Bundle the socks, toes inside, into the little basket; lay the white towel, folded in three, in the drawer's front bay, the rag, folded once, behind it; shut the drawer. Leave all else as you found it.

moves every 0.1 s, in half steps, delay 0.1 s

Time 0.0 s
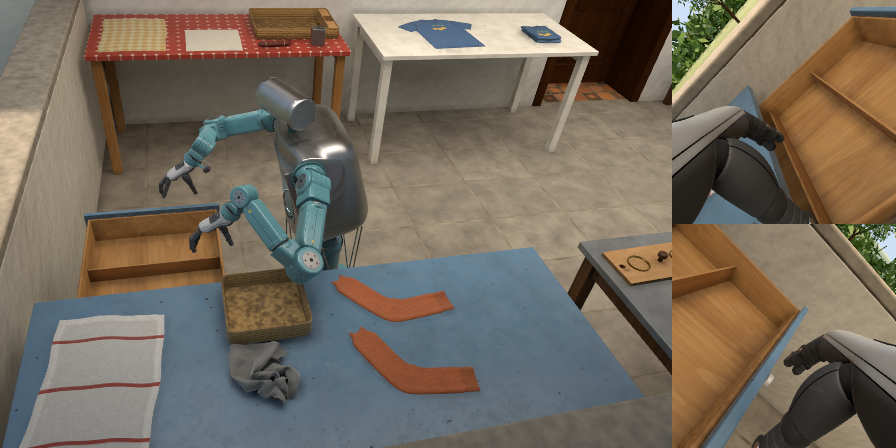C539 R380822677500600500404500472096t515488623i521606624m504606625e403794754 L430802586500600500596500528096t515512623i521394624m504394625e505790556

hold
R500496500e498490501 L500496500
R500484500e500468506 L501484502e506482500
R501470502e502444509 L503470500e507468502
R503456500498500501500e505430509 L503458500498500501500e508458503
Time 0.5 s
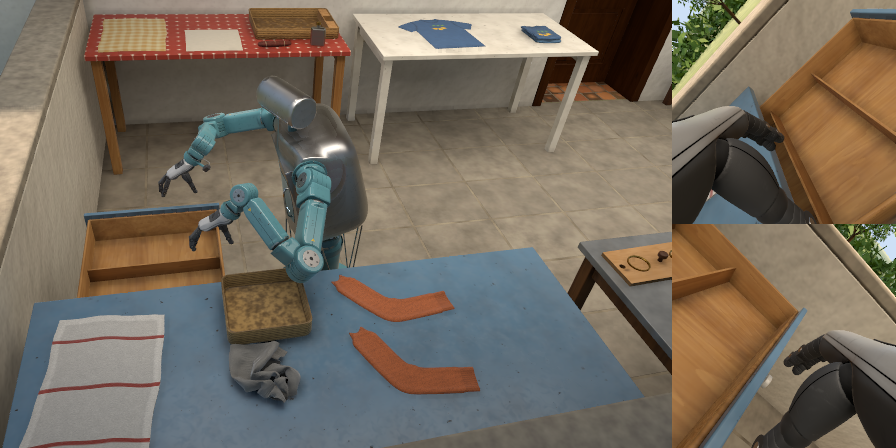C539 R380819677500600500404500472096t515488623i521606624m504606625e403791755 L430800586500600500596500528096t515512623i521394624m504394625e505788556

R503450500e508428506 L501450502e504456505
R500446500e510428505 L500446500e500454506
R500448500e511432504 L500450500e500456506
R498454501e511438504 L500456500e502460506
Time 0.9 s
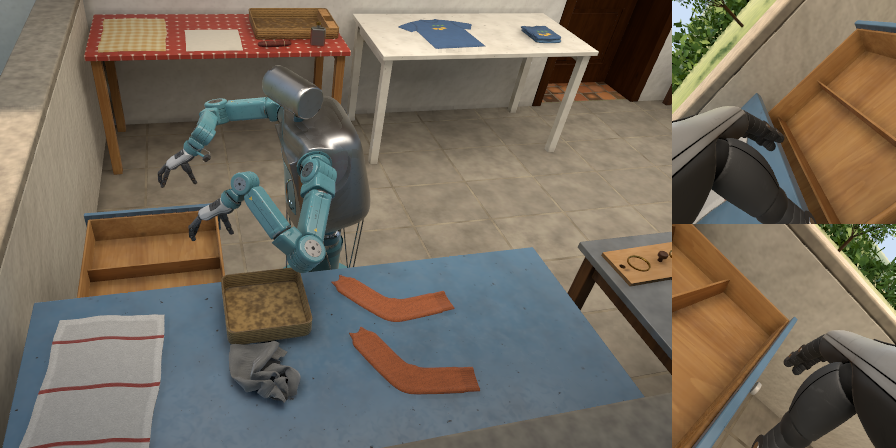C539 R380808677499600500404499472096t515488623i521606624m504606625e404776756 L430789586499600500596501528096t515512623i521394624m504394625e506779557

R500462500e513446502 L500462500e505462506
R500460500e513446502 L500458500e504462507
R500458500e513444502 L500458500e504460507
R500458500e513444502 L500458500e505460506
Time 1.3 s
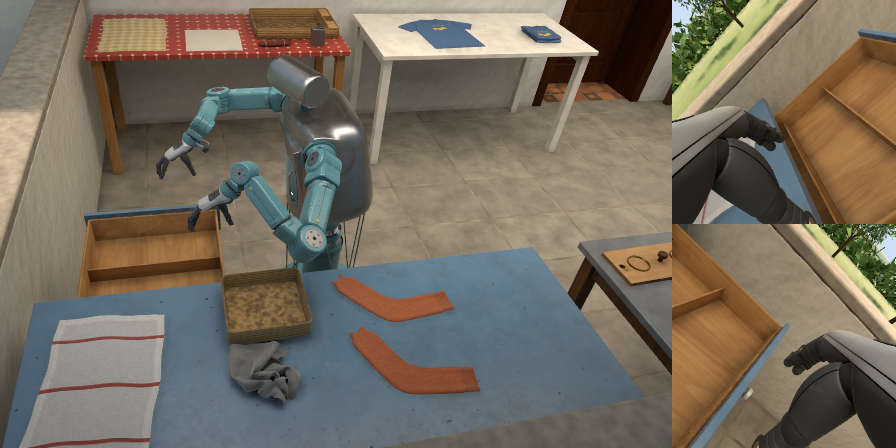C539 R380799677499600500404499472096t515488623i521606624m504606625e407763757 L430779586500600500596501528096t515512623i521394624m504394625e506770558

R500460500e511446501 L500458500e504460507
R500460500e511446501 L498460501e502460506
R500462500e510448499 L497462500e502462506
R500462500e510450499 L499462498e502464506
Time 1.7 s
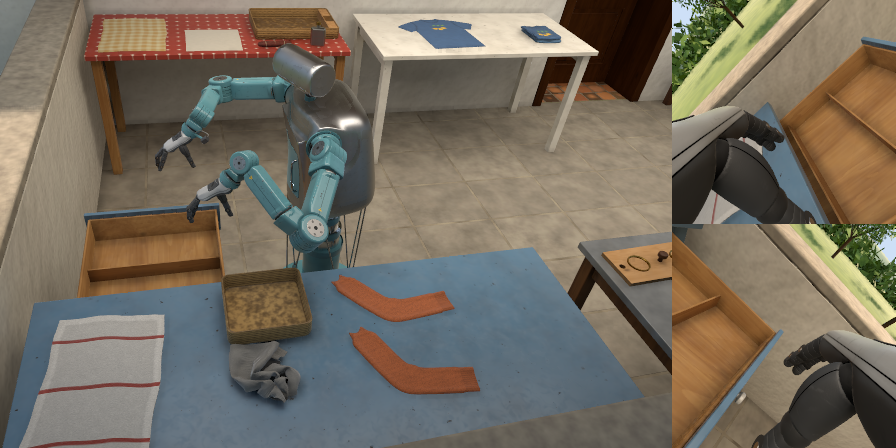C539 R380790677500600500404499472096t515488623i521606624m504606625e410751757 L430771586500600500596500528096t515512623i521394624m504394625e507761560

R499464498e510450499 L499464498e502464506
R499470498e510454499 L500470500e505466506
R500482500502500499500e510462499 L498482501502500499500e508472506
Re504478499 Le504488505
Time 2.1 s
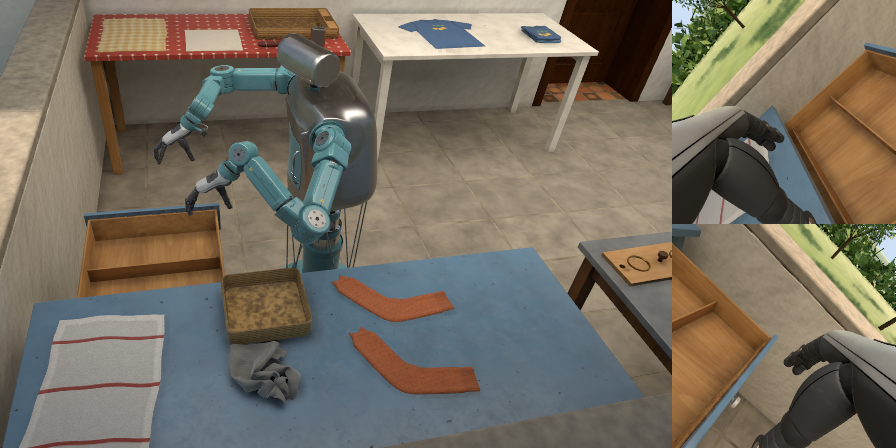C539 R380783677500600500404500472096t515488623i521606624m504606625e412740757 L430763586500600500596500528096t515512623i521394624m504394625e507754561

L499500498
R497502500
hold
hold
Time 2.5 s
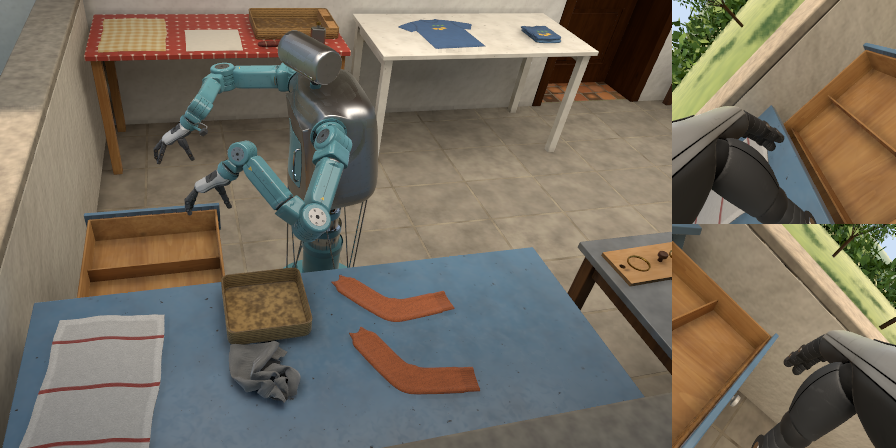C539 R380783677500600500404500472096t515488623i521606624m504606625e412738757 L429764586500600500596500528096t515512623i521394624m504394625e508752562

hold
R502500499497500497500
R507506496492504494500
R515512492485508486500
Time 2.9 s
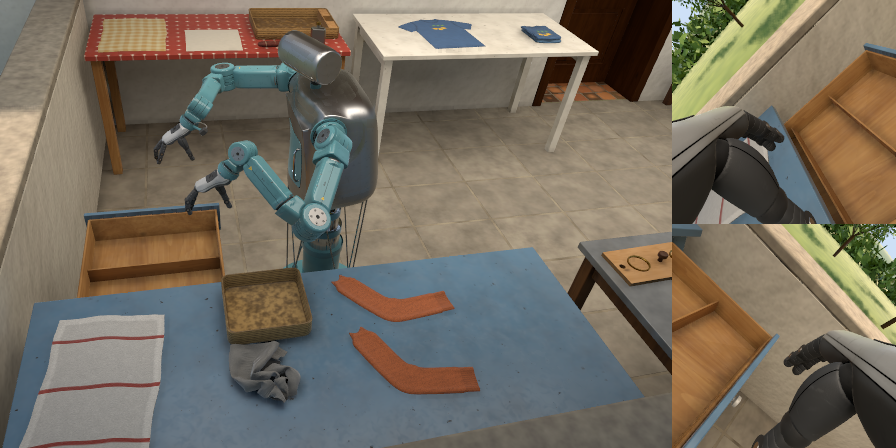C539 R380783676502600499404501472096t515488623i521606624m504606625e412738757 L430763586500600500596500528096t515512623i521394624m504394625e508752562

R524516487479510479500e503512513
R531518484472514471500e506512519
R537520481464518462500e508520522
R542516479459524453500e511526528
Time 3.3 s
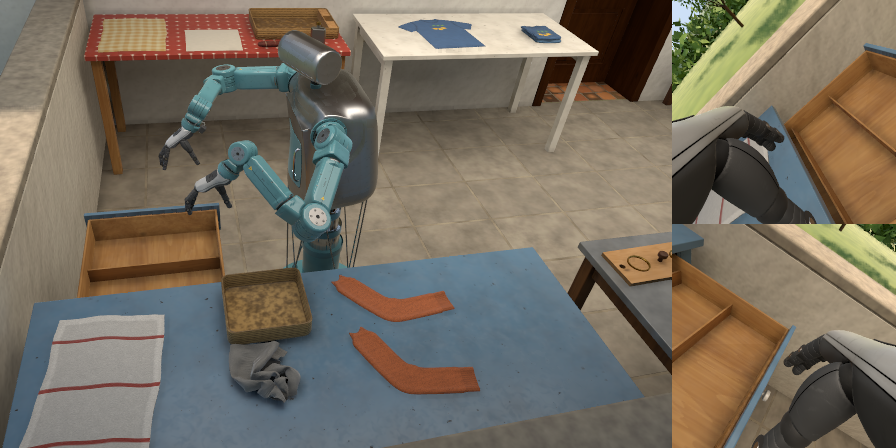C539 R387787673518596481403514480096t515488623i521606624m504606625e413741759 L429763586500600500596500528096t515512623i521394624m504394625e508752562

R546510476454532445500e512530529
R546500473450538437500e516532534
R543488476446544430500e519534537
R534472478444550421500e523534541
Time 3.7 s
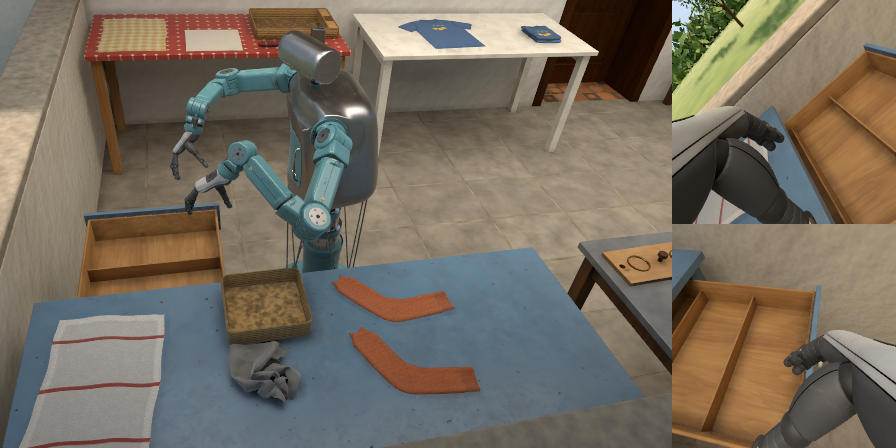C539 R397787666545569443414550492096t515488623i521606624m504606625e416747766 L429763586500600500596500528096t515512623i521394624m504394625e508752562

R522460483442556413500e525534544
R506446489441560405500e528532544
R487434498440562398500e530530543
R471420507437562395500e530524540
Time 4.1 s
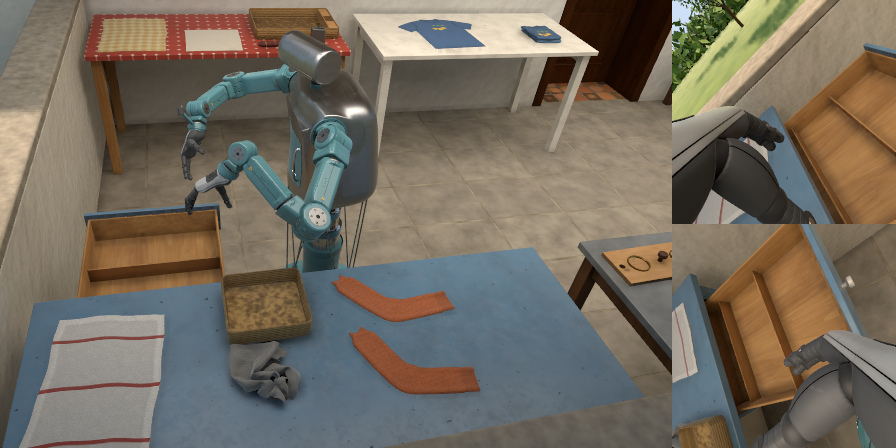C539 R400775661536505407459591489096t515488623i521606624m504606625e421754775 L430763586500600500596500528096t515512623i521394624m504394625e508752562

R455412515436558394500e526520536
R442408522432554392500e522514528
R435406525430550393500e516510518
R432406528429546395500e509506511
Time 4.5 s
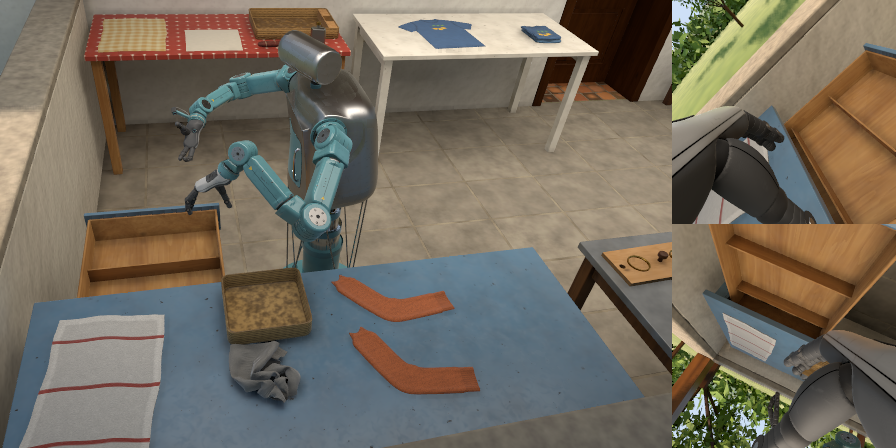C539 R388754665476453415521583448096t515488623i521606624m504606625e426758782 L429763586500600500596500528096t515512623i521394624m504394625e508752562

R434416528430540399500
R439430527434536404500
R449448521438534405500e490496485
R461474516445532407500e486498478
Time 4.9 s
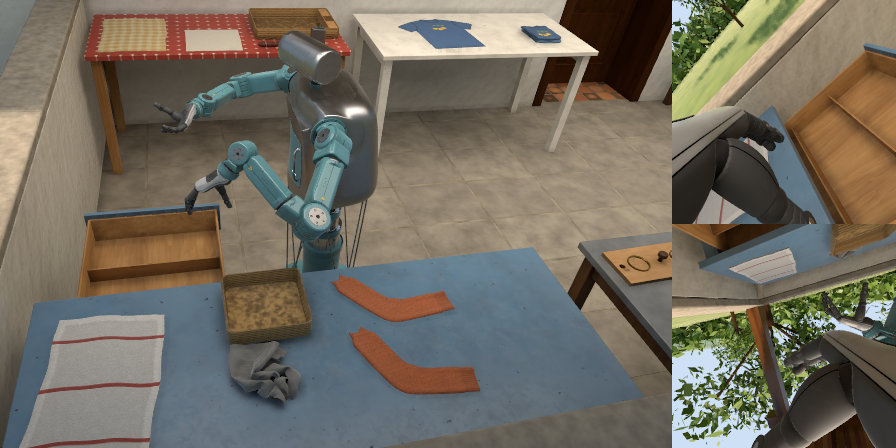C539 R371737673420460455541520411096t515488623i521606624m504606625e427758783 L430763586500600500596500528096t515512623i521394624m504394625e508752562

R474502512454528405500e486494478 L500500500
R488526511461526404500e484488479
R507546508471524406500e483482480
R524562506479522407500e483480483
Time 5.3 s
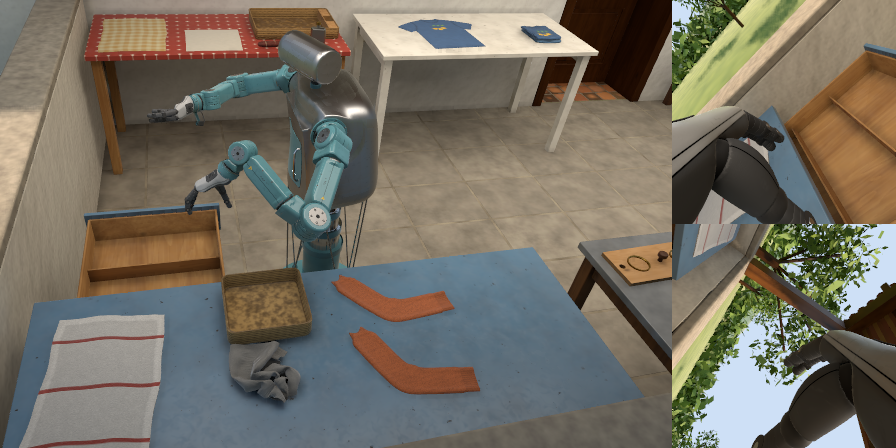C539 R366741676403515479515468407096t515488623i521606624m504606625e424756779 L430763586500600500596500528096t515512623i521394624m504394625e508752562

R538568507487522410500e484478485
R552570510493522413500e487476488
R561566515498520419500e488474492
R567560521503520425500e489474494
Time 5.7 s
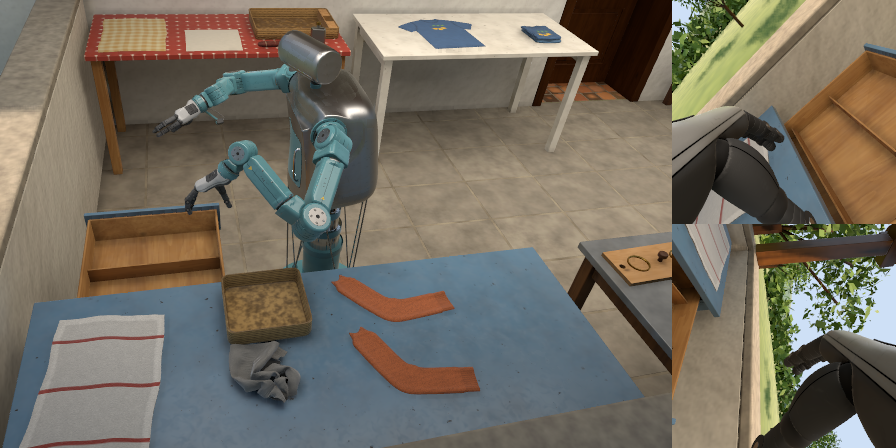C539 R376758679430570490476462411096t515488623i521606624m504606625e421752776 L430763586500600500596500528096t515512623i521394624m504394625e508752562

R569554524507520430500e490474495
R570544529510522435500e492474497
R569534533511522443500e493474501
R564526534513520448500e493476501
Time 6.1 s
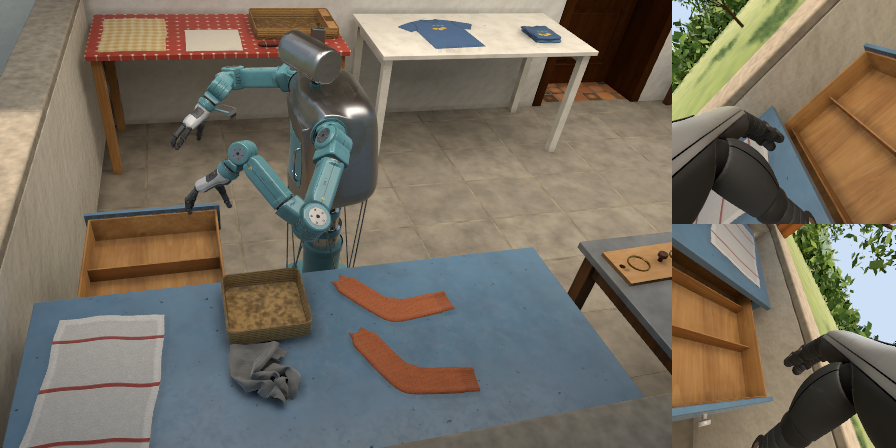C539 R393769685471596502448486415096t515488623i521606624m504606625e419746775 L430763586500600500596500528096t515512623i521394624m504394625e508752562

R559520534514518456500e494478500
R555512532514518461500e496480498
R548508530515516468500e497482500
R542506527514512474500e497486500
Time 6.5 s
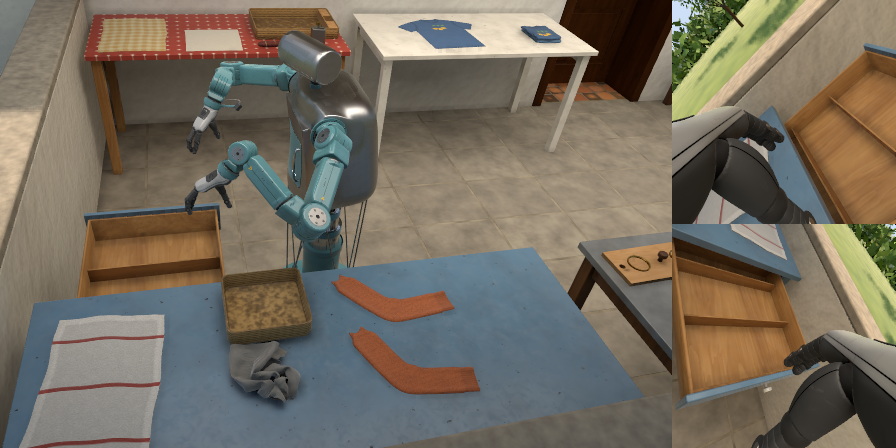C539 R407773692503599514437513424096t515488623i521606624m504606625e418742775 L430763586500600500596500528096t515512623i521394624m504394625e508752562

R534502523513510478500e497488500
R527500519511508482500e497490500
R518500514508506488500
R511500506505504493500
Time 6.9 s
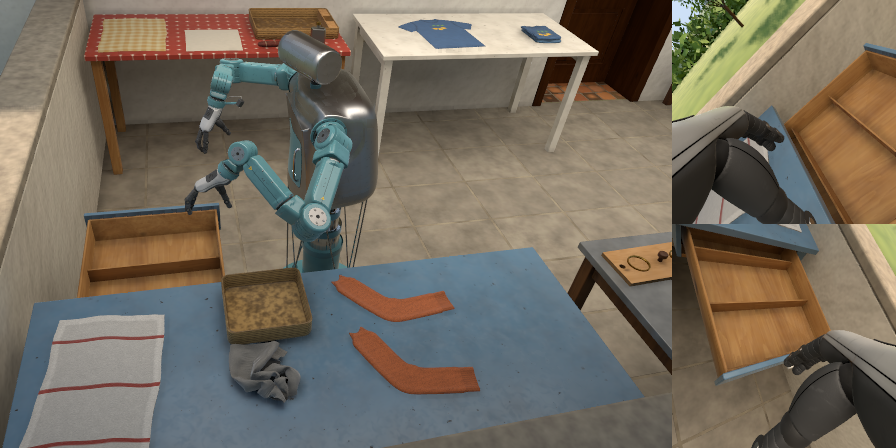C539 R414774697519596522435529430096t515488623i521606624m504606625e417739775 L429763586500600500596500528096t515512623i521394624m504394625e508752562

R505500503
hold
hold
Rt500501500i500499500m500499500 L515506502502496496500t500499500i500501500m500501500
Rt500506501i500494501m500493500 L534512505504492489500t500494501i500506501m500507500
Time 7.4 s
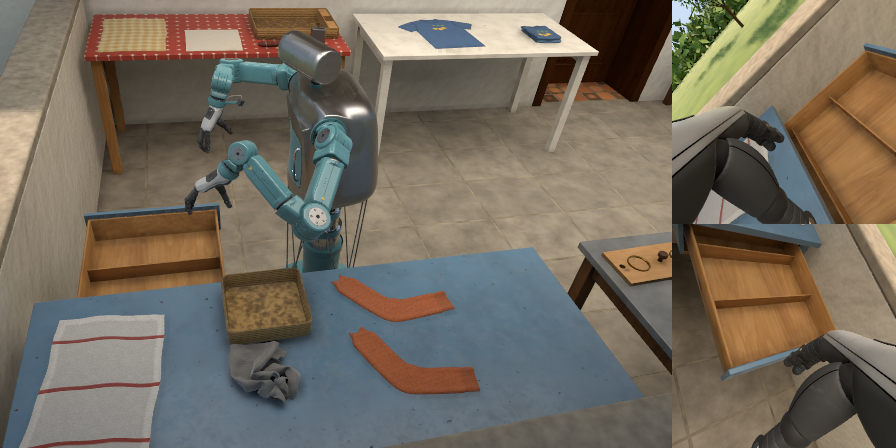C539 R415774698521595523434531431096t515488623i521606624m504606625e417739775 L430763586500600500596500528096t515512623i521394624m504394625e508752562

Rt500511501i500489501m500488500 L550518509507486483500t500489501i500511501m500512500
Rt500515501i500486501m500488500 L560522511510484478500t500485501i500514501m500512500e532474488
Rt500513500i500488500m500488500 L566526511510482475500t500487500i500512500m500512500e538470485
Rt500512500i500489500m500488500 L567526510511482477500t500488500i500511500m500512500e540466488
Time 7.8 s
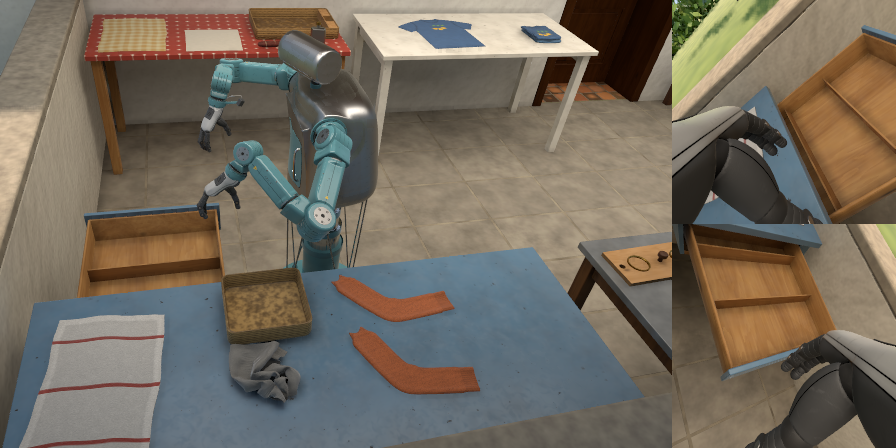C539 R415774698521595523434531431082t515498624i521595626m504596625e417739775 L440767588511599505592488536082t515502624i521405626m504404625e513749560

Rt500506500i500490500m500488500 L562524510510484478500t500494500i500510500m500512500e539466490
Rt500507500i500495500m500495500 L553520509508486482500t500493500i500505500m500505500e536470492
Ri500496500m500495500 L541516507507490486500t500499500i500499500e524480497
Rt500509500i500496500m500498500 L527510503504492489500t500490500i500504500m500502500e516488497
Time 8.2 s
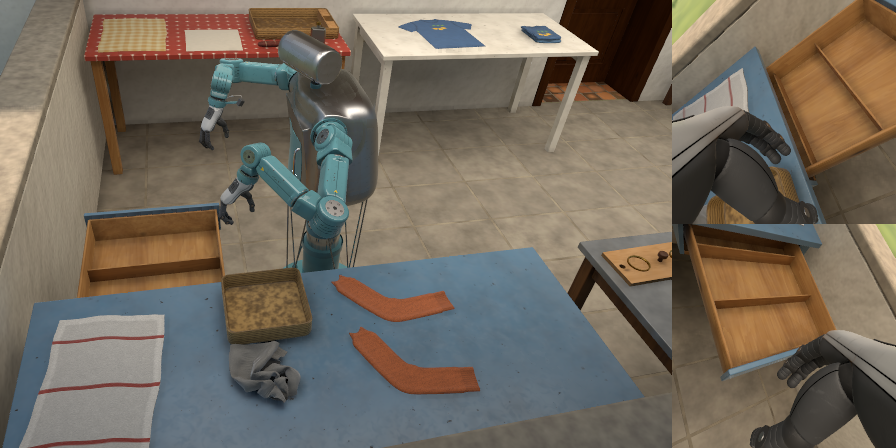C539 R415774698521595523434531431058t515509624i521582626m504583625e417739775 L453772590525596514584471546058t515490624i521418626m504417625e521742558

Rt500501500i500498500 L513504502t500499500i500502500e504494499
Rt500506500i500495500m500497500 Lt500495500i500504500
Rt500498500i500501500m500499500 Lt500502500i500501500
hold
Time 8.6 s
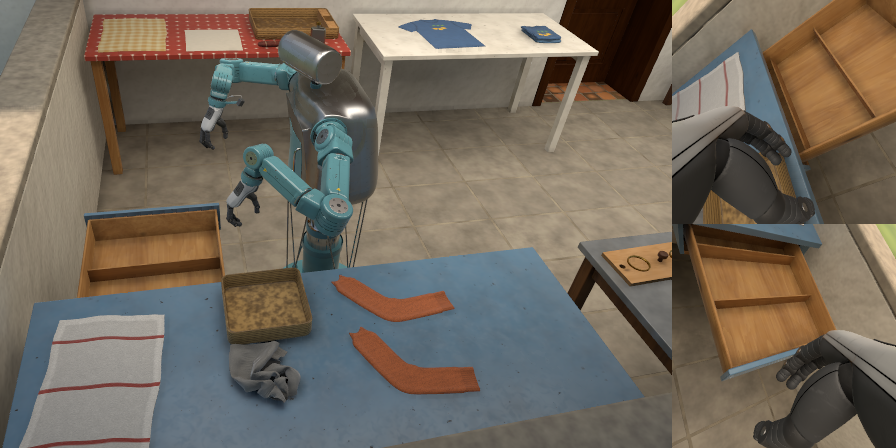C539 R415774698521595523434531431048t515516624i521578626m504580625e417739775 L457773591529594517581466548051t515485624i521420626m504419625e523741558

Rm500501500
Li500499500 B500502504
B499505512
B499508522
B498511530
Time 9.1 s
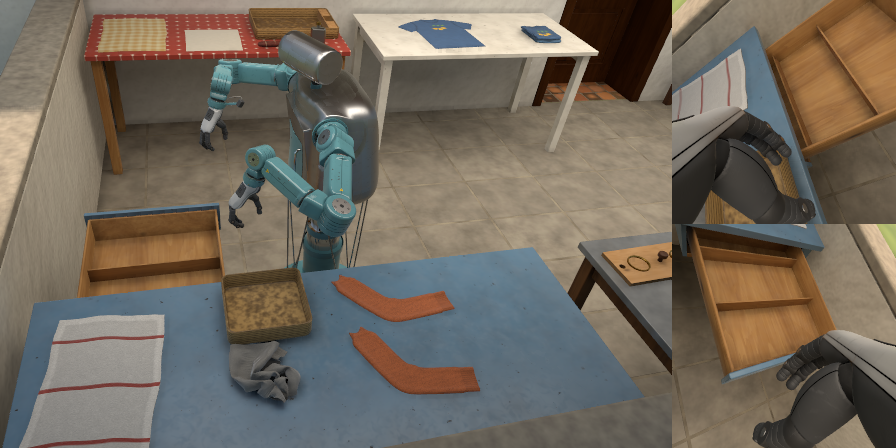C539 R416774695520595523436531429052t515514624i521580626m504580625e416739773 L460773589529594517580466550052t515487624i521420626m504419625e525741557

B498514538
B497517545
B497520552
B496522559
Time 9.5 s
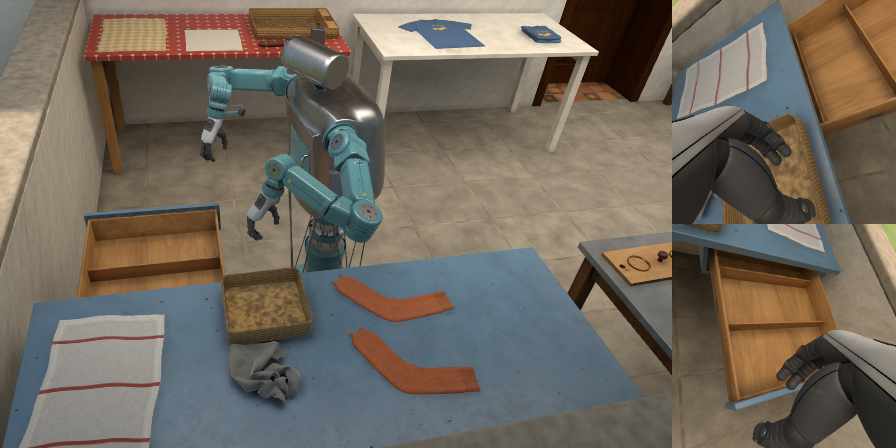C539 R420774676517595525445531422052t515513624i521580626m504580625e411739755 L477773576526594521573466559052t515487624i521420626m504419625e544741553

B496524565
B495526570
B495528573
B495529576
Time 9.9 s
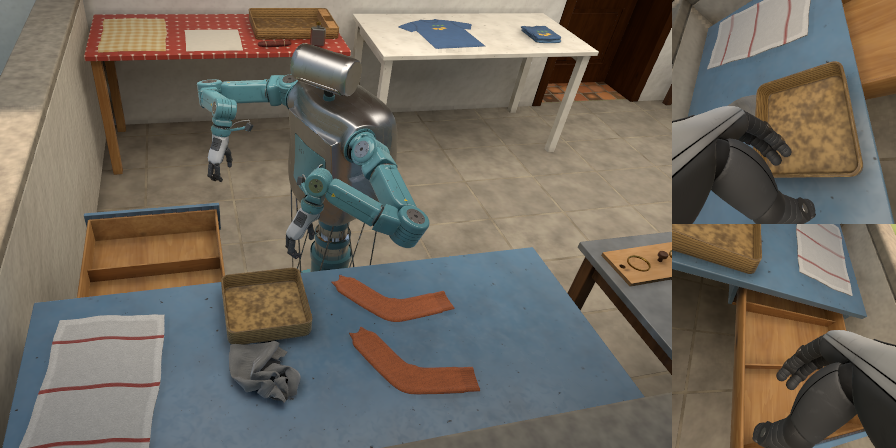C539 R431774646512595529463531413052t515513624i521580626m504580625e406739723 L508773560521594526559466573052t515487624i521420626m504419625e576741551

B494529579
B494530581
B494530581
B494530580
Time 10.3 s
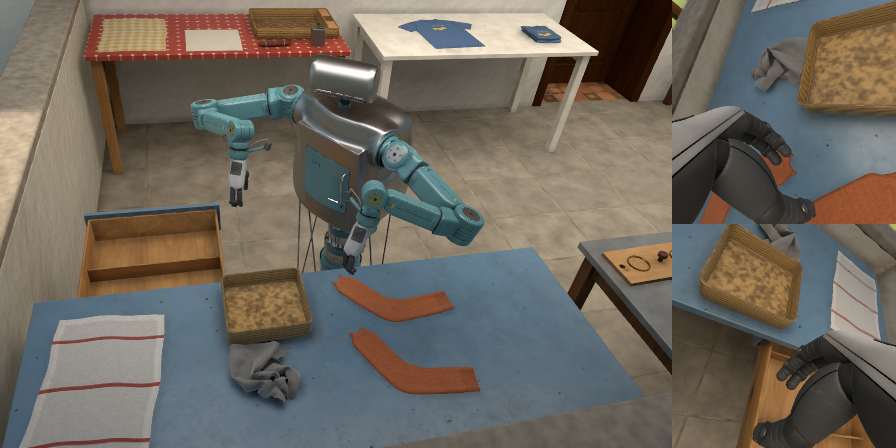C539 R453774614505595531485531406052t515513624i521580626m504580625e410739683 L548773549514594530540466585052t515487624i521420626m504419625e616741557

B494529578
B495528576
B495527573
B495526568
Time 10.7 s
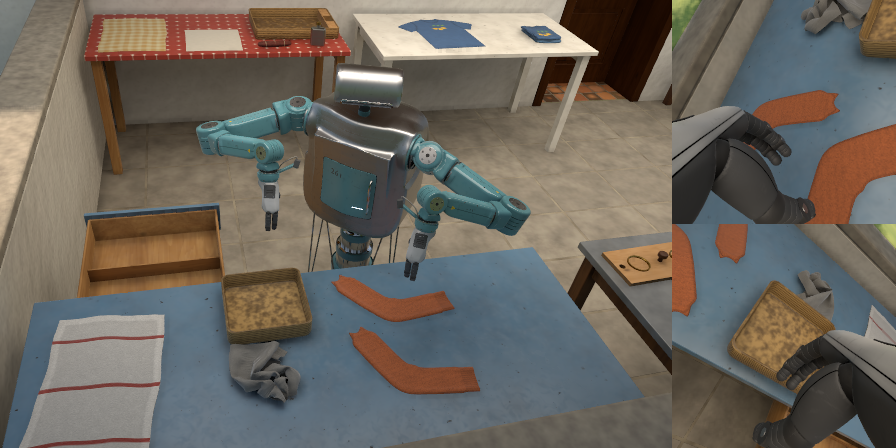C539 R480774589497595531508531405052t515513624i521580626m504580625e422739645 L588773549507594533518466592052t515487624i521420626m504419625e653741573

B496524563
B496521557
B497519550
B497516543
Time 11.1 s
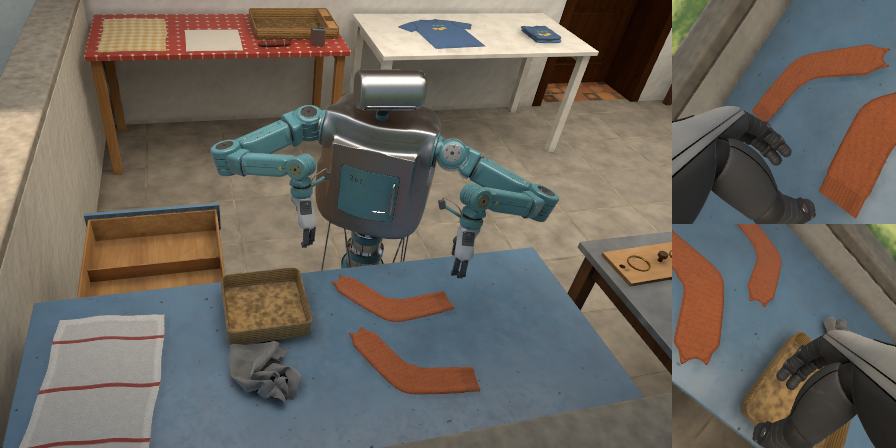C539 R506774574491595530525531408052t515513624i521580626m504580625e439739618 L620773555500594534501466594052t515487624i521420626m504419625e680741592

B498513536
B499510528
B499508519
B499504510
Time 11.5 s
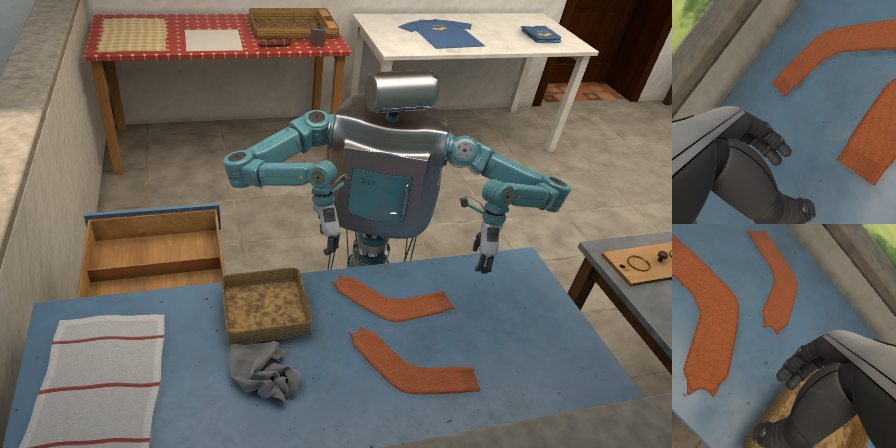C539 R521774568488595529535531411052t515513624i521580626m504580625e451739603 L636773561497594534491466594052t515487624i521420626m504419625e693741605

hold
hold
hold
hold
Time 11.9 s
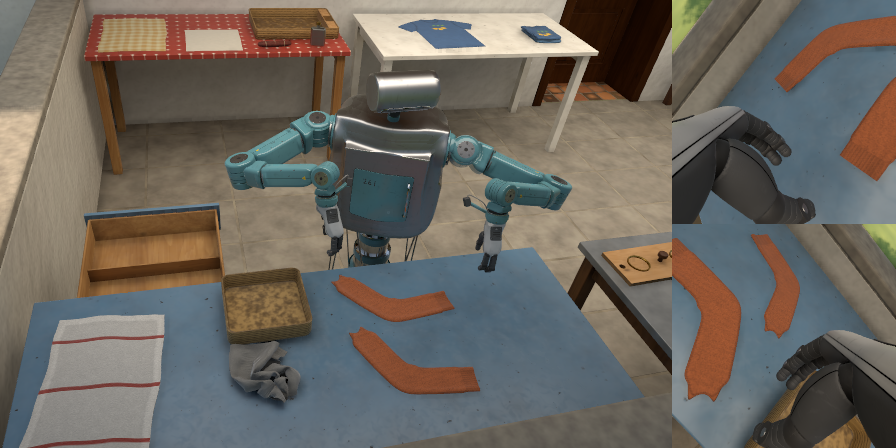C539 R522774568488595528535531412052t515513624i521580626m504580625e453739601 L637773562497594534490466594052t515487624i521420626m504419625e695741608

hold
hold
hold
R510510484499498498500 L496510477497508500500
R522522465495494497500 L492522451494516502500
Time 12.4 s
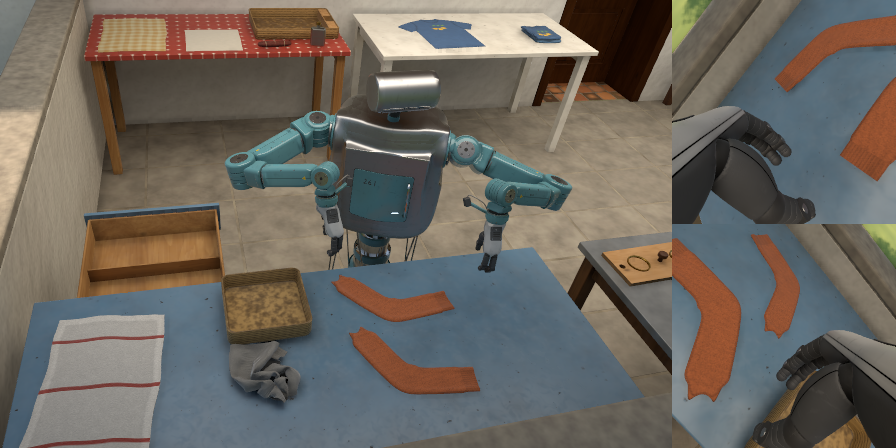C539 R522774568488595528536531412052t515513624i521580626m504580625e453739601 L637773562497594534490466594052t515487624i521420626m504419625e695741608

R535536446493492495500 L487536424490522504500
R540544433490490495500 L483542408487526503500
R544546429489490494500 L481546402486530505500
R544546426489490494500 L481546400486532505500
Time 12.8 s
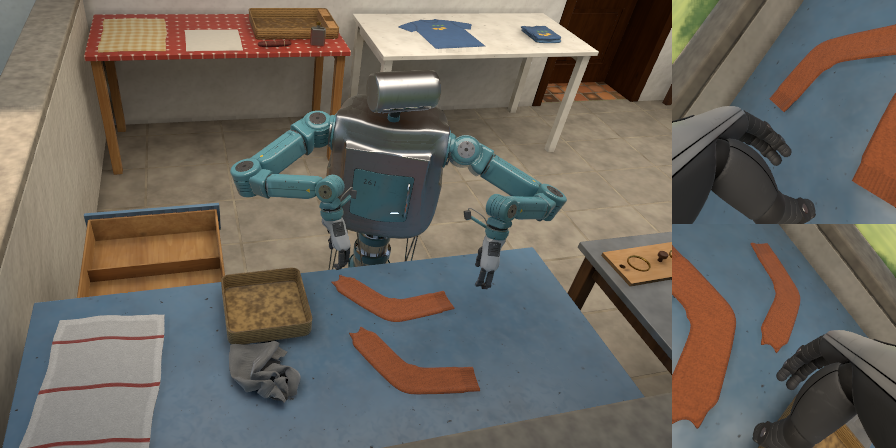C539 R529781557489597524541526413052t515513624i521580626m504580625e459743597 L635780547500596528505472596052t515487624i521419626m504419625e690749602

R544548426489490494500 L481546400486532505500
R544548426489488494500 L481546400486530505500
R546548428489488494500 L481548400486530505500
R546546428488490492500 L481548400486532505500
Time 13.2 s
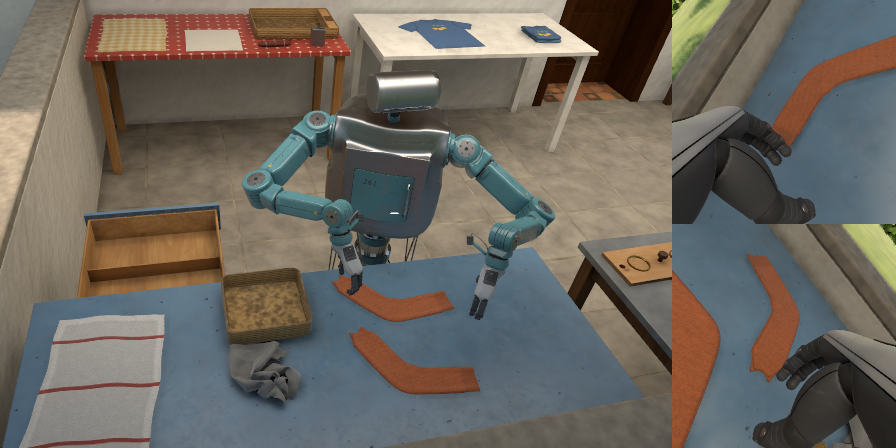C539 R539791541492598516549518415052t515513624i521580626m504580625e469749592 L631790525501598519528481594052t515487624i521419626m504419625e681757593

R544550429488490492500 L482548401486532505500
R541554432488490495500 L482550401483530505500
R538562437488488495500e553520488 L484558405483530505500
R533568444489488494500e552524492 L486568417486530505500
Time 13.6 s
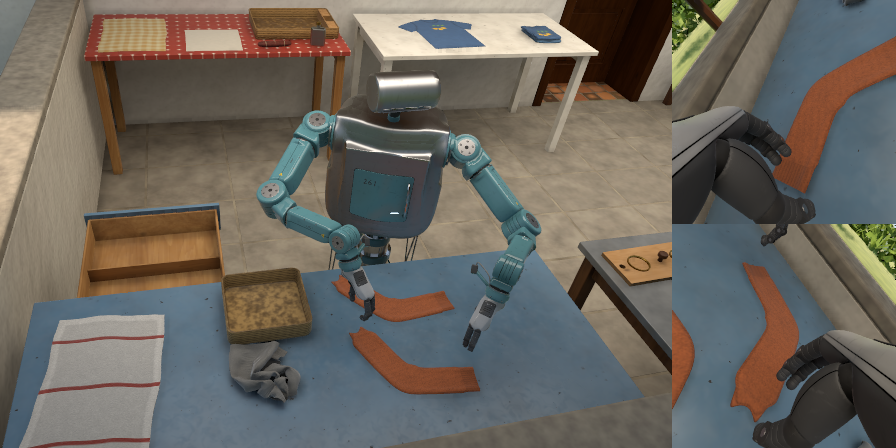C539 R548801526495600508556509418052t515513624i521580626m504580625e480754588 L627800504501600509550492586052t515487624i521419626m504419625e669761584

R524570458489492494500e541530498 L488574438487528503500
R516570476492494494500e531532505 L493574458489522502500
R508556488493496495500 L497560479491512502500
R502542496 L501546492496504501500
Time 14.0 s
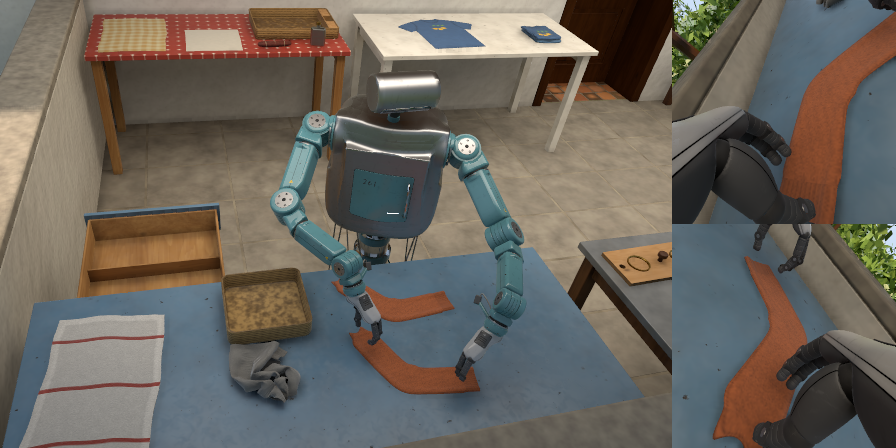C539 R554816517499600502562502422052t515513624i521580626m504580625e490760587 L624816489499600501566500575052t515487624i521419626m504419625e654763576

R502530499 L502536499
R500524500 L500526500
R500514500 L500514500
R498514501501500502500 Lt500499500
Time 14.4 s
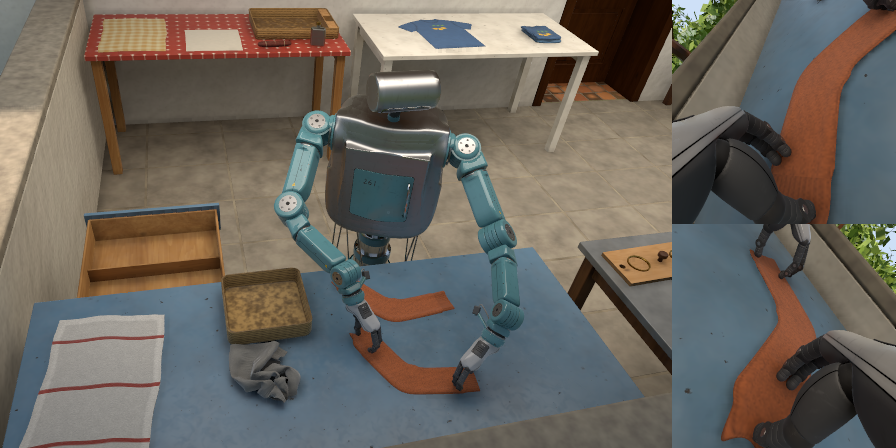C539 R554823516501600499563499422052t515513624i521580625m504580625e492763588 L624822488499600498568502574053t515488624i521419626m504419625e650764575

L500514500t500499500
hold
Rt500503500i500497500m500498500 Lt500497500i500503500m500503500
R500510500t500509500i500492500m500492500 L500510500t500491500i500508500m500508500
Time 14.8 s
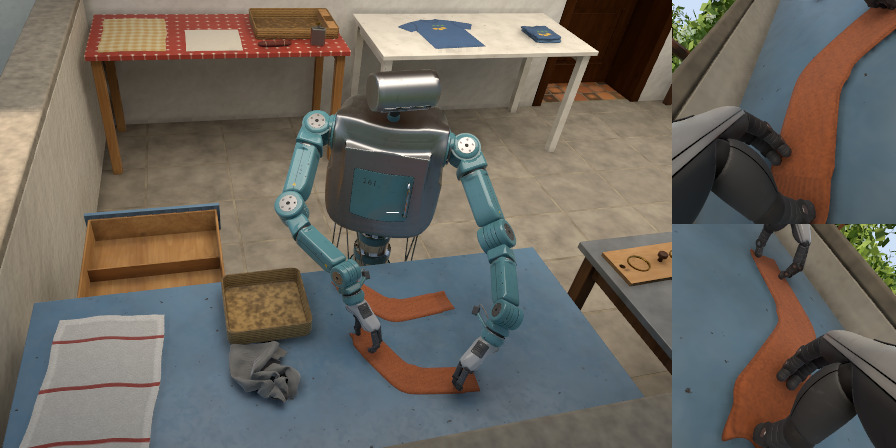C539 R555823516500600499563499422052t515513624i521580625m504580625e492763588 L624823488499600498568502574053t515488624i521420626m504420625e650764574

R500508497t500512500i500488500m500488500 L500508500t500488500i500512500m500512500
R500508497t500512500i500488500m500489500 L498508501t500488500i500513500m500512500
R500508497t500511500i500487500m500488500 L498508501t500489500i500513500m500512500
R502508499t500510500i500494500m500495500 L497508500t501490500i500506500m500505500
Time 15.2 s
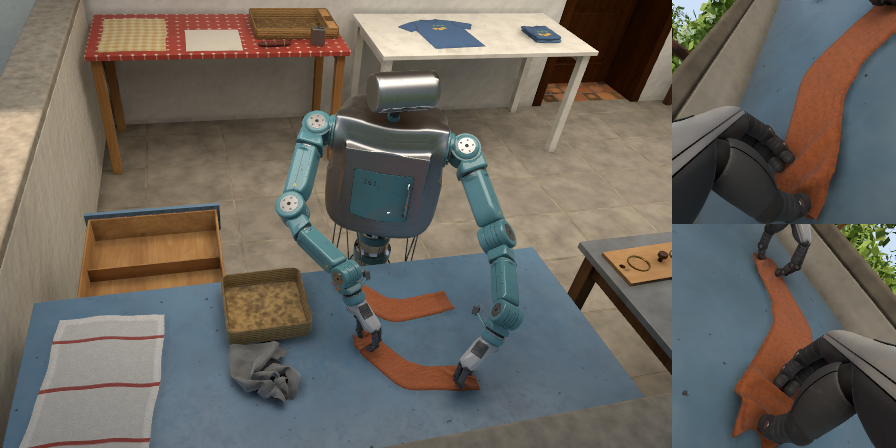C539 R555822516500600499563499422031t515523625i521569626m504569625e493762588 L624822488499600498568502574032t514479624i521432626m504432625e650764574

R502508499t500506500i500494500m500495500 L497508500t501489500i500506500m500505500
R500508497t500504500m500496500 Lt501494498i500507498m500503499
R500508497t500501500m500499500 L497508503t503480493i499518494m500510497
R500508497t502515495i500489496m500495498 Lt504469486i499525489m500514494
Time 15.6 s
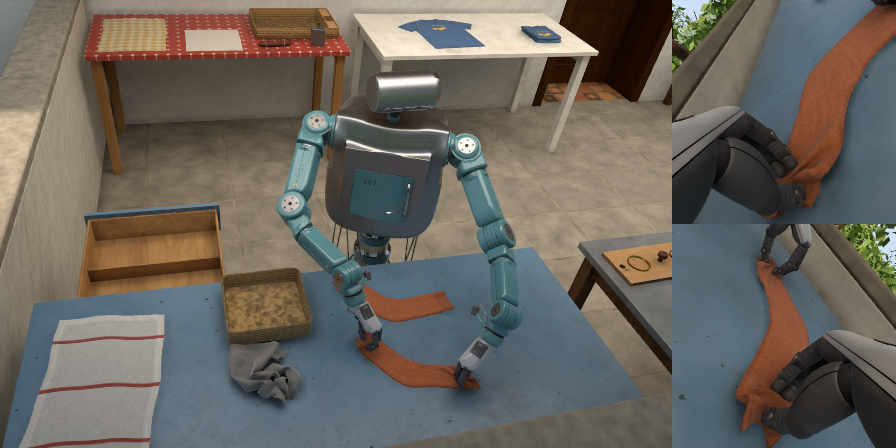C539 R556822515500600499563499422018t515530625i521562626m504562625e494762588 L623823488499600498568502574015t515469624i521440625m504438625e650764574

R500508497t503527490i499482493m500491496 L497506500t503473489i499519492m500511496
Lt503480492i500515494
R502504499t501514495i499490497m500496499 L499504498t503483494i501513495m501504499
R502504496t501511496i500491497m500499500 L497504500t502487495i500511496m501504499
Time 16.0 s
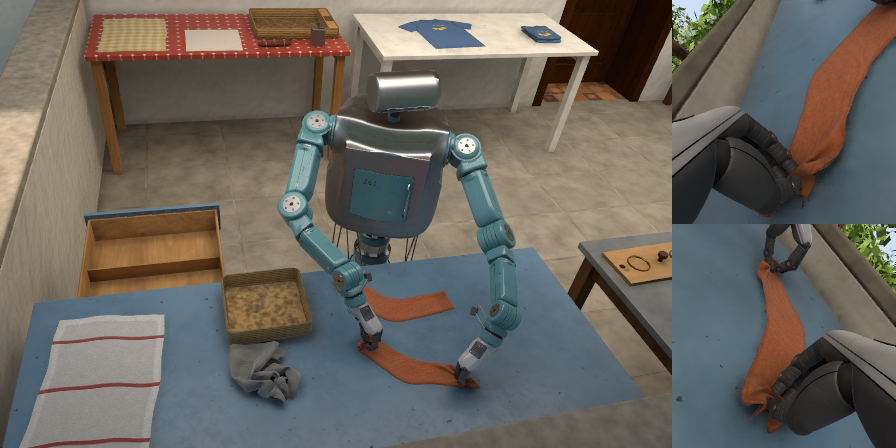C539 R556823514500600500563500422001t516540622i520555624m504556623e495762587 L623823488499600498568502574001t516462622i520447624m504445623e649764574

Rt501508497i500493498 Lt501492498i500509498m500503500
Rt501505499i501495499m500500501 Lt501495499i501506499m500502500
Rt500502499i500497499m500501501 Lt500497500i500505499m500502500
Rt501512496i500491497m500498500 L500506503t501487496i499510496m500505499
Rt503525489i499483493m500493497 Lt503474489i498518491m500509496
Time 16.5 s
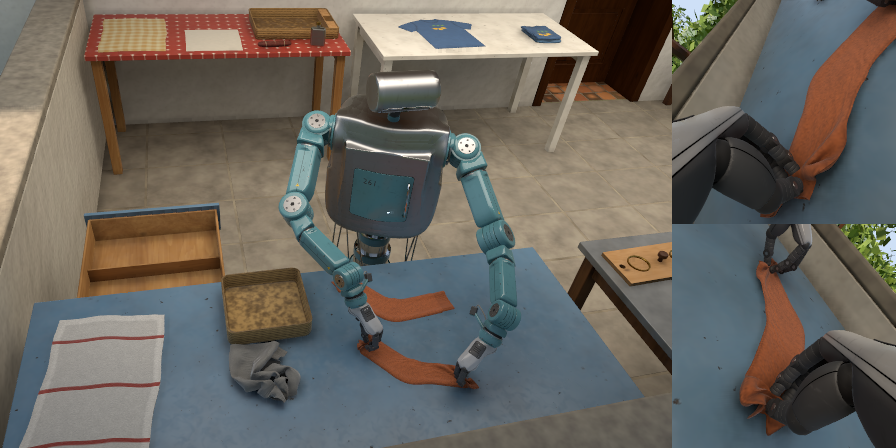C539 R556823514500600500563500422002t516539623i521555624m504557624e496762587 L622823488499600498568502574002t516464623i521448625m504446624e649764574

Rt504532483i499478489m501490495 Lt504466483i498523488m501512494
R500506500t504532483 Lt504466482i498524487m501512494
Rt504532482i496478488m501491496 Lt504466482
Ri498477488 Lt504465482i497525487m499512494
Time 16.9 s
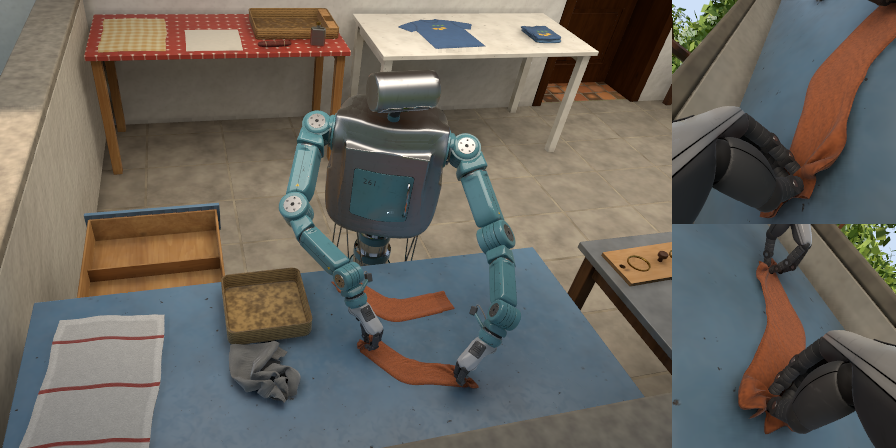C539 R556823514500600500563500422000t515541622i521554624m505553623e496762587 L622823488499600498568502574000t516463623i521448625m506448624e649764574

R497488503i499476488 L501488504i497526487m500513494
R496458511t505532482 L499458511i497526486
R496430520m499491496 L496432520t505463481i497528485m504512494
R494420527t505533482 L495422528
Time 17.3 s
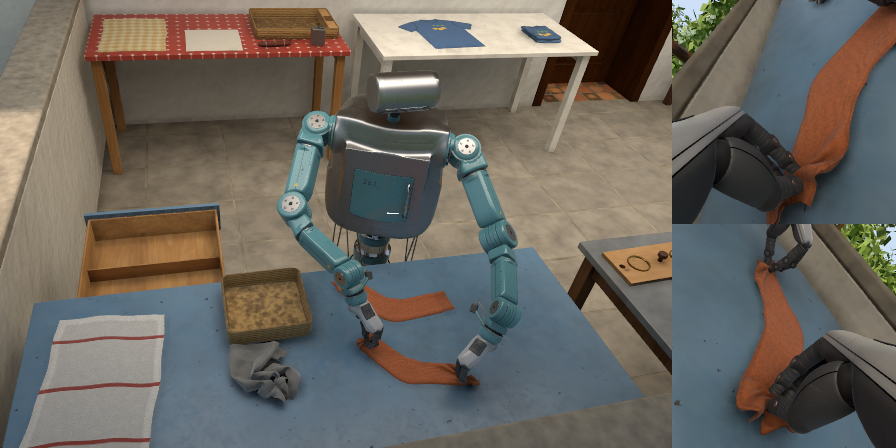C539 R556819515500600500563500422000t515541622i521554625m505553623e493761587 L622819489499600499568502574000t516463623i521449625m502450624e652765576

R494440524i499475487m500491496 L497440524m503512493
R496472511 L499472511t505462480i497528485
Rm501491496e496490498 Lm503513493
Rt505534482
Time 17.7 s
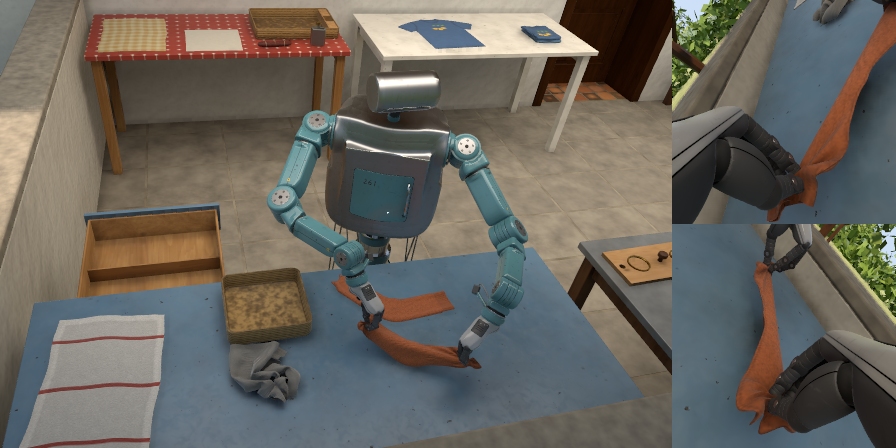C539 R555807519500600500563500422000t515541623i520554625m504553623e487757587 L621807494499600498568502574000t517463624i521449626m506450625e659763579

Ri498474487m501490495
hold
Rt505534481m501489495 Lt504462480i496529484
Rt505535480i497474486
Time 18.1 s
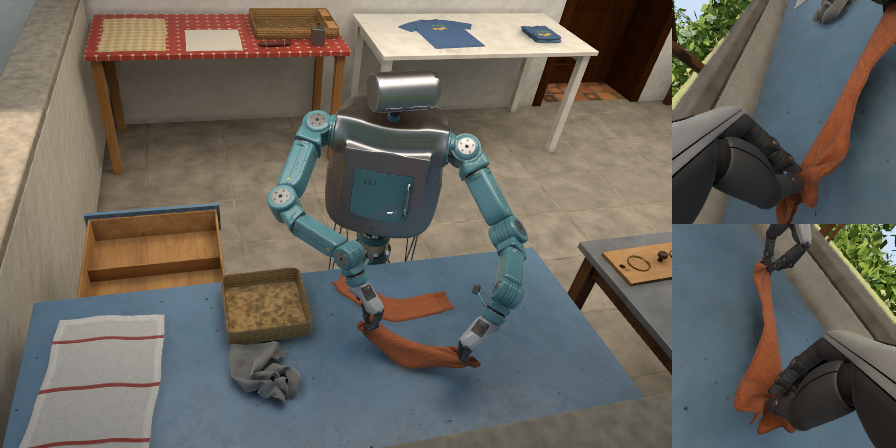C539 R555807519500600500563500422000t515541623i522554625m504553624e487756587 L621807493499600499568502574000t516462624i521449626m504454623e659763579

Ri497474486
Ri497473486 Lm502510495
hold
hold
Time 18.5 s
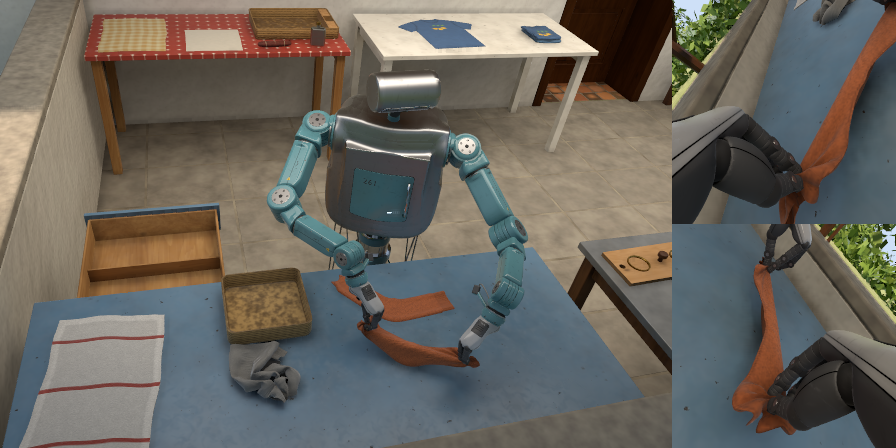C539 R555807519500600500563500422000t515541623i521553626m502551624e487756587 L621807493499600499568502574000t516461624i522449626m504455623e659763578

Rt506536480m503490495 Lt504462479
hold
hold
Rm501489494
hold
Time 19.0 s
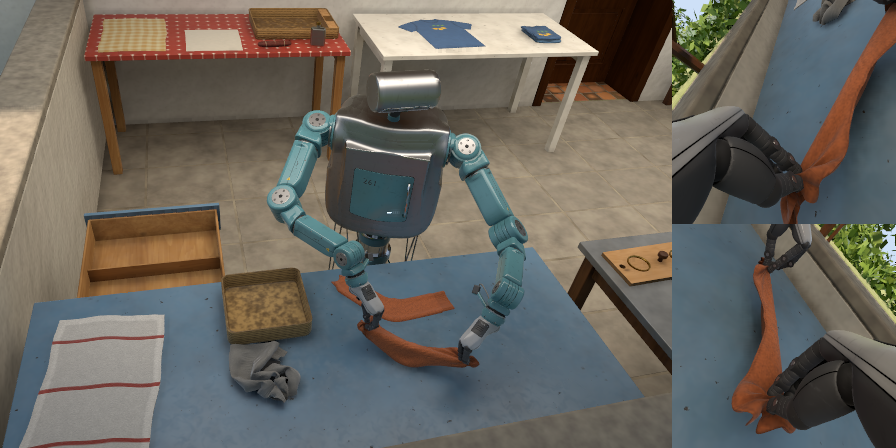C539 R555807519500600500563500422000t515541624i521553626m505552624e487756587 L621807493499600499568502574000t516461624i522449626m503456623e659763578

R495492507500496500500 L496492511502498499500
R481470524500490500500 L487470543503492497500
R469454540500486500500 L481454572503488497500e557498535
R464452550500484500500 L477450586505486496500
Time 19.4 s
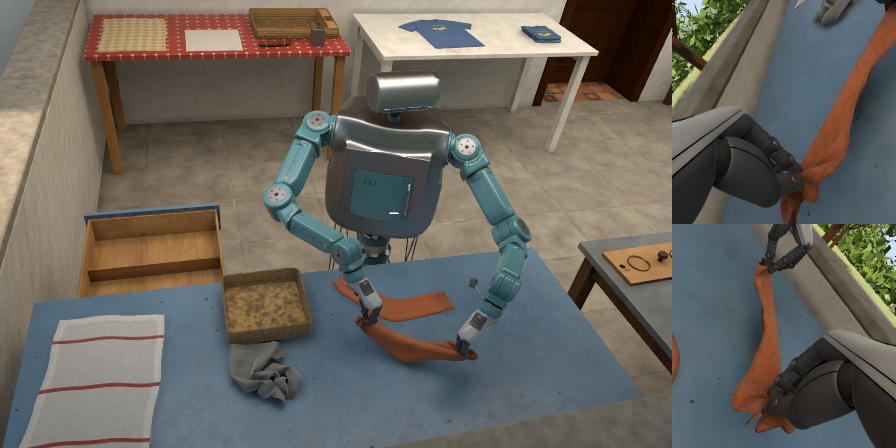C539 R553803522500600500566500425000t515541624i521553626m505552624e483755587 L620803499500600500565500576000t516461624i522449626m503456623e662764581

R464458553500484500500 L474460589506486498500
R462468554502484499500 L471470592506486498500
R461480558503482500500 L470480596506486498500
R461492561501482502500 L469492599507486496500
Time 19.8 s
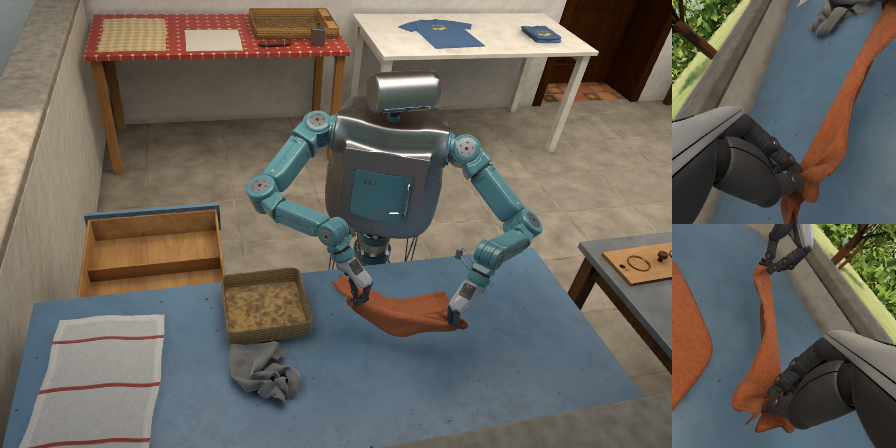C539 R545795534500600500575499433000t516541624i521553626m505552624e470753592 L614795519502600503557497582000t516461624i522449626m503456623e673763588

R468510555503486503500 L473510588507488496500
R485540537507492508500 L485538556510494494500
R500560527511498512500 L497560530513498494500
R507564526513500515500e517512493 L503566524515500492500
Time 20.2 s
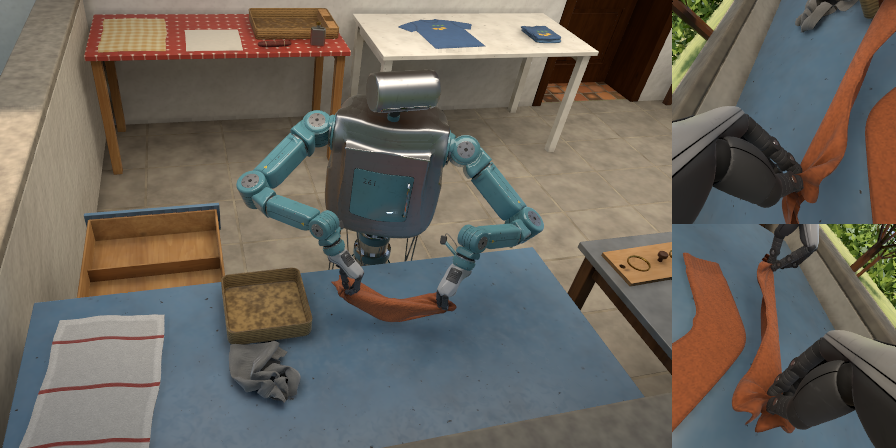C539 R539800544496600502580504440000t516541623i521553626m505552624e462754598 L610799534506599509550490586000t516461624i522449626m503456623e676765593

R506558534513500515500 L503558534515500492500
R507550544510500515500 L504550547513500494500
R509544553510500515500 L504544553512500492500
R510538557512500516500 L506538556512500492500
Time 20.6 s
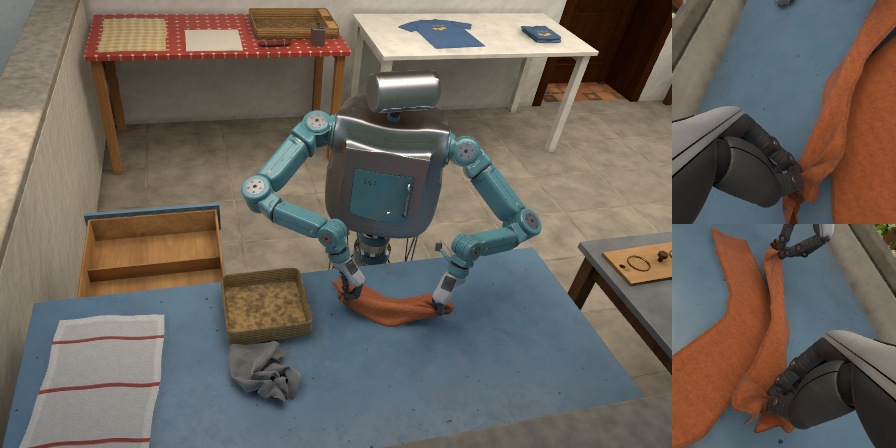C539 R540811553485598511579518441000t516541623i521553626m505552624e465757598 L610811543511598519549479584000t516461624i522449626m503456623e676768596

R509534556512500514500 L506534556513500494500
R508530552511500512500 L505530551513500494500
R507524544509500511500 L503524543510500494500
R505518533507500508500 L502518533506500495500
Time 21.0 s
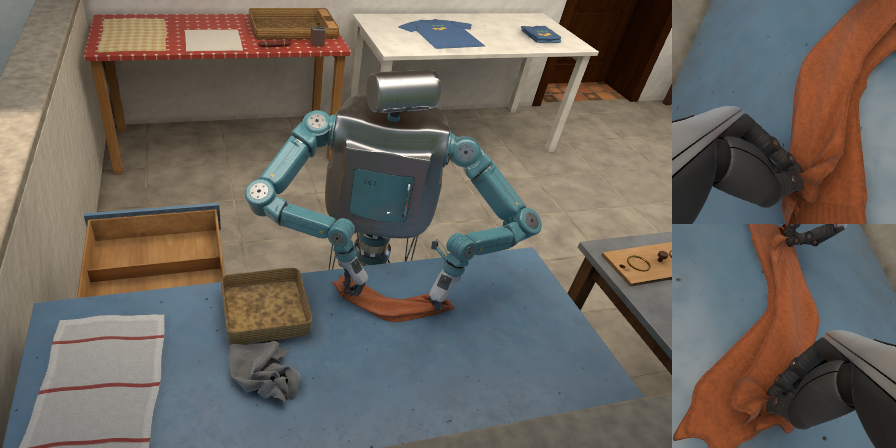C539 R542818564476595518576531443000t516541623i521553626m505552624e468760598 L612818555515595527548469582000t516461624i522449626m503456623e677770600

R503510521504498505500 L503510521505500496500
R501504510
hold
L500500500
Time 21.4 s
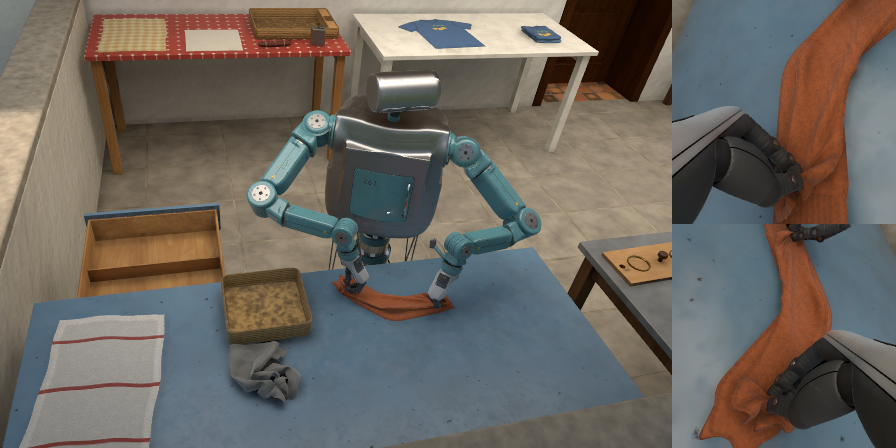C539 R542820568473594521575534444000t516542623i521553626m505552624e469762598 L612820559518594530547465581000t516461624i522449626m503456623e678770601

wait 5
Rt504531483i498477488m500491495 Lt503467483i496525487m502506496
Rt502512494i499493495m499503498 Lt501486494i498508496m501493500
Rt500488500i500513500m499515500 Lt499509500i499487500m500478503
Rt500480501i500519500m499518501 Lt499518501i499480500m500478502
Rt500477502i500519500m499519502 Lt500521501i500478499m501482501
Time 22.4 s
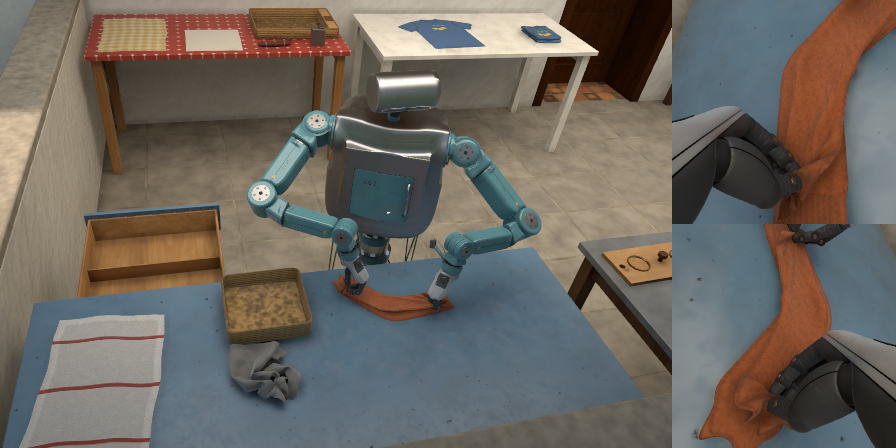C539 R542820568473594521575534444006t515539623i521559625m504560624e469762598 L612820559518594530547465581003t515462623i521444626m503443625e678770601

Rt500486501i500511500m500509501 Lt500514501i500486500m501489500
Rt500495500i500504500m500503500 Lt500505500
R500502500 Li500498500
Rt500501500 Lt500499500m500499500
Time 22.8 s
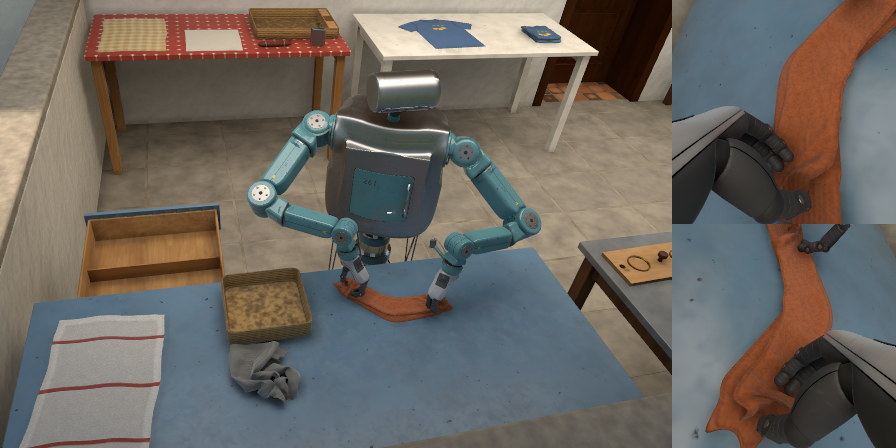C539 R542820568473594521575534444036t515521624i521572625m504572625e469761598 L612820559518594530547466581036t515479624i521428625m504428625e678770601

L500502500
R498498501499502498500t500495500i500508500m500507500 L500490500500498500500t500504500i500493500m500494500
R498490504496502495500t500489500i500515500m500514500 L500466500500494500500t500508500i500488500m500489500
R495480507492500491500i500516499m500515500 L506436500500488500500i500490500m500491500
R494474511491500487500m500507500 L514414501500484500500i500497500m500496500
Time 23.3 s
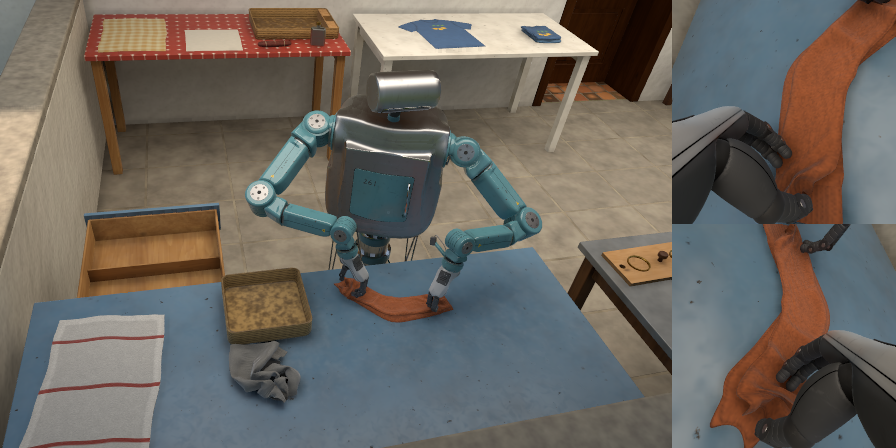C539 R542819569475595519576531443051t515515624i521582625m504581625e468761598 L612815559517594530545466583048t515484624i521420625m504421625e678770601

R492470512488500484500i500501500m500500501 L525402502500480500500
R492468512488500484500i500496501m500497500 L537402502500480500500i500502500m500501500
R492468512488500484500i500495501e461486526 L548406506500480500500
R492468512487500485500e464486526 L556412507503480500500e538438510
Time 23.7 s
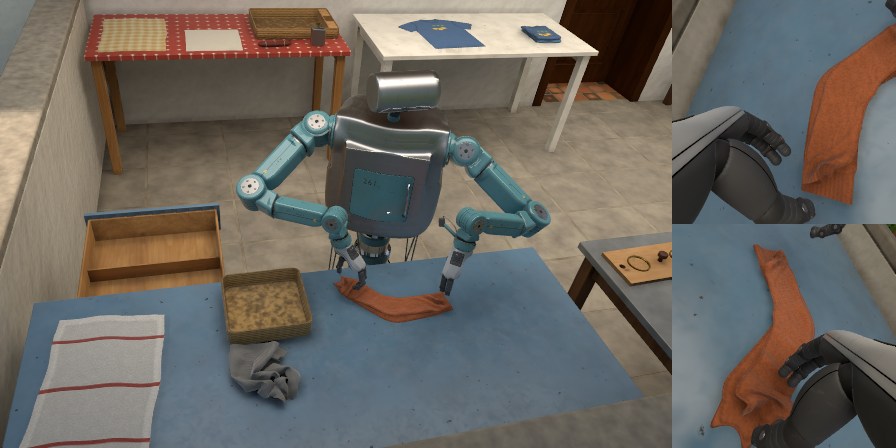C539 R541812571487599511579517441059t515510624i521585625m504584625e460760604 L618795559512594531533466588053t515487624i521419625m504419625e682762599

R491470511488500486500 L556418507503482500500
R494474511491500487500 L551428506500484500500
R495480507492500488500 L541442504500486500500
R497484505495500491500 L531458502502490499500
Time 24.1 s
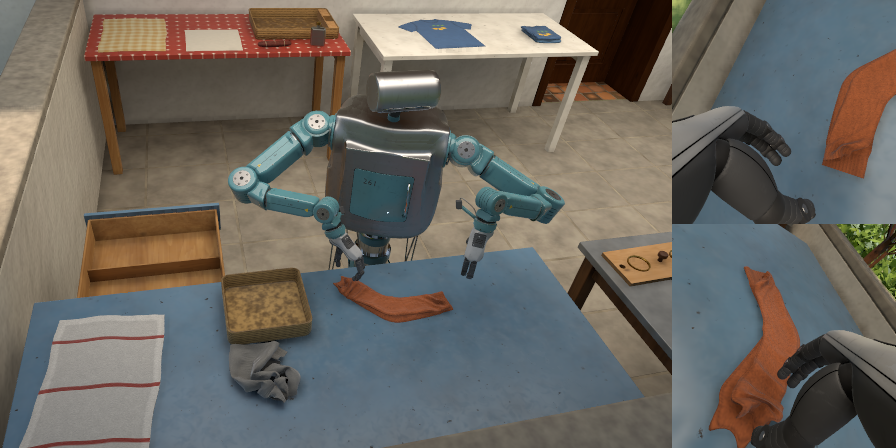C539 R539806573497600502580504440058t515510624i521583625m504583625e453758610 L629778561507594533521466592052t515487624i521419625m504419625e690750602

R497490503 L520474501502494499500
R498496501499500498500
R500500500 L502498499
hold
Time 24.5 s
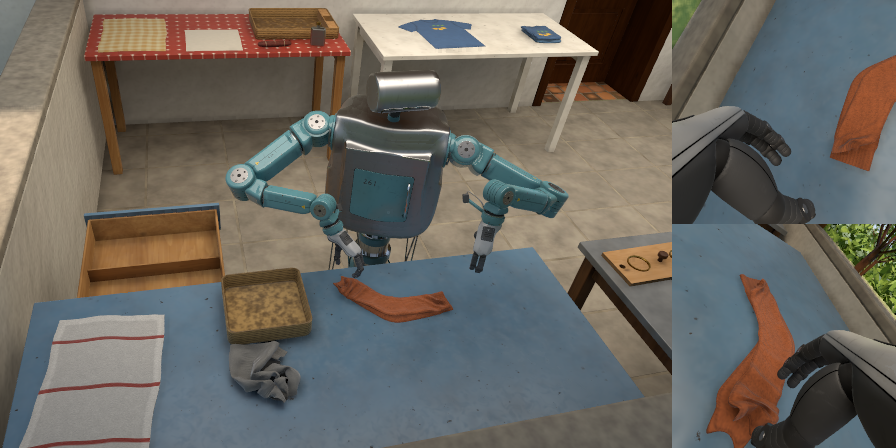C539 R539804573500600500580500440058t515510624i521583625m504583625e451757612 L633773561506594534517466592052t515487624i521419625m504419625e692745604

hold
R508532493t500503500i500499500
R515562487t500511500i500494500m500497500
R514576488t500503500i500498500m500499500
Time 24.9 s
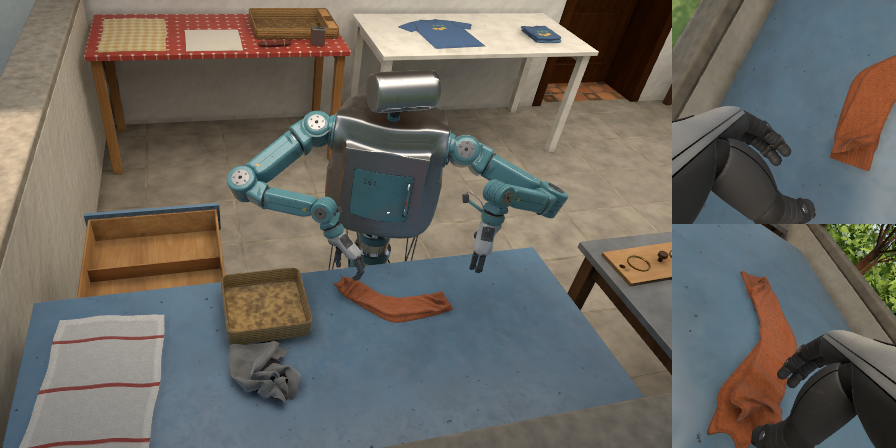C539 R540809573500600500580500440056t515512624i521583625m504583625e452759612 L633773561506594534517466592052t515487624i521419625m504419625e692745604

R508572493t500511499i500493499m500495499
R503554497t500497500i500501500m500499500
R502534499
R500516500
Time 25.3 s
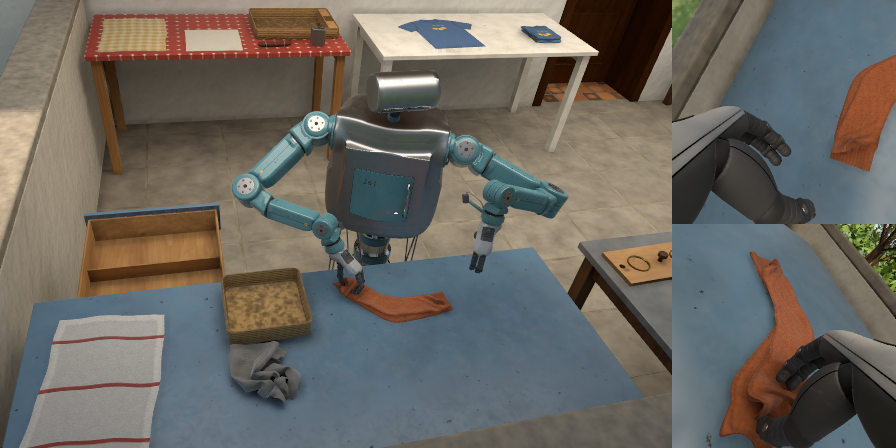C539 R542822571500600500580500440046t515518624i521578625m504580625e456766613 L633773561507594534517466592052t515487624i521419625m504419625e692745604

Rt500497500
Ri500504500
Rm500502501
Rt500503500i500499500m500499501
R498508501t500505501i500496501m500496501
Rt500505500
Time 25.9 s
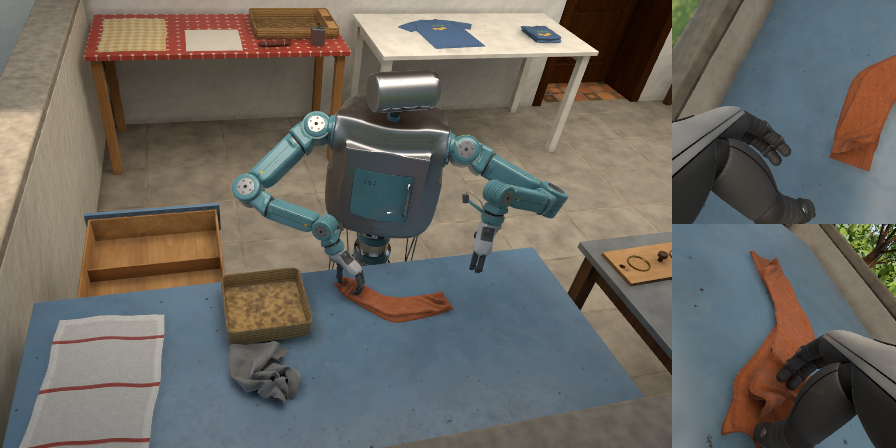C539 R542822571501600499580499440050t515514624i521578625m504579625e456767614 L633773561506594534517466592052t515487624i521419625m504419625e692745604

Rt500505500i500496500m500496500
Rt500505500i500494500m500495500
Rm500495500
Rt500504500i501495500
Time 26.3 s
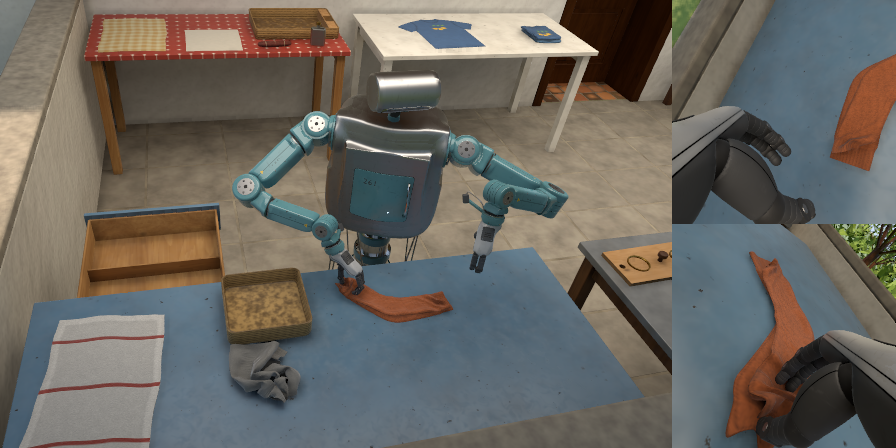C539 R542822571501600499580498440040t515520624i521574625m504575625e456767614 L633773561506594534517466592052t515487624i521419625m504419625e692745604

Rt500504500i501494500m500496500
Rt500505500i500494500m500495500
Ri500494500
Rt500505500i500494500m500496501
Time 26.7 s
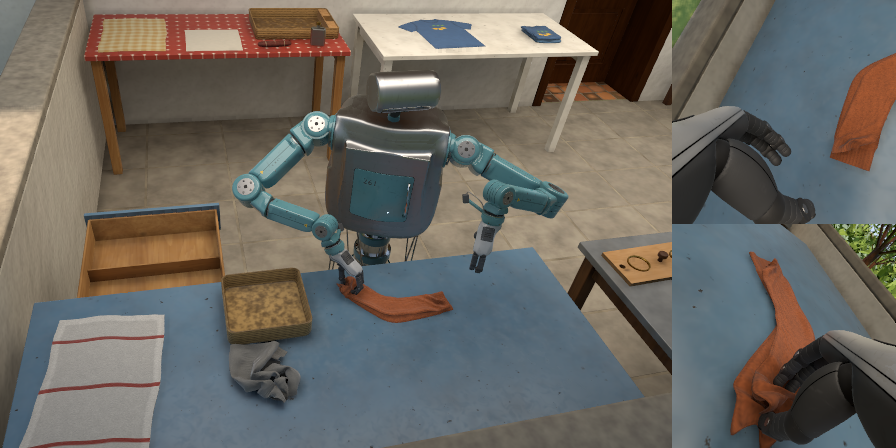C539 R542822571501600499580498440030t516525625i521569626m504570625e456767614 L633773561506594534517466592052t515487624i521419625m504419625e692745604

Rt500505500i500494500m500496501
Rt499505500i500494500m500495500
Rt499505500i500493500m500495500
Rt500505500i500493500m500495500
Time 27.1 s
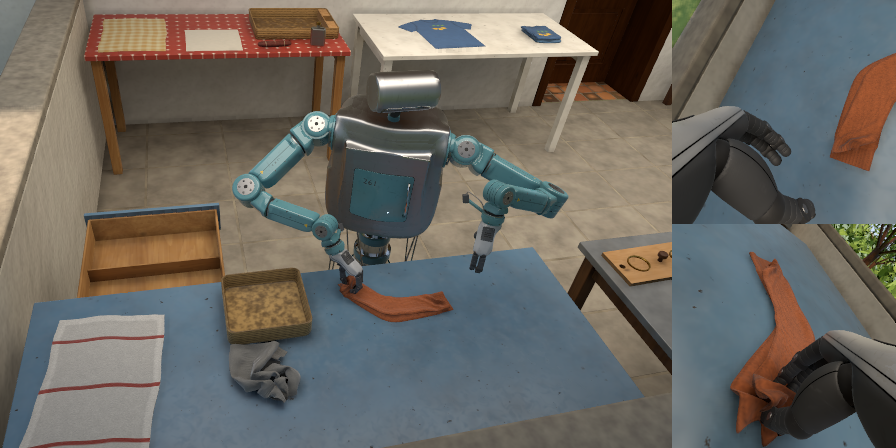C539 R542822571501600499580498440020t516530625i521564626m504565625e456767614 L633773561506594534517466592052t515487624i521419625m504419625e692745604

Rt500505500i500493499m500495500
Rt500505500i500492499m500495500
Rt500506500i500498499m500495500
Rt500506499m500495500
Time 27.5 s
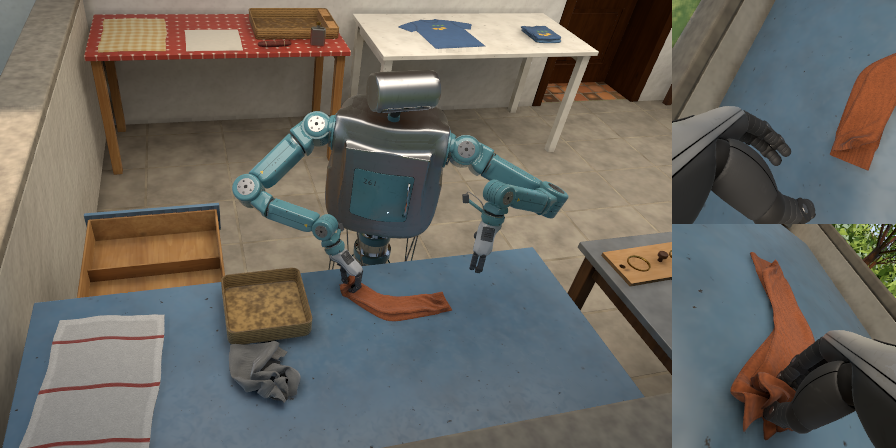C539 R542822571501600499580499440008t515535625i521557626m504560625e456767614 L633773561506594534517466592052t515487624i521419625m504419625e692745604

Rt500507499m500495500
Rt500507499m500495500
Rm500501500
Rt500509497i500496499m500498499
Rt502523490i499487495m500492496
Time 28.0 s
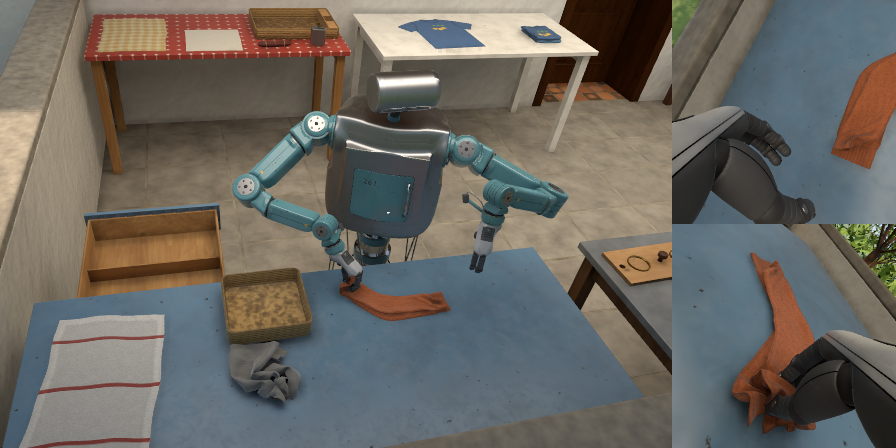C539 R542822571500600499580499440002t516540625i521557625m504556625e456767614 L633773561506594534517466592052t515487624i521419625m504419625e692745604

Rt504535481i498478490m501487494
Rt505539477i498475487m501486493
Ri498476488
hold
R498506501t505538478
R506490500501494502500
R519470497502488499500
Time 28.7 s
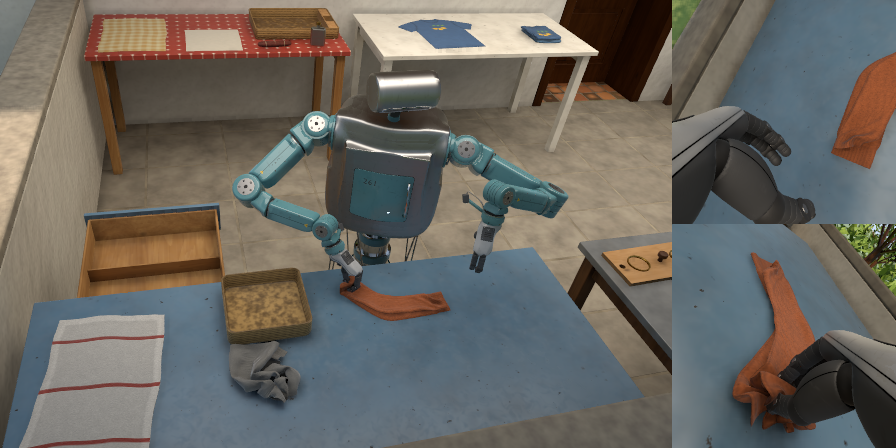C539 R542822571500600499580499440000t515541624i521556625m504555625e456767614 L633773561506594534517466592052t515487624i521419625m504419625e692745604

R539448493499482496500
R555434489499478496500
R566438487499476496500
R575450485499476496500e549478441
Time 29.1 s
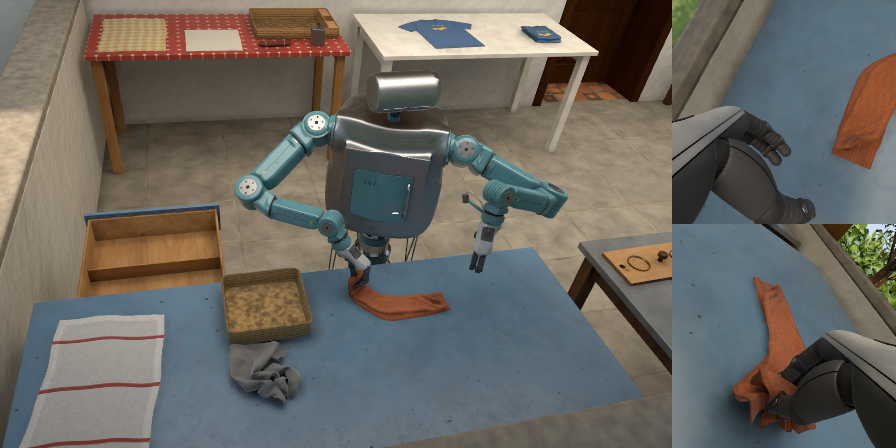C539 R550813570502600499587498450000t515542624i521556625m504555625e459763607 L633773561507594534517466592052t515487624i521419625m504419625e692745603

R582462484499476496500
R585470484499476496500
R587484484498476494500
R589496483498476494500
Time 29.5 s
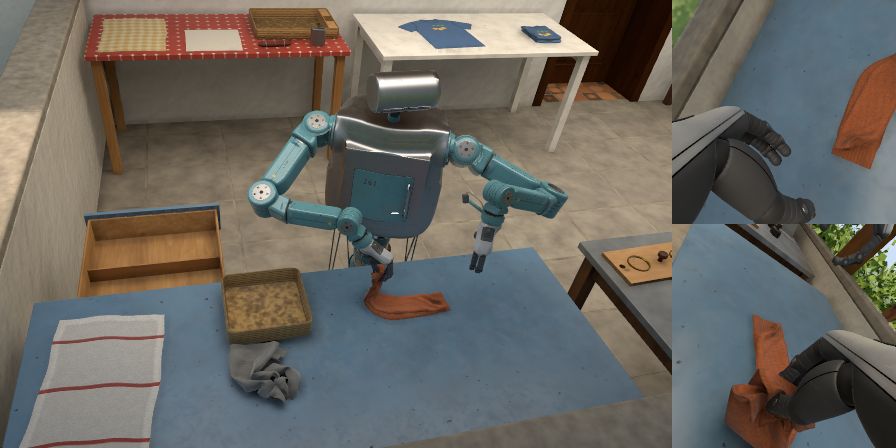C539 R567804567505600499594495467000t516542624i521556625m504555625e472760595 L633773561507594534517466592052t515487624i521419625m504419625e692745603

R589508483499476493500
R589518483499478493500
R585528484498478494500
R580536485496476495500
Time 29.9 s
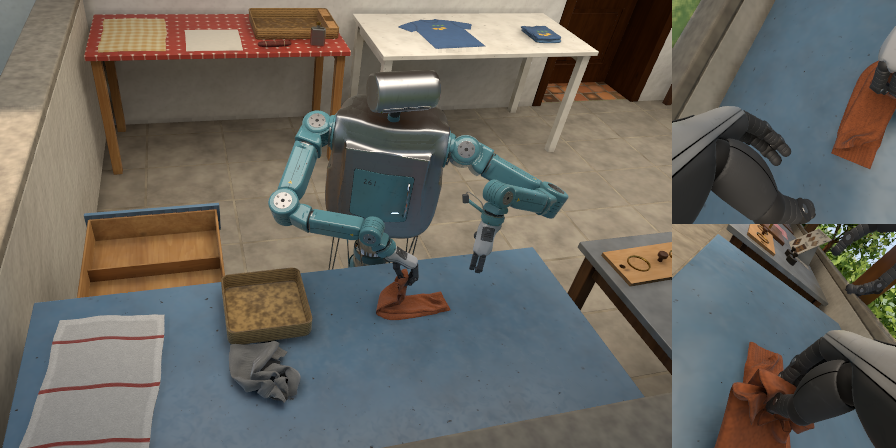C539 R586805563510600500598490484000t516542624i521556625m504554624e489761588 L633773561507594534517466592052t515487624i521419625m504419625e692745603

R566542487499478496500
R550546491499482496500
R529542493497486497500i498475487
R516534497497490497500
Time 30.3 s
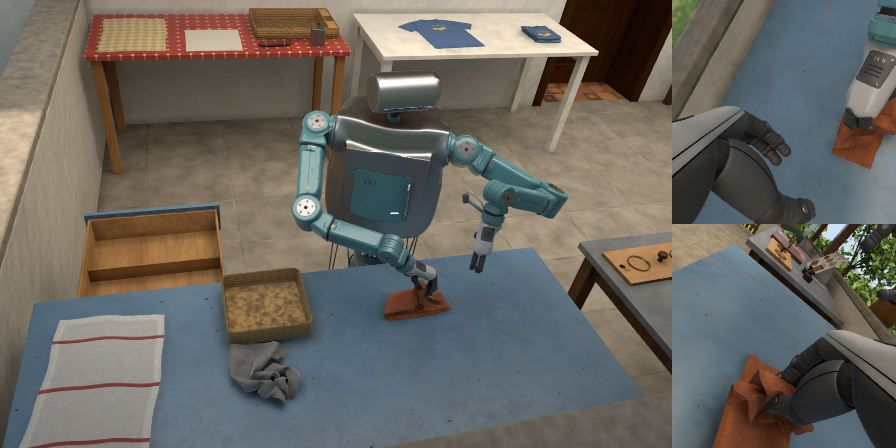C539 R601814560513599501599487500000t516542624i521556625m504554624e506764587 L633773561507594534517466592052t515487624i521419625m504419625e692745603

R506518498
hold
hold
hold
Rt503534481i497479489m501490495
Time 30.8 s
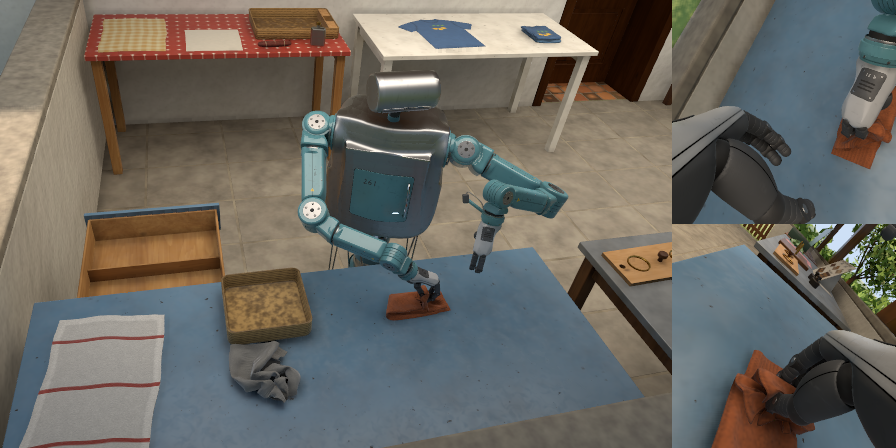C539 R603818560514599501599486504000t517542624i522556625m504554624e510766589 L633773561506594534517466592052t515487624i521419625m504419625e692745604

Rt501514493i498493496m500501499
Rt499490499i499509499m500513500
Rt498481500i499515500m500516500
Rt499477501i499516501m500517501
Rt499485501i500510501m500508501
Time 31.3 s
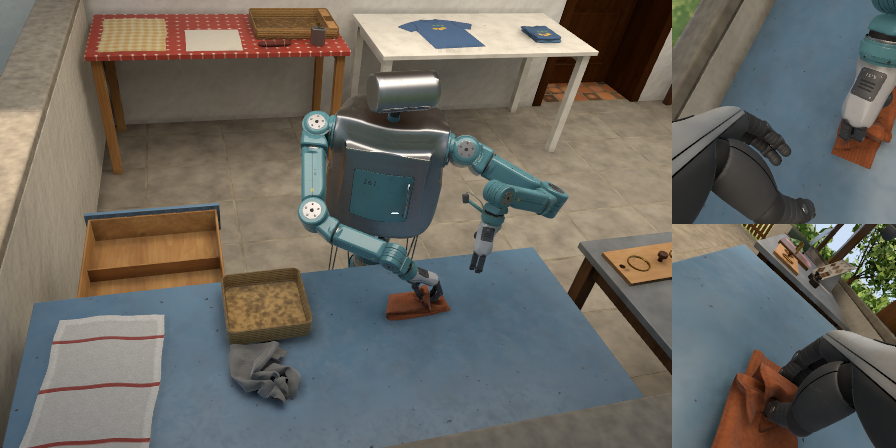C539 R603818560514599501599486504020t515531624i521566625m504567624e509766589 L633773561506594534517466592052t515487624i521419625m504419625e692745604

Rt500495501i500503501m500502501
Ri500499500
R500492500501504502500t500496500i500503500m500504500 L496502498498504501500t500498500i500501500m500501500
R498474501501510502500t500490500i500509500m500510500 L489506494497512503500t500492499i500505500m500503499
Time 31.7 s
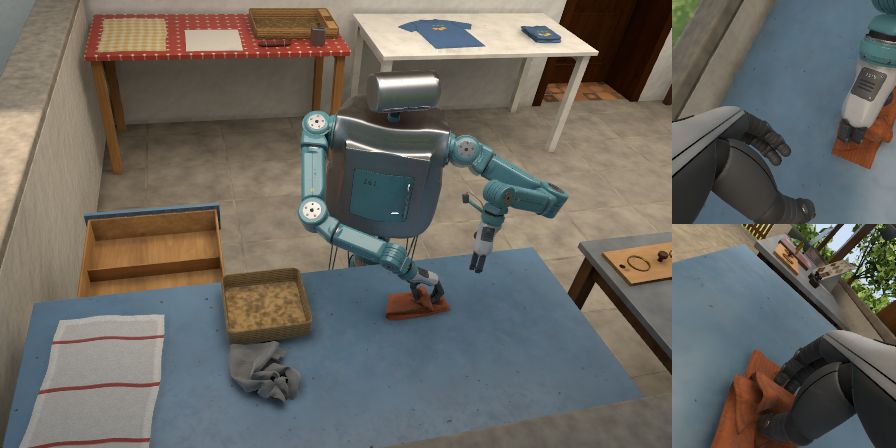C539 R603818560514599501599486504035t515522625i521572625m504571626e509766589 L633773561506594534518466592052t515487624i521419625m504419625e692745604

R490456501501516504500t500485500i500515500m500515500e476472484 L481512490495520504500t500498500i500501500m500501500
R477442501502522506500t500484500i500516500m500515500e464462481 L473516487497528505500t500491500i500506500m500503500
R462442502504526507500 L467518486495534507500t500502500i500499500m500500501
R446452502504528507500 L466518485492536507500
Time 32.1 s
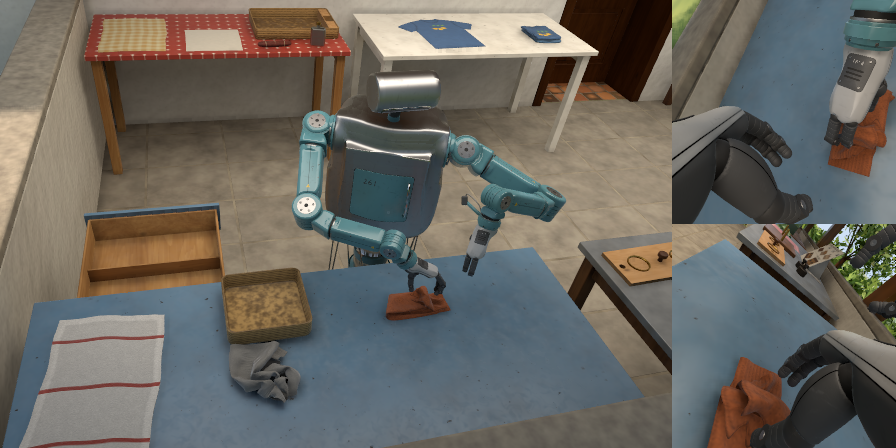C539 R599808560510599500599490490066t515506625i521588626m504587626e505761586 L628776559509595530534469589043t515481624i521423625m504422625e690748602

R436464503504528507500 L467520484492536507500t500505500i500498500
R430476503505528506500m500501500 L467520484494534505500
R428484502507528508500 L467520484495534507500
R426484501505528509500 L467518484494534508500
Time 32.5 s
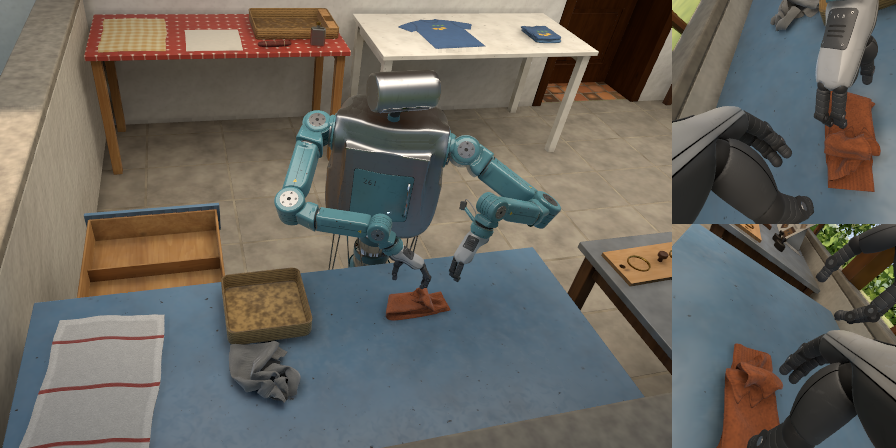C539 R585801561506600502595495469073t515502625i521591625m504590625e492757586 L621780555511597523558475578048t515484624i521422625m504422626e687753600

R426484501504528507500 L467518484492534507500
R426486504504528507500 L467518486492536507500
R426486504505528509500 L467518484495536507500
R426484501505526509500e448480516 L468520485495534507500
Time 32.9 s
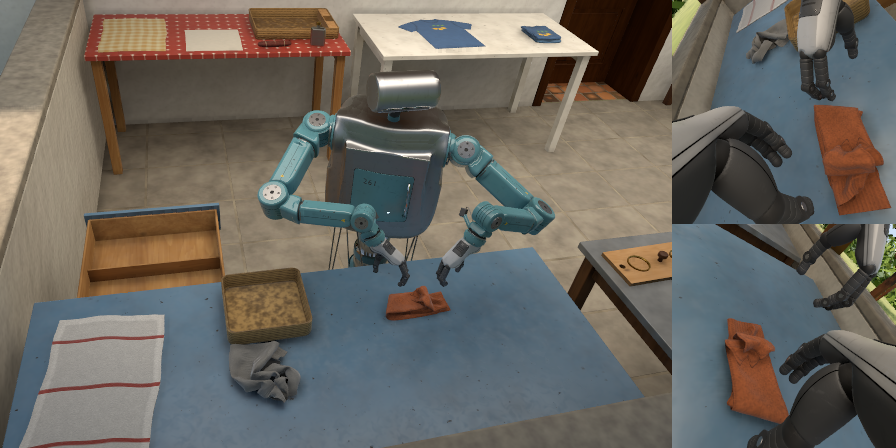C539 R569798561501600504587501450073t515502625i521591625m504591625e479755589 L614784551511598515577482561048t515485624i521422625m504422626e683757597

R426486501504526507500e448478519 L467520484492534507500
R426486504504528507500 L467518484492534507500
R426484504504528507500 L468518485494534505500
R426486501505528509500 L468520485494536505500
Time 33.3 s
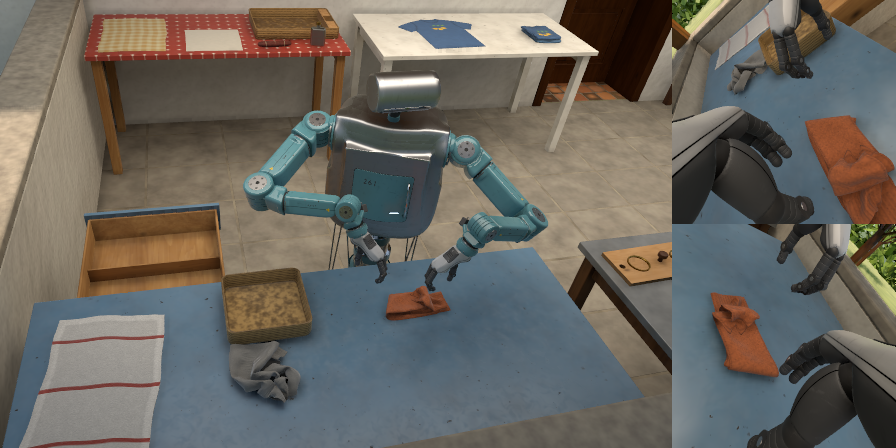C539 R553794562497600507574507433073t515502625i521591625m504591625e467751593 L607788547509599508591488540048t515485624i521422625m504422626e678762593

R431486500504526507500 L471518485495534507500
R438488502504522507500 L474516486495530507500
R449490502502518506500 L479512489494522505500
R463492500503514503500 L485510492495516504500
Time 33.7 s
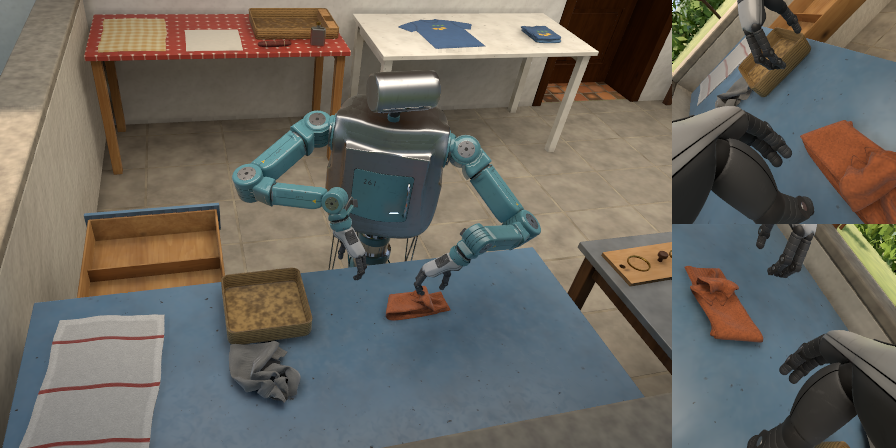C539 R538792562493599510561512421073t515502625i521591625m504591625e459748599 L601792544506600502598493517048t515485624i521422625m504422626e672765590

R479496500503508503500 L490506495498510501500
hold
L500500500500502500500
R500500500500500500500 L500500500
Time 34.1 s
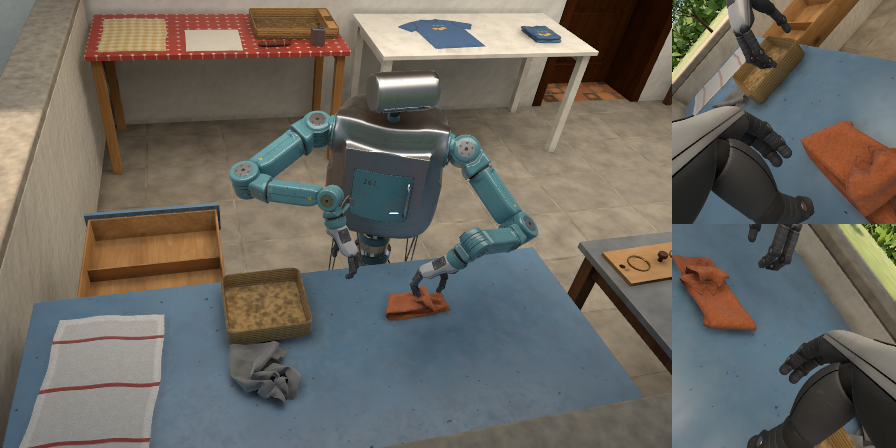C539 R534791562492599512556514418073t515502625i521591625m504591625e456747601 L599793543505600501599495511048t515485624i521422625m504422626e670766588

hold
L490506504t500499500m500501499
L470516511500504500500
L448528519500508503500
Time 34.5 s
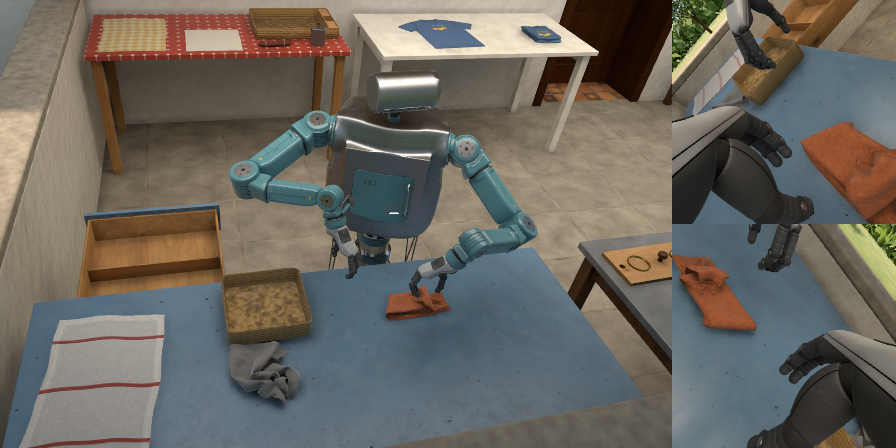C539 R534791562492599512556514418073t515502625i521591625m504591625e456747601 L597794544505600501599495511047t515484624i521422625m504422625e670766588

L432540525500512503500
L423552528500512506500
L426562525500512506500
L442568522500512503500
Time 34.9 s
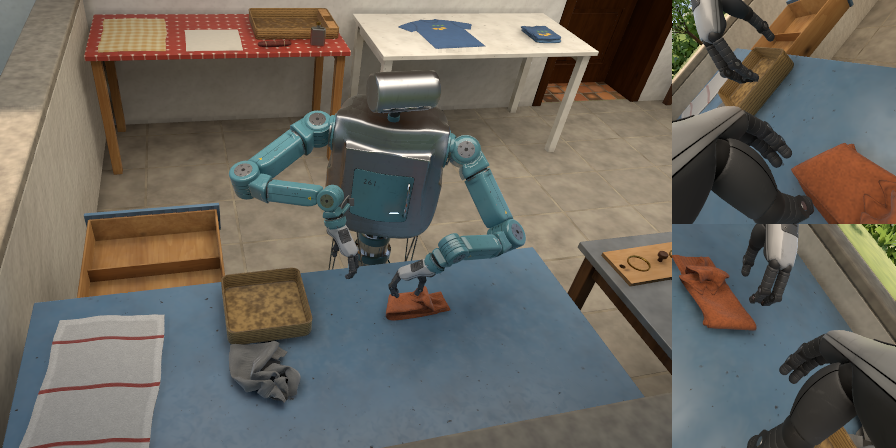C539 R534791562492599512556514418073t515502625i521591625m504591625e456747601 L583804549502600500600498502046t515484624i521422625m504423625e662772587

L461572516500512503500
L478564508498510504500
L490548504500506503500
L496534501
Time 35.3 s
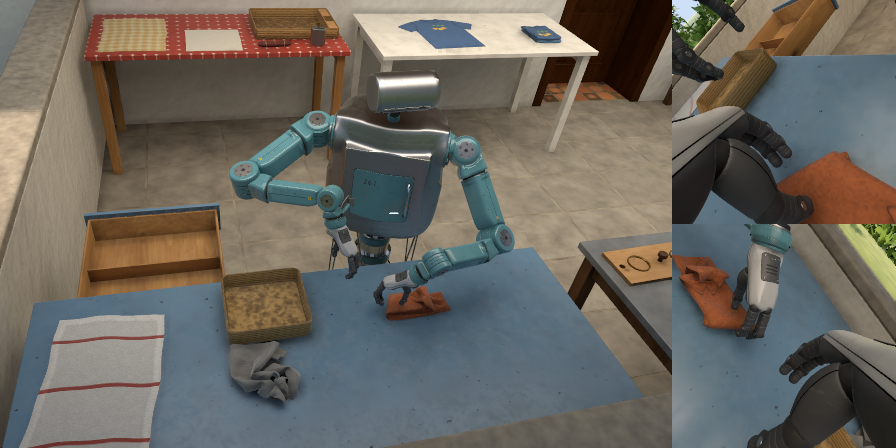C539 R534791562492599512556514418073t515502625i521591625m504591625e456747601 L575818552500600500600500494046t515484624i521422625m504423625e655779589

L500530500
L503522500
hold
hold
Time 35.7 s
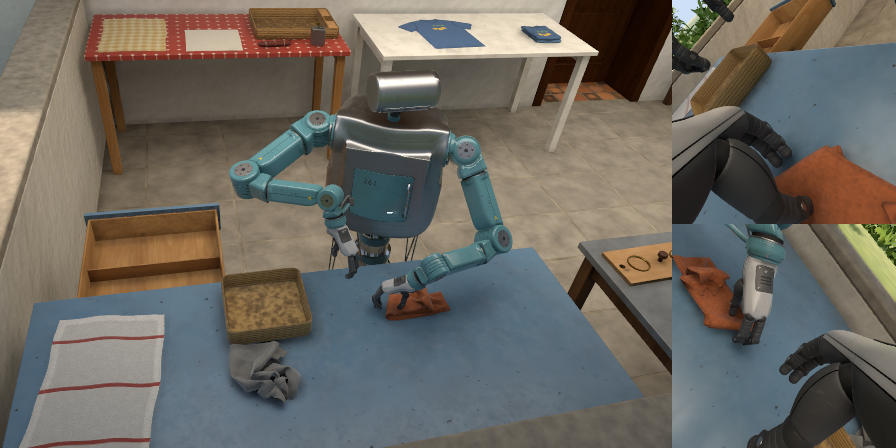C539 R534791562492599512556514418073t515502625i521591625m504591625e456747601 L575822552500600500600500494047t515484624i521422625m504423625e654780590

hold
Lt500501501
Lt500496500i500505500m500504500
hold
Lt500496500m500504500
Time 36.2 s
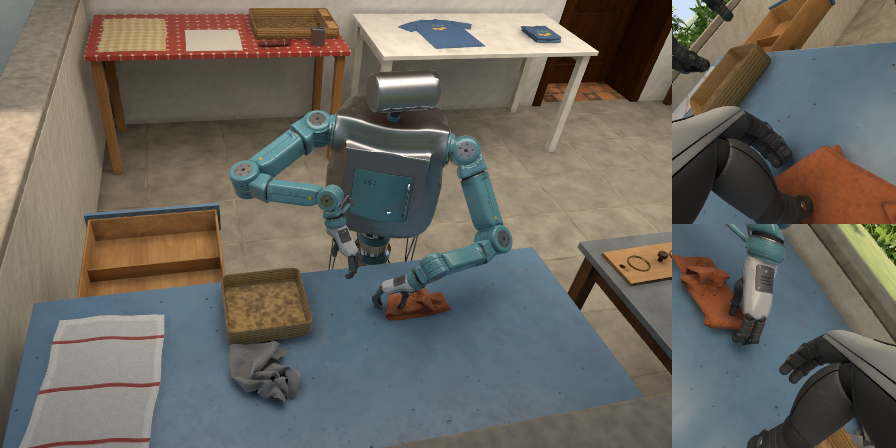C539 R534791562492599512556514418073t515502625i521591625m504591625e456747601 L575822552501600500600499494044t515483624i521424625m504424625e654780590

Lt500496500i500504500m500504500
Li500504500m500504500
Lt500500501i500504500m500504500
Lt500501500i500504500m500504500
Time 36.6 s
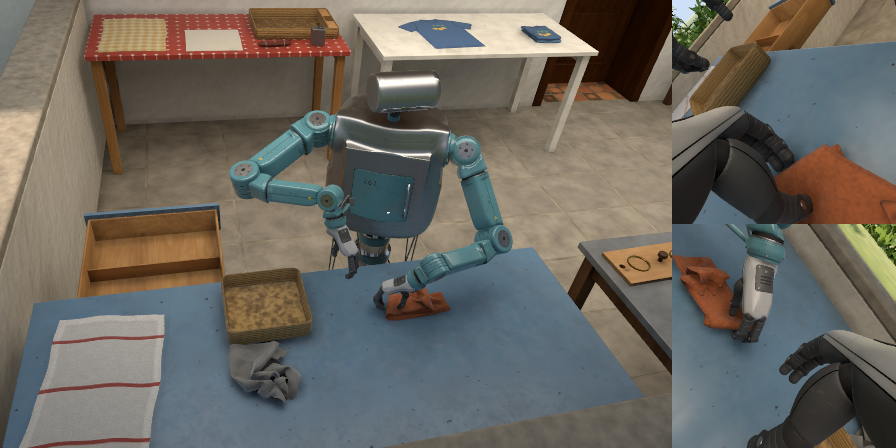C539 R534791562492599512556514418073t515502625i521591625m504591625e456747601 L575822552501600499600499494038t515482624i521429625m504429625e654780590

Li500504500m500504500
Li500504500m500504500
Li500504500m500504500
Li500504500m500504500
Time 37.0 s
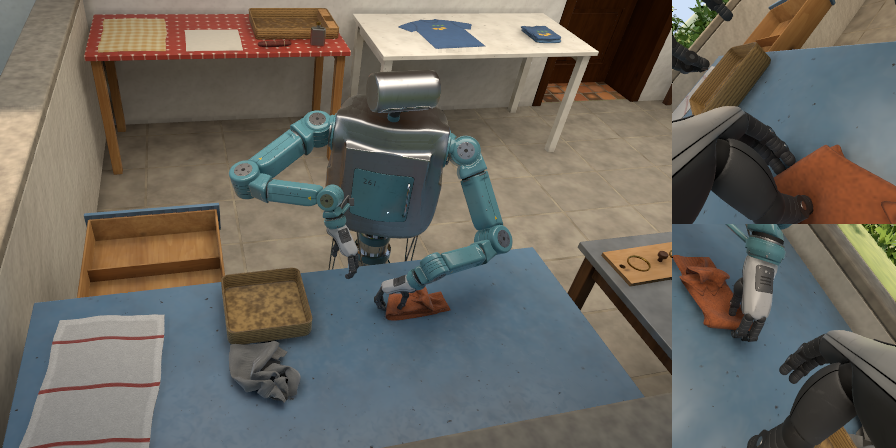C539 R534791562492599512556514418073t515502625i521591625m504591625e456747601 L575822552501600500600499494034t515483624i521434625m504434625e654780590

Li500504500m500504500
Li500504500m500504500
Li500504500m500504500
Li500504500m500504500
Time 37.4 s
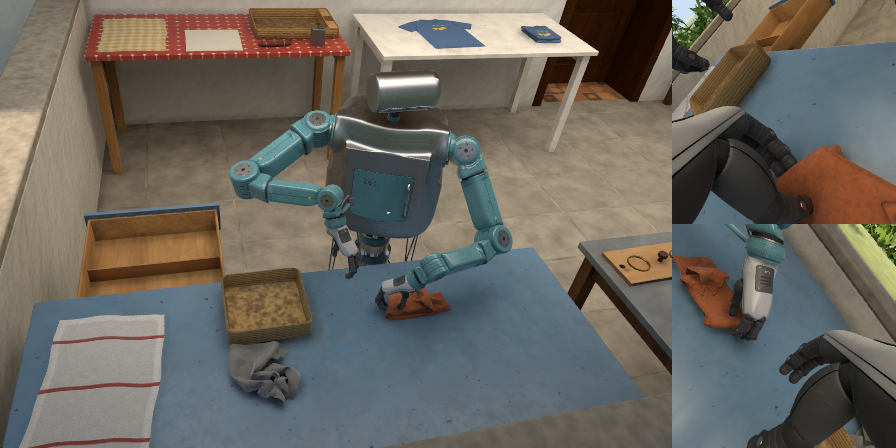C539 R534791562492599512556514418073t515502625i521591625m504591625e456747601 L575822552501600500600499494030t515483624i521439625m504439625e654780590

Li500504500m500504500
Li500505500m500504500
Li500505500m500504500
Li500505500m500504500
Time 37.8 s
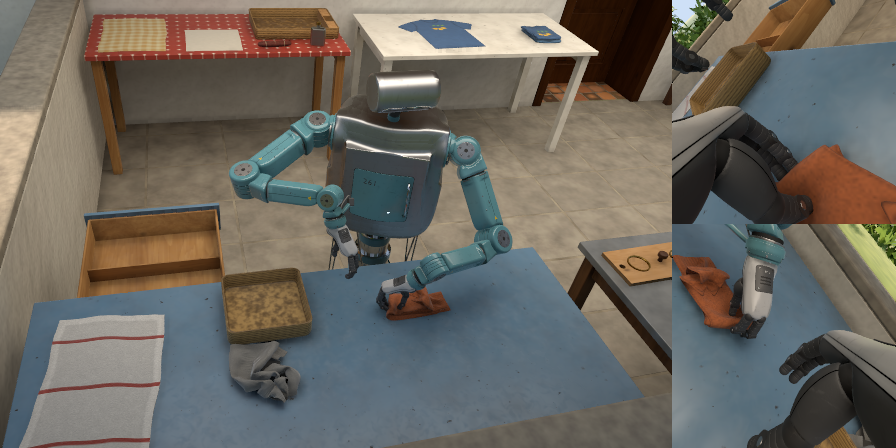C539 R534791562492599512556514418073t515502625i521591625m504591625e456747601 L575822552501600500600499494025t515483624i521444625m504443625e654780590

Li500505500m500504500
Li500505500m500505500
Li500506499m500505500
Lm500505500
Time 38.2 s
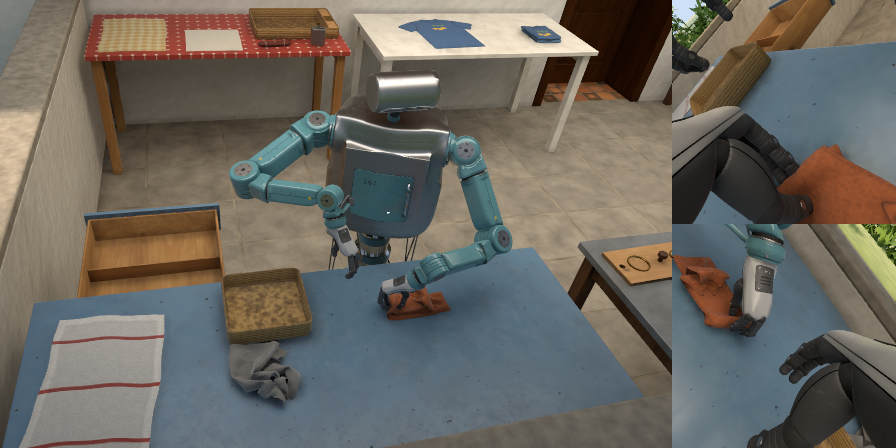C539 R534791562492599512556514418073t515502625i521591625m504591625e456747601 L575822552501600500600499494020t515483624i521449626m504448625e654780590

Lt500496501i500502500m500501500
Lt501481497i499510496m500504497
Lt502465491i497519490m501509494
Lt504456484i496524486m501513493
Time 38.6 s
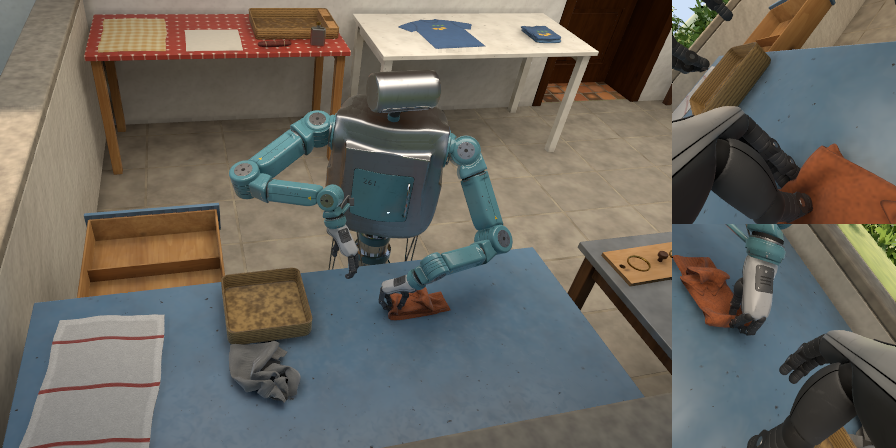C539 R534791562492599512556514418073t515502625i521591625m504591625e456747601 L575822551501600499600499494009t515478624i521457623m504452624e654780590

Lm501512494
R500500500 Lt504462485
Lt504461484m501510495
L504500505501498504500
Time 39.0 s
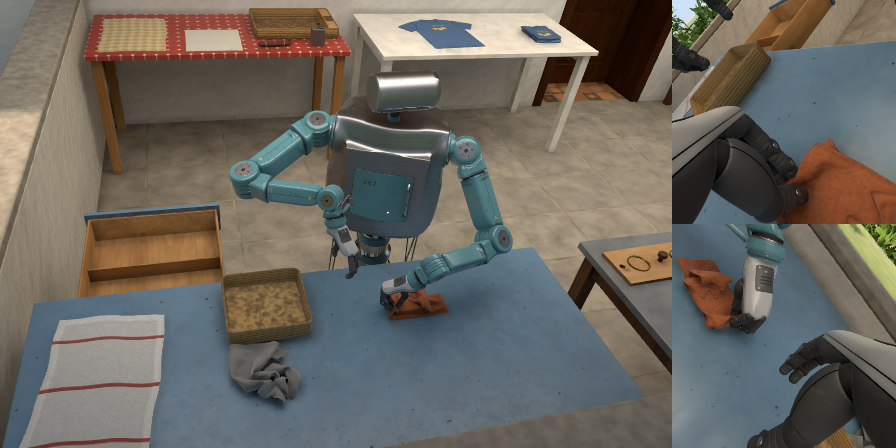C539 R534791562492599512556514418073t515502625i521591625m504591625e456747601 L575822551501600499600499494002t516473623i521456623m504456623e655780590

L512484505501494510500t504460483
L529462509499490517500
L546442510499488523500
L560440514498486525500
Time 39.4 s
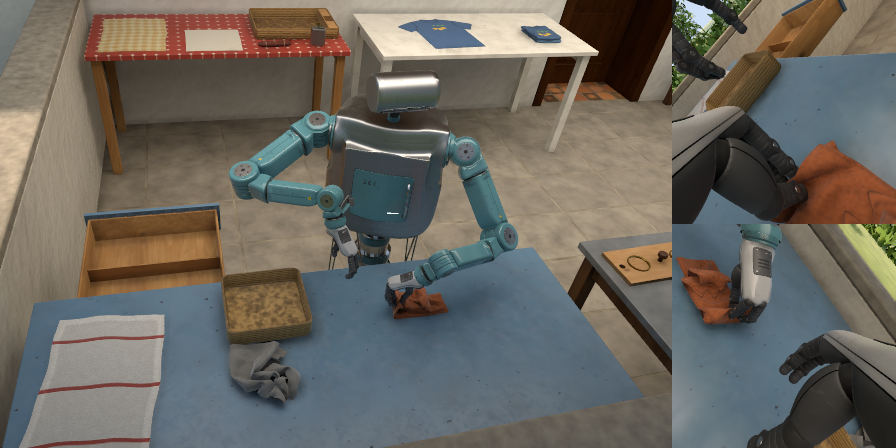C539 R534791562492599512556514418073t515502625i521591625m504591625e456747601 L579816553492600499600508499001t516472624i521455624m504456624e660780593

L568448517498484525500
L577460521498484525500
L584476522498484525500
L586494523498484525500
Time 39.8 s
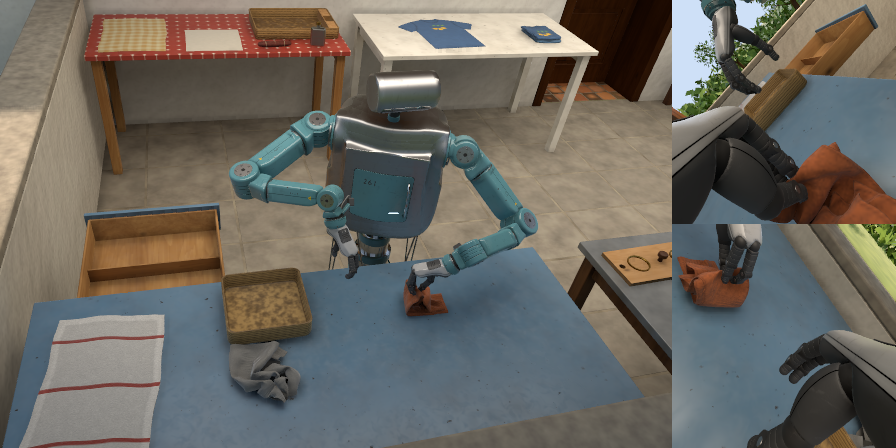C539 R534791562492599512556514418073t515502625i521591625m504591625e456747601 L593806556474596495596526510001t516472624i521455624m504456624e677774606

L586512523498486525500
L578528519499486523500
L563540514499486520500
L542542511498488515500
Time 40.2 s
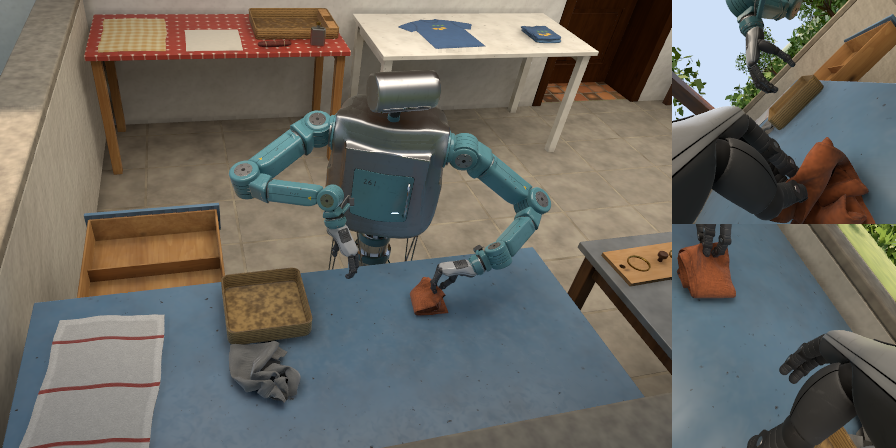C539 R534791562492599512556514418073t515502625i521591625m504591625e456747601 L610809561458590490588543520001t516471624i521455624m504455624e690766624

L524538509499492511500
L511526504498496507500
L503512500500498503500
hold
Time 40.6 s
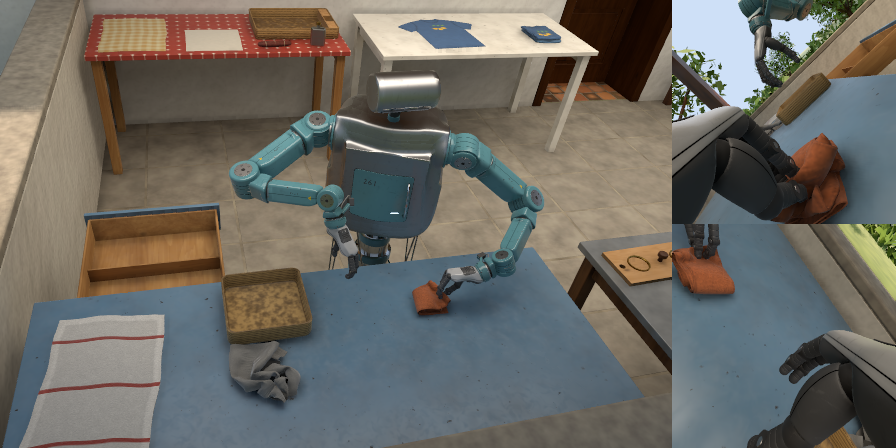C539 R534791562492599512556514418073t515502625i521591625m504591625e456747601 L614815562452587486583550523001t516471624i521455624m504455624e689770633

hold
hold
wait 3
L517488507502500496500
L532480512502500493500
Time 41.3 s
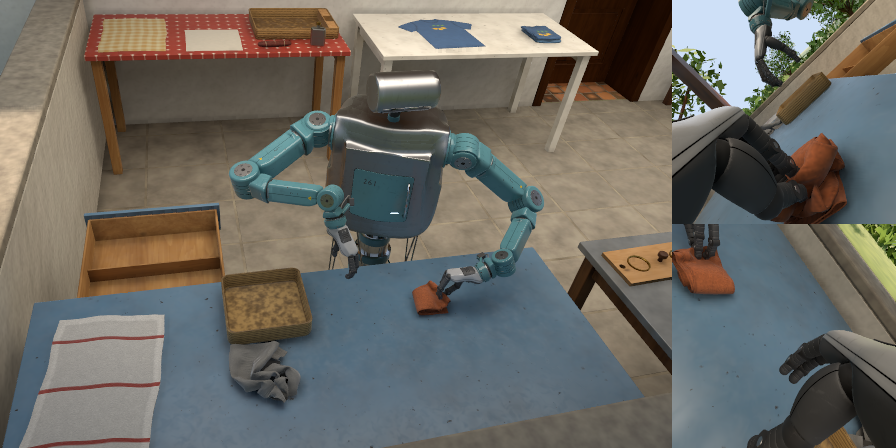C539 R534791562492599512556514418073t515502625i521591625m504591625e456747601 L614815562452587486583550524001t516471624i521455624m504455624e689770633

L530500513503500492500
L521524511503500492500
L510524505
hold
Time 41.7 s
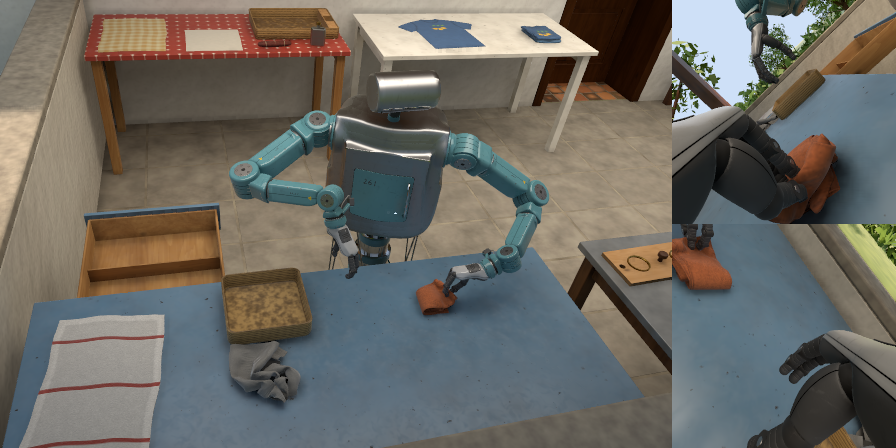C539 R534791562492599512556514418073t515502625i521591625m504591625e456747601 L620815564457590488586544525001t516471624i521455624m504455624e692765635

hold
hold
hold
L508492503
L519484507
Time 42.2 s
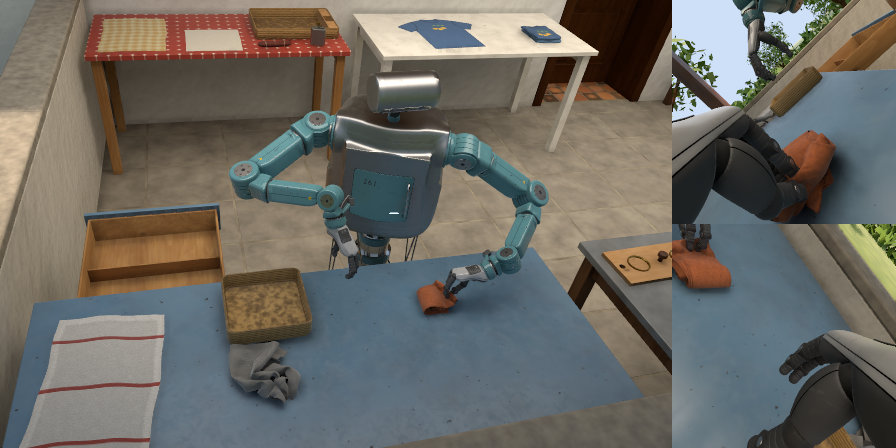C539 R534791562492599512556514418073t515502625i521591625m504591625e456747601 L621816565458590488586544525001t516471624i521455624m504455624e692766635

L532480512498500501500
L542484514
L546496516500500503500
L544510514
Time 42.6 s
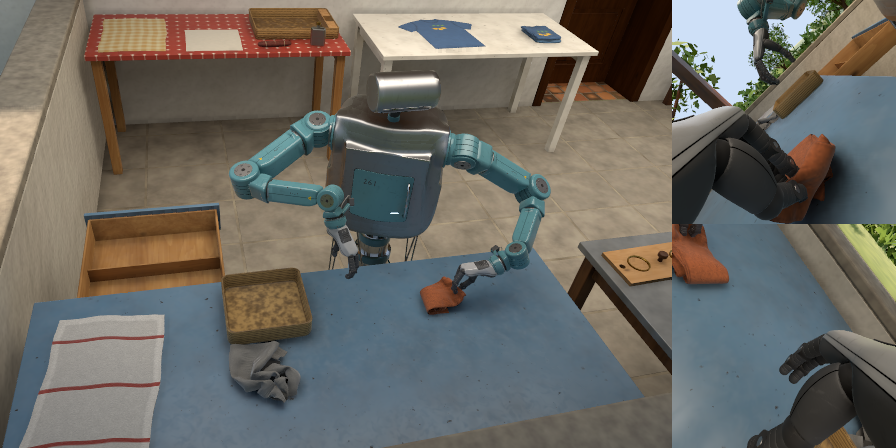C539 R534791562492599512556514418073t515502625i521591625m504591625e456747601 L628813567457589487586545525001t516471624i521455624m504455624e693762639

L533522511500500503500
L518530505
L507530502e493512498
L500522500500500500500e496508495
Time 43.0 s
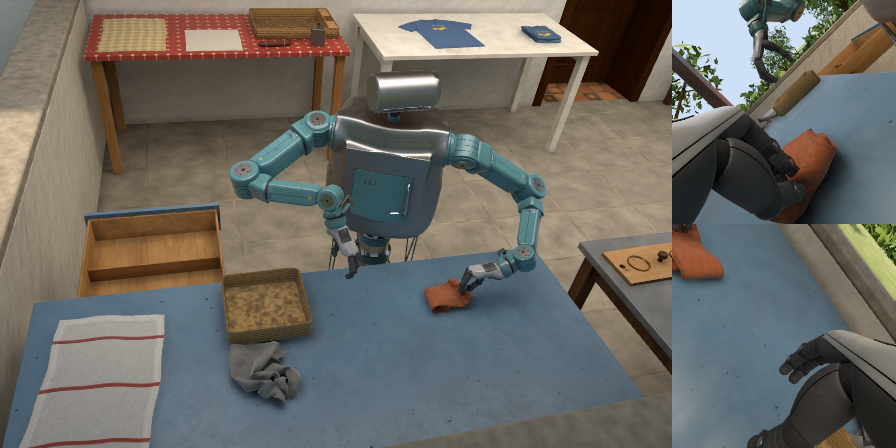C539 R534791562492599512556514418073t515502625i521591625m504591625e456747601 L634818569455589487585546525001t516471624i521455624m504455624e692764643

L500510500e497504497
L500504500e499502498
Le500500497
hold
hold
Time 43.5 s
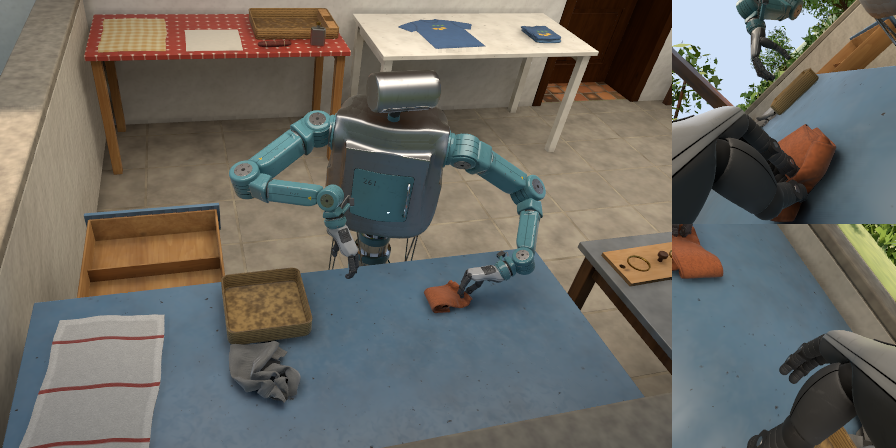C539 R534791562492599512556514418073t515502625i521591625m504591625e456747601 L634820569455589487585547524001t516471624i521455624m504455624e691766643

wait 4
L493502498500500503500
L483502496
L472502493
L465502491498500501500
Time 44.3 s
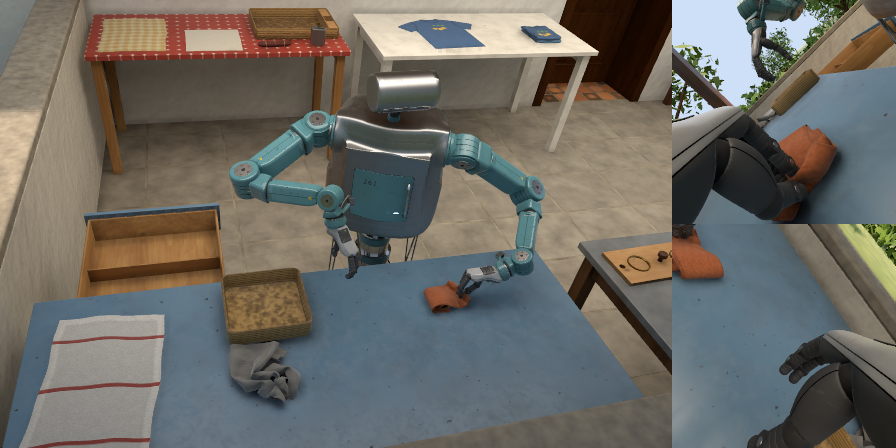C539 R534791562492599512556514418073t515502625i521591625m504591625e456747601 L632820569454588487585547524001t516471624i521455624m504455624e691766642

L465500491
L467498489500500503500
L470496490498500504500
L472496493
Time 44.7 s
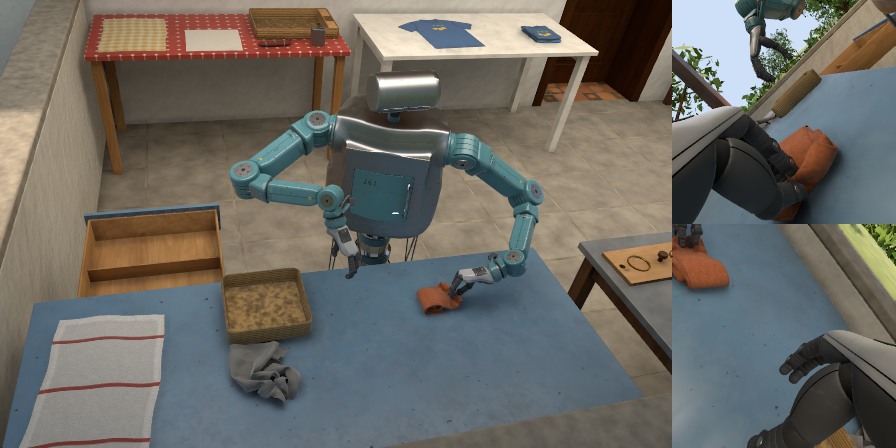C539 R534791562492599512556514418073t515502625i521591625m504591625e456747601 L625820567453588487584548524001t516471624i521455624m504455624e689769640

L479496494
L486496493
L493498498501500502500
hold
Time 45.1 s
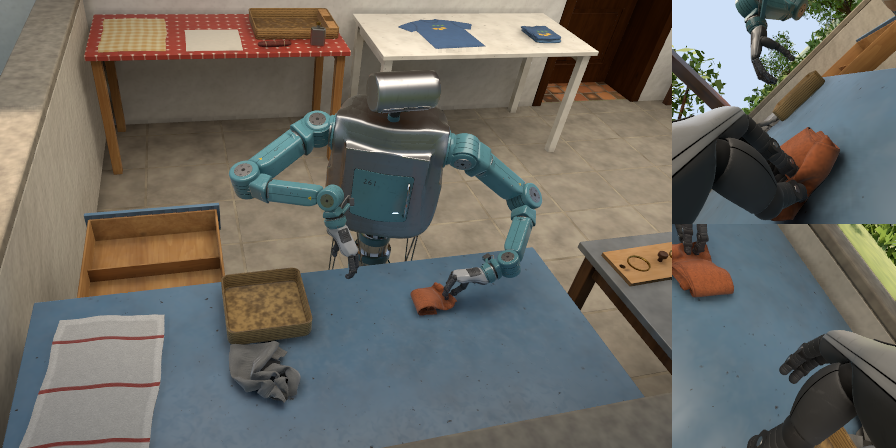C539 R534791562492599512556514418073t515502625i521591625m504591625e456747601 L620819565453587486584549524001t516471624i521455624m504455624e688771638

L500500500
hold
hold
L499496498
L492480497500502494500e515478484
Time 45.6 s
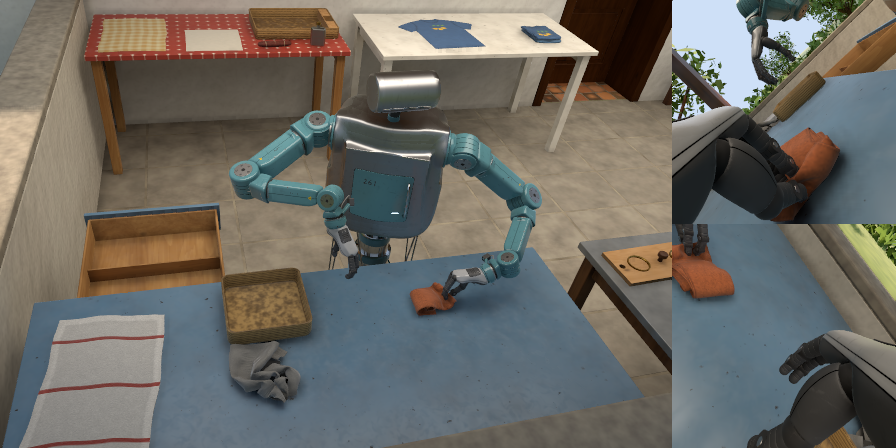C539 R534791562492599512556514418073t515502625i521591625m504591625e456747601 L620819565452587487583550524001t516471624i521455624m504455624e688771638

L478462493502506487500
L456450486503510482500
L436446482504512478500
L423460479506512476500
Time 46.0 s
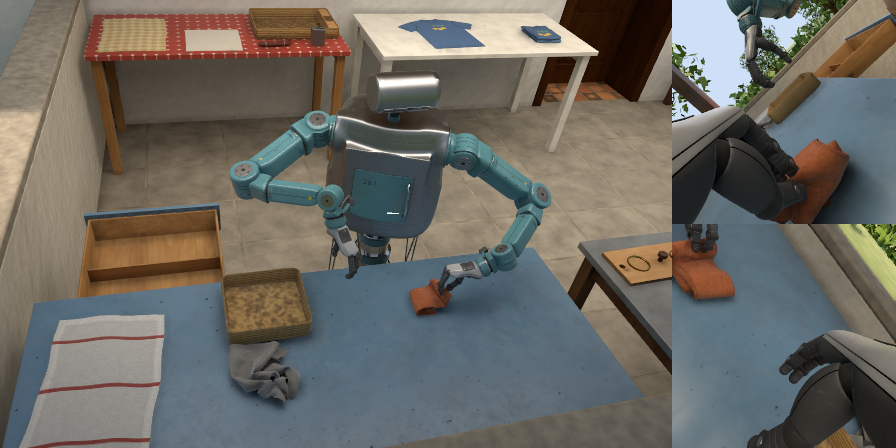C539 R534791562492599512556514418073t515502625i521591625m504591625e456747601 L613811563461591490589540520001t516471624i521455624m504455624e692764630

L416476478506510476500
L418484476503510479500
L426488480503508482500
L444494485502506485500
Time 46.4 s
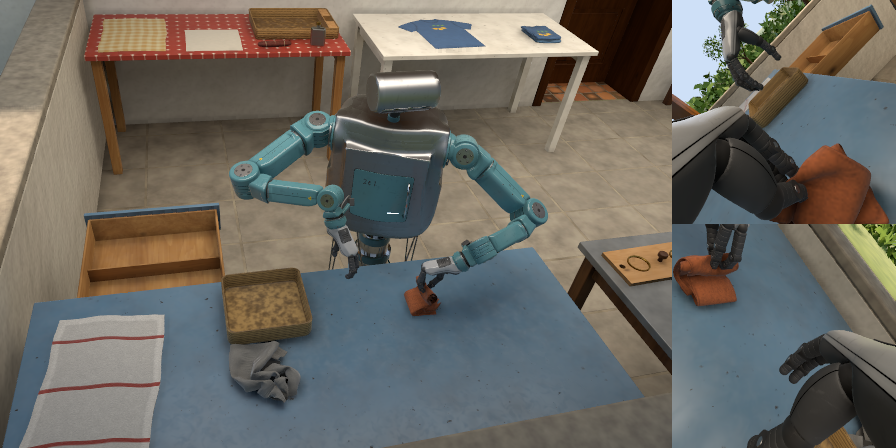C539 R534791562492599512556514418073t515502625i521591625m504591625e456747601 L597806559477597496596524513001t516471624i521455624m504455624e685768611

L462496490502504490500t504461482
L482496495
hold
L500500500500500500500
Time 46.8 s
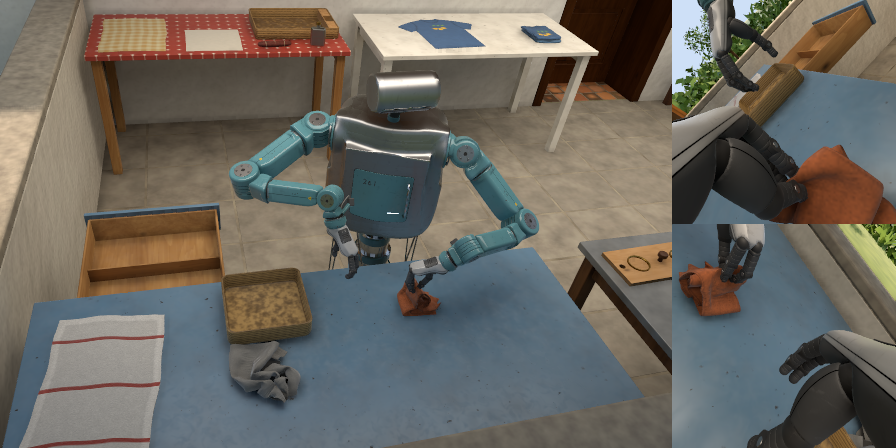C539 R534791562492599512556514418073t515502625i521591625m504591625e456747601 L590805557483598498598518511001t516471624i521455624m504455624e677772602

hold
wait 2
L472504493500504497500
L443510484500508494500
L429512480500510494500
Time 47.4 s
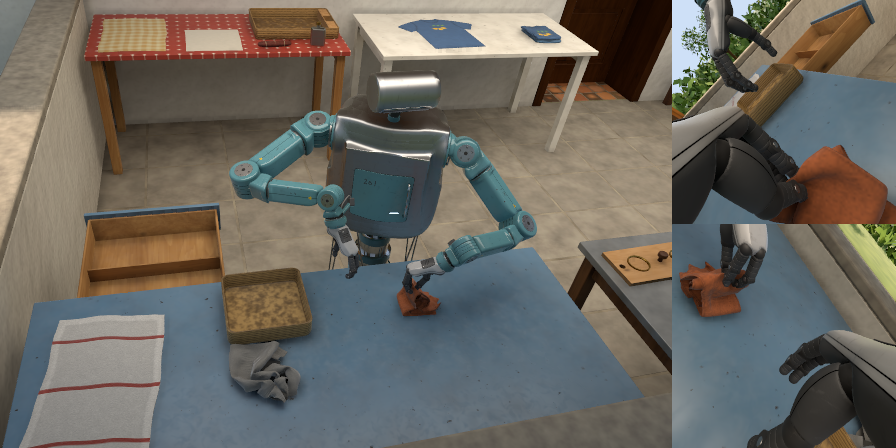C539 R534791562492599512556514418073t515502625i521591625m504591625e456747601 L587806556484599499598516509001t516471624i521455624m504455624e675773601

L433516481500510494500
L437524483500508494500
L444534485499508496500
L455540489499508496500
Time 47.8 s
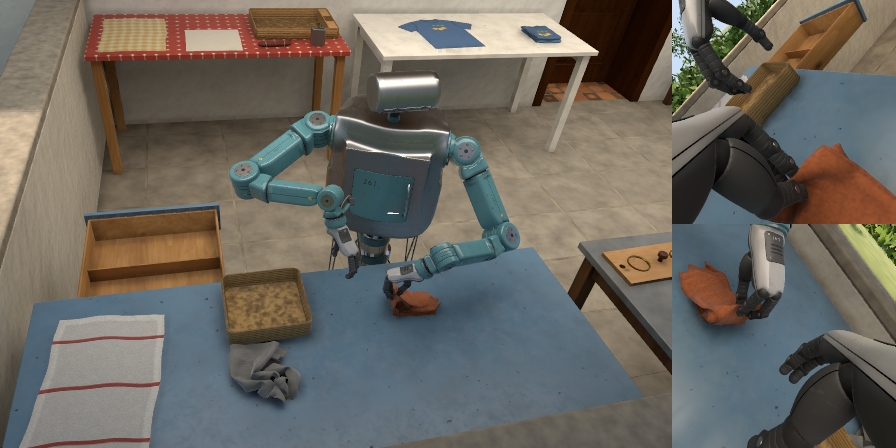C539 R534791562492599512556514418073t515502625i521591625m504591625e456747601 L572810552488599500599512503001t516471624i521455624m504456624e660778591

L469542492499508496500
L480536496499506496500
L489526496
L494514500
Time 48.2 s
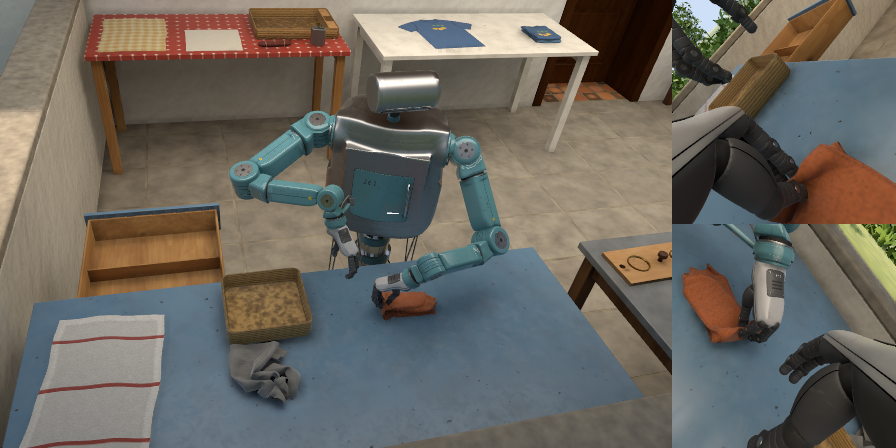C539 R534791562492599512556514418073t515502625i521591625m504591625e456747601 L567819550491600500600509497001t516471624i521455624m504456624e652780588

hold
L500500500
hold
Lt503462483
Lt502471490i498511494m501501497
Lt500492498i500488502m500483502
Lt499508501i501476502m500470503
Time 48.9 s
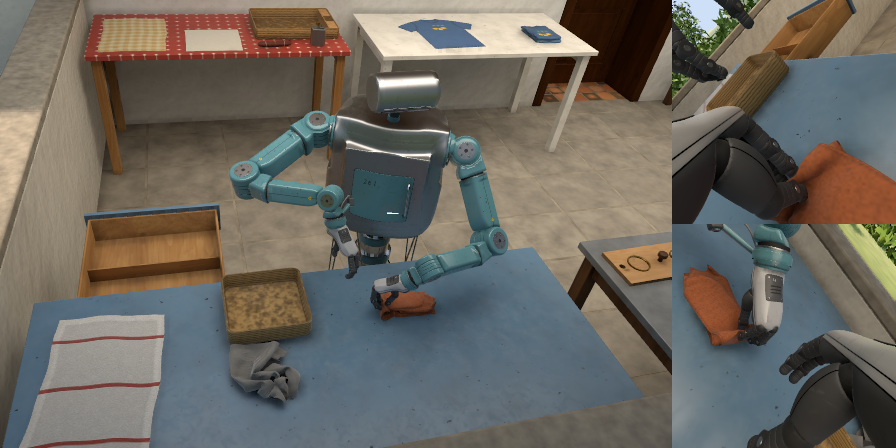C539 R534791562492599512556514418073t515502625i521591625m504591625e456747601 L566820550491600500600509497001t516471624i521455624m504455624e651781589

Lt499513501i500473501m500475501
Lt499516501i499477499m500483499
Lt499507500i499490499m500495498
Lt500503500i499498500
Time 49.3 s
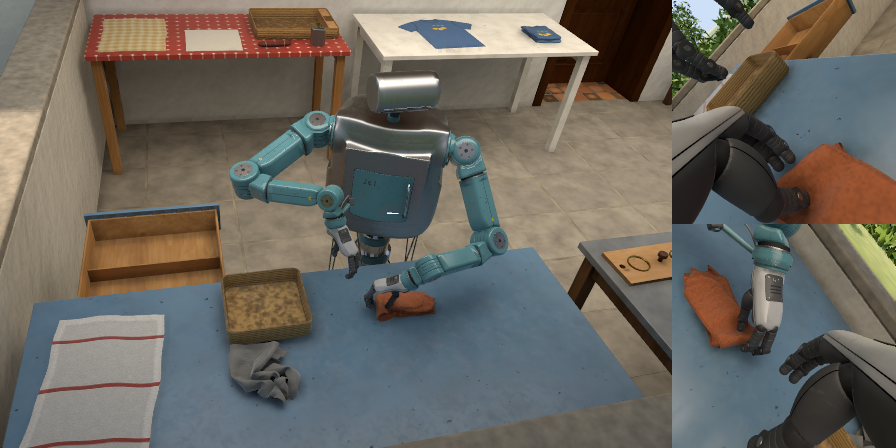C539 R534791562492599512556514418073t515502625i521591625m504591625e456747601 L566820550491600500600509497037t515479624i522427626m504427626e651781589

Lt500501500m500501500
hold
R503500500t500501500i500497500m500497500 L500496500t500504500i500498500m500497501
R514500501499494498500t500507500i500492500m500492500 L506476500500494497500t500505500i500497500
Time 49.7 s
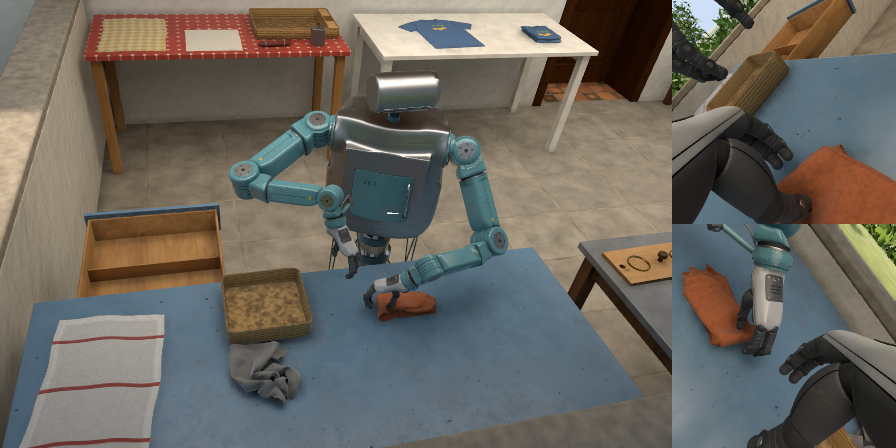C539 R534791562492599512556514418073t515502625i521591625m504591625e456747601 L566820550491600500600509497041t515482624i521425626m504426625e651781589

R528502499499486498500t500510500i500488500m500488500 L513452499502486496500t500504500m500497500
R544504499497478497500t500510500i500490500m500494500 L530432501505478493500t500501500
R555504499497472497500t500508500i500495500m500495500 L548422503505472490500t500499500
R562506498498470494500t500503500i500498500m500497500e534502472 L569430506504468489500
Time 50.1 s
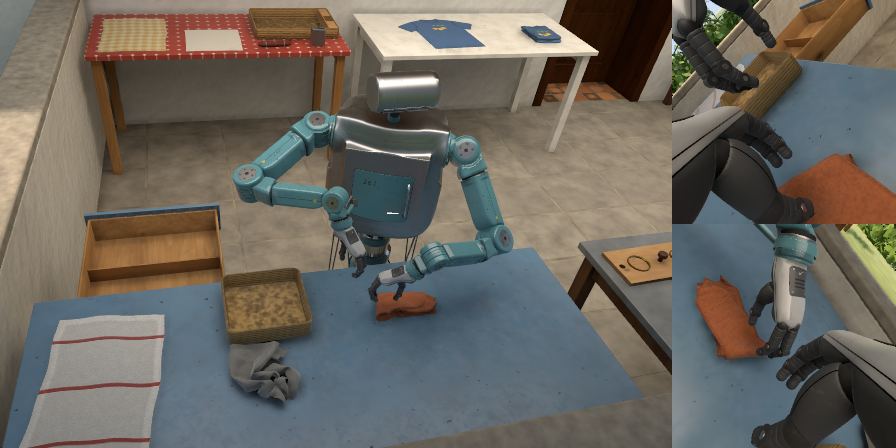C539 R541791562492599509566512426053t515512625i521579625m504581626e459748599 L571808550495600501599505510048t515486624i521423626m504422625e654778587

R561508497498470494500t500503500i500499500 L584446511505468490500
R561508497496470495500i500497500 L593460512505470490500
R561510497496470495500t501508499i500493499m500497499 L598468512505470490500
R560510495498468494500t500501500i500500499m500499500 L600472511505470490500
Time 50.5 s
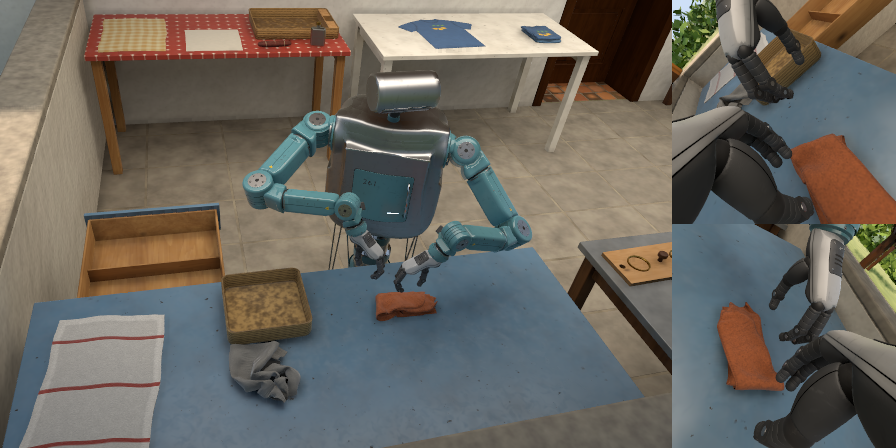C539 R555793561494600506581508442047t515515625i521577625m504578626e467749593 L589797553502600504594497533047t515485624i521422626m504422625e668771591

R560510495499468496500i500502500 L600472511506470489500
R560512495497470497500m500501500 L598472512506470489500
R560512495496470495500 L598472512505470490500
R560510495498470494500 L600472511505468490500
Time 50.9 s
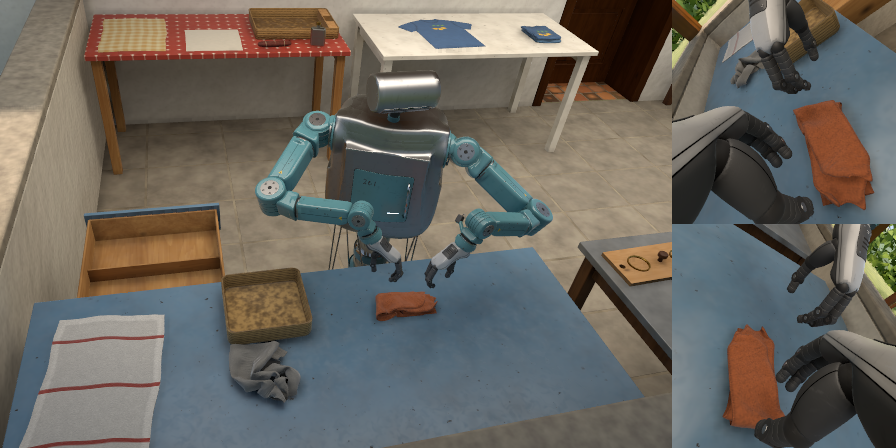C539 R568795560495600503593505463046t515517625i521577625m504577625e477751588 L611791555508599508584489553047t515485624i521422626m504422625e684761600

R558510497498472494500 L599472509505470490500
R553510496498474494500 L589476510505472490500
R546508497497476497500 L577478509503476492500
R534506497497482497500 L558482505502482493500
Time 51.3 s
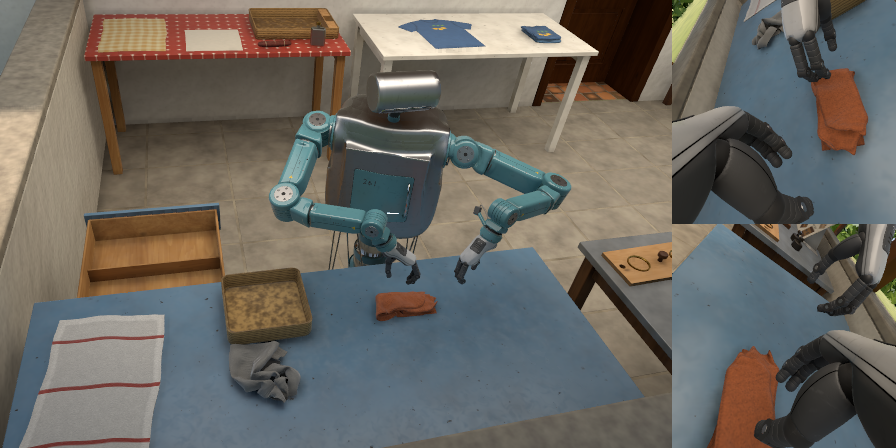C539 R580798560499600501598501482046t515516625i521578625m504577625e488753585 L631785558512598514570482569047t515485624i521422626m504422625e696743613

R524504497499488498500 L541488504502488496500
R511502498 L520494501
L506498500502498499500
R500500500499500498500
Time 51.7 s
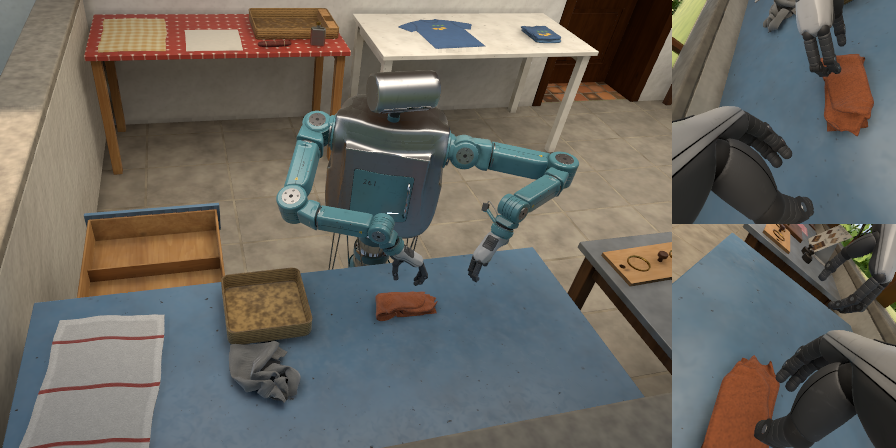C539 R584798559499600500600501490046t515516625i521578625m504577625e493753584 L638783559513598516564480574047t515485624i521422626m504422625e700727619

hold
R500500500500500500500
R497502497t500504500i500497500m500498500 L497504500
R491508492t500510500i500492500m500492500 L483518496496506501500
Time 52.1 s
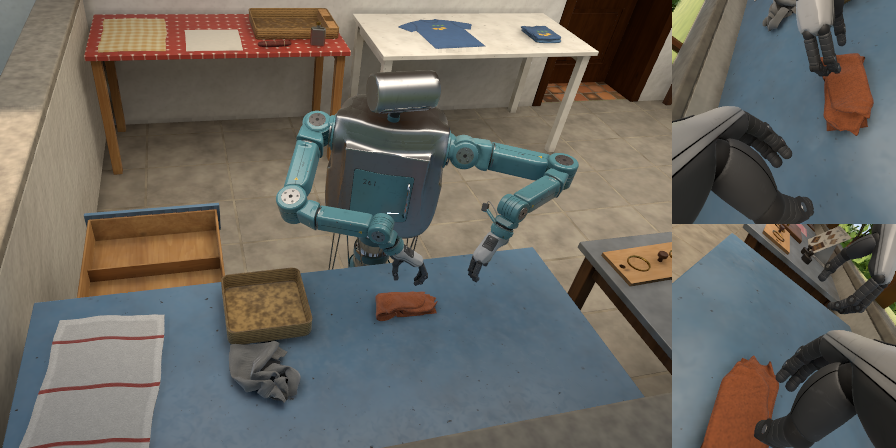C539 R585798559500600500600500490046t515516625i521578625m504577625e493754584 L638783559514598516564479574047t515485624i521422626m504422625e700728618

R481518485500498500500t500513500i500488500m500488500 L465538491493514501500
R473530478t500512499i500488500m500488500 L446560487490522504500
R469540474500498500500t500504499i500497500m500499500 L435576483488526505500
R470548475500498500500t501516495i499490497m500496498 L433586484486528505500
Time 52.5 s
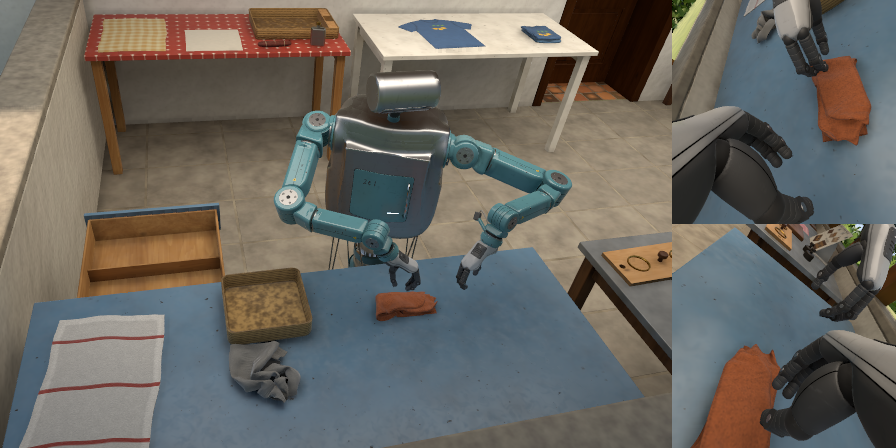C539 R580803555500600500600500491021t515529624i521565625m504565625e491755585 L630793556513599509572484567047t515485624i521422626m504422625e697742615

R473552478500498500500t500502500i500497500m500497500e494514508 L440592486484526503500
R481550485500498500500t501509497i500492498m500495499 L458590492487524503500
R489544491500498500500t502517493i500487496m500492498 L475582496490522504500
R496536495500498500500t500495502i500502501m500501501 L487564498491514502500
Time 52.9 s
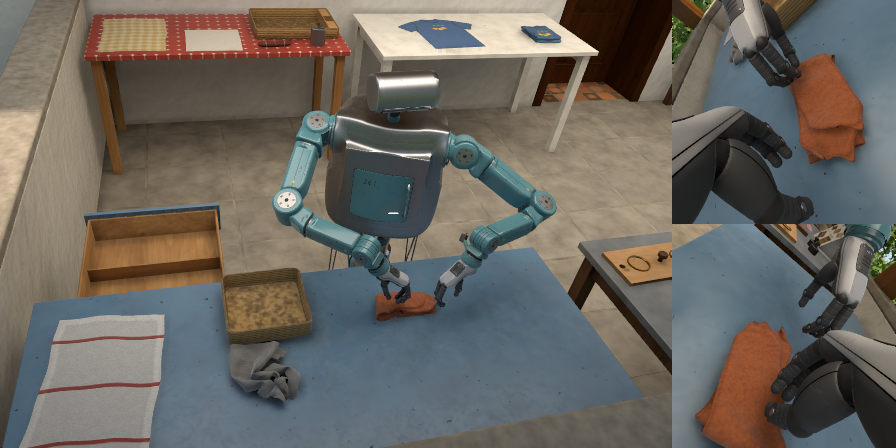C539 R575814551500600500600500493008t516537622i521559624m504562624e490759587 L619812553511599497584492553047t515485624i521422626m504422625e690760612

R499528498t500502500i500499500m500499500 L494546500494508502500
R500524500t499488505i500507503m500503502 L498534501
R500522500t499493502i500504501 L500526500
R500514500 L500514500
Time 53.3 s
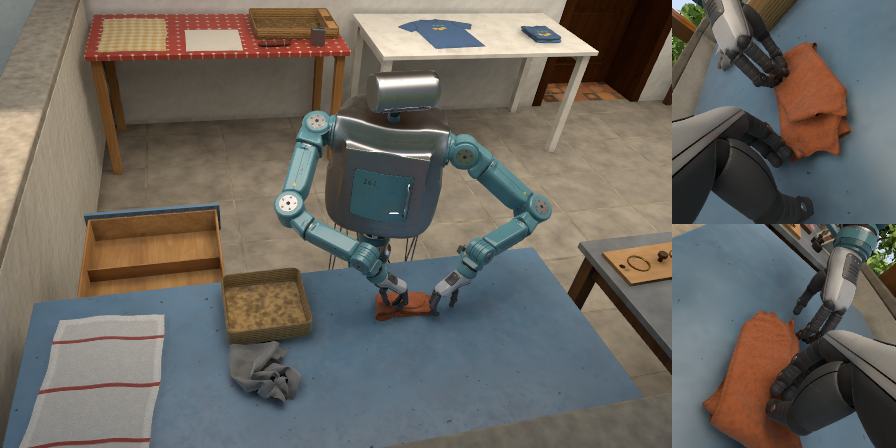C539 R575820551500600500600500494009t516537623i521559625m504562625e491762588 L617822553509599493587495549047t515485624i521423626m504422625e688765614

hold
Rt500497500i500502500
Ri500503501 Li501498500
Rt500497501 Li501497500
Rt500497501
hold
Li500497501
R497502500
R490502498i501503500 Li500496501
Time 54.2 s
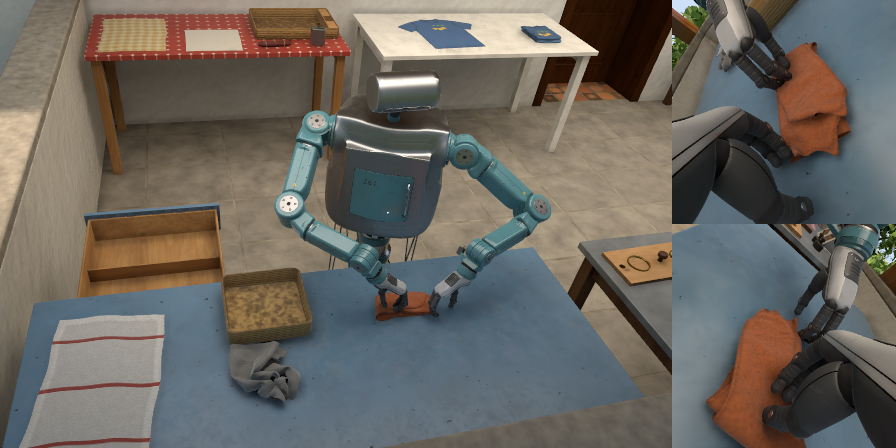C539 R575821551500600500600500494016t515531624i521562625m504562625e492763588 L617822553508599493587496549047t515485624i521423625m504422625e688765614

R480500499500502500500
R472500498
R466500501500504500500i500501501
R466500501i500500501
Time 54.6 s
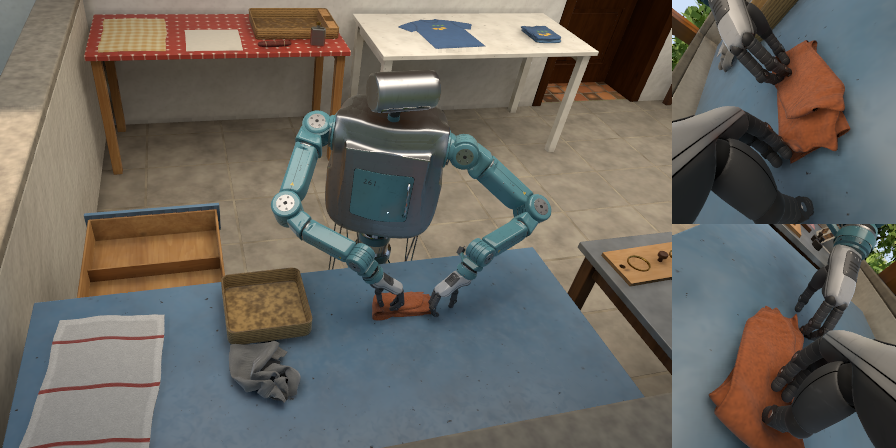C539 R571821551500600500600500493017t515531624i522564625m504562625e488763589 L617822553508599493587496549047t515485624i521423625m504422625e688765614

R465500499500504500500 Li501495501
R463502500i500498500
R463502500500504500500
R464502502i499498499
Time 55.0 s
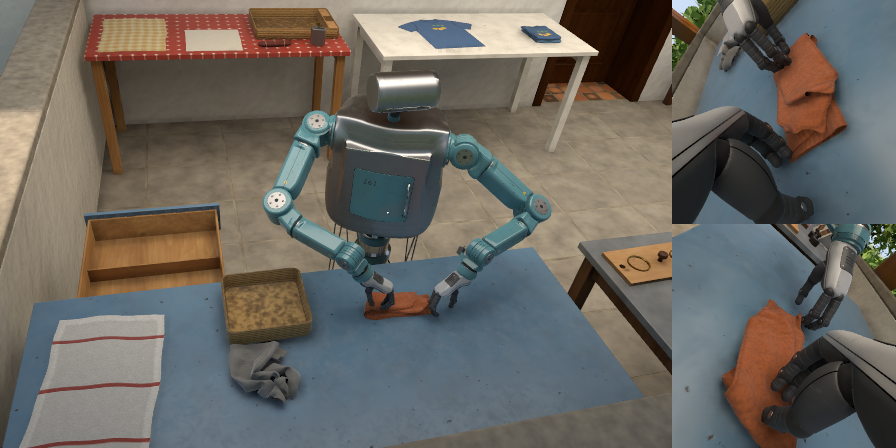C539 R563820551500600500600500490018t515531625i522564626m504562625e481763592 L617822553508599492587496549047t515485624i521423626m504422625e688765614

R466502501501502502500t500501500
R469500501501502502500 Li500495500
R474500501i500499500
R482502500500502500500
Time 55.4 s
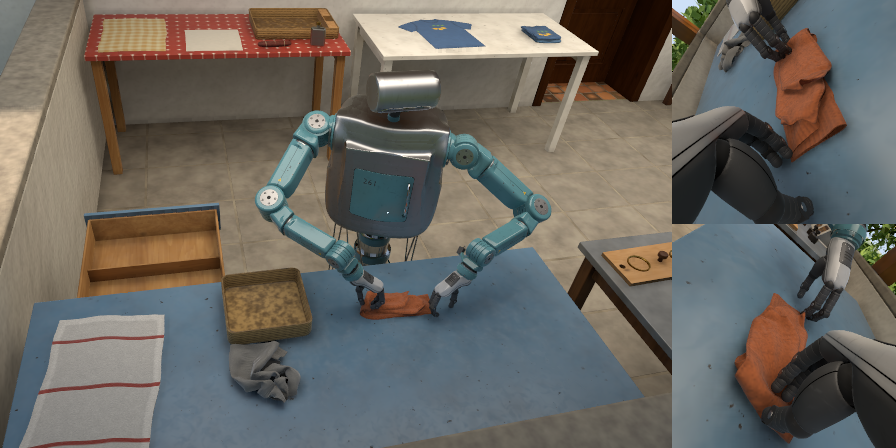C539 R556820552500600500599500488017t515531625i521562625m504563625e476763594 L617822553508599492587496549047t515485624i521423626m504422625e688765614

R489502499m500499500
hold
hold
hold
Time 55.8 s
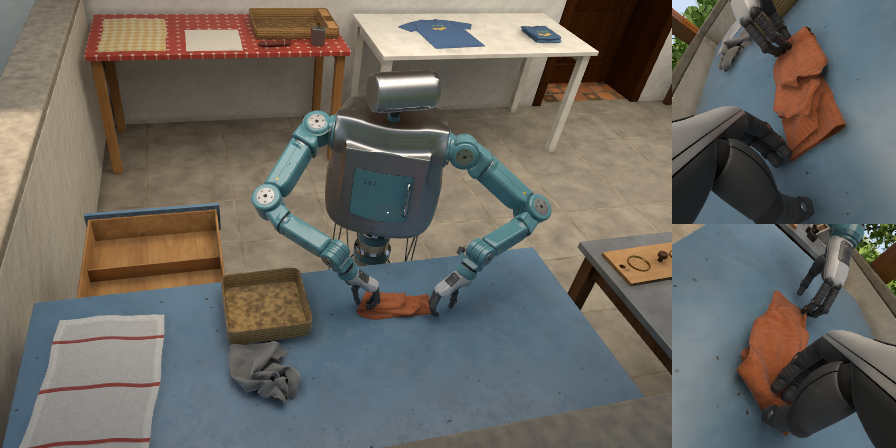C539 R553821552500600500599500487016t515531625i521562625m504562625e473763595 L617822553508599493587496549047t515485624i521422625m504422625e688765614

hold
Ri500499499
R499502498m500500499
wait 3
R499484498501508502500t500496499i500505500m500505500e492486497 L500484500503506497500
R496466498501516502500t500490499i500512500m500512500e485476495 L497458500504512499500
R487448501503522503500t500485500i500517501m500517501 L480430499503518500500i500501500
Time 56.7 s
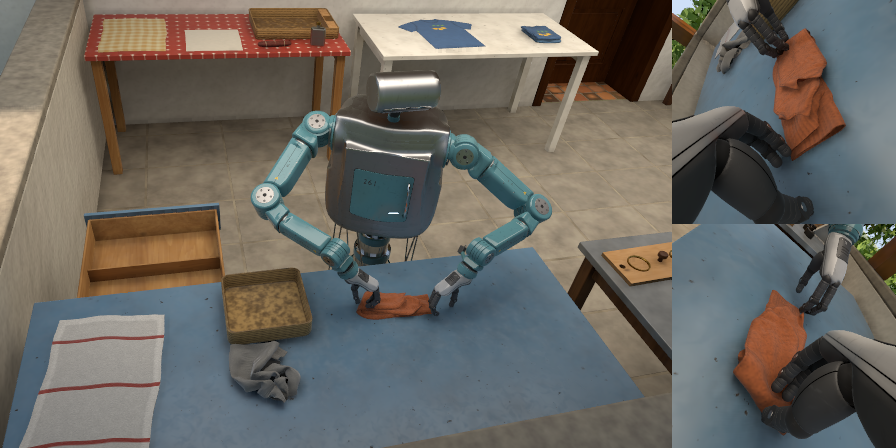C539 R553818551499600500599501483020t515530624i521564625m504564625e473762595 L617820553509599493589495546049t515485624i521419626m504422625e688765614

R480440507503528503500t500482500i500518500m500518500 L462420502504524502500i500503500
R468440509504530505500t500481500i500517500m500517500 L435436501504526502500i500504500
R457446511504530505500t500485500i500513500m500513500 L412462500504526502500
R448456514504532505500m500507500 L399484501504526502500
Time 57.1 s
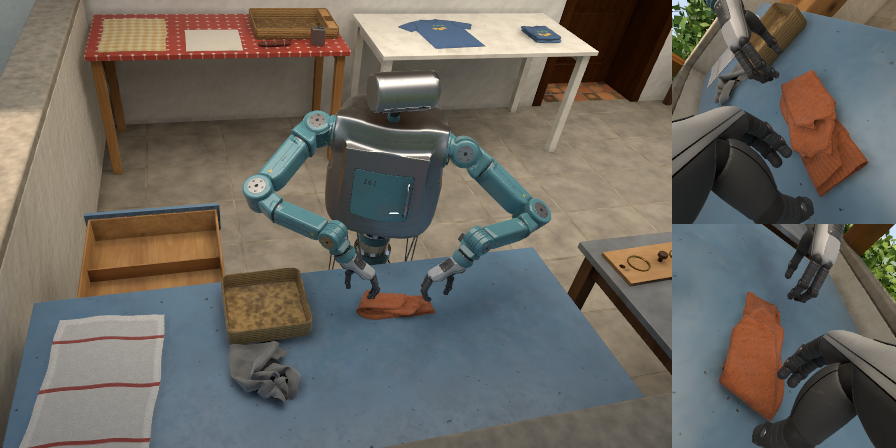C539 R547806553497600503593504464062t515509624i521586625m504586625e466755596 L607806553506600494595495530048t515485624i521421626m504422625e685764606

R444466518504532505500 L397496500504526502500
R439470519502530506500 L397500500503526503500
R438472520502530506500 L397500500504526505500
R438474520504530505500 L397500500504526505500
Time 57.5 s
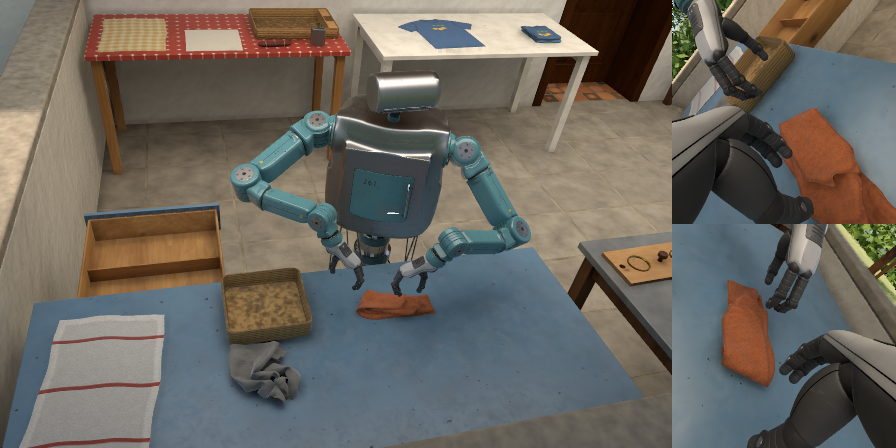C539 R535798557494600505582508443073t515503624i521591626m504590625e456750602 L584804553504600496599496511047t515485624i521422626m504422625e668773592

R438474520504530505500 L397504500503526503500
R436474519504530505500 L402518501503526503500
R438474520504530505500 L411532498503524503500
R444476518503528503500 L435550499503522503500
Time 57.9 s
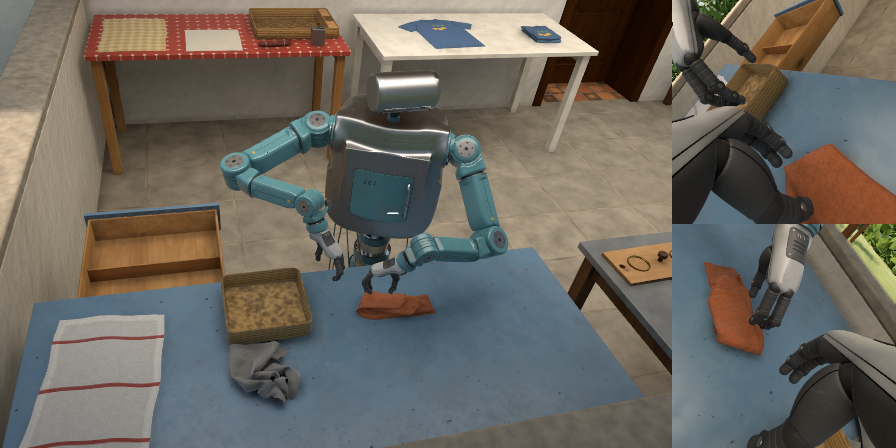C539 R521793561493599509567512426073t515503624i521591626m504590625e447746611 L563807553501600499600498491047t515485624i521422626m504422625e648776582

R452480515503522503500e474476534 L460562500503518503500
R464486510503512503500 L483558502501512502500
R475490508 L496544501
R486496505 L500532500
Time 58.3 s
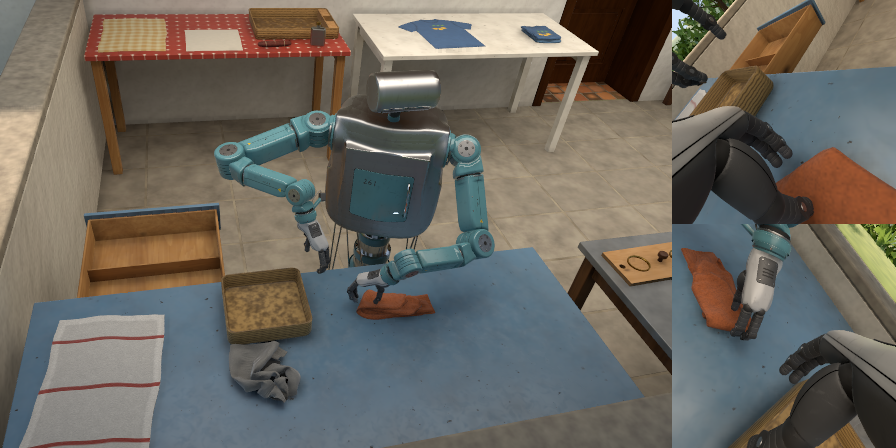C539 R512789564492599512556514418073t515503624i521591626m504590625e442742618 L555819553500600500598500479047t515485624i521422626m504422625e638778582

R496498501 L502526499
L502516499
L503512500
Lt500499501
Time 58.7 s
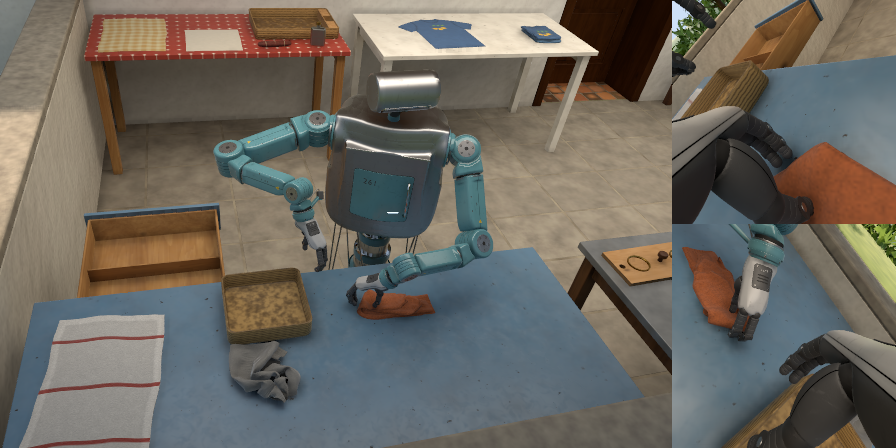C539 R511788565492599512556514418073t515503624i521591626m504590625e441741620 L555822553500600500598499480047t515485624i521422626m504422625e637780583

hold
Lt500498501i500503500m500503500
Lt500495500i500506500m500505500
Lm500505500
Lt500495500i500506500m500505500
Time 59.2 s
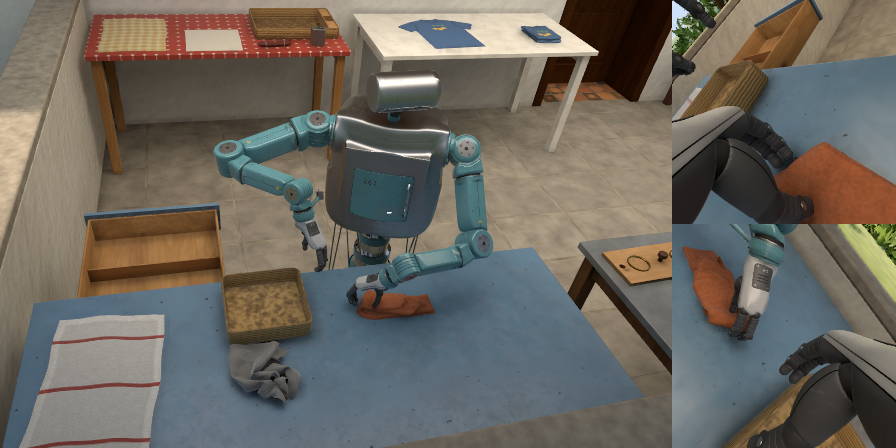C539 R511788565492599512556514418073t515503624i521591626m504590625e441741620 L555822553501600499598499480044t515484625i521425626m504425625e637780582

Lt500495500i500506500m500505500
Li500506500m500505500
Lt499500500i500506500m500505500
Li500506500m500505500
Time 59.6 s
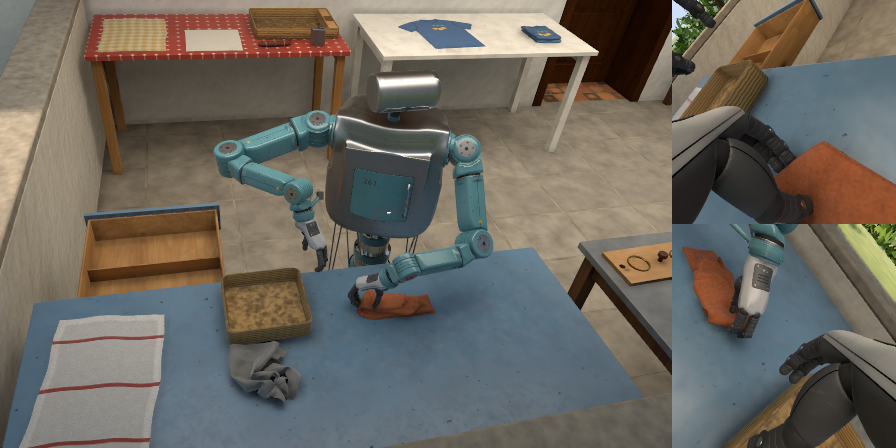C539 R511788565492599512556514418073t515503624i521591626m504590625e441741619 L555822553501600499598499480037t515483625i521432626m504431625e637780582

Li500506500m500505500
Lt500499500i500506500m500505500
Li500506500m500505500
Li500507500m500505500
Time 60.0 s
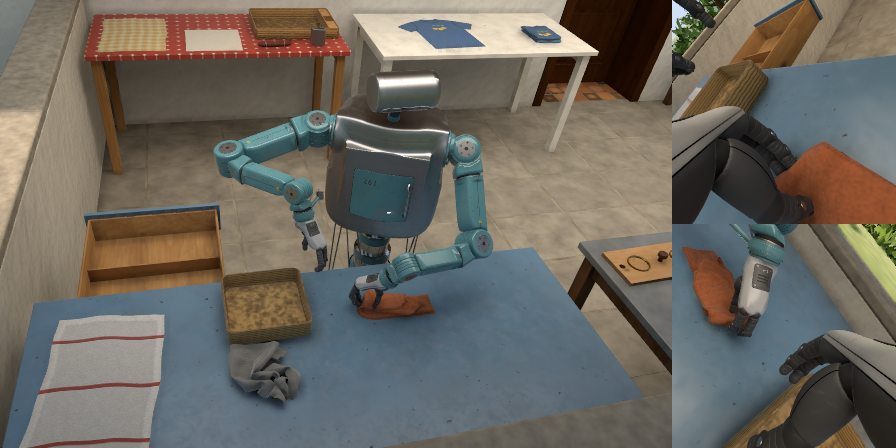C539 R511788565492599512556514418073t515503624i521591626m504590625e441741620 L555822553501600499598499480031t515484625i521439626m504437625e637780582

Li500507500m500505500
Li500507499m500505500
Li500507499m500505500
Li500506499m500506500
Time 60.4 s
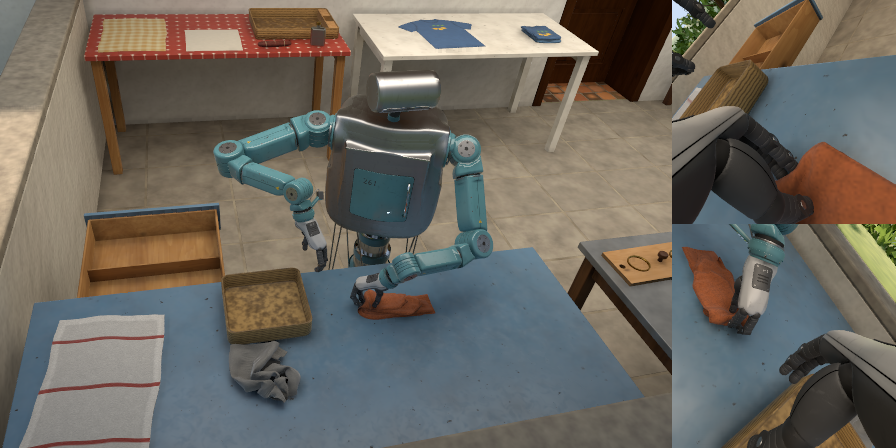C539 R511788565492599512556514418073t515503624i521591626m504590625e441741619 L555822553501600499598499480024t515484624i521447626m504443626e637780582

Lm500506500
Li500503499m500506500
Lm500506500
Lt501480497i499508496m500505497
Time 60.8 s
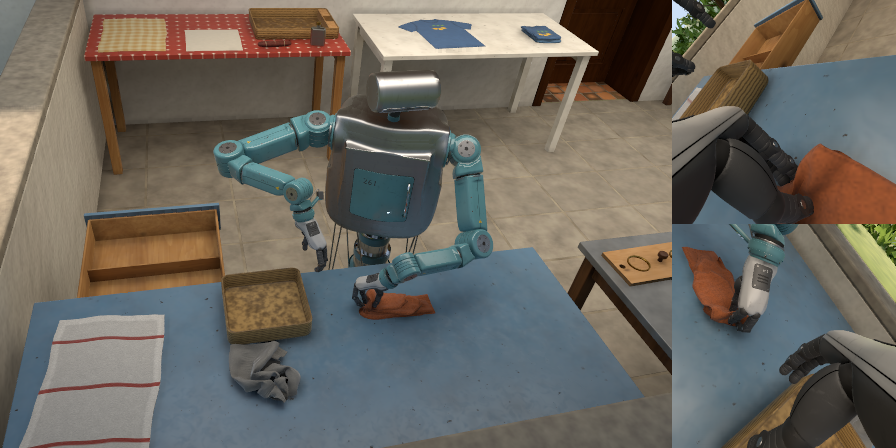C539 R511788565492599512556514418073t515503624i521591626m504590625e441741620 L555822553501600499598499480017t515484624i521454624m504449626e637780582

Lt502465491i497517491m501509494
Lt504454483i496523486m501511492
Li497519488m501510494
Lt504461484m501510495
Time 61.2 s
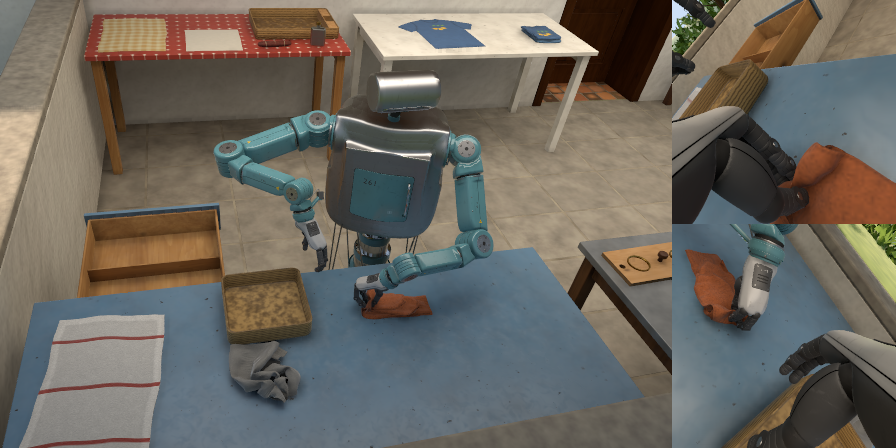C539 R511788565492599512556514418073t515503624i521591626m504590625e441741619 L555822553501600499598499480003t516475624i521458623m505455623e637780582

L503508503501498502500t504461484
L511494504501494507500t504460483
L524474506501488510500t504459482m501510494
L542454506499482514500
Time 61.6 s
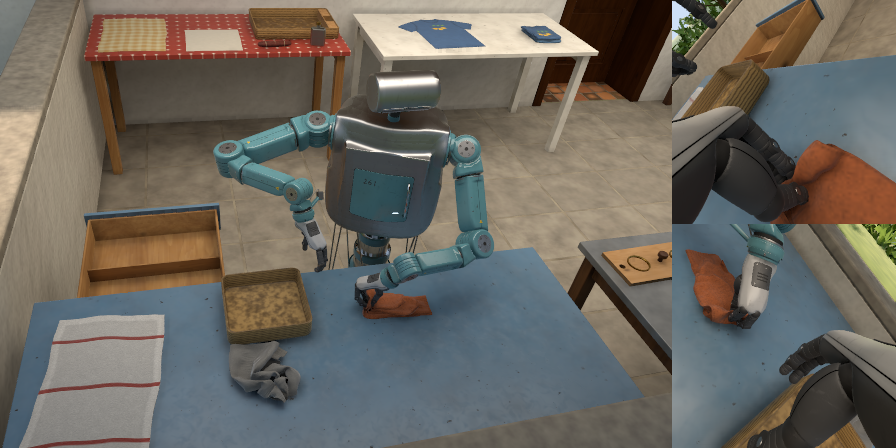C539 R511788565492599512556514418073t515503624i521591626m504590625e441741620 L556821553499600499598501481002t516473624i520457623m504457623e639780583

L558442508499478517500
L569444509499474520500
L575452509499474520500
L581462511499476520500
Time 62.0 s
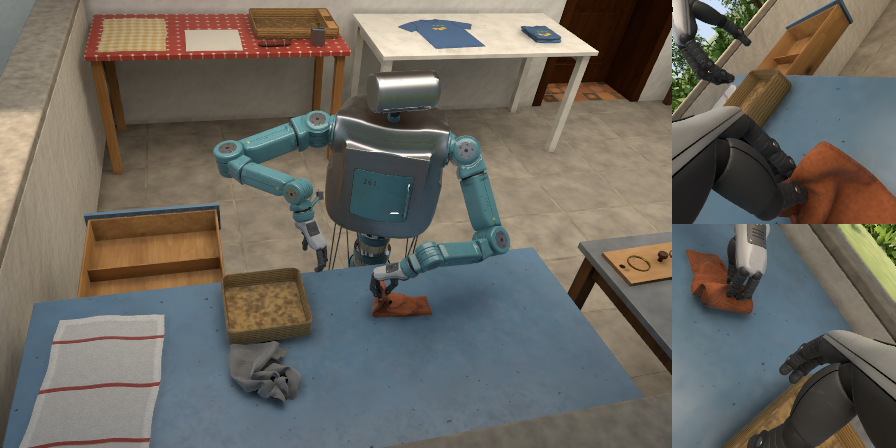C539 R511788565492599512556514418073t515503624i521591626m504590625e441741620 L566810555488599497599512497002t516473624i521456623m505456624e655780590

L584474511500476518500
L587490511499476517500
L588502513497476518500
L588516513497476518500
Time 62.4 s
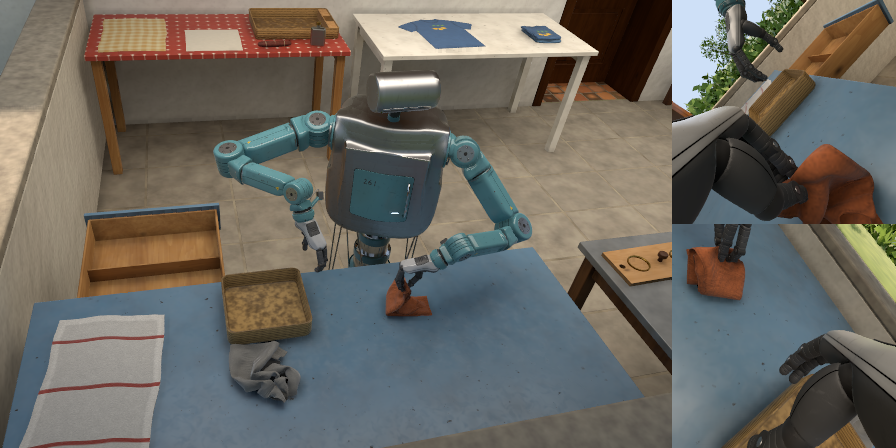C539 R511788565492599512556514418073t515503624i521591626m504590625e441741620 L584804557475597492595526515002t516472624i521456624m505456624e675776604

L583528513499476517500e564460585
L567538510499478517500
L551544506499480514500
L532542504499484511500
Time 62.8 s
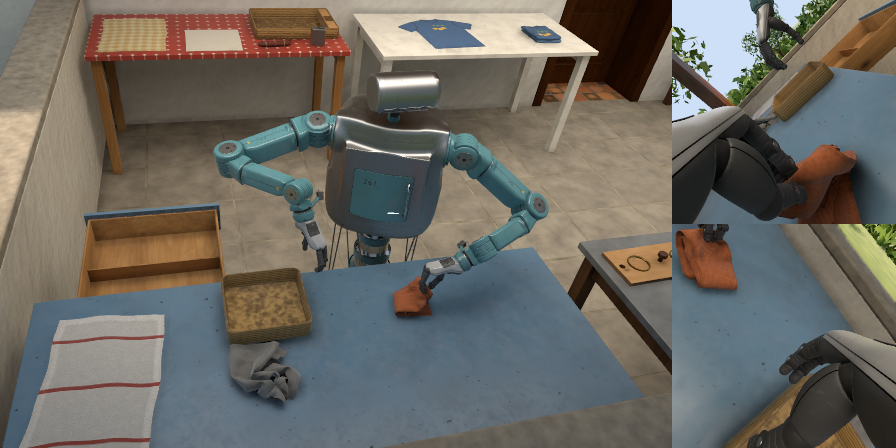C539 R511788565492599512556514418073t515503624i521591626m504590625e441741620 L601809559464592486587539530002t515472624i521456624m505456624e689768622

L518534503500490506500
L507520502500494503500
hold
hold
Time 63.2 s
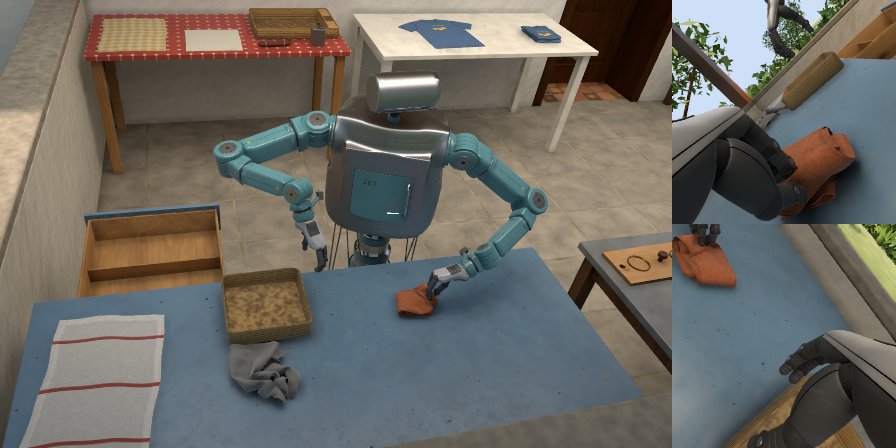C539 R511788565492599512556514418073t515503624i521591626m504590625e441741619 L605816560460590482582544537002t515472624i521455624m505456624e690768629

hold
hold
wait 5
Lt504464485i497518489m501507494
Lt502480494i500499499m500493499
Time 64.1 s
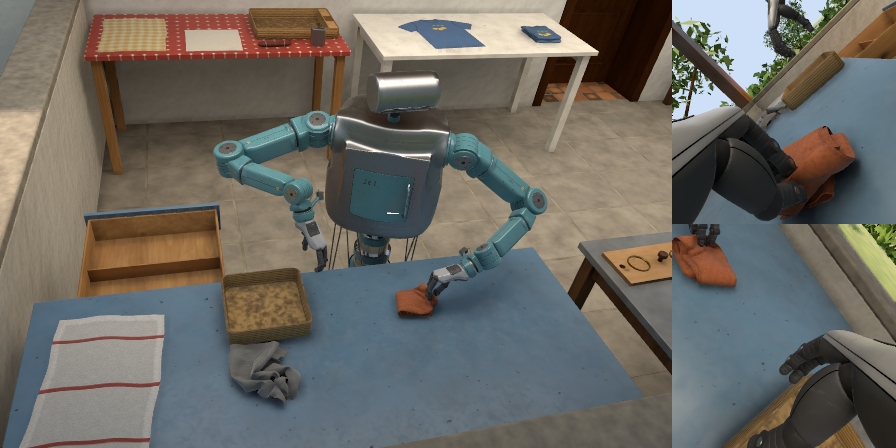C539 R511788565492599512556514418073t515503624i521591626m504590625e441741619 L605816560460590482582544537002t515472624i521455624m505456624e690768629

Lt500501500i500479502m500474503
Lt500510501i500474502m501474502
Lt500515501i499477500m501478500
Lt500511501i500485499
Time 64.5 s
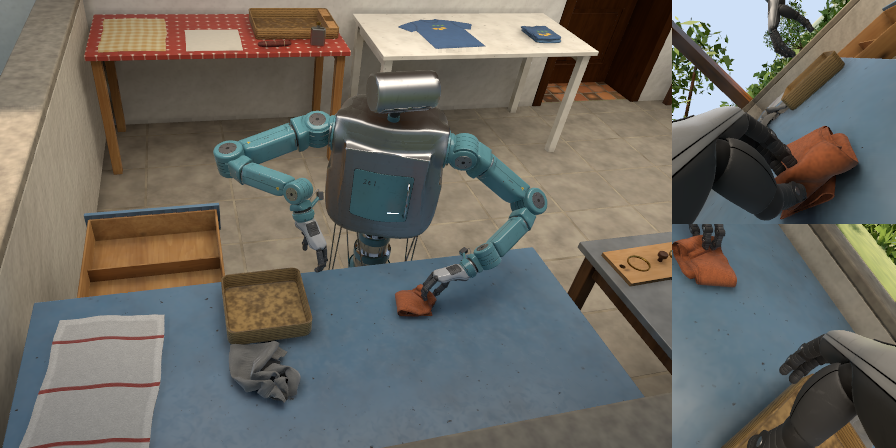C539 R511788565492599512556514418073t515503624i521591626m504590625e441741619 L605816560460590482582544537026t515474624i521434626m504432626e690768629

Lt500504500i500494499m500496499
Li500499500
Lt500499500m500501501
hold
R513500499500502500500t500495500i500505500m500506500 L504492502503498497500t500505500i500494500m500494500
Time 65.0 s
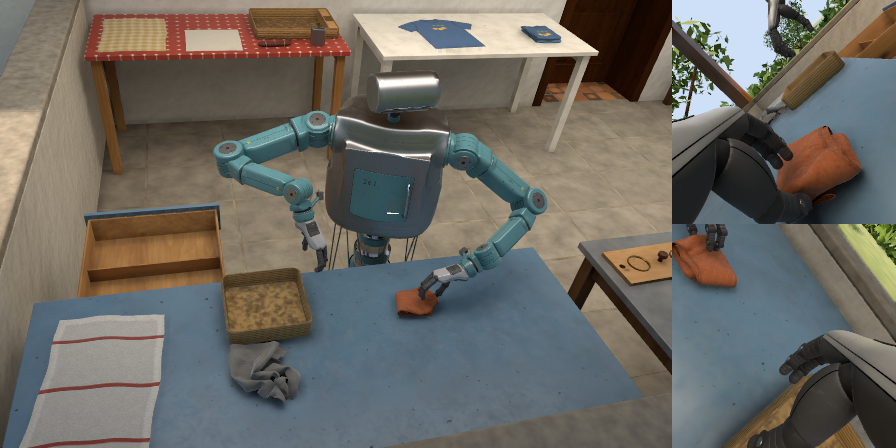C539 R511788565492599512556514418073t515503624i521591626m504590625e441741619 L605816560460590482582544537040t515481624i521426625m504426625e690768629

R534502497497504500500t500489500i500511500m500511500 L513478502506492492500t500506500m500494500
R561506494497506500500t500486499i500514499m500515501 L521464503511486488500
R584508493499510498500m500511500 L529452506515480484500
R596510491499512498500 L537446505517478483500
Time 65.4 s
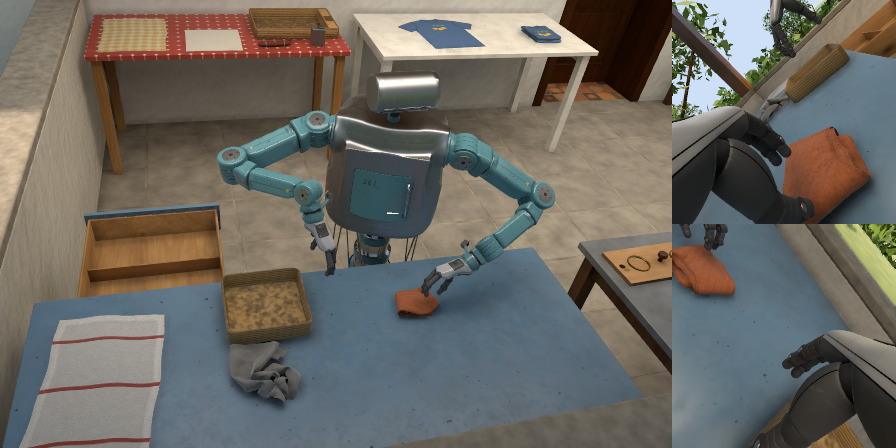C539 R520789564493599511553513416096t515491624i521604625m504603626e444743614 L609810560468593485581536546051t515486624i521420625m504420625e693761627

R600510490497512500500e574520424 L541444504518476481500
R601508491497510500500e580516427 L545448503520476480500
R601508491499510498500 L547450502520476480500e513440497
R598508491499510498500 L547454499518476481500
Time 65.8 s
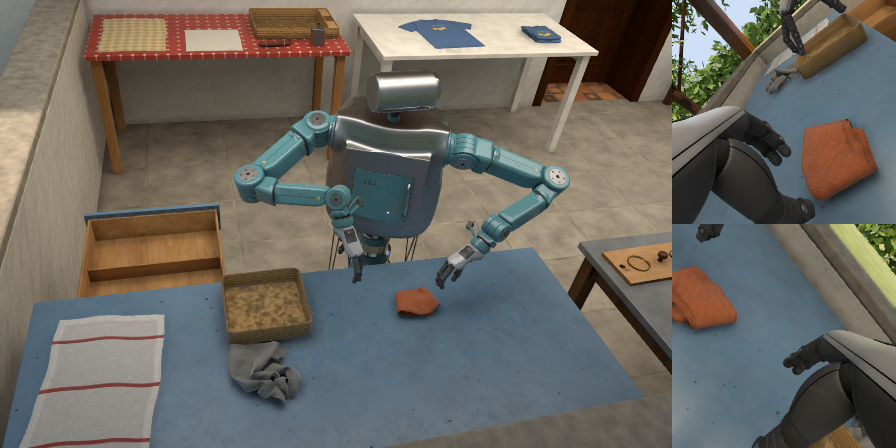C539 R542791562494599511546512412096t515488623i521604625m504607625e460748598 L619799562484598493576517563052t515487624i521420625m504420625e699744625

R598508491497512500500 L550454499517476480500
R600508492496512498500 L551454498518476479500
R601510491497510497500 L553454496518476479500
R594510492499510498500 L550458496517478480500
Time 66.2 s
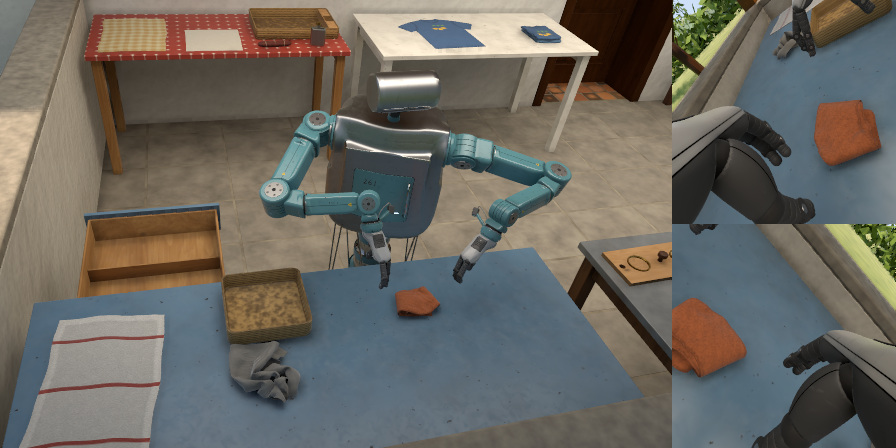C539 R563793560496599510538510408096t515488623i521604625m504607625e480752587 L630789562499600505564497577052t515487624i521420625m504420625e700741626

R584508493497510500500e586500480 L544464499515480484500
R568504493497508500500 L536470498512484487500
R549504495499504498500 L526478499509488489500
R530502498499502498500 L516488500506492492500
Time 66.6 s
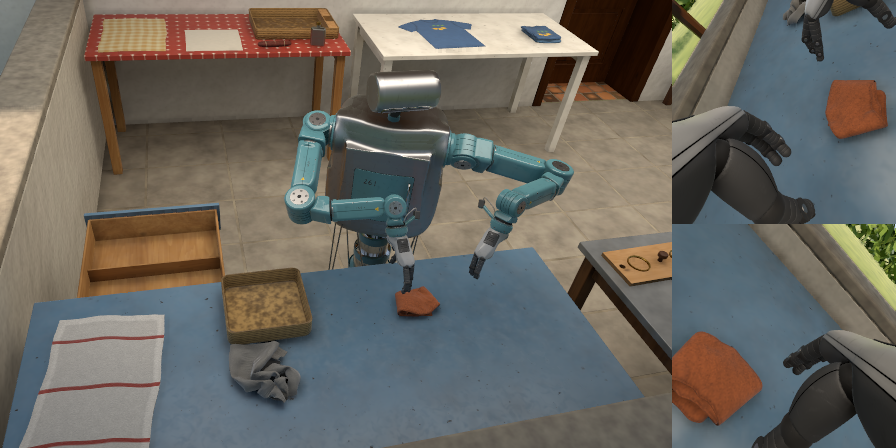C539 R580794558496600509532510406096t515488623i521604625m504607625e499752583 L639782562509598516552482583052t515487624i521420625m504420625e700737624

L507494499
hold
hold
hold
hold
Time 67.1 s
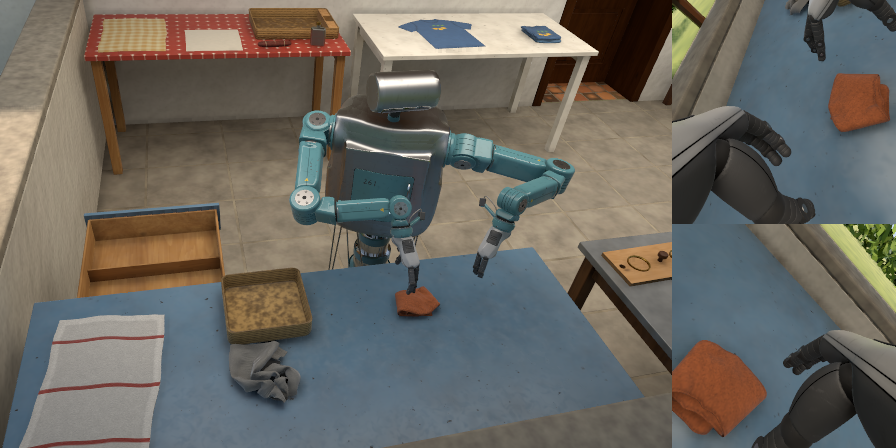C539 R583795558497600508532509406096t515488623i521604625m504607625e503753582 L641781562511598518549479584052t515487624i521420625m504420625e700735623

R517518501499502498500
R535536501496504498500
R549560502493506498500
R552576502492506497500
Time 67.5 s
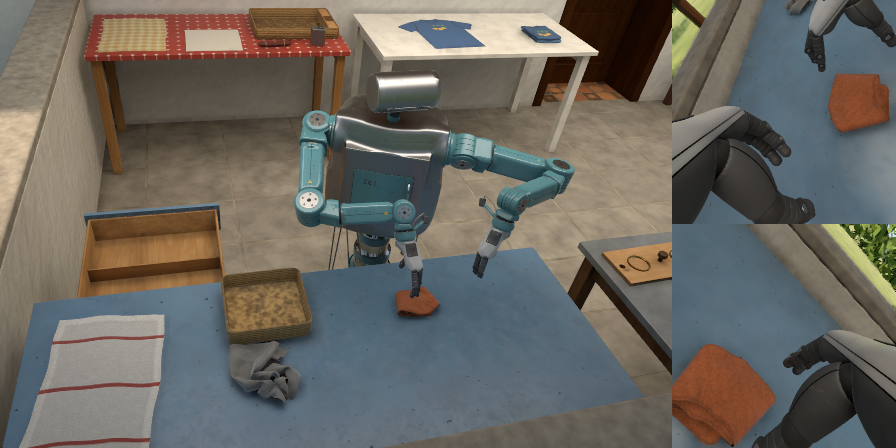C539 R587800558498600506530507405096t515488623i521604625m504607625e506755583 L640781562511598518549479584052t515487624i521420625m504420625e700735623

R541580504492506497500
R524574503493506498500
R511560501493504498500e514542525
R506544500496502498500e506536522
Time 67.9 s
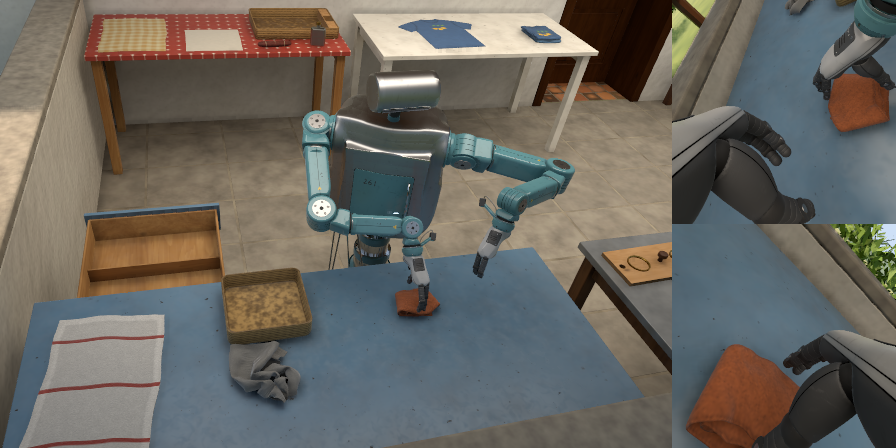C539 R595816558499600502526502403096t515488623i521604625m504607625e515763587 L641781562511598518549479584052t515487624i521420625m504420625e700735623

R500532500e502528517
R500526500e502522514
R500516500
hold
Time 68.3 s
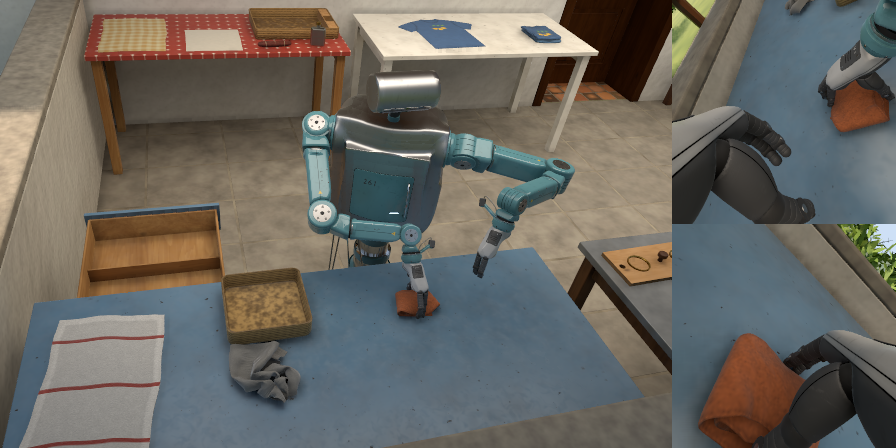C539 R595823558500600500525500403096t515488623i521604625m504607625e516770591 L641781562511598518549479584052t515487624i521420625m504420625e700735623

Ri500502499
hold
Ri500503499
hold
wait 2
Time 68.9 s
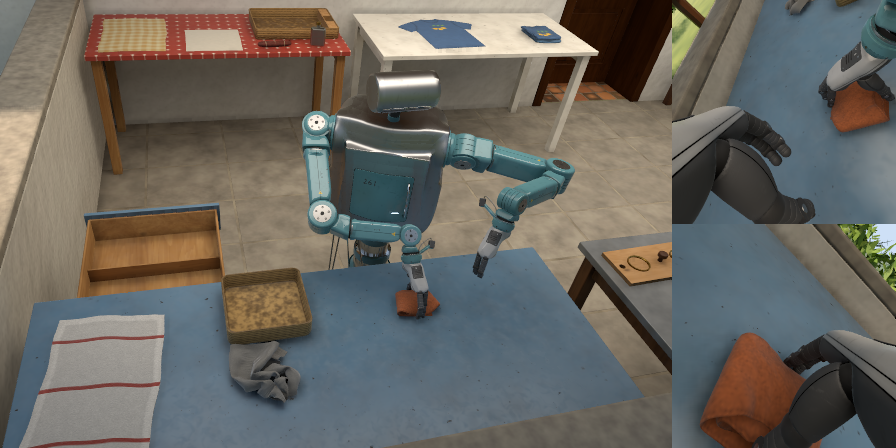C539 R595823559500600500525500403096t515488623i521605624m504607625e516770592 L641781562511598518549479584052t515487624i521420625m504420625e700735623

Ri500499500
Rm501499501
Rt500508501i500496501m501496500
Rt500513501i500492501m500490500
Rt500515501i500487501m500488500
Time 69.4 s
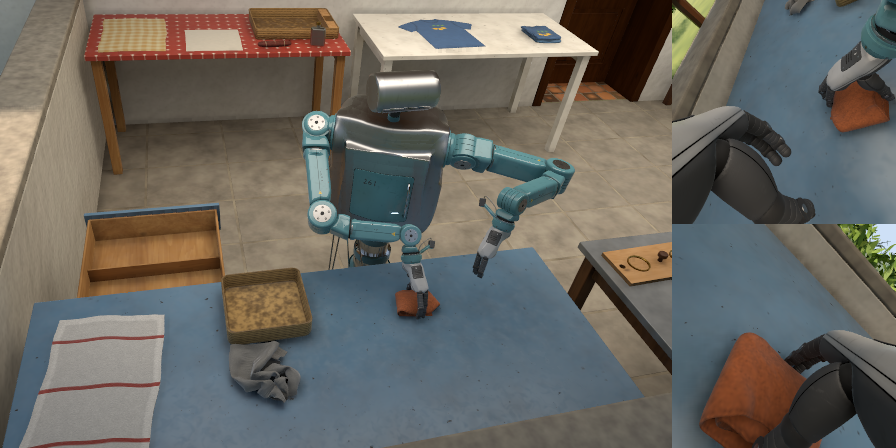C539 R595823558500600500525500403096t515489623i521605624m504606625e516770592 L640781562511598518549479584052t515487624i521420625m504420625e700735623

Rt500513500i500486500m500487500
Rt500511500i500487500m500487500
Rt500507500i500494500m500488500
Rt500505500i500494500m500495500
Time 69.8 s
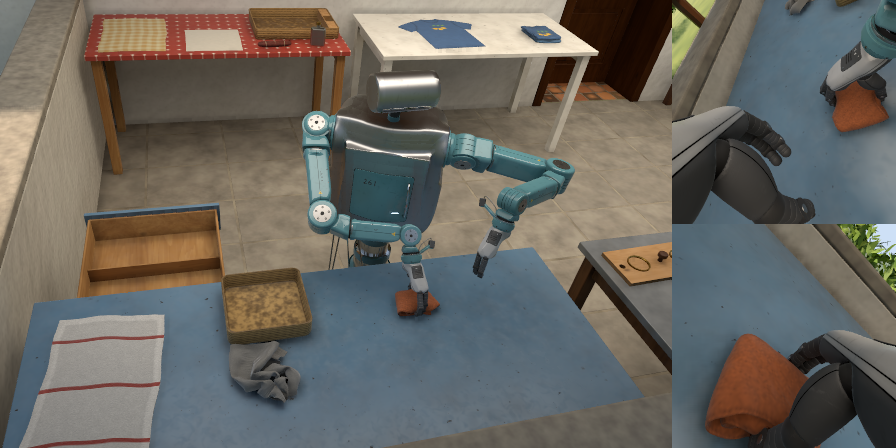C539 R595823558500600500525500403070t515506624i521589625m504593625e516770592 L641781562511598518549479584052t515487624i521420625m504420625e700735623

Rm500495500
Ri500499500m500500501
Rt501516499i500491500m500494500
Rt502529495i500482498m500490499
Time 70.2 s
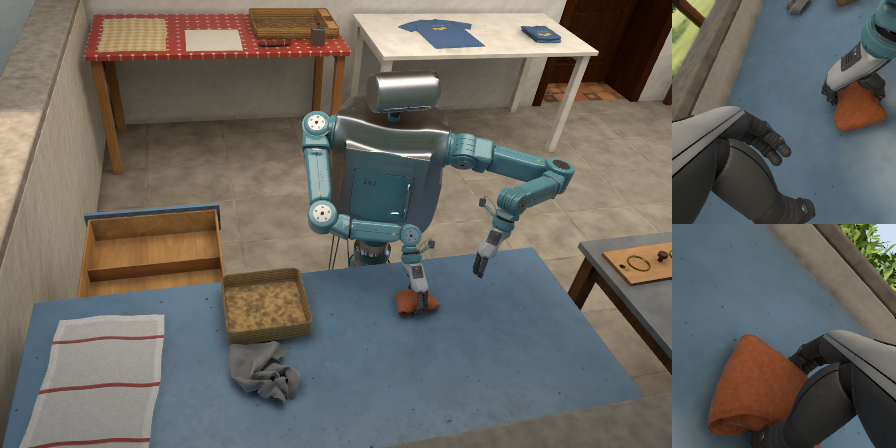C539 R595823558500600500525500403061t515510624i521584625m504587625e516770592 L641781562511598518549479584052t515487624i521420625m504420625e700735623

Rt503540489i500474495m500485497
R497496500t503535488i499475494m500484497
R497474500500502500500t502524490i499481494m500485497
R493448498500504500500t502517493i499483495m500488498
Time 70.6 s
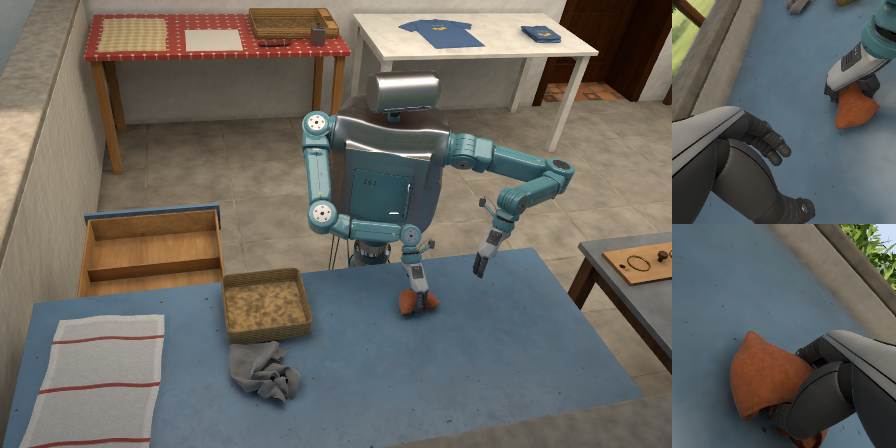C539 R595823559500600500525500403012t517542618i521564622m504573623e516770592 L641781562511598518549479584052t515487624i521420625m504420625e700735623

R480424496500504500500t502518492i500481495m500490499
R461414492500504500500t502520491i500480494m500491499
R438422490500504500500t503522489i500479492m500491498e442452471
R420438488500506500500t503524488i500478491m500490497e425446472
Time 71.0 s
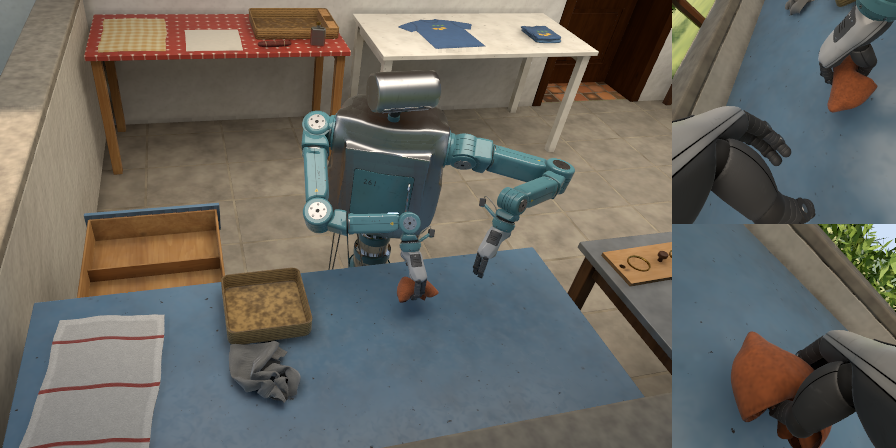C539 R591808558500600500522500403007t517542620i520563624m504565623e512766588 L641781562511598518549479584052t515487624i521420625m504420625e700735623

R407452485501506502500t502522490i500479492e416460486
R402460485501506502500t501519492i499481494m501492498e412474500
R402462485t501518493i497483495e412478508
R412466487500504500500t500515494i498485495m501494498e421480513
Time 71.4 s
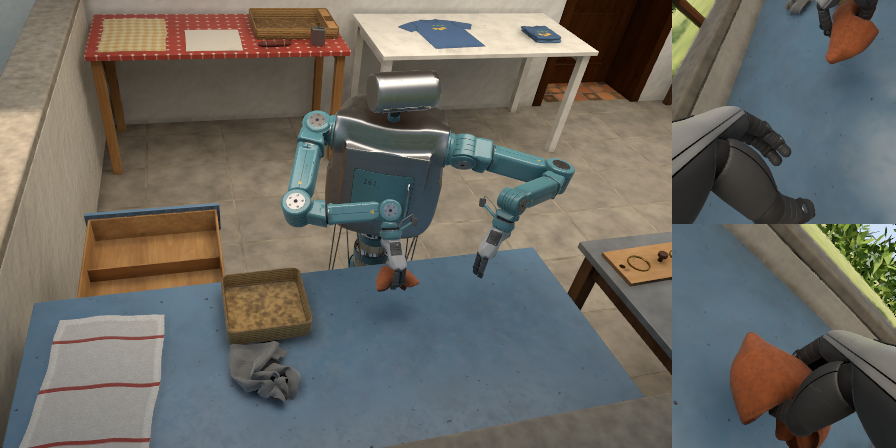C539 R572797555500600500518500402007t518541621i523562624m504563624e494757585 L641781562511598518549479584052t515487624i521420625m504420625e700735623

R448480492t500512496i499487496m500495499
R483492496t500508498i499490497m500496499
Rt499505499i499493498m500497500
Rt499503500i499495499m500498500
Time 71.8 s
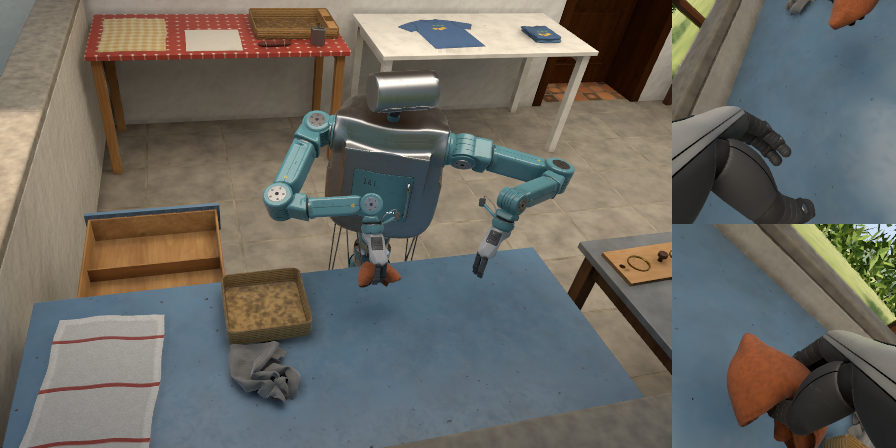C539 R560792553501600500517500401008t517539622i522561625m504563625e483755587 L640781562511598518549479584052t515487624i521420625m504420625e700735623

Rt499501500i500497499m500499500
Rt500501500
Rt500501500i500498500
Rt500501500
Rt500501500i500499500
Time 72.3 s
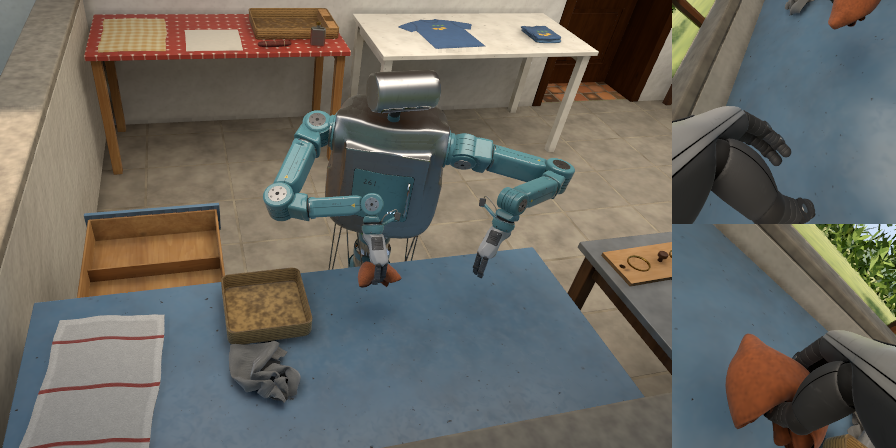C539 R560792553500600500517500401011t516536624i521561625m504563625e483754587 L641781562511598518549479584052t515487624i521420625m504420625e700735623

R473502497500502500500t500501500
R433502490500504500500
R402502485500504500500t500501500
R396500485500506500500
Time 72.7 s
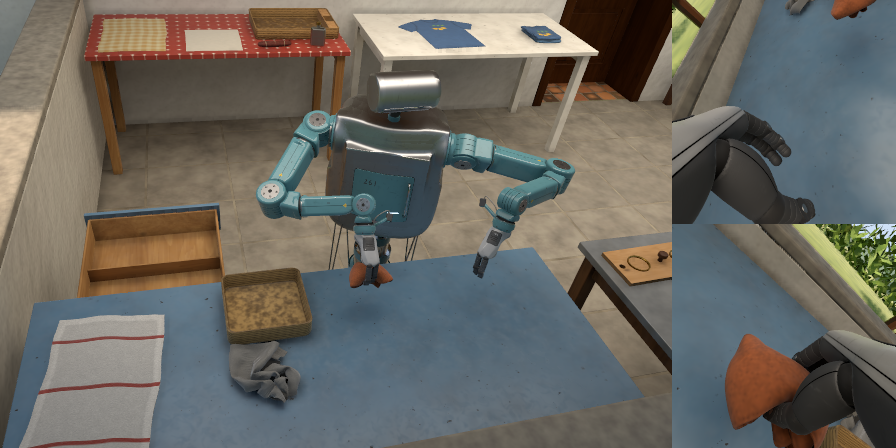C539 R551792551500600500515500401013t515535624i521561625m504563625e478755589 L641781562511598518550479584052t515487624i521420625m504420625e700735623

R398502483500506500500e419482547
R398502483500506500500
R396502485501504502500i500499500
R396500485501504502500t500501500
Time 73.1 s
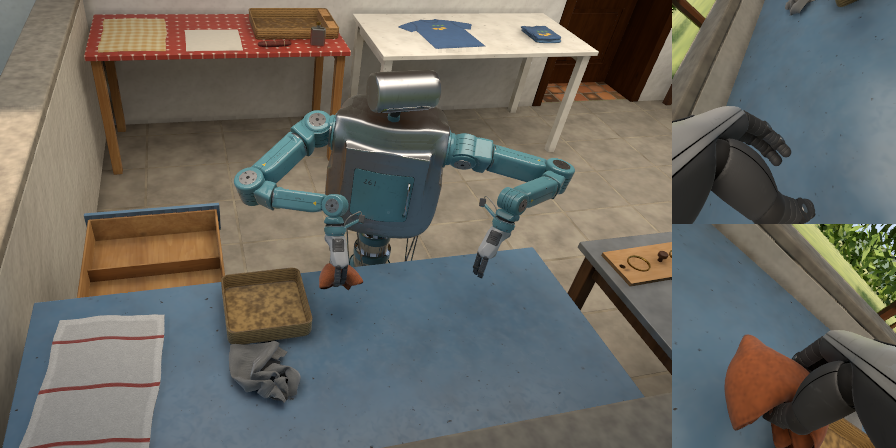C539 R528793548500600500511500401013t515534625i521561625m504563625e460752600 L641781562511598518550479584052t515487624i521420625m504420625e700735623

R398500483500506500500
R399502485500506500500
R399504485500506500500e454478557
R398504483500506500500e460478554
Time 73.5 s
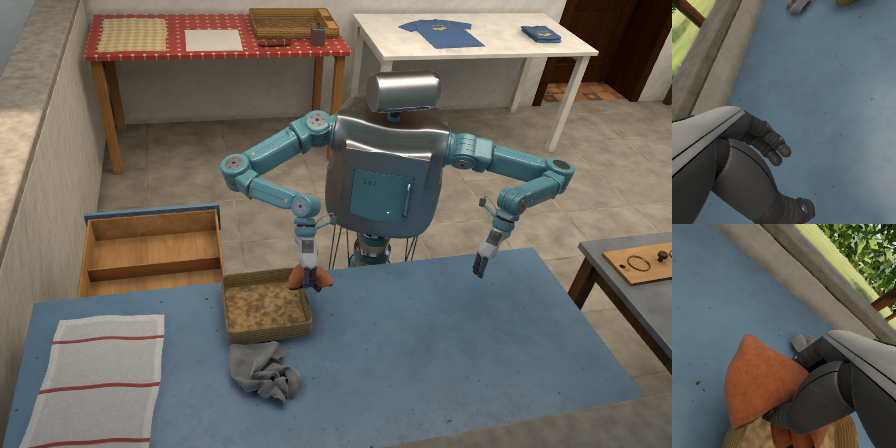C539 R506793545500600500507500400014t515534625i521561626m504563625e447748612 L641781562511598518549479584052t515487624i521420625m504420625e700735623

R400514484500506500500e467484550
R405530485500506500500e476490542
R417552487
R435572490498504501500
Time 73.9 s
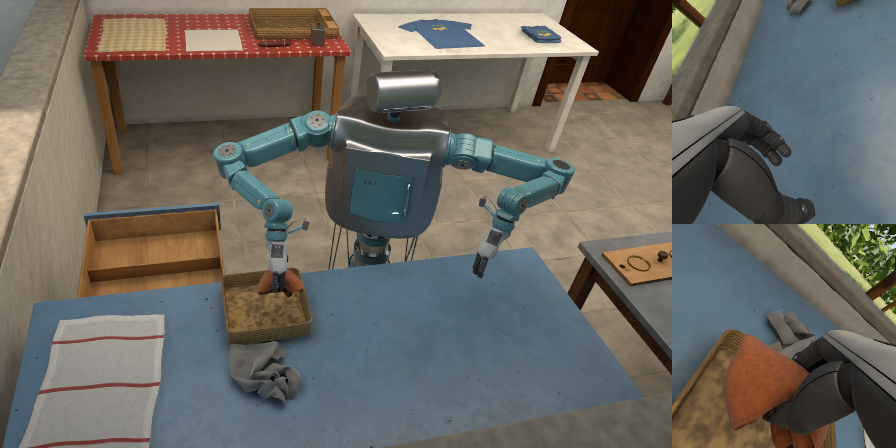C539 R485798541500600500503500400014t515534625i521561626m504563625e440745622 L641781562511598518549479584052t515487624i521420625m504420625e700735623

R457582493498506501500
R475580496
R490566498500504500500
R494550500
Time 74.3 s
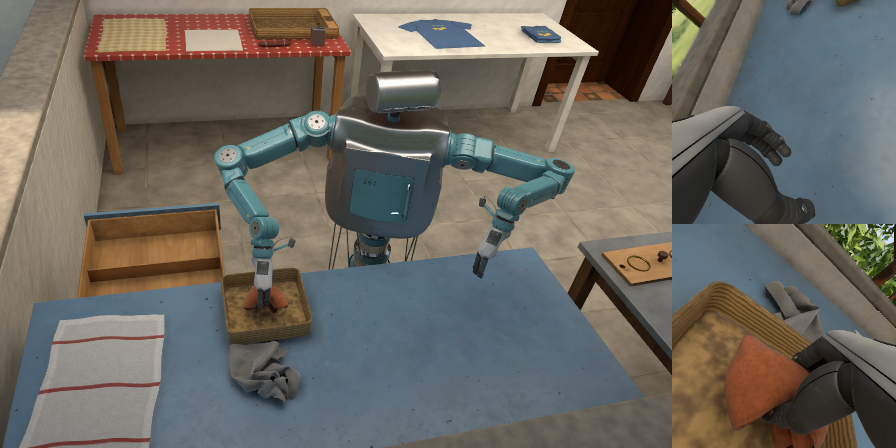C539 R477814540500600500500500400014t515534625i521561626m504563625e440749626 L640781562511598518549479584052t515487624i521420625m504420625e700735623

R497530500
hold
hold
hold
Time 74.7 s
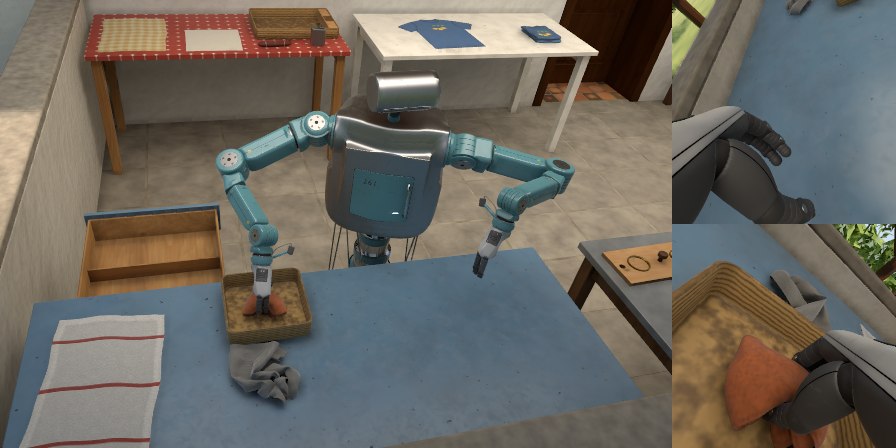C539 R477820540500600500499500400014t515534625i521561626m504563625e441752625 L641781562511598518549479584052t515487624i521420625m504420625e700735623

hold
hold
R500498500
hold
R500498500
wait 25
Rt500500499i500501500m500501501
Rt500489500i500511501m500511501
Rt500476501i500523501m500522501
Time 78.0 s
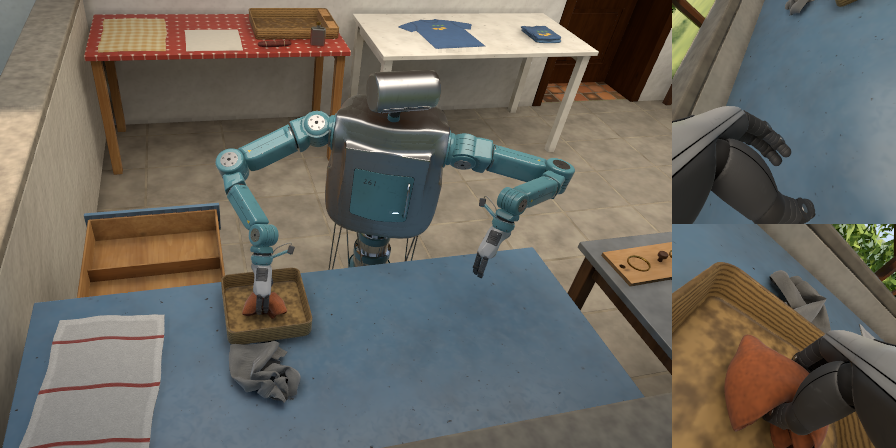C539 R477819540500600500499500400015t515533625i521562626m504564626e441752625 L641781562511598518549479584052t515487624i521420625m504420625e700735623

Rt500473500i500526500
Rt500480499i500518499m500517499
hold
hold
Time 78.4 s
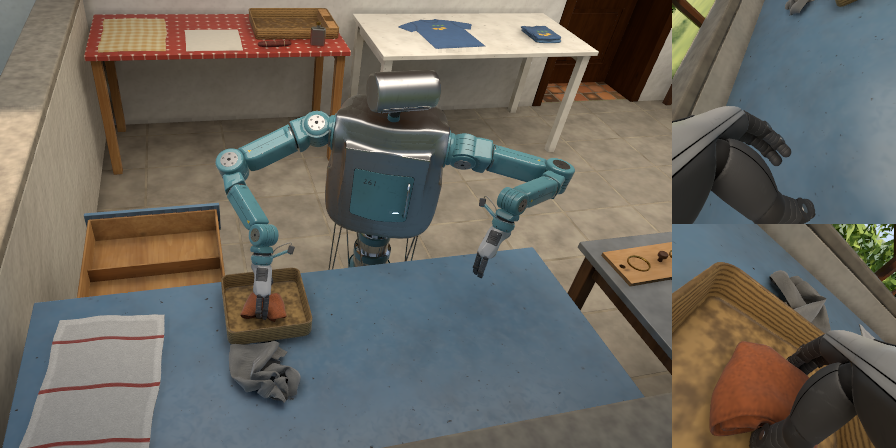C539 R477819540500600500499500400066t515507625i521588626m504587626e441752625 L641781562511598518549479584052t515487624i521420625m504420625e700735623

hold
hold
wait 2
Le499510498
Le498526501
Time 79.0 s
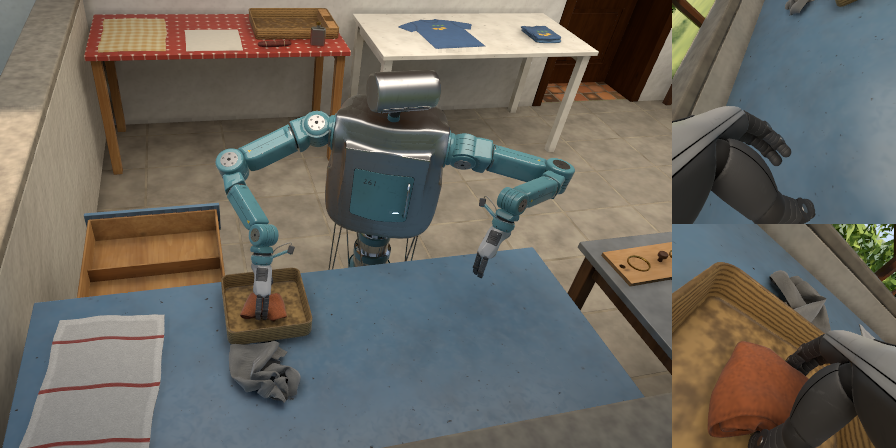C539 R477819540500600500499500400070t515504624i521589626m504590625e441752625 L641781562511598518549479584052t515487624i521420625m504420625e700735623

Le496530498
Le495532497
L500502500e490544495
Le486556496
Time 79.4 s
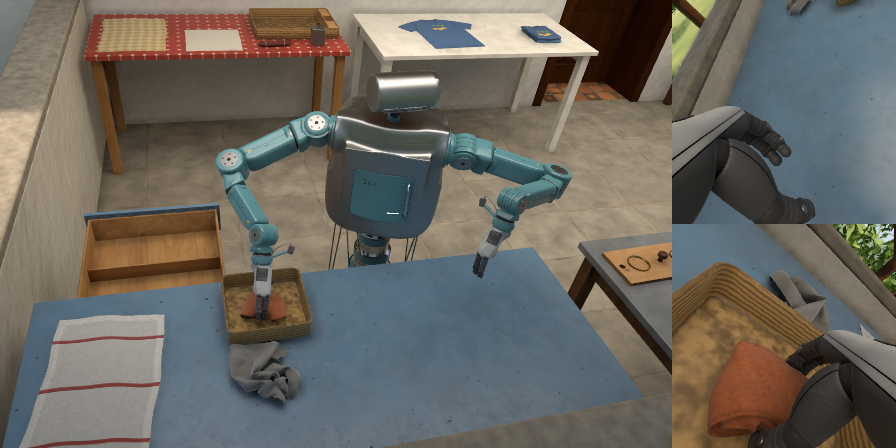C539 R477819540500600500499500400070t515504624i521590626m504590625e441752625 L641781562511598518550479584052t515487624i521420625m504420625e699741623

Le482560495
R500498500 L495502497e481552487
R500492500501498502500 L478504484500494500500e488518471
R500480500501494504500 L459506472500488500500e492488451
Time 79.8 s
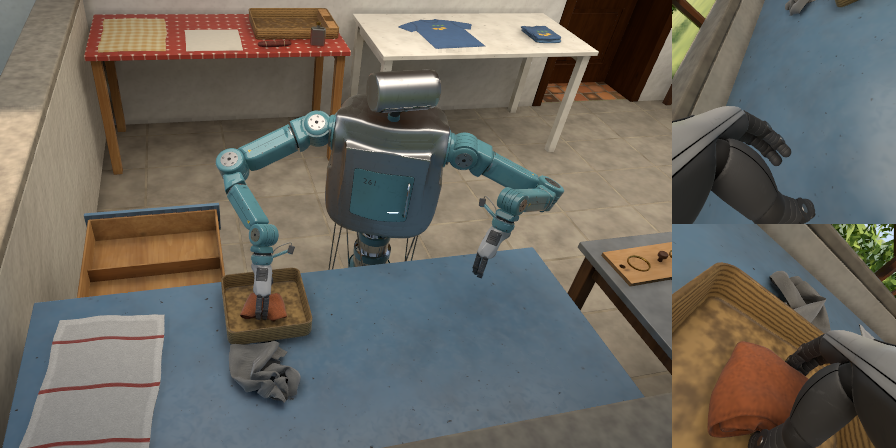C539 R477819540500600500499500400070t515504624i521590626m504590625e441752625 L640781562510598518550479584052t515487624i521420625m504420625e696753621

R500472500500490506500 L443510462500484503500
R500468500500490506500 L432512459500482503500
R500466500501488507500 L419510459500480503500
R501462502501486507500 L408508461497478503500
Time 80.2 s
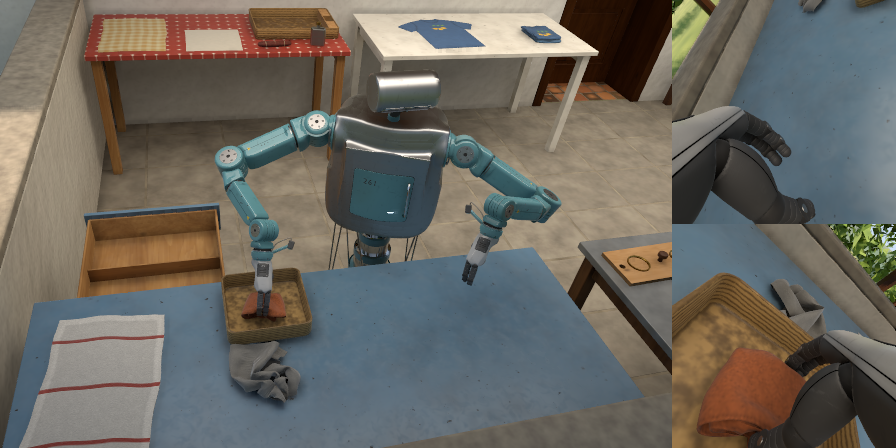C539 R476814540496600500505500400070t515504624i521590626m504590625e440749625 L629783554507598519540479589052t515487624i521420625m504420625e689757607

R500458500501486507500 L399506466497478503500
R502458499501488507500 L395504475498478504500e417518421
R500460497501488507500 L395504483498478504500e428490424
R499460496501486507500 L396504490498476501500e431476427
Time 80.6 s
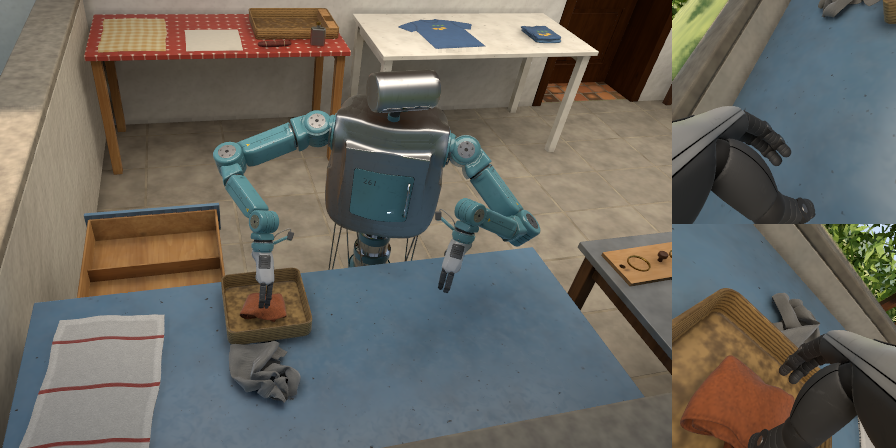C539 R476805540491600500515501401070t515504624i521590626m504590625e439746625 L607784547502598519525481595052t515487624i521420625m504420625e671766589

R498458494501486507500 L394500497500476503500e425470433
R496460490501486507500 L392500501498476504500e422466438
R494462487501486507500 L393500506498476504500e416462443
R493464483501486507500 L394498510498478504500e411456450
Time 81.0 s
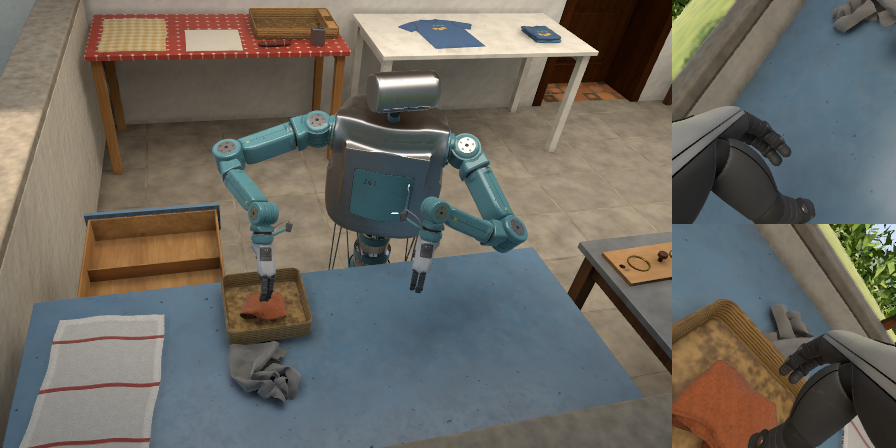C539 R476796538485599499525503403070t515504624i521590626m504590625e439742624 L585785546498598519508482598052t515487624i521420625m504420625e655760574

R490466480501486507500 L394496513500478503500e406450457
R489470478501486507500 L394496513500476503500e402446464
R486472475501488507500 L394496513498476504500e398442472
R485474471499488508500 L394496513500476506500e396440482
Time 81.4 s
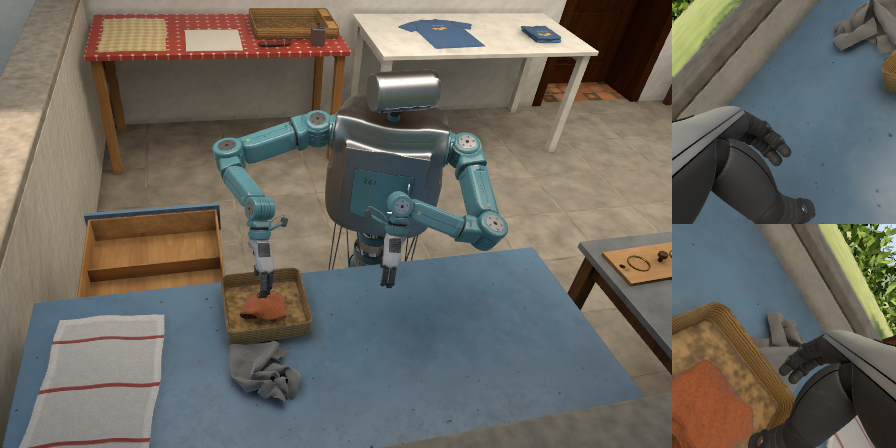C539 R474789534480598498535505406070t515504624i521590626m504590625e440739621 L562784548493598517492482598052t515487624i521420625m504420625e634749564

R486478472499488508500 L401496512500478506500e401442494
R486484475501488507500 L413498510500480503500e409448503
R489488478501490504500 L431498510500484503500e427464508
R491492484500494503500 L450498507500490503500e447476509
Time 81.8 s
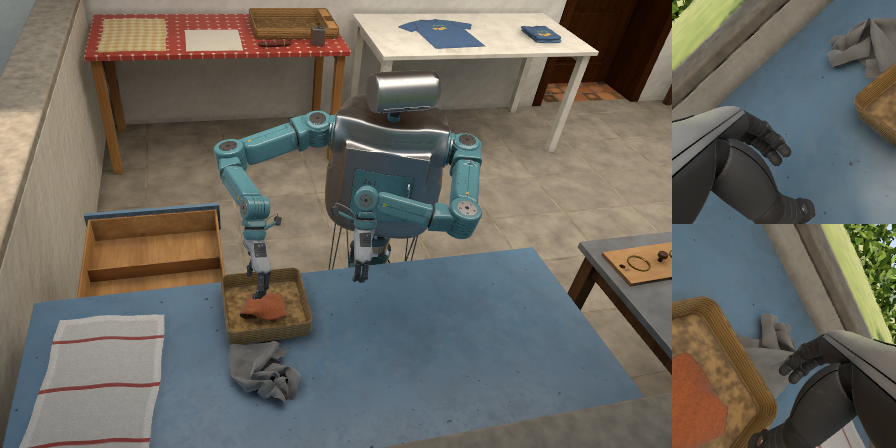C539 R470784528475597496543508410070t515504624i521590626m504590625e442738616 L540784550488598515476482595052t515487624i521420625m504420625e613737562

R496494490500496503500 L471498504498494501500e471484507
L489498502
R500500500
hold
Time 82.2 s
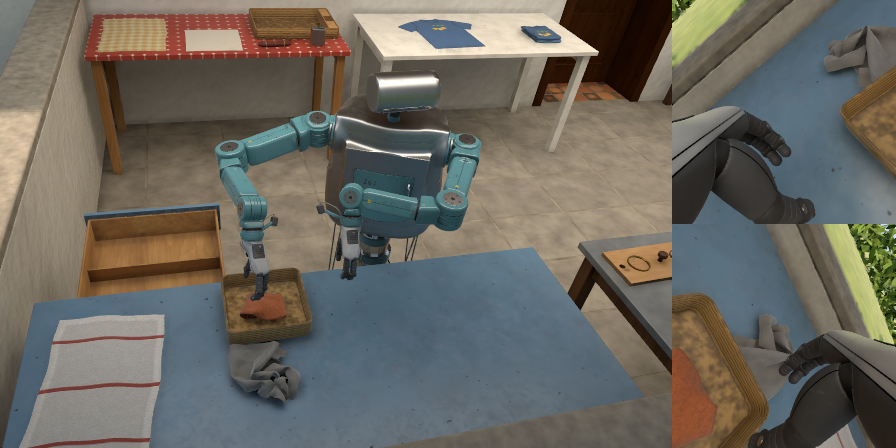C539 R469783526473596496546509412070t515504624i521590626m504590625e443737615 L533783551487598514471483594052t515487624i521420625m504420625e605733564

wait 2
B500499500
B503495497
B508488493
B514479489
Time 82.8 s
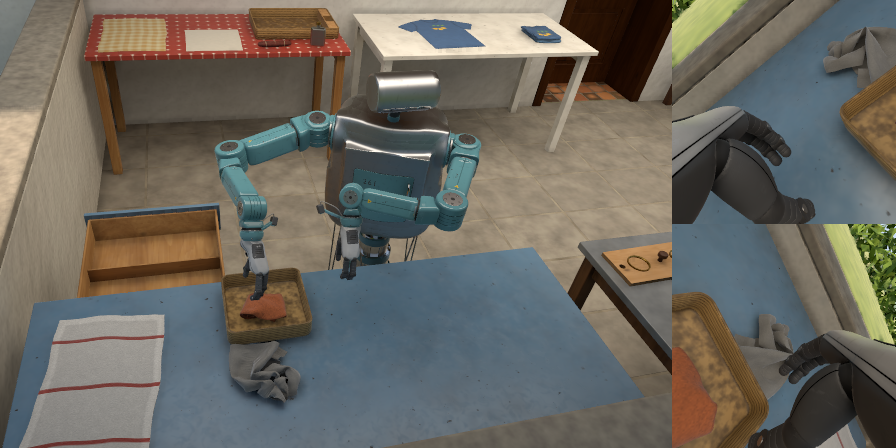C539 R468783526473596496545509411070t515504624i521590626m504590625e442737615 L532783551486598514471483594052t515487624i521420625m504420625e604733563

B519471485
B523464482
B526458479
B529453475
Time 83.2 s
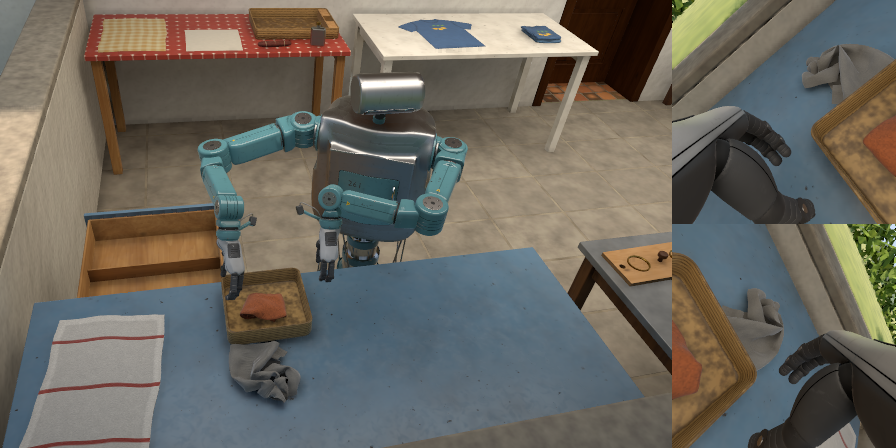C539 R449783525473596497541509409070t515504624i521590626m504590625e427737614 L514783547487598514475483595052t515487624i521420625m504420625e587733556

B532449473
B534446472
B535443471
B535443470
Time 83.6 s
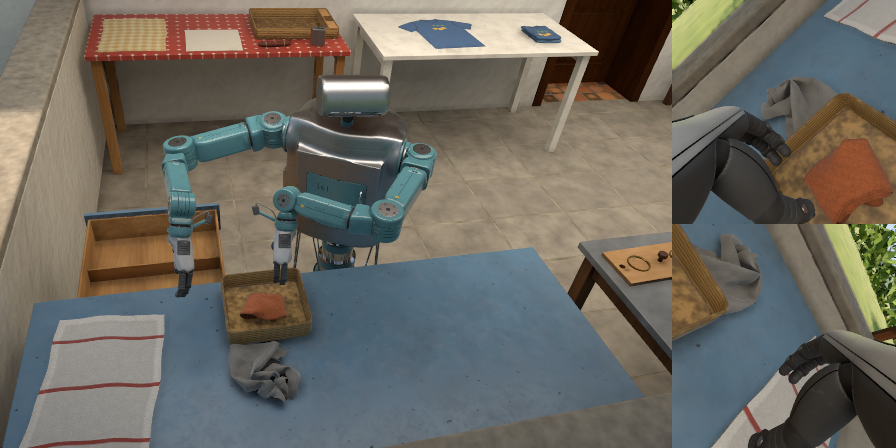C539 R414783524473596499534509406070t515504624i521590626m504590625e399737616 L481783541488598515483483597052t515487624i521420625m504420625e554733545

B535444470
L500500500 B534446471
B532448473
B529453476
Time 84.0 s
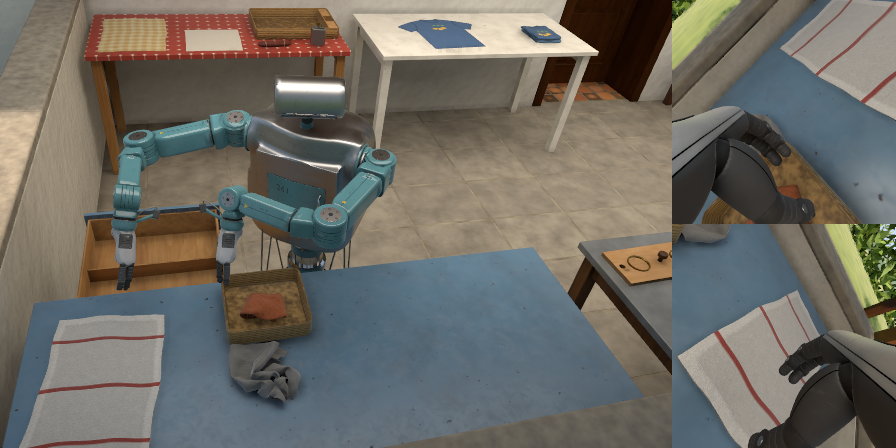C539 R375783528473596502525509404070t515504624i521590626m504590625e369737620 L443783539490598516492483598052t515487624i521420625m504420625e516733535

B526458479
B522465481
B518472485
B514479489
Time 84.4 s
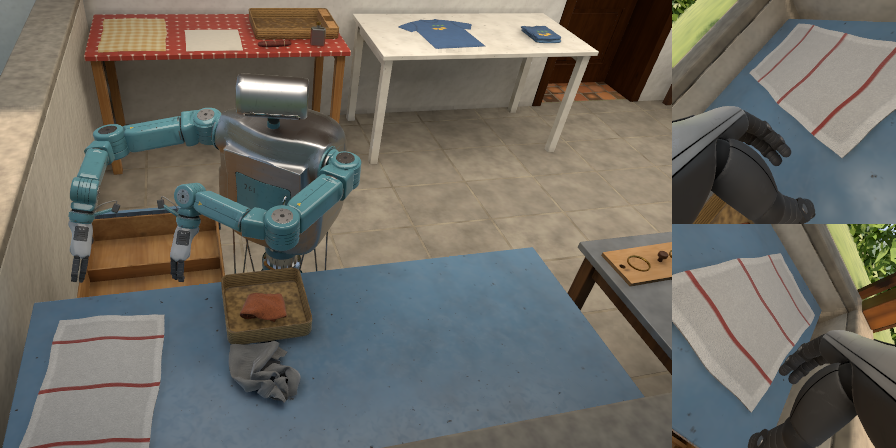C539 R345783533473596504519509402070t515504624i521590626m504590625e346737626 L414783539491598517499483599052t515487624i521420625m504420625e487733531

B509487493
hold
hold
hold
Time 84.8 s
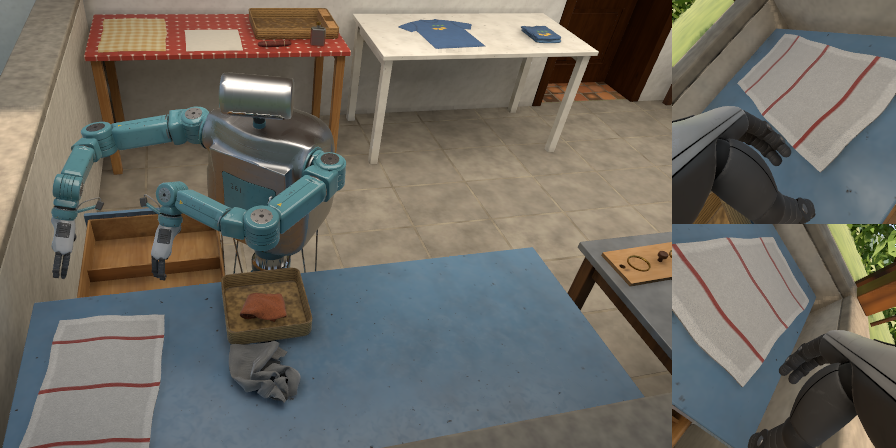C539 R335783535473596504516509402070t515504624i521590626m504590625e338737628 L404783539492598517501483599052t515487624i521420625m504420625e477733529

hold
hold
hold
hold
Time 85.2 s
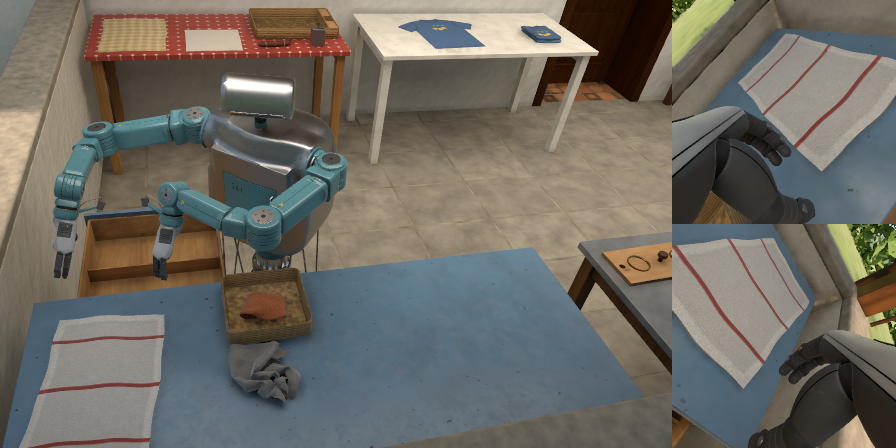C539 R336783535473596504516509402070t515504624i521590626m504590625e338737627 L405783539492598517501483599052t515487624i521420625m504420625e477733529

R500514484499502496500t500504500i500498500m500497500 L495514488497500500500
R499532466498504491500t500506500i500493500m500495500 L489532472494500500500
R502548448498506489500t500506500i500491500m500495500 L483548456493500501500
R501556438497508487500t500505500i500496500m500495500 L479560449491500502500
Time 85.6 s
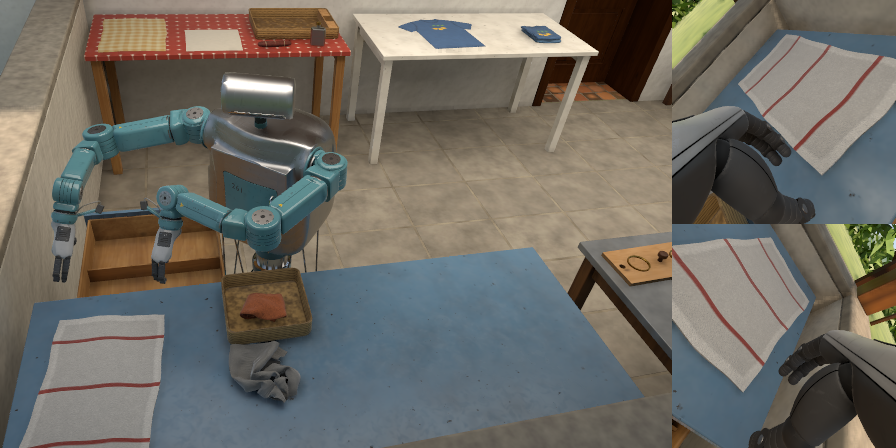C539 R336786531476597504515508401065t515507624i521587626m504587625e339739624 L404786537492598515501485599052t515487624i521420625m504420625e477734530

R500564433495510486500t500504500i500497500m500495500 L479566449489500502500
R500568436495510483500t500504500i500498500m500499500 L482570452489500502500e495548515
R501574443495510483500t501513499i500491499m500496499 L483574456489500502500e496562520
R500578452495510486500t500502500i500498500m500499500 L487578464489500502500e494566524
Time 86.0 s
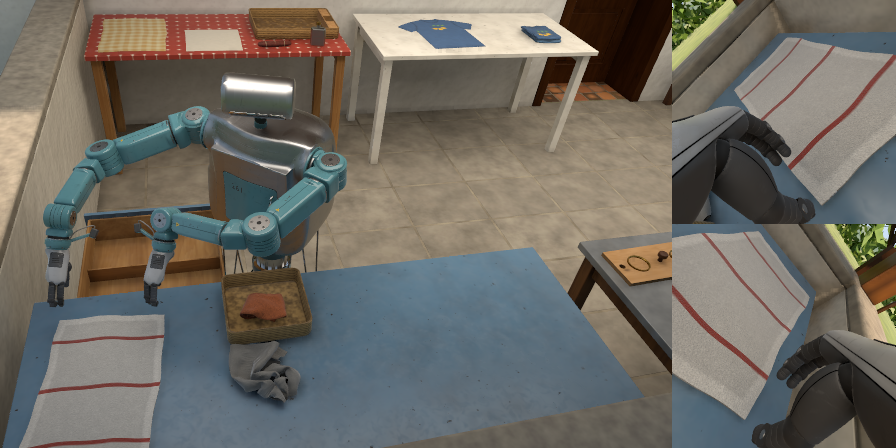C539 R337800518488599503509504401054t515512624i521581626m504582625e346746611 L399800526491599508501492600052t515487624i521420625m504420625e476742532

R499576466494508487500t500498500i500501500m500498500 L489574475490500504500e497564527
R497566479495508488500 L494566487491500502500e498552525
R498554491 L498552494
R500540497499502498500 L499538498
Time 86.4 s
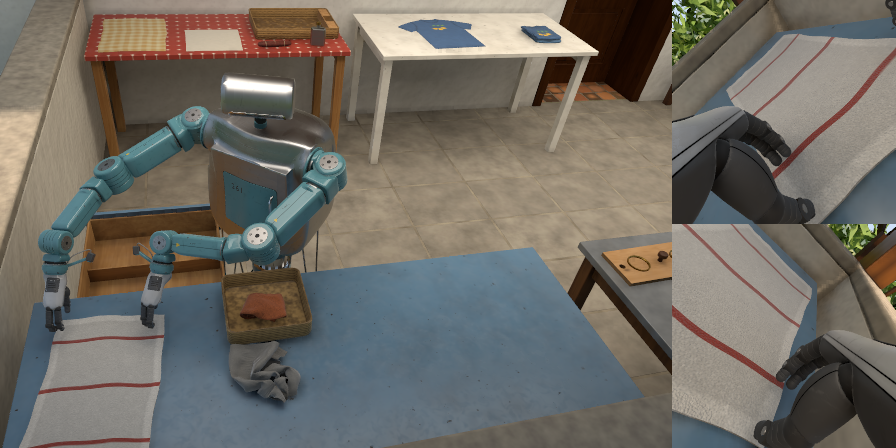C539 R337815510499600501503501400050t515515624i521579626m504580625e355753601 L397816519490599502501499600052t515487624i521420625m504420625e475755537

R499530498499500498500 L500528500498500501500
R500524500 L500524500
R500516500 L500516500
hold
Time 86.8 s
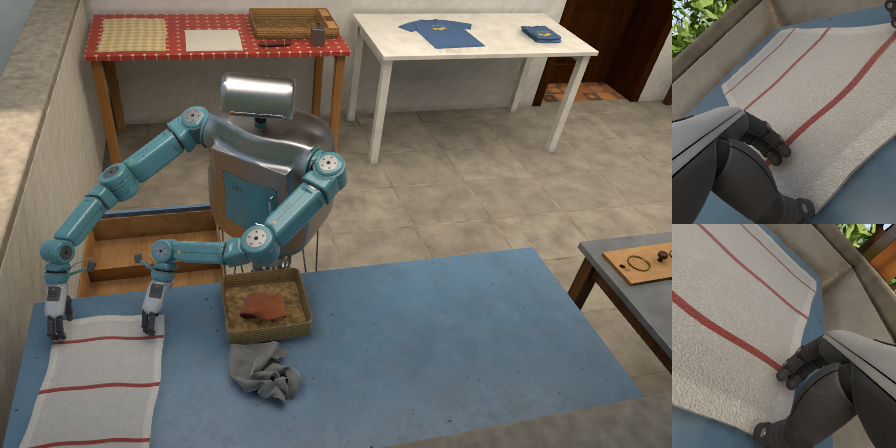C539 R337822509500600500502500400051t515513624i521580625m504580625e359756598 L397822519489599500501500600052t515487624i521420625m504420625e474758540

Rm500501500
Ri500501500
Rt500503501i500497500m500498501 Lt500497500i500503500m500502500
Rt500505500i500495500m500496501 Lt500494500i500505500m500504500
hold
Rt500505500i500495500m500495500 Li500505500m500504501
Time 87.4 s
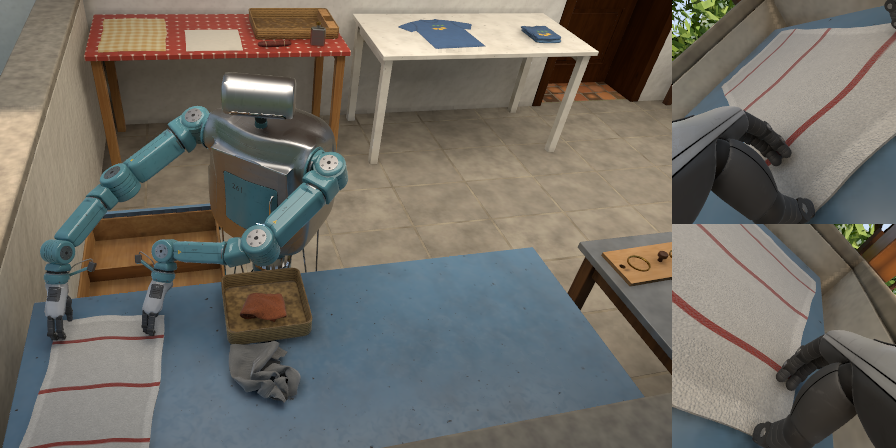C539 R337822509500600499502499400050t515514625i521578625m504578625e359756597 L397822519489599499501501600050t515486624i521422625m504421624e474758540

Rt500505500i500495500m500495500 Lt500495500i500504500m500504501
Ri500495500m500495500 Li500504500
Rt500505500i500495500m500495500 Lt500496500i500504500m500504500
Rt500505500i500494500m500495500 Lt500496500i500504500m500504500
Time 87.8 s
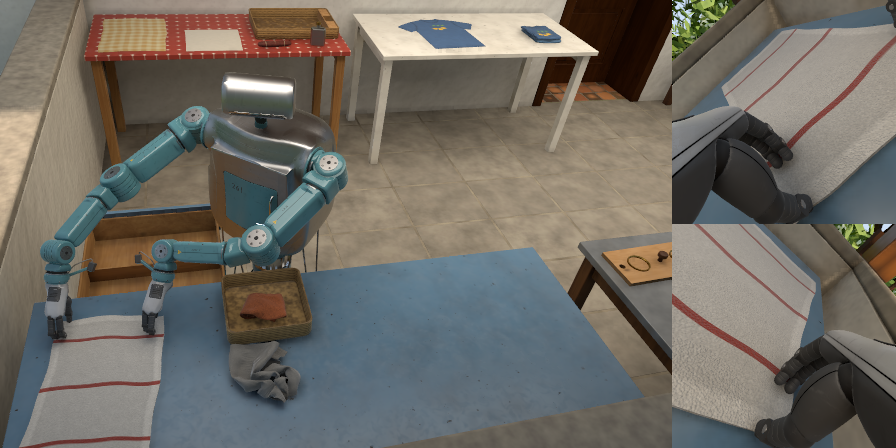C539 R337822509500600499502499400041t515517624i521573626m504573625e359756597 L397822519489599499501501600041t515482624i521426625m504425625e474758540

Rt500505500i500494500m500495500 Lt500496500i500504500m500504500
Rt500505500i500494500m500495500 Lt500495500i500504500m500504501
Rt500506500i500494500m500495500 Li500505500
R500510503t500506500i500494500m500495500 Lt500495500i500505500m500504501
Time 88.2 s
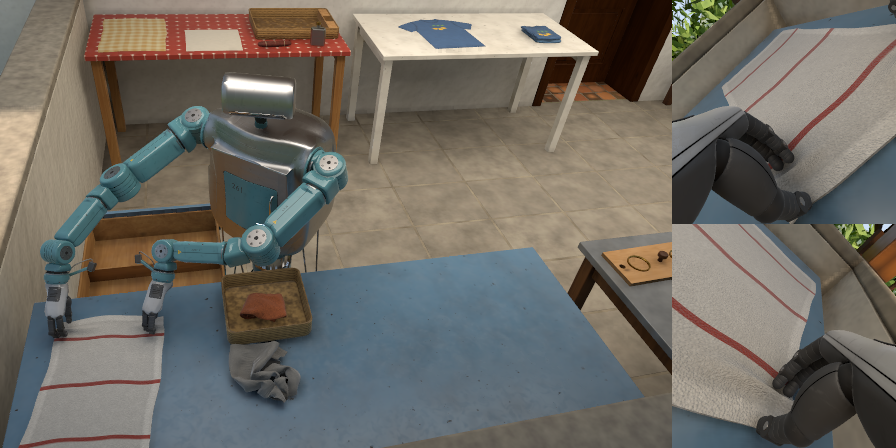C539 R337822509500600499502499400032t515520625i521567626m505568625e359756597 L397822519489599500502501600035t515479625i521430625m504429625e474758540

Rt500506500i500493500m500495500 Lt500495500i500505500m500504500
Rt500506499i500493499m500495500 Lt499495500i500505500m500504500
Rt500507499i500493499m500495500 Lt499495500i500505500m500504501
Ri500493499m500495500 Lt499494500i500506500m500504501
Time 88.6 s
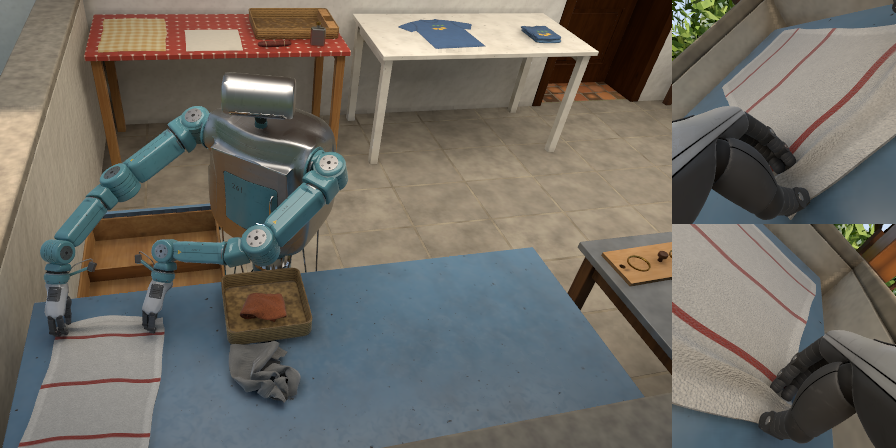C539 R337822509500600499502499400021t515525625i521561626m505562625e359756597 L397822519489599500502501600026t516475625i521435626m505433625e474758540

Rt500505500m500495500 Lt500494500i500506500m500504501
Rt500505500i500494500m500495500 Lt500494499i500506499m500505500
Rt500506500i500494500m500495500 Lt500494499i500507499m500505500
Rt501507500i500493499m499495500 Lt500494499i500507499m500504500
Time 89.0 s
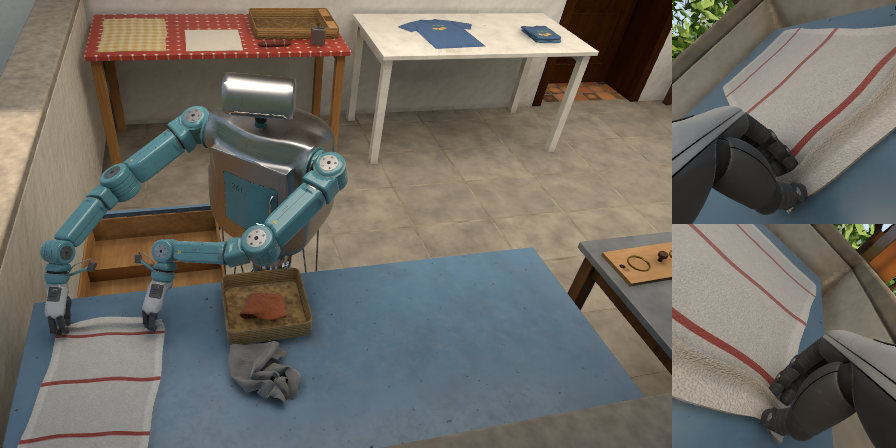C539 R337822509500600499502499400013t515529625i522556626m505556625e359756597 L397822519489599500502501600016t515470625i521440626m505438625e474758540

Rt501508500i500492498m499495500 Lm499504501
Rt501503499i499493498m500495500 Lt499495500i500506500m499504501
Rm500494500 Lt499495500i500506500m500504501
Rt502519494i498489496m501495497 Lt499494500i500507499m500499500
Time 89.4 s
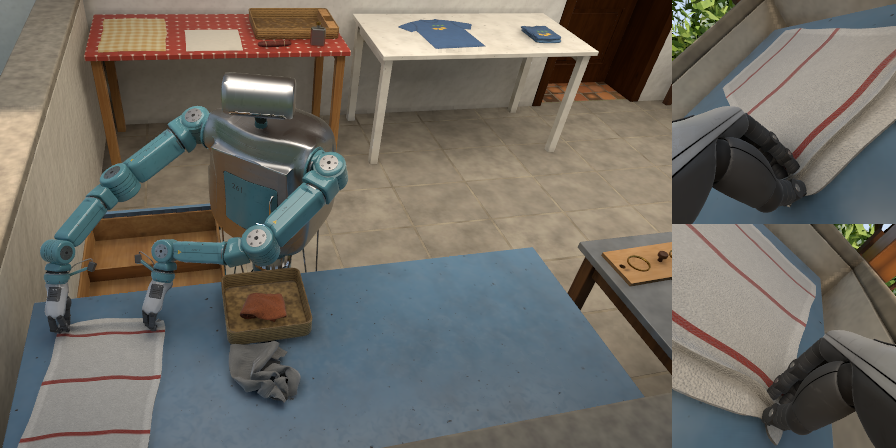C539 R337822509500600499502499400005t514531626i522551626m504551626e359756597 L397822519489599499501501600009t516467625i521445626m504442625e474758540

Rt504534487i497481491m501491494 Lt499496499i500504499m500501500
Rt507545478i497475485m501488491 Lt500481493i498513494m500507497
Ri497475486m501487492 Lt502467485i497522489m501513495
Lt504459478i497527485m501515493
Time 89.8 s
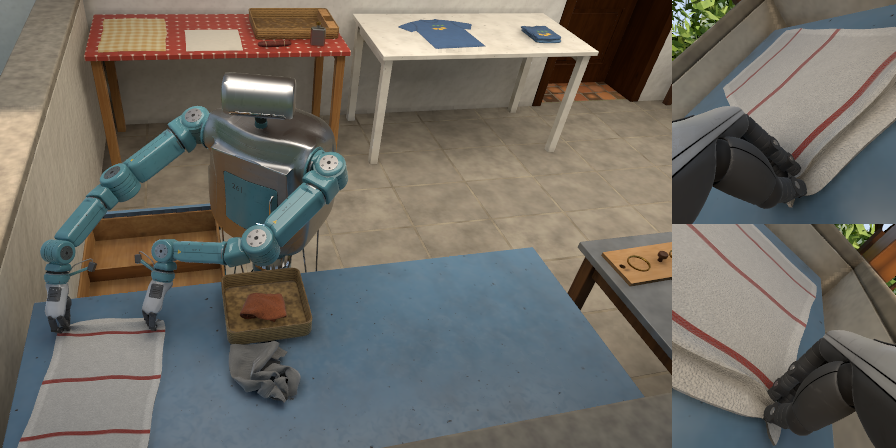C539 R337822509500600500502500400001t514534625i522549625m505551625e359756597 L397822519489599500501501600004t517466625i521449626m504443625e474758540

hold
hold
R497506503i497474485m502486492 L503506500i497528485
R500490500 L504490499
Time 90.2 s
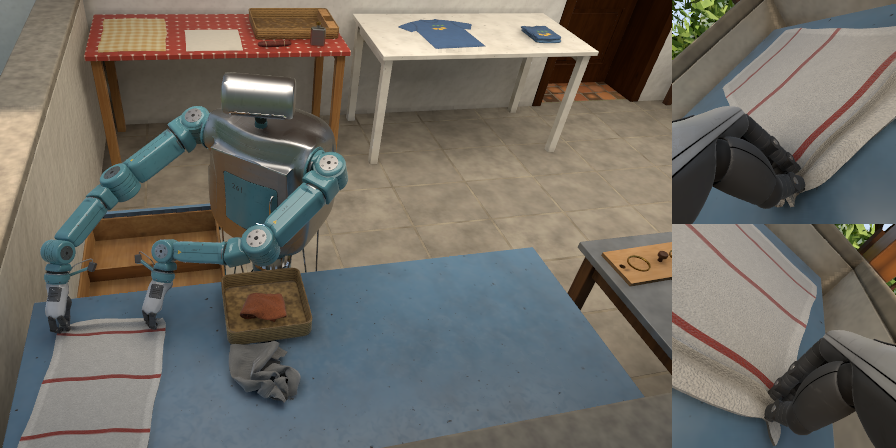C539 R338822509500600500502500400000t514535624i521549625m503551625e359756597 L397822519489599500502500600000t518463624i521449626m504448624e474758540

R502468499t507541479 L505468496m500511494
R503440495 L505440493t503462479i497529484
R506422495 L506424495m501511494
R506418492 L508418493t503462479e509456474
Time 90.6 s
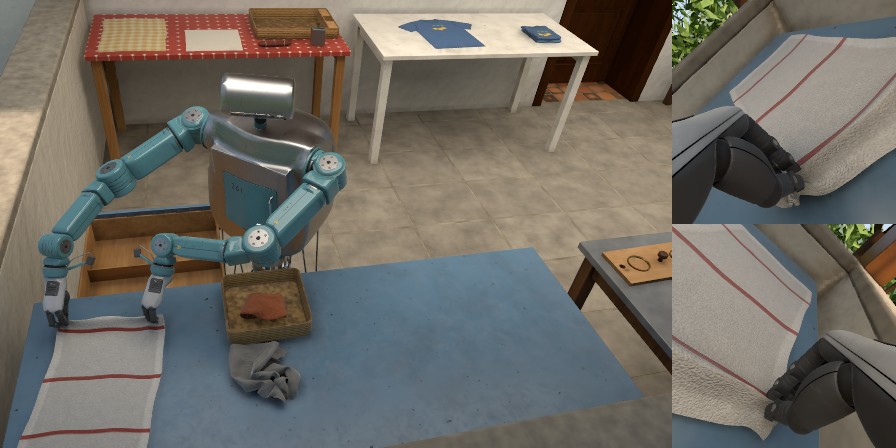C539 R338813508500600500502500400000t514535624i521549625m505551626e356754600 L397813518489599500501500600000t517462624i521448626m502452622e475756537

R506424492 L506424492m502507497
R505452496e489472502 L503452495
L502484499i496530484m502508496
Lt503462479
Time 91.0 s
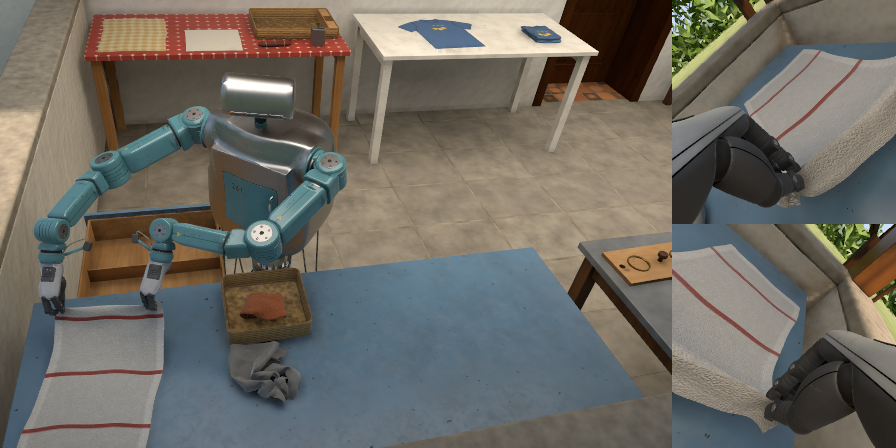C539 R339800507500600500502500400000t514535624i521549625m505551626e353747601 L399801517489599500501500600000t518461624i521448626m503452623e477748533

hold
R500500500 L500500500t503461479
hold
Lm500509495
hold
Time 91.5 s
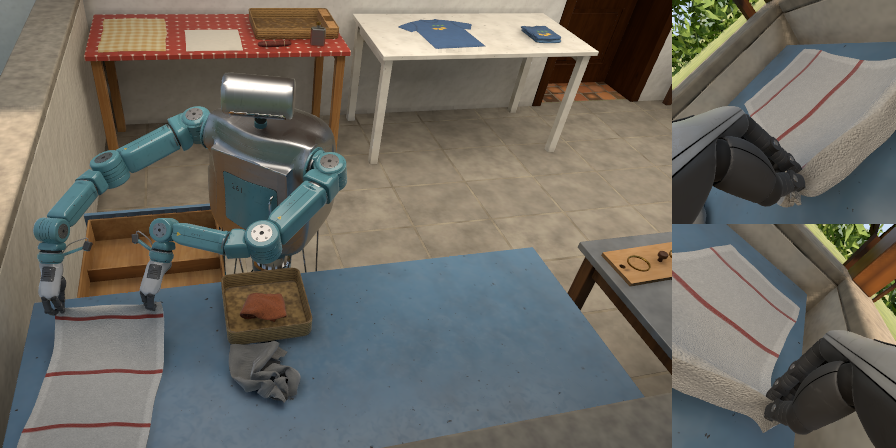C539 R339801507500600500502500400000t514535624i521549625m505551626e352746601 L399801517489599500501500600000t518461624i522449626m505451623e477748533

hold
hold
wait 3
R513460499 L511460498
R524418497 L523418496
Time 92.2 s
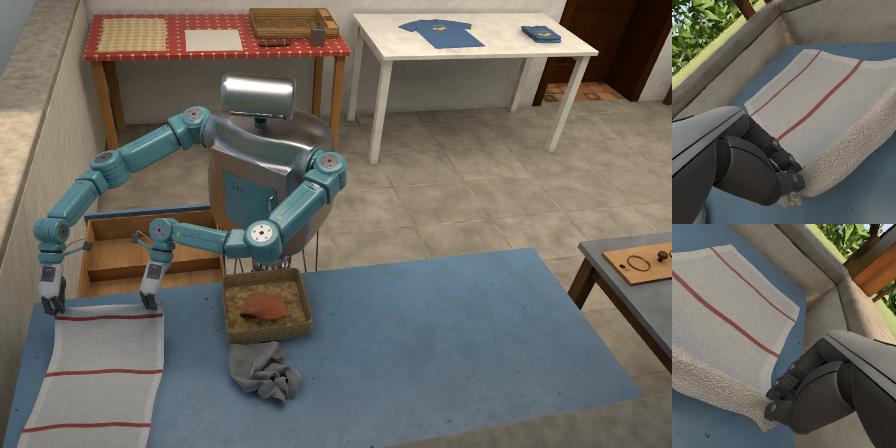C539 R339800507500600500502500400000t514535624i521549625m505551626e352746601 L399800517490599500501500600000t518461624i522449626m503454622e477748533

R527396500496504501500 L530398492494504500500e525448470
R527400506492506499500 L530400492490506498500e523444475
R525402510487506498500 L528400489486508496500e523444477
R526402514485508498500 L528400486486510496500e523446480
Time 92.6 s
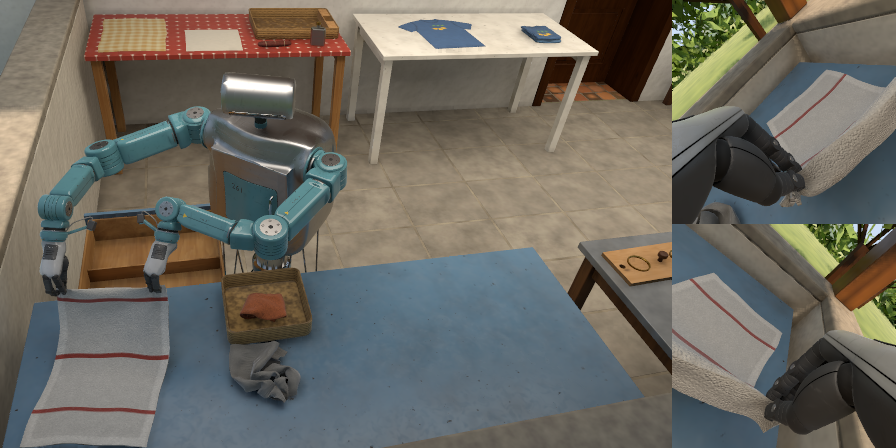C539 R345779508500600495499495400000t514535624i521549625m505551626e348739605 L405779515490599495504505600000t518461624i522449626m503454622e482739527

R527402513483510499500 L528402483485510498500e527432482
R527400513484508500500 L528402483483510496500e528422486
R527400513484508500500 L528402483483510496500e532416491
R526402514483508502500 L528402483483510499500e536416495
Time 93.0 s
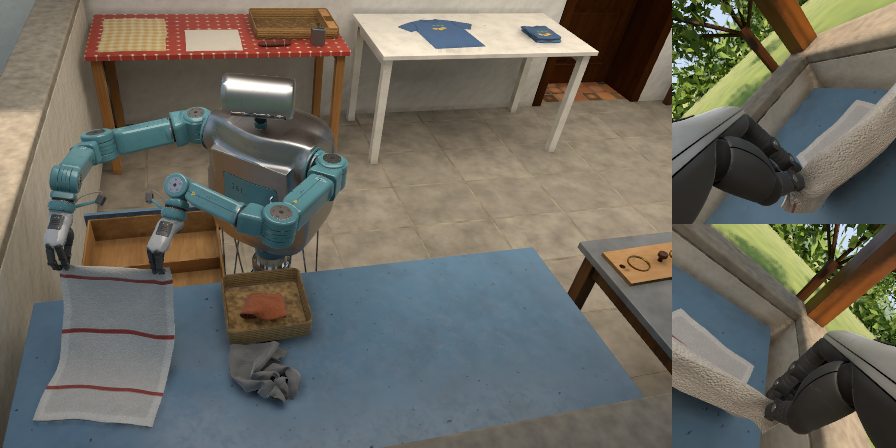C539 R351757510499599483493483402000t514535624i521549625m505552626e344733611 L411757511491598484512517598000t518461624i522449626m503454622e488725523

R529402515483508502500 L527400485483510499500e536430498
R530402513483510502500m501484491 L528402486483510499500e533442501
R529402512483510502500 L527402485483510499500
R529402512484508503500 L525400483482512500500
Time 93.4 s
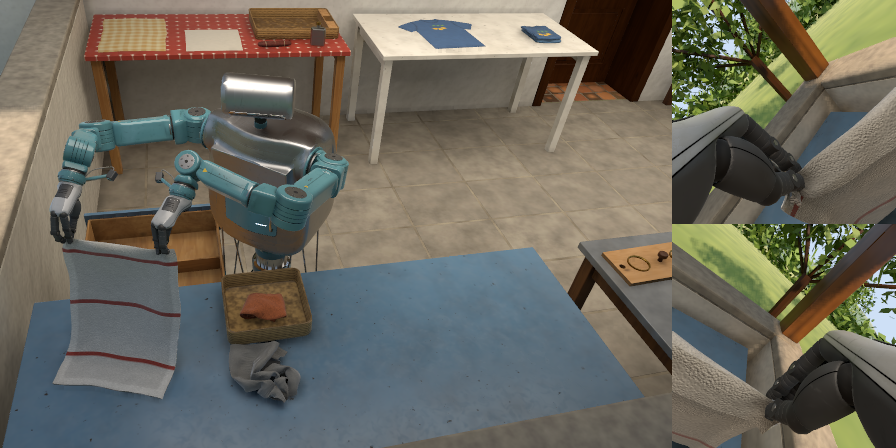C539 R357736513496596471486471405000t514536624i521549625m504551626e342726614 L417736508490596472520529594000t518461624i522449626m503454622e495709523

R530402513484508503500t506540479 L527402485483512502500
R532404512484508503500i496473485e506460498 L527404485483510502500
R529412512486508502500e507460496 L524412485484508500500
R523424511487508503500e511462491 L519424488486508502500
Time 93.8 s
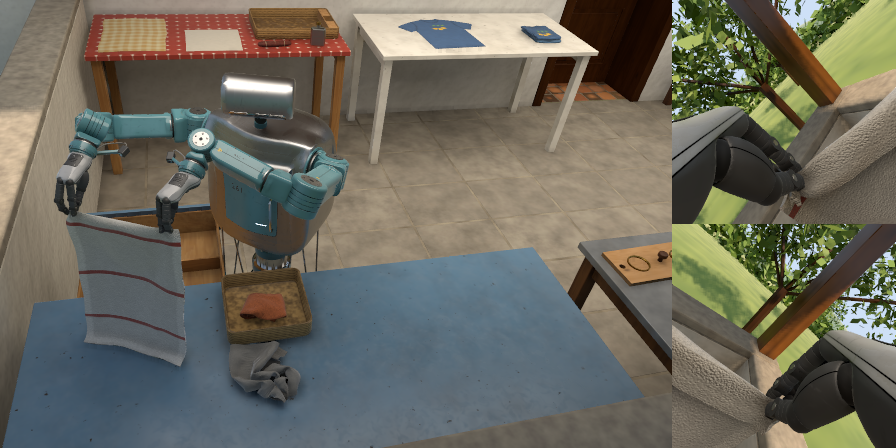C539 R363715515492591460481459411000t515537624i522550625m503549625e343718614 L422715504487591461527541587000t518461624i522449626m503454622e503700523

R518442508491506502500 L513442491489506502500
R514460504494502502500 L510460494493504501500e518480505
R507480502 L506480495
R501494502498500501500
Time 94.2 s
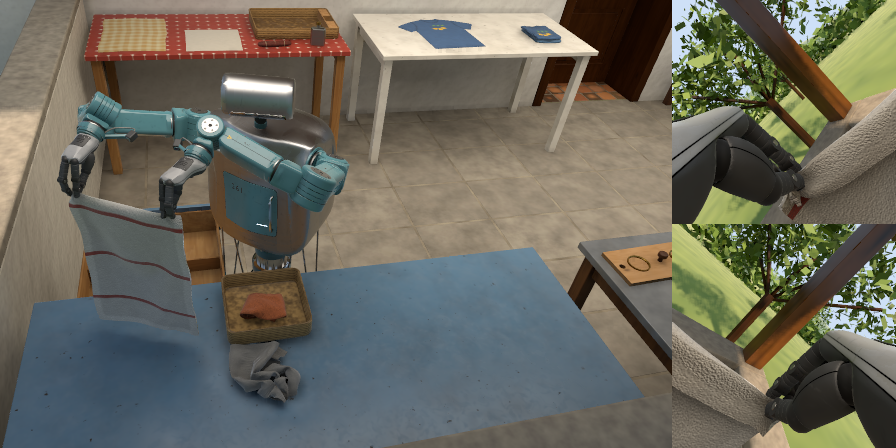C539 R367703516489588455479453414000t515537624i522550625m503549625e345712612 L425703502484588456530547583000t518461624i522448626m503454622e508695525

L500502500
R499502498
hold
hold
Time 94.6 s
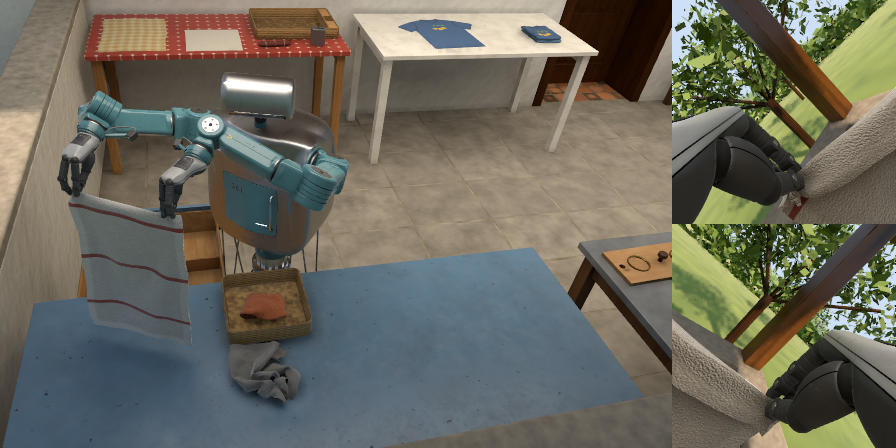C539 R367703516489588454479453414000t515537624i522550625m503549625e345711612 L425703502484588456530547583000t518461624i522448626m503454622e508694525

hold
hold
hold
B499500501
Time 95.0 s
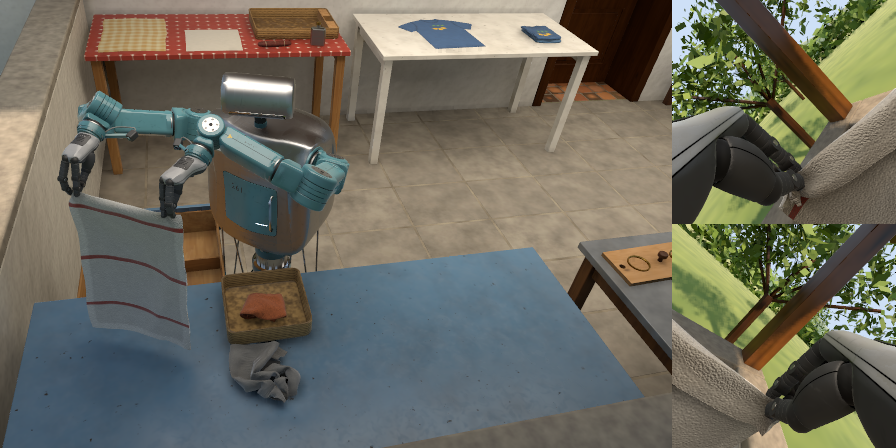C539 R367703516489588454479453414000t515537624i522550625m503549625e345711612 L425703502484588456530547583000t518461624i522448626m503454622e508694525

B494496503
B487491506
B479485509
B472480513
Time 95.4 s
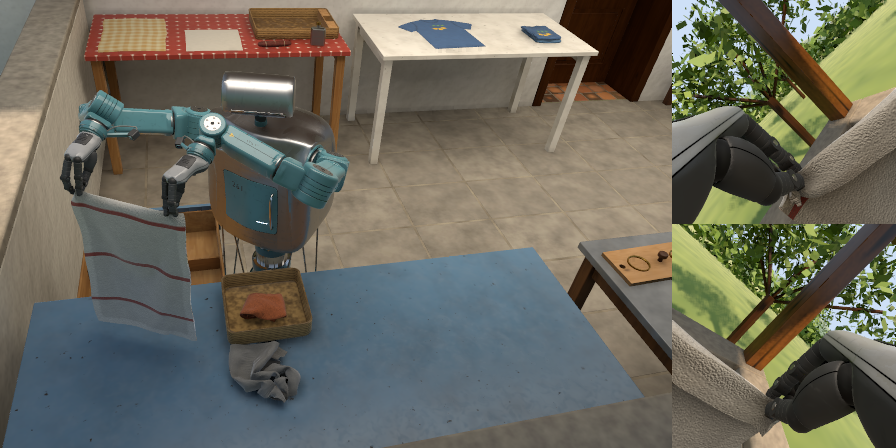C539 R368704519489588455480453414000t515537624i522550625m503549625e345711614 L426704505485589456529547584000t518461624i522448626m503454622e509694529

B466476516
B461472519
B456468521
B451465523
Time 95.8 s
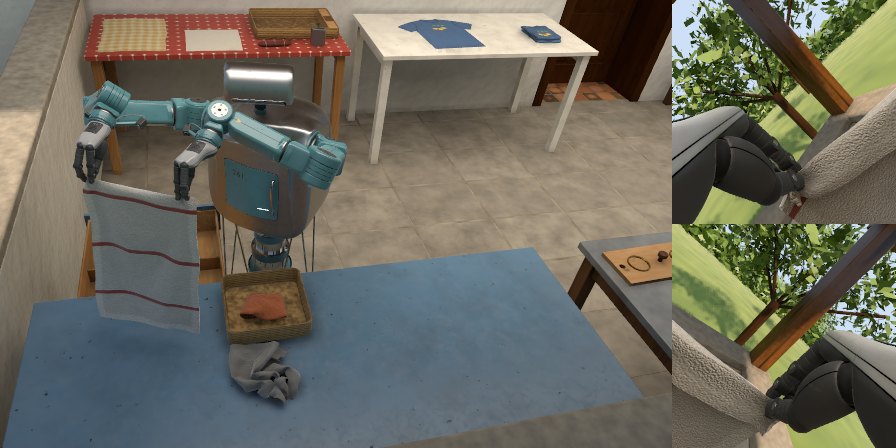C539 R371703533492588454485453413000t515537624i522550626m503549625e343711626 L430703522487588455524547585000t518461624i522448626m503454622e511694548

B448462525
B446460526
B446460526
B446460526
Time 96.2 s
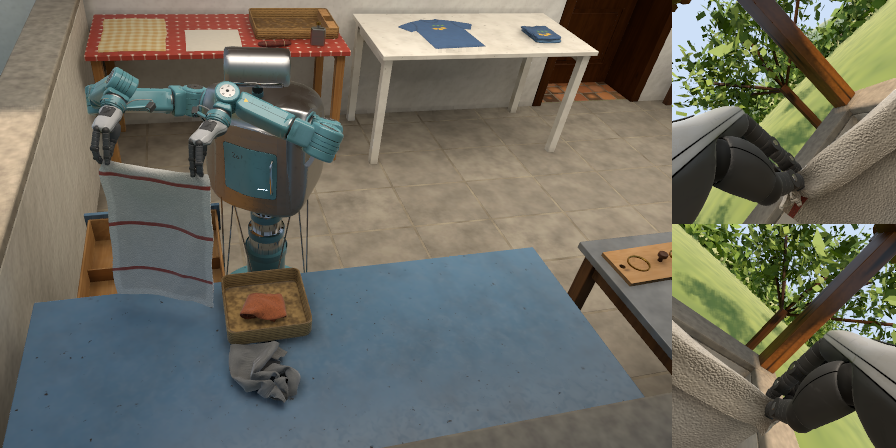C539 R373703554495588453492453412000t515537624i522550626m503549625e338711643 L433703548491588454518547587000t518461624i522448626m503454622e512694579

B446461526
B448462525
B451464523
B455467521
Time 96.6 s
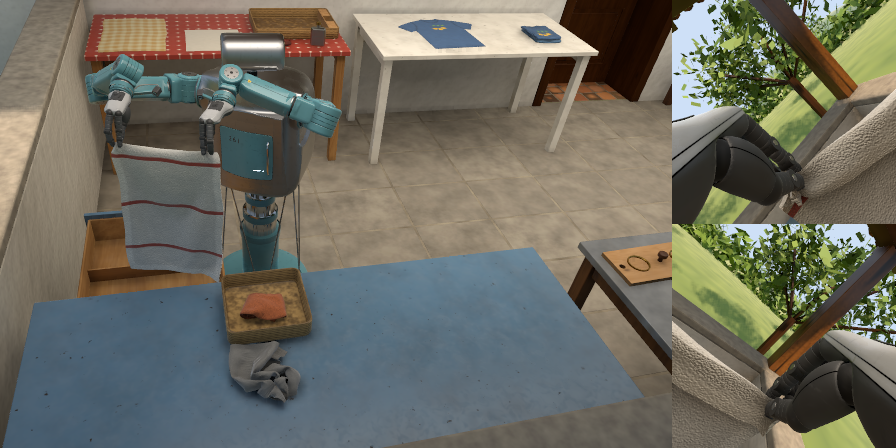C539 R374703575499588453499453412000t515537624i522550626m503549625e332711662 L434703574494588453511547588000t518461624i522448626m503454622e510694611

B460471519
B465475517
B471480514
B478485511
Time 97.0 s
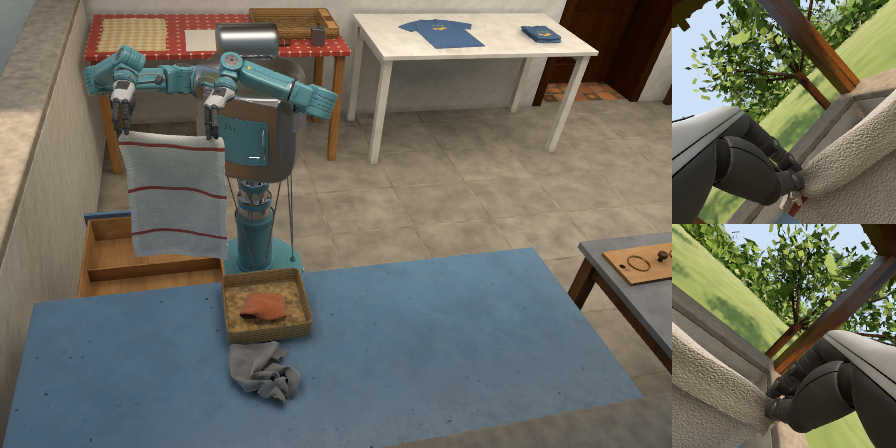C539 R373703591502588453504453412000t515537624i522550626m503549625e327711675 L434703593497588453506547588000t518461624i522448626m503454622e507694635

B485489507
B493494503
B497496502
B496489505
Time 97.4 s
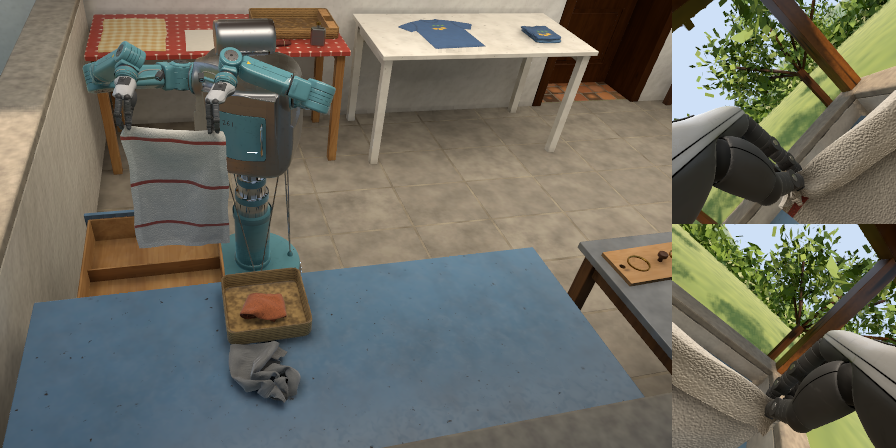C539 R373703596503588453505453412000t515537624i522550626m503549625e324711680 L433703599498588453504547588000t518461624i522448626m503454622e506694645

B492477510
B487465515
B483456519
B480448522
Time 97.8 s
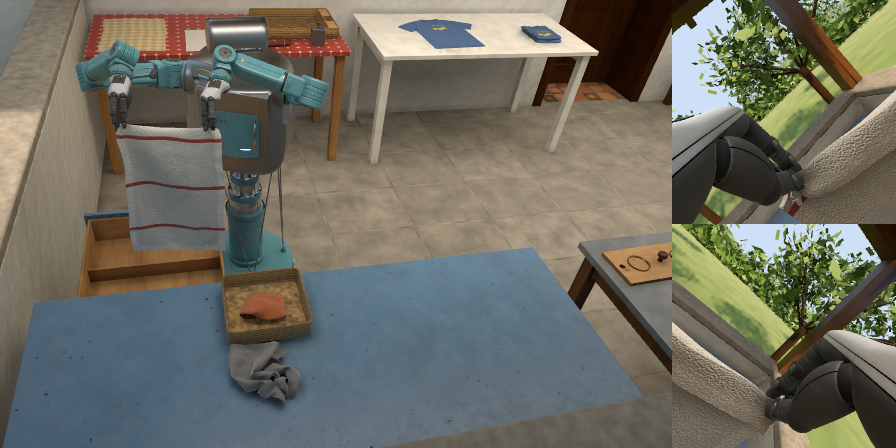C539 R368703599504588453508453412000t515537624i522550626m503549625e317711682 L428703604499588453501547588000t518461624i522448626m503454622e500694651

B479443524
B479441525
B479441525
B480443524
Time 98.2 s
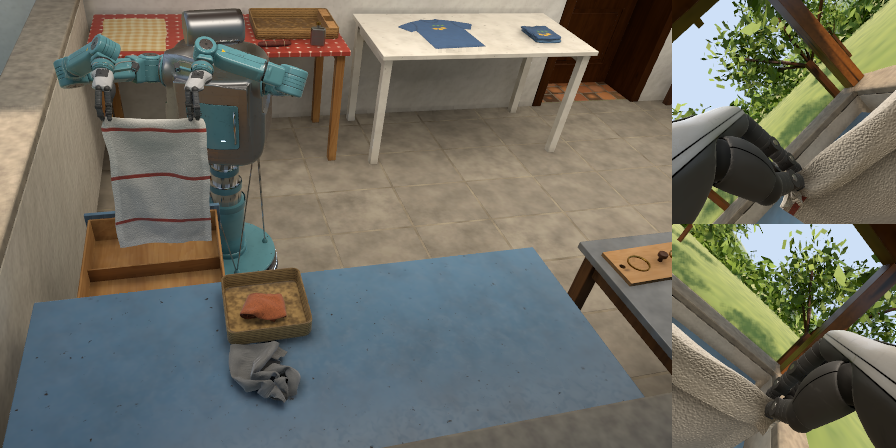C539 R354703607508588454515453413000t515537624i522550626m503549625e299711685 L414703616503588453495547588000t518461624i522448626m503454622e483694668

B481448523
B483455520
B487464516
B491474511
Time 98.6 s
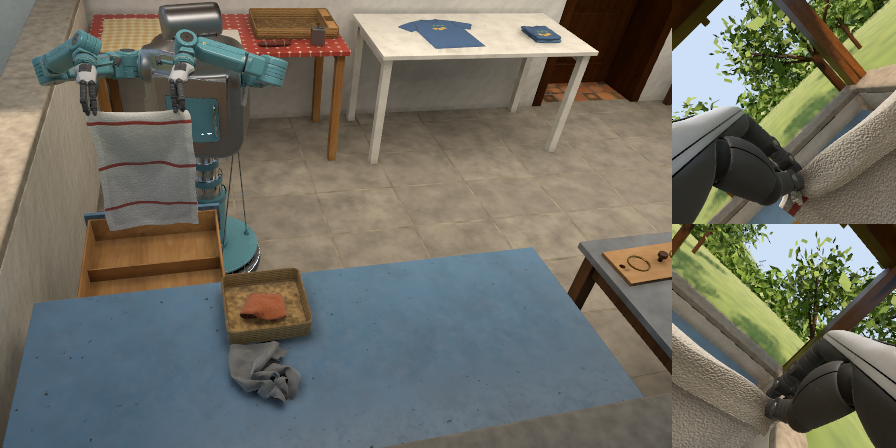C539 R342703613511588454521453414000t515537624i522550626m503549625e281711687 L401703626506588454489547588000t518461624i522448626m503454622e466694683

B494485506
hold
hold
hold
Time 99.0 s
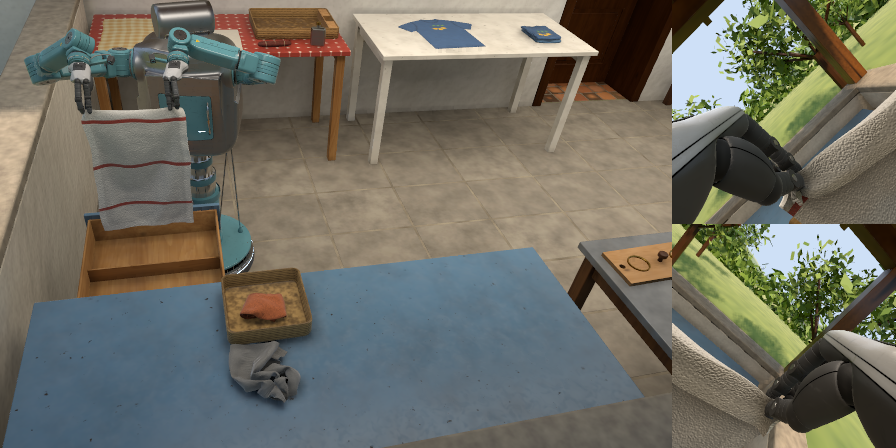C539 R339703614512588455522453414000t515537624i522550626m503549625e275711688 L398703629507588454487547587000t518461624i522448626m503454622e460694688

hold
hold
hold
hold
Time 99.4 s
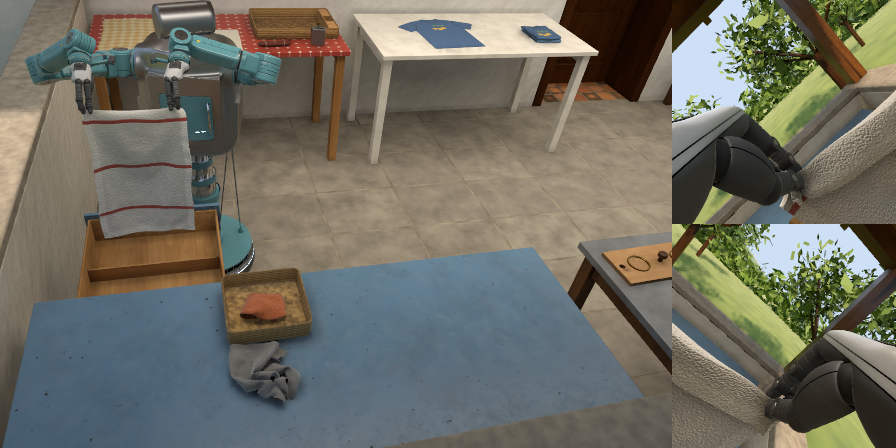C539 R339703614512588455522453414000t515537624i522550626m503549625e275711688 L398703628507588454487547587000t518461624i522448626m503454622e460694687

hold
hold
hold
hold
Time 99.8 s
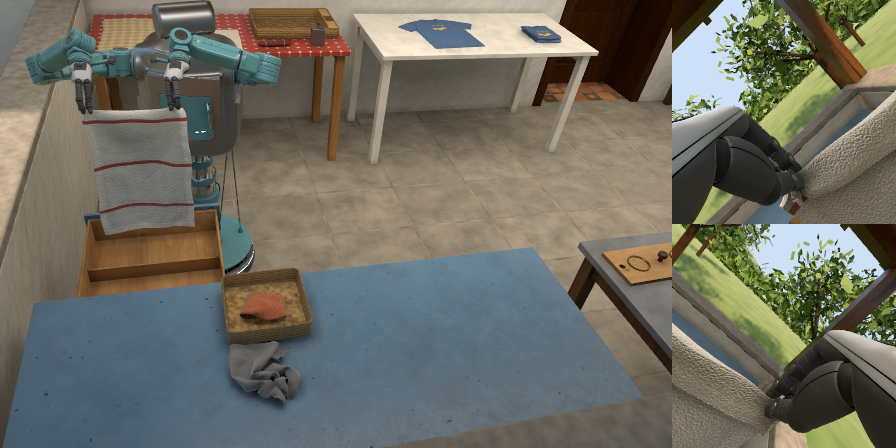C539 R340703614512588455522453414000t515537624i522550626m503549625e275711688 L398703628507588454487547587000t518461624i522448626m503454622e460694688

hold
hold
hold
hold
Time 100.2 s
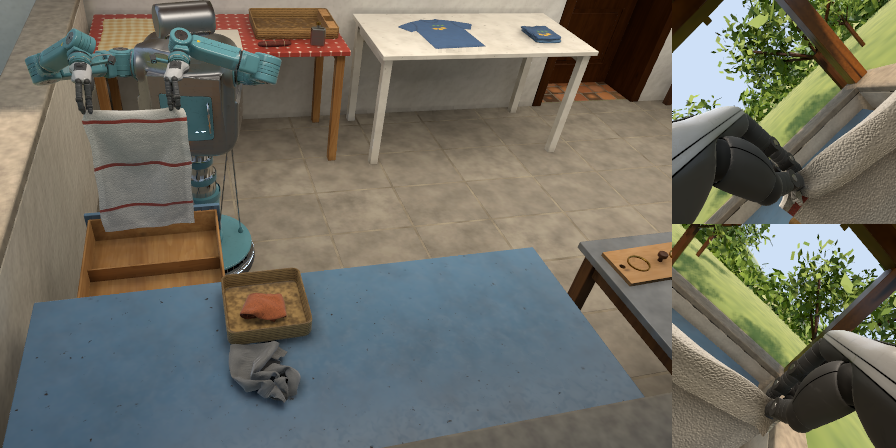C539 R340703614512588455522453414000t515537624i522550626m503549625e275711688 L398703628507588454487547587000t518461624i522448626m503454622e460694688

hold
hold
hold
hold
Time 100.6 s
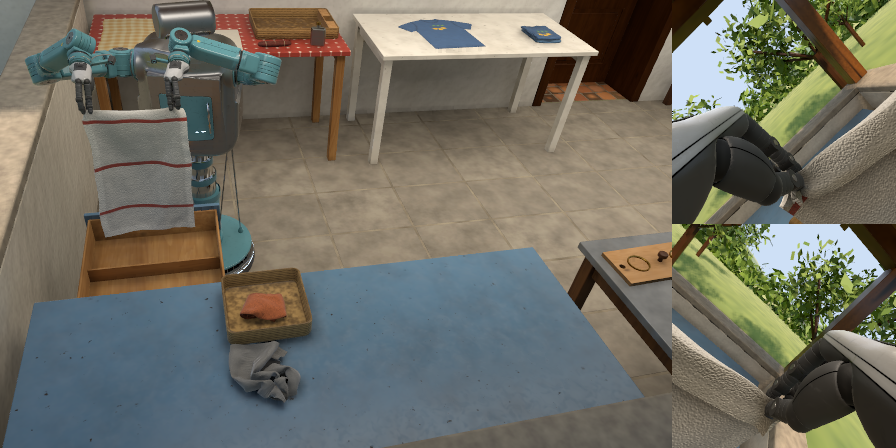C539 R340703614512588455522453414000t515537624i522550626m503549625e275711688 L398703628507588454487547587000t518461624i522448626m503454622e460694688

hold
hold
hold
hold
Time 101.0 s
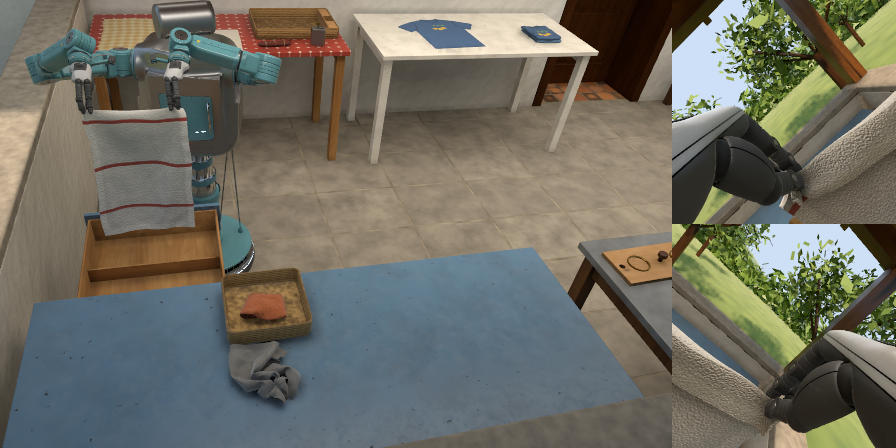C539 R340703614512588455522453414000t515537624i522550626m503549625e275711688 L398703628507588454487547587000t518461624i522448626m503454622e460694688

hold
hold
hold
hold
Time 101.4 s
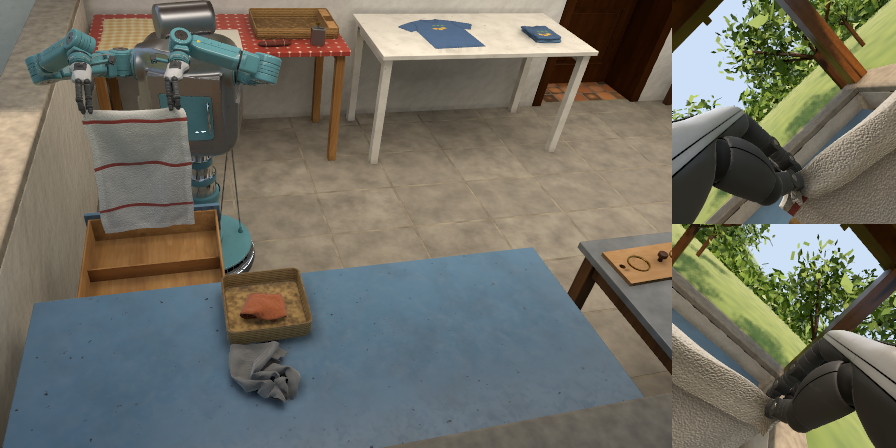C539 R340703614512588455522453414000t515537624i522550626m503549625e275711688 L398703628507588454487547587000t518461624i522448626m503454622e460694688

hold
hold
hold
hold
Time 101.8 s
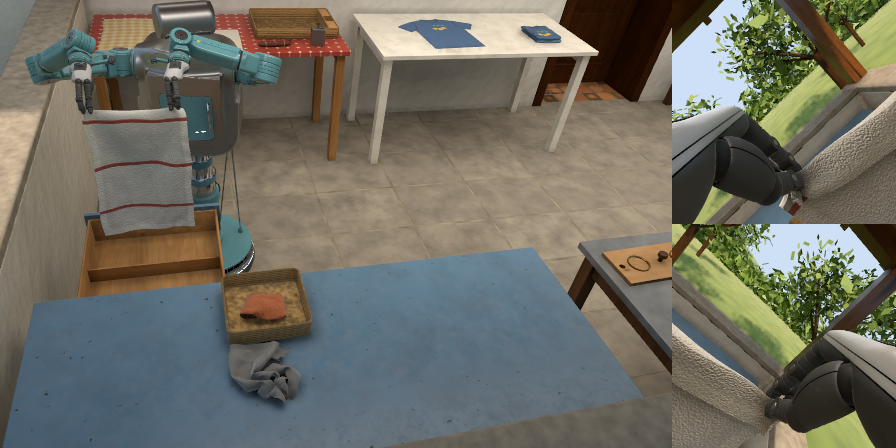C539 R340703614512588455522453414000t515537624i522550626m503549625e275711688 L398703628507588454487547587000t518461624i522448626m503454622e460694688

hold
hold
hold
hold
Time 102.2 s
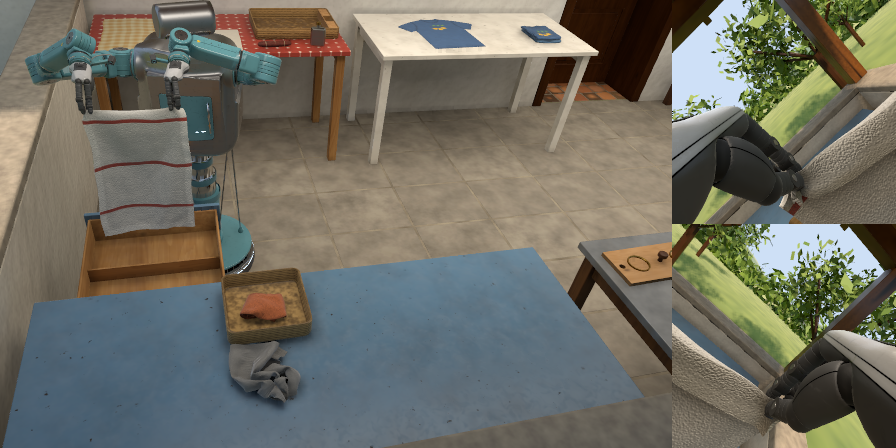C539 R340703614512588455522453414000t515537624i522550626m503549625e275711688 L398703628507588454487547587000t518461624i522448626m503454622e460694688

hold
hold
hold
hold
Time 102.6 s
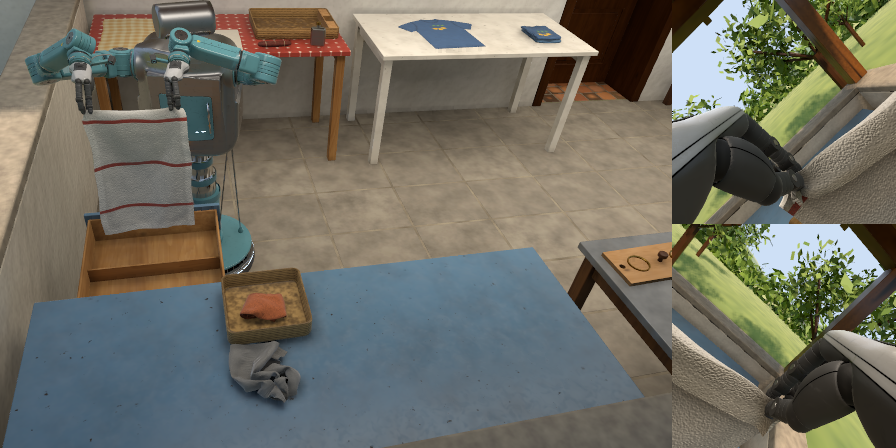C539 R340703614512588455522453414000t515537624i522550626m503549625e275711688 L398703628507588454487547587000t518461624i522448626m503454622e460694688

hold
hold
hold
hold
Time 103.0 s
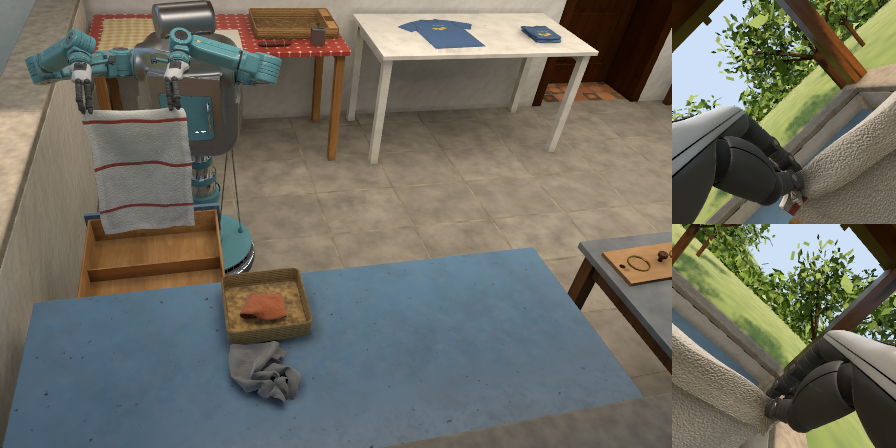C539 R340703614512588455522453414000t515537624i522550626m503549625e275711688 L398703628507588454487547587000t518461624i522448626m503454622e460694688

hold
hold
hold
R499520498503500500500 L499520498503500500500
R499544498506500500500 L499544498506500500500
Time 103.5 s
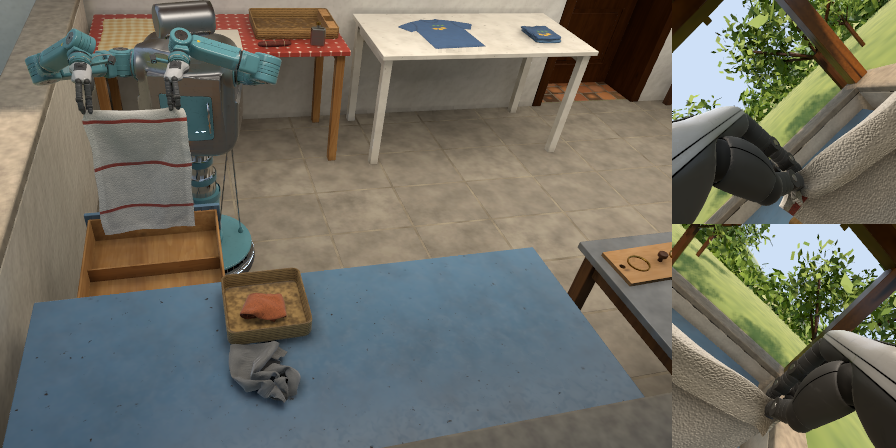C539 R340704614512588455522453414000t515537624i522550626m503549625e275711688 L398704628507588454487547588000t518461624i522448626m503454622e460694688

R498568494508500503500 L499570496510500502500
R498582494511500504500t506540479 L499584493511500501500
R498590494511500504500 L499590493513500502500e507540486
R498592494513500502500 L498592494513500502500e509538489
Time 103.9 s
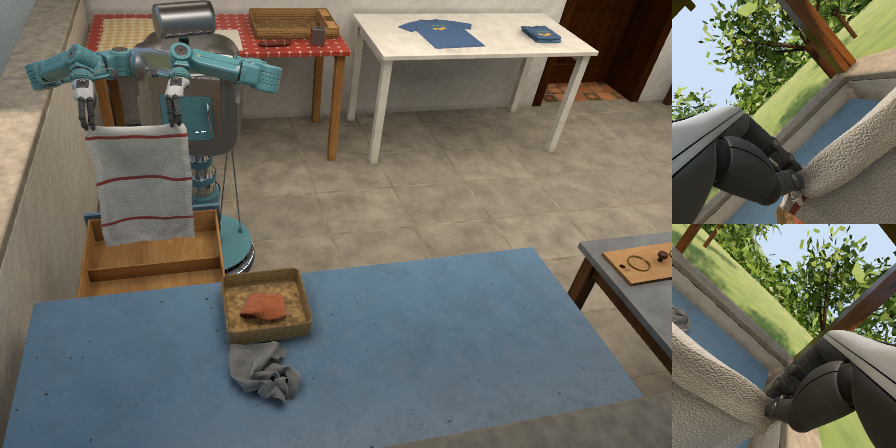C539 R339719613510592461523460411000t515537624i522550626m503549625e274717688 L398719627506592460487540591000t518461624i522448626m503454622e461701685

R498592494513500502500 L496590495513500502500
R498592494511500504500 L496592495513498502500
R497590500511500504500 L497592500513500502500
R497588508513498502500e488528508 L497590508511500501500
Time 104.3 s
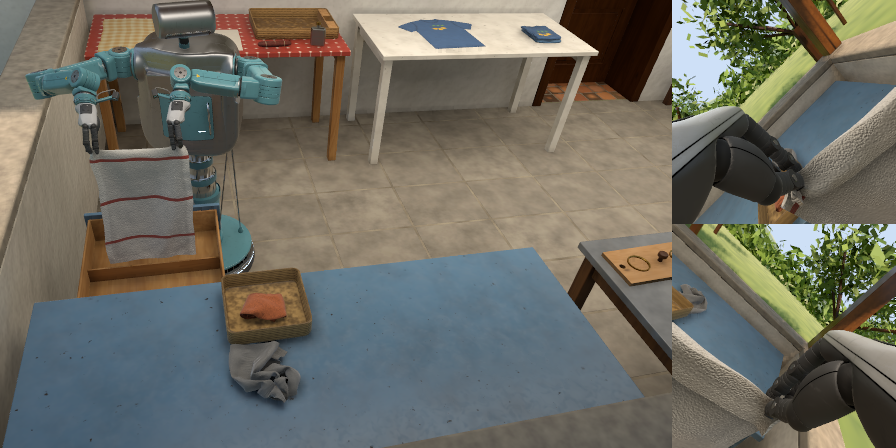C539 R338739612507595469523468408000t515537624i522550626m503549625e272725688 L397739627505595469486531594000t518460624i522448626m503454622e462710682

R493584522513498502500e485524513 L493584522511500501500e502536493
R489578536511500504500e479524518 L489580536513500502500e499530496
R488572550511500504500 L487572549513500502500e496532495
R486568557513500502500 L488568559513500502500e493534495
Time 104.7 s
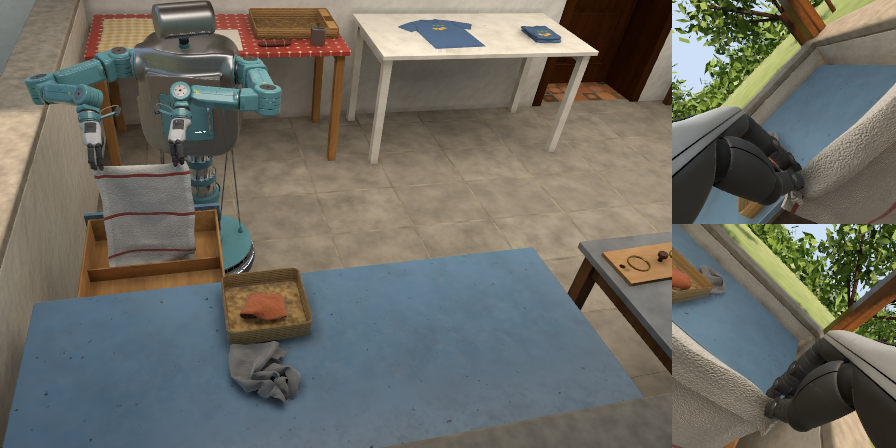C539 R337757618506597477524477406000t515537624i522550626m503549625e269731691 L395757633503597477486523596000t518460624i522448626m503454622e463719681

R485564561513500502500 L485564561513500502500e490530495
R485564561513500502500 L483564563513500502500e488532495
R485564561514500504500 L483566563514500501500e485536495
R485564561514500504500 L485566561514500501500e483536496
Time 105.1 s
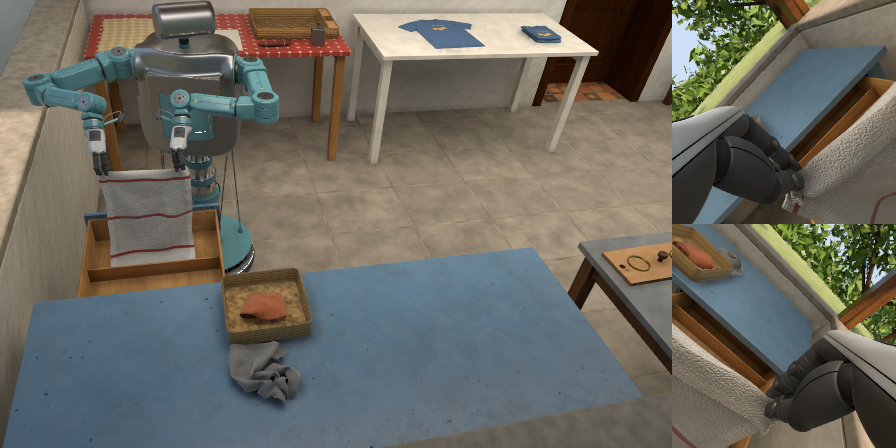C539 R333771631504599486525485404000t515537625i522550626m503549625e263735697 L392772647502599486486514598000t518460624i522448626m503454622e461726680

R485564561513500502500 L486564560513498502500
R483562560511500504500 L485562559513500502500
R485558556511500504500 L485558556511500501500
R488550547511500504500 L487550549510500499500
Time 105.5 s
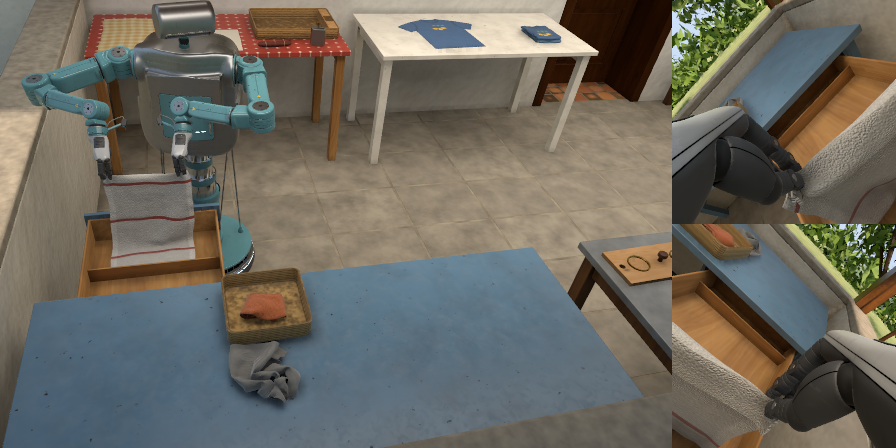C539 R330785645501600494525494403000t515537625i522550626m503548625e258739704 L388785660500600495486505599000t518460624i522448626m503454622e458734679

R492538536510500502500 L492538536508500501500
R494526521 L494528521
R502520493 L502520493
R508518467 L509518468e513498502
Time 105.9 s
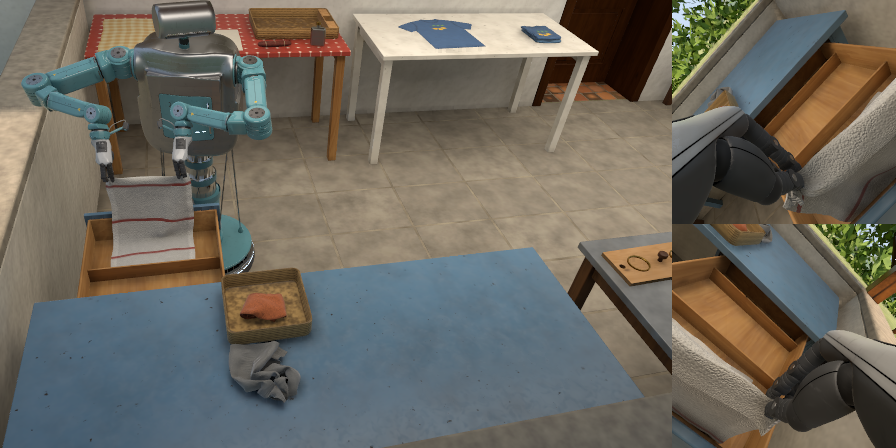C539 R328792651500600499525499403000t515537625i522550626m503548625e256741708 L386793666500600500486500599000t518460624i522448626m503454622e455741679

R515524444 L515524444e520496504
R517534432497500500500 L519534430497500500500e519504507
R517546429 L519544428e517512507
R517552432494500500500 L517550432497500500500e511518506
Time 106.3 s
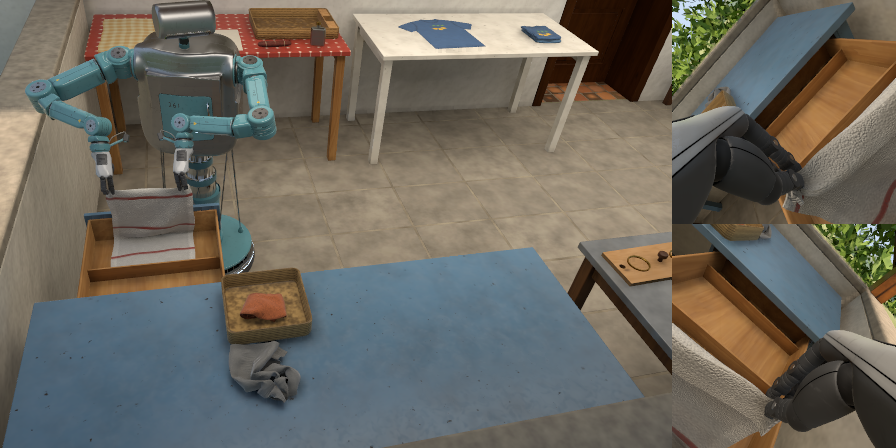C539 R331799639500600499525499403000t515537625i522550626m503548625e261745702 L390799654501600499485501599000t518460624i522448626m503454622e458741680

R517554435 L517556435497500500500e505522506
R516554436496500498500 L517556437496500501500e502522506
R516556436496500498500 L517556437494500500500e497522505
R517556437 L517556437e491524505
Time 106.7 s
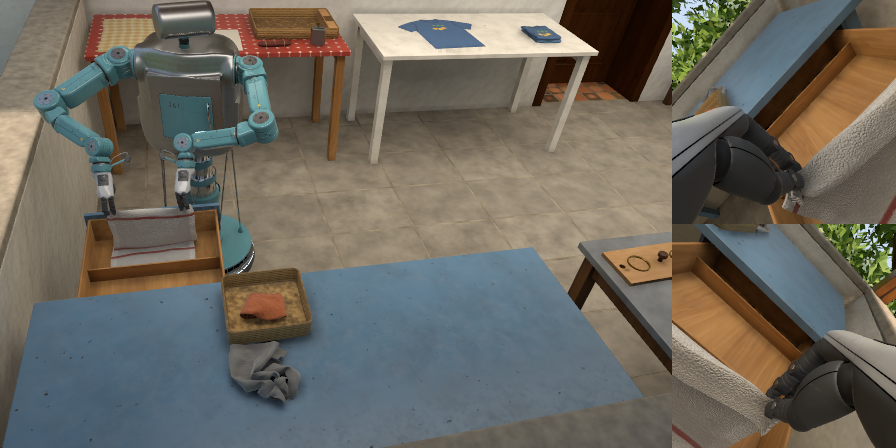C539 R335810625501600497524497403000t515537625i522550626m503548625e269751695 L393811640501600497485503599000t518460624i522448626m503454622e459745681

R517556437494500500500 L516556436497500500500e487524503
R516556436 L516558436496500501500e484526503
R514556437496500498500 L516556436e479526503
R514554437496500498500 L515554439494500500500e471526504
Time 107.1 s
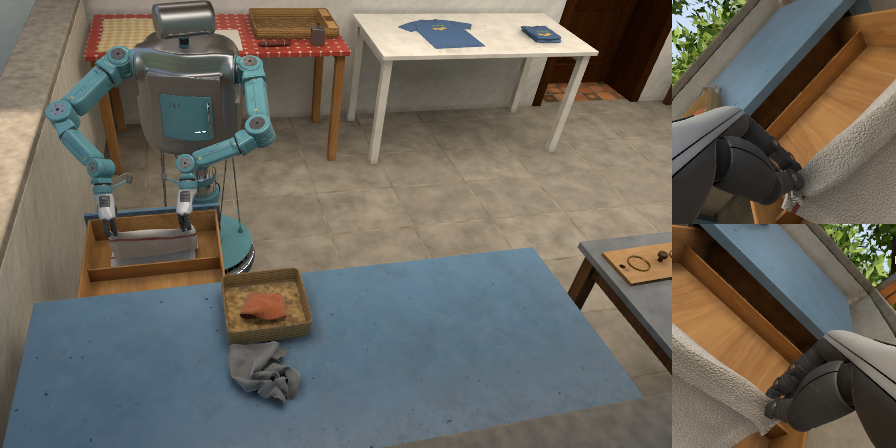C539 R339822611502600495525494403000t515537625i522550626m503548625e281757689 L397823626501600495485505599000t518460624i522448626m503454622e456750682

R514550443 L514550443
R513544448496500501500 L513544451
R510534462 L510534462497500500500
R506522473497500500500 L504522475
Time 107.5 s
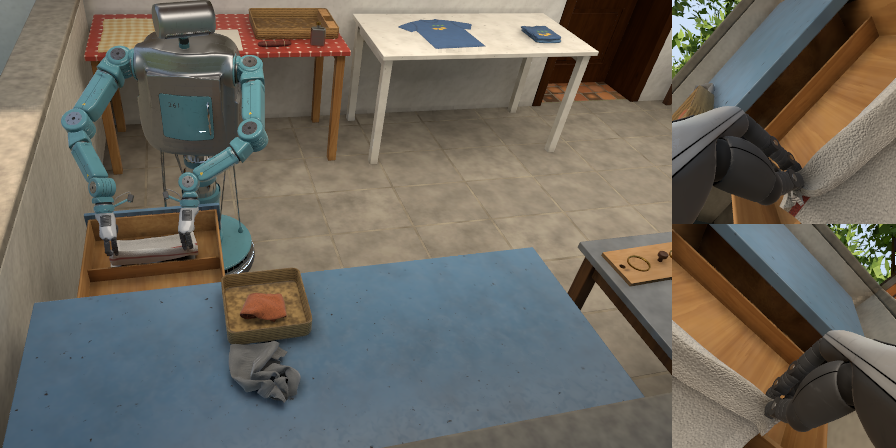C539 R342833600502600493525493403000t515537625i522550626m503548625e295761684 L400833615501600493485507599000t518460624i522448626m503454622e450756683

R502510487 L502512487
hold
R499500498
hold
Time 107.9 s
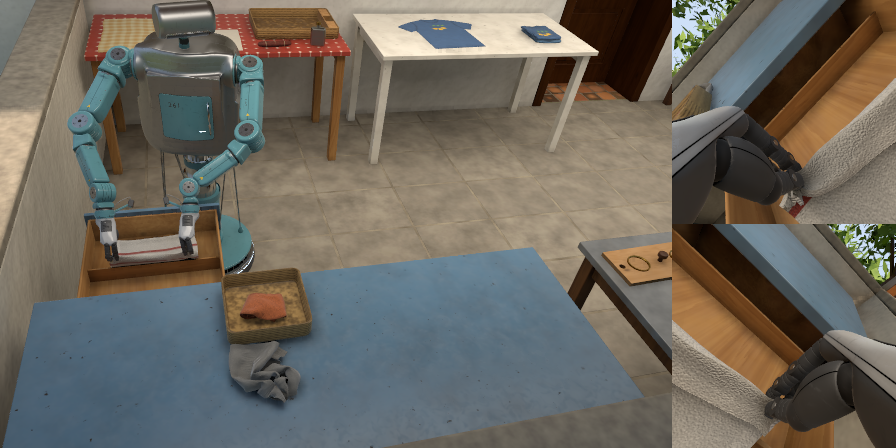C539 R342835597502600492525492403000t515537625i522550626m503548625e301762683 L401836612502600492485508599000t518460624i522448626m503454622e447758683

hold
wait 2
R498504515503500500500 L496502514503500500500
R492508533507500502500 L492506531507500502500
R487512549511500504500 L488512547513500502500
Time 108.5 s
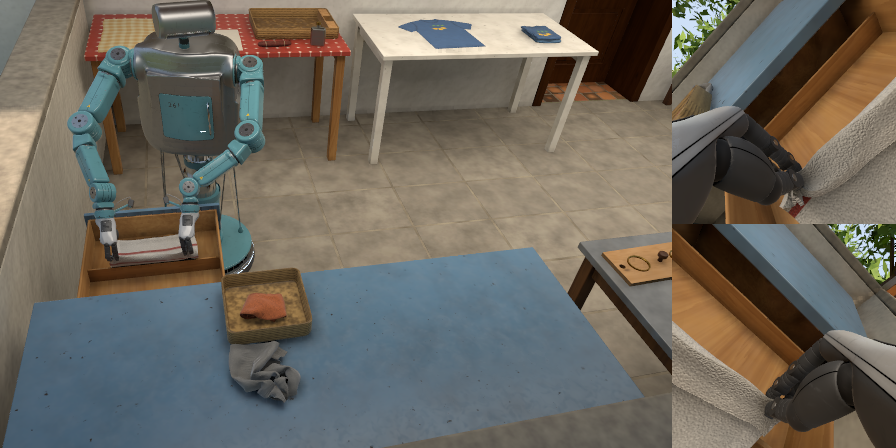C539 R342835598502600493525492403000t515537625i522550626m503548625e300762683 L400836613501600492485508599000t518460624i522448626m503454622e447758683

R485516559514500504500e458496513 L485516559515500502500e511502501
R483522563517500504500 L483522563517500501500e507504502
R483528563517500504500 L485526561517500501500e504508505
R486534560517500504500 L485534559518500503500e501514507
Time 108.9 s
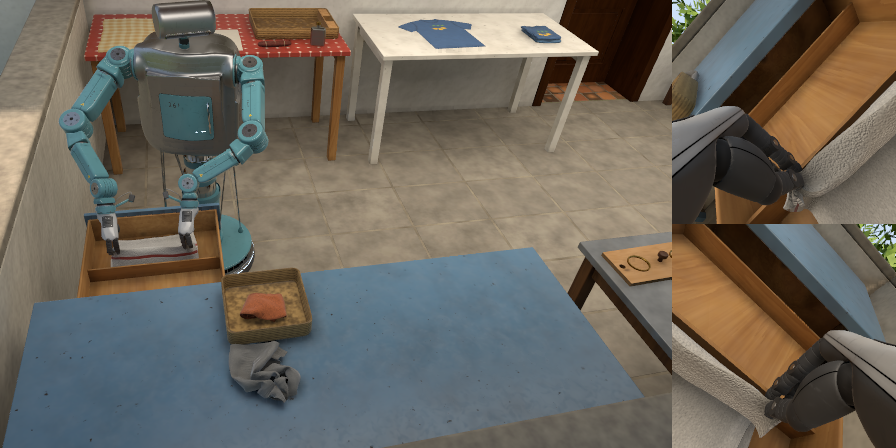C539 R339839610499600502525502403000t515537625i522550626m503548625e291762686 L397839625500600502485498599000t518460624i522448626m503454622e450759684

R486538557517500504500 L485536556518500503500
R485542556520500504500 L487540554517500504500i495531483
R485542553517500504500 L487540552515500502500
R490540549514500504500 L488538547515500502500
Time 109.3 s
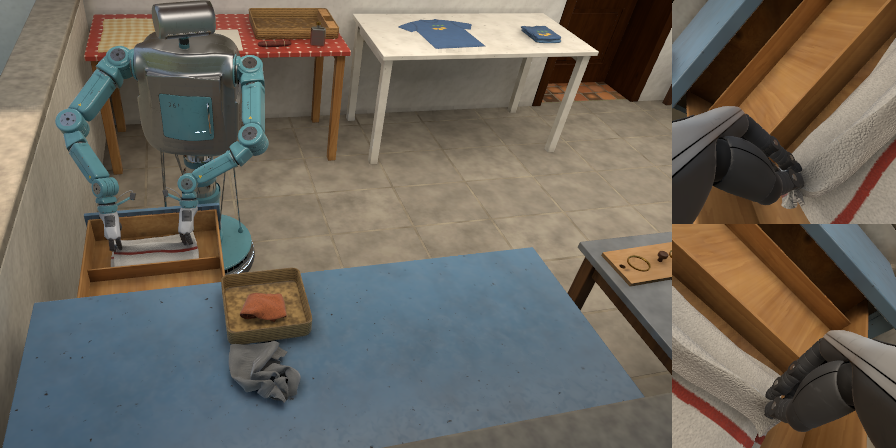C539 R335846623496599514524515404000t515537625i522550626m503548625e287764689 L394847638498599515486485598000t518460624i522448626m503454622e450763686

R490534540514500504500 L490534540514500501500
R492526531511498504500 L492526531511500501500
R494518521507498502500 L494518521
R496508511 L496508511503500500500
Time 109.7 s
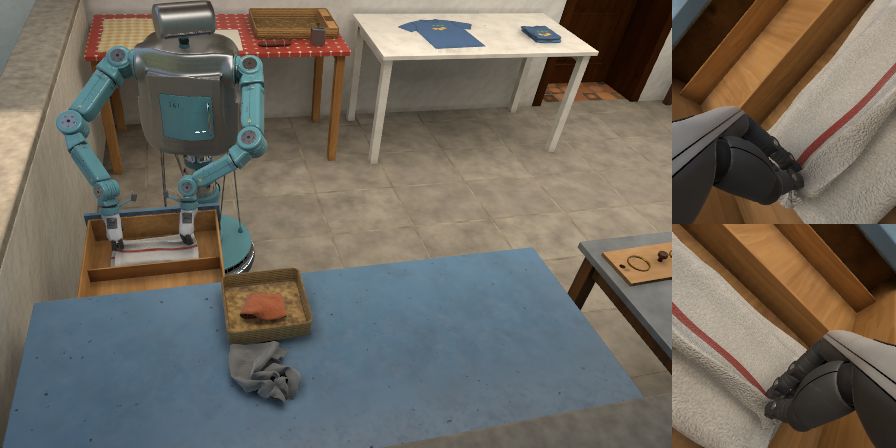C539 R333854633494597524524524406000t515537625i522550626m503548625e287767692 L392854647497597525486475596000t518460624i522448626m503454622e448767688

L498502504
hold
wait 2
Rt505535483i496477488m502491495 Lt502468483i496526487m502504498
Rt502516493i498494496m501503499 Lt499487494i498509496m501494501
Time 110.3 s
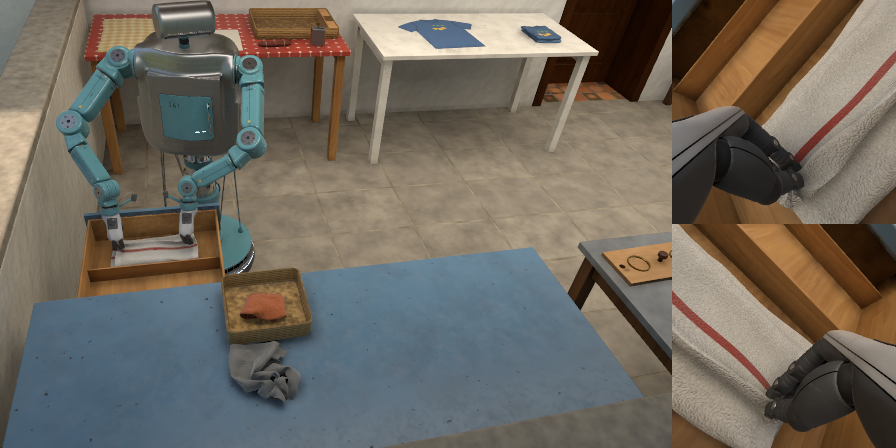C539 R333855634493597525524526406000t515537625i522550626m503548624e286767692 L391855648497597526486474596000t518460624i522448626m503454622e448767688

Rt500495499i499513501m501514500 Lt498508500i499490499m500484503
Rt500489500i499517501m500514500 Lt497515500i499484500m500481502
Rt501485501i499518499m500518501 Lt498518501i499482499m501480502
Rt500490501i500511499m500511501 Lt499512501i500490499m501489501
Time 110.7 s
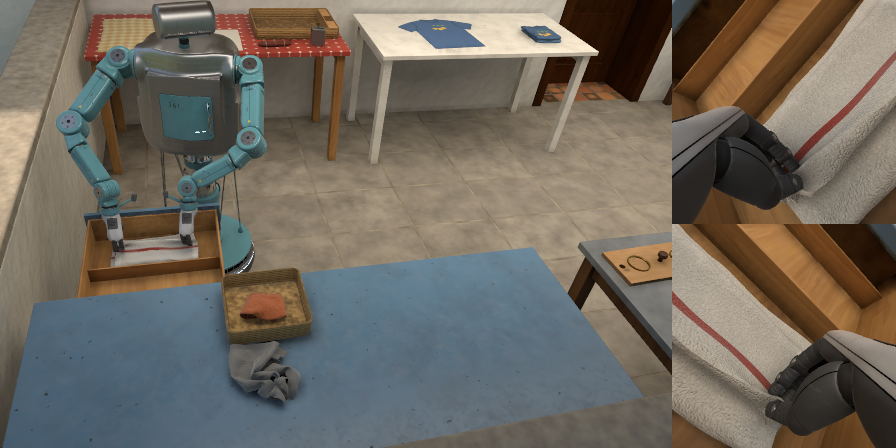C539 R333855634493597525524526406010t515535624i521560626m504559624e286767692 L391855648497597526486474596009t516464624i521440626m503441624e448767688

Rt500496500i500503499m500505500 Lt500504500i500498499m500496500
Rt500501500i500498500m500499500 Lt500499500i500503499m500501500
R500488500t500496500i500503500m500504500 L500486500t500504500i500497500m500496500e505486493
R501466502500498500500t500490500i500510500m500510500 L500462500500502500500t500510500i500490500m500490500
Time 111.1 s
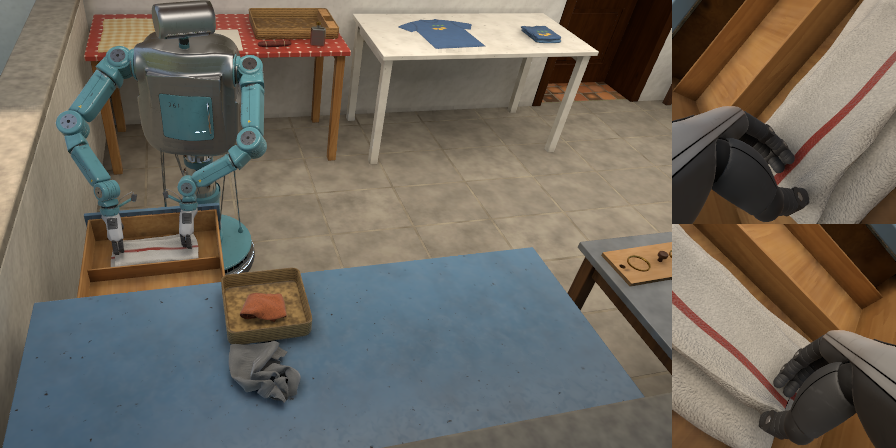C539 R333855634493597525524526406029t515525624i521569625m504569625e286767692 L391855648497597526486474596029t515475624i521431625m504431625e448767688

R500440500500494500500t500488500i500512500m500512500 L502434499500504500500t500511500i500489500m500489500
R500418500500492500500m500508500 L502412499500506500500t500508500i500492500
R503408500500492500500e468450494 L506400498500508500500e537444481
R506406500502492499500 L513398499500508500500e539440484
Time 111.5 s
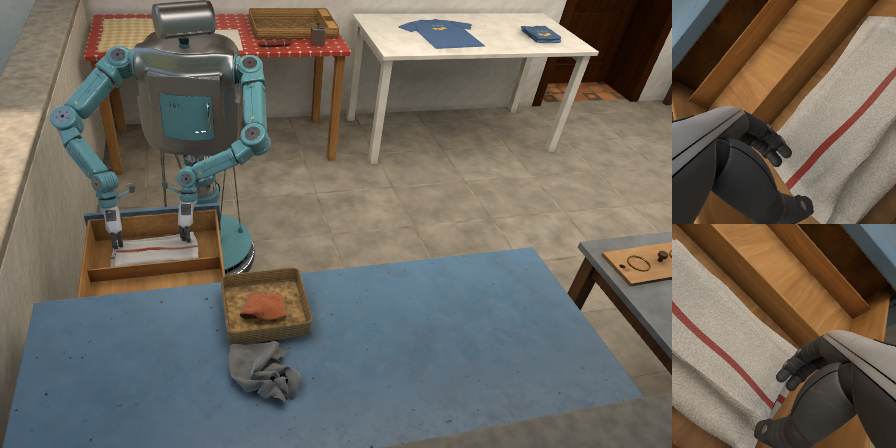C539 R333843634492597524528525407050t515515624i521579625m504579625e281762692 L391842648497597525488474596049t515485624i521421625m504421625e453760686

R509406498502492499500 L526402499501508502500e545442490
R514406495503492500500 L534406497503506500500e550444496
R517406495501490502500 L543408494502506499500e552444502
R522408494500490500500 L550410496502508499500e556446509
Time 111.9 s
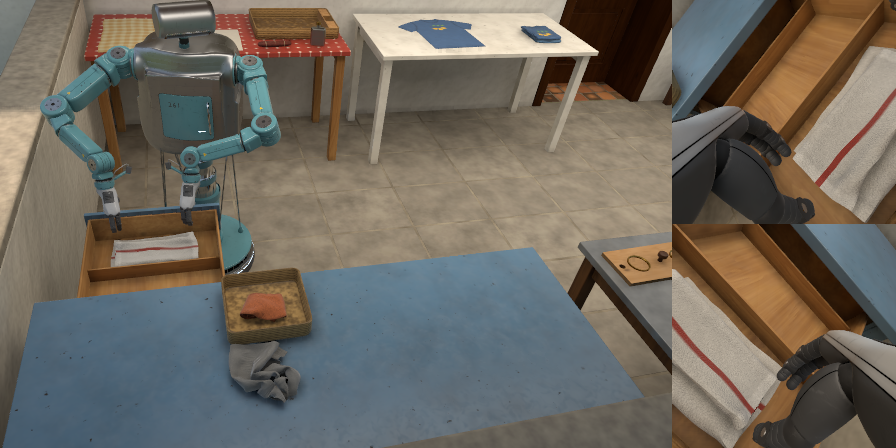C539 R334823634491597524533526409052t515513624i521580625m504580625e276751690 L396821648498597526494474596051t515486624i521420625m504420625e463748683

R523408493500492500500 L553412496500508500500e557448514
R524408495502492499500 L554414495500506500500e556450518
R526408493502490499500 L554414495502506499500e551450522
R526408493500490500500 L554412495502508499500e549452526
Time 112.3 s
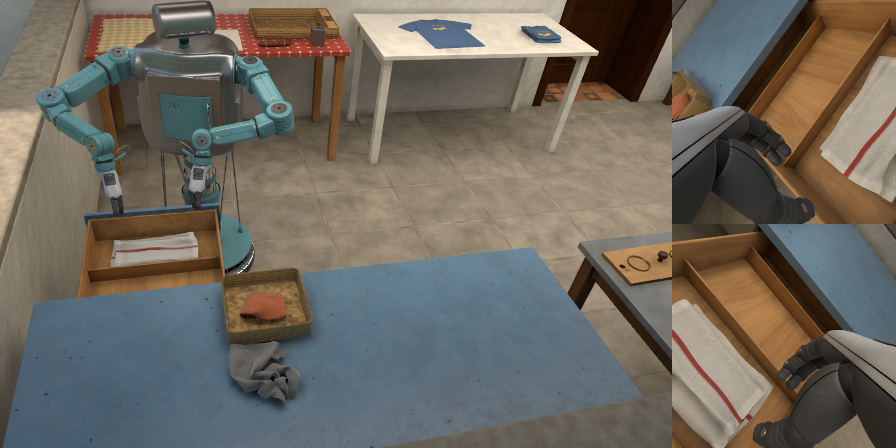C539 R339803632490597523539525412052t515513624i521580625m504580625e276743687 L407802647499597525499475597052t515486624i521420625m504420625e475737686

R524414495501492502500 L550418496500506500500e545458527
R520426496501494502500 L546430497500506500500e534464523
R516440494500494500500 L537444497
R510456496500496500500 L526458496502504499500
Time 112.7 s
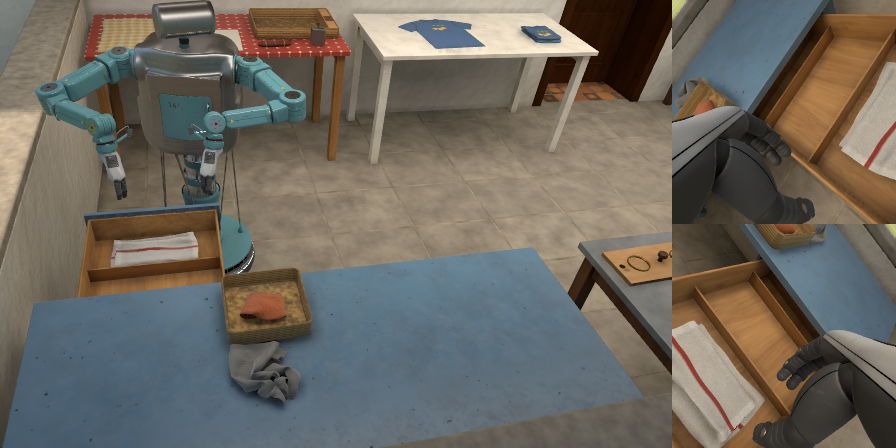C539 R344785631488597523545526414052t515513624i521580625m504580625e280735683 L418784646501597525504475597052t515486624i521420625m504420625e485727692

R507474499 L514476498
L507490499
hold
hold
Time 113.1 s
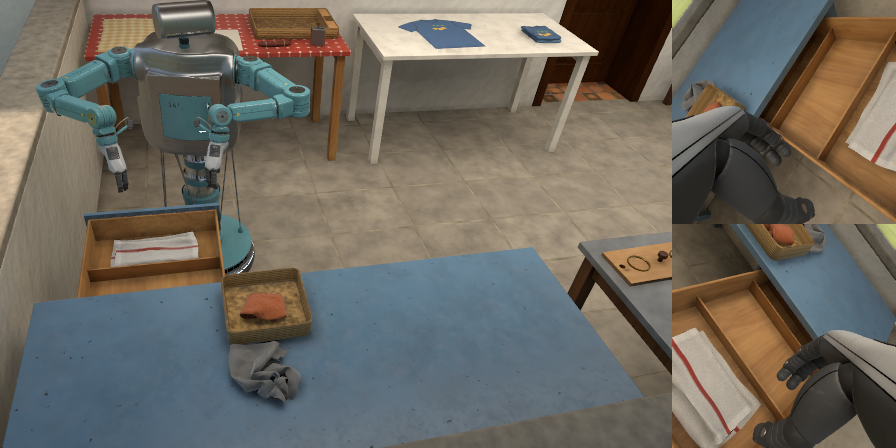C539 R346778631487597523546526415052t515513624i521580625m504580625e281732682 L422778646502597526505474596052t515486624i521420625m504420625e487725694

hold
hold
R494524500t500505500i500497500m500497500
R489552502500504500500t500510500i500491500m500491500
R481582506500508500500t500504500i500498500m500499500
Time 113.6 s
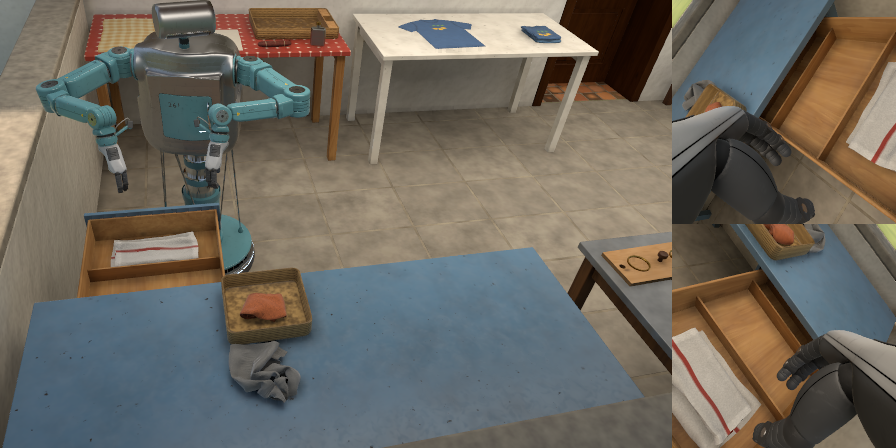C539 R346780631488597523546526415051t515514624i521580625m504580625e281733683 L422778646502597526505474596052t515486624i521420625m504420625e487725694

R477600507500510500500t501516497i500490499m500495499
R474608507500510500500t500502500i500497500m500497500
R474608507499510498500t500503500i500496500e489542518
R475608508499510498500i500498500m500496500
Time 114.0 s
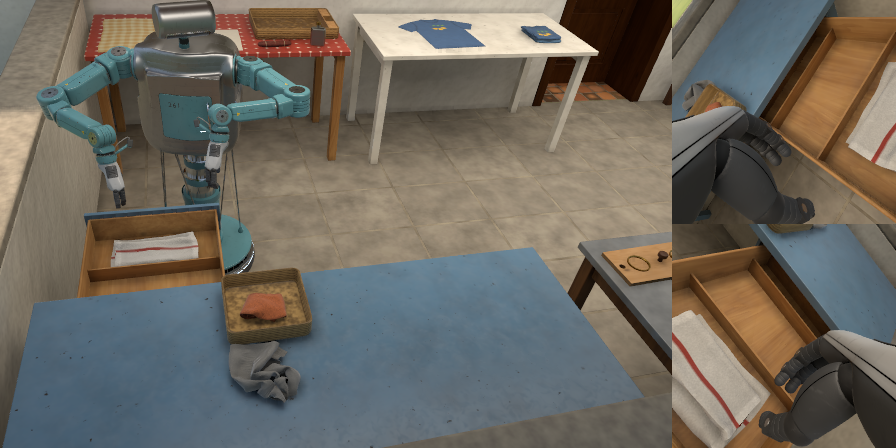C539 R341800632489596524540526412031t516527623i521571625m504574625e278743686 L422778646502597526505474596052t515486624i521420625m504420625e487725694

R475608508500510500500t500504499i500496499m500498499
R477608507500510500500t501518495i500488497m500494498
R480608510500510500500t500502500i500499500m500499500
R482608513498510501500t501509498i500495499m500497500
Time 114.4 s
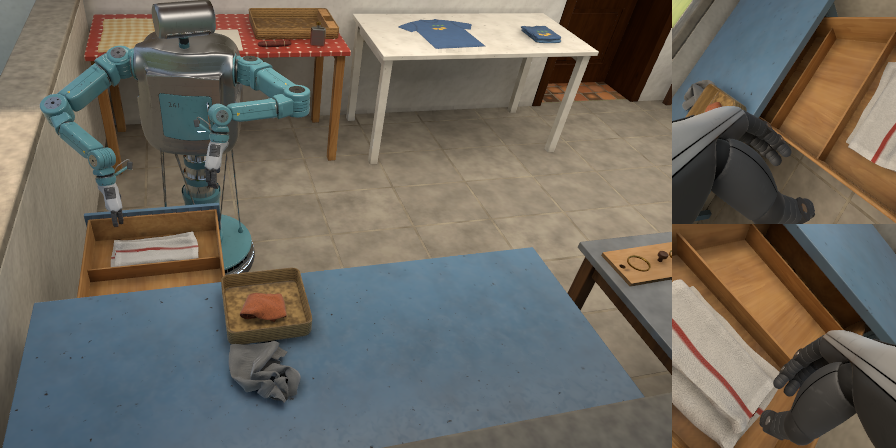C539 R336823634491597525534526410024t516529623i521566624m504570624e277752690 L422778646502597526505474596052t515486624i521420625m504420625e487725694

R486606515498510501500t499490503i500506502m500501502e515544511
R492596515499510498500e519540510
R493584514499508498500m500501501e519538510
R495564512500506500500
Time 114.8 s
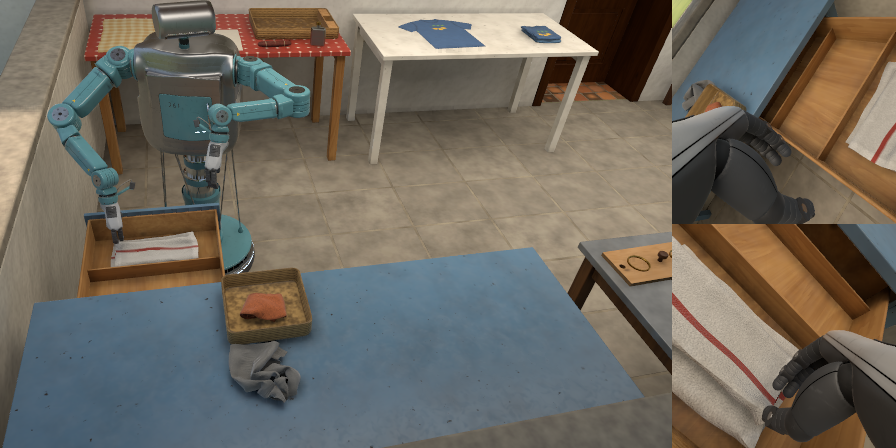C539 R333846637493597525527526407024t515529624i521567625m504569625e281762692 L422778646502597526505474596052t515486624i521420625m504420625e487725694

R498544510
R500520503498502501500
R498506501
hold
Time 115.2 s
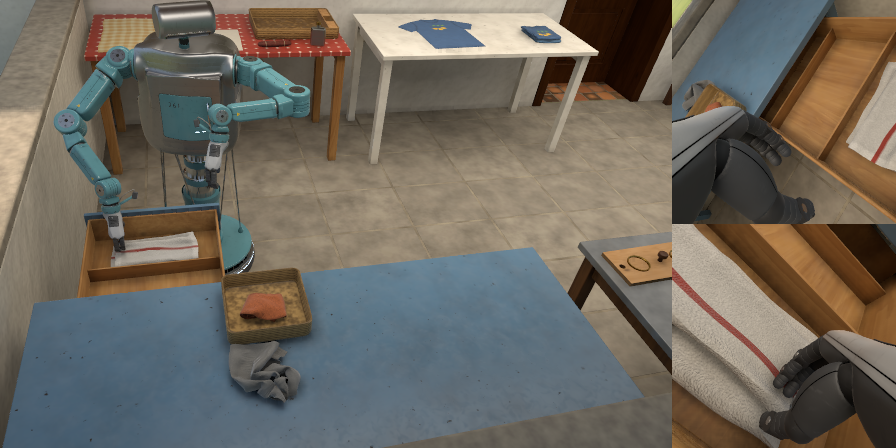C539 R332856639493597525524526407029t515525625i521569625m504569626e284767694 L422778646502597526505474596052t515486624i521420625m504420625e487725694

hold
Rt500504500i500497500m500497500
Rt500506500i500495500m500495500
Rt500506500m500495500
Rt500505500i500495500m500494500
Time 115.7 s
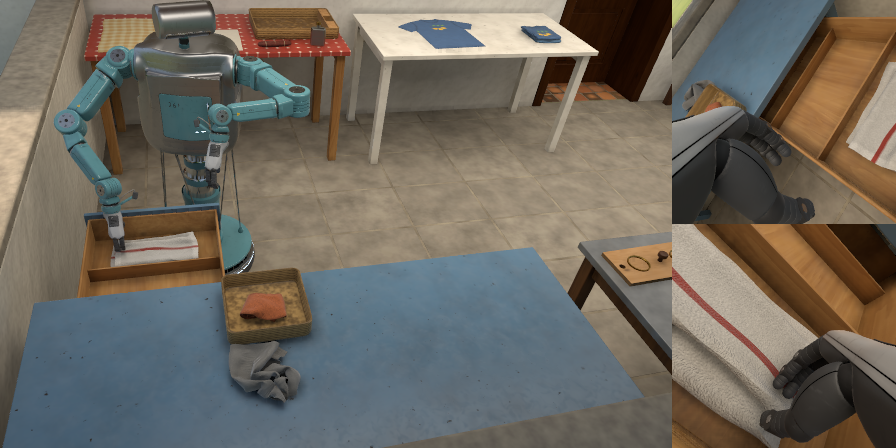C539 R332856639493597525524526406024t515528625i521567625m504566626e283767694 L422778646502597526505474596052t515486624i521420625m504420625e487725694

Rt500505500i500495500m500494500
Rt500505500i500495500m500494500
Rt500505500i500494500m500494500
Rt500505500i500494500m500494500
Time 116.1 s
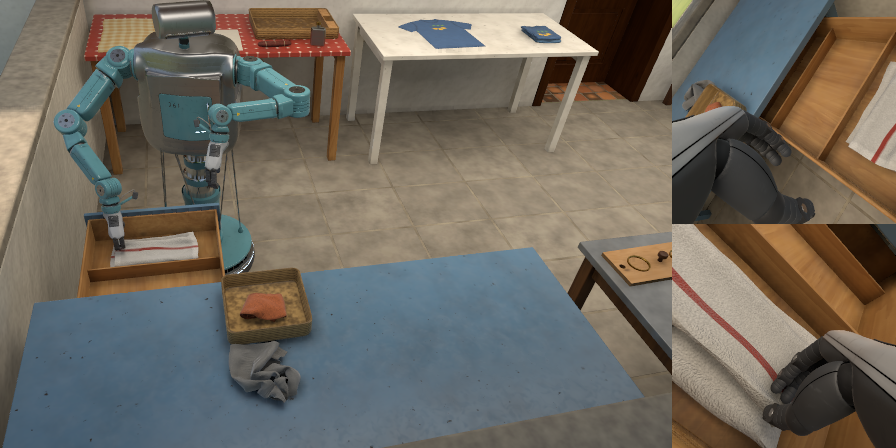C539 R332856639493597525524526406011t515534625i521561626m504559626e283767694 L422778646502597526505474596052t515486624i521420625m504420625e487725694

Rt500505500i500494500m500494500
Rt500506500i500494500m500494500
Rt500507499i500493499m500493499
Rt500509499i500493499m500492499
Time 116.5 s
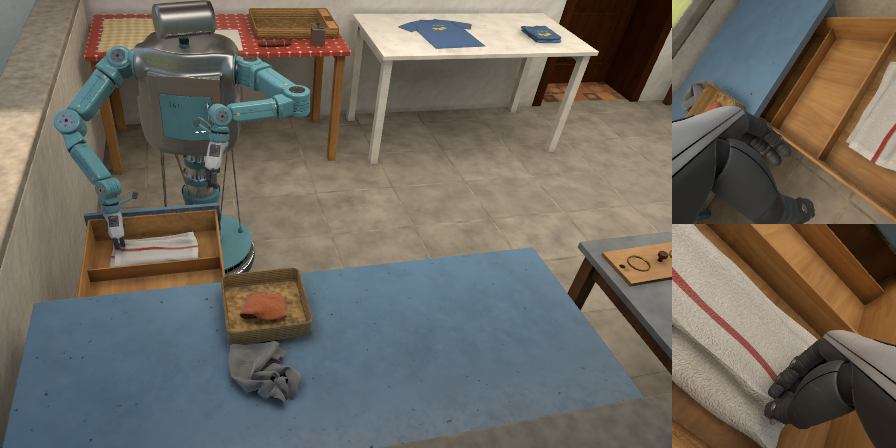C539 R332856639493597525524526406003t515537625i521555626m504554627e283767694 L422778646502597526505474596052t515486624i521420625m504420625e487725694

Rt500506498i500496499m500496498
Rt502521492i499487495m501491495
Rt504536483i497477489m501486491
Rt506545476i497471485m502482490
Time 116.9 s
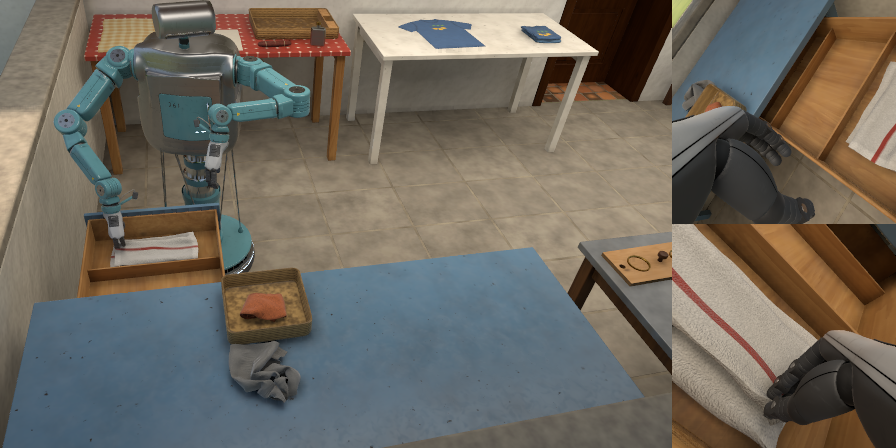C539 R332856639493597525524526406000t515537626i521552626m504553627e283767694 L422778646502597526505474596052t515486624i521420625m504420625e487725694

Rt505544476i496472485
hold
hold
R500496497506500500500t505543476
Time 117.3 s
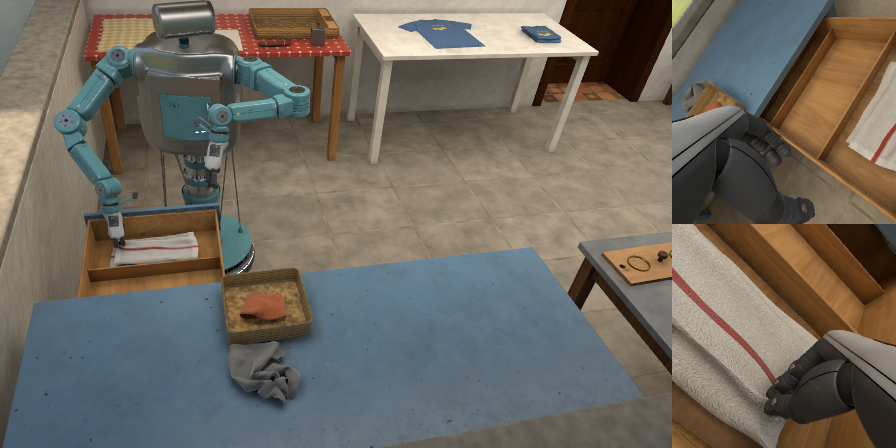C539 R332856639493597525524526406000t516540625i522552626m503546624e283767694 L422778646502597526505474596052t515486624i521420625m504420625e487725694

R502490496514500504500
R502486493521500506500
R502482490527500506500
R504480489528500507500
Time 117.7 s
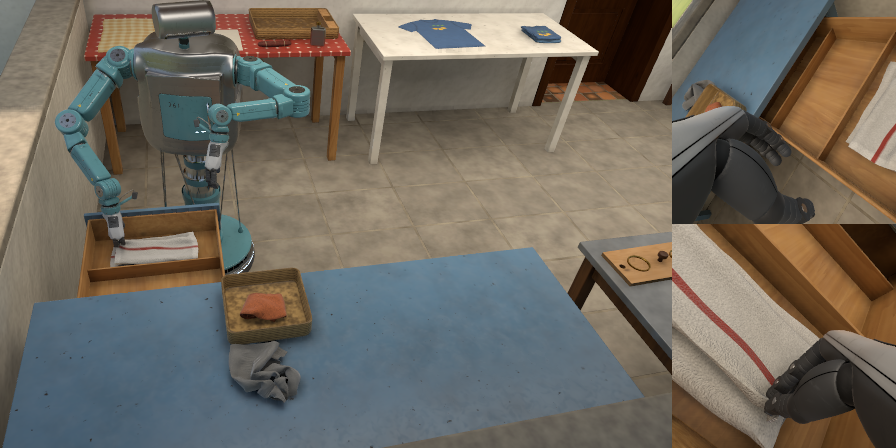C539 R332854638491594534523535409000t516540625i522552626m503546624e286766691 L422778646502597526505474596052t515486624i521420625m504420625e487725694

R504480486528500507500
R504482489527500506500
R504484489522500504500
R502490490517500504500
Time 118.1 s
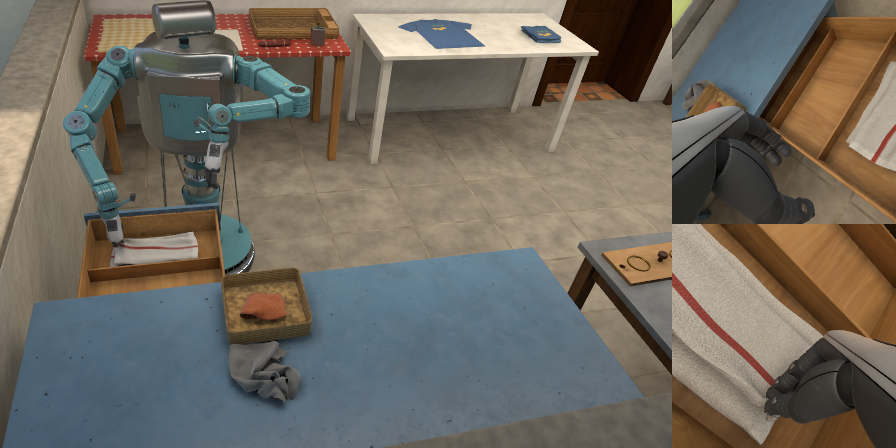C539 R333849636487584552521554418000t516540625i522552626m504546624e297764685 L422778646502597526505474596052t515486624i521420625m504420625e487725694

R502494493511500504500
R502496499505500503500
R500498500
hold
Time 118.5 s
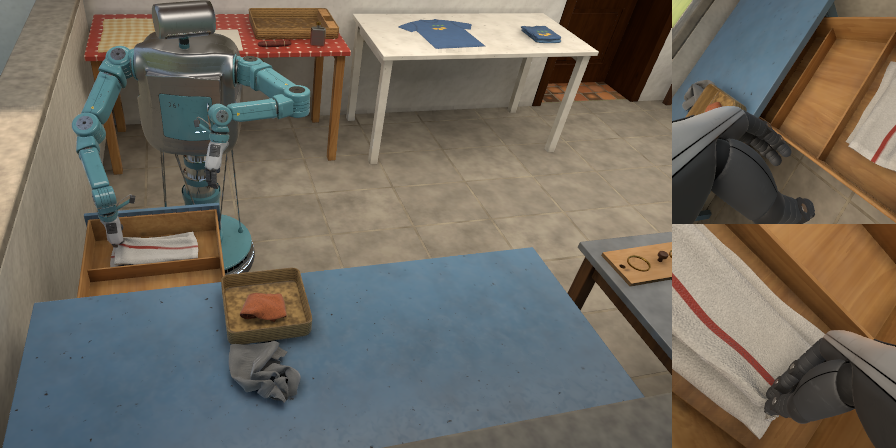C539 R333848635485579560520561424000t516540625i522552626m504546624e305763683 L422778646502597526505474596052t515486624i521420625m504420625e487725694

hold
L486520502501498502500t500498500i500501500m500501500
L471544504500494503500t500494500i500507500m500506500
L459566504500492503500i500511500m500511500
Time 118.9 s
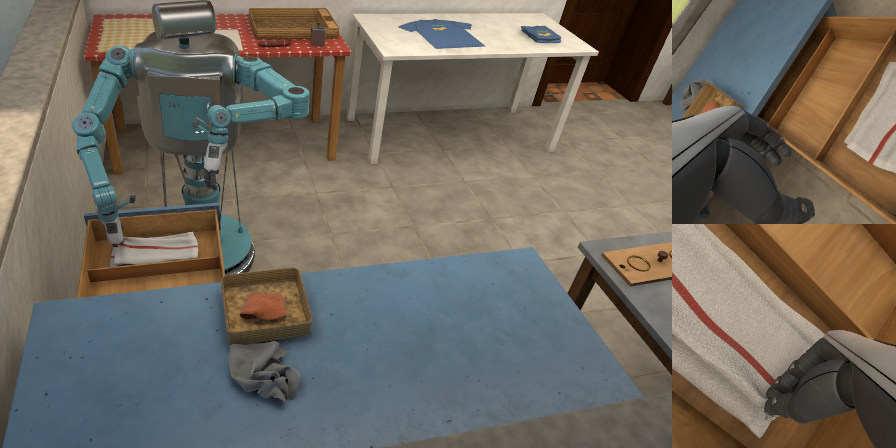C539 R333847635485579559519561423000t516540625i522552626m504546624e305763683 L420781646501596526504474596050t515485624i521420625m504420625e486725693

L450580507500492503500t500495500i500510500
L444586509500490503500t500496500i500504500m500505500e459542475
L444586509498490504500t500496500i500502500m500502500e456542477
L444586509498490504500
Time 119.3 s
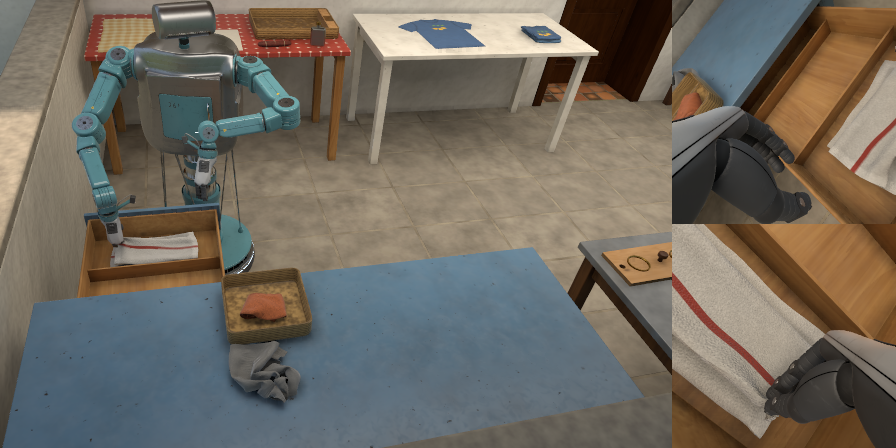C539 R333848635485579559519561423000t516540625i522552626m504546624e304763683 L409798648497596526498474597034t515479624i521430625m504430625e479734688

R500500500 L444588509500490503500t500501500i500500501m500500501
L446588508500490503500t500494499i500504499m500502499
L446586508498490504500t500498500i500501500m500501500
L446586508498490504500t500495499i500504499m500502499e444554496
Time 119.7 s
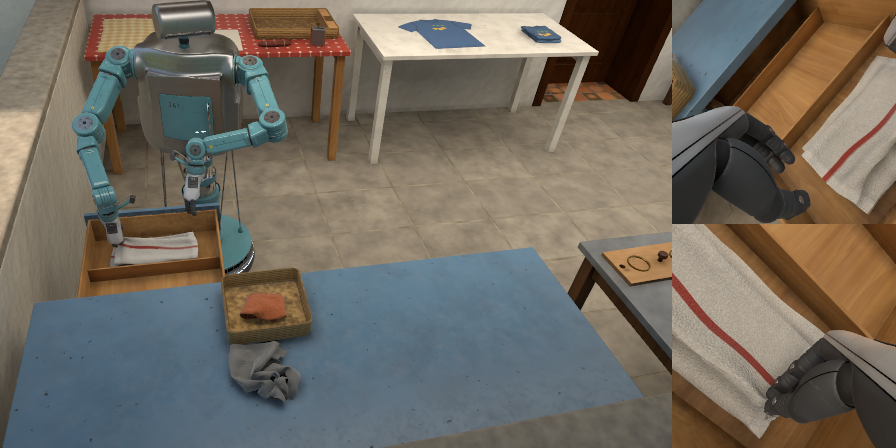C539 R333848635485579559519561423000t516540625i522552626m504546624e305763683 L397817649493596526492474596029t515476624i521432625m504431625e468745685

L448590508498490504500t501491498i500506499m500503499e441552499
L454592506498490504500t500500501i500498500m500499500
L463594506500490503500t500503501
L474586504498490501500i500495501m500498501
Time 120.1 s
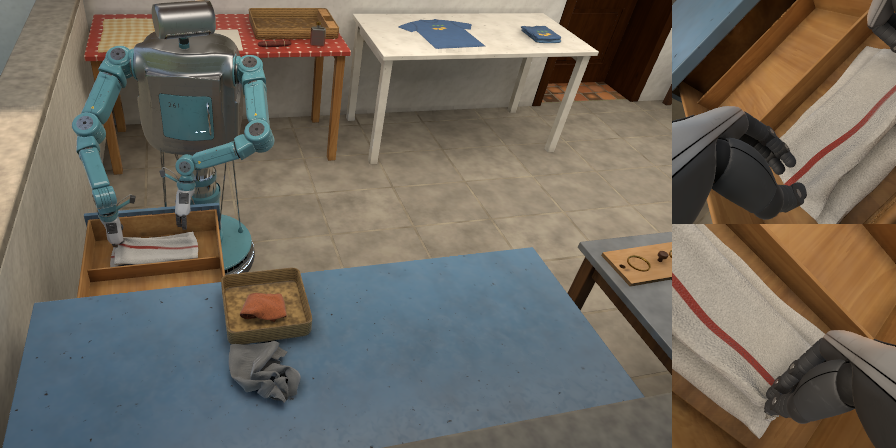C539 R333848635485579559519561423000t516540625i522552626m504546624e305763683 L386836651489596525485474595023t516472624i521434625m504433624e456757685

L484576503498492501500
L491560502e476528513
L498544501e484518509
L499530498498500501500e490512506
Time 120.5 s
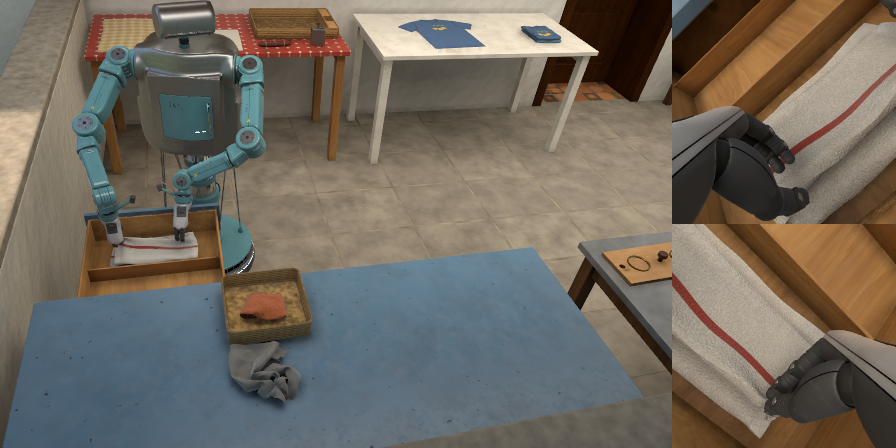C539 R333848635485579559519561423000t516540625i522552626m504546624e305763683 L383851652487596524481474595029t515475624i521431625m504431625e447767688

L500524500
L500516500
hold
hold
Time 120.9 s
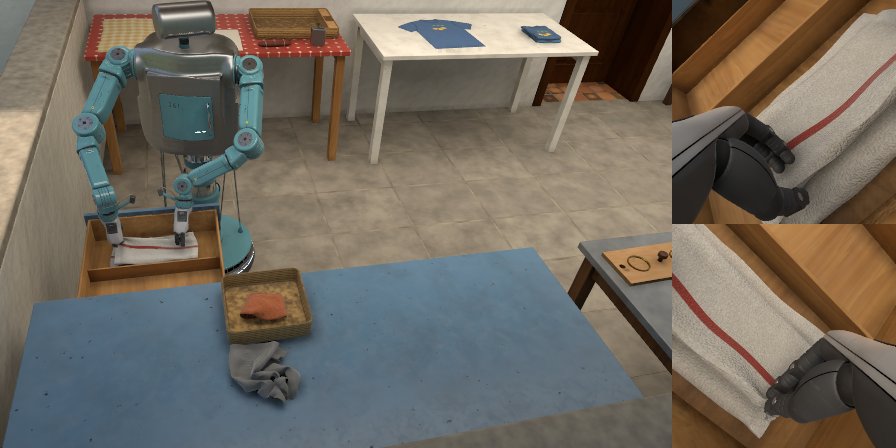C539 R333848635485579559519561423000t516540625i522552626m504546624e305763683 L383856651486596524481474595029t515475624i521431625m504431625e445769689

hold
Lt500499500i500501500
L500502500
L500504500t500491498i500505499m500503499
L500504500t500498500i500502500m500502500
Lt500496500i500505500m500505500
hold
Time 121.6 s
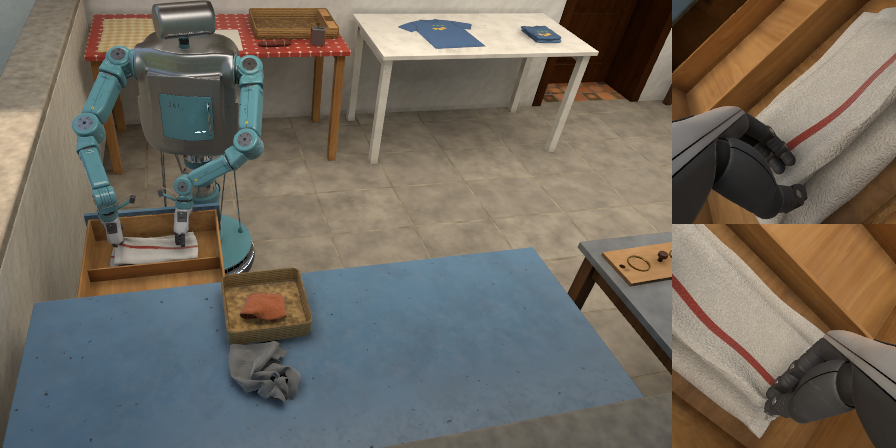C539 R333848635485579559519561423000t516540625i522552626m504546624e305763683 L383856651486596524481474595022t515470623i521434625m504433625e445769689

Lt500497500i500505500m500505500
Lt500497500i500505500m500505500
Lt500497500i500505500m500505500
Lt500497500i500505500m500505500
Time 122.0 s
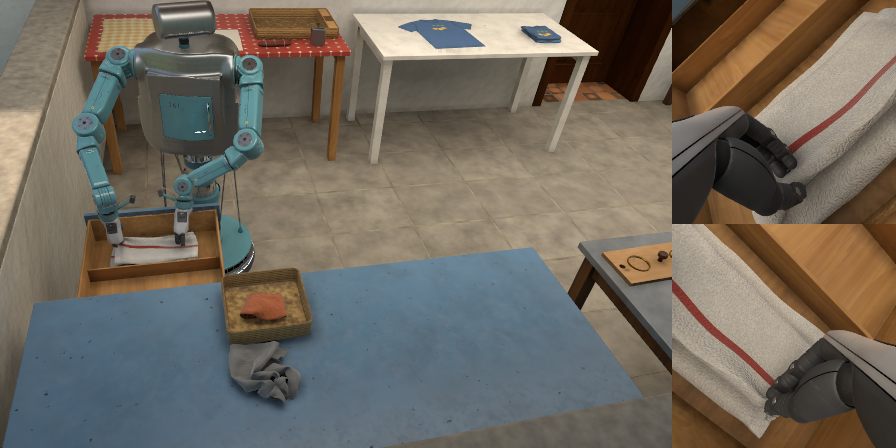C539 R333848635485579559519561423000t516540625i522552626m504546624e305763683 L383856651486596524481474595016t515469624i521439625m504438625e445770689

Lt500496500i500506500m500505500
Lt500495500i500506500m500505500
Lt500494500i500507500m500506500
Lt500495500i500507499m500506500
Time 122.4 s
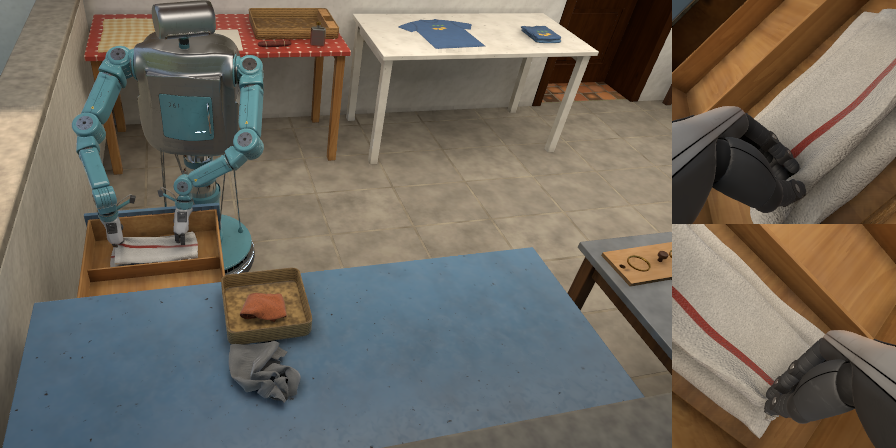C539 R333848635485579559519561423000t516540625i522552626m504546624e305763683 L383856651486596524481474595007t516466625i521444626m504443626e445770689

Lt499495500i500507499m500506500
Lt499494499i500506498m500506499
Lm500506499
Lt501480493i498512495m500508496
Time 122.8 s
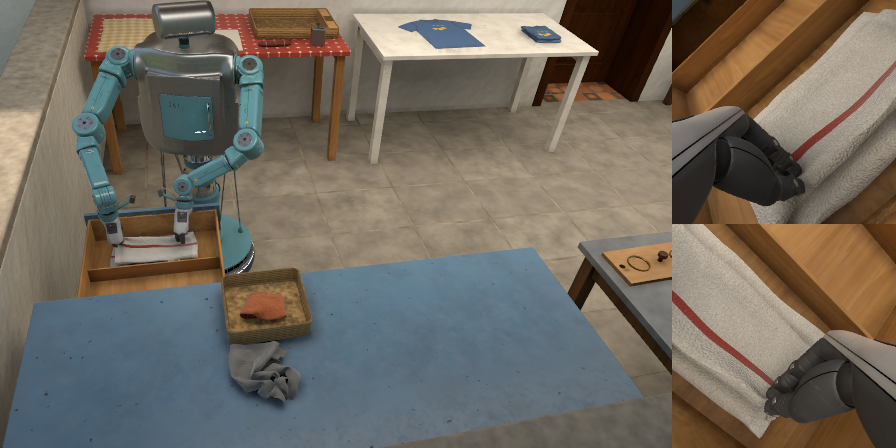C539 R333848635485579559519561423000t516540625i522552626m504546624e305763683 L383856651486596524481474595001t515465626i522449626m504448627e445770689

Lt503465485i497521490m501513493
Lt506456476i496527485m502516490
hold
hold
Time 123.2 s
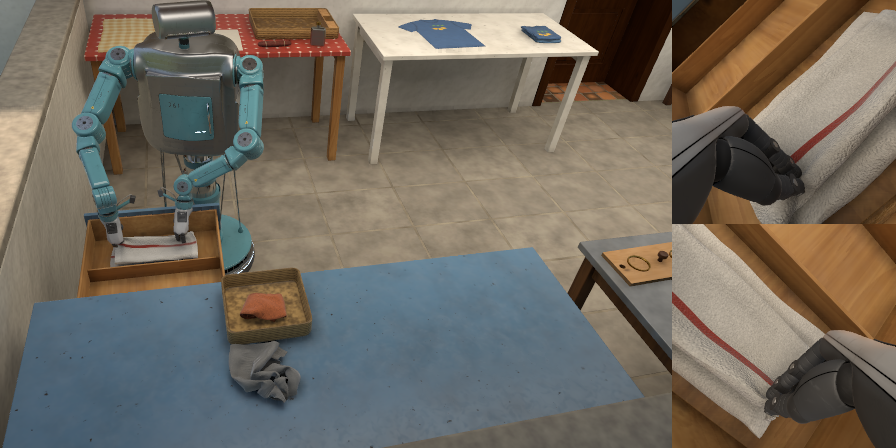C539 R333848635485579559519561423000t516540625i522552626m504546624e305763683 L383856651486596524481474595000t515464626i521451625m503452625e445769689

Lm502512493
R500498500 L500494497507500502500t505456476i496527484
R500496500503500500500 L502486496517500504500m502512493
R499494498504500502500 L503478492525500504500
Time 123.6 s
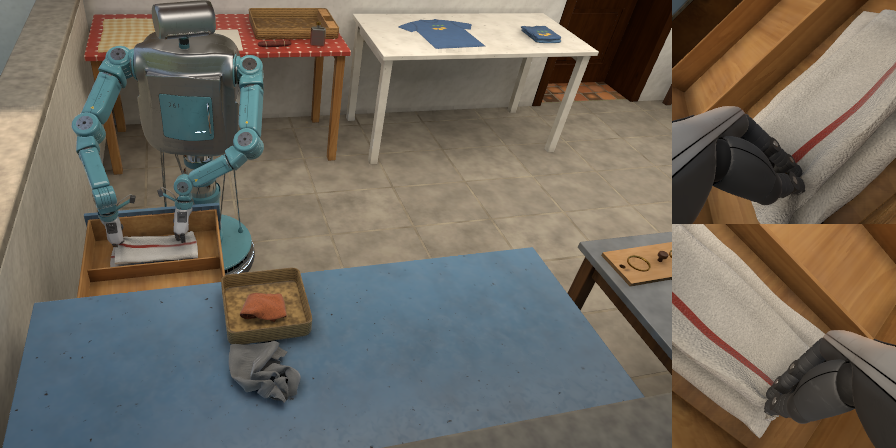C539 R333847636485579560519562424000t516540625i522552626m504546624e304763683 L383855651485595527481470594000t516463625i522451625m504453625e445769689

R502492499506500500500 L505472488531500505500
R500490500506500500500 L504470489534500505500
R499492498504500502500 L504470489533500508500
R499492498504500502500 L504472489531500508500
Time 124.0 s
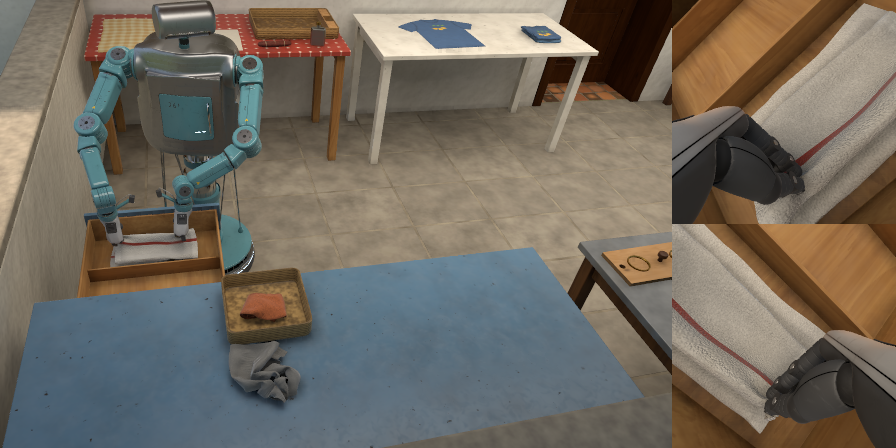C539 R333846635484576563519565426000t516540625i522552626m504546624e307762682 L384849650482586548483449584000t516463625i522450625m504454624e444766687

R500492500504500502500 L503478492527500506500
L502484493521500503500
R500498500503500500500 L502488496514500501500
hold
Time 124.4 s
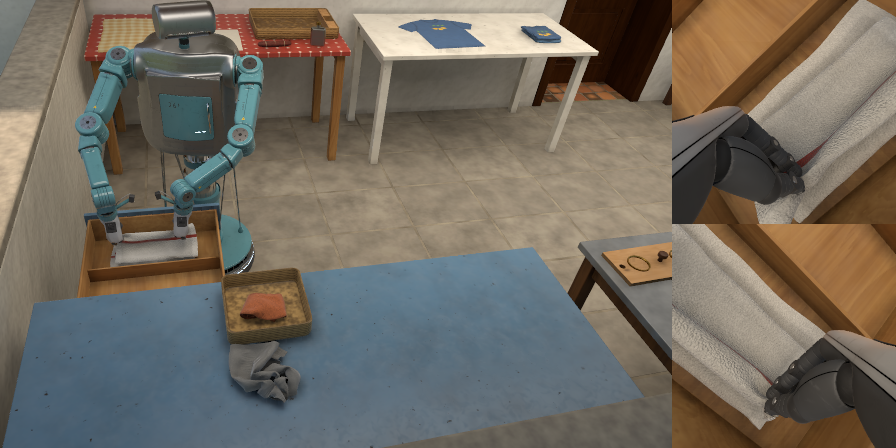C539 R333844635484575564518566427000t516540625i522552626m504546624e308762681 L384845649478575562485434574000t516463625i522451625m504454624e439764686

hold
R500500500 L500500500500500500500
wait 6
R500500503 L500502503
R495506518503500500500 L495508518504500502500
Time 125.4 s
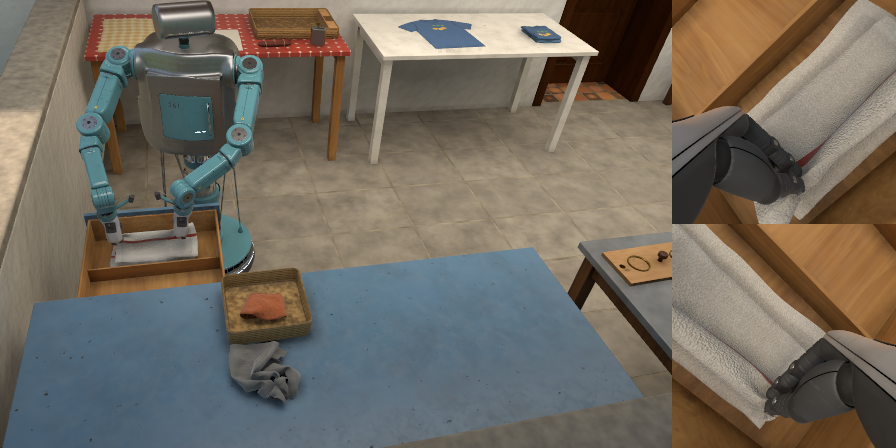C539 R333844635484574565518567428000t516540625i522552626m504546624e309762681 L384844649478574564485433573000t516463625i522451625m504454624e438764686

R491516535505500503500 L492516533507500502500
R489526539507500502500 L490524538507500502500
R492530531506500500500 L491530532
R495532515496500498500 L496532517496500498500e498510507
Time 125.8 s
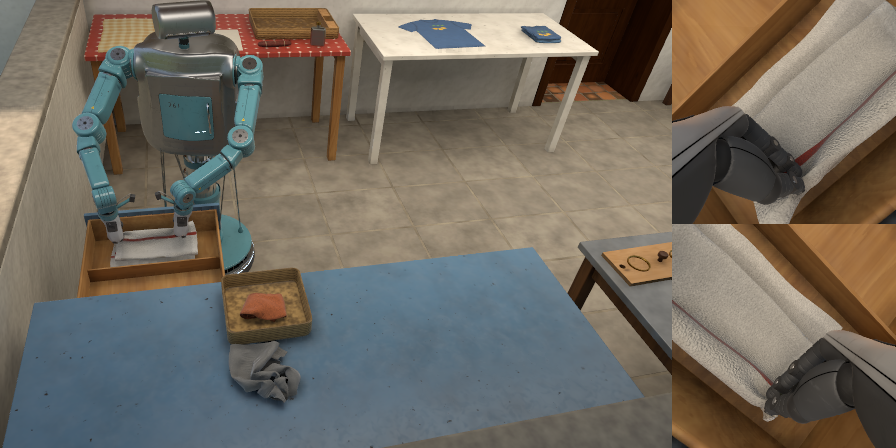C539 R331847641483572567518569430000t516540625i522552626m504546624e305764683 L383847654478572566486430570000t516463625i522451625m504454624e439766687

R500528500485500498500 L500528500486500496500e503504503
R503526492480500496500 L502524490480500496500e505504503
R504522486482500495500 L502522487479500497500e505504503
R502514490489500496500 L502514490
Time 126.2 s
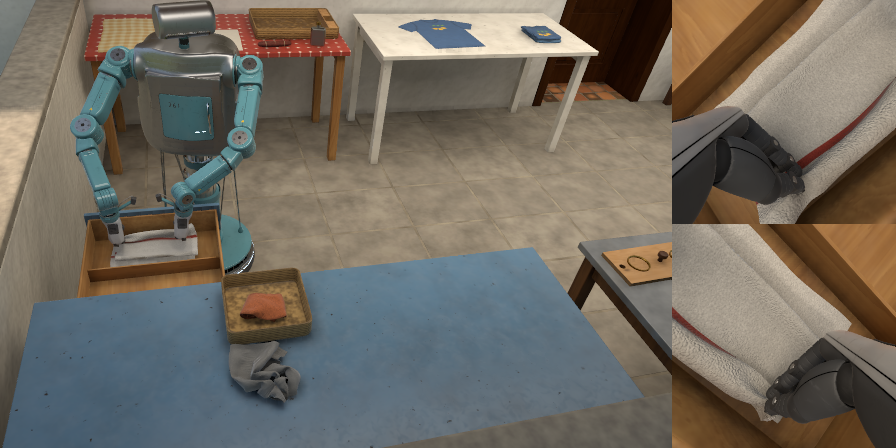C539 R331854642484577561519563425000t516540625i522552626m504546624e301766685 L383853655479577560485437576000t516463625i522451625m504454624e439768688

L502506496
R500502500497500500500
R500500500
hold
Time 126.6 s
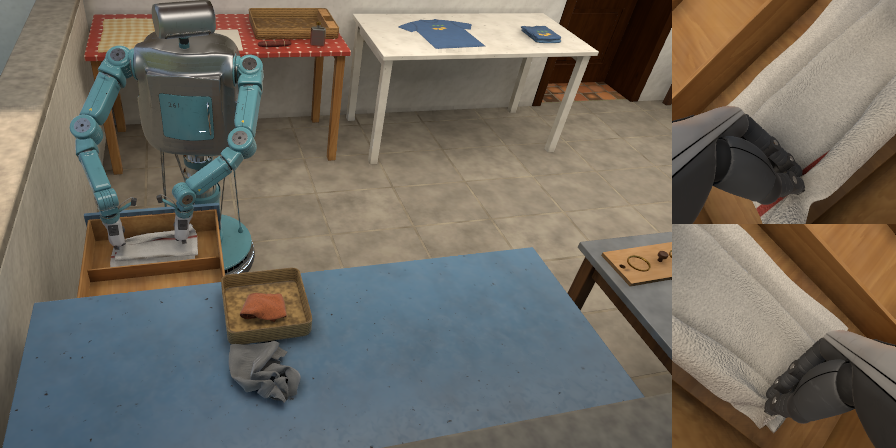C539 R332856641486581557520559422000t516540625i522552626m504546624e300767686 L383855654480580556484441579000t516463625i522451625m504454624e439768689

R500500500499500498500t504542477i496472485m502490494 L500500500497500500500t505457477i496527485
R498500501487500498500t502525488i498487493m501503499e467492505 L500500503486502496500t502473489i498512494m501498499
R498500504475500496500t499490500i500516501m499527503 L500498506474502491500t499508500i500482502m500473503
R497498505469500492500t499463500i500536501m499541503 L498498504470502490500t499532499i500465501m500461502
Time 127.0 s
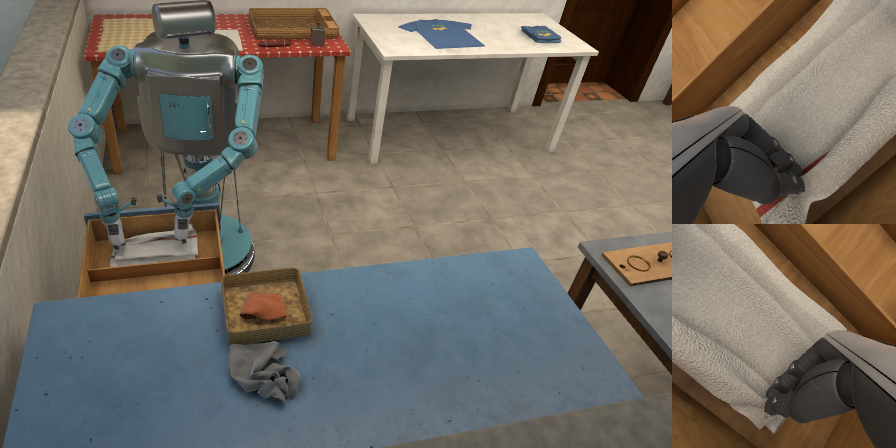C539 R331856641486583554520555419000t516540625i522552626m504546624e297766687 L383856654481583553484444582000t516463625i521450626m504453624e441768688

R497500505471500491500t499457499i499538498m501538501 L500500503471500491500t499541499i500463499m500459500
R500504503475500493500i498534496m502527498 L498504501475500493500t500532499m501475498
R500512503479500494500t500487498i498526494m503525496 L498510501479502492500t500513498i500482497m501483497
R500518500482500495500i499520495m502520497 L499514498482502492500t500503500i500488498m501488498
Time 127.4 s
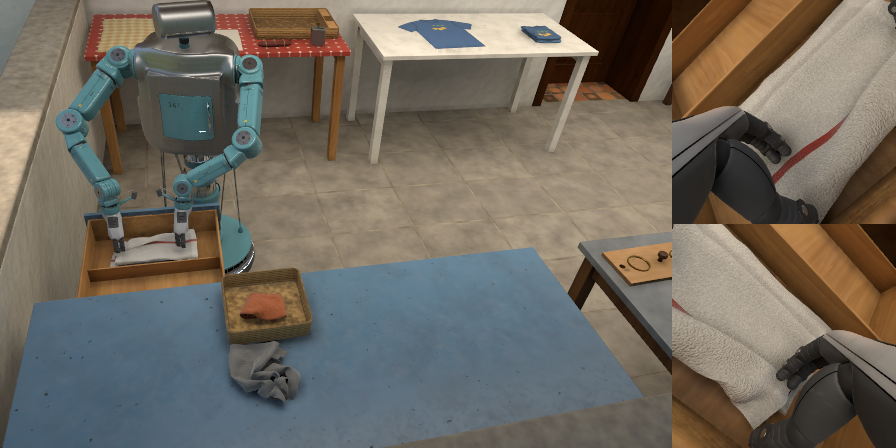C539 R331855641491593534523536409065t515505625i521585626m504584625e285766692 L383855654487593534481464592066t515496625i521415626m504413625e444768688

R500518497485500495500m501516497 L502514496483500493500i500489498m500490499
R500516494489500496500i500509498m501510499 L505512493489500496500
R500514494494500500500i500504500m501506501 L505510493493500498500m500495501
R500510494497500500500i500501501m500503502 L505508490496500498500i499496500
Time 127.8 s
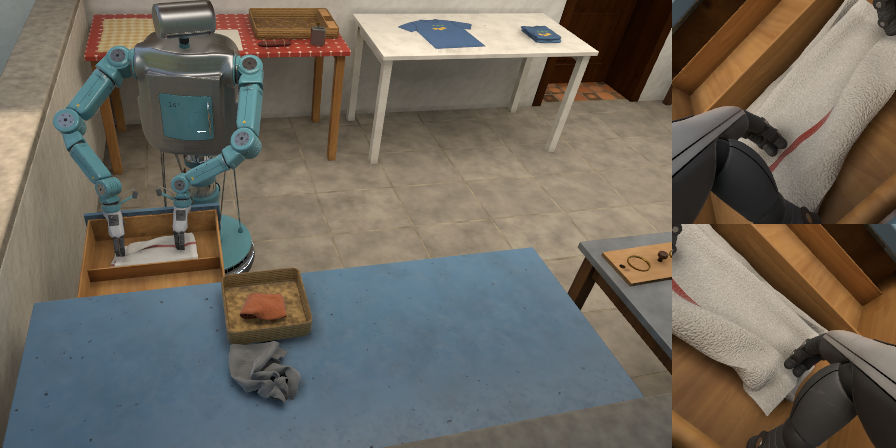C539 R332857640495598521524522405084t515501624i520601622m505600621e282768695 L383857653491597521481477596078t515499625i521405624m504405623e443769689

R500510494497500500500i500499502m500501503 L503506492496500498500i499498501m500498502
R500510494497500500500i500497502m500499503 L505506493496500498500e496496498
R499510493497500500500i500496502m500499503 L505506493496500498500i500501501m500500502
R499510493497500500500i501496501m500499502 L505506490496500498500i500501500m499500501
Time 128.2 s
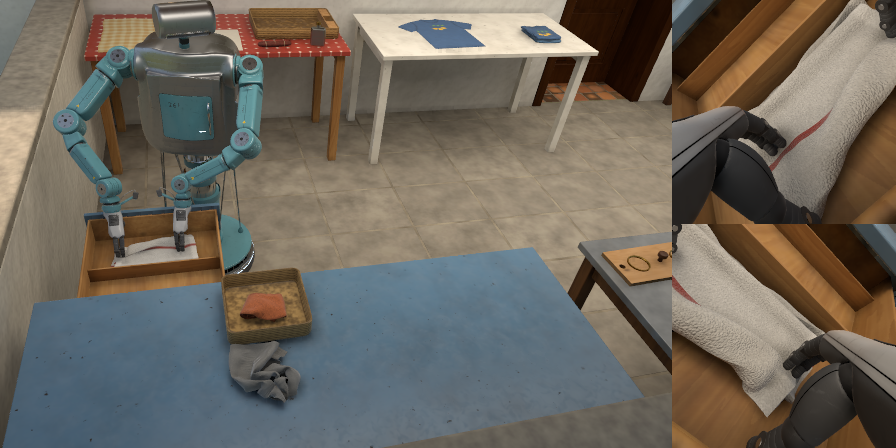C539 R332857638496599516525517404082t515501624i521598624m505597624e282768696 L383857652492598516481483597080t515499625i521404625m504404625e443769689

R500510494497500500500i501497501m499500502 L505506490496500498500i500502500m499500501
R500508494i500498500m499501501 L505506493497500497500m499500501
R501508492500500500500 L505506493i500501500
R501508492500500500500i500499500 L505504490499498498500i501501500m500499500
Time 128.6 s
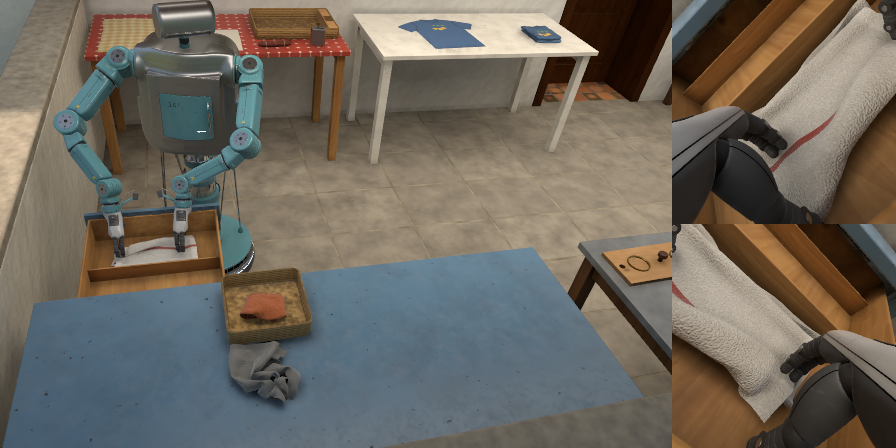C539 R333857637497599512525512404076t515501624i521593625m505592626e282769697 L384857650494599512481487597077t515499625i521407625m504407626e442769689

R502508493500500500500 L505504490m500499500
R501508492500502500500 L503504492500500500500
R501508492500502500500 L503504492499500498500
R501508492500500500500i501502500m500503500 L505504490m500498500
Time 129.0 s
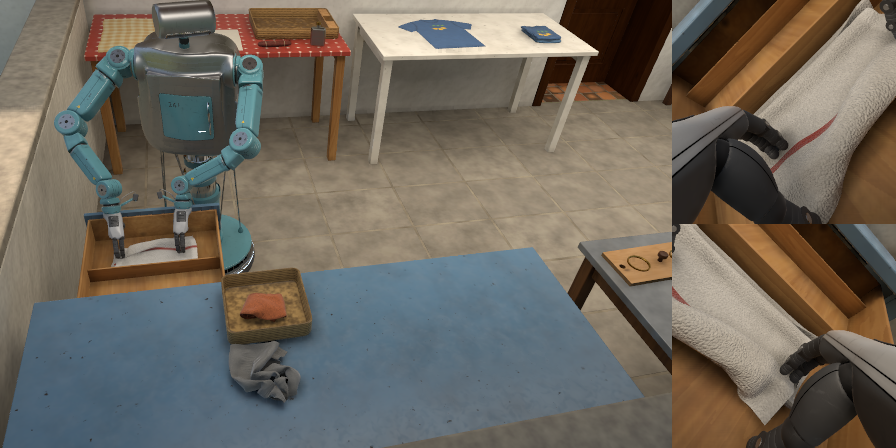C539 R333857635498599510525510404075t515501624i521591625m504592626e282770697 L384857648494599510481489597075t515499625i521408625m504408626e442769689

R501508492 L503504492499500498500
R501506492498500501500 L502504490
R502506493 L502504493500500500500
Ri500502500m500503500 L502502496500500500500
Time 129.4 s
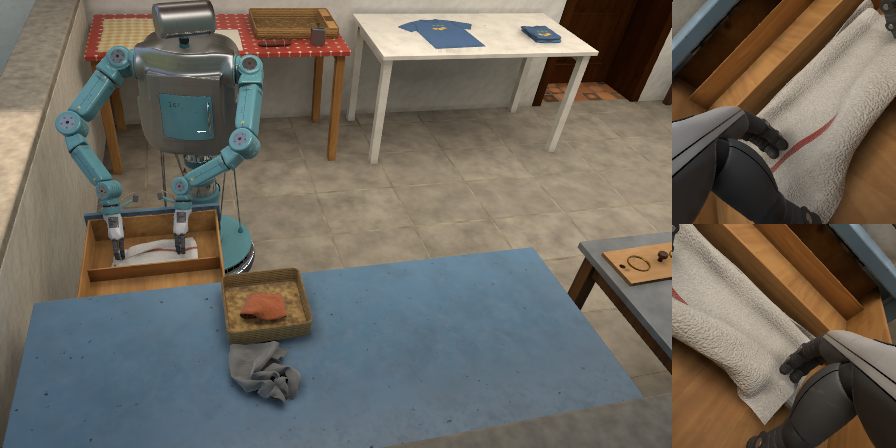C539 R333857633498600508525508404075t516501624i522591625m504592625e283770697 L385858646495600508481491598075t515499625i521408625m504408626e441770689

hold
R499506498 Lm500498499
Li499500500
R499504498t500504500i500499500m500499500 L502500499t500499500i500503500m500502500
R503490500503498500500t500509500i500492500m500492500 L503488500500500500500t500493500i500509500m500508501
R507472502503494500500t500513500i500489500m500488500e488478489 L506470500498500501500t500489500i500512500m500512501
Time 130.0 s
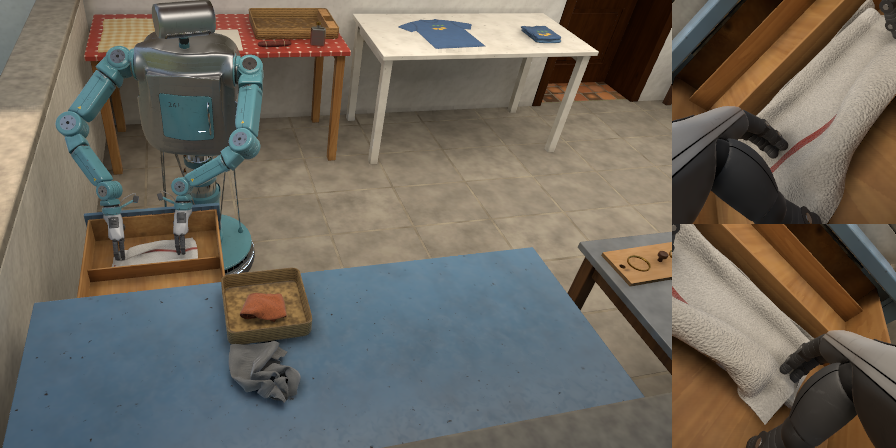C539 R334857633498600508525508403075t516502624i521591626m504592625e283770697 L385858646495600508481491598075t515499625i521409625m504408625e441769689

R520454504501490502500i500489500m500488500 L511452501498502501500t500490500i500506500m500511500
R532444506501488502500t500505500i500498500m500499500 L520440501498502501500t500492500i500505500m500505500e544464483
R549454510500486500500t501517498i499490499m500496499 L528438502498502501500t500497500i500503500m500503500e551460485
R562472510500486500500t499502500i500498500m500497500 L538444504498504501500t500497500m500501500e556462491
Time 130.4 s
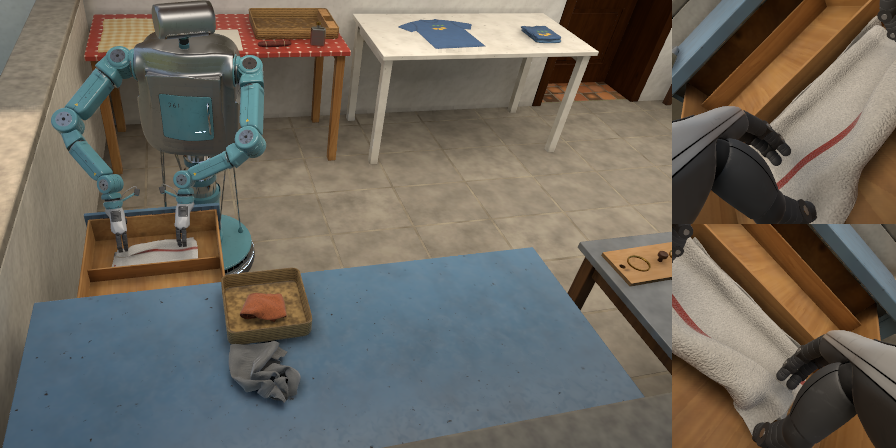C539 R338848634497600508531508405052t516514624i521581626m504581625e281766694 L388848646494600507482492598054t515488625i521418625m504420625e448765687

R570494510500486500500t500510499i500491499m500493499 L548452503498504501500i500502500m500502500e561466500
R570514510500486500500t499493500i500502500m500499500 L554460504498504501500t500492499i500506499m500504499e563470506
R553534509500486500500t500495500 L551468503498502501500t500499500i500501500m500500499e558474508
R534542505500488500500 L545474503498502501500t500501500i500499500m500499500e550478509
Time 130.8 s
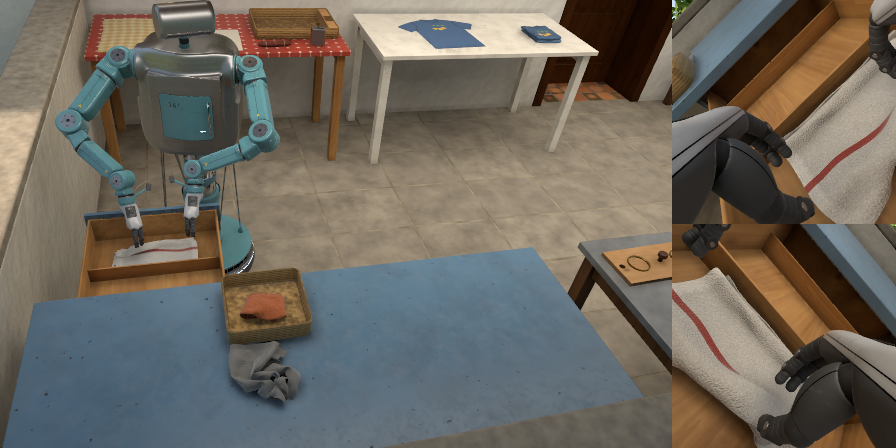C539 R352846636496600507541508409039t515522624i521574625m504577625e287766691 L397837647493600505484494599047t515484625i521423625m504422625e461757686

R517538501500492500500t500497501 L535480504e538482510
R510528499500496500500 L525486502e525488507
R503516500500498500500 L513494499500500500500e513494502
L503500500e503498500
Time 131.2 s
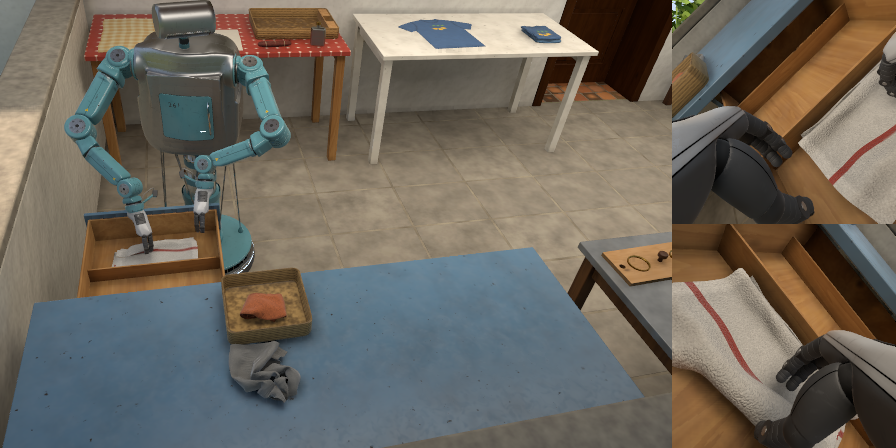C539 R357854636496600507547509412048t515515624i521578625m504578625e294770690 L405833648492600504485495599048t515485625i521422625m504421625e470753688

hold
hold
hold
hold
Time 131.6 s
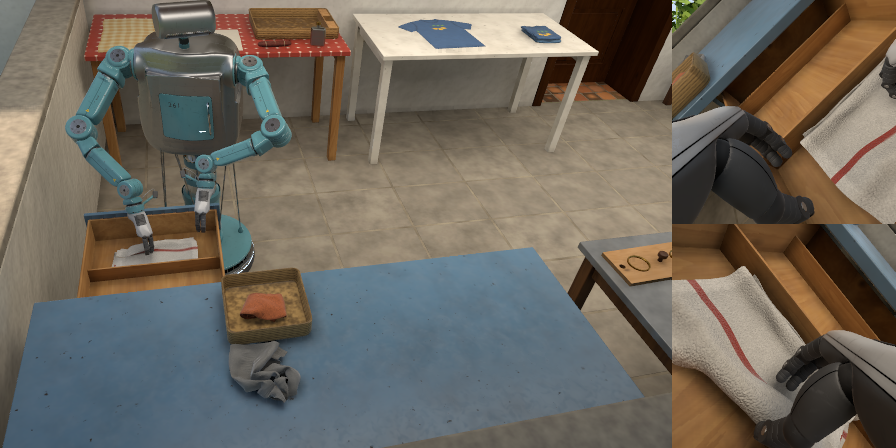C539 R357855637496600507547509412048t515515625i521578625m504578625e294770691 L406833648492600504485495599048t515485625i521422625m504421625e470753688

R500502497t500506499i500496500m500496500
R502504496
Rt500505500i500496501m500496501
Rt500503500i500496500m500496500
Rt500503500i500495500m500496500
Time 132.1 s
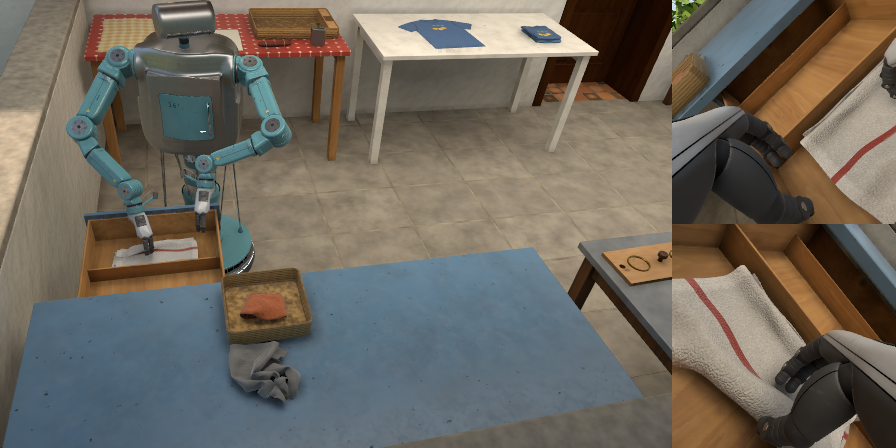C539 R357855636496600507547509412039t515520624i521574625m504575625e295770690 L406833648492600504485495599048t515485625i521422625m504421625e470753688

R502494499499500498500t500504500i500494500m500495500
R503468495490502495500i500495500m500495500
R506438489482506492500t500503500i500495500m500495500
R508426479477510489500t500503500i500494500m500495500
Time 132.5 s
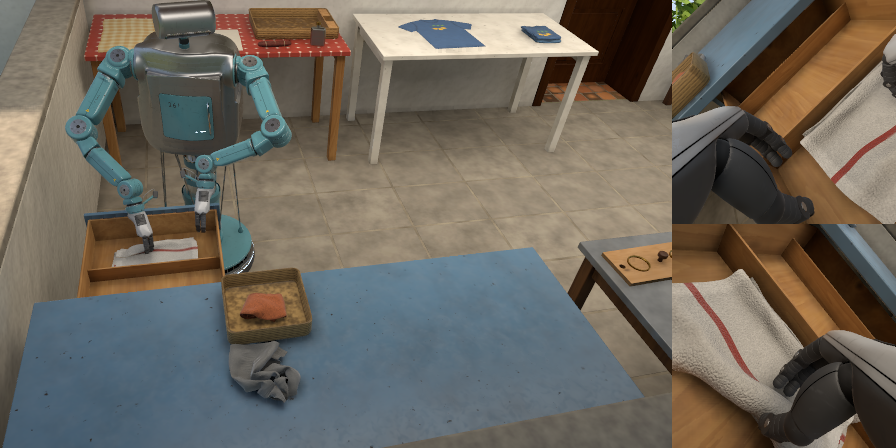C539 R357852635497600505547505412030t515524624i521568626m504569625e293770691 L406833648492600504485495599048t515485625i521422625m504421625e470753688

R512432474479510489500t500504500i500494500m500495500
R508458482488506492500i500494500m500495500
Rt500504500i500494500m500495500
Rt500504500i500494500m500495500
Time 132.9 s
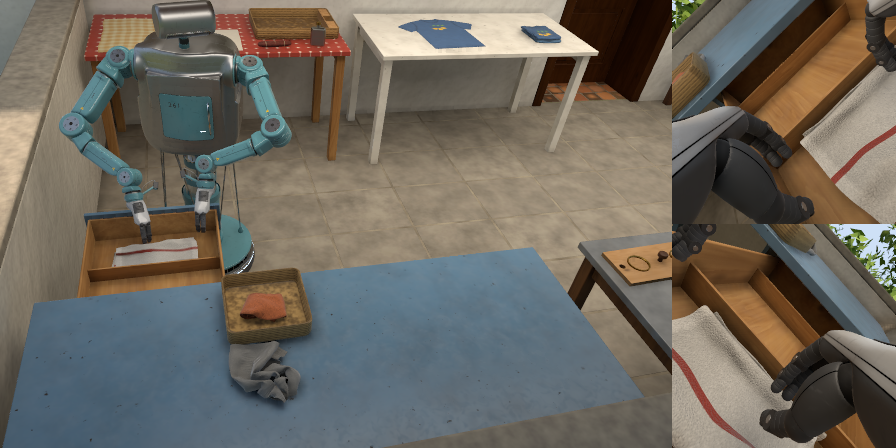C539 R360839631504599491541490409020t516527624i521561626m504563625e288770693 L406833648492600504485495599048t515485625i521422625m504421625e470753688

Rt500504500i500494500m500495500
R500500500t500504500i500494500m500495500
Rt499504500i500494499m500495500
Rt499504500m500495500
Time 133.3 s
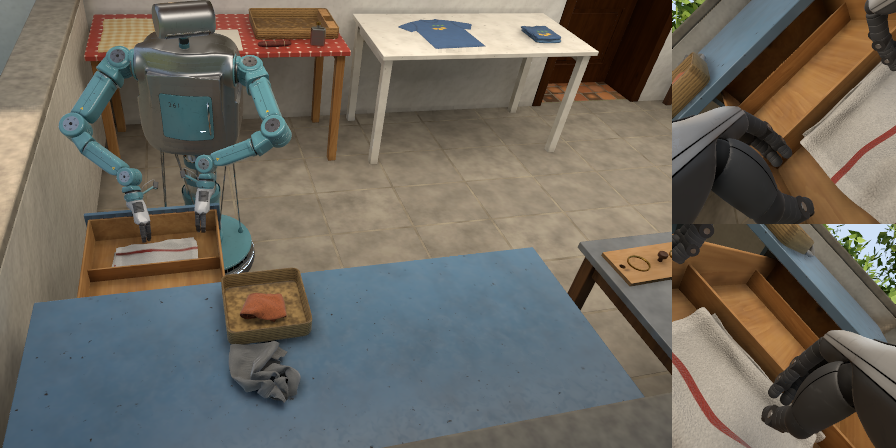C539 R360839631505599491541490409009t516532624i521554626m504557625e288770693 L406833648492600504485495599048t515485625i521422625m504421625e470753688

Rt500505500m500495500
Rt500501500i500504501m500503500
R495504504t500494500i500513501m500511500
R491508511501500502500t500488500i500519501m500514500
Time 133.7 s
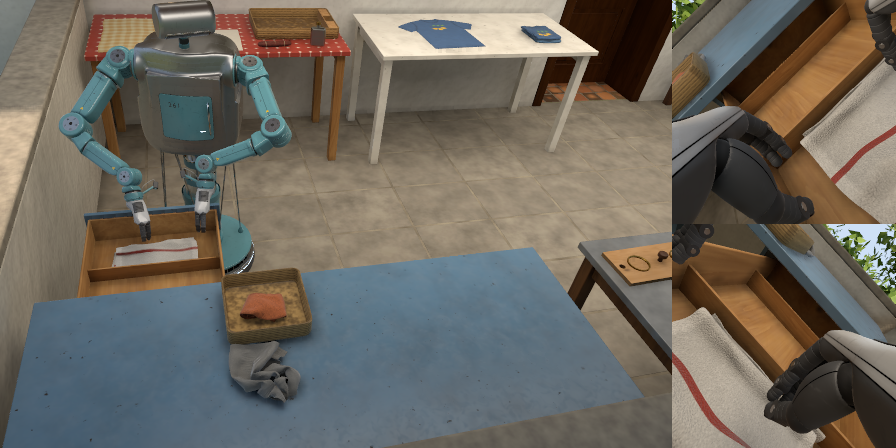C539 R360839631505599491541490409000t515536624i521551625m504553625e288770693 L406833648493600504485495599048t515485625i521422625m504421625e470753688

R486512518503502503500t500484500i500521500m500515500
R482516521504502502500t500485500i500517499m500516500e487498506
R482520521504502502500
R483524520504502502500
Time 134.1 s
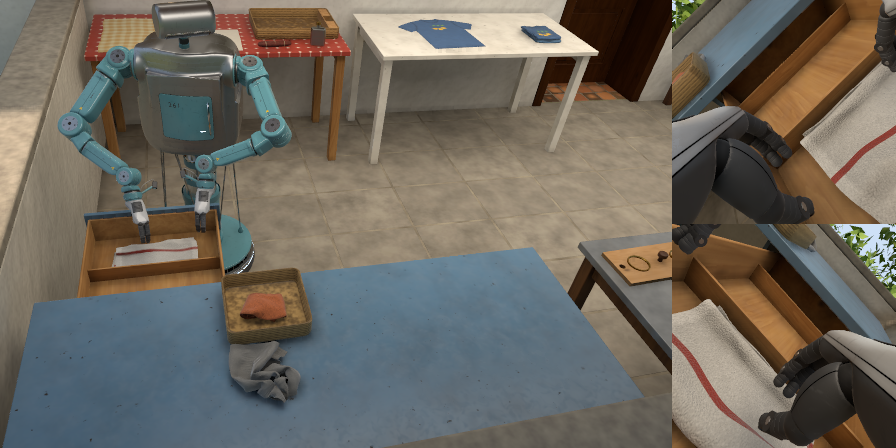C539 R357841634503600492540492409036t515521624i521573626m504571625e286770695 L406833648492600504485495599048t515485625i521422625m504421625e470753688

R485528519505502503500
R486530515505500503500
R489532509504500502500
R495534507504502502500
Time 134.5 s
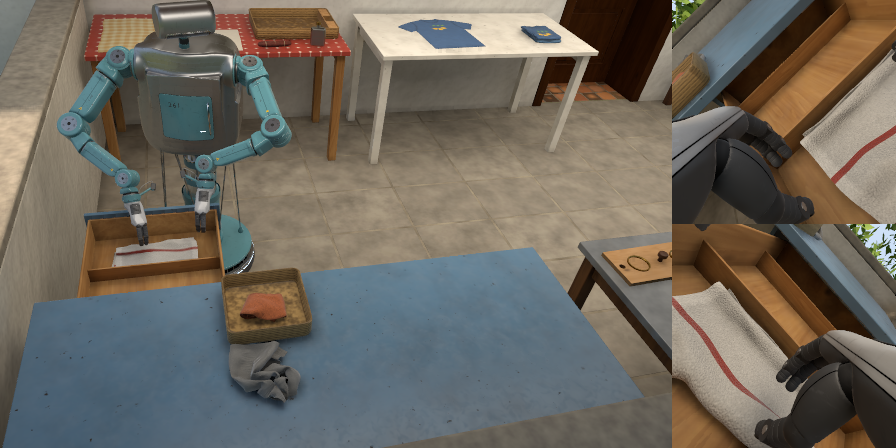C539 R353847638501600496539496408047t515516624i521578625m504578625e285771697 L406833648492600504485495599048t515485625i521422625m504421625e470753688

R497534503504502502500
R498530501504502502500
R498522501
R498516501503500500500
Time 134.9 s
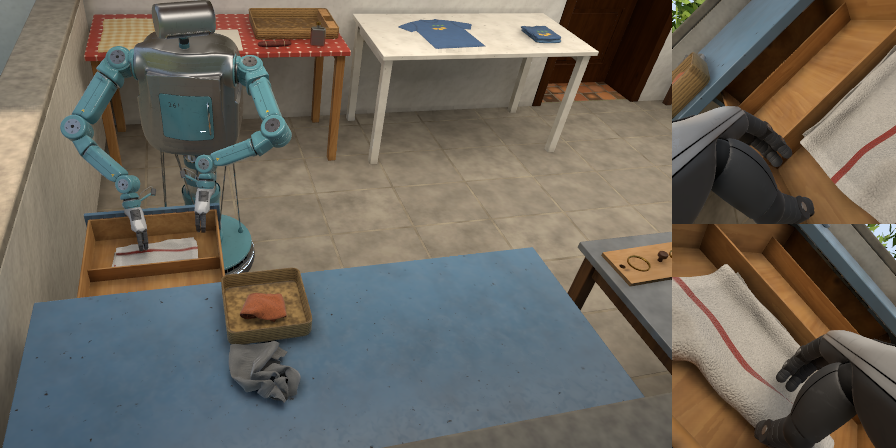C539 R352854639500600499538499408047t515516624i521578625m504578625e287774697 L406833648493600504485495599048t515485625i521422625m504421625e470753688

R500510500
hold
hold
hold
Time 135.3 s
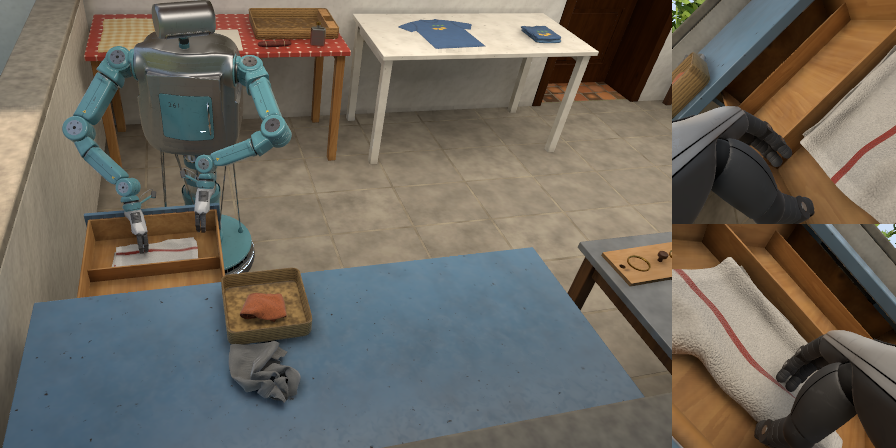C539 R352856639500600500538500408047t515516624i521578625m504578625e288775697 L406833648492600504485495599048t515485625i521422625m504421625e470753688

Rt500505500i500496500m500495500
Rt500506500
Ri500496500m500495500
Rt500504500i500496500m500495500
Rt500504500i500496500m500495500
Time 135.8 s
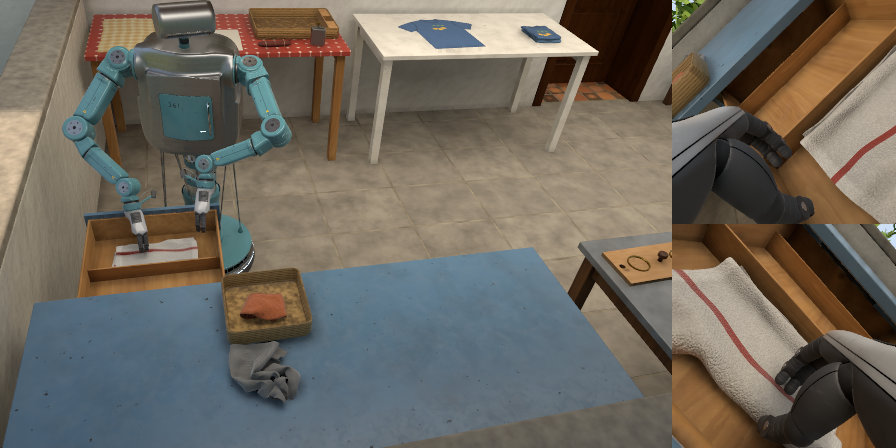C539 R352856639500600500538500408037t515521624i521574625m504572625e288775697 L406833648492600504485495599048t515485625i521422625m504421625e470753688

Rt500504500i500496500m500495500
Rt500504500i500496500m500495500
Rt500504500i500496500m500495500
Rt500504500i500496500m500495500
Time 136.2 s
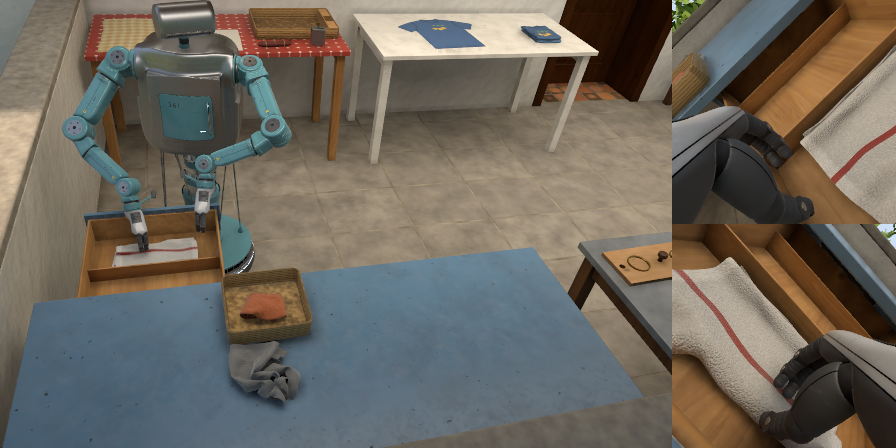C539 R352856639500600500538500408027t515526624i521569625m504566625e288775697 L406833648492600504485495599048t515485625i521422625m504421625e470753688

Rt500505500i500496500m500495500
Rt500505500i500496500m500495500
Rt500505500i500496500m500495500
Rt500505500i500496500m500494500
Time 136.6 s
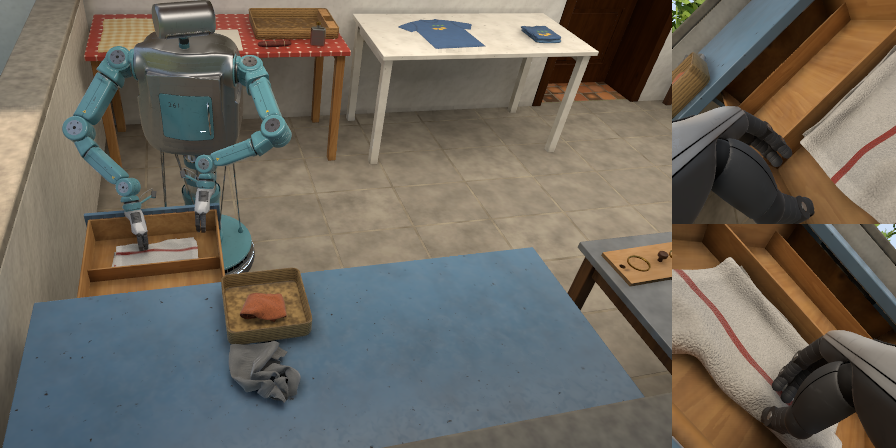C539 R352856639500600500538500408017t515531625i521564625m504561626e288775697 L406833648492600504485495599048t515485625i521422625m504421625e470753688

Rt500505500i500496501m500494500
Rt500505499i500496500m500494499
Rt499505500i500495500m500494499
Rt499505500i500494500m500494500
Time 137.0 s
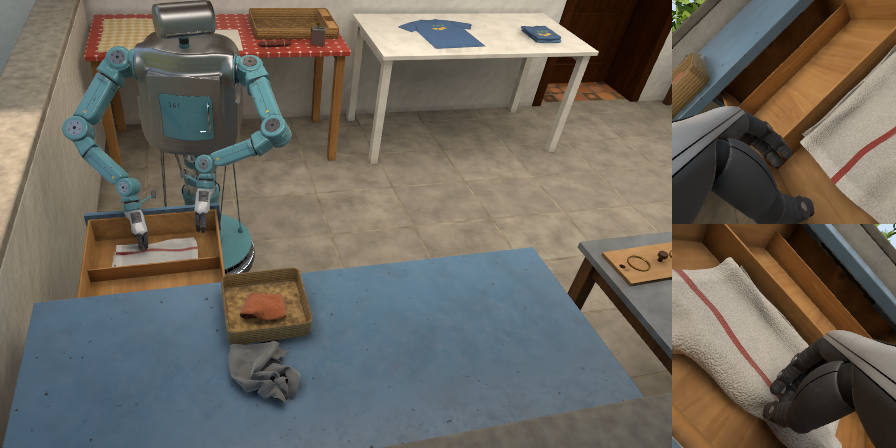C539 R352856639500600500538500408006t516536624i521559626m504555626e288775697 L406833648492600504485495599048t515485625i521422625m504421625e470753688

Ri500495500m500494500
Rt500506499i500494499m500493499
Rt500508499i500493499
Rm500496498
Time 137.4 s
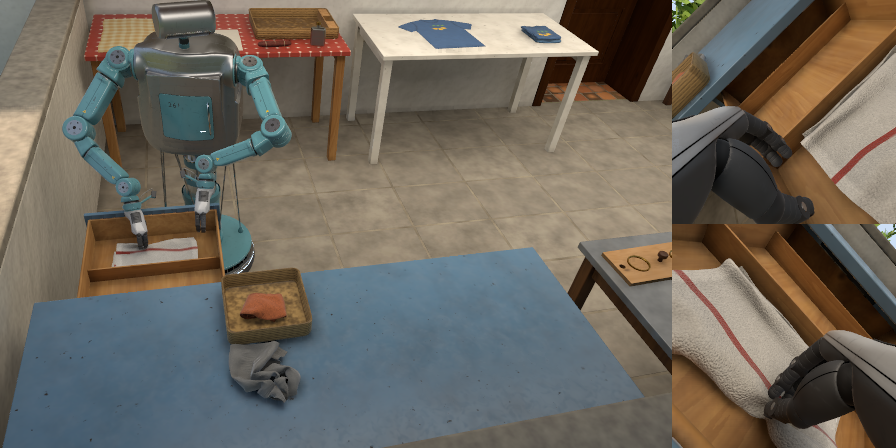C539 R352856639500600500538500408000t515537625i521553625m503551627e288775697 L406833648492600504485495599048t515485625i521422625m504421625e470753688

Rt500504499i500495499
Rt500509497m501494497
Rt502523490i499488494m502489494
Rt504537481i498480489m502484491
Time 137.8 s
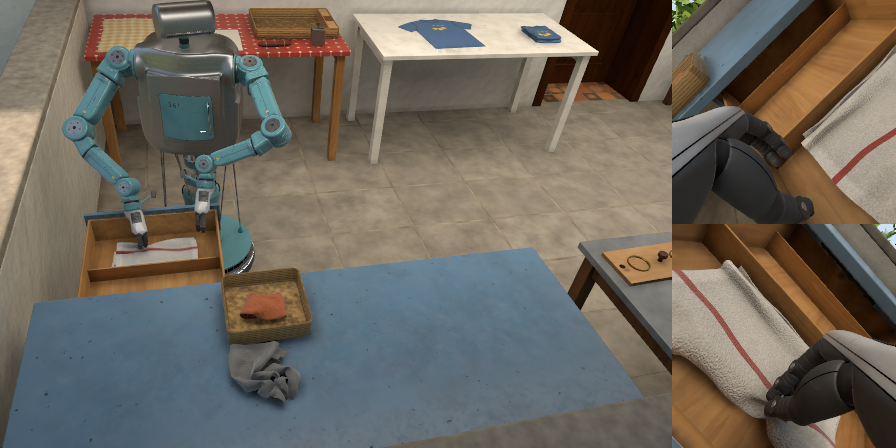C539 R352856639500600500538500408000t516539625i521549625m503551627e288775697 L406833648492600504485495599048t515485625i521422625m504421625e470753688

Rt505541477i497477487m502482490
Rm501481489
hold
R503486497497500500500
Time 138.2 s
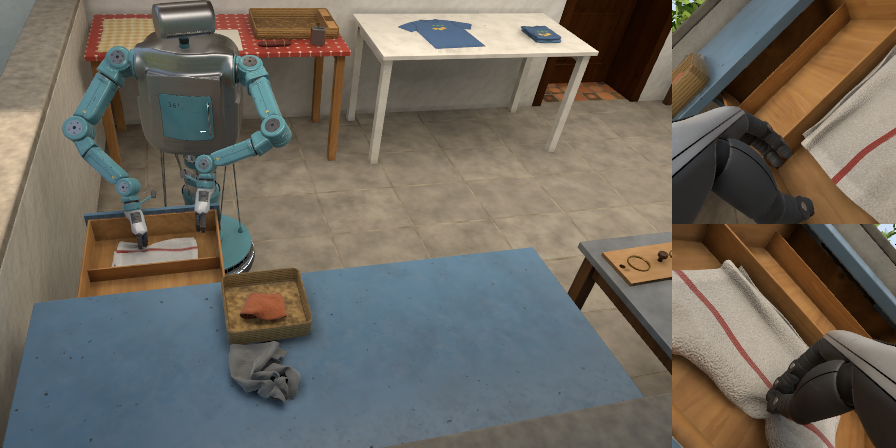C539 R352856639500600500538500408000t515543624i521548625m503552628e288775697 L406833648492600504485495599048t515485625i521422625m504421625e470753688

R508454491492500497500
R513426481485500495500e478480496
R517420471482502492500e484478490
R519436470486500493500e494486490
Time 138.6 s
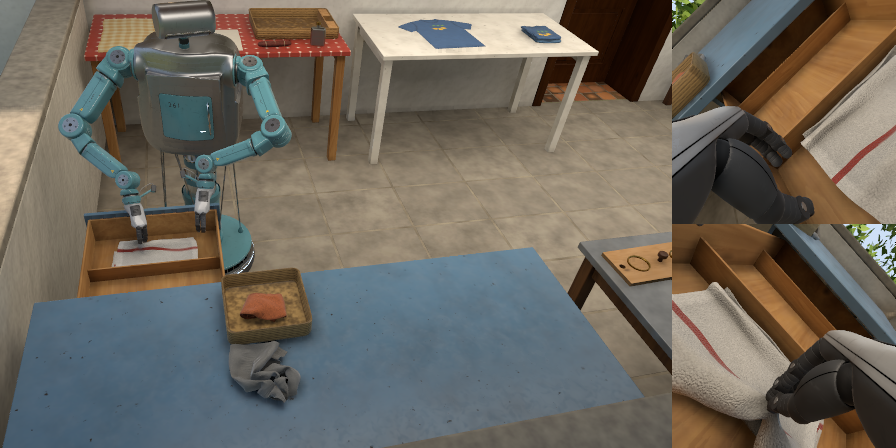C539 R354845636503600492538492408000t515543624i521548625m503552628e285772697 L405833648492600504485495599048t515485625i521422625m504421625e470753688

R510466481492500497500e499494496
hold
hold
hold
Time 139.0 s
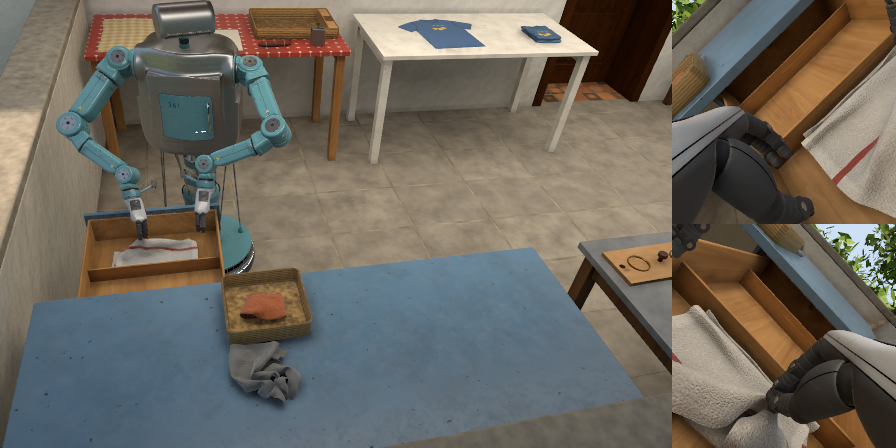C539 R356839632506599487538486408000t515543624i521548625m503552628e284770696 L406833648492600504485495599048t515485625i521422625m504421625e470753688

hold
hold
hold
hold
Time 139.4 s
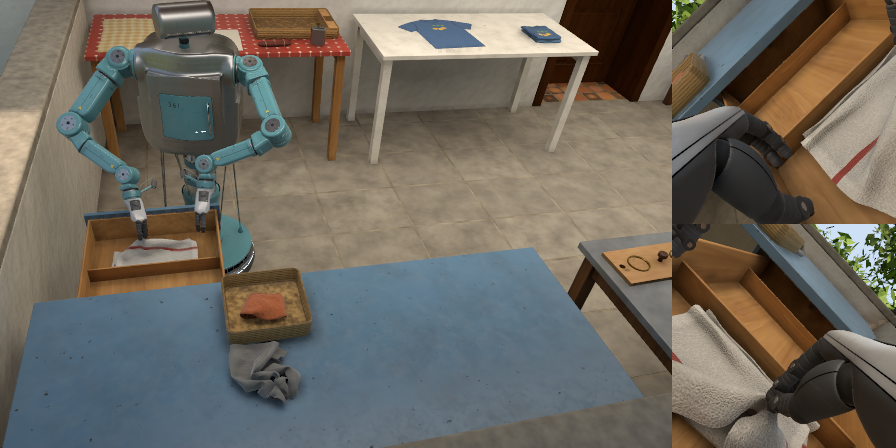C539 R356839632506599487538486408000t515543624i521548625m503552628e284770696 L406833648493600504485495599048t515485625i521422625m504421625e470753688

hold
hold
hold
hold
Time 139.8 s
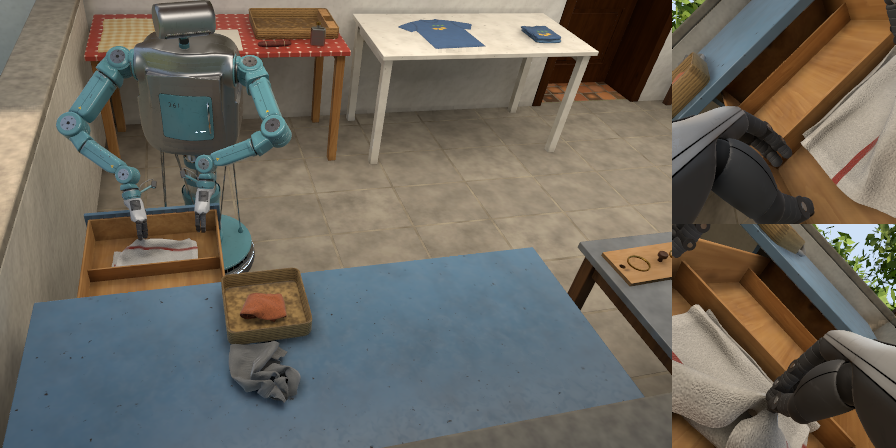C539 R356839632506599487538486408000t515543624i521548625m503552628e284770696 L405833648492600504485495599048t515485625i521422625m504421625e470753688

hold
hold
Re501484486
R502500499e502468475
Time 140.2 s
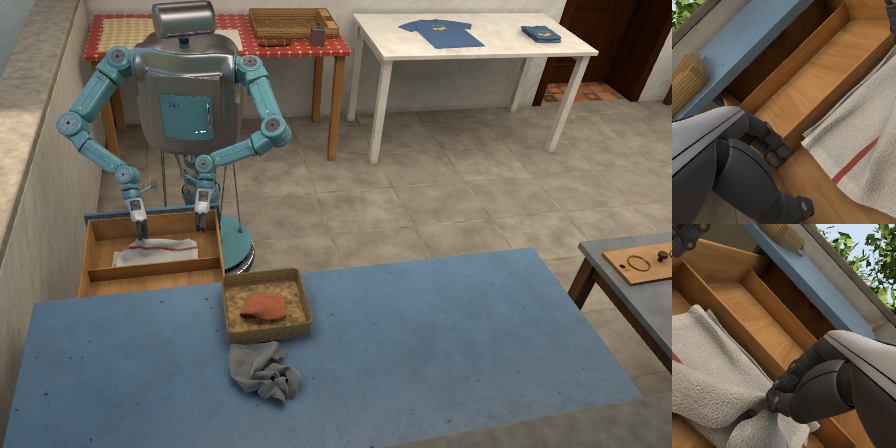C539 R356839633506599487538486408000t515543624i521548625m503552628e284770696 L405833648492600504485495599048t515485625i521422625m504421625e470753688

Re503462470
R501500502e505462472
Re506462473
R501486489497500500500e507466478
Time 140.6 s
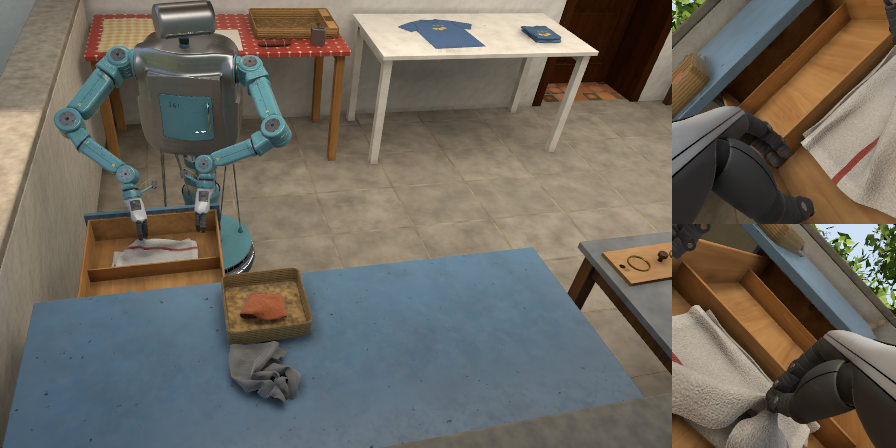C539 R357839632506599487538486408000t515543624i521548625m503552628e285763690 L406833648493600504485495599048t515485625i521422625m504421625e470753688

R504460462489502496500e502476485
R508444440481504493500e504484489
R510444427479506492500
R515456420479504492500
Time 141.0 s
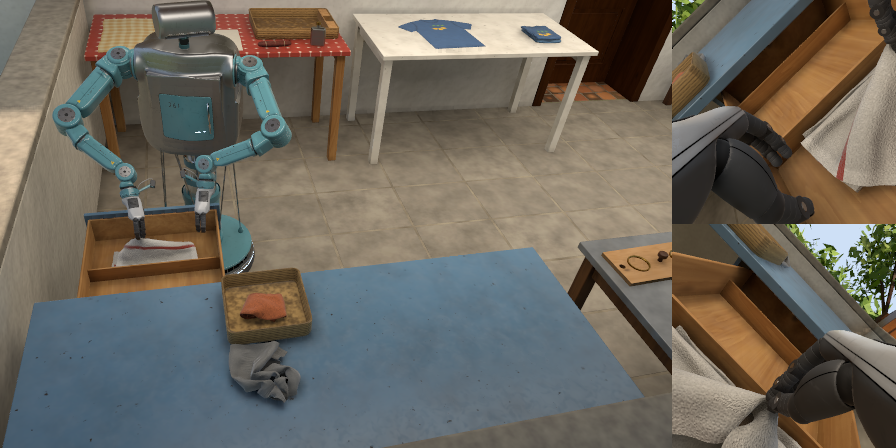C539 R358830623508597477535476410000t515543624i521549625m503552628e286758687 L405833648493600504485495599048t515485625i521422625m504421625e470753688

R516478415478504493500
R517502413478504493500
R517526416476506491500e571550502
R515542426478504493500
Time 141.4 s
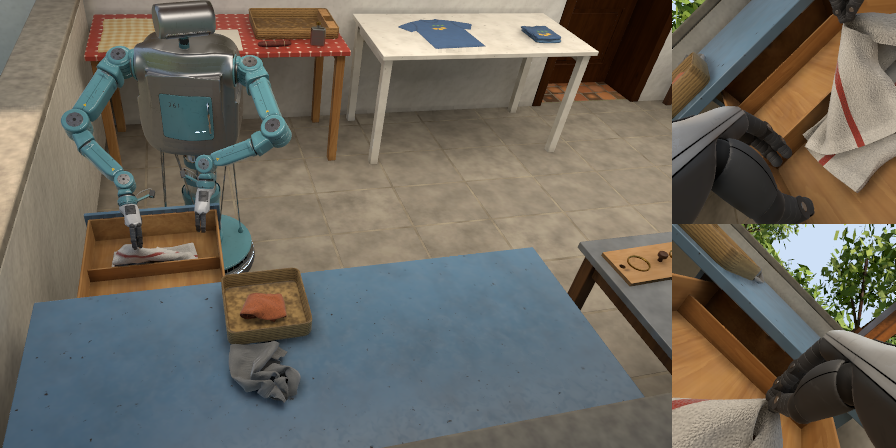C539 R362827604513592462530460414000t515543624i521549625m503552628e294761685 L406833648493600504485495599048t515485625i521422625m504421625e470753688

R514546443481504493500
R510544457485504495500
R506538473489502496500
R504530483493502498500
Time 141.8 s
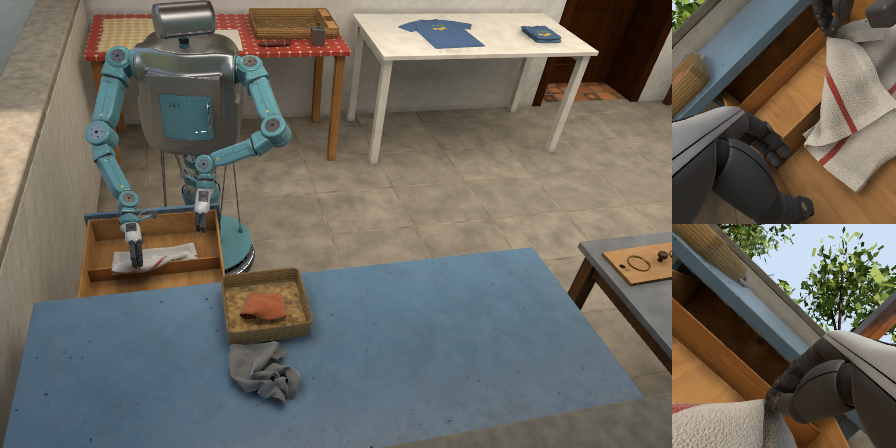C539 R364835591516585451526448419000t515543624i521549625m503552628e312773688 L406833648493600504485495599048t515485625i521422625m504421625e470753688

R503522492496502498500
R503512497
hold
hold
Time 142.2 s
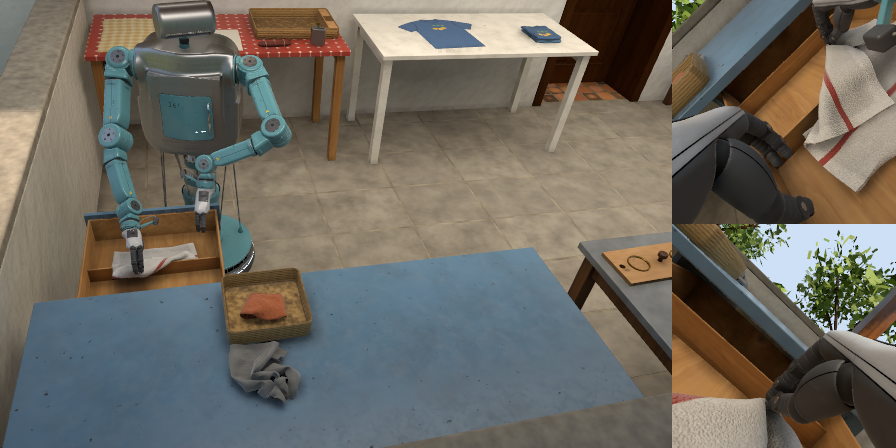C539 R365839590517584448525446420000t515543624i521549625m503552628e324775689 L406833648493600504485495599048t515485625i521422625m504421625e470753688

hold
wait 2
R499500498
hold
hold
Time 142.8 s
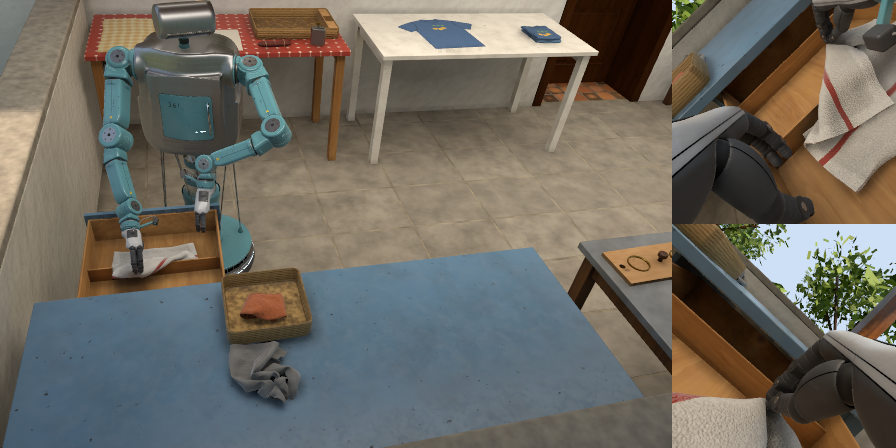C539 R365839590517584448525446420000t515543624i521549625m503552628e324775689 L405833648492600504485495599048t515485625i521422625m504421625e470753688

hold
Rt505534480i497479488m502483489
Rt503516492i499496497m501496495
Rt501492499i500512500m501510497
Rt500481501i500514500m501514499
Rt500478501i501516501m501516499
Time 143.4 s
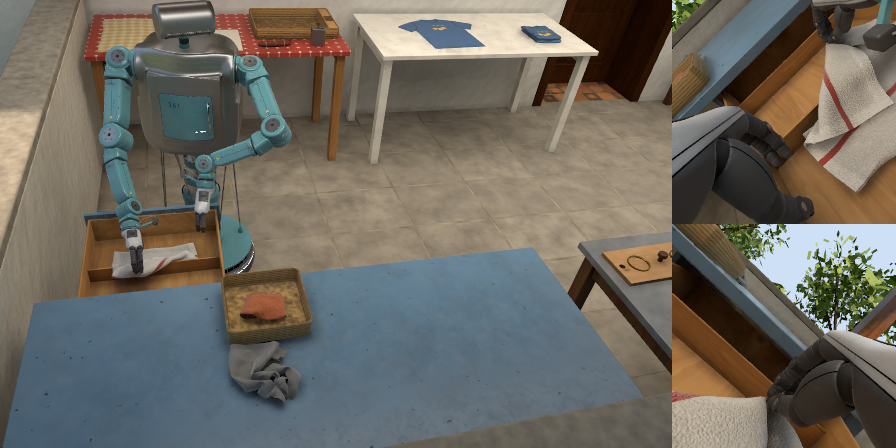C539 R365839590517584448525446420000t515542623i521554625m504556625e325775689 L406833648493600504485495599048t515485625i521422625m504421625e470753688

Rt500485501i500512501
Rt500495500m500504499
hold
hold
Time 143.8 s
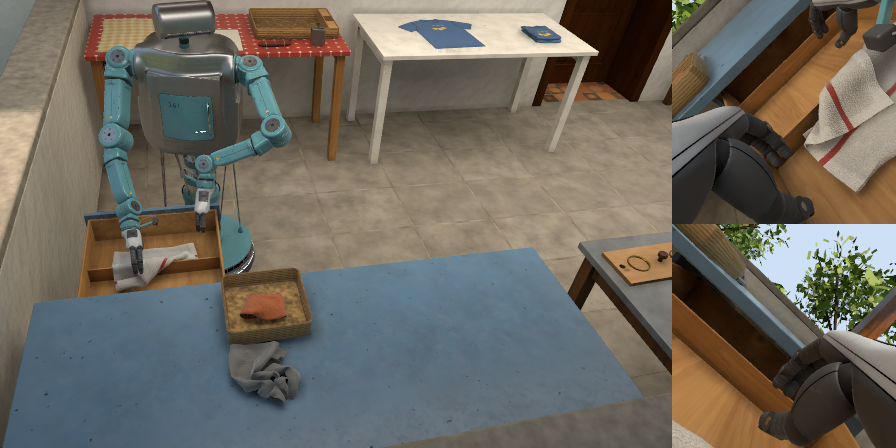C539 R365839590517584448525446420030t515524624i521569626m504569625e325775689 L406833648492600504485495599048t515485625i521422625m504421625e470753688

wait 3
Re499492493
R500498500t500497500i500503500m500503500 Lt500499500
R493492504501502502500t500492500i500508500m500508500 L496504498i500501500m500501500
R489480509504500502500t500492500i500508500m500508500 L492506499
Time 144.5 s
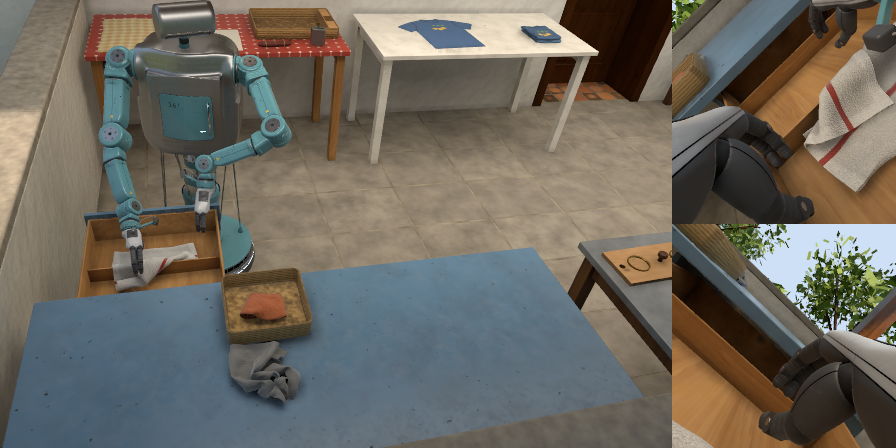C539 R365839590517584448525446420030t515524624i521570626m504570625e324774688 L406833648492600504485495599048t515485625i521422625m504421625e470753688

R488470511505498503500t500494500 L489506499497500500500
R482468521508498503500e421484495 L483510499
R466470543514498504500e398472496 L477518499497498500500
R451474562520498504500 L470524497496498498500
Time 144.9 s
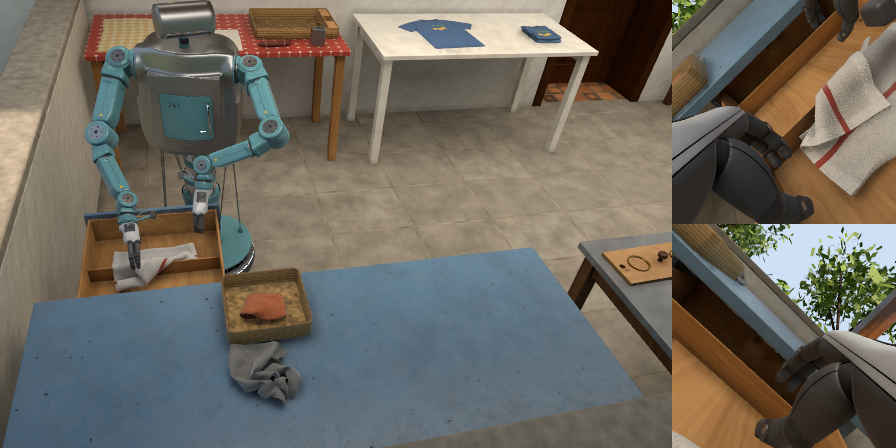C539 R362833592515586451526449418046t515517624i522577626m504577625e310773688 L403834647492600503485496599047t515484625i521422625m504422625e468755688

R441486573522498507500 L466526498495498497500
R441500578522498507500 L469530498493498498500
R441506578522498507500 L475532498494498500500
R441512576524498506500 L475534498494498500500
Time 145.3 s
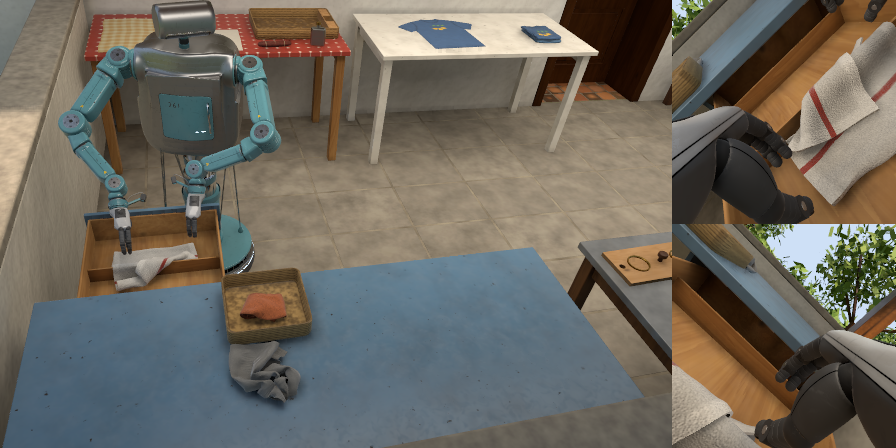C539 R350831608511593464529463412046t515516624i521578626m504577625e287764690 L397840646494600499484500599047t515484625i521423625m504422625e460760687

R443524571524498506500e445470519 L477538499496498498500e463524503
R448542565522498507500e464480516 L482540497495498497500e464522505
R461566547522498507500e491500508 L486540499493496498500e468524509
R477582531519498507500e516514497 L487540501
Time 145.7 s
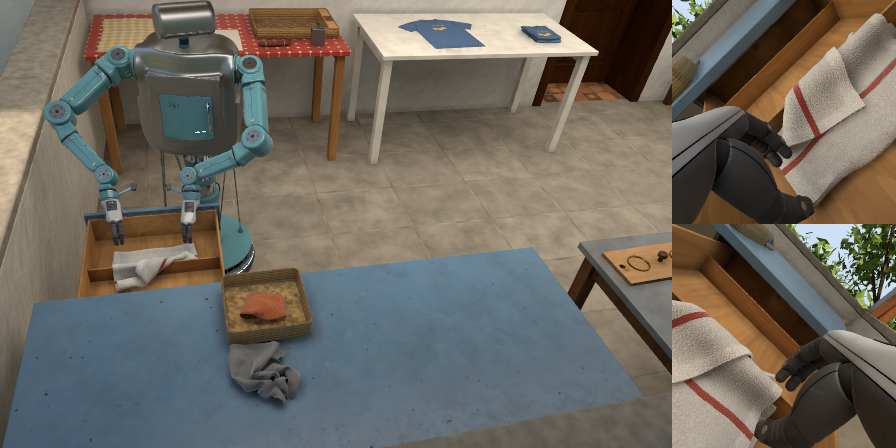C539 R338836624507598480532479407046t515516624i521578626m504577625e275759694 L392848646495600496482503598047t515484625i521423625m504422625e452765688

R489584515515500505500 L492538499496498498500
R495572504512500505500 L497532500
R500556503 L497522500
R498538501 L500518500
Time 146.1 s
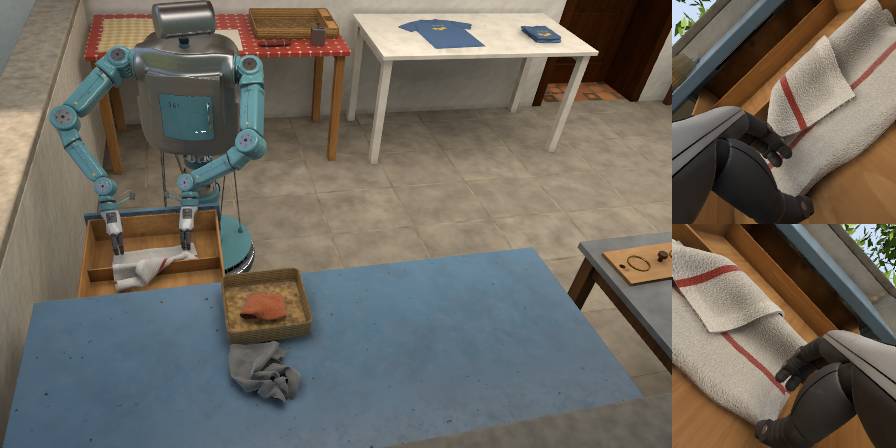C539 R334853628503600493533492406046t515516624i521578626m504577625e281763693 L390856646497600493480507598047t515484625i521423625m504422625e447771690

R500530503 L500520500
R500522500 L500520500
R501514502 L500512500
hold
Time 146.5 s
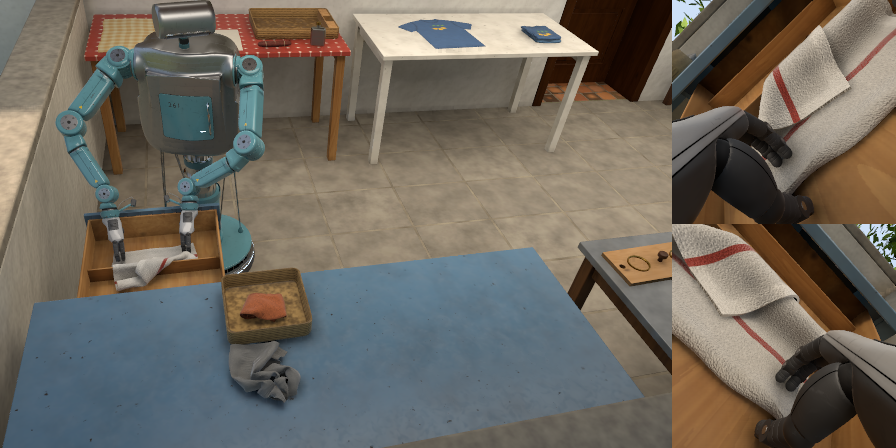C539 R334860629502600493533493406046t515516624i521577626m504577625e284768694 L390860646497600492480507598047t515484625i521423625m504422625e445773692

hold
Rt500502500i500499500 Lt500499500m500501500
Rt500506500i500495500m500496501 Lt500495500i500504500m500505500
hold
Ri500494500m500495500 Lt500495500i500505500
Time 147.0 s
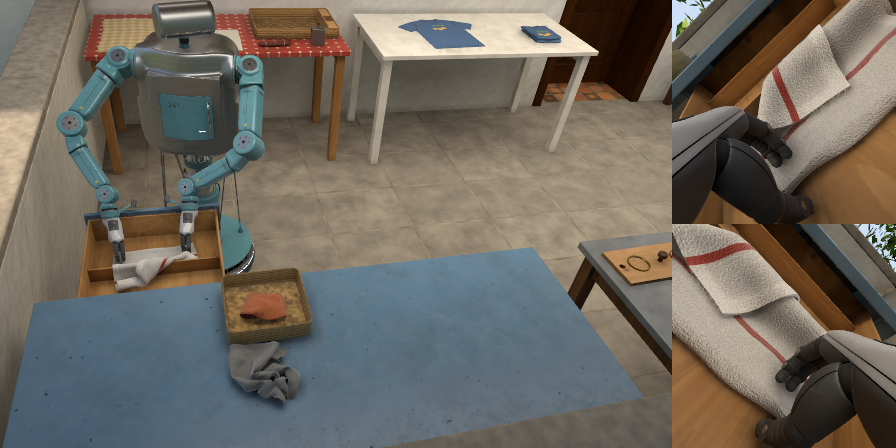C539 R334860629502600493533492406044t515518624i521577626m504577625e284768694 L390860646497600492480507598045t515483625i521423625m504423625e445773692

Rt500504500i500494500m500495500 Lt500495500i500504500m500505500
Ri500494500m500495500 Lt500495500i500504500
Rt500504500i500494500m500495500 Lt500496500i500504500m500504500
R498504501503500500500t500504500i500493500m500495500 Lt500495500i500505500m500504500
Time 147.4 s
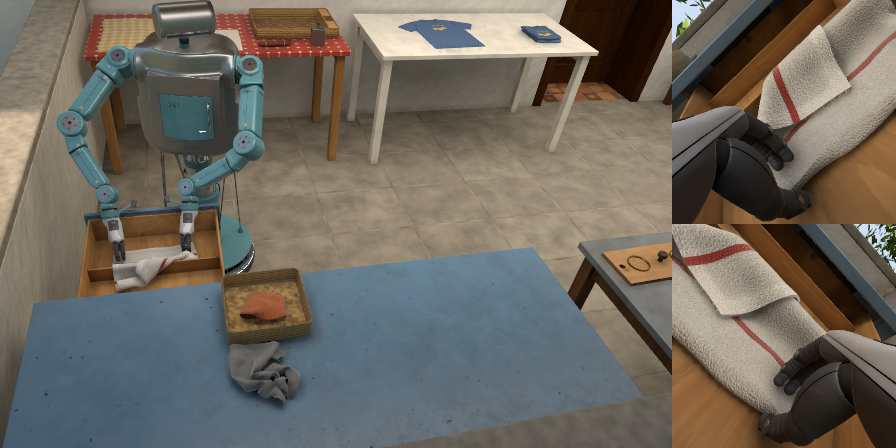C539 R334860629502600492533492406033t515523624i521571626m504571625e284768694 L390860645497600492480507598034t515477625i521428625m504428625e445773692

Rt500504500i500493500m500495500 Lt500495500m500504500
Rt500504500i500492499m500495500 Lt500495499i500505500m500504500
Rt500504500i500492499m500495500 L500504503t500495500i500505500m500504501
R498506504t500505500i500492499m500495500 Lt500496500i500505500m500504501
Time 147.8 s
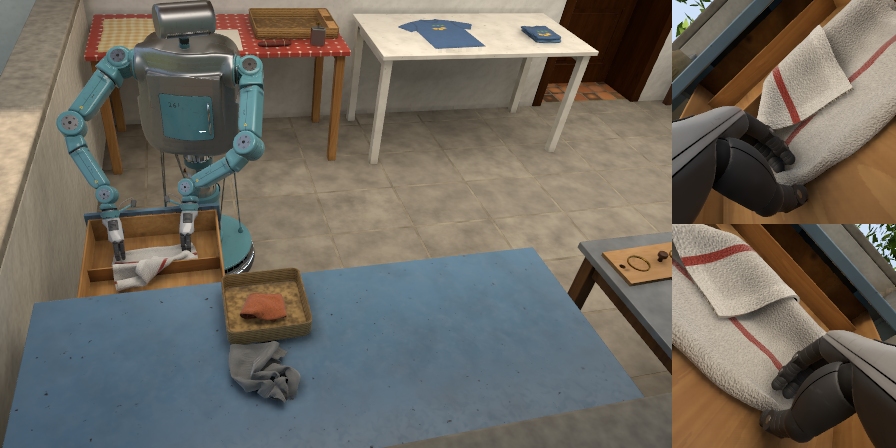C539 R334860628503600493533493406024t515527624i521565626m504566625e285768694 L390860645497600492480507598025t515472625i521432625m504432625e445773692

Rt500505500m500495500 Li500506500m500505500
Rt500506500i500493500m500495500 Lt499495500i500506500m500506500
Rt500507499i499498499m500494499 Lt499494500i500506500m500506500
Rt500503499m500494499 Li500507500m500506500
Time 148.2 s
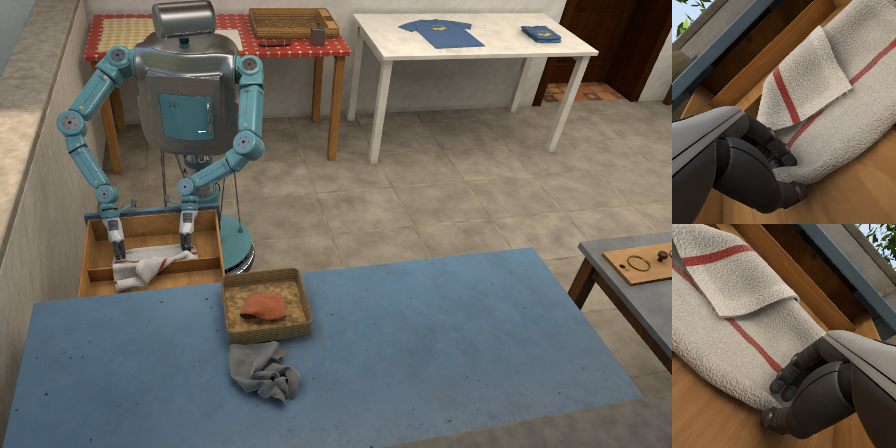C539 R334860628502600493533493406018t515528625i522561626m504562626e285768694 L390860645497600492480507598018t516469625i521437626m504435626e445773692

Rm500494500 Lt500493499i500507499m500506499
Rm500494499 Lt500493499i500509499m500506499
Rt500513497i500492498m500497498 Lt501494499i500504499m500506500
Rt502528490i499483493m500492495 Li499505498m500501499
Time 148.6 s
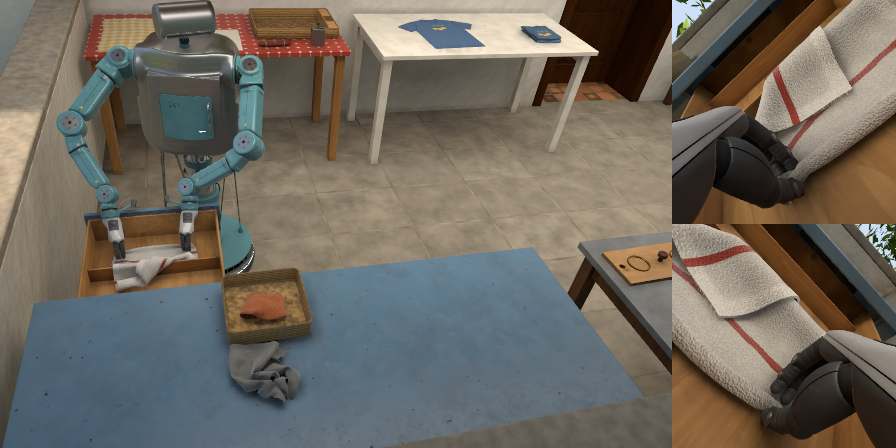C539 R334860628503600493533493406016t516528625i521561626m504559626e285768694 L390860645497600492480507598010t514465625i522441627m504440625e445773692

Rt504540482i499475489m501488494 Lt503479493i498516494m500507497
Rt504535481i499479489m501489494 Lt505465484i498524489m500511494
Rt503532483 Lt506459478i498528486m501514494
Rm500490495
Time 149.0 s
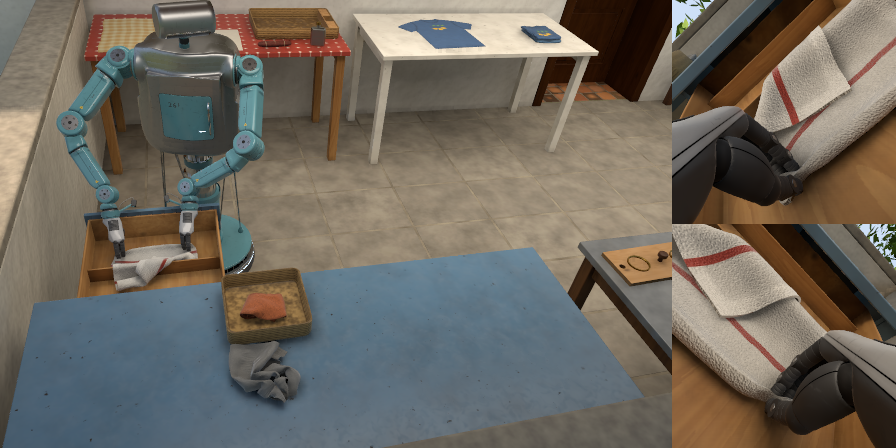C539 R334860629503600493533493406001t517539623i520555624m505555624e285768694 L390860646496600492480507598003t514463625i520446625m504442625e445773692

Rt503532482i499479489 L503504500500500500500
R497490500t503533482i499478489m500489495 L502490499
R497470497 L503470497
R499444493 L503444495e524466479
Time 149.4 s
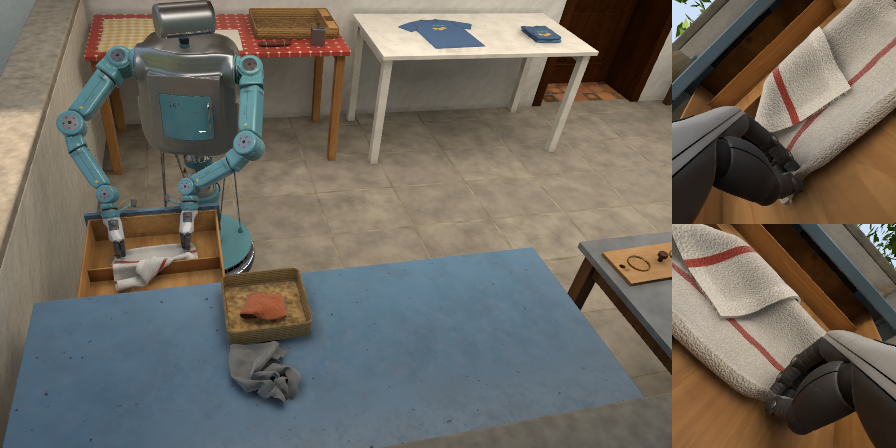C539 R334859629502600493533493406000t517539623i521555624m505555624e284767694 L390859646496600492481507598002t515462625i521446625m506443625e445773692

R502424490i499477489m500489495 L503424492m499512494e527454473
R502412487 L504414486e529450475
R504412486t503534482e478438484 L504412486e527452479
R504438489i499477489e487456488 L504438489t506460478
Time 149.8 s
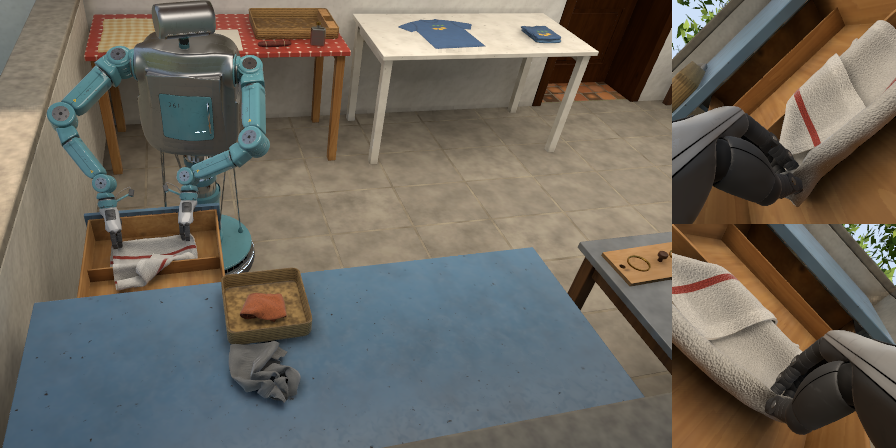C539 R334844627502600493533493406000t517539623i520555624m504553624e278757691 L391844644496600492480507598002t514462625i521446626m504444625e451764687

R502474496i499476488m500489494e495480494 L503474495
Rt504535481e499496498
hold
hold
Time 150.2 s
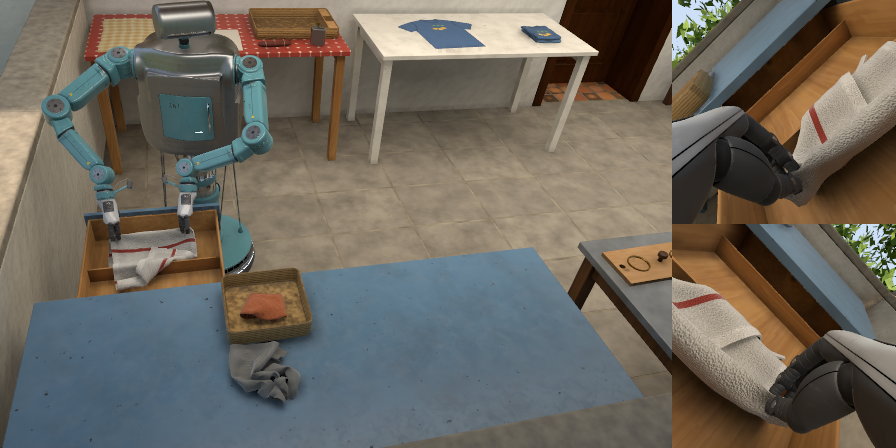C539 R335836625502600494533493406000t517539623i521554625m502553624e277752690 L391836642496600492480507598002t514462625i521446626m504444625e454760685

hold
Rm503489495
hold
hold
Rm501489494
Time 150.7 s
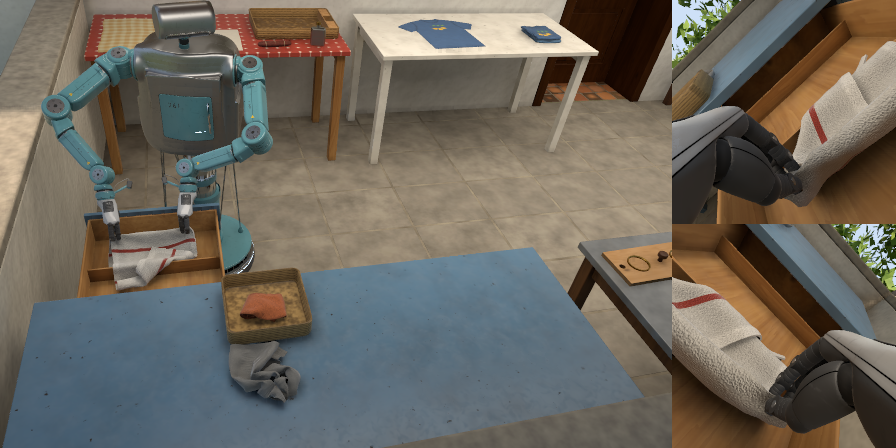C539 R335836625502600494533493406000t517539623i521554625m504552624e277752690 L391836642496600492480507598002t514462625i521446626m504444625e454760685

R500496500i498476488 L500496500
R503464495497500500500 L502462493497500500500
R504426489496502498500t503536481 L507424486
R505404488495502497500e480448499 L507404483496502498500e524446485
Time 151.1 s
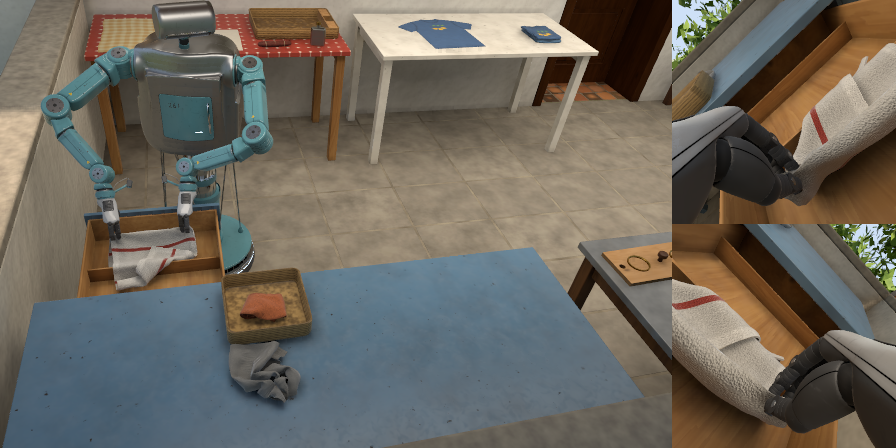C539 R335833625502600493533492406000t517539623i522554625m504552624e276750690 L391833642496600491480508598002t514462625i521446626m504444625e454759685

R504402486493502498500i497476487e482446500 L507402483493502498500e521442484
R505402485494502500500t503537480i497475487m501488494e486450499 L508404482493502498500e519444488
R504404483496502498500e489452499 L507404481496502498500e519446491
R505402482495502497500m501488493e492452499 L507402478494502500500e516446491
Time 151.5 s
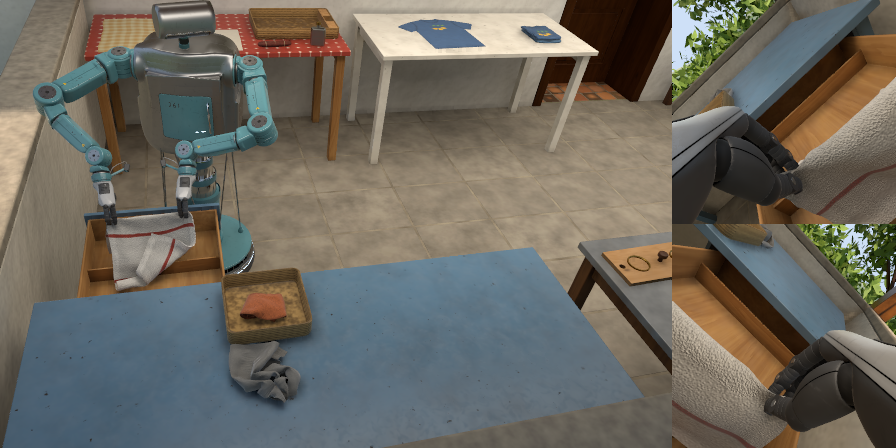C539 R336813622504599488531488406000t517539624i522554625m504553625e272739690 L393813638497599487482512598002t514462625i521446626m504444625e459747682

R504404480495504497500i497474487e494454500 L507404478494500500500e516446494
R506404479494502500500e497456500 L507404478494502500500e513446497
R506404479494502500500m501488493e500456500 L509404476493502498500e511448498
R505412482496502498500m502487493e502460499 L507414478e507454499
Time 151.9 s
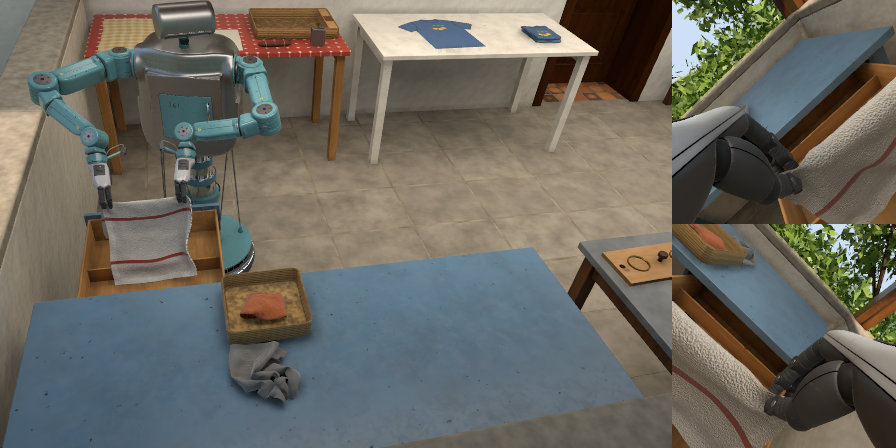C539 R337792617505599484529483406000t517539624i522554625m503552625e270729690 L394792633497598483483517597002t514462625i521446626m504444625e463736681

R505424482496502498500t504538479i497474486e503466500 L506426479496500498500e506460500
R502444485496502498500e506474498 L504442483
R502460490 L504458489497500500500
R500478494 L503478495
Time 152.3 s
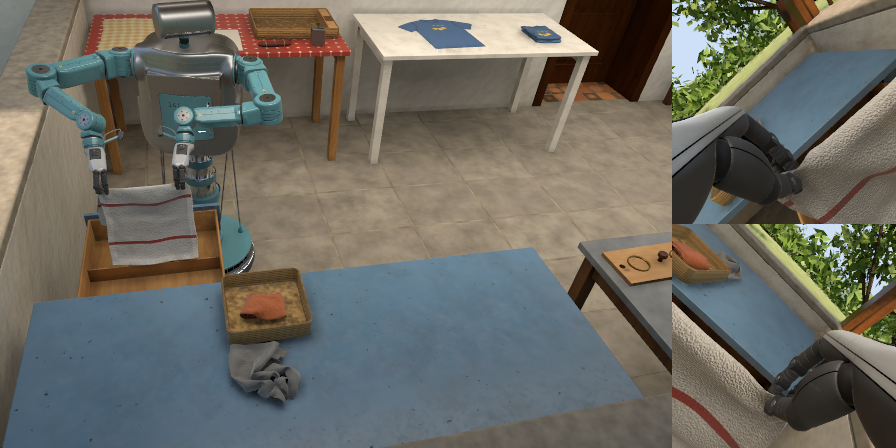C539 R338775614506598481528480406000t517539624i522554625m502551624e271722690 L396775629498598480484520597002t514462625i521446626m504444625e464727681

hold
hold
hold
hold
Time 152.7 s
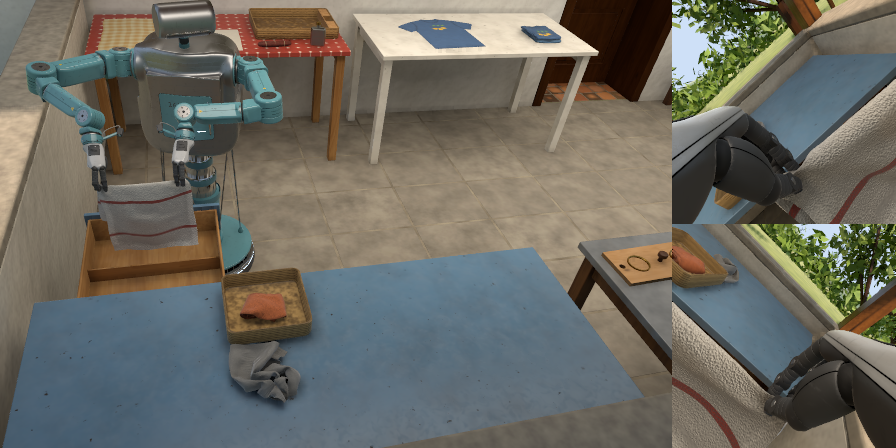C539 R338773613506598481528480406000t517539624i522554625m502551624e271721690 L396773628498598479484520597002t514462625i521446626m504444625e464726681

hold
hold
hold
R500500500
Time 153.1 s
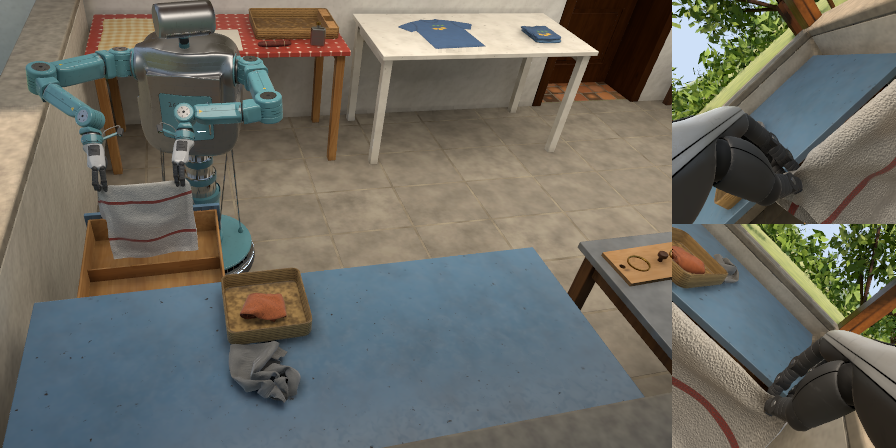C539 R338773613506598480528480406000t517539624i522554625m502551624e271721690 L396773628498598479484520597002t514462625i521446626m504444625e464726681

hold
hold
hold
hold
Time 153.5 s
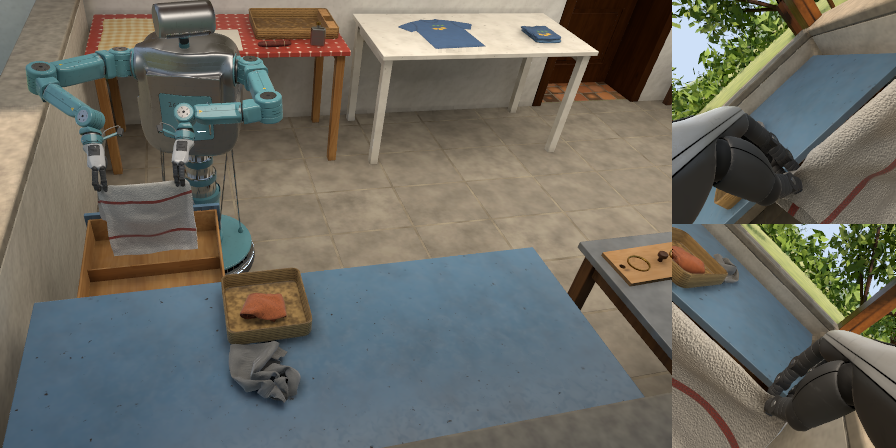C539 R338773613506598480527480406000t517539624i522554625m502551624e271721690 L396773628498598479484520597002t514462625i521446626m504444625e464726681

hold
hold
hold
hold
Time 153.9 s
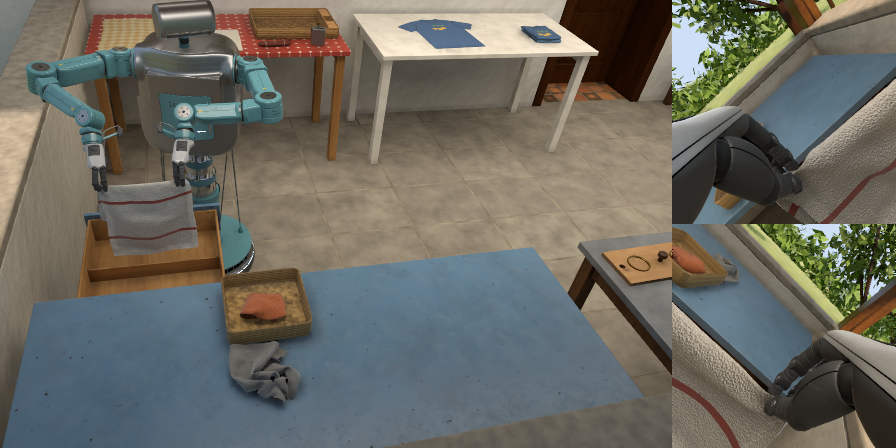C539 R338773613506598480527480406000t517539624i522554625m502551624e271721690 L396773628498598479484520597002t514462625i521446626m504444625e464726681

hold
hold
hold
hold
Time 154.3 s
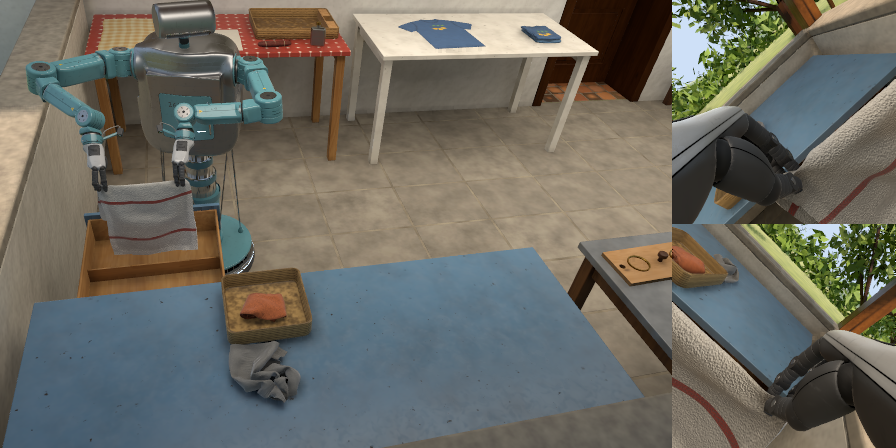C539 R338773613506598480528480406000t517539624i522554625m502551624e271721690 L396773628498598479484520597002t514462625i521446626m504444625e464726681

hold
hold
hold
hold
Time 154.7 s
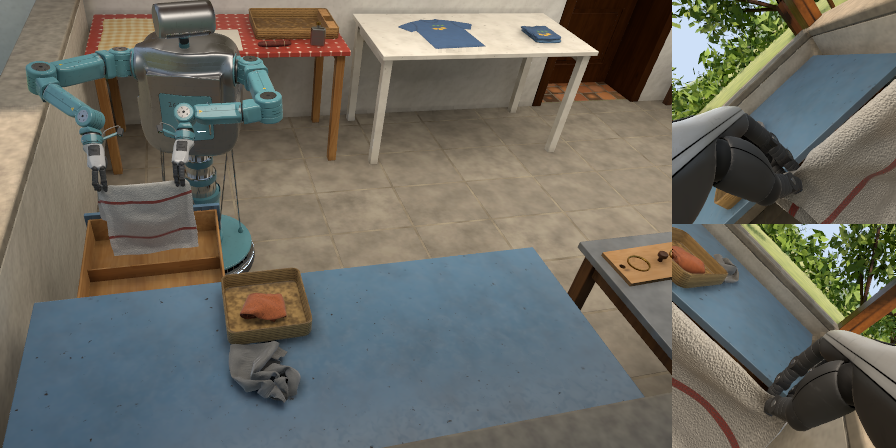C539 R338773613506598480528480406000t517539624i522554625m502551624e271721690 L396773628498598479484520597002t514462625i521446626m504444625e464726681

hold
hold
hold
hold
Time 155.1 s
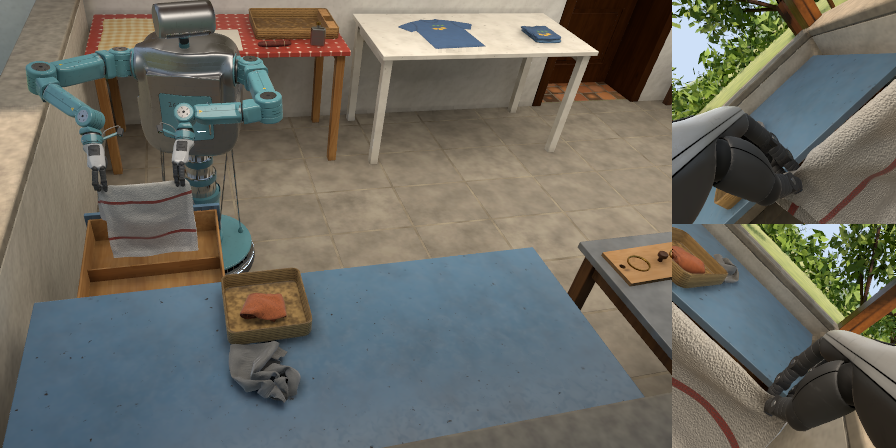C539 R338773613506598480528480406000t517539624i522554625m502551624e271721690 L396773628498598479484520597002t514462625i521446626m504444625e464726681

hold
hold
hold
hold
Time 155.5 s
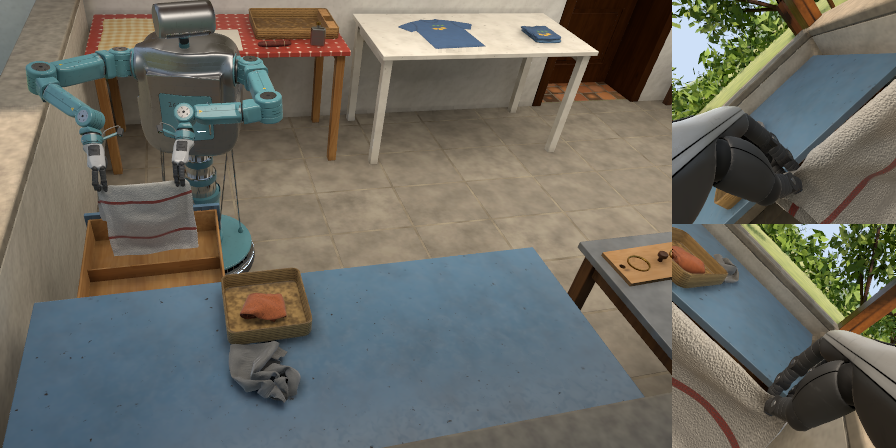C539 R338773613506598480527480406000t517539624i522554625m502551624e271721690 L396773628498598479484520597002t514462625i521446626m504444625e464726681

hold
hold
hold
hold
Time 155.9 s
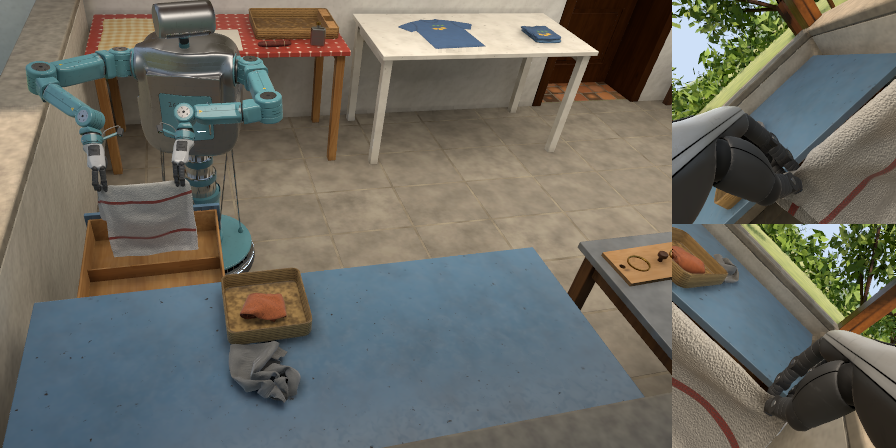C539 R338773613506598480527480406000t517539624i522554625m502551624e271721690 L396773628498598479484520597002t514462625i521446626m504444625e464726681

hold
hold
hold
hold
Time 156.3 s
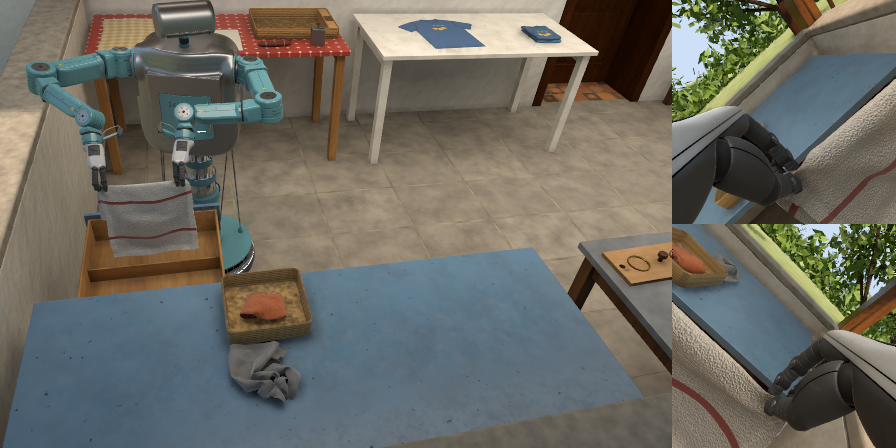C539 R338773613506598480527480406000t517539624i522554625m502551624e271721690 L396773628498598479484520597002t514462625i521446626m504444625e464726681

hold
R500502503 L498502501
R495512515 L495512515
R490528530501500502500 L490528530503500500500
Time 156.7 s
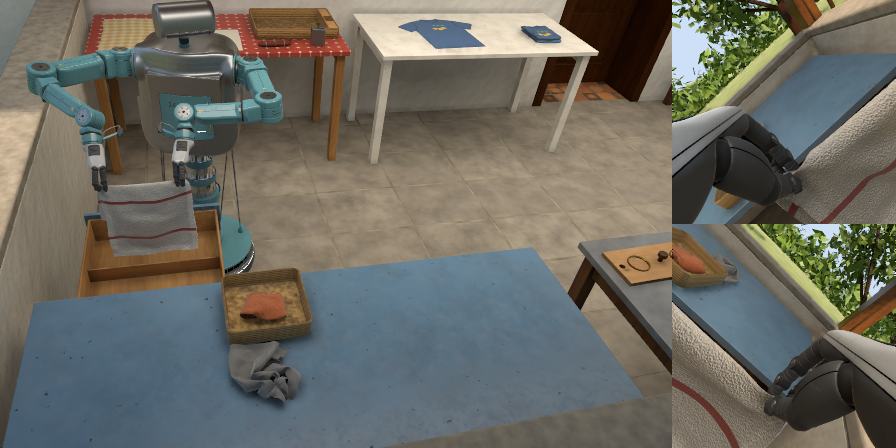C539 R338773613506598480527480406000t517539624i522554625m502551624e271721690 L396773628498598479484520597002t514462625i521446626m504444625e464726681

R484544546504500502500 L484544546
R481558554506500500500 L482556553506500500500
R484570546506500500500 L486570547506502500500e490534498
R488578537507500502500 L488578537506500500500e487536498
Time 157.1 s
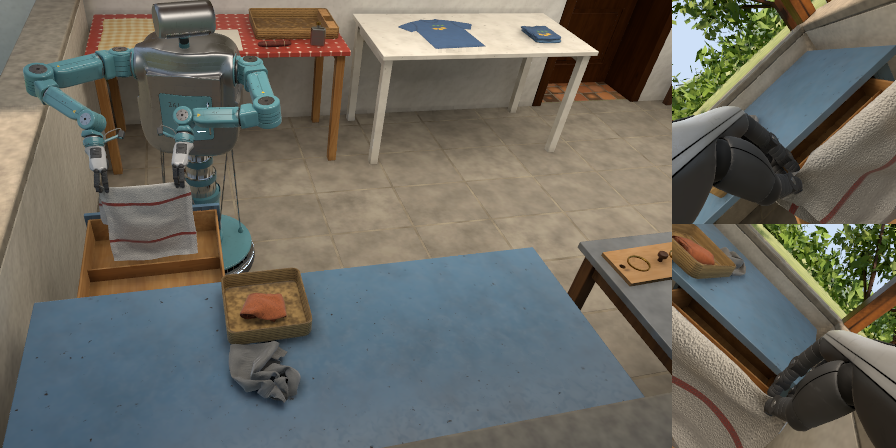C539 R335782622505598483528482406000t517539624i522554625m502551624e266725694 L393781637498598481484518597002t514462625i521446626m504444625e463731680

R490576540505500503500 L489578539507500502500
R488572550505500503500 L487572549507500502500
R486566557506500500500e482522521 L485566559506500500500
R485564559506500500500 L485562561506500500500
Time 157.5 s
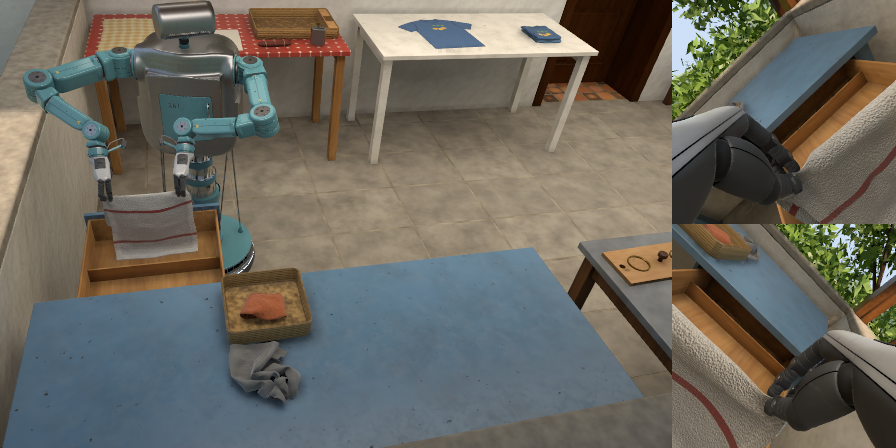C539 R333798631504599487528486405000t517539624i522554625m502551624e263733697 L390798646497599486484514598002t514462625i521446626m504444625e460740680

R483562560507500502500 L486562560506500500500
R485562561507500502500 L485562559506500500500e478540506
R487556554504500502500 L487556554506500500500e478536506
R488550547504500502500 L488548547506500500500e483534507
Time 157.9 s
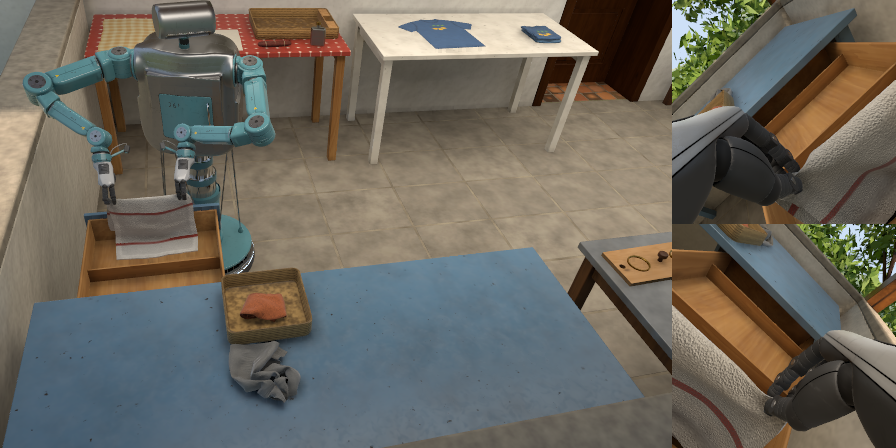C539 R329811644503600491528490404000t517539624i522554625m502551624e259738702 L387811659496599490484510598002t514462625i521446626m504444625e456750682

R491538535504500502500 L492538536e488528508
R494526521 L494526521e491518505
R502520493 L502520493e503506503
R509520465 L509520465e511498501
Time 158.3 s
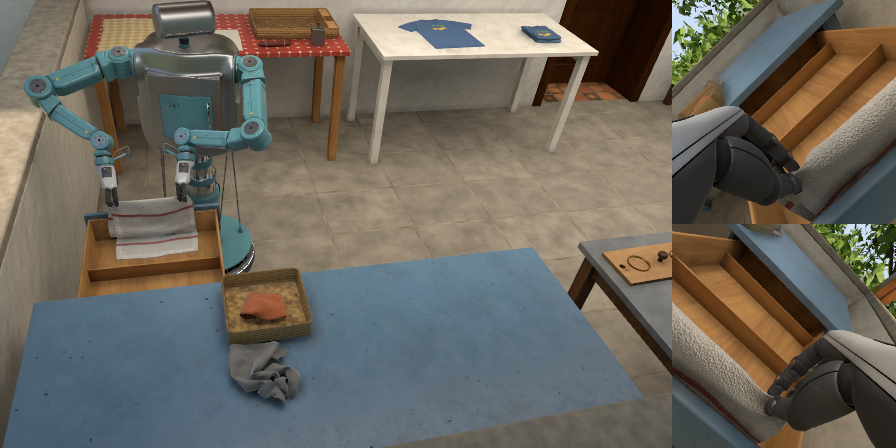C539 R327820652502600493528493404000t517539624i522554625m502551624e258742705 L385820667496600492484508598002t514462625i521446626m504444625e452755683

R515528441 L515528441e515496502
R517540429500502500500 L517540429501498502500e511502504
R517552429 L517552429e505510506
R516562436500502500500 L517562435e498518507
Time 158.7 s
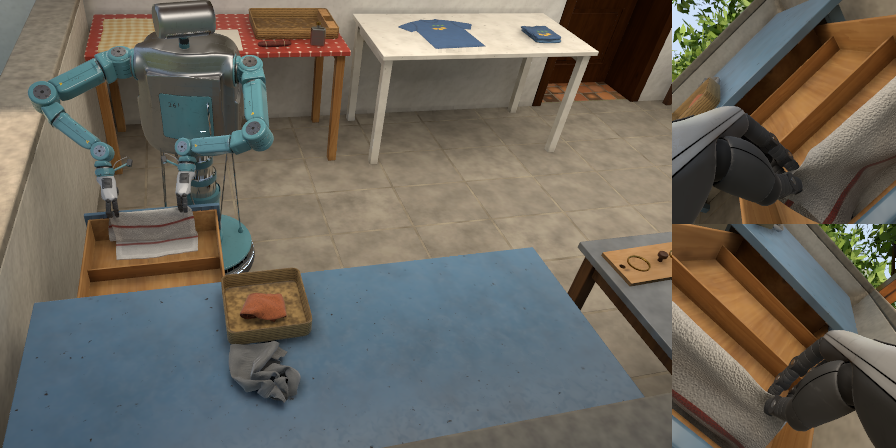C539 R330826642502600493528493404000t517539624i522554625m502551624e265745698 L388826657496600492483507598002t514462625i521446626m504444625e454756684

R517566440500502500500 L517566437500500500500e490524506
R515566441 L515568441500498500500e483526507
R514566440500502500500 L515566441e477528510
R515564441 L515566441e472528511
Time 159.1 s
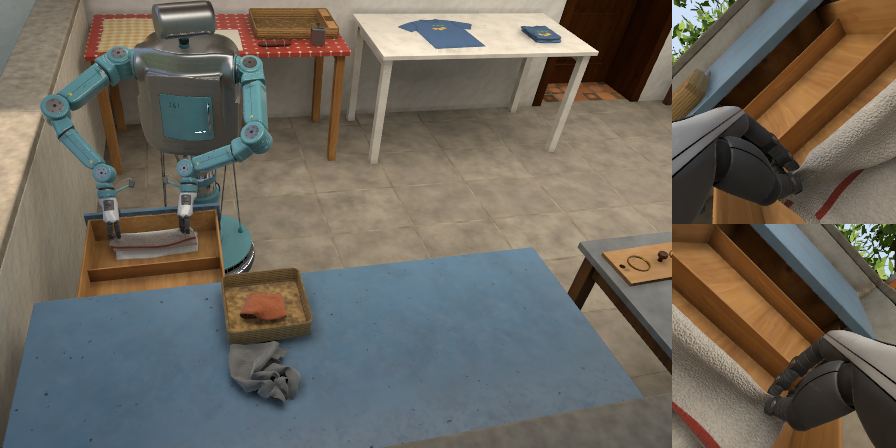C539 R334840628502600494526494404000t517539624i522554625m502551624e277753690 L391840643496600493482506598002t514462625i521446626m504444625e452760685

R513562448498502501500 L513562448e467528511
R510556457 L510554457498498501500e467528511
R506542471 L506542471e470524511
R504530483499502498500m503489494 L504532483t506461478e477518510
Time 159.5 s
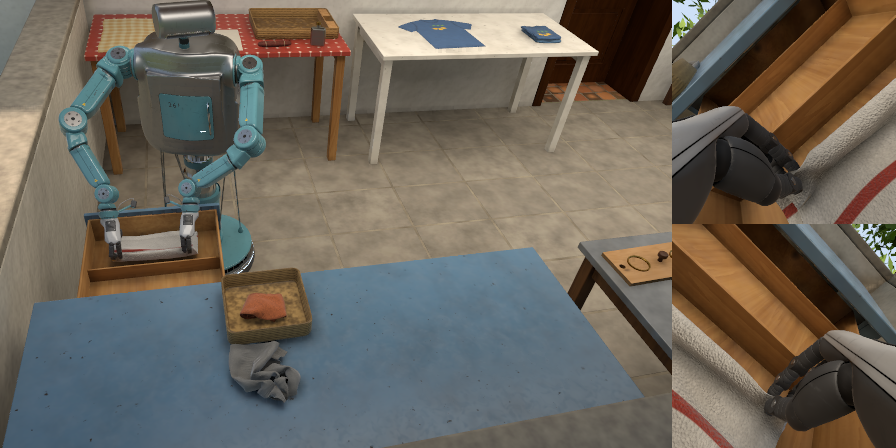C539 R337853617502600494525494403000t517539624i522554625m502551624e292761686 L394853632496600493481506598002t514462625i521446626m504444625e446766687

R501516492t502527487i498483491m503495496 L502518493t504472486i499517491m501506496e487510506
Rt499505497i499501498m502507500 Lt502494496i500499498m501495499e496504501
R500502500498500501500t498488500i499514500m503516501 Lt501511500i500487500m500488501
Rt497485500i499515500m501517500 Lt501515500i499485500m500487501
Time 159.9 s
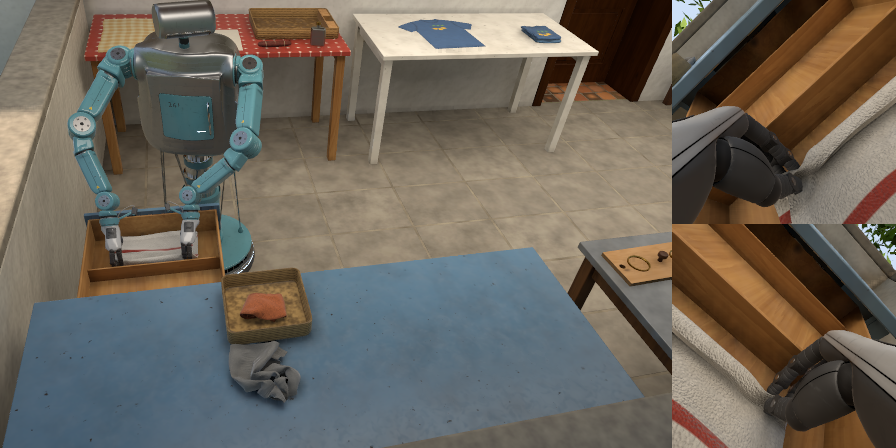C539 R337857615502600494525493403000t518539624i523555625m503553625e297764685 L395858630496600492481507598003t515462624i522445625m504443624e442768689

R500500500t497482501i499515500m502515500 Lt501517501i499486500m500490501
Rt499492501i500506500m500506500 Lt500509500i500493500m500496500
Ri500501500m500500501 Li500499500
Rt501498500i500502500m500501500 L502500499t499504500i500499500m500497500
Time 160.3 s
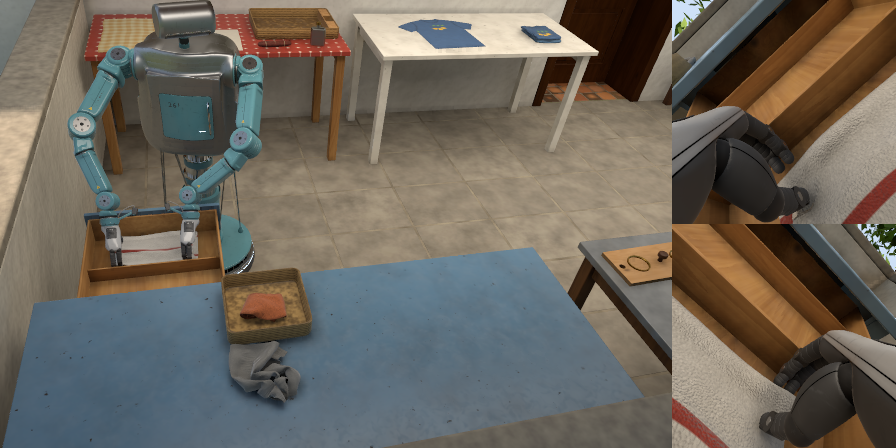C539 R337857615502600493525493403033t514523624i521571625m504571625e297764686 L394857630496600492481507598031t516477624i521429625m504431625e443768689

R500496500504500502500t501493500i500507500m500507500 L502496499504500499500t499510500i500494500m500490500
R501492502508500501500t500490500i500510500m500510500 L500490500508500501500t499513500i500490500m500484500
R501488502510500502500t500492500 L500486500510500502500t500512500m500484500
R500486500511500504500m500507500 L500486497511500504500t500504500m500487500
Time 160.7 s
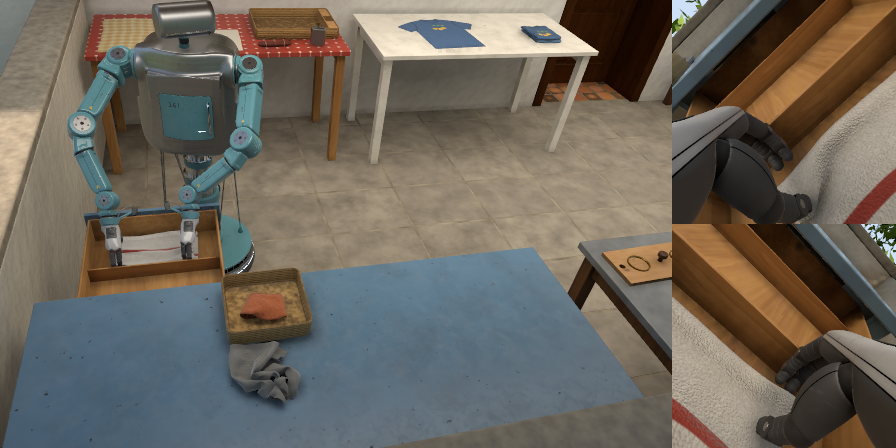C539 R337857615501600496525496403043t515518624i521576625m504575625e297762684 L394857630496600495481504598044t515484624i521424625m504425625e443767688

R499486498511500504500m500506500 L502486496510500502500t501499500m500490499
R499490498507500502500m500505500 L502488493507500502500m500491500
R499494498504500502500
Rm500504500 L502496493503500500500
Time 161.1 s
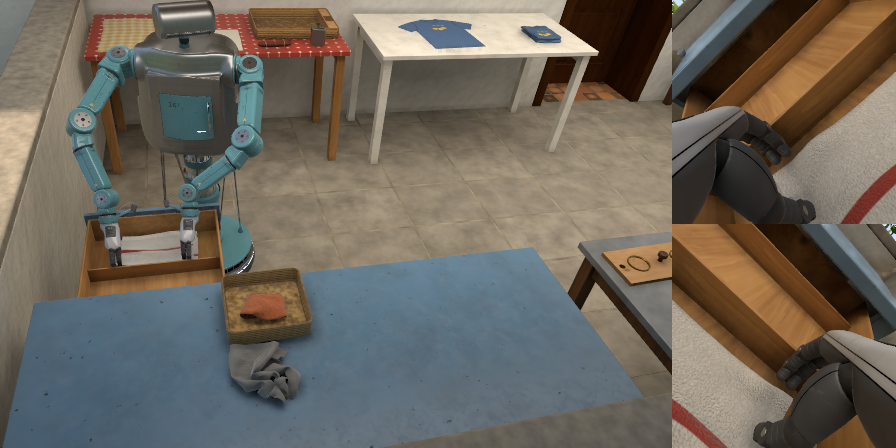C539 R337854615499600502525502403051t515514624i521580625m504580625e299758682 L394854631494600501480497598054t515488624i521420625m504418624e444765687

hold
Lm500494500
R500502500499500498500 L502498493497500500500
R500504503489500496500 L503500495488496495500m499495500
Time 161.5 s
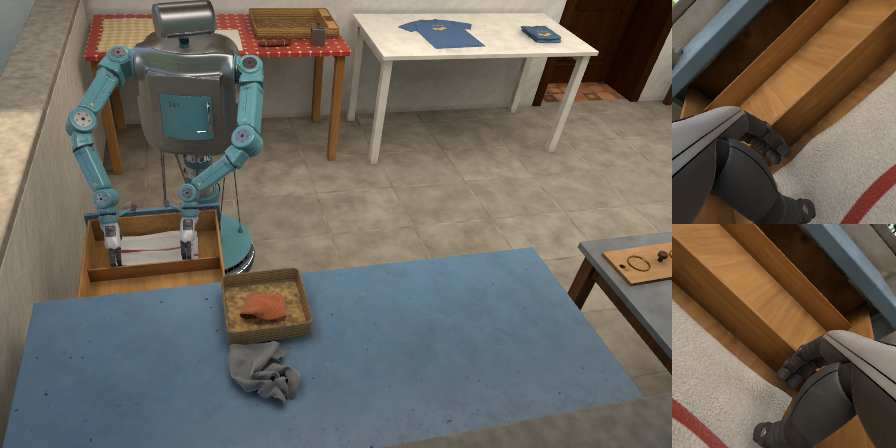C539 R337854616499600503525503403052t515513624i521580625m504581625e299757681 L394854631494600503480496598053t515487624i521420625m504418625e444765687

R500504506476498494500 L502500496475494490500m499495500
R497504505468500491500m500501500 L500502497470494490500m499496501
R496506501468500491500m500498500 L500506500468498491500
R497512500467500492500m500497500 L498512501468500494500m500498501
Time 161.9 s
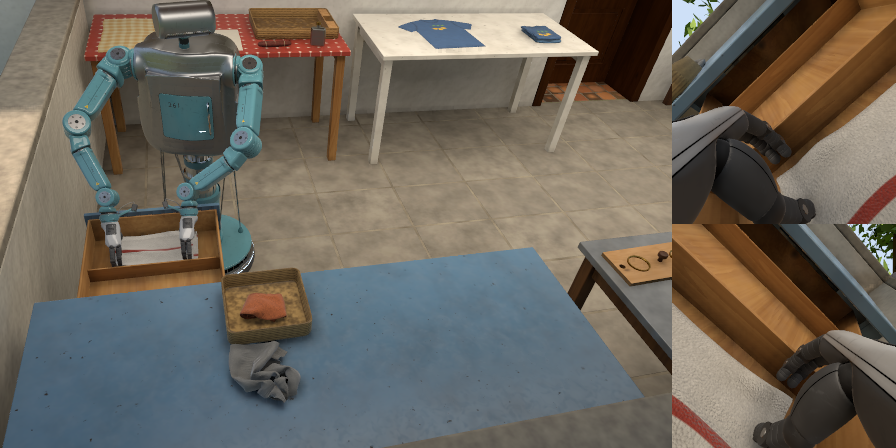C539 R337855616503599489525488404053t515513624i521580625m504583625e292764688 L394854630500599488477512597054t516487624i521420625m504416625e442768688

R500518503467500492500 L498518504468500494500m500500501
R497518508486500496500 L497516508487500498500m500501500e482516510
R496512511511500504500 L496512511513500502500m500504499e499494496
R498512510529498509500 L497512508529500506500m501504499e509484486
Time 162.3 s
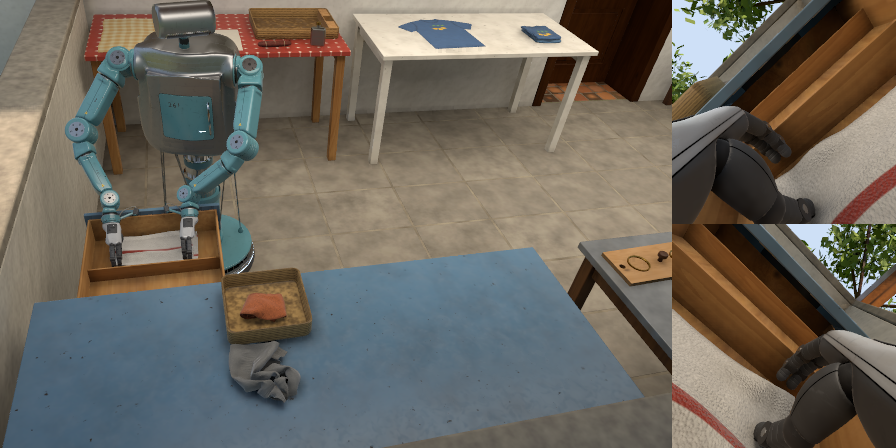C539 R336857616508595470523469408050t515515624i521580625m504581625e290776698 L394857631504595469478531593053t516486624i521420625m504415626e439773692

R499514511535498509500t500497500 L498514510536500508500e511484488
R496514511535500509500t500495500 L498512510536500508500t499503501
R497514508535500509500t500494501 L498512507533500508500t499504501m500501500
R497510503524500506500t500493501 L498508504524500506500t499504501
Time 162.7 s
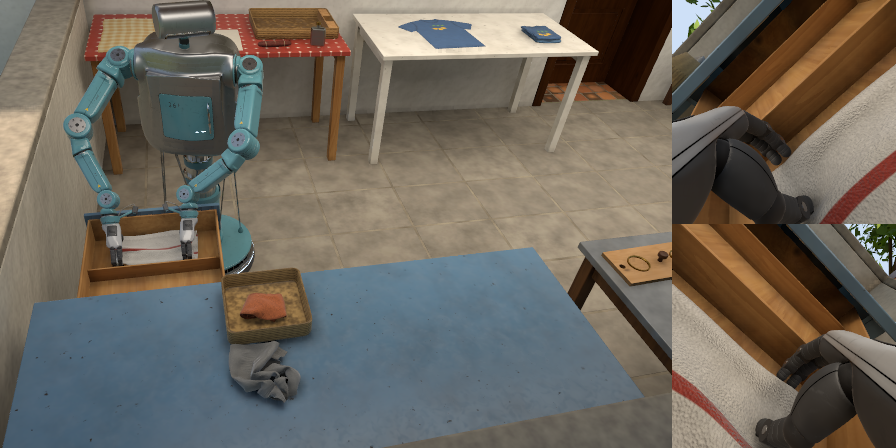C539 R336859619502600492525492403048t515517624i521580625m504580625e293766688 L394859633499600492477507597050t516484624i521420625m504419625e440770690

Rt500493501 Lt499505500
R498504501501500502500 Lt499505500
Rt499495500
hold
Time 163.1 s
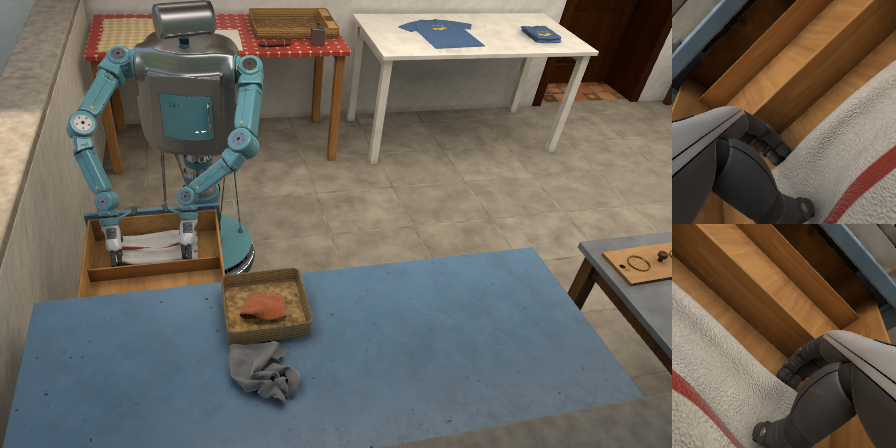C539 R335860619500600503524503403052t516513625i521580625m504580625e298761684 L393860634496600503477496597052t515487624i521420625m504420625e441769689

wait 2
Rt499500500i500498500m500498500 Lt500499500i500502500m500502500
Rt499505500i500495500m500495500 Lt500495500i500505500m500505500
Rt500505500
R498504501t500505500i500495500m500495500 Lt500495500i500505500m500505500
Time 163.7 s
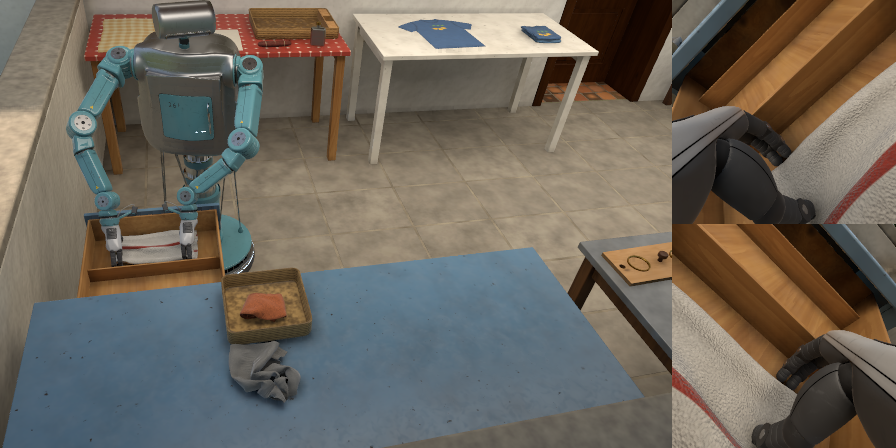C539 R336860620499600503524503403052t515512624i521578625m504579625e298761684 L393860634496600503477496597050t515487624i521422625m504421625e440769689

Rt500505500i500496500m500495500 Lt500495500i500504500m500505500
Rt500505500i500496500 Li500504500m500505500
Rt500505500i500496500m500495500 Lt500495500i500504500m500505500
Rt500505500i500496500m500495500 Lt500495500i500504500m500505500
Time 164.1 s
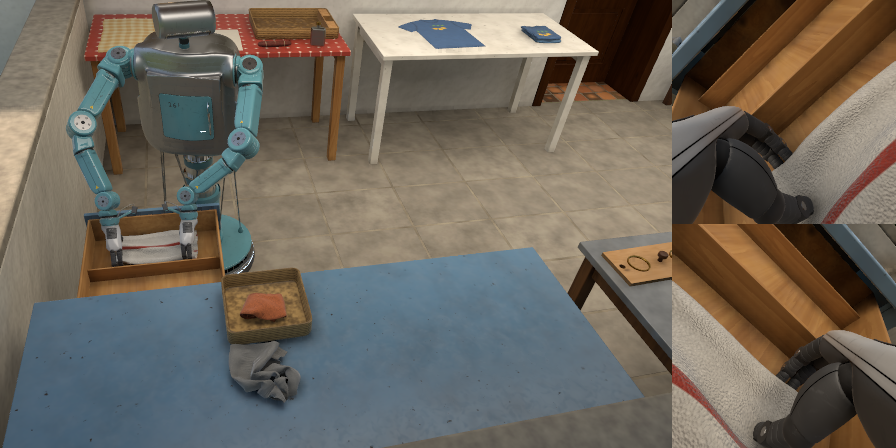C539 R335860620499600503524503403043t515514625i521573625m504572625e298761684 L393860635496600503477496597041t515484625i521427625m504428625e441769689

Rt500506500i500496500 Lt500495500i500504500m500505500
Ri500496500m500495500 Lt500494500i500504500m500505500
Rt500506499i500496500m500495500 Lt500494500i500504500m500505500
Rt500506499i500496500 Lt500494500i500504500m500505500
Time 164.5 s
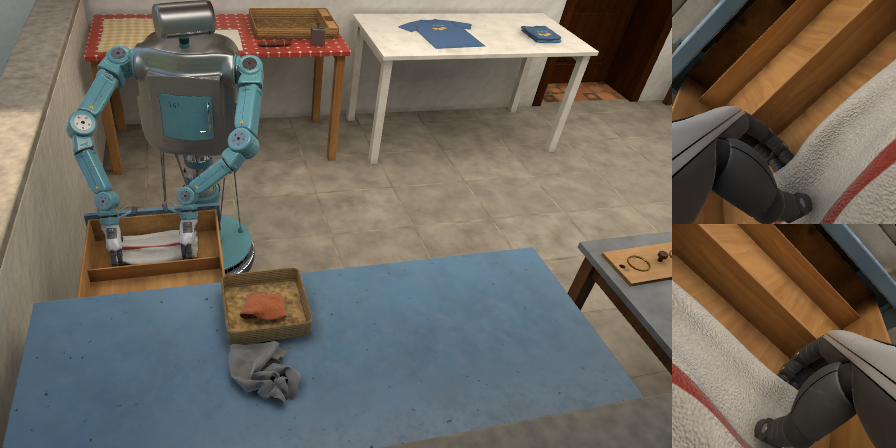C539 R335860620499600503524504403035t515517625i521568625m504567625e298761684 L393860635496600503477496597033t515481625i521432625m504434625e441769689

Rt500507499i500496500m500495500 Lt500493499i500504500m500505500
Rt500505500i500496500m500495500 Lt500493499i500504500m500505500
Rt500505500i500496500 Lt500493500i500504501m500505500
Ri500496500m500495500 Li500504500m500505500
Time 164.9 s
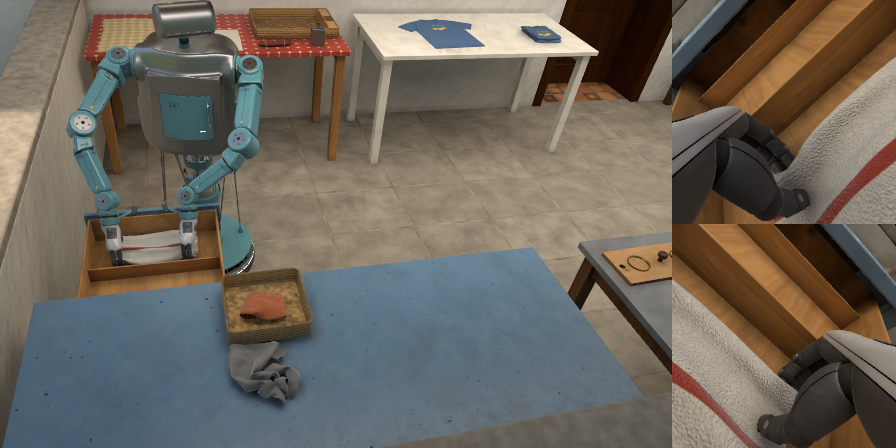C539 R335860620499600503525503403025t516522624i521563625m504561625e298761684 L393860635496600503477496597023t515476624i521437625m504439626e441769689

Rt500505500i500496500m500495500 Lt500494500i500505500m500506500
Rt500506500i500496500m500495500 Lt500492499i500507499m500506499
Ri500496500m500495500 Lt500492499m500506499
Rt500506500i500496500m500495500 Lt500497499i500506500m500507499
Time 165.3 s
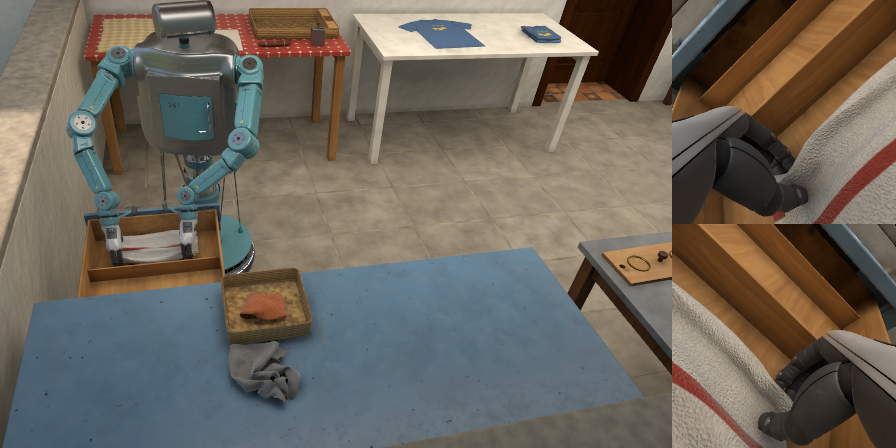C539 R335860620499600503525503403018t516524624i521559625m504556625e298761684 L393860634496600503477496597014t515472625i521442626m504444626e441769689

Rt500507500i500495500m500495500 Li500505500
Rt500507500i500495500m500494500 Li500506500m500501499
Rt500503499i500494500m500494499 Li500507499
Ri500494499 Lm500502498
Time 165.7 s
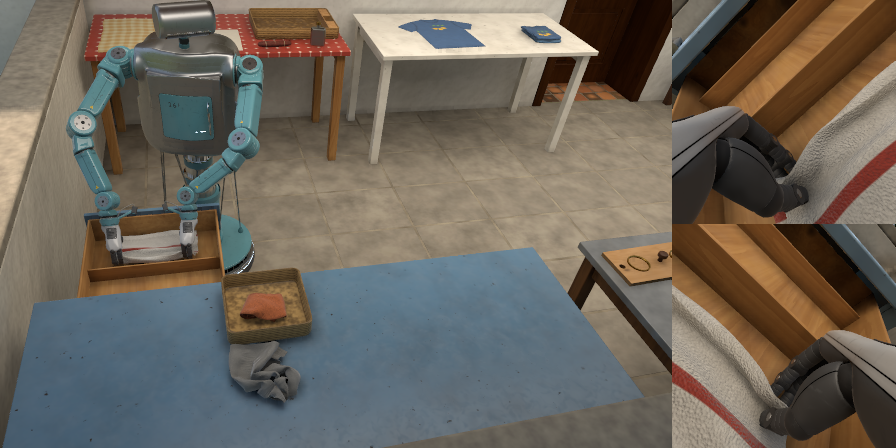C539 R335860620499600503525503403011t515527625i521555626m504552627e298761684 L393860634496600503477496597012t515473625i521446626m504447627e441769689

Ri500492498 Lt501483496i499510496m500508497
Rt501519496i499490496m500494497 Lt503468488i498519490m501513494
Rt503533489i497482491m501489494 Lt505457480i497526485m501516492
Rt505543480i496476486m501486491
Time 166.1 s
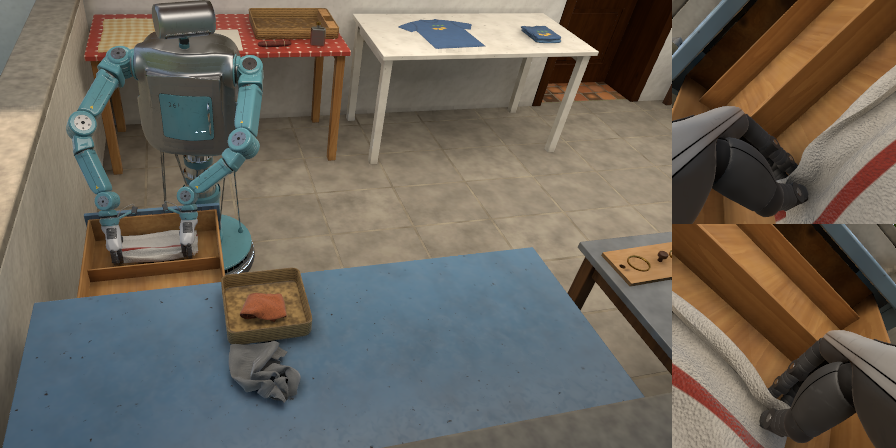C539 R336860620499600503525503403006t515528625i522550626m504549626e298761684 L393860634496600503477496597005t516471625i521451625m504450625e441769689

Ri496476486m501485491
Lt504460481
R498502501i497476486 L502502499i497525486m500513493
R498486501t505539480i497475486m501483490 L500486500t504460480m501514493
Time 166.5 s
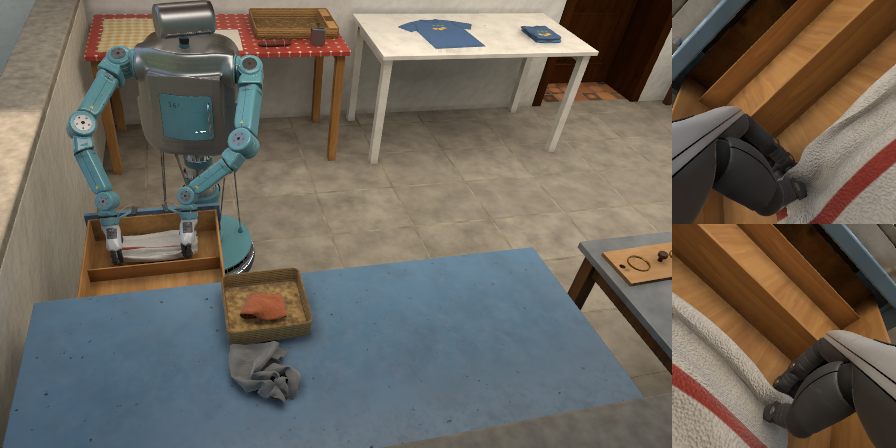C539 R336860620499600503525503403001t515533624i521549625m505550627e298761684 L393860634496600503477496597003t516469624i521451625m505451624e441769689

R498464501i497474486 L501464502t504459480i497526486
R498438501t505540480 L501438502e533462479
R498420504m502484490 L500420506i497526485m502514492e536452477
R498414507i497474485 L498414507t504457480i497527485e535450480
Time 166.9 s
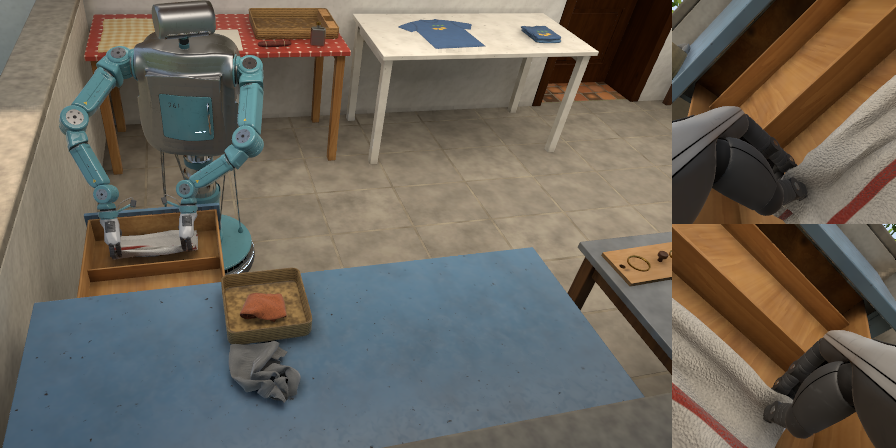C539 R335850620499600503525503403001t515533624i521549625m504549627e292757683 L393850635496600502477497597002t516470624i521452625m503452625e445765687

R498418510 L498416507t504457479e531454484
R498446507 L500446506m502514492e520470490
L500480503
R500500500
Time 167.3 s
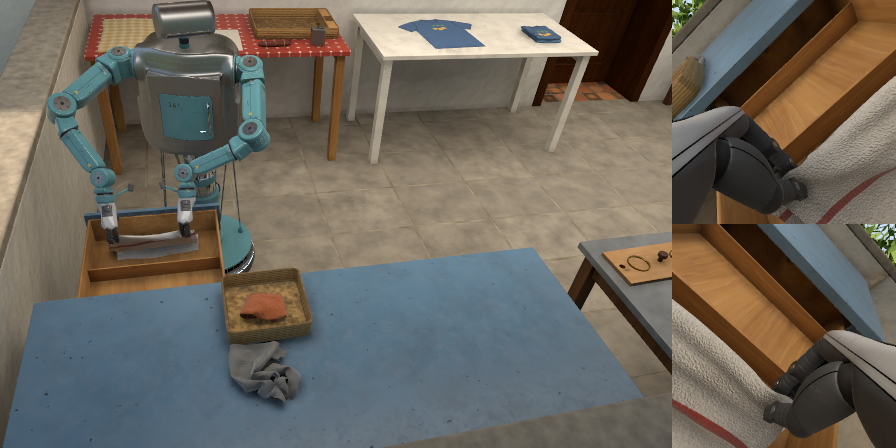C539 R335836622499600503525503403001t515533624i521549625m503549627e284745683 L393836636496600502477497597002t516470625i521452625m504452625e451756683

Lt504456479
hold
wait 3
R500460500499498498500e487472501 L500460500497502500500
R500420500496498498500e471448504 L501420502493504501500
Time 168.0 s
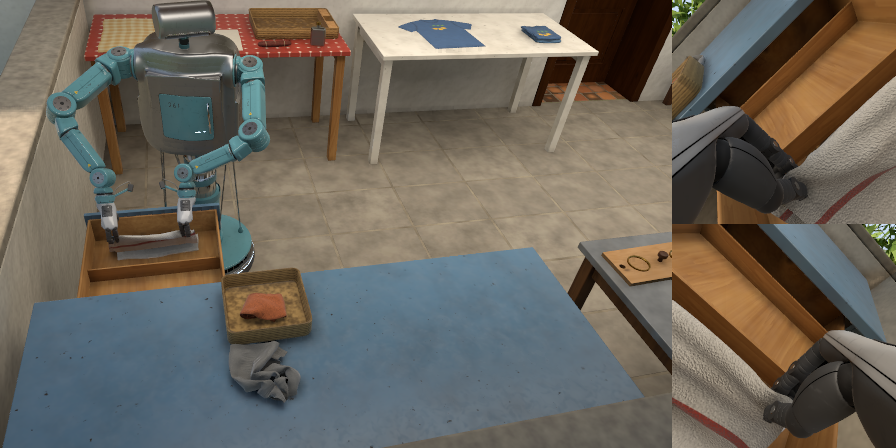C539 R335836622499600503525503403001t515533624i521549625m503549627e284745683 L393836636496600503477496597002t516469625i521452625m504452625e451756683

R500402500493498498500e465442509 L503402500492504499500i496527484
R500406503493498498500e468448512 L503406503493502498500
R500404500493500498500e472448514 L502404499493502498500
R500404497493500498500e475450514 L503404497493502498500
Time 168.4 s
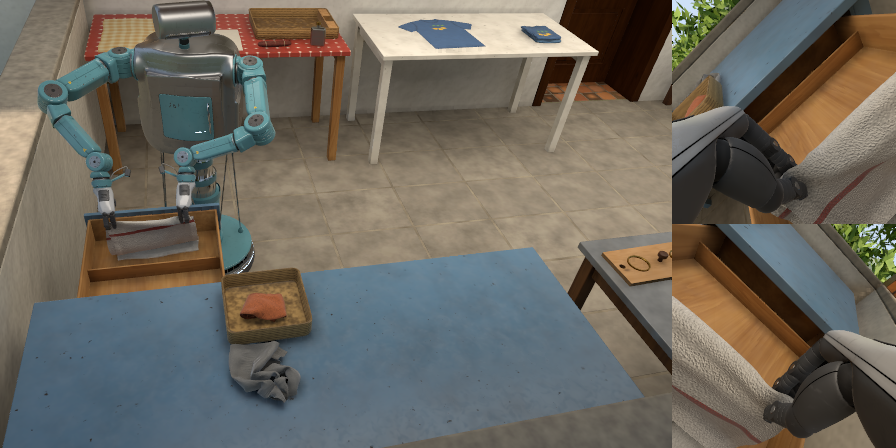C539 R335818622501600498526498404001t515533624i521549625m503549627e277734685 L393818636496600497479502598002t516469625i521451625m504452626e457746681

R502404493493498498500e484450512 L505406496494504500500
R504406489493498498500e486452512 L505406490494504500500
R505406485493498498500e491452511 L505406485492502499500
R504410483493498498500t506541480e492460509 L507410483492502499500
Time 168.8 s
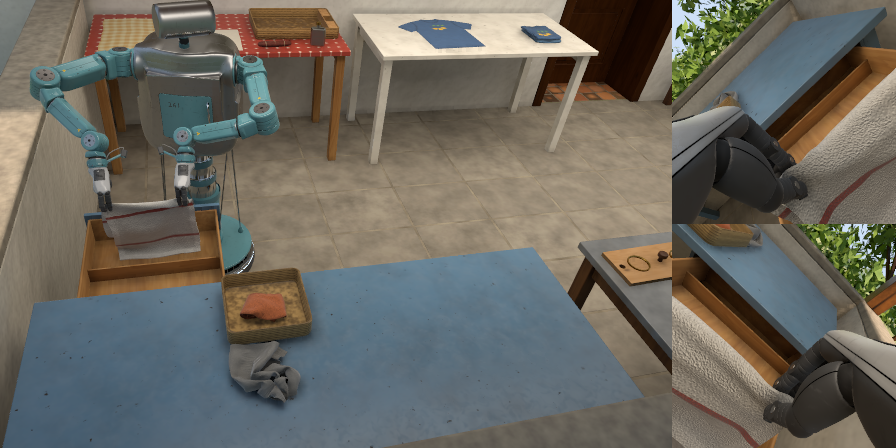C539 R336797620502600493527492404001t515533624i521549625m503549627e273723688 L394797635496600492481507598002t517469625i522451625m504452626e461735680

R504416480493498498500e497460508 L507418481493502498500
R505430482494498500500 L505430482494504500500t504457478
R504446483496500498500 L505446485m502515491
R502464487 L505464490497502500500
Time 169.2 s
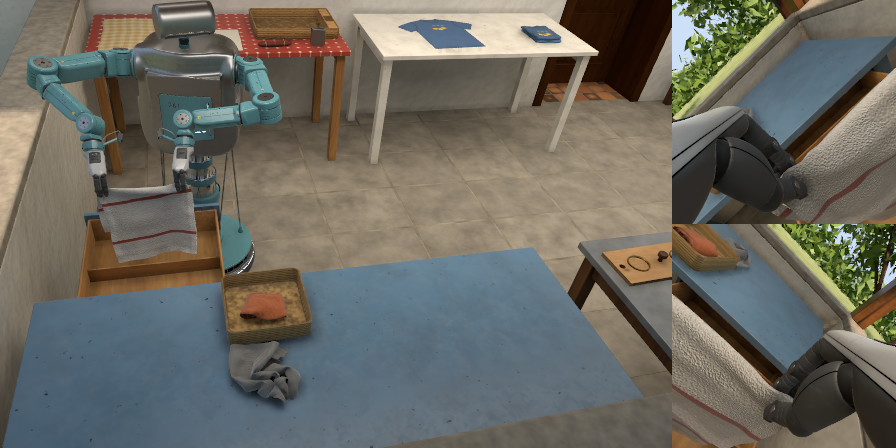C539 R337779616504599488528487405001t515534624i521549625m503550627e273715689 L395779631497599487483513598002t517469625i522451625m504452626e463726680

R502482493 L502480493
R500494497498500501500
hold
hold
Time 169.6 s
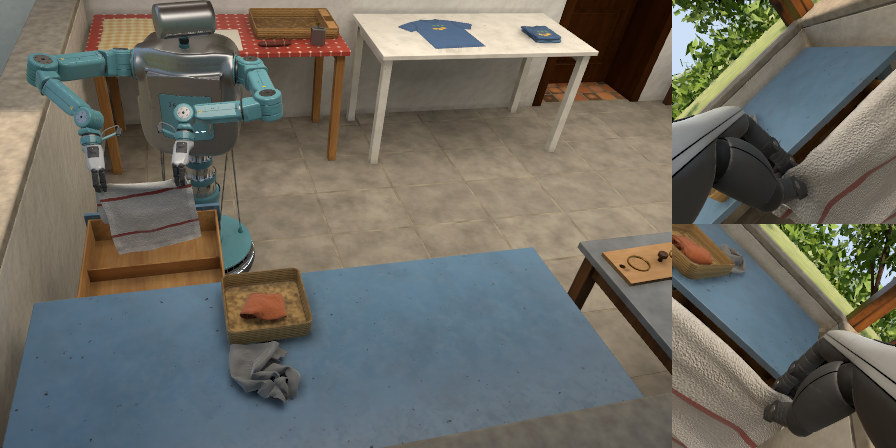C539 R337774614504599487528486405001t515534624i521549625m503550627e273713689 L396774630497599486484514598002t517469625i522451625m504452626e464723681

hold
hold
hold
hold
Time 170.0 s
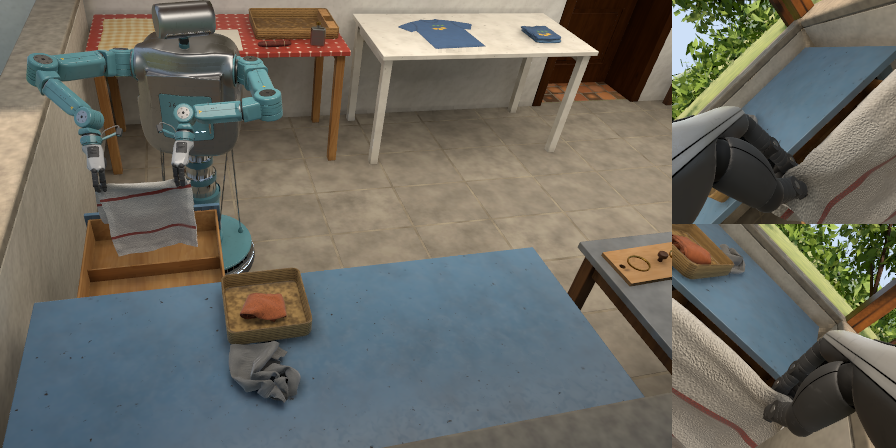C539 R337774614504599487528486405001t515534624i521549625m503550627e273713689 L395774630497599486484514598002t517469625i522451625m504452626e464723681

hold
hold
hold
hold
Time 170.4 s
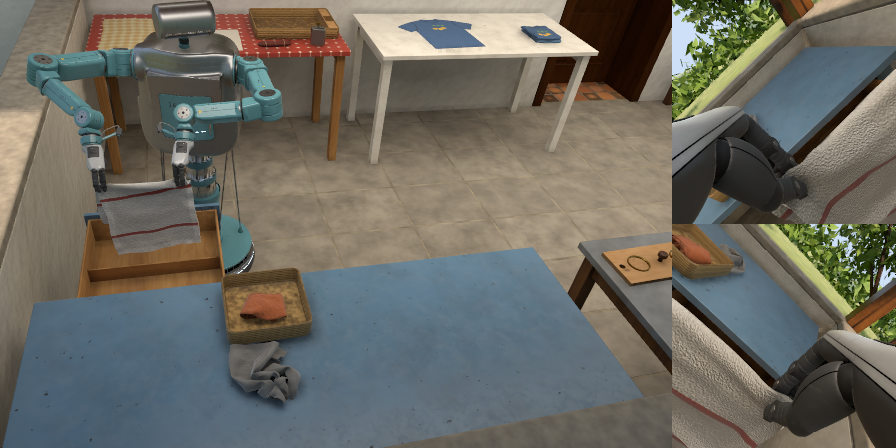C539 R337774614504599487528486405001t515534624i521549625m503550627e273713689 L395774630497599486484514598002t517469625i522451625m504452626e464723681

hold
hold
hold
hold
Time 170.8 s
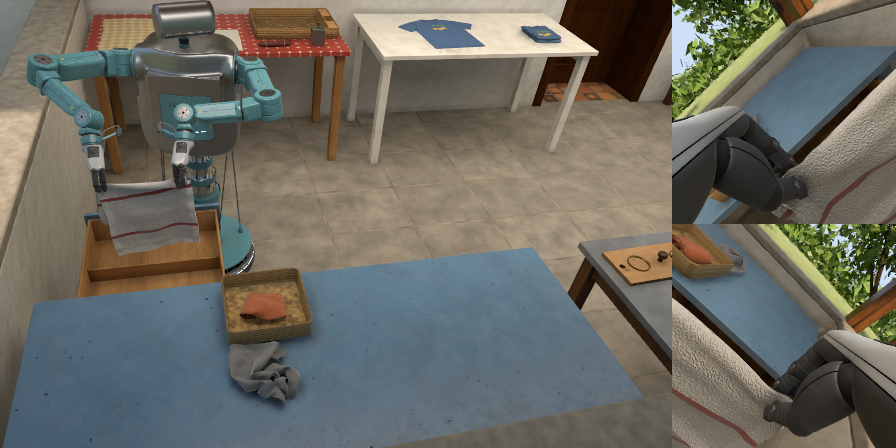C539 R337774614504599487528486405001t515534624i521549625m503550627e273713689 L395774630497599486484514598002t517469625i522451625m504452626e464723681

hold
hold
hold
hold
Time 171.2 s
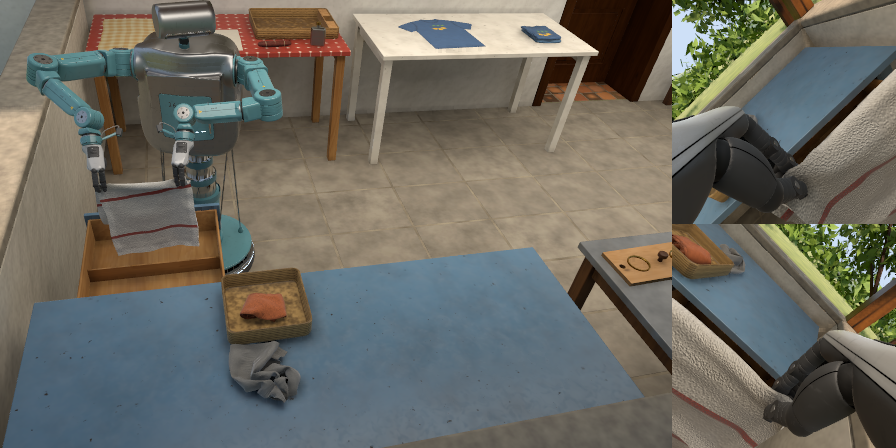C539 R337774614504599487528486405001t515534624i521549625m503550627e273713689 L395774630497599486484514598002t517469625i522451625m504452626e464723681

hold
hold
hold
hold
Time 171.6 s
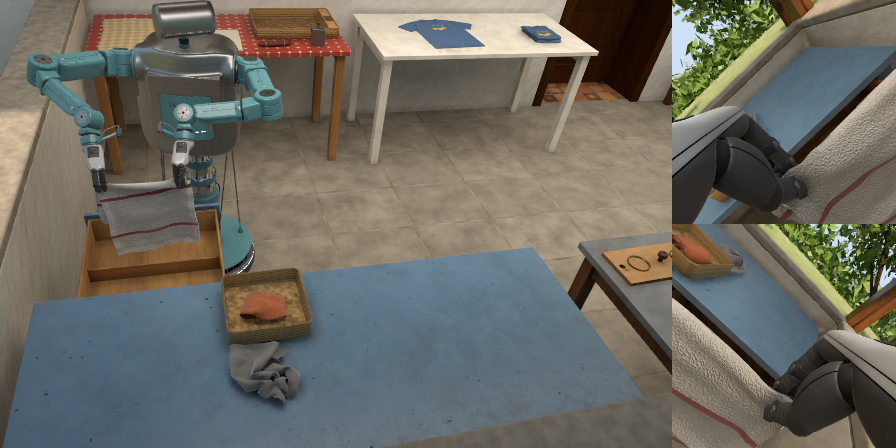C539 R337774614504599487528486405001t515534624i521549625m503550627e273713689 L395774630497599486484514598002t517469625i522451625m504452626e464723681

hold
hold
hold
hold
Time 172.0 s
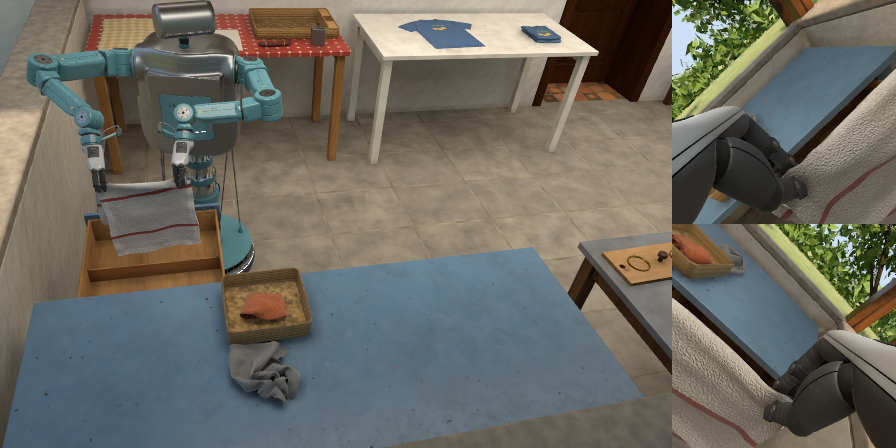C539 R337774614504599487528486405001t515534624i521549625m503550627e273713689 L395774630497599486484514598002t517469625i522451625m504452626e464723681

hold
hold
hold
hold
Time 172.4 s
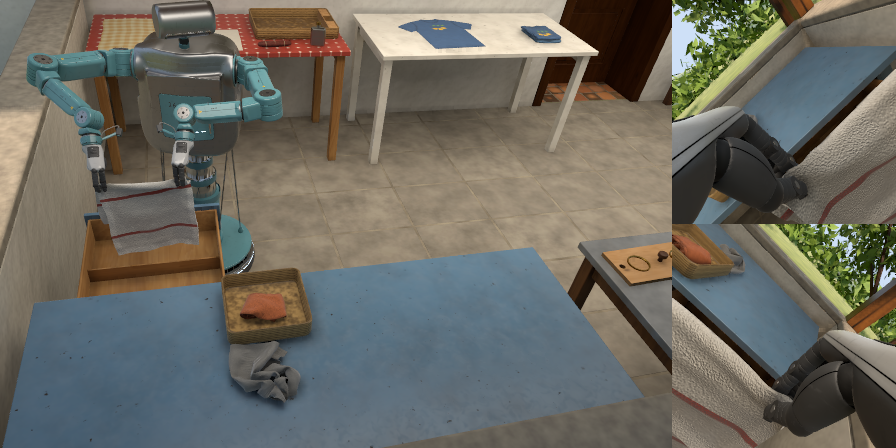C539 R337774614504599487528486405001t515534624i521549625m503550627e273713689 L395774630497599486484514598002t517469625i522451625m504452626e464723681

hold
hold
hold
hold
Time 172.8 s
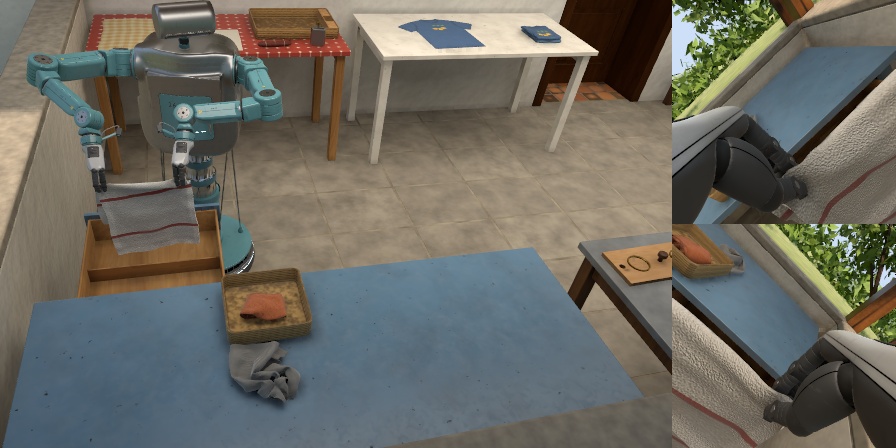C539 R337774614504599487528486405001t515534624i521549625m503550627e273713689 L395774630497599486484514598002t517469625i522451625m504452626e464723681

hold
hold
hold
hold
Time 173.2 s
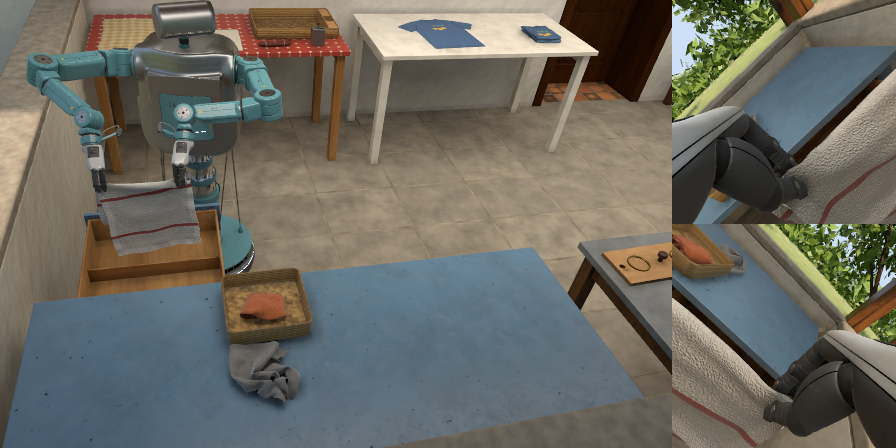C539 R337774614504599487528486405001t515534624i521549625m503550627e273713689 L395774630497599486484514598002t517469625i522451625m504452626e464723681

hold
hold
hold
hold
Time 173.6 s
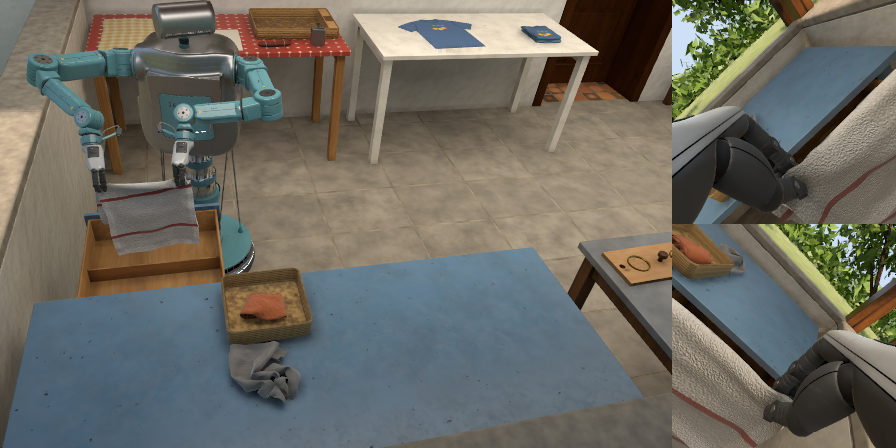C539 R337774614504599487528486405001t515534624i521549625m503550627e273713689 L395774630497599486484514598002t517469625i522451625m504452626e464723681

hold
R500502500 L500502500
R500518500 L500520500
R499538498503500500500 L500540500502500499500
R497562497 L499562498503500500500e492528497
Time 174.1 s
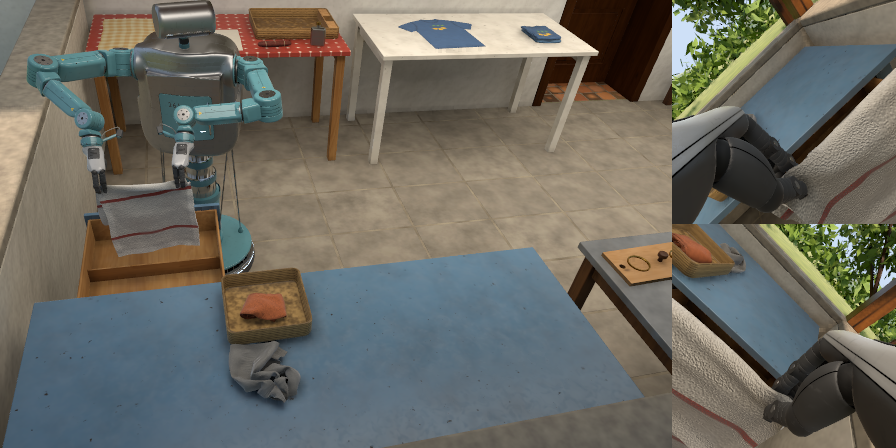C539 R337777614504599487528486405001t515534624i521549625m503550627e273714689 L395777630497599486484513598002t517469625i522451625m504452626e464724681

R497576500503500500500 L499576498504500502500e493534498
R497582508503498500500 L497582505e494542500
R495578515503498500500 L496580517503500500500e492544499
R490570530504500502500 L492574533503500500500e490542501
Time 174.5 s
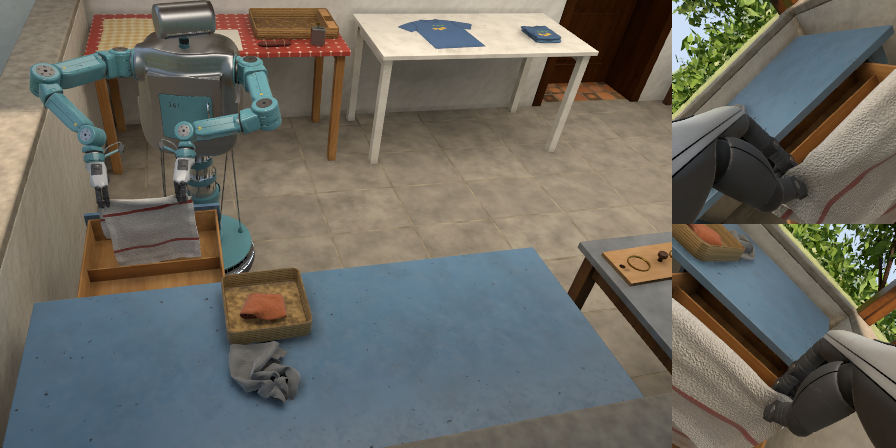C539 R337793615504599490528489405001t515534624i521549625m503550627e274721687 L395793630497599488484511598002t517469625i522451625m504452626e462732680

R487562546 L487566546503500500500e491538502
R487558554501500502500 L487562554504500502500e490538504
R485558559504500502500 L486560557e490538504
R485556559 L485558559503500500500e487538503
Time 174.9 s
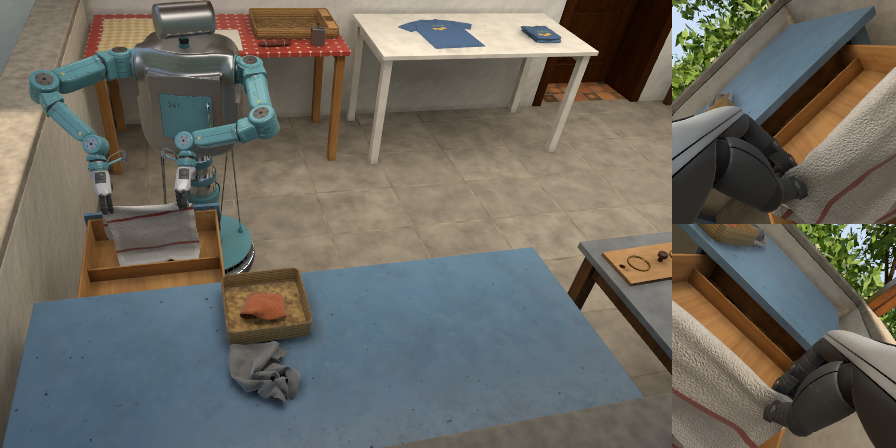C539 R334807625502600492528491404001t515534624i521549625m503550627e271729689 L392808640496600491484508598002t517469625i522451625m504452626e460740681

R486556557503500500500 L485560559504500499500e484540506
R484556557504500502500 L486560557506500500500e484542509
R485556556504500502500 L486558557e484542509
R487552552 L490552552503500500500e484538509
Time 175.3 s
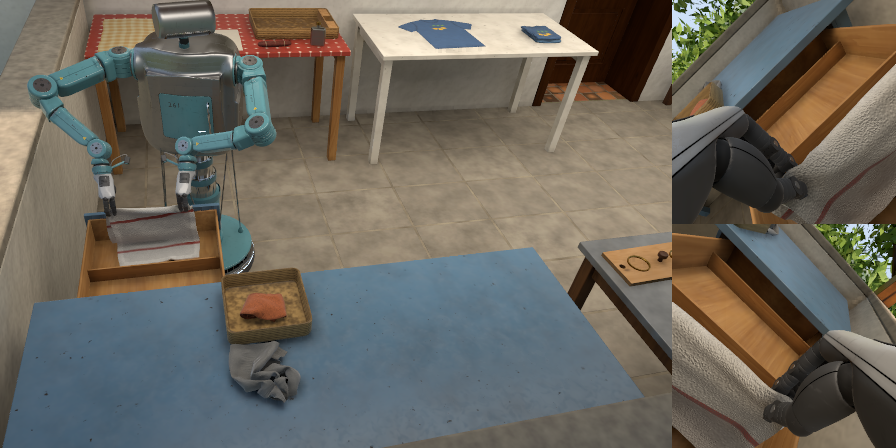C539 R330819638501600494528494404001t515534624i521549625m503550627e267736694 L389821653496600494484505599002t517469625i522451625m504452626e457749682

R489544545503500500500 L489546545503500500500e484534509
R491534535 L491534535e488526508
R494526521503500500500 L497526521503500500500e492518507
R500518494 L502518496e500508503
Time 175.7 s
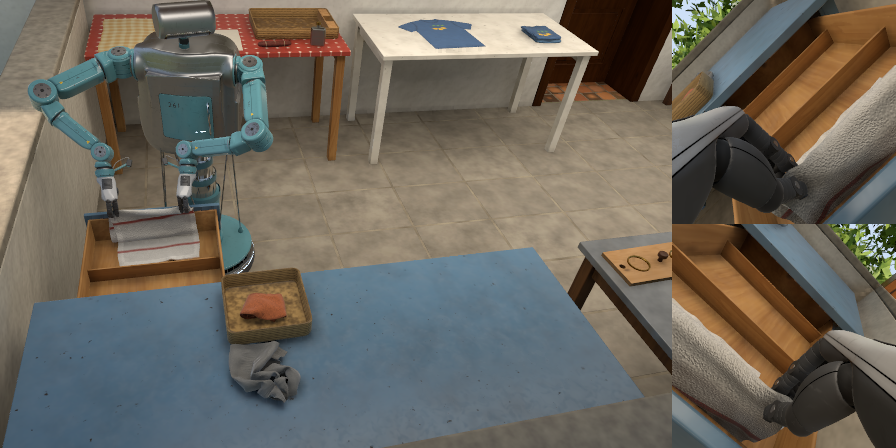C539 R328828646501600496528496404001t515534624i521549625m503550627e264742697 L387829662496600495484504599002t517469625i522451625m504452626e454756684

R506518473 L506516473500500500500i496527484e503502500
R513522454498502501500 L513522454e503500500
R514530443497502500500 L516528443497498500500e501502502
R515538441 L517536440e497508503
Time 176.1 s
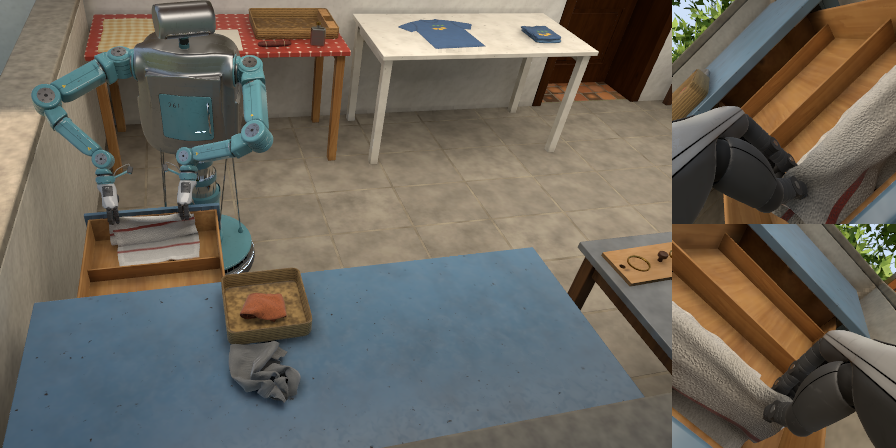C539 R330832640501600496527496404001t515534624i521549625m503550627e268744694 L388834655496600495483504599002t517469625i521451625m504452626e454757684

R512544444 L515542444e493512504
R513548446497502500500 L515546447497498500500e487516506
R513550448 L513546448
R512552450497502500500 L513548448
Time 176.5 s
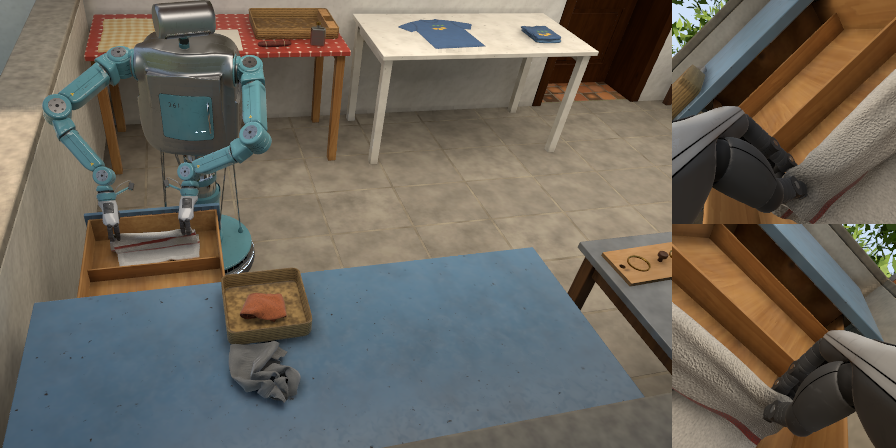C539 R333842628501600495526495404001t515534624i521549625m503550627e278750688 L392843643496600494482505598002t517469625i521451625m504452626e452760685

R512552450497502500500 L512548450498498501500
R510550457 L513546457497498500500
R508544467497502500500 L509540465
R504534478 L506534476
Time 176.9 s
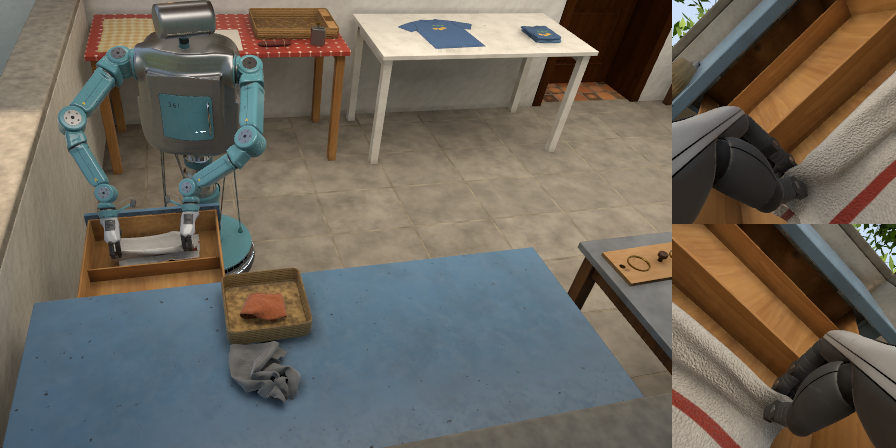C539 R336853618502600494525494403001t515534624i521549625m503550627e290758685 L394853633496600493481506598002t517469625i521451625m504452626e447765687

R502524487 L504526486
R500514494 L503514495500498500500
hold
R500500500 L500500500
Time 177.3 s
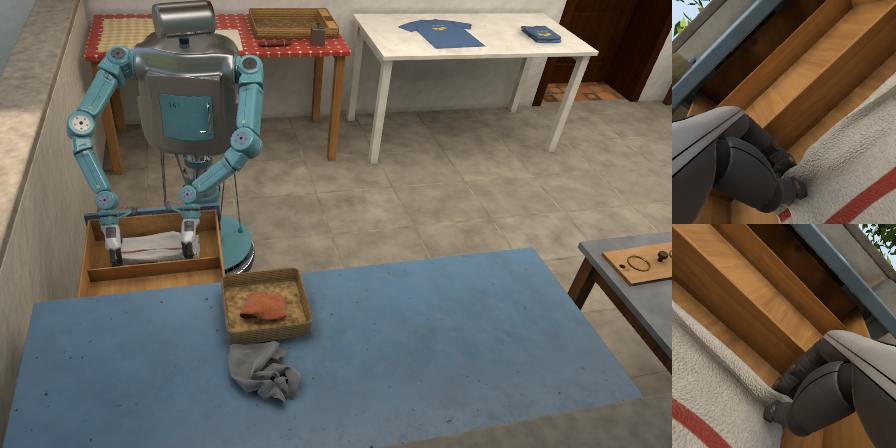C539 R336857616502600493525493403001t515534624i521549625m503550627e296763685 L395857631496600493480506598002t517469625i521451625m504452626e443768689

hold
Rt505540480 Lt504458480i496527485
Rt504529488i498484492m502492494 Lt502468487i498517491m501506495
Rt501507497i500507500m501509498 Lt499491497i500494500m500490499
Rt500491500i500515500m500522501 Lt498507499i500481500m500481500
Rt500487500i500521500m500518499 Lt498510500i500479501m500484500
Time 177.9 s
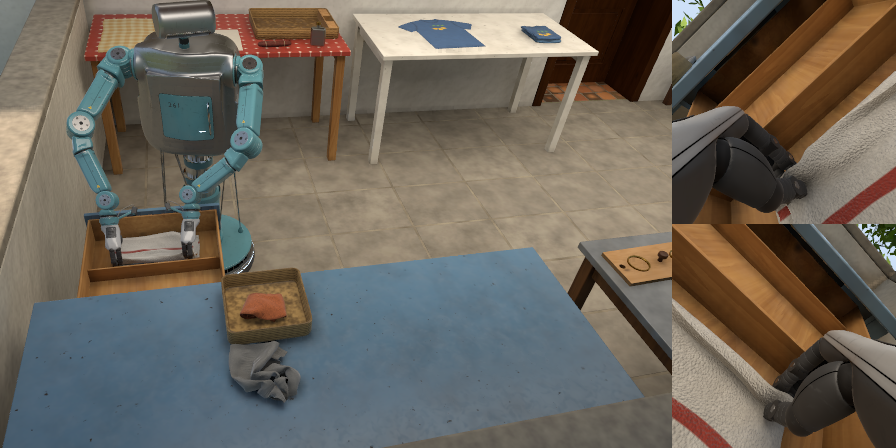C539 R336857616502600493525493403004t515535624i521553626m505555626e296763685 L395857631496600493480506598006t517467625i521446626m504445626e443768689

Rt500484501i499520499m500515499 Lt498513500i500481498m501483499
Rt500492501i500510500m500505499 Lt500507500i500491499m500492499
Ri500502500m500501500 Li500499500m500496500
R500498500t500498500i500500501m500501500 L500498500t500503500i500500501m500499501
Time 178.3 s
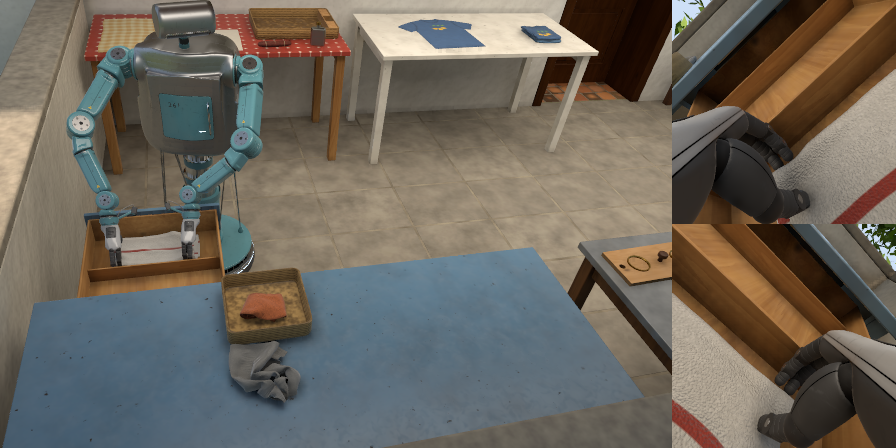C539 R336857615502600493525493403036t515521624i521573625m504572625e296763685 L395857631496600493480506598036t515478624i521427625m504428625e443768689

R500490500t500492500i500506500m500506500 L500490500t500509500i500495501m500494501
R500480500t500489500i500508500m500509500e491480492 L500480500t500510500i500492500m500492500e509484489
R500476500t500493500 L500474500t500507500e511480488
R500470497 L499468498t500502500e514478488
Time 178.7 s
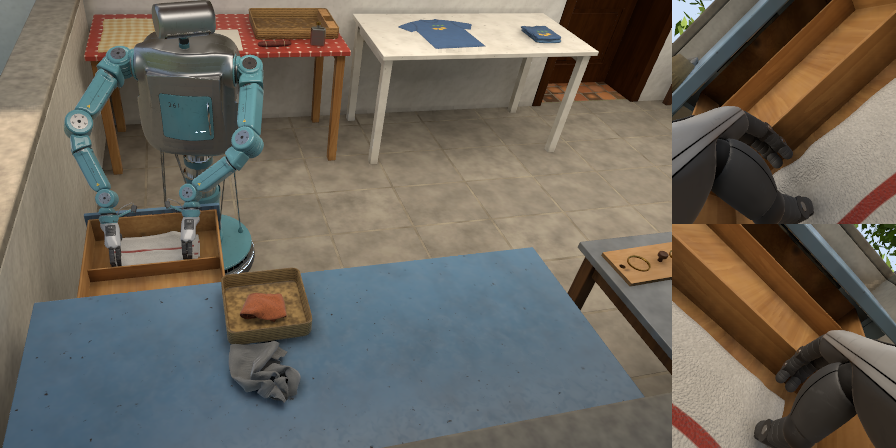C539 R336854615502600493525493403050t515514625i521578625m504578626e295761684 L395855631496600493480507598049t515486624i521422626m504422626e444767688

R502442493504496502500 L502440493504504499500e525460480
R504414489511492504500 L505410488510508499500e539436474
R506400492512492505500e487408476 L511394491513510499500e546424476
R507400499512490505500e478424490 L517394498513510499500e548424482
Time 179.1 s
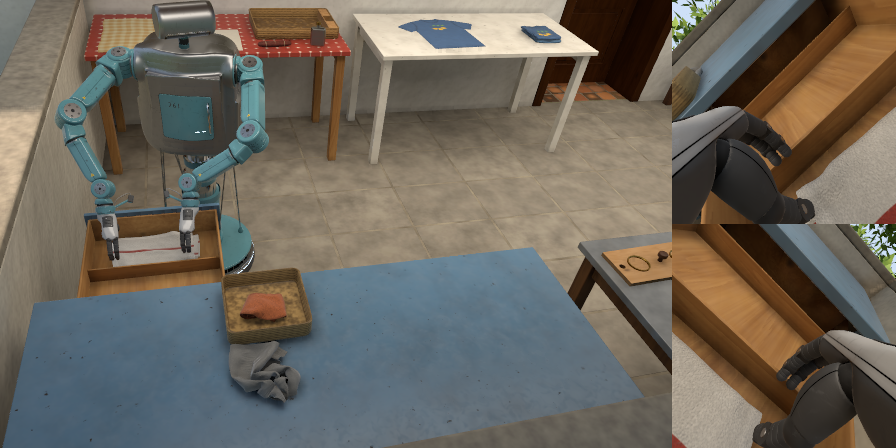C539 R337841614500600497528497404052t515513624i521580625m504581626e292749680 L396840629496600497484502599052t515487624i521420626m504420625e450758684

R509400508512490505500e478428496 L525398507513510499500e555426489
R512400514514490504500e477436501 L533402516514510498500e558428497
R516402521514490504500 L541404523514510498500e562432507
R517404528512490505500 L543406528514510498500e563434514
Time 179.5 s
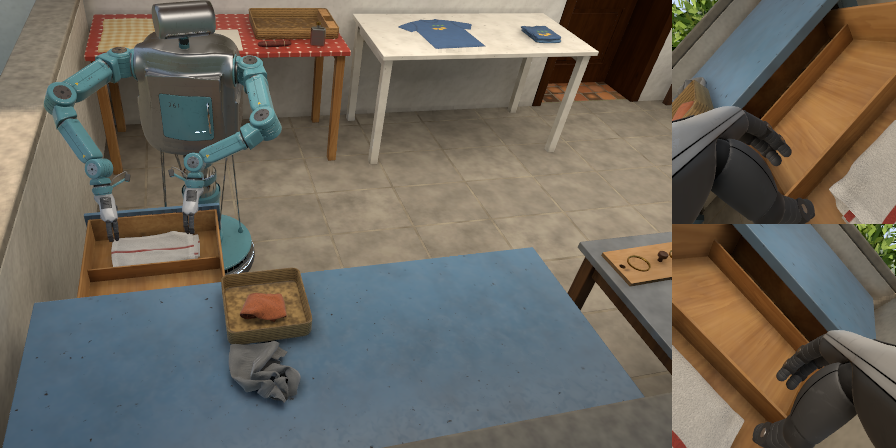C539 R339819616497600506535507407052t515513624i521580625m504581626e287734679 L402818632497600506491493599052t515487624i521420626m504420625e461742681

R516406531512490505500 L546408531514510498500e564436521
R518408532512490505500 L548410530513508499500e559440525
R518406532512492505500 L549410529514508498500e555442529
R516408531511492504500 L548412530514510498500e549446532
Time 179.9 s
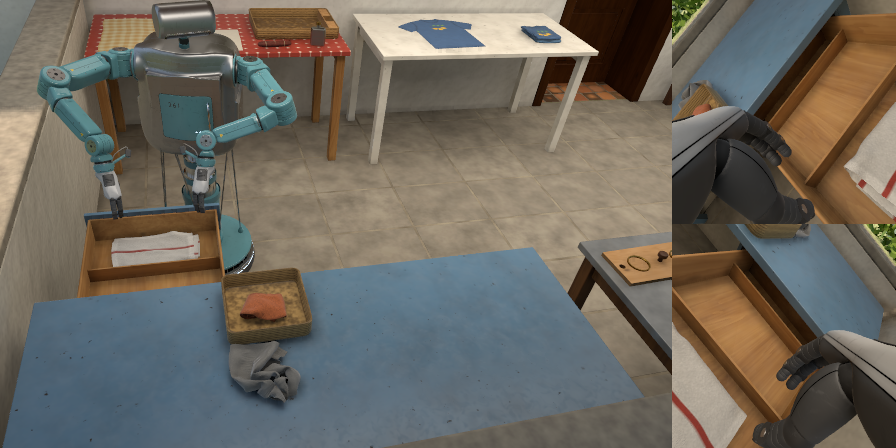C539 R342799623492599514541516410052t515513624i521580625m504581625e284720681 L412798639499599516498484599052t515487624i521420626m504420625e475728686

R515416527511492504500 L542418527513508499500
R513430524511492504500 L537430524510508499500
R510446518508494503500 L529448517509506498500
R508462512504496502500 L518464511507504499500
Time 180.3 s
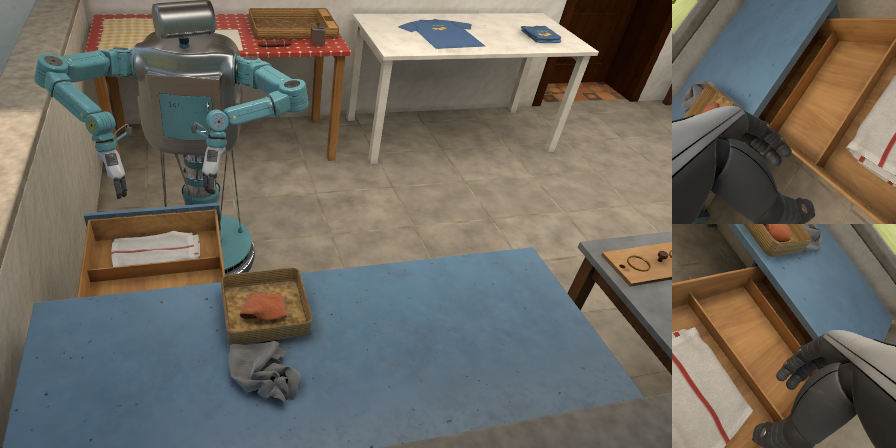C539 R345782629488597521546524414052t515513624i521580625m504581626e284711683 L420782645501597523505477597052t515487624i521420626m504420625e484719692

R505480506503498500500 L508482506
L504494502
hold
hold
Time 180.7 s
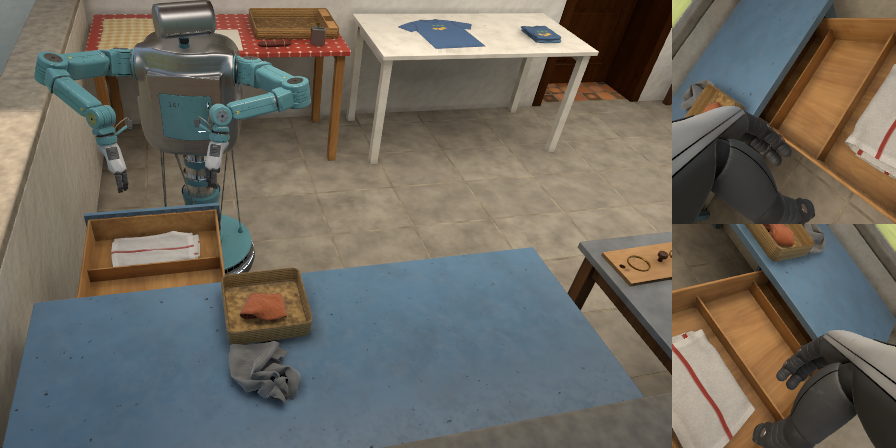C539 R346778631488597522547526415052t515513624i521580625m504581626e284709683 L422778646501597526506474596052t515487624i521420626m504420625e487717694

R494522500500502500500 L487522498500498500500
R490546498500506500500 L475544496500494500500
R485570495501508502500 L463568495500492500500e468524472
R481584493501510502500 L455582494500490500500
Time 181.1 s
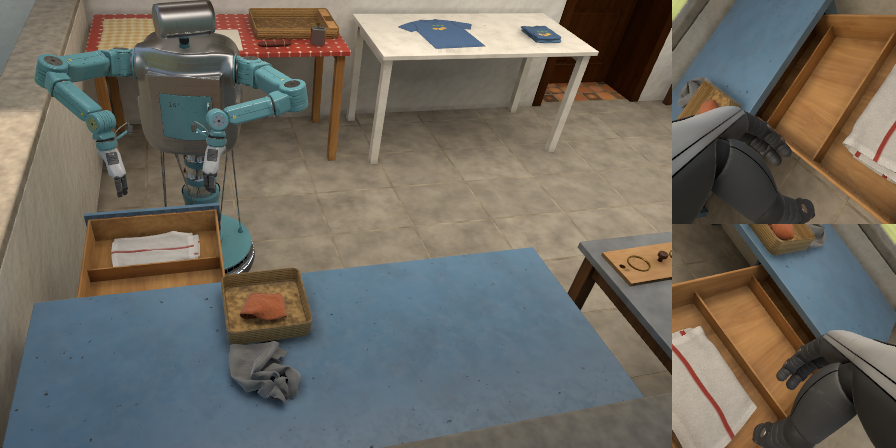C539 R344785630488597523544526414052t515513624i521580625m504581626e283711683 L419784646500597526503474597052t515487624i521420626m504420625e484719692

R480592496500510500500e503538492 L452588494501488502500
R479594494500510500500 L449588494501488502500
R482592495500508500500 L452590494500488500500
R480594496500510500500 L452590494498488501500
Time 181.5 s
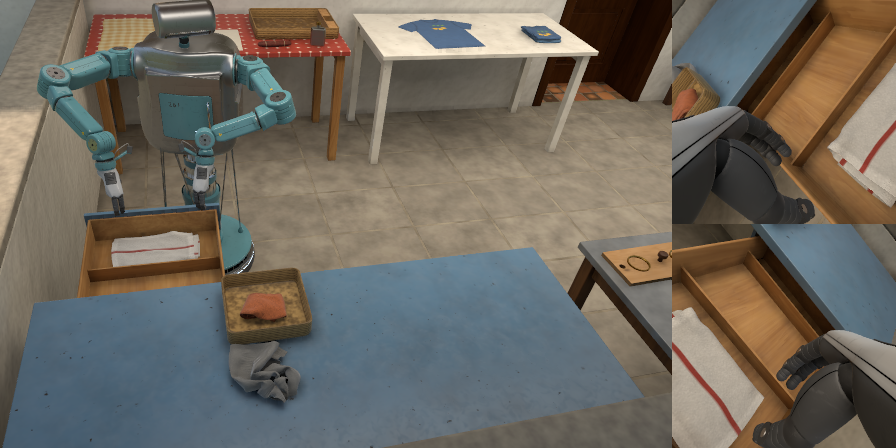C539 R340804629489596525538527412052t515513624i521580625m504581626e284719681 L408803644498596527495473596052t515487624i521420626m504420625e474727685

R479592494500510500500 L451588493498490501500
R482592495500510500500e515548492 L452590494500490500500e439554485
R485592495500510500500e520548493 L456592496500488500500e440554489
R486592496500510500500e520554496 L462592496500488503500e444560496
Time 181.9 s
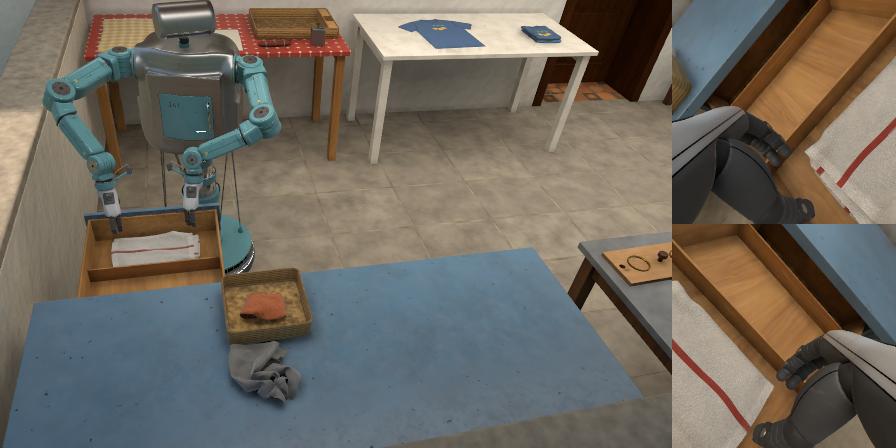C539 R337824628491596526531527409052t515513624i521580625m504581626e287731679 L398823643496596527487473595052t515487624i521420626m504420625e461740681

R489592496500510500500e523560499 L469594495500488503500e447562506
R490592498500510500500e530562501 L476596497498490501500e447562512
R495584497e528562505 L485590498498492501500e454558514
R496572498497504500500e521562511 L492578499
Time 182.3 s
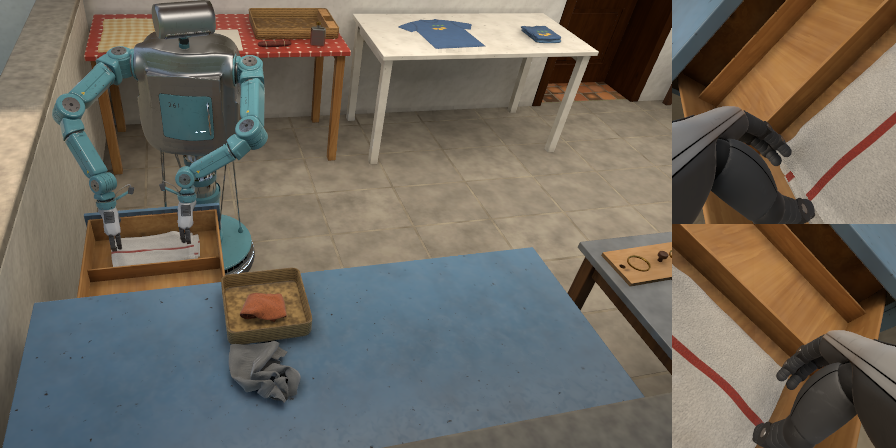C539 R334844628493596527525528407052t515513624i521580625m504581626e292744679 L391843642492596527479472594052t515487624i521420626m504420625e449753682

R497554500e515550511 L497558500500498500500
R500538500 L497542500
R500530500 L500532500
R501526502 L501526502
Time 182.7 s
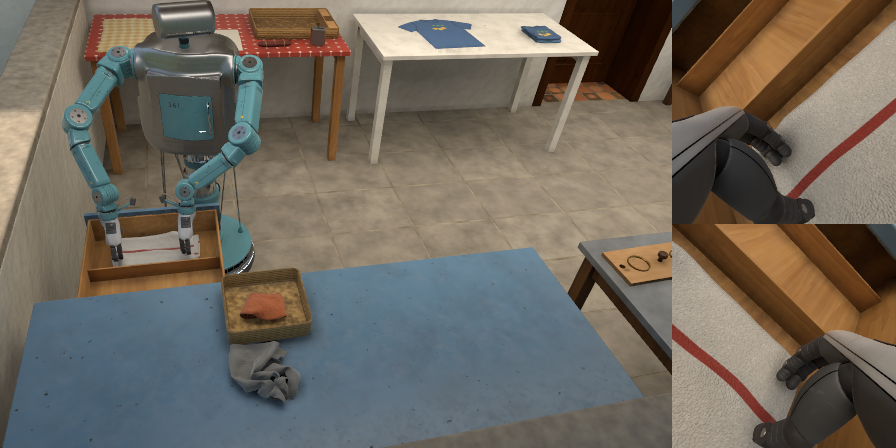C539 R334855628494596527524527407052t515513624i521580625m504581626e296754681 L391855642492596527478472593052t515487624i521420626m504420625e442761685

R498516510 L498514510
R493506519 L494506521
R491504526 L494506527500500500500
R493504528 L494504527
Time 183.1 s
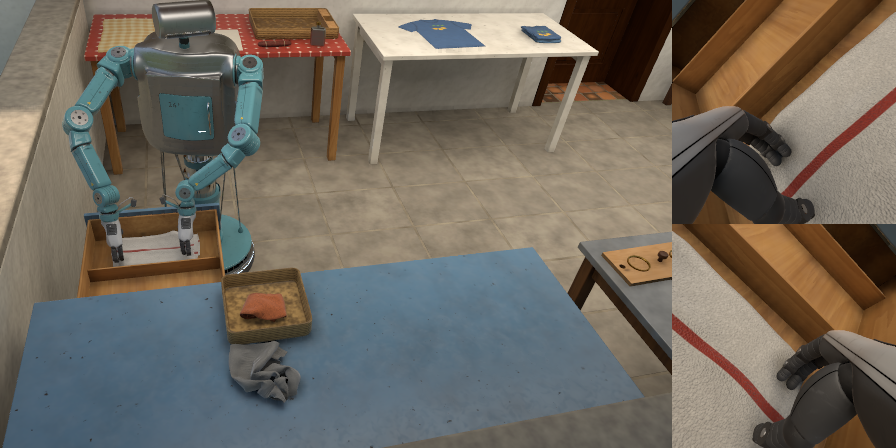C539 R333857630494597525524526407053t515513624i521580625m504580625e296756682 L390857644492596526478473594052t515487624i521419626m504420625e441763686

R494496521 L496496520
R497490508 L499490508
R502494490 L505492490500500500500
R506498476497500500500 L509498476497500500500m500499500
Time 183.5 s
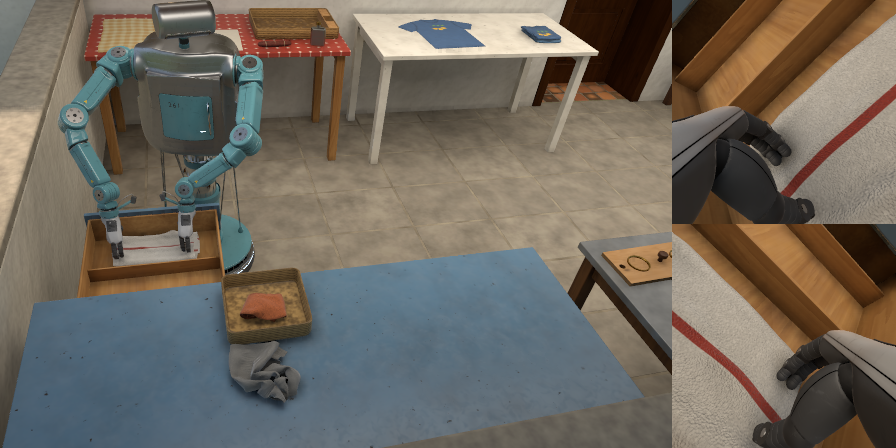C539 R333856632494596526524527407053t515513624i521580625m504581625e292754682 L389856647492596526478473594052t515487624i521419626m504420625e443763685

R509502471494500500500 L508504469496500498500
R507504472493500498500 L506506471493500498500m500499500
R507506472489500496500 L506504473489500496500
R506506473486500496500e514508498 L506504473486500496500
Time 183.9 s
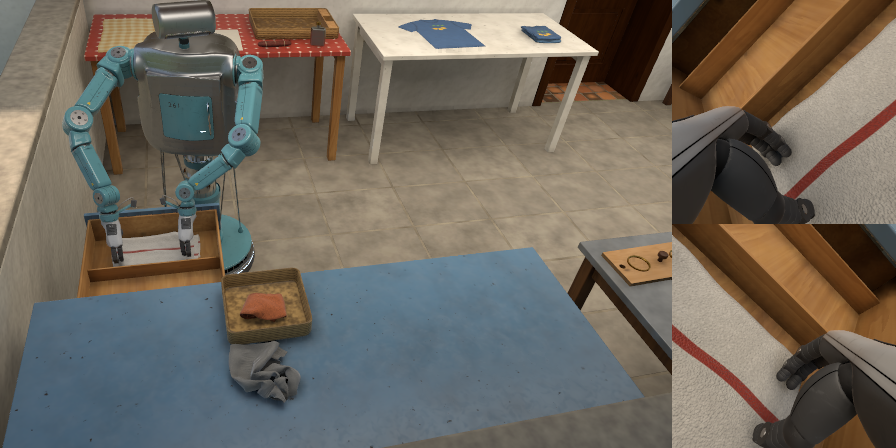C539 R334856626495597522524523406052t515513624i521580625m504580625e296756682 L391856641493597522478477595052t515487624i521420626m504420625e442763686

R506506476487500498500 L506506476487500498500
R504504478490500498500i500501500 L506504479490500498500
R504504483492500497500 L504504483490500498500e493498498
R504502489492500497500 L502504487492500499500
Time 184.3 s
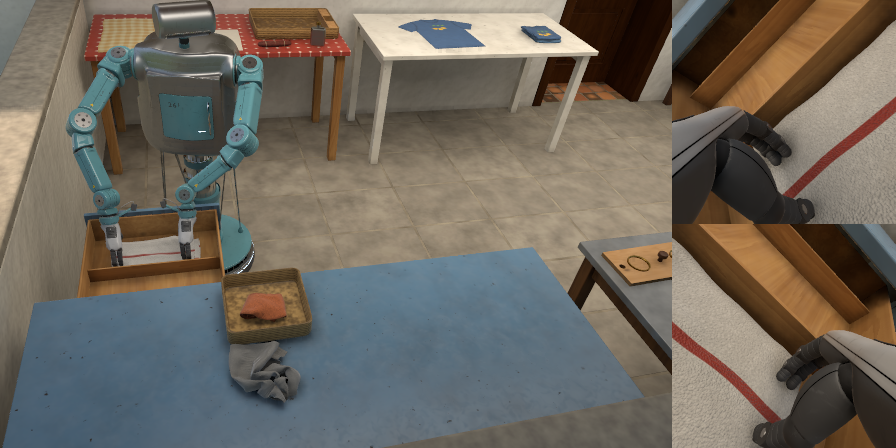C539 R335857621497599513525514404052t515513624i521580625m504580625e299758682 L392857635495599513477486596052t515487624i521420626m504420625e440764686

R502502493 L502502493494500500500
hold
Ri500502500
hold
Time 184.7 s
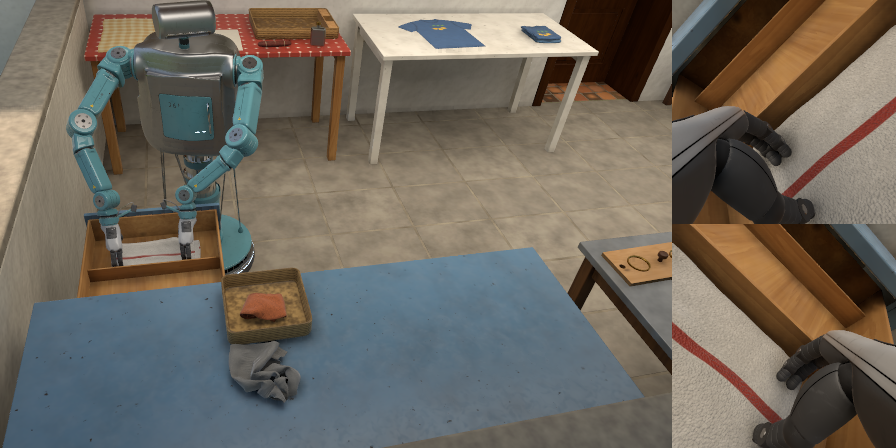C539 R336857620498599510525511404053t515513624i521580625m504580625e299759682 L393857634496599510477490597052t515487624i521420626m504420625e439764686

Li500499499m500500501
R498502510504500502500 L499502508506500500500
R494504521511500504500 L499502520513500502500
R491502529514500504500 L497502530514500504500
R491500535514500504500 L493500535514500504500
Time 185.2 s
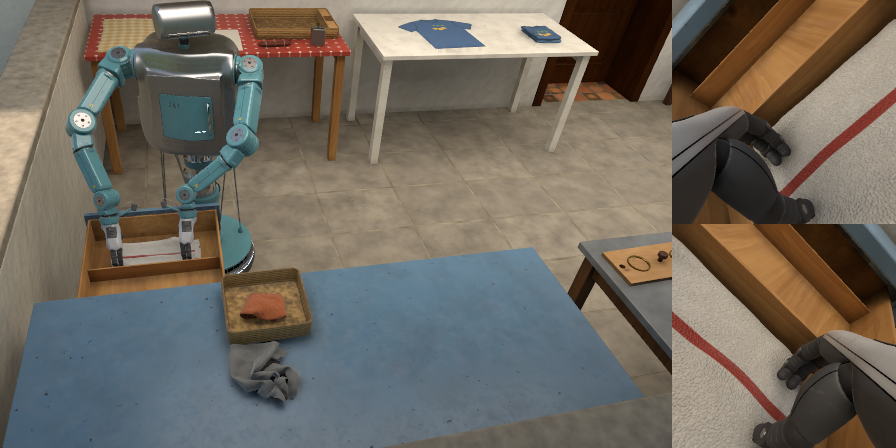C539 R335858622497599515525515404054t515513624i521582625m504581625e298758682 L392857637495599515477484596053t515487624i521419625m504419626e440764686

R491500535514500504500i500499500 L492500533513500502500i500500501
R491498529t500503500i500497500m500497500 L493498528508500501500t500497500i500503501m500503500
R495488515494500500500t500504500i500498500m500499500 L496486514495500497500t501496500m500502499
R498476501478500496500t501514498i500492499m500495499e460488512 L500474500479500494500t501488499i500508500m500505499
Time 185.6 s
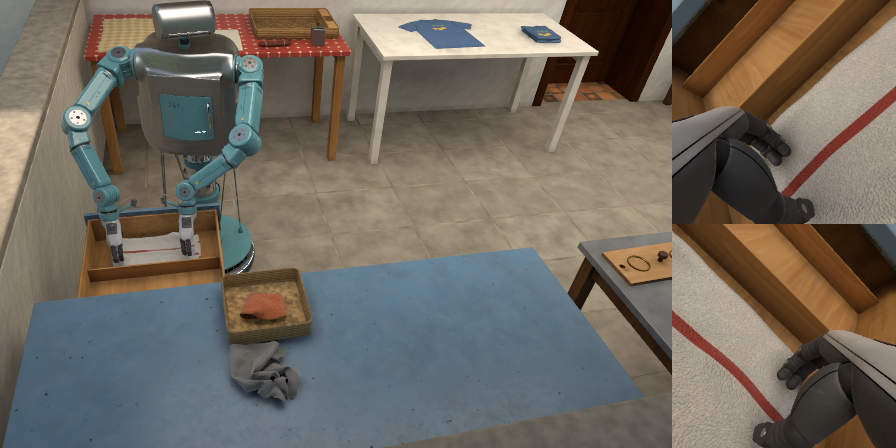C539 R333857629495598521524521405051t515514624i521581625m504580625e295756682 L391857643494598521478479595050t515486624i521420625m504421626e442763686

R506476479468500491500t500502500i500497500m500498500e468506518 L506478479468500494500t500499500i500501500m500501500
R512486463464500489500t500508499i500493499m500495499 L510490462465500493500t500492499i500506499m500504499
R511500455465500491500t500495501i500501501m500500501 L510500457464500492500t500505500i500499500m500499500
R510506457464500492500m500501500 L511506458464500492500i500499500e485530516
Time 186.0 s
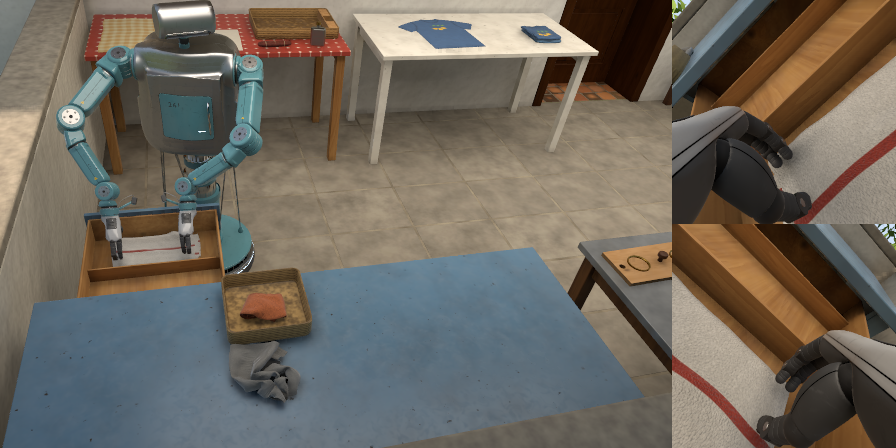C539 R335853623501600498525497403039t515522624i521575625m504576625e288758686 L393853637499600498477502597039t515479624i521425625m504424625e443763685

R509510468462500490500 L508510469464500492500t500505501e483538520
R505514482462500490500t500497500i500501500 L504514483464500492500e480542526
R499518493472500493500 L500518494472500493500e480540526
R498520501483500496500 L500518500483500496500e484530522
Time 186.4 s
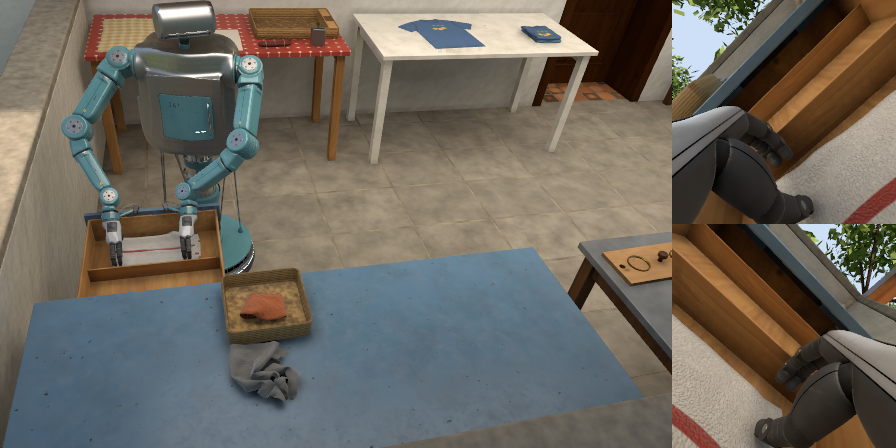C539 R337855616507596473523472407046t515517624i521577626m504577625e289772694 L394855630505596472478528593046t515483624i521423625m504422625e440770689

R500516503504500502500 L500514503504500502500e497510508
R500512506522500507500 L501512504522500504500e509494495
R500512506529498509500 L501512504532500506500t500502500e512486489
R498510507532498509500 L498510507533500508500
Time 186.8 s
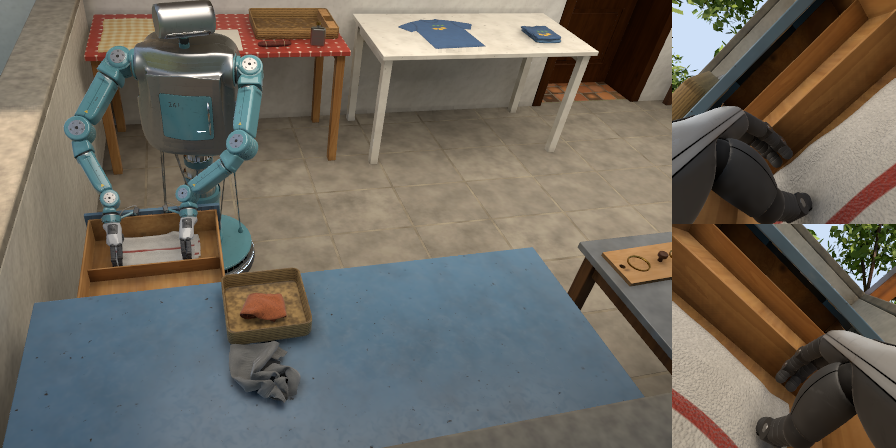C539 R337858617506597479524478405043t515520624i521577626m504577625e290773695 L394858631504597478478523595042t516480624i521423625m504422625e439773691

R498510507531500508500t500495501 L498508507531500508500t499505500
R497510505528500507500t499494501 L498508504527500506500t499506500
R497506503518500505500t499493501 L498506501517500504500t499506500
Lt499506500
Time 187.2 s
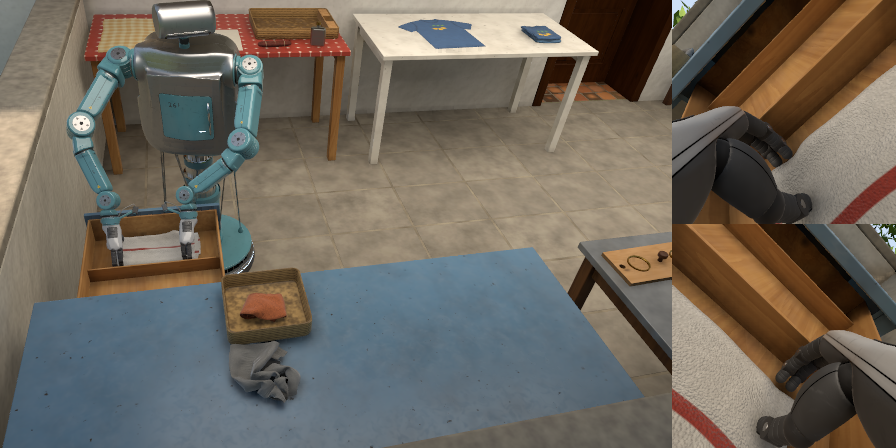C539 R337859618501600499525499403043t515519624i521577626m504577625e296763685 L394859633499600498477501597044t515482624i521423625m504422625e440770690

Rt499494500
Lt500504501
hold
Rt500497500
R497502500
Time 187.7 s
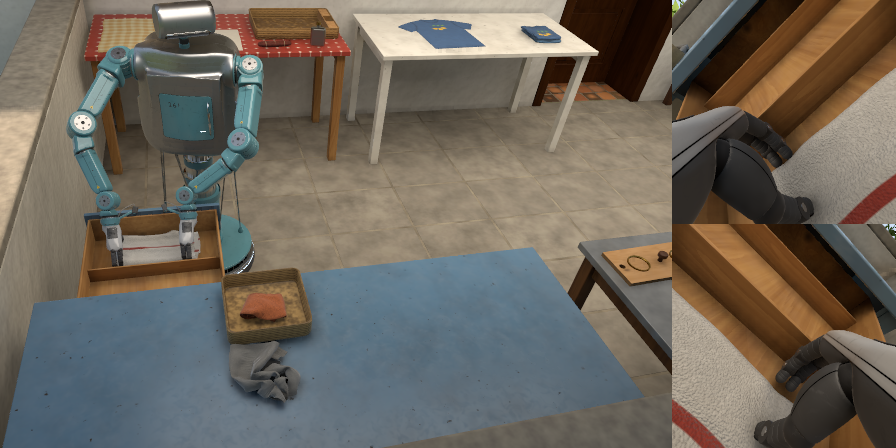C539 R336859619500600501525500403048t515515624i521577626m504577625e298761684 L393859633498600500477500597047t515485625i521423625m504422625e440770689

Rt500503500i500495500m500496500 Lt500496500i500504500m500504500
Rt500505500 Lt500495500i500505500
Ri500494500m500495500 Lt500495500i500505500m500504500
Rt500505500i500494500m500495500 Lt500495500i500505500m500504500
Rt500505500i500494500m500496500 Lt500495500i500505500m500504500
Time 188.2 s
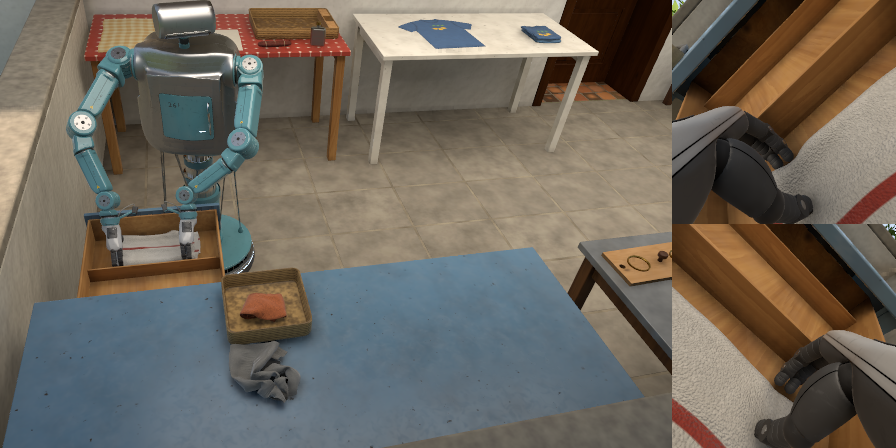C539 R336859619500600501525501403041t515517624i521572626m504573625e297761684 L393859633498600500477500597041t515482625i521428625m504426625e440770689

Ri500494500m500495500 Lt500495500i500505500m500504500
Rt500505500i500494500m500496500 Lt500494499i500505500m500504500
Rt500505500i500494500m500496500 Lt500494499i500505500m500504500
Rt500506500i500494500m500495500 Lt500494500i500505500m500504500
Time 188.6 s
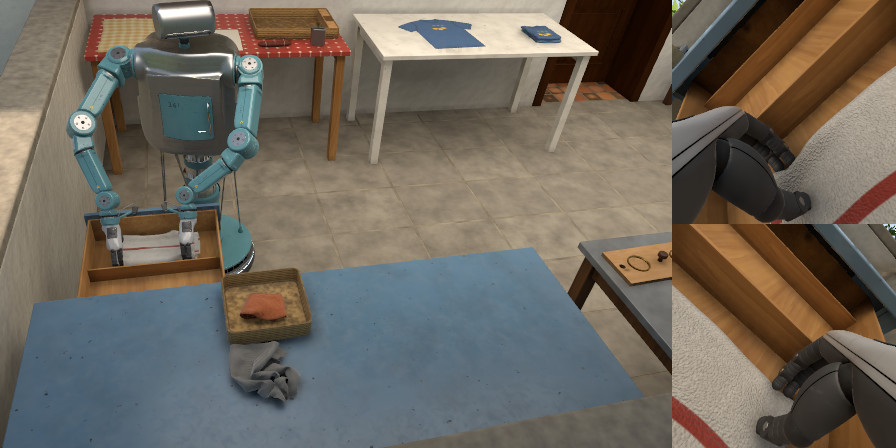C539 R336859619500600501525501403032t515520625i521565626m504568625e297761684 L393859633498600500477500597032t515479625i521433625m504431625e440770689

Rt500506500i500494500 Li500505500m500504500
Rt500506499i500494499m500495500 Lt500495500i500505500m500504500
Rt500507499i500493499m500495500 Lt500494500i500505500m500504500
Rt500507500i500494500m500495500 Lt500493500i500506500m500504501
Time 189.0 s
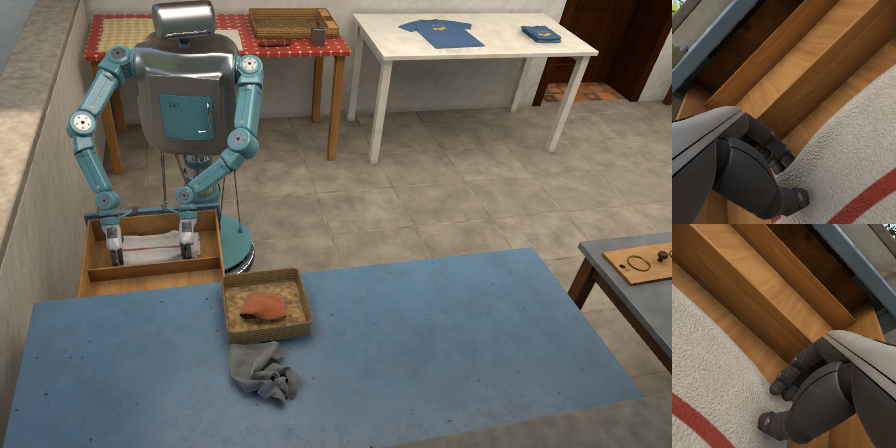C539 R336859619500600501525501403021t516524625i521558626m504563625e297761684 L393859633498600500477500597023t515475625i521439626m504436625e440770689

Rm500495500 Lt500493500i500506500m500504501
Rt499506500i500495500m500495500 Lt500492499i500506499m500505500
Rt499508500i500493499m500495500 Lt500496499i500507499m500506499
Rt500503499i500493498m500495500 Li500507499m500507499
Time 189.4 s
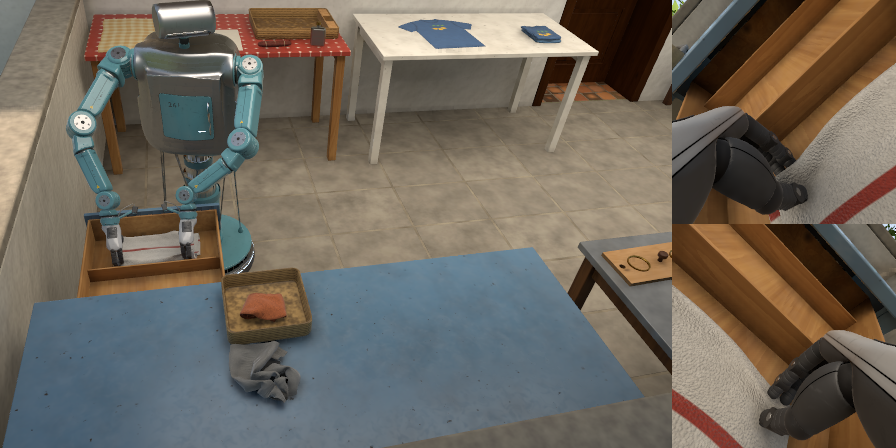C539 R336859619500600501525501403013t516527625i521554626m504557626e297761684 L393859633498600500477500597014t515471625i521444626m504440626e440770689

Rm500494500 Li500507499
Rm500494499 Li499507498m500506499
Rm500493499 Lm500506499
Rt500510498m500497498 Li499503499m500506499
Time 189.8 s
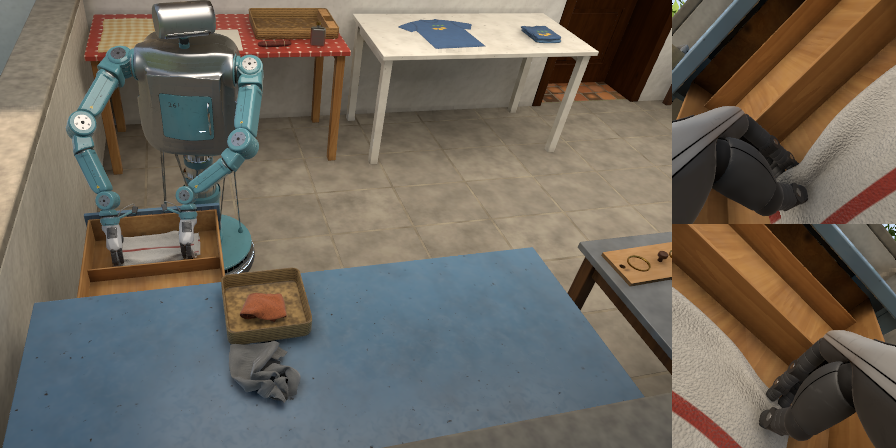C539 R336859618500600500525500403010t515527625i522550626m504553626e297761684 L393859633498600500477500597011t515472625i522448626m504445626e440770689

Rt502525493i498487495m500493496 Lm500506499
Rt504538485i497478489m501489493 L501504502t501492499i500504499m500503499
Rt505542480i496474485m501487492 Lt502476493i499514494m501507496
Rt505541480i496474485m501486492 Lt504462485i497523489m501512493
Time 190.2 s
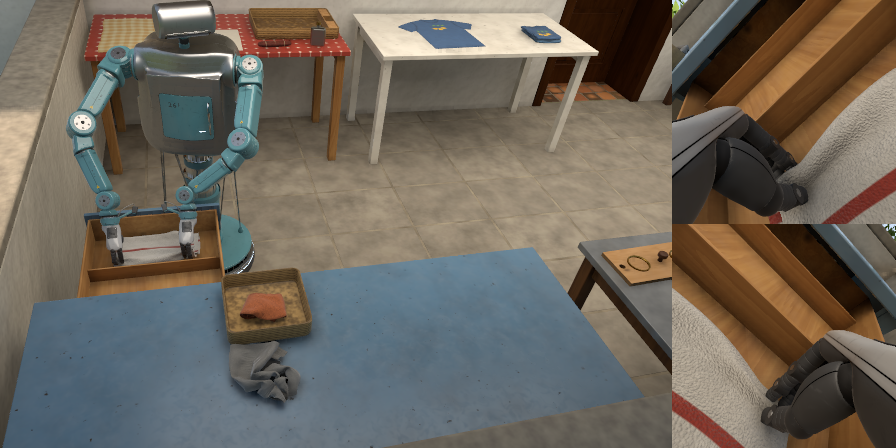C539 R336859618500600500525500403004t515531625i522549625m504550625e297761684 L393859633498600500477500597009t515473625i521448626m504448626e440770689

Lt505456479i496527485m501514492
Rt505540480i496473485
Rt505541480 Li496526485m502513493
R498498501i496472484m501486492 L503496500t506457479i496527485
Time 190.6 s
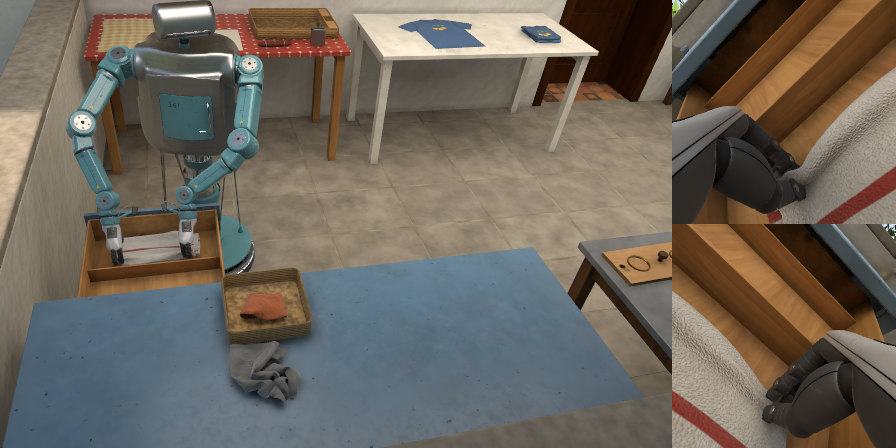C539 R336859619500600500525500403002t515532624i521549625m504549625e297761684 L393859633498600500477500597003t515469625i521451625m504451625e440770689

R497480505 L503478503m501514493
R495458507 L501456507t506457478i496528484
R495434507e456450496 L498434510t506456478m502514492e533462479
R495420510e454440496 L496422511e533454477
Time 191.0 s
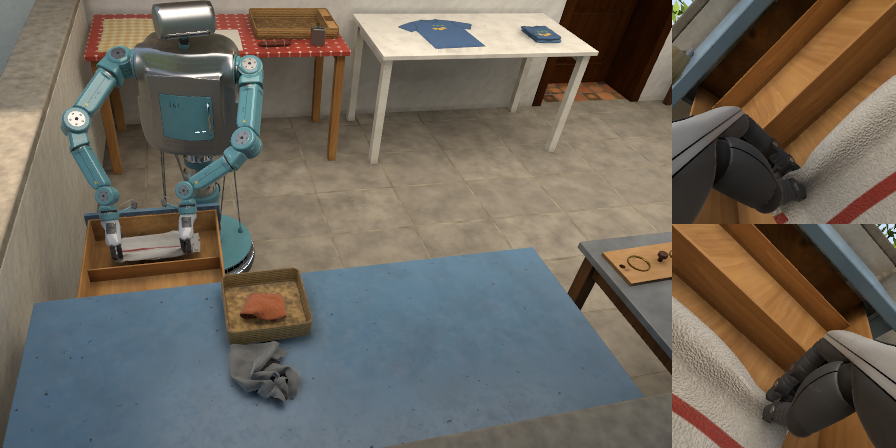C539 R336853620500600500525500403001t515533624i521549625m505549625e293758684 L393852634498600499477500597003t515469625i521452625m505452625e443767688

R495416512e455438497 L498416510e533454479
R495428510e464448502 L498430510e525462486
R497460505e482470500 L498462504
Re494490500
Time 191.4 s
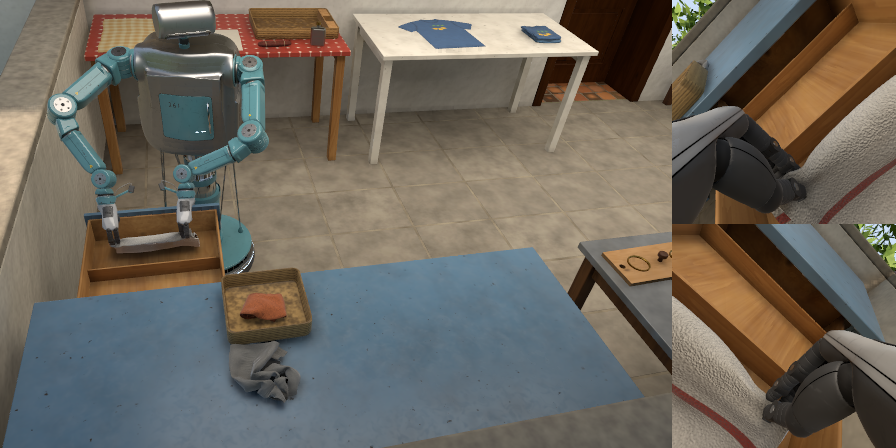C539 R335837622500600500525500403001t515533624i521549625m505549625e284746683 L392837636498600499477500597003t515469625i521452625m505452625e450758684

L500500500
Rt505541479
hold
hold
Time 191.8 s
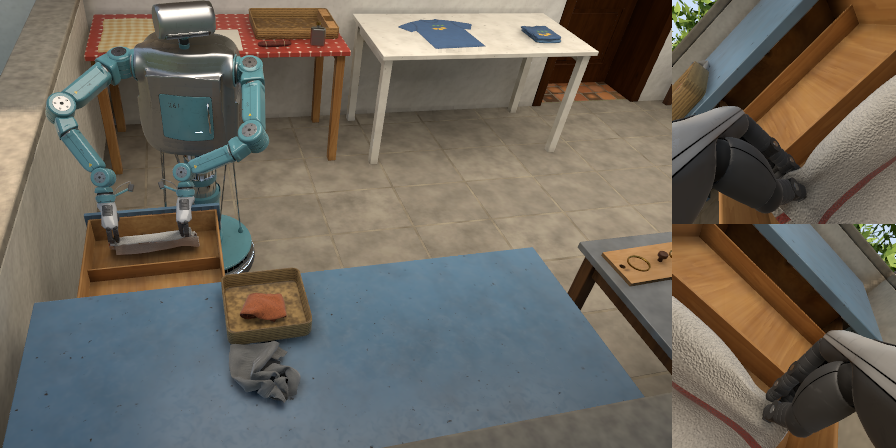C539 R335836622500600500525500403001t515533624i521549625m505549625e284745683 L392836636498600499477500597003t515469625i521452625m505452625e450757683

R500496503 L500498503
R495474518 L496476520
R490452538 L490454538
R484452554 L487452554
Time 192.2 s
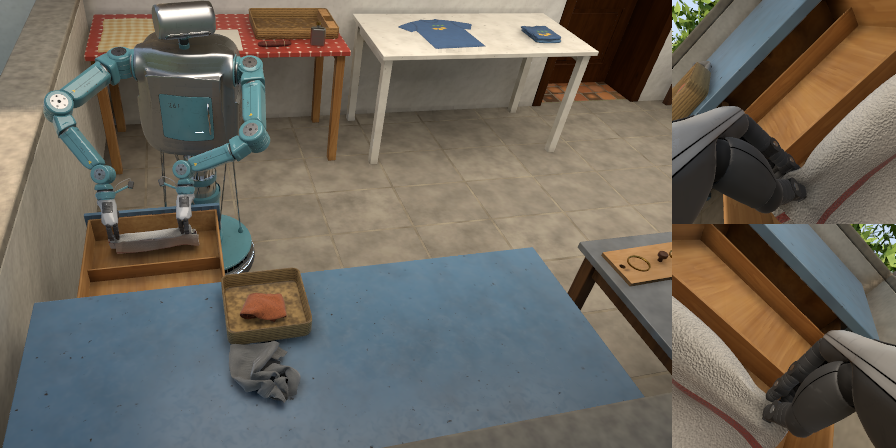C539 R335833624500600500525500403001t515533624i521549625m505549625e282744684 L392833639498600499477500597003t515469625i521452625m505452625e451757683

R483464565e448476532 L484464564e506486498
R483480571e452486534 L483480571e499496498
R481494572e457498535 L481492572e491508502
R481508567e464508534 L484508567e488518505
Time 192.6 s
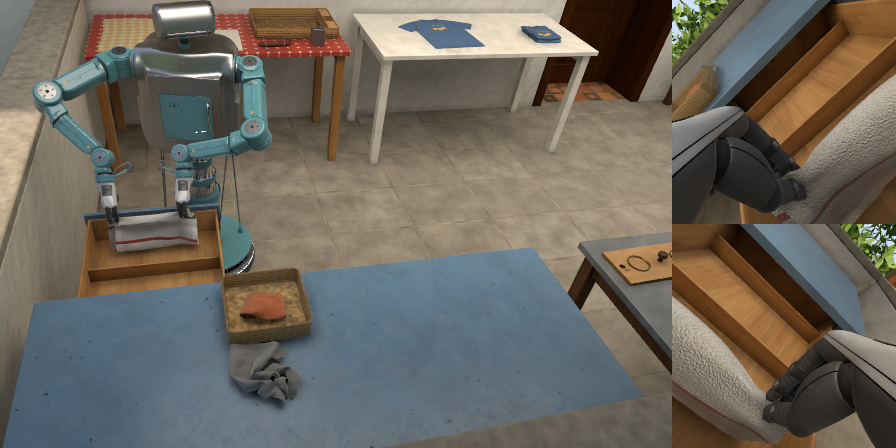C539 R331826638500600500525500403001t515533624i521549625m505549625e271739690 L388826653498600499477500597003t515469625i521452625m505452625e453754683

R485516556500500500500e474512528 L485518556
R490522538 L490522538
R494524521 L496522520
R502524496 L502524496
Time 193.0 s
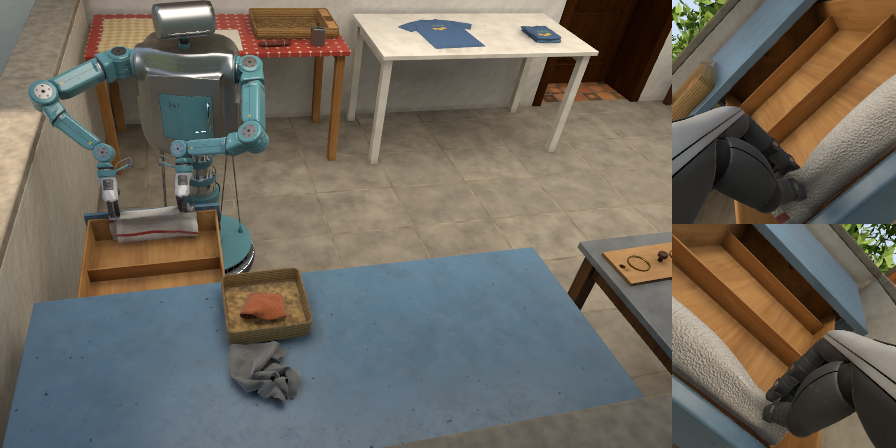C539 R328830649500600500525500403001t515533624i521549625m505549625e265742696 L385830663498600499477500597003t515469625i521452625m505452625e450759684

R506526473 L507526475
R511534455 L513534457
R513542446 L513544446
R514548443 L515548441e495508504
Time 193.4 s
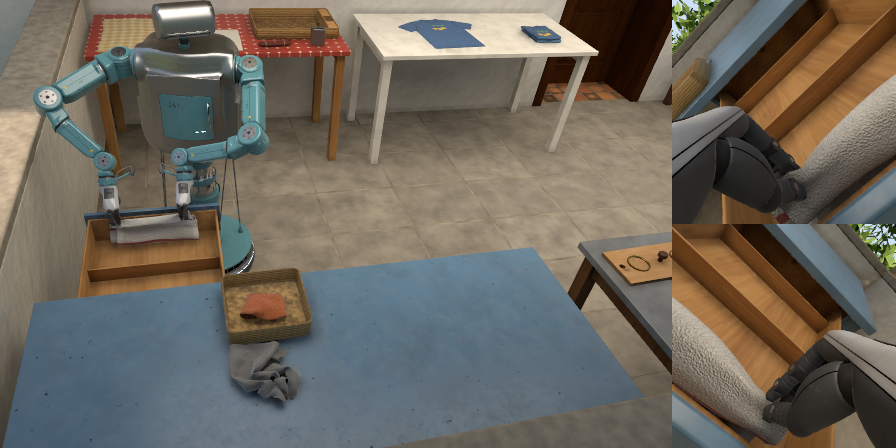C539 R330836643500600500525500403001t515533624i521549625m505549625e269745694 L387836657499600500477500597003t515469625i521452625m505452625e450761685

R514550443 L514550443e490508504
R513552446 L515552444e487514506
R513552448 L515552447e483518507
R510550454 L514550453e481518509
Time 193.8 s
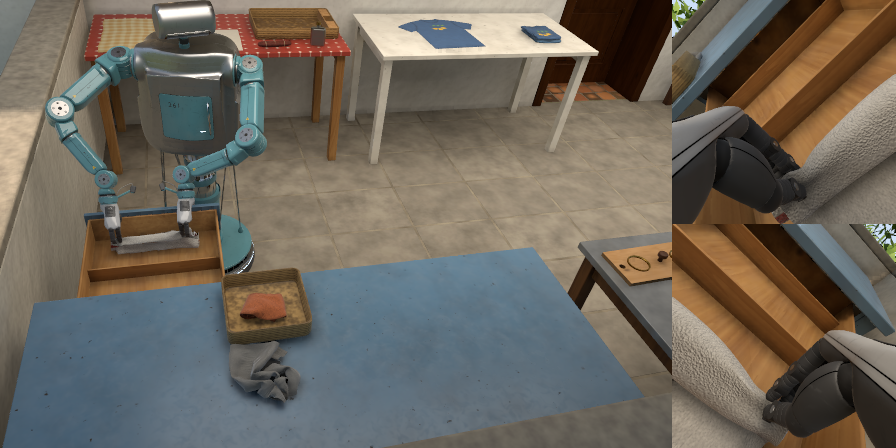C539 R333847631500600500525500403001t515533624i521549625m505549625e280752688 L390847645499600500477500597003t515469625i521452625m505452625e448763686

R510546462 L511546461
R506534473 L506536473
R502526485t505540480m501486492 L504526486t505456479i496526485
Rt503530488i498483491m500493495 L502514493t504467486i498516491m500506495
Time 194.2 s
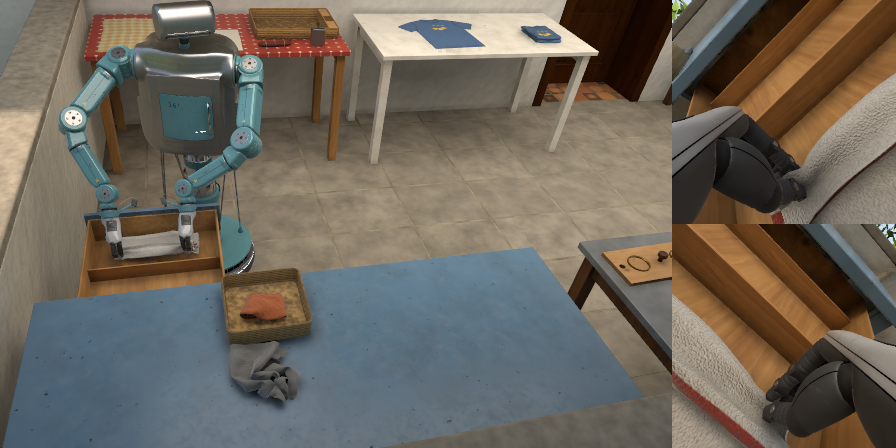C539 R335856623500600500525500403001t515533624i521549625m505549625e290758685 L392856638498600500477500597003t515469625i521452625m505452625e443767688

R499506498t501510497i499502498m500508499 Lt501488496i500495500m499492499
Rt500495500i500516500m500514500 L503504500t500504499i500483500m499484500
Rt500491500i501520501m501517500 Lt500507500i500483500m500484500
Rt500488501i500517500m501515500 Lt500509500i500485498m500485500
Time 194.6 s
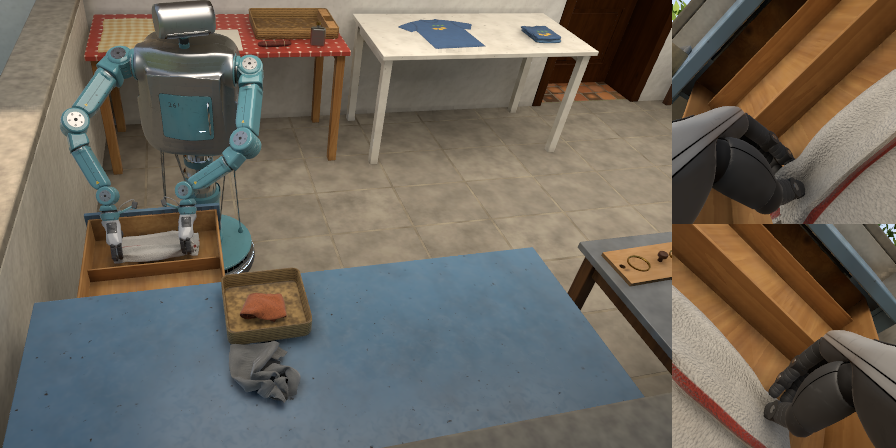C539 R335857623500600500525500403010t516534624i521559625m504559625e292759685 L392857637498600500477500597012t515468624i521440626m504441625e442768689

Rt499490500i500507499m500507500 Lt500508500i500492499m500493500
Rt499493500i500500499 Li500498500m500498500
Ri500497500m500498500 Lt499504500i500502501
Lt499495499i500500501m501500500
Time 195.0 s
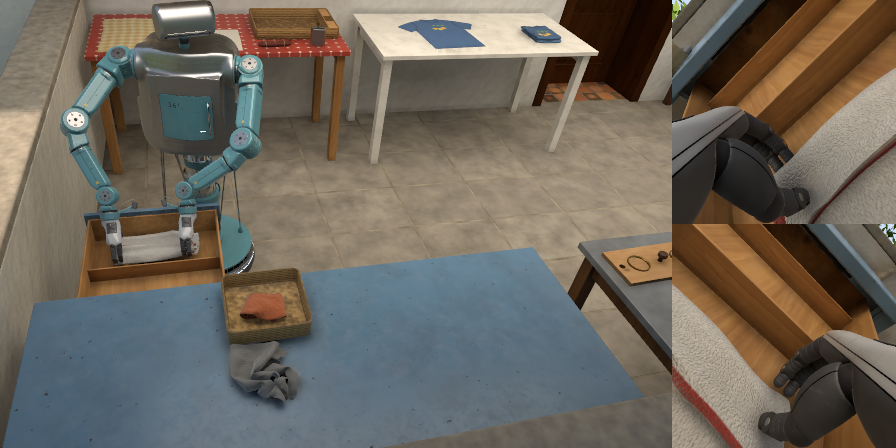C539 R335857623500600500525500403031t515523624i521569625m504569625e292760685 L392857637499600500477500597031t516476624i521430625m504431625e442768689

Rt499499500m500499500 Lt500486498i500503499m500502499
Rt499500501 Lt501479496i499507498m500504499
Rt499501501 Lt501482495i499509497
Lt501490497i500506498m500504499
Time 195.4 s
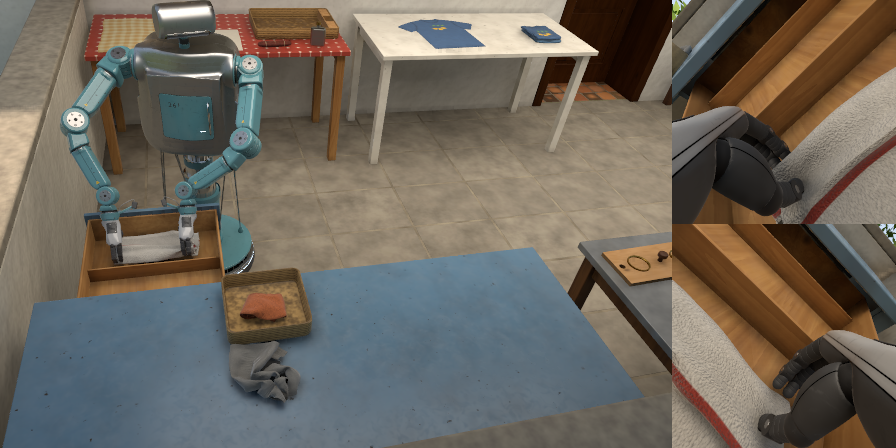C539 R335857623500600500525500403030t515523624i521568625m504568625e292760685 L392857638499600500477500597013t516462622i521435624m504434624e442768689

Rt499501500 Lt500497500i500503500m500502500
Rt499501500 Lt499502501i500500501m500500501
Rt499502500 Lm500500501
Lt499502501
Rt500502500 Lt500502501
R500496497t499500500i500501500m500501500 L499498498t500503501i500499500
R502488493 L500492497
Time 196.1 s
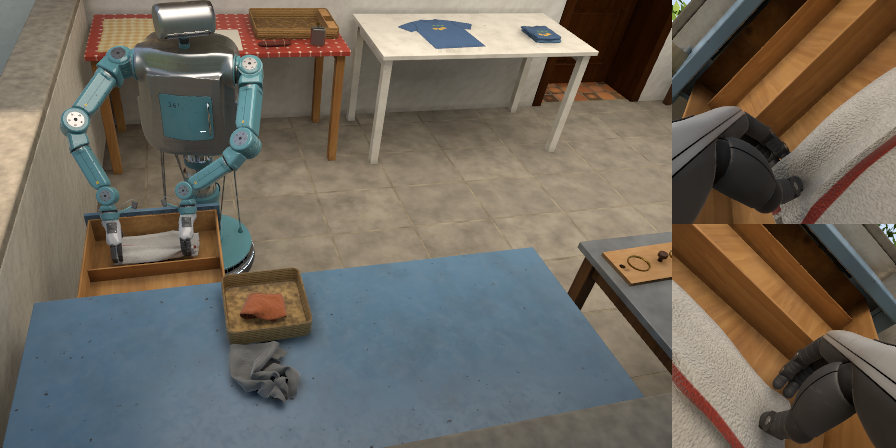C539 R335857623500600500525500403028t515525625i521568625m504568625e292759685 L392857637499600500477500597013t516463623i521435625m504435625e442768689

R504490489t500499500 L500490494t500502501
R508502482 L503494492t500502501
R510516481 L502500490
R506526489e533514495 L502502493i500499500
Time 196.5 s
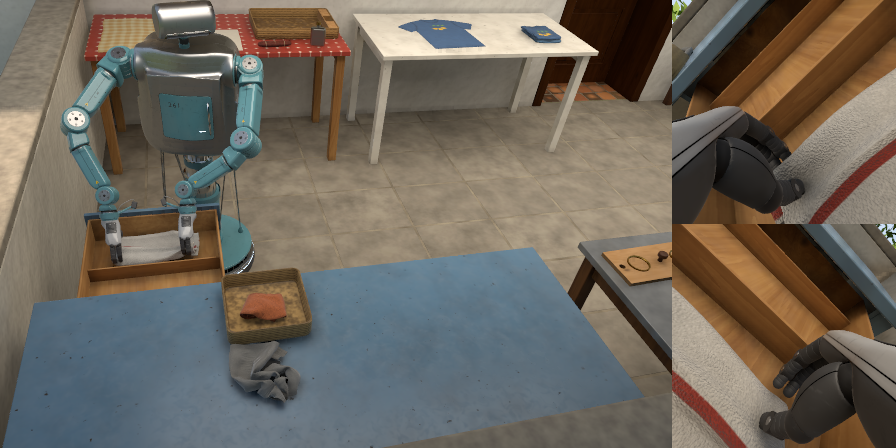C539 R336856620500600500525500403029t515525625i521568625m504569625e294759684 L392856636499600500477500597016t516466624i521434625m504435625e443768688

R503526497 L500502497
R502514499 Lt500501500
hold
Rt501504500i500498500m500498500 Lt500498499i500501500
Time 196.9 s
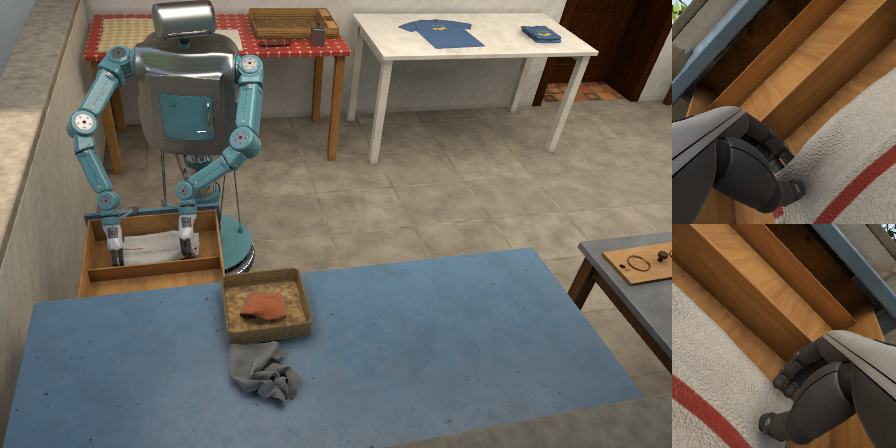C539 R337859619500600500525500403030t515524625i521569625m504569625e298760683 L393856636499600499477500597018t516467624i521433625m504435625e442768688

Rt501507500i500495500m500495500 Lt501487496i500509498m500504499
Lt503474490i500517495m500509497
Rt500502500i500495500m500495500 Lt504467483i499523491m500512495
Ri500495500m500495500 Lt504472485m500510496
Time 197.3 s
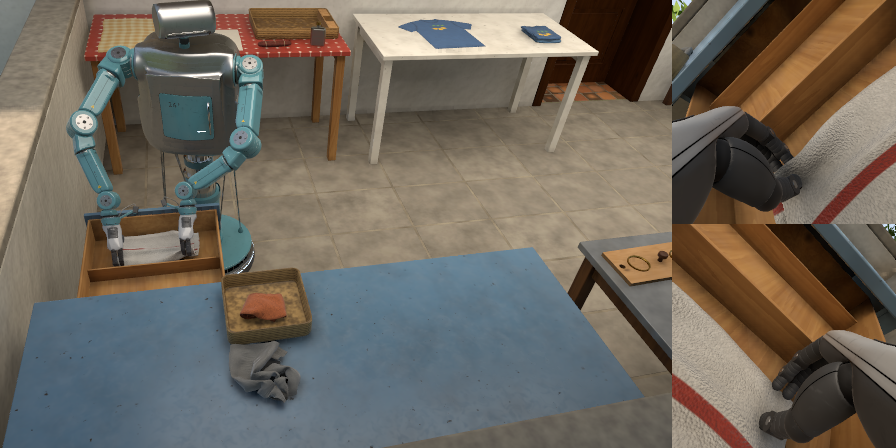C539 R337859619500600500525500403025t515525625i521565625m504565625e299760683 L393856636499600499477500597004t516458621i521439624m504439624e442768688

R498510501i500495500m500495500 Li499520492
Ri500495500m500495500 Lt504473485m501508497
Ri500494500m500495500 Lt505472485i501521492m501509497
Ri500494500m500495500 Lt505472484i501522491
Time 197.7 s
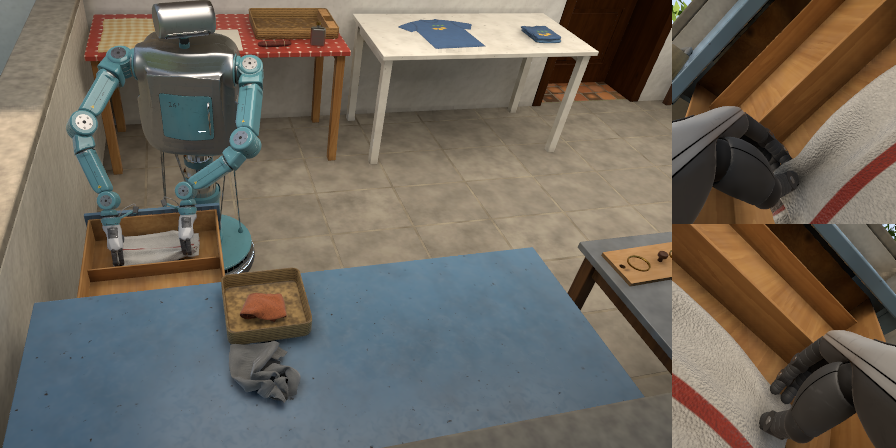C539 R337859619500600500525500403019t515525625i521559626m504559625e298760683 L393856636498600499477500597001t515457621i519439624m504442623e442768688

Ri500494500m500495500 Lt505471484m500510496
Ri500493500m500494500 Lt504470483i500523490
Ri500493499m500494500
Ri500493498m500494499
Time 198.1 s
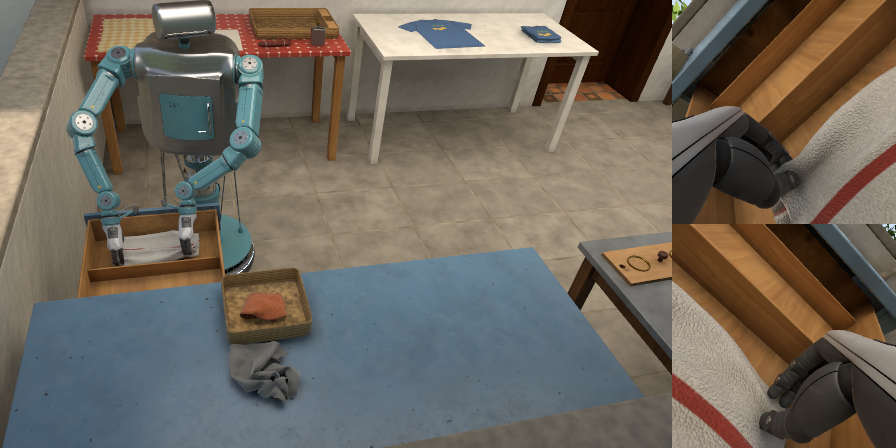C539 R337859619500600500525500403014t515525625i521553626m504554626e298760683 L393856636498600499477500597001t515457622i518439624m504442624e442768688

Rt501505499i500496499m500498499
Rt502519496i499489496m500495497
Rt503533489i497481491m501491495
Rt505543480i496474485m501487492
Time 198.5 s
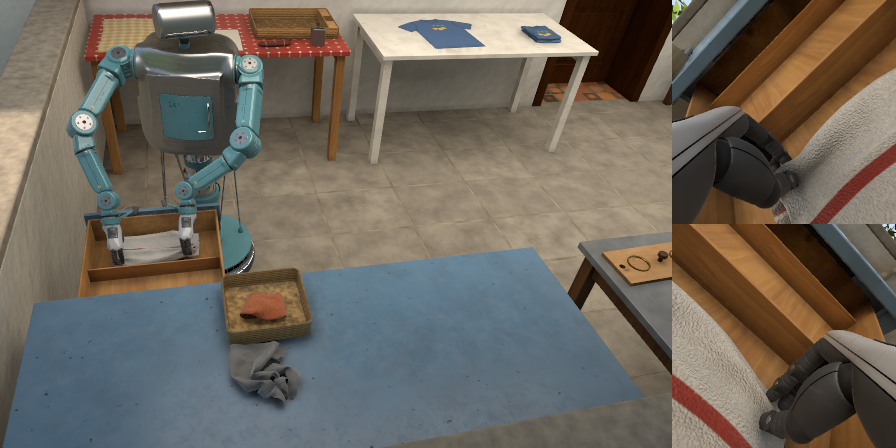C539 R337859619500600500525500403009t515526625i522548625m504550625e298760683 L393856636498600499477500597001t515456622i518439624m503442624e442768688

Rt505542481m501488493
R500508500t505541481 L500498500
R500490503i496475485m500488493 L500486500
R498470504t505541480m500487493 L502470499
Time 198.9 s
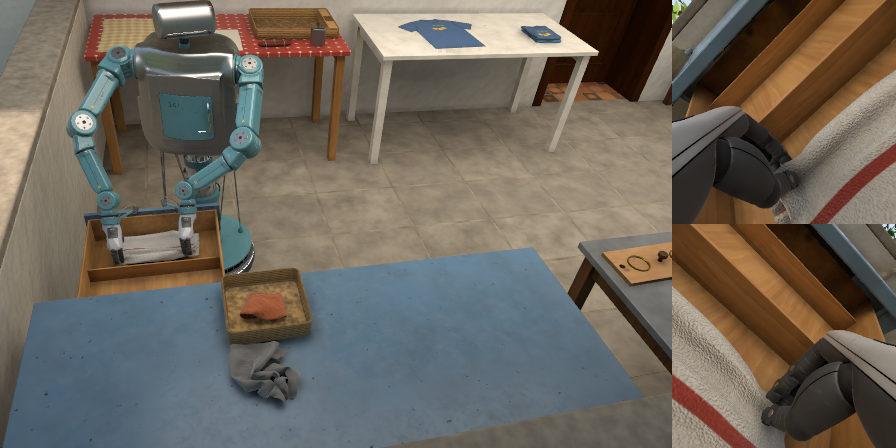C539 R337859619500600500525500403003t515530624i521547625m505548624e298760683 L393856636498600499477500597001t515456622i518439624m503442624e442768688

R498444504500502500500 L502450499500502500500e522468483
R500422506500504500500t505541480m501486493 L498436501500504500500e527458479
R498412507500504500500t505542480 L500430500500504500500e527458482
R497416508 L498432501e525462486
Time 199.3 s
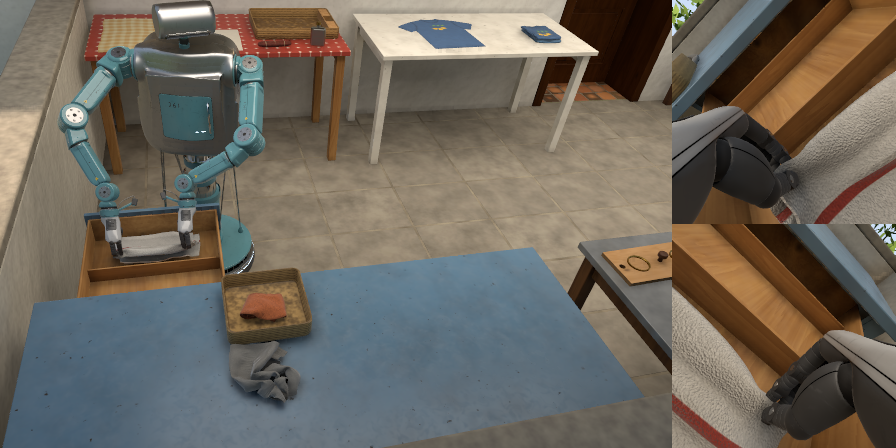C539 R336848620500600500523500403002t515530624i521547625m505547625e291752682 L393846636498600499478501598001t515456622i518439624m503442624e447762685

R497446505500502500500 L500454500
R498480501
R502498499
hold
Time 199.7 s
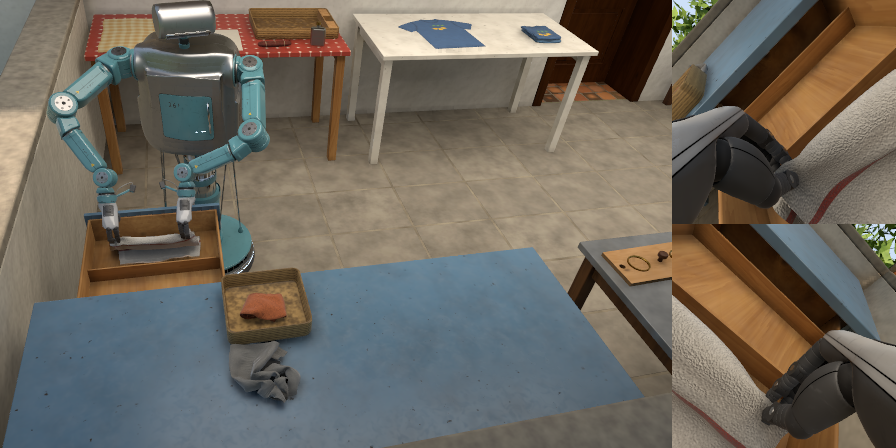C539 R336836621500600500522500402002t515531625i521548625m504546625e285744682 L393836636498600499479500598001t515456622i518439624m503443624e451756683

hold
Rt505543479
hold
R500502500
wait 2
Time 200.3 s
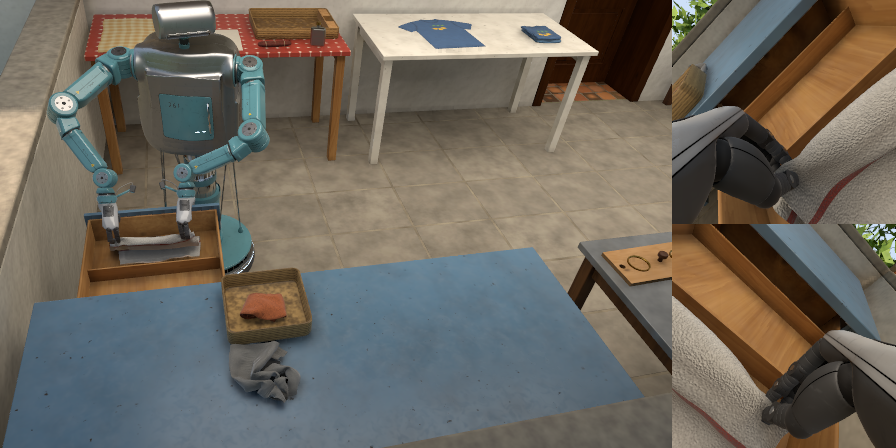C539 R336837621500600500522500402001t515531625i521548625m504547625e286744682 L393836636498600499479500598001t515456622i518439624m503443624e451756683

hold
R500460500499498498500 L500460500498502501500
R500418500496498498500e470446505 L500418500496502501500
R500400500493498498500e467434508 L502400499494502500500
R500404500494496500500 L503404500494502500500
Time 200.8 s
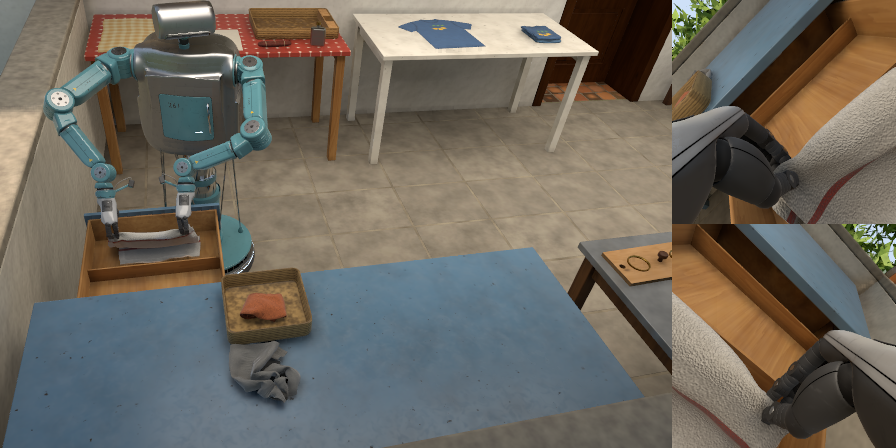C539 R336828621501600498523498403001t515531625i521548625m504547625e282739682 L393828635498600498480502598001t515456622i518439624m503443624e454752682

R500404497496496498500 L505404496494502500500e522444492
R500404494496498498500 L503404495494502500500e517442493
R502404490493498498500 L503404492494502500500e517446495
R504404489493496498500 L505406490494502500500e516448497
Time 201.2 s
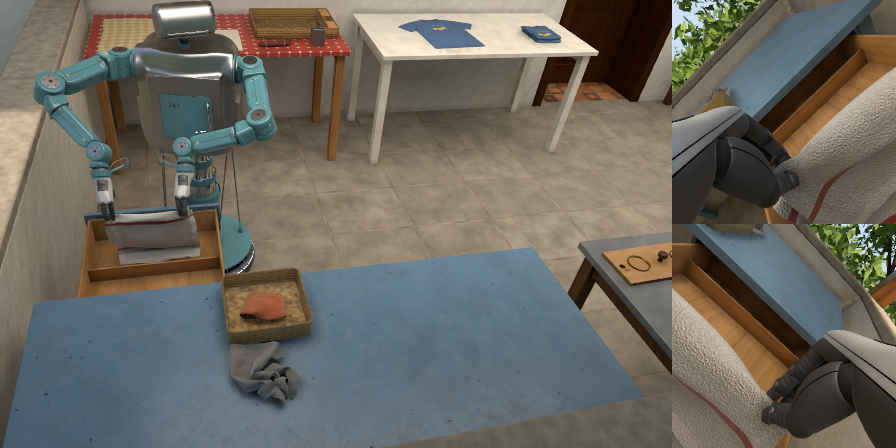C539 R336807620502600494525494403001t515531625i522548625m504547626e277726685 L393807635498600493482507598001t515456622i518439624m503443624e458741680

R504404486496496498500 L505406485494502500500e514448498
R504406483496498498500 L507406483494502500500e514450501
R504416483494498500500 L507414483494500500500e513456502
R504428483494498500500 L505428485496500501500e508462503
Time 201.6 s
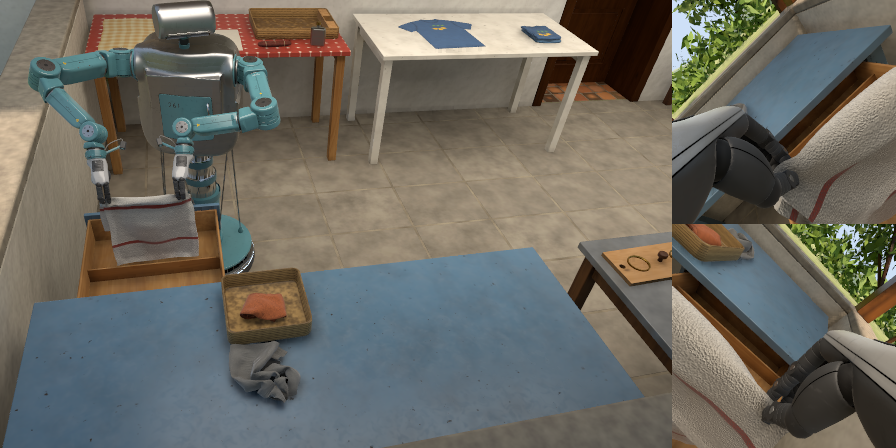C539 R337787617503599490527489404001t515531625i522548625m504547626e275715687 L394787632498599489483511598001t515456621i518438624m503443624e462730680

R504446486 L504446486497502500500
R502460490499498498500 L504462489497502500500
R500482494 L502482496
L500494500
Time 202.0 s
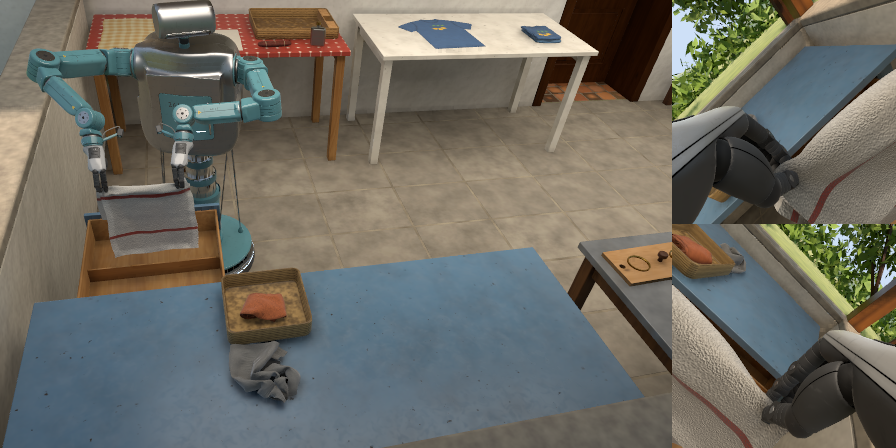C539 R338774614504599487528487405001t515531625i522549625m504547626e275709689 L395774629497599486484514598001t515456621i518438624m503443624e463723681

R500500500
hold
hold
hold
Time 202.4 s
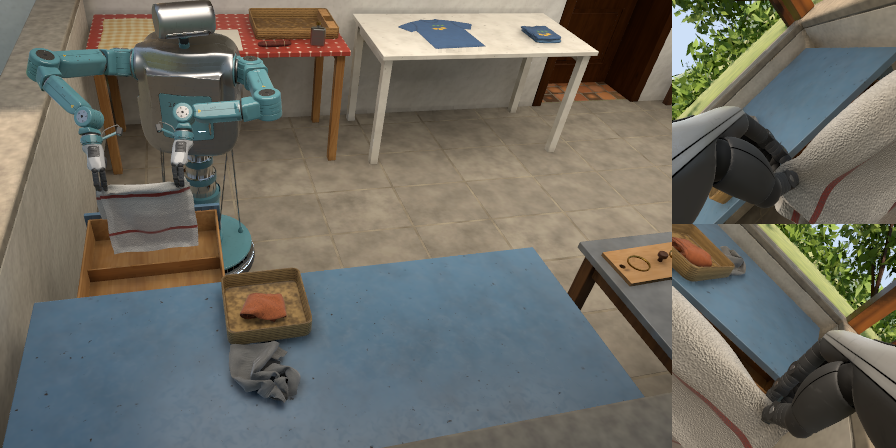C539 R338774614504599487528486405001t516531625i522549625m504547626e275709689 L395773629497599486484514598001t515456621i518438624m503443624e463723681

hold
hold
hold
hold
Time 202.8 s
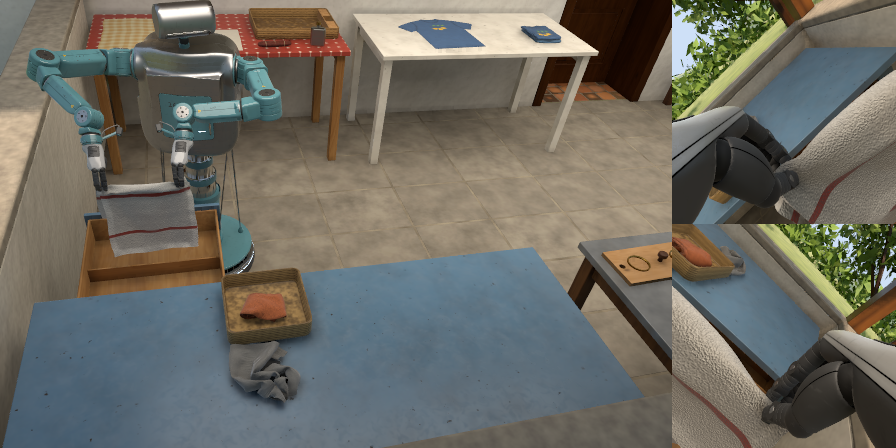C539 R338774614504599487528486405001t516531625i522549625m504547626e275709689 L395773629497599486484514598001t515456621i518438624m503443624e463723681

hold
hold
hold
hold
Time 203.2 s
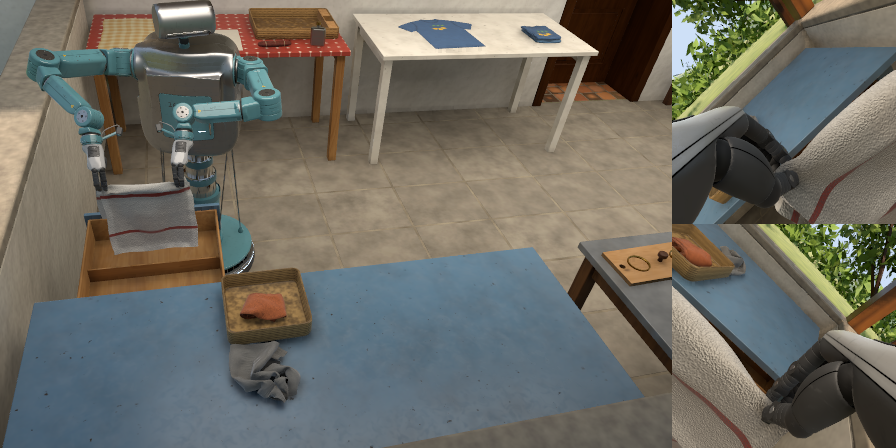C539 R338774614504599487528486405001t516531625i522549625m504547626e275709689 L395773629497599486484514598001t515456621i518438624m503443624e463723681

hold
hold
hold
hold
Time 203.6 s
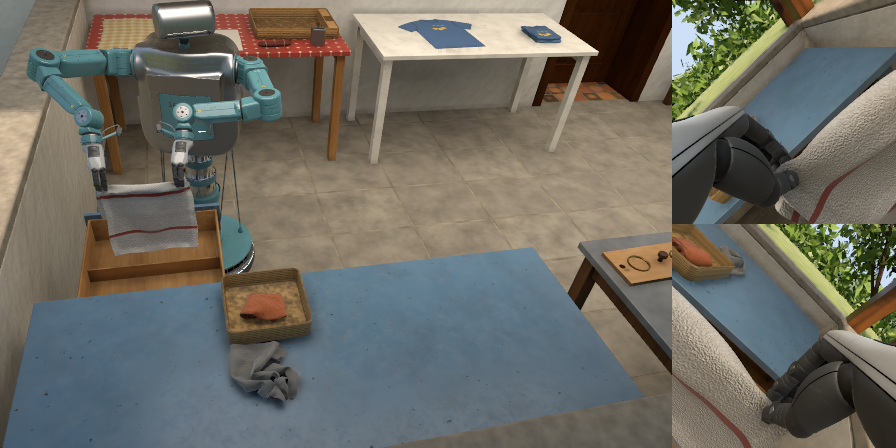C539 R338774614504599487528486405001t516531625i522549625m504547626e275709689 L395773629497599486484514598001t515456621i518438624m503443624e463723681

hold
hold
hold
hold
R499514493 L501514492
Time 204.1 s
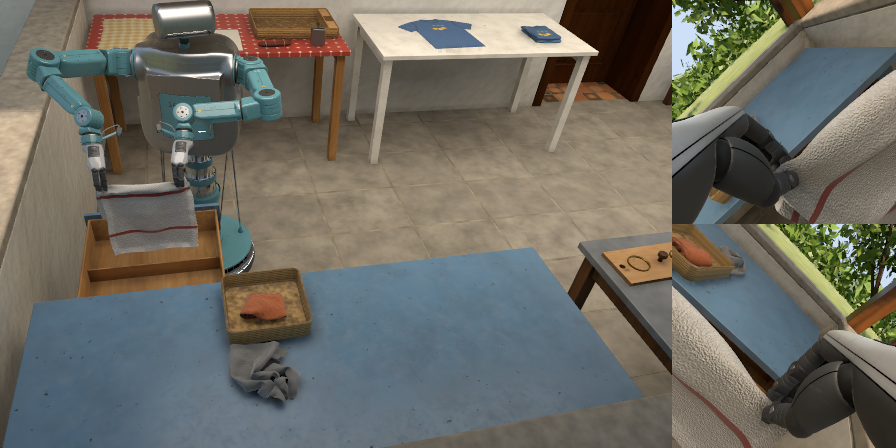C539 R338774614504599487528486405001t516531625i522549625m504547626e275709689 L395773629497599486484514598001t515456621i518438624m503443624e463723681

R497530484 L498530483
R496548474 L496548474
R494558468501500502500 L495558470501500502500
R495566476e520532480 L495566476e482532495
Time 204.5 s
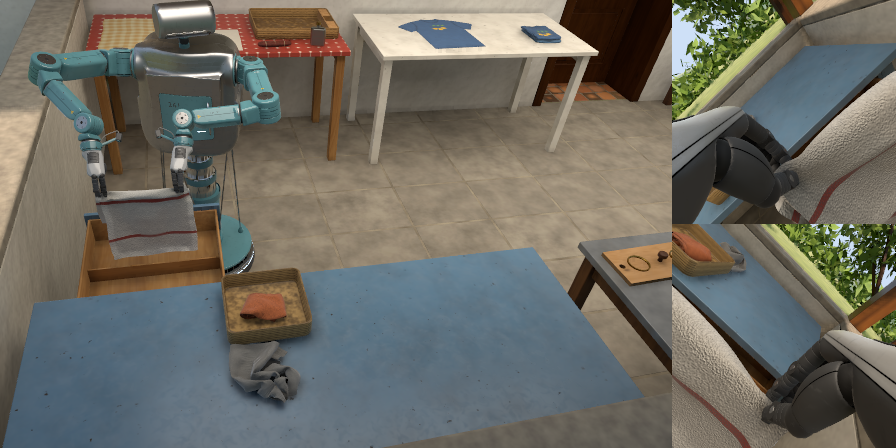C539 R338779611504599487528486405001t516531625i522549625m504547626e277712687 L395779626497599486484514598001t515456621i518438624m503443624e462727680

R495566488e514532485 L495566488e486530496
R494564511500500500500 L494562511500500500500e492532499
R491558532 L492560531503500500500e496532501
R489554545500500500500 L490554543
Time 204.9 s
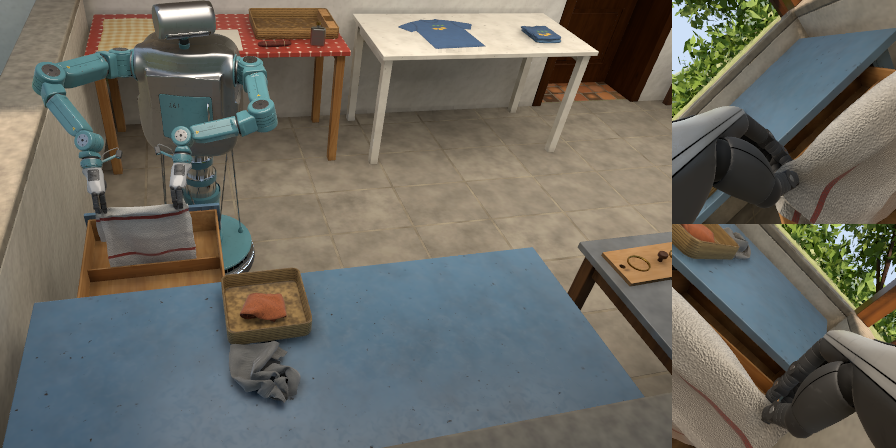C539 R336794608503599488528488405001t516531625i522549625m504547626e279720684 L394793623497599487484513598001t515456621i518438624m503443624e459734679

R488550547503500500500 L490550549
R488548547 L488550550
R488550550 L488550550503500500500
R487552552 L488550550
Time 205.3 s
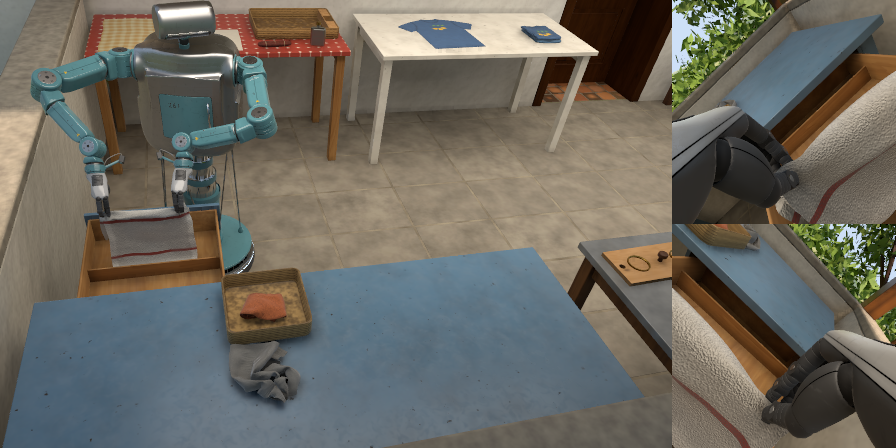C539 R334805618503599489528489405001t516531625i522549625m504547626e274727687 L391805633497599488484512598001t515456621i518438624m503443624e458741680

R487550549501500502500 L488550550e488528505
R487550549 L488550550e486528505
R488550550503500500500 L490550549503500500500e487532506
R488548553 L490548552e485534508
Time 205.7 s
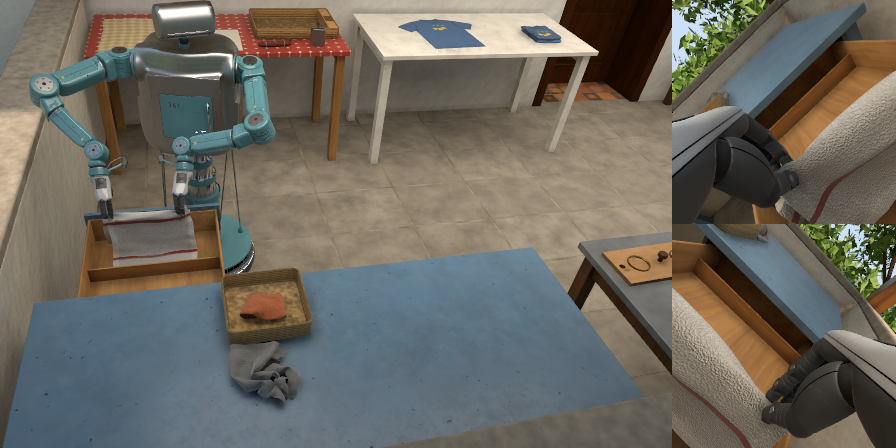C539 R331815629503599490528489405001t516531625i522549625m504547626e269734691 L389815644496599489484511598001t515456621i518438624m503443624e456747681

R488540553 L488540553
R488528553 L489528555
R490516552501500502500e482508521 L490516552503500500500
R492508539e486500515 L492508539
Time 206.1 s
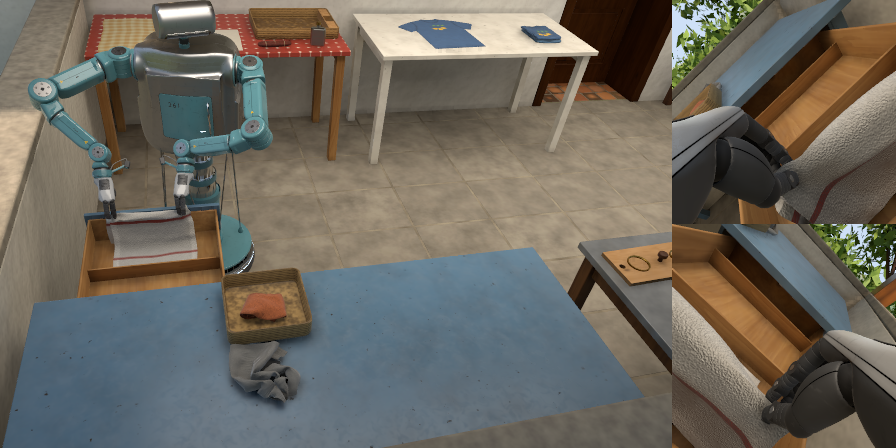C539 R329824641503600491528490404001t516531625i522549625m504547626e264740697 L386824655496599490484509598001t515456622i518438624m503443624e453754683

R494506527 L495508528
R498516507 L501516507
R504526489 L505526488
R507532481 L507532478
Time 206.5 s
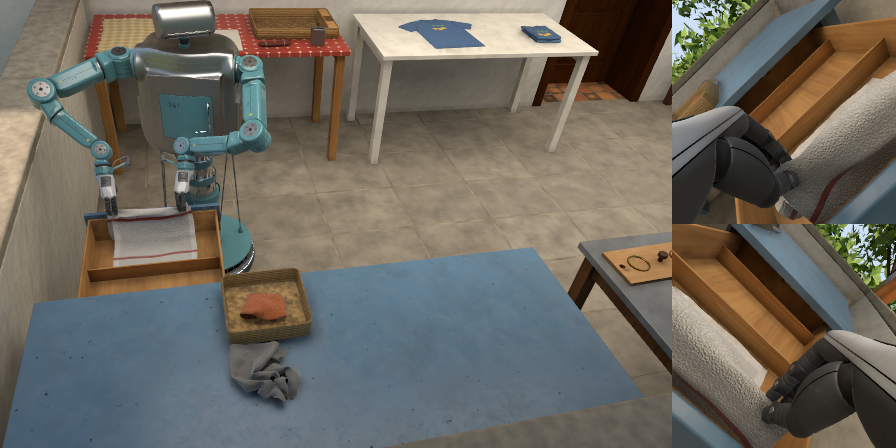C539 R327826646502600491528491404001t516531625i522549625m504547626e263741699 L385826661496599491484509598001t515456622i518438624m503443624e452757684

R509534476 L509532476e498506501
R512532463 L512532465e500502500
R515532450 L517532450e504502502
R519534446 L521536445e503504503
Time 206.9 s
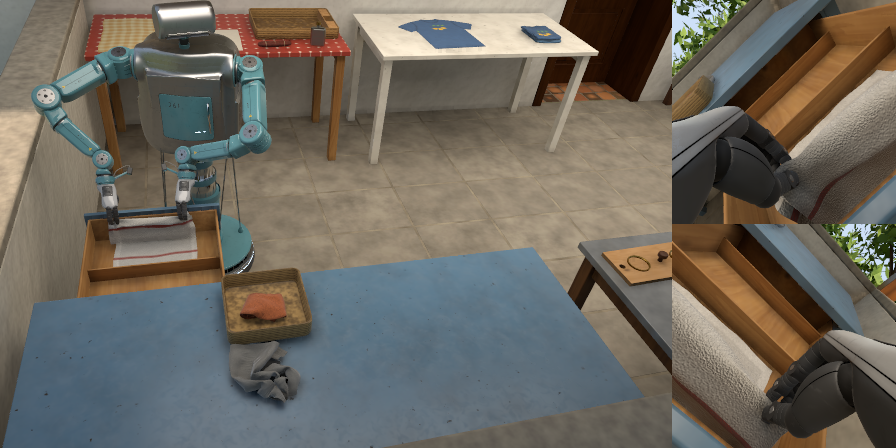C539 R329834641502600491528491404001t516531625i522548625m504547626e268746695 L387833656496600491484508598001t515456622i518438624m503443624e452759684

R519538446 L521538445
R518542447 L518540447
R517544450 L517542450
R517544450 L519544452
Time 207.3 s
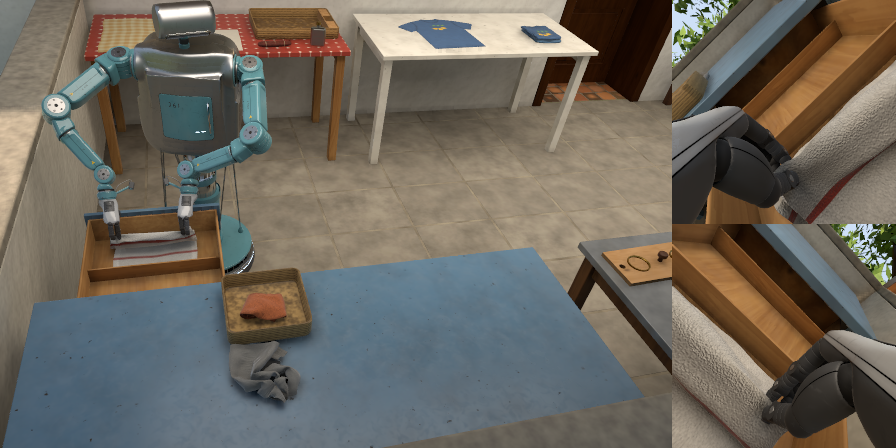C539 R333842629502600492528491404001t516531625i522548625m504547626e278751689 L391842644496600491484508598001t515456622i518438624m503443624e452761685

R517542453e561526478 L517544453
R516540457e559526483 L516542457
R512538465500500500500 L514538464
R507532478 L507532478
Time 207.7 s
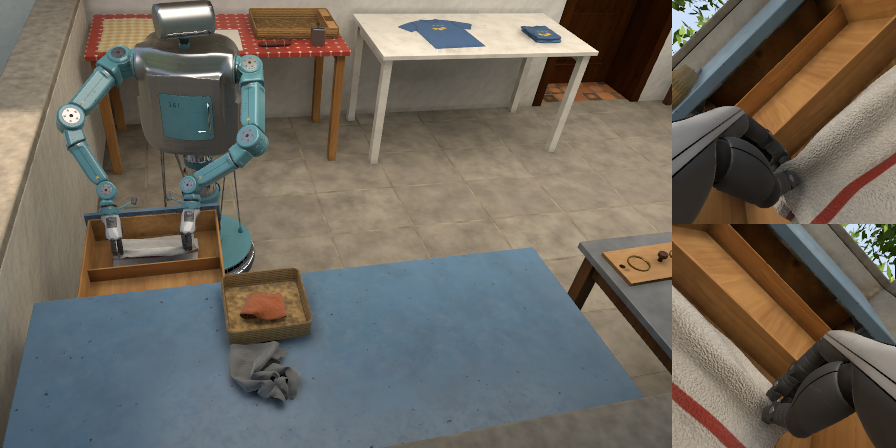C539 R337851619502600491528491404001t516531625i522548625m504547626e290757684 L395851634496600491484508598001t515456622i518438624m503443624e449764687

R504522486 L505522488
R503512495 L503512495
L502504499
hold
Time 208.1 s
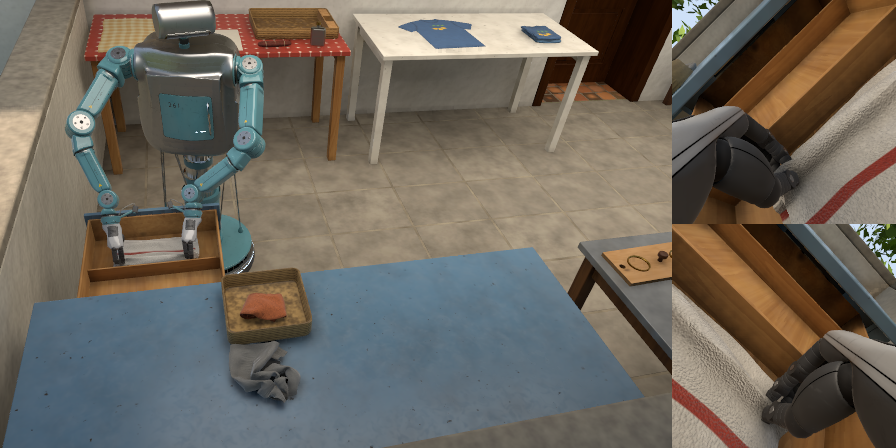C539 R339856616502600492528491404001t516531625i522548625m504547626e297761684 L396856631496600491484508598001t515456622i518438624m503443624e446767688

hold
Rt505541481i496474485 Lt505471484
Rt503531487i498484491m501495495 Lt503481491i502516494m501504498
Rt501509497i499505499m500511499 Lt501503500i503502499m501495501
Rt500493500i500518501m500521500 Lt500519503i502493501m501488502
Rt500490500i501520500m501518500 Lt499522503i501491501m500488501
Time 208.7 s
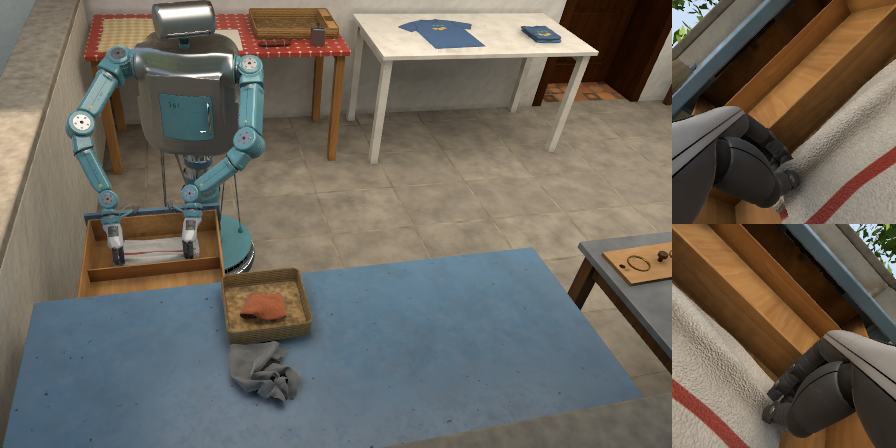C539 R339856616502600492528491404003t515533624i520551625m504550625e297761684 L396856631496600491484508598002t516457622i520438624m504441624e446767688

Rt500487501i501519499m501517500 Lt499521502i500490501m500491500
Rt500493500i500509499m501507500 Lt500508500i500496500
R500500500t500498500i500502500m500503500 Li500499500m500499500
R500496500t500499500i500499501 L499496498t500501500i500499500m500499500e498492494
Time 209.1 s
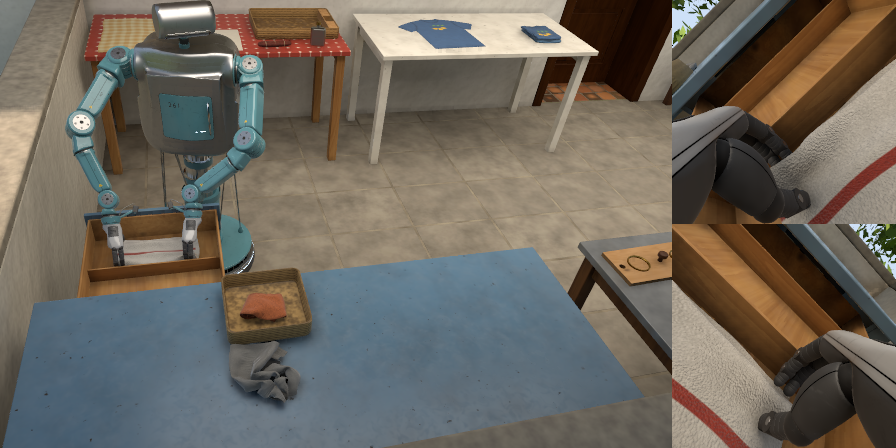C539 R339856616502600492528491404035t515522624i521572625m504571625e297761684 L396856631496600491484508598035t515479624i521429625m504429625e446767688

R500480500t500494500i500505500m500506500 L499480498t500506500i500493500m500493500
R499458498t500497500i500502500m500503500 L500456500t500503500i500497500m500497500
R500430497504496502500t500493500i500507500m500507500 L502428499504502499500t500507500i500493500m500493500
R502410499511492504500t500494500i500505500m500505500 L502406499510506499500i500495500m500495500e539432474
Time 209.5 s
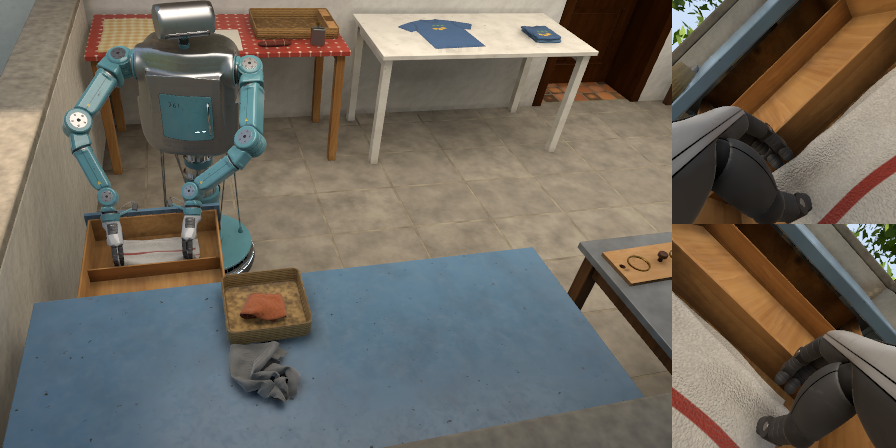C539 R338852615502600491528491404041t515519624i521575625m504575625e294758683 L396852630496600491484508598042t515482624i521425625m504425625e448764687

R500402503512492505500t500495500i500505500m500505500e480404480 L507396502514508498500e541420474
R502402506514492507500e475422493 L514396507514510498500e545422482
R506404513514492507500e470438502 L522398513514508498500e550426491
R510402515514492504500e474440504 L531402518514508498500e555428499
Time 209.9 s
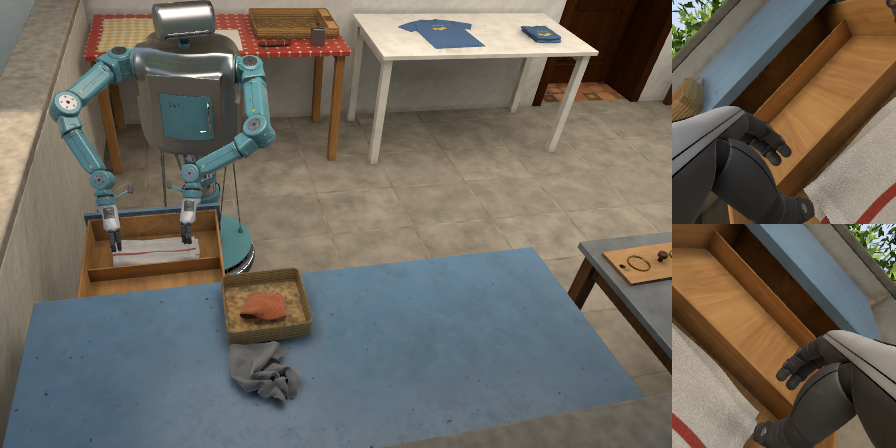C539 R339832616499600499533500406051t515514624i521580625m504580625e289740680 L398830631497600499489501599051t515486624i521420625m504420625e457749682

R513404521514492504500 L540406521516508500500e559430507
R515406524512492505500 L545410524516508500500e560432514
R515408527512492505500 L547412526514508498500
R514408525514492507500 L547410526514508498500
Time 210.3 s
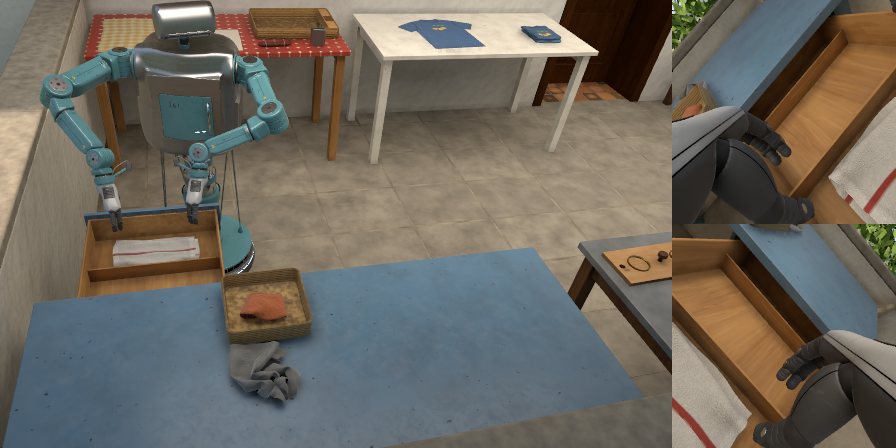C539 R341811621496600508539509408052t515513624i521580625m504580625e285726680 L405810636498600509495491599052t515486624i521420625m504420625e469734683

R514408525514492507500 L547410526514508498500
R515408527512492505500 L547412526514508498500
R514416525511492504500e501454510 L544420523514508498500e539450529
R510428520511494504500e505458506 L537432521513508499500
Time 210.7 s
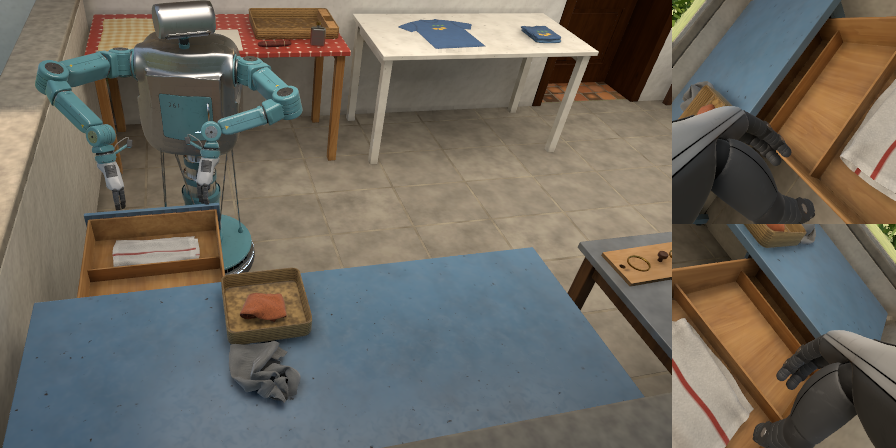C539 R344791627491598517544519412052t515513624i521580625m504580625e283715682 L415791642500598519501481598052t515486624i521420625m504420625e481723689

R508446515508496503500 L529448515510504499500
R508464509507496502500 L519464510506502498500
R504482505 L510482505503502497500
hold
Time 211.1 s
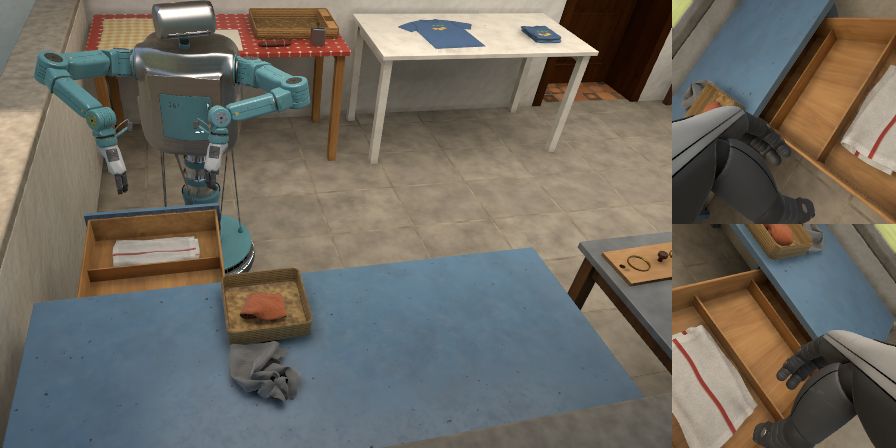C539 R346779631488597522547525415052t515513624i521580625m504580625e284708683 L422779646501597525505475597052t515486624i521420625m504420625e486716694

hold
hold
hold
B503504500
B508511499
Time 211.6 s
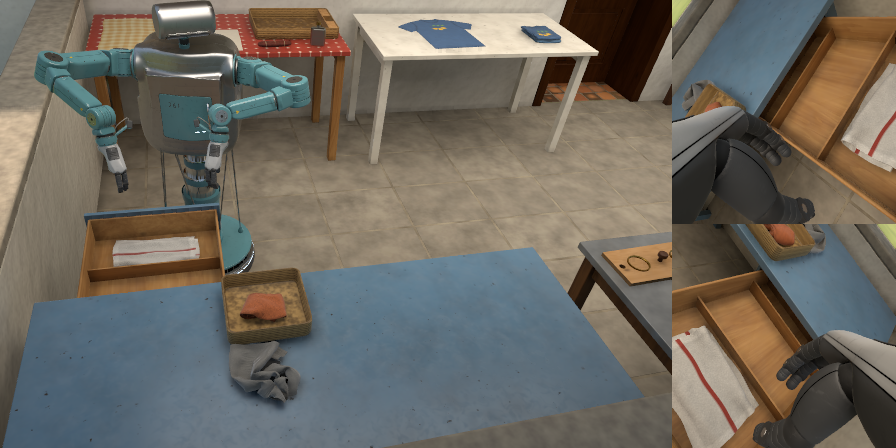C539 R346778631488597523547526416052t515513624i521580625m504580625e284708683 L422778646502597526505474596052t515486624i521420625m504420625e486716694

B513519499
B519527499
B524533498
B528539498
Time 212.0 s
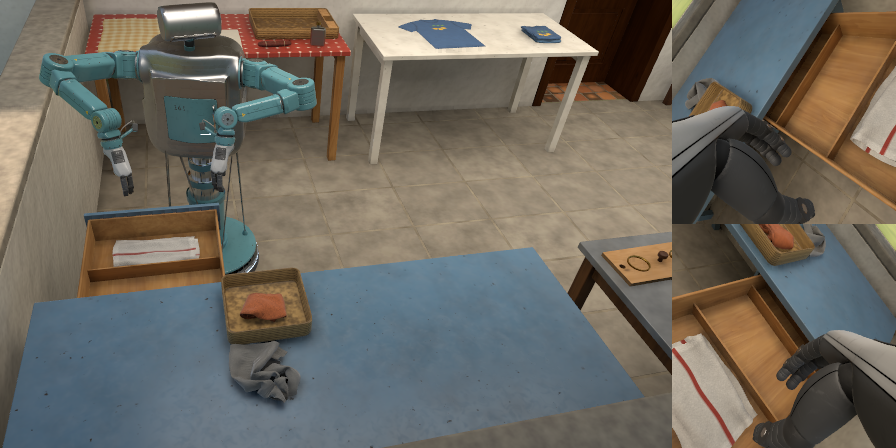C539 R353778626488597523547526415052t515513624i521580625m504580625e292708679 L429778641502597526505474596052t515486624i521420625m504420625e494716689

B531544498
B534549497
B537552497
B539554497
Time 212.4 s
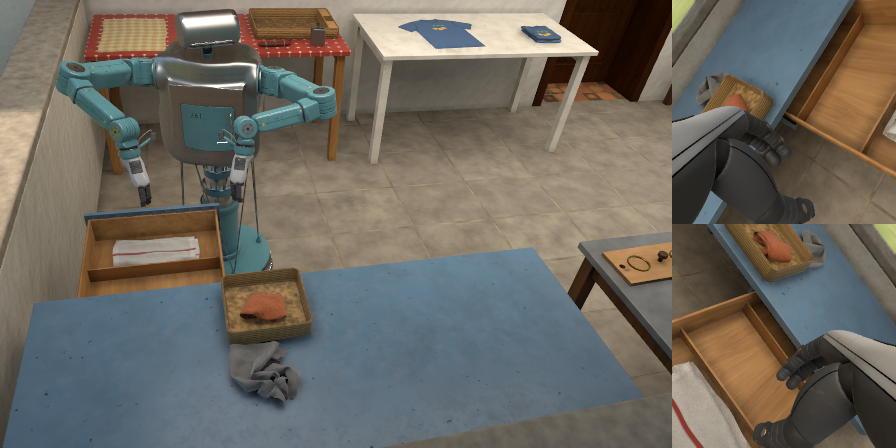C539 R372778613488597523546526415052t515513624i521580625m504580625e311708666 L448778628502597526506474596052t515486624i521420625m504420625e513716675

B539554497
B539554497
B538554497
B537552497
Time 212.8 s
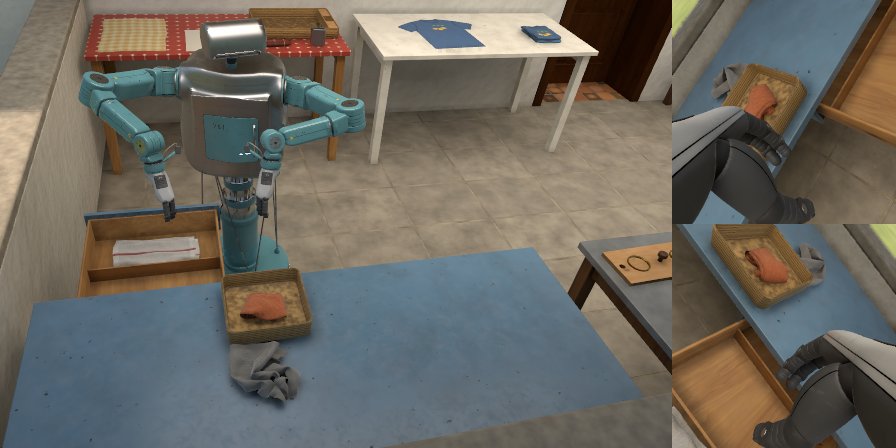C539 R395778596488597523545526415052t515513624i521580625m504580625e334708650 L472778610502597526507474596052t515486624i521420625m504420625e536716657

B535548498
B531544498
B527539498
B523533498
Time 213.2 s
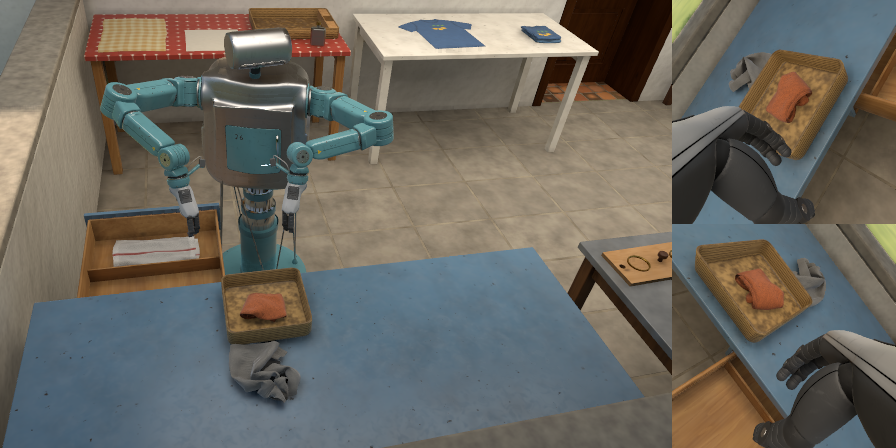C539 R416778581488597523544526414052t515513624i521580625m504580625e356708636 L493778595502597526508474596052t515486624i521420625m504420625e558716641

B519526499
B514519499
B508511499
B504504499
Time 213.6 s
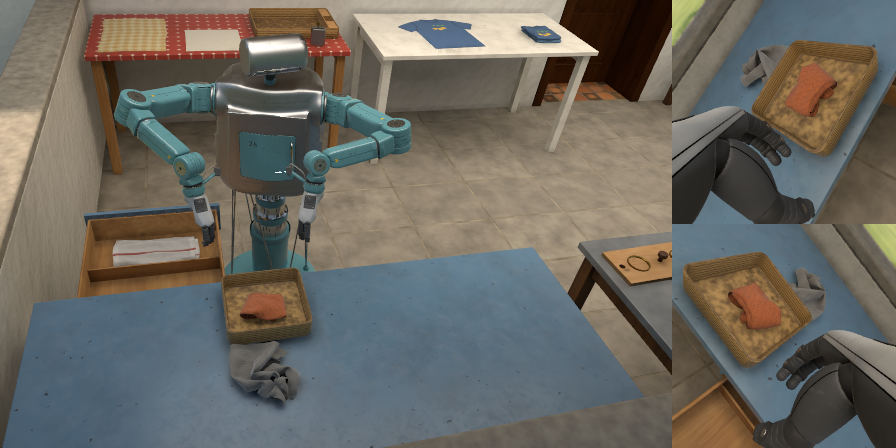C539 R428778573488597523544526414052t515513624i521580625m504580625e368708628 L505778586503597526508474596052t515486624i521420625m504420625e570716632

B507501500
B517503500
B530505499
L502504493501500502500 B541507499
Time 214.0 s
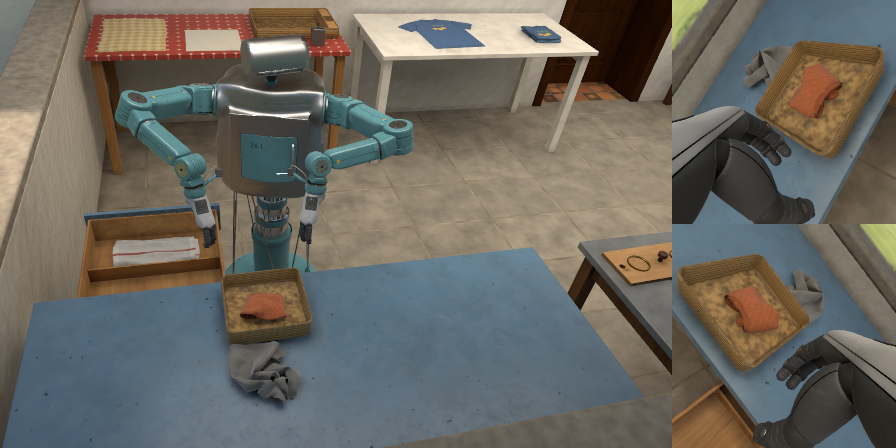C539 R429778570489597523544526414052t515513624i521580625m504580625e369708624 L505778583503597525508474596052t515486624i521420625m504420625e571716628

B550509499
B556511498
L502500499 B560511498
B563511498
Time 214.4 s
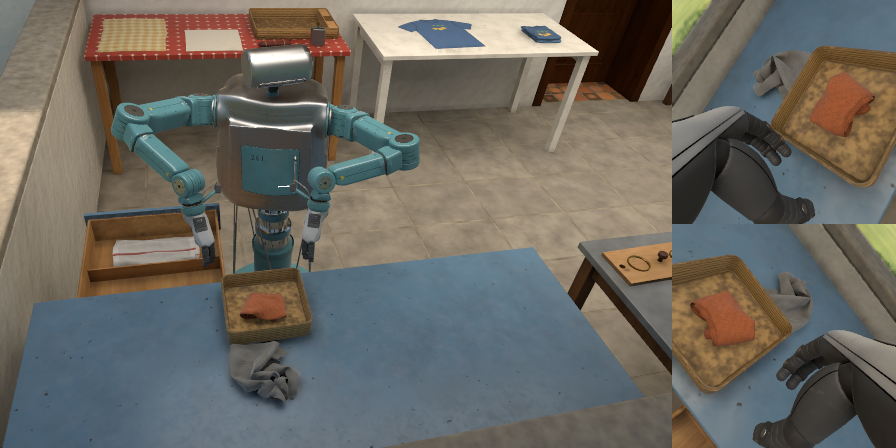C539 R432778548489597523544526414052t515513624i521580625m504580625e372708603 L509778561502597526509474596052t515486624i521420625m504420625e575716606

B562511498
B559511499
B554510499
B547508499
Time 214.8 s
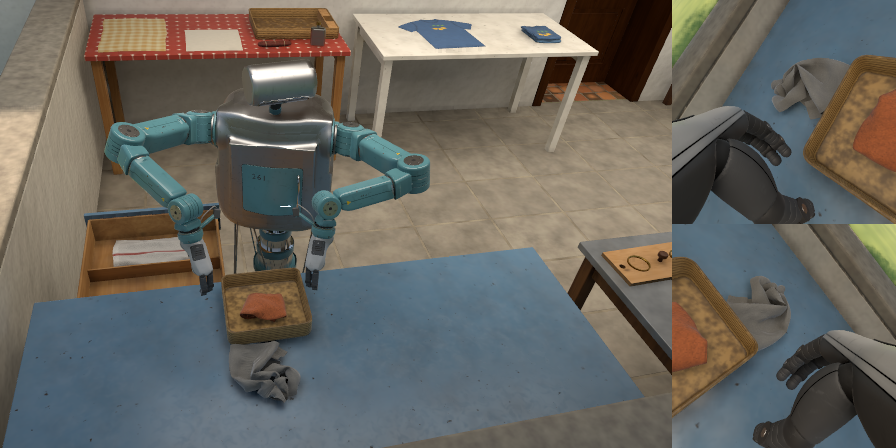C539 R436779521489597524543526414052t515513624i521580625m504580625e377708576 L513778533502597526509474596052t515486624i521420625m504420625e579716579

B538506499
B528505499
B517503499
hold
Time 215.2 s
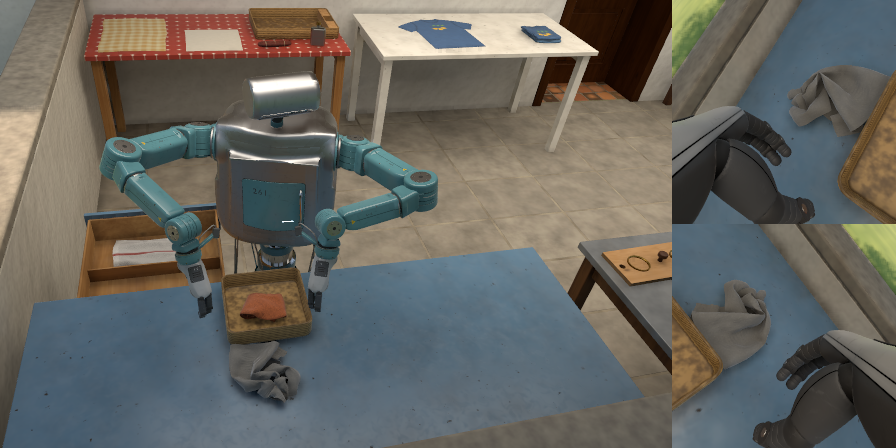C539 R439779503489597524543526414052t515513624i521580625m504580625e379708559 L515778515503596526510474596052t515486624i521420625m504420625e582716561

hold
R508510501497492497500t500501500i500499500m500499500 B500500500
R523526496496482495500m500498500
R533542489495474494500
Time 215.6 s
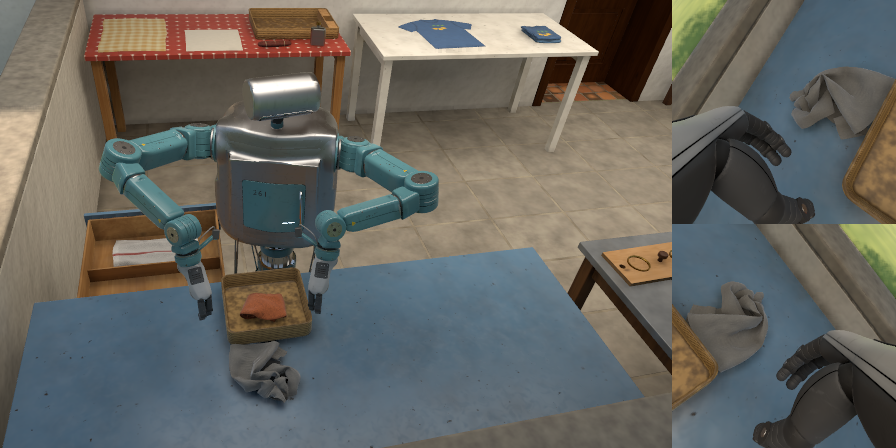C539 R439779502489597522545525414052t515514624i521580625m504580625e380709557 L515778514503597526510474596052t515486624i521420625m504420625e582716559

R537548491493468492500t500501500i500499500m500499500
R543550494492466491500
R544552493492464491500
R540554491492464491500
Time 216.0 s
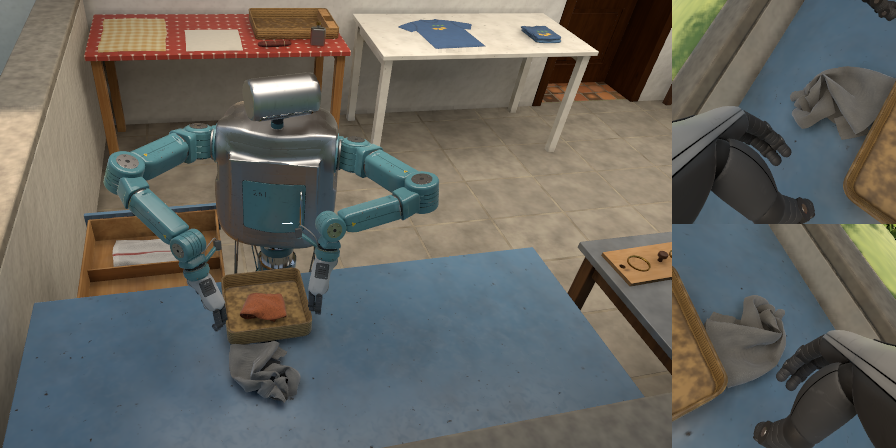C539 R448789500490598516564519425049t515515624i521579625m504579625e383717554 L516778514503597526510474596052t515486624i521420625m504420625e582716559

R537554491492466491500
R534558494492466491500e522552489
R532560494492464491500e523556490
R527562495492464491500e520564496
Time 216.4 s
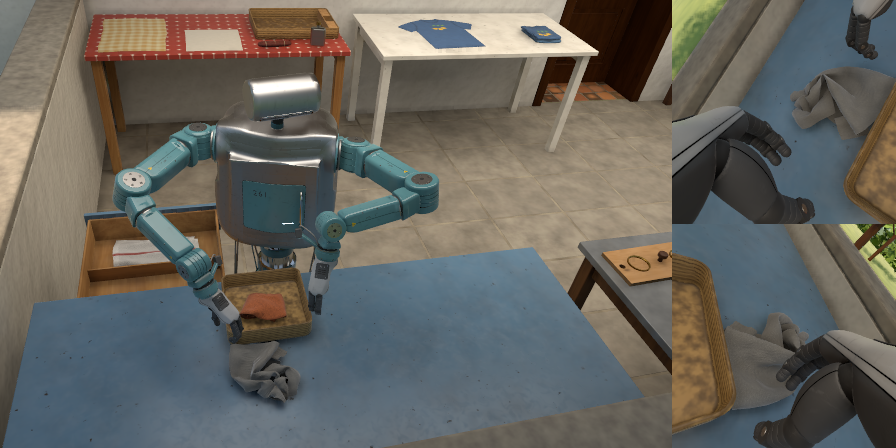C539 R456801498493599508582511444049t515515624i521579625m504579625e387728550 L516778514503597526510474596052t515486624i521420625m504420625e582716559

R523562496492466491500e521568500
R513558497492468491500e520562504
R507552499493472492500
R503542500496484495500
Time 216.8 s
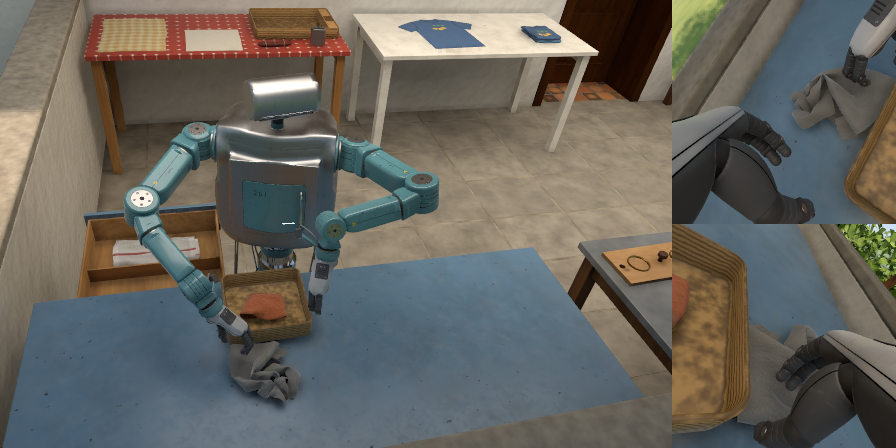C539 R461814497498600502594502466049t515515624i521579625m504579625e392742550 L516778514503597526510474596052t515486624i521420625m504420625e582716559

R503530500
R500524500
R499524498
R500514500
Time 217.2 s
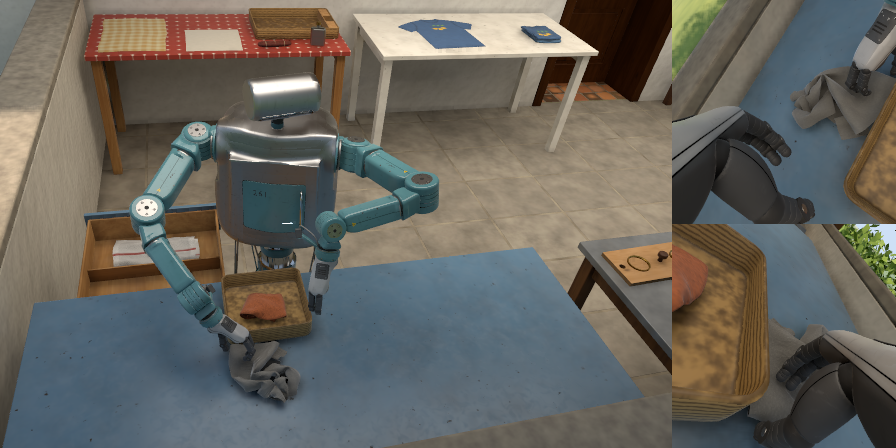C539 R462821497500600500596500473049t515515624i521579625m504579625e394748551 L516778514503597526510474596052t515486624i521420625m504420625e582716559

hold
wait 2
Rt500503500i500497500m500497500
Rt500505500i500495500m500496500
Rm500496500
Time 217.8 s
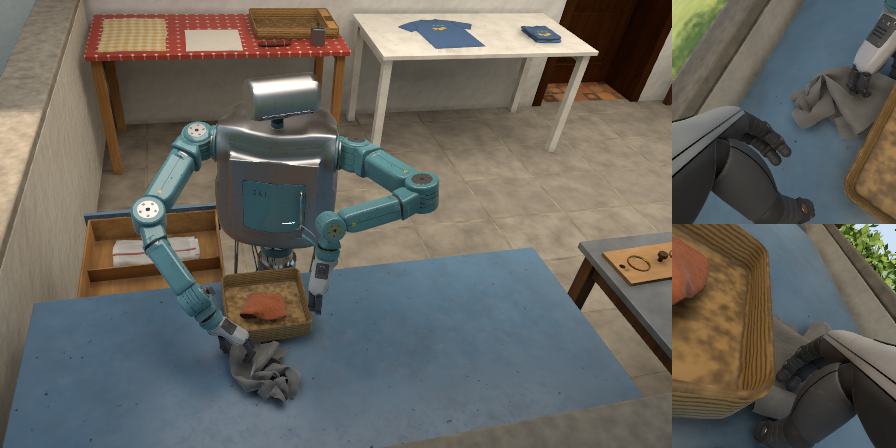C539 R462823496501600500596499473047t515516624i521578625m504577625e395749551 L516778514503597526510474596052t515486624i521420625m504420625e582716559

Rt500504500i500495500m500496500
Rt500504500i500495500m500496500
Rt500504500i500495500m500496500
Rt500504500i500495500m500496500
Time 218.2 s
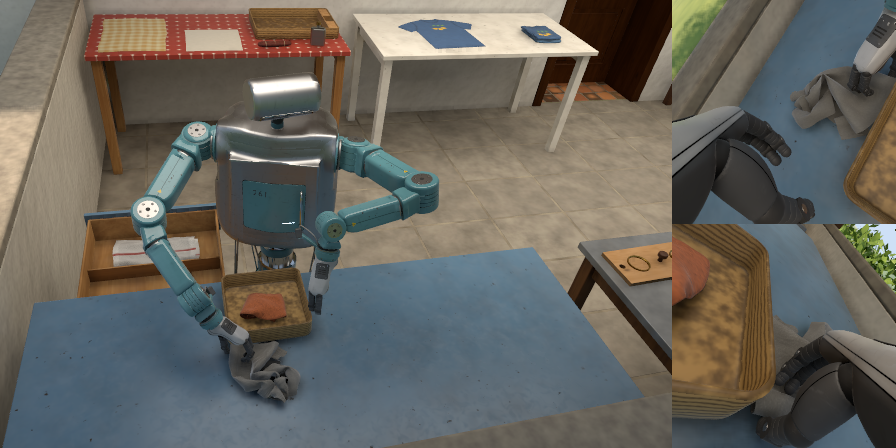C539 R462823496501600500596500473037t515520624i521572625m504572625e395749551 L516778514503597526510474596052t515486624i521420625m504420625e582716559

Rt500505500i500495500m500496500
Rt500505500i500495500m500496500
Rt500505500i500495500m500496500
Rt500505500i500495500m500496500
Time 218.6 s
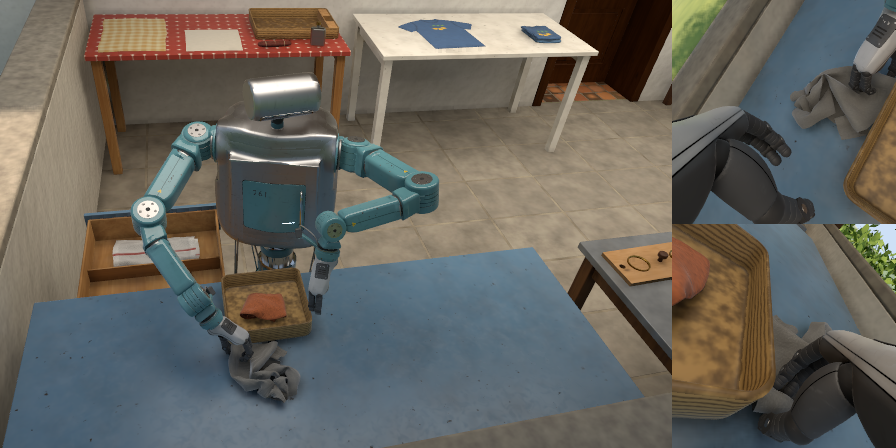C539 R462823496500600500596500473028t515524625i521567625m504567625e395749551 L516778514503597526510474596052t515486624i521420625m504420625e582716559

Rt500506500i500495500m500496500
Rt500506500i500495500m500496500
Rt500506500i500495500m500496501
R500504500t500506500i500494500m500496501
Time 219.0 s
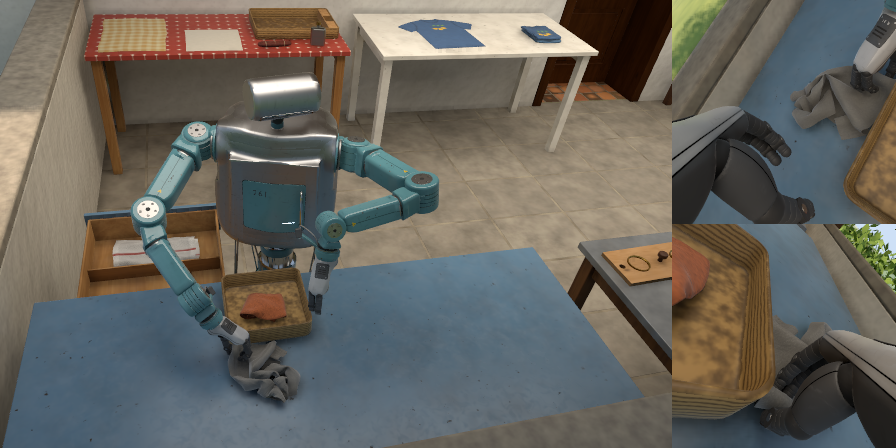C539 R462823496500600500596500473018t515529625i521561626m504563625e395749551 L516778514503597526510474596052t515486624i521420625m504420625e582716559

Rt500507499i500494500m500495500
Rt500507500i500494500m500494500
Rt500506500i500494500m500494500
Rt500505500i500493500m500494500
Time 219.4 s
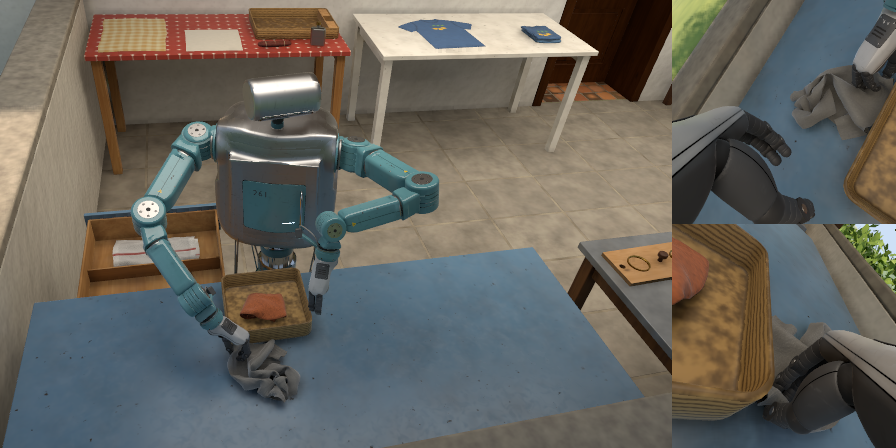C539 R462823496501600500596500473006t515535625i521555626m504557626e395749551 L516778514503597526510474596052t515486624i521420625m504420625e582716559

Rt500508499i500493498m500494499
Rt500504499i500497499m500494499
Rm500493499
Rt501508498i499496499m500498499
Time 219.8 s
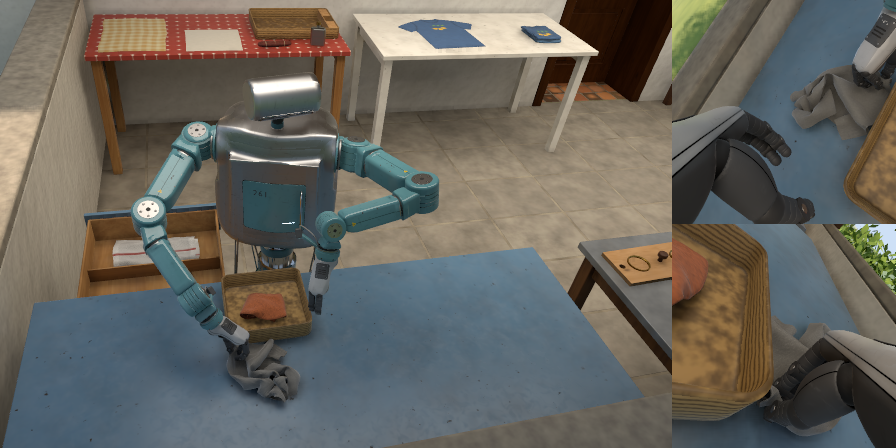C539 R462822496501600500596499473003t514534626i522551626m504552626e395749551 L516778514503597526510474596052t515486624i521420625m504420625e582716559

Rt503524492i498486494m500494496
Rt505538483i497478489m501490493
Rt507545476i496472484m501487491
Rm501486492
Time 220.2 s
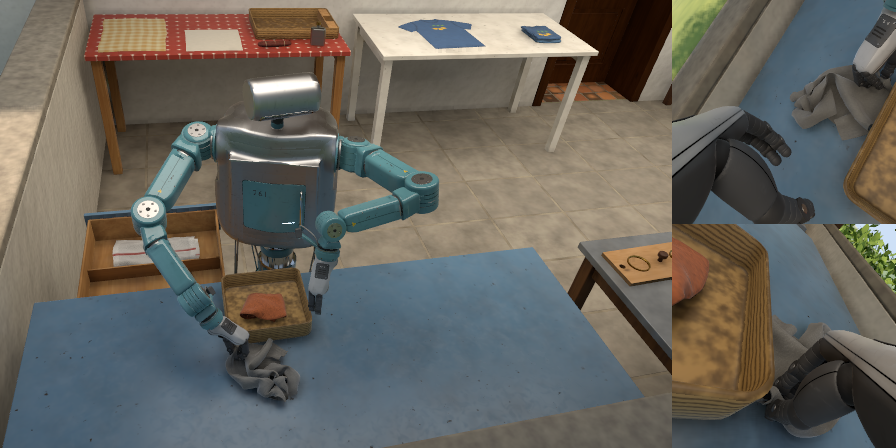C539 R462822496500600500596500473000t514536625i521551626m505552626e395749551 L516778514503597526510474596052t515486624i521420625m504420625e582716559

hold
R497500500 L499500498
R496482498499506498500 L495504494
R493460492496514495500 L489506491497500500500
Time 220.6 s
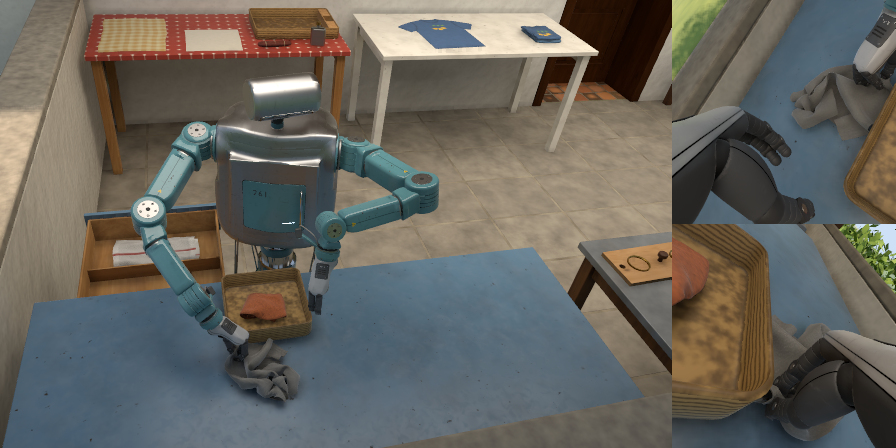C539 R462822496500600500596500472000t514537625i522551626m501551625e395749551 L516778513503597526510474596052t515486624i521420625m504420625e582716559

R491434487495520494500e463452500 L482508489
R490420482495526491500e463440500 L481510487496500501500
R488416474495528491500 L480512486496500501500
R485420462495528491500 L478512484494500500500
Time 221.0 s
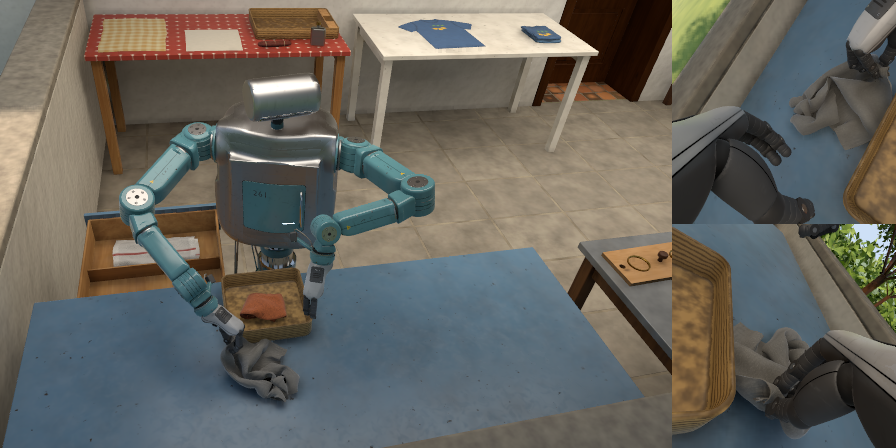C539 R460808493505600496590493457000t514537625i522551626m501551625e388740551 L512780511502597524510476597052t515486624i521420625m504420625e579717556

R482430449495528491500 L478514484
R481440439495528491500 L480514483496500501500
R479452431495528491500 L480512483494500502500
R477460425495526491500e519488491 L478512484
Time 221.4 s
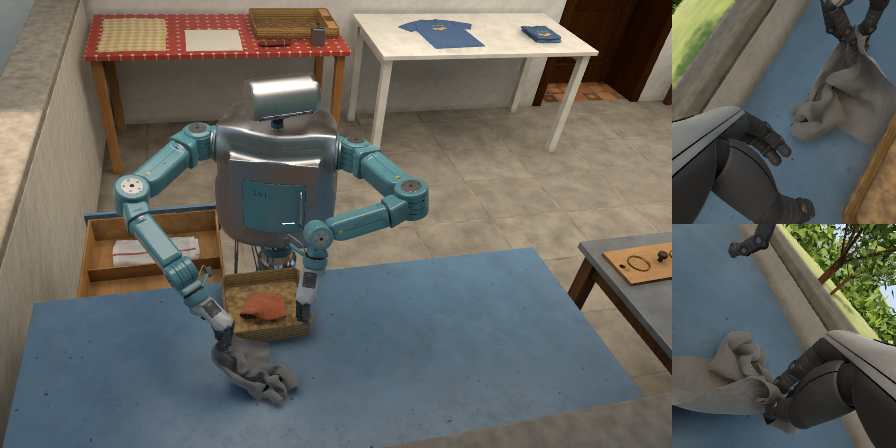C539 R456793481510599490579486440000t514538625i522551626m501551625e385732552 L507783507502598520510479597052t515486624i521420625m504420625e575718554

R474474422495526491500 L478512484494498500500
R475484426493526492500i495471484 L481512485
R485494455496516495500 L489506491497500500500
hold
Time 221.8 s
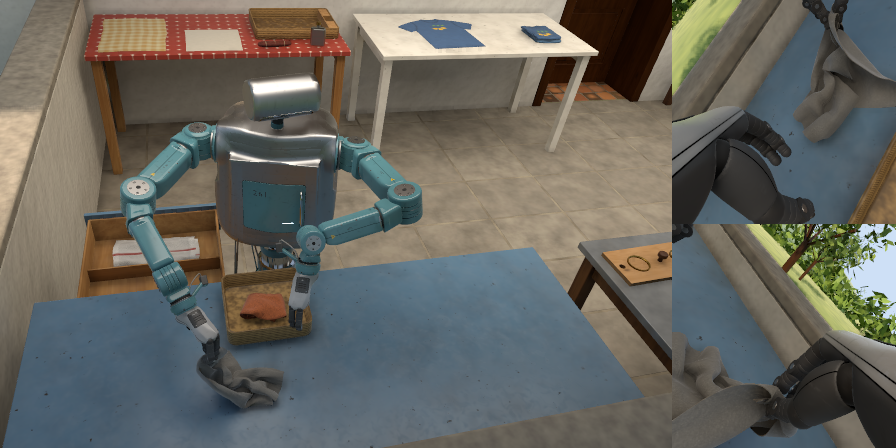C539 R451788465514598485565479427000t513538625i522551626m501551625e390732549 L503785504502598518509482598052t515486624i521420625m504420625e570720551

hold
hold
hold
hold
hold
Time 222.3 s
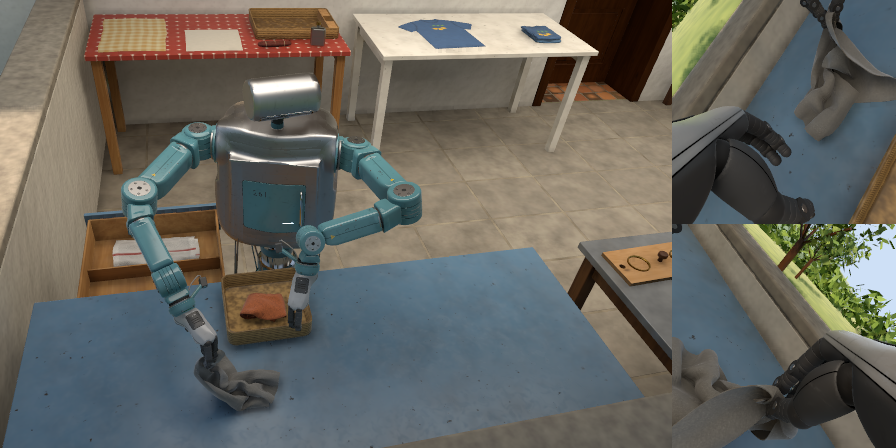C539 R451788465514598484565479427000t513538625i522551626m501551625e391732549 L503785504502599517509483598052t515486624i521420625m504420625e570720551

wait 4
R485506471497510500500 L493504498
R468516445495518497500 L486508493498500501500
R457532445493520495500 L484510490
R450546458493520495500 L482510492497500500500
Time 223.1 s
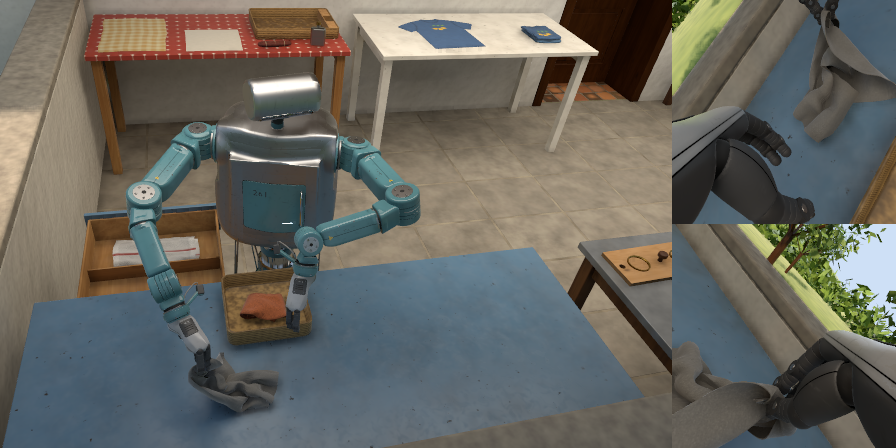C539 R447790458514597481558476422000t513538625i522551626m501551625e394735548 L501786503501599517509483598052t515486624i521420625m504420625e569721550

R448554471493520498500 L482510492
R447560480493520498500 L482510492
R450564488492520497500 L484510490497500500500
R451566493492522497500 L485508492
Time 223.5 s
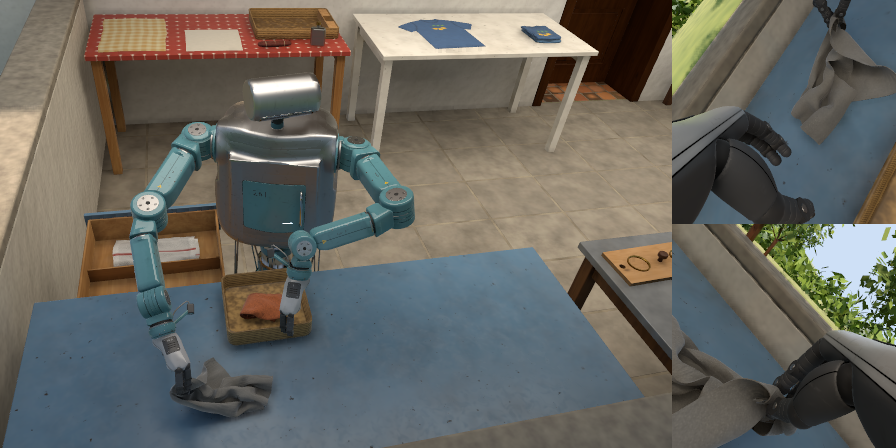C539 R436802452513596475546471416000t513538625i522551626m501551625e397743549 L498788501502599515509485598052t515486624i521420625m504420625e565722549

R456560496495520497500 L485508495
R463552498495516497500e505526506 L486506493498500501500
R473540500496512498500e504520505 L492506494
R480526499497508500500e504516505 L495504497
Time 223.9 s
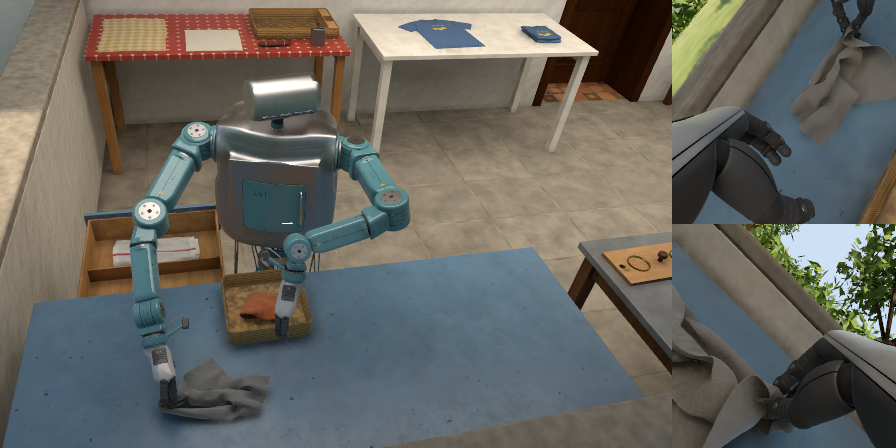C539 R427814451512594468534466412000t513538625i522551626m501551625e396750551 L495790499501599514509486599052t515486624i521420625m504420625e562723547

R490514501e504510502 L496502498
R497504500500502500500e503502500
R500500500e502500499
Re502500499
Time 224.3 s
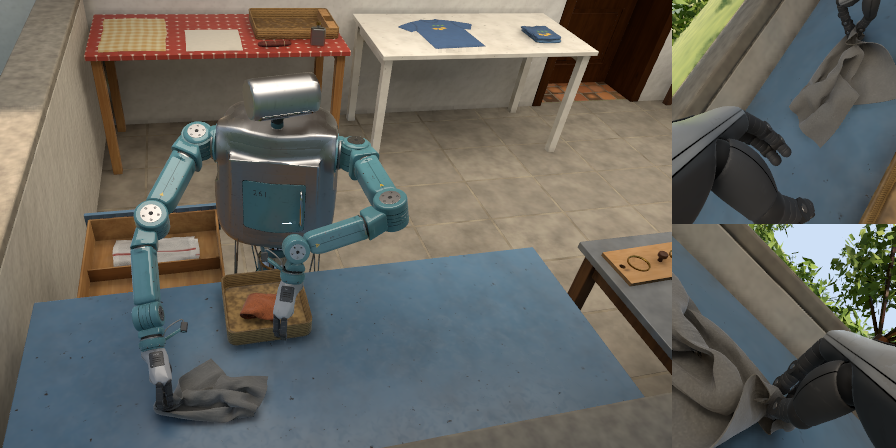C539 R425817451511594468531466411000t513538625i522551626m501551625e397753552 L494790499501599514509486599052t515486624i521420625m504420625e561724547

hold
hold
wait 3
R502500499
hold
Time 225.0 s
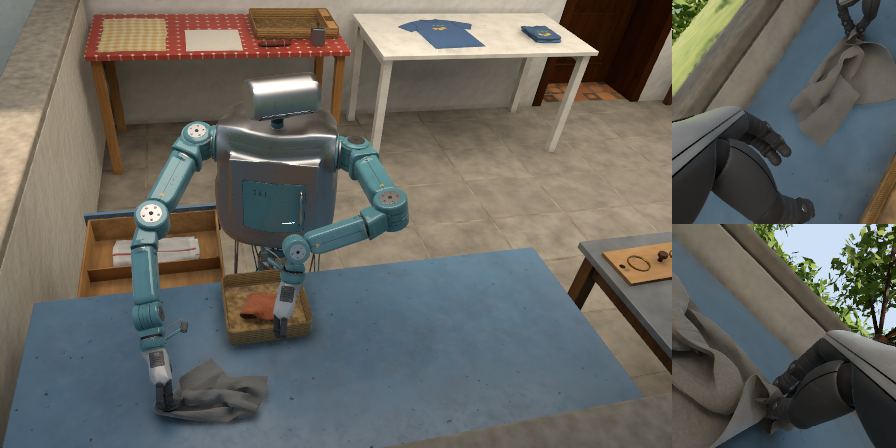C539 R425817451511594468531466411000t513538625i522551626m501551625e397753552 L494790499501599514509486599052t515486624i521420625m504420625e561724547

hold
hold
Rt507538481i496475487m504489494
Rt504519492i498491495m503499497
Rt502495498i499512500m501513499
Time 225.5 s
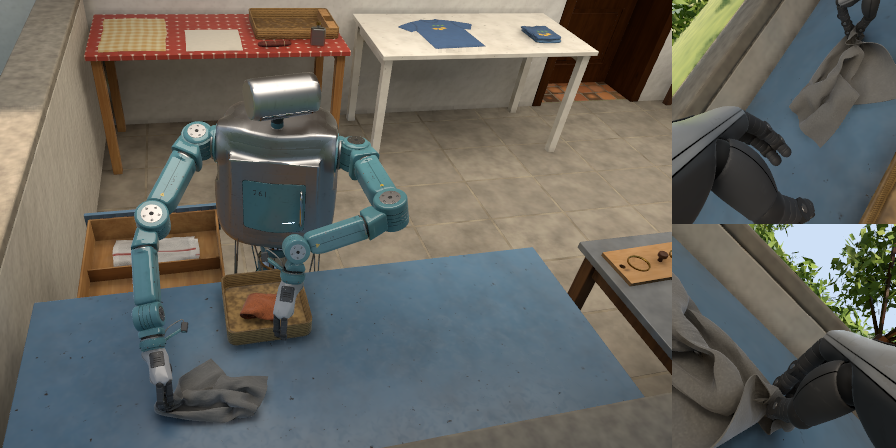C539 R425817451511594468531466411000t513538625i522551626m504552626e397753552 L494790499501599514509486599052t515486624i521420625m504420625e561724547

Rt502486499i499517500m500514499
Rt502482500i499520499m500517500
Ri500512499m500510501
Rt500495501i500504500m500504501
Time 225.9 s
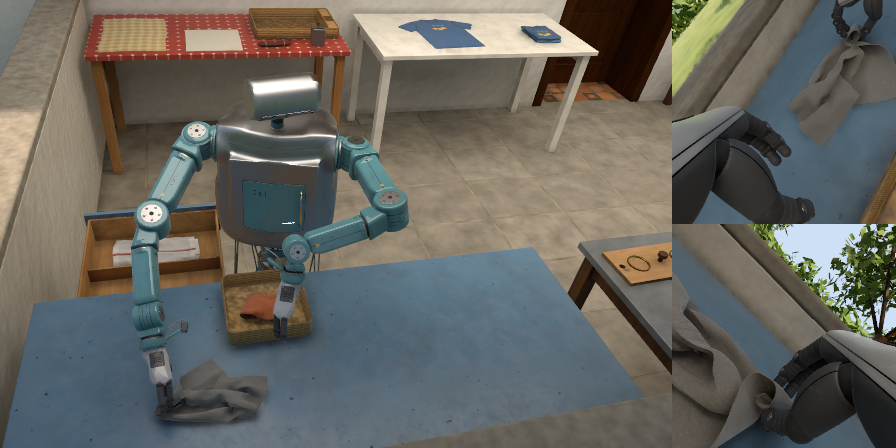C539 R425817451511594468531466411028t515526624i521569625m504569625e397753552 L494790499501599514509486599052t515486624i521420625m504420625e561724547

Ri500499500
R500486500503498500500t500496500i500504500m500504500
R500460497508496503500t500491500i500509500m500510500
R501432504515494508500i500509500
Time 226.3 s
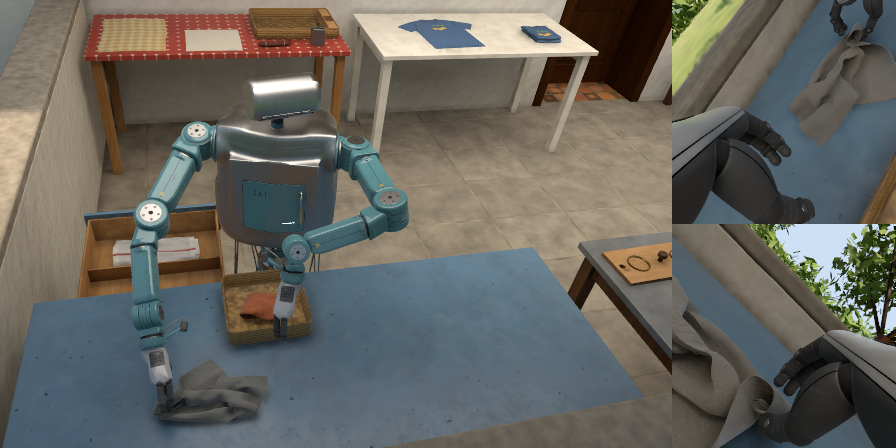C539 R425815451511594469532467411037t515521624i521573625m504572626e397752552 L494790499501599514509486599052t515486624i521420625m504420625e561724547

R502412520522492510500
R503414546525490510500e452402500
R505432573526490512500
R504456592527490513500
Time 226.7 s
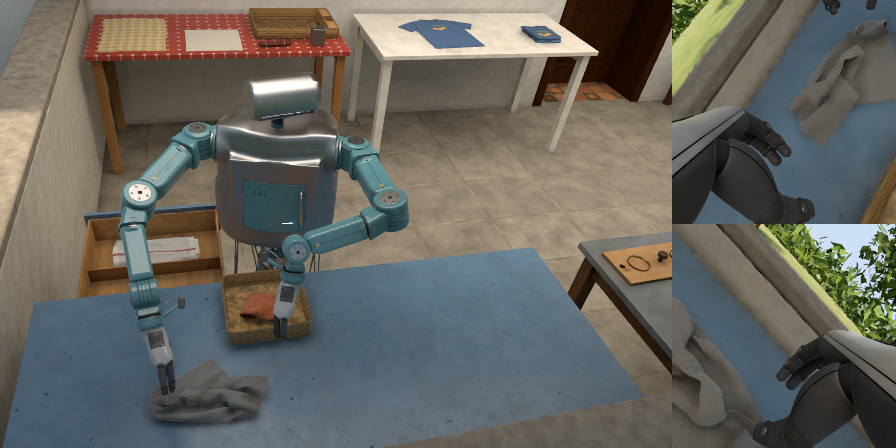C539 R426798457505599484540484410051t515514624i521580625m504580626e390735550 L494790499501599514509486599052t515486624i521420625m504420625e561724547

R505472602528490510500
R506482601526490509500
R507486590524492509500e470460521
R508488573521492508500e483466515
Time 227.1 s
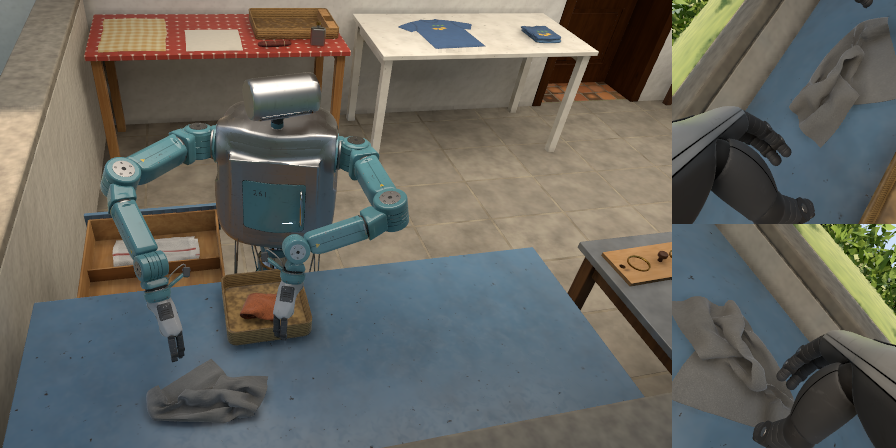C539 R426792479498600503546504411052t515514624i521580625m504581626e379721555 L494790499501599514509486599052t515486624i521420625m504420625e561724547

R506492553515494505500e489480509
R505494533508496503500
R500498516504498502500 L500500500
hold
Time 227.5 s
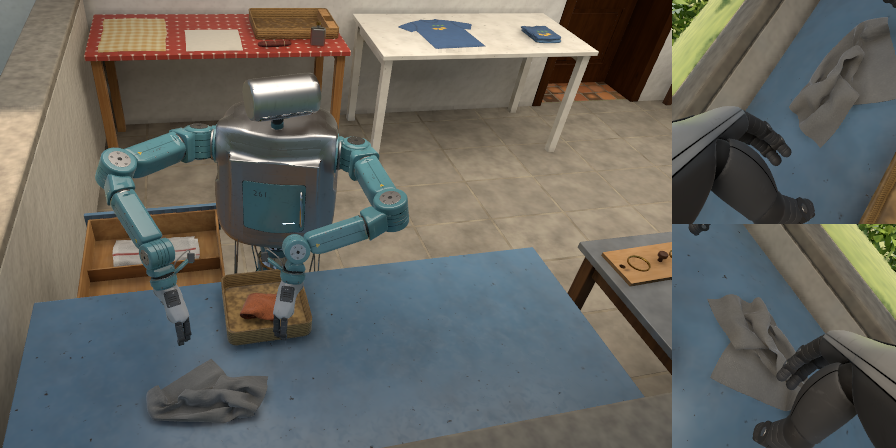C539 R427790489493599511549513414052t515514624i521580625m504581626e375716558 L494790499501599514509486599052t515486624i521420625m504420625e561724547

hold
R502500499
R506504498500502500500t500501500i500499500m500499500 L496504495499504498500t500499500i500501500m500501500
R513510494499504498500 L488510484497512500500e489500496
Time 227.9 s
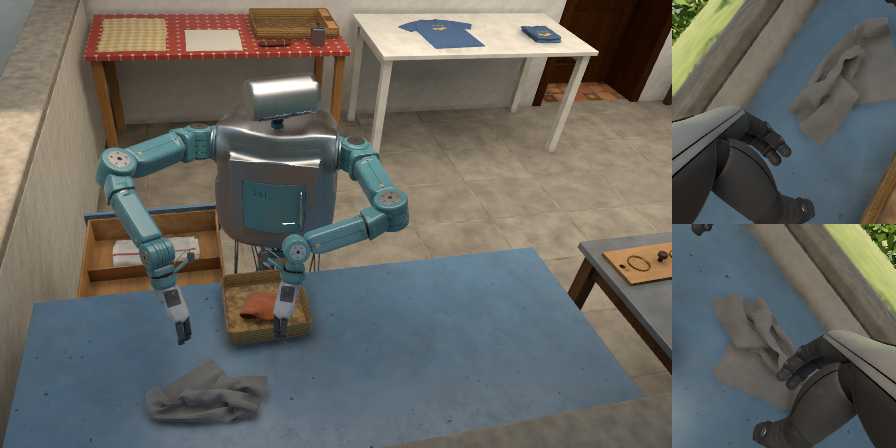C539 R427790489493599512549514414052t515514624i521580625m504581626e375716558 L494790499501599514510486599052t515486624i521420625m504420625e561724547

R522520489496508498500 L481518472496520501500
R529528485496512498500 L473522463494528500500
R534532484495512497500 L469528458493534501500
R532536485493512498500 L466530455493534501500
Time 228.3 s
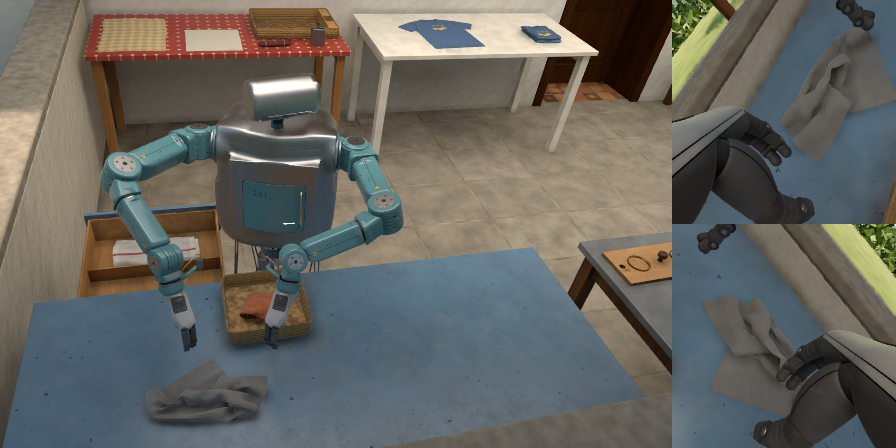C539 R432795487495599510543511410050t515515624i521579625m504580626e379717555 L489794492504599510526489596050t515486624i521421625m504420625e558726546

R531538484493514498500 L467530457493534501500
R529540485495514497500 L469532458493534501500
R526540488495514497500 L470538460493534501500
R525542489494512500500e522536489 L473542463492534499500
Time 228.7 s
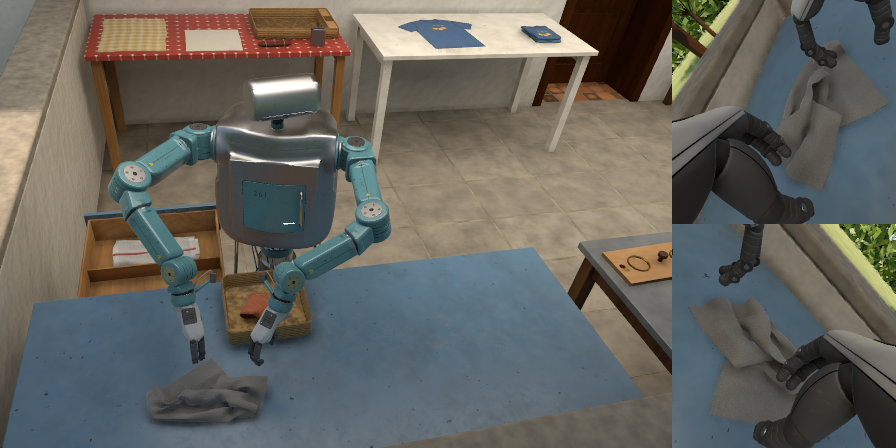C539 R439803483498600506534507406050t515515624i521579625m504580626e386721551 L483801483505600504550494587050t515486624i521421625m504420625e550732544

R520544490493512498500e520540490 L477546467490534501500
R517548493493514498500 L479550473491534502500
R512546495493514498500 L484552479493534501500
R507542496496512498500 L491552487494530500500
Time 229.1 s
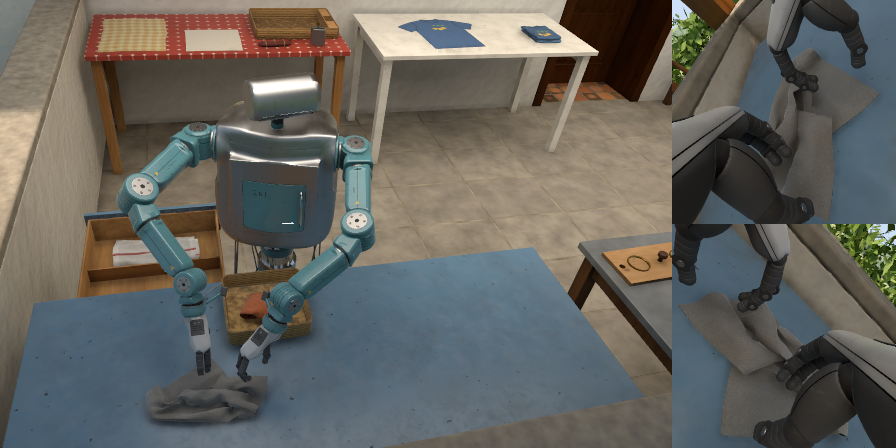C539 R443813481499600502525502403050t515515624i521579625m504580626e390729549 L477812476504600498570499572050t515485624i521421625m504420625e541742544

R503534497496508498500 L496542493494522500500
R502526499 L499532498
R501522502 L502524499
R500522500 L500524500
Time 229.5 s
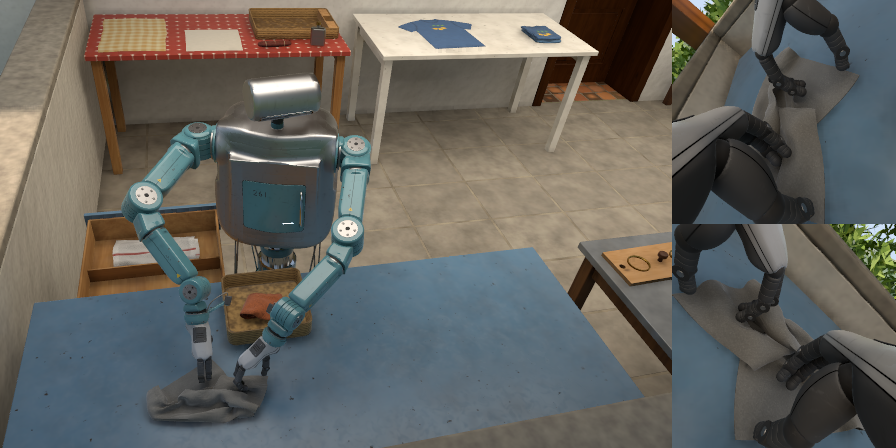C539 R444820481500600500520500402050t515515624i521579625m504580626e393735549 L477820475504600495578500562050t515485624i521421625m504420625e534750546

R500518500 L500520500
R500508500
L500504500
hold
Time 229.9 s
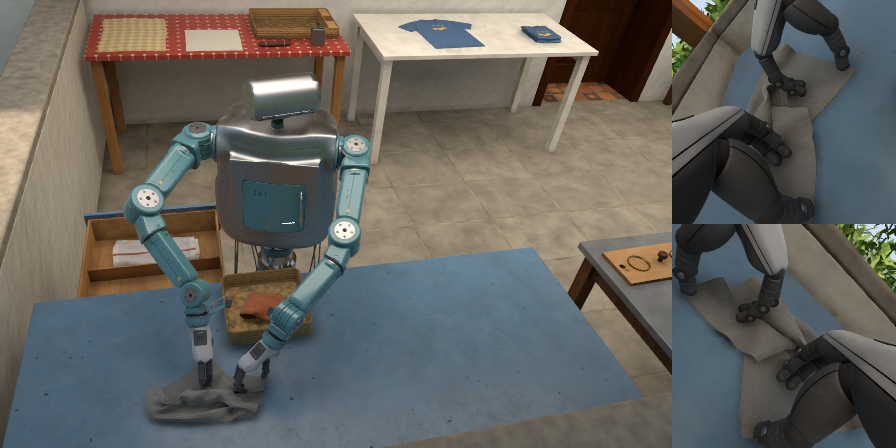C539 R444823481500600499520499402050t515515624i521579625m504580626e393738549 L477823474504600494578501562050t515486624i521421625m504421625e532752547

Rt500499500
hold
Rt500505500i500495500m500494500 Lt500495500i500505500m500504500
hold
Ri500495500 Lm500504500
Rt500504500i500495500m500494500 Lt500496500i500505500m500504500
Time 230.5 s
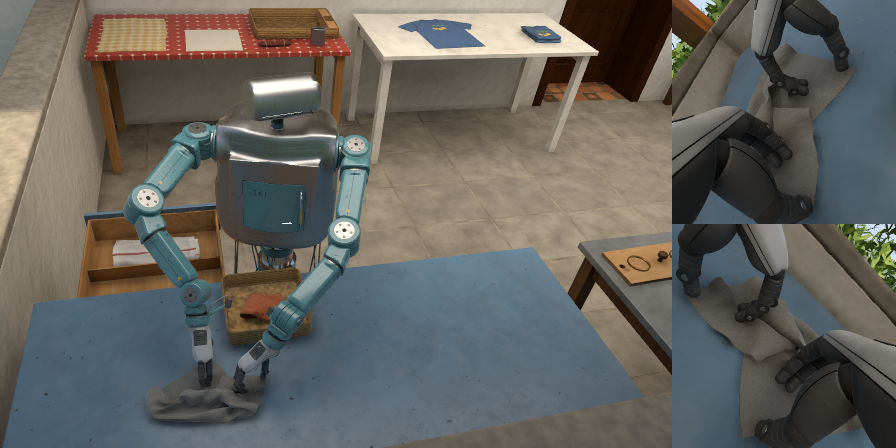C539 R444823481500600500520499402043t515517624i521575625m504575626e393738549 L476823474503600494578501562043t515482624i521424625m504424625e532752547

Rt500504500i500495500m500494500 Lt500496500m500504500
Rt500504500i500495500m500494500 Li500505500m500504500
Rt500505500i500495500m500494500 Lt500496500i500505500m500504500
Rt500505500i500495500m500494500 Lt500496500m500504500
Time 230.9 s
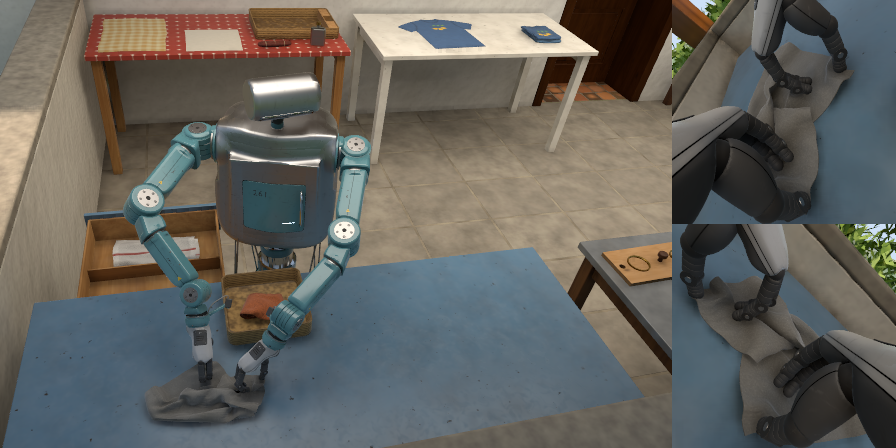C539 R444822481500600500520500402034t515520625i521569625m504568626e393738549 L476823474503600494578501562036t515479624i521428625m504428625e532752547

Rt500505500i500495500m500494500 Lt500496500i500505500m500504500
Rt500506500i500495500m500494500 Lt500496500i500505500m500504500
Rt500506500i500495500m500494500 Lt500496500i500505500m500504500
Rt500506500i500495500m500494500 Lt500496500i500505500m500504500
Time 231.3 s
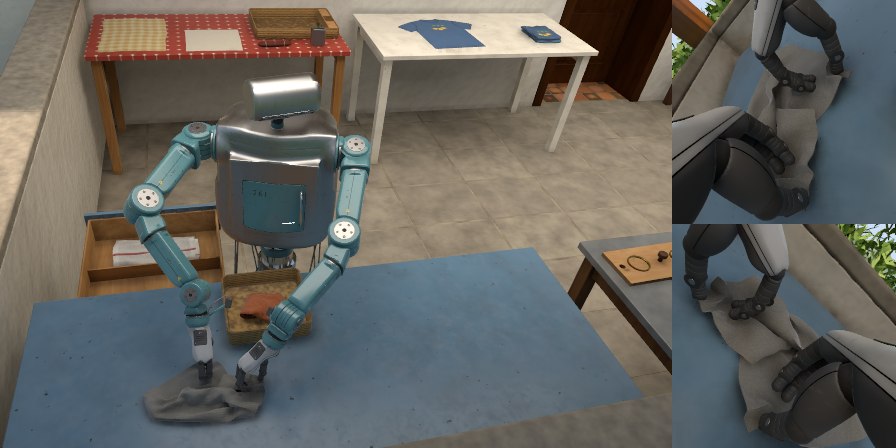C539 R444822481500600500520500402023t515525625i521563625m504561626e393738549 L476823474503600494578501562027t515475624i521433625m504433625e532752547

Rt500506500i500495500m500494500 Lt500496500i500505500m500504500
Rt500506500i500495500m500494500 Lt500495500i500505500m500504500
Rt500507500i500495500m500494500 Li500506500m500504500
Rt501507500i500494500m500494500 Lt500496500i500506500m500504500
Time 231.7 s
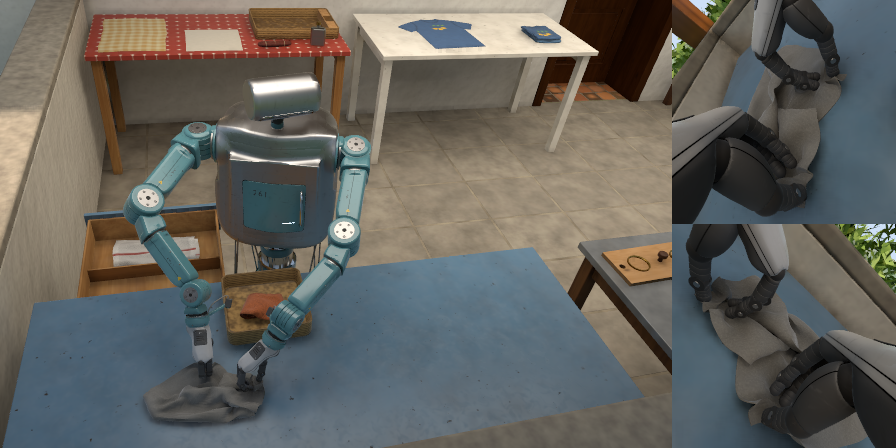C539 R444822481500600500520500402010t515531625i521558626m504554626e393738549 L476822474503600494578501562017t515470624i521438626m504438625e532752547

Rt501507499i500494499m500493499 Lt500495500i500506500m500504500
Rt501507499i500494499 Li500506500m500504500
Rt500507499i500494499 Lt500495500i500507499m500505500
Rt500502499 Lt500495500i500507499m500505500
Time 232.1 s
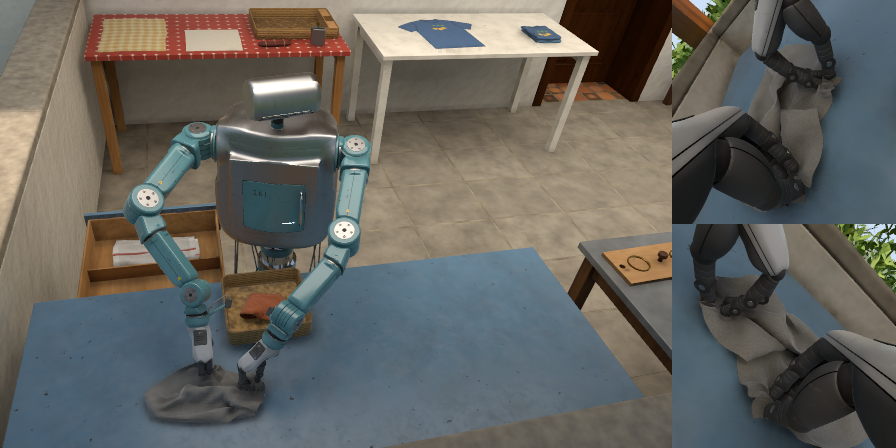C539 R444822481500600499520499402001t515535625i521553626m504549626e393738549 L476822474503600494578501562007t515465624i521444626m504443625e532752547

Rt500504499m500498499 Lt500495500i500507499m500505500
Rt502519494i499489496m501493497 Lt500495500m500505500
Rt504533486i498481490m501488493 Lt500494500i500505499m500505500
Rt506543477i497474485m502484490 Lt500492499m500506499
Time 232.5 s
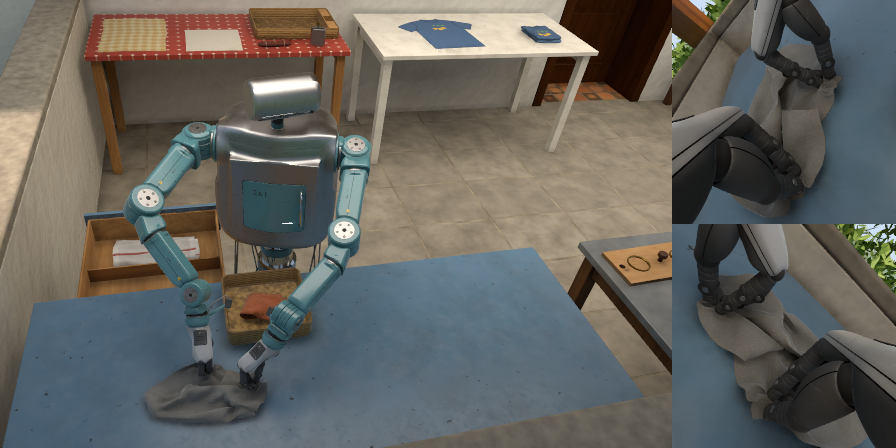C539 R444822481500600499520499402000t515535625i522550626m504549626e393738549 L476822474504600494578501563000t515462625i521449626m504447626e532752547

Lt500492499m500506499
Rm500484490 Lm500502499
Lt502481493i499511496m501507497
Lt504468484i497520490m502511493
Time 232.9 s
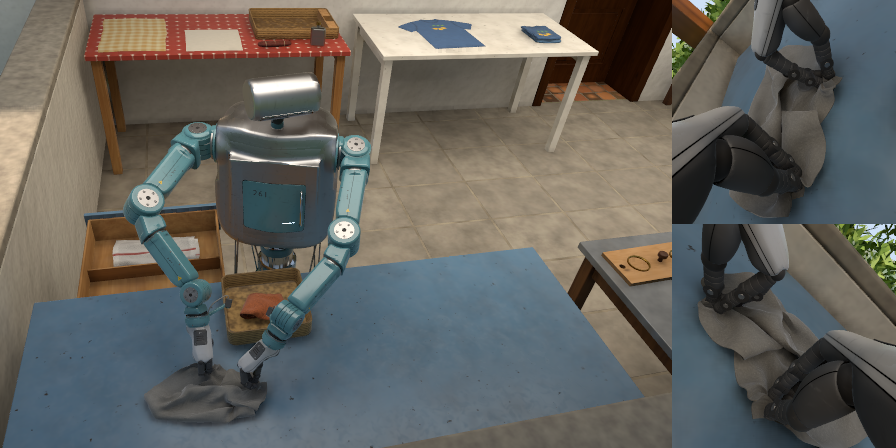C539 R444822481500600499520499402000t515536625i521551626m504549626e393738549 L476822474504600494578501562000t515459626i521451625m503449626e532752547

Lt506459476i496527485m502515491
Lt507463478i495526485
hold
hold
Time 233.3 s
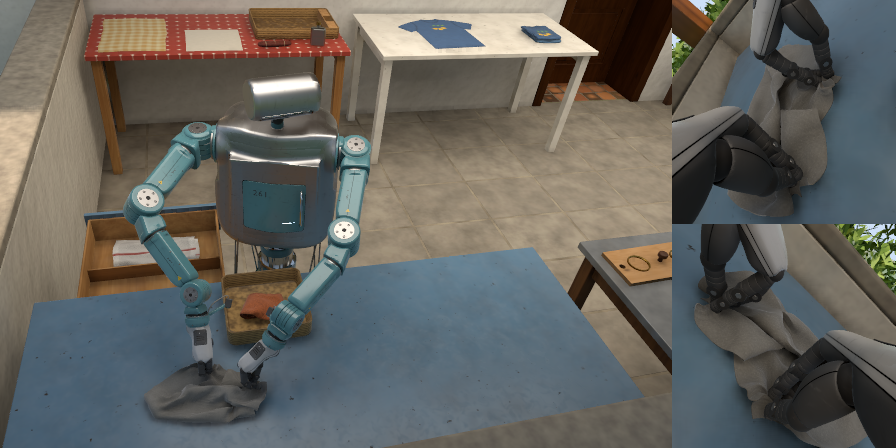C539 R444822481500600499520499402000t515536625i521551626m504549626e393738549 L477823474504600494578501562000t513454624i521454624m504451625e532752547

R500494500 L502492499
R500476500 L502474499
R494450500e487460501 L504448499
R489426502 L510428499e541450486
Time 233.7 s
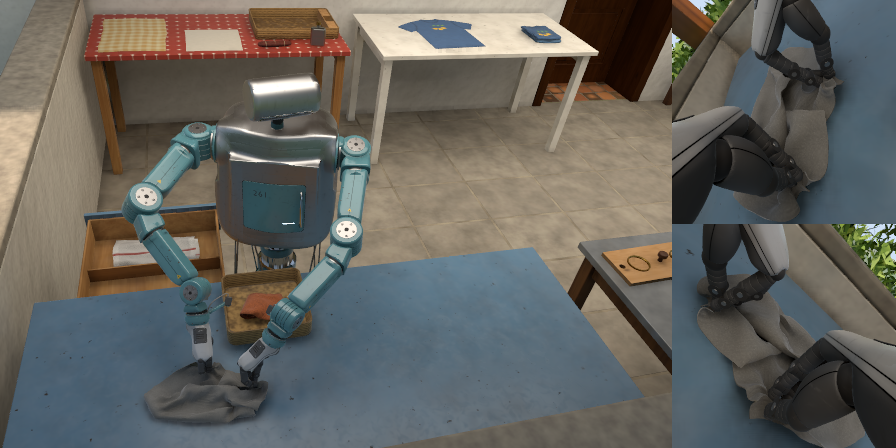C539 R444819481500600500520499402000t515536625i521551626m504549627e393736549 L477819474504600494578500562000t512454624i521455624m503451625e533751547

R483416505 L519416497
R471416507 L527416495
R466416506 L533414492
R466414506e466444522 L534414494
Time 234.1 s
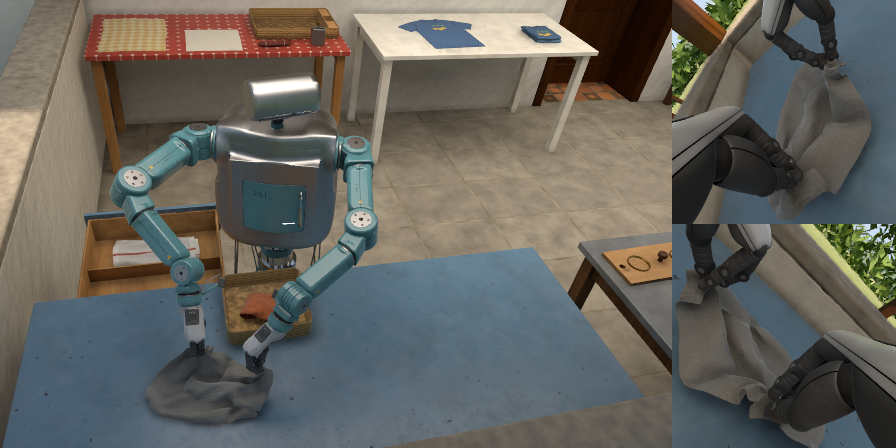C539 R439801482500600499520499402000t515536625i521551626m504549627e386725551 L481802473504600494578500562000t512454624i521455624m503451625e543740544

R474434507 L527434495
R487468503 L514468498
hold
hold
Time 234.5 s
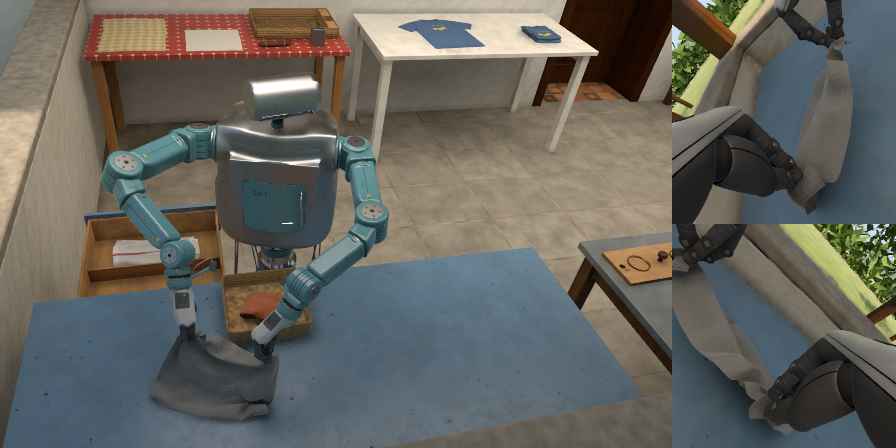C539 R435790483500600499520499402000t515536625i521551626m504549627e380716555 L486790473504600494578500562000t512454624i521455624m503451625e549734544

hold
hold
hold
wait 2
R509476489 L509476489
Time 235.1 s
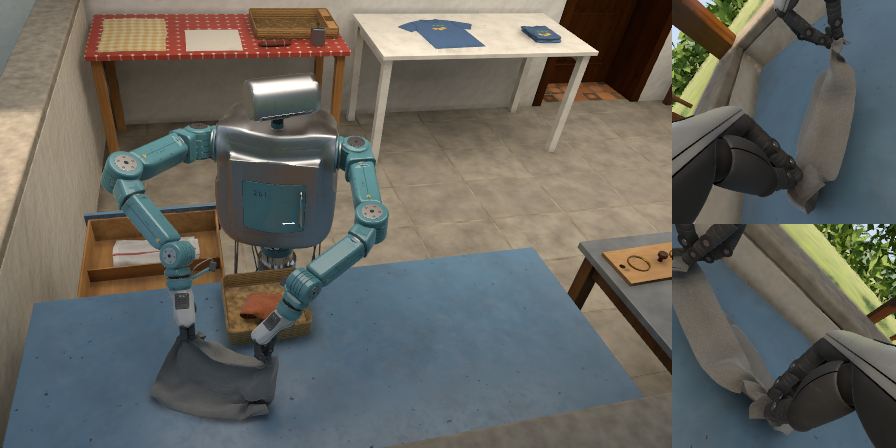C539 R435790483500600500520499402000t515536625i521551626m504549627e380716555 L486790473504600495578500562000t512454624i521455624m503451625e549734544

R519454476 L521454479498498501500
R521442463493498501500 L528442483497488505500e524466503
R519444454487496501500 L532446494494474511500
R517444450484496500500 L531444502491468514500
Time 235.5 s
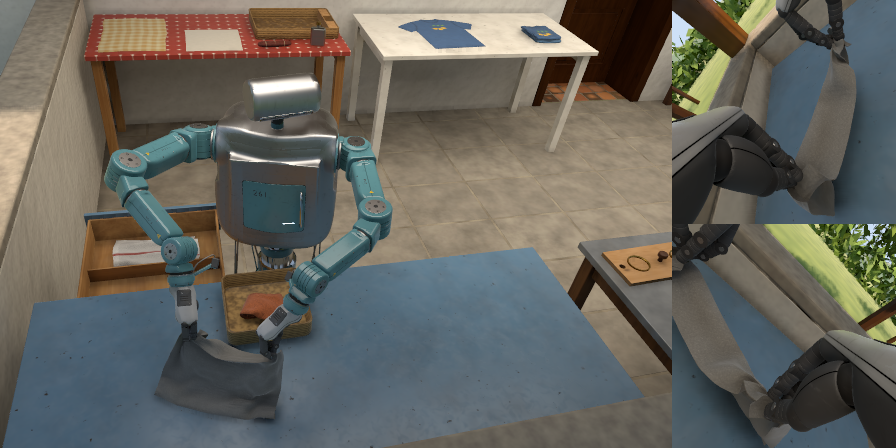C539 R438781477500600496521496402000t515536625i521551626m504549627e383714554 L490781469502600493574503567000t512454624i521455624m503451625e551730544

R518446447483496499500 L531446505488466513500
R519444446482496497500 L528444505488466513500
R519446446482496497500 L525444504489464512500
R523446445482494497500e536492487 L524444506488464511500
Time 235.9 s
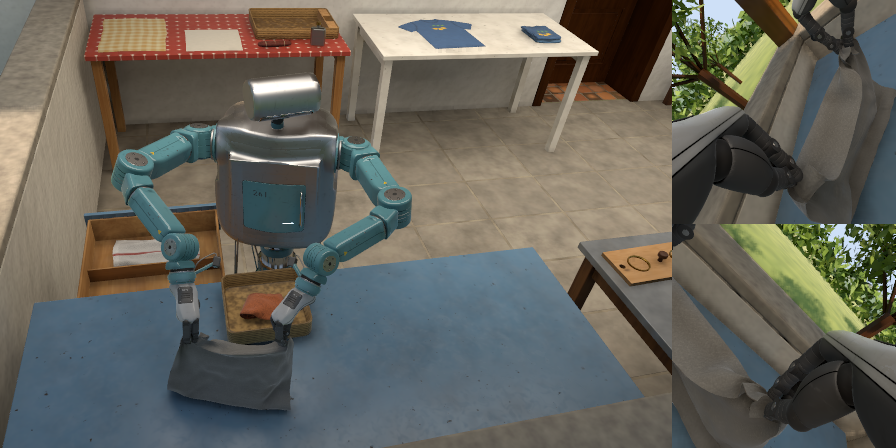C539 R442769465501599484524484404000t515536625i521551626m504549627e389712552 L496769470495599484554516582000t512454624i521455624m503451625e563722548

R523446445483494496500 L522444507486466512500
R525444444482496495500 L521446506485466510500
R525446446483496493500 L518448505487464509500e511474509
R523452450486496493500 L512450505488468508500
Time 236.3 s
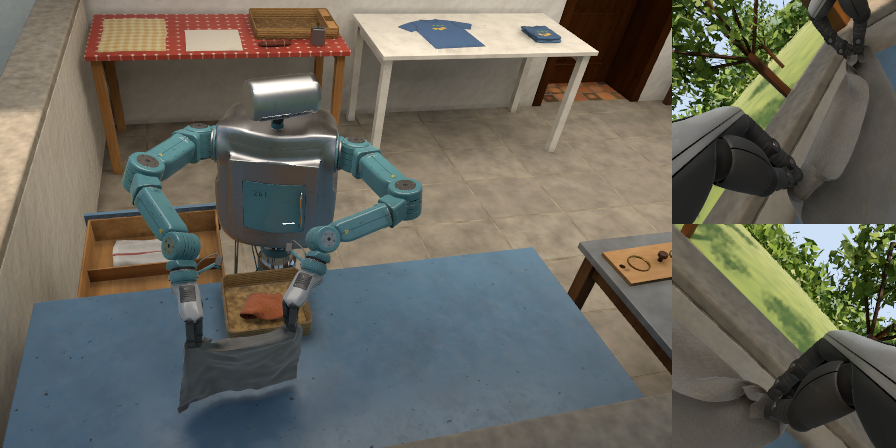C539 R448757453505596472526472408000t515536625i521551626m504550627e397711549 L501757471493596472530529591000t512453623i521455624m503451625e570717551

R521458457486496493500 L510458505488472505500
R519470467490498495500 L508470503490480504500
R514478477493498495500 L504478502494486502500
R508490488 L503488500497492503500
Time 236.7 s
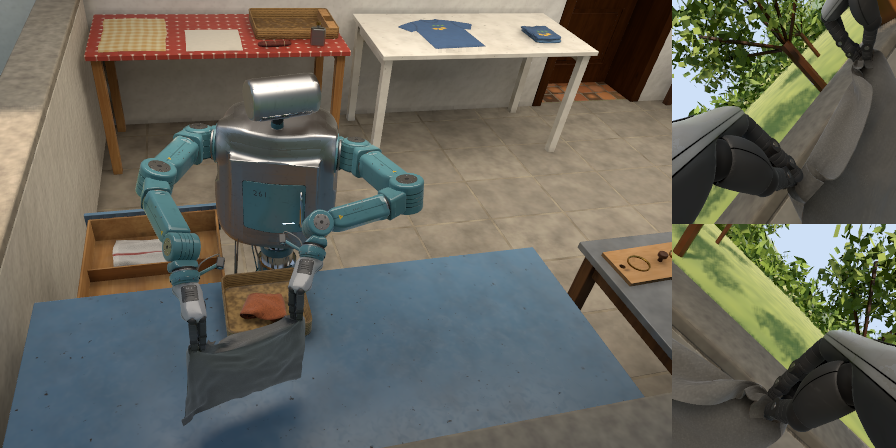C539 R452749444510593465527464411000t515536625i521551626m504550627e405714547 L503749471496593463512537592000t512454623i521455624m503451625e570713552

R500496494497500500500 L498496501
hold
hold
hold
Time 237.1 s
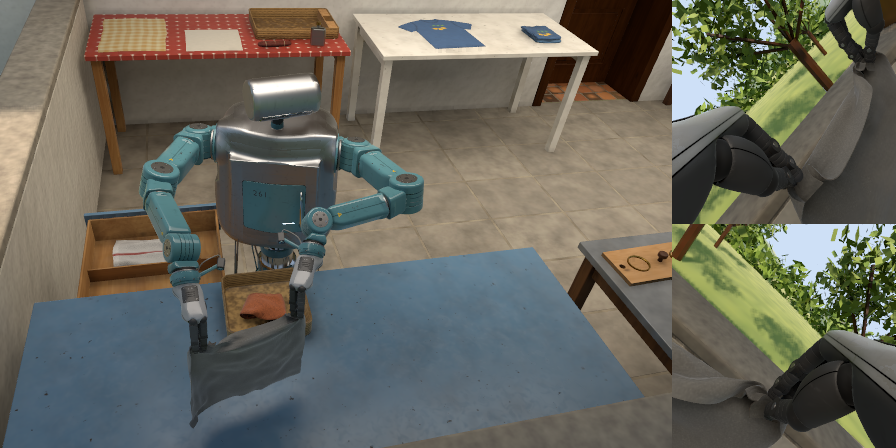C539 R453748443511593464527462411000t515536625i521551626m504550627e407714546 L503748472496593462509538592000t512453623i521455624m503451625e570712552

hold
hold
B500500498
B501500488
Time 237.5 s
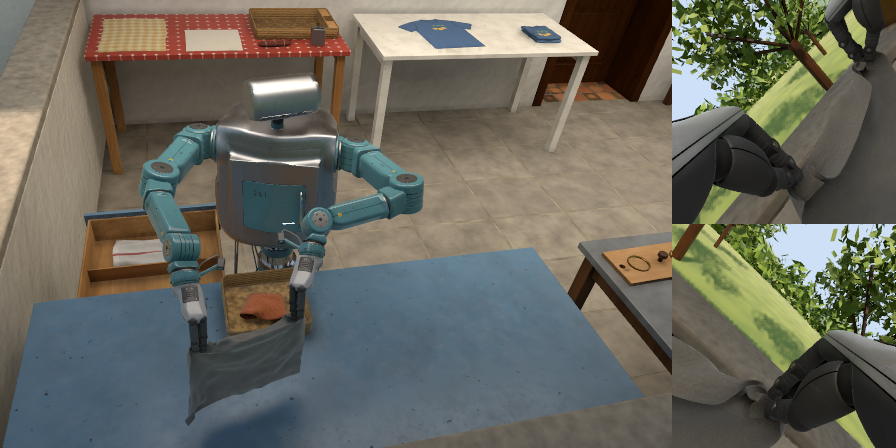C539 R452748443511593464527462412000t515536625i521551626m504550627e407714546 L503748472496593462509538592000t512453623i521455624m503451625e570712552

B502499473
B503498457
B504497445
R498500501 B504497437
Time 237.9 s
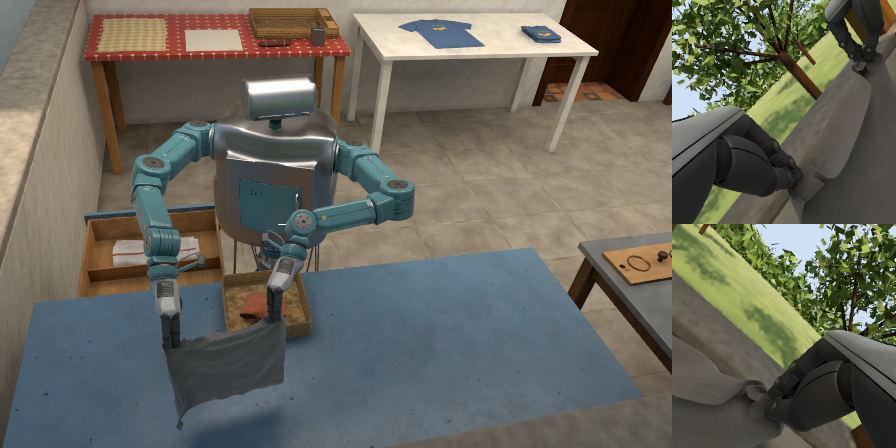C539 R433748445507593463518462409000t515536625i521551626m504550627e400714551 L486748469492593463518538591000t512454624i521455624m503451625e563712544

B504497433
B504497432
B504498436
B504498444
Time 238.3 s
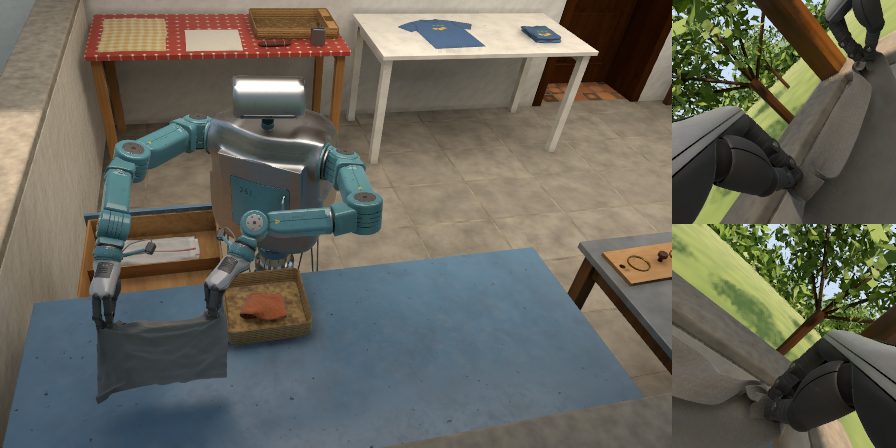C539 R393748457500593462500462407000t514536625i521551626m504550627e383714567 L450748469485593466536538585000t512454624i521455624m503451625e541712527

B503498456
B502499470
B501500485
hold
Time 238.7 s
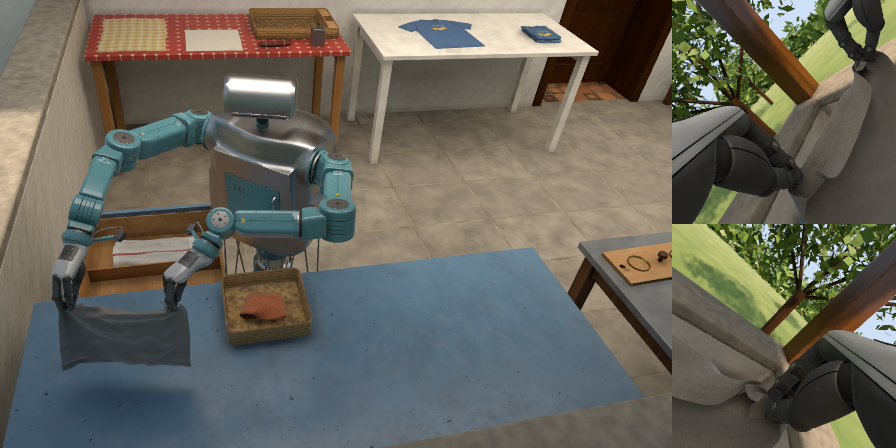C539 R372748467495593462488462408000t514536625i521551626m504550627e373714579 L429748472481593468547538580000t512454624i521455624m503451625e524712518

hold
hold
hold
hold
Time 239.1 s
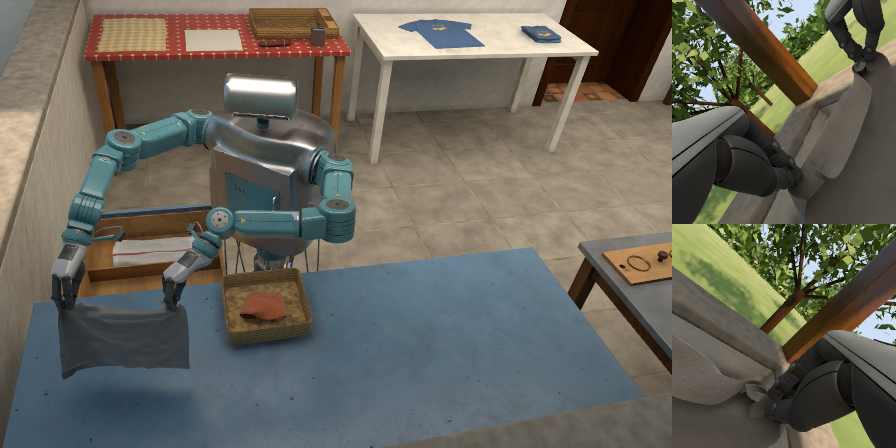C539 R372748467495593463488462408000t514536625i521551626m504550627e373714580 L430748472480593468547538580000t512454624i521455624m503451625e524712518

hold
hold
hold
hold
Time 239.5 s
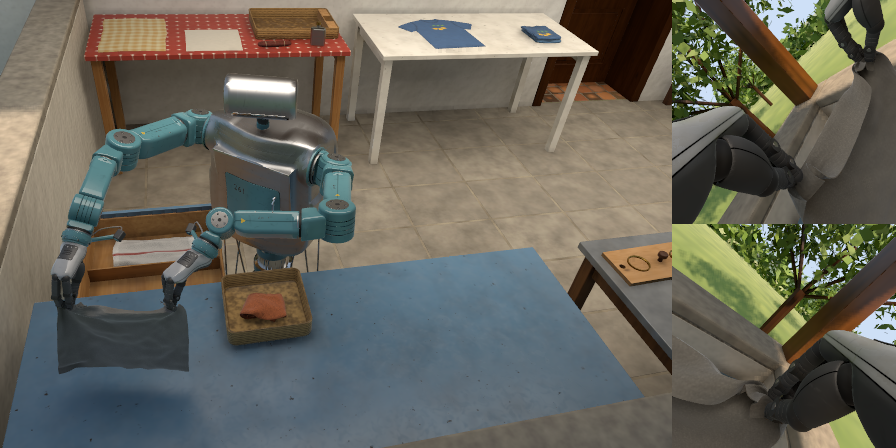C539 R372748467495593463488462408000t514536625i521551626m504550627e373714580 L430748472480593468547538580000t512454624i521455624m503451625e524712518

hold
hold
hold
hold
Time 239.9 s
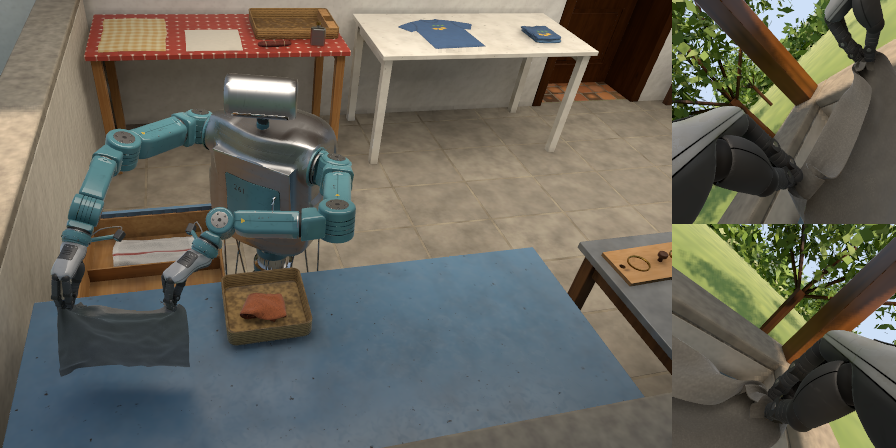C539 R372748467495593463488462408000t514536625i521551626m504550627e373714580 L430748472480593468547538580000t512454624i521456624m503451625e524712518

hold
hold
hold
hold
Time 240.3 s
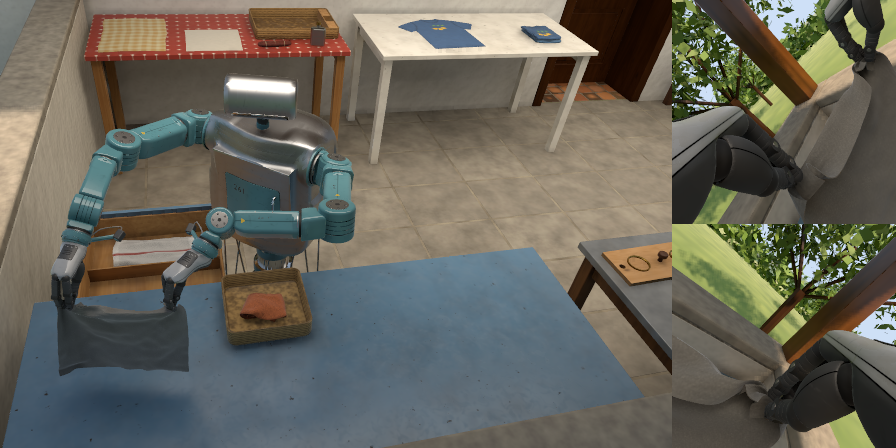C539 R372748467495593463488462408000t514536625i521551626m504550627e373714580 L430748472480593468547538580000t512454624i521456624m503451625e524712518

hold
hold
hold
hold
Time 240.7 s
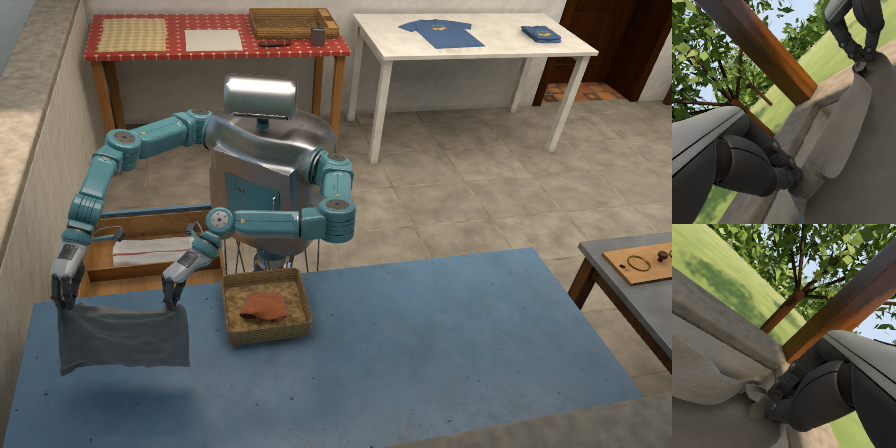C539 R372748467495593463488462408000t514536625i521551626m504550627e373714580 L430748472480593468547538580000t512454624i521456624m503451625e524712518

hold
hold
hold
hold
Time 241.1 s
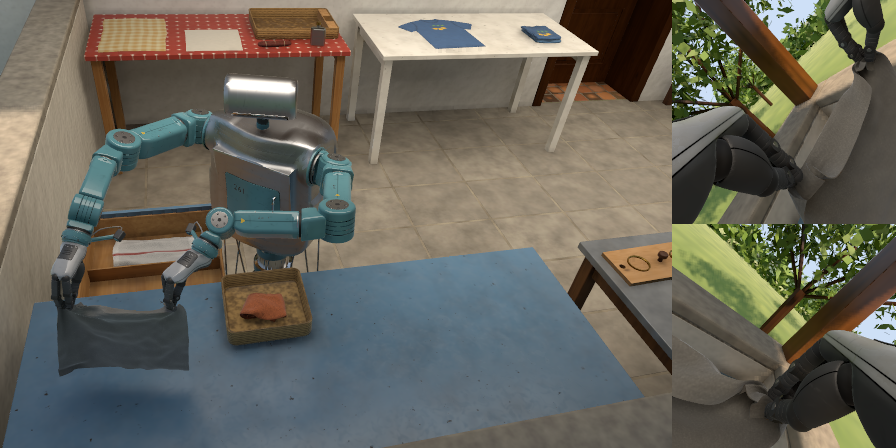C539 R372748467495593463488462408000t514536625i521551626m504550627e373714580 L430748472480593468547538580000t512454624i521456624m503451625e524712518

hold
hold
hold
hold
hold
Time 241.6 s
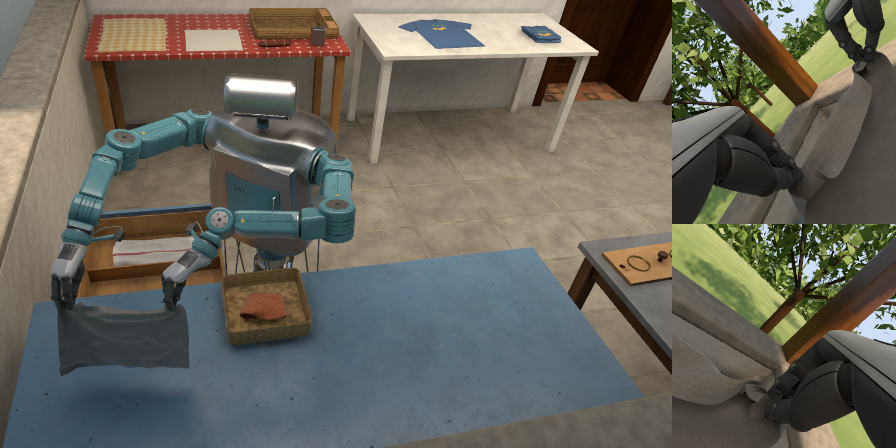C539 R372748467495593463488462408000t514536625i521551626m504550627e373714580 L430748472480593468547538580000t512454624i521456624m503451625e524712518

R498524501503500500500 L498524501502500499500
R497550505504500499500 L497550505503500497500
R495578512507498499500 L495576512506498498500
R493590525507498499500 L494590524507498496500e488534495
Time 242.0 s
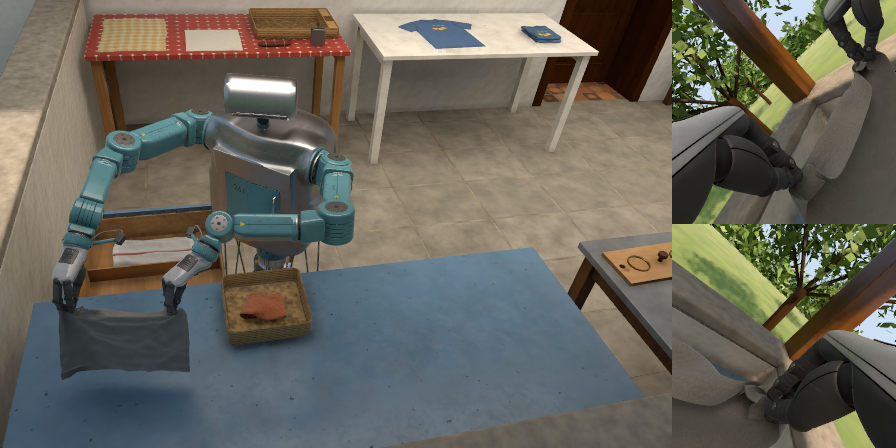C539 R372753468495593464488464408000t514536625i521551626m504550627e372716580 L429753473481593469547537580000t512454624i521456624m503451625e523715517

R493584546510498499500 L494586548509498495500
R493572568510498499500e446498542 L493572570509500495500
R492568579510498499500 L494566578509500495500
R493568580509498498500 L495568576509498495500
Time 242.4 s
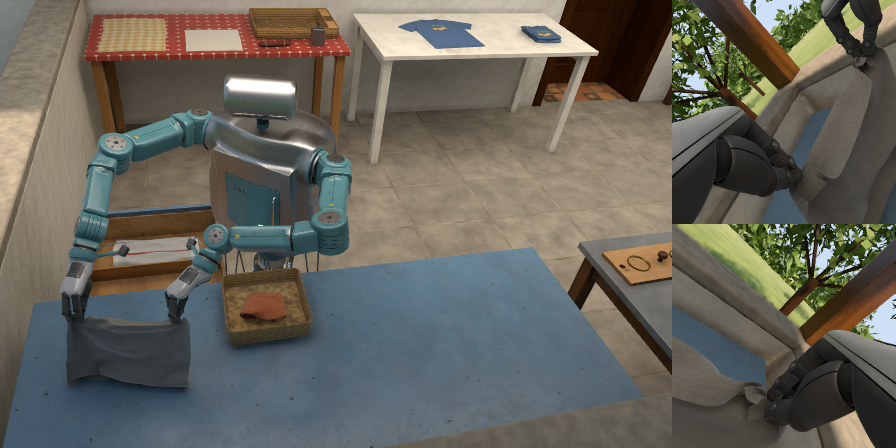C539 R370771477496595470490470405000t514536625i521551626m504550627e364720585 L428771482484595474547530583000t512454624i521456624m503451625e520722516

R495572576510498496500 L494574575509498495500
R494572572510498499500 L492574573509498495500e467534502
R494574572510498499500 L495574573509498495500e469534504
R494574575510498499500 L495574573509498495500e467538505
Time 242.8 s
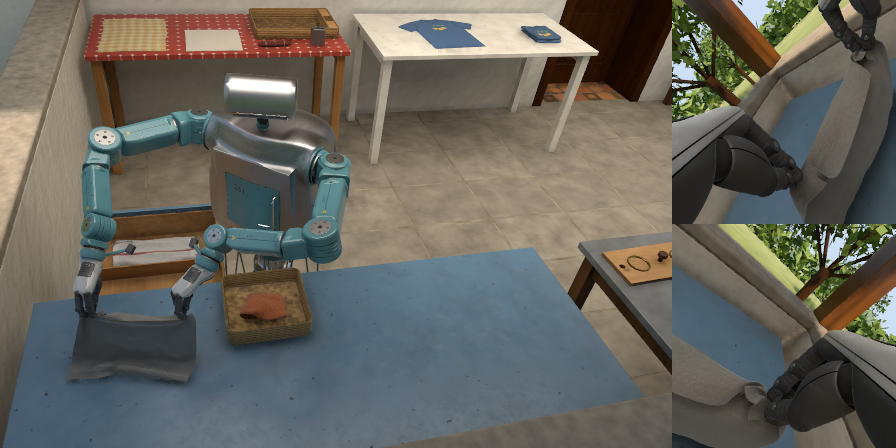C539 R369786494497597476491476403000t514536625i521551626m504550627e353723596 L427786499488597480547523585000t512454624i521456624m503451625e515729516

R494576575511498498500 L494574572509500495500m502513493e467542508
R494574572511498498500 L494572572509500495500e462544512
R494572572510498499500 L495572573509498495500e462548515
R494572572510498499500 L495572573507498496500e462550517
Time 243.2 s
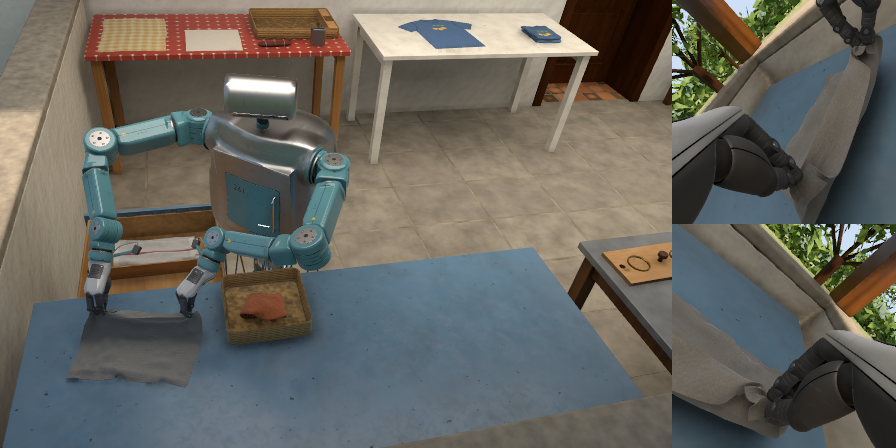C539 R367802510499599483492483402000t514536625i521550625m504550627e347730605 L426802514492599486547516587000t512454624i521456624m504451625e508738518

R494564566509498498500 L494564566507498496500e466546519
R495554558507498499500 L496554556506500495500e469538519
R497542545506498500500 L497542542505500496500e476530515
R498530531506500500500 L497530530e484522512
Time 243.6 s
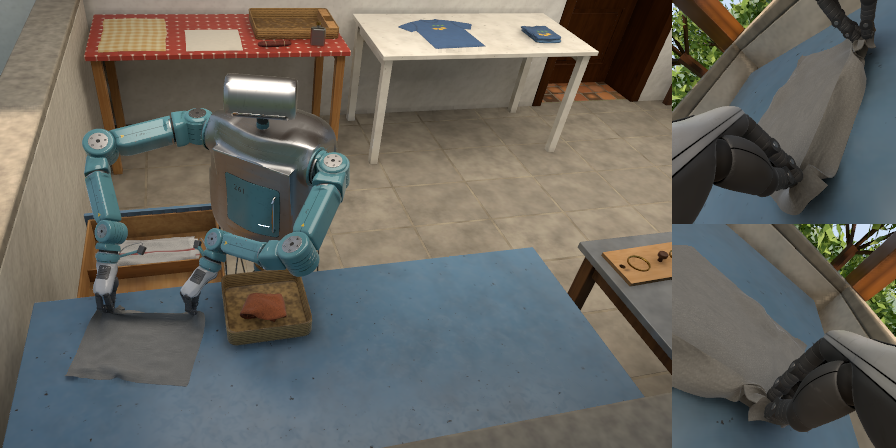C539 R366816524499599489493489401000t514536625i521550625m504550627e344736613 L425816529495599491546510588000t513454624i521456624m504451625e500748522

R499516517 L499516517503500500500
hold
hold
hold
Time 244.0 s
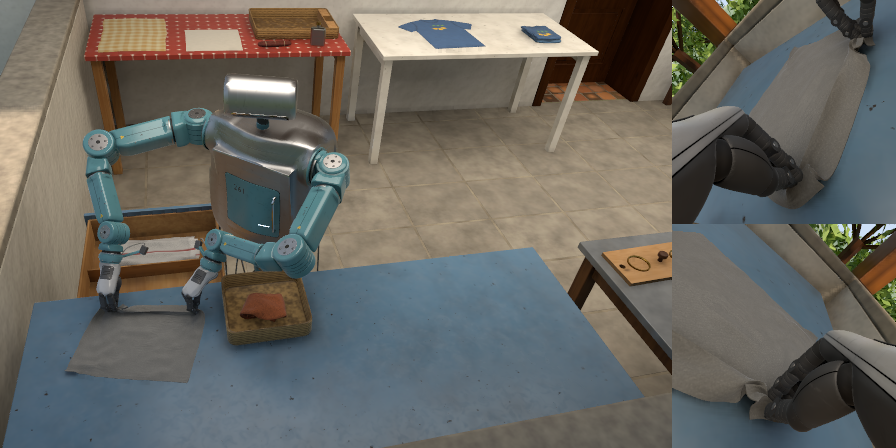C539 R366820529499600491493491401000t514536625i521550625m504550627e343738615 L425820533496600493546509588000t513454624i521456624m504451625e498751524

Rt506541478i497475486m501484490 Lt508465479i496521487
Rt504529487i499486492m500493494 Lt506478488i498509494m501504496
Rt502504497i500511501m500512499 Lt503506499i500489501m499485502
Rt501485499i501523500m500520499 Lt502525501i501471503m499473503
Rt502479500i503523500m501524500 Lt503529502i500475502m500477501
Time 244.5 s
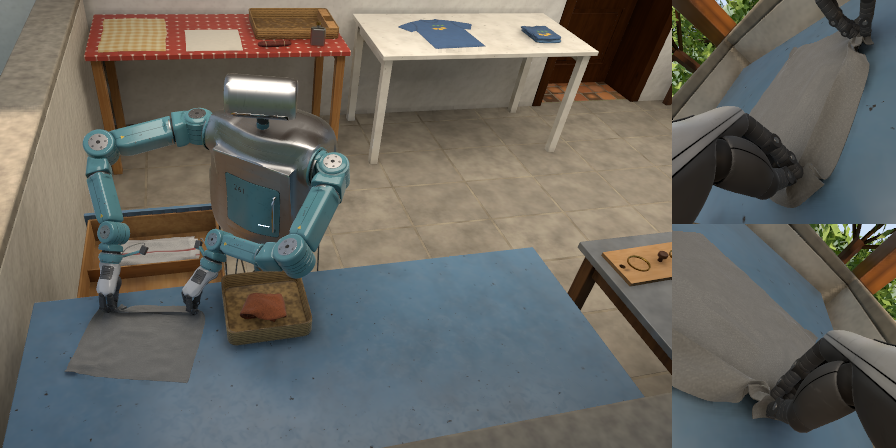C539 R366820529499600492493492401001t514539623i519555625m504555626e343738615 L425820533496600493546508588000t513453622i523450624m503445625e499751523

Ri502518499m501518499 Lt502525502i499480501m501485499
Rt500491501i500507500m500508500 Lt500511500i498492499m501495498
hold
Ri500499500
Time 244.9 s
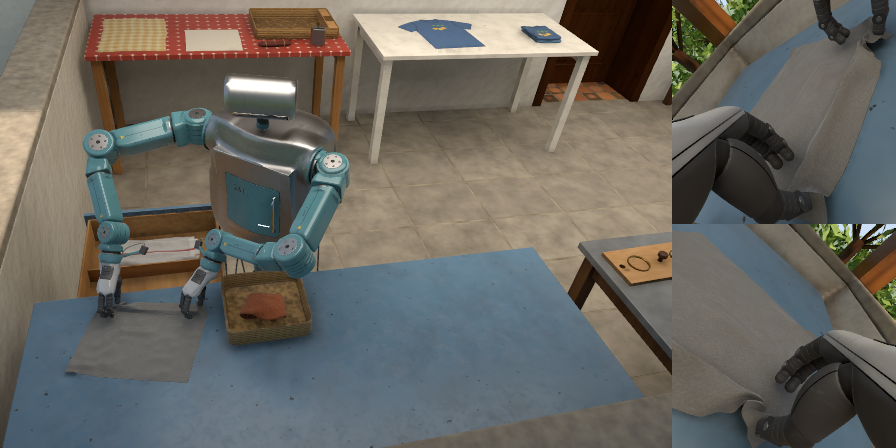C539 R366820529499600492493492401043t515518624i521576625m504576625e343738615 L425820533496600493546508588040t515481624i521426626m504425625e499751523

Ri500499500
R500496500t500499500i500501500m500501500 L500496500500498500500t500502500i500498500m500498500
R496476501504496499500t500496500i500504500m500504500 L504476502504494499500t500504500i500496500m500496500
R490452501510494499500 L508452501510490499500t500504500i500496500
R484428488516494500500 L518428490516484500500e520460483
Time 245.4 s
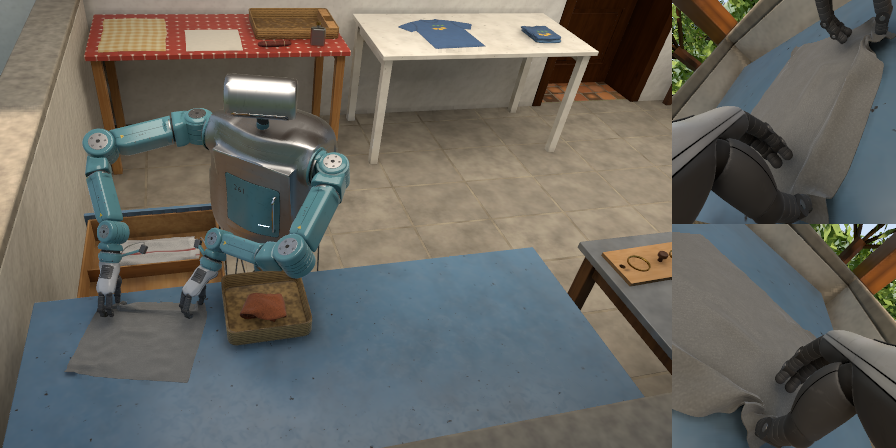C539 R365818529500600493494493400044t515517625i521577625m504577626e343736615 L425818533496600494545507589044t515483624i521424625m504423625e499750523

R481414472520492501500e513428470 L524414476520478498500e530450479
R475414450523490501500e524448455 L530414455523476496500e542450479
R476424436524490500500 L532424440523478496500e548456482
R482438431520490498500 L530438434520480498500
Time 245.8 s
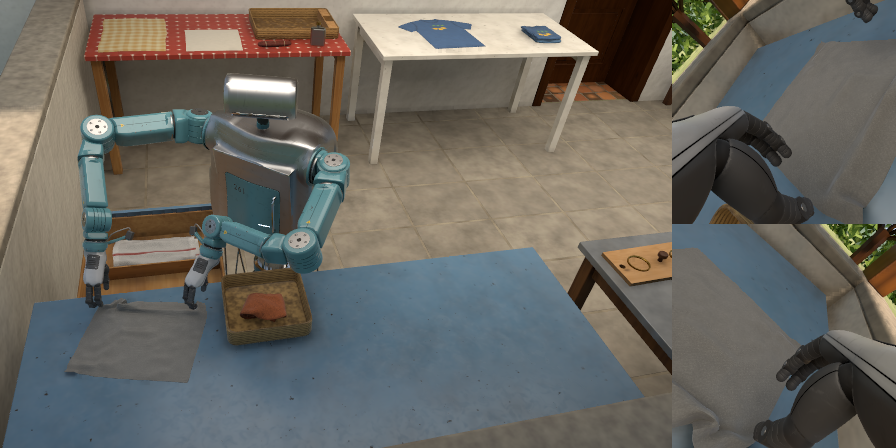C539 R361801524499600506500506400050t515515625i521579625m504579626e345722609 L430801529497600507531494595049t515485624i521421625m504421625e505741519

R486450435517490498500 L527452439517482498500
R488464452513492499500 L520464453514486498500
R491476468508496501500 L514474467509490498500
R494488484 L507488483
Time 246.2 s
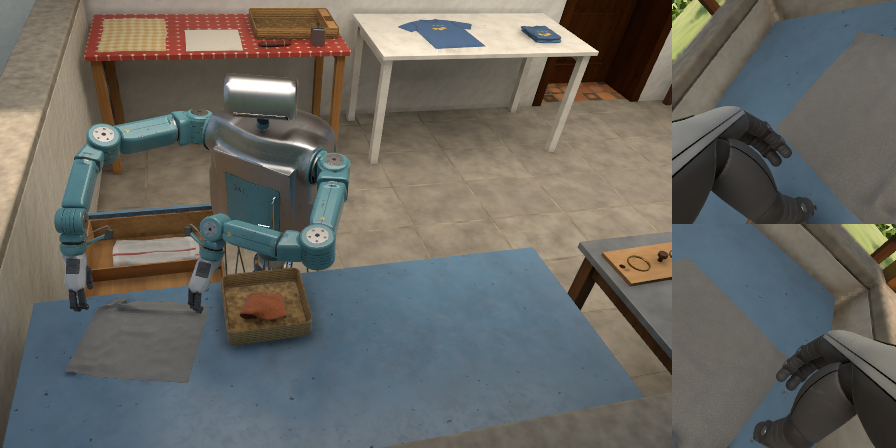C539 R357790511499598519507519402050t515515625i521579625m504580626e354722595 L436790517497598520518481596049t515485624i521421625m504421625e514735517

R498496494
L501500502500500500500
hold
R500504500 L499504498
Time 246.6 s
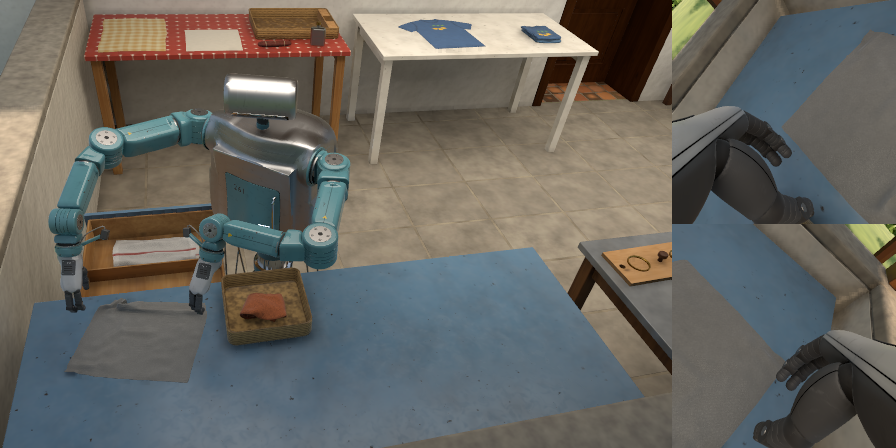C539 R357788509499598521507521402050t515515625i521579625m504580626e356722593 L436788515497598522516479596049t515485624i521421625m504421625e515734517

R500520500497500500500 L489518494496498501500
R500540503492502499500 L479536489493498504500
R498560504489506499500 L470556484488498505500
R498574504486508499500e488528513 L467570481486496505500e468532509
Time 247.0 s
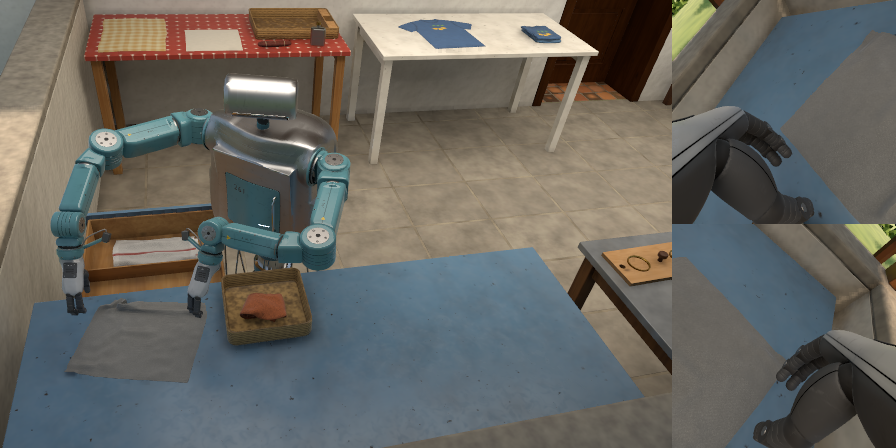C539 R357792509499598518507518402050t515515625i521579625m504580626e355724594 L434792514495598519516482597049t515485624i521421625m504421625e513736517

R497582503483508499500e491530511 L469580482486496505500
R497582503483506499500 L473580484484496506500
R498574504484506500500 L481576490484496506500
R500562503487506501500 L489568494487498503500
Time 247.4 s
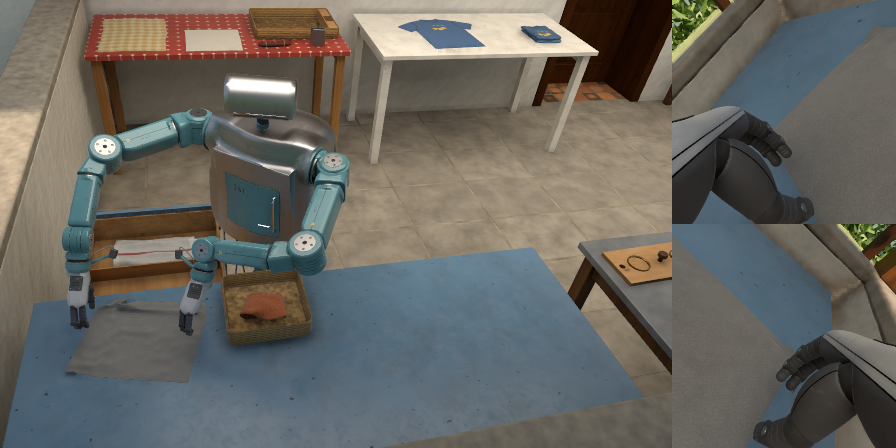C539 R356809509500600507501507400050t515515625i521579625m504580626e353731596 L428808509492599509513493599049t515485624i521421625m504420625e506744520

R501546502492504499500 L495552497491498502500
R500536503 L497538500
R498528501498500501500 L498530501498500501500
R499524498 L500524500498500501500e498508504
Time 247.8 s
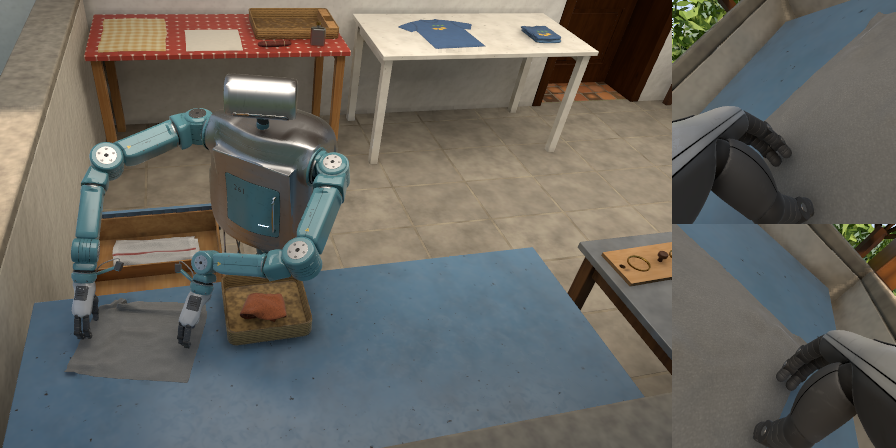C539 R356820510501600501498501400050t515515625i521579625m504580626e353737596 L426820508490599502512499599049t515485624i521421625m504420625e504752522

R500516500 L503514500e498500501
L501506502
Lm500500501
hold
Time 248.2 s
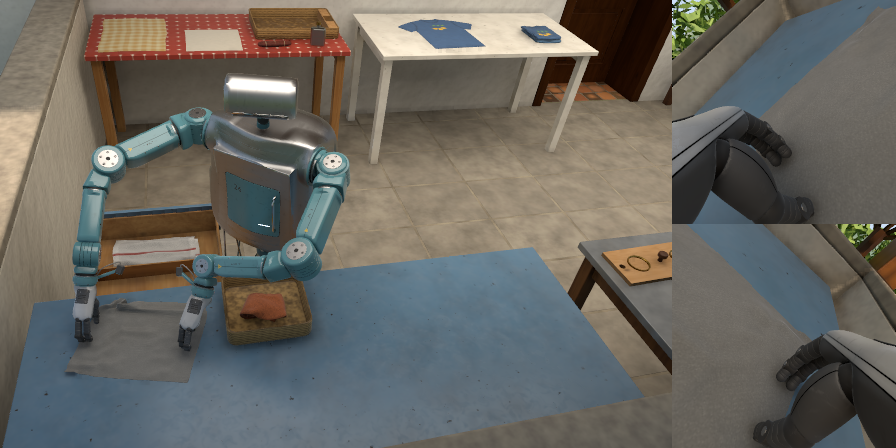C539 R356823509500600500498500400050t515514625i521579625m504579625e354739596 L426823508489599501512501599049t515485624i521421625m504421625e503752523

Rt500504500i500497500m500497500 Lt500497500i500503500m500502501
Rt500507500i500495500m500495500 Lt500495500i500505500m500504501
hold
Ri500495500m500495500 Lt500496500i500505500m500505500
Rt500505500i500495500m500495500 Lt500496500i500505500m500505500
Rt500505500i500495500m500495500 Li500505500m500505500
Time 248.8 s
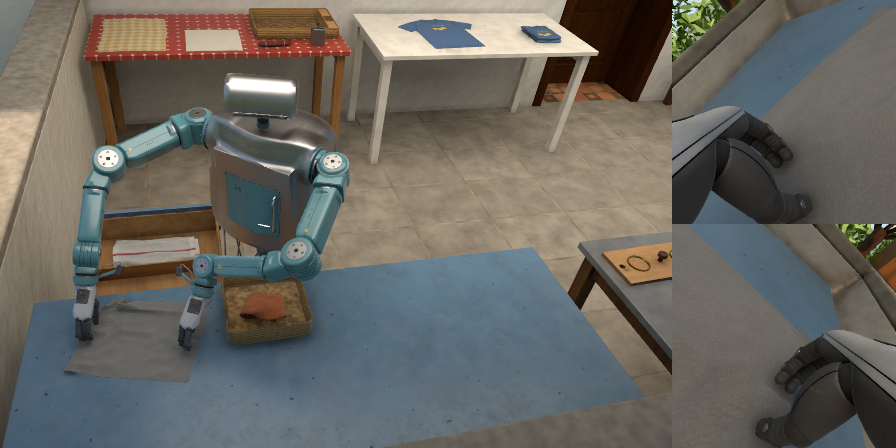C539 R356823509500600500498500400041t515519625i521574625m504574625e354739596 L426823508489599500512501599041t515481624i521426625m504423625e503752523

Rt500506499i500495500m500495500 Lt500496500i500505500m500504500
Rt501506499i500495500m500495500 Lt500496500i500505500m500504500
Rt501506499i500495500m500495500 Lt500496500i500505500m500504500
Ri500495500m500496500 Lt500496500i500505500m500504501
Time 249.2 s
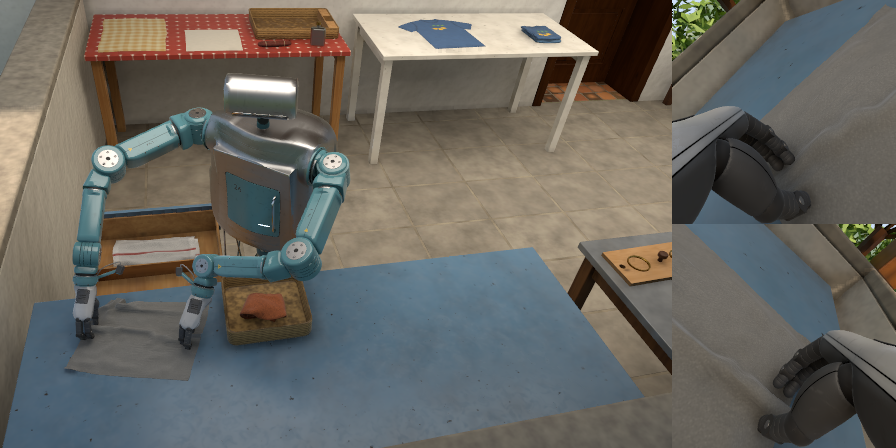C539 R356823509500600500498500400030t515523624i521568625m504568625e354739596 L426823508489599501512501599033t515478624i521432625m504428625e503753523

Rt500503500i500495500m500496500 Lt500496500i500505500m500504501
Rt500503500i500495500m500496500 Lt500495500i500505500m500504501
Rt500503500i500495500m500496500 Lt500495500i500505500m500505500
Rt500504500i500495500m500496500 Lt500495500i500505500m500505500
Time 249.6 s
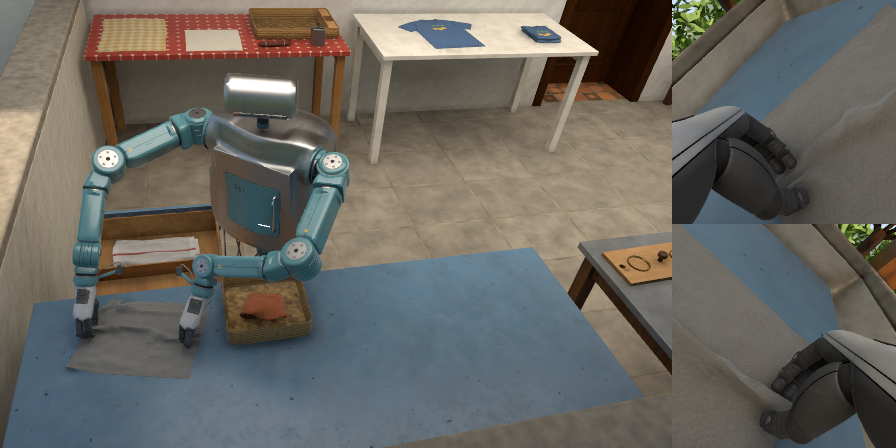C539 R356823509500600500499500400021t515527624i521563626m504563625e354739596 L426823508489599501512501599024t515474624i521438626m504433625e503752523

Rt500504500i500494500m500496500 Lt500495500i500506500m500505500
Rt500504500i500494499m500496500 Lt500496500i500506500m500504500
Rt500504500i500494499m500496500 Lt499496500i500506500m500504500
Rt500504500i500495500m500496500 Lt499496500i500506500m500504501
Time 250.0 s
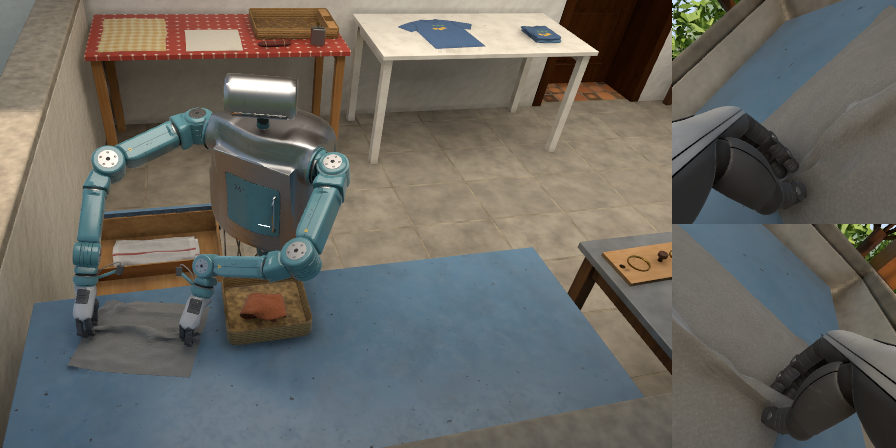C539 R356823509500600500499500400012t515531624i521556626m504558625e354739596 L426823508489599501512501599012t516469624i521444626m504439625e503752523

Rt500504500m500496500 Lt500495500i500506499m500504500
Rt500505500i500496500m500496500 Lt500494500i500507498m500505500
Rt500505500i500494499m500496500 Lt500493499i500502499m500505500
Rt500506500m500495501 Lt500498499m500505500
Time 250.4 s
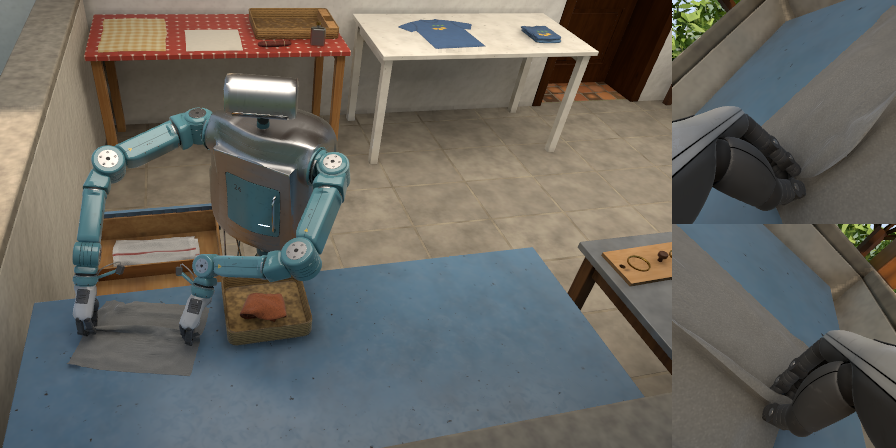C539 R356823509500600500498500400005t515533625i521552626m504554625e354739596 L426822508489599501512501599005t515467625i521449626m504444625e503752523

Rt500501499m500495500 Lm500505500
Rt500504499i500498500m500497500 Lm500505500
Rt501520494i498489496m501495497 Lm500505500
Rt503534486i497481490m501491494 Lt500491497i499504498m500501499
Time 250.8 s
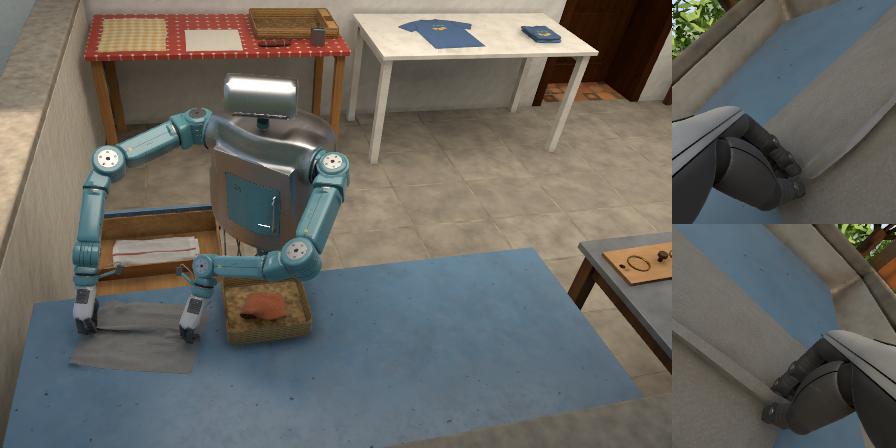C539 R356822509500600500499500400002t515532625i521549625m504550626e354739596 L426823508489599501512501599002t515466625i521449625m504450625e503752523

Rt505544478i497475486m501487492 Lt502475491i498514494m500505496
Lt504463482i498522488m501509493
Lt505460479i499525486m501511493
Ri497475485
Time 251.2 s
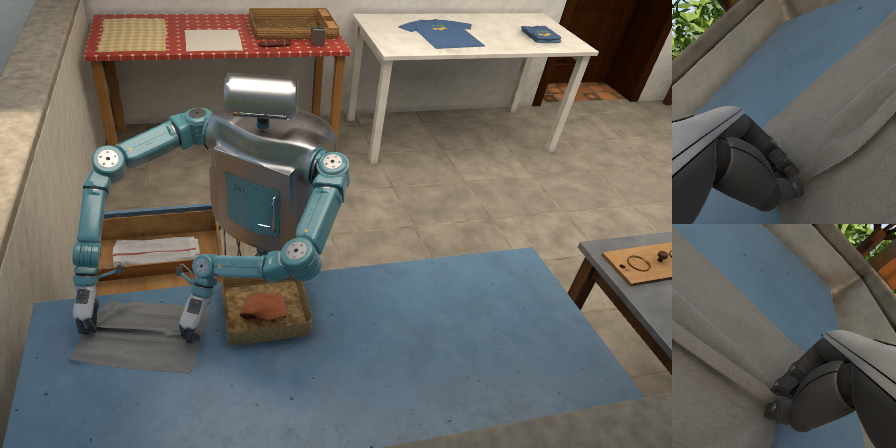C539 R356822509500600500499500400000t514537625i521548625m505548624e354739596 L426823508489599501512500599000t514465624i518450625m504451624e503753523

R498504501 L502502499
R498488501t506540478 L502486499m501512493
R500466500 L502464499
R502438499497500500500e485458510 L501438502499500498500
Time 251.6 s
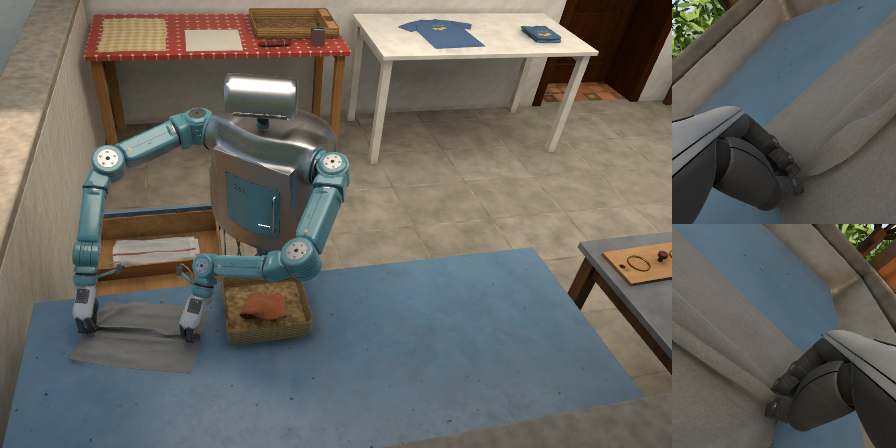C539 R356822509500600500499500400000t514537625i521548625m504548624e354738596 L426822508489599501512500599000t515464624i521450625m504451624e504752523

R502422496494498500500e485448513 L504422507496500498500
R505416488490494501500 L506416522487500498500
R508416479483490502500 L508416533480500499500e491458492
R516418476477488499500 L513418539478500496500e483458496
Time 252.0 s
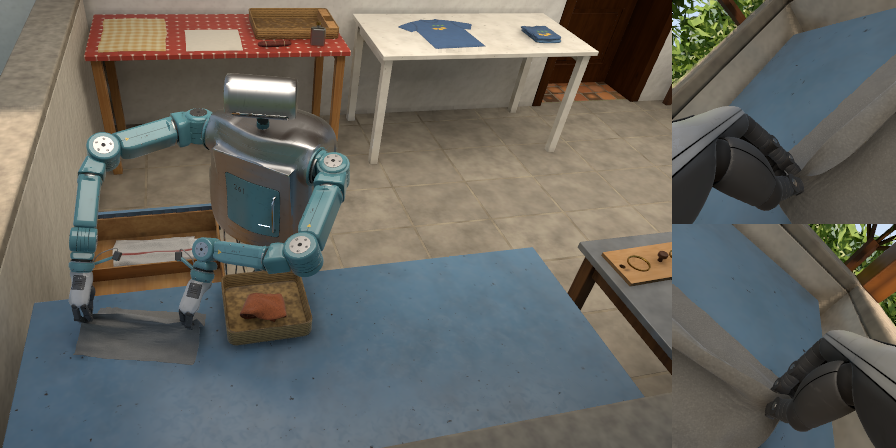C539 R357806508500600496501496400000t514537625i521548625m504548624e351729599 L427806510490599497512504599000t515464624i521450625m504451624e505745520

R521420476477488499500 L516422539476498494500e477460499
R525430480480488499500 L516430536478498493500
R527440482482490497500 L518442532482498492500e476458503
R524456487486492496500 L515456527488500495500e477450504
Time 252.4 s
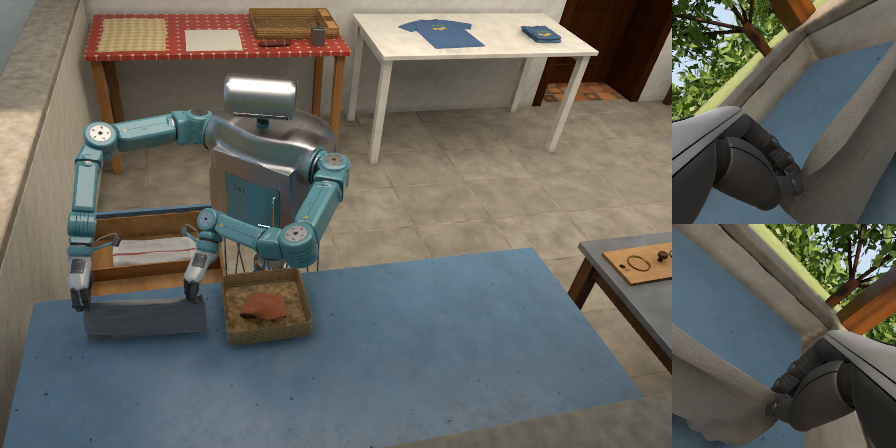C539 R361790502501598480509480402000t514537624i521548625m504548624e349723603 L430790518493598480512521597000t515464624i521450625m504451624e501736520

R519470491490494498500 L512470519492500497500
R509486495 L506486510
L501496502499500498500
hold
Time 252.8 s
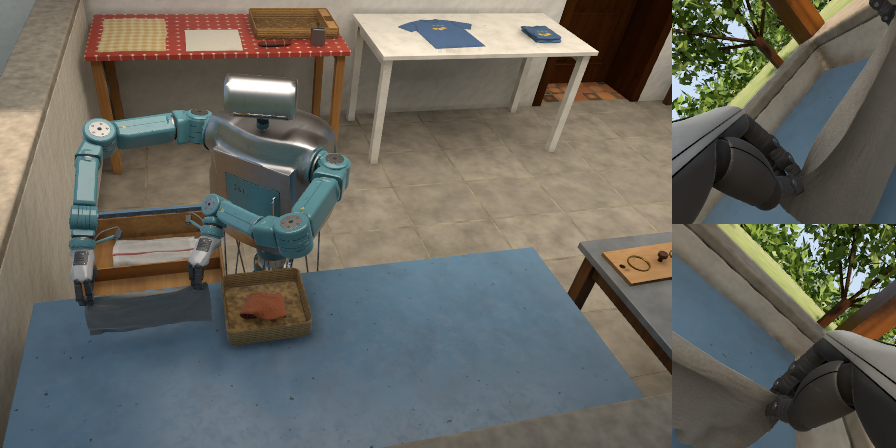C539 R365782500503596473513473405000t514537624i521548625m504548624e348722604 L432782522496596473512527595000t515464624i521450625m504451624e498729520

hold
hold
hold
hold
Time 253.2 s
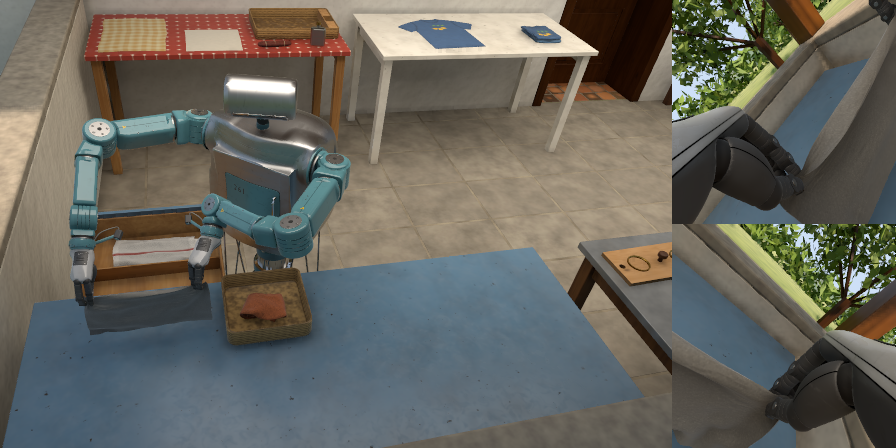C539 R365782500503596473513473405000t514537624i521548625m504548624e348722604 L432782522496596473512528595000t515464624i521450625m504451624e498729520

R500502503
hold
hold
hold
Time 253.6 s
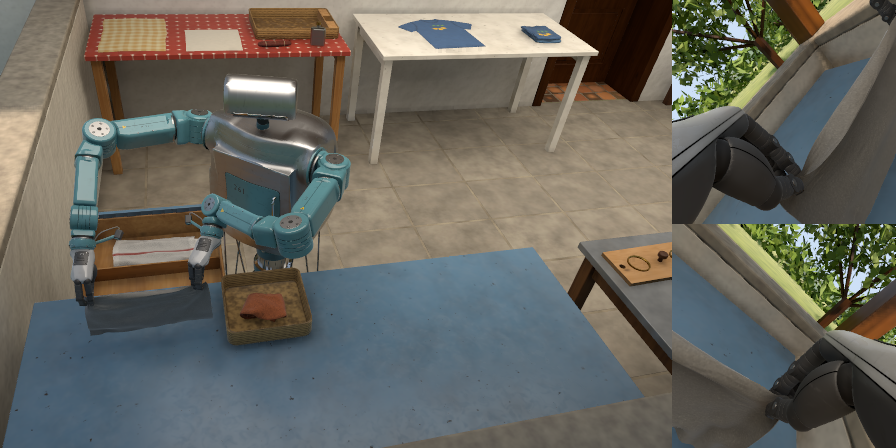C539 R365783500503596473513473405000t514537624i521548625m504548624e348722604 L432782522496596473512528595000t515464624i521450625m504451624e498729520

hold
hold
hold
hold
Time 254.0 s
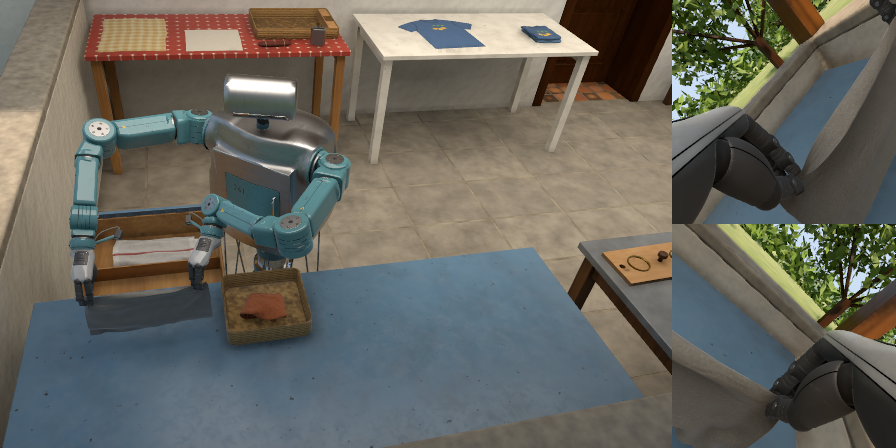C539 R365783500503596473513473405000t514537624i521548625m504548624e348722604 L432782522496596473512528595000t515464624i521450625m504451624e498729520

hold
hold
hold
hold
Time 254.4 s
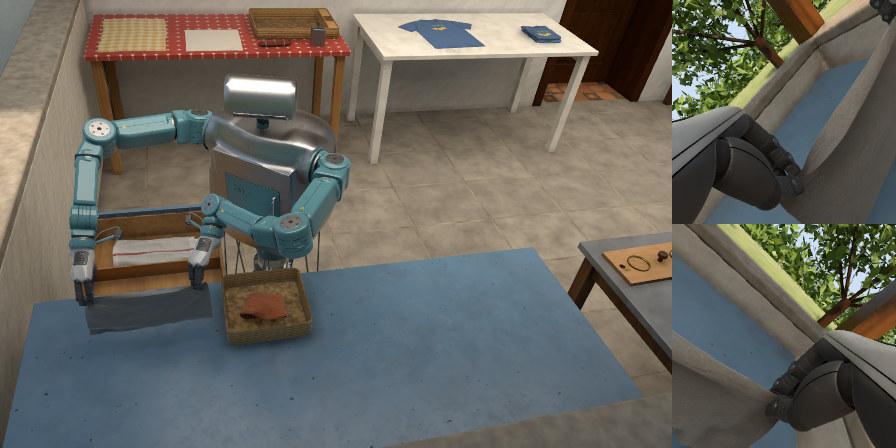C539 R365783500503596473513473405000t514537624i521548625m504548624e348722604 L432782522496596473512528595000t515464624i521450625m504451624e498729520

B499500500
B494496499
R500500500 L501500502 B484490497
B472482495
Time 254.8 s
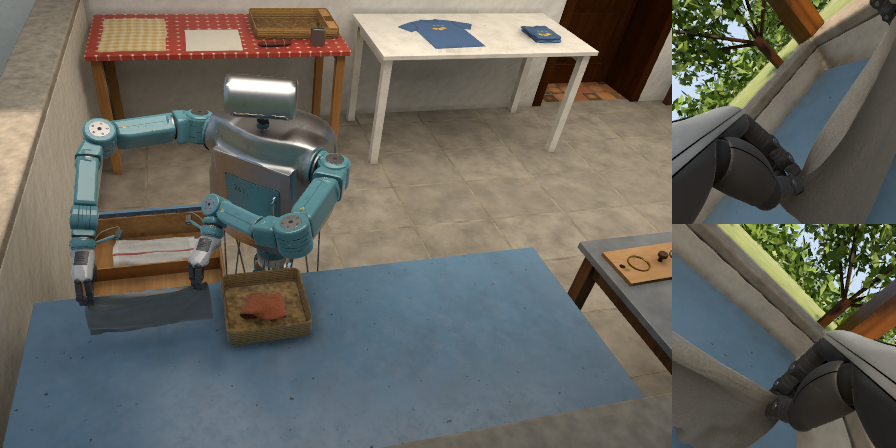C539 R365783501503596473513473405000t514537624i521548625m504548624e348722605 L432783522496596473512527595000t515464624i521450625m504451624e497729521

B461476494
B454472493
B450470491
B449469491
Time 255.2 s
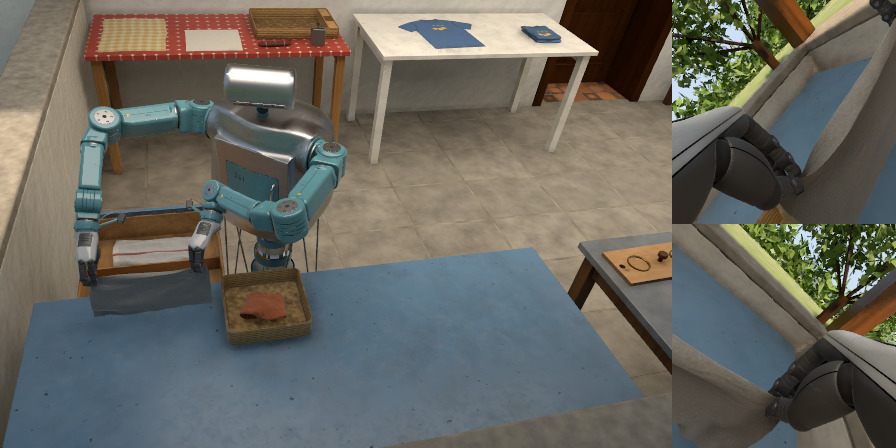C539 R360783522503596473511473404000t514537624i521548625m504548624e345722626 L428783542496596473514528595000t515464624i521450625m504451624e493729539

B450469492
B455472492
B462477493
B472483495
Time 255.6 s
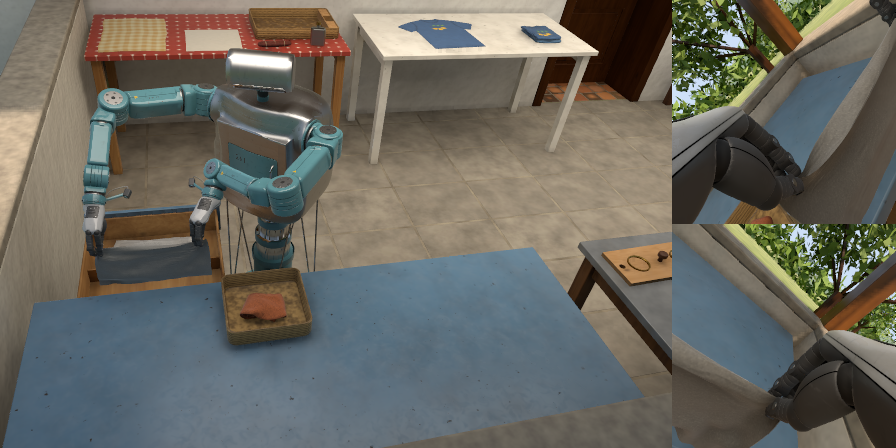C539 R355782551502596473509473404000t514537624i521548625m504548624e342722655 L423782569495596473516528595000t515464624i521450625m504451624e488729564

B483489497
hold
hold
hold
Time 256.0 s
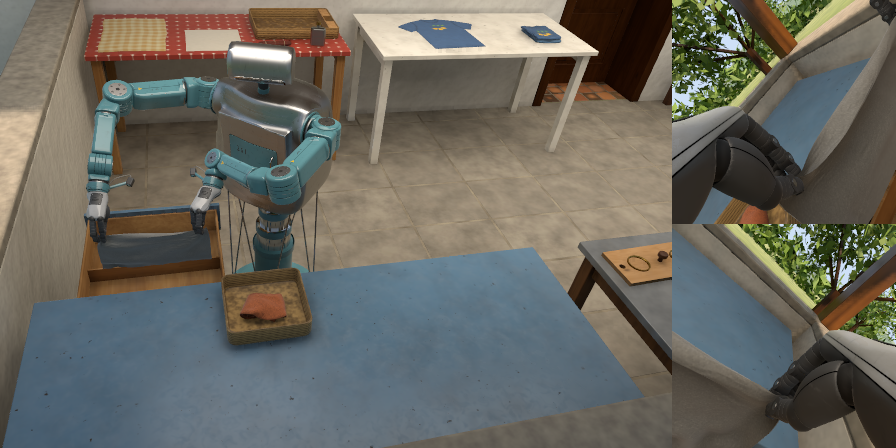C539 R352782562502596472508472404000t514537624i521548625m504548624e341722666 L421782580495596473517528594000t515464624i521450625m504451624e486729574

hold
hold
hold
hold
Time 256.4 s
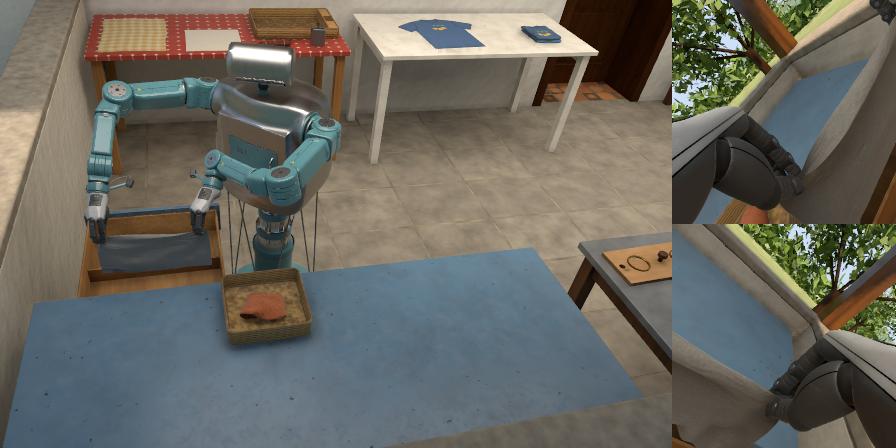C539 R353783561502596473508473404000t514537624i521548625m504548624e341722666 L421782579495596473517528594000t515464624i521450625m504451624e486729573

hold
hold
hold
hold
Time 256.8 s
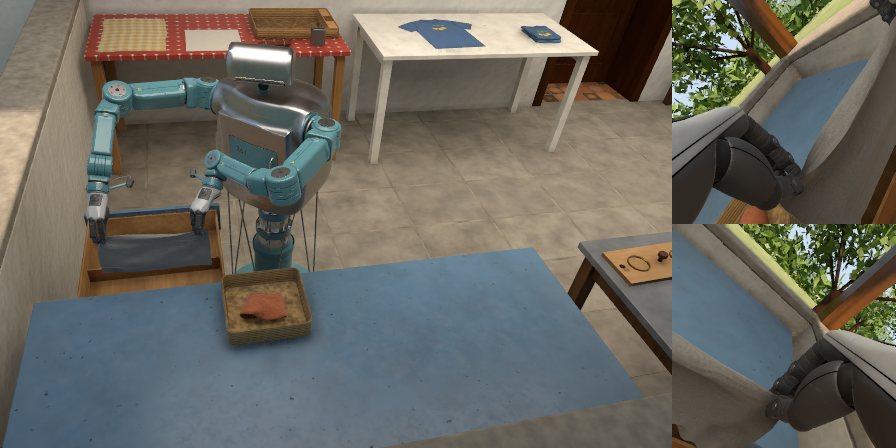C539 R353783561502596473508473404000t514537624i521548625m504548624e341722666 L421783579495596473517528595000t515464624i521450625m504451624e486729574

hold
hold
hold
hold
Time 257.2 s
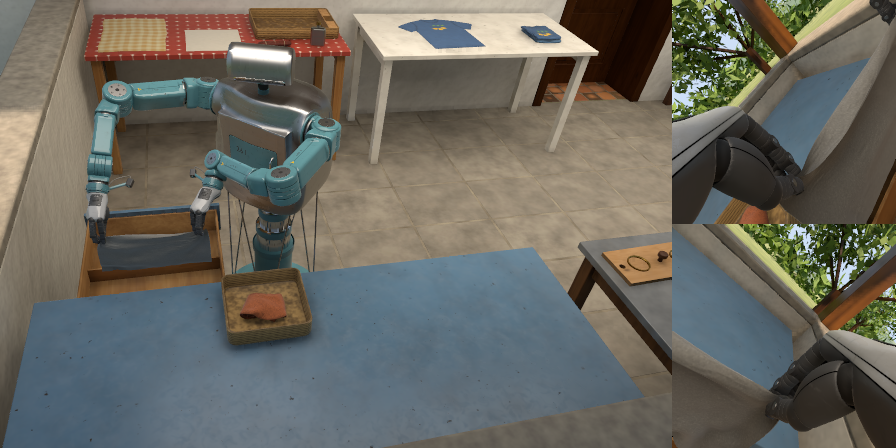C539 R353783561502596473508473404000t514537624i521548625m504548624e341722666 L421783579495596473517528595000t515464624i521450625m504451624e486729574

hold
hold
hold
hold
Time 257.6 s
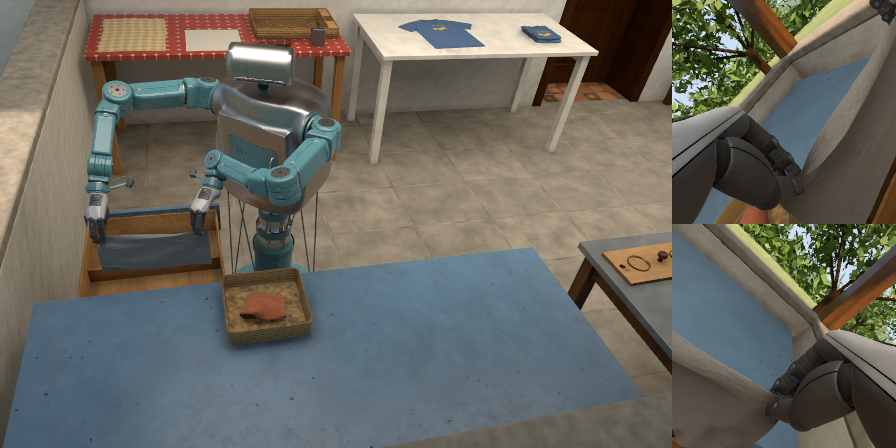C539 R353783561502596473508473404000t514537624i521548625m504548624e341722666 L421783579495596473517528595000t515464624i521450625m504451624e486729574

hold
hold
hold
hold
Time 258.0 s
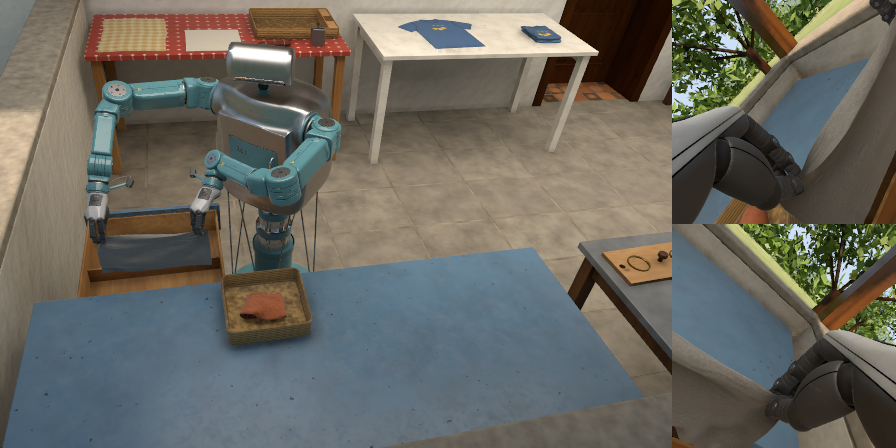C539 R353783561502596473508473404000t514537624i521548625m504548624e341722666 L421783579495596473517528595000t515464624i521450625m504451624e486729574

hold
hold
hold
hold
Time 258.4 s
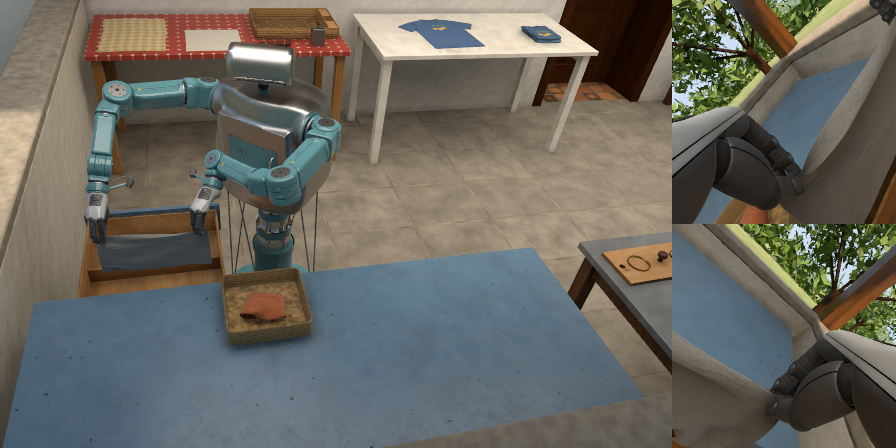C539 R353783561502596473508473404000t514537624i521548625m504548624e341722666 L421783579495596473517528595000t515464624i521450625m504451624e486729574

hold
hold
hold
hold
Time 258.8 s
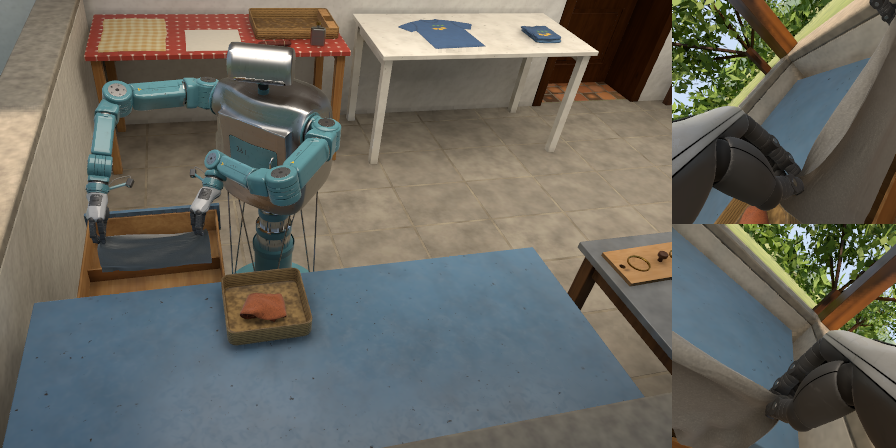C539 R353783561502596473508473404000t514537624i521548625m504548624e341722666 L421783579495596473517528595000t515464624i521450625m504451624e486729574

hold
hold
hold
R499522498 L499522498
R497548497 L497548497
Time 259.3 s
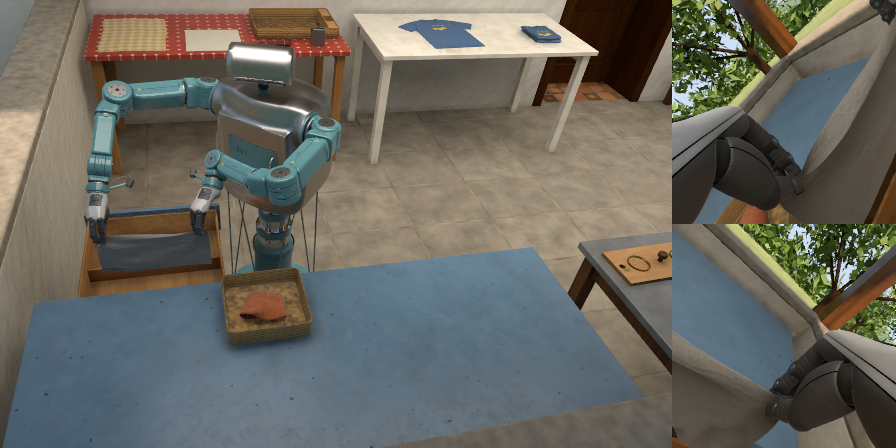C539 R353783561502596473508473404000t514537624i521548625m504548624e341722666 L421783579495596473517528595000t515464624i521450625m504451624e486729574

R496574495 L495574497
R493588495500502500500 L493588495500502500500e489544509
R493596495 L495596497e491548511
R493598495e518568481 L496598495e491552514
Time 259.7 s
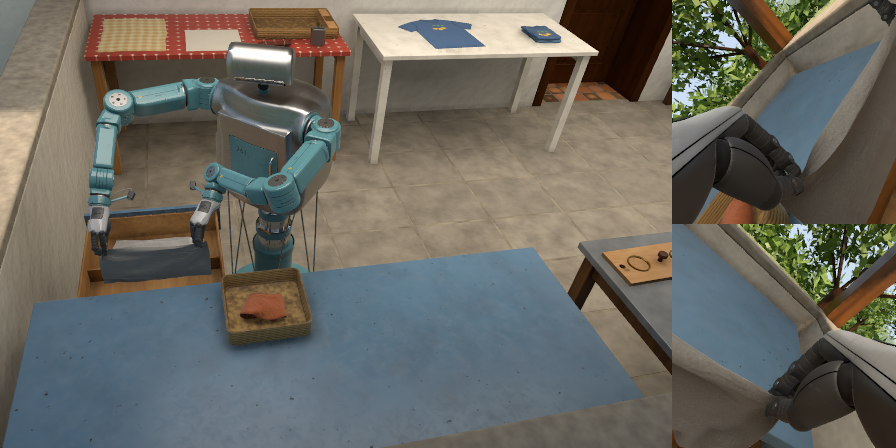C539 R352797561502596473507473404000t514537624i521548625m504548624e343730663 L420797578495596473518528594000t515464624i521450625m504451624e485737575

R496598495e522572483 L498598494e493554517
R496598495498502501500 L496598495500502500500e493552519
R496596493 L499598496e494554521
R497594497500502500500 L500594500e501562523
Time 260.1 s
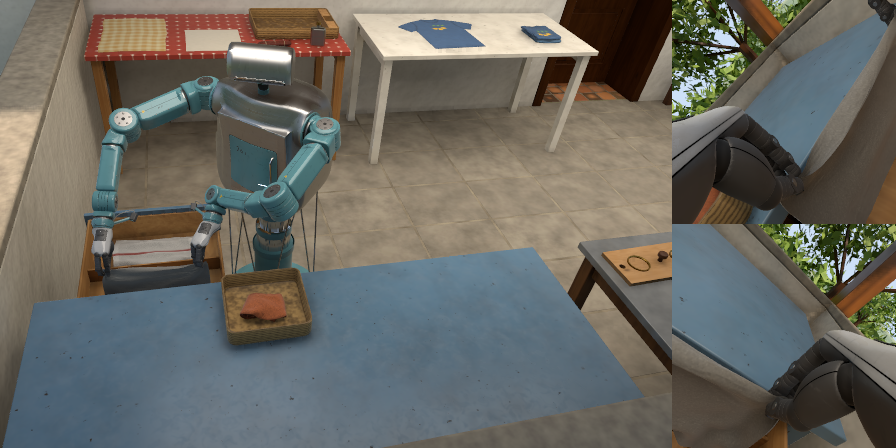C539 R351818560502596473507473404000t514537624i521548625m504548624e348744659 L419818577495596473519528594000t515464624i521450625m504451624e483749578

R494578521504502499500 L496574520504502499500e502564527
R489556542507500502500 L490554540509502498500
R484544551508500503500 L487544552510500499500
R485546553510500502500 L485544553510500499500
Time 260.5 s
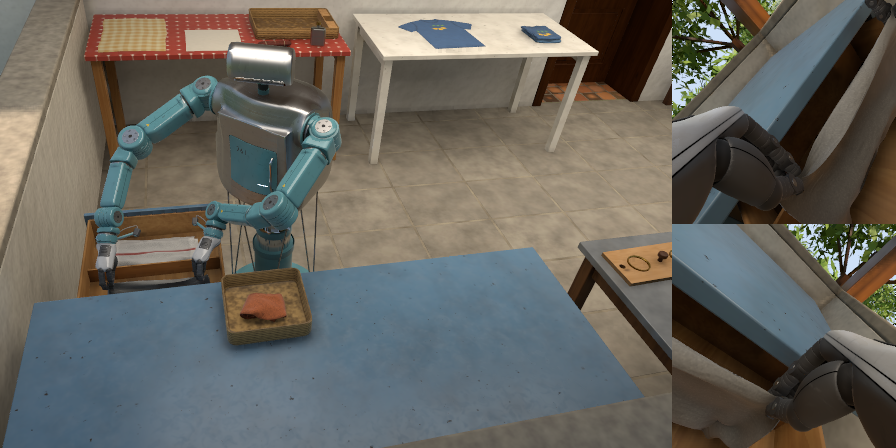C539 R350834563502597476505475403000t514537624i521548625m504548624e352759661 L418834581495597476520524595000t515464624i521450625m504451624e482761584

R485546550510500499500 L485546550509500498500
R487546549510500499500 L487546549510500496500
R487548549511500501500 L487548549511500498500e490540538
R489550545510500502500 L489548545510500499500e502550541
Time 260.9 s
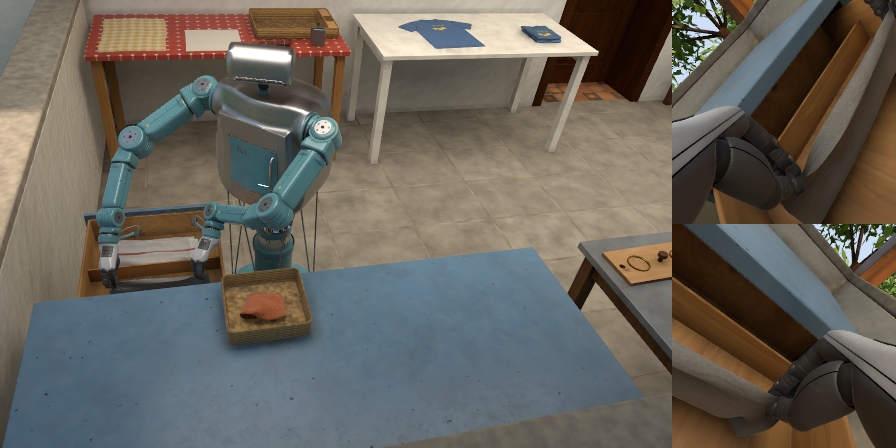C539 R347845575501598483505483402000t514537624i521548625m504548624e351763666 L415844592497598483520517596000t515464624i521450625m504451624e478769592

R491550535508500501500 L492548536509500498500e507550542
R491544526508500501500 L493546528507500499500e507542539
R495536515 L496538517506500500500e508530530
R498526507506500500500 L499526508e507518520
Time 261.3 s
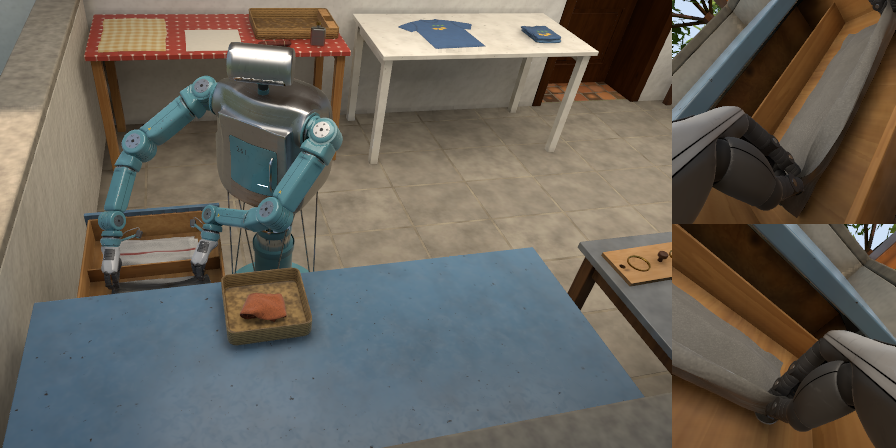C539 R345855583501599489506489401000t514537624i521548625m504548624e353768669 L413855601498599490520510597000t515464624i521450625m504451624e478779601

R498516504 L500514503503500500500e504508510
hold
hold
hold
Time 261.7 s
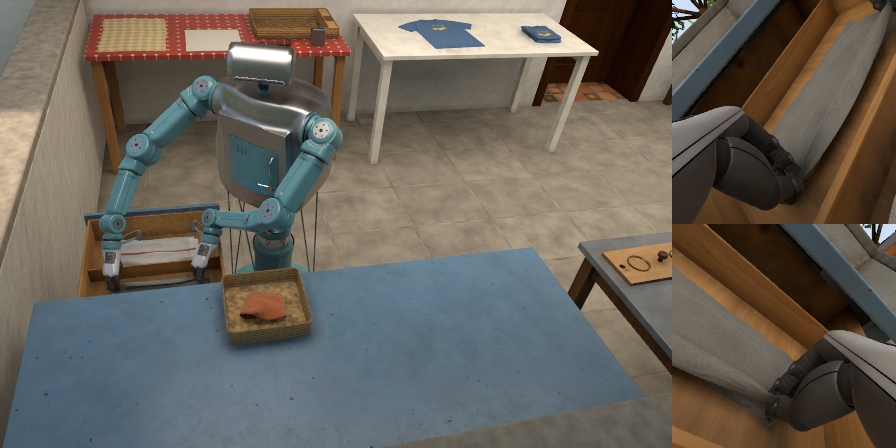C539 R344859584501600492506492400000t514537624i521548625m504548624e356771668 L413858602498600492520508598000t515464624i521450625m504451624e479781603

hold
Rt506538480i497476486m501490494 Lt505463481i498524487m501511494
Rt504522490i499490495m500500498 Lt502478491i499510495m500500498
Rt502497499i500515502m500517501 Lt500503499i500488500m500483501
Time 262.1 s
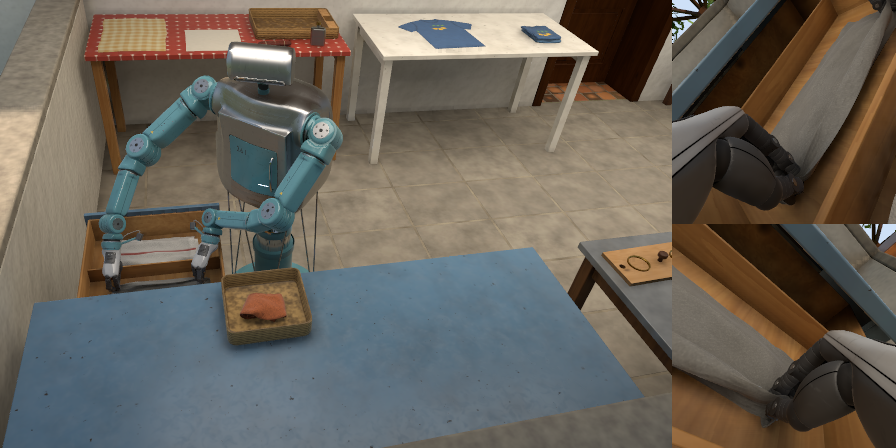C539 R344859584500600492506492400000t514538624i521549625m502547624e356771668 L413858602498600492520508598000t515463624i521450625m503451624e479781603

Rt501481500i500524501m500526502 Lt500517500i501473501m500479501
Rt501477501i499524500m501523501 Lt500522501i501476500m501477501
Ri499518499m501515500 Lt500518501i500483500
Rt500492500i499507499m501506500 Lt500507500i500495499m501493500
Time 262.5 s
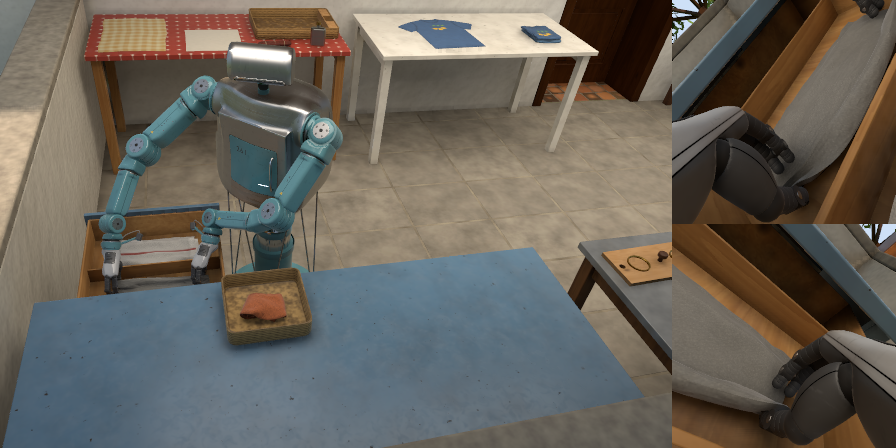C539 R344859584500600492506492400035t515522624i521571626m503572625e356771668 L413858602498600492520508598036t515478624i521427626m503428625e479781603

Rt500499500i500502500m500502500 Li500499500
Li500501500
hold
R502492499 L501494502
R500474500 L500474503500504500500e511502491
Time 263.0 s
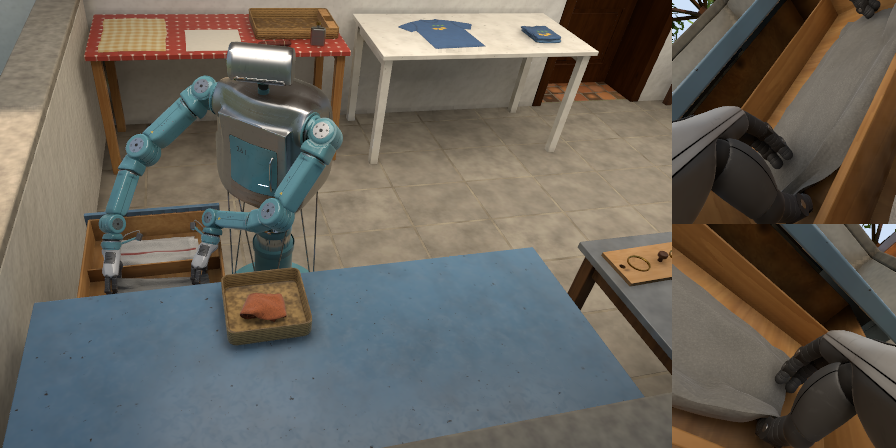C539 R344859584500600492506492400042t515518624i521575626m504576625e356771668 L413858602498600492520508598042t516482624i521425625m504425625e479781603

R498452504 L500452503500506500500e518500484
R501434510500502500500e444416506 L501434504500506500500e516490473
R503424513e447404506 L501422502500508500500e511478467
R507426520500504497500e456428525 L506422498499508498500e511472461
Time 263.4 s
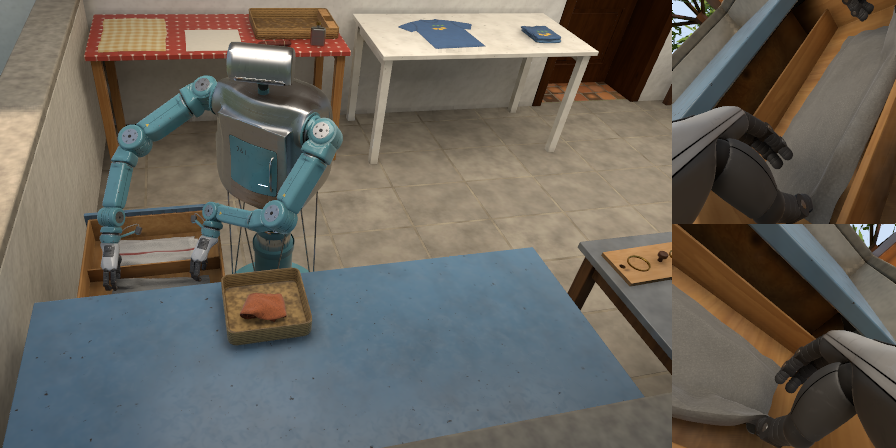C539 R344849585500600491505491401042t515518624i521575626m504576625e348760669 L413849603498600492523508597042t516482624i521425625m504425625e482780600

R513426521 L510422494500508500500e512470463
R515424524502504499500 L515420490500508500500e517468459
R520418525500504500500 L520416483500510500500e521462457
R524416530500504500500 L524414479499510498500e520450453
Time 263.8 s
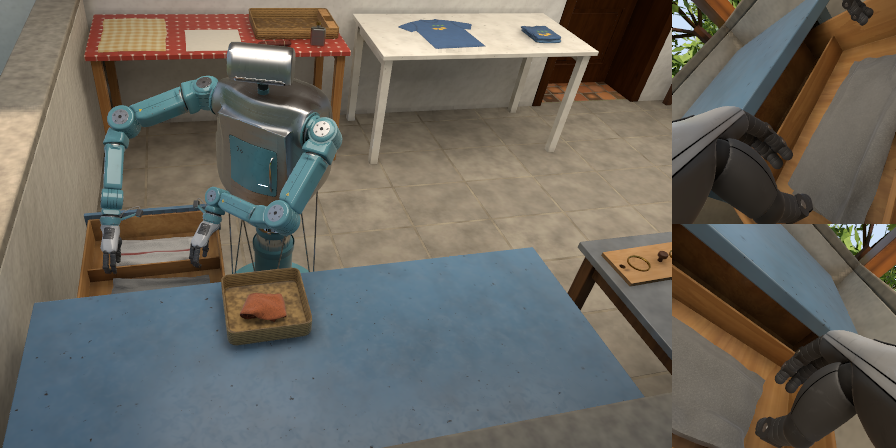C539 R346833589500600492503492400042t515518624i521575626m504576625e339748677 L415832601497600492529509595042t516482624i521425625m504425625e485774591

R528416532 L526412478500510500500e522446452
R528424532502502499500 L526418478502508499500e525452459
R525432529502502499500 L523428477502508499500e525460468
R520442523500502500500 L517440483499506498500e519466476
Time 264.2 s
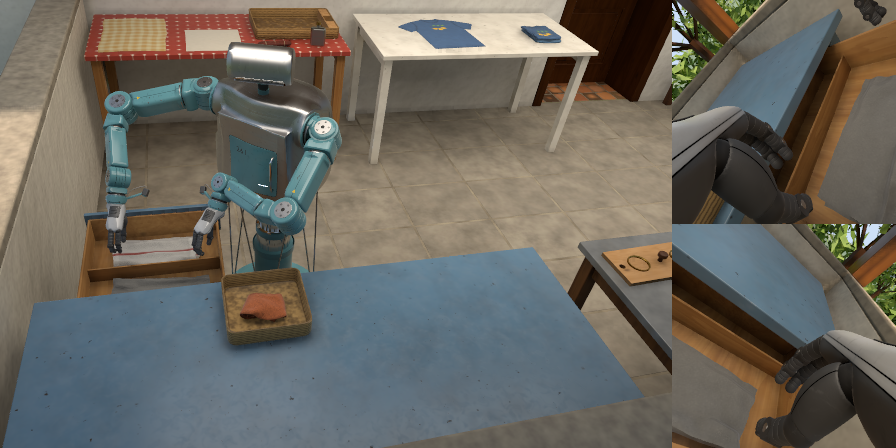C539 R351816596500600492500492400042t515518624i521575626m504576625e335741689 L420813597496600492536509593042t516482624i521425625m504425625e491763581

R515460517 L514458488499504498500
R508476509 L508474493
L503490495500502500500
hold
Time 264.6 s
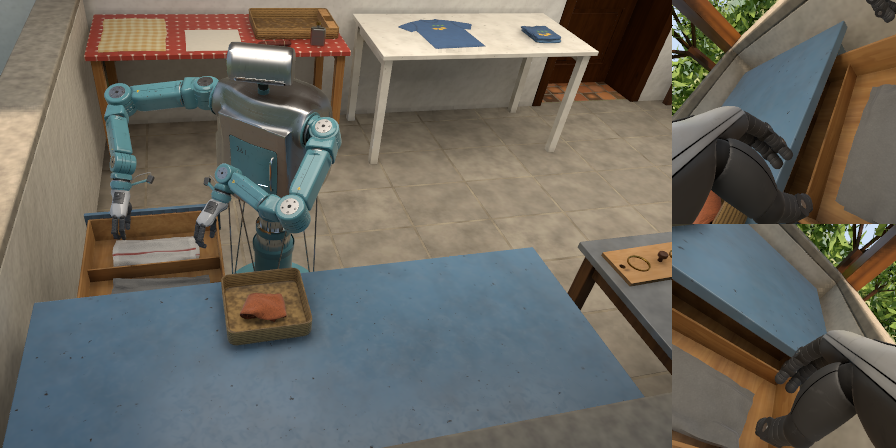C539 R355806600499600491499491400042t515518624i521575626m504576625e333738694 L423803594497600492539509592042t516482624i521425625m504425625e494758578

hold
hold
hold
R503500524497500500500t500503500i500497500m500498500 L509498495
R505500551496498498500t500509500i500491500m500492500 L518494487500498500500
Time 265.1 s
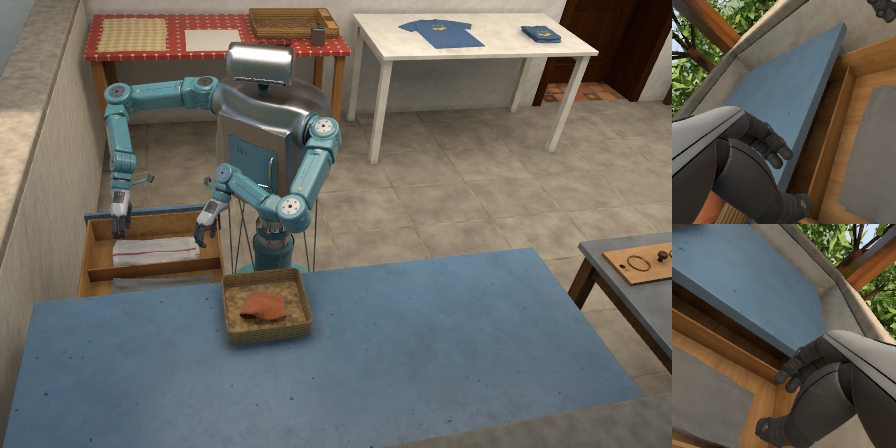C539 R355806600500600492500492400042t515518624i521575626m504576625e333738694 L423803594496600492540509591042t516482624i521425625m504425625e494758577

R508500578493496498500t500512500i500487500m500488500 L527488482
R511502597492494499500t500512500i500487500m500488500 L533488477498498501500
R512504604492494499500t500504500i500494500m500495500 L536488474
R510504606493492498500t500503500i500496500m500495500 L537486473497498500500
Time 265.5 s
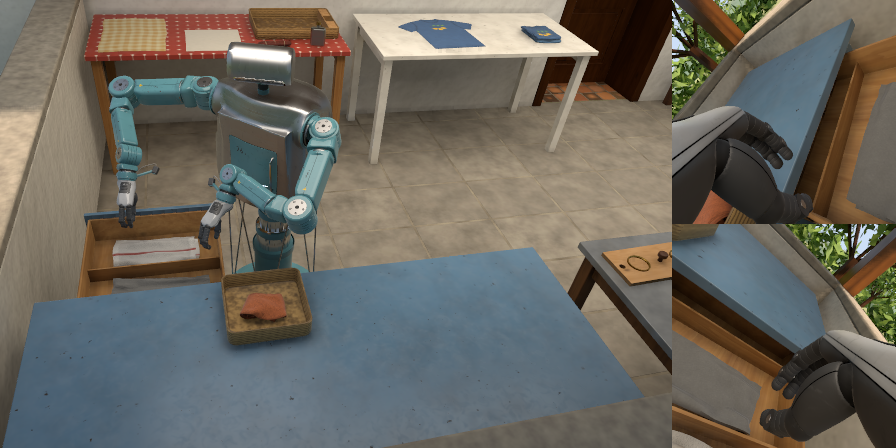C539 R356806615500599487502487401020t515529625i521564626m504565625e334737710 L429801590496600491539509592042t516482624i521425625m504425625e500756575

R510502606493492498500t500500499m501500500 L537486473e542480487
R512502604492494499500t500507498i499494498m500497499 L536486471497500500500e543478489
R512502604492494499500t500502500i500499500m500498500 L537488473497500500500e546482492
R512504604493492498500t500504500i500497499m500498500 L537488473498498501500e546486494
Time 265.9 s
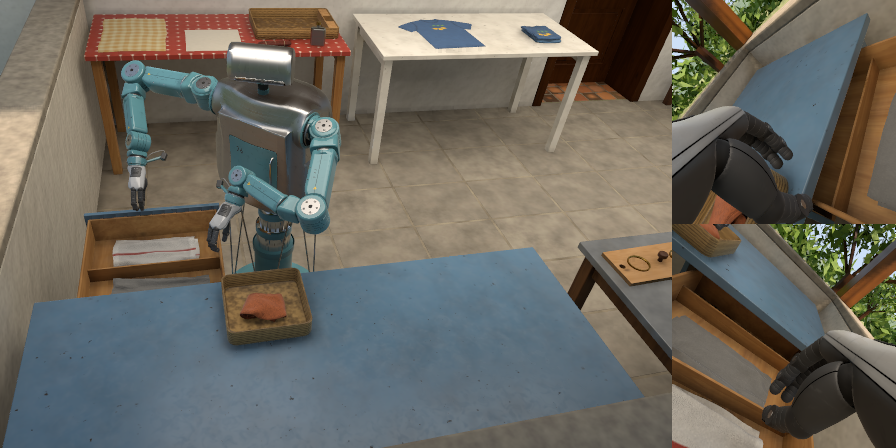C539 R358806637502598480507480402013t515532624i521559625m504562625e339731733 L436798584496599490538511592042t516482624i521425625m504425625e510753573

R512504604492492497500t501509497i500494498m500496499 L536486474498498501500e547484496
R512506604492494497500t500500501i500502500m500499500 L536486474497498500500e546484497
R513512603493494498500 L536488474497498500500e547484499
R516522600493494498500t499495502 L537488473498498501500
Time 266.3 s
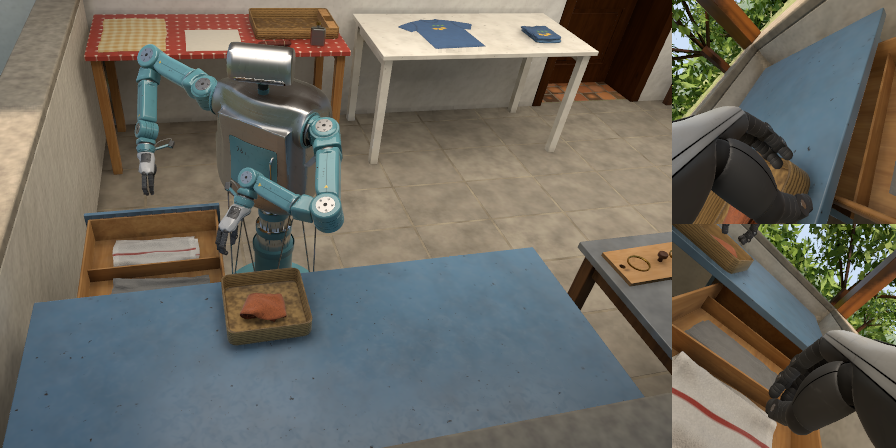C539 R361807660504596474511474404002t516539622i521554624m504558624e351722750 L444795578495599488537513592042t516482624i521425625m504425625e520749572

R521536593492494499500 L537486473498498501500
R524552585492492499500m500501500e521508521 L536486474
R527570567493492498500 L536488474497500500500
R529580549492492497500 L534488472497498500500
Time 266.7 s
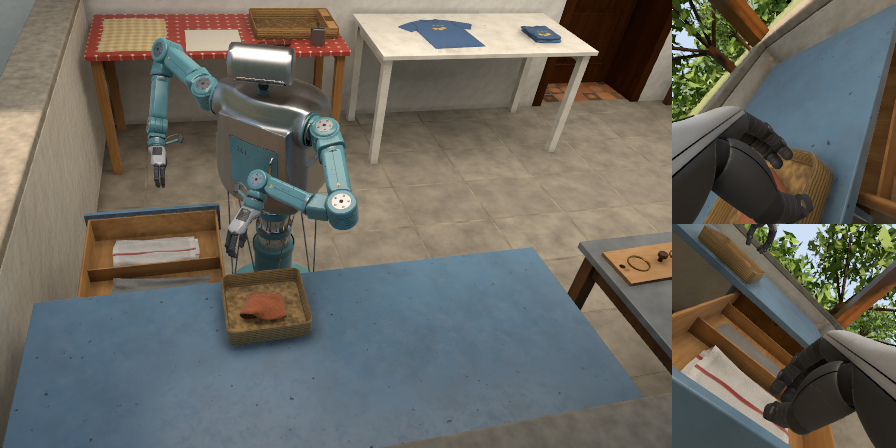C539 R365814680506594468516467407010t515535624i521560625m504559625e360719759 L452793573495599487536514592042t516482624i521425625m504425625e531746573

R528574529493494498500e447544451 L530490476498498501500
R522562516496496498500e414532408 L524492482
R517560507499496498500e417538397 L520494483498500501500
R516566494496496501500e435562395 L524490482
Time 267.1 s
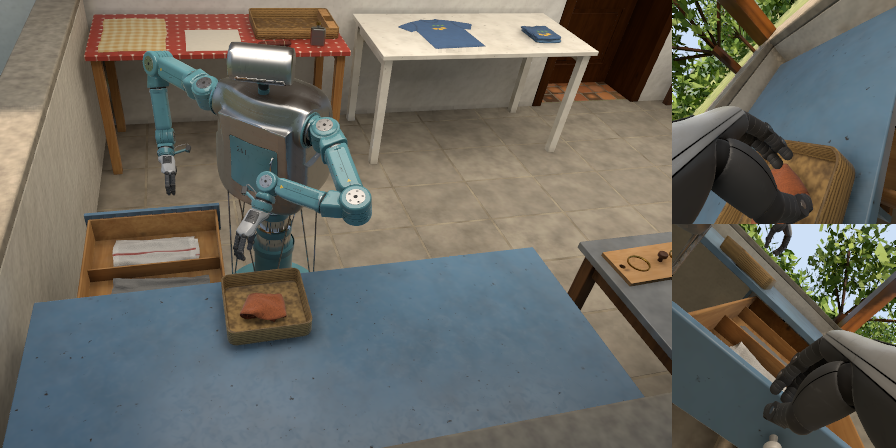C539 R371829687509592463519462410010t515535624i521560625m504560625e349728749 L459790568494599486535516592042t516482624i521425625m504425625e540743575

R519578476494494502500e452588391 L533488479497498500500
R519568470494496500500e475580420 L525490480
R513534481 L512496489
R503508495500500500500
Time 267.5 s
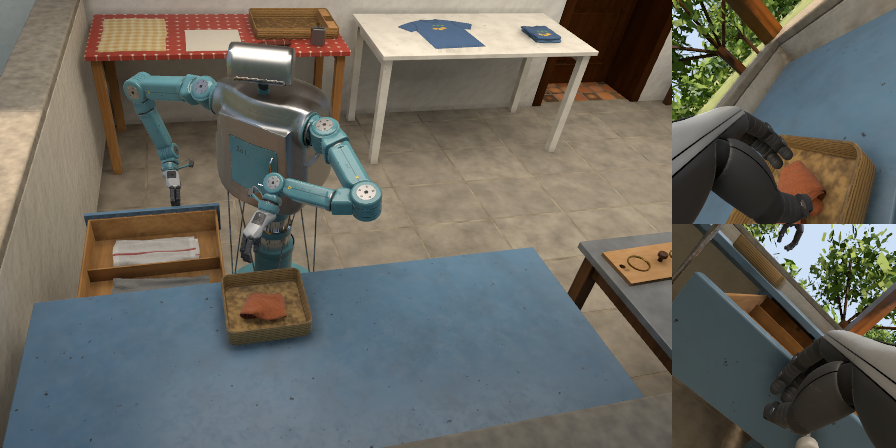C539 R374844683510591459522458412010t515535624i521560625m504560625e339744728 L464788564494599484535517592042t516482624i521425625m504425625e548741577

hold
L500500500
hold
hold
R500498500 L499500498
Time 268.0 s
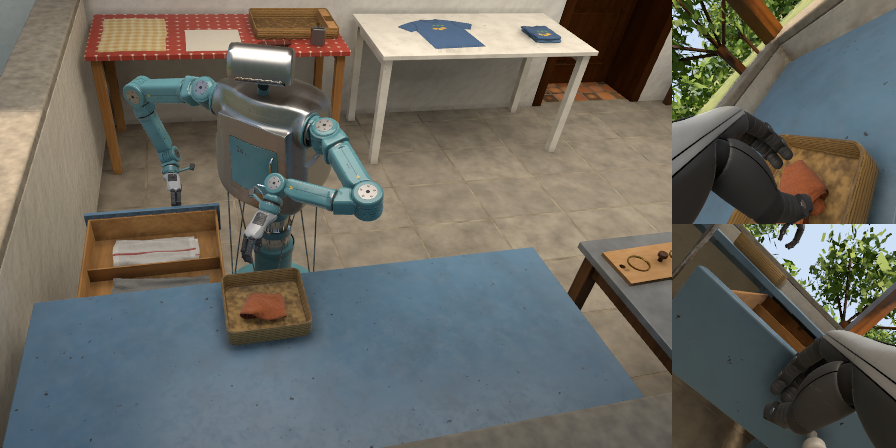C539 R375845682510591459522458412010t515535624i521560625m504560625e339745727 L465788563494599484535517592042t516482624i521425625m504425625e548741578

hold
hold
hold
R502500487
R506500473e501502502
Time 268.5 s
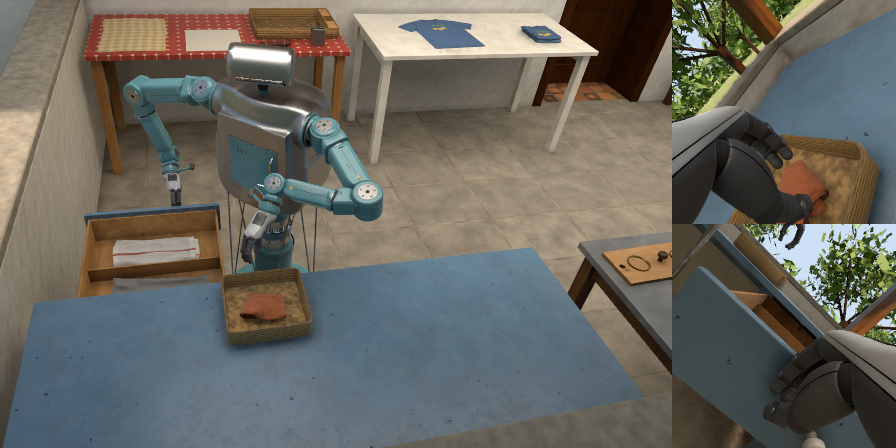C539 R375844682510591459522458412010t515535624i521560625m504560625e339745727 L465788563494599484535517592042t516482624i521425625m504425625e548741577

R508498464e501502502
R512502453m500505502e502510496
R517504440500498500500m500508503e501518489
R519504433497500500500m500510503e500522484 L502502496
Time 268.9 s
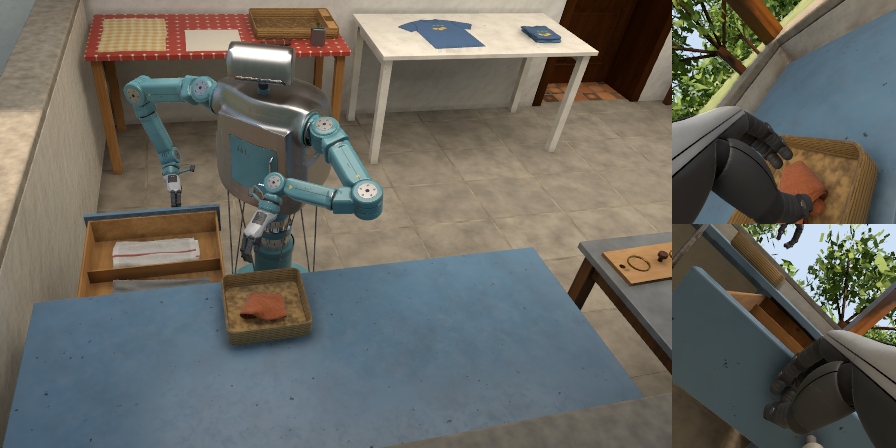C539 R376844678510590458522457412007t515535624i521560625m504553623e340745728 L464788564494599484535517592042t516482624i521425625m504425625e548740578

R520504426496500498500m500511503
R522504416496500498500m500512503
R526504405494500500500m500513503
R529504397493500498500m500513503
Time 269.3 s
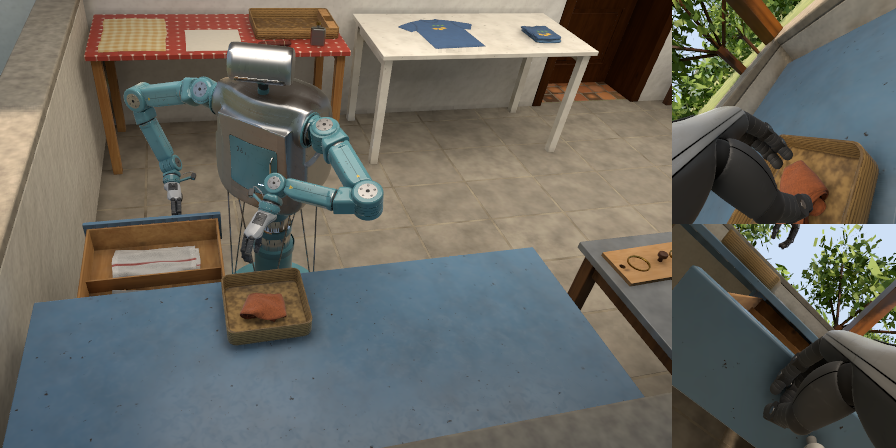C539 R379845665511588454520453414008t515534624i521560625m504555624e340751724 L465788563494599484535517592042t516482624i521425625m504425625e548740578

R531502393493500498500m500513503
R531502390492500499500
R533502389492500499500m500512503
R534502387492500499500m500513503e513542433
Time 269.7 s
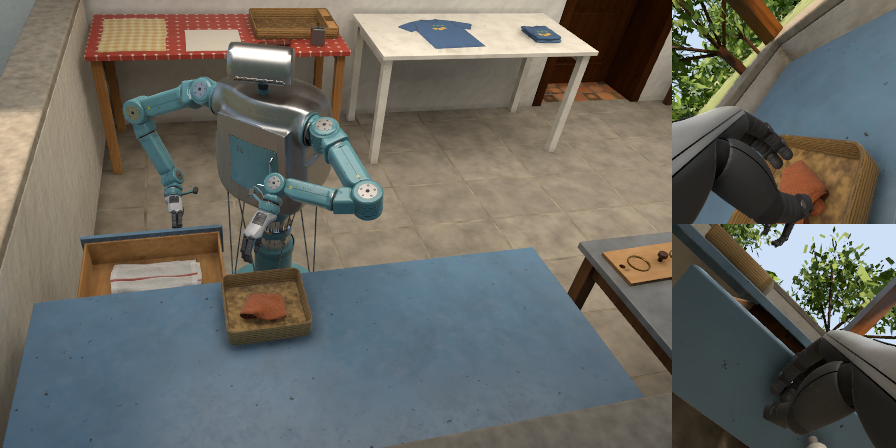C539 R385845645512584448518446418009t515535624i521560625m504557624e341759715 L465788563494599484535517592042t516482624i521425625m504425625e548740578

R534502387492500499500m500514504e516542427
R534502387490500498500m500515504e522542428
R534502387490500498500m500517505e526542429
R536502389490500498500e532540427
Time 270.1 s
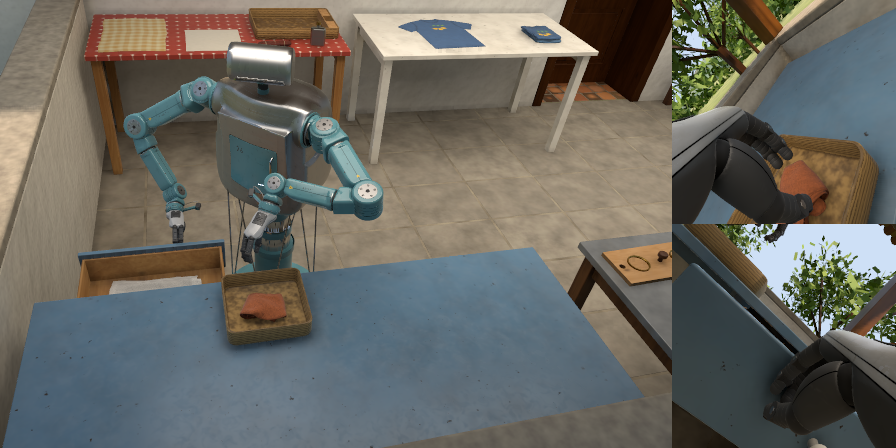C539 R390846624512580441516440422008t515535624i521560625m504556623e344768702 L465788563494599484535517592042t516482624i521425625m504425625e548740578

R536502389489500499500m500518506
R537502388489500499500m500518506
R537502388490500498500
R537500388490498498500m501517505
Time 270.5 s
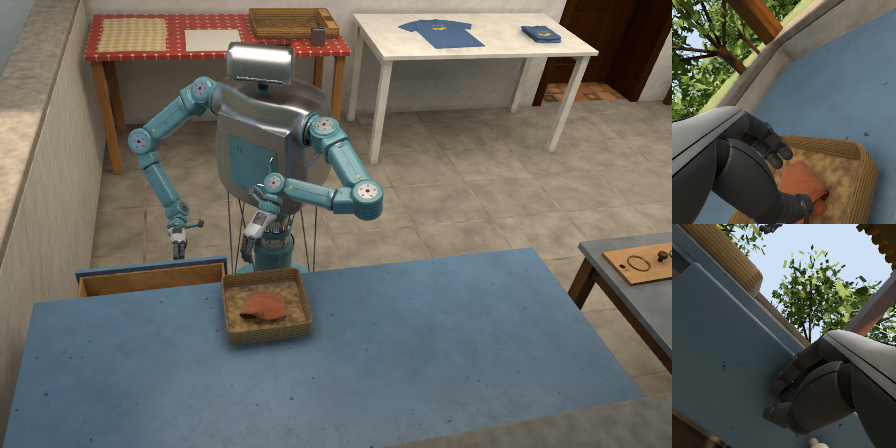C539 R396847603511575434513433427009t515535624i521560625m504558625e351776688 L465788563494599484535517592042t516482624i521425625m504425625e548740578

R537500393492498499500
R535500400492500499500m501516504e556516427
R533498410493500498500
R531498420493498498500
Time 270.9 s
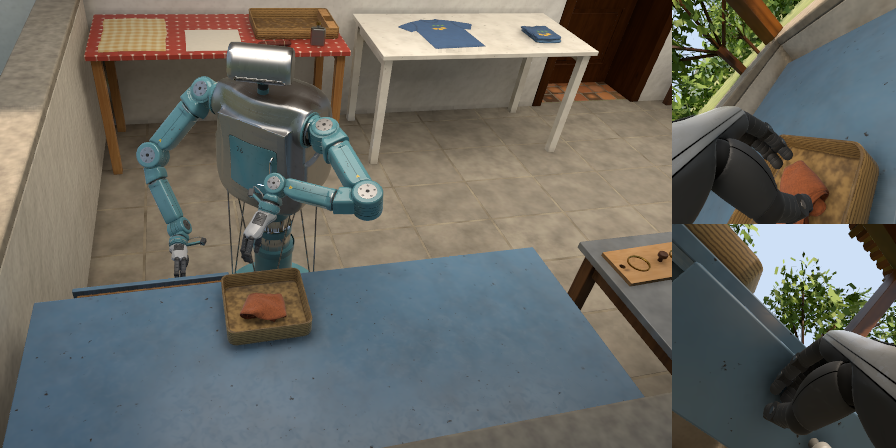C539 R401847583512570429511428431010t515535624i521560625m504560626e362782675 L465788563494599484535517592042t516482624i521425625m504425625e548740578

R527498431494498500500
R525498441496498501500
R522496449m501514504
R520496456498498501500
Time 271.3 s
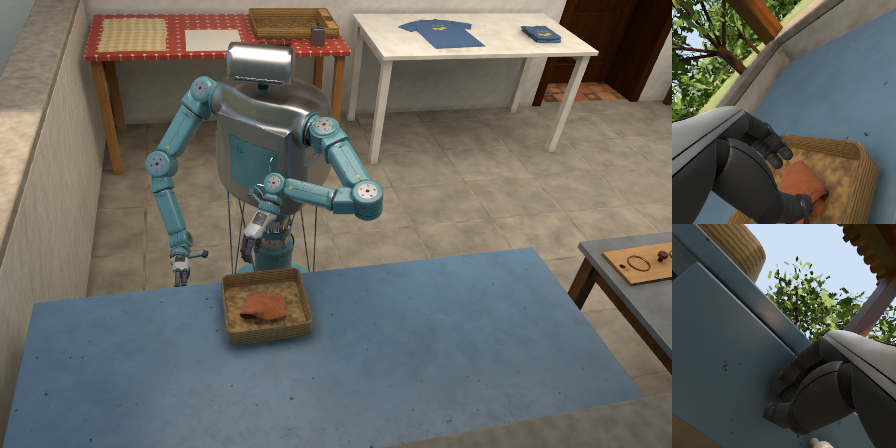C539 R405848570512566426510425435011t515535624i521560625m504560626e372784665 L465788563494599484535517592042t516482624i521425625m504425625e548740578

R520496462500498500500
R519496467
R516494473m501513503
R514496477
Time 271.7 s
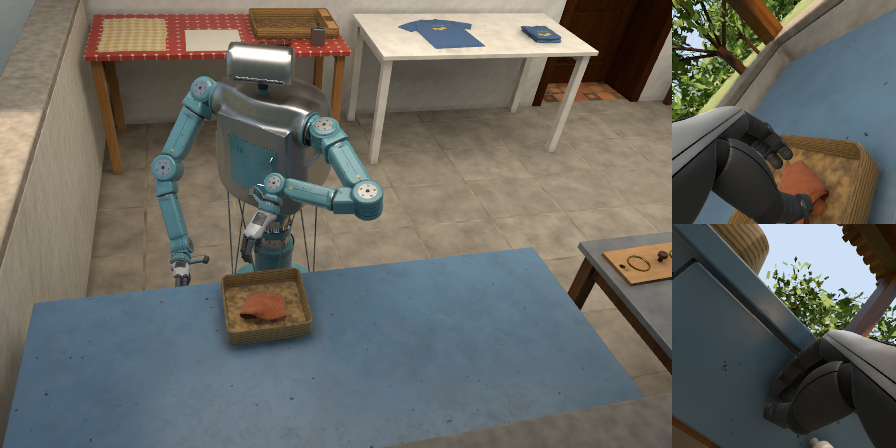C539 R406848564512565425509424435011t515535624i521560625m504561626e378784661 L465788563494599484535517592042t516482624i521425625m504425625e548740578

R514496480m502512503
hold
R514496482m501513503
hold
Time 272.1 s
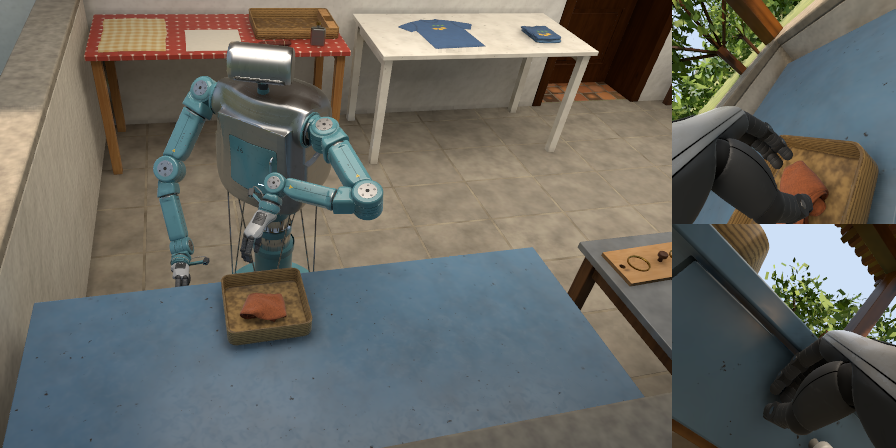C539 R406847563511565424509424436010t515535624i521560625m504559626e379784660 L465788564494599484535517592042t516482624i521425625m504425625e548740578

R514496485t500497500i500502500m501516502
R508492503510498502500t500491500i500508500m501522501
R500486527515502502500t500486500i500513500m502530500e442484527
R487474554520504504500t500483500i500517500m502532498
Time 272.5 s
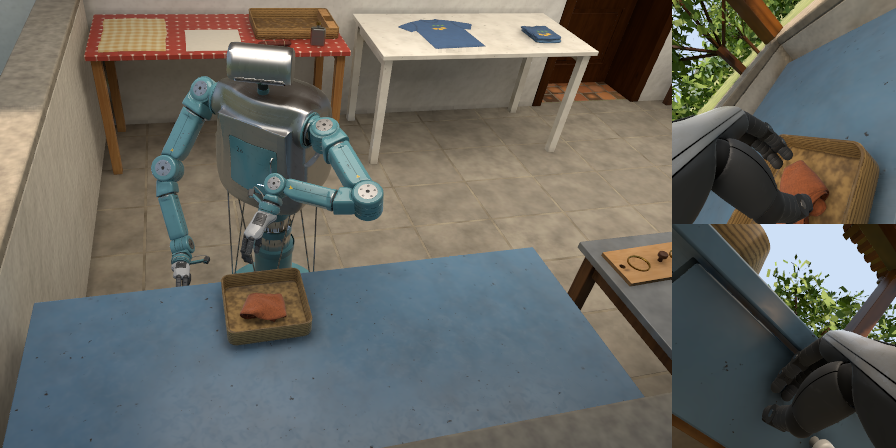C539 R407847565511567427509426433022t515530624i521564625m505568626e377784661 L465788563494599484534517592042t516482624i521425625m504425625e548740578

R472466575524506503500t500486500i500514500m501528496
R466456583525508502500m500512497
R466446580525508502500m498492500e418450558
R466438570524508503500m498484502e425436542
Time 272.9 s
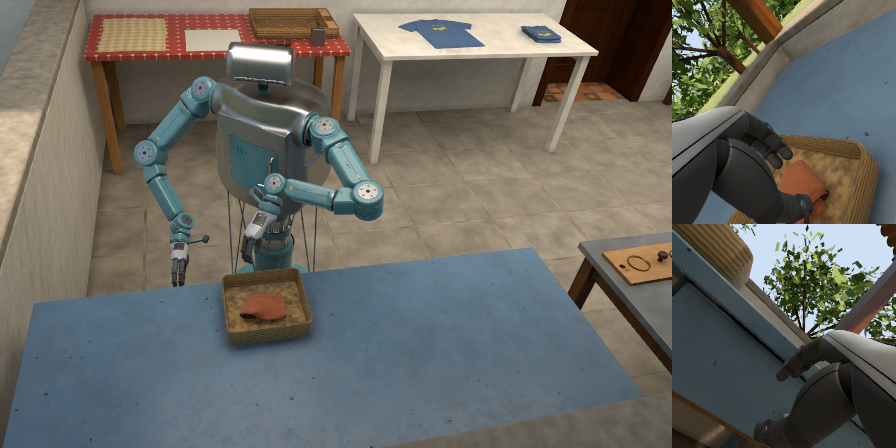C539 R401840581506578438505438422059t515514625i521580625m506597623e359779675 L465788563494599484535517592042t516482624i521425625m504425625e548740578

R466432562524508503500m499485502
R470436553523508501500
R472442543520508501500m500497500
R478456533515506502500
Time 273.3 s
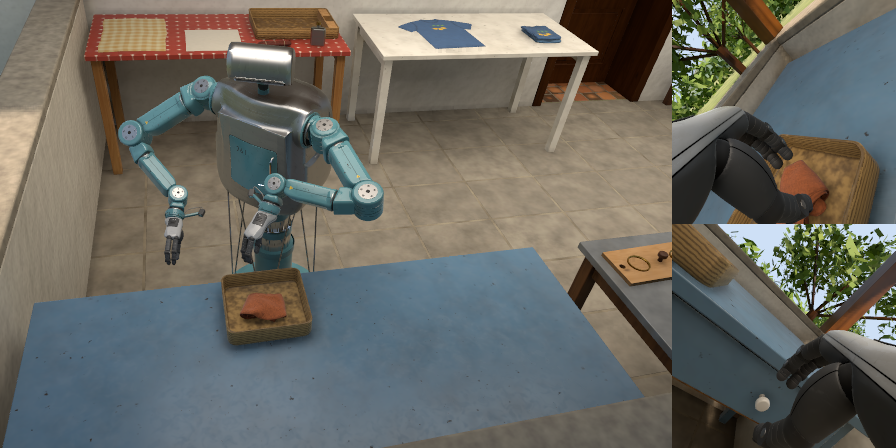C539 R394826594501588452501452412052t515513624i521580625m504581625e345765683 L465788563494599484535517592042t516482624i521425625m504425625e548740578

R486470523511504501500
R492486512
hold
R500498500
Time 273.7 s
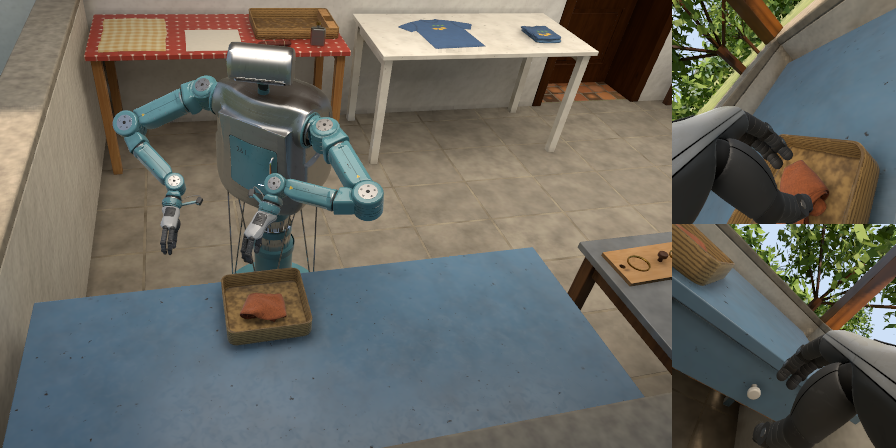C539 R391821599500591458499458409052t515513625i521580625m504580625e341758686 L465788563494599484535517592042t516482624i521425625m504425625e548740578

hold
hold
hold
hold
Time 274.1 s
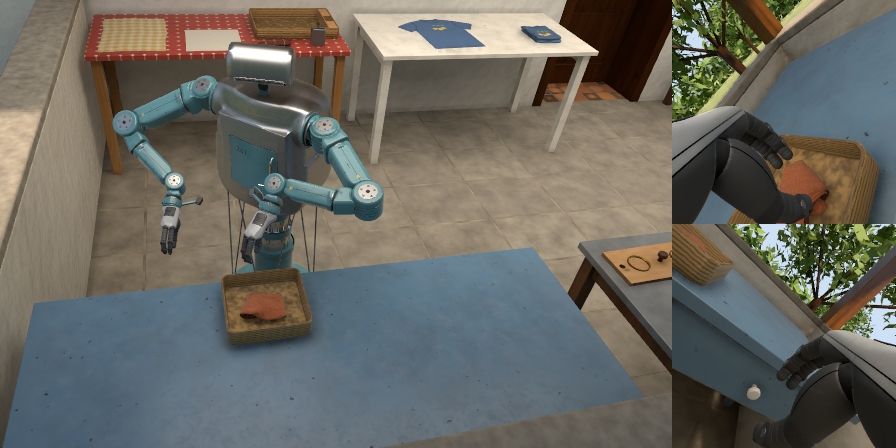C539 R391821599500591458499458409052t515513625i521580625m504580625e340758686 L465788563494599484535517592042t516482624i521425625m504425625e548740578

hold
hold
hold
hold
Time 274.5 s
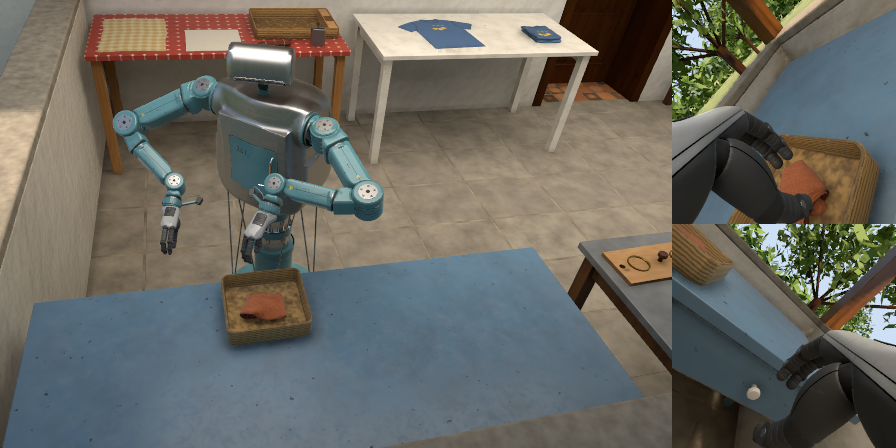C539 R391821599500591458499458409052t515513625i521580625m504580625e340758686 L465788563494599484535517592042t516482624i521425625m504425625e548740578

done
